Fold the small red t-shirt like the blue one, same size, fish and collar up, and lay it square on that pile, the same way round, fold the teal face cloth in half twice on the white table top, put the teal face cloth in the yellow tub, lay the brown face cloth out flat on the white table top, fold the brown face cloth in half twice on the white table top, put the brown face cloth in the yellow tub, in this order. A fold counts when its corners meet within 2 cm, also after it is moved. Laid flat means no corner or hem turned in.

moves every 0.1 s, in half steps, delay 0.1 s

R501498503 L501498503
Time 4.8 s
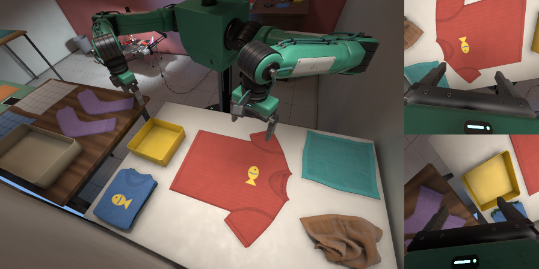C552 R412621399500600501571500430110e375577484 L522614339500600500429500571110e600584381

R500498504500498500500 L496498502500502500500
R499500509500494500494 L487500502500506500494
R500502512500486500500 L478504499500510500500e484492488
R500504516500480500495 L471508497500512500494e478490485
R502504520500476500500 L464510498500516500500e472484484
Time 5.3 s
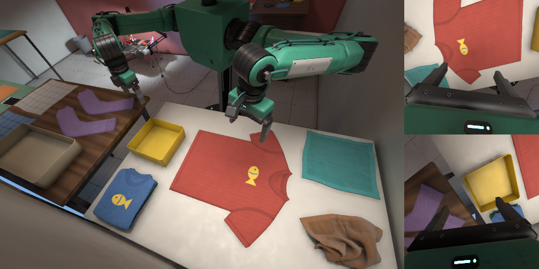C552 R412621400500600501576500435099e375577485 L518615338500600501433500574099e599583380

R502504520500474500495 L456510496497520501495e467484481
R501506522500472500500 L455512495497522501500e465484480
R500506523500472500495 L453512494500522500495
R502506524500470500500 L452512495500522500500
R503506523500470500494 L454512496499520502495
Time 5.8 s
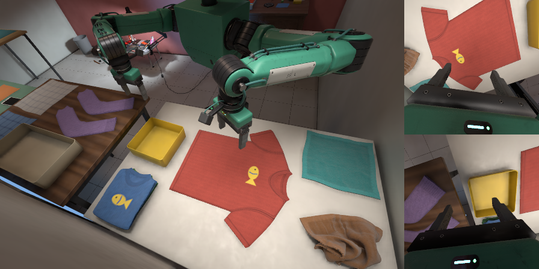C552 R413623406500600501590500457089e372579488 L506619336501600501449500586089e590578375

R503506523500470500500 L455512495499520502500
R503504523500472500495 L455512495500522500495
R503504523500472500500 L455512495500522500500
R501506522498470499495 L455512495499520502494
R501506522500470500500 L455512495499520502500
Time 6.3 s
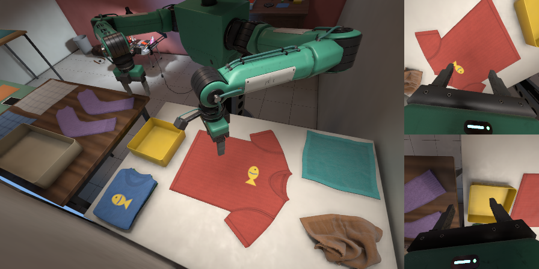C552 R414625411500600500599500485073e369581491 L493623334501600501468500595073e580573371

R502506524500472500495e492502509 L452512495500522500495e452482486
R503506523500472500500 L453512494500522500500e450482487
R500506523500472500495 L455510495497520501495
R503506523500470500500 L455512495497520501500
R503506523500470500494 L455512495500522500495
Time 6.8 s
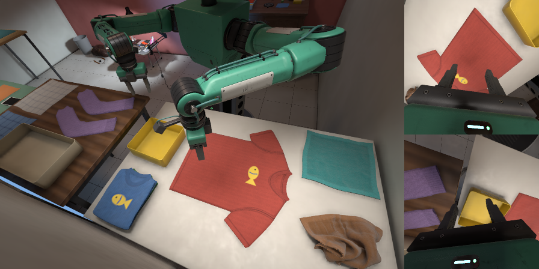C552 R414628417500600500599500513063e366583495 L480627332500600500487500599063e568570367

R501506522500472500500 L454512496500522500500
R501506522500472500495 L454512496499520502494
R503506523500470500500 L455512495499520502500
R502504524500470500495 L455512495500522500495e445496491
R502504524500472500500 L454512496500522500500
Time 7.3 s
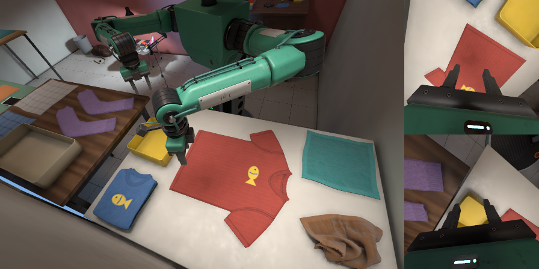C552 R415630422500600500591500541047e363586498 L467631330500600500508500600047e555570364

R503506523500472500495 L454512496499520502495
R501506522500472500500 L453512494499520502500
R501506522500470500496 L456514493498522499496
R501506522500472500500e494506510 L458512497498520499500
R502506520500476500500e494504510 L463508497499518502500
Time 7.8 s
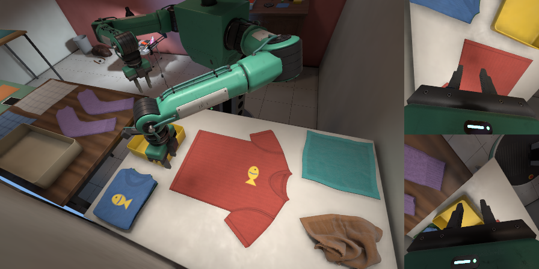C552 R415632428500600500577500564038e361588502 L454636328501600500528500596038e542570363

R503502515500482500500e496504507 L471506497499514502500
R502502513500486500500e497504505 L478504499500510500500
R500500507500492500500 L486502501
R500500504500498500497
R501498503500500500497 L501498503499500502500
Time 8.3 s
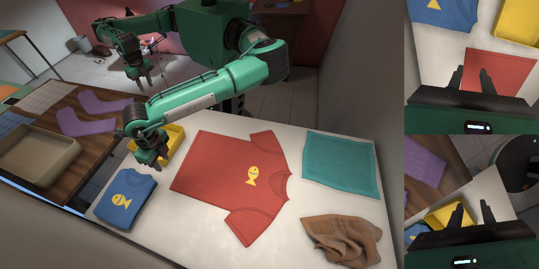C552 R416633430500600500567500574038e360588504 L448638327500600500538500593038e534572362

hold
hold
L501496503
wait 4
R500498504
L500494504
R500498504
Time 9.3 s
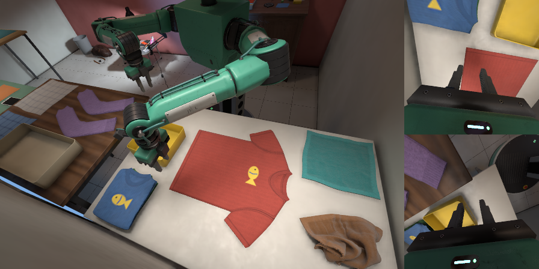C552 R416633431500600500567500574035e360588504 L448638327500600500538500593038e534572362

hold
hold
R501498503
L497498505
L492498507500502500500 B500501502
L482498511 B500503505
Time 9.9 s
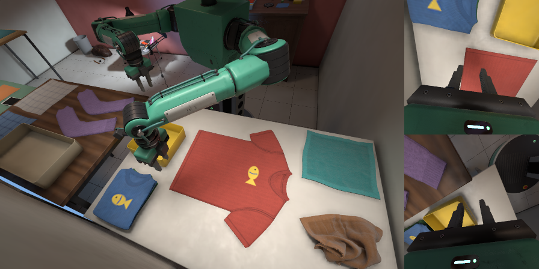C552 R416632431500600500567500574035e360588504 L448637327500600500538500593038e534572362

L477498512500502500500 B499504507
L470498515500504500500 B499505509
L463496520500506500500e458496506 B499506511
L455498522500506500500 B499507513
L448498526498506499500 B499508515
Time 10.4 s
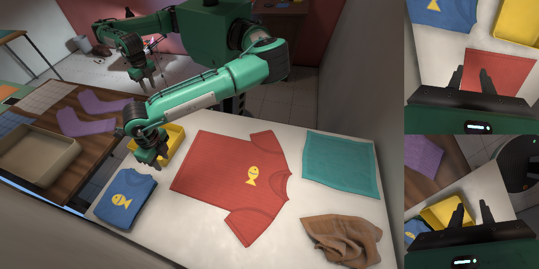C552 R421633426500600500565500576035e362588499 L448637327500600500538500592038e534571362

L443498527500506500500 B499509517
L439498530500506500500 B499510518
L433498533499508502500e436500511 B498510520
L430498533499508502500e432498514 B498511521
L428496537500508500500 B498512522
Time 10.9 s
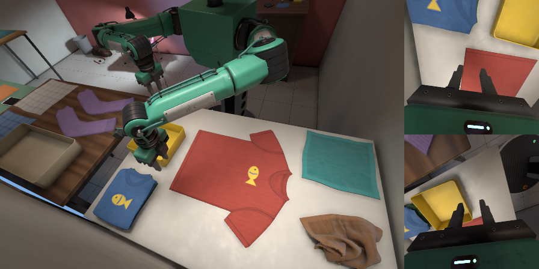C552 R432633417500600500559500581035e368588486 L448637327500600500538500593038e534571363

L425498538500508500500 B499512522
L423500537500510500500 B499512523
L422498536500510500500e424512521 B498512523
L423498537499510502500e423508522 B498512523
L424496539499508502500e420510523 B498512523
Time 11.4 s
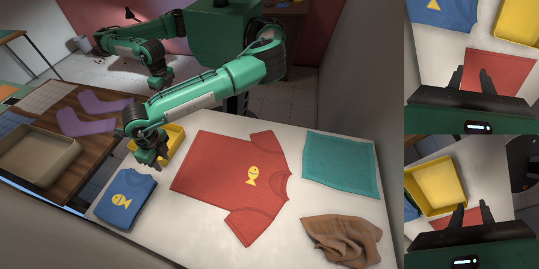C552 R446633407500600500552500586035e376588470 L448638327500600500538500593038e533573365

L425498538500508500500 B498512522
L427500534500508500500 B498512522
L430500533500508500500 B498512521
L434496531499508502500 B499511520
L438498531499508502500e427512530 B499510519
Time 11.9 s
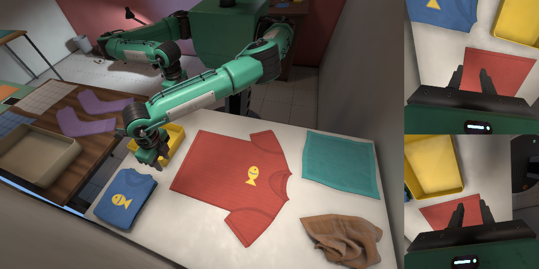C552 R461633398500600500544500590035e386588455 L448637327500600501537499593038e531576370

L445498528500506500500e433512533 B499509517
L448498526498506499500 B499508515
L454498524497506501500 B499507514
L463498520500504500500 B499506512
L470498515500504500500 B499506510
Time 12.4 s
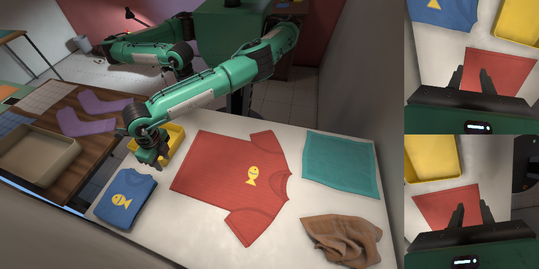C552 R472632393500600500539500592035e394588444 L449637327500600500537500593038e528579376

L476500514 B499505508
L485498510500502500500 B499503505
L493498508500502500500 B500501503
hold
hold
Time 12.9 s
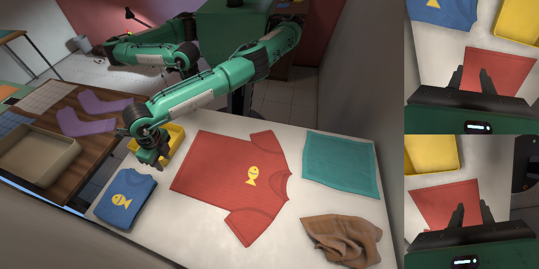C552 R476632391500600500537500593035e398588440 L449637327500600500537500593038e526582379

hold
hold
R501508503 L503508502
R501522503 L503520502
R501538503 L503532502
R501548505 L504542500
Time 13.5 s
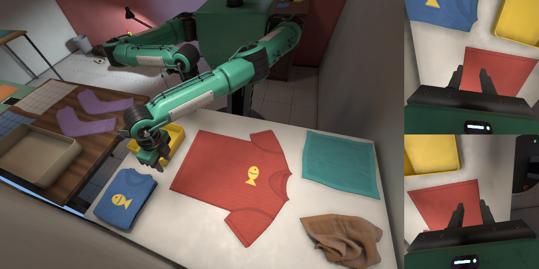C552 R476635391500600500537500593035e398590440 L449640326500600500537500593038e527583379

R501558505 L503552499
R500566507 L502558501
R499570506500502500500 L502560501
R499570506 L504560500
R500570507e498534503 L505560499e487536506
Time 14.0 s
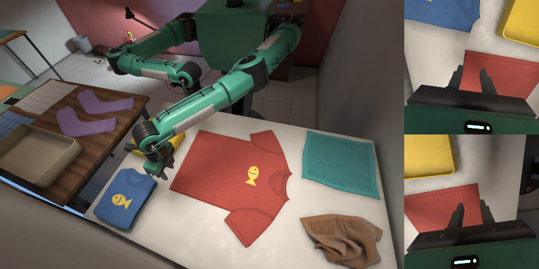C552 R475652393500600500537500593035e396600441 L449655326500600500537500593038e527591377

R499568506 L504560500
R499562506 L502552501
R500552504 L503546499
R500540504 L504534500
R501526503 L505524503
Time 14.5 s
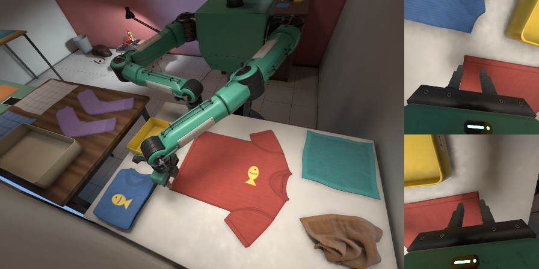C552 R475670394500600500537500593035e396609442 L449671325500600500538500593038e524600378

R503512502 L505510503
hold
hold
hold
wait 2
R503498499 L505498503
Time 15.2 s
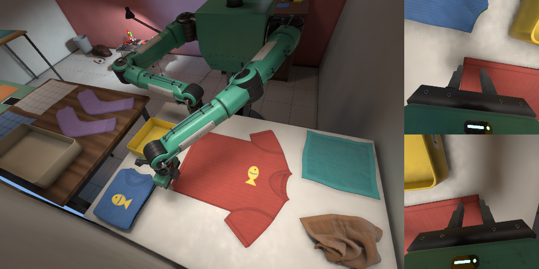C552 R475674394500600500537500593035e396611442 L449674325500600500538500593038e524602379

L507498504
hold
hold
hold
R501500503 L502500504
R501504503 L500504504
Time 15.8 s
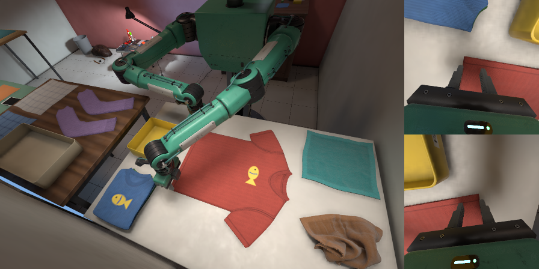C552 R475674394500600500537500593035e396611442 L450674325500600500538500593038e525602378

R501508503 L499508506
R499512502 L499512506
R499514502 L499512506
R502512501 L499512506
R502512501 L502514504
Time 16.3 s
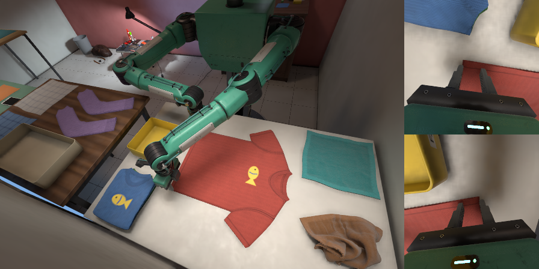C552 R474677394500600500537500593035e396613443 L448677326500600500538500593038e523604379

R502512501 L505514503
R502510501 L505510503
R502506501 L502506504
R502504501 L502502504499500502497
hold
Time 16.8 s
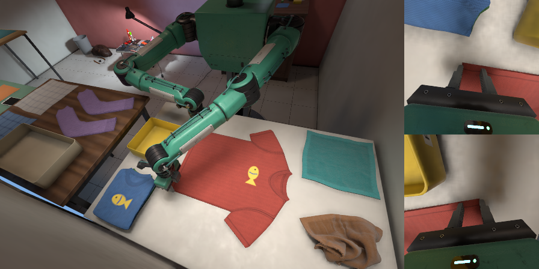C552 R475680394500600500537500593035e396614443 L448680326500600500538500593038e522607380

L506500501500500500500
hold
L503500502
hold
hold
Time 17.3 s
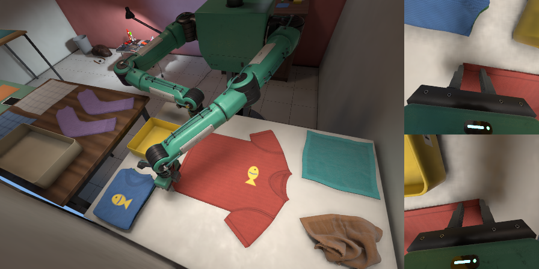C552 R475680394500600500537500593035e396614443 L448680326500600500538500593035e522607380

R501502498500502500497 L504500505500500500497
R499502497500502500490 L506500506500500500490
R499502497 L506500506
R499502497502500501497 L505500507499500502497
R499502497 L505500507
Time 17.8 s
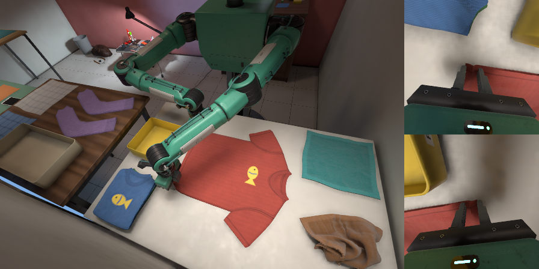C552 R474680393500600500538501592022e396614443 L449681327500600500538500593022e524606379

R499502497500500500495 L505500507500500500495
R499502497 L505500507
R499502497501500498495 L505500507500500500495
R500502496
R499502497500500500497 L503500506500500500497
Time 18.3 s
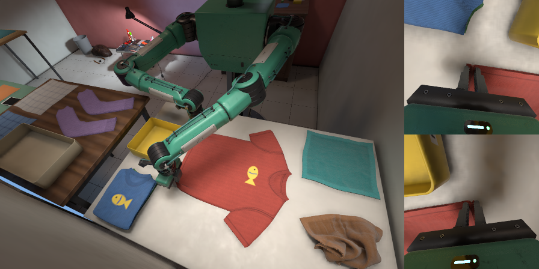C552 R474680392500600500538500592012e396614442 L449681328500600500538500593012e526605377

R499502497 L505500507
R499502497500500500497 L505500507500500500497
R499502497 L505500507
R499502497502500501503 L505500507500500500503e499496502
hold
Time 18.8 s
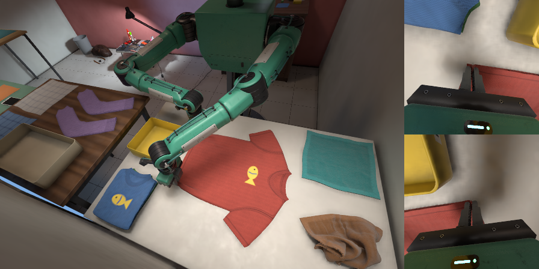C552 R473680391500600500538500593005e396614442 L450681329500600500537500593004e528604376

R500502500500500500497 L503500502500500500497
R500502500
hold
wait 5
R502500501e501494498 L501498503
R502492501e501486498 L501488503e493496505
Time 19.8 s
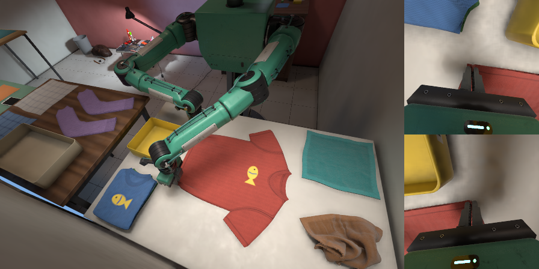C552 R473680391500600500538500593004e397614442 L450681329500600500537500593004e528603376

R500478500e500478500 L503476502e495484504
R499464502e500468500 L503464502e495472504
R501454503e500462500 L502454504e495466504
R502450501e501460498 L502448504e495464504
R502454501e501460498 L504452500e494466503
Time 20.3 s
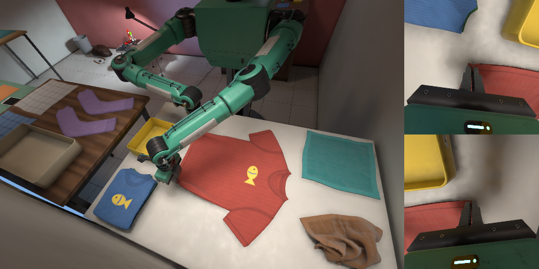C552 R473673391500600500538500593004e396607442 L450674330500600500537500593004e528596376

R502464501e501466498 L503464502e493474505
R502470501e503472499 L501470503e493480505
R502466501e502468501 L501464503e493476505
R502460501e500462500 L503458502e493468505
R502460501e500464500 L503460502e493468505
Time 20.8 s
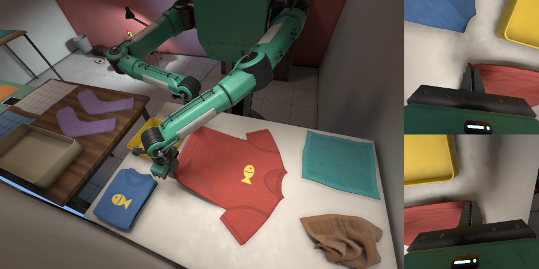C552 R473662391500600500538500593004e397596442 L450663329500600500537500593004e528585376

R501462503e500468500 L503462502e493474505
R501466503e500470500 L501466503e492478507
R502470501e503472499 L503470502e493478505
R502464501e503466499 L503464502e493472505
R502458501e500462500 L503458502e492468507
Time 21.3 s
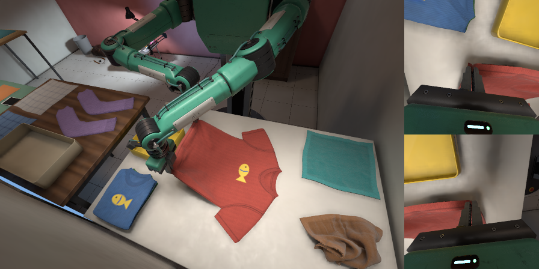C552 R473653391500600500538500593004e396587442 L450653329500600500537500593004e528576376

R503458502e501462498 L502456504e492468507
R502462501e501466498 L502460504e494472506
R502468501e501470498 L503466502e492478507
R502468501e500472500 L503468502e492478507
R502466501e502470501 L502466504e493474505
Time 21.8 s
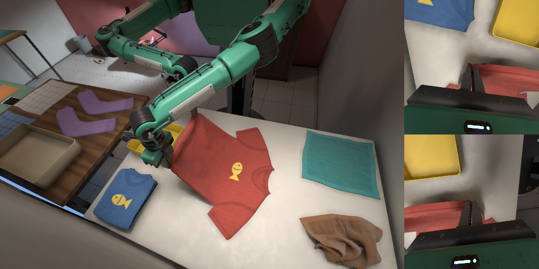C552 R473642391500600500538500593004e396576442 L450643329500600500537500593004e528565376

R501466503e502466501 L502466504e492472507
R502474504e503470499 L503474502e489480507
R502486501 L503486502
hold
R502498501
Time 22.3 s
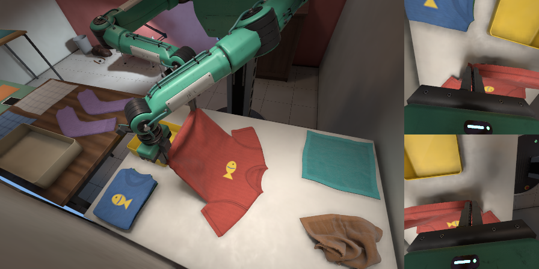C552 R473635391500600500538500593004e397569442 L450636329500600500537500593004e528558376

hold
L502494504
hold
hold
R500490500500498500500 L508488498500498500500
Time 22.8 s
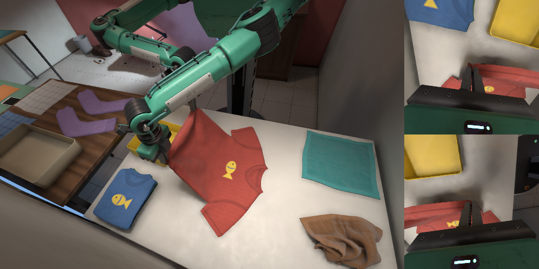C552 R473635391500600500538500593004e397569442 L450636329500600500537500593004e528558376

R501480498500494500500 L515478495500496500500
R502468497499492502500 L521466491499492502500
R503458495499488502500 L526458487499488502500
R502452492500486500500 L532450481500486500500
R499448490502484501500 L536446482500484500500
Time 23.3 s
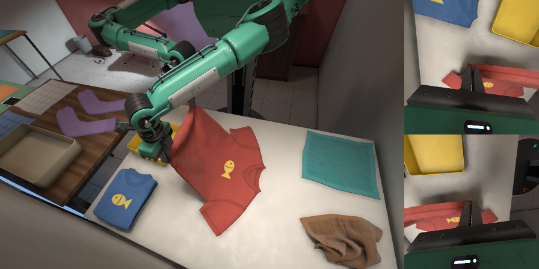C552 R473629390500600500532500595004e397565441 L453630327499600500532500595004e533553373

R498446487501482503500 L536444482501482503500e530466487
R499444486500480504500 L538444478501482503500
R500446484500480504500 L540444479501482503500
R498448483501480503500 L541446482501480503500
R498448480501480503500 L542446480501478503500
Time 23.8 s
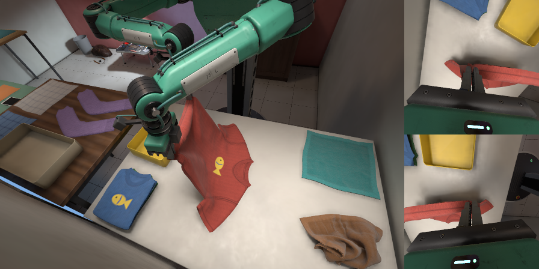C552 R472615386497600500515500599004e398557439 L463615320497600500516500599004e543543369

R496448479500480504500e513464489 L542448480500478504500
R496450479499478506500 L543450481500480504500e536474493
R497452477499478506500 L546450480500478504500e535470495
R496452475499478506500 L546450480499478506500
R495456472500478507500 L546454480500478507500
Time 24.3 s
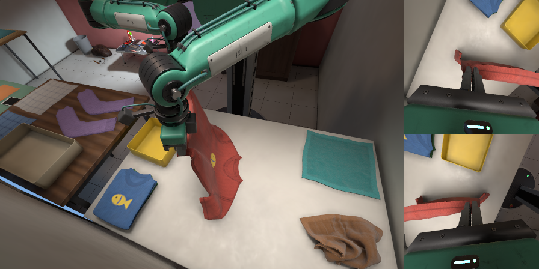C552 R471601379493600499494500600004e401547437 L474601314493600499495501600004e556534366

R495454469499476509500 L547454479500476507500
R494456466498476508500 L549456480498476508500
R494456466497476510500 L548456481497476510500e547476499
R494458466496476511500 L546456480497476510500
R493460464496478511500 L546458480497476510500
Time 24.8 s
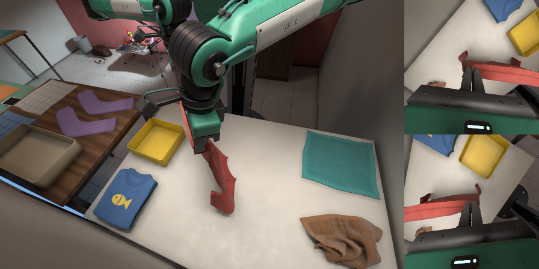C552 R469590370486599496472500596004e407540433 L487589308486599496473500596004e571527365

R492462461495478509500 L543462481497478510500
R491462460494476510500 L542462480494478510500
R492464461494476510500 L538464483494476510500
R493466459494478510500 L537464484494476510500
R493466457492478509500 L535466483495478509500e528486507
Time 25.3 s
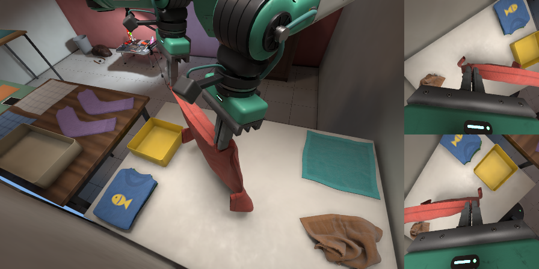C552 R467579358478597488452500587004e413534430 L499579301478597487452501588004e585523366

R491470456492476509500 L532468481493478508500e523484509
R491470456492476509500 L528470484492476509500
R492470454492478509500 L525470484492476509500
R492470449490478510500 L526470483492478509500
R492472449488476509500 L526472483491478508500
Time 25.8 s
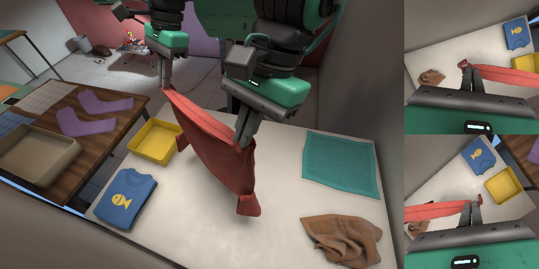C552 R465571345473594477434500575004e419529428 L508571296474593476434500575004e595518368

R492472449489478507500e521490491 L526472483491478508500
R492472447489478507500e524490491 L523472483489478507500
R493474445488478509500 L522472482489478507500
R491476444488478509500 L522474482489478507500e509486508
R492476442489478507500 L520476481489478507500e507486508
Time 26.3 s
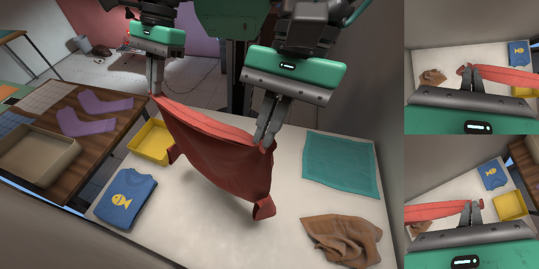C552 R463564329472588462419500559004e424527426 L515564290473588462420501559004e602515371

R492478442487478506500 L519476483487478506500
R493478440484478507500 L519478483487478506500
R494478439484478507500 L516476484484478507500
R493482440485480505500 L516480484485478505500
R494484446486482504500 L512482486488480505500
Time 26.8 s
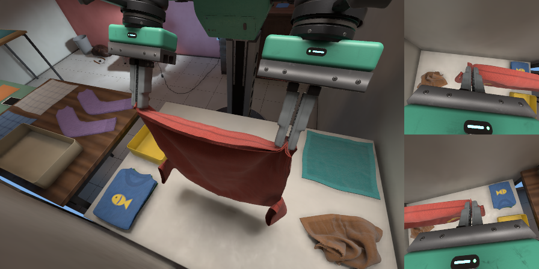C552 R461558311476581446409500541004e431528422 L520558284476581446409501541004e606511374

R495486453488484505500 L509486489489484503500
R495490465491486504500 L504490493492488502500e494508494
R497492477492490502500 L504492498495492501500e496516491
R499494490 L502494501496496502500
L499496502497498501500
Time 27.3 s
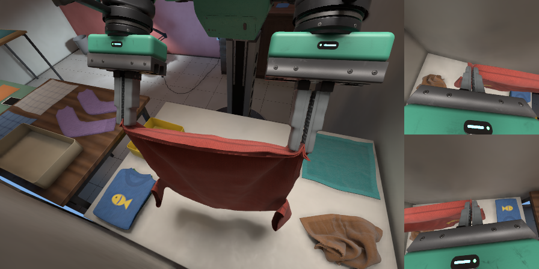C552 R460556298481575436404500528004e436530420 L523556280482575436404501529004e606511374

L498496503
hold
hold
hold
R499498506 L498498503
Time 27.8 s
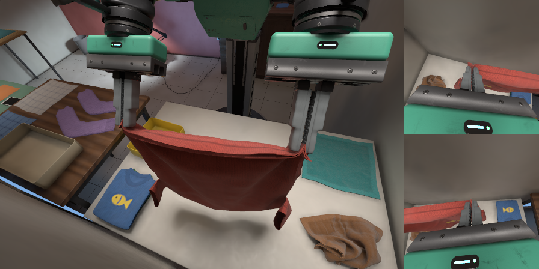C552 R460556298481574436404500528004e436530420 L523555280482574435404501528004e606511374

R498498508 L497498505
hold
L497496505
L498496503
hold
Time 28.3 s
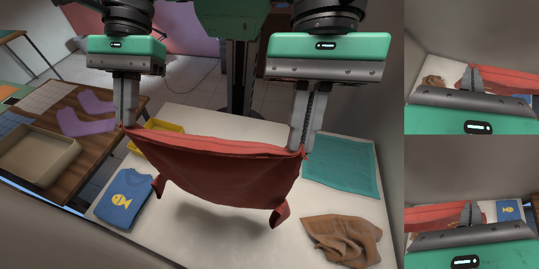C552 R460556298481574436404500528004e435530420 L522556280482574435404501528004e606511374

hold
hold
hold
hold
hold
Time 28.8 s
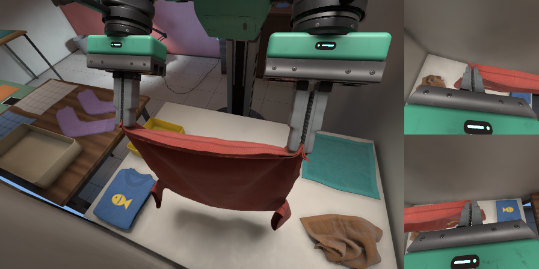C552 R460556298481574436404500528004e435530420 L522555280482574436404501528004e606511374

hold
hold
hold
hold
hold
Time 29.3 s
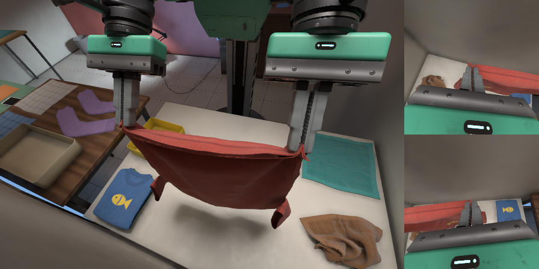C552 R460556298481574436404500528004e435530420 L522555280482574436404501528004e606511374

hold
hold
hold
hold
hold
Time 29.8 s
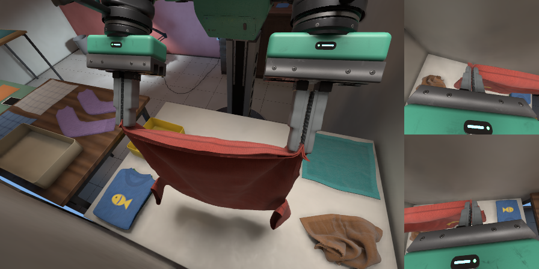C552 R460556298481574436404500528004e435530420 L522555280482574435404501528004e606511374

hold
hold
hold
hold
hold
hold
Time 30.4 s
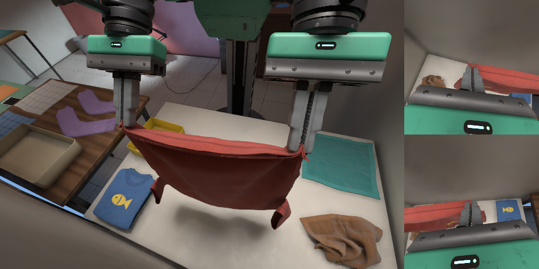C552 R460556298481574436404500528004e435530420 L522555280482574435404501528004e606511374

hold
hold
R502506504 L503506502
R506518501 L509518501
R514532499 L513532501
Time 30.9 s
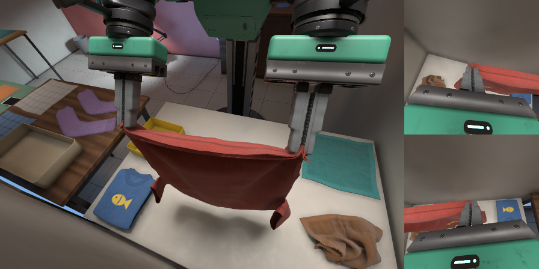C552 R460557298481574436404500528004e435531420 L523557280482574435404501528004e606511374

R520542502e509520492 L518540501
R517552510e498522496 L519550507
R515556518e489526498 L518558517
R516554532e476524505 L513554533e526534494
R515546546 L516544544e536536498
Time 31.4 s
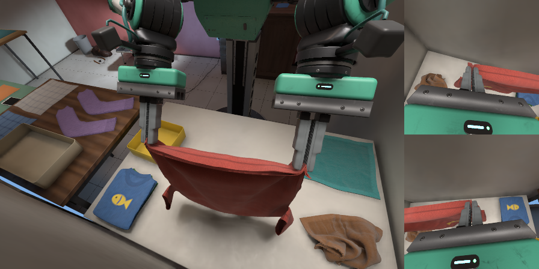C552 R465571300481574435404500528004e434536419 L528571282482574435404501528004e611516373

R516540553498500499500 L519540550e536526505
R519538555 L520536553497500501500e534518508
R520538553 L518538552e532514509
R518542552500498500500 L518542552
R515546550497498501500 L518544549498498499500
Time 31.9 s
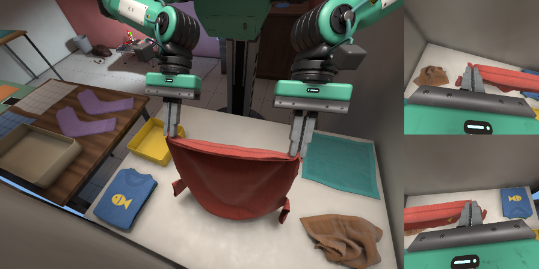C552 R471583314481573434404500528004e424539423 L533583295481573435404500528004e623522375

R514546547497500501500 L516544548497498501500e531544502
R514544547 L513544549497500501500
R515544550499500502500 L516546548497500501500
R512544551497500501500 L513544549
R510546550 L510544550497500501500
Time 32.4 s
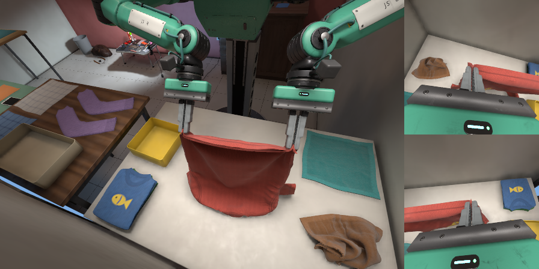C552 R475596327480571433404500528004e417543425 L538596308481572433404500528004e632531377

R510546550498500499500 L509544549
R511546548497500501500 L511546548
R513546549e494518503 L511546548497500501500e508518502
R512546551497500501500 L513546549496498500500
R510544550 L510544550
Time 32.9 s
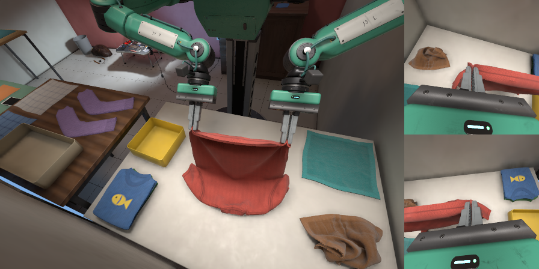C552 R479609340480570431404500528004e414549427 L541609321480570431404500528004e637538379

R509546549497500501500 L510546550497500501500e512548503
R509544549 L511544548e518550506
R510544550497500501500 L511544548497500501500e508534502
R512544551 L510544550497500501500
R512546551497500501500 L510546550497500501500
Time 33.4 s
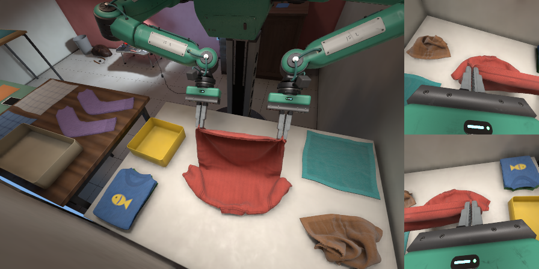C552 R482622353480568429404500528004e412556428 L545622334480568429404501528004e641548380

R511544548 L511544548496500500500
R513546549497498501500 L513544549
R513546549496498502500e500520500 L513546549497500501500e506540506
R512546551496500502500e510536499 L513546549496498502500e506546506
R513544549 L513544549496498502500
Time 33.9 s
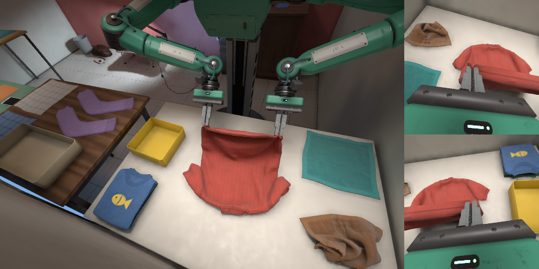C552 R486635366480565427404500527004e413565428 L549635348479566428404501528004e643557382

R513546549497500501500 L512544551496500500500
R511542548497500501500 L510542550
R512544551497500501500 L512544551497500501500e502544508
R512544551497500501500 L513544549e502550513
R513544549495500501500 L513546549497500501500e497540505
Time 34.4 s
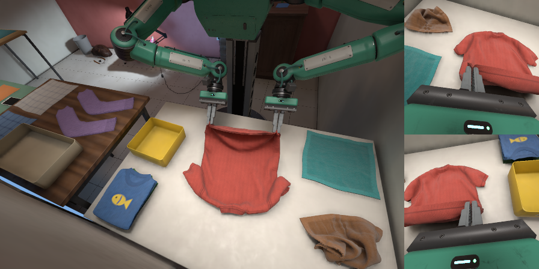C552 R490648380479563426404500528004e415576429 L552648361479564426404501528004e644568383

R513544549 L513544549495500501500e488536500
R512546551497500501500 L513544549e493544508
R512544551497500501500 L511544548497500501500e500550516
R512544551497500501500 L513544549496500500500
R512544551496500502500 L514544552495500501500
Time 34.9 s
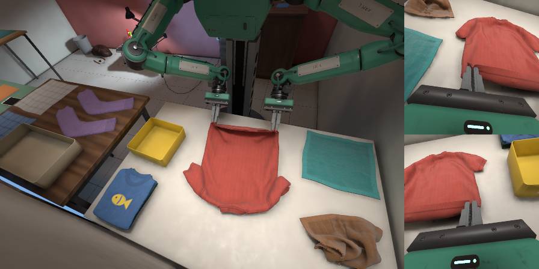C552 R493660393478561424404500528004e420589430 L556660374478561424404501528004e643580386

R513544549495498501500 L512544551
R512540544 L511540545497500501500
R509532537497500501500 L509532537
R506524529 L506524529497500501500e499528513
R504516521 L506516522e503524518
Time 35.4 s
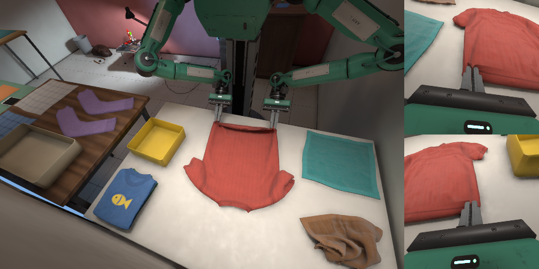C552 R497672404478558422404500527004e426600433 L559671386477558422404500528004e641591389

R503508511
R501502505 L500500504
hold
hold
hold
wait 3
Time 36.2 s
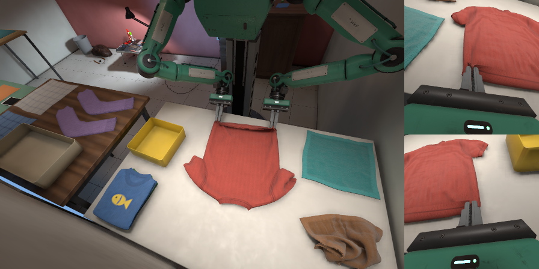C552 R497673406477558422404500528004e427603434 L560673388477558422404500528004e641594391

R500500500
hold
R499498502
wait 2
R498498503496500500500 L501498503496498500500
R500498504492500502500e499516509 L501498503493498500500
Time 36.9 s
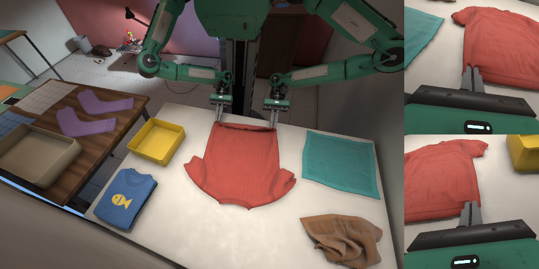C552 R497673406477557421404500528004e427603434 L560673388477557421404500528004e641594391

R500498504489500503500e501524514 L500498504489500503500
R500498504486500504500e502526517 L500496504486500504500
R500498507484498504500e503532523 L500496507484500504500
R499496509481500505500e500538528 L502496508481500505500e500526516
R499496509480500507500e501540531 L503496506481500505500e507528525
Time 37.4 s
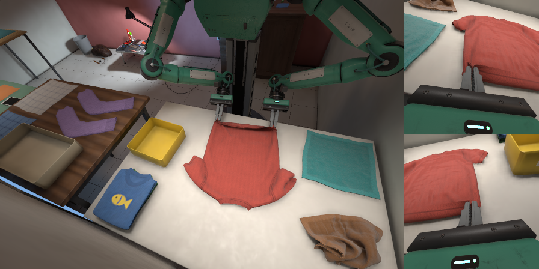C552 R498673407476547415404500527004e427609438 L561673389476547415404501528004e640598392

R499496509480500507500e500538532 L502496508481500505500
R499496509479500504500e500536532 L502496508480500507500
R499496506479500504500e500532532 L500496507481498505500e499526518
R500496507483498506500e501526526 L501496505482498503500
R500496507485498505500e502520520 L503496506484500504500e503518518
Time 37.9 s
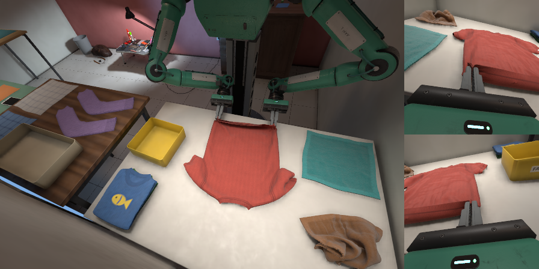C552 R498672408473528408404500528004e428620446 L561672390474529408404501527004e640605397

R500498507489500503500 L501496505488500505500
R500498504492500502500e501514514 L500498504492500502500
L498498503
hold
R499498502
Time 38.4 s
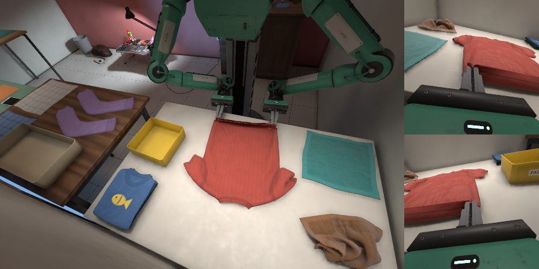C552 R498672409473521406404500527004e428624451 L561672391473521406404500528004e640609400

hold
hold
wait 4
R498498503500500500510e495506509 L502498501500500500510
R495498504500500500513e490510517 L504498500500500500513
R493500505e488510521 L504498500
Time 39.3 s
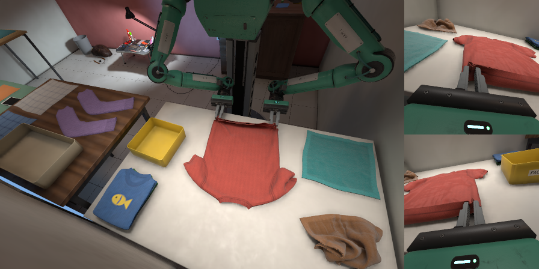C552 R498672409473521406404500528017e428624451 L562672390473521406404500528017e640609400

R493498505498500499508e489508519 L504498500500500500508
R493498505e489508519 L504498500
R494498506500500500500e489508519 L506498501
R497500510e492512521 L506498506
R501498514500500500506e494514522 L505498515500500500506
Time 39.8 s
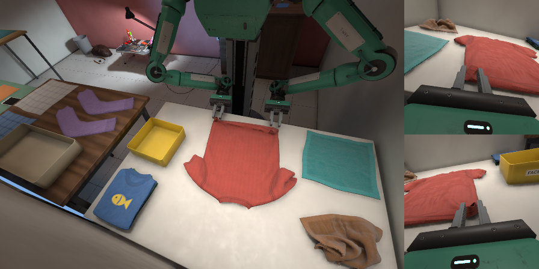C552 R496672410473521406404500528025e424627457 L564672390473521406404500528025e641607400

R503498523e495518532 L506496522e511506518
R504496530501500498505e494524543 L509494528501500498504e519506527
R505492535504500498500e489524547 L512492532504500498500e520500521
R504484533508500498500e489520547 L511486529508500498500
R501476519513500498500e484512539 L505476515514500496500
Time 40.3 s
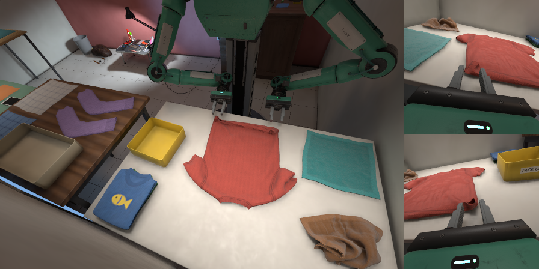C552 R497671417473524407404500528036e423633467 L566671397473524407404500528035e645608404

R497468501516500496500e483506529 L500468500516500496500
R495466493519500495500e483498513 L496464491519500495500
R496464491520500493500 L495464488520500493500
R495466488520500493500 L495466488520500493500
R495468485522500494500 L495468488522500494500
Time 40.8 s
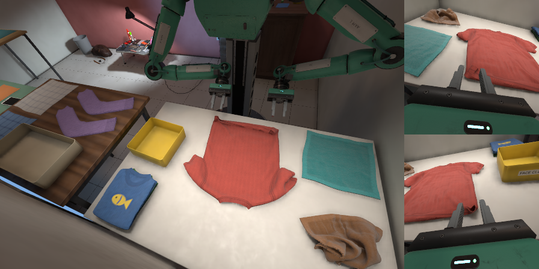C552 R497662416475541412404500528036e419633473 L566662395475541412404501528035e651599403

R494472483522500494500 L494470483522500494500
R494474478522500494500 L491472479522500494500
R493476475522500494500 L491476476522500494500
R493478473520500493500 L490480473522500494500
R492482470520500493500 L489482471520500493500
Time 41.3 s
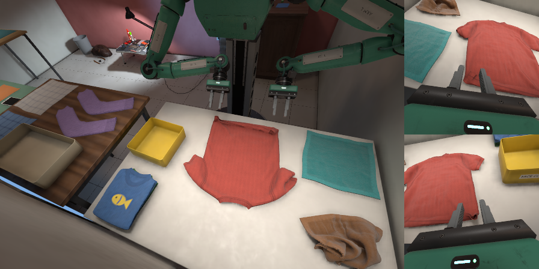C552 R495655410478560423404500528036e416630469 L564655389478560423404501528035e655587401

R492486470519500495500 L489484471519500495500
R491488472516500496500 L489486475516500496500
R491490476514500496500 L491490479514500496500e496478486
R494494483509500496500 L494492483511500497500
R495496488506500497500 L495494488
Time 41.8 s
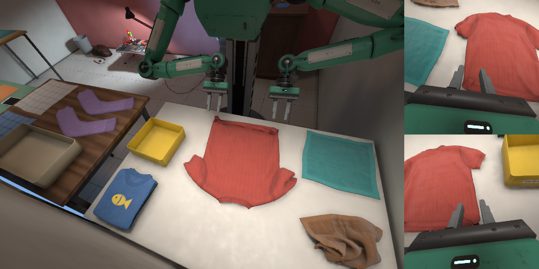C552 R493652402481573434404500527036e415626464 L561652382481573434404500528035e656580398

L496496495503500499500
hold
R499498502
R499498502
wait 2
L499500502
L500500500
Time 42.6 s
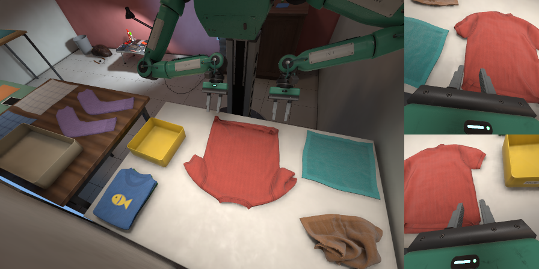C552 R493652401482574436404500527036e415625463 L561652380482574436404500528035e656578398

hold
hold
hold
R502500501503500499504 L496500502504500498504
R505500499508500498510 L492500502508500498511
R507502495515500495500 L486502501514500496500
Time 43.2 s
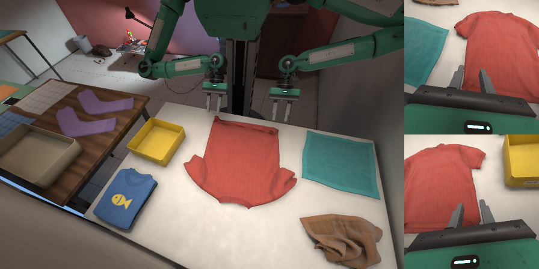C552 R493652401482575436404500527039e415625463 L561652380482575437404501528036e655578397

R510506494519500495508 L483506502519500495508
R513508494523500492500 L478508501525500493500
R514512492526500492508 L477512500527500493508
R514516492527500493500 L477516500527500493500
R517518491527500493505 L477518503527500493505
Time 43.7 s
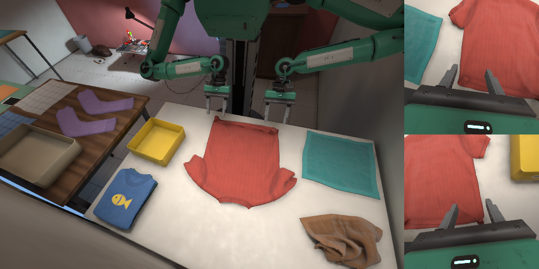C552 R496655398487587452404500528062e419625459 L556655380487587453404500528062e651579392

R516522493527500493500 L479520500528500491500e467500469
R516524493528500491503 L481524501528500491503e469500470
R516528493528500491500 L481528501527500493500e468506475
R516532493527500493500 L483530502527500493500e469508478
R513536494525500493500 L486536501525500493500
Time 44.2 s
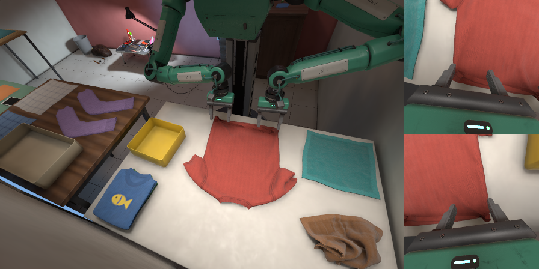C552 R501662395494597478404500527070e426626454 L551662379494597477404501528070e642580385

R513540494523500492500 L488540500525500493500
R510540494517500494500 L493538500519500495500
R509534496512500495500 L495534501514500496500
R504526500508500498500 L496528502508500498500
R502518501505500499500 L497518501505500499500
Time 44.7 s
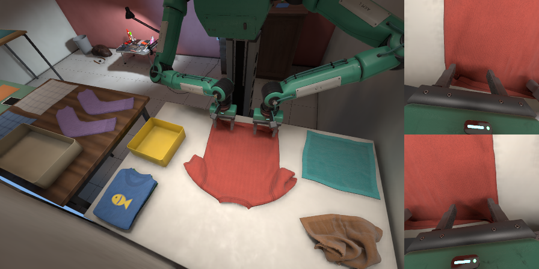C552 R504673393499600497404500528070e432628453 L548672379500600498404500528070e635584381

R502514501 L499512502
R499512502 L499512502
R498514503 L499516502
R499518502 L499518502
R499516502 L501516503
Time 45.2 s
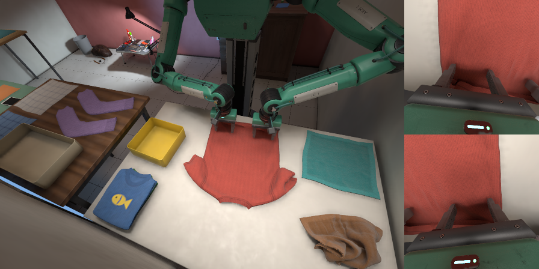C552 R505677393500600500404500528070e434629453 L548677379500600500404500528070e633586381

R499512502 L501512503
L499506502
hold
hold
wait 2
R499498502 L499496502
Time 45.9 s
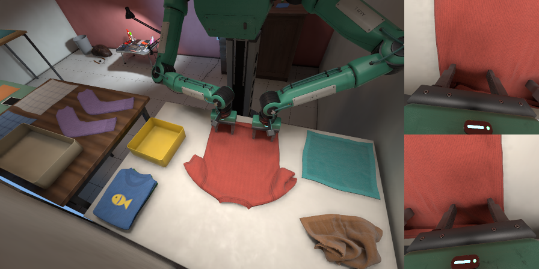C552 R505680393500600500404500528070e434629453 L548680379500600500404500528070e632588381

R499494502 L499494502
R500496504 L500494504
R499496509 L502496508
R502498513 L503498511
R504498516 L503498515
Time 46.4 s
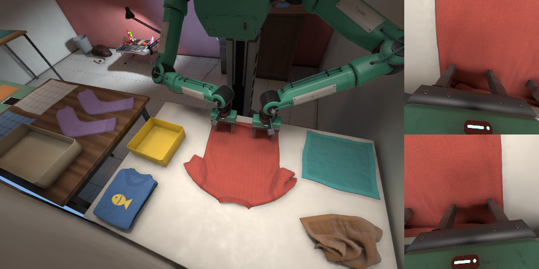C552 R505679394500600500404500528070e434629454 L548680379500600500404500528070e633587381

R503498518 L505498519e501496498
R503498518 L507498520
R504498521 L506498517
R504498521 L505498519
R502500520 L504498521
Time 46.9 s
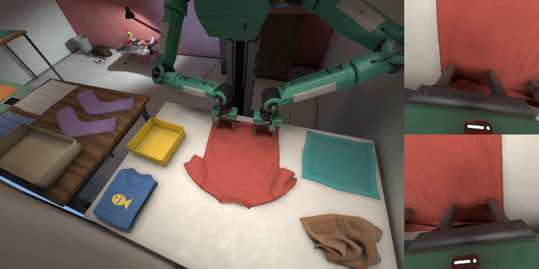C552 R506679398500600500404500528070e433631455 L550680384500600500404500528070e634587382

R502498520 L505498519
R504498521 L505498519
R504500521 L505498519
R504498521 L507500520
R504498521 L507498520
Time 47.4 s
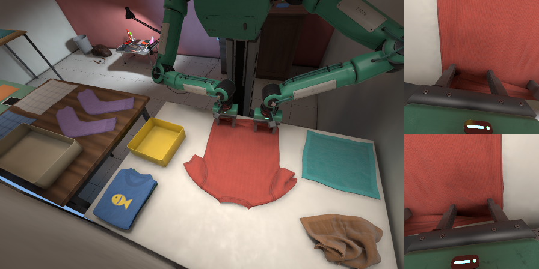C552 R507679403500600500404500528070e432632458 L552680389500600500404500528070e636587383

R503500518 L503498518
R503500515 L503498515
R502498513 L503498511
R501498510 L502500508
L500500507
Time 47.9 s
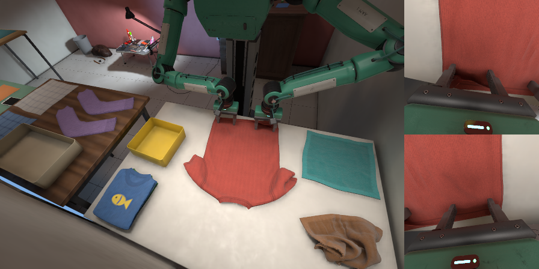C552 R508679407500600500404500528070e432633460 L553679392500600500404500528070e637588384

L500498504
hold
hold
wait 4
R499486502 L499486502
R499474502 L498474499
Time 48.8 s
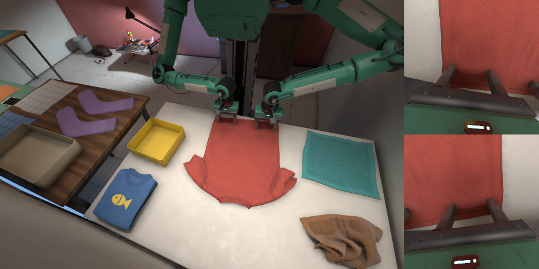C552 R508679407500600500404500528070e432633460 L553679393500600500404500528070e638588384

R501460503 L497460494
R503450502500502500495 L496448486500500500495
R508446498500504500500 L501446470e507464492
R516448496500506500494e512484472 L504450454500498500488e508464493
R522458494500506500500e510474462 L506456441
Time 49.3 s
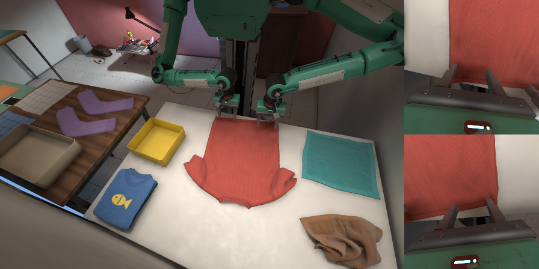C552 R510667407500600500404500530059e432631456 L553667387500600500404500528058e640582384

R526466492500508500494e509466457 L511462437500498500494
R527470493500508500500e509466457 L512468435498496499500
R527474493500508500495e509466457 L512472431498496499497
R525478493501508498500e509466461 L511474433
R522480494500506500496e508464463 L511474433500498500497
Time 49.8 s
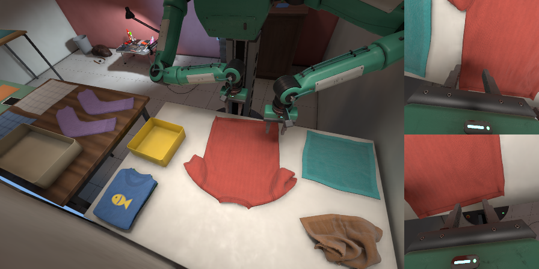C552 R517658404500600500407500537048e435622445 L556659368500600500403500525049e642575384

R522482494500506500500e512470468 L510476430
R524484495500506500496e514478476 L512478431500500500497
R523486497500506500500e515480478 L512478431500500500500
R520486498500506500497e514482480 L512480431498498499500
R520488498e515488486 L510484430
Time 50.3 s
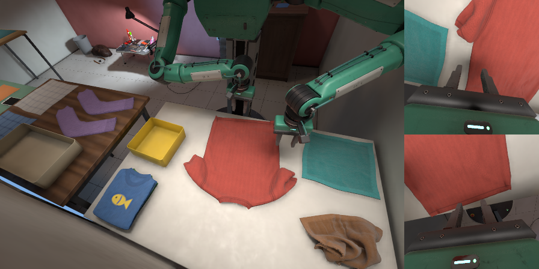C552 R524654402500600500409500542037e438615437 L559653348500600500403500524043e642571382

R520490498498504499497e518496489 L511484433
R519492499498504499500 L511488437
R513494501 L509492445500500500497
R511496502500502500500 L505492459
R506498501 L505494475
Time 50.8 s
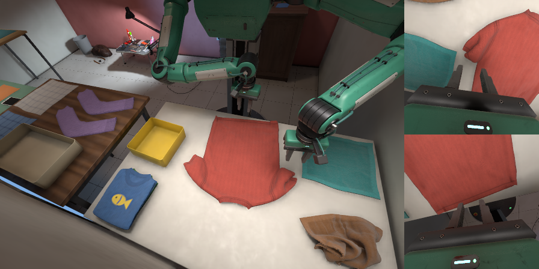C552 R528653401500600500411500545034e443613434 L562650330501600500403500524040e638571379

R503498502 L503496488
hold
hold
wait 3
L496498502 B500500501
L489498503 B500501503
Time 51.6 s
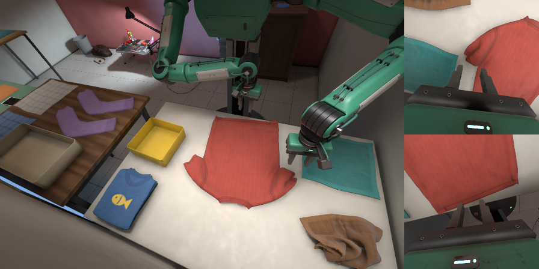C552 R529653401500600500411500545034e444613434 L563650327501600500403501524040e636571378

L480498502500502500500 B500502506
L472498500500504500500 B500503509
L465498501500504500500 B501504512
L455496502500506500500 B501506514
L448496502500508500500 B501506516
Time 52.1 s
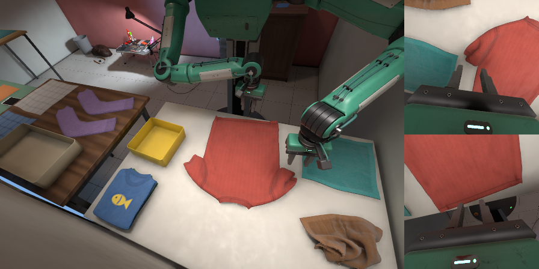C552 R533652400500600500410500543034e447613431 L562650328501600500403501523040e637572378

L441496503499508502500 B500507518
L436496502499508502500e453500473 B501507520
L434498503500508500500e447502472 B501507521
L432498502498508499500 B501508522
L432498502498508499500 B501508522
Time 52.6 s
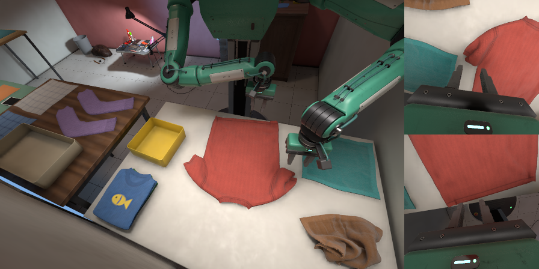C552 R544652399500600500407500536034e455613423 L562650327500600500403500524040e637573377

L434498503500508500500 B501508522
L436498502500508500500 B500507522
L439496502500508500500 B500507520
R498498503 L442496504500508500500 B501507518
L448498502500508500500e457502482 B501506517
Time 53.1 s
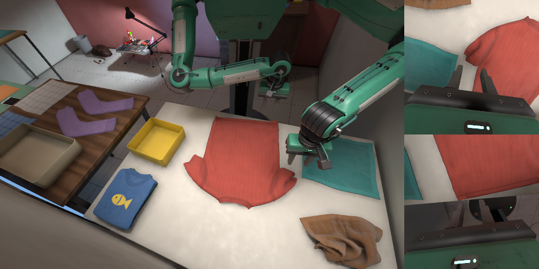C552 R556653398500600500404500528034e466613415 L562650328501600500403501523040e638576378

L456498500500506500500e463498483 B501505515
L462496501500504500500 B500504512
L471496502500504500500 B500503509
L479498504 B500502506
B501501503
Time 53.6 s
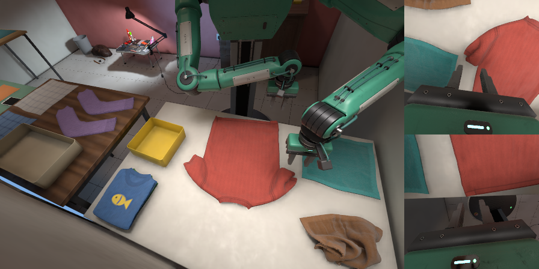C552 R564653398500600500403500523034e473613410 L563650327501600501403501524040e638576378

L496498502
hold
hold
hold
hold
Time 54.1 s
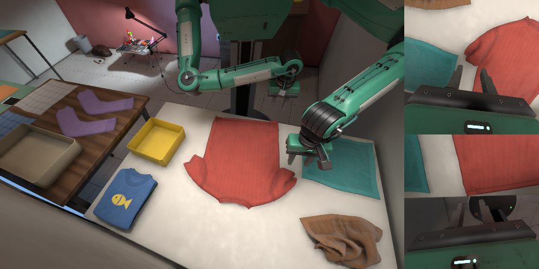C552 R564653398500600500403500523034e474613409 L562650327501600501403500523040e638576378

hold
hold
R499502502 L500504500500504500500
R498508503 L501510498500508500495
R498516503 L502518497500512500500
R498522503 L503526495500516500496
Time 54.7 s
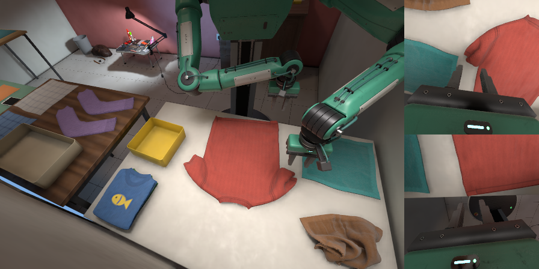C552 R565654398500600500403500523034e474614410 L563651327501600501403500526035e638577378

R499530502 L504536493497518501500
R499536502 L505542491497520501497
R498540503 L505544491500520500500
R498540503 L504544493500518500500
R498540503 L500546496500514500500
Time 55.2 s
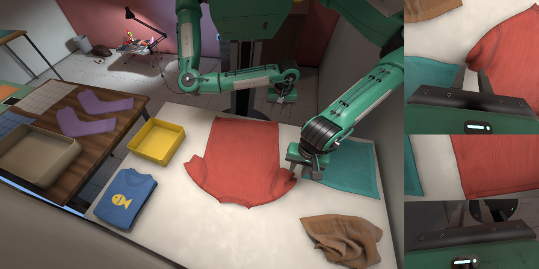C552 R565663399500600500403500523034e473617412 L564662324500600500410500543028e636581378

R499540502 L499544497498512499500
R499538502 L500540500497510501500e485514498
R499534502 L500534500500508500500
R499526502 L498522499500504500500
R499518502 L498518503
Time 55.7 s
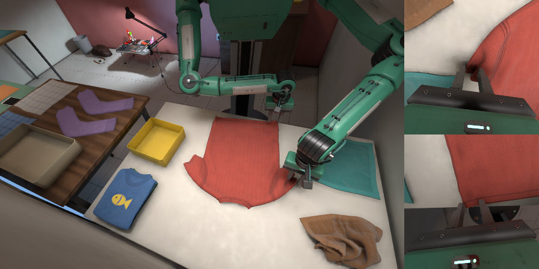C552 R565674399500600500403500523034e473620415 L565674323500600500415500553028e632586379

R498516503 L499514502
R498516503 L499514502
R499516502 L499516502
R499514502500500500497 L499516502
R499508502500500500508 L499508502
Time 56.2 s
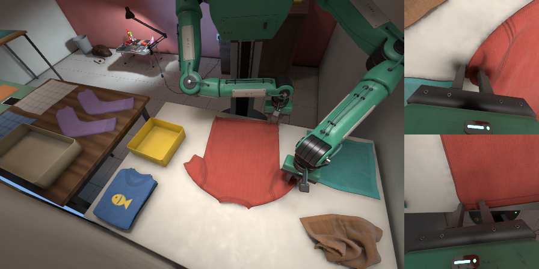C552 R564679399500600500403500523034e473622416 L565679323500600500415500553028e630589379

L498500503500502500497
hold
L499500502
hold
hold
R496504502500500500494 L499500502498500499497
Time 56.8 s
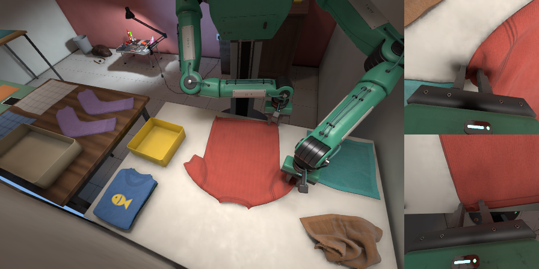C552 R565680399500600500403500523032e474622416 L564680323500600500416500554025e630590379

R495504501500500500490 L499500502498500499492
R492504502
R492504502499500497495 L499500502500500500497
R492504502
R492504502500500500496 L498500503500498500496
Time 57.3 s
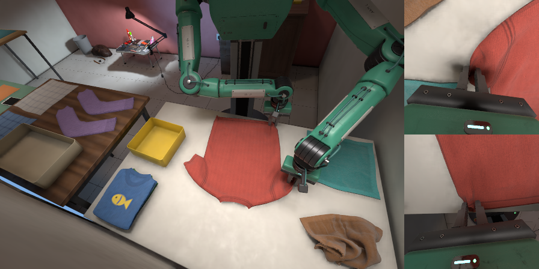C552 R564680399500600500403500522017e472622416 L564680323500600500416500554014e630590379

R491504504
R492504502500500500496 L499500502498500499497
R491504504
R492504502500502500497 L498500503500500500497
R492504502 L496500502
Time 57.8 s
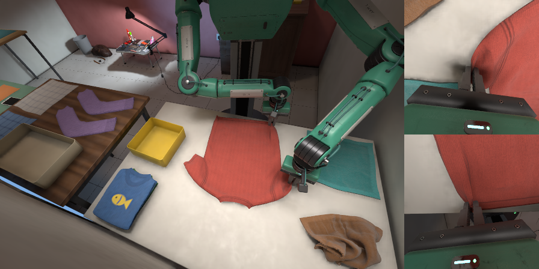C552 R562680399500600500403500522009e471622417 L564680323500600500415500553005e630590379

R492504502500500500503 L497500501501500498504
hold
L498500503
hold
R496504502499500502495 L499500502500500500495
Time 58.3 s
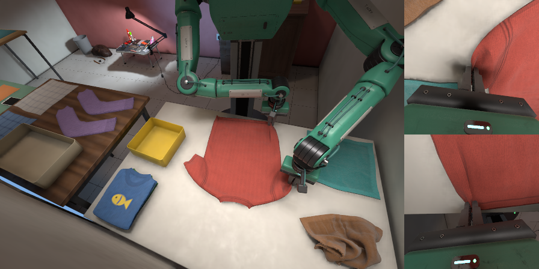C552 R562680400501600500403501523005e470622417 L564680323500600500415500553004e629590379

hold
hold
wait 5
R496502502 L498494499
R496498502 L499486497
R496494502 L497474494498498499500
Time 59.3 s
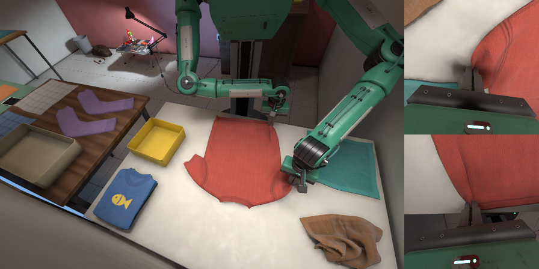C552 R561680400500600500403500523004e470622417 L564680323500600500415500553003e629590379

R496490502 L496466491498496499500
R496486502 L494458490500494500500
R496484502 L492454491500494500500
R495484501501500498500 L486454492498494499500
R494486503500500496500 L479456497499492497500e484476488
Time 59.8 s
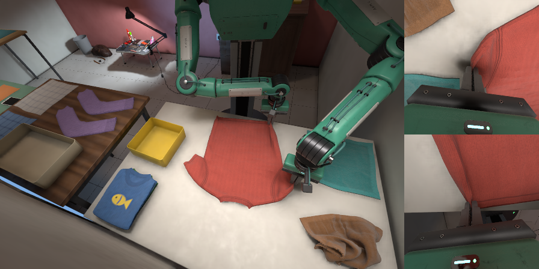C552 R561677400500600500403500523004e469621416 L563671320500600500413500550003e630586378

R493488505499500495500 L474460501498490496500
R490490506499500495500 L471460502498490496500
R490490506499500495500 L469464505499490495500
R491490504499500495500 L466466503497490494500
R489490503499500495500 L462470506497492494500
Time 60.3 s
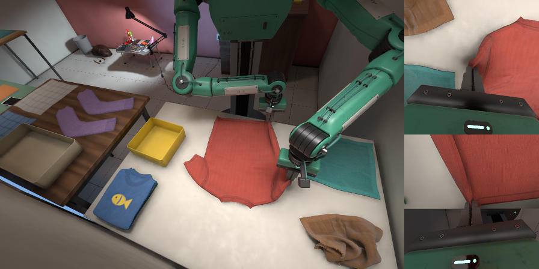C552 R559674400504600499403505523004e465621417 L556660320504600498409504542003e626580375

R488492505499500495500 L462472506497492494500
R488494505500500493500 L459474507497492494500
R488494505500500493500 L461478508497492494500
R488494505499500495500 L463482509499492495500
R491496504499500495500 L467486509499494495500
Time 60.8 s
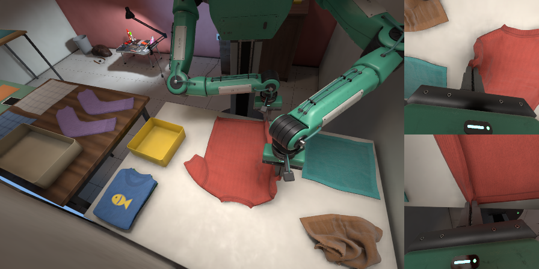C552 R556672401510599498403511523004e459621418 L546654321510599496407511535003e616578372

R494498503 L474490506498496496500
R495498504499500497500 L481494505
L492496502498498499500
R499498502 L498496503
R499498502
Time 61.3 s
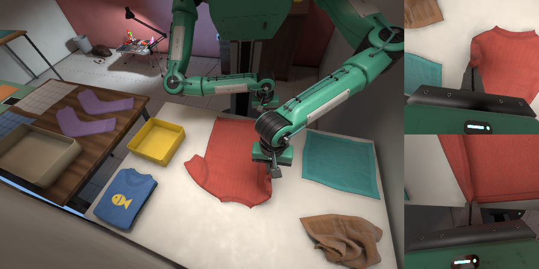C552 R554672401513599497404514523004e456622419 L539652322513599496406514531003e610577371

hold
hold
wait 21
R499498502499500497500 L494498503500498500500e486494496
R496498502 L485498505499498497500
R495500504499500495500 L477498508499498495500
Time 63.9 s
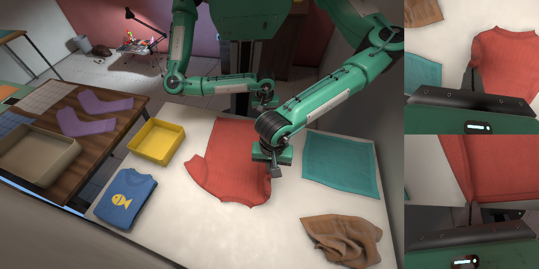C552 R554672401514599497404514523004e455622420 L539652322513599496406514531003e610576371

R494500506498500492500 L471502511499496495500
R493500505497500489500 L465504512497494494500
R491500504497500489500 L462506513497494494500
R491500504497500489500 L461508512498496492500
R493500505497500489500 L461510512498496492500
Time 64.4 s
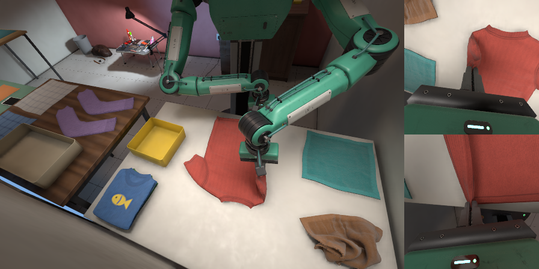C552 R552672402521598495405522522004e450623423 L531653325519598495406519527003e600577371

R493502505499500490500 L461514512497496494500
R491502504499498490500 L463516511497496494500
R493504505497498489500 L466520511498498492500
R494504503497500489500 L469524510498498492500
R494504503499500490500 L469526510497498494500
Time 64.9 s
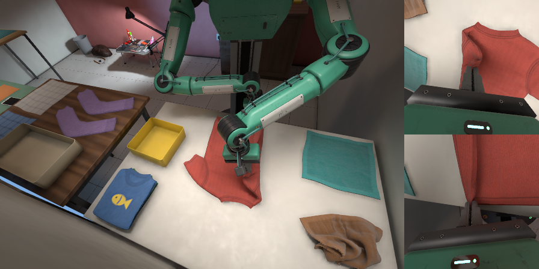C552 R550673402531595493407531521004e443624427 L520657327526596494407527524003e586580373

R494504503499500490500 L472528509497498494500
R495504504497500489500 L474530508498498492500
R495504504497500489500 L477532508498498492500
R496506502497500489500 L477532508498500492500
R496506502497500489500 L480532507497500494500
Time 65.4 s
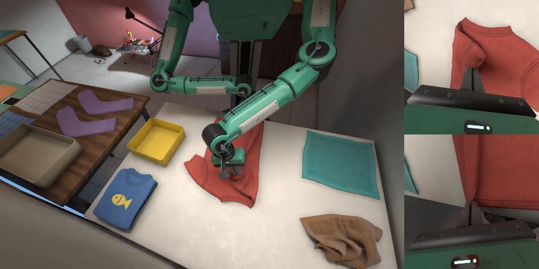C552 R548674403540591491411541521004e437625432 L512666329533594493408534521003e571585378

R496506502497500489500 L485532505497500494500
R499504502499500490500 L490528506497500494500
R501502503500500493500 L494520506499500495500
R501502503499500495500 L498512503
L501506503498500499500
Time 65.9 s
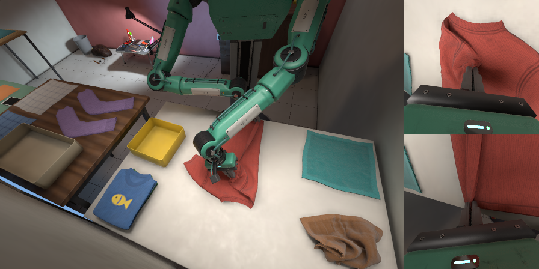C552 R547676403548587489415549520004e433626437 L508675330539592491411540521003e558590386

hold
hold
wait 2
R503498502 L503496502
R506500501
L503496502
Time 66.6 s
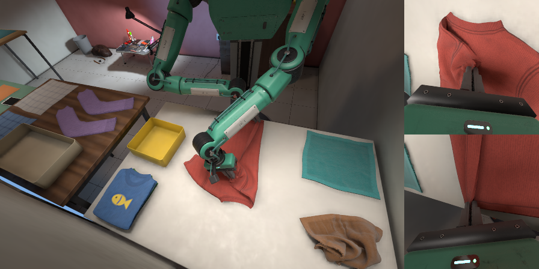C552 R547676403549587489416550520004e432626437 L508676330539591490411541521003e557591386

hold
R501498503
hold
L503498502
hold
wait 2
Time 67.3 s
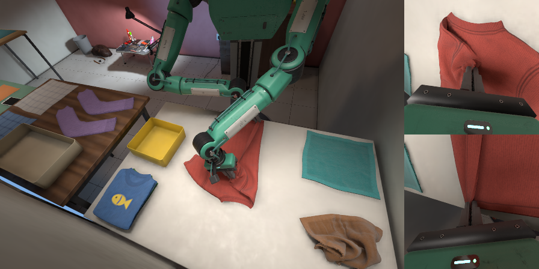C552 R547676403549587489416550520004e432627437 L508675330539591490411541521003e557591386

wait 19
R503498502 L506490501502500501500
R504496500501500503500 L511482502501500503500e518486485
R504494500500500504500 L516474500500500507500
R506492501501500505500 L523466497502500508500
R509492501501500505500 L530462496503500511500
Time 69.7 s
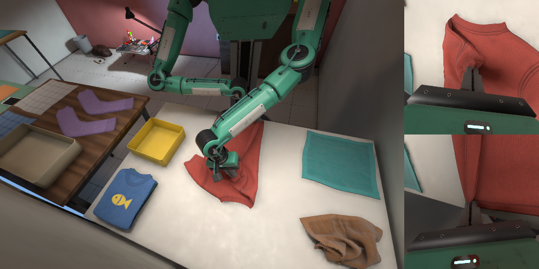C552 R548676403547588489415548520004e433626436 L510672330536593491410537521003e562588382

R509492501500500507500 L534460497503500511500
R509492501502500508500 L538462494501500510500
R509492501502500508500 L541464493501500510500
R510494499500500507500 L542466494501500510500
R510492499500500507500 L545472494502500508500
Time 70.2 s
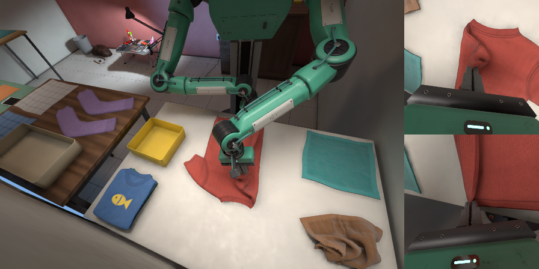C552 R550674403540591490411542521004e438626432 L520662328527596493406528522003e582583374

R509494501502500508500 L546478492502500508500e553486489
R510496499503500506500 L547482490502498508500e555484493
R512496500502500508500 L549490491502498508500
R513496498501500510500 L550498494502500508500
R514498499501500510500 L544504495502500508500
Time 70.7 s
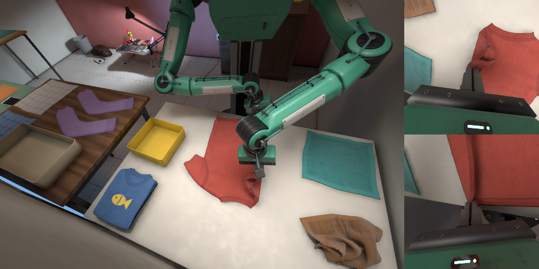C552 R553673402533594492409534522004e444625428 L533658325519598495405520522003e600579371

R513498498502500508500 L538506494502500508500
R510498499502500508500 L528506495501500505500
R506500501 L517504498501500503500
R501500503 L503500502
R496500502499500497500 L491498504499500497500
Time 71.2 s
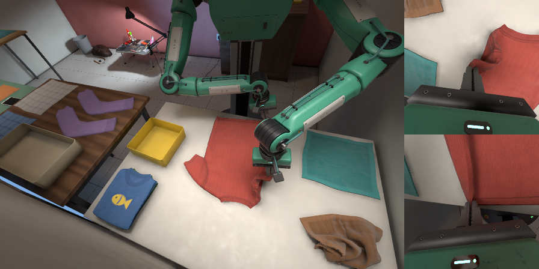C552 R556673401527596493407528522004e450624424 L541660324514599497404514523003e610581372

R494498503499500495500 L480498507499500495500
R491498504499500495500 L474500508497500494500
R490498506500500493500 L469502510498500492500
R490500506498500492500 L466504511497500489500
R489500503498500492500 L466508511497500489500
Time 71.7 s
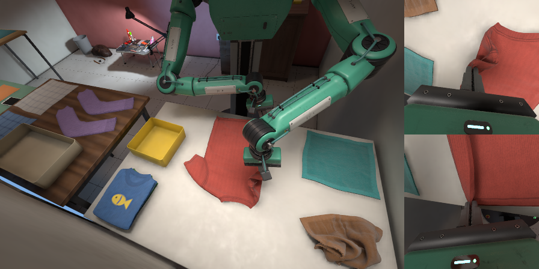C552 R554673402532594493408533522004e446625426 L535660325520598495405521522003e603581372

R489500503498500492500 L466510511497500489500
R491502504498500492500 L469514510499500490500
R493504505498500492500 L472518509498500492500e443506506
R494504503498500492500e482508520 L473520510496500491500
R494504503498500492500 L474522508496500491500
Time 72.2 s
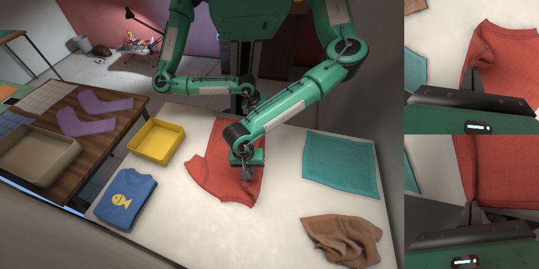C552 R551674402540591491411541521004e440625430 L526665327529595493407530522003e589583373

R494506503498500492500 L479526509497500489500
R494506503497500489500 L480526507497500489500
R495506504497500489500 L484526507497500489500
R496504502498500492500 L490522506498500492500
R499504502499500495500 L494516503499500495500
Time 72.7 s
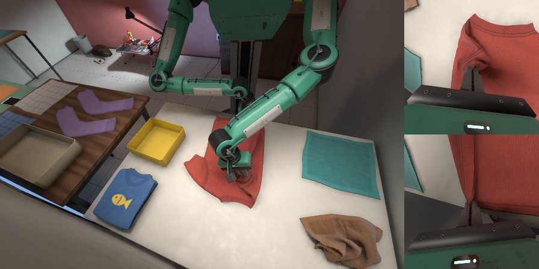C552 R549676403548587489415549520004e435627436 L520672329539592491411540521003e575587377

R499504502499500495500 L496510502498500496500
L501506503
hold
hold
hold
L499496502502500501510
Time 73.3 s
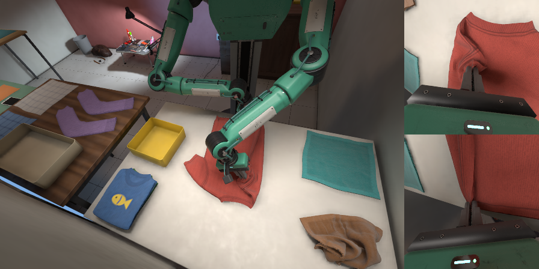C552 R549676403550586488417552520004e433628438 L519675329541591490412542521003e571589379

L498496503501500503515
L498496503500500504500
L499494502501500505508
L498494503
L498496503500498504503
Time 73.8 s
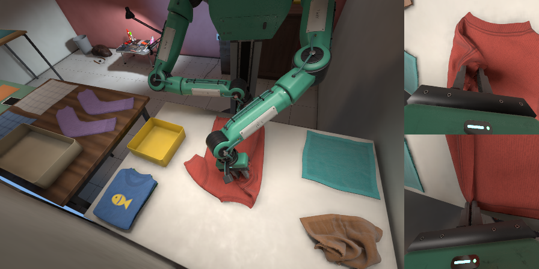C552 R549676403550586488417552520004e433628438 L518674329538592491411539521026e572589379

L494496503500498507500
L488496505502500508505
L480496507503502511500
L474492508504500514500
L474484508503500518500
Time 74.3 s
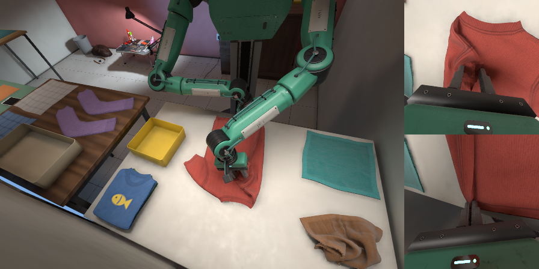C552 R549676403550586488417552520004e433628438 L515674330532595492408533522034e573589379

L475478507505500524500e524490491
L482468503505500524500
L488462500502500520500
L494462499504500516500
L498462496504500514500
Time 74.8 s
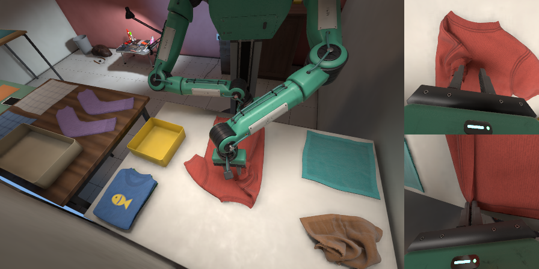C552 R549676403550586488417552520004e433627438 L509667331513599496404514523034e580586376

L501462491502500513500
L503466490503500511500
L507470488502500508500
L508474491500500507500
L508480493
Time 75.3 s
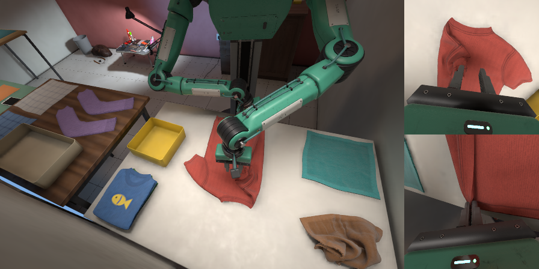C552 R549676403550586488417552520004e433627438 L509658328502600499403502523034e587584374

L507486495501500503500
hold
hold
hold
hold
L504504505
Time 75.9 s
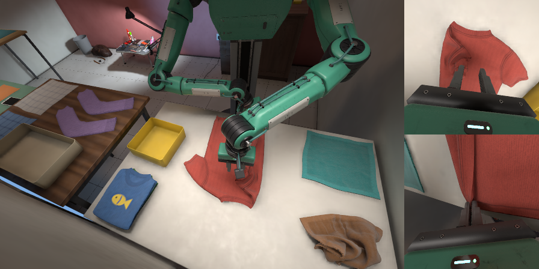C552 R549676403550586488417552520004e433627438 L510655326500600500403500523034e589583373

L506510510500500500497
L508516514
L509518517
L511522518e504508500
L510522519500500500497
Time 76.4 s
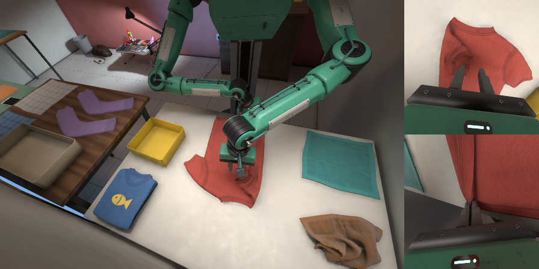C552 R549676403550586488417552520004e433627438 L512659329500600500403500523031e592585373

L508522518
L509522517
L508516514
L507510511
L504506509
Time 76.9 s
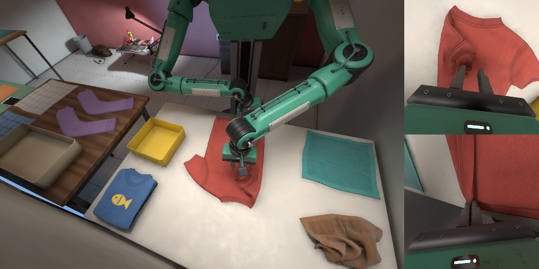C552 R549676403550586488417552520004e433627438 L514665333500600500403500523028e595587374

hold
hold
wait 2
L502502501
L503508502
L503514502
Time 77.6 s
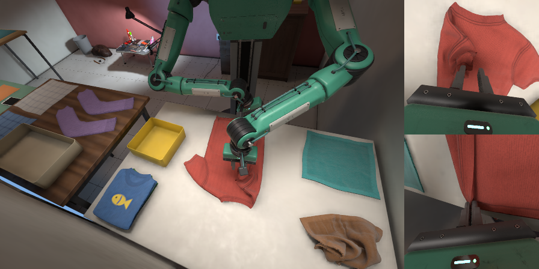C552 R549676403550586488417552520004e433627438 L514666334500600500403500523028e595588374

L503516502
L503518502
L503518502
L501518503
L501518503
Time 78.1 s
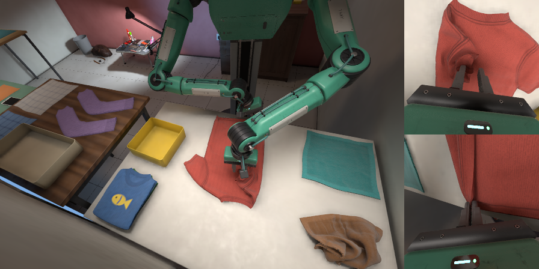C552 R549676403550586488417552520004e433627438 L515671334500600500403500523028e595591375

L501514503
L502510501
hold
hold
hold
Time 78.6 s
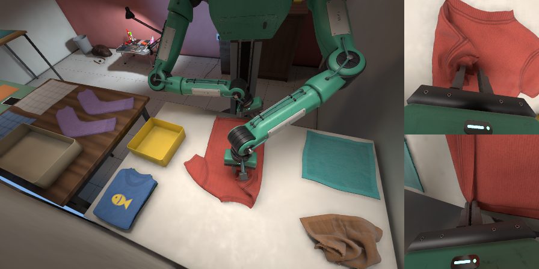C552 R549676403550586488417552520004e433627438 L515675334500600500403500523028e594593376

L502498501500500500494
L502498501500500500490
L503498502
L503498502500500500494
L504498500
L503498499500500500497
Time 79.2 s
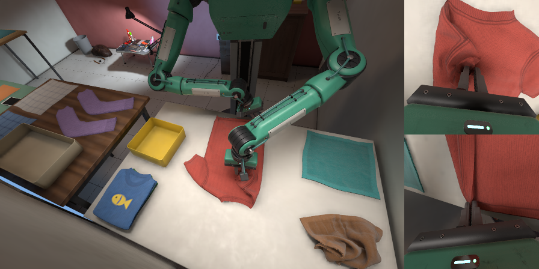C552 R549676403550586488417552520004e433627438 L515675334500600500403500523012e594593376

L503498502
hold
hold
L502498501500500500497
hold
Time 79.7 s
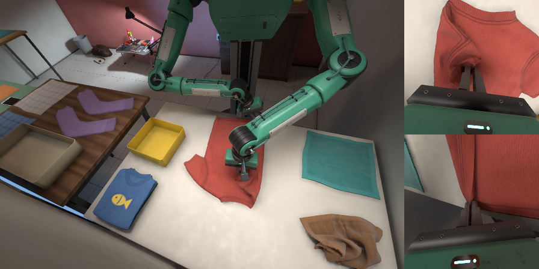C552 R549676403550586488417552520004e433627438 L516675334500600500403500523007e594593376

L502498501500500500505
L502498501498500499495
hold
hold
hold
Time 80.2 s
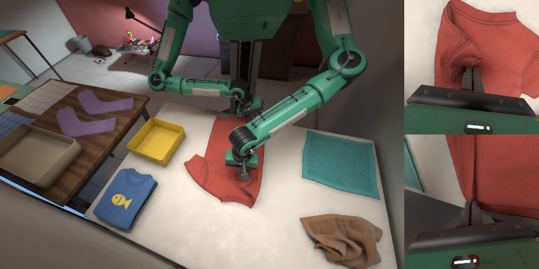C552 R549676403550586488417552520004e433627438 L516675334500600500403500523002e594593376

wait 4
L502492501
L501484498
L502474497
L502468497e500482493
L504464493e502478492
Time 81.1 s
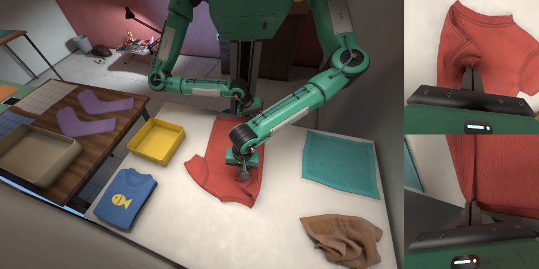C552 R549676403550586488417552520004e433627438 L516671333500600500403500523002e595591375

L507460492e504482493
L511458493e510484494
L516462493e513480494
L519462490
L522464490
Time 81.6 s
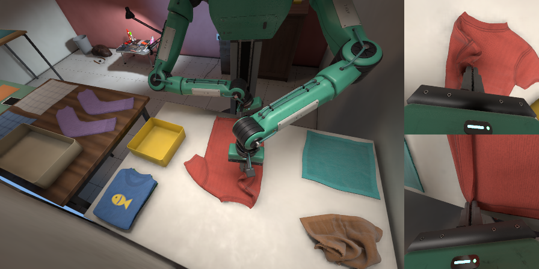C552 R549676403550586488417552520004e433627438 L519661330500600499403500523002e599585373

L527468490
L528468488
L530470487
L532472488
L534476489
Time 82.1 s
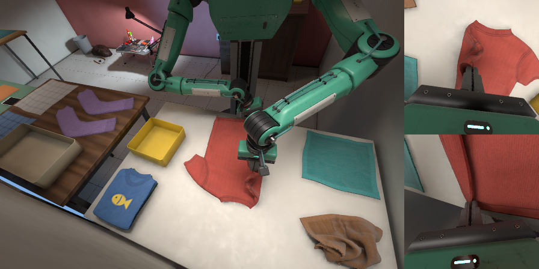C552 R549676403550586488417552520004e433627438 L527653326500600500403500523002e605581372

L534478489
L531480490
L528484491
L522488494500500500500
L515492497e507492500
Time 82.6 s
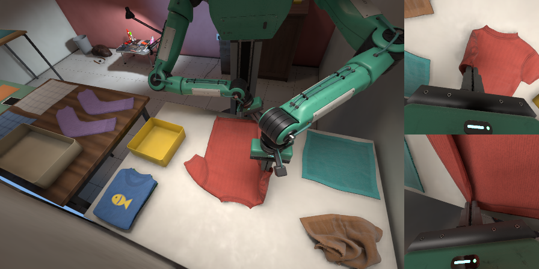C552 R549676403550586488417552520004e433627438 L535648323500600500403500523002e612579372

L507496500
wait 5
L499496502
hold
L499498502
L499498502
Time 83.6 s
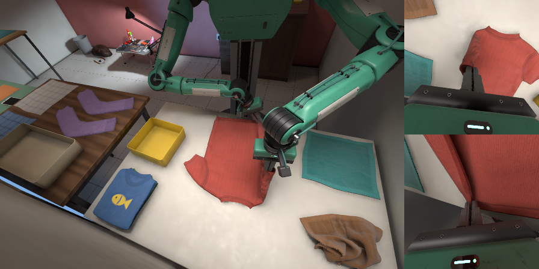C552 R549676403550586488417552520004e433627438 L536648323500600500403500523002e614577372

hold
L499498502
L494498503
L488500505499500497500
L481502505499500495500
L474504506498500492500
L468508507496500491500
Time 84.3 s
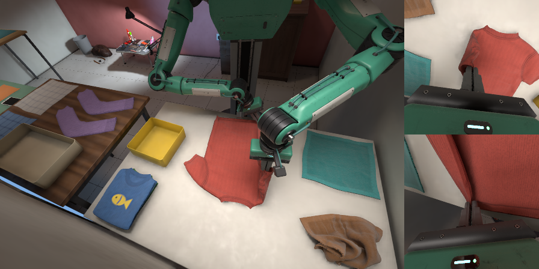C552 R549676403550586488417551520004e433627438 L534648323502600500403502523002e611578372

L464512510497500489500
L464514510497500489500
L465514508495500488500
L467516509495500488500
L467520509497500489500
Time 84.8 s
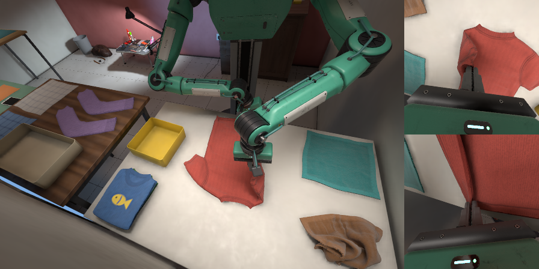C552 R549676403550586488417551520004e433627438 L524652325512599497403512523002e597579371

L470522508497500489500
L472524509497500489500
L474526508495500488500
L475528507495500488500e438508515
L477530508495500488500
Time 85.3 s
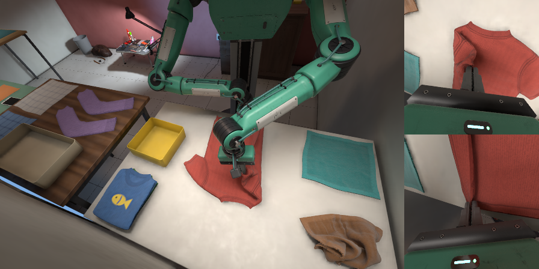C552 R549676403550586488417552520004e433627438 L516659327523597495405524522002e582582374

L480530507496500486500
L484532507496502486500
L485534505496502486500
L490530506497500489500
L492526507497500489500
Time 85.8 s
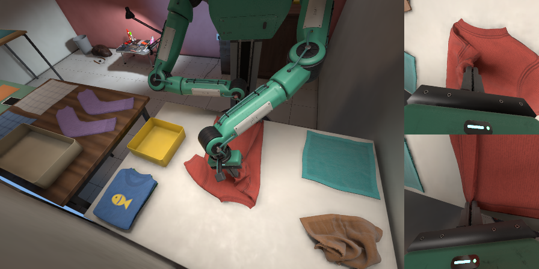C552 R549676403550586488417552520004e433627438 L510668328535593492409536522002e565586381

L496520502498500492500
L498514503499500495500
L501504503
hold
hold
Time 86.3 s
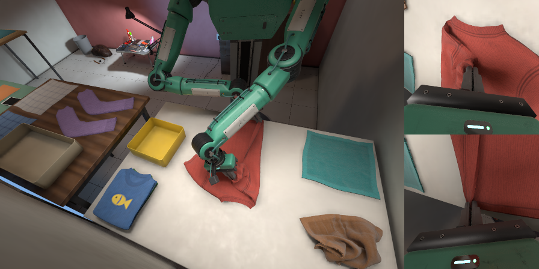C552 R549676403550586488417552520004e433627438 L508674329541591491412542521002e555590387

hold
hold
L505496503
hold
hold
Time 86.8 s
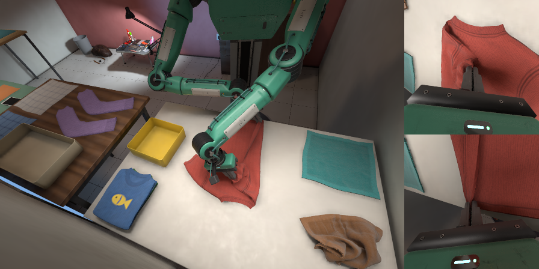C552 R549676403550586488417552520004e433627438 L509674329541591490412542521002e555590386

hold
hold
R503498502 L506492501499500502500
L511484502500500504500
R504498500501500503500 L516474500502500508500
L522468499503500511500
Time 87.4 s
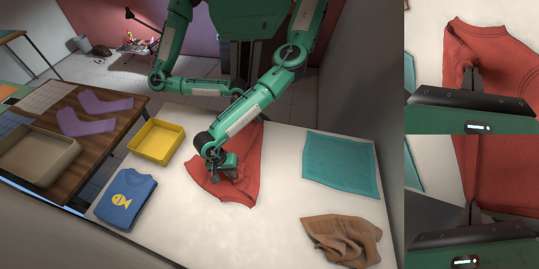C552 R549676403550586488417552520004e433627438 L509672329540591490411541521002e559589384

R503496502501500503500 L527466497502500513500
R503496502501500503500 L528462495502500513500e563476471
R506496501501498503500 L531460495504500514500e563474474
R504496500501498503500 L534460494505500512500
R504496500500500504500 L535462495503500511500
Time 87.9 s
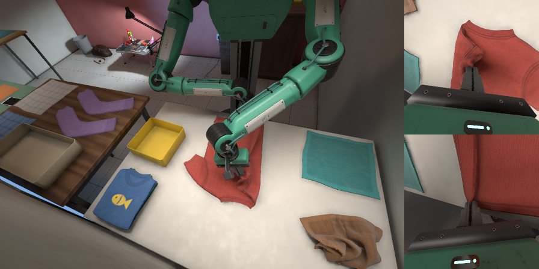C552 R550676402548587489415549520004e435627436 L516663327529595493407530522002e578582375

R505496503 L535462495501500510500
R505494503501500503500 L537464496501500510500
R504494500501500503500 L537466496503500511500
R504496500501500503500 L539472492504500509500
R504498500502500504500 L542478492502500508500
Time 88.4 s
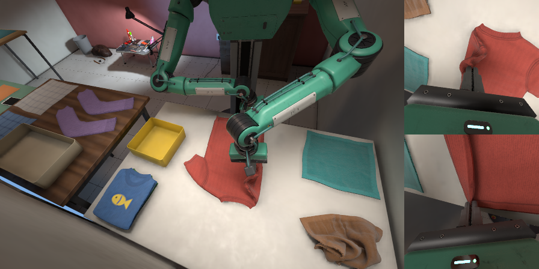C552 R551675402545589489414546520004e437627434 L526653325519598495405520523002e595578371

R506496501501500505500 L546486492501500510500
R506496501500500504500 L548494493502500513500e553498500
R506496501500500504500 L548500493503500511500e551498504
R506496501501500505500 L546500492501500510500
R506498501 L542504492502500508500
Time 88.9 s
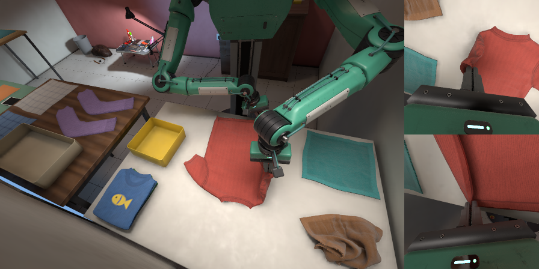C552 R552674402541591490412542521004e440626432 L538651323510600498403510523002e611577371

R504498500501500503500 L536506493500500507500
R503498499501500503500 L525504496500500504500
R502498501 L516502500501500503500
L503502502
L491504504499500497500
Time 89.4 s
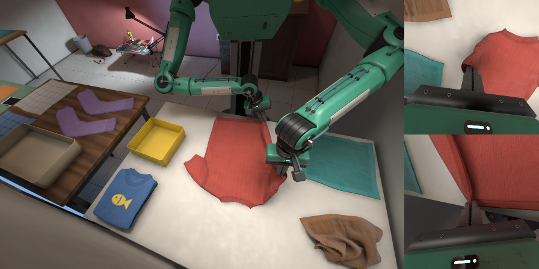C552 R554674401538592491410539521004e443626430 L547652321504600499403504523002e620578373

R496500502499500497500 L480504507498500492500
L472506509497500489500
R496500502499500495500 L467508509497500489500
R496500502499500495500 L466512511497500489500
R495500504499500495500 L466514511497500489500
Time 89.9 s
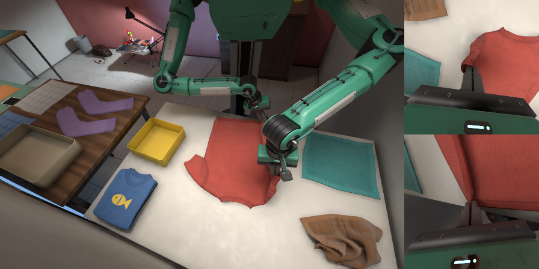C552 R553674402541591490411542521004e441626431 L542655322511599497403511523002e613579372

R495500504 L464514510495500488500
R496500502499500497500 L466514511497500489500e439504497
R496502502499500495500 L466516511497500489500e440502500
L467516509497500489500
R498502503500500496500 L468518512497500489500
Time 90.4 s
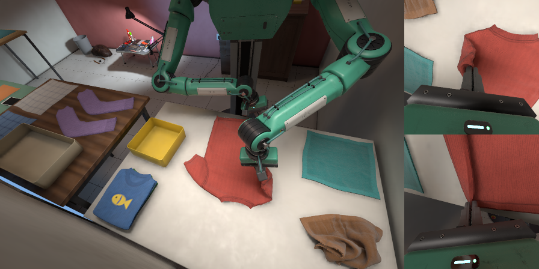C552 R552675402544589489413546520004e438627433 L532659324522598495405522522002e598580372

R498500503499500495500 L469518510497500489500
R496502502 L469520510497500489500
R496502502499500497500 L468520512496500491500
R496502502500500496500 L469520510496500491500
R499500502499500495500 L469520510497500489500
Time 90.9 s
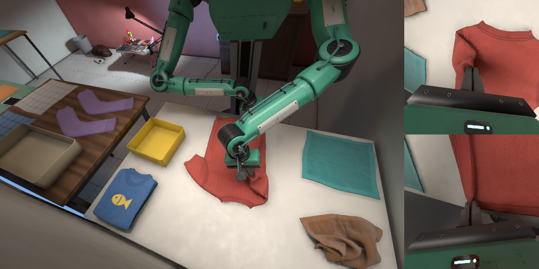C552 R551676402547587489415549520004e436627435 L523665327531595492408532522002e583583374

R499500502 L469520510497500489500
R498502503498500496500 L472518509498500492500
L479516509500500493500
R499500502499500497500 L484510507499500495500
L490506506498500496500
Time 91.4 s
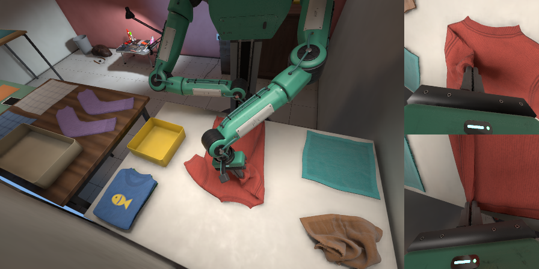C552 R550676402551585488417552519004e434628437 L515671328540591491411541521002e567588380

R501500503 L496502502
hold
L503498502
hold
hold
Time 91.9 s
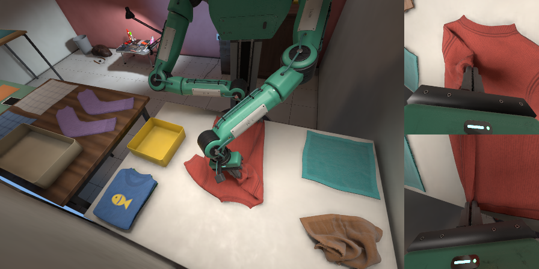C552 R550676403551585488417553519004e434628438 L513672329541591490412542520002e564588382

hold
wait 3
R499498502501500505510 L501498503501500503510
R497498501504500514515 L498500503502500508517
R497500501503500518500 L496502502501500510500
R496498502503500518510 L495502504501500510509
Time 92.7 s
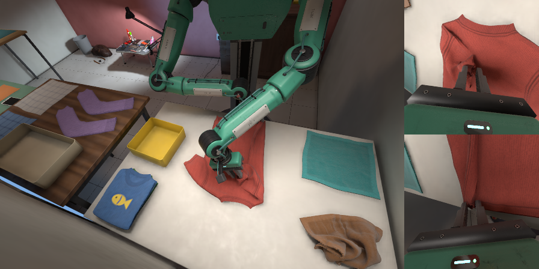C552 R549676402546588489414547520019e435627436 L513672329538592491410539521019e565589381

R496496502503500518500 L497500505502500508500
R496498502504500516500 L497500505502500508500
R496498502505500515500 L495500504502500508500
R493500500504500514500 L494502506502500508500
R489502503503500515500 L489504507502500513500
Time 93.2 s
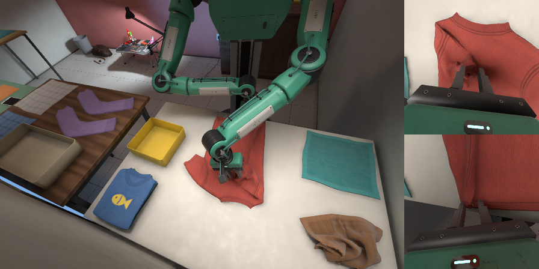C552 R548676403531595493408532522029e440625430 L511673330530595493407531521028e569589380

R485502505504500521500 L484504507503500515503
R479502504505500524500 L479504509503500518500e508502498
R474500506505500524500 L471504514503500518500
R470500508506500522500 L470502513503500515500
R470500508503500518500 L470500513504500514500
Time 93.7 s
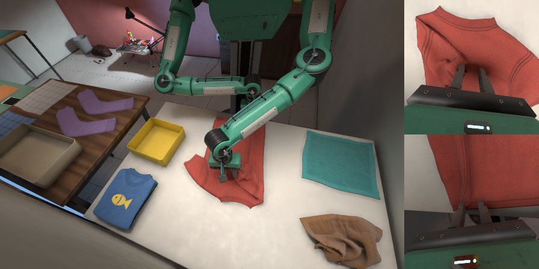C552 R542677404512599497403512523029e445622425 L505675332516599496404516522031e572590379

R470500508503500515500 L471500511502500513500
R469500510502500513500 L473500510501500510500
R469498510502500508500 L473498510501500510500
R470496508 L478496510502500508500
R474490508501500503500 L483490509501500505500
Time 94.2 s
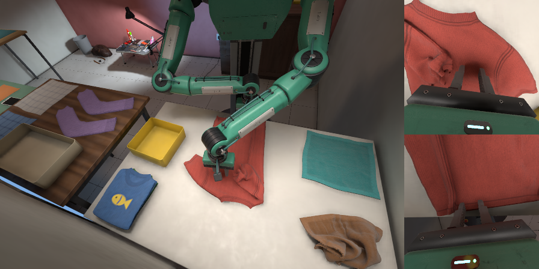C552 R533677406501600500403501523029e443620423 L497675334505600499403506522031e571592381

R477484508 L487482506501500505500
R483478506 L491478504501500505500
R485474505 L495476504500500504500
R488472505 L497474505
R491472504 L497474505501500503500
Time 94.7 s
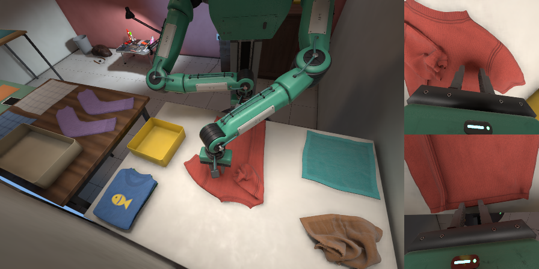C552 R528672407500600500403500523029e437618424 L494671336501600499403501523031e572591380

R494472503 L498476503
R496476502e495496501 L502478501e499486495
R496482502 L501482503
R498488503 L501486503
hold
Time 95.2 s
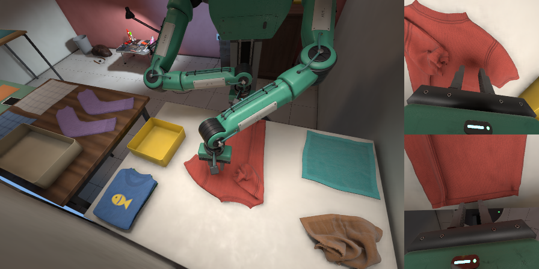C552 R526666408500600500403500523029e435616424 L493665336500600500403500522031e573588378

R502496501
hold
hold
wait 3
L499498502
hold
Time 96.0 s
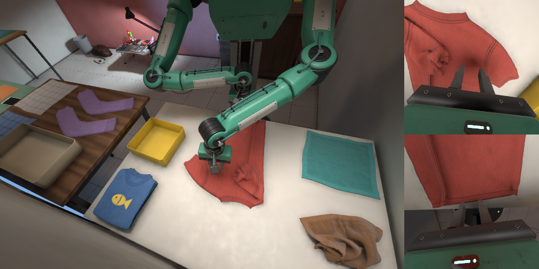C552 R526665408500600500403500523029e435616424 L493665336500600500403500522031e573588378

hold
hold
R491496504 L510494503
R477492508 L520488505500500500497
R462488510 L531480506
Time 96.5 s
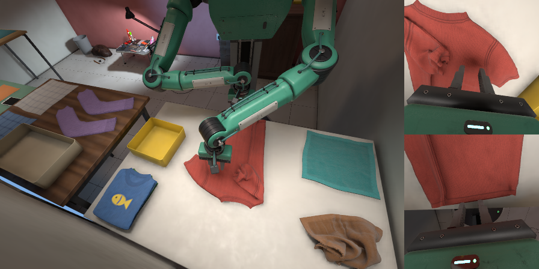C552 R524665408500600500403500523029e434615424 L494665336500600500403500522031e574587378

R452486511 L538474510
R439484509 L542470515
R432482507 L546468520
R427480502 L547472527
R426478497 L543478534e553488492
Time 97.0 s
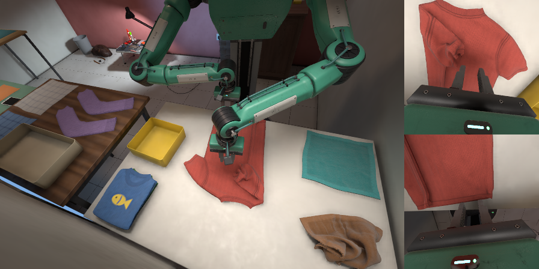C552 R508661410500600500403500523029e420610431 L505657340500600500403500522028e588585374

R427480490 L533484542
R430482485 L528490548500500500500
R431480479 L522496554
R433480473 L520498558
R436482468 L517500558
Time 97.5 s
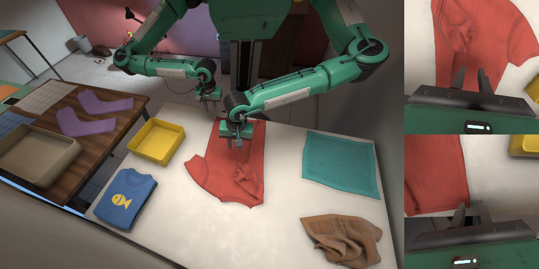C552 R488656406500600500403500523029e404600441 L513655352500600500403500522028e602584373

R439484462 L516500560e522502501
R442486457 L514500564
R445486452 L514498564
R453490445 L512498567
R462492439 L508500569
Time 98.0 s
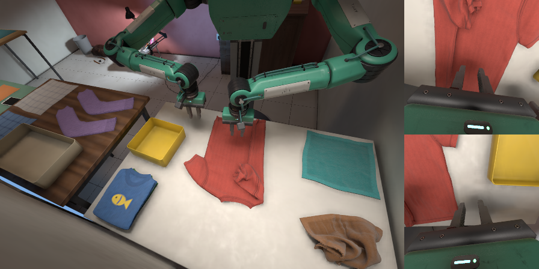C552 R471652393500600500403500523029e396591447 L517655369500600500403500522028e608586374

R471498435 L500504572
R478504434 L490506573e482512503
R482508434 L479510573e468512503
R486510436 L472512569
R489514438 L468514567
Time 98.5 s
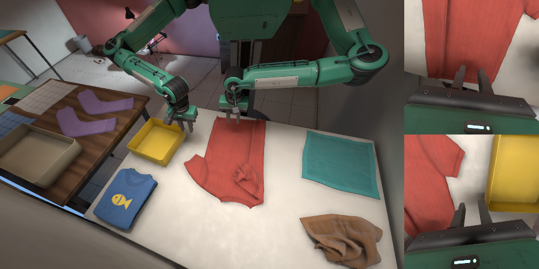C552 R463653375500600500403500523029e398590442 L514657389500600500403500522028e606589375

R493516440 L467516566
R493518440 L467520566
R493522440 L466524563
R495534444 L469530558
R497546450 L471534550
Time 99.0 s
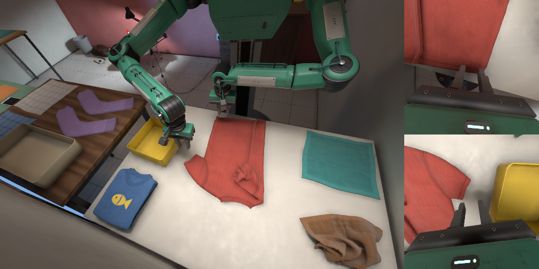C552 R461659358500600500403500523029e405592433 L504663407500600500403500523028e593597378

R498550460 L476536542
R499546469 L484534532
R500534479 L490524522e482510508
R501522487 L494516515
R501510494 L496508507
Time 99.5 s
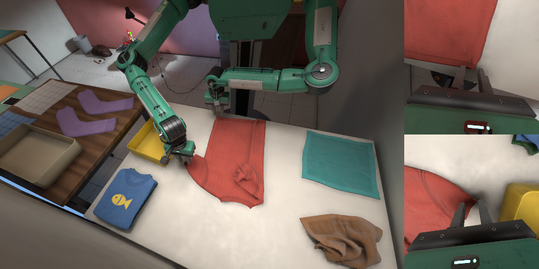C552 R460672348500600500403500523029e413597427 L499672416500600500403500523028e585603382

R503502499
hold
hold
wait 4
R505500503 L504502500
R507504504 L507506500
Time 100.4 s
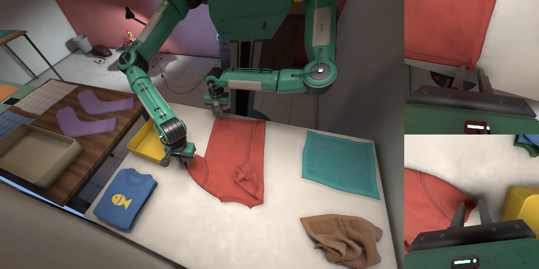C552 R460673348500600500403500523029e414598427 L498673416500600500403500523028e584604383

R509508505 L508510498
R508512507 L508514498
R506514506 L505516499
R505516503 L503518499
R503516502 L503518499
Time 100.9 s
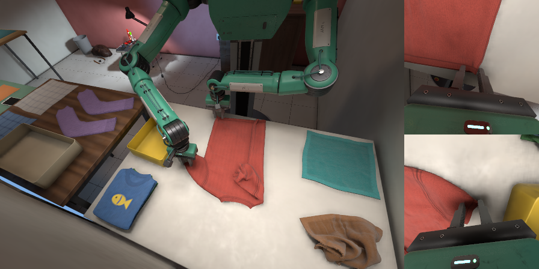C552 R461676349500600500403500523029e415599427 L500676415500600500403500523028e585605383

R502514501 L503516502
R502512501 L503512502498500499497
R502510501 L502510501498500499509
hold
hold
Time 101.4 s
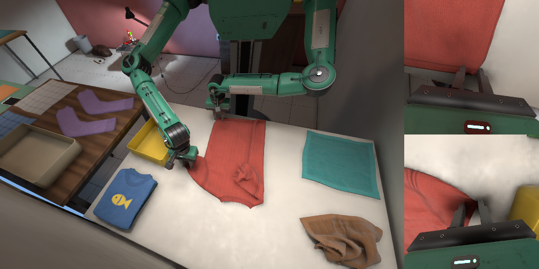C552 R461680348500600500403500523029e416601427 L500680415501600500403501523027e585607385

hold
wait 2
R503502502500500500493 L504500500499500502494
R506502501500500500490 L505500499499500502490
R506502501 L507500500
R506502501500500500494 L507500500502500501495
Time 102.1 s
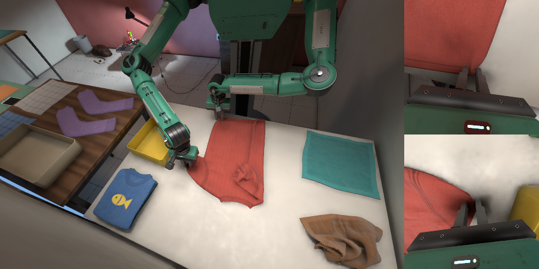C552 R462680348501600500403501523018e416601427 L500680415500600499403500523017e586607385

R508502502 L507502500
R508502502501500503497 L507502500500500500497
R509502501 L507500500
R507502500500500500497 L507500500500500500497
R506502501
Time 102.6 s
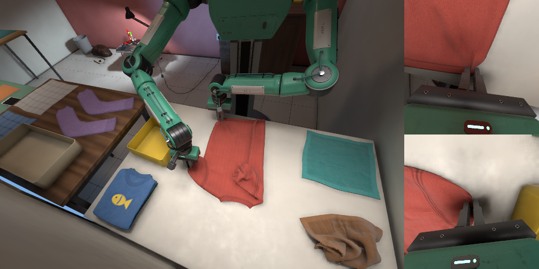C552 R463680348500600500403500523004e417601426 L502680415500600500403500523004e587607384

R505502503500500500503 L506502501500500500503
hold
R503502502
R503502502500500500495 L503500502500500500495
hold
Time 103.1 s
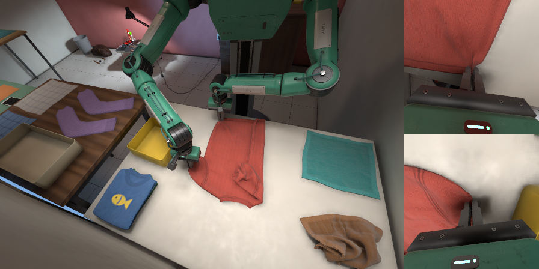C552 R464680348500600500403500523004e418601426 L502680415500600500403500523005e588607384

hold
R501502503
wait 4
R502496501 L502498501
R502488501 L502496501
R504478498 L503492499
R506468497 L504486500
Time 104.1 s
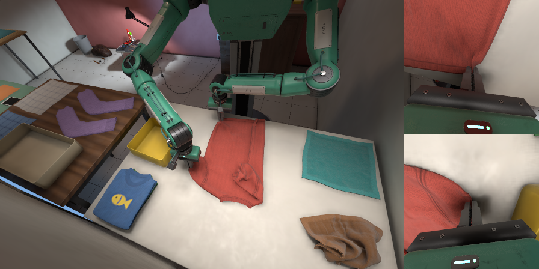C552 R464679348500600500403500523003e417601426 L502680415500600500403500523003e588607384

R512462495 L506484501
R513460494 L507486500
R517460491e507478481 L507488500501500503500
R521462491502500501500e511482481 L507488500501500505500
R524464491501500503500e515488481 L508488498500500507500
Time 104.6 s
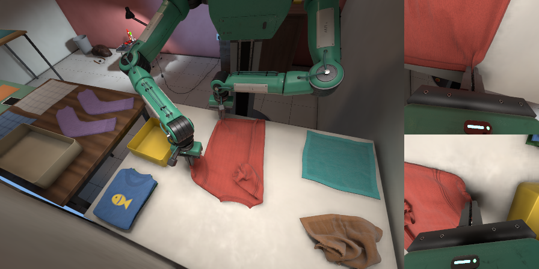C552 R467669345500600500403500523003e417597423 L504676414499600500403499523003e590606383

R527468493 L510490499500500507500
R528468491 L509492501502500508500
R529470489501500503500 L510492499503500511500
R532474488 L513490498502500513500
R537476489500500504500 L514490499502500513500e537496496
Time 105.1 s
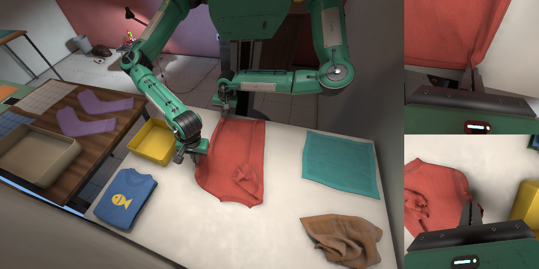C552 R474661342498600501403498523003e421594418 L506674413490600502403490523003e597605382

R537478489501500505500 L516492500504500514500e540496498
R536484490501500505500 L515494497504500514500
R537490489500500507500 L515496497503500515500
R538496490500500507500 L514498499503500515500
R538500490501500510500 L514500499504500516500
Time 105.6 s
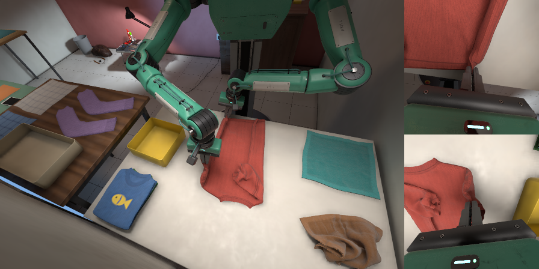C552 R484657339493600502403493523003e430592411 L510672413477597505405477522003e608605382

R537506491503500511500 L514502499504500516500
R537510491503500511500 L513502498504500514500
R536512490500500512500 L511502497502500513500
R535512492500500512500 L510502499502500513500
R534512494503500511500 L509502501503500511500
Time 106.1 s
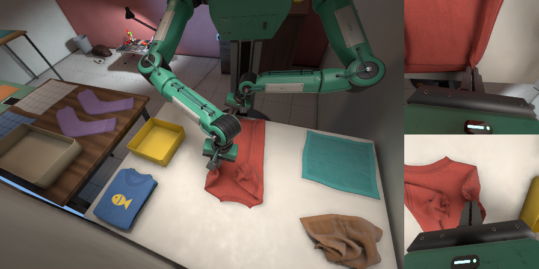C552 R494660335483598504404482523003e443592405 L513673412465593508409464521003e620607385

R534514494503500511500 L509502501501500510500
R532516493500500512500 L509504501501500510500
R532518493500500512500 L507504500502500508500
R533518496503500511500 L507504500502500508500
R533518496503498511500 L506504501501500510500
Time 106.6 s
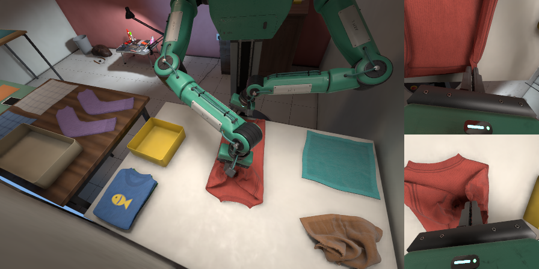C552 R503665333472596506407472522003e458593400 L515674411457590510413455520003e628608388

R531518495500498512500 L506504501501500510500
R528518495501500510500 L506504501502500508500e519496504
R523516497502500508500 L504504500502500508500
R515512497500500507500 L503502499501500505500
R509506501500500504500 L502502501501500503500
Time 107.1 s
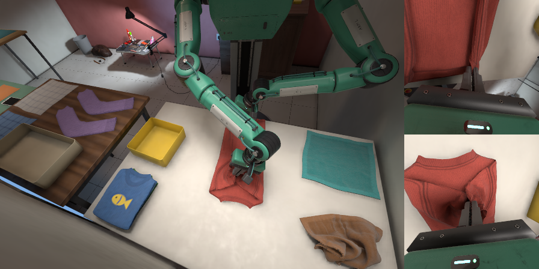C552 R511670331463593509410462521003e476594398 L517676411449585512417448520003e634608390

R505502503 L498500503501500503500
hold
hold
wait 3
R495498504 L497500501
hold
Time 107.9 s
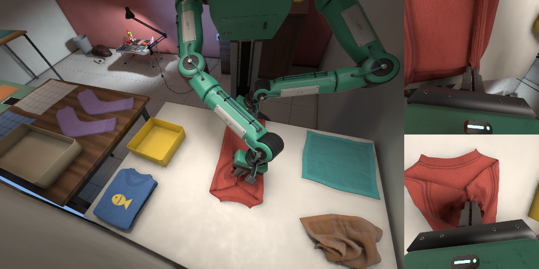C552 R512671331462592509410461521003e479594398 L517676411448585512417447519003e635608391

L496498502
hold
hold
R502498501
R504498500 L502500501
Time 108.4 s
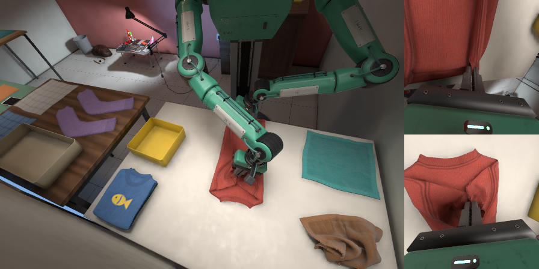C552 R512671331462592509410461521003e479594399 L517676411448585512417447519003e634608391

R506498501
R511500502 L503498502
R513500501 L503498502499500502500
R514500499 L504498500
R515498497 L504498500
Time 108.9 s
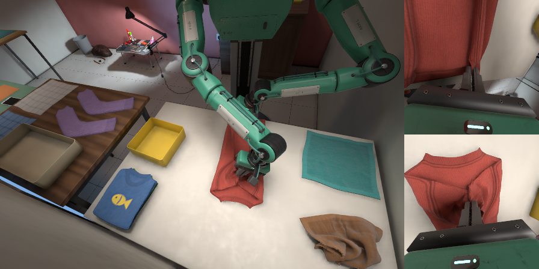C552 R515671330462592509410461521003e483594399 L518676411448585512418447519003e635608391

R514500499498500499500 L504498500502500501500
R513500501 L504500500
R510500499 L503500502
R507498500501500498500 L503498502499500502500
R506496501
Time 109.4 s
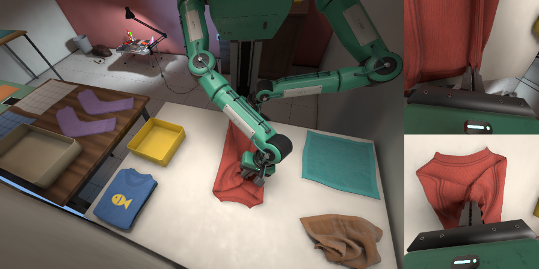C552 R519672329463593508410462521003e489594399 L519676410447584513418446519003e637608391

hold
hold
hold
hold
hold
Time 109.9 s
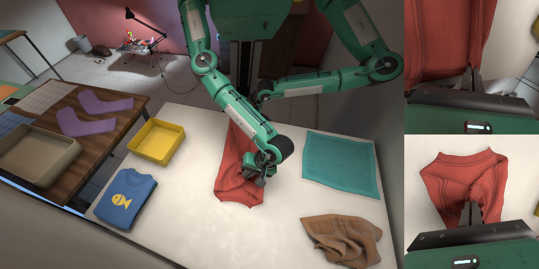C552 R520672329464593509410463521003e490593399 L520676410447584512418446519003e638608392

R497498505
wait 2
R498496503
hold
R498496503498500499510 L499500502501500498510
R501498503498500496506 L499500502498500492506
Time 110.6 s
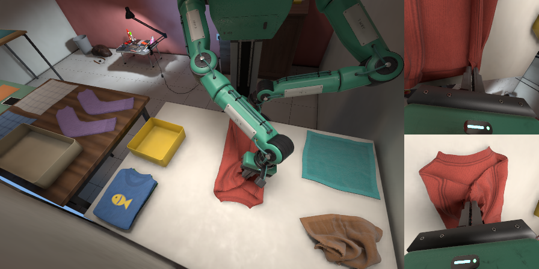C552 R520672329464593509410463521003e490593399 L520676410447584512418446519003e638608392

R501498503499500495512 L500498500496500486507
R502498504500500493500 L502496501496500484500
R503498502498500492508 L504498500497500482509
R503498502498500492500 L503498499497500482500
R502498501498500492500 L503498499497500482500
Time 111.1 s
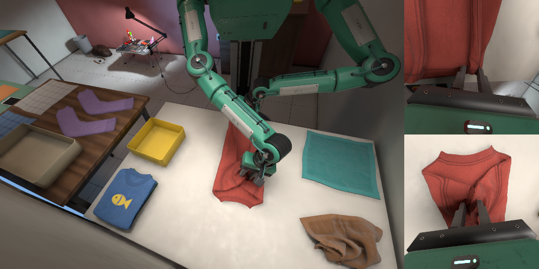C552 R521672329469595507408468522026e486594399 L520676410458590510412456521026e633607389

R503500502499500495500 L502498501496500486500
R503500502499500495500 L504500500495500488500
R508500502497500489500 L507502500496500484500e474488485
R511500502496500486503 L510504499496500479503
R518502501496500484500 L515504495495500476500
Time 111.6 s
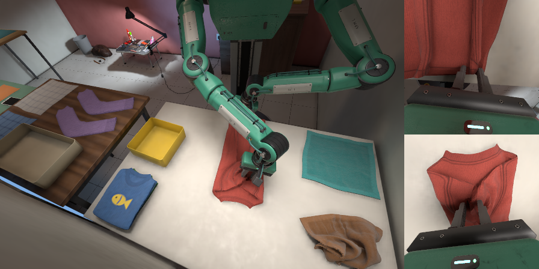C552 R522672329476597506406475522026e482595399 L522676409471596506407470522026e626605385

R526502499495500481500e488502500 L522502494494500474500
R531500499495500481497 L528502495495500476500
R532498497497500482500 L531502495495500481500
R533498498497500485500 L534500494496500484500
R531498499498500487500 L533498496498500487500
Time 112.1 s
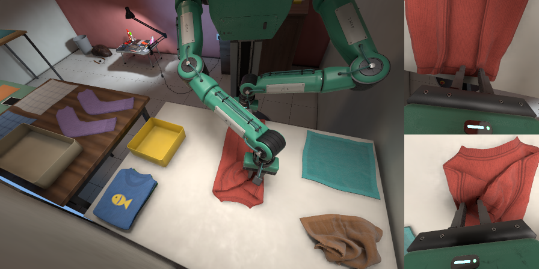C552 R529673328492600502403492523026e479596399 L528678407492600502403492523029e620602382

R524496498497500489500 L529496494498500492500e510484494
R514492496 L526494492499500495500
R502484497499500497503 L516484488
R495474497 L506476485
R489470496 L500474484
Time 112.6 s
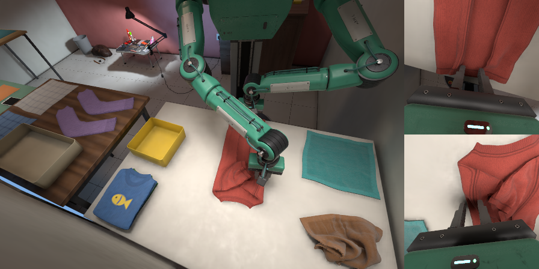C552 R535672326500600500403500523029e480596400 L536676404499600500403499523029e623598381

R488470493 L497474485
R488472493 L497472485
R487472495 L496472486
R484470495 L494472487
R484472495 L494474487
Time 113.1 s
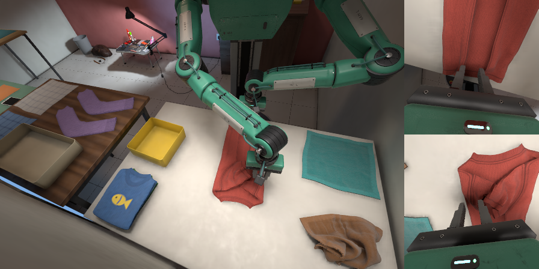C552 R532664324500600500403500523029e477593398 L536669399499600500403499523029e624594379

R486476496 L494476487
R488478497 L494480490
R489482498 L496486495
R491488499 L498490496
hold
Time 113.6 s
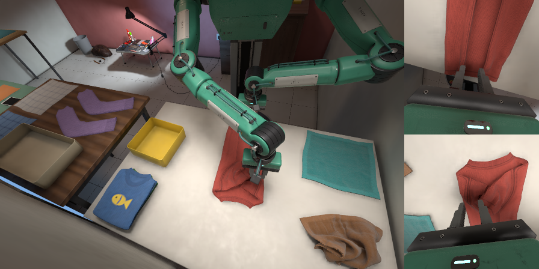C552 R529658322500600500403500523029e474591397 L534663396500600500403500523029e624591378

L498496499
L499498502
Le495492497
hold
hold
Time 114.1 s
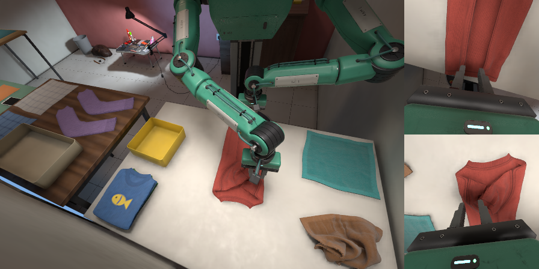C552 R528658322500600500403500523029e474590397 L534663395500600500403500523029e623590377

R494496506 L498502503500500500509
R489494507 L495504501500500500525
R482494508 L493508500
R477494512 L491512499498500499521
R469496514 L491516499
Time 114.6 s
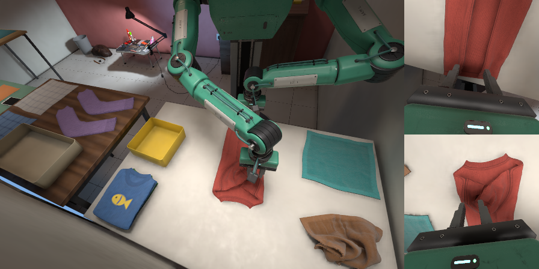C552 R526657323500600500403500523029e471591398 L533664395500600500403499523054e622590377

R461494515 L489518498500500500519
R453494517 L489522498
R450494519 L491522499500502500504
R446496517e448498509 L495522501
R444498514 L497520501
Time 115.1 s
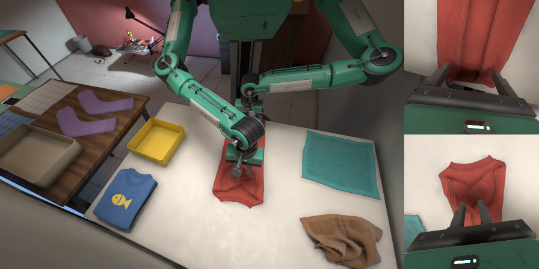C552 R515656327500600500403500523029e458593400 L531670394500600500403500524097e620593378

R442500508 L499518502
R444500505 L499514502
R449502501 L501512503
R457502498 L501510503
R469502498 L502508501
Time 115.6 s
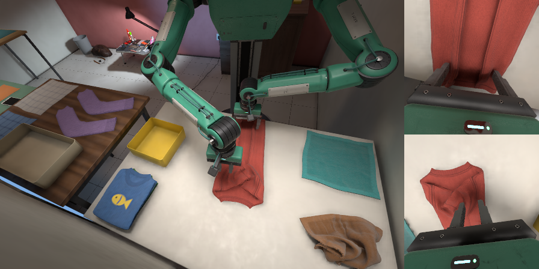C552 R500657328500600500403500523029e445592404 L530675394500600500403500524097e619596379

R478502499 L500504500
R488500500 L499508502
L501514503
L502516501
L500516500
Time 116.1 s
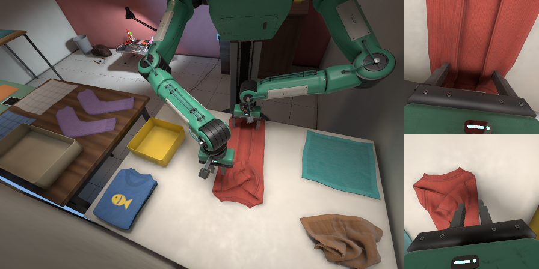C552 R494658328500600500403500523029e443592405 L530678394500600500403500524097e619598380

L499510502
hold
hold
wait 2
R500498500
hold
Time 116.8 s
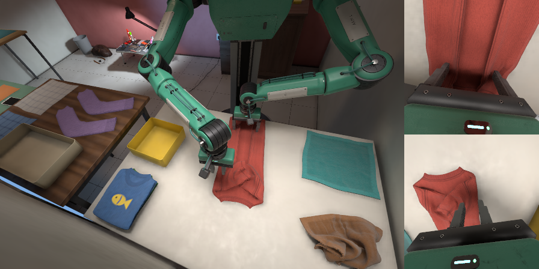C552 R495658328500600500403500523029e443592405 L530680394500600500403500524097e618599380

R502498501
hold
hold
hold
L501502505
L502502508
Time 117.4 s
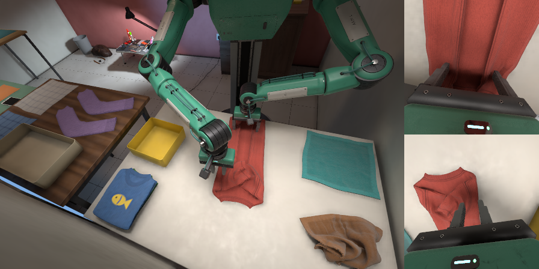C552 R495658328500600500403500523029e443592405 L531680394500600500403500524097e618599380

L504502514e498498499
L508502518
L509502521
L509502524501502498500
L509502524
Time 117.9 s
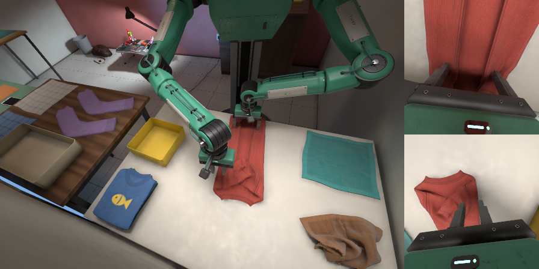C552 R495658327500600500403500523029e443592405 L532680398500600500403500524097e619599380

L510502522500502500500
L510502522500502500500
L509502524
L509502524500502500500
L510502522
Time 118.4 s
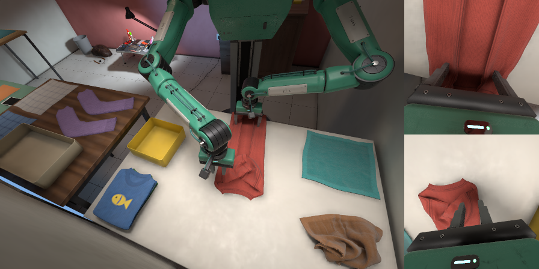C552 R495658328500600500403500523029e443592405 L534680403500600500403500526097e621600381

L510502522501502498500
L509502524
L508502523
L507502520500502500500
L507502516
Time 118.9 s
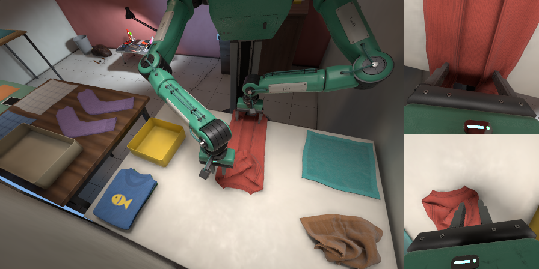C552 R495658327500600500403500523029e443592405 L536680408500600500404500527097e622601382

L505502512e498496499
hold
hold
L502502504
hold
hold
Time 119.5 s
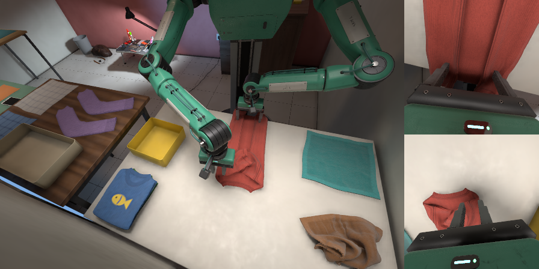C552 R495658327500600500403500523029e443592405 L537680409500600500404500528097e622601382

L502490504501500498493
L501476503501500498490
L502456497500500500490
L503442488500500500481
R500502504501500498500 L506442469502500501500
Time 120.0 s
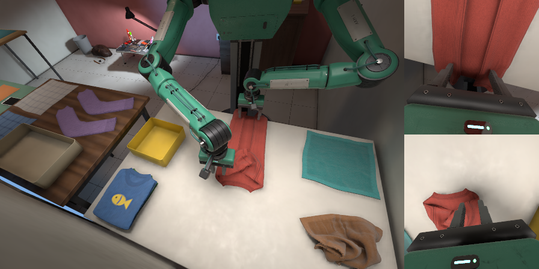C552 R495658327500600500403500523029e443592405 L537673409500600500404500528070e623599381

R499506506505500496500 L509448448504500500494e524454486
R500510507506502494500 L508458433506500501500e526454487
R501512510507502492500 L510468427508500502496e525462493
R498512511508502493500 L510474427508500502500
R499510509508502493500 L509478424508500502496
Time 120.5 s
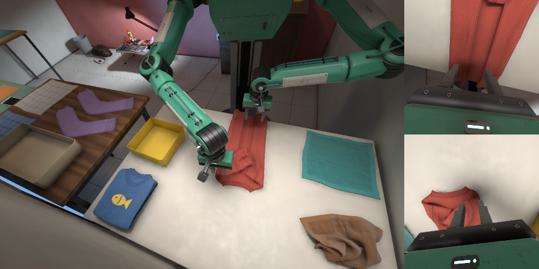C552 R495660329505600505403504524029e443594405 L539661392499600505404497528058e629588378

R501512510508502493500 L507482423509500501500
R498512511508502493500 L505486422509500501495
R498512511509502492500 L501490422508500502500
R498512511509502492500 L498494423508500502495e484488491
R501512510507502492500 L497498422511500502500
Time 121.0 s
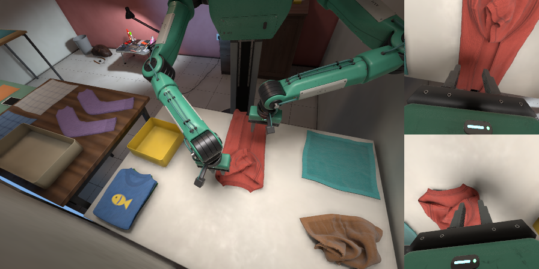C552 R495664331512598514404508527029e445596406 L540658370497599514404493527044e632583377

R501512510506504494500 L494502423511498502496
R499510509508502493500 L490508425511498502500
R499510509508502493500 L490514425510500503496
R499510509506504494500 L489520427510500503500
R498510511506502494500 L488524429511498502497
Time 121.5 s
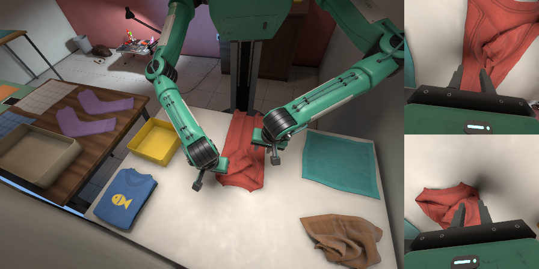C552 R495668333519596520405512530029e447598406 L538660348495597525404489526036e623584375

R498508511508502493500 L485528429511498502500
R499508509507502495500 L486530432511500502500
R500506507505502496500 L486532441508500502500
R500506507505502496500 L486530453506498501497
R499504506505502496500 L490522464504498500500
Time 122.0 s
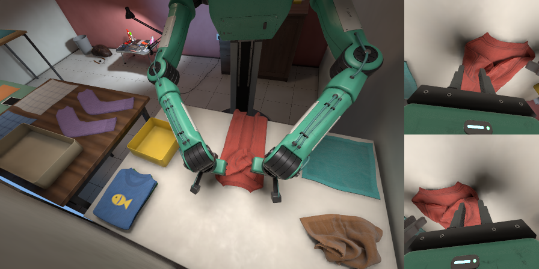C552 R495671335525593526407515533029e448600406 L534669328493593535404484523030e601589374

L494514478503500499500
L498506492
R502498504
hold
hold
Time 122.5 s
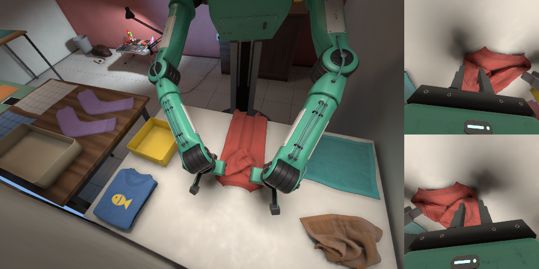C552 R495671335526593527407516534029e449601406 L533672324493592537404484522030e588590376

L501498503
hold
R501500503 L501500505
R500504504 L501504505
R500512507 L503510506
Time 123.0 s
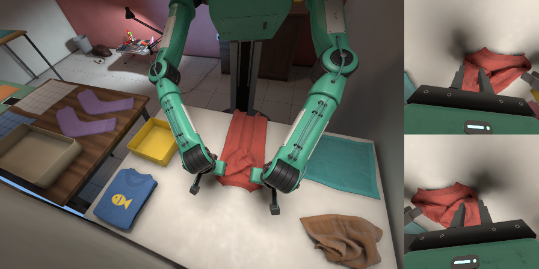C552 R495672335526593527407516534029e449601406 L533672324493593537404484522030e587591376

R500516507 L502516508
R502518508 L501520510
R502520508 L501518510
R501518505 L502514508
R501512505 L503512506
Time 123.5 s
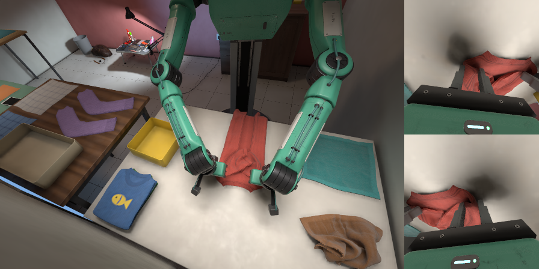C552 R495677336526593527407516534029e450603407 L533678325493593537404484522030e586593377

R501506505 L503508506
hold
hold
hold
R503498502500500500495 L500502507500500500493
R504500500500500500490 L499502506500500500490
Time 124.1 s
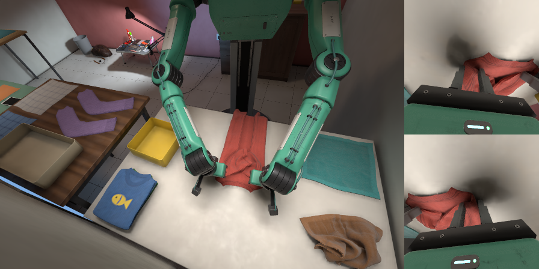C552 R495679337526593527407516534029e451604407 L533679325493593537404484522030e585594378

R504500500 L496502507
R506500501500500500495 L496502507500500500493
R506500501 L496502507
R506500501498500499495 L496502507500500500496
R506500501 L496502507
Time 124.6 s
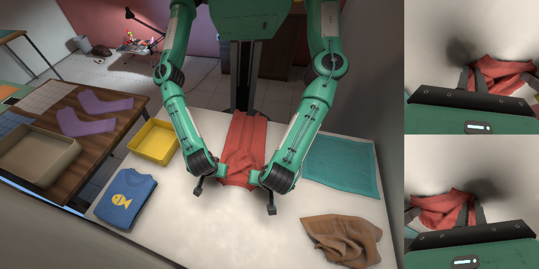C552 R496679336526593528407516534014e453604407 L532679325494593537404484522013e584594378

R504500500500500500497 L496502507499500502497
R504502500 L495502509
R503502502500500500503 L498502508
R503502502
R501502503500500500495
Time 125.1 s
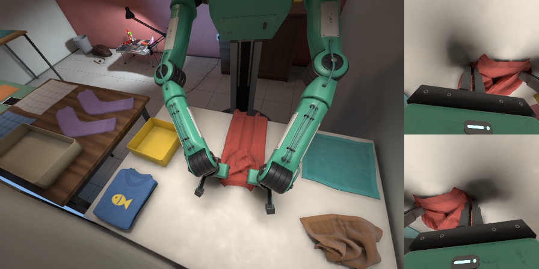C552 R497679336526593527407517533006e454604407 L531679326493593537404484522005e584594378

hold
hold
L499502506
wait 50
R500494504497500501500 L500496504499500502500
R500486504495502501500 L499486506495500501500e526490492
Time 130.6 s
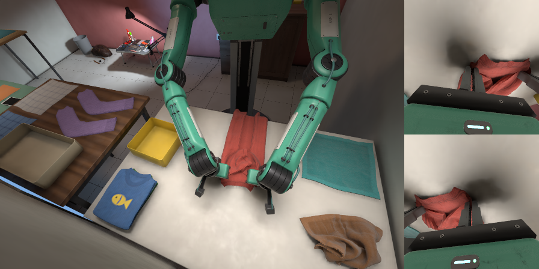C552 R498679336527593527407517533004e454604406 L531679326493593537404484522005e583594378

R501476505489502503500e465494508 L500474507489500503500e556482486
R502466508485500503500 L505462507485500505500e571482488
R503456511480500502500 L506454510482498508500e578480489
R504452514479500504500 L505452512479498509500e578476492
R503454515476500505500 L505454515476500509500e573474494
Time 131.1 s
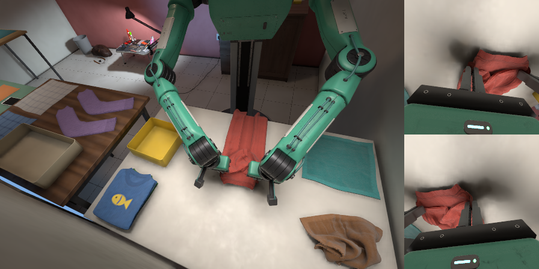C552 R498672337524596515407518532004e442603410 L531672327489596526404483524005e601590375

R504456516475500507500 L504456516476500509500e567476499
R505458519475500507500 L507458520477500508500e561480503
R508460523475500507500 L508458523475500507500
R507464527477500508500 L507462525475500507500
R507464527475500507500 L507464525475500507500
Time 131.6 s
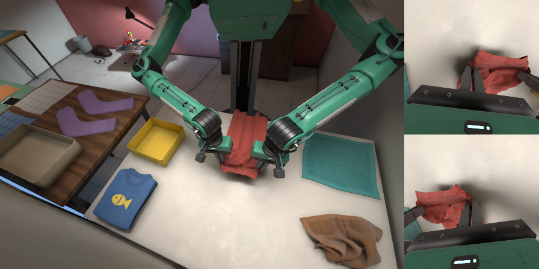C552 R499660342518598492406519528004e429600416 L533661332481598503406481528005e622583375

R507466527475500507500 L507468527475500507500
R509470528477500508500 L508470530477500508500
R509474528477500508500 L509474528477500508500
R508476530475498507500 L509476528475500507500
R508478530475498507500 L508478530475500507500
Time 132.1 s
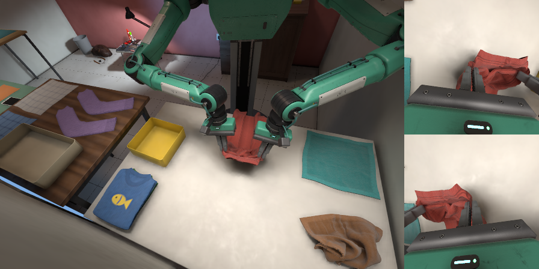C552 R502652349511595470405518524004e421599421 L535652339474595481407482532005e635579378

R507478532475500507500 L509478533475500507500
R509480533477500508500 L509478533475500507500
R511480534477500508500 L509480533475500507500e529504514
R511480534474500508500 L511482534475500507500
R510482536475500507500 L511482534475500507500
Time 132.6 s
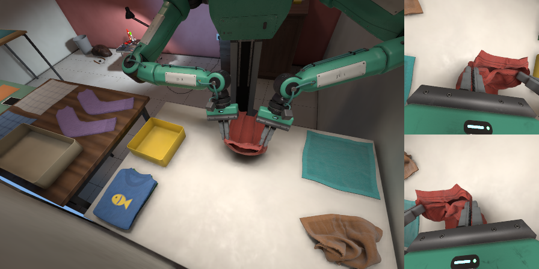C552 R504646358505586449403517519004e418601425 L537646348468586459408483537005e645580382

R508486535478500506500 L509486533478500506500
R508488530481500505500 L508488530481500505500
R506492522485500505500 L508492523486500504500
R505496515491500504500 L503494515491500504500
R502498508 L502498508495500501500
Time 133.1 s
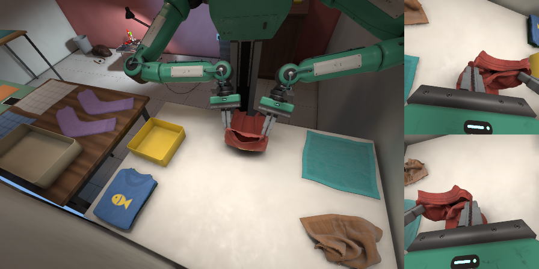C552 R506642366500574433402515516004e417604428 L540643356464575444409485540005e651584387

R500498504 L501498503
R499498502498498499500
hold
hold
R501498503
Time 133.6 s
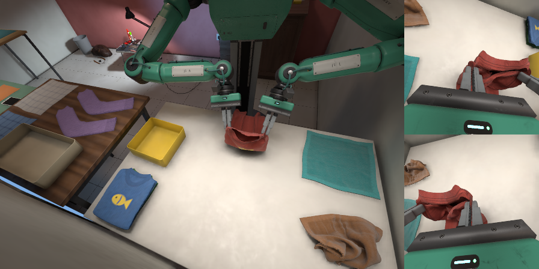C552 R507642366500573431402515515004e417604428 L540643357463573442409486540005e651585387

hold
R500498500 L500498500 B499500500
R498498496 L499498497 B497500500
R497498494 L499498495 B496500500
R498498492 L498498492 B495500500
R498498487 L496498486 B493500500
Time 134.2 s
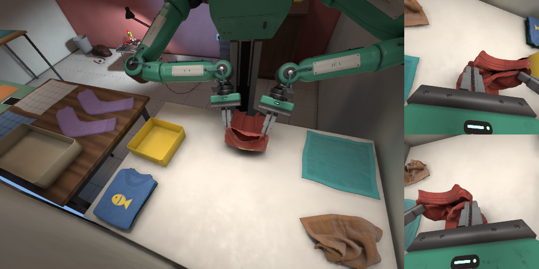C552 R507642366500573431402515515004e417604429 L540643357463573443410486540005e651585388

R497498485 L496498484 B491500500
R497498485 L496498484e492492493 B490500500
R497498482 L497498482e491490492 B489500500
R494498478 L496498479 B488500500
R495498476 L494498478 B487500500
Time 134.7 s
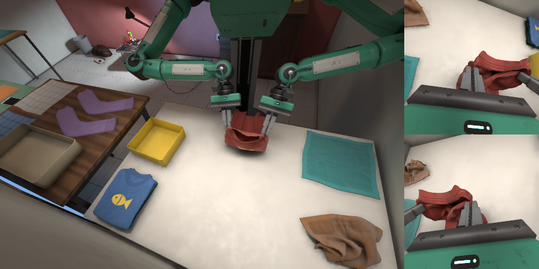C552 R507643366500573432402515515004e419603433 L540643356463573442409486540005e651584392

R494498474 L494496474 B487501500
R494498474 L495498472 B486501500
R494498471 L495498472 B485500500
R494496471 L493496473 B484500500
R494496471 L494496471 B484500500
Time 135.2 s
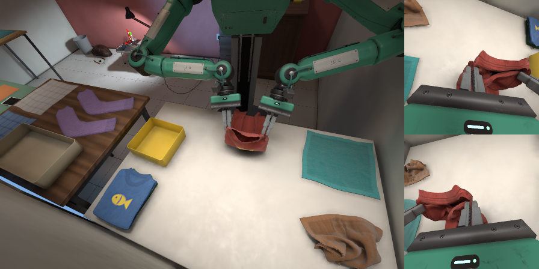C552 R507643366500573432402515516004e421601439 L540643356463573443409486540005e650583398

R494498471 L494498471e487492490 B484500500
R495498469 L494498471e485490489 B484500500
R495498469 L495498469e487492490 B483500500
R494498471 L495498469 B484500500
R493498473 L494498471 B484501500
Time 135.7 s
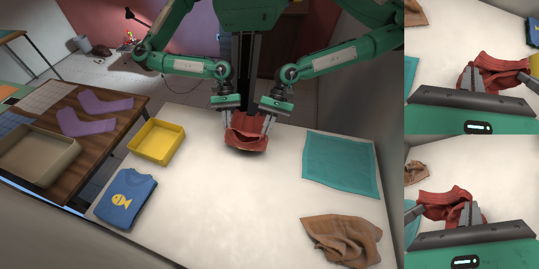C552 R507643366500573432402515515004e424600445 L540643356463573443409486540005e649581404

R494498471 L493498473 B485501500
R495498472 L496498475 B486500500
R494496474 L496498475 B486500500
R494498478 L495498476 B487500500
R497496482 L496496479 B488500500
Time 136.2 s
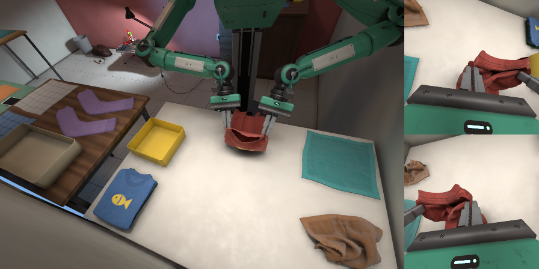C552 R506643365500573432402515516004e427598451 L540643356463573443409486540005e647580411

R497498482 L495496481e486492492 B489500500
R497498482 L496498484 B490500500
R496498484 L496498486 B492500500
R497498489 L498498487 B493500500
R498498492 L499498490 B494500500
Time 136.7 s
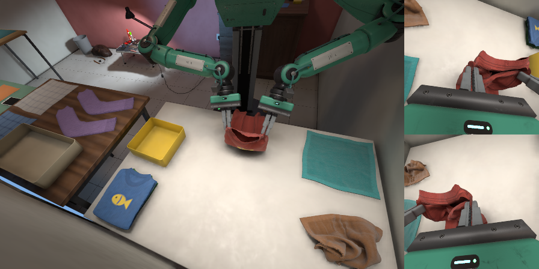C552 R506642366500573431402515515004e429597455 L539643356463573442409486540005e646579415

R497498494 L499498495 B495500500
R499498497 L499498497
R500498500
hold
hold
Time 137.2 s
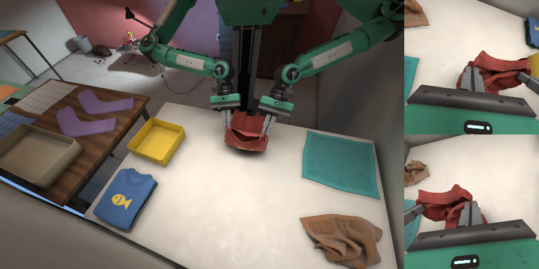C552 R506643366500573431402515515004e430597457 L540643356463573442409486540005e645579417

hold
R501496510497500501500 L502496508497500501500
R503496515492500502500 L504496514492500502500
R506498522486500504500 L506500522486500504500
R509500528484500504500 L509500528484500504500
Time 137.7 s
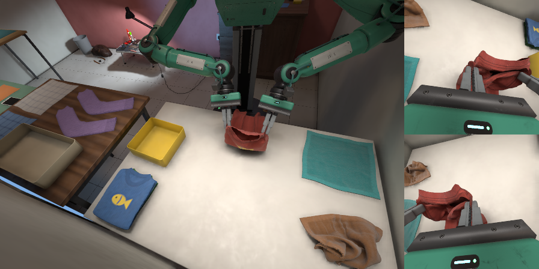C552 R507642367499570429402514515004e430598457 L540643358462570440410487541005e646580417

R510502536480500507500 L512502535481500505500
R510504538479500509500 L510502538478500506500
R511506541477500508500 L512504539475500507500
R513504542477500508500 L512506539475500507500e522540529
R513508542477500508500 L512508539477500508500
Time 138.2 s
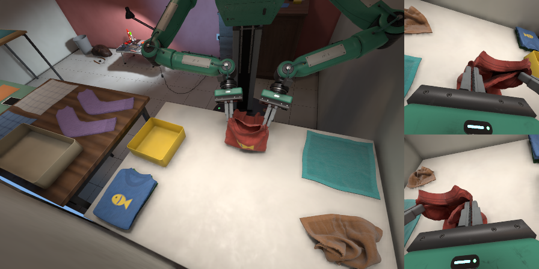C552 R510644377495555416401510513004e429604462 L543644367459555427410490543005e654590425

R512510539478500506500 L511508541477500508500
R512510539478500506500 L513510542478500506500
R511510541477500508500 L511512541478500506500
R511514541477500508500 L510514538477500508500e509540533
R510518538478500506500 L510516538478500506500e507536532
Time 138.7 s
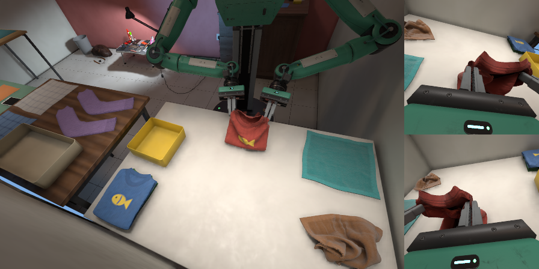C552 R513647388492535407401506511004e430613468 L546647378455536418411493545005e659602434

R510520536479500504500 L511520537478500506500e504536533
R510522536481498505500 L510522536478500506500
R509524537482498508500 L510524536481500505500
R510524536483500506500 L510524536482500503500
R510526536484500504500 L508524535482500503500
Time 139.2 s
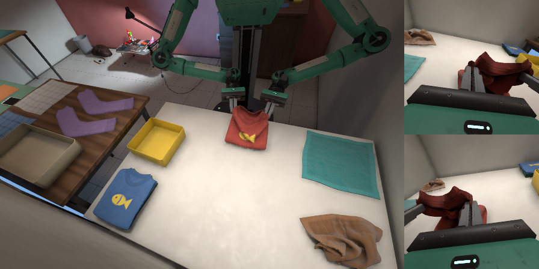C552 R516653398491517402401503510004e433620474 L549653388454517413411497546005e661612443

R510526536484500504500 L508526535483500506500
R509526533484500504500 L509528533484500504500e493524519
R509528533485500505500 L509528533485498505500e491522516
R509530533485500505500 L509528533486500504500
R507530532486500504500 L509530533486500504500
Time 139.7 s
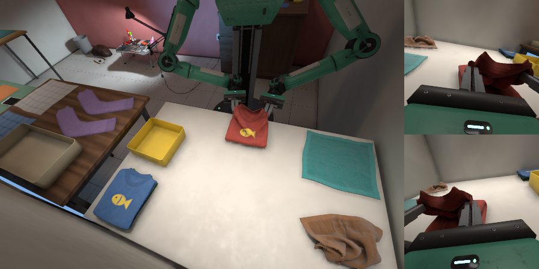C552 R519661407490501400400500510004e438627478 L552661397454501411411499546004e660619450

R507528527489500503500e519516507 L506526529489500503500
R508524523492500502500 L505524524492500502500
R504518516494500503500 L504518516492500502500
R502514513496500502500 L502512513
R500506507 L500504507
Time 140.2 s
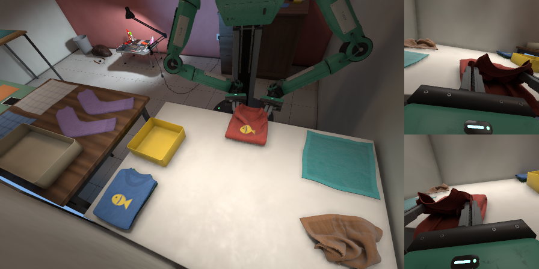C552 R521668413490492401401498510004e443632481 L554668403454492412411501546004e659624455

hold
hold
hold
hold
L500498500
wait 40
R500498504 L501500503
R500500507497500501500 L502500508497500501500
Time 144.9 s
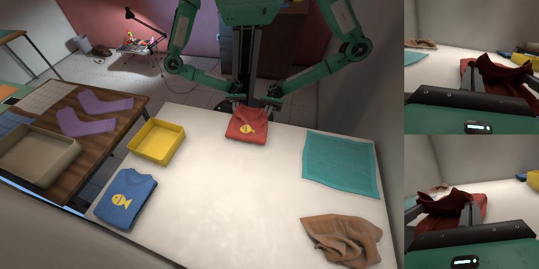C552 R521668413490492401401498510004e443633481 L554669403454492412411501546004e658625455

R502502513 L503500511
R503502515 L504502514
R504502516 L504504516498500499500
R503504518497500501500 L505504519497500501500
R503504518 L505504519497500501500
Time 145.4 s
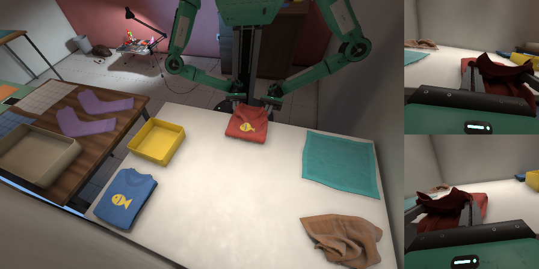C552 R522669417490490401401498510004e444634483 L555670407454490412411502546004e659625456

R505504519497500501500 L503502518
R504504516 L504502516497500501500
R503504515 L504504514
R500502512499498502500 L503502511
R500500507 L502500508
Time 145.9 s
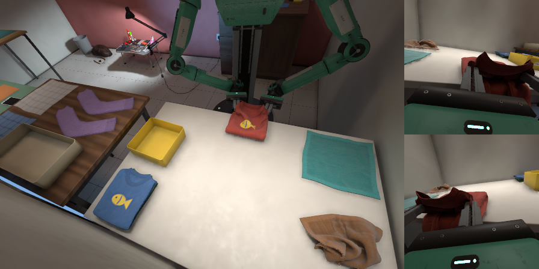C552 R523671421490489401401498510004e446636485 L556671411454488412411502546004e659627458

R500500504 Le497498494
hold
L499498502
hold
hold
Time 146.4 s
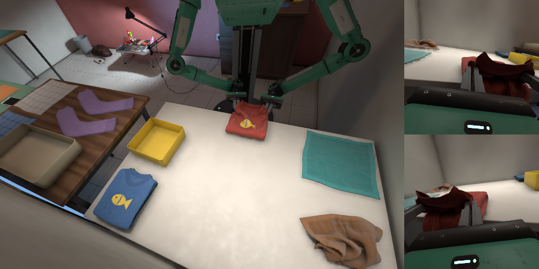C552 R523671421491488401400497509004e445636485 L557671411454488412411502546004e659626458

hold
hold
hold
L499498502
hold
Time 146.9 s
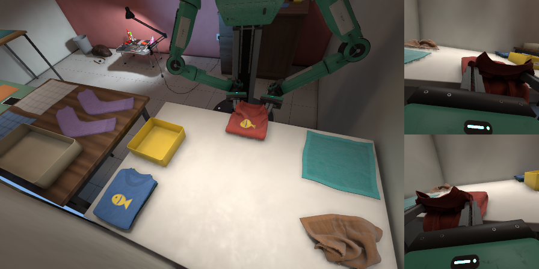C552 R523671421491488401400497509004e445636485 L557671411454488412411502546004e659626458

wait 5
R498492499 L498492499
R499484495503500499500 L497484494503500499500
R497476489506500497500e489486487 L495476488508500498500
R495470485509500496500e484482484 L495470485509500496500
R495464481511500497500 L493464480511500497500
R494462478513500498500 L492462477514500496500
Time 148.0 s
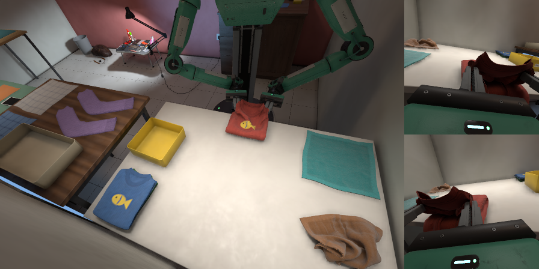C552 R522666419490493401400499510004e443633483 L556667409454493412411501546004e661624457

R492460474514500496500 L491462476514500496500
R492462474514500496500 L490462473514500496500
R491462472514500496500 L491462472515500495500
R492464470514500496500 L491464472515500495500e504472472
R490466469514500496500 L489466471514500496500e501474470
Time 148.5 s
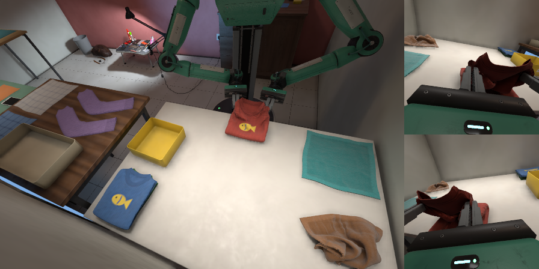C552 R520656411490507401400501510004e437628480 L553656401454507412411499546004e665618452

R488468468515500495500 L488466468514500496500e500474472
R488468468515498495500 L489466466514500496500e497474473
R488468468514500496500 L489470466514500496500e495474472
R489470466514500496500 L489472466516500496500e495472469
R489474463516500496500 L489472466516500496500e493470468
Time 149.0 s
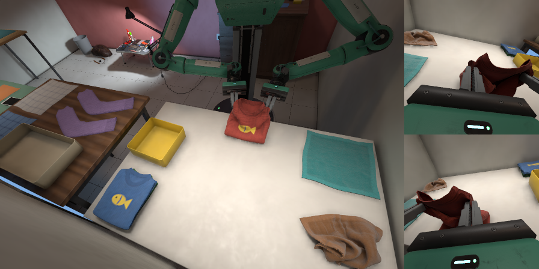C552 R517648402491521403401504510004e433621475 L550648392454521413411496546004e664610445

R487476462516500496500 L489474463516500496500e489468466
R487478462517500494500 L487476462517500494500
R488478461517500494500 L487478462517500494500
R488478461519500495500 L488480461519500495500
R488482461519500495500e492464474 L488482461519500495500
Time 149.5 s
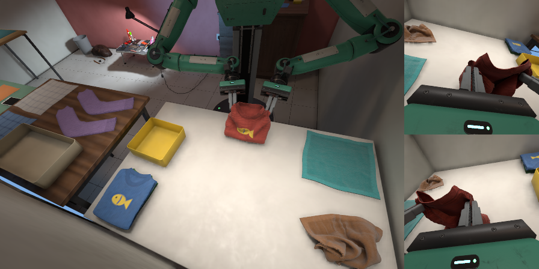C552 R514642391492537407401507511004e430614470 L547642381456537418411493545004e662602436

R488482461519500495500 L488482461519500495500
R488486461519500495500 L488486461519500495500e478456462
R488488461519498495500 L486488460519500495500
R486492460520500493500 L486490460520500493500
R486492457520500493500 L486492460520500493500
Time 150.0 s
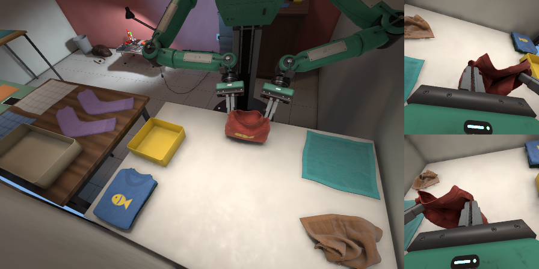C552 R511638379495554416401510513004e429605463 L544638369458553426410489543004e656591426

R487496458519500495500 L487494458521500496500
R487496458519500495500 L487496458519500495500
R489496463517500494500 L489496463517502494500e467466474
R490496469515500495500 L489498471516502496500e469470478
R491498479509500496500 L491498479511500497500e475480483
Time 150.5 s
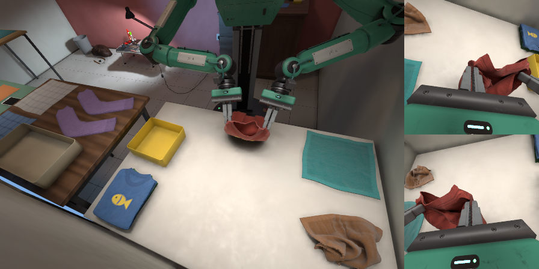C552 R507637367498569427402513515004e430598458 L540637357462568438410487541004e648582419

R495498485506500497500 L496498486508500498500
R497498494 L499496495
hold
hold
hold
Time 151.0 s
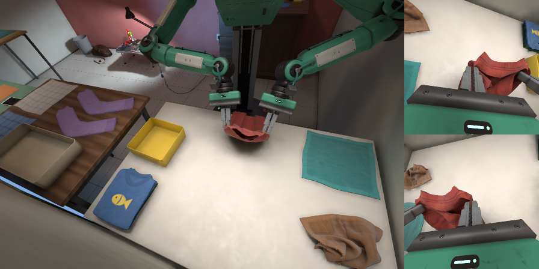C552 R506637363500573431402515516004e431597456 L539637353463573443410486541004e645578416

hold
hold
L501500503
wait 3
R498498499 L498498499
R499498495503500499500 L498498496
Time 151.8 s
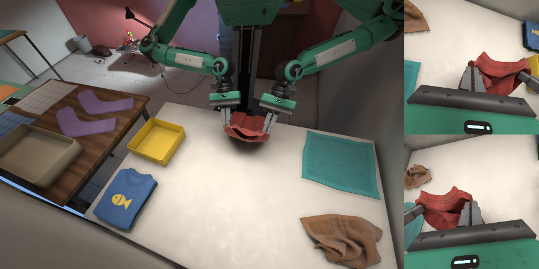C552 R506637363500573431402514516004e431597456 L539638353463573443410486541004e645579417

R499498490 L496498491503500499500
R495496488504500500500 L496498486505498499500
R495498485505500499500 L495498485505500499500
R494498483506500497500 L494496483505500499500
R494498483506498497500 L494496483505500499500
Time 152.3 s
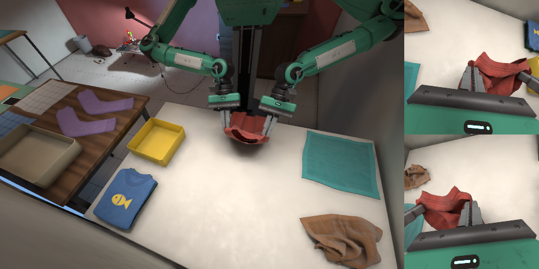C552 R505637360500575434402514517004e432595454 L538638350464575445409485540004e642578415

R494496483505500499500 L494496483505500499500
R495496485504500498500 L495498485505500499500
R496498486504500498500 L495498488505500499500
R494498490503500499500 L498498492
R499496495 L499498495501500498500
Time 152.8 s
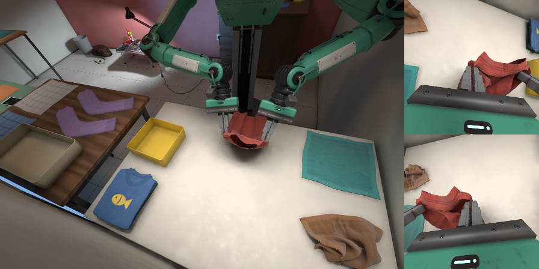C552 R503638355502579438403516517004e434593452 L536638345465579449409484539004e638576413

hold
R499498502500500500500
hold
hold
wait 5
R502496508497502501500 L501494505499502502500
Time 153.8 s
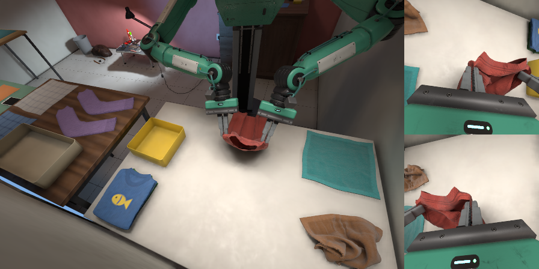C552 R503637354502579439403515517004e434593452 L536638344465579450409485539004e637576413

R503494515495502501500 L502492513495502501500
R504492525492504502500 L502492520492504502500e516496505
R504488533489506503500 L503490527489506503500e521502508
R508488539486506504500 L504488533485506505500e525514512
R510490543483506506500 L507490536483504506500e532516516
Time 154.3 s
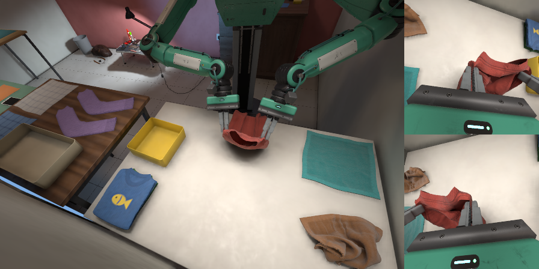C552 R504636358498575434403515519004e432595454 L537636347462576447411486543004e641576414

R509492544482504508500 L508492539480504507500
R509494544482504508500 L508494539480504507500
R509496544480502507500 L509496540480502507500
R512500544480500507500 L510498543480500507500
R510498543480500507500 L512500544479500509500
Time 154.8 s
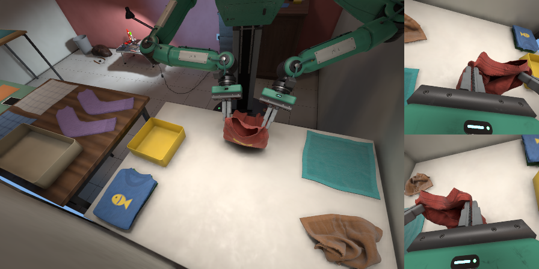C552 R506634370491562422403512520004e430599458 L539635358456562436413488548004e651582420

R510500543479500509500 L510500543479500509500
R512502544479500509500 L512502544480498507500e521542531
R512506544480500507500 L512504544480500507500e520536530
R513508542480500507500 L513508542480500507500
R513512542481500505500 L512512539480500507500
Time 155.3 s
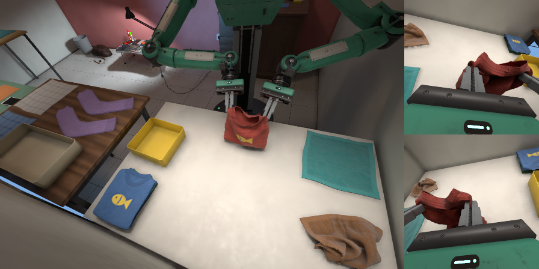C552 R510635382488545412402509518004e429606463 L542635370452545425414491550004e658594429

R512514539483500506500 L512516539480500507500
R512518539483500506500 L512518539483500506500
R510520538483500506500 L510520538483500506500
R510522538484500507500 L511522537483500506500e509534533
R511524537484500507500 L511524537484500504500e508530530
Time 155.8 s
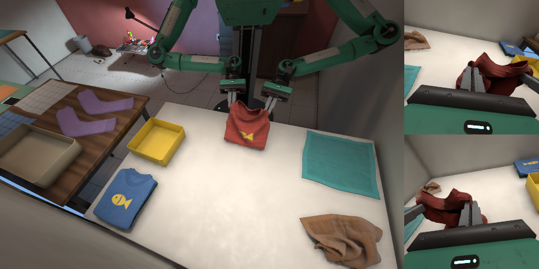C552 R513640392486528405402506517004e432613468 L546640380449529419414494551004e663606440

R511526534483500506500 L511524534484500504500e506532534
R511528534485500505500 L511526534484500507500e503532534
R511526534485500505500 L511526534484500507500
R509530533485500505500 L510530531485500505500
R508532530485500505500 L508532530486500504500
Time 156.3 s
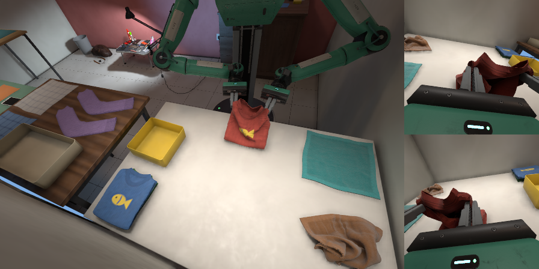C552 R516647402484513402401503516004e436620472 L549648390448513416415497552004e665614449

R509532528487500506500e519518507 L508532530486500504500
R509532528488500505500e520518505 L509532528485500505500
R507534527488500505500 L508534526486500504500
R508536526488500505500 L507536525489500503500
R508538523491500504500 L507536525491500504500
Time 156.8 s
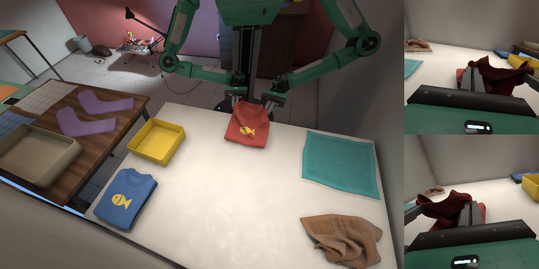C552 R519657409484500401401500516004e441626475 L551657397448500415415500552004e665621456

R506538522491500504500 L507536525491500504500e486516508
R505534519492500502500 L507534520491500504500
R504530516495500501500 L504530514492500502500
R502522513496500502500 L503524511
R502514508496500502500 L502514508497500501500
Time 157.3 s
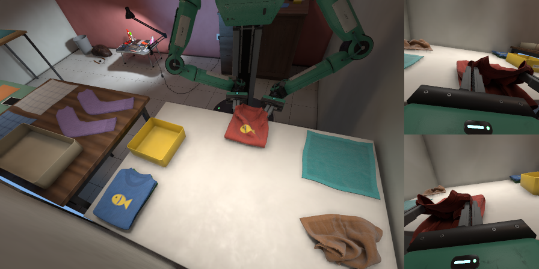C552 R521667415484491402401498516004e446632478 L553667402448491415415502552004e662626460

R501508505 L501506505
hold
R499498502 L499498502
hold
hold
hold
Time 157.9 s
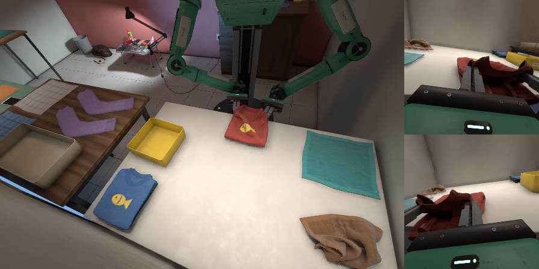C552 R521669415484490402401498516004e447633479 L554669403448490415415502552004e661627460

hold
L497498501
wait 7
R495500504500500500510 L504498500500500500505
R491500504500500500516 L508500498500500500516
R490500506 L508500498
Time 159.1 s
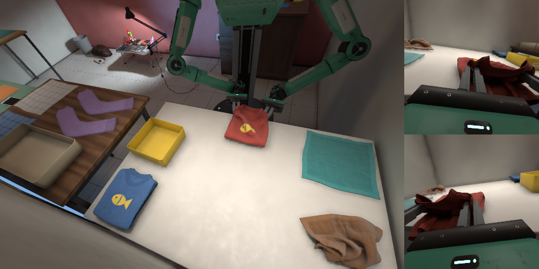C552 R520669416484490402401498516018e447633479 L554670403448490415415502552018e661627460

R490500506500500500510 L507500500500500500510
R490502506 L508500498
R491502504 L510500499
R491500504 L510500499
R492500507e495496497 L509500501
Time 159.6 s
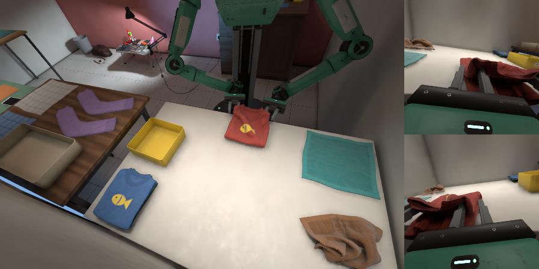C552 R518670417484490402401498516030e445633480 L557670402448490415415502552030e662626461

R489500512e492496498 L513500501
R485500514501500498503 L517500503
R486500517 L519500507501500498500
R485500522503500499500 L523498509503500499503
R488500525 L524498511503500499500
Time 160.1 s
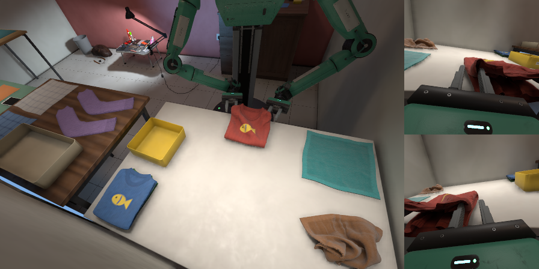C552 R515670420484491402401498516033e442632481 L561671403448491415415502552030e665624461

R492498526503500499500 L521498516504500498504
R496498528504500498500 L519500520504500498500
R500498528504500498505 L516498521503500499500
R503500527503500499500 L512498523503500499500e511492504
R503500527503500499503 L511500525503500499506e510492503
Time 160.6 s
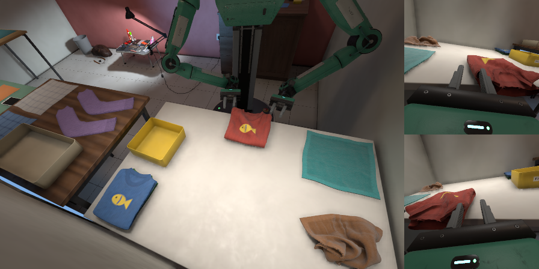C552 R514670427484495401401499516038e439632485 L567670407448495415415501552036e671621464

R506500526 L508500526503500499500
R507500527503500499504e502512520 L508500526503500499503
R507498527e502514529 L510498527
R507498525501500498503e503514527 L510498527501500498504
R508500523 L508500523
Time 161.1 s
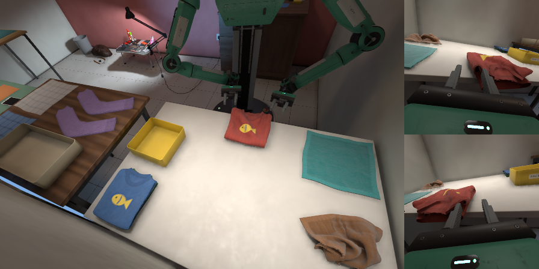C552 R515671434484497401401499516048e439635490 L570671414448497415415500552049e674619466

R507500520 L505500519
R504500516 L505500515
R503500511e502508517 L503500511
hold
R500500504502500501503
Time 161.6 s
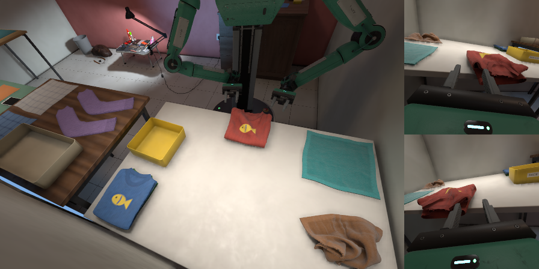C552 R517671438484497401401500516048e440637494 L571671418448498415415501552049e676619468

hold
hold
L501498503
hold
hold
hold
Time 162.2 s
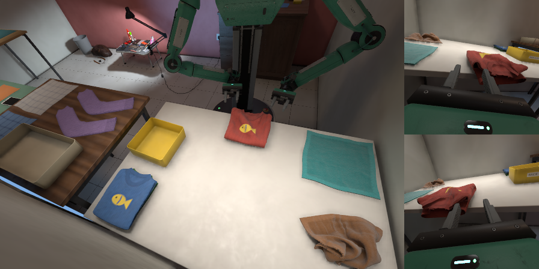C552 R517671438484498401401499516051e440637494 L572671418448498415415500552049e676619468

R500498500500500493500 L497500501499498495503
R502500501496502486504 L496500502495498488506
R503502502495502481500 L496500502491500483500
R504504500495500476504 L496502502489500480504
R505504499495500472500 L494504503486500476500
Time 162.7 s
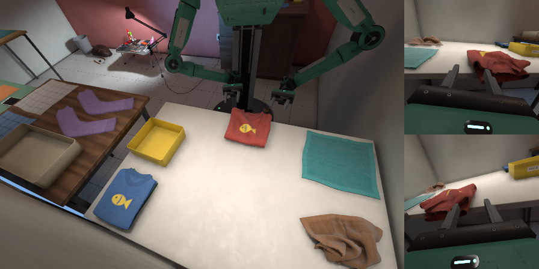C552 R518671438483498401402511517059e441638495 L571672418448499415415511552059e675619468

R507504500495500469504 L491504504484500472504
R507504500493502468500 L491504504484498472500
R507504500493502468504 L494504503484498472504
R507504500494500466500e511506502 L494504503484500472500e493502492
R505504499494500466504 L494504503485500470504
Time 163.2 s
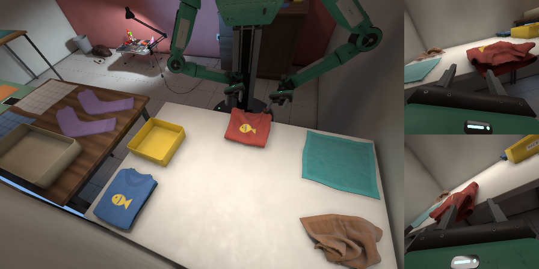C552 R520673437481497402410540516067e444641498 L569673418448499415422541547067e674621469

R505504499495500469500 L495504501485498470500
R507504500495502469504 L494504503484498472504
R507504500493502468500 L494504503484500472500
R507506500493500468504 L492504502484500472504
R507506500493500468500 L492504502484498472500
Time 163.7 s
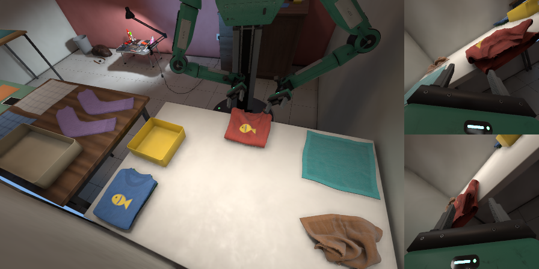C552 R522674436479497402427567513079e447643500 L568675419448500415436567538079e672622468

R507504500494502466504e511504502 L493504505484498472504
R507504500496502467500 L494504503485500470500
R505504499495500469504 L494504503485500470504e493502492
R504504500493500468500 L494504503484498472500
R505504499493502468504 L494504503484498472504
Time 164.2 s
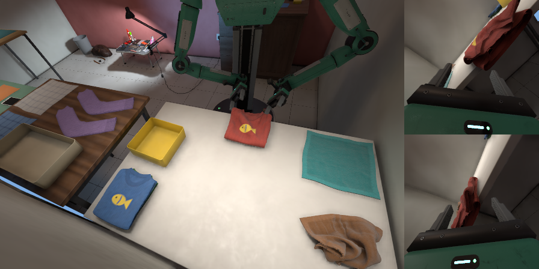C552 R524676436478498403451587509087e450644501 L566676419449500414458587525087e670623467

R507504500493502468500 L494504503484500472500
R509504501493500468504 L494504503484500472504
R507506500495500469500 L492504502484498472500
R505506499495500469503e509502501 L492504502484498472503
R505504499495500469500 L494504503487500474500
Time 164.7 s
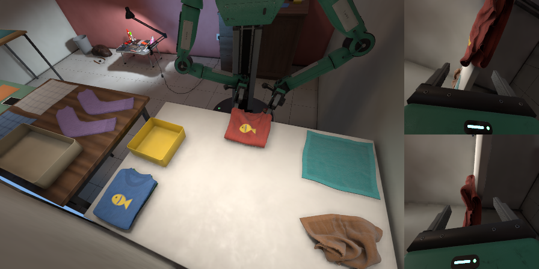C552 R526678435476499403480598504098e453646503 L564678419449500414483598510098e668625467

R505504499494502474500 L495502504488500477500
R504502500496502479500 L495500504489498482500
R503500502499500486500 L496500502493498489500
R501500503500500493500 L497500501497500494500
R499500502498500499503 L499500502499500497503
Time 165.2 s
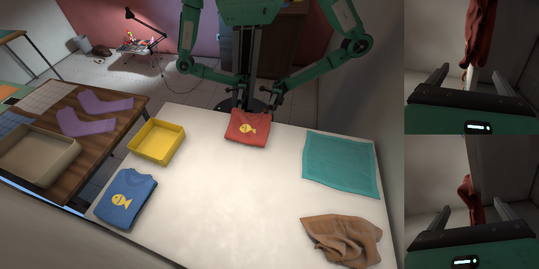C552 R527679434475500403500600500098e455647504 L563679420450500413499600500098e667626467

hold
hold
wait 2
R498498496 L495498497
R494498490 L492498491
R492500482 L489498482e491498483
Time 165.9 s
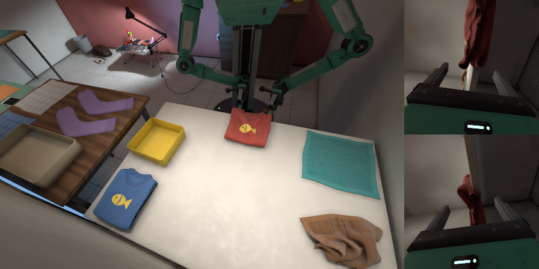C552 R527679434475500403500600500101e455647504 L563679419450500413500600500101e667626467

R491500476 L488498477
R489498471 L486498471
R489498466 L485498470
R489498466e495492476 L481498468
R489498466 L481498468
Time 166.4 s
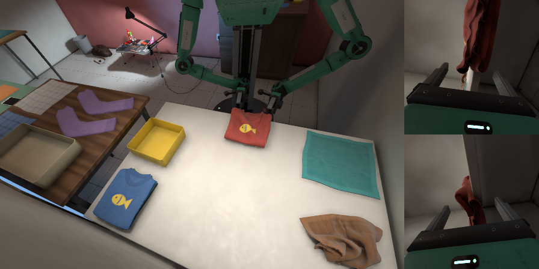C552 R525679426475500403500600500101e455646501 L559679412450500413500600500101e663627464

R488500468 L485498470
R490500473 L486498476
R492498482 L489498482
R495498488501500498497 L493498489500500500497
R498502496 L496502495
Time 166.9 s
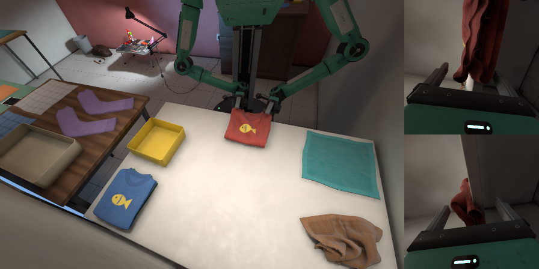C552 R522679418475500403500600500101e454645497 L555679405450500413500600500101e660628460

R500504500500500500497 L499506502500500500497
R499508502 L501510503
R499512502500500500495 L499512502500502500495
R499518502 L499516502
R499520502500500500495 L499518502500500500495
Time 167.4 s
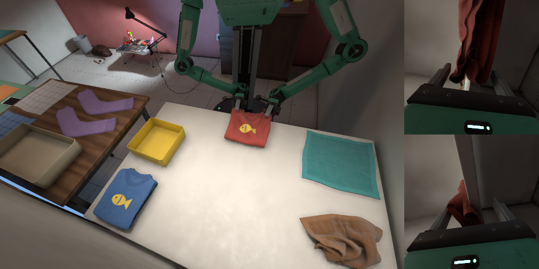C552 R522681417475500403500600500090e454645497 L555682404449500414500600500090e658628460

R499520502 L499518502
R501518503500500500497 L499518502498500499497
R501516503 L499516502e487504495
R499514502 L499516502
R499512502 L499510502
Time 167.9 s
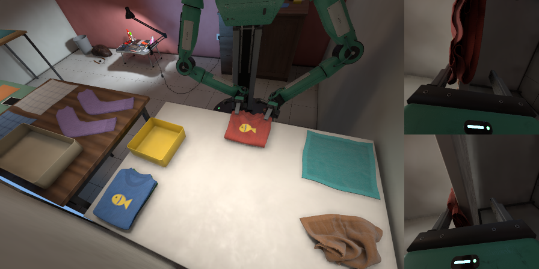C552 R522687417475500403500600500082e457646497 L555687404449500414500600500082e655630460

R499508502 L501506503
hold
R498502503500500500497 L499500502500500500497
hold
hold
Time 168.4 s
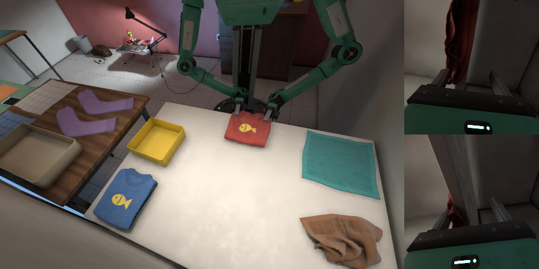C552 R522689417475500403500600500082e458646498 L555689404449500414500600500081e654631460

hold
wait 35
R498498503501500498490 L499494502500500500491
R498492503501500498480 L499490502500500500481
R498490503 L500488500
R498500503503500502488e494498494 L500488500500500500471
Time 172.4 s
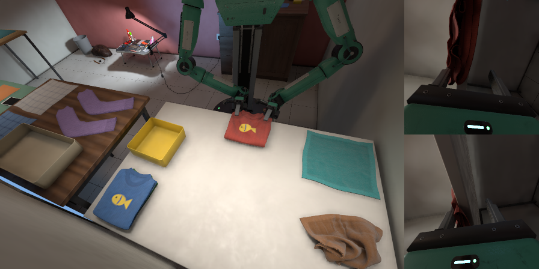C552 R522686417475499403500600499062e457646497 L555688404449500414500600500079e655631460

R498496503 L500486500
R498498503503500499488 L497486501500500500469
R498494503 L499488502
R498500503 L500496500
R500500504 L501496503
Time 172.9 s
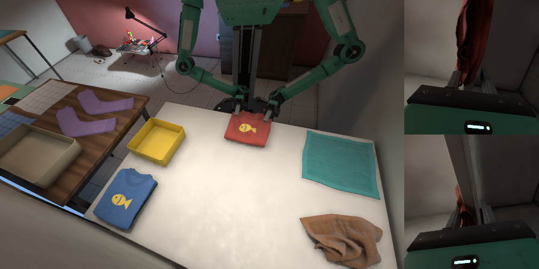C552 R522684417475499403500600499042e456645496 L555684404449499414500600499040e657629460

R500500507 L500498507
R503502511 L501498510
R504502514 L502498513
R505502515 L504500514
R505502515 L504500514
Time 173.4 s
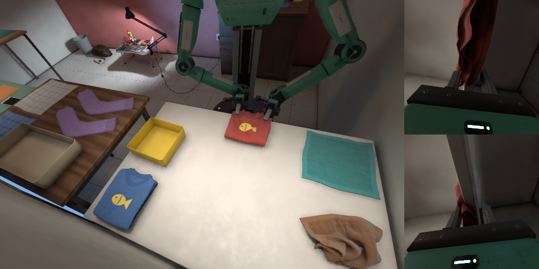C552 R523684419475499403500600499041e456645497 L555684406449500414500600500040e658629461

R507502516 L503500515
R507502516 L503500515
R505500515 L503498515
R505500512 L502498513
R504500509500500500497 L499500509
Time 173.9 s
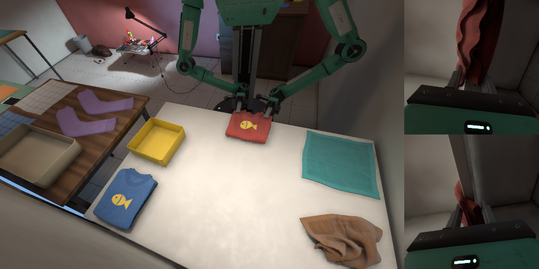C552 R525684422475500403500600500041e457646499 L557684409449500414500600500040e659629463

R503500506500500500496 L499500506
R500498504501500498490
R499498502 L501498503
R499500502500500500500
hold
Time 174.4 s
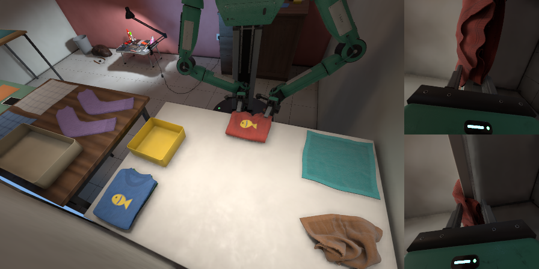C552 R525684423475500403500600500040e457647500 L557684410449500414500600500040e659629463

R499498502500500500508
hold
hold
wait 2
R500496500500500500490 L499496502500500500490
R500492500500500500490 L497492501500500500490
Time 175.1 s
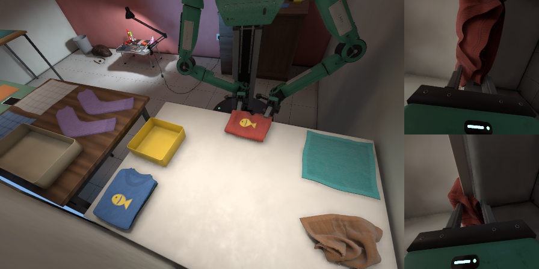C552 R525684423475500403500600500040e457647500 L557684410449500414500600500040e659629463

R499492502500500500490 L498490499500500500490
R499492502500500500490 L499492502501500498490
R500492500 L499492502
R500492500500500500490 L499494502500500500490
R499492502500500500490 L499492502500500500490
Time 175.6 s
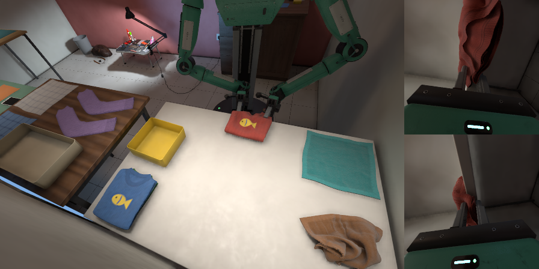C552 R525682423475500403500600500021e457646500 L557682410449500414500600500020e660629463

R497492501500500500496 L499494502501500498496
R498492499 L498494499
R498492499 L499494502e500496493
R498492499 L499492502
R498492499 L499492502
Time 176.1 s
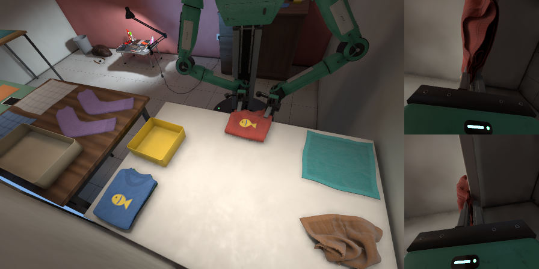C552 R526680423475500403500600500008e456646500 L557680410449500414500600500007e661628462

R499494502
hold
hold
hold
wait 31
R499490502501500498500e493496492 L499490502503500499500
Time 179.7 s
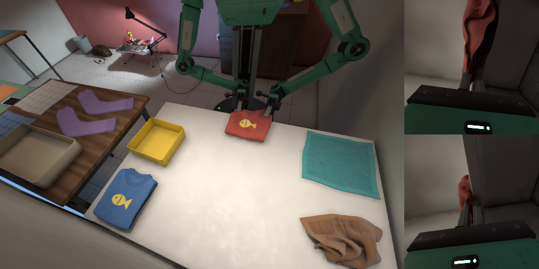C552 R526679423475500403500600500007e455646499 L557679410449500414500600500007e661627462

R498482499504500498500 L497480501505500499500
R498472496509500496500 L498470499508500498500
R497462498512500495500 L499462497512500495500
R498454496516500493500 L497454494516500493500
R495452493518500492500 L495450493517500494500
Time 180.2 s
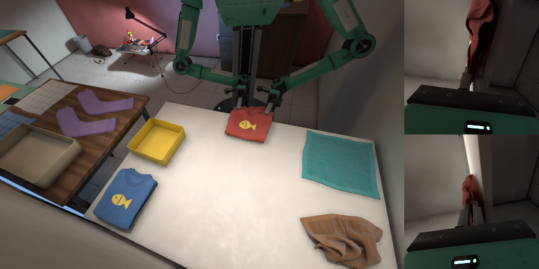C552 R525672422475509403503600508007e452645498 L556672409450509414503600509007e665624461

R494450490518500492500 L494450490518500492500e516468477
R494450487518500492500 L494450487518500492500e513466470
R491452483518500492500 L491450483518500492500e506466469
R489454482520502493500 L489454482521500491500e503468467
R489454480520502493500 L489456480521500491500e499466462
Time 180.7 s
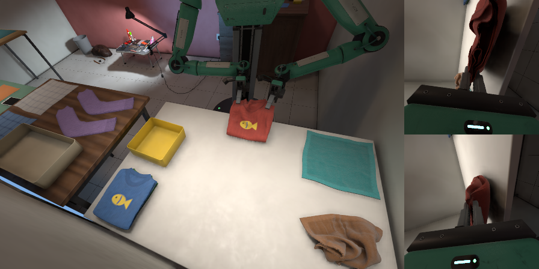C552 R523659418477529407511596527007e447642496 L555659405451528417511596526007e669616455

R489454475518500492500 L488456477520500493500e496466459
R487456474518500492500 L487456474518500492500e493464457
R486458476518500492500 L487458474518500492500
R487458474518500492500e494480466 L484458475520500493500
R487458474518500492500 L484458475520500493500
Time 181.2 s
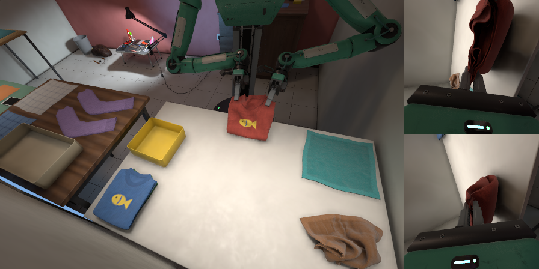C552 R520647411480547414518588544007e446638490 L551647398454547424518588544007e668606444

R485456473518500492500 L487456474518500492500
R485458473518498492500 L487456474518498492500
R485458473518498492500 L486458476518498492500
R484460472517498494500 L483460477518498492500
R484460472517498494500 L483460477519498495500
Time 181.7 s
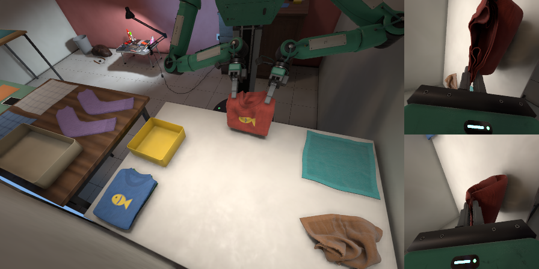C552 R517636403485563424523577559007e445633481 L548636390459563434524577559007e663595433

R482460471517498494500 L484460475519498495500e473458463
R482460471516496493500 L484462475517498494500e470458464
R482462471516496493500 L484462475516496493500
R480462470515498495500 L482460476515496495500
R480462470514496496500 L482460476515496495500
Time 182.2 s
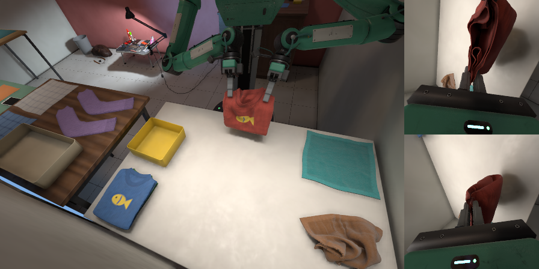C552 R512626394491575435526565572007e445627472 L543626382465575444526565571007e655585423

R480462470512496495500 L481462477514494496500
R478462471512496495500 L481460477511494497500
R476462470512494495500 L480462479512494495500
R476464470511492497500 L479464481511494497500
R478468474508494498500 L479466481508494498500
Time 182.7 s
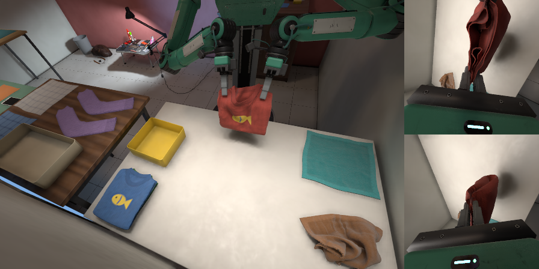C552 R506616385498583444524555580007e444620464 L538616375471583452524555580007e646577417

R480472479505494499500 L481472485508494498500
R486478485505494499500 L487478490505494499500
R490484490 L491484495503496499500
R495490497 L497490498
hold
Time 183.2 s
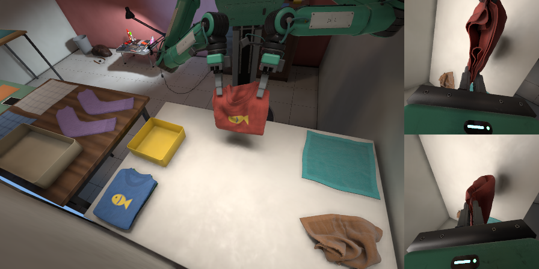C552 R501610380501586449521550584007e443614460 L534610371474586456521550584007e639574413

R501498503
hold
hold
hold
hold
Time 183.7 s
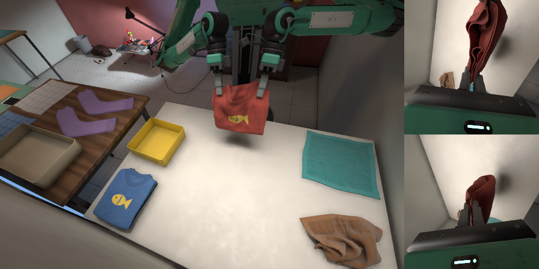C552 R501610380501586448521550584007e443614460 L534610371474586455521550584007e639573413

hold
L501498503
hold
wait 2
B501500499
B505500494
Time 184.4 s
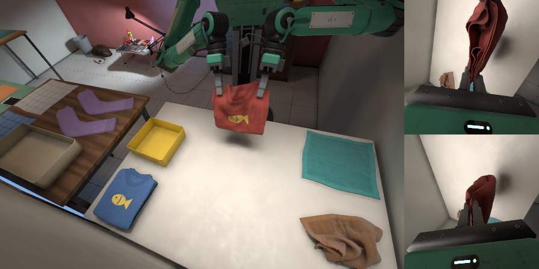C552 R501610380501586448521550584007e443614460 L534610371474586455521550584007e639573413

B514500486
B523499477
B532498468
B539498460
B544497454
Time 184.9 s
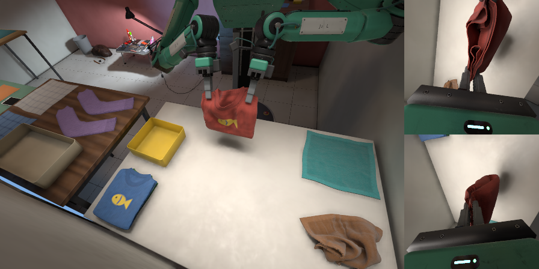C552 R489610374497586448527550582007e436614458 L521610364471586457527550582007e628574398

B548496450
B550496448
B551497446
B550497448
B547497451
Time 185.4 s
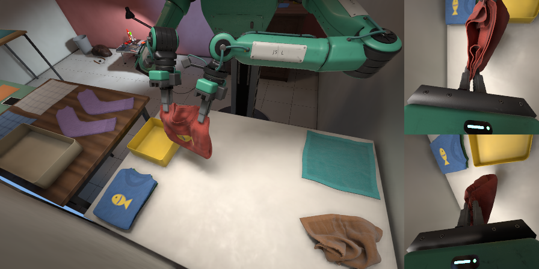C552 R451610363488586450542550575007e415614456 L480610347464586464542550576007e592573360

B542497456
R501496505500500500500 B536497462
B529498471
B521499479
B511500488
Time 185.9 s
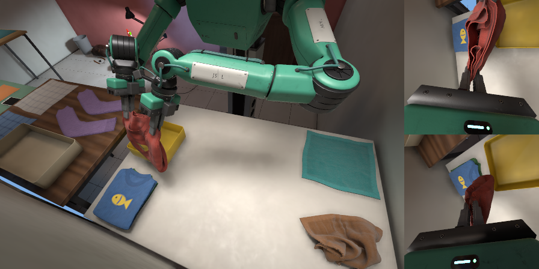C552 R419610360480586453554550568007e398614457 L445610339458586470554550568007e558573335

hold
hold
hold
hold
hold
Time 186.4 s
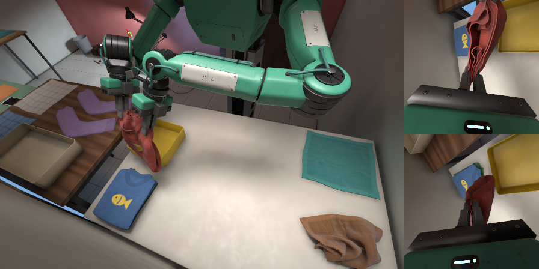C552 R415610361479586453555550567007e396614458 L441609339457586471555550567007e553573332

hold
R499496497 L501496498
R497496489501498503500 L498496492501498503500
R491498476502496504500 L494498483502496504500
R486502469502496504500 L490502473502496504500
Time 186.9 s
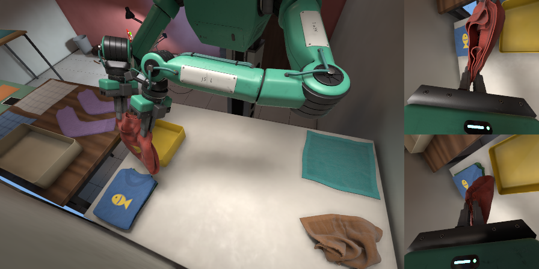C552 R414610359479586453554550567007e396613456 L440610338457585471554550567007e553574332

R483502462502494504500 L486502469502496504500
R480500458502494504500 L484500468502494504500
R479500456502494504500 L485500466502494504500
R477502457502494504500 L485502466502494504500
R477504457502494504500 L485504466502494504500
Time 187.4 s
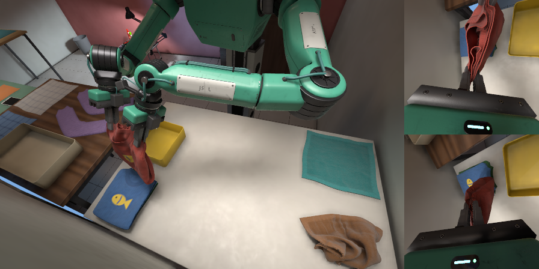C552 R409611347478587455549550572007e397608450 L436611329456585471549550571007e552575332

R478504458501494503500 L483504465502494504500
R477504459501494503500 L483504465502494504500
R476504458501494503500 L482506467501494503500
R476504458499494502500 L481506466499494502500
R475504460499494502500 L481506466499494502500
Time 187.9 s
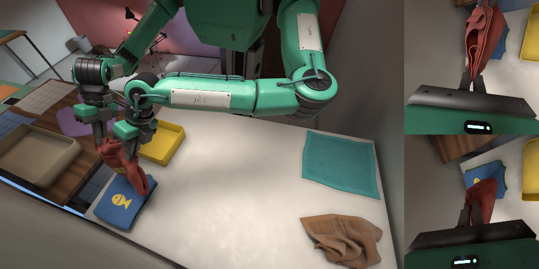C552 R402613335479587456543549576007e398602443 L431613318455584470543549575007e548576333

R475508460500494500500 L481506466500494500500
R475508460498494499500 L478508466500494500500
R471508462497496501500 L474508469500494500500
R470508464499496502500 L473510471500494500500e460496509
R469510466500494500500 L472510472499494502500e457496510
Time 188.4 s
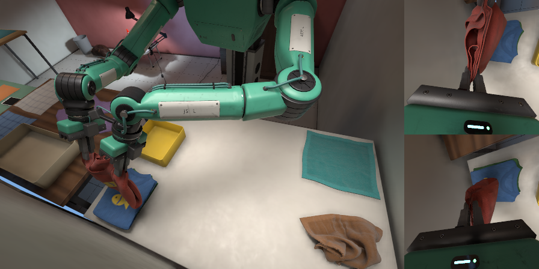C552 R394616323481587454539550577007e401597437 L425616308457584468539549578007e541576335

R468512468500494500500 L472510472497494501500
R468510468499494502500 L470512471498494499500
R467512469499496502500 L469512473500496500500
R470510471498496499500 L472510477499496502500
R475510476498496499500 L476508482499496502500
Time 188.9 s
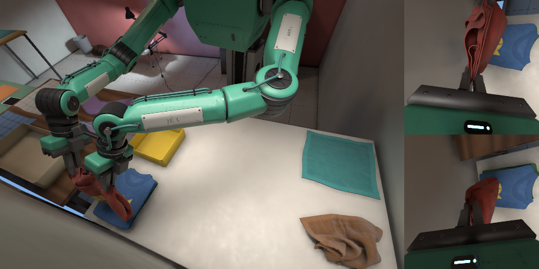C552 R385620313483587453535550580007e404590430 L416620299459584466535550579007e530576338

R481506485 L482506487500496500500
R487504490499498502500 L488504493
L495500497
hold
hold
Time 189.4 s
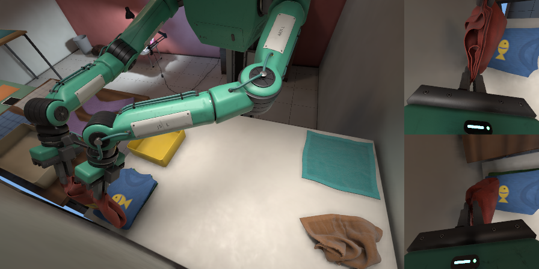C552 R380622308485587452533550580007e407586425 L411622296460584465533550580007e523576341

hold
hold
hold
hold
hold
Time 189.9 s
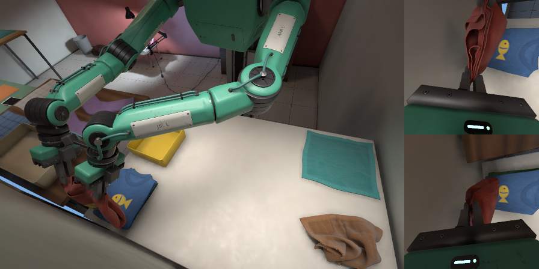C552 R380622308484586452533550580007e407586425 L411622295459584464533550580007e523576341

hold
hold
hold
hold
hold
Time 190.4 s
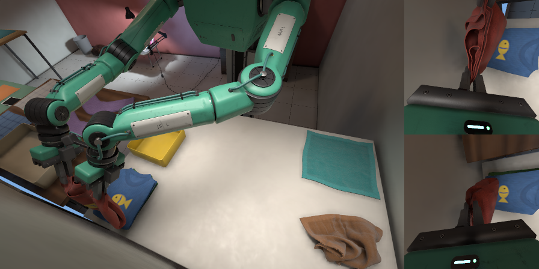C552 R380622308484586452533550580007e407586425 L411622296459584464533550580007e523576341

hold
hold
hold
hold
hold
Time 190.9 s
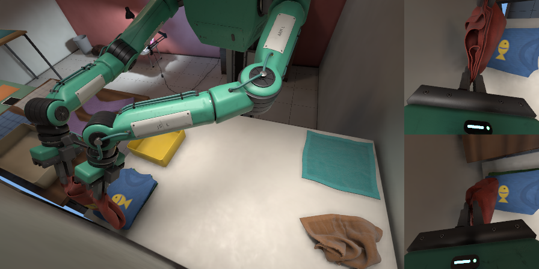C552 R380622308484586452533550580007e407586425 L411622295459584464533550580007e523576341

R501498503 L501498503500498500500
R500500500497498501500 L501500503
R498504499495496501500 L502504501502496501500
R498506499494496503500 L502506501
R498506496494496503500 L499506502500496500500
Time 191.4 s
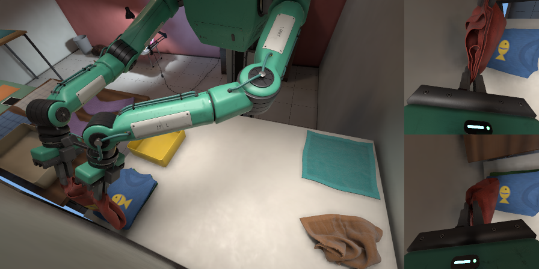C552 R379623307485585450531552579007e407587426 L411623295460584464531549581007e523576341

R498508496491494504500 L499508502501494498500
R498508496491494504500 L502510501501494498500
R498510496491494504500 L501508503500494500500
R499508495491494504500 L501508503502494501500
R499508495490494501500 L500510500503494499500
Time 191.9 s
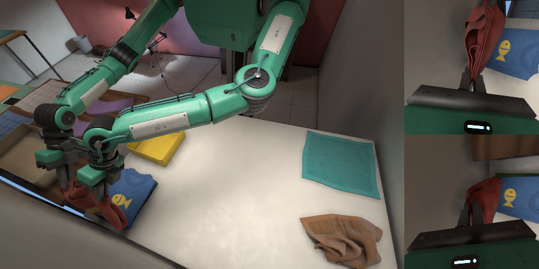C552 R378626305485580442525560576007e406590428 L410626295462585463527549583007e521577343

R498508496490494501500 L500510500503494499500
R498508496491494504500 L501508503500494500500
R499506497491494504500 L501506503500494500500
R501504498492496502500 L501506503
R501504498495498501500 L501504503502496501500
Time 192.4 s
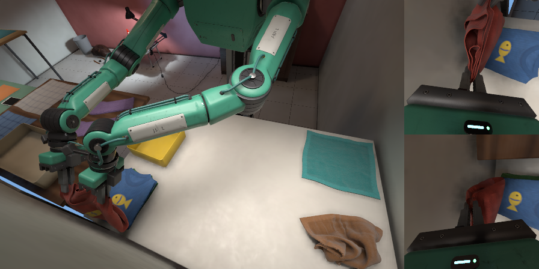C552 R378629303486575435519566572007e406594430 L410629295465586462523547585007e519578344

R501502498497498501500 L502502501
R502500501497498501500
hold
hold
hold
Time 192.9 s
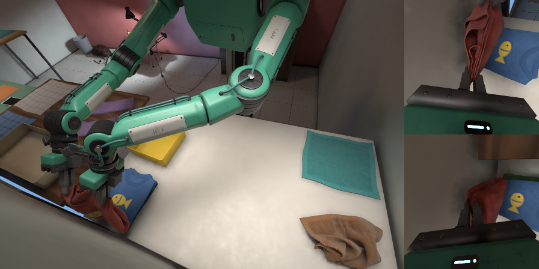C552 R377630303487573433518568571007e406595431 L410630295465586462522547586007e518579345

hold
hold
R502496504 L502496504
hold
R502496504
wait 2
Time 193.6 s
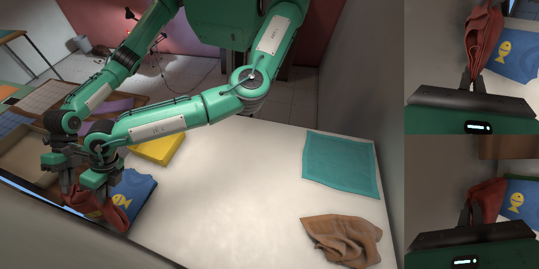C552 R377630303487573433518568571007e406595431 L410630295465586462522547586007e518579345

hold
hold
hold
hold
hold
hold
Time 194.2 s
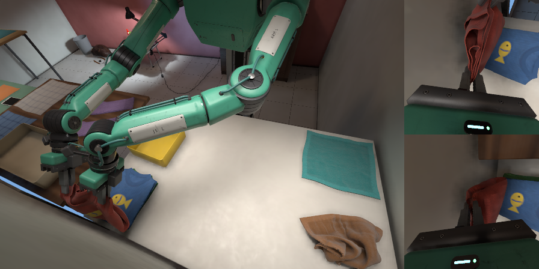C552 R377630303487573433518568571007e406595431 L410630295465586462522547586007e518579345

hold
L503496502
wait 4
R502500501 L500502500
R501506498497498501500 L501506498498498499500
R500512496492498502500 L501512498
R500518496492498502500 L501518498497498501500
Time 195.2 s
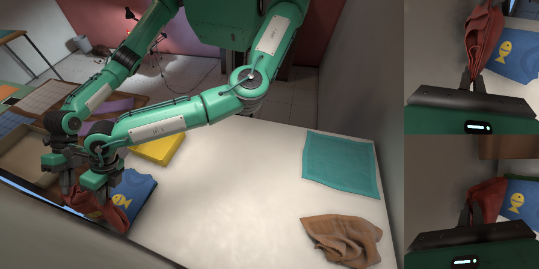C552 R377630302487573432517569571007e406595431 L410630294466586461521547586007e518579345

R504520505 L504520505496498502500
R509520517500502500500 L508518514495500501500
R510514527500504500500 L511514520495504501500
R513508530500504500500 L511510525496506502500e518506492
R513510533503504499500 L513508526496504502500e518506492
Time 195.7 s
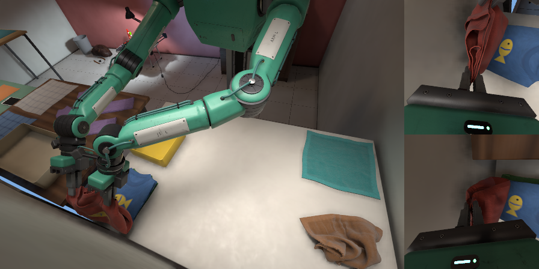C552 R378636304486570430517571568007e406601434 L411636296465584458521550584007e520582345

R514510531503504499500 L513508526496504500500
R513512530503504499500 L510512527497504501500
R513514530505504499500 L509514524496504502500
R512516528505504499500 L511516525496504502500
R512518528503504499500 L512518523496504500500
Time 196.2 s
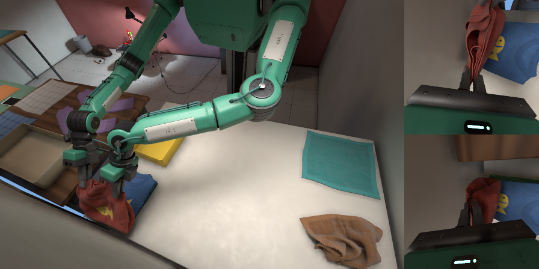C552 R382640312484573433521569570007e404607441 L414640303462582457524554581007e526585342

R512520528503504499500 L511518520496504500500
R510520527504502500500 L510520522
R511522525505502499500 L509522524497502501500
R511522525504504498500 L510522522496502502500
R511522525504502498500 L510522519499504502500
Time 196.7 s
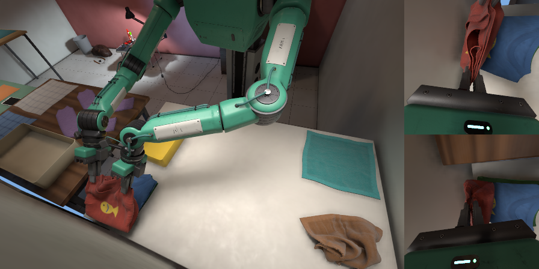C552 R384646319483575437524566572007e403612447 L416646309460580456526556578007e530589342

R509522524505502499500 L510522519
R509522521505502499500 L509522521500502500500
R510524522505502499500 L509524521500502500500
R510524522504504498500 L507526520500504500500
R509524521504504498500 L508524518
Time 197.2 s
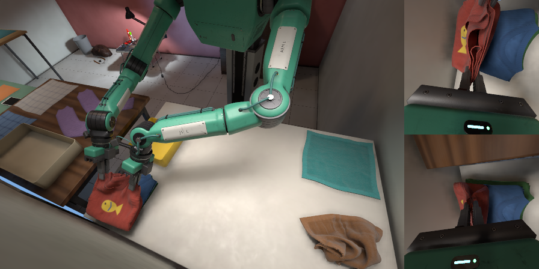C552 R387653325482579441527562574007e403616451 L419653314459580456528557577007e533593343

R509526521504502500500 L509524517
R509526521504502500500 L509526517500502500500
R508526518505502499500 L507528516
R508528518504502498500 L505526515500502500500e497508505
R507526516504502498500 L505524515
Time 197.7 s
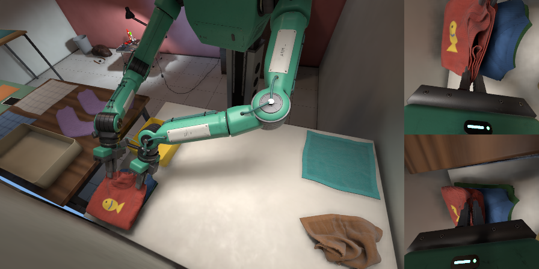C552 R389660331482581444529558576007e404620454 L420660318458580457530557577007e535598344

R506520513 L505520512503502499500
R506514510503502499500 L504516509
R502512508 L503510506
R502506504 L502504504
hold
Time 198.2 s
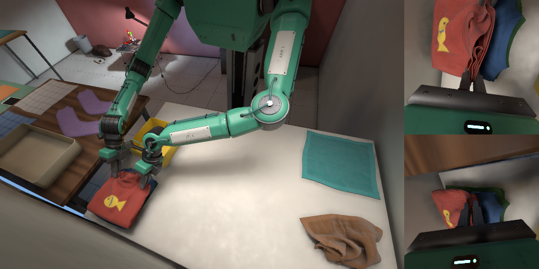C552 R390666333482583447532556577007e405622456 L421666321457581459531556577007e535600345

L502498501
hold
hold
hold
hold
R500498500
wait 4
R501498505504500498500 L502498504503502499500
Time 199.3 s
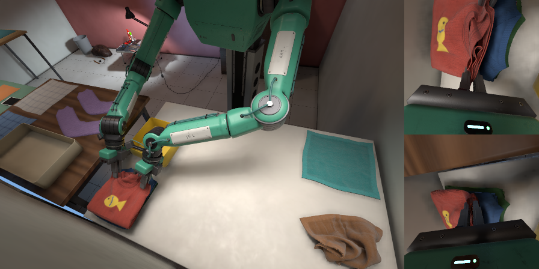C552 R390666333482583447531556577007e405622456 L421666321457581459531556577007e535600345

R504500509506500497508 L505500507505502499508
R505500507505500499500 L504500509506500497500
R505500507505500499514 L504500509506500497511
R504500509506500497500 L504500509505500499500
R504500509506500497507 L504500509505500499508
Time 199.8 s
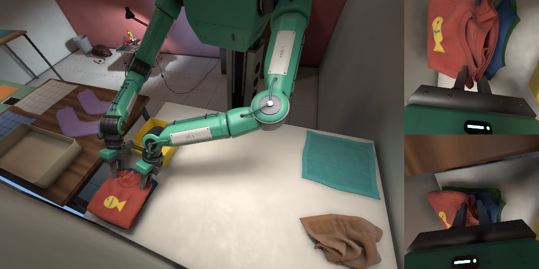C552 R391667335484585451532552579023e405621455 L422667322459583463533552579022e535599345

R504500509506500497500 L504500509506500497500
R505498507505500499500 L504500509506500497500
R503498506505500499500 L505500507505500499500
R503498506505500499500 L503500506505500499500
R503498506508500498500 L503498506509500496500
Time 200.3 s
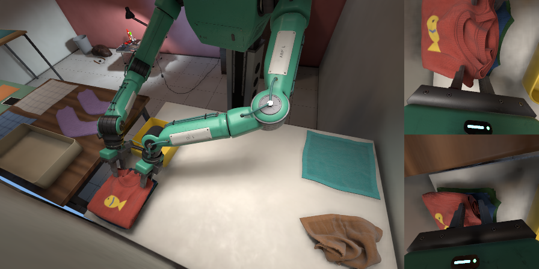C552 R392668337486589456534546582030e405620454 L423667324460586468534546582030e535599345

R504500509512500495500 L504498509512500495500
R505500512513500494500 L505500512512500495500
R507500516515500495500 L507500516513500494500
R508500518515500495500 L508500518515500495500
R508500518515500495500 L508500518515500495500
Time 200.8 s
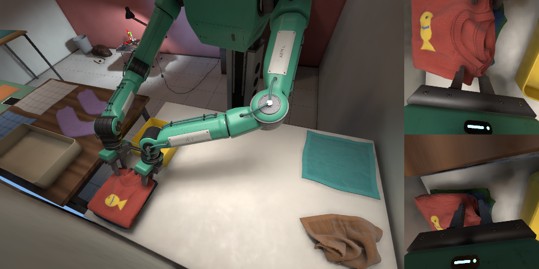C552 R393668339490593466535536586030e405618451 L424668327465591477535536586030e534599345

R509500521516500493500 L510500519515500495500
R510498522516500493500 L508498523515500495500
R509500524515500495500 L511500525515500495500
R511500525512500495500 L510500527515500495500
R511500525512500495500 L511500525512500495500
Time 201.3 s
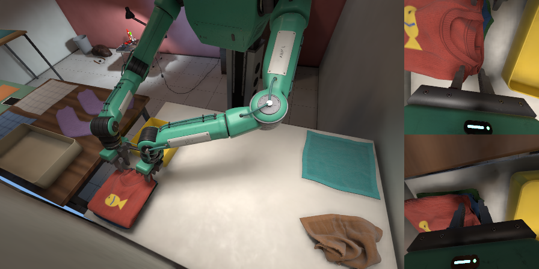C552 R395669345496598479537521591030e405616449 L426668332470595490537521591030e534599345

R511500525512500495500 L509498524512500495500
R509496524512500495500 L510496522510500494500e496496500
R509490521509500496500 L510492519509500496500e497494498
R505482515505500499500 L505484515
R504478509503500499500 L504478509503500499500
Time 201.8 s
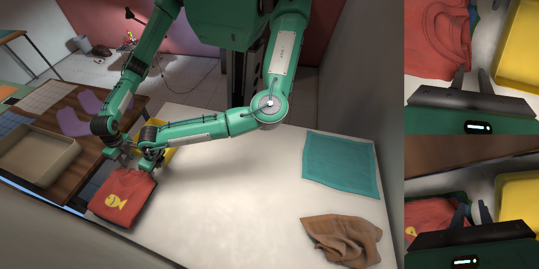C552 R397668351500599490538509592030e405616449 L428668338474597501537510592030e534599345

R503476506503500499500 L503476506503500499500
R502476504 L502476504
R502476504 L502478504
R502478504 L502478504501500498500
R501480503501500498500 L502478504
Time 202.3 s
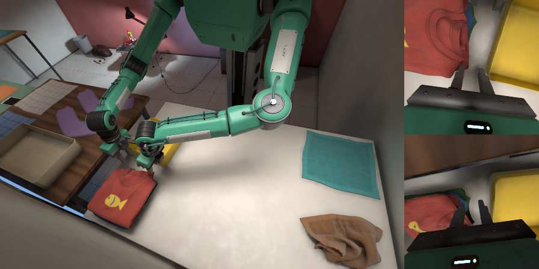C552 R398662352500600492538508592030e403615449 L429662339475597502537508592030e535597344

R501482503 L501480503
R502484501 L502484501
R502488501 L502488501
hold
L502498501
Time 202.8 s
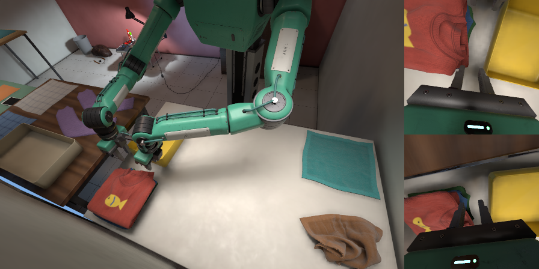C552 R398658352501600492538507592030e402614449 L429658340475597503537507592030e535595343

hold
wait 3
R497496498502500501508 L505496496501500498508
R492492493503500502521 L510494487500500496520
R488490489502500504500 L515490478498500492500
R485490487502500504517 L519488472499500490517
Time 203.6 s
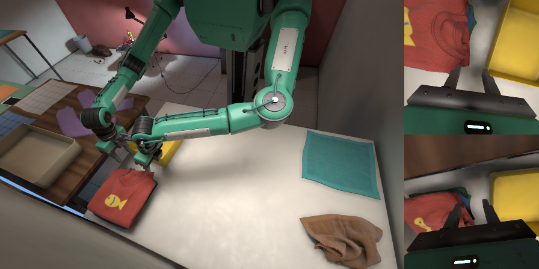C552 R397657351500600493538506592051e402612447 L430657338477597503537506593050e535595343

R482486483505500503500 L522486466498500487500
R479484481507500504516 L525484461497500485517
R475484479506500506500 L526484459498500483500
R478484478506500506513 L525486461499500486513
R479484481504500505500 L523486465498500487500
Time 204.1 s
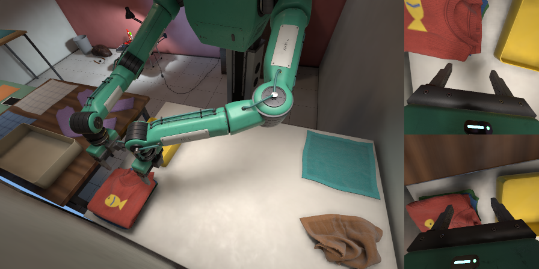C552 R391655346497600499537502593084e404605439 L436654328490599501538503592084e533590341

R484486484504500505506 L521488468498500487505
R487490490 L515488478499500490500e481482501
R492492493502500501500 L510492487500500493500
R496494500 L506494494
R499496502 L503496499
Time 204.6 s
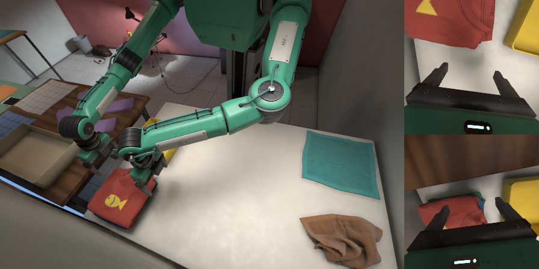C552 R386652341494600503538500593103e406598432 L440652320500600501538500592102e530585341

R501498503
hold
hold
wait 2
L499500502
hold
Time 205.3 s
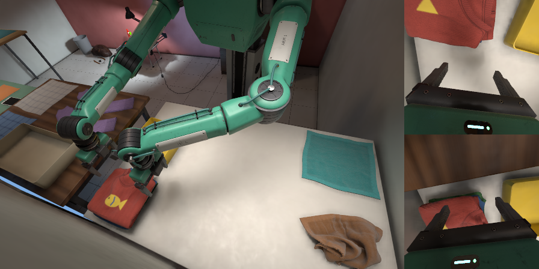C552 R386652341494600503538500593103e407598432 L440652319500600500538500592102e531585341

L501498503
hold
hold
B503500500
B512500500
B524500500
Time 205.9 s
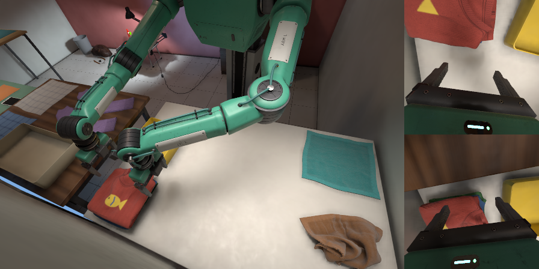C552 R386651341494600502538500593103e406598432 L440651319500600500538500592102e530585340

B533500500
B537500500
B534500500
B525500500
B513500500
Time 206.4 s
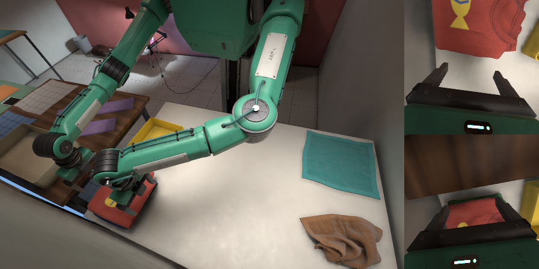C552 R375653325494600503538499593103e397597418 L429653303500600501538499592102e520585327

hold
hold
hold
hold
hold
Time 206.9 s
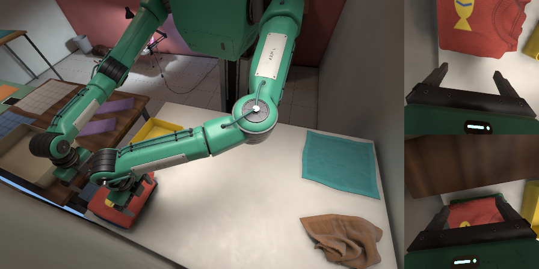C552 R374651325494600502538500593103e395598416 L428651303500600500538500592102e519585324

hold
hold
hold
hold
hold
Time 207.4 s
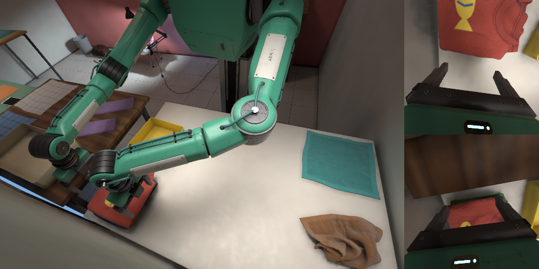C552 R374652325494600503538500593103e395598415 L428652303500600500538500592102e518585324

R501502503 L501502503
R500506504 L502506504
R500514507 L503514502
R499518506 L503518502
R499524506 L502524504
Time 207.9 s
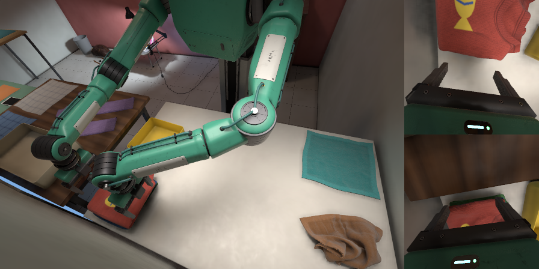C552 R374654325494600503538500593103e395598416 L428654303500600500538500592102e518586324

R500526504 L505526503
R501526505 L505528503
R501526505 L502528501
R502528504 L501528503
R501526503 L501528503
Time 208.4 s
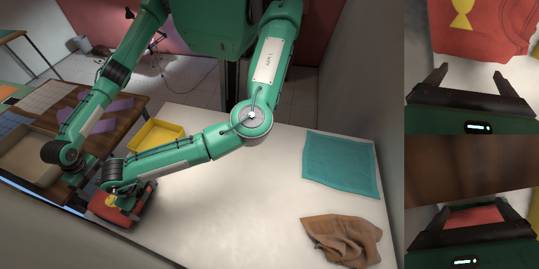C552 R374662326494600503538500593103e396601416 L429662303500600501538499592102e518590326

R501522503 L501524503
R502518501 L501520503
R502512504 L501514503
R502506504 L501510503
R502502504 L501504503
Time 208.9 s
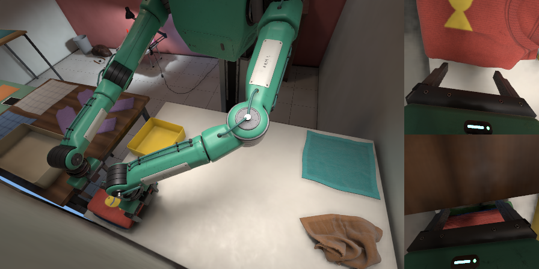C552 R374668326494600503538500593103e399602415 L429668303500600501538499592102e517593328

hold
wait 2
R503496502 L499496502
R504496500 L498496503
R507496500 L495496504
R509496501 L493498505
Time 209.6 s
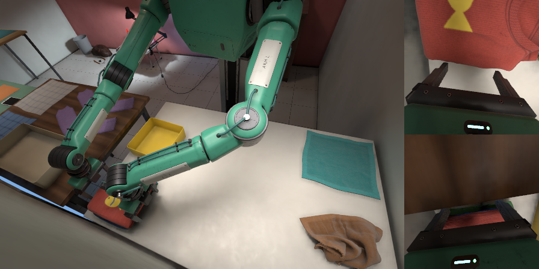C552 R374668325494600503538500593103e399602415 L428669303500600500538500592102e516593328

R512496500 L492498507
R513498498 L489498507
R513500498 L489498507
R512500500 L490500506
R512502500 L492502507
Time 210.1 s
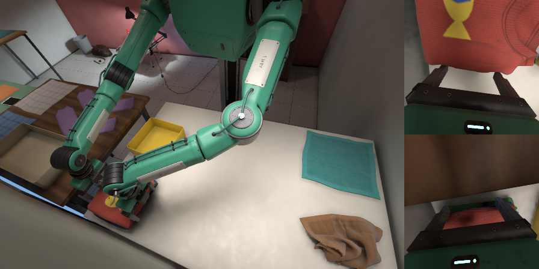C552 R377668324494600503538500593103e400602414 L425669304500600500538500592102e513593330

R512502500 L491502508
R510502499 L492504507
R509504501 L494504506
R508502502 L495502504
R506500501 L498502503
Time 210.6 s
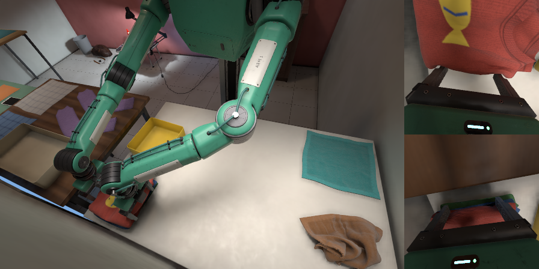C552 R379670323494600503538500593103e402602413 L423670306500600500538500592102e510594332

hold
hold
R502498504
hold
R497496505 L505496499
R491494508 L511494497
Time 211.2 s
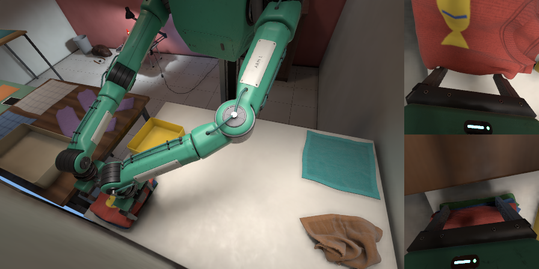C552 R380670323494600503538500593103e402603413 L422671306500600500538500592102e509594332

R485490510 L519490495
R482484511 L525486493
R483476509 L522478494e515486486
R488470509 L518468497
R492466509 L517462498
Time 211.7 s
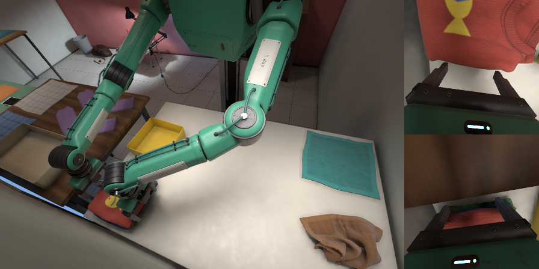C552 R375667325494600503538500593103e399602414 L427667304500600500538500592102e515593329

R495464509 L514460499
R499464506 L517462498
R503466506 L519466499
R507468508 L522468501
R507468511 L523466504
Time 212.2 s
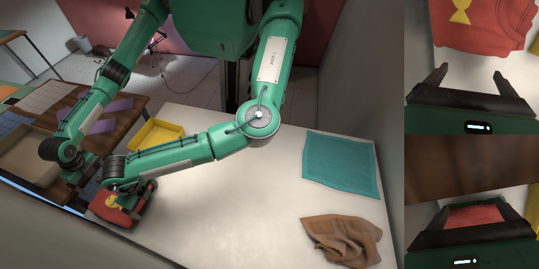C552 R375658326494600502538500593103e395601417 L432657303500600500538500592102e521589324

R509468512 L525466505
R512468511 L525468505
R515472511 L522472506
R514478512 L521478508
R511482509 L517484507
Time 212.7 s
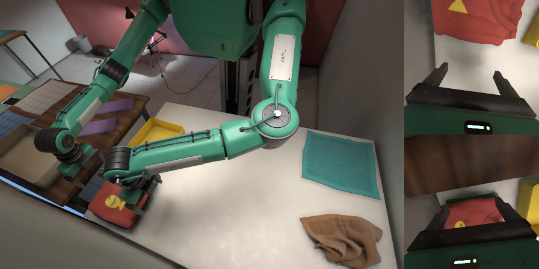C552 R378650329494600502538500593103e393602420 L438649304500600500538500592102e529586321

R508488507 L511488504
R505494503
hold
hold
hold
R501496503 B499500502
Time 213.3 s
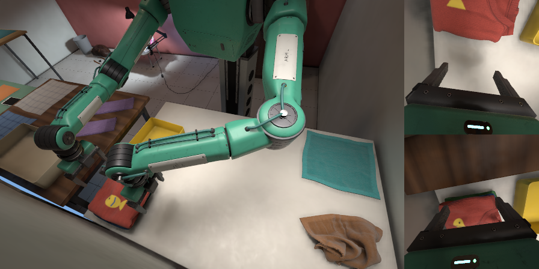C552 R379648329494600503538500593103e392602421 L440648304500600501538499592102e532585320

B497501509
B493502520
B489502530
L508496502499498502500 B485503539
L505496503 B483504548
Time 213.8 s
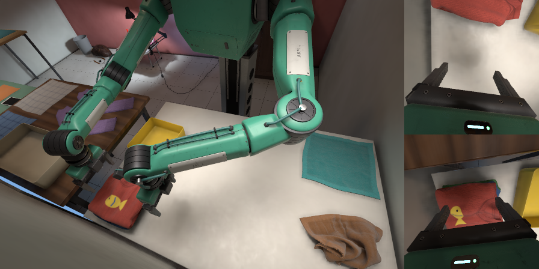C552 R391648323494600502531500595103e397602416 L454648302500600501531499595102e542585323

B480504555
B477504562
B475504568
B473504573
B472504576
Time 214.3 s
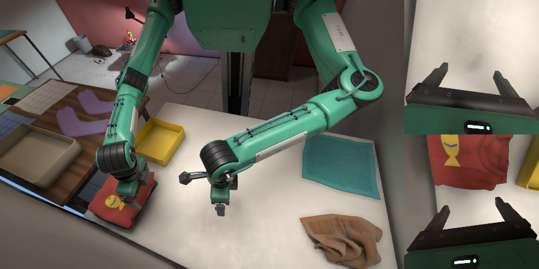C552 R436648307494600501508500600103e418602400 L502648302500600500507500600102e581585342

B472505578
B472505579
B472505577
B472505576
B474504572
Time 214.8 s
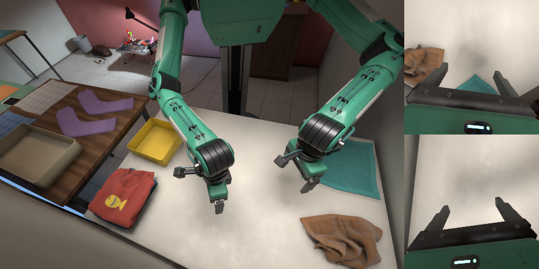C552 R496648303493600499478500598103e451602387 L561648318499600500478500597102e624585379

B476504567
B478504560
B480504553
B484503545
B487502536
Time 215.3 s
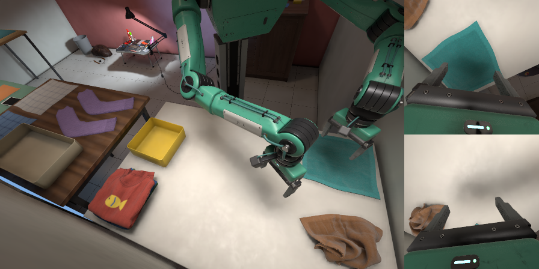C552 R542648313494600497456500590103e481602384 L602648343499600500455500589102e650585418

B490502526
B494502517
hold
hold
hold
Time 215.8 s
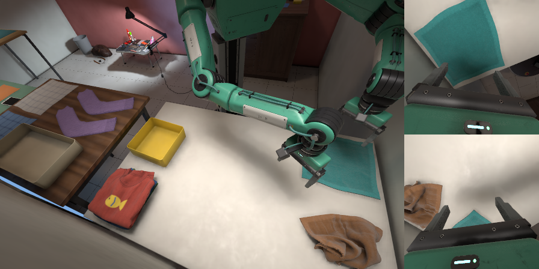C552 R556648318494600497449500586103e492602384 L613648352499600500449500586102e657585434

hold
hold
hold
hold
hold
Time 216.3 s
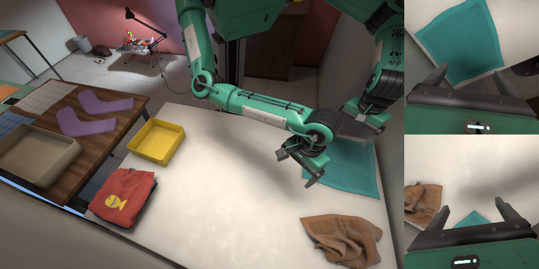C552 R555648318494600497449500586103e491602384 L613648352500600500449500586102e657585434

hold
hold
R504502505500496500496 L497504510500496500496
R509510508500492500487 L494510518500492500487
R516518512501486498500 L490518525500486500500
R523524513501480498475 L489522531500480500488
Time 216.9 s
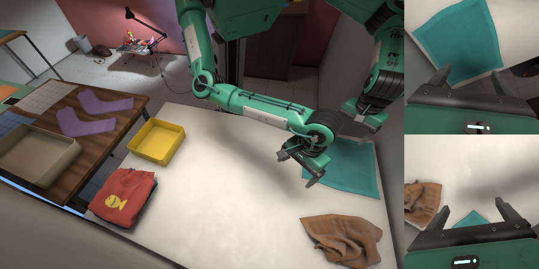C552 R557649319494600497447500585103e492602384 L612649353500600500447500585089e657586435

R528530516501476498500 L488528537500476500500
R533532519501474498463 L485534542500474500488
R535534520502474497500 L484536544500474500500
R534534517502474497486 L483536546500474500488
R534534517501472498500 L481534545500474500500
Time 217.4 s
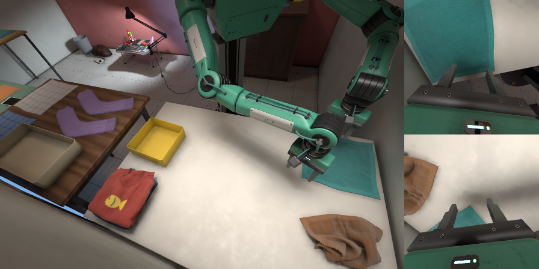C552 R565658323497600498429500571066e497604387 L609658363500600500429500570065e660593441

R533532519501472498488 L484534544501472498488
R533532519501474498500 L484536544501472498500
R531532518501474498491 L482534543500474500491
R529530517501476498500 L484530539500476500500e503518518
R524526514501478498496 L487526534500480500496
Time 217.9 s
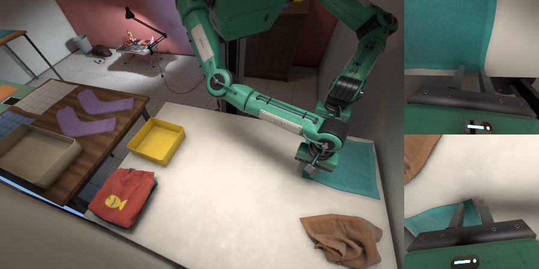C552 R575668327499600499413500550032e505605389 L604668375500600500413500550032e662600447

R518518513501484498500 L490520525500486500500
R511512509501490498500 L492514518500490500500
R506504506 L495504509500494500500
hold
R496498502500500500500
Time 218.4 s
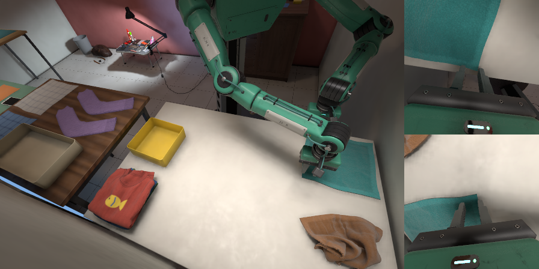C552 R580673329500600500407500538028e510605391 L602673381500600500407500538028e663603450

hold
hold
R497500501 L497502501
R497504501 L497506501
R499510502 L499512502
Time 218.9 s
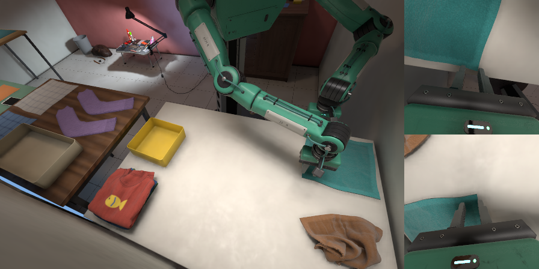C552 R580673329500600500407500538028e511605391 L602673381500600500407500538028e663603450

R499512502 L499514502
R499514502 L499514502
R499514502 L498514499
R499514502 L498514499
R497512501 L499514502
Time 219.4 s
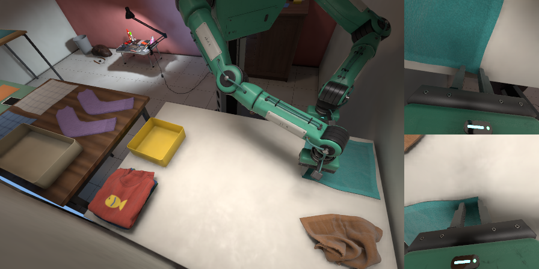C552 R580677329500600500407500538028e513605392 L602678381500600500407500538028e661605451

R496510502 L499512502
R498506503 L497508501
L497504501
hold
hold
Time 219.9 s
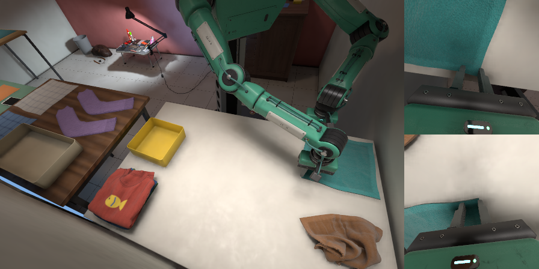C552 R580680329500600500407500538028e515604393 L602680381500600500407500538028e661606451

R499504502500500500494 L500502500500500500493
R502504501500500500490 L503502499500500500490
R502502501 L504502500
R502502501500500500494 L504502500500500500494
R502504501 L505502499
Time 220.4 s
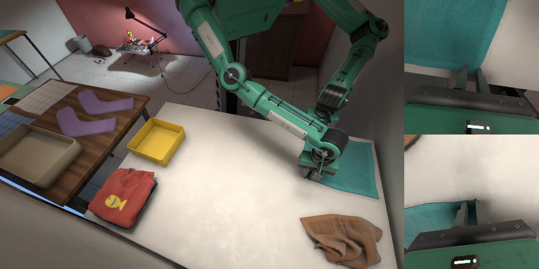C552 R581680329500600500407500538018e516603393 L603680381500600500407500538019e661606451

R502504501500500500496 L505502499500500500496
R503504502 L504502500
R503504502500500500497 L504502500501500498497
R502504501 L507502500
R502504501 L504504500500500500505
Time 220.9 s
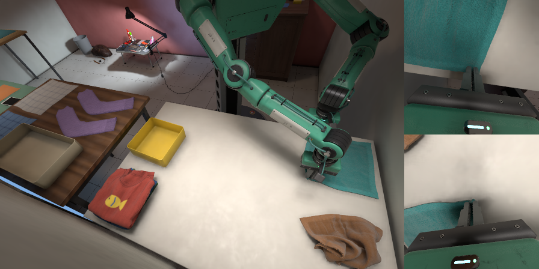C552 R582680328500600500407500538007e520601394 L604680380500600500407500538003e661606451

hold
L502502501500500500497
hold
hold
hold
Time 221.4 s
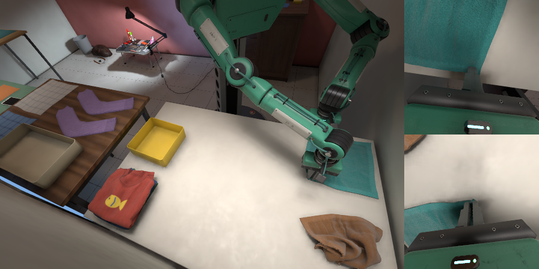C552 R583680328500600499407500538007e522600394 L605680380500600499408500538000e661606451

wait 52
L502492501
L500484500501500498509
L500488500
L498494499
hold
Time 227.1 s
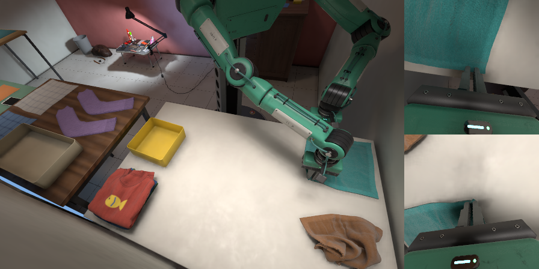C552 R583680328500600499407500538007e522600394 L605678380500600500408500538008e662605451

L497498501500500500516
L500498500
L500498500500500500509
hold
L498498499
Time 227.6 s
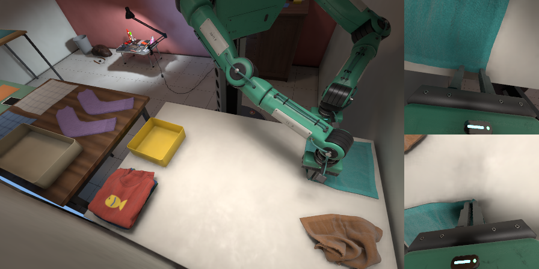C552 R583680328500600499407500538007e521600394 L605678379500600500408500538033e662605451

L498502499
L500504500
L499508502
L499510502
L497510501
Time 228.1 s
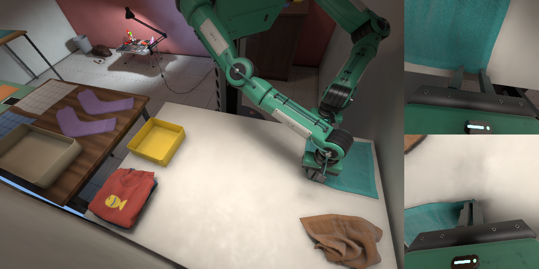C552 R583680328500600499407500538007e521600394 L605679379500600500407500538033e661605451

L500508500
hold
hold
L500506500500500500494
L502506501500500500490
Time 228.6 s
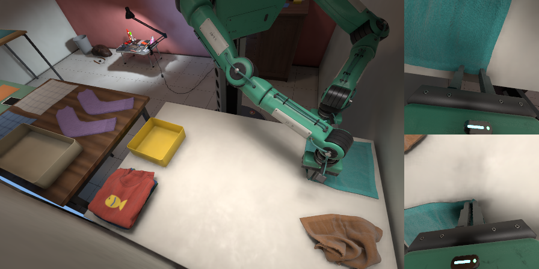C552 R583680328500600499407500538007e522600394 L605680379500600500408500538032e661606451

L503506502
L503506502500500500497
L504506500
L504506500501500498495
L504504500
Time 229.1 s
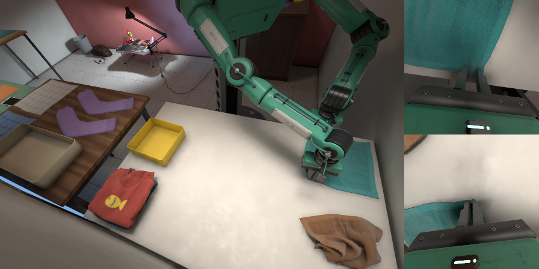C552 R583680328500600499407500538007e522600394 L606680379500600499408500538015e661606451

L503504502501500498496
L504506500
L504506500500500500497
L506504501
L504506500501500498497
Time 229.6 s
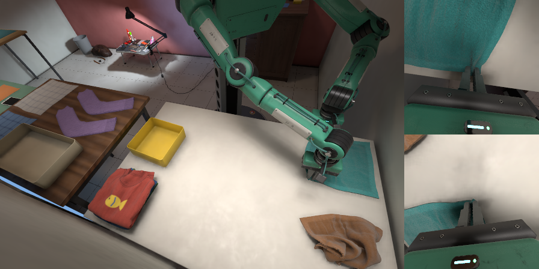C552 R583680328500600499407500538007e522600394 L607680378500600499408500538007e661606451

L503506502
L503504502
hold
hold
L502506501500498500490
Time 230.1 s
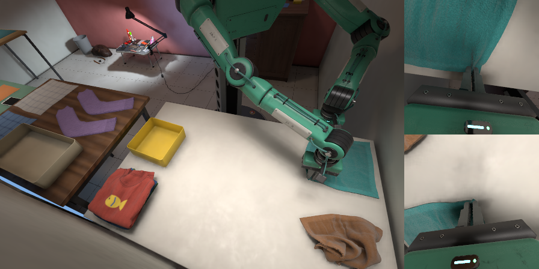C552 R583680328500600499407500538007e522600394 L607680378500600500408500538004e662605451

hold
hold
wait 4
R492498507 L494498506
R482492511 L488492509
R469490514 L473488515e496496491
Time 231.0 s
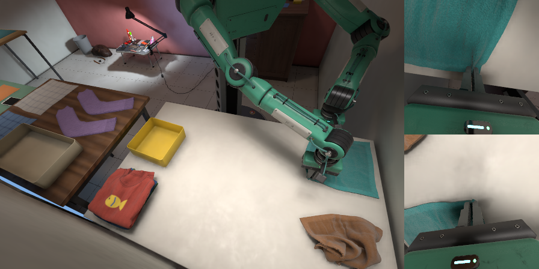C552 R583679328500600499407500538005e520601394 L607680378500600499407500537004e662606451

R458488517 L459486518
R449488521 L450488522
R442492524 L445492524
R439498525 L442494524
R442498524 L442498524
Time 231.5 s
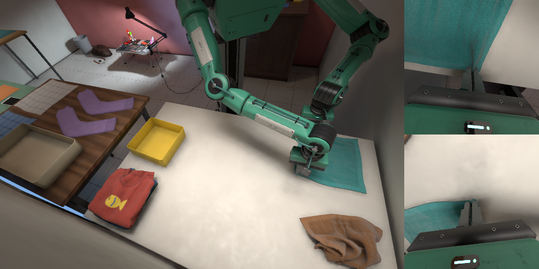C552 R571677333500600499407500538004e500612392 L597678383500600500407500537004e660606450

R443498523 L442500524
R443498523 L442498524
R442500524 L445498524
R442500524 L442498524
R442500524 L442500524
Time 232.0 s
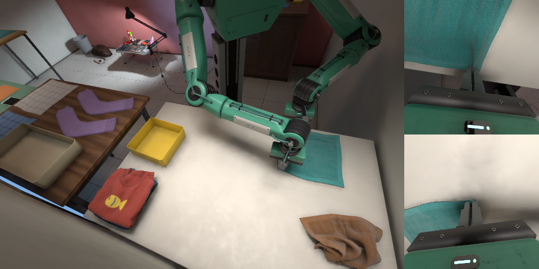C552 R556677339500600499407500538004e480619395 L581677389500600500407500537004e653611447

R442500524 L442500524e469510482
R442498524 L443500523
R444498525 L443498523
R444500525 L444498525
R443498523 L444498525
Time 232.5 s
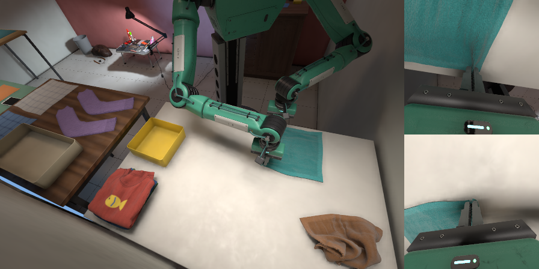C552 R540677345500600499407500538004e463623399 L565677396500600500407500537004e645614443

R443498523 L442500524
R445498524 L442500524
R444500525 L445498524
R445498524 L447498525
R450498522 L450500522
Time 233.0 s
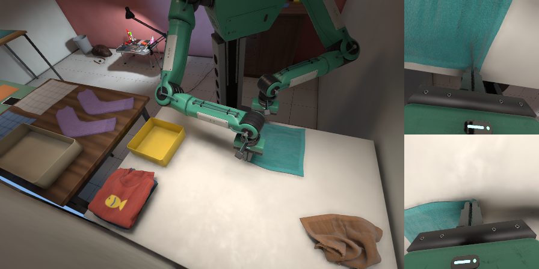C552 R524677352500600499407500538004e447623404 L549677402500600500407500537004e634619440

R458500520 L457500519
R469498514 L469498514
R478498510 L480498511
R490498506 L492498507
L498498503
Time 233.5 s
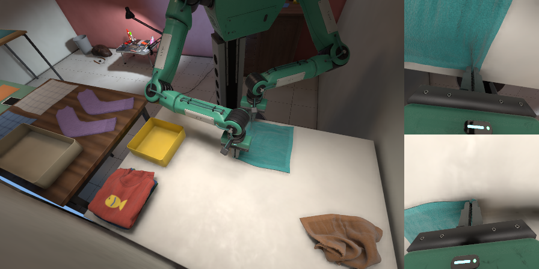C552 R513677356500600500407500538004e436622409 L539677407500600500407500537004e626621439

hold
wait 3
L503498502
R503498502
hold
hold
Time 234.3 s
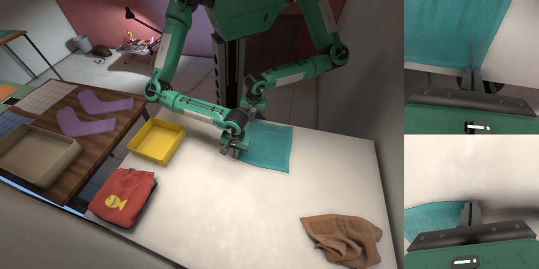C552 R513677356500600500407500538004e436622409 L538677407500600500407500537004e626622439

hold
R502492501 L502494501
R504482500 L504488500e505490491
R507472500 L507482500
R513468498 L510476499
R521464496 L517472498
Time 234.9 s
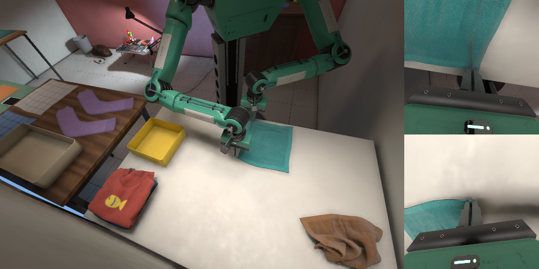C552 R514674356500600500407500538004e437621408 L539675406500600500407500537004e627620438

R529462494 L524472495
R536466490 L527476493
R539474488 L527480493
R542478487 L530484492
R545482487 L533488491
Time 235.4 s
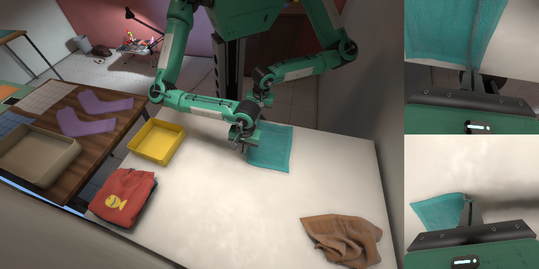C552 R522665353500600500407500538004e444620402 L545669404500600500407500538004e632617437

R545484487 L534490489
R545486487 L534492489
R546492485 L533494491
R546496485 L535496492
R545500487 L534498489
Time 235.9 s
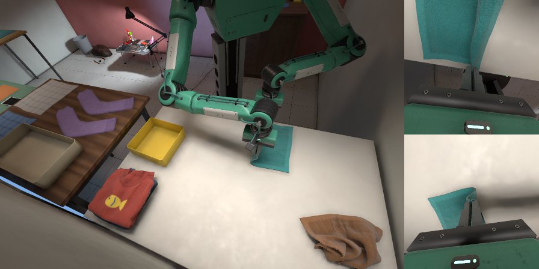C552 R534662348500600500407500538004e456619397 L554666401500600500407500537004e639614439

R546502485 L534502489
R546506485 L534504489
R545508487 L534506489
R542512487 L533510491
R539518488 L530514492
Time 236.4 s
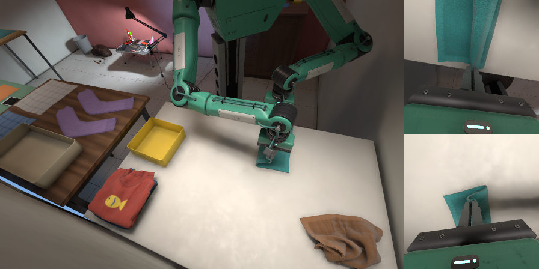C552 R547664344500600500407500538004e469618393 L564668397500600500407500537004e645613442

R535524488 L526518492
R531530490 L523520492
R523532492 L516522496e507498504
R514530496 L510522499
R507524500 L507518500
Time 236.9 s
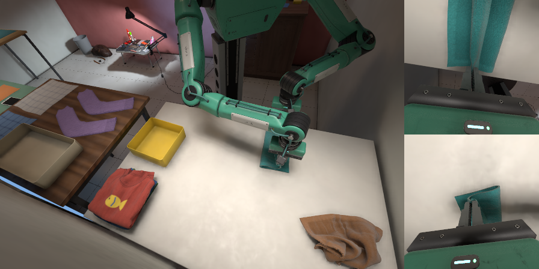C552 R556671340500600500407500538004e479618393 L570673395500600500407500537004e649612444

R504516500 L503512502
R502506501
R499500502 L499500502
hold
hold
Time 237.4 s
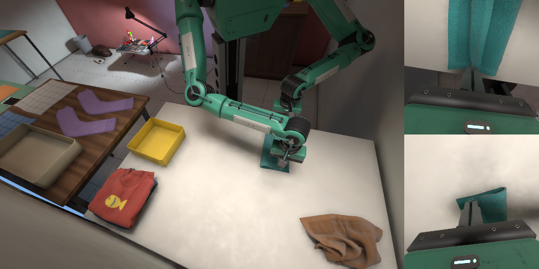C552 R557676340500600500407500538004e481618394 L571676395500600500407500537004e649613445

hold
hold
hold
hold
hold
hold
hold
hold
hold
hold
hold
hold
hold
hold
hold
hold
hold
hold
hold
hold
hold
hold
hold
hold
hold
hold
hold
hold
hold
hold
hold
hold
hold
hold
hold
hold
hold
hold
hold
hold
R499498502500500500509 L499498502500500500510
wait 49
R500498500500500500513 L500498500500500500514
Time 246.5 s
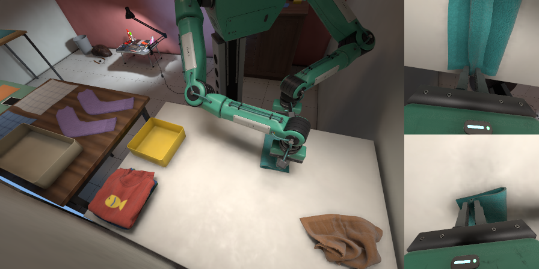C552 R557676340500600500407500538013e481618394 L571676394500600500407500537014e649613445

hold
hold
L501500503
R499498502500500500513 L501498503500500500514
L501498503
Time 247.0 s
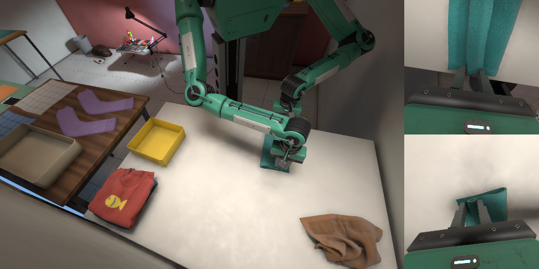C552 R557676339500600500407500538026e481618394 L571676394500600500407500537028e649613445

hold
hold
R499500502500500500513 L499498502500500500514
hold
hold
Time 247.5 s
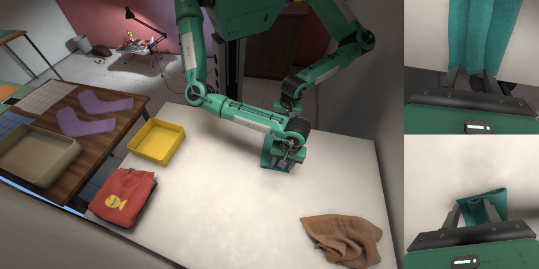C552 R557676339500600500407500538052e482618394 L571676394500600500407500537056e649613445

hold
R499498502500500500513 L501498503500500500514
hold
hold
L500500500
hold
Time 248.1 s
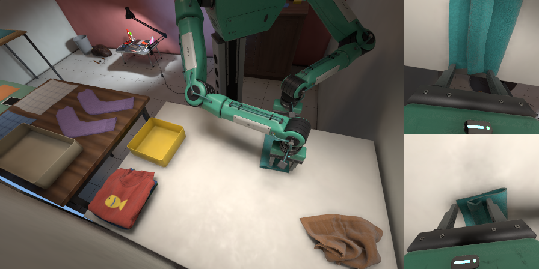C552 R557676339500600500407500538065e482618394 L572676394500600500407500537070e649613445

L499498502
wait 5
R498498503
hold
hold
R501500505 L499502497
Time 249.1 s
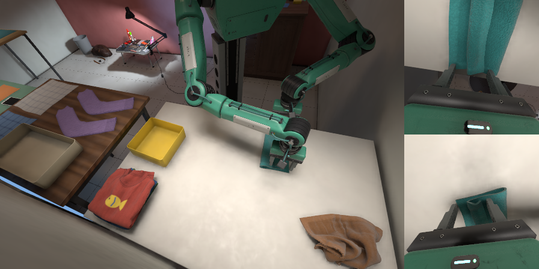C552 R557676340500600500407500538065e481618394 L572676394500600500407500537070e649613445

R505502507 L500504493
R509506512 L499506490
R510506515 L499508486
R508506514 L498506487
R507504511 L499504490
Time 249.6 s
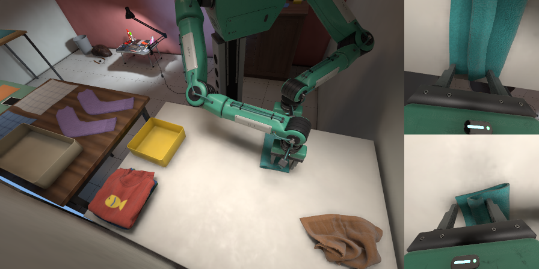C552 R559678342500600500407500538065e482619394 L572678391500600500407500537070e648613444

R506500506 L501502494
R506498501 L505500499
R508498498 L510498499
R511498497 L514498496
R515498495 L517498494
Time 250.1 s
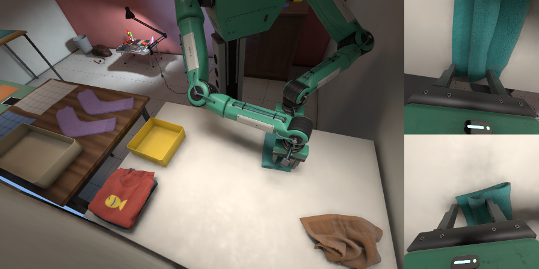C552 R561678342500600500407500538065e484619395 L573678390500600500407500537070e647613444

R516498496 L520498493
R516498496 L522500494
R515498495 L521500496
R515498495 L519498495
R516498496 L520498493
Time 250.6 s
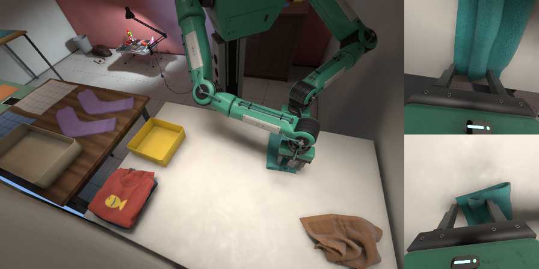C552 R566678340500600500407500538065e489618394 L579679388500600500407500537070e650612445

R517498494 L520498493
R517498494 L520498493
R515498495 L519498495
R515498495 L519498495
R516496496 L518498492
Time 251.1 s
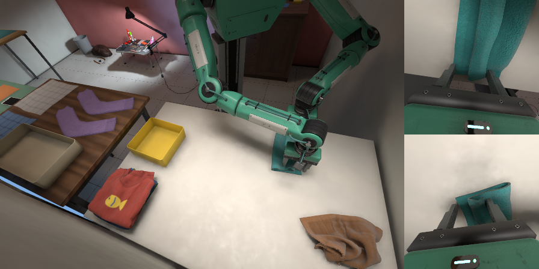C552 R571678338500600500407499538065e495615393 L584679385500600500407500537070e653611446

R515496495 L520498493
R515498495 L519498495
R516498496 L519498495
R515498495 L516498496
R512498495 L515498495
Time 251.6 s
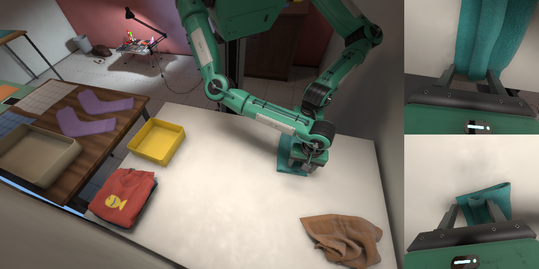C552 R575678336500600500407499538065e501613393 L590679383500600500407500537070e655609448

R508498498 L511498497
R503498499 L507498500
L503498499
R499498502
hold
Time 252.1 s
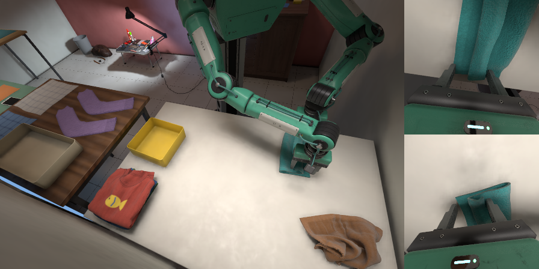C552 R577678335500600500407500538065e505611393 L592678382500600500407500537070e656609448

hold
R498494503 L498494503
R499490506498500499496 L498492503500500500497e501490494
R502492504 L503492499e501490494
R507496500500500500496 L508496498500500500496
R510498499 L511500497
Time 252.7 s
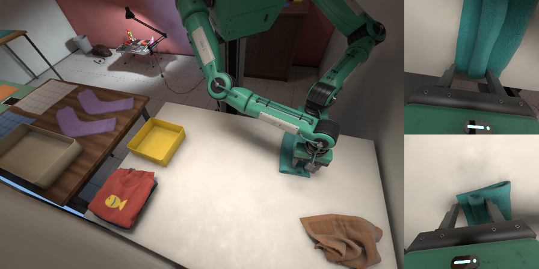C552 R578677336500600500407500538057e504611393 L593677382500600500407500537064e657607448

R512498500500500500497 L512500495498500499497
R512496500 L512498495
R510496499500500500496 L511496497500500500497
R510498499 L509496496
R510498499 L509498496
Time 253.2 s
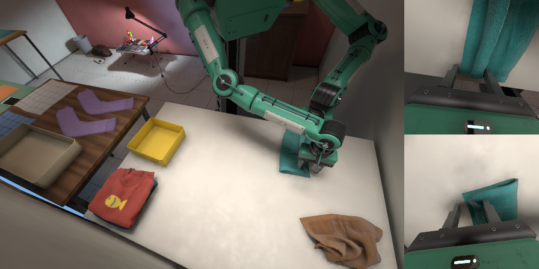C552 R581677335500600500407500538050e509609393 L596677381500600500407500537058e658607448

L505498499
hold
hold
hold
hold
hold
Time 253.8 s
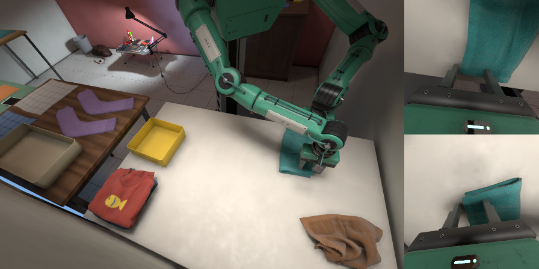C552 R583677334500600500407500538050e511608393 L598677380500600500407500537058e659606449

R498498503500500500491 L498498499500500500489
R497496505500500500475 L498496496500500500469
R493494508 L498496496
R492496507499500497490 L497496494500500500483
R493496508 L497496494
R494498506500500500500 L498496496
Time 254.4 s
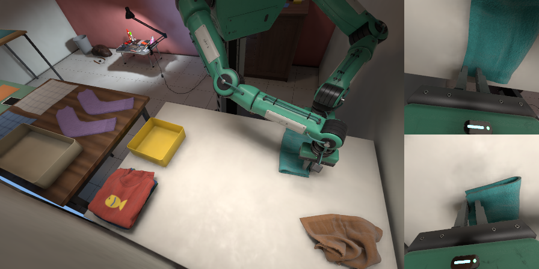C552 R582677335500600500407500538016e509609393 L598677379500600500407500537016e658606448

R498500503 L497500501
R497504501 L499504502
R498506499 L500508504
R497506498 L500506504
R495502497 L500502507
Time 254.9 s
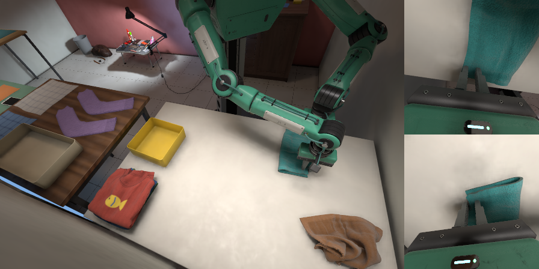C552 R582678336500600500407500538016e509609394 L597678378500600500407500537016e658607448

R493500496 L501500510
R492498493 L503500511
R491498492 L503500511
R491500492 L503498511
R492500493 L503498511
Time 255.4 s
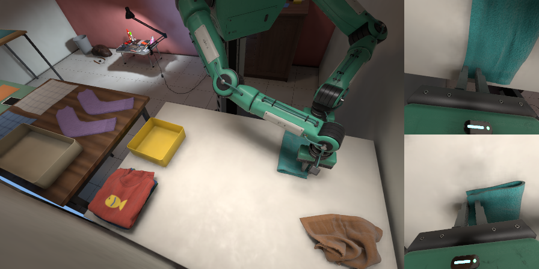C552 R580678334500600500407500538016e509609393 L598679380500600500407500537016e659607449

R492498493 L503500511
R492496493500500500503 L503498511501500498503
R492490498 L500490507
R492482502500500500504 L498480503500500500505
R491472504 L497470501
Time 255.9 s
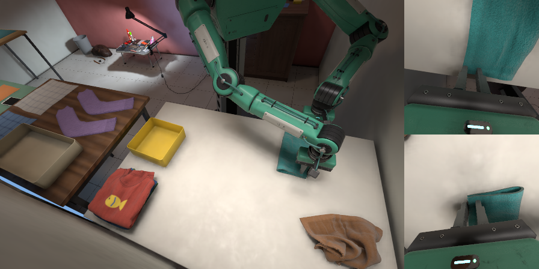C552 R579678332500600500407500538019e509608393 L599678383500600500407500537019e660607451

R490464506 L497464501500502500503
R490468506 L499468502
R493476505 L499476502
L499486502
R499494502500500500503
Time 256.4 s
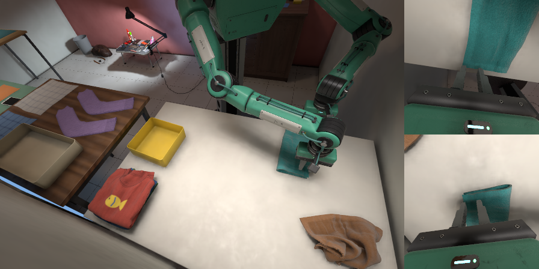C552 R577671333500600500407500538023e504608391 L599671383500600500408500538025e662604450

hold
hold
R496498502
hold
hold
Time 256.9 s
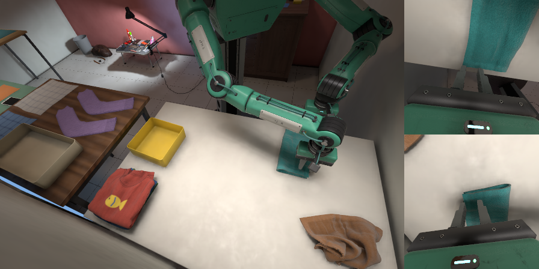C552 R577670333500600500407500538026e504608391 L599670383500600500408500538025e662604450

hold
R494496503500504500500 L500496500498504499500
R487494506501510498500 L501494498498510499500
R481494510501516498500 L503492495497516501500
R476494514503522499500 L502492492499520502503
R470494515503526499500 L502490489499526502500
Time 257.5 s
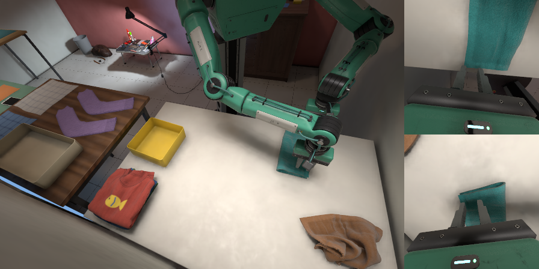C552 R574670334501600501411500546026e501610391 L600669382500600499411500547026e663603450

R468494516504530498503 L499490486497530501500
R469494517504530498500 L498490483497530501500e499484486
R470494515502530497500 L498492483497530501500e497484485
R471494514504530498500 L499492478496530502500
R476494514504530498500 L494494478498530503503
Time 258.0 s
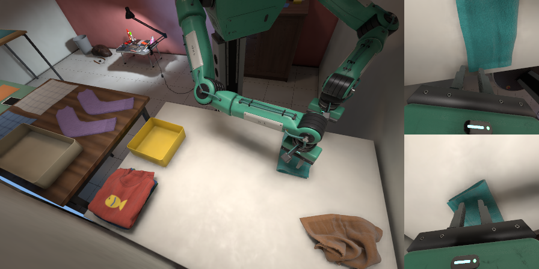C552 R566668338503600503428500569029e491616393 L600667377498600497428500569028e663599447

R477496512502532497500 L492494477499530502500
R480498511502530497503 L492494474497530501500
R482498511502530497500 L490494473496532502500
R486498508502530497500 L492498474498530503500
R489498507502530497500 L490498473498530503500
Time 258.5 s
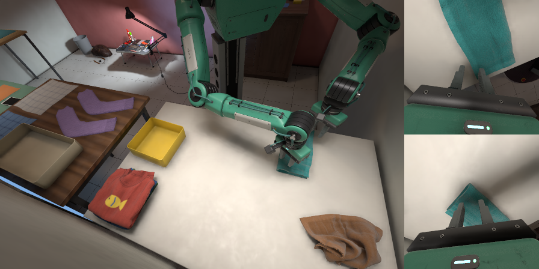C552 R561668341508600504452501588032e484621396 L598666370494600497452500588031e660597443

R493498505501530498500 L485496473498530503500
R495498504501530498500 L485498473498530503500
R498498503502530497500 L485500470498530503503
R498500503502530497500 L482500467498530503500
R498502503499530497503 L479502465498530503500
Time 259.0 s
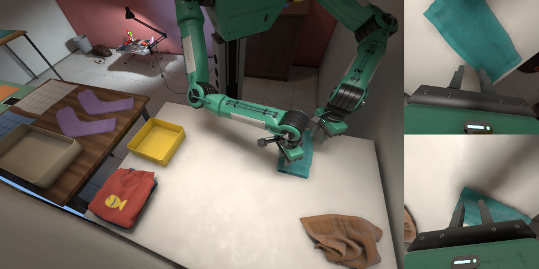C552 R559668341511599503479500598032e483625400 L595667361490599498479500598034e655596438

R499502502499532497500 L478504462499530502500
R501504503500532496500 L476506458501530503500
R499506502500530496500 L471506454500530504500
R497506501499530497500 L471508451498530503500
R499506502499530497500 L469510450500532504500
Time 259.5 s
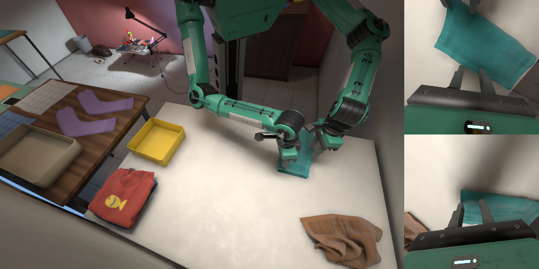C552 R559669341515599499509500600035e483629404 L588669349486599502509500600034e642596429

R499506502499530497500 L469512450500530504500
R499506502499526497500 L469510454498526503500
R501506503499522497500 L473508459499524502500
R501504503498518499500 L480506470499518502500
R499502502500512500500e501498498 L485504482499512502500
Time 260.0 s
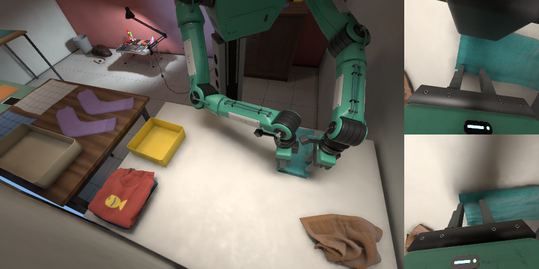C552 R559672341516599494534500594035e483632407 L580672335484599506534500594034e620594419

R501500503500506500500 L495502493500506500500
hold
L500496504
hold
R500498500500500500503 L500498504500500500503
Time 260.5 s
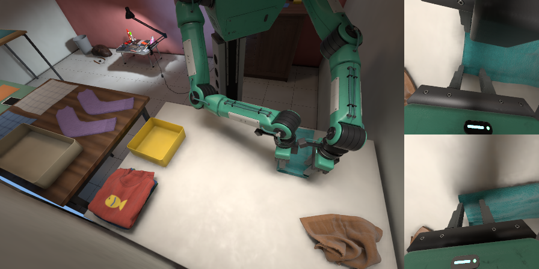C552 R559672341516599493538500593035e483632408 L579673333484598507538500593034e612593416

R500502500 L500504504
R501508503 L500508504
R500514504 L500512504
R501518503 L499516506
R501520503 L498518508
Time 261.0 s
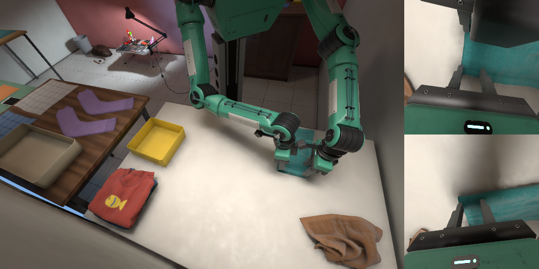C552 R559675341516599494538500592038e483632408 L579675333484598507538500593037e610594416

R501520503 L499516506498500499503
R501514503 L500512504
R501510503 L501510505
R501506503 L501506505500500500497
L501504505500500500490
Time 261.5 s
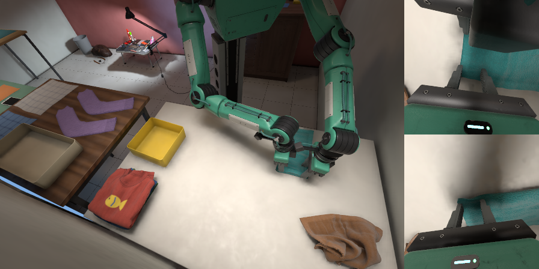C552 R560679342516598493538500592038e483633409 L578679334484599506538500593040e607595417

R499504502 L500504504500500500505
L500502504500500500509
hold
hold
R501504503500500500497 L500504507500500500494
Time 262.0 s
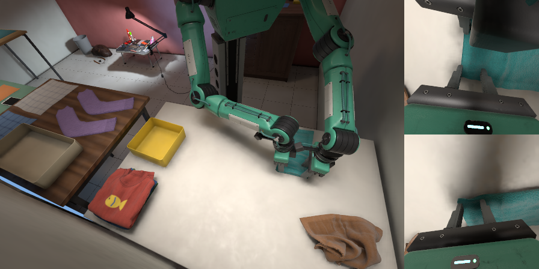C552 R560679342516598493538500592038e484633409 L578679334484599506538500592039e606595417

R501504505500500500490 L502504508500500500490
L502502508
R500504504500500500497 L501502510499500502496
R500504507
R500504507500500500496 L502504508500500500495
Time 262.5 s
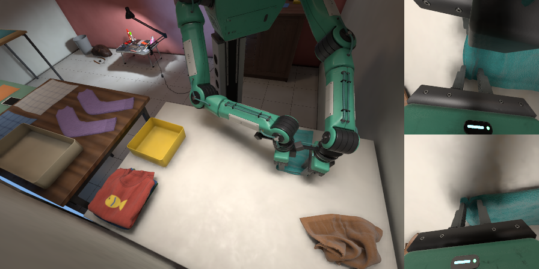C552 R560679342516598493538500592025e483633409 L578679334484599506538501592025e609596417

R500504507 L502504508
R501504505502500501495 L502502508502498501496
R501504505 L503502511
R501504505500500500495 L503504511500500500495
R500504507
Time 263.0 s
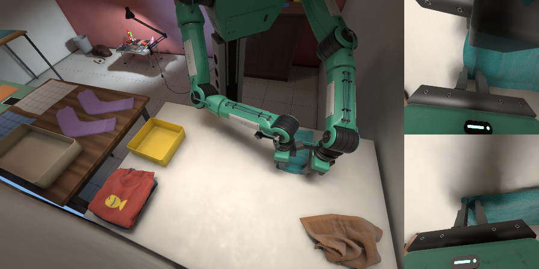C552 R560679343516598493538500592013e484634410 L579679335484598506537500593013e610596418

R500504507500500500495 L502502508500500500496
R500504507 L502502508
R502504508502500501497 L502504508500500500497
L502504508
R500504507 L504502509
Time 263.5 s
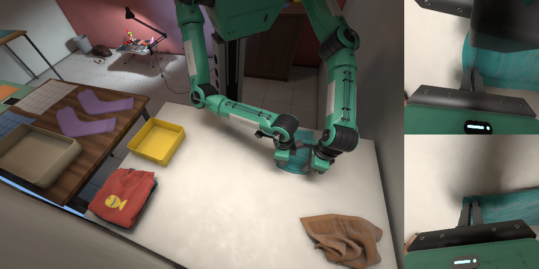C552 R561679344516598493538500592006e483634410 L579679336484599506538501593005e613597418

hold
hold
R500504504500500500508 L501504505502500501509
R500504504500500500490 L501504505502500501490
hold
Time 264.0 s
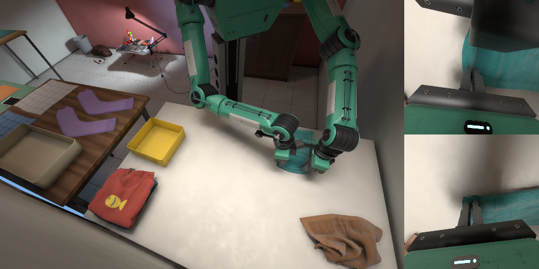C552 R561679344516598493538500592006e483634410 L579679336483598506538500593006e614597419

hold
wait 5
R500498504 L503496506e500492496
R500490504 L503488506
R500480507 L504478509
R504470509 L505470512
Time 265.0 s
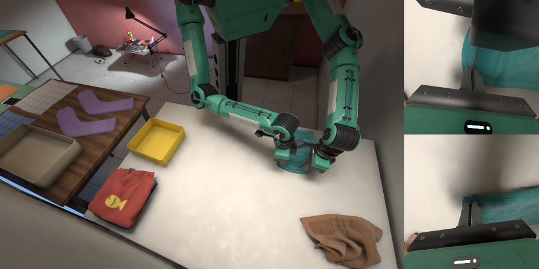C552 R561678345516598494538500592005e483634410 L579678337483598507538500593004e615596418

R507464516 L509464517498500499500
R510464522 L510462522
R514466529 L514464529
R514472531 L513470533
R514478536 L516478537
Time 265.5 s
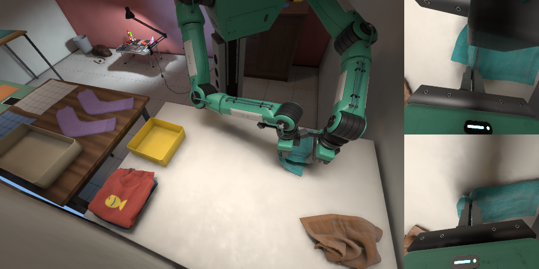C552 R563669349516598493538500592005e484634411 L582670342484599506538501593004e628594421

R515484539 L517484538
R516490537 L517490535
R514492531 L513492530
R510496522 L510494522
R505498515 L507496516
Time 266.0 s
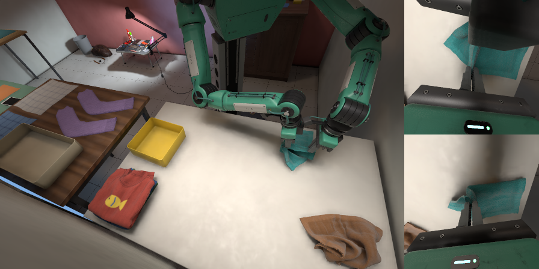C552 R567665358516598493538500592005e485636414 L586666351484598506538501593004e640594427

R501498510
L500498504
hold
hold
R498500496 L497500498
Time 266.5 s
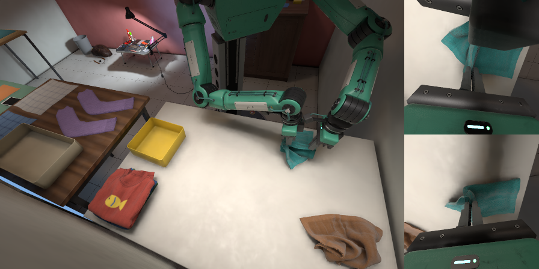C552 R568665360516598494538500592005e486637414 L587666353483598506538500593004e643595428

R495500493499500502500 L495500493
R492502486 L493498489
R489504482 L490498485
R487504479 L489502482
R486506476 L489504480
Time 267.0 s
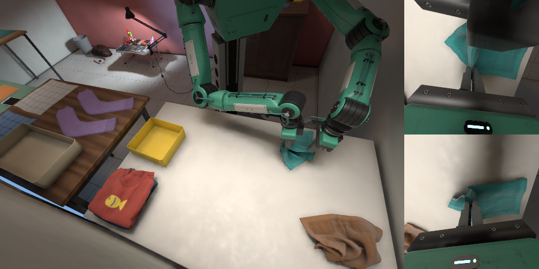C552 R567666357516599494538500593005e485636413 L585666349483598507538500593004e640595427

R487508474 L488504477
R487510474 L488506477
R486512476 L490506478
R487512479 L489508480
R489514480 L490510481
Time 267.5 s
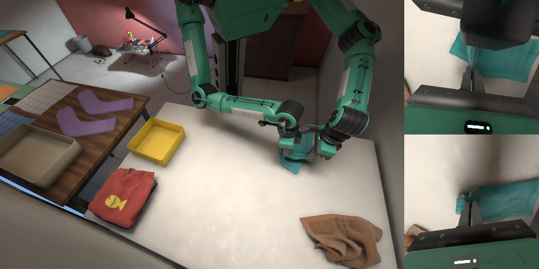C552 R563670349516599494538500593005e484634411 L582668343483598506538500593004e631594422

R489516480 L492514482
R489518480 L489516482
R490520481 L491516483
R492518486 L493516484
R494514490 L495516488
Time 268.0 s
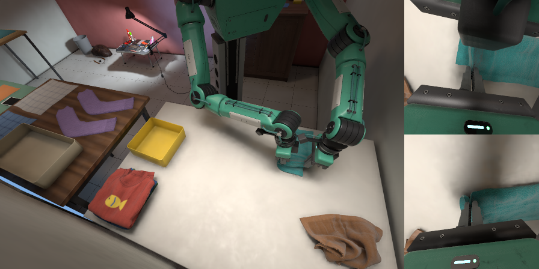C552 R561675343516599494538500592005e483633409 L580673337484598506538500593004e620595419

R495510493 L497512494
R498506496 L499506497
L500502500
hold
hold
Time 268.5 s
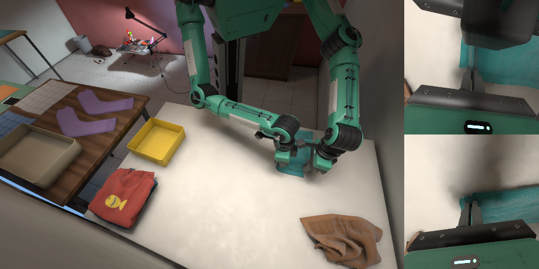C552 R560677342516599493538500592005e484633409 L579676335484598506538500593004e613595418

hold
hold
L500496504
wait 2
R498498499500500500510 L500496500500500500510
R498496496500500500515 L498496499500500500516
R496494495 L497496498
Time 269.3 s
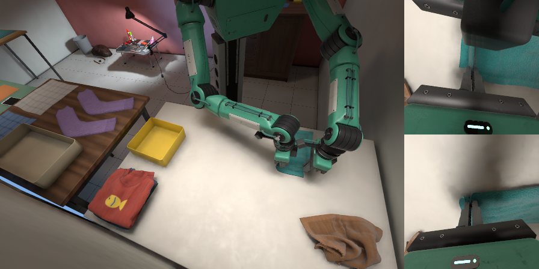C552 R560677341516599494538500592005e484633409 L579676335484598506538500593009e613595417

R496494495500500500510 L497496498500500500510
R498494496 L498496496
R499494495498500499510 L498496496500500500510
R499494495 L497496498
R496494495500500500510 L498496499500500500510
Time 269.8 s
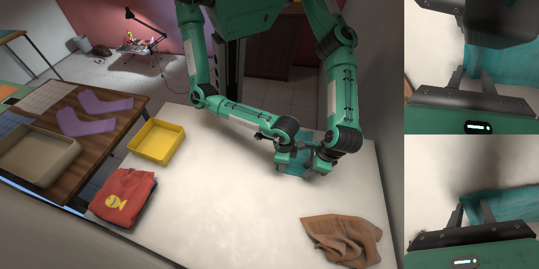C552 R559676340516598493538500592040e483632408 L578676333484598507538500593040e608594416

R498494496 L497496498
R498494496 L496496500
hold
hold
hold
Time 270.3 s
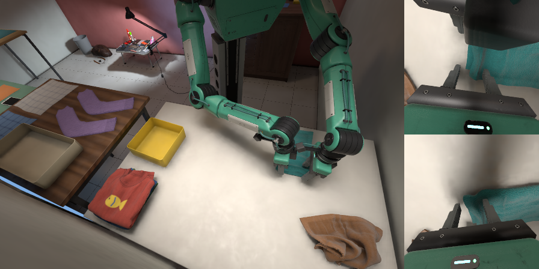C552 R558676338516598494538500592050e483631407 L577675331484598507538500593050e602592415

hold
hold
R501498503 L502496508
hold
hold
hold
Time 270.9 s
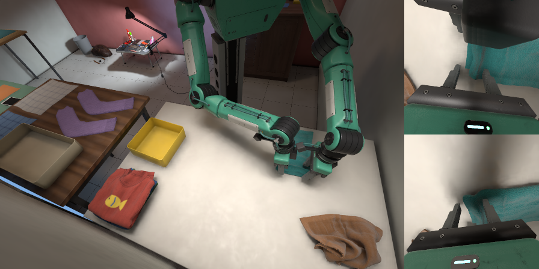C552 R558676338516598493538500592050e483631407 L578675331484598507538500593050e603592415

hold
R502498504 L500496507
R505498507 L502496513 B502498500
R505498515 L506496517 B505496500
R506498517 L510498519 B507495500
R507500520 L509498521 B508494500
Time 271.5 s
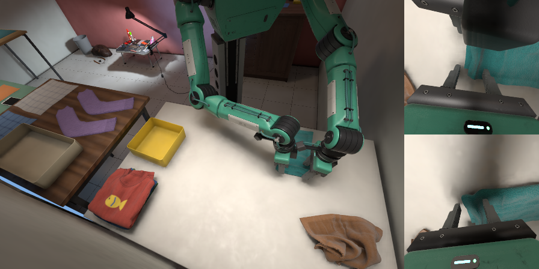C552 R559675339516598493538500592050e483632406 L578675332484598507538500593050e607594415

R509498524 L508496526e542504511 B509492500
R509496528 L509496528 B511491500
R509498528 L511496529 B511491500
R510500527 L511498529500500500500 B511491500
R510500527 L512498528 B510492500
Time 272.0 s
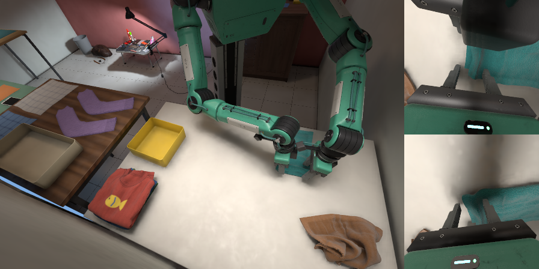C552 R559675338516598493538500592050e480634403 L578675332484598507538500593050e619596412

R508498526 L509498524 B510493500
R507498520 L509498521 B508493500
R505496515 L506498517 B506494500
R503496511 L502498513 B504497500
R500498507 L500496507
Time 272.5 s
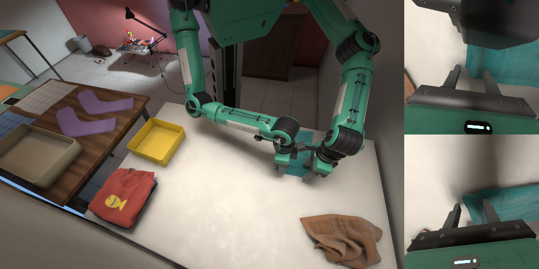C552 R558675338516598493538500592050e478636400 L577675332484598507538500593050e625597410

hold
hold
R499498502
hold
hold
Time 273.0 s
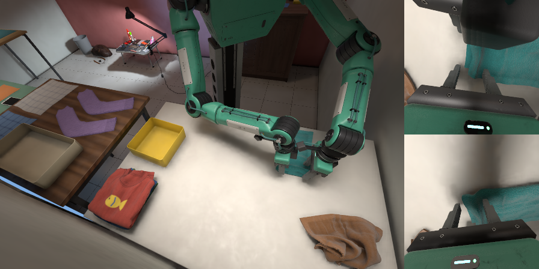C552 R559675338516598493538500592050e478636399 L578675332484598507538500593050e625597410

hold
R499498502503500499500 L498498503501500498500
L498498503504500498500
R498498503505498499500 L498498503506502497500
R497498505509498496500 L497498505509502496500
R498498503512498495500 L497500505510502494500
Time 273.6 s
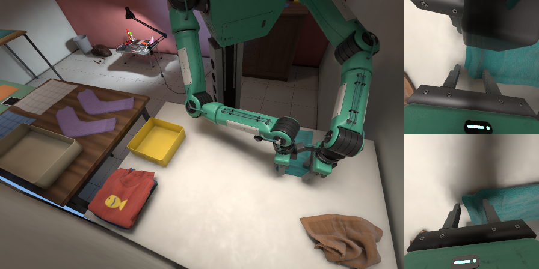C552 R558676339517599496537497593050e478636399 L577675332485598510538497592050e623597409

R500500504514496496500 L495502504510502494500
R500502504511498497500 L495506504510502494500
R498504503508498498500 L494510506510502494500
R497510505505498499500 L497512505
R498512503503500499500 L500512504
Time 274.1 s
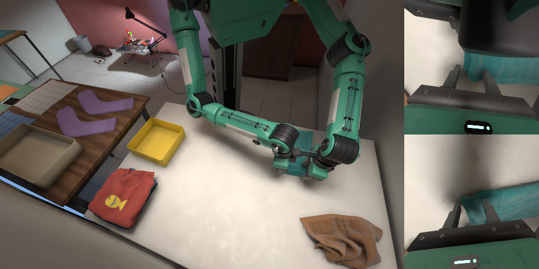C552 R558677339520598507535486593050e479635398 L576677332491598520540485591050e613596405

R501510503 L501508503
R502506501 L501506503
hold
hold
hold
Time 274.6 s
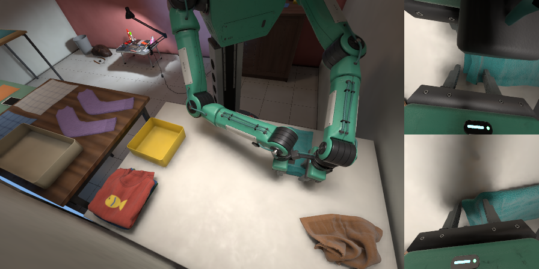C552 R558679339520598508535485592050e480635398 L576679332491598520540485591050e611597405

R500502504500500500496 L501502505501500498494
R501502505500500500491 L502502508501500498489
R502502508 L501502510
R504500509500500500493 L504500509500500500493
R503502511 L505502512
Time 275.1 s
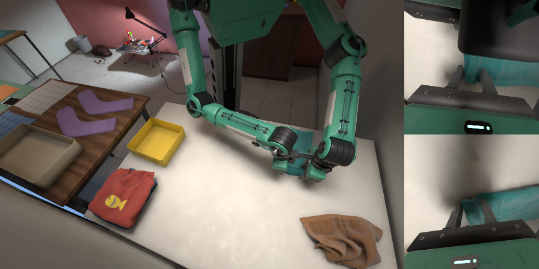C552 R558679340520598508535485592034e480636399 L576680333492598520539485591032e612597406

R502500508500500500496 L503500511502500501496
R502502508 L504500509
R503502506500500500494 L502500508500500500495
R502502508 L502502508
R502502508500500500495 L502500508500500500495
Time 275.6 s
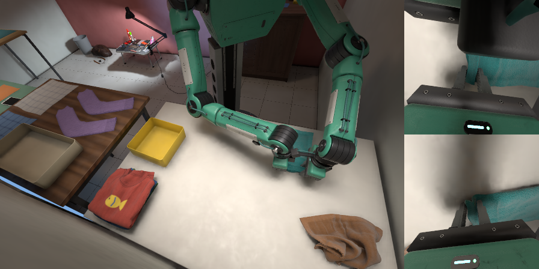C552 R559679342520598508535485592024e480636399 L577680335491598520540485591023e614598407

R502502508 L504500509
R503502506500500500495 L503502506500500500495
R502502508 L503502506
R502504508500500500494 L503502506500500500495
R502502508 L502502508
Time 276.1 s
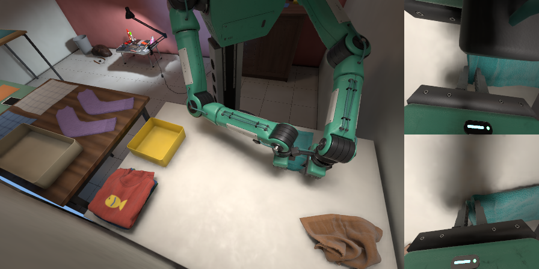C552 R560679343520598508535485592013e480637400 L578680336491597521540484590011e616598407

R500502507500500500493 L502502508498500499496
R500504507500500500494
L502502504500500500500
L502502504
R498504503500500500495
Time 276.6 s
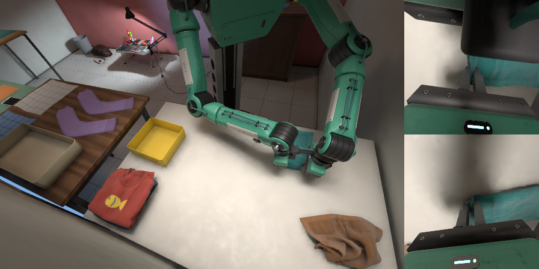C552 R560679344521597508535485592011e480637401 L578680337491598520540485590007e618598408

hold
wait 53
R500496504 L502496504
R501490505499500502500 L503488506
R502480508 L504478509497500501500
R502470513496502502500 L505468512495498501500
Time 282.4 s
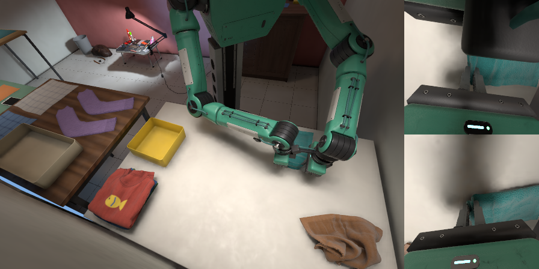C552 R560678345520598508535485593011e480637401 L578678338491598520540485590007e619598408

R506466517494502503500 L509464517492498502500
R508466523491502504500 L510466522491498504500e555488518
R512470528491502504500 L515470527491498504500e556490523
R513474530488502505500 L515472530488498505500
R512476532488502505500 L516476532488498505500
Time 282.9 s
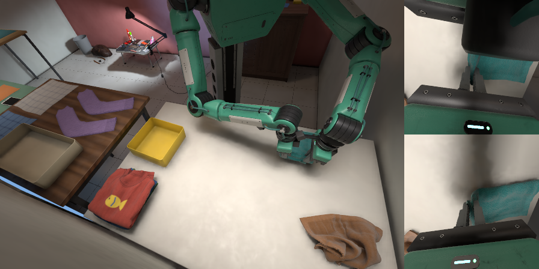C552 R563669350517598500537493593011e480638402 L581670343488599512539493592007e634596413

R512480535487502506500 L515480534488498505500
R512484535487502506500 L515482534487498506500
R514488536487502506500 L517486535485498505500
R513492538487502506500 L517492538485498505500
R513496538487502506500 L517496538485496505500
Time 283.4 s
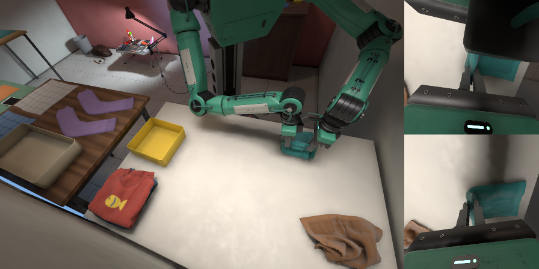C552 R567665359512599487539507592011e481640405 L585665353483599499537507593007e650596424

R513498538485502505500 L517498535485496505500
R513498538485502505500 L517498535485498505500
R513502538487504506500 L517502535487498506500
R514506536488504505495 L518506533485498505500
R511514534488502505495 L518514533486498504500
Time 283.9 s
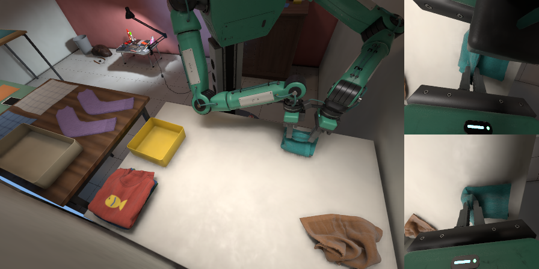C552 R572665369506596474540521589009e484642409 L590666363477596486534521592007e662598438

R508522530488502505500 L515520530489498503500
R505526524491502504500 L510526522492498502500
R503528515495500504500 L508528514494498503500
R499524509496500502500 L505524507
R500516504 L503516502
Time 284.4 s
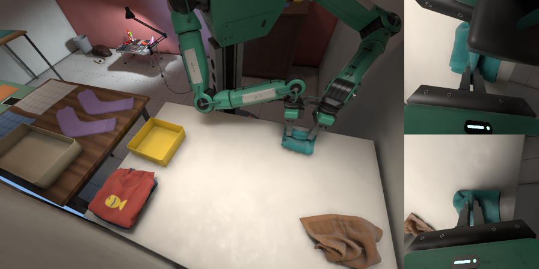C552 R574671376503594466540530587008e485644414 L593672369474594478532530590007e667601449

R496508502 L502508501498500499500
hold
hold
hold
R498502503 L503500502
R501504510 L507502504
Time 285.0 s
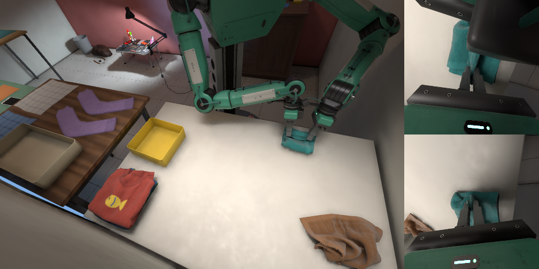C552 R575673376503594465540531586008e485644414 L593674370474594477532530590007e667602450

R503504511 L509502505
R503504511502500501510 L509502505499498497506
R500502512504500500505 L508500507502500497500
R502500513506500497509 L505500512506502497513e502490492
R503500511507500495500 L504500514508500498500
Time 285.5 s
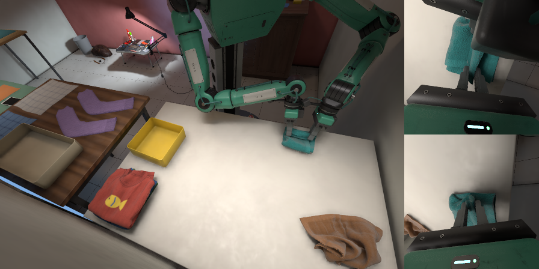C552 R576674379502594467540530587017e486645416 L595674371475594478532530590013e668602451

R503500511509498496513 L502500513509500496513
R503498511508498498500 L502498513509502496500
R502498513508498498513 L502498513509502496513
R504500514509498496500 L502498513507502495500
R504500514509500496513 L502498513506502497513
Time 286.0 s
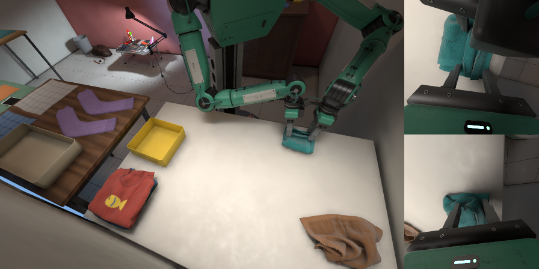C552 R577674382506596474540521589052e487646417 L596675375478596486534521592052e669600449

R502498513506500497500 L502498513508502498500
R503498511506498497500 L502500513509500496500
hold
R498500503
L499498502
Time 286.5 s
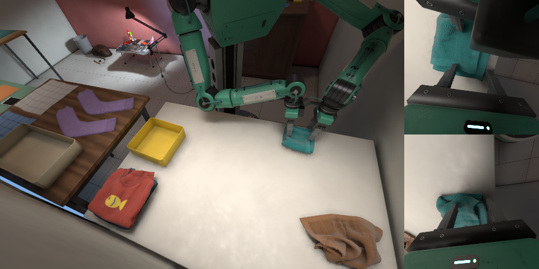C552 R579674384509598481539514591065e488646419 L597675377480598493535514593065e668599448

R499498502
hold
hold
R497498501 L496500500
R496498500 L495500497
hold
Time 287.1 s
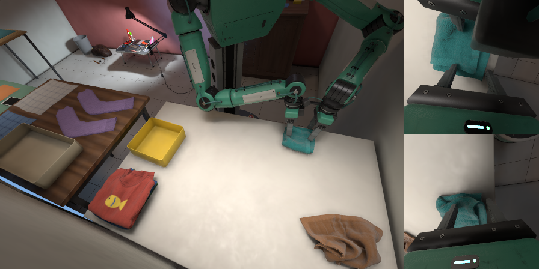C552 R579674385509598481539514591065e488646419 L597675377480598493535514593065e668599448

hold
R497498501
hold
R497498501501500498497 L497498501500500500497
R491490504501500498496 L497494501
R479482509500500500505 L500490500500500500495
R466470515 L502484501
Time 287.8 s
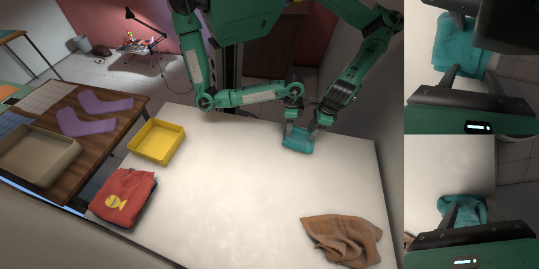C552 R578674385509598481539514591065e487646419 L597675377480598493535514593062e668599448

R455462518 L503478499500500500496
R443454523 L503480499500502500500
R435452525 L500486500498504499497
R433452528 L500492500499508497500
R432454530498500499500 L499498502500514496500
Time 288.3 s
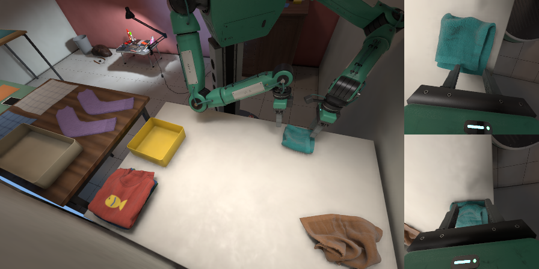C552 R565663390510598481539514591060e477648420 L598671376480598493536514592051e669597448

R437458529e451498497 L498500503499522495500
R444464525497502498503e444482465 L497500505499528495497
R453470521498502496500e445476452 L498500503499530495500
R462476517499500497504e454478460 L498500503497530494500
R469480517499500497500e466484476 L498500503497530494500
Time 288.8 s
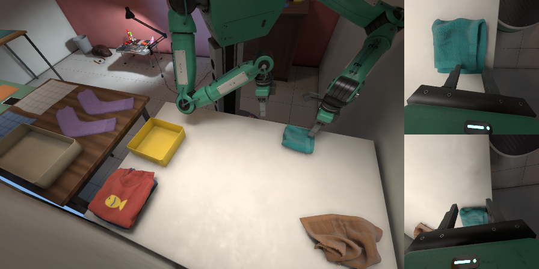C552 R549652397512597478540515590063e463646416 L598671377483599496556513582048e668596445

R472484516498500496500e472490488 L497500505498530496500
R476488514e477496496 L497500505496530495500
R480490511497500498504e481496501 L498500503497530494500
R482492511498500496500 L498502503497530494500
R484494512498500496500 L497502505496528495500
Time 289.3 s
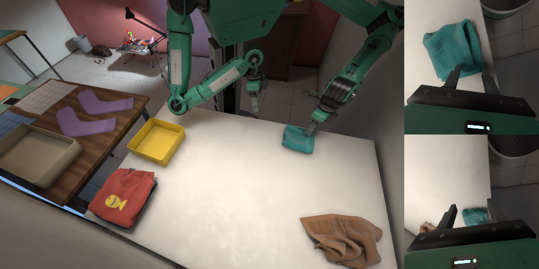C552 R542648401514596476540516590068e455643413 L598671378487599497578512561048e668594443

R487494511 L495500504495526497500
R489496507498500499500 L495500504497524498500
R493498505498502499500 L498500503498518496500
R495498504498502499503 L499500502498512496500
L497498501498506499500
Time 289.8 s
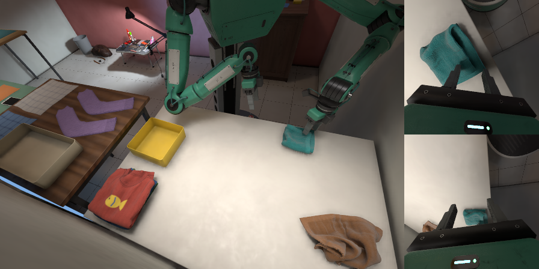C552 R539647403516595474541517590068e451643414 L597672378490599496590511541048e668593442

hold
L499498502
hold
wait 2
L499512502
L499524502
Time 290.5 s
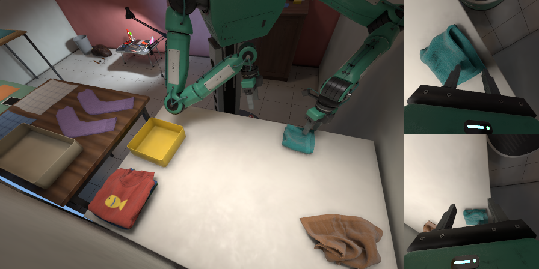C552 R539647403516595474542517589071e451643415 L597672378490599496592511539048e668593442

L497524501
L497520501
L499514502
L499506502500500500495
L501502503
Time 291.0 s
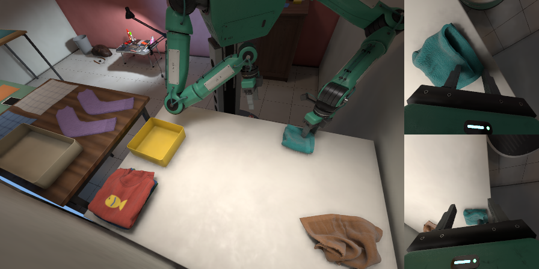C552 R539647403516595474542517589071e451643415 L597678378490599496592511539048e666596442

L502502504499500502496
L504502505
L504500505499500502496
L504500505498500503500
L504502505500500504496
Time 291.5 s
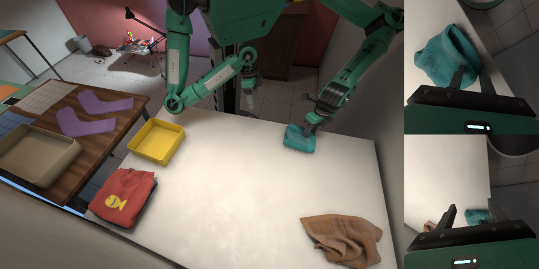C552 R539647403516595474542517589071e451643415 L598678379489599495591512539035e667596443

L505502503500500504500
L505502503498500503495
L506500506498500503500
L504500505498500503500
hold
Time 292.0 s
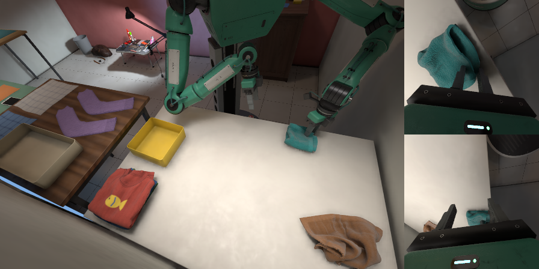C552 R539647403516595474542517589071e451643415 L599678379484599493591517538027e669596446

hold
hold
L501496503500500500504
L501490503500500500507
L501482503
L499476502500500500504
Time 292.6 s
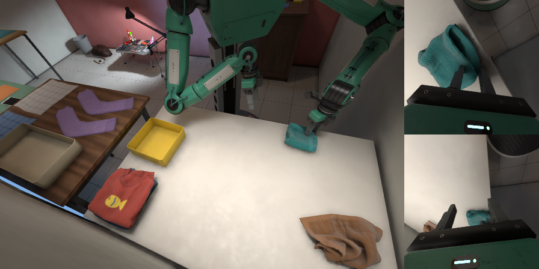C552 R539647403516595474542517589071e451643415 L599677379483598493591518538034e670595447

L499474502
L499476502
L499480502
L497484501
L498490499
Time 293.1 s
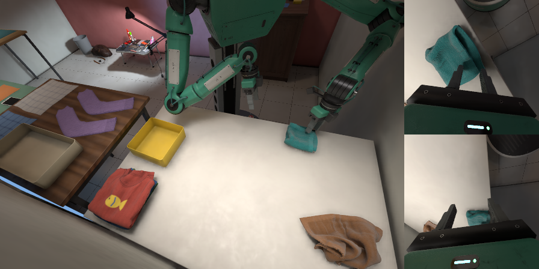C552 R539647403516595474542517589071e451643415 L599672379483598493591518538038e671593447

L500496500500500500503
L499498502
hold
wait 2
L492494498500500500497
L484488495500500500491
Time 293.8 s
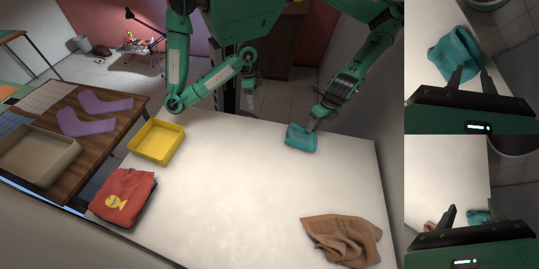C552 R539647403516595474542517589071e451643415 L599670379483598493591518538041e671592447

L476480493
L468478488500500500493e485494470
L459486483501500498500
L452494479501500494495
L449500480503502490500
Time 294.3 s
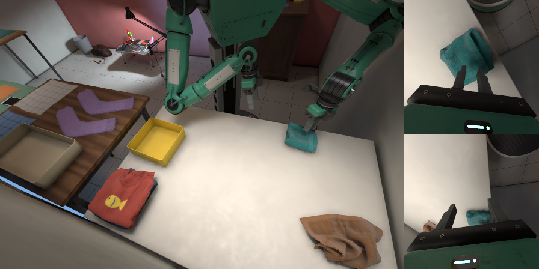C552 R539647403516595474542517589071e451643414 L592667376483598493591518538025e668592441

L450502478505504487497
L458504480506504485500
L466506483506502485500
L474506489505502487500
L482504494503502490505
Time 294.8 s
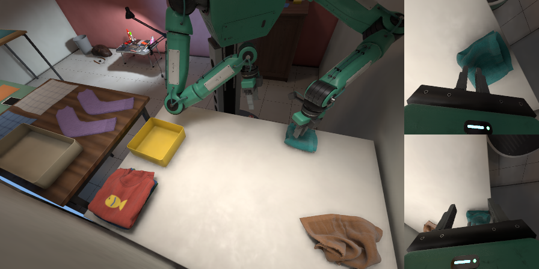C552 R539647403516595474542517589071e451643414 L580668370495600499593505536017e654593427

L494508499
L503516502498500499506
L507518504
R499500502 L507518504500500500506
L507518504
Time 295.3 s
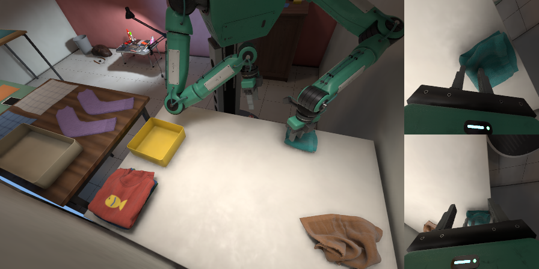C552 R539647403516595474542517589071e451643414 L579672369500600500594500535028e651595424

L507518504500500500506
L507518504
L507516504500500500508
L507510504
L506502506500500500507
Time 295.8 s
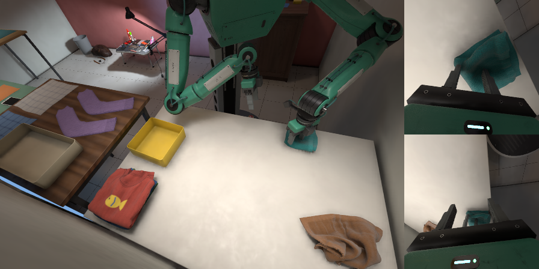C552 R539647403516595474542517589071e451643415 L581677370500600500594500535047e651597426

L506500506
L507500504500500500507
L507500504
L507500504500500500508
L509500505
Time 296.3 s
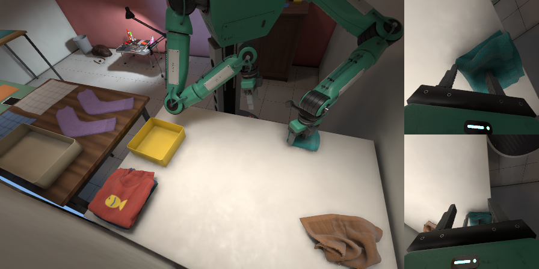C552 R539647403516595474542517589071e451643415 L583677371500600500594500535061e652597427

L509500505499500502507
L509500505
L507500504500500500508
L506500506
L506500506500500500507
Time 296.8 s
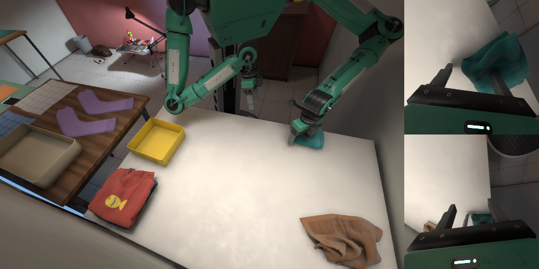C552 R539647403516595474542517589071e451643415 L585677372499600500594501535084e654597428

L507500504
L507498504499500502507
L507498504
L507500504
hold
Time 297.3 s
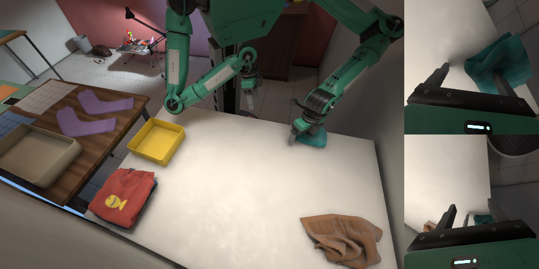C552 R539647403516595474542517589071e451643415 L587677373499600500594501535098e656596430

L501500503
hold
hold
L501492503
L499484502
L499478502
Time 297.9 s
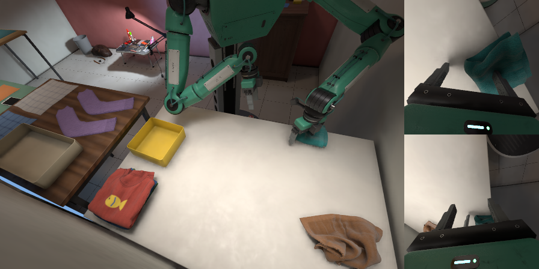C552 R539647403516595474542517589071e451643415 L588676373499600500594501535098e656596430

L499472502
L499468502e506480494
L500470500
L500476500
L499482502
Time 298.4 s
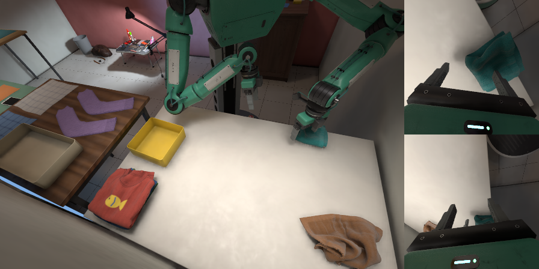C552 R539647403516595474542517589071e451643415 L588669373499600500594501535098e658592430

L499488502
hold
hold
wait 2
L502498501 B499500498
L504498500 B498501497
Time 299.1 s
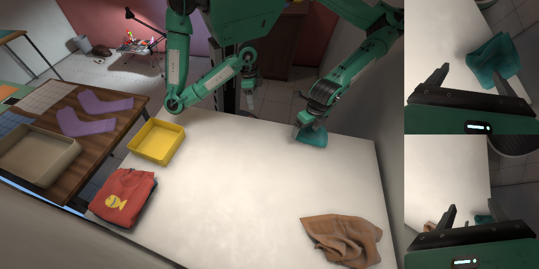C552 R539647403516595474542517589071e451643415 L588668373499600500594501535098e659591430

L507498500498498499500 B497502495
L510498499498496499500 B496502493
L513498498500496500500 B495502491
L514498499500496500500 B494502490
L517498498500496500500 B494503489
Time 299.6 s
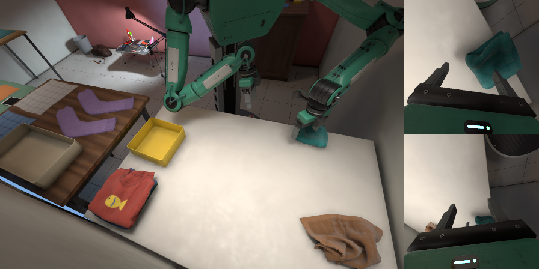C552 R537647405516595474544517588071e449643418 L588668373499600500594501535098e659591430

L520498498500494500500 B493503487
L524498495500494500500 B492504486
L524498495500494500500 B491504484
L525498496500494500500 B490504483
L528498495500492500500 B489504482
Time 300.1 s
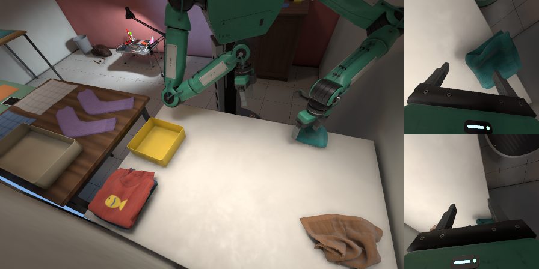C552 R533647409514595473549517586071e446643427 L588668372499600500594501535098e659590430

L528498495500492500500 B489505481
L531498495500492500500 B489505480
L534498494500492500500 B488506479
L534498494498492499500 B488506478
L534498494498492499500 B487506477
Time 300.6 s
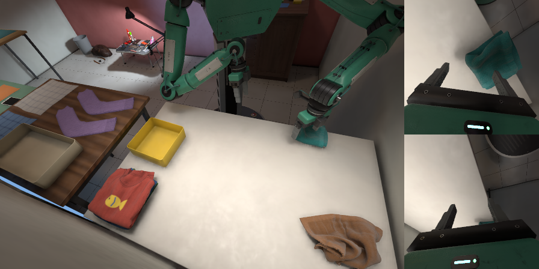C552 R527647416512595472555517582071e442643440 L588668372499600500594501535098e658589430

L534498494500490500500 B487506477
L536498493500490500500 B487506477
L536498493500490500500 B487506476
L536498493500490500500 B487506476
L536498493500492500500 B487506476
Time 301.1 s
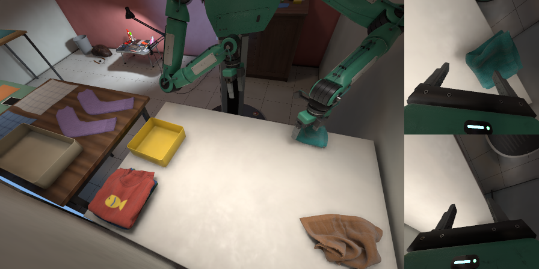C552 R521647424509595471562517576071e439643455 L588668372499600500593501536098e658588429

L535498495500492500500 B486506476
L535498495500490500500 B486506477
L535498495500490500500e512490507 B487506477
L535498492498492499500 B488506477
L533498491498492499500 B487506478
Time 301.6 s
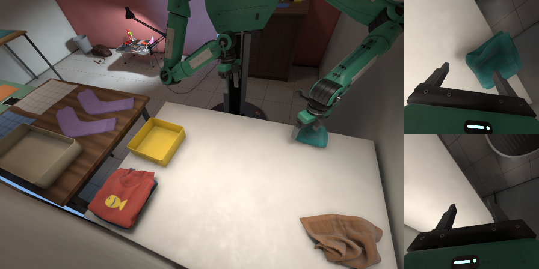C552 R516647433507595470569517570071e437643472 L588668372499600500594501535098e658586429

L531498495500492500500 B488505479
L533496496500492500500 B489505480
L529498494500492500500 B489505480
L526500494500492500500 B489505481
L525498496500492500500 B490504483
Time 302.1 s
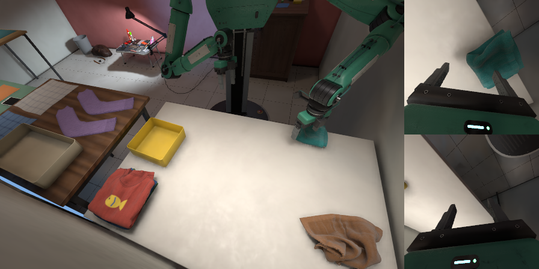C552 R513647441504595470574517564071e437643486 L588668372499600500594501535098e657585428

L524498498500494500500 B491504484
L522498499500494500500 B492504485
L520498498501494498500 B492503486
L518498497501496498500 B493503488
L514496496498496499500 B494503490
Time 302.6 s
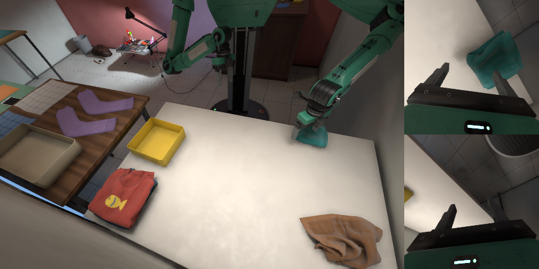C552 R510647447502595470578517560071e437643497 L588668372499600500594501535098e657584428

L513498498 B495502491
L510500499500498500500 B496502492
L507498500500498500500 B497501494
L504496500500498500500 B498501496
hold
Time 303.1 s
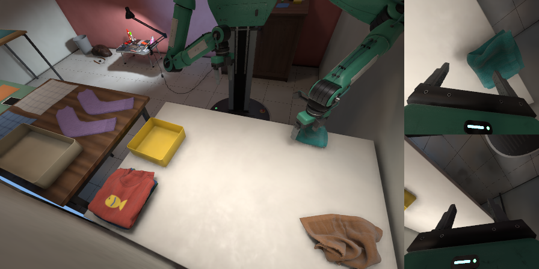C552 R509647450502595469580517558071e438643503 L587668372499600500594501535098e657584427

hold
L501498503
hold
L499498502
L499498502
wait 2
L501498503500496500497
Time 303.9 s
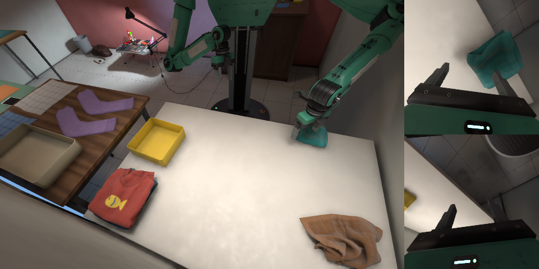C552 R509647450502595469580517558071e438643503 L588668372499600500594501535098e657584427

L504498505500490500500
L507498504500484500494
L510496506500480500486
L512496507500476500500
L512498507500472500492
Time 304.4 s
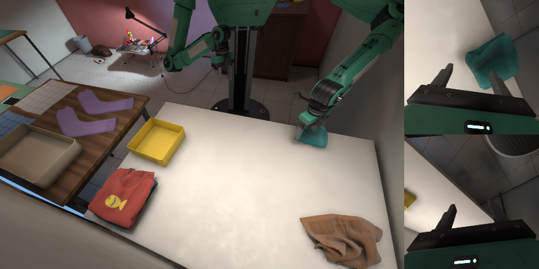C552 R509647450502595469580517558071e438643503 L589668372499600500589501545081e658584428

L514498508500470500500
L515498506499470497491
L515498506499470497500
L514498508500470500492
L514498508500472500500
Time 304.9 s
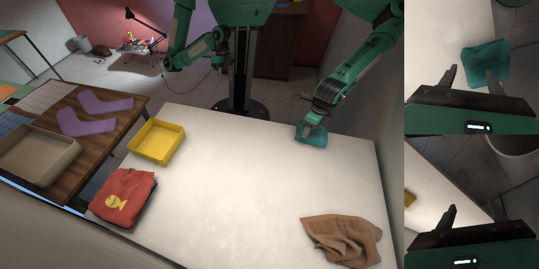C552 R509647450502595469580517558071e438643503 L593668374500600499573500568064e661584431

L514498508500472500492
L514500508500470500500
L512500507500470500491
L512500507500472500500
L512504507500474500500
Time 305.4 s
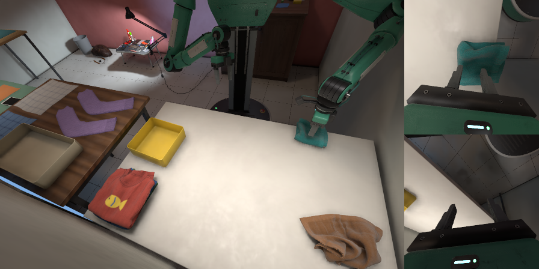C552 R509647450502595469580517558071e438643503 L598668375500600500551500586039e664585434

L509524505500482500500e497504498
L505542503500490500500
L501540503
L499530502
L490514497
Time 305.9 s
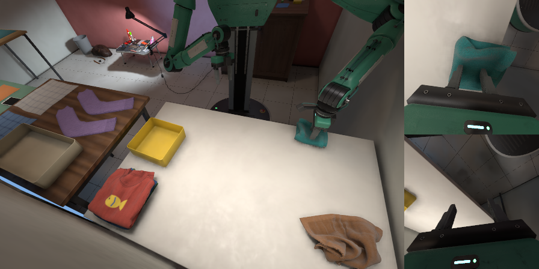C552 R509647450502595469580517558071e438643503 L600676376500600500537500593039e664587434

L483504493500500500497
L476502486
L466500483
L453500489
L444500498
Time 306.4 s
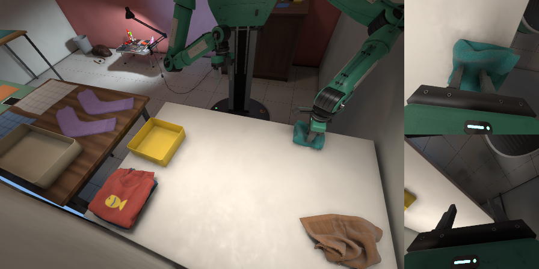C552 R509647450501595469580517558071e438643503 L595678373500600500537500593036e659589431

L441500503
L445500507
L466500506500500500503
L488500505
hold
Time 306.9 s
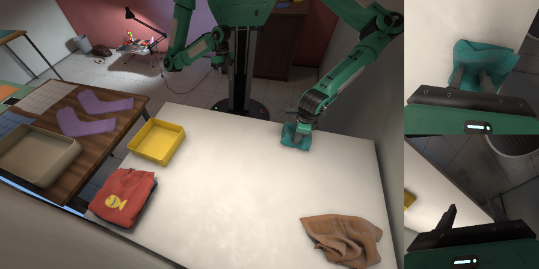C552 R509647450502595469580517558071e438643503 L582678373500600500537500593037e652592427

L498500503500502500497
hold
L498502503500500500500
hold
hold
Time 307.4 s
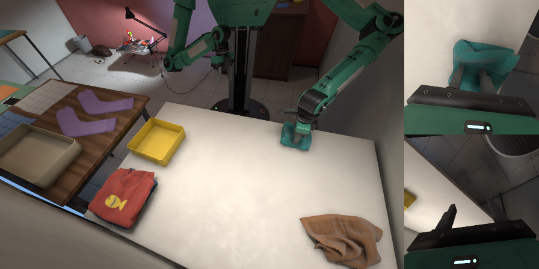C552 R509647450502595469580517558071e438643503 L582678373500600500538500593036e651592427

L474500508
L453500514
L443500518500500500503
L444500521e466506483
L446500522500500500497
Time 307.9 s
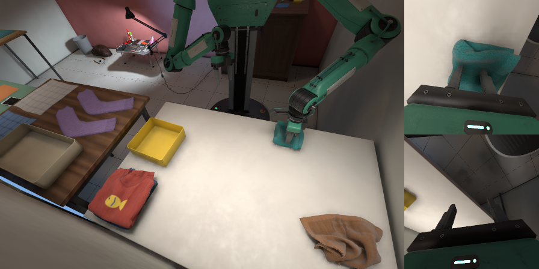C552 R509647450502595469580517558071e438643503 L573678375500600500537500593039e647594425

L446500522
L445502524
L445500524
L447500525
L447502525
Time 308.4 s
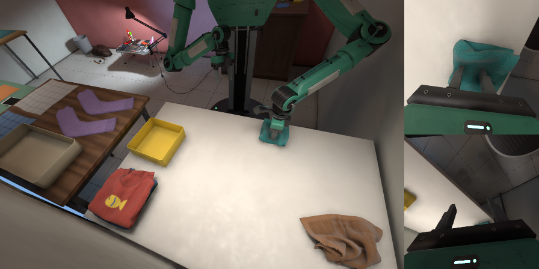C552 R509647450502595469580517558071e438643503 L559677381500600500537500593036e639596422

L447500525500502500503
L447500525
L445502524
L448502523502500501497
L453500521
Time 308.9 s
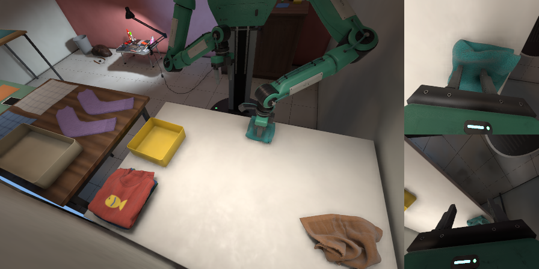C552 R509647450502595469580517558071e438643503 L544678387500600500538500593038e629599419

L458500520
L468502516e473502494
L480500511
L489494507500500500500
L497486505500500500503
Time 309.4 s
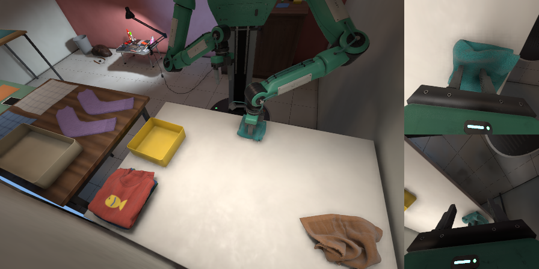C552 R509647450502595469580517558071e438643503 L536677390500600500538500593036e622600418

L502474504
L507468504
L518468508497500501500
L530474513497500501503
L536484518494500503500
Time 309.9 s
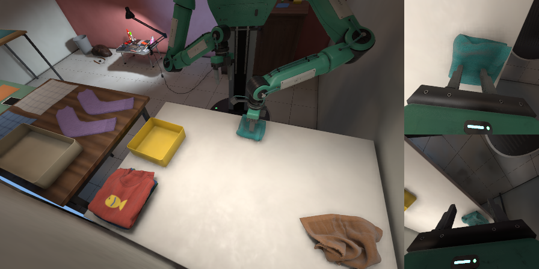C552 R509647450502595469580517558071e438643504 L539671391500600499538501593042e625598417

L536494521491500504503
L534498522492500502500
L528498519492500502500
L522498515494500503500
L516498509496500502500
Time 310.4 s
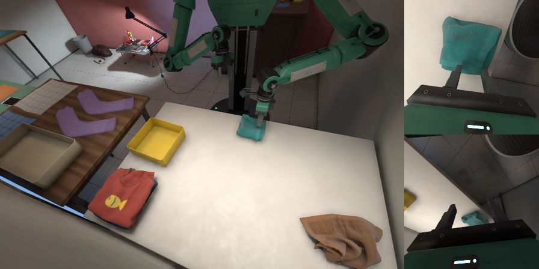C552 R509647450502595469580517558071e438643504 L548669396497600491538509592045e637597421

L508498507
hold
hold
hold
R506498497498498503497 L501498498
R512498491496494507500 L503496495500500500493
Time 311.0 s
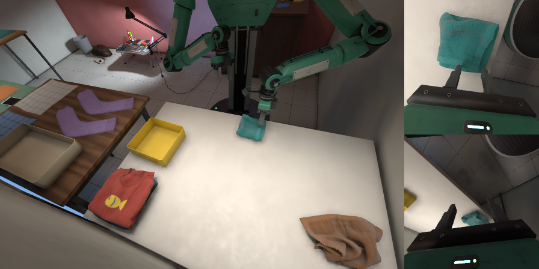C552 R509647450502595469580517558071e438643503 L549669397496599491537510592045e640596422

R519500483496490511496e506486450 L502496492
R527502477494488515491e501472427 L502494489500500500493
R534504469492486518500e507466419 L502494485
R540508463488484521494e521470424 L503494483498500499493
R542510459488484521500e532478433 L503496483
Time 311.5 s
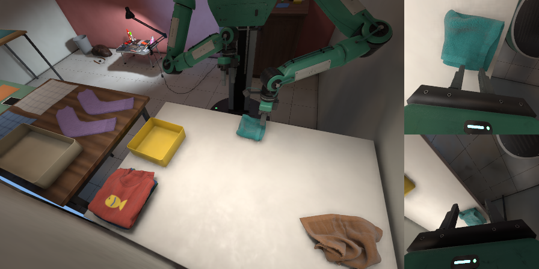C552 R515648444493593464571530564059e440638489 L550668394496599491537510592031e640596422

R546510457488484521496e540482442 L501496482500500500494
R548512454486484520500 L498496480
R551516451484484521496 L496498479500500500494
R552522449484486521500 L496500479505500499500
R553526448485486519496 L496502479510500499497
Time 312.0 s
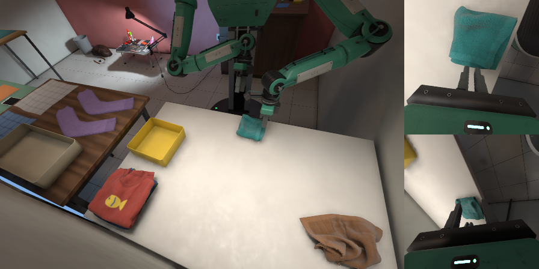C552 R528652431481585451553551568045e452633473 L550668388496599491537510592012e638595421

R552530447486488517500 L492504482514500499500
R549532447485488514500 L493508484518500497500
R548534449485488514500 L493508484521500496500
R547538451486490513496 L492508486523502497492
R542536455489492512500e548486481 L494508487520502498500
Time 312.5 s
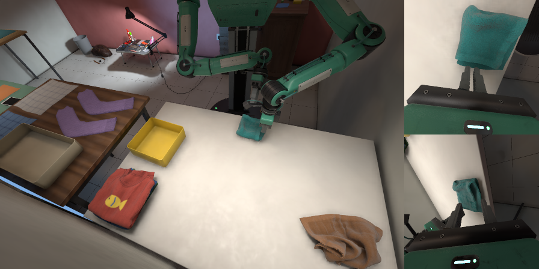C552 R543661415473573437534569564041e466629464 L548670382499600506538495593008e631595418

R535530463490494510500e541488485 L494506490518500497500
R527522474492494507500 L495504493514500496500
R519516483 L495502497508500498500
R509506492497498501500 L496500500
L497498501500500500500
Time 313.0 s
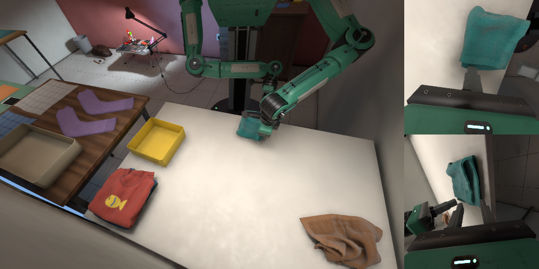C552 R552669405471565429525576560037e477627461 L547673379502598521538480590000e623596416

hold
hold
R495498501 L501500503
R491498499 L501500503498500496500e493496496
R488500497 L501500503497500494500e491492495
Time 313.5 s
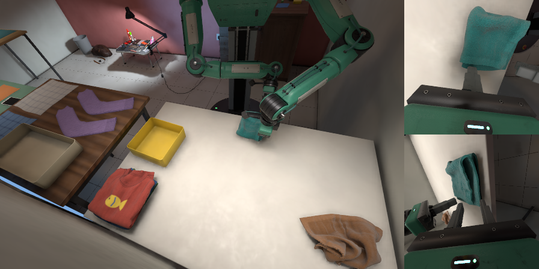C552 R552670405471564429524577559037e477627461 L547673379502598521538479590000e622597416

R485500498500500500497 L501502503495500493500
R481500496 L502506504493500492500
R480500491501500498500 L502508504492500493500
R482502487 L501512503494500494500
R486504488 L501516503496502495500
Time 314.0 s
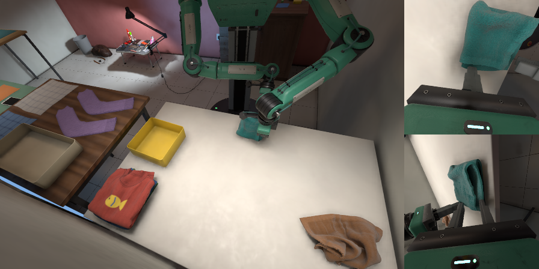C552 R547670403472565429525576560034e473626460 L548675379508598516537482591000e621595415

R490508490 L501516503
R493510492 L501514503
R496508495 L499510502
R497504498 L499506502
R497502498 L499504502
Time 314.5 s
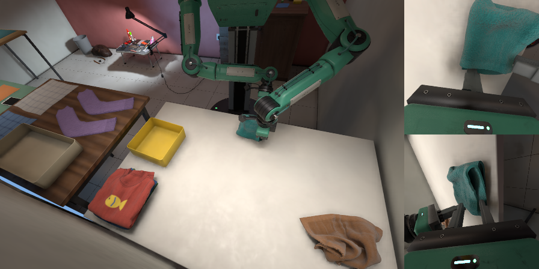C552 R546673400471565429525576560034e472626460 L548679379510598515537483591000e620597415

R498500496
R497500494
R498498492
R497498489
R498498487
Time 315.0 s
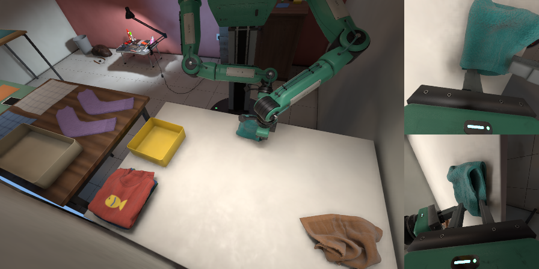C552 R545673398472565429525576560034e472626460 L548679379510598515537483591000e620597416

R499498486
R503498488
R503498490
R503500490
R504500493
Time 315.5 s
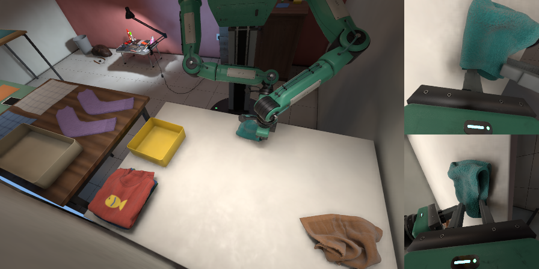C552 R546673394471565429525576560034e473625459 L548679379510598515537483591000e620597416

R504498498
hold
hold
R497498501
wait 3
R499496502
R499494502
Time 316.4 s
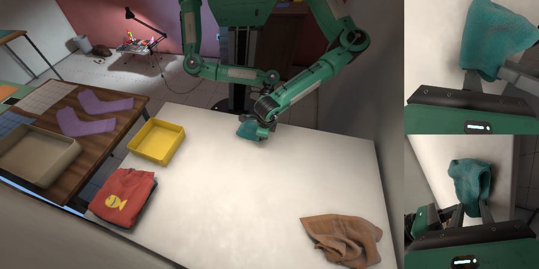C552 R546673393472565429525576560034e474625459 L548679379510598515537483591000e620597416

R499492502
hold
R499494502
hold
hold
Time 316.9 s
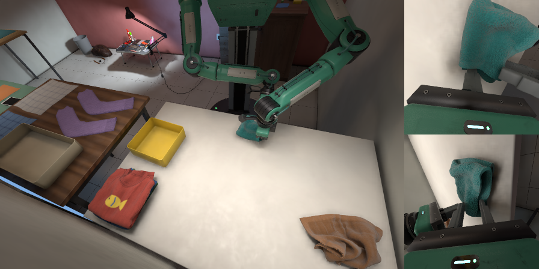C552 R547672393472565429525576560034e474624459 L548679379510598515537483591000e620597416

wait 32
R500500507
R503500511
R504498514e505498496
R504498514
R503498511
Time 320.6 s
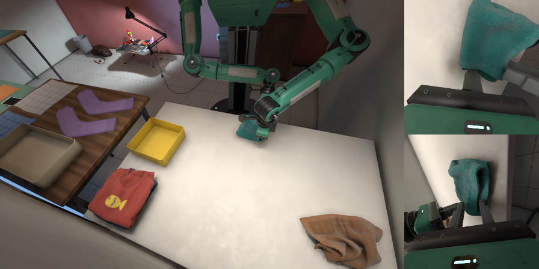C552 R547672396471565429525576560034e474624459 L548679379510598515537483591000e620597416

R501500510
R500500507
R500498504
hold
hold
R498498508
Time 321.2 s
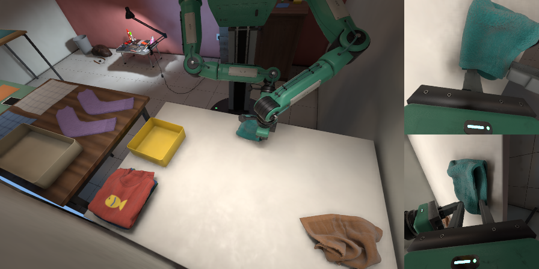C552 R548672397472565429525576560034e474625459 L548679379510598515537483591000e620597416

R495496513
R490494517
R488492521
R483494525
R476498525
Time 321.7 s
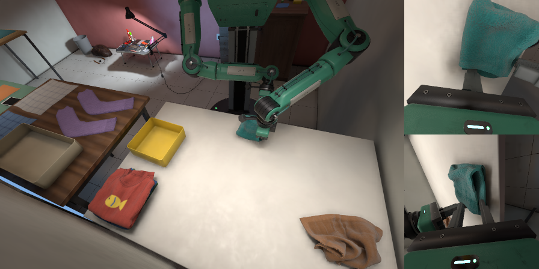C552 R547671401472565429525576560034e472626460 L548679379510598515537483591000e620597416

R473500523499500502500
R471498522496500502500
R473500519
R476500514497500501500
R481500510497500501500
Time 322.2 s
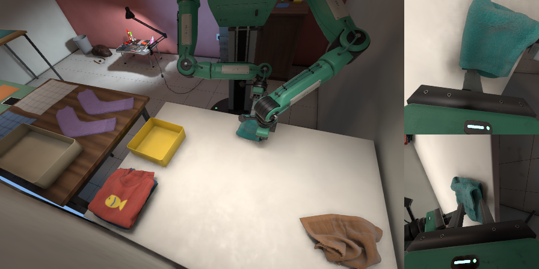C552 R540671407471563428524577559034e465627462 L548679379510598515537483591000e620597416

R487502506
R492502502499500502500
R495500497497500501500
R496498491496500502500
R495500488495500501500
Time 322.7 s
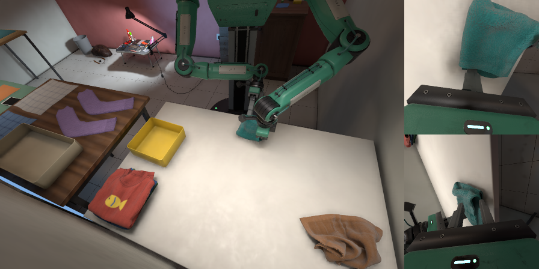C552 R536671408471562427523579557034e462628463 L548679379510598515537483591000e620597416

R494498487495500501500e501492491
R492498486492502502500
R494498487491500504500
R494498490490500506500
R496496491489500503500
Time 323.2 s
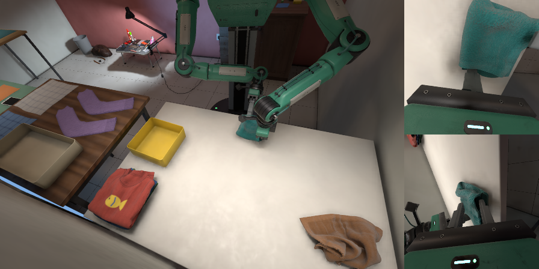C552 R535671404469556423521583552034e462626462 L548679379510598515537483591000e620597416

R497498494492500502500
R496498495
R498498499
hold
hold
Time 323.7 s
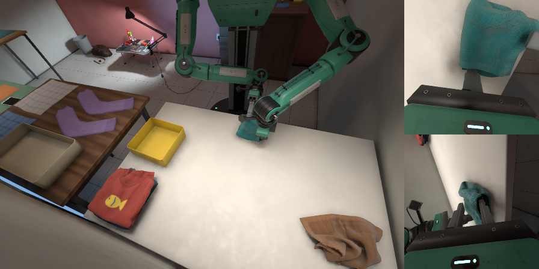C552 R534671402467551420519586547034e462626461 L548679379510598515537483591000e620597416

R500498504
R502498508
R503498511
R505498512503500499500
R505498512504500498500
R505498512504500498500
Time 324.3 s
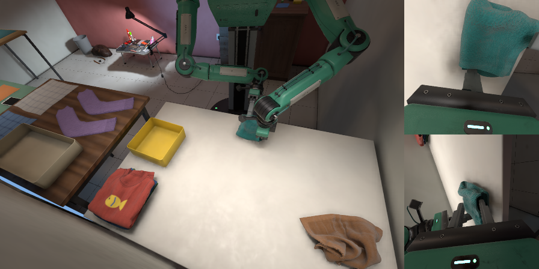C552 R535671403468551421519586548034e463626462 L548679379510598515537483591000e620597416

R502496513506500497500
R503494511506500497500
R502494508505500499500
R500494507505500499500
R500496504
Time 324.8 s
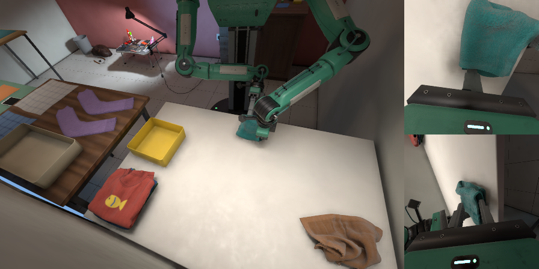C552 R537670406469556424521583552034e463627462 L548679379510598515537483591000e620597416

hold
hold
R497498501
R497498498
R495500497
R493502496
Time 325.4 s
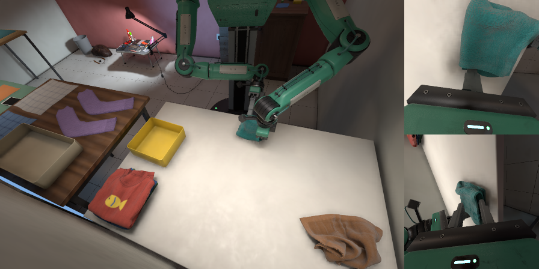C552 R536670406469558424522582553034e462627462 L548679379510598515537483591000e620597416

R492500493
R493498492497500501500
R494498490495500501500
R495498488491500504500
R497496489488500505500
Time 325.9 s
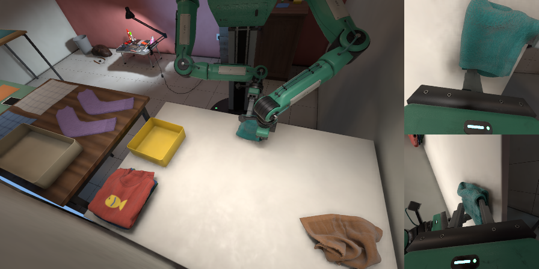C552 R535670404469556423521583552034e461626462 L548679379510598515537483591000e620597416

R498496492489500503500e505492491
R499496495492500502500
R498498496494500503500
R498498499
hold
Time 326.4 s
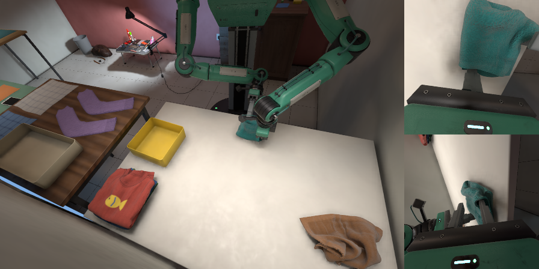C552 R534670401467548419518588544034e463625461 L548679379510598515537483591000e620597416

hold
hold
R500498507
R504500514
R507500520
R509498524500500500490
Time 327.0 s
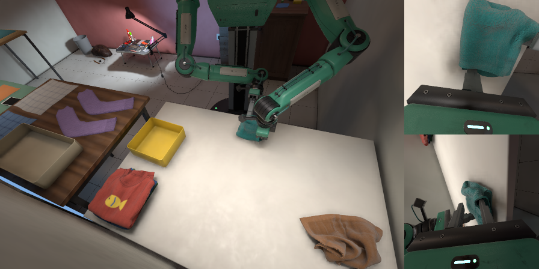C552 R535670403467547419518588544034e463626461 L548679379510598515537483591000e620597416

R512494519
R518490508500500500491
R524486495
R525486484500500500494
R524488479
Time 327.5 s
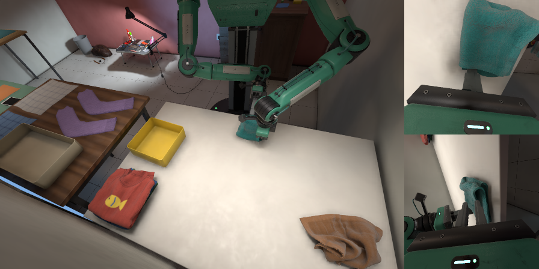C552 R539668405467548419518588544015e467627461 L548679379510598515537483591000e620597416

R521492475
R515498470
R509504468500500500493
R504506470
R501506475
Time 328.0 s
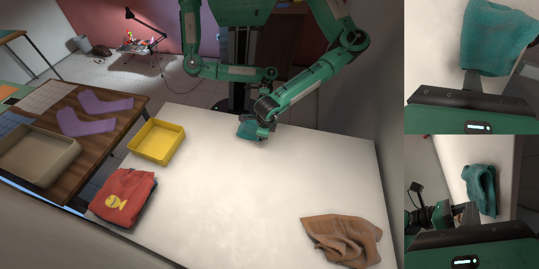C552 R545667397466548419518588544000e473625459 L548679379510598515537483591000e620597416

R498506483e503490490
R498506487e502492492
R499506495
R499508502
R498512503
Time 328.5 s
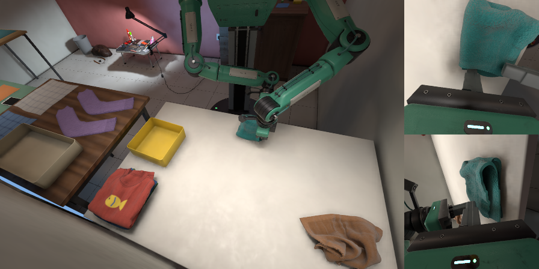C552 R545669392466548419518588544000e475624458 L548679379510598515537483591000e620597416

R498518503
R499518502 L499504502
R501516503
R501514503
R500512504
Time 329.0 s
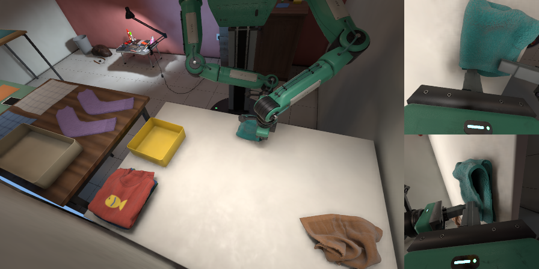C552 R545674393466548419518588544000e476625459 L548679379510598515537483591000e620597416

R500506507
R502502508
R503500511
R503500511
R503502511
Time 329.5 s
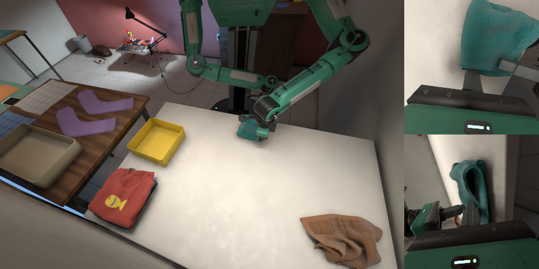C552 R545675394466547418518588544000e476626460 L548679379510598515537483591000e620598416

R503502511
R503500511
R505500512
R505500512
R503500511
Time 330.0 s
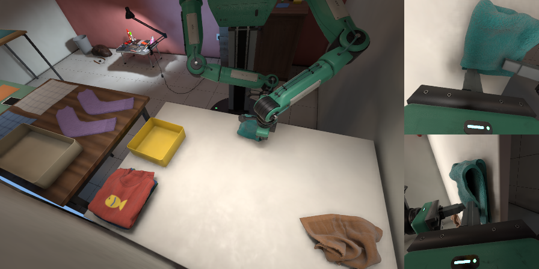C552 R546675396466547418518588544000e477627461 L548679379510598515537483591000e620598416

R502500508
hold
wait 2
R500500504
R499496506501500498510 L499502502
R499490509501500498507 L501496503
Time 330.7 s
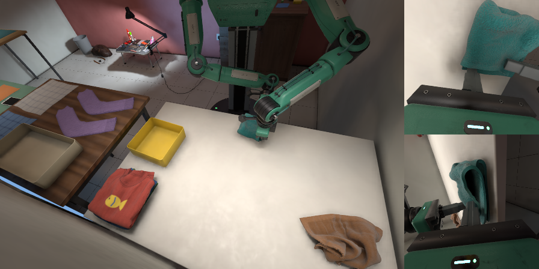C552 R547675397466547418518588544000e477627461 L548679379510598515537483591000e620598416

R500480512500500500509 L502488501
R500472516 L500482500
R501466519500500500507 L500478500
R499464518e492488491 L502476501
R498468515500500500503 L501478503
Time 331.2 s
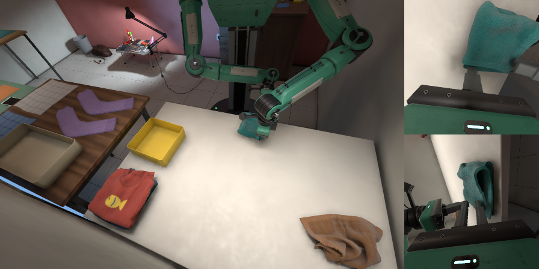C552 R547669401467547418518588544017e476627461 L548675379510598515537483591000e621596415

R497476512 L501482503
R498484508 L501488503
R498492503
hold
hold
R505498512497500501504 L500494504
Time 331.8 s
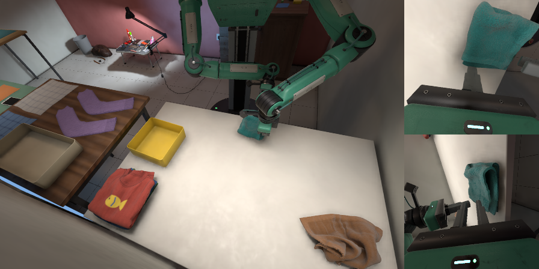C552 R547664402467547419518588544020e474625459 L549672379510598515537483591000e622595415

R508500523493498500513 L500488507
R514502536489498503500 L504484514496500502500
R515504546485498505512 L506480517
R521508551480498507500 L509480521495500504500
R521512551477498508512 L507482527493500505500
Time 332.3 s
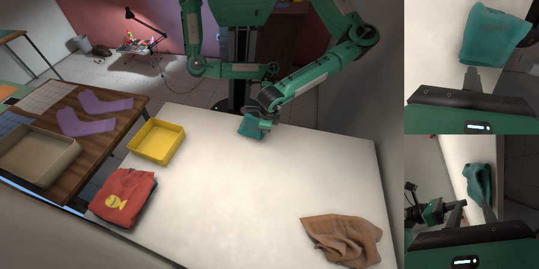C552 R550665409467540415515592537045e477627462 L550669381509599513537484591000e626594415

R517516542477496508500 L512490532493500505500
R512520528477496508511e519526532 L512496535493500505500e533496510
R508526518476496509500e517534542 L510502538493500505500
R507528516476496509508e519532543 L509504540493500505500
R506528513479496509500e520528542 L510508538494500503500
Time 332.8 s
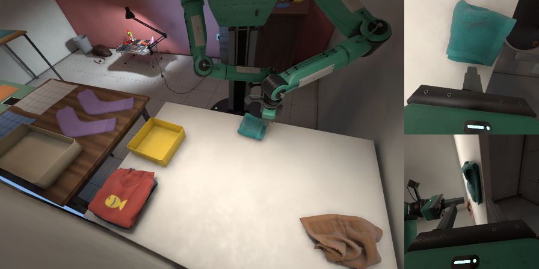C552 R555671419467518407506598516068e484634470 L553667390504600506538493592000e636593419

R504528509483498506504e516526540 L508510535494500503500
R502522504486498504500e514520531 L505510528494500503500
R501514503491498504500e509512521 L504508521
R499508502 L501506510
L500506504
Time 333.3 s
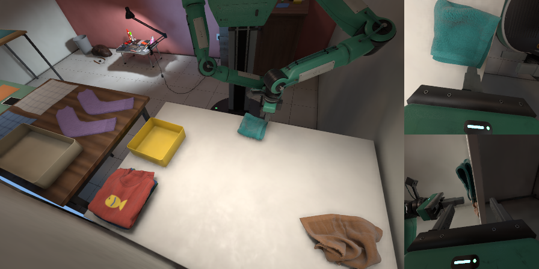C552 R556677420469501405500600501080e488640479 L555670398500600501538499592000e642594422

R497498501 L499508502
L501510503
L500514504
R499498502498500499500 L500516507
L502516508
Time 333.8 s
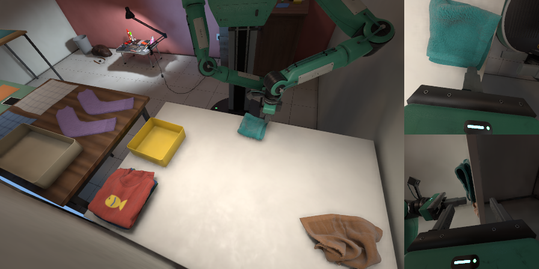C552 R556678420469501405500600501080e488640479 L556673398500600501538499592000e642596423

L502516508
L500514507
L499512506
L500508504
L501506503
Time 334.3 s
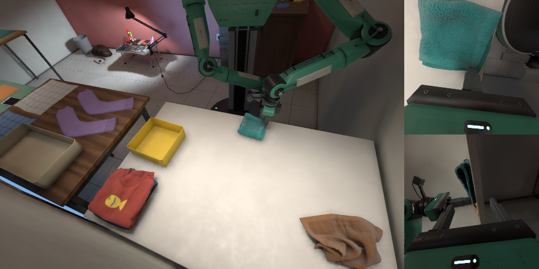C552 R556678420469500405500600500080e488640479 L556678400500600501538499592000e642598424

L501504503
hold
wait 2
L500496504
L501486503
L501476503
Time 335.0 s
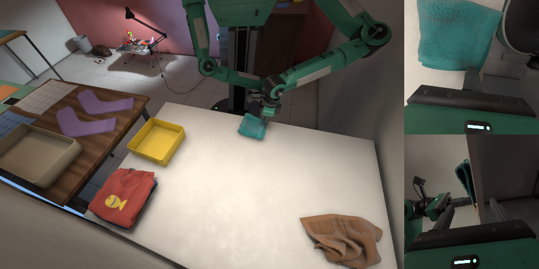C552 R556678420469500405500600500080e488640479 L556678400500600501538499592000e642598424

L500466500
L500458496499500502500
L502456489499498502510
L506460482501496503507
L508464474501496505510
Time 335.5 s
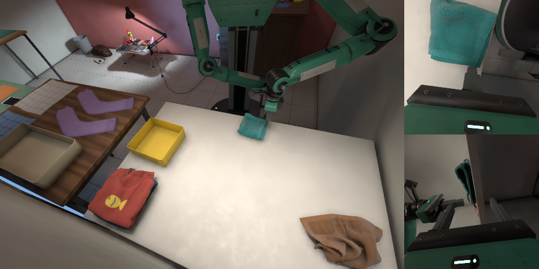C552 R556678420469500405500600500080e488640479 L557669399500600500538500593000e644594423

L511472469503496506500
L513476466502496508504
L515480462502496508500
L515484462502494508504
L515490467503494506500e507488500
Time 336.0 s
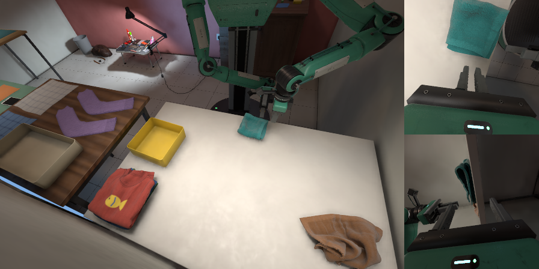C552 R556678420469500405500600500080e488640479 L560662389493600503534500594014e648590424

L512492472503496506500
L509494477501496505500
L505496487
L501496494499500502500
L498498499499500502503
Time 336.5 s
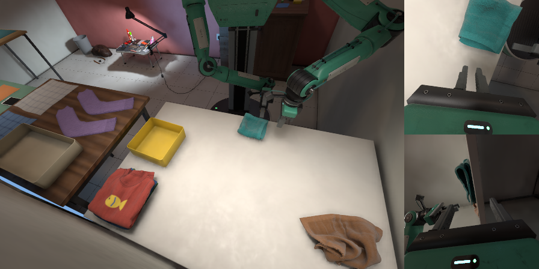C552 R556678420469500405500600500080e488640479 L563660382488599505530499595018e649589424

hold
hold
hold
hold
R497498498 L503492495500498500500
R495500493503500499500e496504507 L507488488501494498500
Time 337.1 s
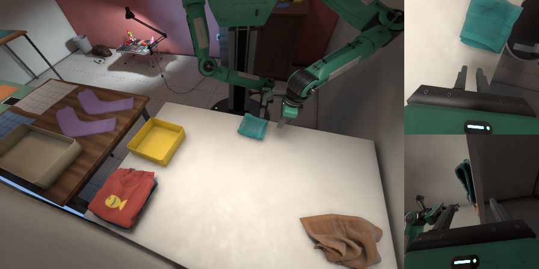C552 R556678420469500405500600500080e488640479 L563660381487599504530500596021e650589424

R492500486505502499500e496504507 L512482479499490497500
R490498481505502499503e497500498 L516478472498488499503
R491498476505502499500e496496491 L521472464498484499500
R487500474506504497500e495494488 L524470458499482497503
R486500471506504497500 L522468457499482497500
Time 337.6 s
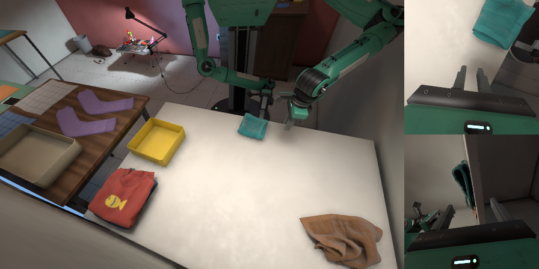C552 R554678415467506406502600505083e487641479 L568655373488599502518500598025e650586424

R488500472506502497500 L522468457499482497500
R487500474506502497500 L524468458499482497500
R487498474506502497503 L524468458501482498503
R488500472505502499500 L522468457501482498500
R486500471505504499500 L522468457499482497500
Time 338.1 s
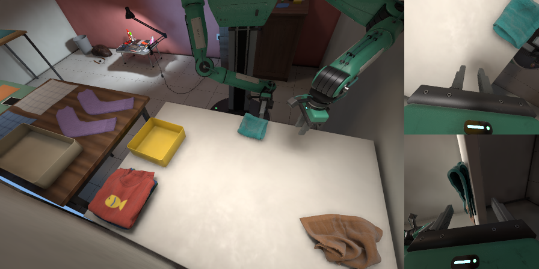C552 R551679407465512407505599512086e485639477 L575647360489599501501499600028e649582422

R488498477506504497500 L521472464499484497500
R490498481506502497500 L518476469499486497500
R492498486 L513480477498490499500
R494500490503500499495 L508486486498494499500
R496502495 L503492495501496498500
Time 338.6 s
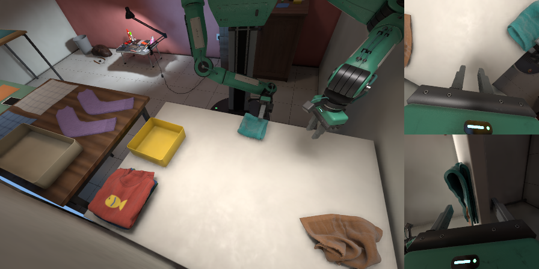C552 R548679400463518409507598516086e484638475 L580641351491600499488500599028e648579420

R498502499500500500491
R499506502 L499498502
R499508502498500499490
R499508502
R499508502500500500491
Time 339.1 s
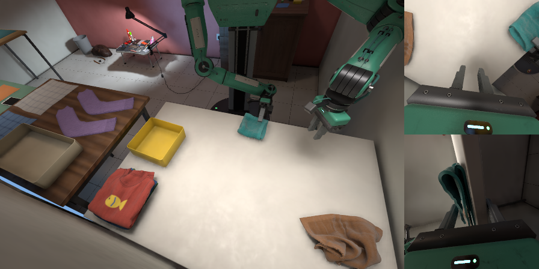C552 R548681400463518409507598516062e485638475 L580640350492600500487499599028e647579419

R499508502
R497510501500500500495
R497508501
R499504502
R500502504
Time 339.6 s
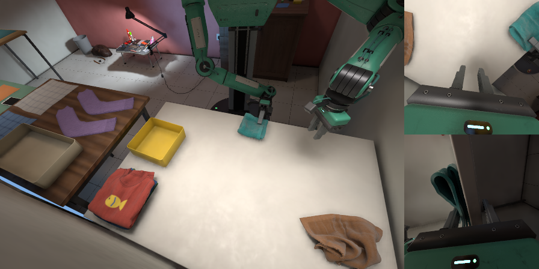C552 R548683399463517409507598516048e486638476 L580640350492600500487499599028e647579419

R500502507
R503502511
R504500516
R505500519
R505502519e504500500
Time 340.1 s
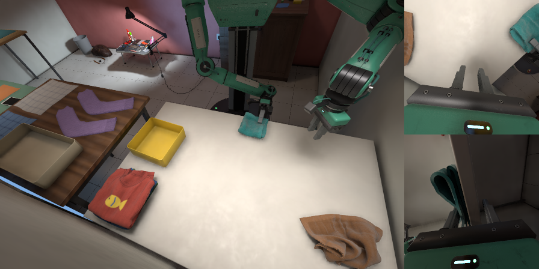C552 R549683402463517409507598516049e486639476 L580640350492600500487499599028e647579419

R507500520
R507500520
R506502522
R506502522
R507500520
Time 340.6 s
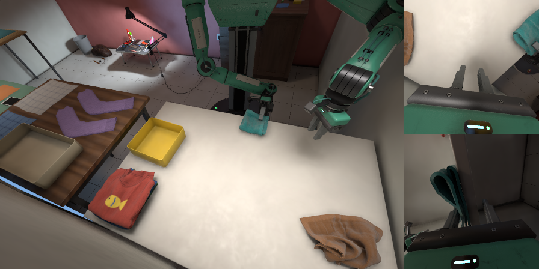C552 R551684406463517409507599516049e487639478 L580640350492600500487499599028e647579419

R507500520
R505502519
R503502518
R504500514
R501500510
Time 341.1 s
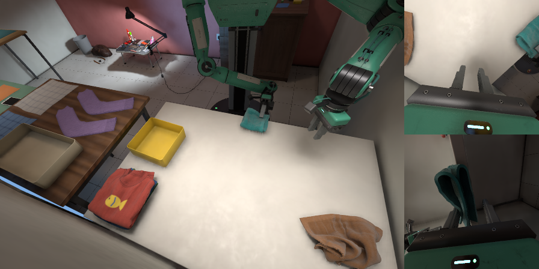C552 R552684410463517409507598516049e488640479 L580640350492600500487499599028e647579419

R500500507
hold
hold
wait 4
R499496502500500500496
R497492501500500500489
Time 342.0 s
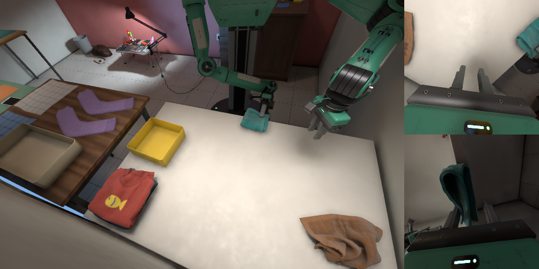C552 R553683411463517409507598516048e488641480 L580640350492600500487499599028e647579419

R498488499
R497488498503500499490
R495484497503500499490
R495486497500500500497
R497486498
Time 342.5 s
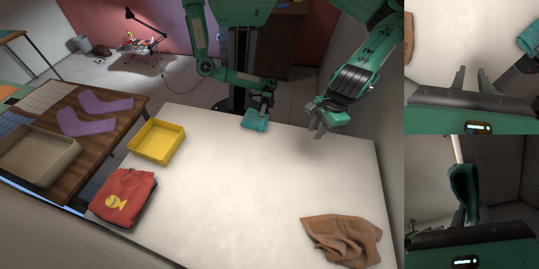C552 R552680410463518409507598517026e486640479 L580640350492600500487499599028e647579419

R498488499
R500492500504500498500
R499496502506500497500
R497496501512500495500
R497496501516500493500
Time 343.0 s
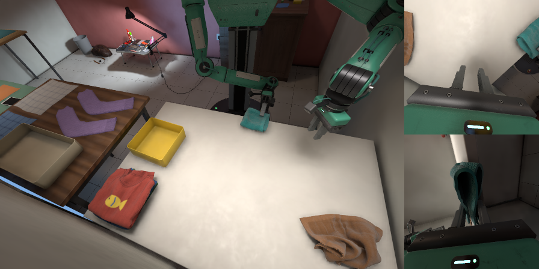C552 R552678410463522409508598520026e485640478 L580640350492600500487499599028e647579419

R497494501518500492500e489496491
R498494499520500493500
R498494499521500491500
R498496499522500490500
R498496499521500491500
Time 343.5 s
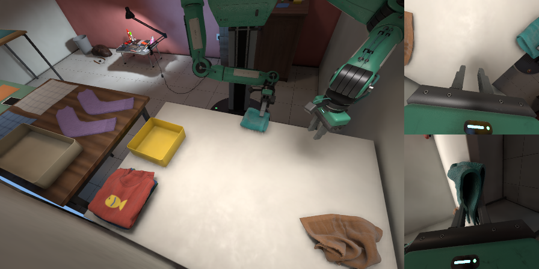C552 R552677409466541416516591538026e482640477 L580640350492600500487499599028e647579419

R498496499521500491500
R498498499521500491500
R497496501521500491500
R497496501524500491500
R498498499521500491500
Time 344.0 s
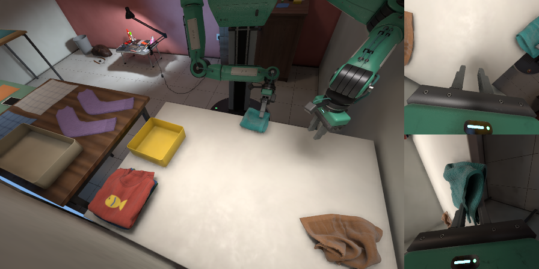C552 R552677409470561427523579557026e479640477 L580640350492600500487499599028e647579419

R497498498518500492500
R497498501517500494500
R497498501512500495500e501494491
R499498502509502496494
R499500502
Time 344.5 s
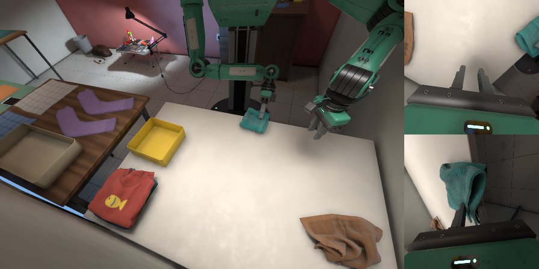C552 R551677408474574437528568568025e479639476 L580640350492600500487499599028e647579419

R500502504501500498490
R500502507
R500502507500500500493
R500502507
R500502504
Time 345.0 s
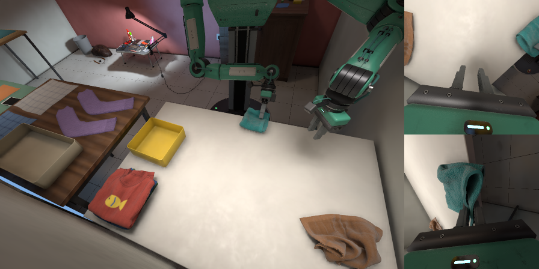C552 R552678409475575439529566569011e479639476 L580640350492600500487499599028e647579419

R500502504
hold
hold
R499500502500500500494
R499500502500500500494
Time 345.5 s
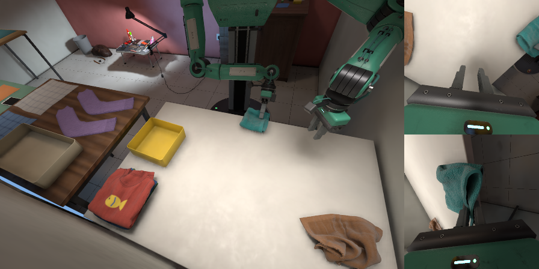C552 R552678409475575439528566569011e479639477 L580640350492600500487499599028e647579419

R499500502500500500495
R498500503500500500495
R498500503500500500495
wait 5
R497490501
R497480498497500501500
R494466494
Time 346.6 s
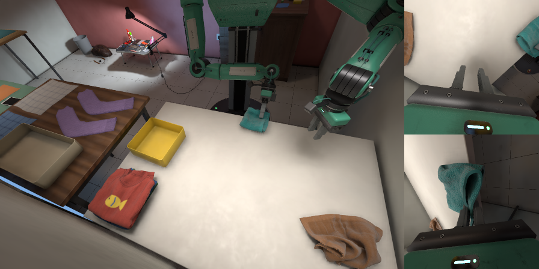C552 R552677409475575438528567569009e479639477 L580640350492600500487499599028e647579419

R491452492495500501500
R485444489494500503500
R482440487494500503500
R477438484495500501500
R471440486495500501500
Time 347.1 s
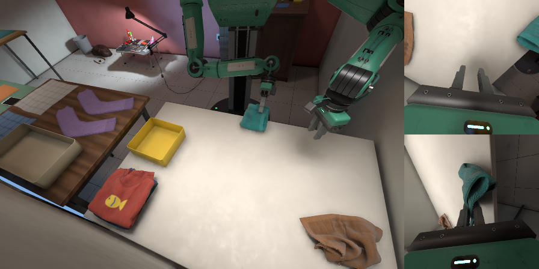C552 R548663406474572435527570566009e477637473 L580640350492600500487499599028e647579419

R466444487494500503500e472482477
R460448489
R457452491496500502500
R452454491495500501500
R448456491
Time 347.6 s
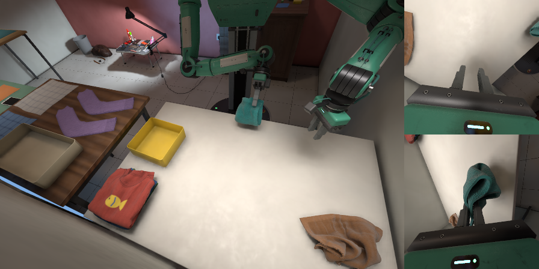C552 R538649402473569433526572564009e469633468 L580640350492600500487499599028e647579419

R446460490
R445468491496502502500
R441472489
R439476490
R439478490
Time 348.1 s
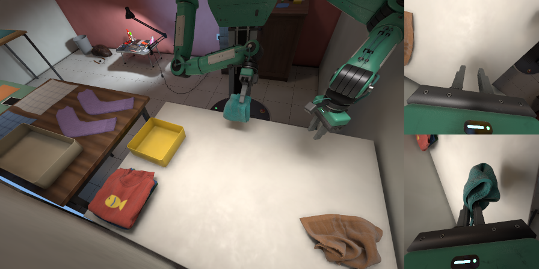C552 R523640399472568432526574563009e456630468 L580640350492600500487499599028e647579419

R439482490
R438484492e445484507
R437484494
R438484492500500500500
R436486491
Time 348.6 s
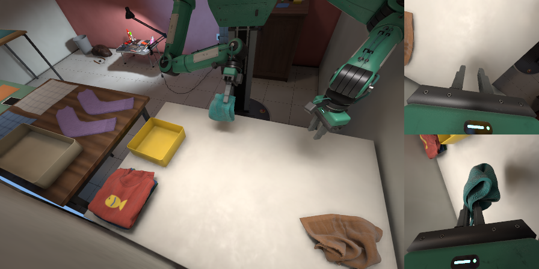C552 R506636396472568432526574563009e442626470 L580640350492600500487499599028e647579419

R435486493
R437488494
R435490493500500500500
R435492493
R435492493
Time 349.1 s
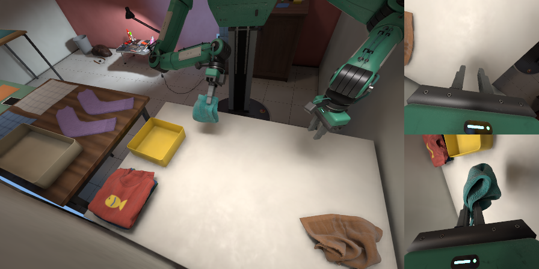C552 R488633394472569433526573564009e428623475 L580640350492600500487499599028e647579419

R437492494500500500500
R437492494
R435494493500500500500
R435496493
R436500491501500498500
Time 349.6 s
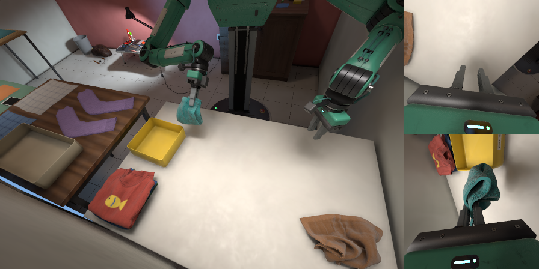C552 R470632391473569433526572564009e416618483 L580640350492600500487499599028e647579419

R436502491
R436504491500502500500
R439508490503502499500
R439512490503502499500
R437514489503502499500e473480519
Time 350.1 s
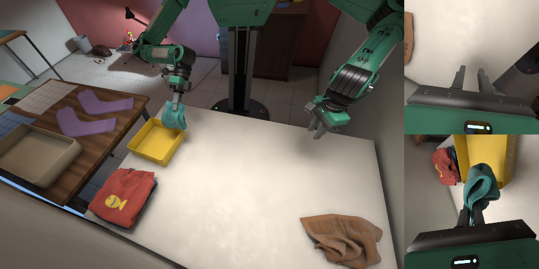C552 R453633388473571435528570566009e407613490 L580640350492600500487499599028e647579419

R439516490503502499500
R440516491503502499500
R448516493503502499500
R456516493501502498500
R466512494501502498500
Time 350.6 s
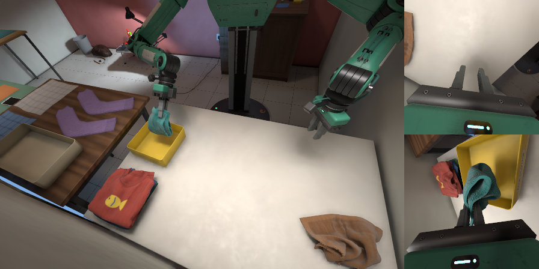C552 R437639385472574438529568567009e401609495 L580640350492600500487499599028e647579419

R479506497
R488502500501502498500
hold
hold
hold
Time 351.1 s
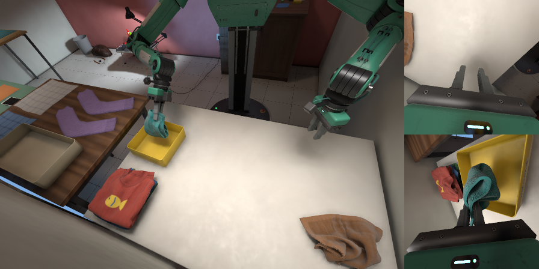C552 R433640384473574439531567568009e399608497 L580640350492600500487499599028e647579419

hold
hold
R502496501
R503496502
hold
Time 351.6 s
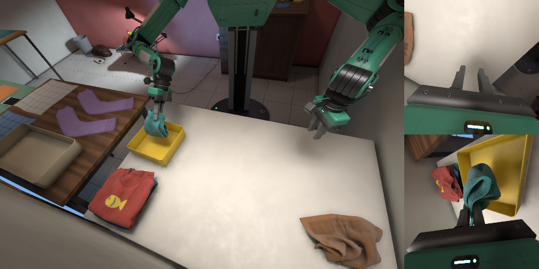C552 R433640384473574439531567568009e399608497 L580640350492600500487499599028e647579419

hold
hold
hold
hold
hold
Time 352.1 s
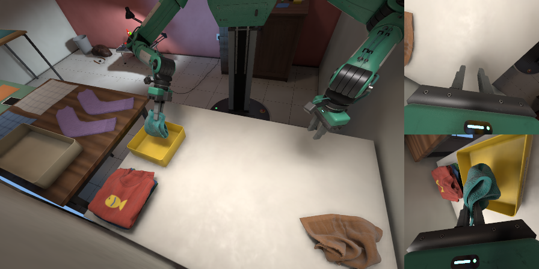C552 R433640384473574439531567568009e399608497 L580640350492600500487499599028e647579419

hold
hold
hold
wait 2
R498500496
R495500493502500501500
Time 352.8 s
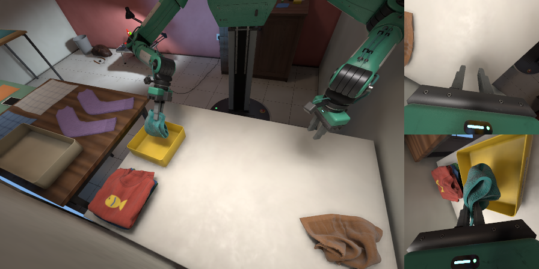C552 R433640384473574439531567568009e399608497 L580640350492600500487499599028e647579419

R494500487
R492502482501500498500
R492506477
R490508473501500498500
R489510475
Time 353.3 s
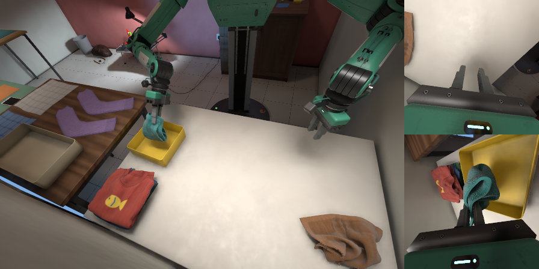C552 R431641379473575440531566569009e401608494 L580640350492600500487499599028e647579419

R489512475503500499500
R491516476
R491518479
R492520482501500498500
R491522483
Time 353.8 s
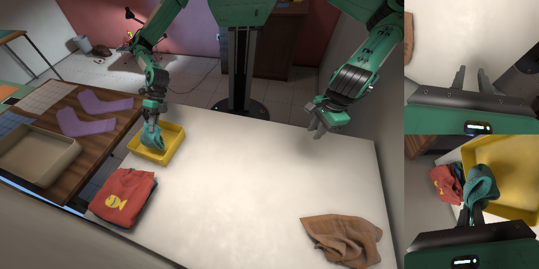C552 R428646372474576441531565570009e404609489 L580640350492600500487499599028e647579419

R492524486503500499500
R494528490
R498528492
R498530496503502499500
R500528507505502499500
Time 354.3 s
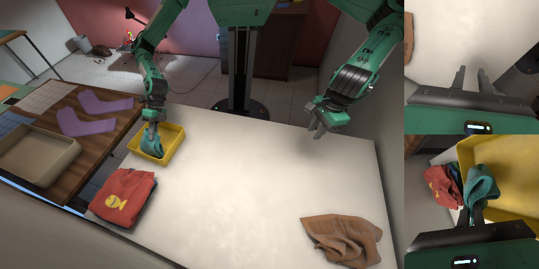C552 R426654368474577442531563571009e407611487 L580640350492600500487499599028e647579419

R506528517506500497500
R509526524507500495500
R510522527510500494500
R510522527512500495500
R511522525512500495500
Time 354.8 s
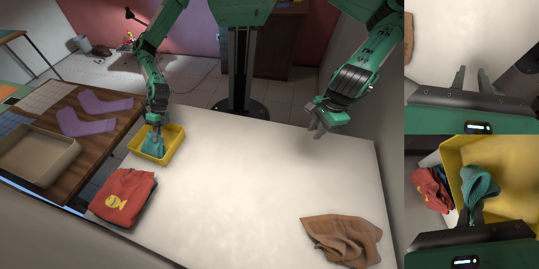C552 R428662372476582447534558574009e408613488 L580640350492600500487499599028e647579419

R511524525513500494500
R511524525513500494500
R511526525515500495500
R511526525516500493500
R510522522514500492500
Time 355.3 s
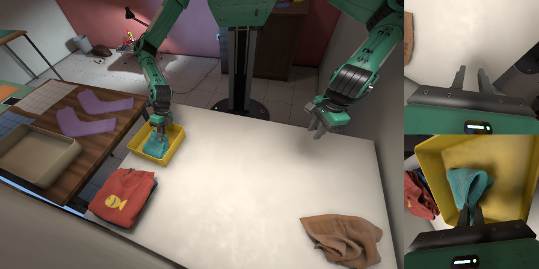C552 R431669378480588457536547581009e408614489 L580640350492600500487499599028e647579419

R508518518513500494500
R505514515509500496500
R506510510506500497500
R503504506
hold
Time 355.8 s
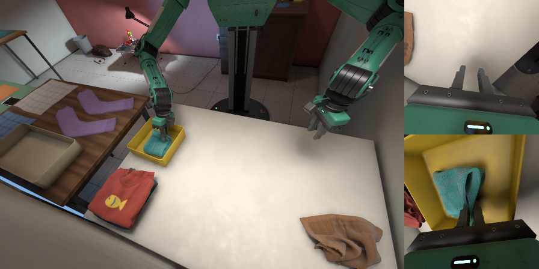C552 R433674382485593466538537585009e409615489 L580640350492600500487499599028e647579419

hold
hold
R500498504503500499510
R501498505505500499515
R503498506508500498500
R505498507510500494504
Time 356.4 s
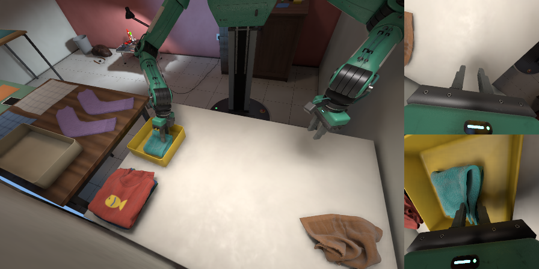C552 R433674383486594468538535585024e409615488 L580640350492600500487499599028e647579419

R502498508513500494500
R500498507515500495505
R502498508516500493500
R503498506516500493506
R502498508515500495500
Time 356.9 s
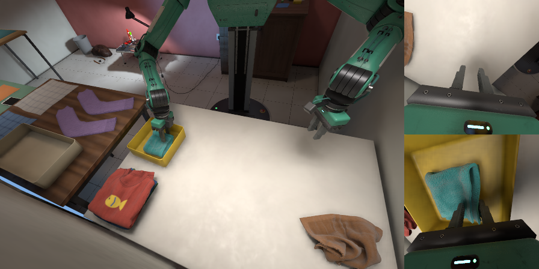C552 R434674384491598480540522589033e411614484 L580640350492600500487499599028e647579419

R504496509515500495506
R502496508514500492500
R502496508514500492506
R504496509515500495500
R505496507514500496500
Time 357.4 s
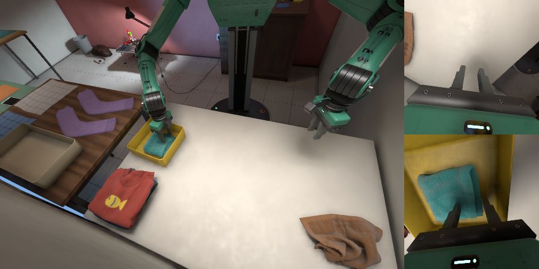C552 R434674386498600494541507591051e413612480 L580640350492600500487499599028e647579419

R501496505509500496500
R500496504
R501492503
R501484503
R499474502
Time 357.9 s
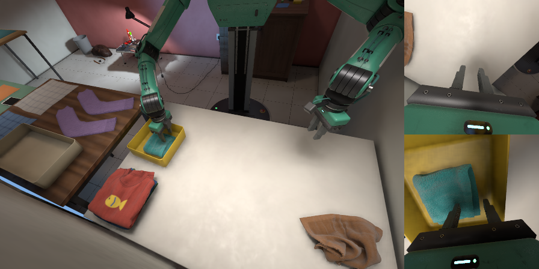C552 R435673387500600501541499591051e414611477 L580640350492600500487499599028e647579419

R500468500
R499462502
R499456502
R501454503497500501500
R502454504496500502500e488482497
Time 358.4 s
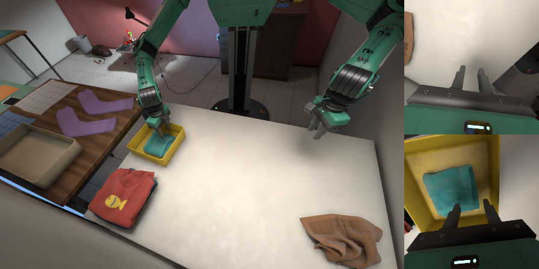C552 R435664387500600501541499591051e412609477 L580640350492600500487499599028e647579419

R504456505494500503500
R504456505491500504500
R505460507488500505500
R505466507488500505500
R503476506491500504500
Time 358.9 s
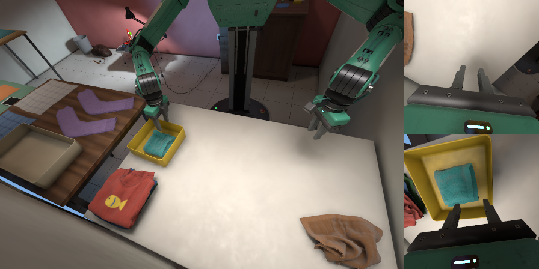C552 R436652388497600493541508591051e407605480 L580640350492600500487499599028e647579419

R504482505494500503500
hold
hold
hold
hold
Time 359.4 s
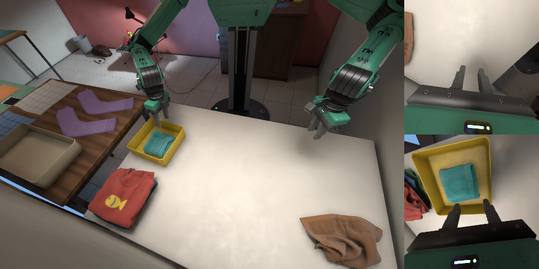C552 R436649388494599488540513591051e406605481 L580640350492600500487499599028e647579419

R501502498498500499503
R501508491498500499506
R500516488
R502522485500500500504
R503530483
R502534480
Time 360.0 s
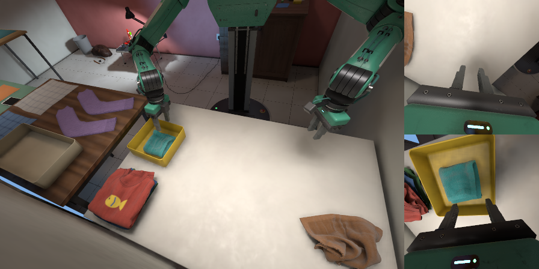C552 R437652385495599488540513590061e408606480 L580640350492600500487499599028e647579419

R501536482
R502536485499500502504
R501538491
R501540494497500501500
R500540496
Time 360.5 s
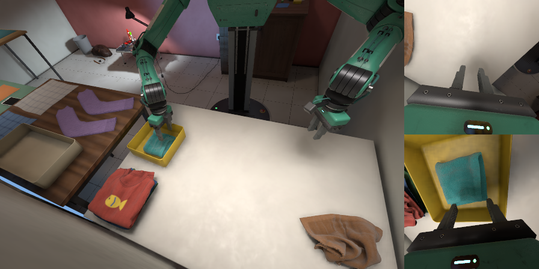C552 R437663381494599488540514590065e412609477 L580640350492600500487499599028e647579419

R500540500497500501500
R502534501
R501530503496500502500
R501522503496500502500
R501514503497500501495
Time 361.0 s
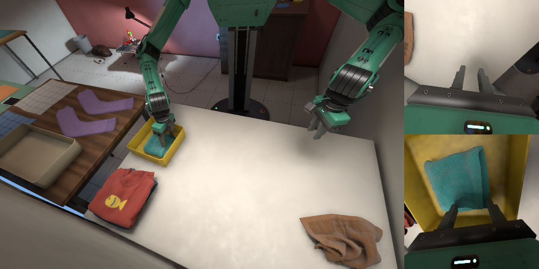C552 R437674380493599485540516590065e415613477 L580640350492600500487499599028e647579419

R500506504497500501500
R501502505497500501490
R503500506497500501500
R502500508496500502490
R500500507496500502496
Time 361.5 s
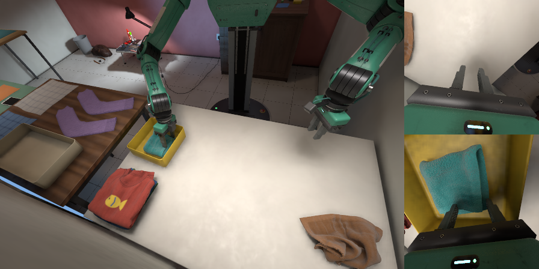C552 R438676380492598483540519590055e415614479 L580640350492600500487499599028e647579419

R501502505497500501490
R501500505497500501496
R501500505497500501497
R500500507497500501500
R500500507496500502490
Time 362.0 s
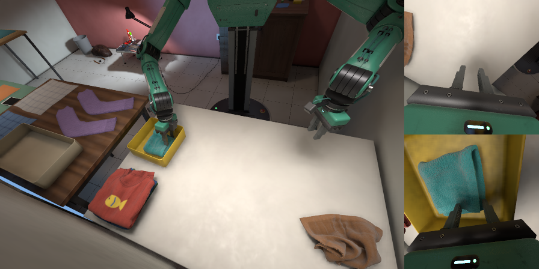C552 R438676381491598480540522589047e414614481 L580640350492600500487499599028e647579419

R501500505
R501500505497500501503
hold
R501498503
R501492503
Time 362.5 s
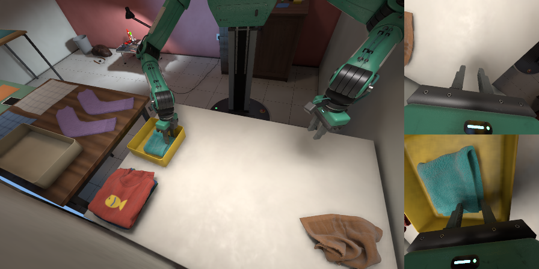C552 R438676383490597478539524589040e413615483 L580640350492600500487499599028e647579419

R499484502503500499500
R500474500504500498500
R500464500506500497503
R499454502506500497500
R501448503506500497500
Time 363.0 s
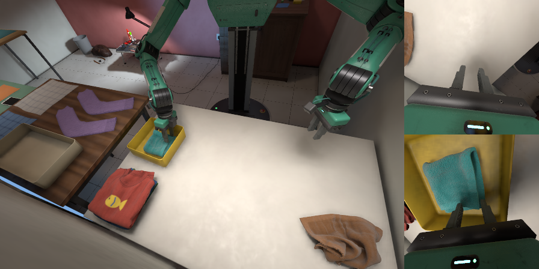C552 R438671382491598481540521589043e412613481 L580640350492600500487499599028e647579419

R499448506506500497500
R497446510504500498504
R494450515504500498500
R492452518505502499500
R493456517
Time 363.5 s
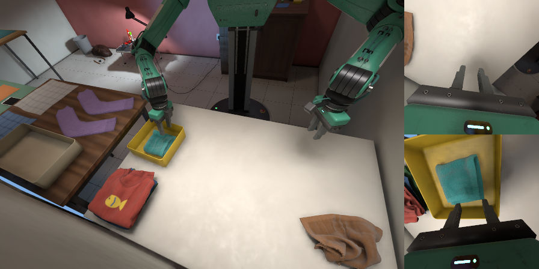C552 R438657384494599486540516590047e409608480 L580640350492600500487499599028e647579419

R494462515501500498504
R494474515
R496482511
R499490506
hold
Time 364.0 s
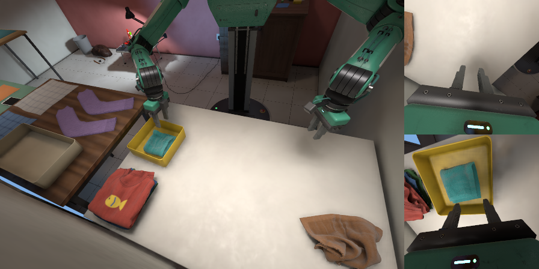C552 R436649388495599487541514590051e406605482 L580640350492600500487499599028e647579419

hold
R507496500 L495498501498504499500
R514492496501500498497 L490500501499508497500
R523490492 L487502499501514494500
R529488489502498497500 L481504496501518491503
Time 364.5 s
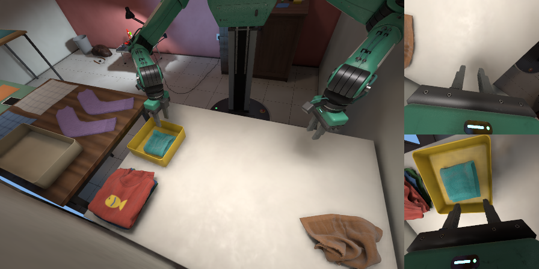C552 R437648387495599488541513590048e407605480 L579640350493600500490500599028e646579419

R536486486502498497500 L477504496499522490500
R540486484500498496497 L474504497499524490500
R544488484500498496500 L471506497499526490500e457490478
R544488484501498494500 L472506496499526490500e456492480
R544490484501498494500 L473504494497526489500
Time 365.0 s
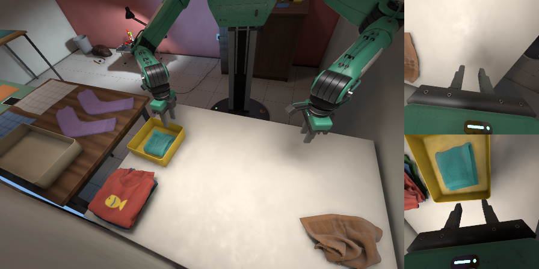C552 R447645383499599489540511591045e412605474 L573643348502600500511500599031e637578414

R546492485500500496497 L472506496497526489500
R547494483500500496500 L472506496497526489500
R547494483501498494500 L473506494495526488500
R547496483500498493500 L472504493495526488500
R547498483499498495497 L472504493494526490500
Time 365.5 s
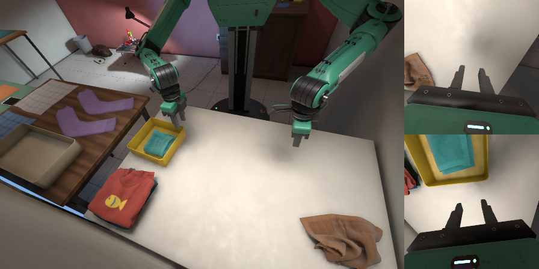C552 R460643377504599490539507592042e420606466 L565645346512599496536500593031e627577410

R547498483500498496500 L472504496494526490500
R549498482501498494500 L472504496493526492500
R549502482501498494500 L472506493493526492500
R549504482500496493500 L470506492493526492500
R549504482500496493500 L472504493493526492500
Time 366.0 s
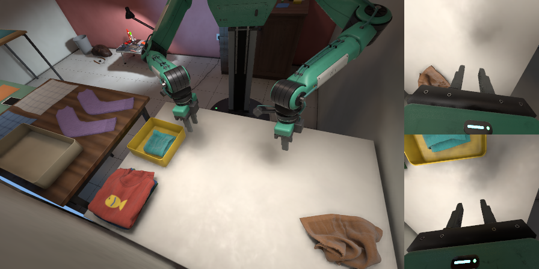C552 R473643372510599491538504592039e429606460 L557647344519597487558500581031e619577408

R549506482500498493497 L472504493493526492503
R552508482500498493500 L470504492491526492500
R553510480500498496500 L470504492491526492500
R553512480500498496500 L472504493492526493500
R552514482500496493500 L472504493491526495500
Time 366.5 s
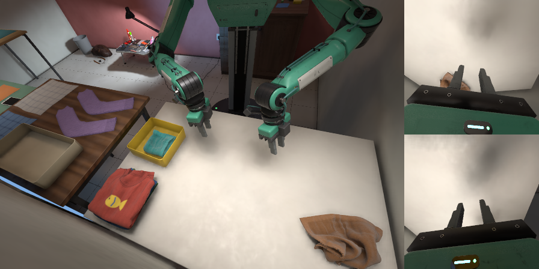C552 R487646366517598492535502593036e439607454 L549649341522594475577499564034e612577407

R546512485500496493500 L472504493491522495500e476498498
R540510486499498495500 L475502495491520495500e477496496
R531508490499500495500 L481500496493516496500
R520506493 L487502499497510498500
R511500497
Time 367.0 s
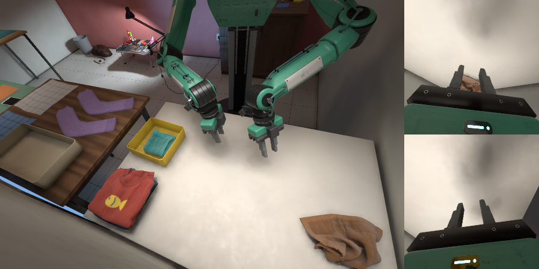C552 R499650361522597492533500594036e449607450 L542650339520591464588499547034e608576406

R502498501500498500500
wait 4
L501496503
hold
R498498503
L501498503
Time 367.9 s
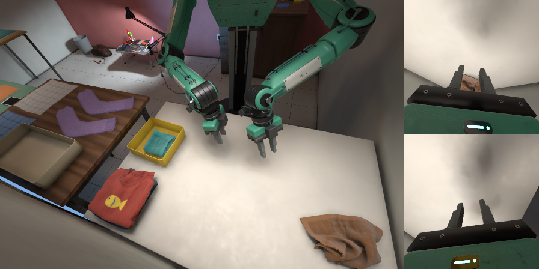C552 R501650360523597493533499595036e450606449 L541650339520591463589499545034e607576406

hold
hold
B502500501
B507499505
B514498511
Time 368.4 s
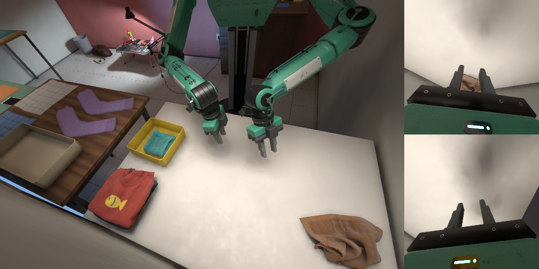C552 R501650360523597493532500595036e450606449 L542650338520591463589499546034e608576406

B522497518
B529497523
B535496527
B540496531
B544496534
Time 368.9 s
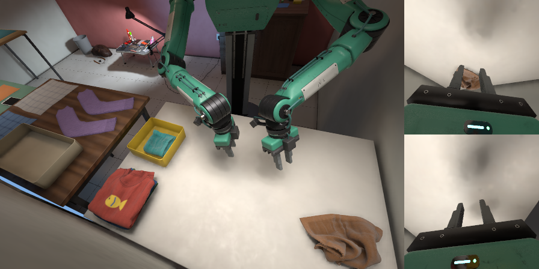C552 R511650342524597495524499597036e452606430 L553650324523591465585499553034e612576399

B548495537
B550495539
B551495540
B550495539
B549495538
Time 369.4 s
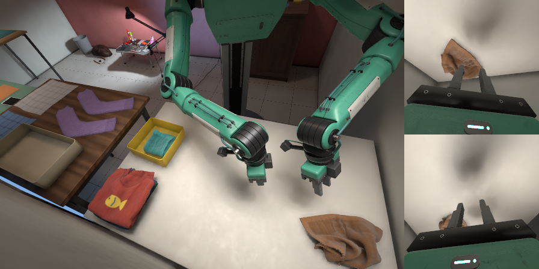C552 R532650313524597498510499600036e461606392 L577650302528591468576499565034e624576385

B546496537
B543496534
B538496529
B532496525
B526497520
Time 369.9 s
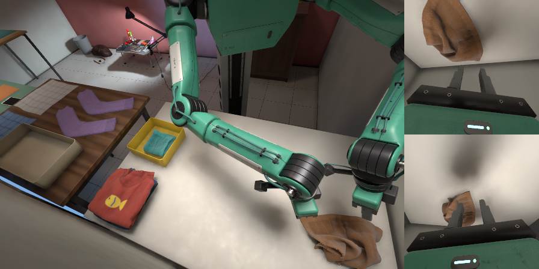C552 R554651291524597501497499600036e474606359 L600651285531591472567499574034e637576373

B519498515
B511499509
hold
hold
hold
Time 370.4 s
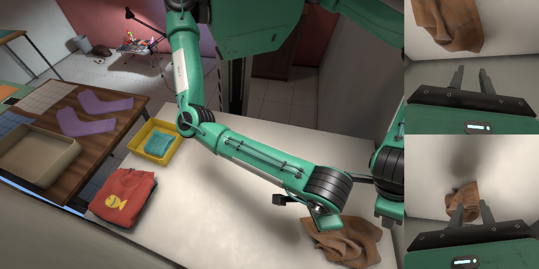C552 R561650285524597502493499600036e479607347 L607650281532591474564499577034e642576370

hold
hold
hold
hold
hold
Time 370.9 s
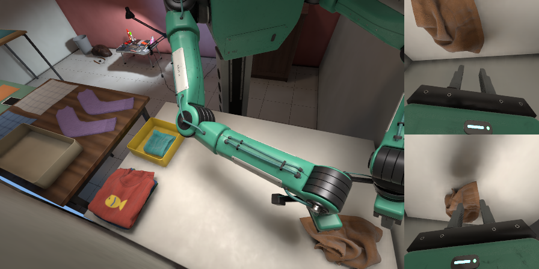C552 R561650285524597502493499600036e480606347 L607650281533591474564499577034e641576370

hold
hold
R499500502 L499500502
R499510502e505508499 L499510502e493514496
R499526502e505526499 L499526502e495532497
R499538502e505540499 L499538502e495544497
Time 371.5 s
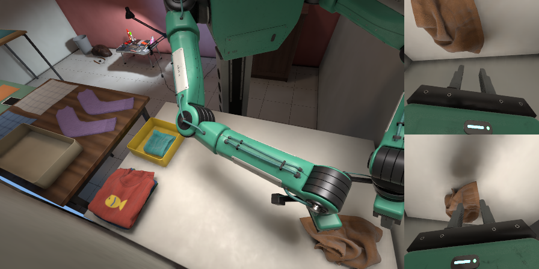C552 R561651285524597502493499600036e480607347 L607651281533591473564499577034e641577369

R499542502e507542500 L499542502e494548499
R499538502e507538500 L499538502e494544499
R498528503e505530499 L498528503e495536497
R498512503e505516499 L498512503
R499500502e505502499
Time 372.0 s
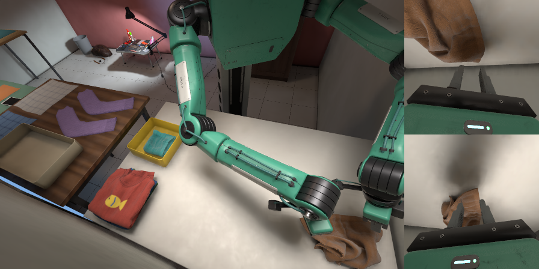C552 R561662285524597502493499600036e480618347 L607662281533591474564499577034e641588370

hold
hold
hold
R503504502 L503504499
R505510503499498502497 L506508497
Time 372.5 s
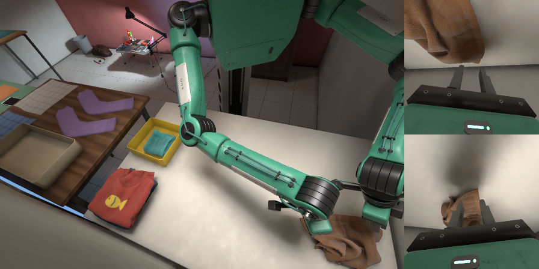C552 R561663285524597502493499600036e480619347 L607663281533591473564499577034e642589370

R508518502 L512512495
R511522502499498502500 L513516494
R510522503 L514518492
R510522503499498502500 L514516492
R511522502499498502500 L516516493
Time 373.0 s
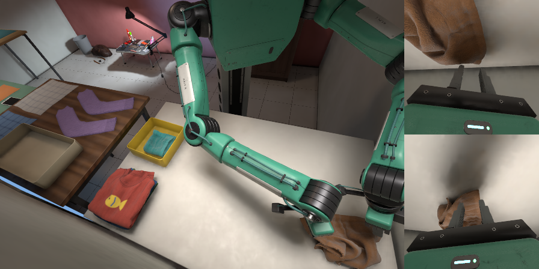C552 R564669285522597502491500600033e483620348 L611667279533591474564499577034e641591370

R512520503499498502500 L513516494
R508516502 L510514494
R505512503 L506508497497500501500
R502506501 L503502499
hold
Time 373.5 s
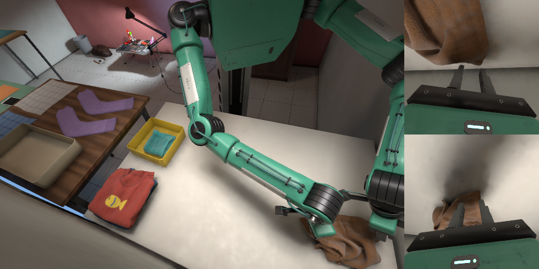C552 R566674285521598502490500600033e487620349 L614671277532591473564500577034e640593370

hold
R498500503 L499502502
R498504503 L498508503
R499510502 L496514502
R499512502 L496516502
R498512503 L496518502
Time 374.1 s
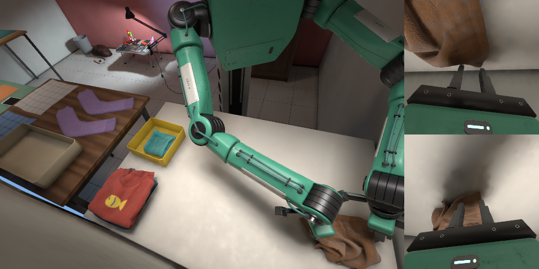C552 R566675285521598502490500600033e487620349 L614673277532591473564500577034e639595370

R498510503 L499516502
R499512502 L499516502
R497512501 L498516503
R497510501 L496514502
R498506503 L497510501500500500497
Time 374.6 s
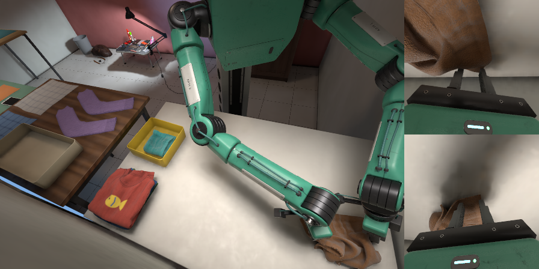C552 R566679285521598502490500600033e488621350 L613679277532591473564500577034e637598370

hold
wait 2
R497504501
hold
L498506503502500501503
hold
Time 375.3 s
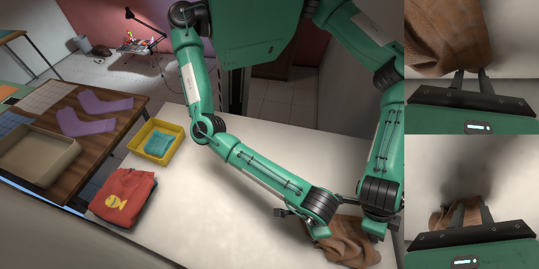C552 R566679285521598502490500600033e488621350 L613679277532591472564500577032e636598370

L499506502500500500497
hold
hold
R498504499501500503496
R498504499501500503490 L499506502503500499490
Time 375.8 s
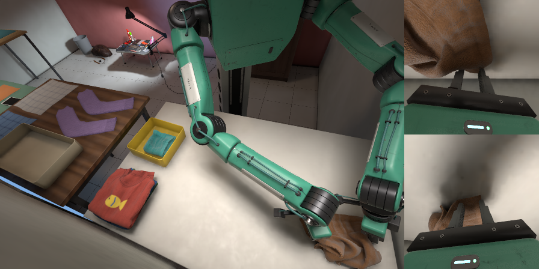C552 R566679285521598502490500600033e488621350 L613679277532590472564501577031e636598370

R499504497500500500490 L497506501503500499490
R498504499500500500497 L497506501500500500497
R499504497
R499504497500500500495 L497506501500500500497
R499504497
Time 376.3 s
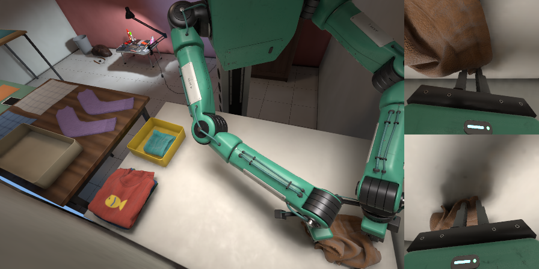C552 R566679284521598502490500599015e490620350 L613679276533590472564500577016e635598369

R498504499500500500497 L497506501502502501496
R499504497
R499504497500500500497 L497506501500500500497
R498504496
R498504496500500500497 L497506501502500501497
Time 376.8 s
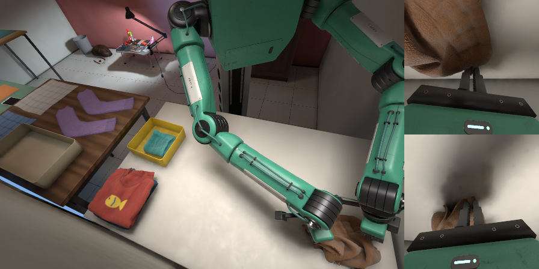C552 R567679284521598502490500599009e490620349 L612679276533590472564500576008e635598369

hold
R499504497 L497506501500500500503
L497506501500500500495
hold
R497504501500500500490
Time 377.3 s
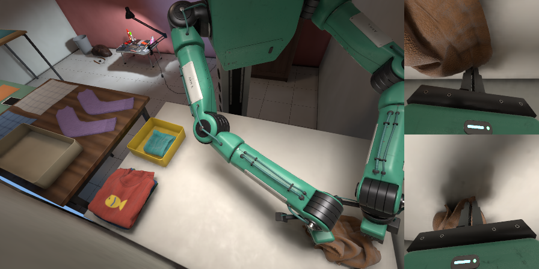C552 R567679283521598502490500599005e491619349 L612679275533590473564500576003e634598369

hold
hold
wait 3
R495496504500502500500 L496496502502500501500
R493486505500504500500 L493486505502498504500
R489472507499506502500 L490472506502498504500
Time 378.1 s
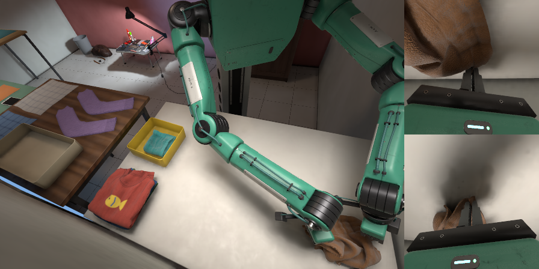C552 R566679283520598502490500600004e491619349 L612679276532591473564500577003e634598369

R486458513501506503500 L489458507502496504500e501476494
R482450515501508503500 L485448510506494506500
R478446515500510504500 L481444510507494508500
R475446516500510504500 L481446510507494508500
R475446516501508503500 L479446509505494507500
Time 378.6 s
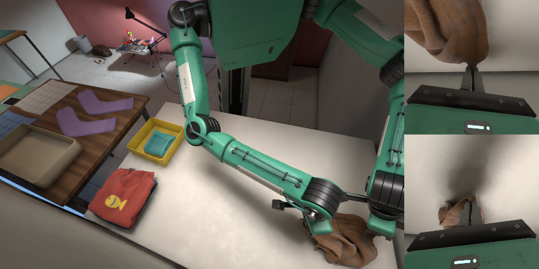C552 R562667286517598500498500600004e483620348 L608667277528594479561500579003e637592368

R473448515501508503500 L478448510507494508500
R472448516501508503500 L477448512507492508500
R470450515500510504500 L475448511507490508500
R469450517500510504500 L473450510507490508500
R468450516501508503500e475486490 L473450510506492510500
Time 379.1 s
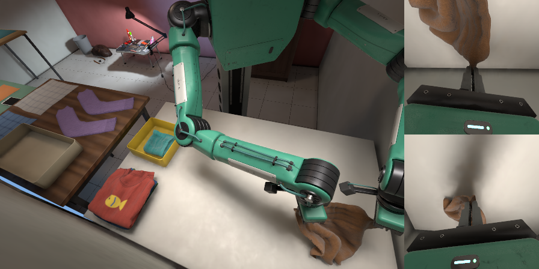C552 R554653290514599499506501600004e475618347 L602653280521597486555500584003e637587367

R468450516501508503500 L472450512506490510500
R468452516502508504500 L471450514506490510500
R469452517502508504500e475476488 L471452514504490509500e489478491
R469450517500508504500e463458481 L472450512505490507500
R468450516500508504500e458446476 L474450513505488507500
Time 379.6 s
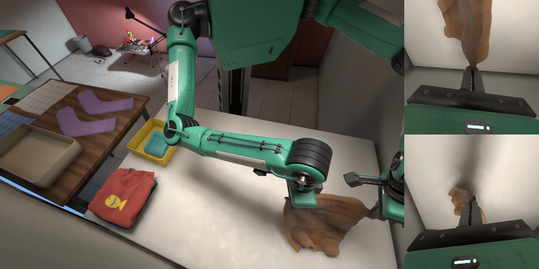C552 R546639294511599498513500599004e467614345 L594640282513599493547500588003e637581366

R468450516501506505500e460440477 L471450514504488509500
R468450516501506505500e461436480 L473450515504488509500
R468450516501506505500e462434482 L473450515503488506500
R468450516502506504500e464436486 L471452514503488506500
R468450516501506505500e468432488 L469450514502488508500
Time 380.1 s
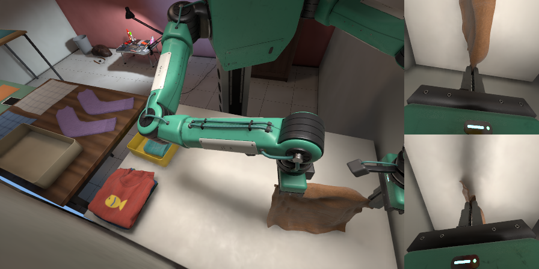C552 R537626298506600498519501598004e454598339 L586626285507600497537500593003e635576364

R467452513501508505500e468430491 L471452514502486508500
R471456514501506505500e473436494 L476456514503488506500
R474460513501504505500e479446497 L477462512501490505500
R481470510502504504500e487464499 L482472511501492503500
R487480506e494474499 L489480507501494503500
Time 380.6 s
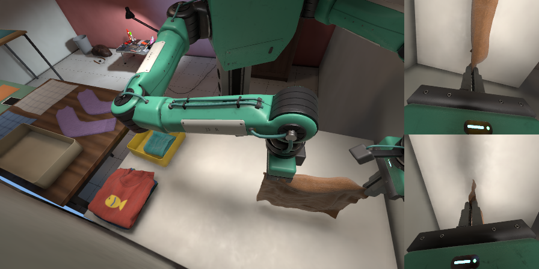C552 R528614301501600499523500597004e445580338 L579615288501600500527500596003e633572363

R494490506 L495488504501496503500
hold
R501498503 L501498503
hold
R501498503499502502500
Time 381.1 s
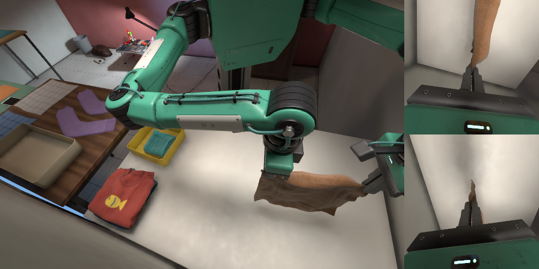C552 R527613301501600500524500597004e443577338 L578613289500600500525500597003e633571363

hold
hold
B499500499
B493501495
B482503488
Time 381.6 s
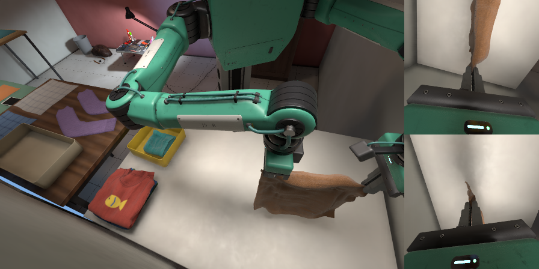C552 R527613302500600500525500597004e443577338 L578613289500600500525500597003e633571363

B470505479
B460508471
B451510465
R501498503 B445511461
B440511457
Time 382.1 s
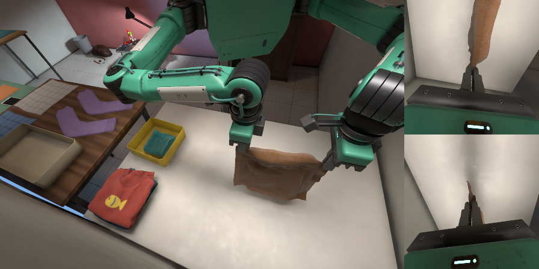C552 R511613325500600500535500594004e433576365 L560613306500600500535500594003e625570373

B439512456
B439512456
B441512457
B447511461
B454509467
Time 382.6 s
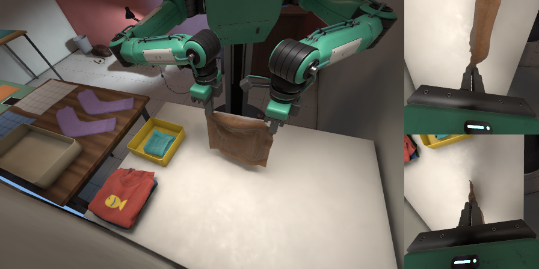C552 R490613364500600500550500587004e420577416 L535613338500600500550500587003e610571392

B463507473
B473505481
B484503489
hold
hold
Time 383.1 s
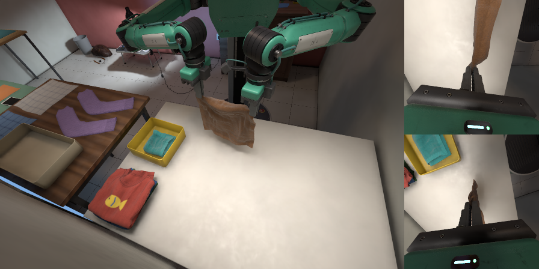C552 R483613383500600500556500583004e417577445 L526613354500600500556500583003e603571404

hold
hold
hold
hold
hold
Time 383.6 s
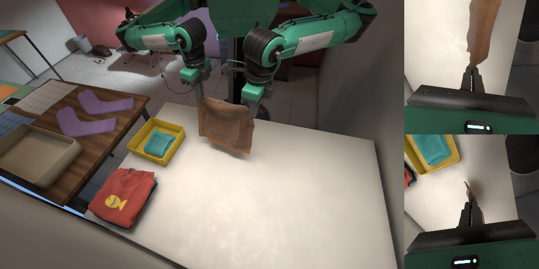C552 R483613383500600500556500583004e417577445 L526613353500600500556500583003e604571404

hold
hold
hold
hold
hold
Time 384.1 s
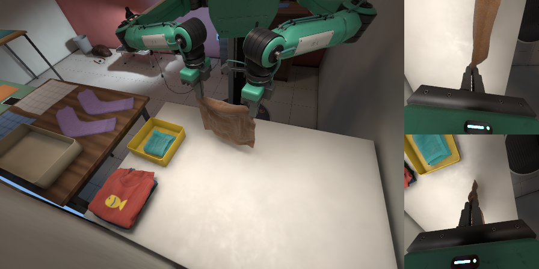C552 R483613383500600500556500583004e417577445 L526613353500600500556500583003e604571404

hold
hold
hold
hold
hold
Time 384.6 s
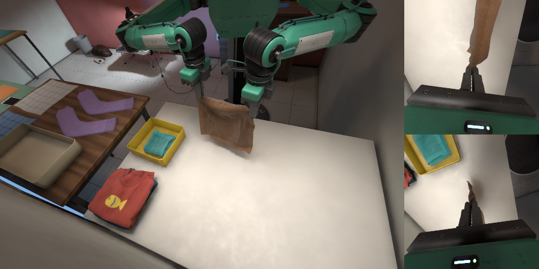C552 R483613383500600500556500583004e417577445 L526613353500600500556500583003e604571404

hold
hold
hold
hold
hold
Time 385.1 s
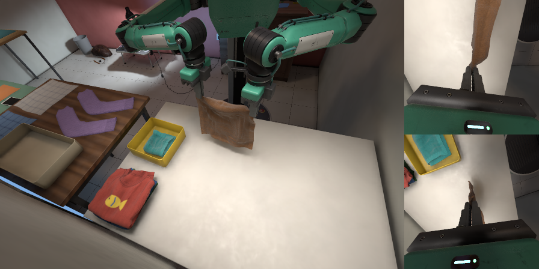C552 R483613383500600500556500583004e417577445 L526613353500600500556500583003e604571404

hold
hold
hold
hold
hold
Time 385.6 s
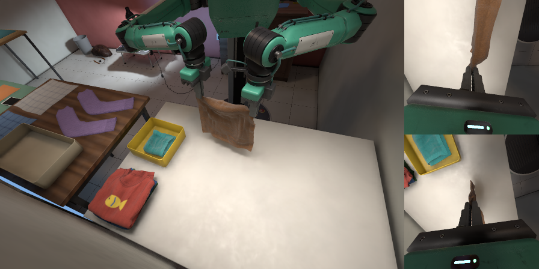C552 R483613383500600500556500583004e417577445 L526613353500600500556500583003e604571404

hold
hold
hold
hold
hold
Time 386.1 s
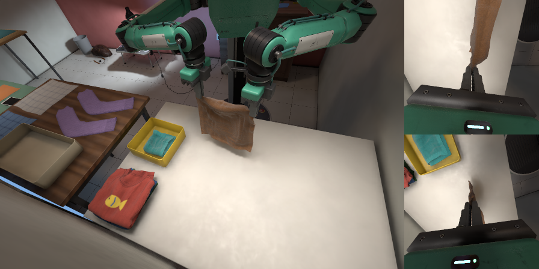C552 R483613383500600500556500583004e417577445 L526613353500600500556500583003e604571404

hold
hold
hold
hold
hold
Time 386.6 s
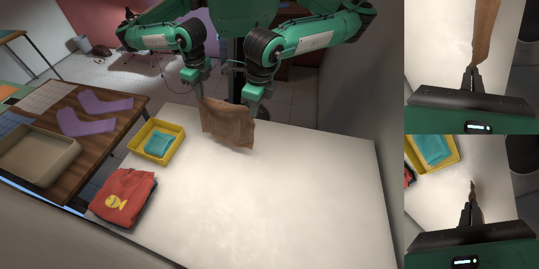C552 R483613383500600500556500583004e417577445 L526613353500600500556500583003e604571404

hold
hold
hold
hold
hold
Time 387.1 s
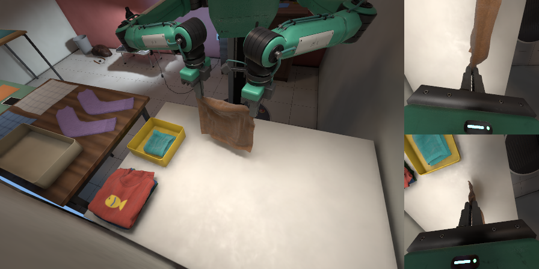C552 R483613383500600500556500583004e417577445 L526613353500600500556500583003e604571404

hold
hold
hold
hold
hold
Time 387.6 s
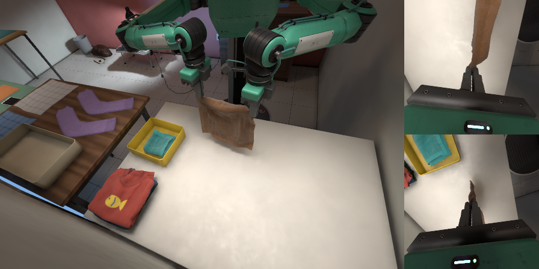C552 R483613383500600500556500583004e417577445 L526613353500600500556500583003e604571404

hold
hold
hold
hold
R500498496500498500500 L503498499500498500500
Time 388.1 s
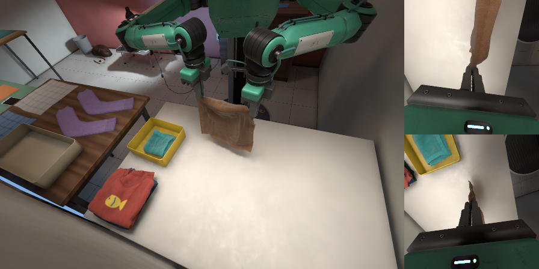C552 R483613383500600500556500583004e417577445 L526613353500600500556500583003e604571404

R498498487500496500500 L503498495500496500500
R496498475500494500500 L504498489500492500500
R494498466500490500500 L504498481500490500500
R492498458499488502500 L504498477500488500500
R490500453499488502500 L503500474498488499500
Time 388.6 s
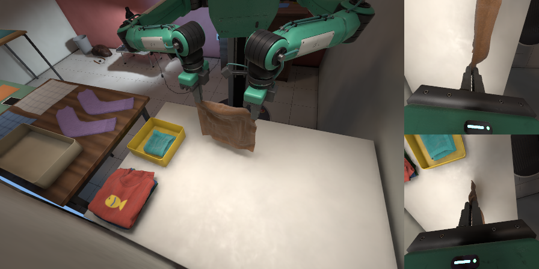C552 R482613376500600500550500586004e419576444 L527613349500600501550499587003e602570404

R490500453500488500500 L503500471498488499500
R490500453498488499500 L502502469500488500500
R488502454497488501500 L499504469499488502500
R488506454499490502500 L496506470497490501500
R487508455500494500500 L493508468498494499500
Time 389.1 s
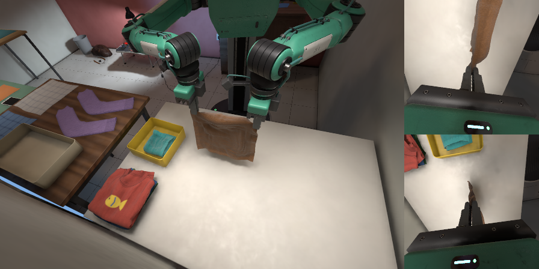C552 R478614362500600500540500592004e426575439 L527614340500600500540500592003e595569404

R487512458498496499500 L489514466500496500500
R487524467 L490526473
R490536481 L494536483
R501540503e506516497 L503538502
R512538523e493518505 L510536522
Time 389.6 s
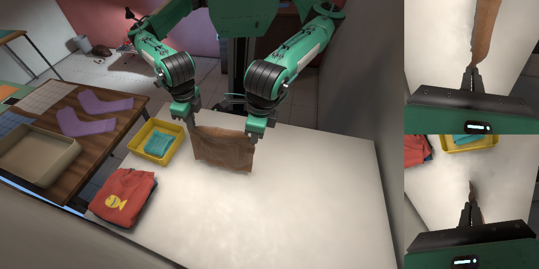C552 R475621353500600500538500592004e432576436 L524621333500600500538500592003e583570406

R516532537 L516534537
R516532540 L516532540e545528498
R515532539 L516530540e540520498
R513534538 L515532539
R516534537 L516534537
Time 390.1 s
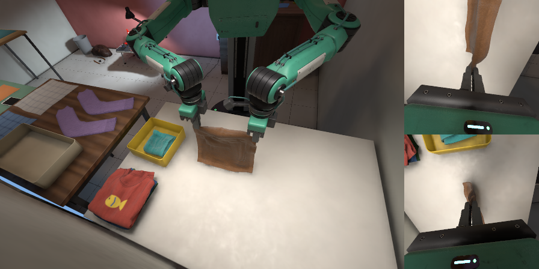C552 R479631362500600499538500592004e427582439 L528631342500600500538500592003e596577405

R516534537 L516534537
R516534537 L516532537
R514532536 L514532536
R513532538 L514532536
R513532538 L516534537
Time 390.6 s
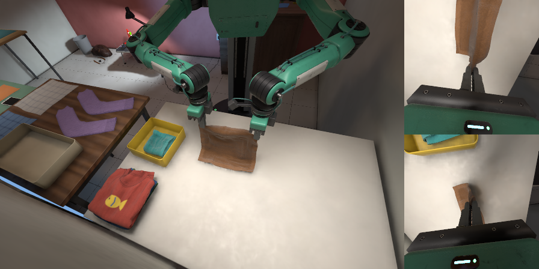C552 R483641372500600500538500592004e423588443 L532641351500600500538500592003e607585406

R517534538 L515532539
R516532537 L516532537
R515532539502498501500 L516532537
R515532539 L515534539
R516532537e495514509 L516532537e521514508
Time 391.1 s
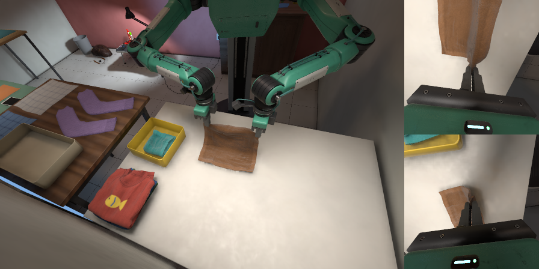C552 R487651382500600500538500593004e421594447 L536651362499600500538500592003e616591408

R514532536 L516532537
R515532539 L515532539500498500500
R515534539 L515532539
R516530537 L514532536
R515530539 L516532537
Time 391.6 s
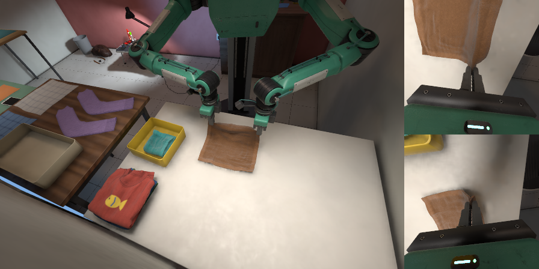C552 R491660392500600500538500593004e419599450 L540660372500600500538500593003e624596411

R515530539 L515530539
R514530540 L516528540
R515530541 L515528541
R517526542 L515528541
R517524542 L517524542
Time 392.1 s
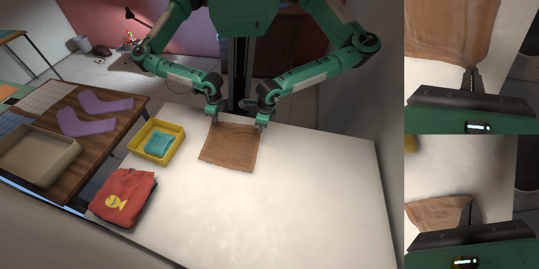C552 R495669402500600500538500593004e418605453 L544669382499600500538500593003e630601415

R517522542 L517522542
R516520540 L515518539
R514516536e500508504 L512516535e515504506
R510510527 L510512527
R505506519 L508506518
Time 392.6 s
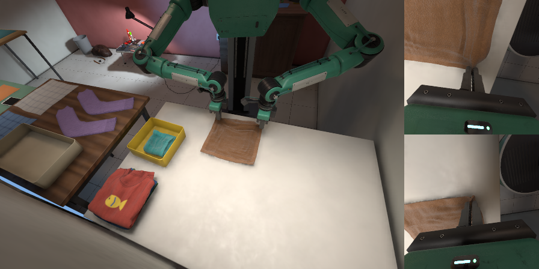C552 R499675412500600500538500593004e418609456 L549675392499600500538500593003e636604418

R503502511 L506502510
hold
hold
L499498502
L499498502498500499500
hold
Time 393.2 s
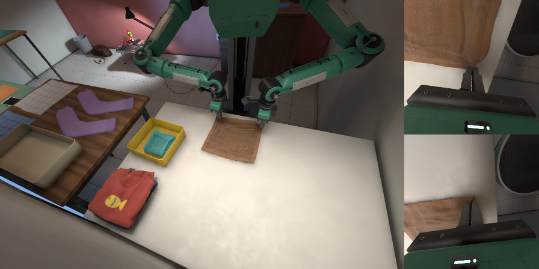C552 R500675414500600500538500593004e418610456 L549676394500600500538500593003e638604419

hold
hold
R499502502 L500500500
R500504500 L500504500
R498506499 L500506500
R498508499 L500508500
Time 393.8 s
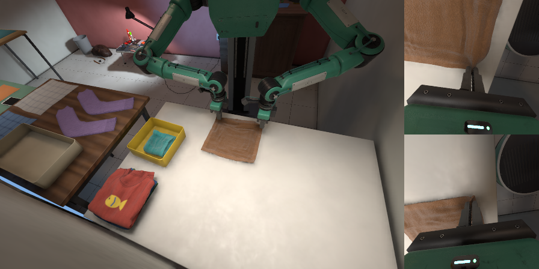C552 R500676414500600500538500593004e418610456 L549676394500600500538500593003e637605419

R497508501 L500506500
R499504502498500499510 L500504500500500500510
R500500504498500499506 L501502503500500500506
R502498508500500500514 L502500508500500500510
R504498509 L504496509
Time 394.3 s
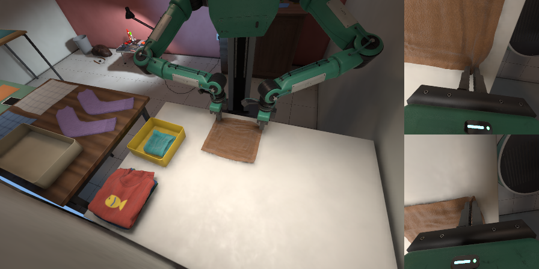C552 R500678414500600500538500593005e418611457 L549678394500600500538500592009e637605419

R504498509500500500516 L506496510500498500518
R503496511 L504496509
R503496511500500500509 L504498509500500500509
R503496511 L504498509
R504498509500500500509 L503498511500500500509
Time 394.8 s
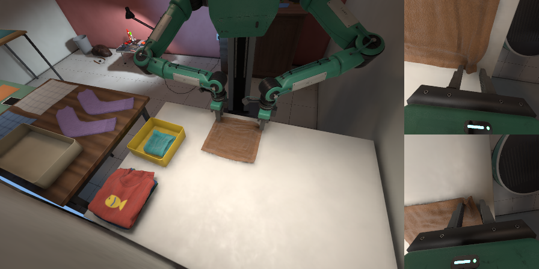C552 R501678416500600500538500593036e418611457 L551678396500600500538500593036e639605420

R504498509 L503496511
R504498509 L503496511
R500498507
hold
hold
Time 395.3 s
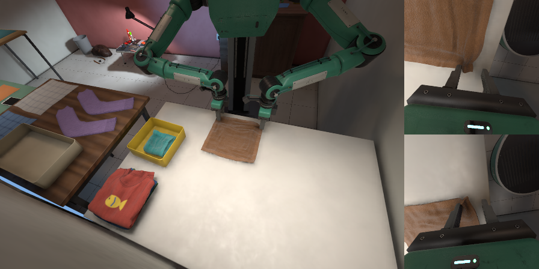C552 R501677418500600500538500592045e418611457 L551677398500600500538500593045e640605420

hold
hold
R499488497 L498492499
R497480494500500500491 L497484494500500500492
R493478489 L494482487
R490482485500500500486 L492484486498500499482
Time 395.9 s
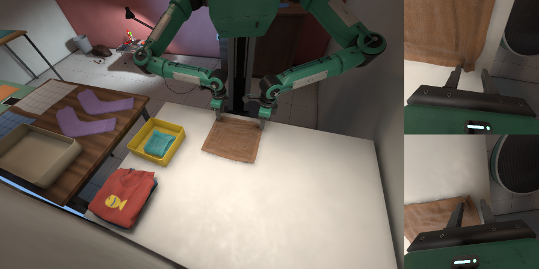C552 R501675417500600500538500593036e417610457 L551675397500600500537500593037e640605420

R489490487 L491490488
R492498491500500500493 L493496492500500500494
R494500494 L496500495
R497500498
R499504502 L499504502
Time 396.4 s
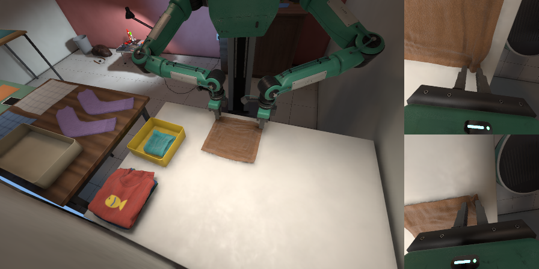C552 R498673414500600500538499593018e417609457 L549674394500600500537500593021e637604419

R501508503 L499508502
R501514503 L501512503
R501516503500500500504 L501516503500500500503
R501518503 L501518503
R501518503 L501516503
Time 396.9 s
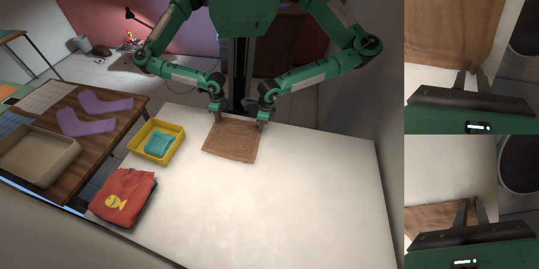C552 R498677414500600501538499593022e417610457 L549678394500600500537500593024e637606419

R501514503 L501514503
R501508503499500502505 L501510503500500500503
R501504505
R500504507500500500505 L502504504500500500505
R499504509 L503504506
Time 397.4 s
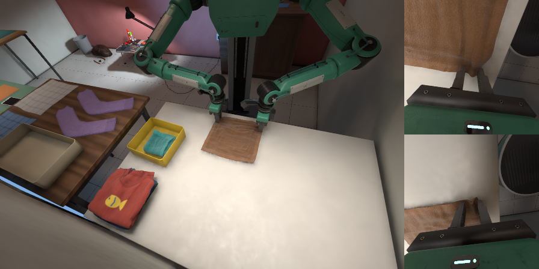C552 R499680414500600500538500593032e418612457 L549680394500600500537500593031e636607420

R499504509500500500505 L505502507500500500504
R501504510 L505504507
R501504510500500500505 L506504506500500500504
R501502510 L505502507
R499502509502500501506 L505504507501500498504
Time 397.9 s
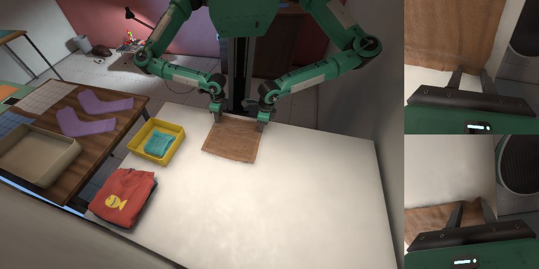C552 R499680416500600499538501593042e417612458 L550680395499600500538501593039e638607420

R499504509 L505504507
R499502509 L506502506
R500494507 L506496506
R500486504 L504486505
R498472503 L503472502
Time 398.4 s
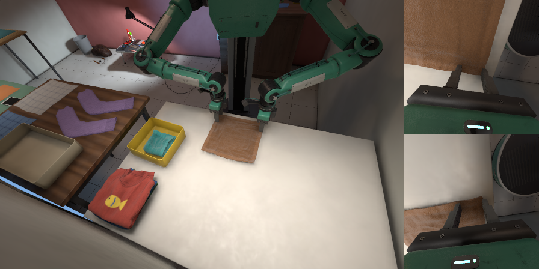C552 R499679417500600500538500593048e417612458 L551680396500600500538500593043e638607420

R498460503e492478493 L503460499
R495454501499498497500e490474494 L505452499
R489450498 L506448497501500503500
R482452494500496496500 L510450490501500505500e515474497
R476454486497494494500 L513456485503498506500e517474498
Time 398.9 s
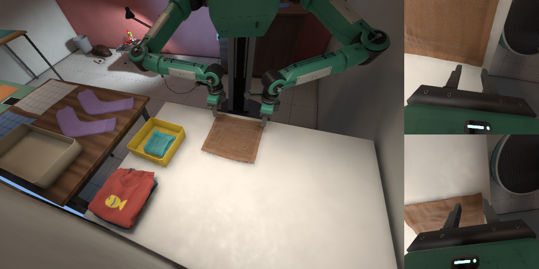C552 R497668417501600500537500593048e414607458 L552668395499600500538500593043e641602420

R470460480498492492500 L512460479502498508500
R466466478498490492500 L513466477504498509500
R465472477496488491500 L517470475504498509500
R465476477495488488500 L518472473503498511500
R465480477497490489500 L517478475503498511500
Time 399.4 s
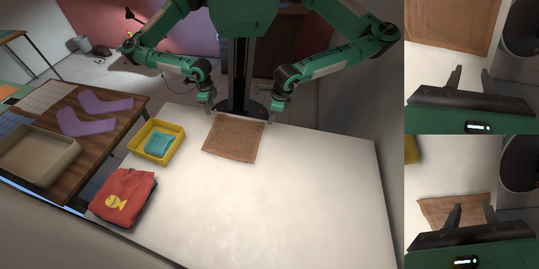C552 R488658411510599497528500596048e406600463 L556659388491599504536500593043e647597420

R470484480498492492500 L512484479504498509500
R478490485497492494500 L509490484503498506500
R485494489499494495500 L507492488
R491496495 L504494498501500503500
hold
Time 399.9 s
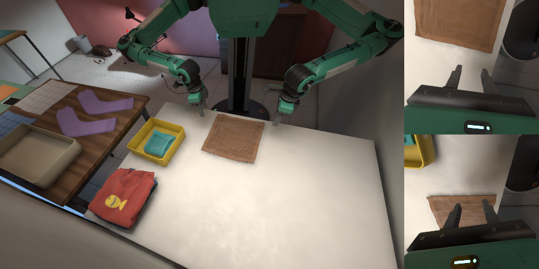C552 R482655406517598497521500598048e401598468 L559655383484599506534500594043e650596422

R501498503
hold
hold
hold
R499498497500496500500 L493500505498496499500
R499498490499492502497 L485500510498490499500
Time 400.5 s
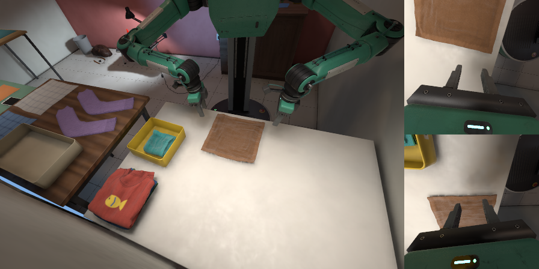C552 R482655406517598497521500598048e401598468 L558655383484598506534500594043e650596422

R499500481499486502500 L478498518499484497500
R499500474500480504500 L471498522499478497500
R496500470500476504500 L464502526498474496500
R497500466498474503500 L460504530498472496497
R498502467498474503500 L458502529498470496500
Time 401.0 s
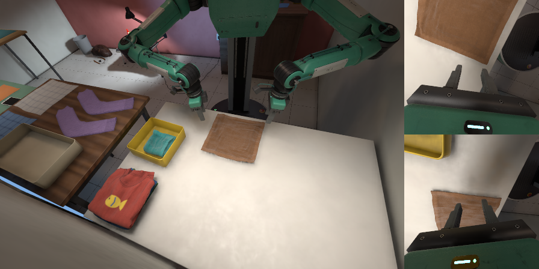C552 R481656399515599499503500600045e404597463 L551656388486599501515501599043e646598420

R497502468497474505497 L457502531499470497500
R497502468497474505500 L460506530499470497500
R497502468498474503500 L460506530499470495500
R499504469498472503500e521490475 L458506529500470496500e455510486
R498504471498472503500 L459506527499470497500
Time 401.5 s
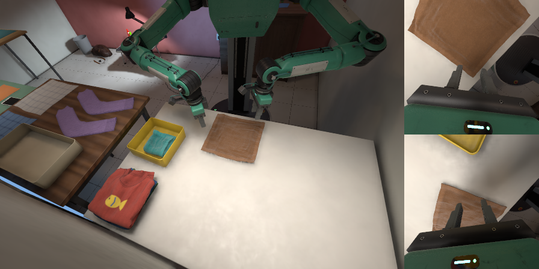C552 R480657390511599501477502597042e409596457 L539657396490599497486502599040e637602417

R499504474495474504500 L462508526499470497500
R500506477495474504500 L461508528500470496500
R500506477496474502500 L459508527500470496500
R500506477496474502500 L460508525499470497500
R500506479496472502500 L462510526499470497500
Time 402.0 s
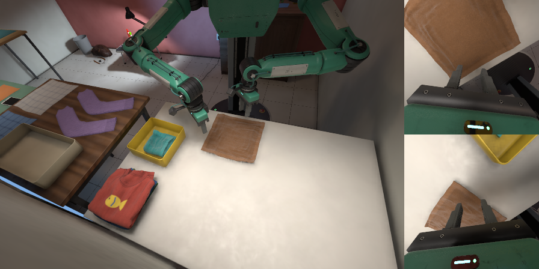C552 R480659382508600501453503588042e414595452 L527660403495600494458503591040e624606415

R502508480496472502500 L462510526499470497500
R499510481496474502500 L462512526500470496500
R499512481497474501500 L462514526502472497500
R501516482496472500500 L463516525501472498500
R503518483495472501500 L464516523499470497500
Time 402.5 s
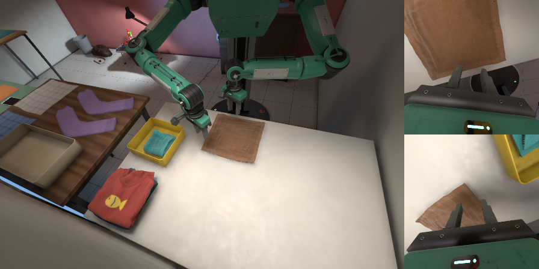C552 R479662376507600500431505572042e418595449 L516664410500600494434505575040e610612415

R502518485496474502500 L463518525500470496500
R502520485497474501500 L463520525501470498500
R502524485496472500500 L463520525501470498500
R503522488496474500500 L464522523501470498500e455516511
R502520489497478501500 L468520519501474498500
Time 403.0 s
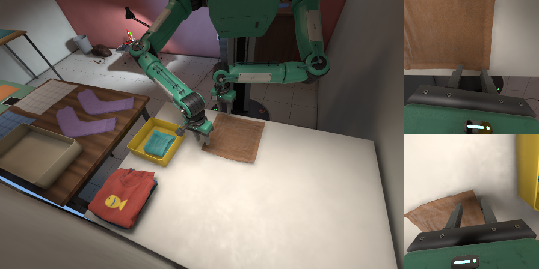C552 R480669371507600498415507552042e422597447 L506670417505600495416507553040e597619418

R502518492497480501500 L474516517501478498500
R503514495498484499500 L480512514501482498500
R504508498498488499500 L487508511501488498500
L494504506500494500500
R502498501
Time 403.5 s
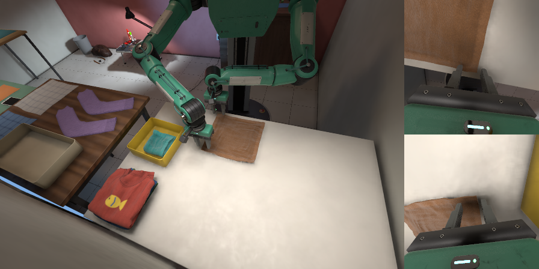C552 R480673369507600497408508537042e424599446 L500674420508600498408508538040e588622421

hold
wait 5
R503500502 L502502501
R503506502 L502506501
R502510504e507500495 L502510501
R501512503 L502512501
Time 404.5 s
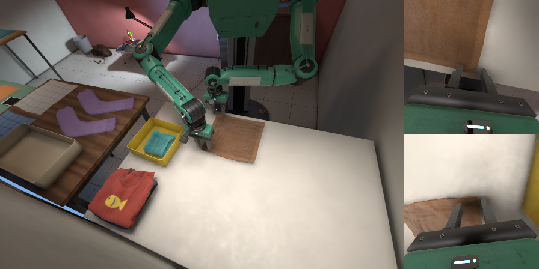C552 R480674369507600497408508538042e424600446 L500675420507600497408508538040e588622421

R502512501 L502512504
R502514504 L502514504
R502512504 L502514501
R501512503 L500512500
R502510501 L502510501
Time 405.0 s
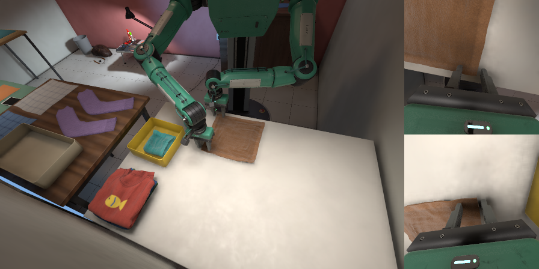C552 R480678369507600497408508538042e425601446 L500679420507600497408508538040e589624423

R503508502 L502508501
hold
hold
R501500503
hold
R502500501500500500494 L502502501500500500495
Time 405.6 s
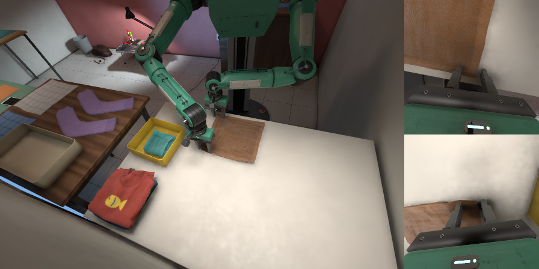C552 R480680370507600497408508538041e426602446 L500680420507600497408508538040e589624423

L504502500
R504500500500500500494 L507502500498500499494
R507500500 L507502500
R507500500500500500496 L507502500500500500494
R507500500 L508502498
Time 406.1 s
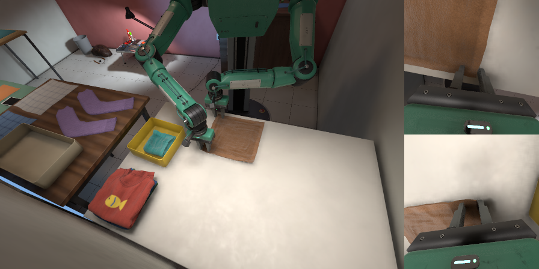C552 R481680369508600497408508538026e426602446 L500681420507600497408508538025e589624423

R505500499499500502496 L508502498500500500496
R505500499 L508502498
R504500500500500500495 L507504500500500500496
R505502499 L508504498
R505502499500500500496 L508504498500498500495
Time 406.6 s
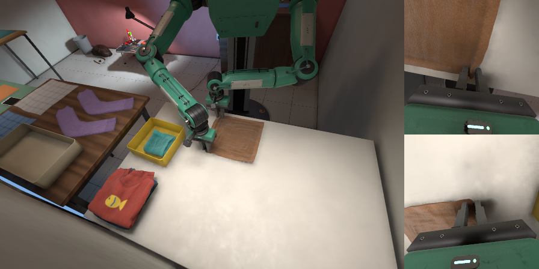C552 R482680369508600497408508537017e427602445 L501680419507600497408508538017e590624423

R507500500 L510504499
R506502501500500500496 L510504499500500500497
R507502500
R505502499502500501497 L507504500500500500497
R507502500 L508504498
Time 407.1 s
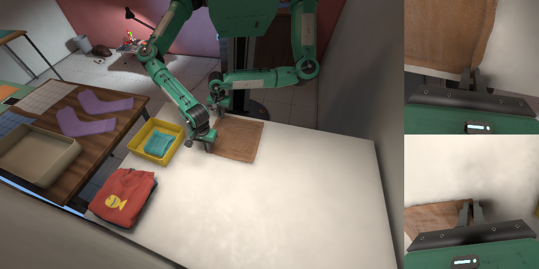C552 R483680368508600497408508537005e428602445 L503680419507600497408508538007e591624423

R507502500 L508504498
L507504500
hold
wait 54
R503494502 L506498501
R504486500499500502500 L507490500502500501500
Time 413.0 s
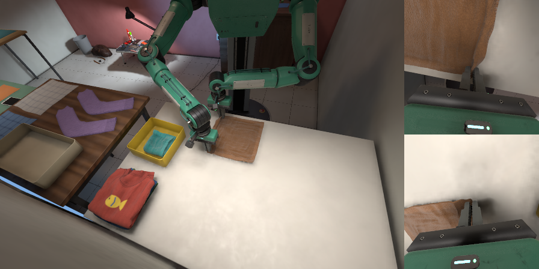C552 R484680368508600498408508537005e429602444 L503680418507600496408508538006e592624422

R508476498 L511478497501500503490
R513468498498500503500 L515468497501500503500
R521462496499500506500 L521464496502500504500
R526462494500502507500 L526464494503500506500
R533466491499500509500 L533468491504500509500
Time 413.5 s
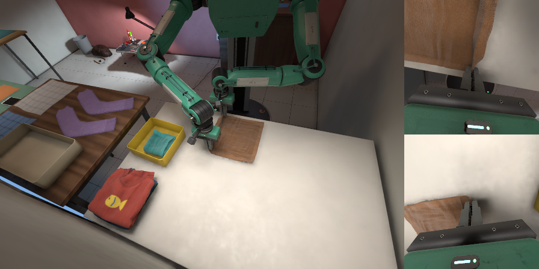C552 R487674367505600497407506537005e430599442 L507674417505600498408506538004e597623421

R537472489498500511500 L536472490504500509500
R537476489498500511500 L538476490504500509500e551488495
R538480490498500511500 L539480488503500511500
R541484489498500511500e552484474 L539484488505500512500
R542486487498502511500 L541488489506500510500
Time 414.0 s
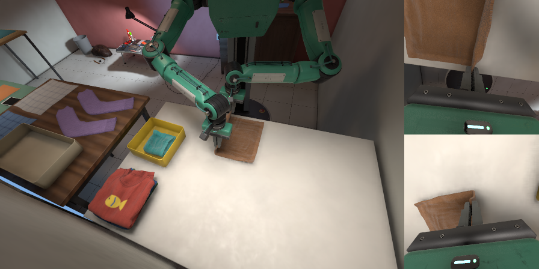C552 R497666364496600496407497537004e440595436 L516667414496600501408496538004e611620420

R542492487498502511500 L544494488506500510500
R541498489498502511500 L542498487505500512500
R541500489498500511500 L542500487505500512500
R540500486498500511500 L542502487503500511500
R539504488497502512500 L542506487503500511500
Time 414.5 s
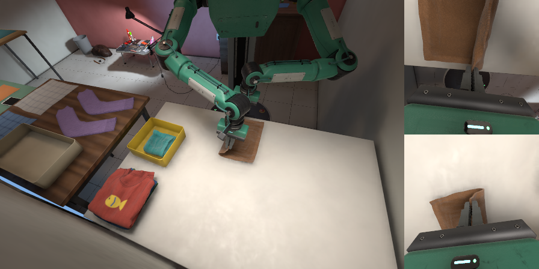C552 R508665360485599495408488539004e455593430 L528666410486599506409484538004e626620423

R540510491498502511500 L539512488504500509500
R536520490499500509500 L536520490504500509500
R530526492498500508500 L530526492504500509500
R522528494498500508500 L525528493503500506500
R514528496 L515528497501500505500
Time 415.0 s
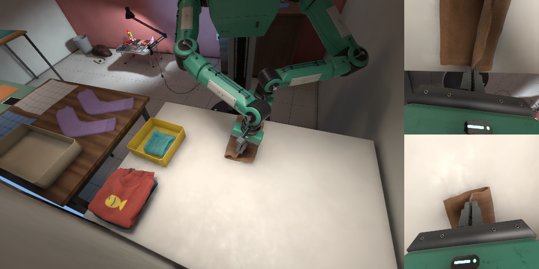C552 R519670356476597495410480539004e473594428 L538670406477597510410475537004e639621429

R507524500 L508524498
R502516501 L502516501
R499506502499500502500 L499506502
hold
hold
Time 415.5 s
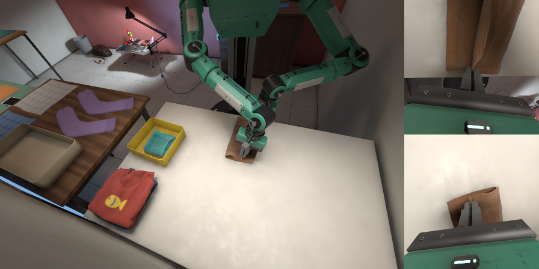C552 R521676355473596494411478540004e480597429 L541676406474596510411472537004e642623432

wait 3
R496498502 L496498502
hold
R496498502 L497500501
hold
hold
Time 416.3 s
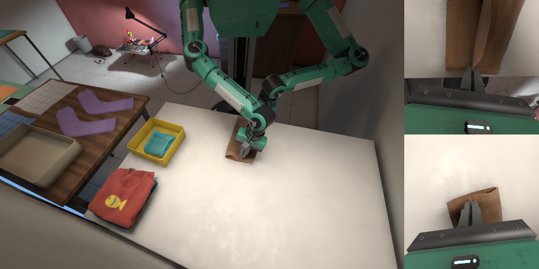C552 R521676355473596494411477540004e480597429 L541676405475596510411473537004e642623432

R501498503 L503498502
R502498504 L507498500
R502498504 L514498496
R503498502 L516498496
R506496501 L516498496
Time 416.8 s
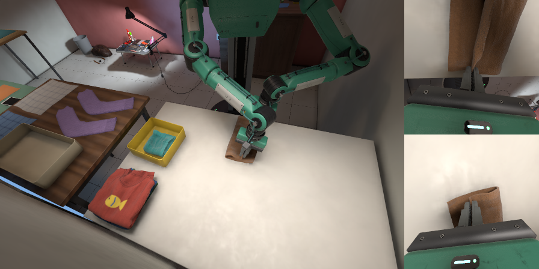C552 R521676355473596494411477540004e481597429 L543676405475596510411473537004e643623432

R505496503 L516498496
R503498502 L514498496
R503498502 L510498499
hold
hold
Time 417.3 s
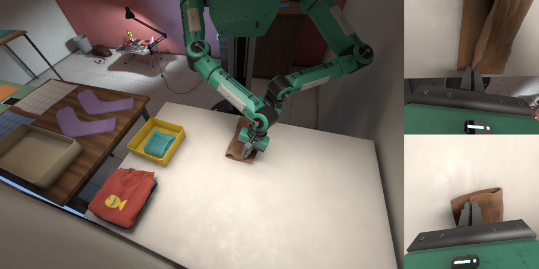C552 R523676355473596494411477540004e483597429 L547676403475596510411473537004e646621434

hold
R501498503 L499498502
R503498502
R507500500 L502500501
R508500498
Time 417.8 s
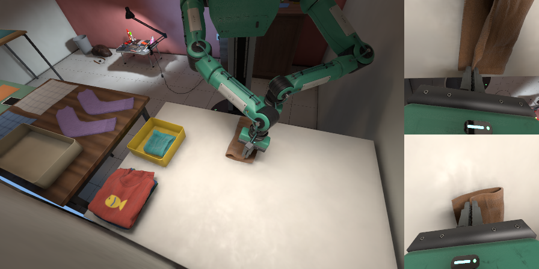C552 R524676354473596494411477540004e484597429 L547676403475596510411473537004e646621434

R507500500
R506498501499500497508 L499500502500500500510
R507498500498500496500 L504500500499500495509
R508498498495500493513 L508498498496500491511e497490489
R510498499493498492500 L511498497496500491500
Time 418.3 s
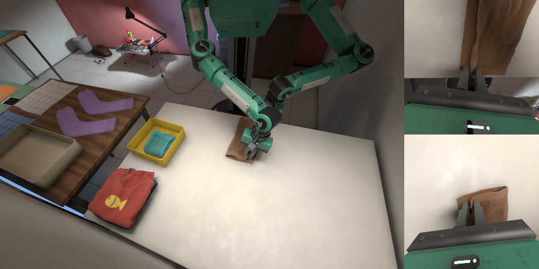C552 R527676353475597493411480540022e487598430 L548677403477597510410475537013e646621434

R508498498493498492512 L511498497496500491516
R511496497493498492500 L511500497495500488500
R510498499493498492513e494496499 L511498497495500488513
R510498499493498492500 L511498497494500490500
R510498499496498491500 L508498498496500491500
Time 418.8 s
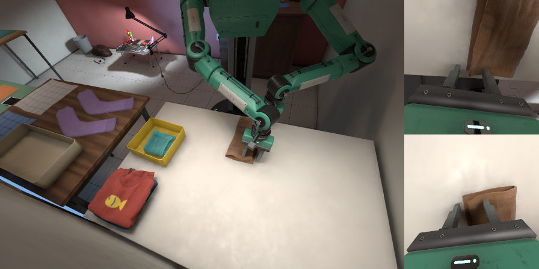C552 R530676352483598487409489539050e483598429 L552677401487599505408486538050e646619431

R506498501497500494500 L504500500
L502498501499500497500
R498498503500500500500
hold
R498496503
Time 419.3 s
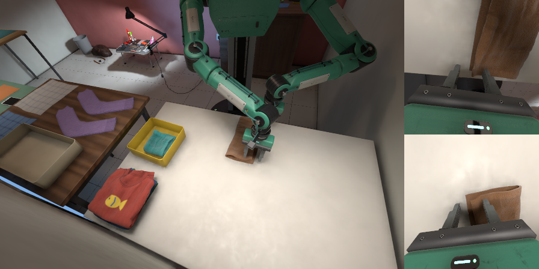C552 R531676351486598485408493539050e481598429 L553677401490599504408489538050e645618431

R496490502501504498500 L499490497500504500500
R494484503501508498500 L501480494498508499500
R488476505502514497500 L504470489497514498500
R484470507503520495500 L505462484498520499500
R482470508505524496500 L502464480498524499500
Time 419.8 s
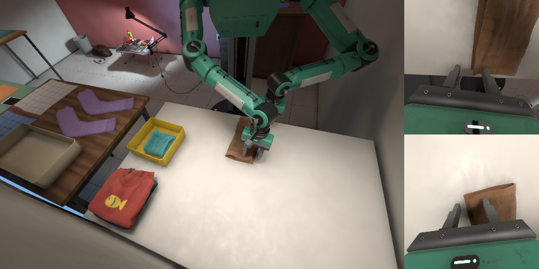C552 R529673352487598488412494547050e479596429 L554672399491600504411491546050e645616429

R480476507505528496500 L501472478497528501500
R476484509506530497500 L497480477497530501500
R475490511507528495500 L495484476497528501500
R472492512507528495500 L491488479497528501500
R470492513507528495500 L491490479498528503500
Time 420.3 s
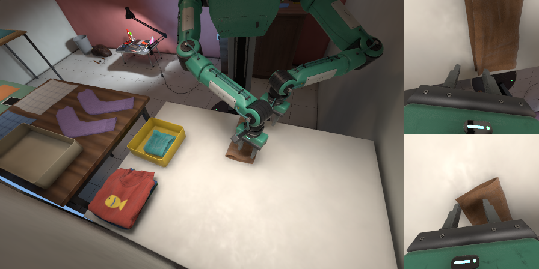C552 R524668354489599497427494568050e474595429 L554666392491600504427491567050e644611426

R471494514507528495500 L490492478498528503500
R471494514507528495500 L491492476499528502500
R471494514506528494500 L491492476499528502500
R472494512506526494500 L491492476498526503500
R472496512507528495500e482498503 L488494477498528503500
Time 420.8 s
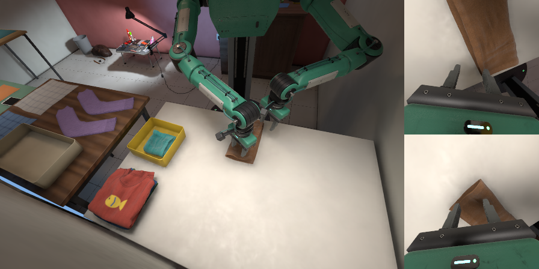C552 R516667356495600505447493585050e467596429 L551665385490599505448490585050e641609423

R477496512506528494500 L487496474499528502500
R481496510505528496500 L488496472499528502500
R486498508506528494500 L486496471498528503500
R489498507504528493500 L485498470500528504500
R491500508503528495500 L483500469501528503500e467486481
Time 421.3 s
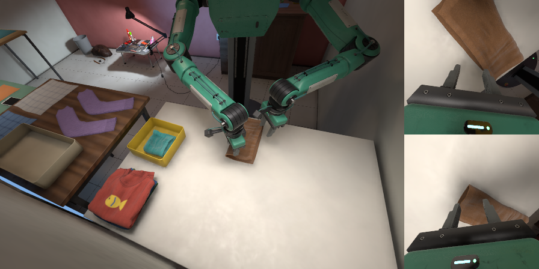C552 R511667358502599511472490595050e461597430 L548664377489599508473489596050e635607419

R494500506503528495500 L479502469501528503500e463488481
R493502505503528495500 L478504466501528503500
R493504505503528495500 L475506467501530503500
R495504504503530495500 L472508468501530503500
R497506505502528497500 L469512466501528503500
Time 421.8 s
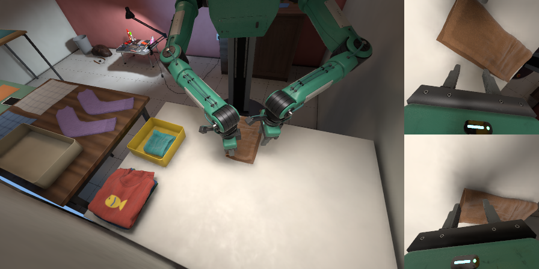C552 R509668359510599513498487599050e457600432 L542666367489599513501487599050e625605415

R495508504502528497500 L468514463501528503500
R496508502501528494500 L465514464502528504500
R498508503501528494500 L465516464502528504500
R500508504500524496500e493504505 L466516467501526503500
R499506502499522497500e497502501 L472514472502522501500
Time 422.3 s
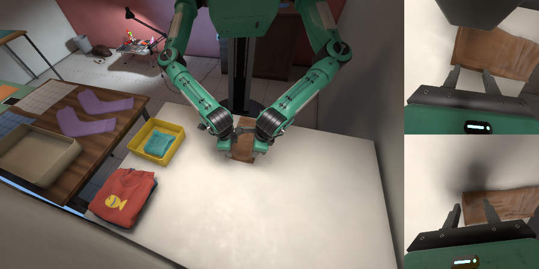C552 R509671360518598511524485596050e453603434 L532671356490598519529485595050e606604411

R499504502501516498500 L478508478502516501500
R501504503501510498500 L485506487499512502500
R502500501500506500500 L494502494
hold
hold
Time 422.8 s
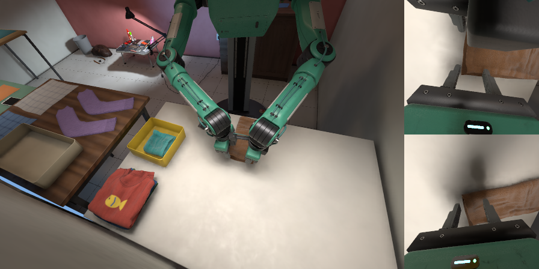C552 R508672359520598509535484592050e452604435 L528673351491597520540485590050e592602411

hold
hold
hold
R502496504 L502498504
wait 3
R501502503 L500500504
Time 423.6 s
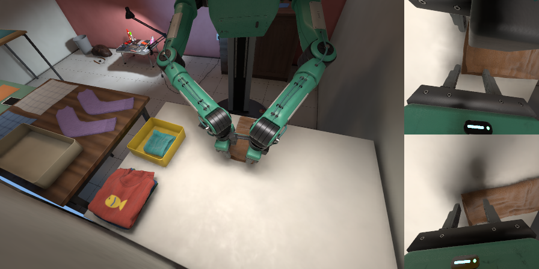C552 R509672360520598509535484592050e452604435 L528673351491598520539485591050e592602411

R501506503 L500504504
R501510503 L501510503
R499514502 L502512504
R499516502 L502512504
R501514503 L501512503
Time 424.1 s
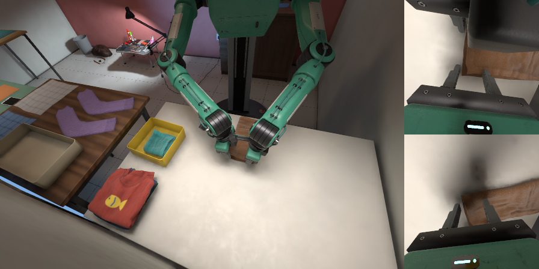C552 R509674359520598509535484592050e453605435 L528675352491598520539485591050e592603411

R501514503 L500512504
R498514503 L500512504
R499512502 L501510503
R501506503 L500506504
R501502503 L500502504
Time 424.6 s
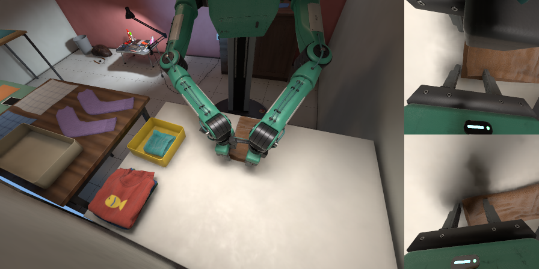C552 R509679359520598509535484592050e454607436 L528679352491598520539485591050e590605412

hold
hold
R500500504500500500495 L500502507501500498496
R501502505500500500490 L502502508501500498491
R502500508 L501502510
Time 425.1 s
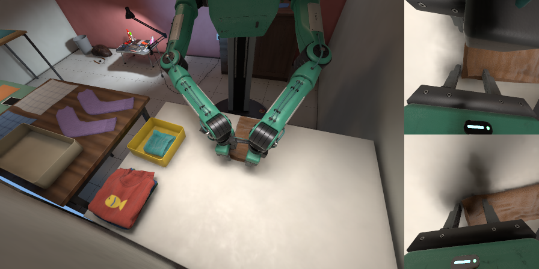C552 R509679360520598509535485592045e454607436 L528679352492598520539485591046e590605412

R504500509500500500493 L503502511502500501492
R504502509 L503502511
R502500508500500500496 L504502509500500500496
R502500508 L504502509
R502500508500500500494 L504502509500500500494
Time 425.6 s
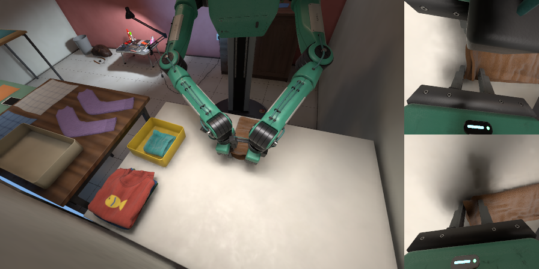C552 R510679361520598509535485592029e453608436 L529680353491598520539485591030e592605412

R502500508 L504502509
R500502507500500500496 L504502509500500500495
R502502508 L504504509
R502502508500500500494 L505504507500500500495
R502502508 L505504507
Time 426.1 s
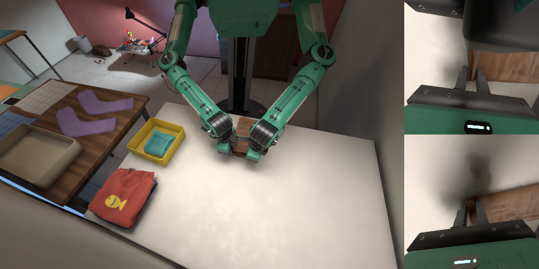C552 R510679363520598509535485592019e452608437 L529680355491598520539485591019e595606412

R503504506500500500496 L505504507500500500495
R502502508 L504504509
R502502508500500500494 L505506507500500500495
R503504506500500500494 L503504506
R501504505 L504506505
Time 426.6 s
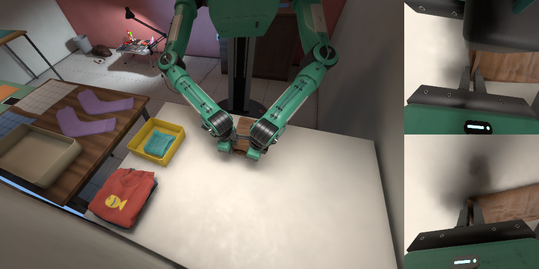C552 R511679364520598509535485592009e451609437 L530679356491598520540485591008e597607412

hold
R501502503500500500495
hold
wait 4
R501496505 L504500505
R501490505 L506492506
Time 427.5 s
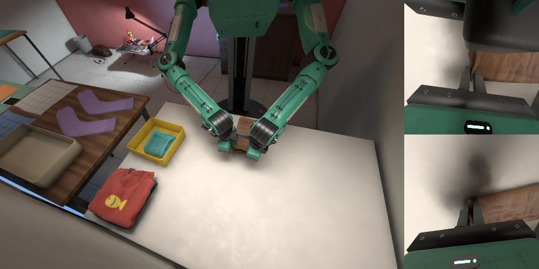C552 R511679364520598509535485592009e451609437 L530679357491598520540485590008e597607412

R502480508497500501500 L507482508498500499500
R505470512495500501500 L507472511496498500500e525488496
R505466519495502501500 L508466518494498503500e540486495
R509466524494502503500 L510466522492498502500e544494500
R510470527491502504500 L512470528492498502500e545502505
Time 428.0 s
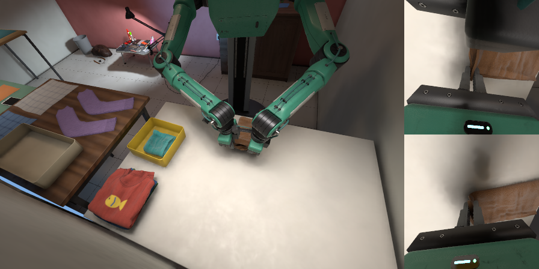C552 R512673367519598505536489593008e446608438 L531674360490598516539489591007e605605412

R510474531491502504500 L513474530491498504500e550498506
R512478532489502503500 L513478533490498506500e551500508
R513480533488500505500 L515480534488498505500
R514482536490500506500e484492504 L515482534488498505500
R511486537490502506500e484494504 L515484534488498505500
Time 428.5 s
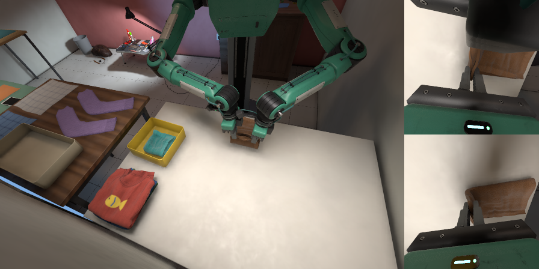C552 R516667376515599494537500593008e439606441 L535667368485599506538500593007e620605414

R512488535488502505500e484500507 L514490536488498505500
R513494538488502505500e490504506 L514494536488498505500
R513496538488502505500 L514496536486498504500
R513498538487502506500 L516498537486498504500
R513500538487502506500 L516500537488498505500
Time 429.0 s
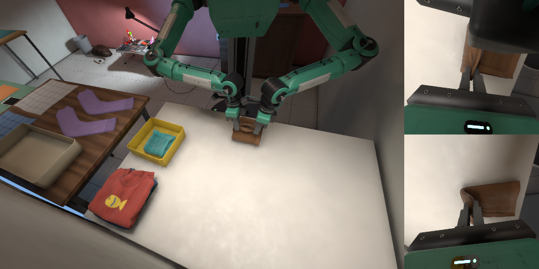C552 R519665385510598483539512591008e434606443 L539665378481598494536512593007e633606418

R514500536488502505500 L516502537488498505500
R514504536488502505500 L514506536488498505500
R513512538488504505500 L514510536488496505500
R512518535488502505500 L513516530488496505500
R511522529490502506500 L512522528489498503500
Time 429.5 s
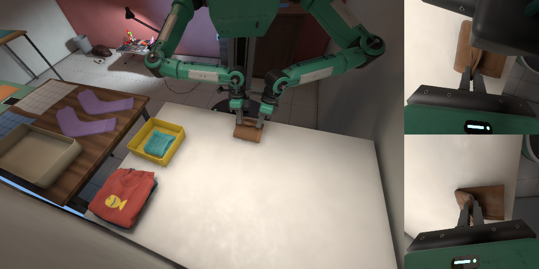C552 R524667395505596471540525588008e434609444 L543667388476596483532524591007e644609424

R506524522494502503500 L509526521492500502500
R504526516495500501500 L505526515495500501500
R501520510 L504522509
R500514507 L501514505497498501500
L501506503
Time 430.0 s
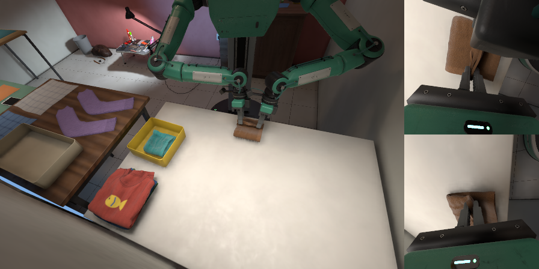C552 R525673399503594466540530587008e436613446 L545674392475594478532530590007e648613428

R499502502499500502500
hold
hold
R500498507 L503498506
R502498513 L503498511
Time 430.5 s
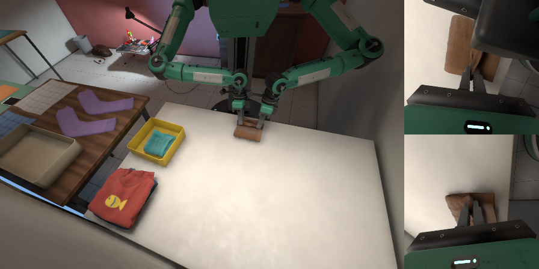C552 R526674400502594466540530586008e436614446 L545675392474594477531530590007e648613429

L502498508
hold
hold
R500498504501500498507 L502500504501500498500
R500498507504500498510 L503498506504502498510
R501498510505500499500 L502498508504502498500
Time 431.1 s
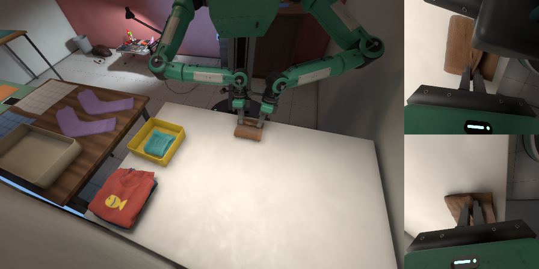C552 R526674401503594466540530587009e436614447 L545675394475594478531529590007e648613429

R503498511508500498515e502494497 L502498513506502497516
R506498513509498496500 L503498515511502497500
R505498515512498495516 L503498515512502495516
R504498516512498495500 L504498516512502495500
R505498515512498495511 L504498516512502495512
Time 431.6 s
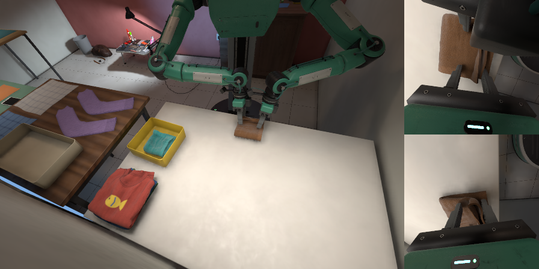C552 R527674404506596474540521589049e436614446 L547675397478596486534521592048e648612428

R505498515510498494500 L504498514510502494500
R504498514509498496506 L502498513509502496505
R503498511506498497500 L503498511506500497500
R503498506504500498500 L502498508504500498500
R500498504503500499500
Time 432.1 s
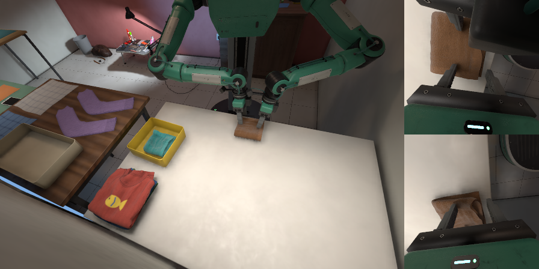C552 R529674407510598484539511591066e435614447 L548675400481598495536511593065e647611427

hold
hold
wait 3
L497500501
hold
hold
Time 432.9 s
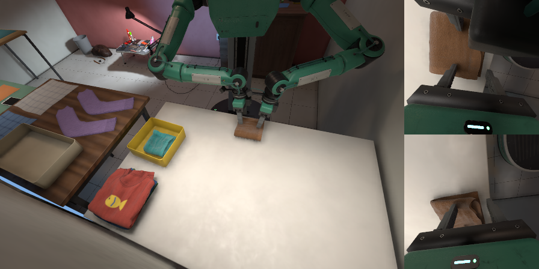C552 R529674407511598485539510592066e435615447 L548675400482598496536510593065e647612427

hold
R501490503 L501490503
R501478503 L501480503
R499464502 L499470502e502484492
R501458503497500501500 L500464500500500500497e502480489
R507464508491500508500 L508464498
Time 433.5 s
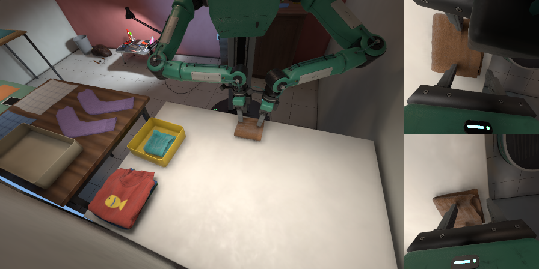C552 R529670407511598485539510592066e435613446 L548671400482598496536510593065e647610426

R514472515482502515504 L515468495503500499500
R519482515478502518500 L518478492
R519488515477500519500 L518486492504502498495
R518490517477500519500 L518490492
R518490517477500517504 L517490491503500499500
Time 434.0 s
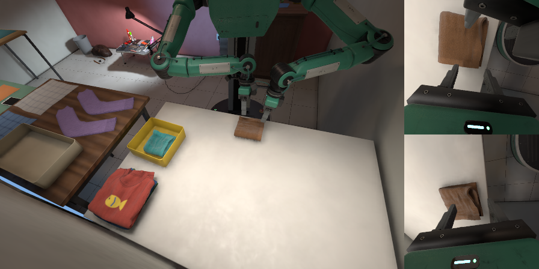C552 R533663410498595469537530588070e442610441 L552664398483598498537508593057e650605426

R518492517477500517500 L517492491503500499500
R519492515477498517503 L517492491503500499495
R517492514475498516500e547490483 L519492490503500499500
R518492513475498516500 L519492490504500498500
R519492511474498513500 L519494490
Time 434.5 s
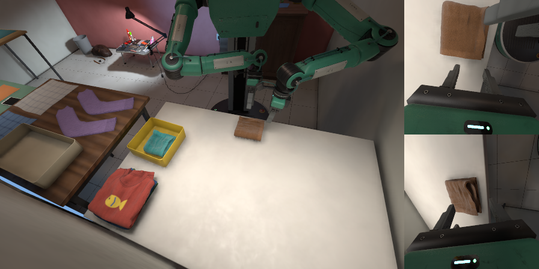C552 R538661414483584448529554579077e455608436 L557662395483599501537505593052e653603427

R519496511473498510505 L519494490503500499495
R517502510473498510500 L519492490
R518508508473498510500 L519490490501500498500
R519520507472498509500 L520492489501500498500
R520528505472498509505 L520492489503498499495
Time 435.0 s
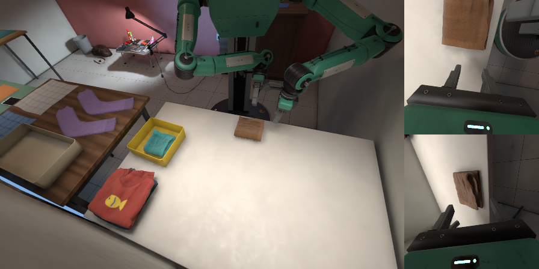C552 R543661416476566429521575563082e468609434 L563661392484599503537503593047e656601428

R520534505472498509500 L521492487
R519540507474498508500e552520509 L520492486501498498500
R516540505475498507500 L518494489
R515534502478498506504 L515494490501498498500
R510526503484498504500 L511496493
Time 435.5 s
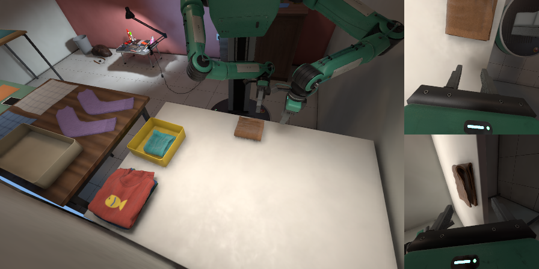C552 R549671417473543414513590541087e482615437 L569659388485599505535501594042e658600429

R505518503489498503500e512522516 L509498496500498500497
R503510502 L504498500500500500497
L499498502500500500500
R499498502500500500500
hold
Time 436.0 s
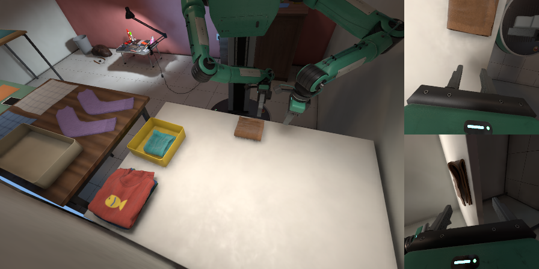C552 R551676417473534410510594533091e486619440 L571659386485599505534500594039e659599429

hold
hold
R497502498e495508504 L500494500
R495504493497500501500e492514507 L499490497500498500500
R492506486495500501500e491516508 L501484494499496497500
R489506480492500502500e489514507 L503480490499494497500
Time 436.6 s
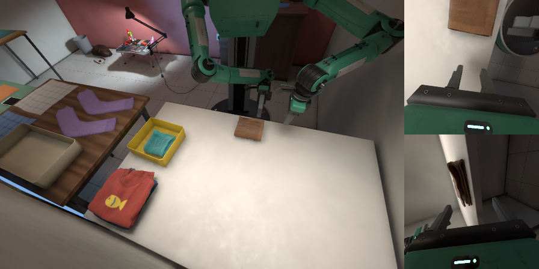C552 R551677416472533410510594532091e485621440 L571658385485599505534500594039e659599429

R489506475492500502500e485516510 L504478489498492499500
R488506472495500501500e481520512 L505478487499492497500
R487504470496500500500e477518512 L505476487499494497500
R486502469497500501500e481508505 L503478490499494497500
R487500470497500501500 L505480491499494497500
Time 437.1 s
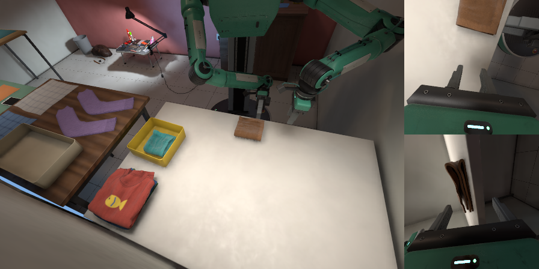C552 R548679409472528408508596526091e480625443 L572653382487599504528500596039e659596428

R489498471497500501495 L505482491500494500500
R489500475 L505478487498492499500
R490504481500500500487 L506472485499492497500
R494508487 L505470484500490496500
R497512494498498499487 L505470484500490496500
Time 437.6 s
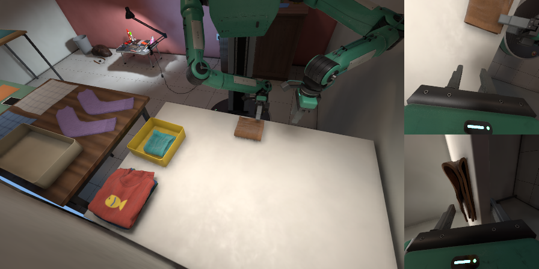C552 R545680401471526408507597525073e478624443 L574647378489599502521500598039e658594427

R498514499 L506472485499492497500
R497510498500500500493 L507476488498492499500
R497512501 L505482491498494499500
R500508500 L501486494499496497500
hold
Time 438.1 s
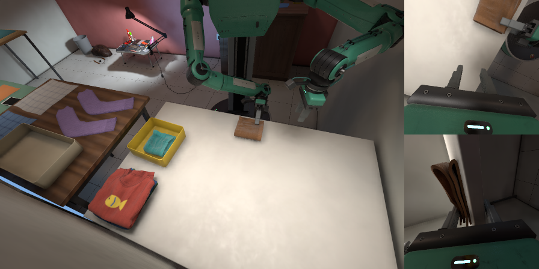C552 R545683399472526408507597525053e478626444 L576641374491600501513500599039e658591426

hold
hold
R498500503
R500500507
R503502511
R504502516
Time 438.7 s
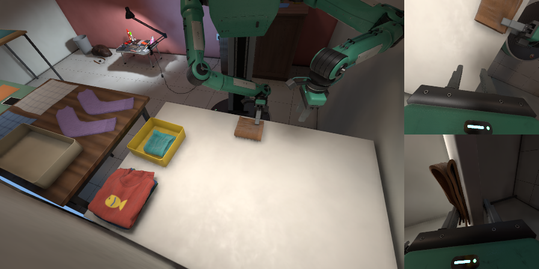C552 R545684400471525408507597524053e478626444 L576640373492600501512500599039e657591425

R505500519
R506500522
R506500522e509502501
R506500522
R507500520
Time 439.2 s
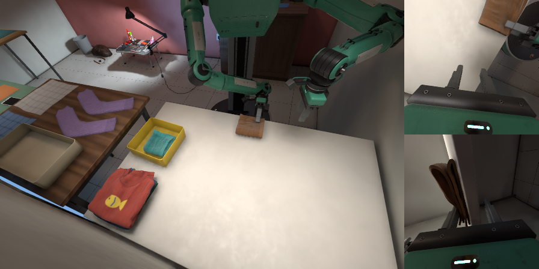C552 R547684404472525408507597524053e480627445 L576641373492600501512500599039e657591425

R506502522e501516514
R506502522e497522517
R504500521e498520515
R507500520
R507500520
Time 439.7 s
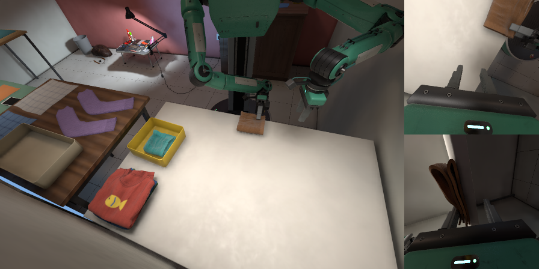C552 R548684408472525408507597524053e480631447 L576641373492600501512500599039e657591425

R505502519e503512511
R503502518e498516515
R503500515e496518514
R501500510e495516513 Le499496497
hold
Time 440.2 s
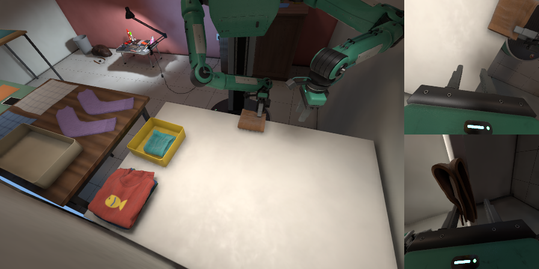C552 R550684412472526408507597524053e481634450 L576641373492600501512500599039e657591425

hold
hold
hold
R499496502500500500495
R497492501500500500485
R497488498
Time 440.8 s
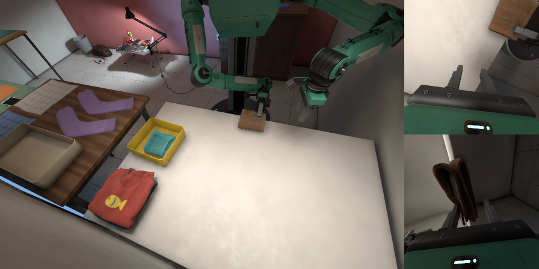C552 R550684413472525408507597524049e480635451 L576640373492600501512500599039e657590425

R496486495503500499490 L499498502
R495480493503500499490
R495480493503500499497
R497482494505500499500
R498486496511500497500
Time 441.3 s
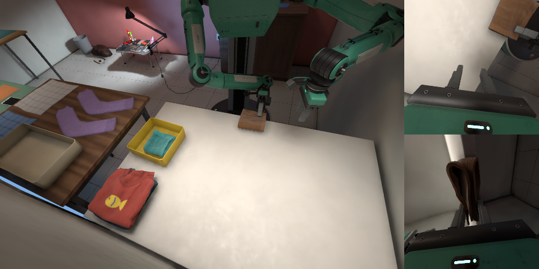C552 R550679411472527408508596525027e479633449 L576641373492600501512500599039e657590425

R497490498515500495500
R497494498517500494500
R497498498517500494500
R499498502517500494500
R499498502516500496500
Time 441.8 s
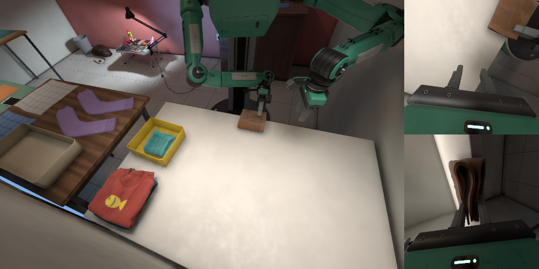C552 R549677410473541413512591539026e474632448 L576640373492600501512500599039e657590425

R499498502516500496500
R497496501517500494500e490492494
R497496501519500495500
R498498499519500495500
R498498499517500494500
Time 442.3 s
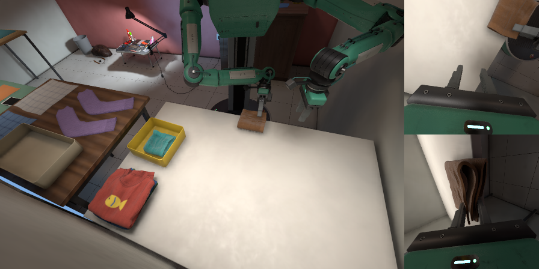C552 R549677410476557421516583554026e471631448 L576640373492600501512500599039e657590425

R498496499517500494500
R498496499517500494500
R498498499515500495500
R497498501514500496500
R497498501511500497500
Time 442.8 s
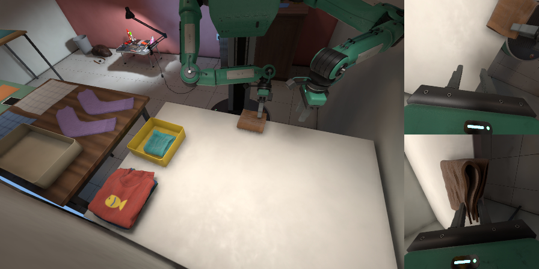C552 R549677409479570432521571567026e468631448 L576640373492600501512500599039e657590425

R499498502506500497500
hold
hold
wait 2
R498500503500500500494
R500502504500500500490
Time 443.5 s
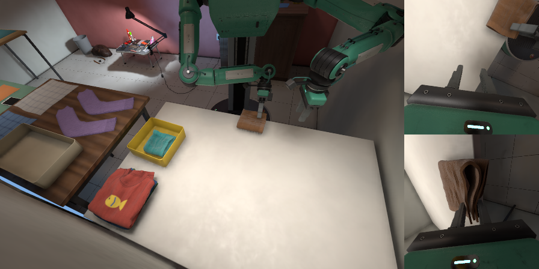C552 R549677409481574436522567571026e467631448 L576640373492600501512500599039e657590425

R499502506500500500490
R500504507500500500492
R500504507
hold
R500502504
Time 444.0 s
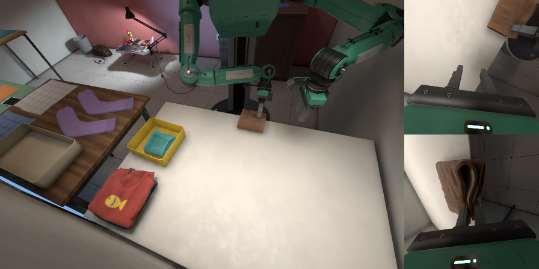C552 R550678410481574436522567571012e468631448 L576640373492600501512500599039e657590425

R500502504500500500494
R498500503500500500494
R498500503500500500495
R499502502500500500495
R499502502500500500495
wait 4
R497490501
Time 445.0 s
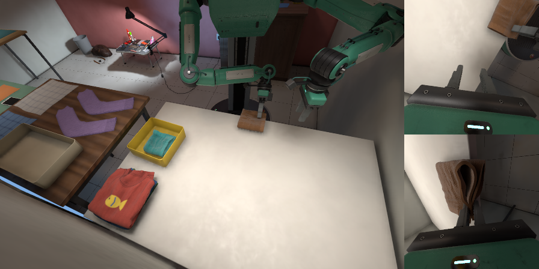C552 R550678410480574436522567571010e468632449 L576640373492600501512500599039e657590425

R497478498499500502500
R494464494496500502500
R493450489495500501500e497476482
R491440483493500500500e494470478
R489434482493500500500e494470478
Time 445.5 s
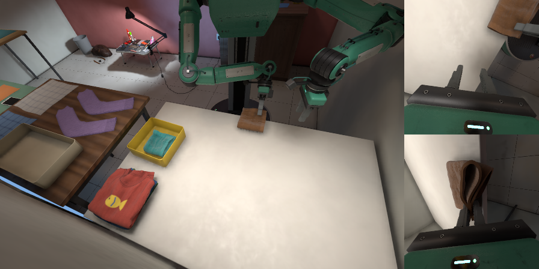C552 R549671409480573435521568570010e467629446 L576640373492600501512500599039e657590425

R482434483494500503500
R475436483494500503500
R466438483
R459444488495500501500
R453450489
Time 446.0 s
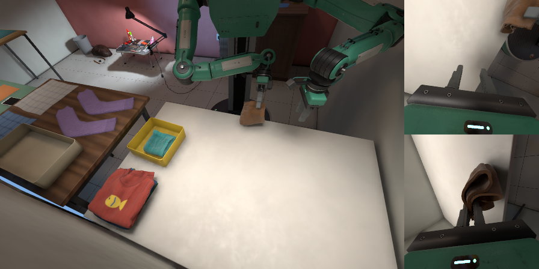C552 R543653404479570431520572567010e462621441 L576640373492600501512500599039e657590425

R449452489495502501500
R446456490
R443460490e447470500
R439464490497500501500
R437472489
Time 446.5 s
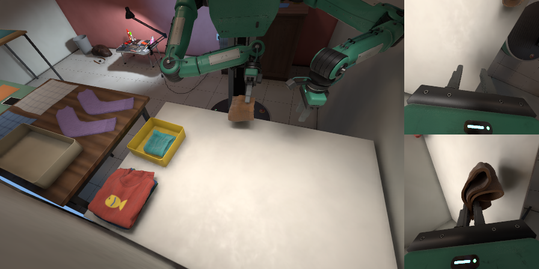C552 R529641400478568430520574565010e449614441 L576640373492600501512500599039e657590425

R435476488
R436478491
R435480493
R433480492
R433482492
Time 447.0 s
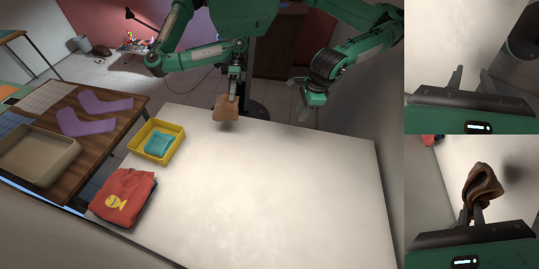C552 R512635397478567429520574564010e432608445 L576640373492600501512500599039e657590425

R432484493500502500500
R432486493e441474531
R432488493
R432488493
R431488492500502500500
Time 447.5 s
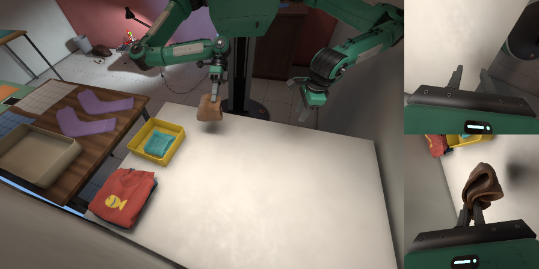C552 R493631395478568430520573565010e415602454 L576640373492600501512500599039e657590425

R432490491
R432492491500500500500
R432492491500500500500
R433494489
R435498488500502500500
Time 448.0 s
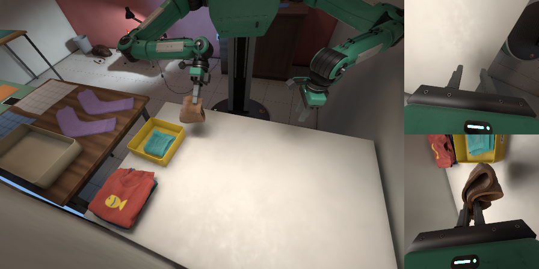C552 R474629392478569431521572566010e401597467 L576640373492600501512500599039e657590425

R434500487501502498500
R435500485503500499500e469478538
R435502485e473478535
R436504484501502498500
R436508484503502499500
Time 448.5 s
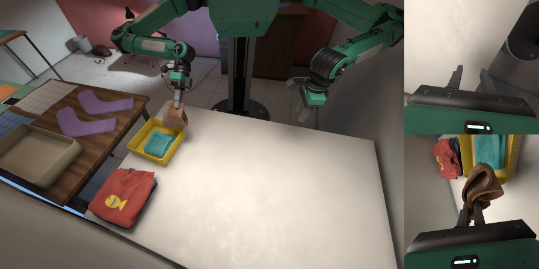C552 R456630388478570433522571567010e392592478 L576640373492600501512500599039e657590425

R436508484503502499500
R437510482504502498500
R444510484
R454508487503500499500
R464506491
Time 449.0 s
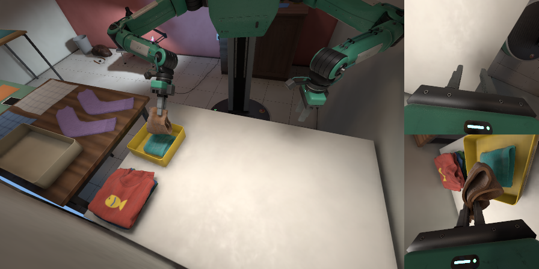C552 R438633382478573435524568569010e387589487 L576640373492600501512500599039e657590425

R474502492
R488500497501502498500
hold
hold
R503498502
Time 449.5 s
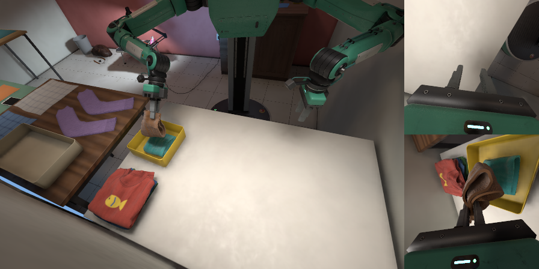C552 R432634380478574437525567570010e386588488 L576640373492600501512500599039e657590425

hold
hold
hold
R503498502
hold
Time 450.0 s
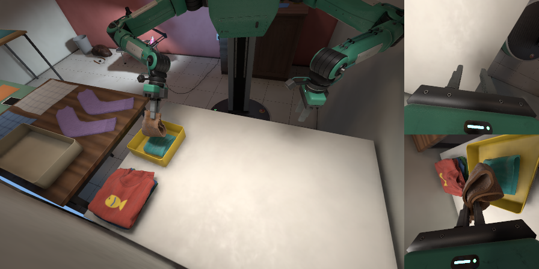C552 R432634380478574437525567570010e386588488 L576640373492600501512500599039e657590425

hold
hold
hold
hold
hold
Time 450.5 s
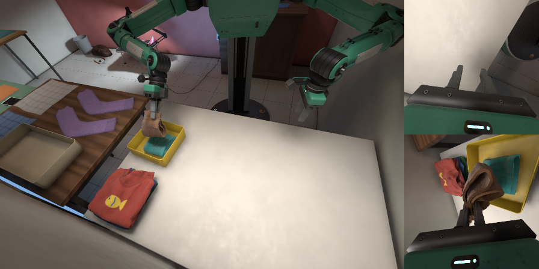C552 R433634380478574437525567570010e386589488 L576640373492600501512500599039e657590425

hold
hold
hold
hold
hold
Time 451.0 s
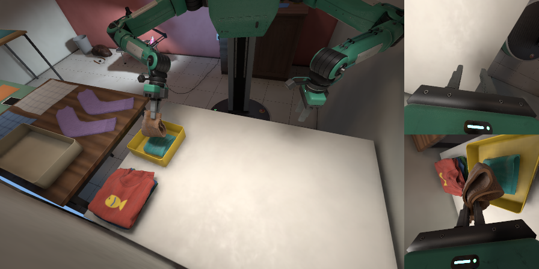C552 R433634380478574437525567570010e386589488 L576640373492600501512500599039e657590425

hold
R499500497
R497502494
R494506487
R491508483502500501500
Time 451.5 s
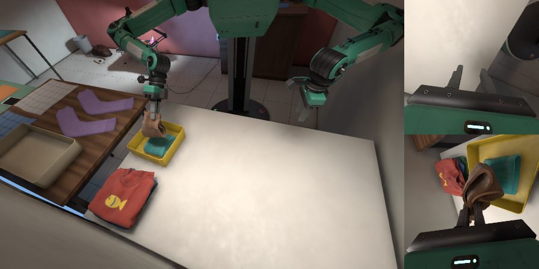C552 R432635379478574437525567570010e387589488 L576640373492600501512500599039e657590425

R491512479
R491516479
R491518479501500498500
R490518481
R492522482
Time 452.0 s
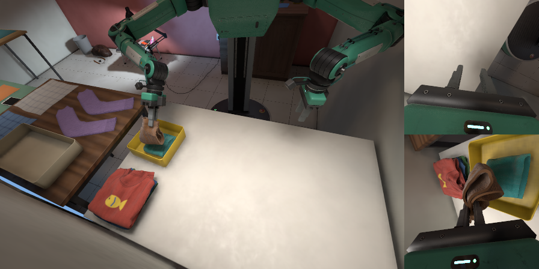C552 R429639373478575438525566571010e389591484 L576640373492600501512500599039e657590425

R495524485503500499500e510504483
R496526486
R495526488
R495528493
R498528496503500499500
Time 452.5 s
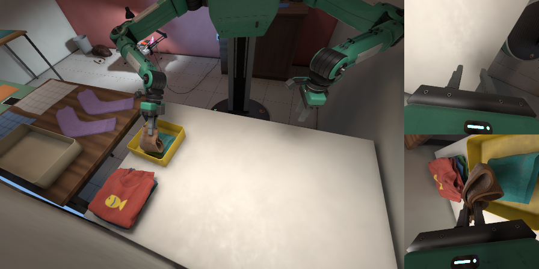C552 R428646368479576438525565572010e391593481 L576640373492600501512500599039e657590425

R502526504
R505524512
R507522520
R508520526
R511520525
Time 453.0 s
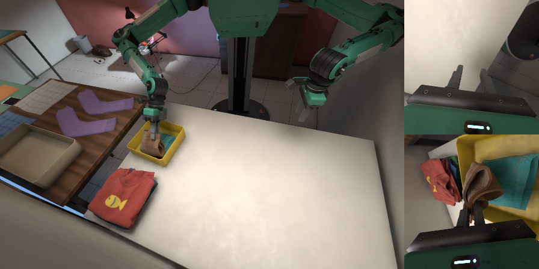C552 R428654370479577439525564572010e391596482 L576640373492600501512500599039e657590425

R511520525
R509520524
R508520523498500499500
R508522523
R508522523497500501500
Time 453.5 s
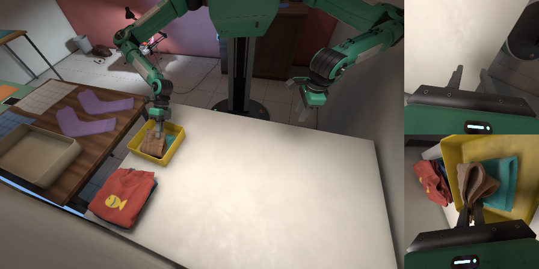C552 R431660376479576439525565572010e391598485 L576640373492600501512500599039e657590425

R509522521
R510524519
R509522517499502502500
R507518516
R505512512498500499500
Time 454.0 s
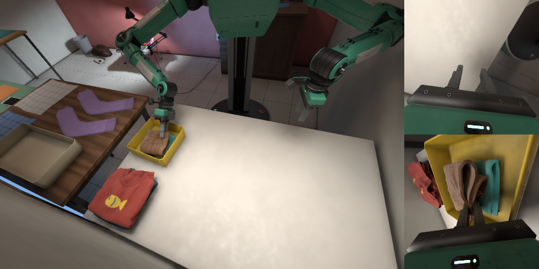C552 R433667381478575438524566571010e391602488 L576640373492600501512500599039e657590425

R502508508
R501504505
hold
hold
R503498502
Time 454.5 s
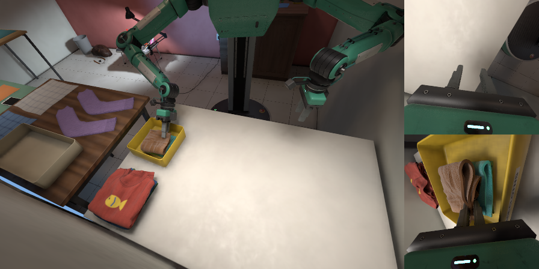C552 R433669383478575437524567570010e391603489 L576640373492600501512500599039e657590425

R504498500
R507498500
R509498501
R512496500e505498487
R512498500
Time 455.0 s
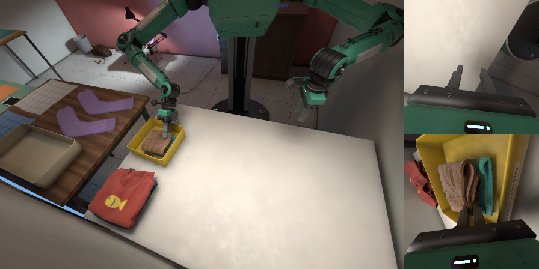C552 R435669383478575437525567570010e391603488 L576640373492600501512500599039e657590425

R513498498
R513498498500500500500
R512496500
R510498499
R507498500
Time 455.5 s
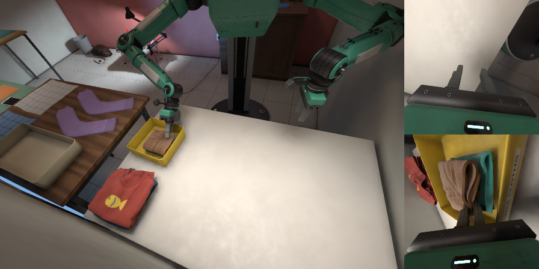C552 R438669382478574437524567570010e392603486 L576640373492600501512500599039e657590425

R506498501
hold
hold
hold
R499494502
R498490499
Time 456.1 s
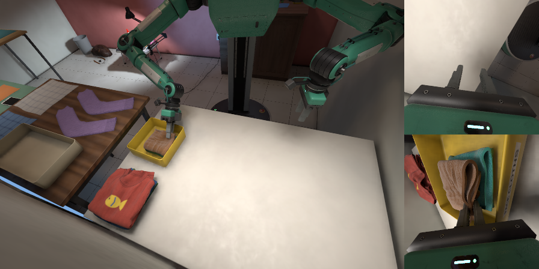C552 R439669382478574437524567570010e393604485 L576640373492600501512500599039e657590425

R498484499
R497480498
R492476498
R490474497
R489476498
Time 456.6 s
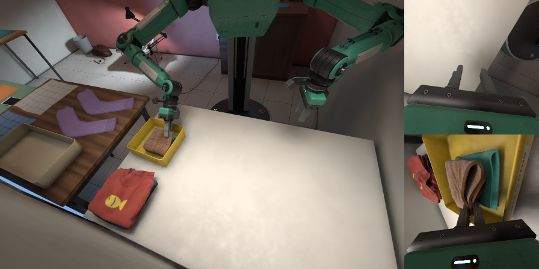C552 R437664381478574437524567570010e392602485 L576640373492600501512500599039e657590425

R488478497
R485478498
R482478499
R479480500
R479484500
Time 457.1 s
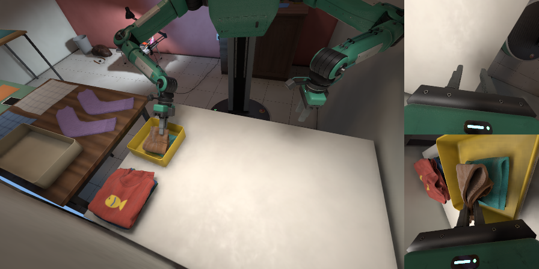C552 R433659380478574437524567570010e390599487 L576640373492600501512500599039e657590425

R481486501
R484488500
R488490500
R492492502
hold
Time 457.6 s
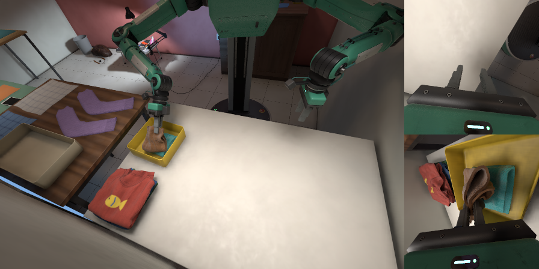C552 R429656379478575437524567570010e388596489 L576640373492600501512500599039e657590425

hold
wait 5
R500494500
R498490499
R498486496500498500500
R498482496503496499500
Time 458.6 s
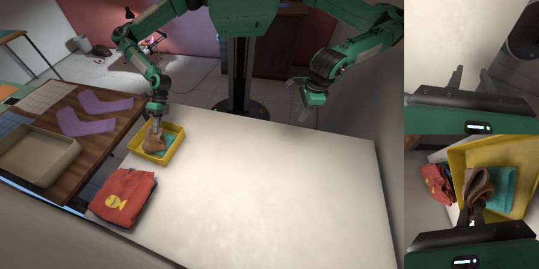C552 R428655379478574437524567570010e388596489 L576640373492600501512500599039e657590425

R495480497504496498500
R491478495504494498500
R488480497504492500500
R485484498505490499500
R484490500505492499500
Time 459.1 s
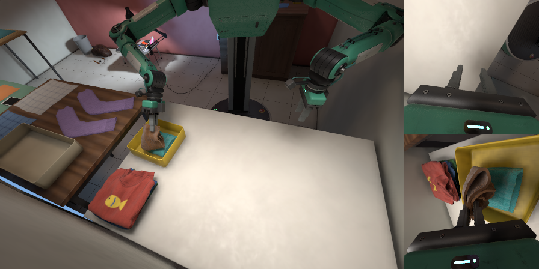C552 R426650377482577438521564574010e387592490 L576640373492600501512500599039e657590425

R485492503504492500500
R488496505
R491496504502496501500
R496498502
hold
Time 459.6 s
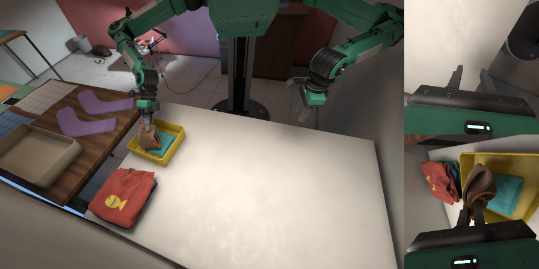C552 R422649378487579440517562577010e385590492 L576640373492600501512500599039e657590425

hold
hold
hold
hold
hold
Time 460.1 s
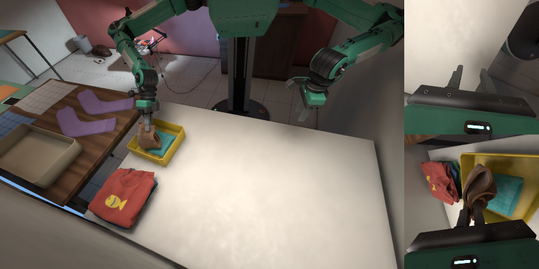C552 R422649377487579440517562577010e385590492 L576640373492600501512500599039e657590425

hold
hold
hold
hold
R500496500
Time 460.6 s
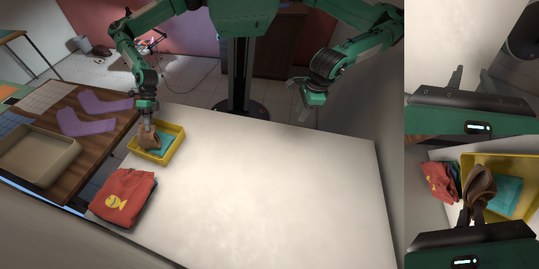C552 R422649377487579440517562577010e386590492 L576640373492600501512500599039e657590425

R498496496503498499500
R496496491
R495496485503500499500e506494482
R495498485504500500500
R495500488507500500500
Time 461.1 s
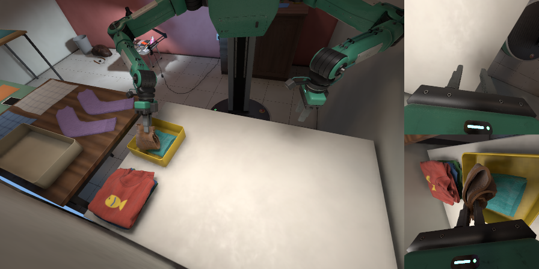C552 R421649375488580441517560578010e386589490 L576640373492600501512500599039e657590425

R498510499507500500500
R500516507505500499500
R504520514505500499500
R505520515504498500500
R505520515504498500500
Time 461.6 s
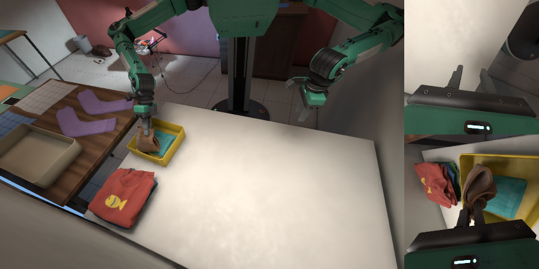C552 R420652375488583445518556581010e387590488 L576640373492600501512500599039e657590425

R505520515505500499500
R505520515505502499500
R507518516504502500500
R507514516504500500500
R505512515504500500500
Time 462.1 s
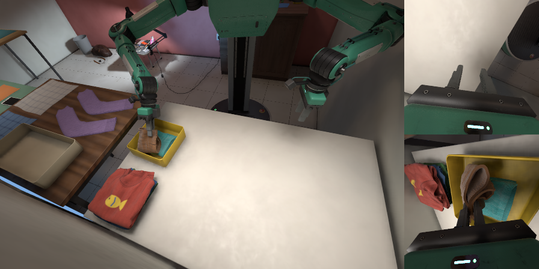C552 R422658378488585448518553583010e387592488 L576640373492600501512500599039e657590425

R505510512503502499500
R505506507503502499500
hold
R501498503
hold
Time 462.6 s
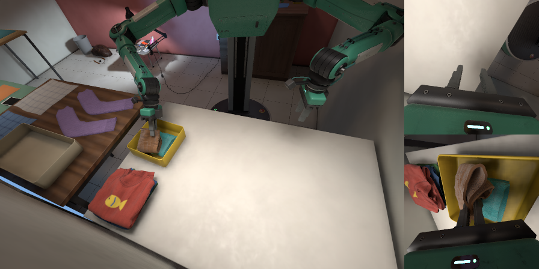C552 R423661380488586450519551584010e387592489 L576640373492600501512500599039e657590425

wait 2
R501500503
R502504504
R503508506500502500500
R504510509
R506510510498502499500
R508512509497502501500
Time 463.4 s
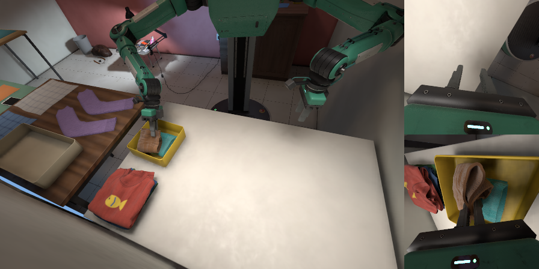C552 R423663381488586450520552583010e387593489 L576640373492600501512500599039e657590425

R512512507497502501500
R516510505497504501500
R517506503497504501500
R518504501497504501500
R519504499497504501500
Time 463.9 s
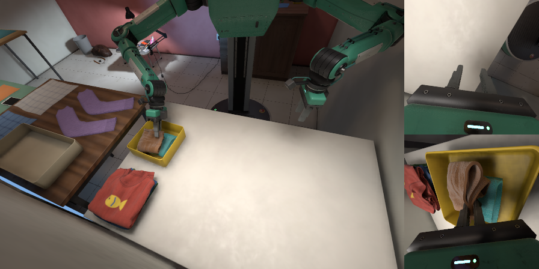C552 R426666383486584447522555581010e388596489 L576640373492600501512500599039e657590425

R519502499497504501500
R519502499496504500500
R519504499496504500500
R518504501496504502500
R519502499496504502500
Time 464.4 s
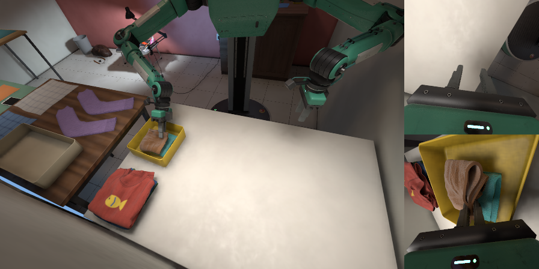C552 R431668382483582445524558578010e390599487 L576640373492600501512500599039e657590425

R519502499496502500500
R519502499496502500500e508506486
R517502498497502501500
R514502499497502501500
R512502500497502501500
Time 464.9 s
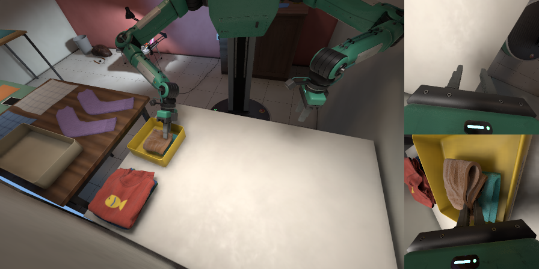C552 R436669381481580443525560576010e392601484 L576640373492600501512500599039e657590425

R507500500
R504498500498502499500
hold
hold
hold
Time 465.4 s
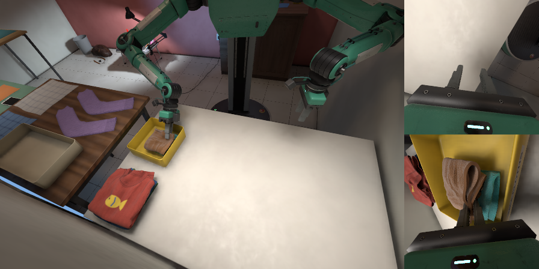C552 R438669381480579442526562574010e393602483 L576640373492600501512500599039e657590425

R498490499
R496480495
R494470490
R492460486
R491450483500500500500
R492444482
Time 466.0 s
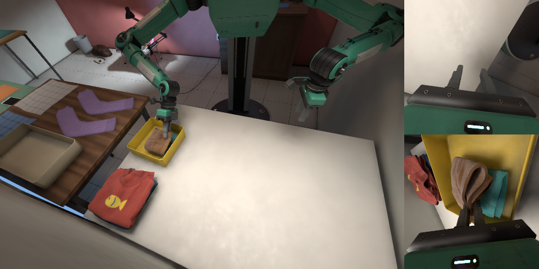C552 R437663379480579442526561575010e392600483 L576640373492600501512500599039e657590425

R492444482501500498500
R493442484504502498500
R499442490504502498500
R504440498503500499500
R510440503503500499500e497470489
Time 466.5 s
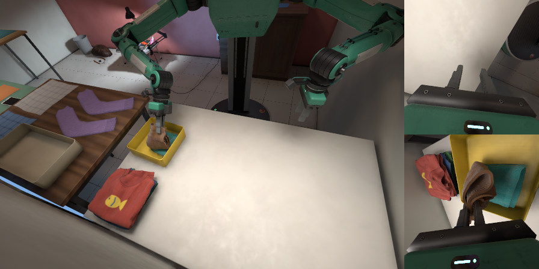C552 R435648374481581444526559576010e392594480 L576640373492600501512500599039e657590425

R516442509e500474488
R523446513501502498500
R530452515
R542468520
R551486524
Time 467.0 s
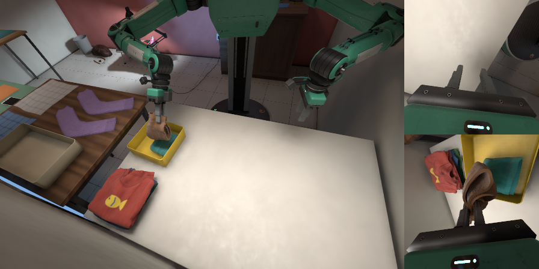C552 R440633376481582445527558577010e391588478 L576640373492600501512500599039e657590425

R554496526
R554498526
R554500526502500501500
R554500526
R556498527501498498500
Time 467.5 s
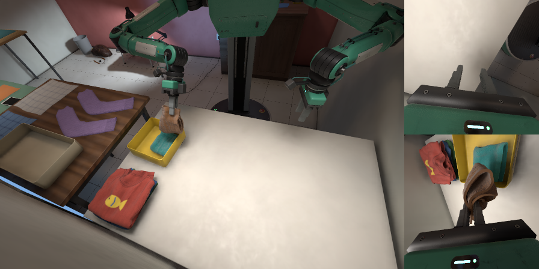C552 R454632382481582445527558577010e394590473 L576640373492600501512500599039e657590425

R553498528
R552500530e519504474
R551500532
R552500534
R548502537
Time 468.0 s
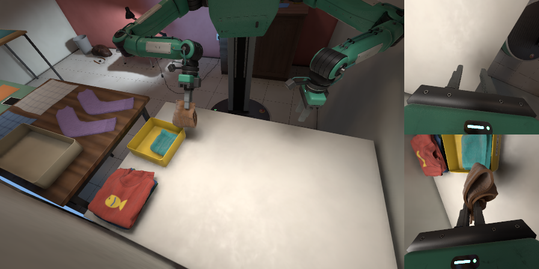C552 R469632390482582445526558578010e399592467 L576640373492600501512500599039e657590425

R545506538500498500500
R544514537
R541522537498500499500
R539526536497500501500
R536528537497498501500
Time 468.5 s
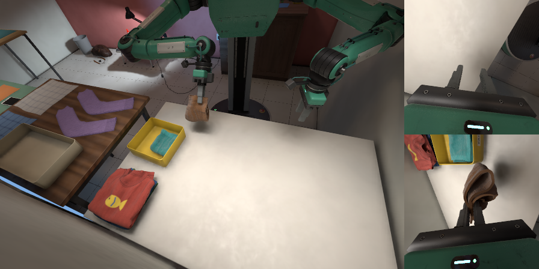C552 R482635400482581445525558577010e405597462 L576640373492600501512500599039e657590425

R532530537496498500500
R528528532496500500500
R522526529497500501500
R518520522497500501500
R512514516497500501500
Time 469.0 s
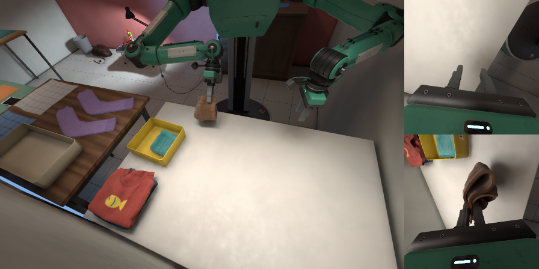C552 R490643408482579442524561576010e410604461 L576640373492600501512500599039e657590425

R506506510
hold
hold
hold
hold
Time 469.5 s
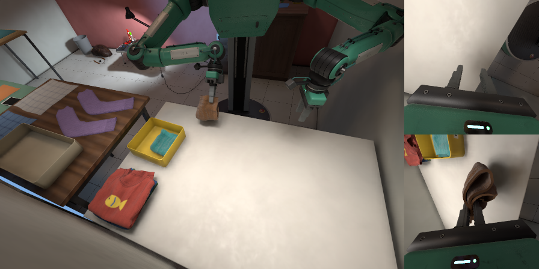C552 R492645410482579441523561575010e411606461 L576640373492600501512500599039e657590425

hold
R497498501
hold
hold
hold
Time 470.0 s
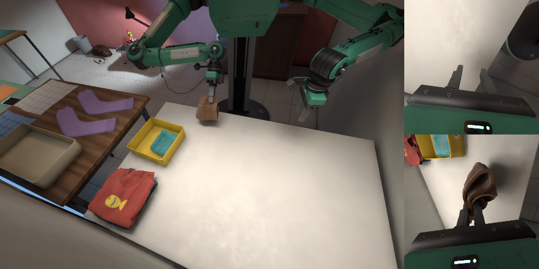C552 R492645410482579441523561575010e411606461 L576640373492600501512500599039e657590425

hold
R503498499 B500500498
R508498498499498502500 B500500495
R514498496499496502500 B500500492
R516498496498496499500 B500500490
R520498493498496499500e513496485 B500500488
R525498493500494500500 B500500486
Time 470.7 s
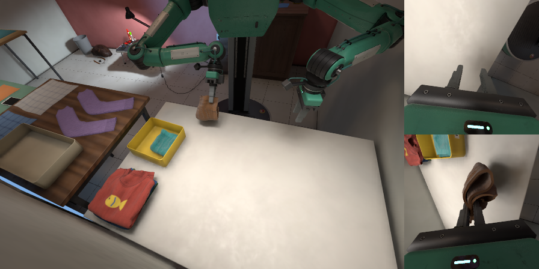C552 R492645410482579441523562575010e411606462 L573640372492600501515500599039e655590422

R530498492500492500500 B500500484
R531498490498492499500 B500500482
R534498489498492499500 B500500481
R537498489500492500500 B500500479
R538498487500492500500 B500500478
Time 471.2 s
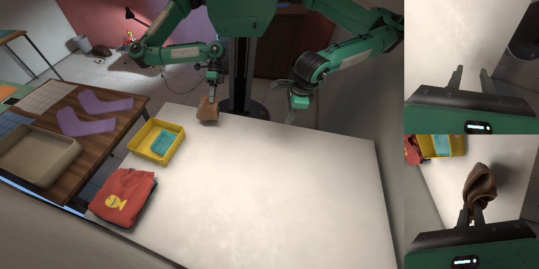C552 R492645410482579441523562575010e412606465 L562640371492600502521500598039e648590415

R539498485498490499500 B500500478
R539498488498490499500 B500500478
R539498488498490499500 B500500477
R540498486498490499500 B500500477
R539498488500492500500 B500500478
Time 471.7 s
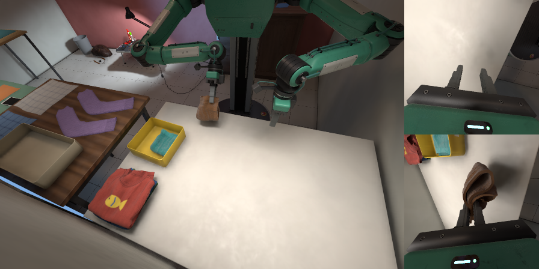C552 R492645410483579441523562575010e413607470 L548640369492600502529500596039e637590407

R538498490500492500500 B500500478
R537498489498492499500e523492476 B500500479
R532498488498492499500e518494480 B500500481
R531498490500492500500 B500500482
R530498492499492502500 B500500483
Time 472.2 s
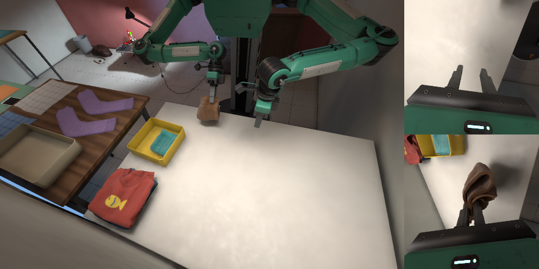C552 R493645410483579441523561576010e415607474 L535640369492600503537500593039e627590399

R525498493497494501500 B500500485
R521496496498496499500 B500500488
R516496496500496500500 B500500490
R514498496500496500500 B500500492
R508498498 B500500494
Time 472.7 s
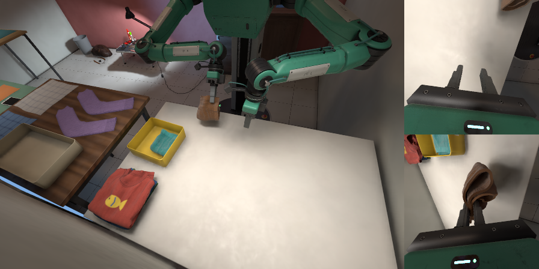C552 R493645410482579441522562576010e417607476 L526640370492600503542500591039e619590395

R504498500
hold
hold
hold
hold
hold
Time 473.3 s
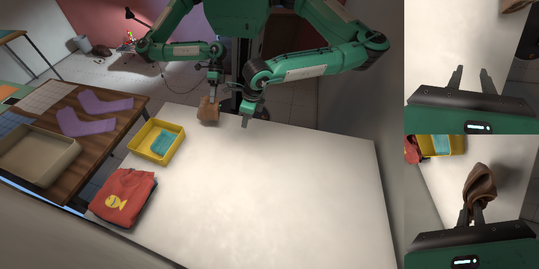C552 R493645410483579441522561576010e417607477 L525640370492600504543500590039e618590394

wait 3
R498502503 L499498509
R498508503 L498500515
R499516506 L497504521
R500522507497502501500 L497506529500498500500
R501526510 L497508533
R502528513497500501500 L497510537501498503500
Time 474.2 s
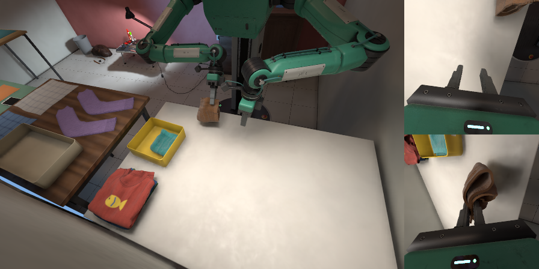C552 R493649410482579441523562575010e417609478 L524642374492600504542500591039e619591395

R501528514496500500500 L496512539
R503526515495502501500 L496512539
R503526518495502501500 L497512537502498501500
R505526519495500501500 L497514537501498503500
R508524523492500502500 L498516536501498503500
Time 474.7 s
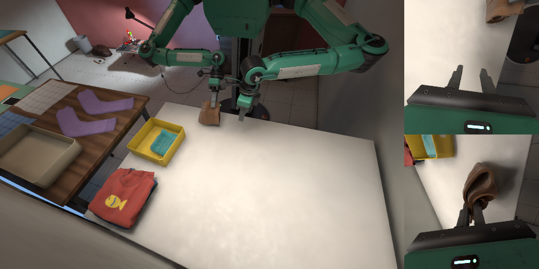C552 R494657414481577439523564573010e418614481 L524645384491599504541500591039e620593396

R510522527489500503500 L499516534
R509520528489500503500 L497516533501498503500
R509520528489500503500 L494516534
R509520528489500503500 L494518534501500503500
R510522527489500503500e507516508 L494518534502498504500
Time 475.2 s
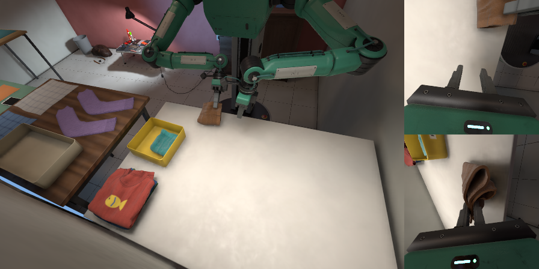C552 R496664420479571433521571568010e419620484 L523650393488599505539500592039e622597397

R509522524486500504500e508514507 L494516534
R508522523484500504500 L493516535501498503500
R507522525484500504500 L492518534
R508520523483500506500 L490518533501498503500
R509520521481500505500 L485518533502500504500
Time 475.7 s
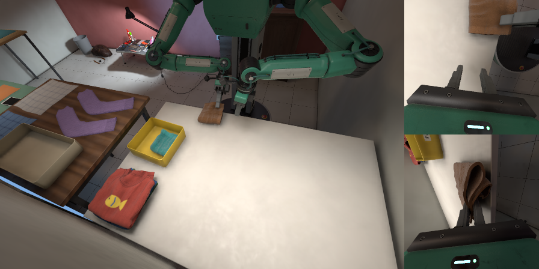C552 R499670427477561424518579559010e421625487 L521656402486599506538500593039e622601399

R507520520481500505500 L484518532502500504500
R505520519481500505500 L482520531501500503500
R504518516480500507500 L481518528501500503500
R504514514483500506500 L482514524501500503500
R503512511485500505500 L482512520501500503500
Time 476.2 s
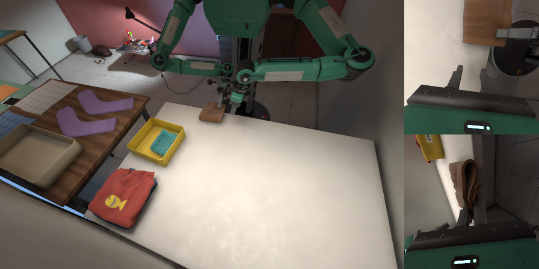C552 R501676431474546415514589544010e425632490 L517661410482598507538500593039e619606400

R502508508489500503500 L488510514
R502506508492500502500 L492506509
Re503500495 L494502506
Le498496496
hold
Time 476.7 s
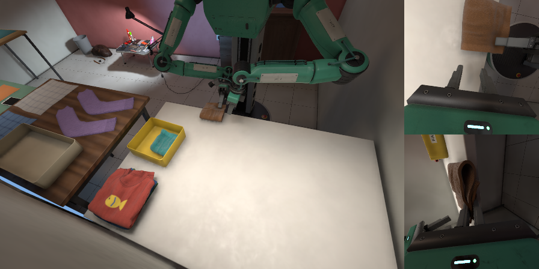C552 R502678433473537411510593535010e428634491 L514664413481598508538500593039e616608400

hold
hold
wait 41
L495498504
L491498508500500500497
L487500511
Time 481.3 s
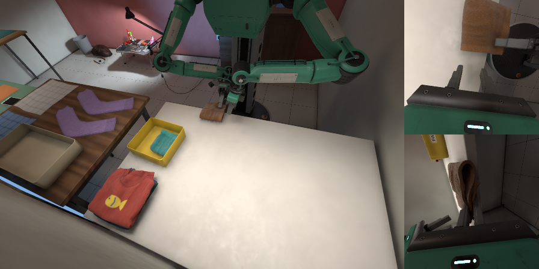C552 R502678433473537411511593535010e428634490 L513664414481598508538500593038e616607400

L484502512498500499496
L480504514
L477506517499500497500
L478510518498500496500
L479512516498500496496
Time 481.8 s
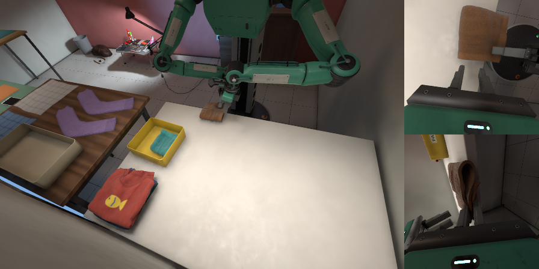C552 R502678433473537411511593535010e428634490 L508665417483598507538500593032e610610399

L479514516498500496500
L480514514499500495500
L484518512499500495500
L487520511498500496500
L490524510498500496500
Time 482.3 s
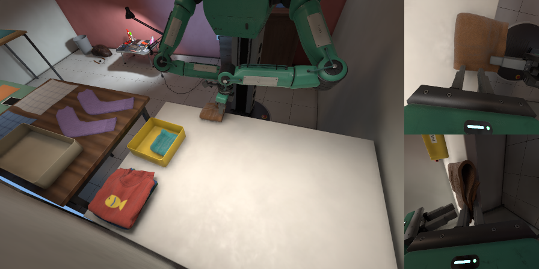C552 R502678433473537411511593535010e428634490 L503670420487599505538500593028e602613399

L492526507499500495500
L496524502
L499520502498500499500
L501514503498500499497
L501510503
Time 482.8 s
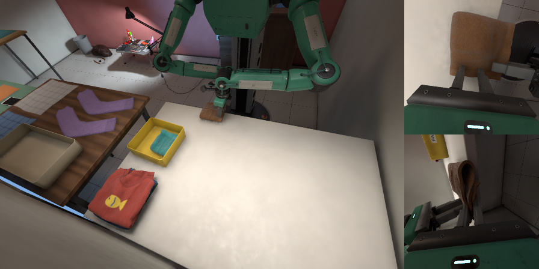C552 R502678433473537411511593535010e428634490 L502677421490599504538500593026e598616400

hold
hold
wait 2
L499502502500500500503
hold
L502502501500500500497
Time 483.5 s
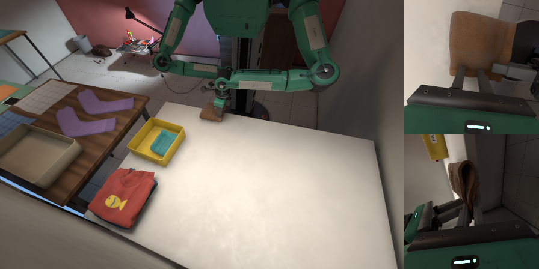C552 R502678433473537411511593535010e428634490 L502678421490599504538500592028e598617401

hold
hold
R499500502
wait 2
R499502502498500499507 L499502502501500498503
R499502502498500499515
R498502503497500501500 L502500501500500500497
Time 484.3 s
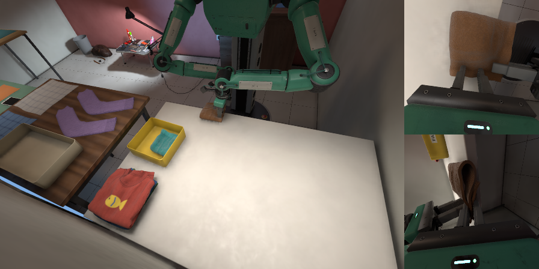C552 R502678433473536411511593535011e428634490 L502678421490599504538500592028e597617401

R498502503495500501522
R500504504492500502500
R501506503491500504522
R501508503489500503500
R498508503486500504513e506518517
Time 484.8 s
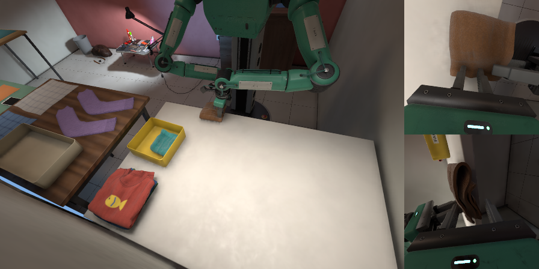C552 R502680434472531409509595529067e429635491 L502677421490599504538500592025e598617401

R497508505488500505500e504522525 L499502502498498499503
R497508505489500503505e504518521
R498506503492500502500e505512512 L502502501500500500500
R499504502495500501500 L502502501500500500497
L502502501500500500500
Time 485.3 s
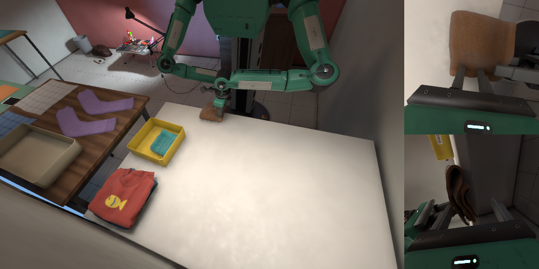C552 R501682434471520406506598519085e430640496 L502678421490599504538500593028e598617401

hold
hold
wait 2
R498498499 L500502500500500500503
R497496498500502500493
R493496496 L502502501500500500497
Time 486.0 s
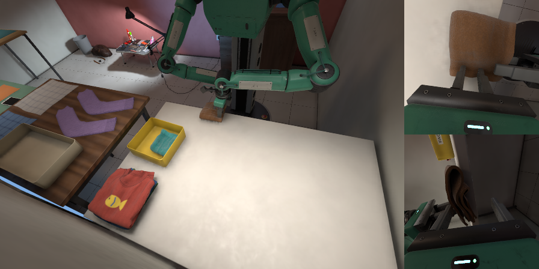C552 R501682434471519406506598518085e430640496 L502678421490599504538500593028e598617401

R493494496501502498488
R492490493503502499500
R491490492502502501478
R491488495500504500500
R491488499500504500476
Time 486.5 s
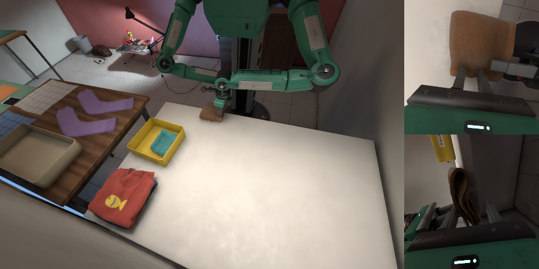C552 R499681432469521407506598520045e429639496 L502678421490599504538500593025e598617401

R494490503500504500500
R495492504500504500490 L501502503499500497503
R492498507
R486500508 L500502500500500500497
R483500509
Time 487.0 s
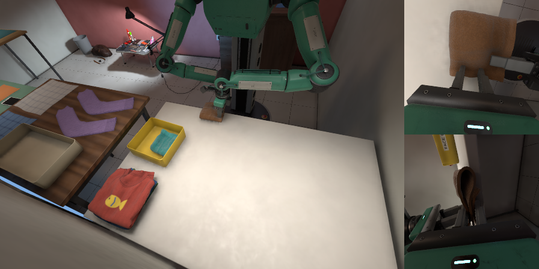C552 R497679432467521408507598519015e428639496 L502678422491599504538500593028e597617401

R483502509
R483502509e487492502
R483500509
R482500511
R482502511 L503500499498500499503
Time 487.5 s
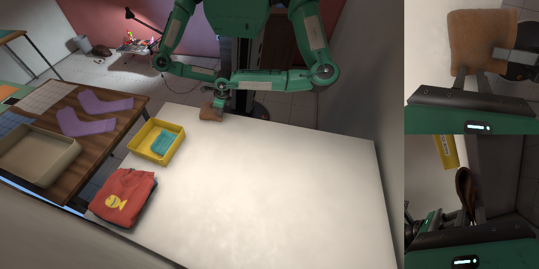C552 R493678434467520408507598519015e425637497 L502678422490599504538500593025e598617401

R485502510
R486500508
R489500507
R492500507
hold
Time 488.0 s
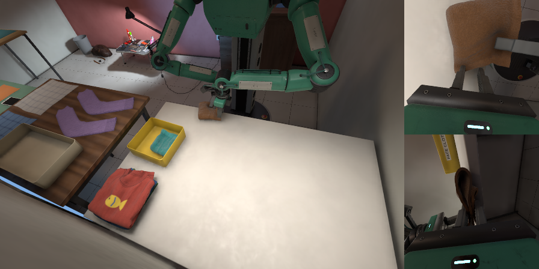C552 R489679435467520408507598519015e421636500 L502678421490599503538501593027e598617401

hold
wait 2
L501496503
L501494503
L500488500
L500484500
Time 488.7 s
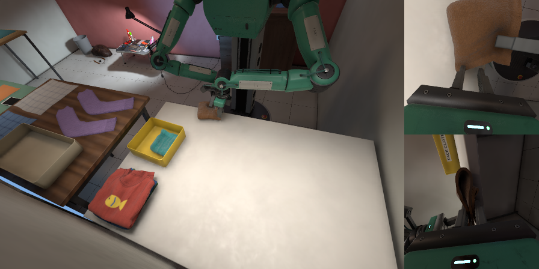C552 R489679436467520408507598519015e421636500 L502677421490599503538501593028e598617400

L501482503
L502480504
L501478503
R501500503500500500496 L498478503500500500494
R501500505500500500509 L492484507
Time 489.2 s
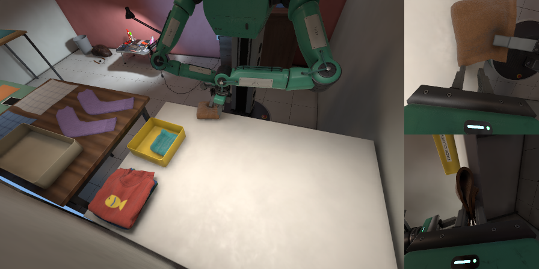C552 R489679436466520408507598519015e421636500 L502672421490599503538501593028e598615399

R502500508e499508513 L486490513500500500493
R505500512 L483494513
R504500514 L483496513
R505500512 L485500510
R506500510 L486500508e483498497
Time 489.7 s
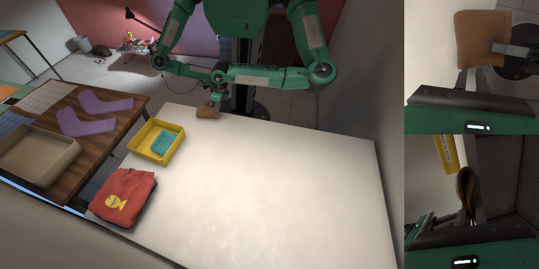C552 R489679438466520408507598519016e421637502 L499670424490599503538500593019e594615399

R504498509e501506510 L489500507
Re500508516 L493500505
hold
R501500503 L501500503
hold
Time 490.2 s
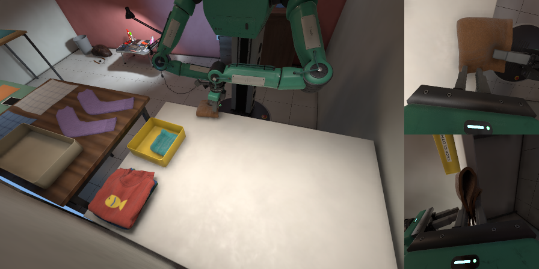C552 R490679439466520408507598519016e422639505 L496670425490599503538500593019e591615399

hold
L500500504501500498497
L497502505499500497500
L493504508
L492506509498500496500
L493512508499500495500
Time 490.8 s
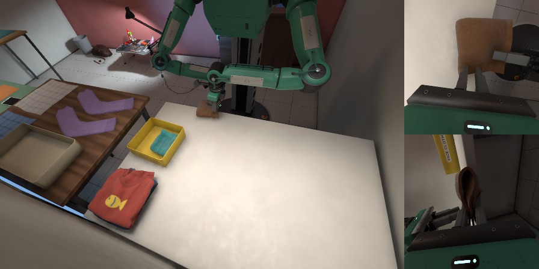C552 R490679439466520408507598519016e422639505 L495671426492600503538500593016e589615399

L495516504
L498518503499500497500
L499518502
L499516502498500499500
L501514503498500499497
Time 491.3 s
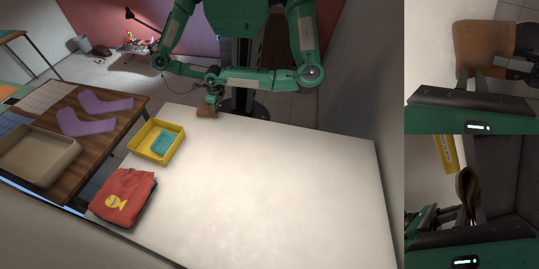C552 R490679439466520408507598519016e422639505 L494676427495600502538500593016e586617400

L502510501
L500508500
L502508501
L502506501
hold
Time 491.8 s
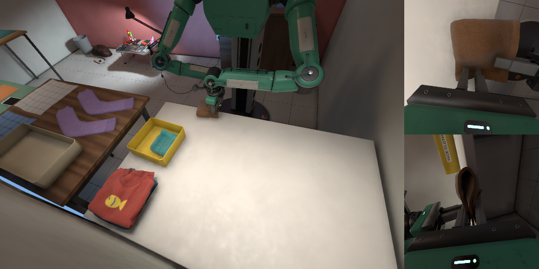C552 R490679439466520408507598519016e422639505 L494678427495600502538500593014e585618401

hold
R500498500500500500507
R501498498500500500521
R502500497
R503500495500500500514
R501502494
R501504491500500500508
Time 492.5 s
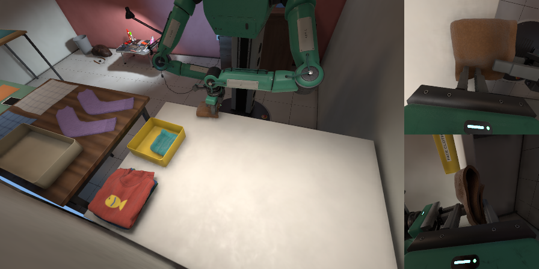C552 R491679438466520408507598519051e422639504 L494678427495600502538500593014e585618401

R501506491
R501506491500500500504
R501506494
R502504497
hold
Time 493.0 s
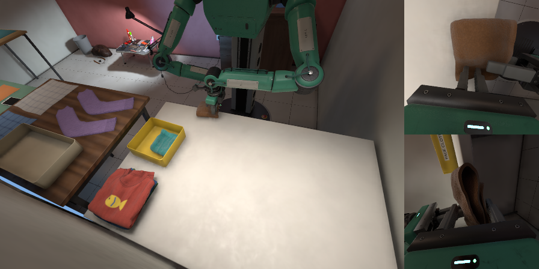C552 R490681436466520408507598519063e423639503 L494678427495600502538500593014e585618401

hold
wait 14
R499498497
R498496496497500501497
R498492496495500501500
R497488498495500501491
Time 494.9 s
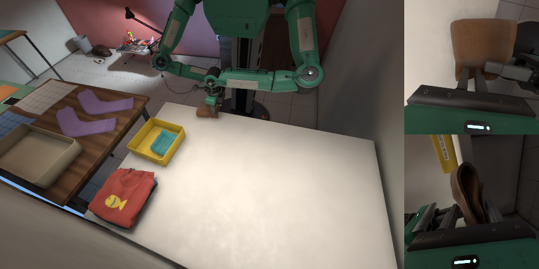C552 R490681435466519408507598518060e423639503 L494678427495600502538500593014e585618401

R499484502497502501500
R501482505500504500490
R504482509500504500492
R503484511 L502506501500500500503
R498488511500502500497
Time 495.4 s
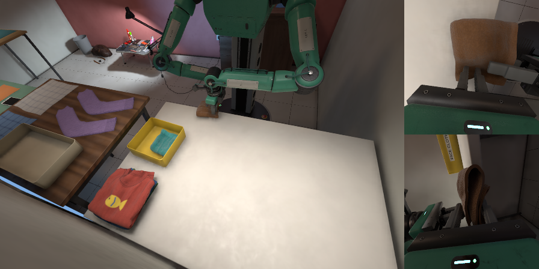C552 R490676436464518408507598516043e423639503 L494678427495600502538500593015e585618401

R492490509500502500500e494504515 L502506501500500500497
R486494508e489506526
R482498508e487504527
R482498508
R483498509
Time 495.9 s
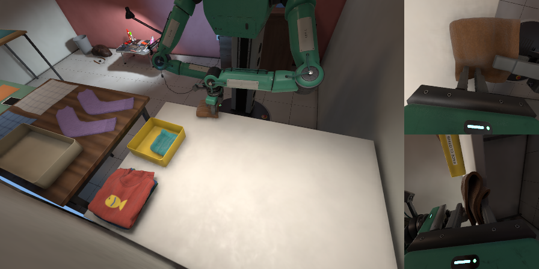C552 R487675438463518409507598516040e421640508 L494678427495600501538501592014e586618401

R483498509
R484498507
R483500506
R482500508
R484498507
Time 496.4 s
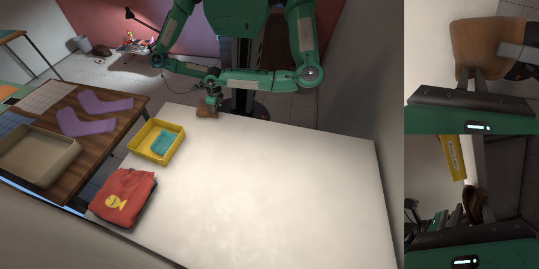C552 R482675440463518409507598516040e417639511 L494678427495600501538501592014e586618401

R487498506
R491498504
R494498503
hold
hold
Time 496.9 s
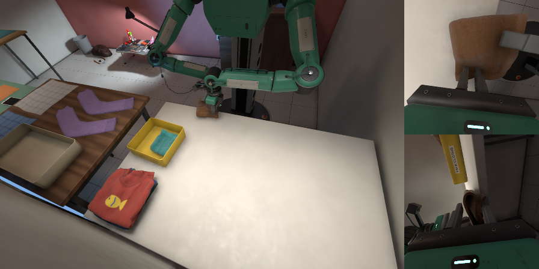C552 R479675441463518409507598516040e414637513 L494678427495600501538501592014e586618401

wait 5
R499500502
R496500502
R494498503
R493498505
R493498505
R494498503
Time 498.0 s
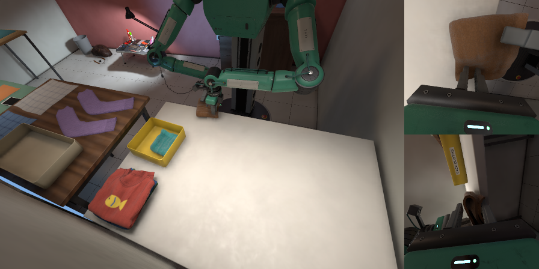C552 R478675442463518409507598516040e413637514 L494678427495600501538501592014e586618401

R494498503e495492497
R494498503
R494498503
R495500504
hold
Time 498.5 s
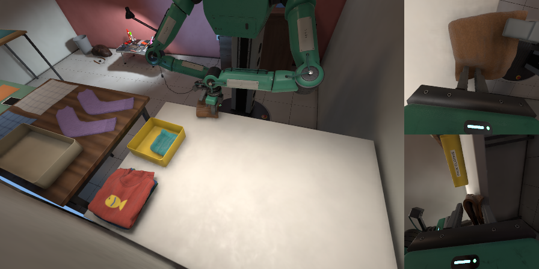C552 R476674442463518409507598516040e411635515 L494678427495600501538501592014e586618401

hold
R500498500
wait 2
R499500502500498500500
R497500501503496499500
R496498500505494499500
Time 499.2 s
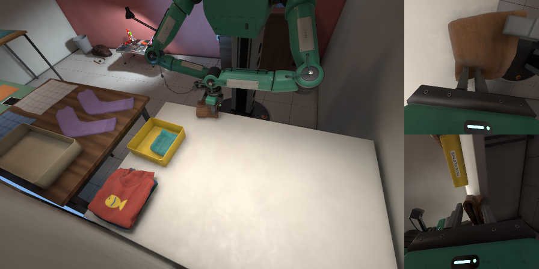C552 R475675443464518408507598517040e411635515 L494678427495600501538501592014e586618401

R496498500508490498500
R493500500510488494500
R493500500512488495500
R496498500512486495500
R497498498514486496497
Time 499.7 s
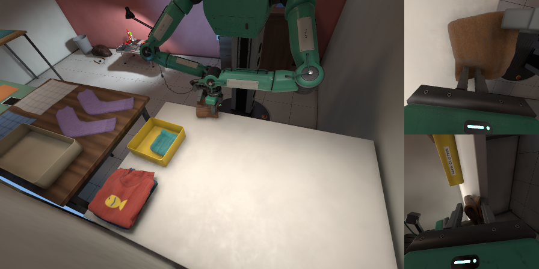C552 R474675442474528407508596526040e405629517 L494678427495600501538501592014e586618401

R497500498514488496500
R499500497515490495500e480470495
R501500498516490496500
R501500498515490497500
R501500498514492496500
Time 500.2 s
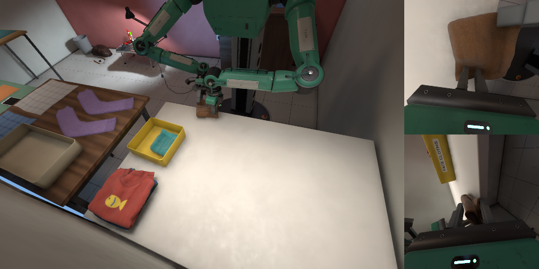C552 R473675442486542410508591541037e398621518 L494678427495600501538501592014e586618401

R501500498511494497500
R501498498510494499500
R502498501507496500500
hold
hold
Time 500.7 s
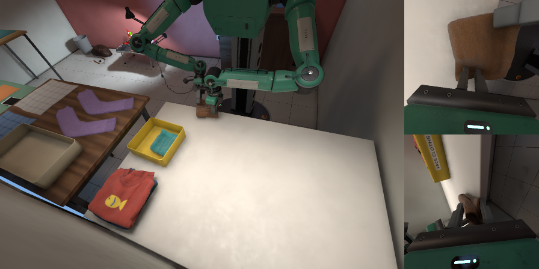C552 R473675441491550414508587549037e396616517 L494678427495600501538501592014e586618401

hold
hold
hold
R501500498
hold
hold
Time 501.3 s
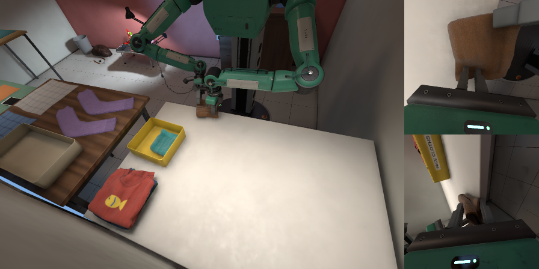C552 R473675441491550414508587549037e396616517 L494678427495600501538501592014e586618401

R502498501
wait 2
R502502501500500500504 L502504501
R502504501498502499514
R501508498496504500500 L502502501
R502510497495506501507
R504508498494506503500 L502502501
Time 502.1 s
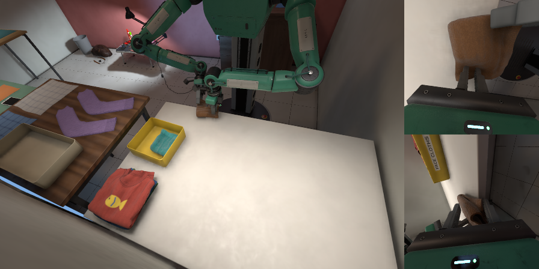C552 R473676441490548413509587548051e397618517 L494678427495600501538500592014e586618401

R503508499492508502505
R504504500493508500500 L500502500500502500500
R504504500493508500503e515516490 L499502497500506500500
R505502499494508503500 L500502496500510500503
R508502498494508503500 L500502493500510500500
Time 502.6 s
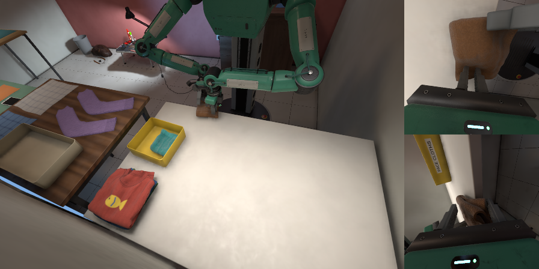C552 R474679440483543411511590541066e401623516 L494678427495600502540500592013e585618401

R507500500495508501500 L498502492500510500497
R506500501495508501504 L498502492500510500500
R507500500495506501500 L500502493500512500500
R507500500495506501500 L500502493500512500500
R507500500494508503500 L500502493500510500500
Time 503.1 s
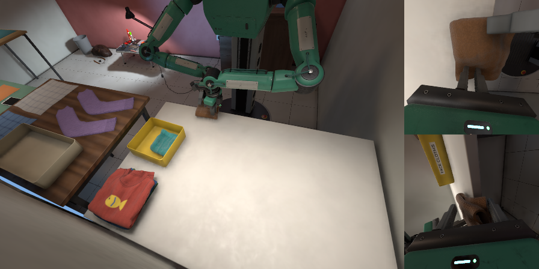C552 R476679440476537410512593535070e405628514 L493678425496600503549500587013e585616400

R510500499494506503500 L499502495500510500500
R508498498495504501500 L499502495500510500500
R505498499495504501503 L500502493500508500503
R505500499497504501500 L500502496499506502500
R504498500497502501500 L501502498497504501500
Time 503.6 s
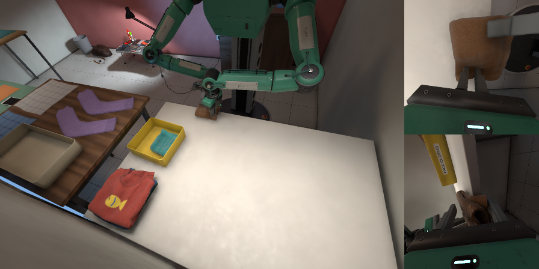C552 R477679439470532410512595530073e409632513 L492678423496600503557500582016e584615399

R502498501 L501502498498502499497
hold
hold
R502498501
hold
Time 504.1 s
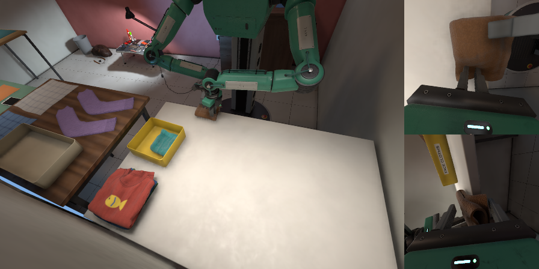C552 R478679439470531410512595528073e410633513 L492678423496600503559500581013e584615399

hold
L502502501500500500503
hold
L503502499500500500497
hold
L502502501
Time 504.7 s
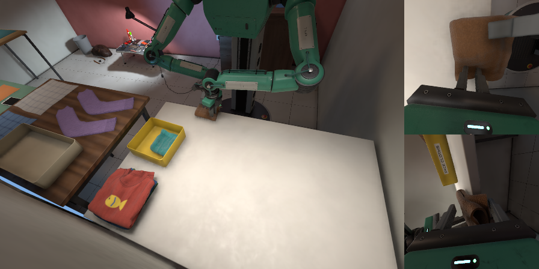C552 R478679439470531410512595528073e410633513 L492678423496600503559500581015e584615399

hold
hold
R502498501500502500505
R501498503
R503498506500500500511 L501502498
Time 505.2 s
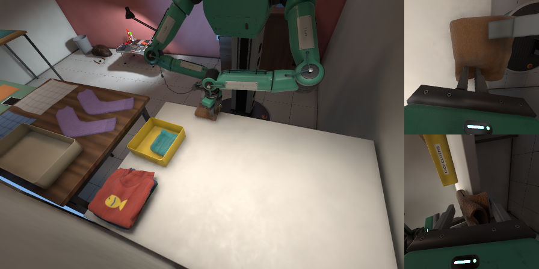C552 R478679439469531410512595528078e410633513 L492678423496600503559500581014e584615399

R503496511 L500502496
R504494514499500502509 L499502495500500500503
R504494514497500501500 L499502490
R503496511497500501500 L496502486
R500498507 L496502484500500500497
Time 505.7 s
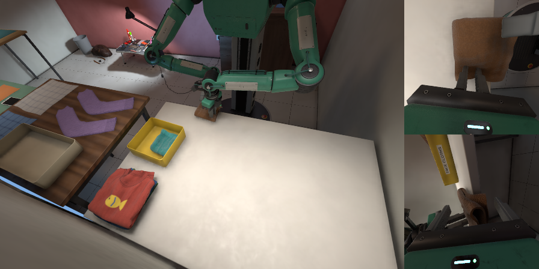C552 R479678442469530410512595527098e410634514 L491678421496600503559500581016e584614399

R499498502497500501500 L494502483
R497498501 L495502481
R499500502499500502500 L495502481
R499500502499500502500 L494502483
R500498500497500501500e500494493 L494502483
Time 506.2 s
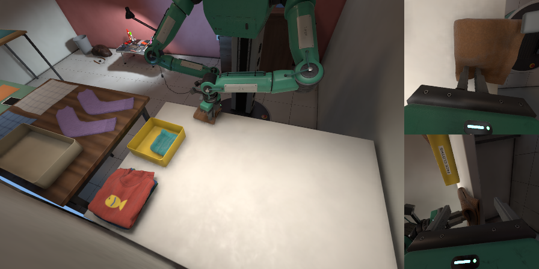C552 R478678442469528409511596526098e410634515 L490678416496600503559500581013e583614399

R500498500e500494493 L494502483
R500500500 L494500483500500500503
R499500502499500502500 L496500484
L495502485499500502497
L497502489
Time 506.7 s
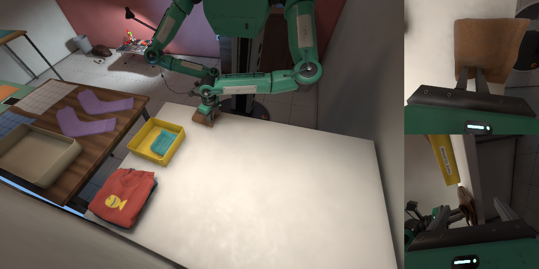C552 R478678442468526409510596524098e410634514 L488678412496600503559500581015e581613398

L500502493
L500502496
hold
hold
L501492498
L501480498500498500506
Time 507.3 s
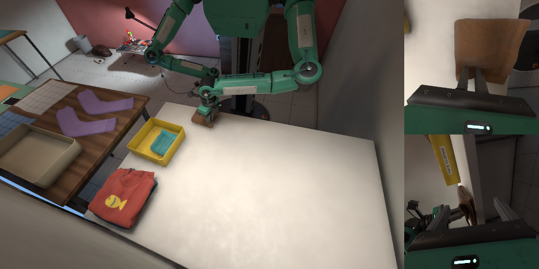C552 R478678442468526409510596524098e410634514 L487678410495600503559500580014e581612398

L503468499
L507456504501496503509
L515448511498494508500
L523448516494494510511e537480489
L532456521489494515500
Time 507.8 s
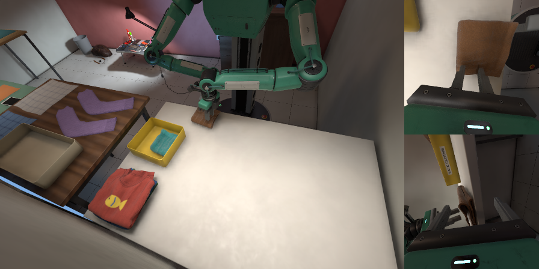C552 R478678442468526409510596524098e410634514 L488668411493600503557502582028e584609397

L534464524483492518509
L532478528479492516500
L527488529478492515508
L522494529478490515500
L519498527476490514507
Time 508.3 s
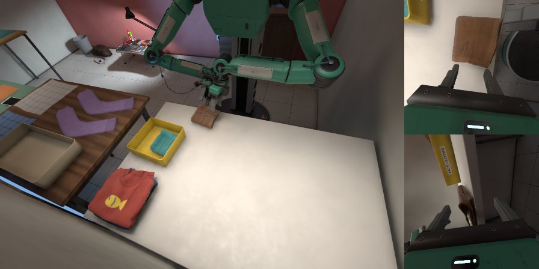C552 R478678442468526409510596524098e410634514 L497660418478596486549524584056e597608396

L518500529475490511500
L516498528475490511506
L515500527475490511500
L516500525474490508506
L514500524474492508500
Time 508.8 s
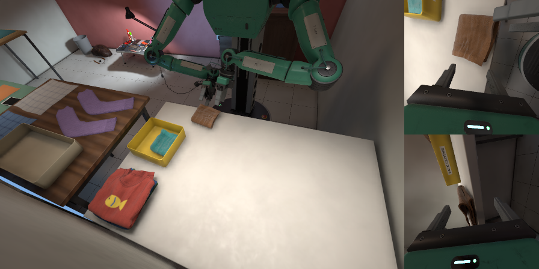C552 R478678442468526409510596524098e410634514 L502660425469587461536548580069e598614399

L510500522472494509505
L508500518472496509500
L507502516473496510505
L507510516473498510500e484520512
L505518515472498509504e481520512
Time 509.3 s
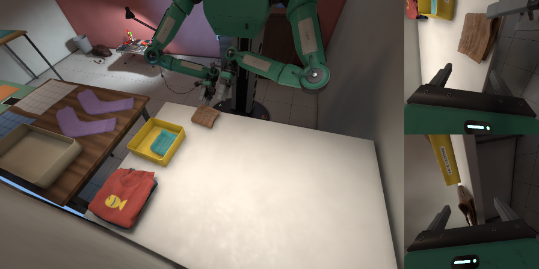C552 R478678442468526409510596524098e410634514 L504660430465571439527570566085e594621403

L504524514471498511500e484524516
L504530514472500512503e486526517
L505536512473500510500e488530521
L501538510473500510500e497538529
L501536510476502509500e510542536
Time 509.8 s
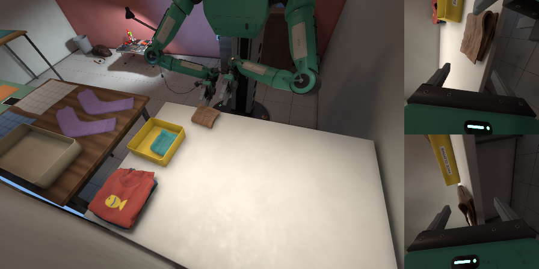C552 R478678442468526409510596524098e410634514 L505668433459548423518587545092e589629408

L501532510480502507503e517540538
L499524506485502505500e515530530
L498518503488502505500e511520520
hold
hold
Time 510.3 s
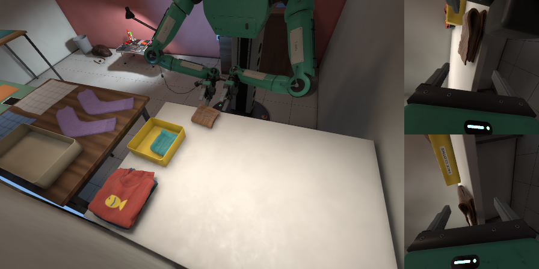C552 R478678442468526409510596524098e410634514 L505676435455531416512595529095e593638416

L502500501
hold
hold
hold
R500498500498498499500 L498500499e504506505
R499498497 L493502496499500502500e507510508
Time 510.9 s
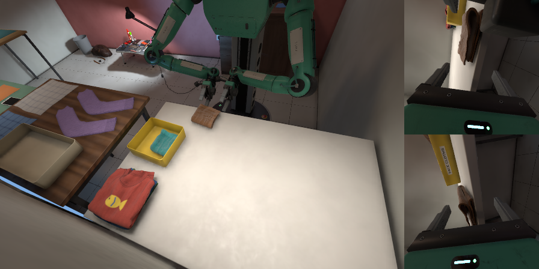C552 R478678442469526409510596524098e410634514 L505677435455531416512595528095e593638417

R499500495500496500500 L488506493497500501500e500506507
R498500492500494500500 L485506489496500502500e492500502
R496500491498494499500 L483506486496500502500
R497500489498496499497 L480506482497500501500
R495500488 L480504479497500501500
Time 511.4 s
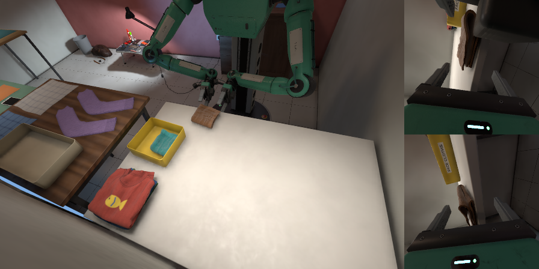C552 R477678440473525407510597524098e408632514 L501679432454528416510596526095e592639418

R495500488 L482502476497500501500
R495500488 L483502477
R496500486 L483502477499500502497
R495500485 L483500477
R495500485500498500486 L486502476498500499487e490490490
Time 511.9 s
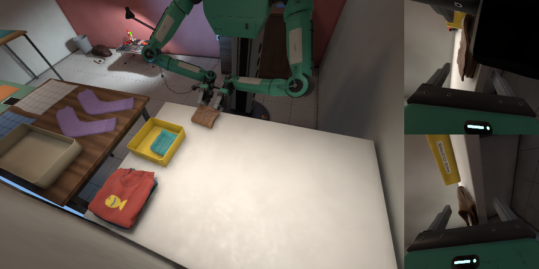C552 R475679436473525407510597524095e408631513 L495680425454526415509597524092e590638417

R496506486 L489508480
R495514488500500500478 L491512483500500500484
R498518492 L496516491
R500516496500500500493 L499516495500500500493
R499514497e504500493 L499512497
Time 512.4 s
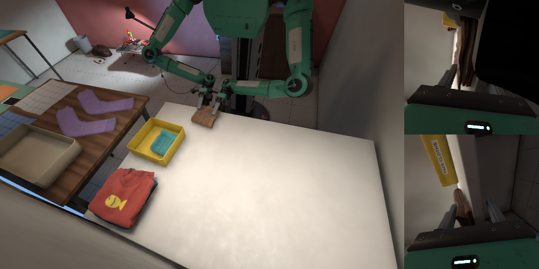C552 R474682432474525407510597524058e408631512 L493683420455526415510597524057e589637416

R500510500 L500506500
hold
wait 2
R501500503 L502500504
R501500505 L503500506
R502500508 L505500512
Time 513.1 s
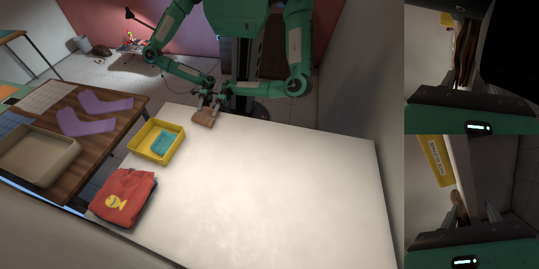C552 R474684432474525407510597524058e409631511 L493685420454526415510597524057e588638416

R506500510 L505500515
R506500513 L508500518
R505498515 L509500521
R505498515 L509500521
R505500515 L509500521e496504502
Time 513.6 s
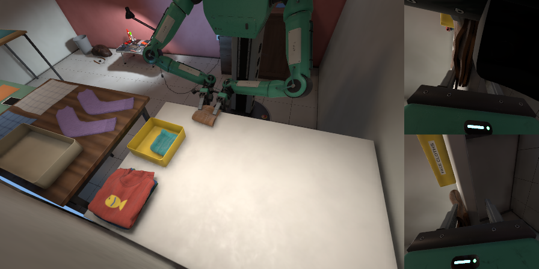C552 R475684435474525407510597524058e409632513 L494685424454526415510597524057e589639418

R506500513 L509500521
R506500513 L509500521
R506498513 L510500522
R505498515 L509500521
R506500513 L508500518
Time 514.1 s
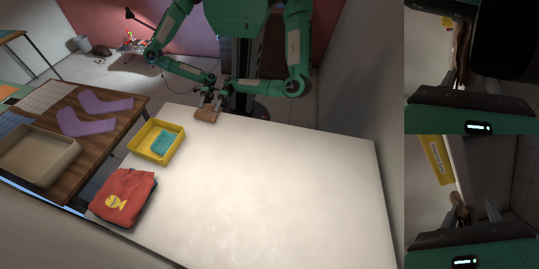C552 R476684438474525407510597524058e409633514 L496685429454526415510597524057e589641419

R506500510e502500497 L509500517
R504500509 L506500513
R503498506500500500504 L504500509500500500503
R503496506 L503498506
R502492504500500500508 L503494506500500500506
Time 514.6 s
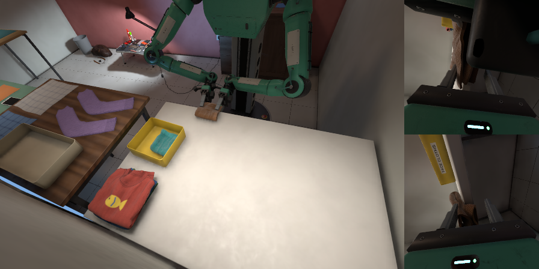C552 R477684440474525407510597524061e410633514 L498685432454526415510597524060e589642421

R502488504 L501488505
R502484504500500500507 L501486503500500500506
R502484501 L500486500
R499484497 L501486498
R498488492 L499488495
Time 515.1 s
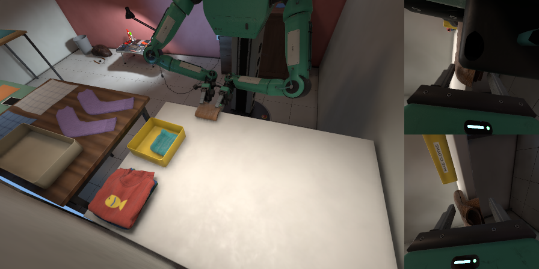C552 R478681441474526407510597524076e409633515 L498682433454526415510597524072e589642421

R495492488 L498492492e497490489
R496496491 L498494492
R497498494500500500503 L499496495
hold
R501498498
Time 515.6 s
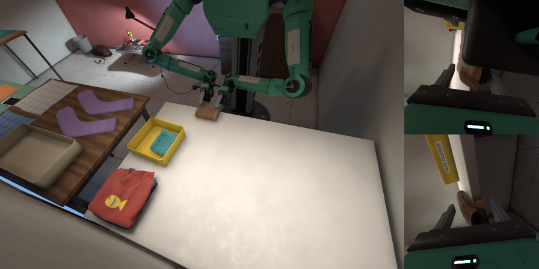C552 R476680439474526407510597524079e408632514 L497680431455526415510597524072e589641419

hold
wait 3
R500498500 L500498500500500500504
R499498497500500500505 L501498498500500500508
R499498495 L499498497
R499498495 L499500495
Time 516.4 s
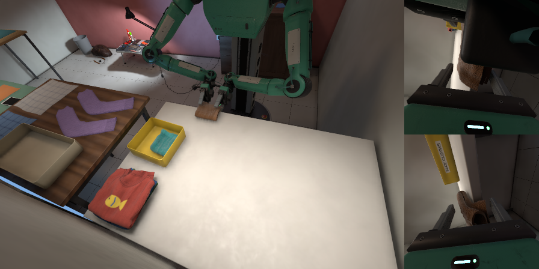C552 R476680438474526407510597524084e408631514 L497680431455526415510597524080e589640419

R497498494 L497500494
R496498491 L498498492
R496498491e499494490 L498496492
R499498495500500500494e499494490 L499496495500500500494
R502496501 L500494500
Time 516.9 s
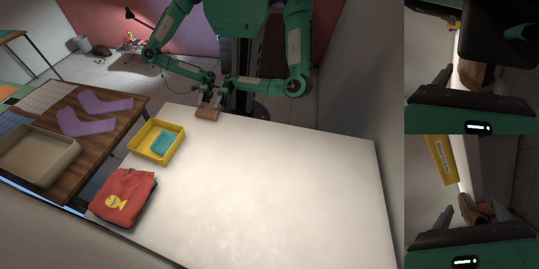C552 R475680435474526407510597524084e408630513 L496680429455526415510597524080e589640418

R503492506500500500494 L503494506499500502494
R505494512499500502500 L506496510
R506496513497500501500 L505496512497500501500
R506496513 L503496511
R505496512497500501492 L504496509497500501491
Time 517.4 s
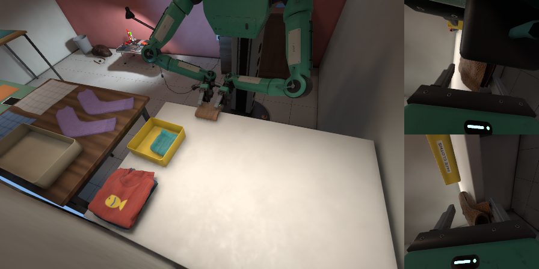C552 R476679437474525407510597523076e408631513 L497679430454525414509597523073e589640418

R506496510 L506494510
R504492509497500501492 L506492510499500502493e508508509
R504490509 L506492510497500501500e515512513
R504490509499500502493 L506492510497500501492e513512514
R503490506 L502490508e508506507
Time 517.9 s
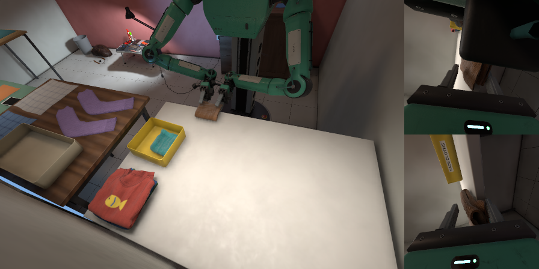C552 R477677440474523406509597521060e408631514 L498678432454523414509597521057e591642421

R502492504499500502497 L503492506500500500497
R502494504 L501494505e506504506
R502494504 L502494504e511506509
Le509504505
hold
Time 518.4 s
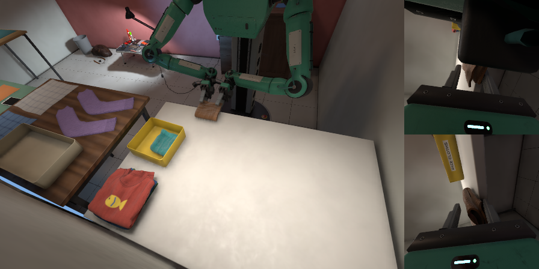C552 R477675441473522406508597521051e408631514 L498676434454522414509597521046e593644423

hold
hold
R502498501501500498500 L502498501503500499500
R502498501505500496500 L500498500505500499500
R500498500509500496500 L500498500508500498500
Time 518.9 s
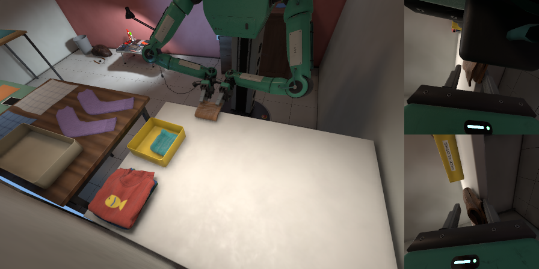C552 R477675441474523406509597522051e408631514 L498676434454524414509597522046e593644423

R498498499512500495497 L500498500512500495497
R498498499515500495500 L500498500515500495500
R500498500516500493500 L501498498516500493500
R501496498516500493500e492484491 L501498498516500493500
R499498497517500494500 L498498499517500494500
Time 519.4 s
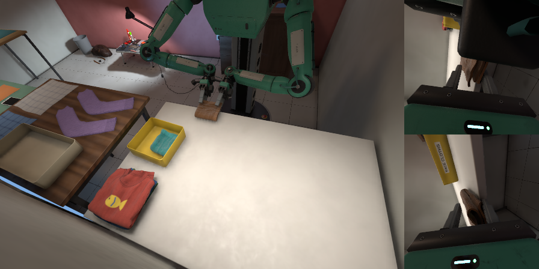C552 R477675440475537410515593534048e406629515 L498676433456537418514593534043e595643422

R501498498517500494500 L499498497517500494500
R500498500517500494500 L501498498517500494500
R498498499517500494500 L500498500517500494500e502490489
R498498499516500493500 L499498497516500493500
R499498497516500493500 L499498497516500493500
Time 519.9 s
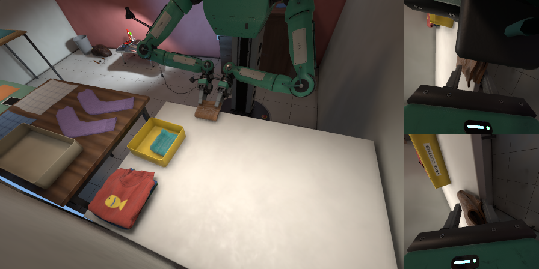C552 R477675439478553418520585549048e403625513 L498676432459553426520585549043e596641420

R499498497517500494500 L501498498517500494500
R501498498517500494500 L501498498517500494500
R501498498516500493500 L500498500516500496500
R498498499515500495500 L500498500515500495500
R498498499514500496500e494484487 L500498500512500495500
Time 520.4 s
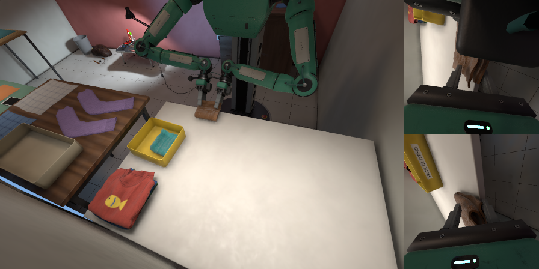C552 R476675439482566427525575562048e401621511 L498676432463566435525575562043e597640419

R500500500509500496500 L500500500509500496500
R502500501506500497500 L500500500506500497500
R500498500
hold
hold
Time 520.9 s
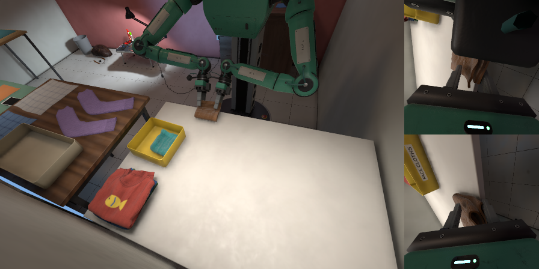C552 R476675438484571432527569567048e400618509 L497676431465571440527570566043e596639418

hold
hold
hold
L503498499
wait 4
R502500504500500500495 L501500503500500500494
R503502506500500500486 L502502504500500500487
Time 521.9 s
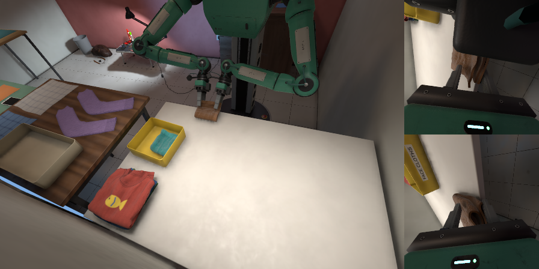C552 R476675438484571432527570567046e400618509 L497676431465571439527570566041e597639418

R503504506 L503504506
R503504506500500500490 L503504506500500500492
R503506506 L503504506
R504506509500500500490 L503506506500500500490
R504506509 L504506509500500500490
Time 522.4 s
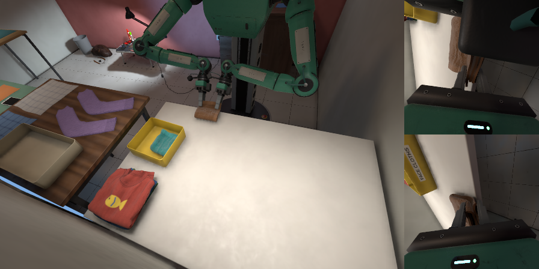C552 R476677440484572432527569567015e400620510 L498677432465571440527570566014e597640418

R502506508500500500495 L504504509500500500496e499498497
R503504506 L503504506
R503504506 L502504504
hold
hold
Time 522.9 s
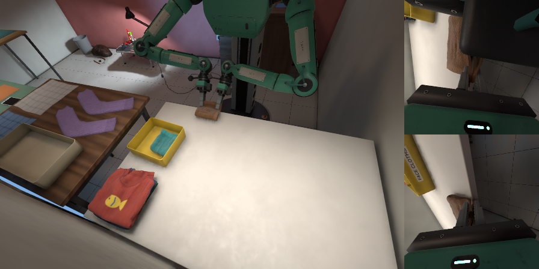C552 R477678441484571432527570566012e401621511 L498679434465571439527570566012e597640419

hold
R501500503500500500494 L502500501500500500494
R501500503502500501494 L502500501500500500494
R501502503502500501495 L502500501501500498495
R500502500502500501495 L502500501501500498495
R499504502503500499495 L502500501500500500495
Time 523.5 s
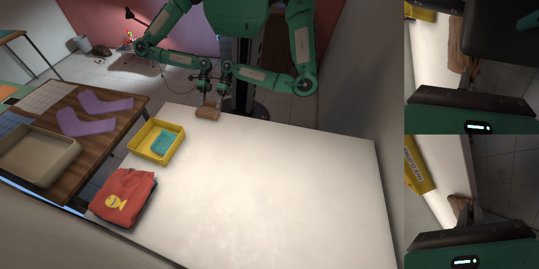C552 R477678441484571431527570566010e401621511 L499678434465571439527570566009e597640419

hold
hold
hold
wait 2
R500494500 L500492500
R499484497 L499482497
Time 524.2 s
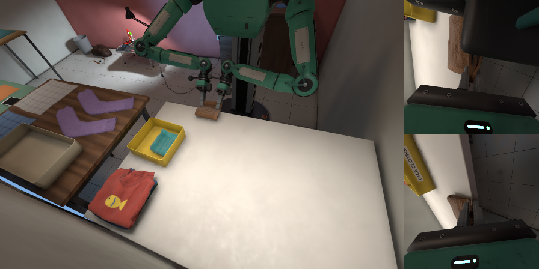C552 R477678441484571432527570566009e401621511 L499678434464571439527570566009e597640419

R497472494e494480487 L497470494503500499500
R494460490 L496460491
R492450486500500500500 L494450487
R490446485502500501500 L491446483500500500500
R489442482 L489444482
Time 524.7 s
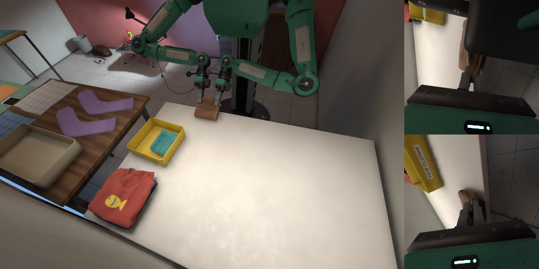C552 R475668438484572433527569567009e399616509 L497668431465572441527569567009e595637416

R486444480500502500500 L488444481501500498500
R484448479501502498500e485462489 L484446479501502498500e477474475
R482448478 L482448478e477472475
R478450478 L479450476
R476452477502502501500 L477452475502502501500
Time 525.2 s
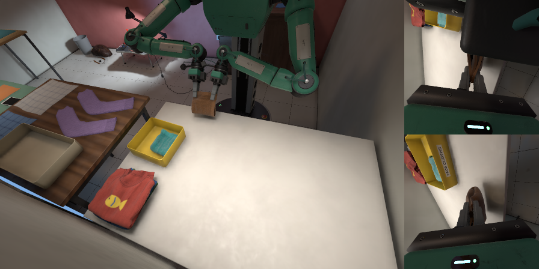C552 R471653432484573434528568568009e395607506 L492654425465573442528568568009e590631410

R475454476 L474454473
R472458472500502500500 L472458472501502498500
R469462470500502500500 L469462470
R464466470503502499500 L465466468500502500500
R462468469 L464468470502502501500
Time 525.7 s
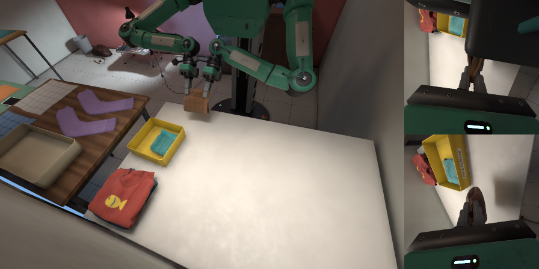C552 R463642425483574435530567568009e392598506 L484643416465574443530567568009e583625406

R462470469500502500500 L462468469
R462472469500502500500 L462474469501502498500
R460476470503502499500e490472506 L461476468
R459478467e491472504 L460478465503502499500
R459482467501502498500 L460480465
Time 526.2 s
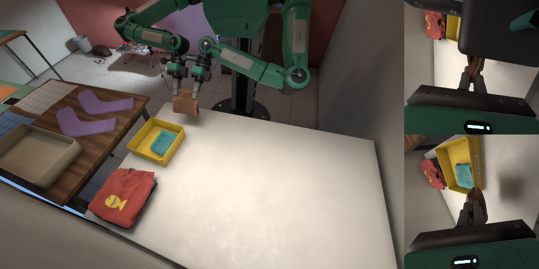C552 R451635416483575437531565569009e388590508 L472636407464575445531566569009e575620403

R460486465501504498500 L461488464500504500500
R460492465 L459492463500504500500
R461496464502502501500 L460496461503502499500
R459498463503502499500 L462498462503504499500e478480494
R459498463503504499500 L462498462
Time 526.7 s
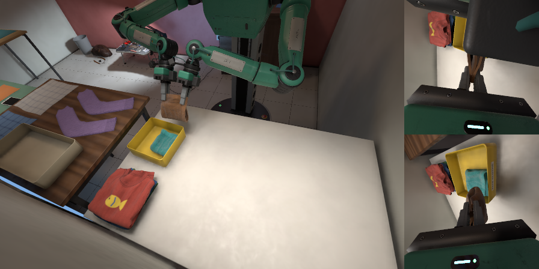C552 R439633405482577438533564570009e387587509 L460634396464577447533564570009e567616402

R461500464 L462500462501502498500
R462502462501504498500 L463500460503504499500
R463500460 L464502458
R466500459503502499500e508492479 L465502457
R467502458e510492475 L468504456501502498500
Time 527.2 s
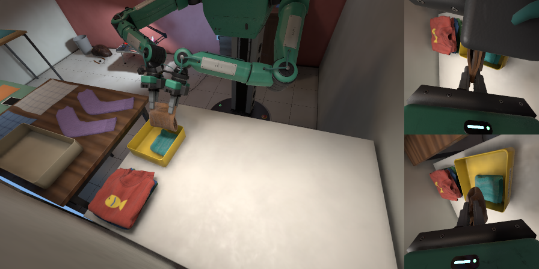C552 R428634394482578440535562570009e388586506 L449634385463578449535563570009e560611402

R469510457503502499500 L472510456
R475518460 L476518458503502499500
R479522465 L480522463
R485522470 L486524469501500498500
R489518480503500499500 L491520479
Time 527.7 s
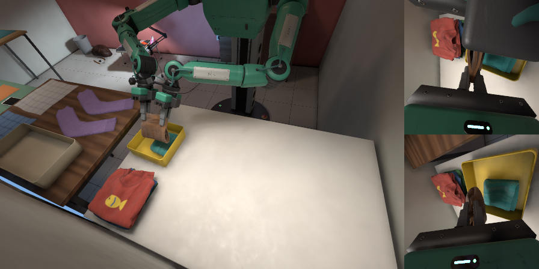C552 R420639383482579441536561571009e391586500 L441639373463579451536561571009e554609403

R494512487 L496514486
R499504495 L500506493
L503500499
hold
hold
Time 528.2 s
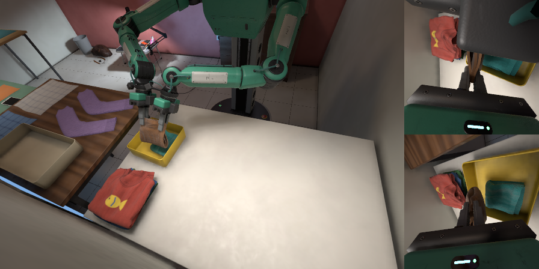C552 R419641380482579442536560571009e393587498 L439642370463579451536561571009e551609404

hold
R501502498500502500500 L503500499
R500506496 L500504496
R500510496 L500510493
R499512495500502500500 L501512491500502500500
R500516493500504500500 L499516490500504500500
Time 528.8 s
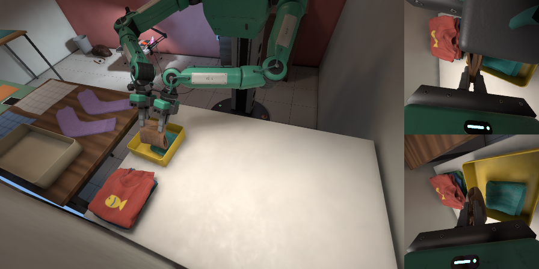C552 R418643379482579442536561571009e393588497 L439643369464579451536561571009e551609405

R500518493 L499520490
R500522496500504500500 L501522494501504498500
R501522498 L502522497
R503522502 L504524500500502500500
R506520506500504500500 L507522504500504500500
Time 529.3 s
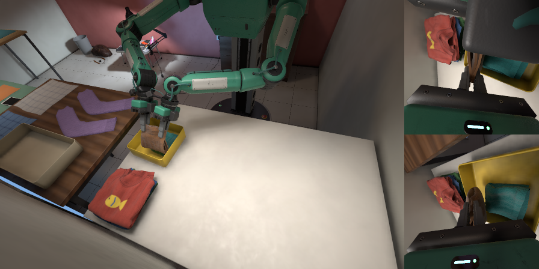C552 R418649377480579442538561570009e395591495 L438649367462579452538561570009e551611406

R509518512 L510518510
R512516516 L512514516500502500500
R511514518499502502500e500504504 L511514518497502501500
R510514519 L512514516
R511514518 L512516516
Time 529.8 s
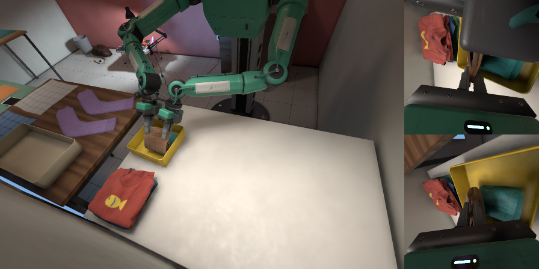C552 R420654380479579442539561569009e395594496 L440655370461578452539562568009e554615406

R511518518498502499500 L512518516
R509518517 L510518515
R509518517 L510518515497502501500
R507518516 L509516517
R507518516499500502500 L508518514
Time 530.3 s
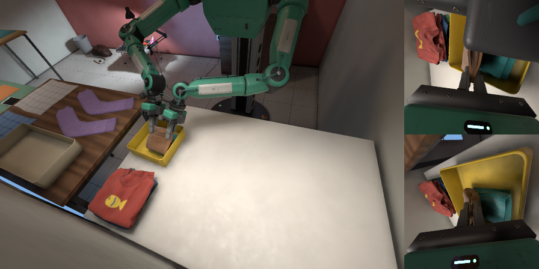C552 R422660384478578441539562568009e395597499 L442660374460578451539563567009e557619408

R506520513 L507520511497500501500
R506520513497502501500 L506520513
R505520512496502502500 L506520513497500501500
R505518512496500502500 L506520513496500502500
R502516513497500501500 L502516513
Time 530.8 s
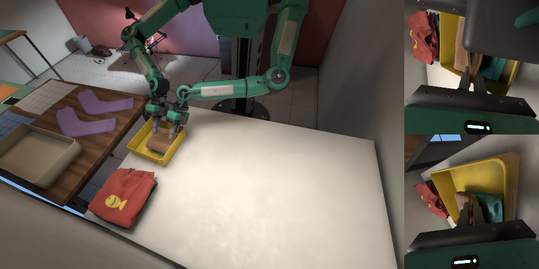C552 R423666388477576440538564566009e395601502 L443666377459576450538564566009e559622410

R495512513497500501500 L497512512497500501500
R489508512 L492506514
R487502511 L489502512498498499500e480496502
R488498509500500500500 L489498507
R490498506500498500500 L493498505
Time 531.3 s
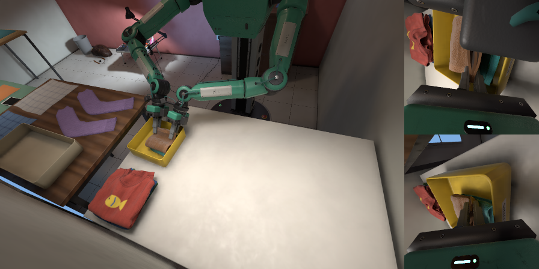C552 R421669391477575438537565566009e394603505 L441669381459575448537566566009e557624411

hold
hold
hold
R503498502501502498510 L503498502503500499510
R502498504504502498500 L504498505505500499500
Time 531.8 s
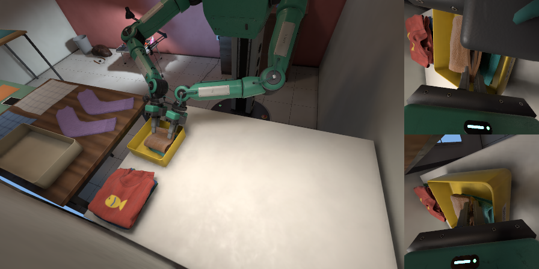C552 R420669391478575438537565566009e393602506 L440670381459575448537566566009e556624412

R504498505506500497500 L504498505507500495497
R505498503510500494504e502484485 L504498505510500494503
R505496503513500494500 L504496505513500494500
R504494505515500495503 L504496505514500492504
R504496505516500493500 L504496505514500492500
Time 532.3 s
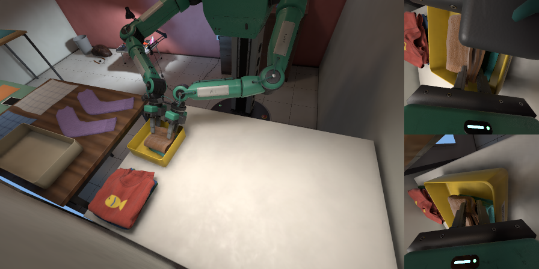C552 R420669392481581444540558571023e393599504 L441670382463581454539558571022e554622411

R504496505514500492504 L503496506514500492503
R504496505514500492500 L504496505514500492500
R504496505514500492500 L504496505516500493503
R505494503514500492500 L504494505516500493500
R504494505516500493505 L504496505514502492503
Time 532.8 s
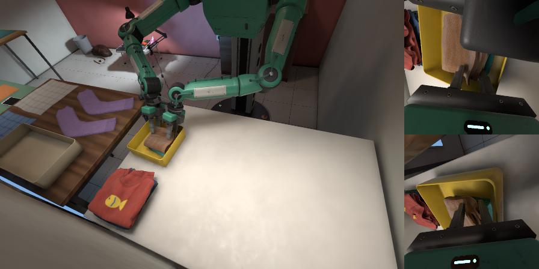C552 R421669393488589456544545578030e393596501 L441669383470589466543544578032e551620411

R504496505516500493500 L504496505514500492500
R504496505514500492503 L506496506516500493503
R504494505514500492500 L504494505516500493500
R504494505514500492503 L504494505514500492503
R504494505516500493500 L504494505514500492500
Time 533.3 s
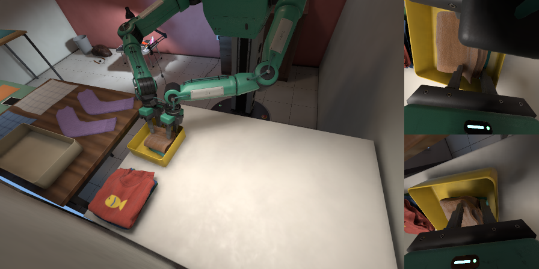C552 R421668394495595469547530583038e395594497 L442669384477595480547529584038e546617411

R504494505516500493500e511490476 L504494505514500492500
R505494503513500494500 L503494506513500494500
R503494502510500494503 L504494505512500495503
R503494502507500495500 L505494503509500496500
R502496504506500497500
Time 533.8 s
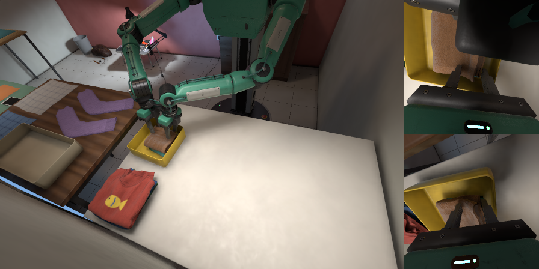C552 R422667395502598481548515586044e397593493 L442668385484598492548515586044e542614412

L503498502501500498500
L503498502
hold
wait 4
R503496502 L504498500
hold
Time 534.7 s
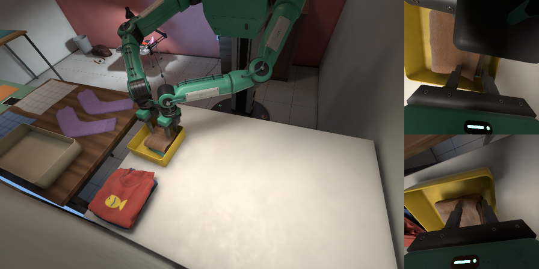C552 R422667395503599484548512587044e397593492 L442667385485599494548512587044e541613413

hold
hold
R503496502501500498503 L503496502503500499503
R504496505503500499507 L504494505503500499508
R503494506505500499500 L506492506504500498500
R505490507 L506490506505500499500
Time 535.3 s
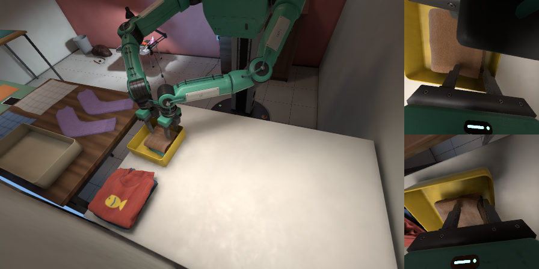C552 R422667396504599485548511587051e397592492 L443667385486599495548511587052e541613412

R504488505504500498500 L505486503505500499500
R503486502 L503484502
R502484501 L503484502
R502482501 L503484502
R503484502 L503484502
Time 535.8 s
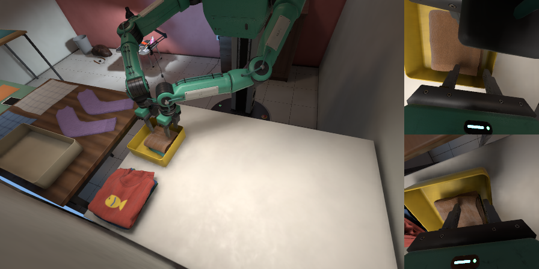C552 R422664396506599488548508587051e397591492 L443664386487599498549508587052e540612412

R503486502 L502486501
R502490501501500498500 L502490501
R502492501 L502492501
hold
hold
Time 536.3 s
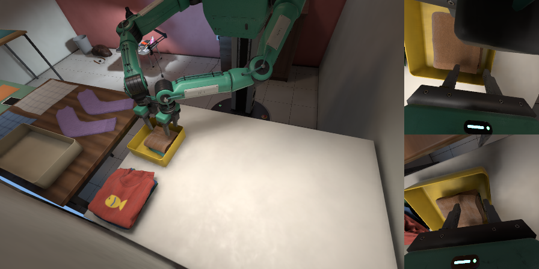C552 R422661397506599489549507587051e397590492 L443661386487599498549507587052e540611412

hold
R502486501 L503486502
R502474501 L503474502
R502458501 L502460501
R503448502501500503503 L506450501
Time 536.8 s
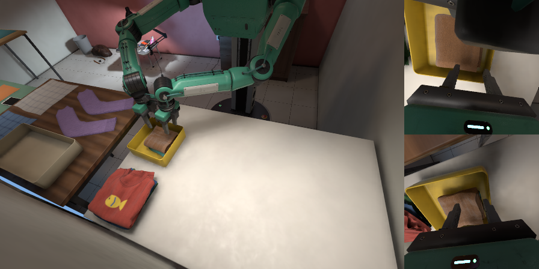C552 R422657396506599489549507587051e396589492 L443658386487599498548508587052e540610411

R505442507499500502500e494472499 L516440505e510476483
R508442514497500501504e489470507 L527438509497500501506
R510450519497498501500 L543448513496498502500
R511458525496496502505 L556458516496498502506
R512466528495498504500 L563466515496496502500
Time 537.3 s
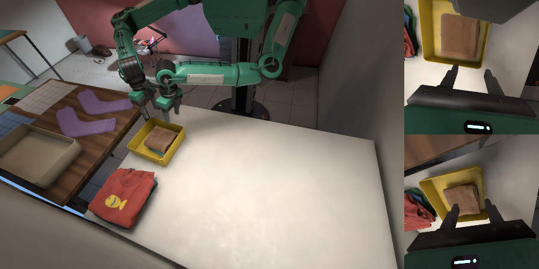C552 R423643400505599487548509587063e393582495 L450643388486599496548510587062e546607406

R512470528496498502504 L564470516496496502504
R514472529496496502500 L566472517495498501500
R513474530495496501503 L566474517495498501503
R515476530495496501500 L567476516497496501500
R514476529496496502503 L568476514497496501503e558496483
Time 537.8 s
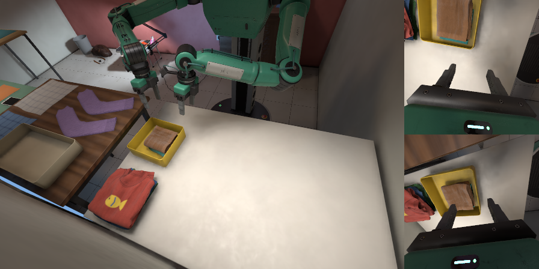C552 R426635407503598482545515588070e389579502 L468635392484598491545516588069e563610401

R514478529496496502500 L568478514497496501500e566484478
R515478530496496502503 L568480514497496501503e569474477
R515480530496496502500 L570482515497496501500e567478483
R515482530495496501500 L570482515497496501500e565480487
R516486528495496501500 L570486515499496502500e565486491
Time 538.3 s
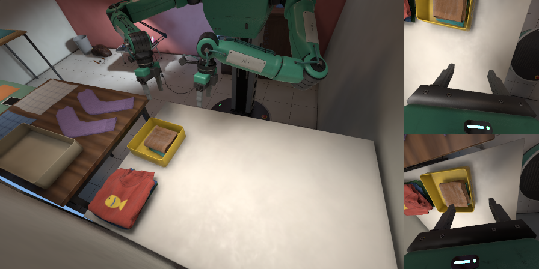C552 R430630415501598478541520589076e386576509 L486630396483598487541519589075e581606395

R516488528496496502504 L569488512499496502504
R515492527496496502500 L563492511497496501500
R512494523497496501500 L554494510498496499500e551486499
R511496518 L542496508e540484498
R507498511499498502500 L529498505500498500500e528492500
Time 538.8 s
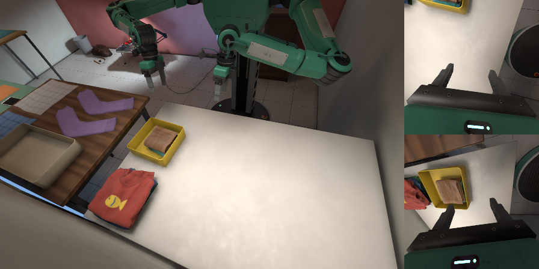C552 R434628422501597474537524590080e383576515 L503627399483597485537521590079e599603394

R503500506 L514500504e513500501
hold
L501498503
hold
L502498501
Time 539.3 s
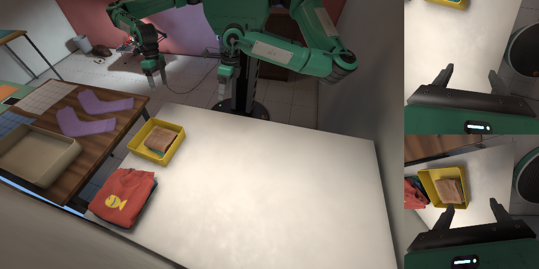C552 R434628423500597474536524590080e383576515 L506628399483597485537521591079e603602394

hold
hold
hold
hold
hold
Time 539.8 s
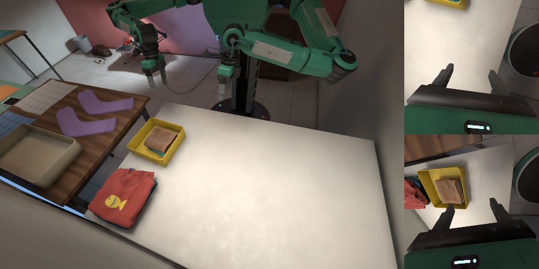C552 R434628423500597474536524590080e383576515 L506628399483597485537521591079e603602394

done
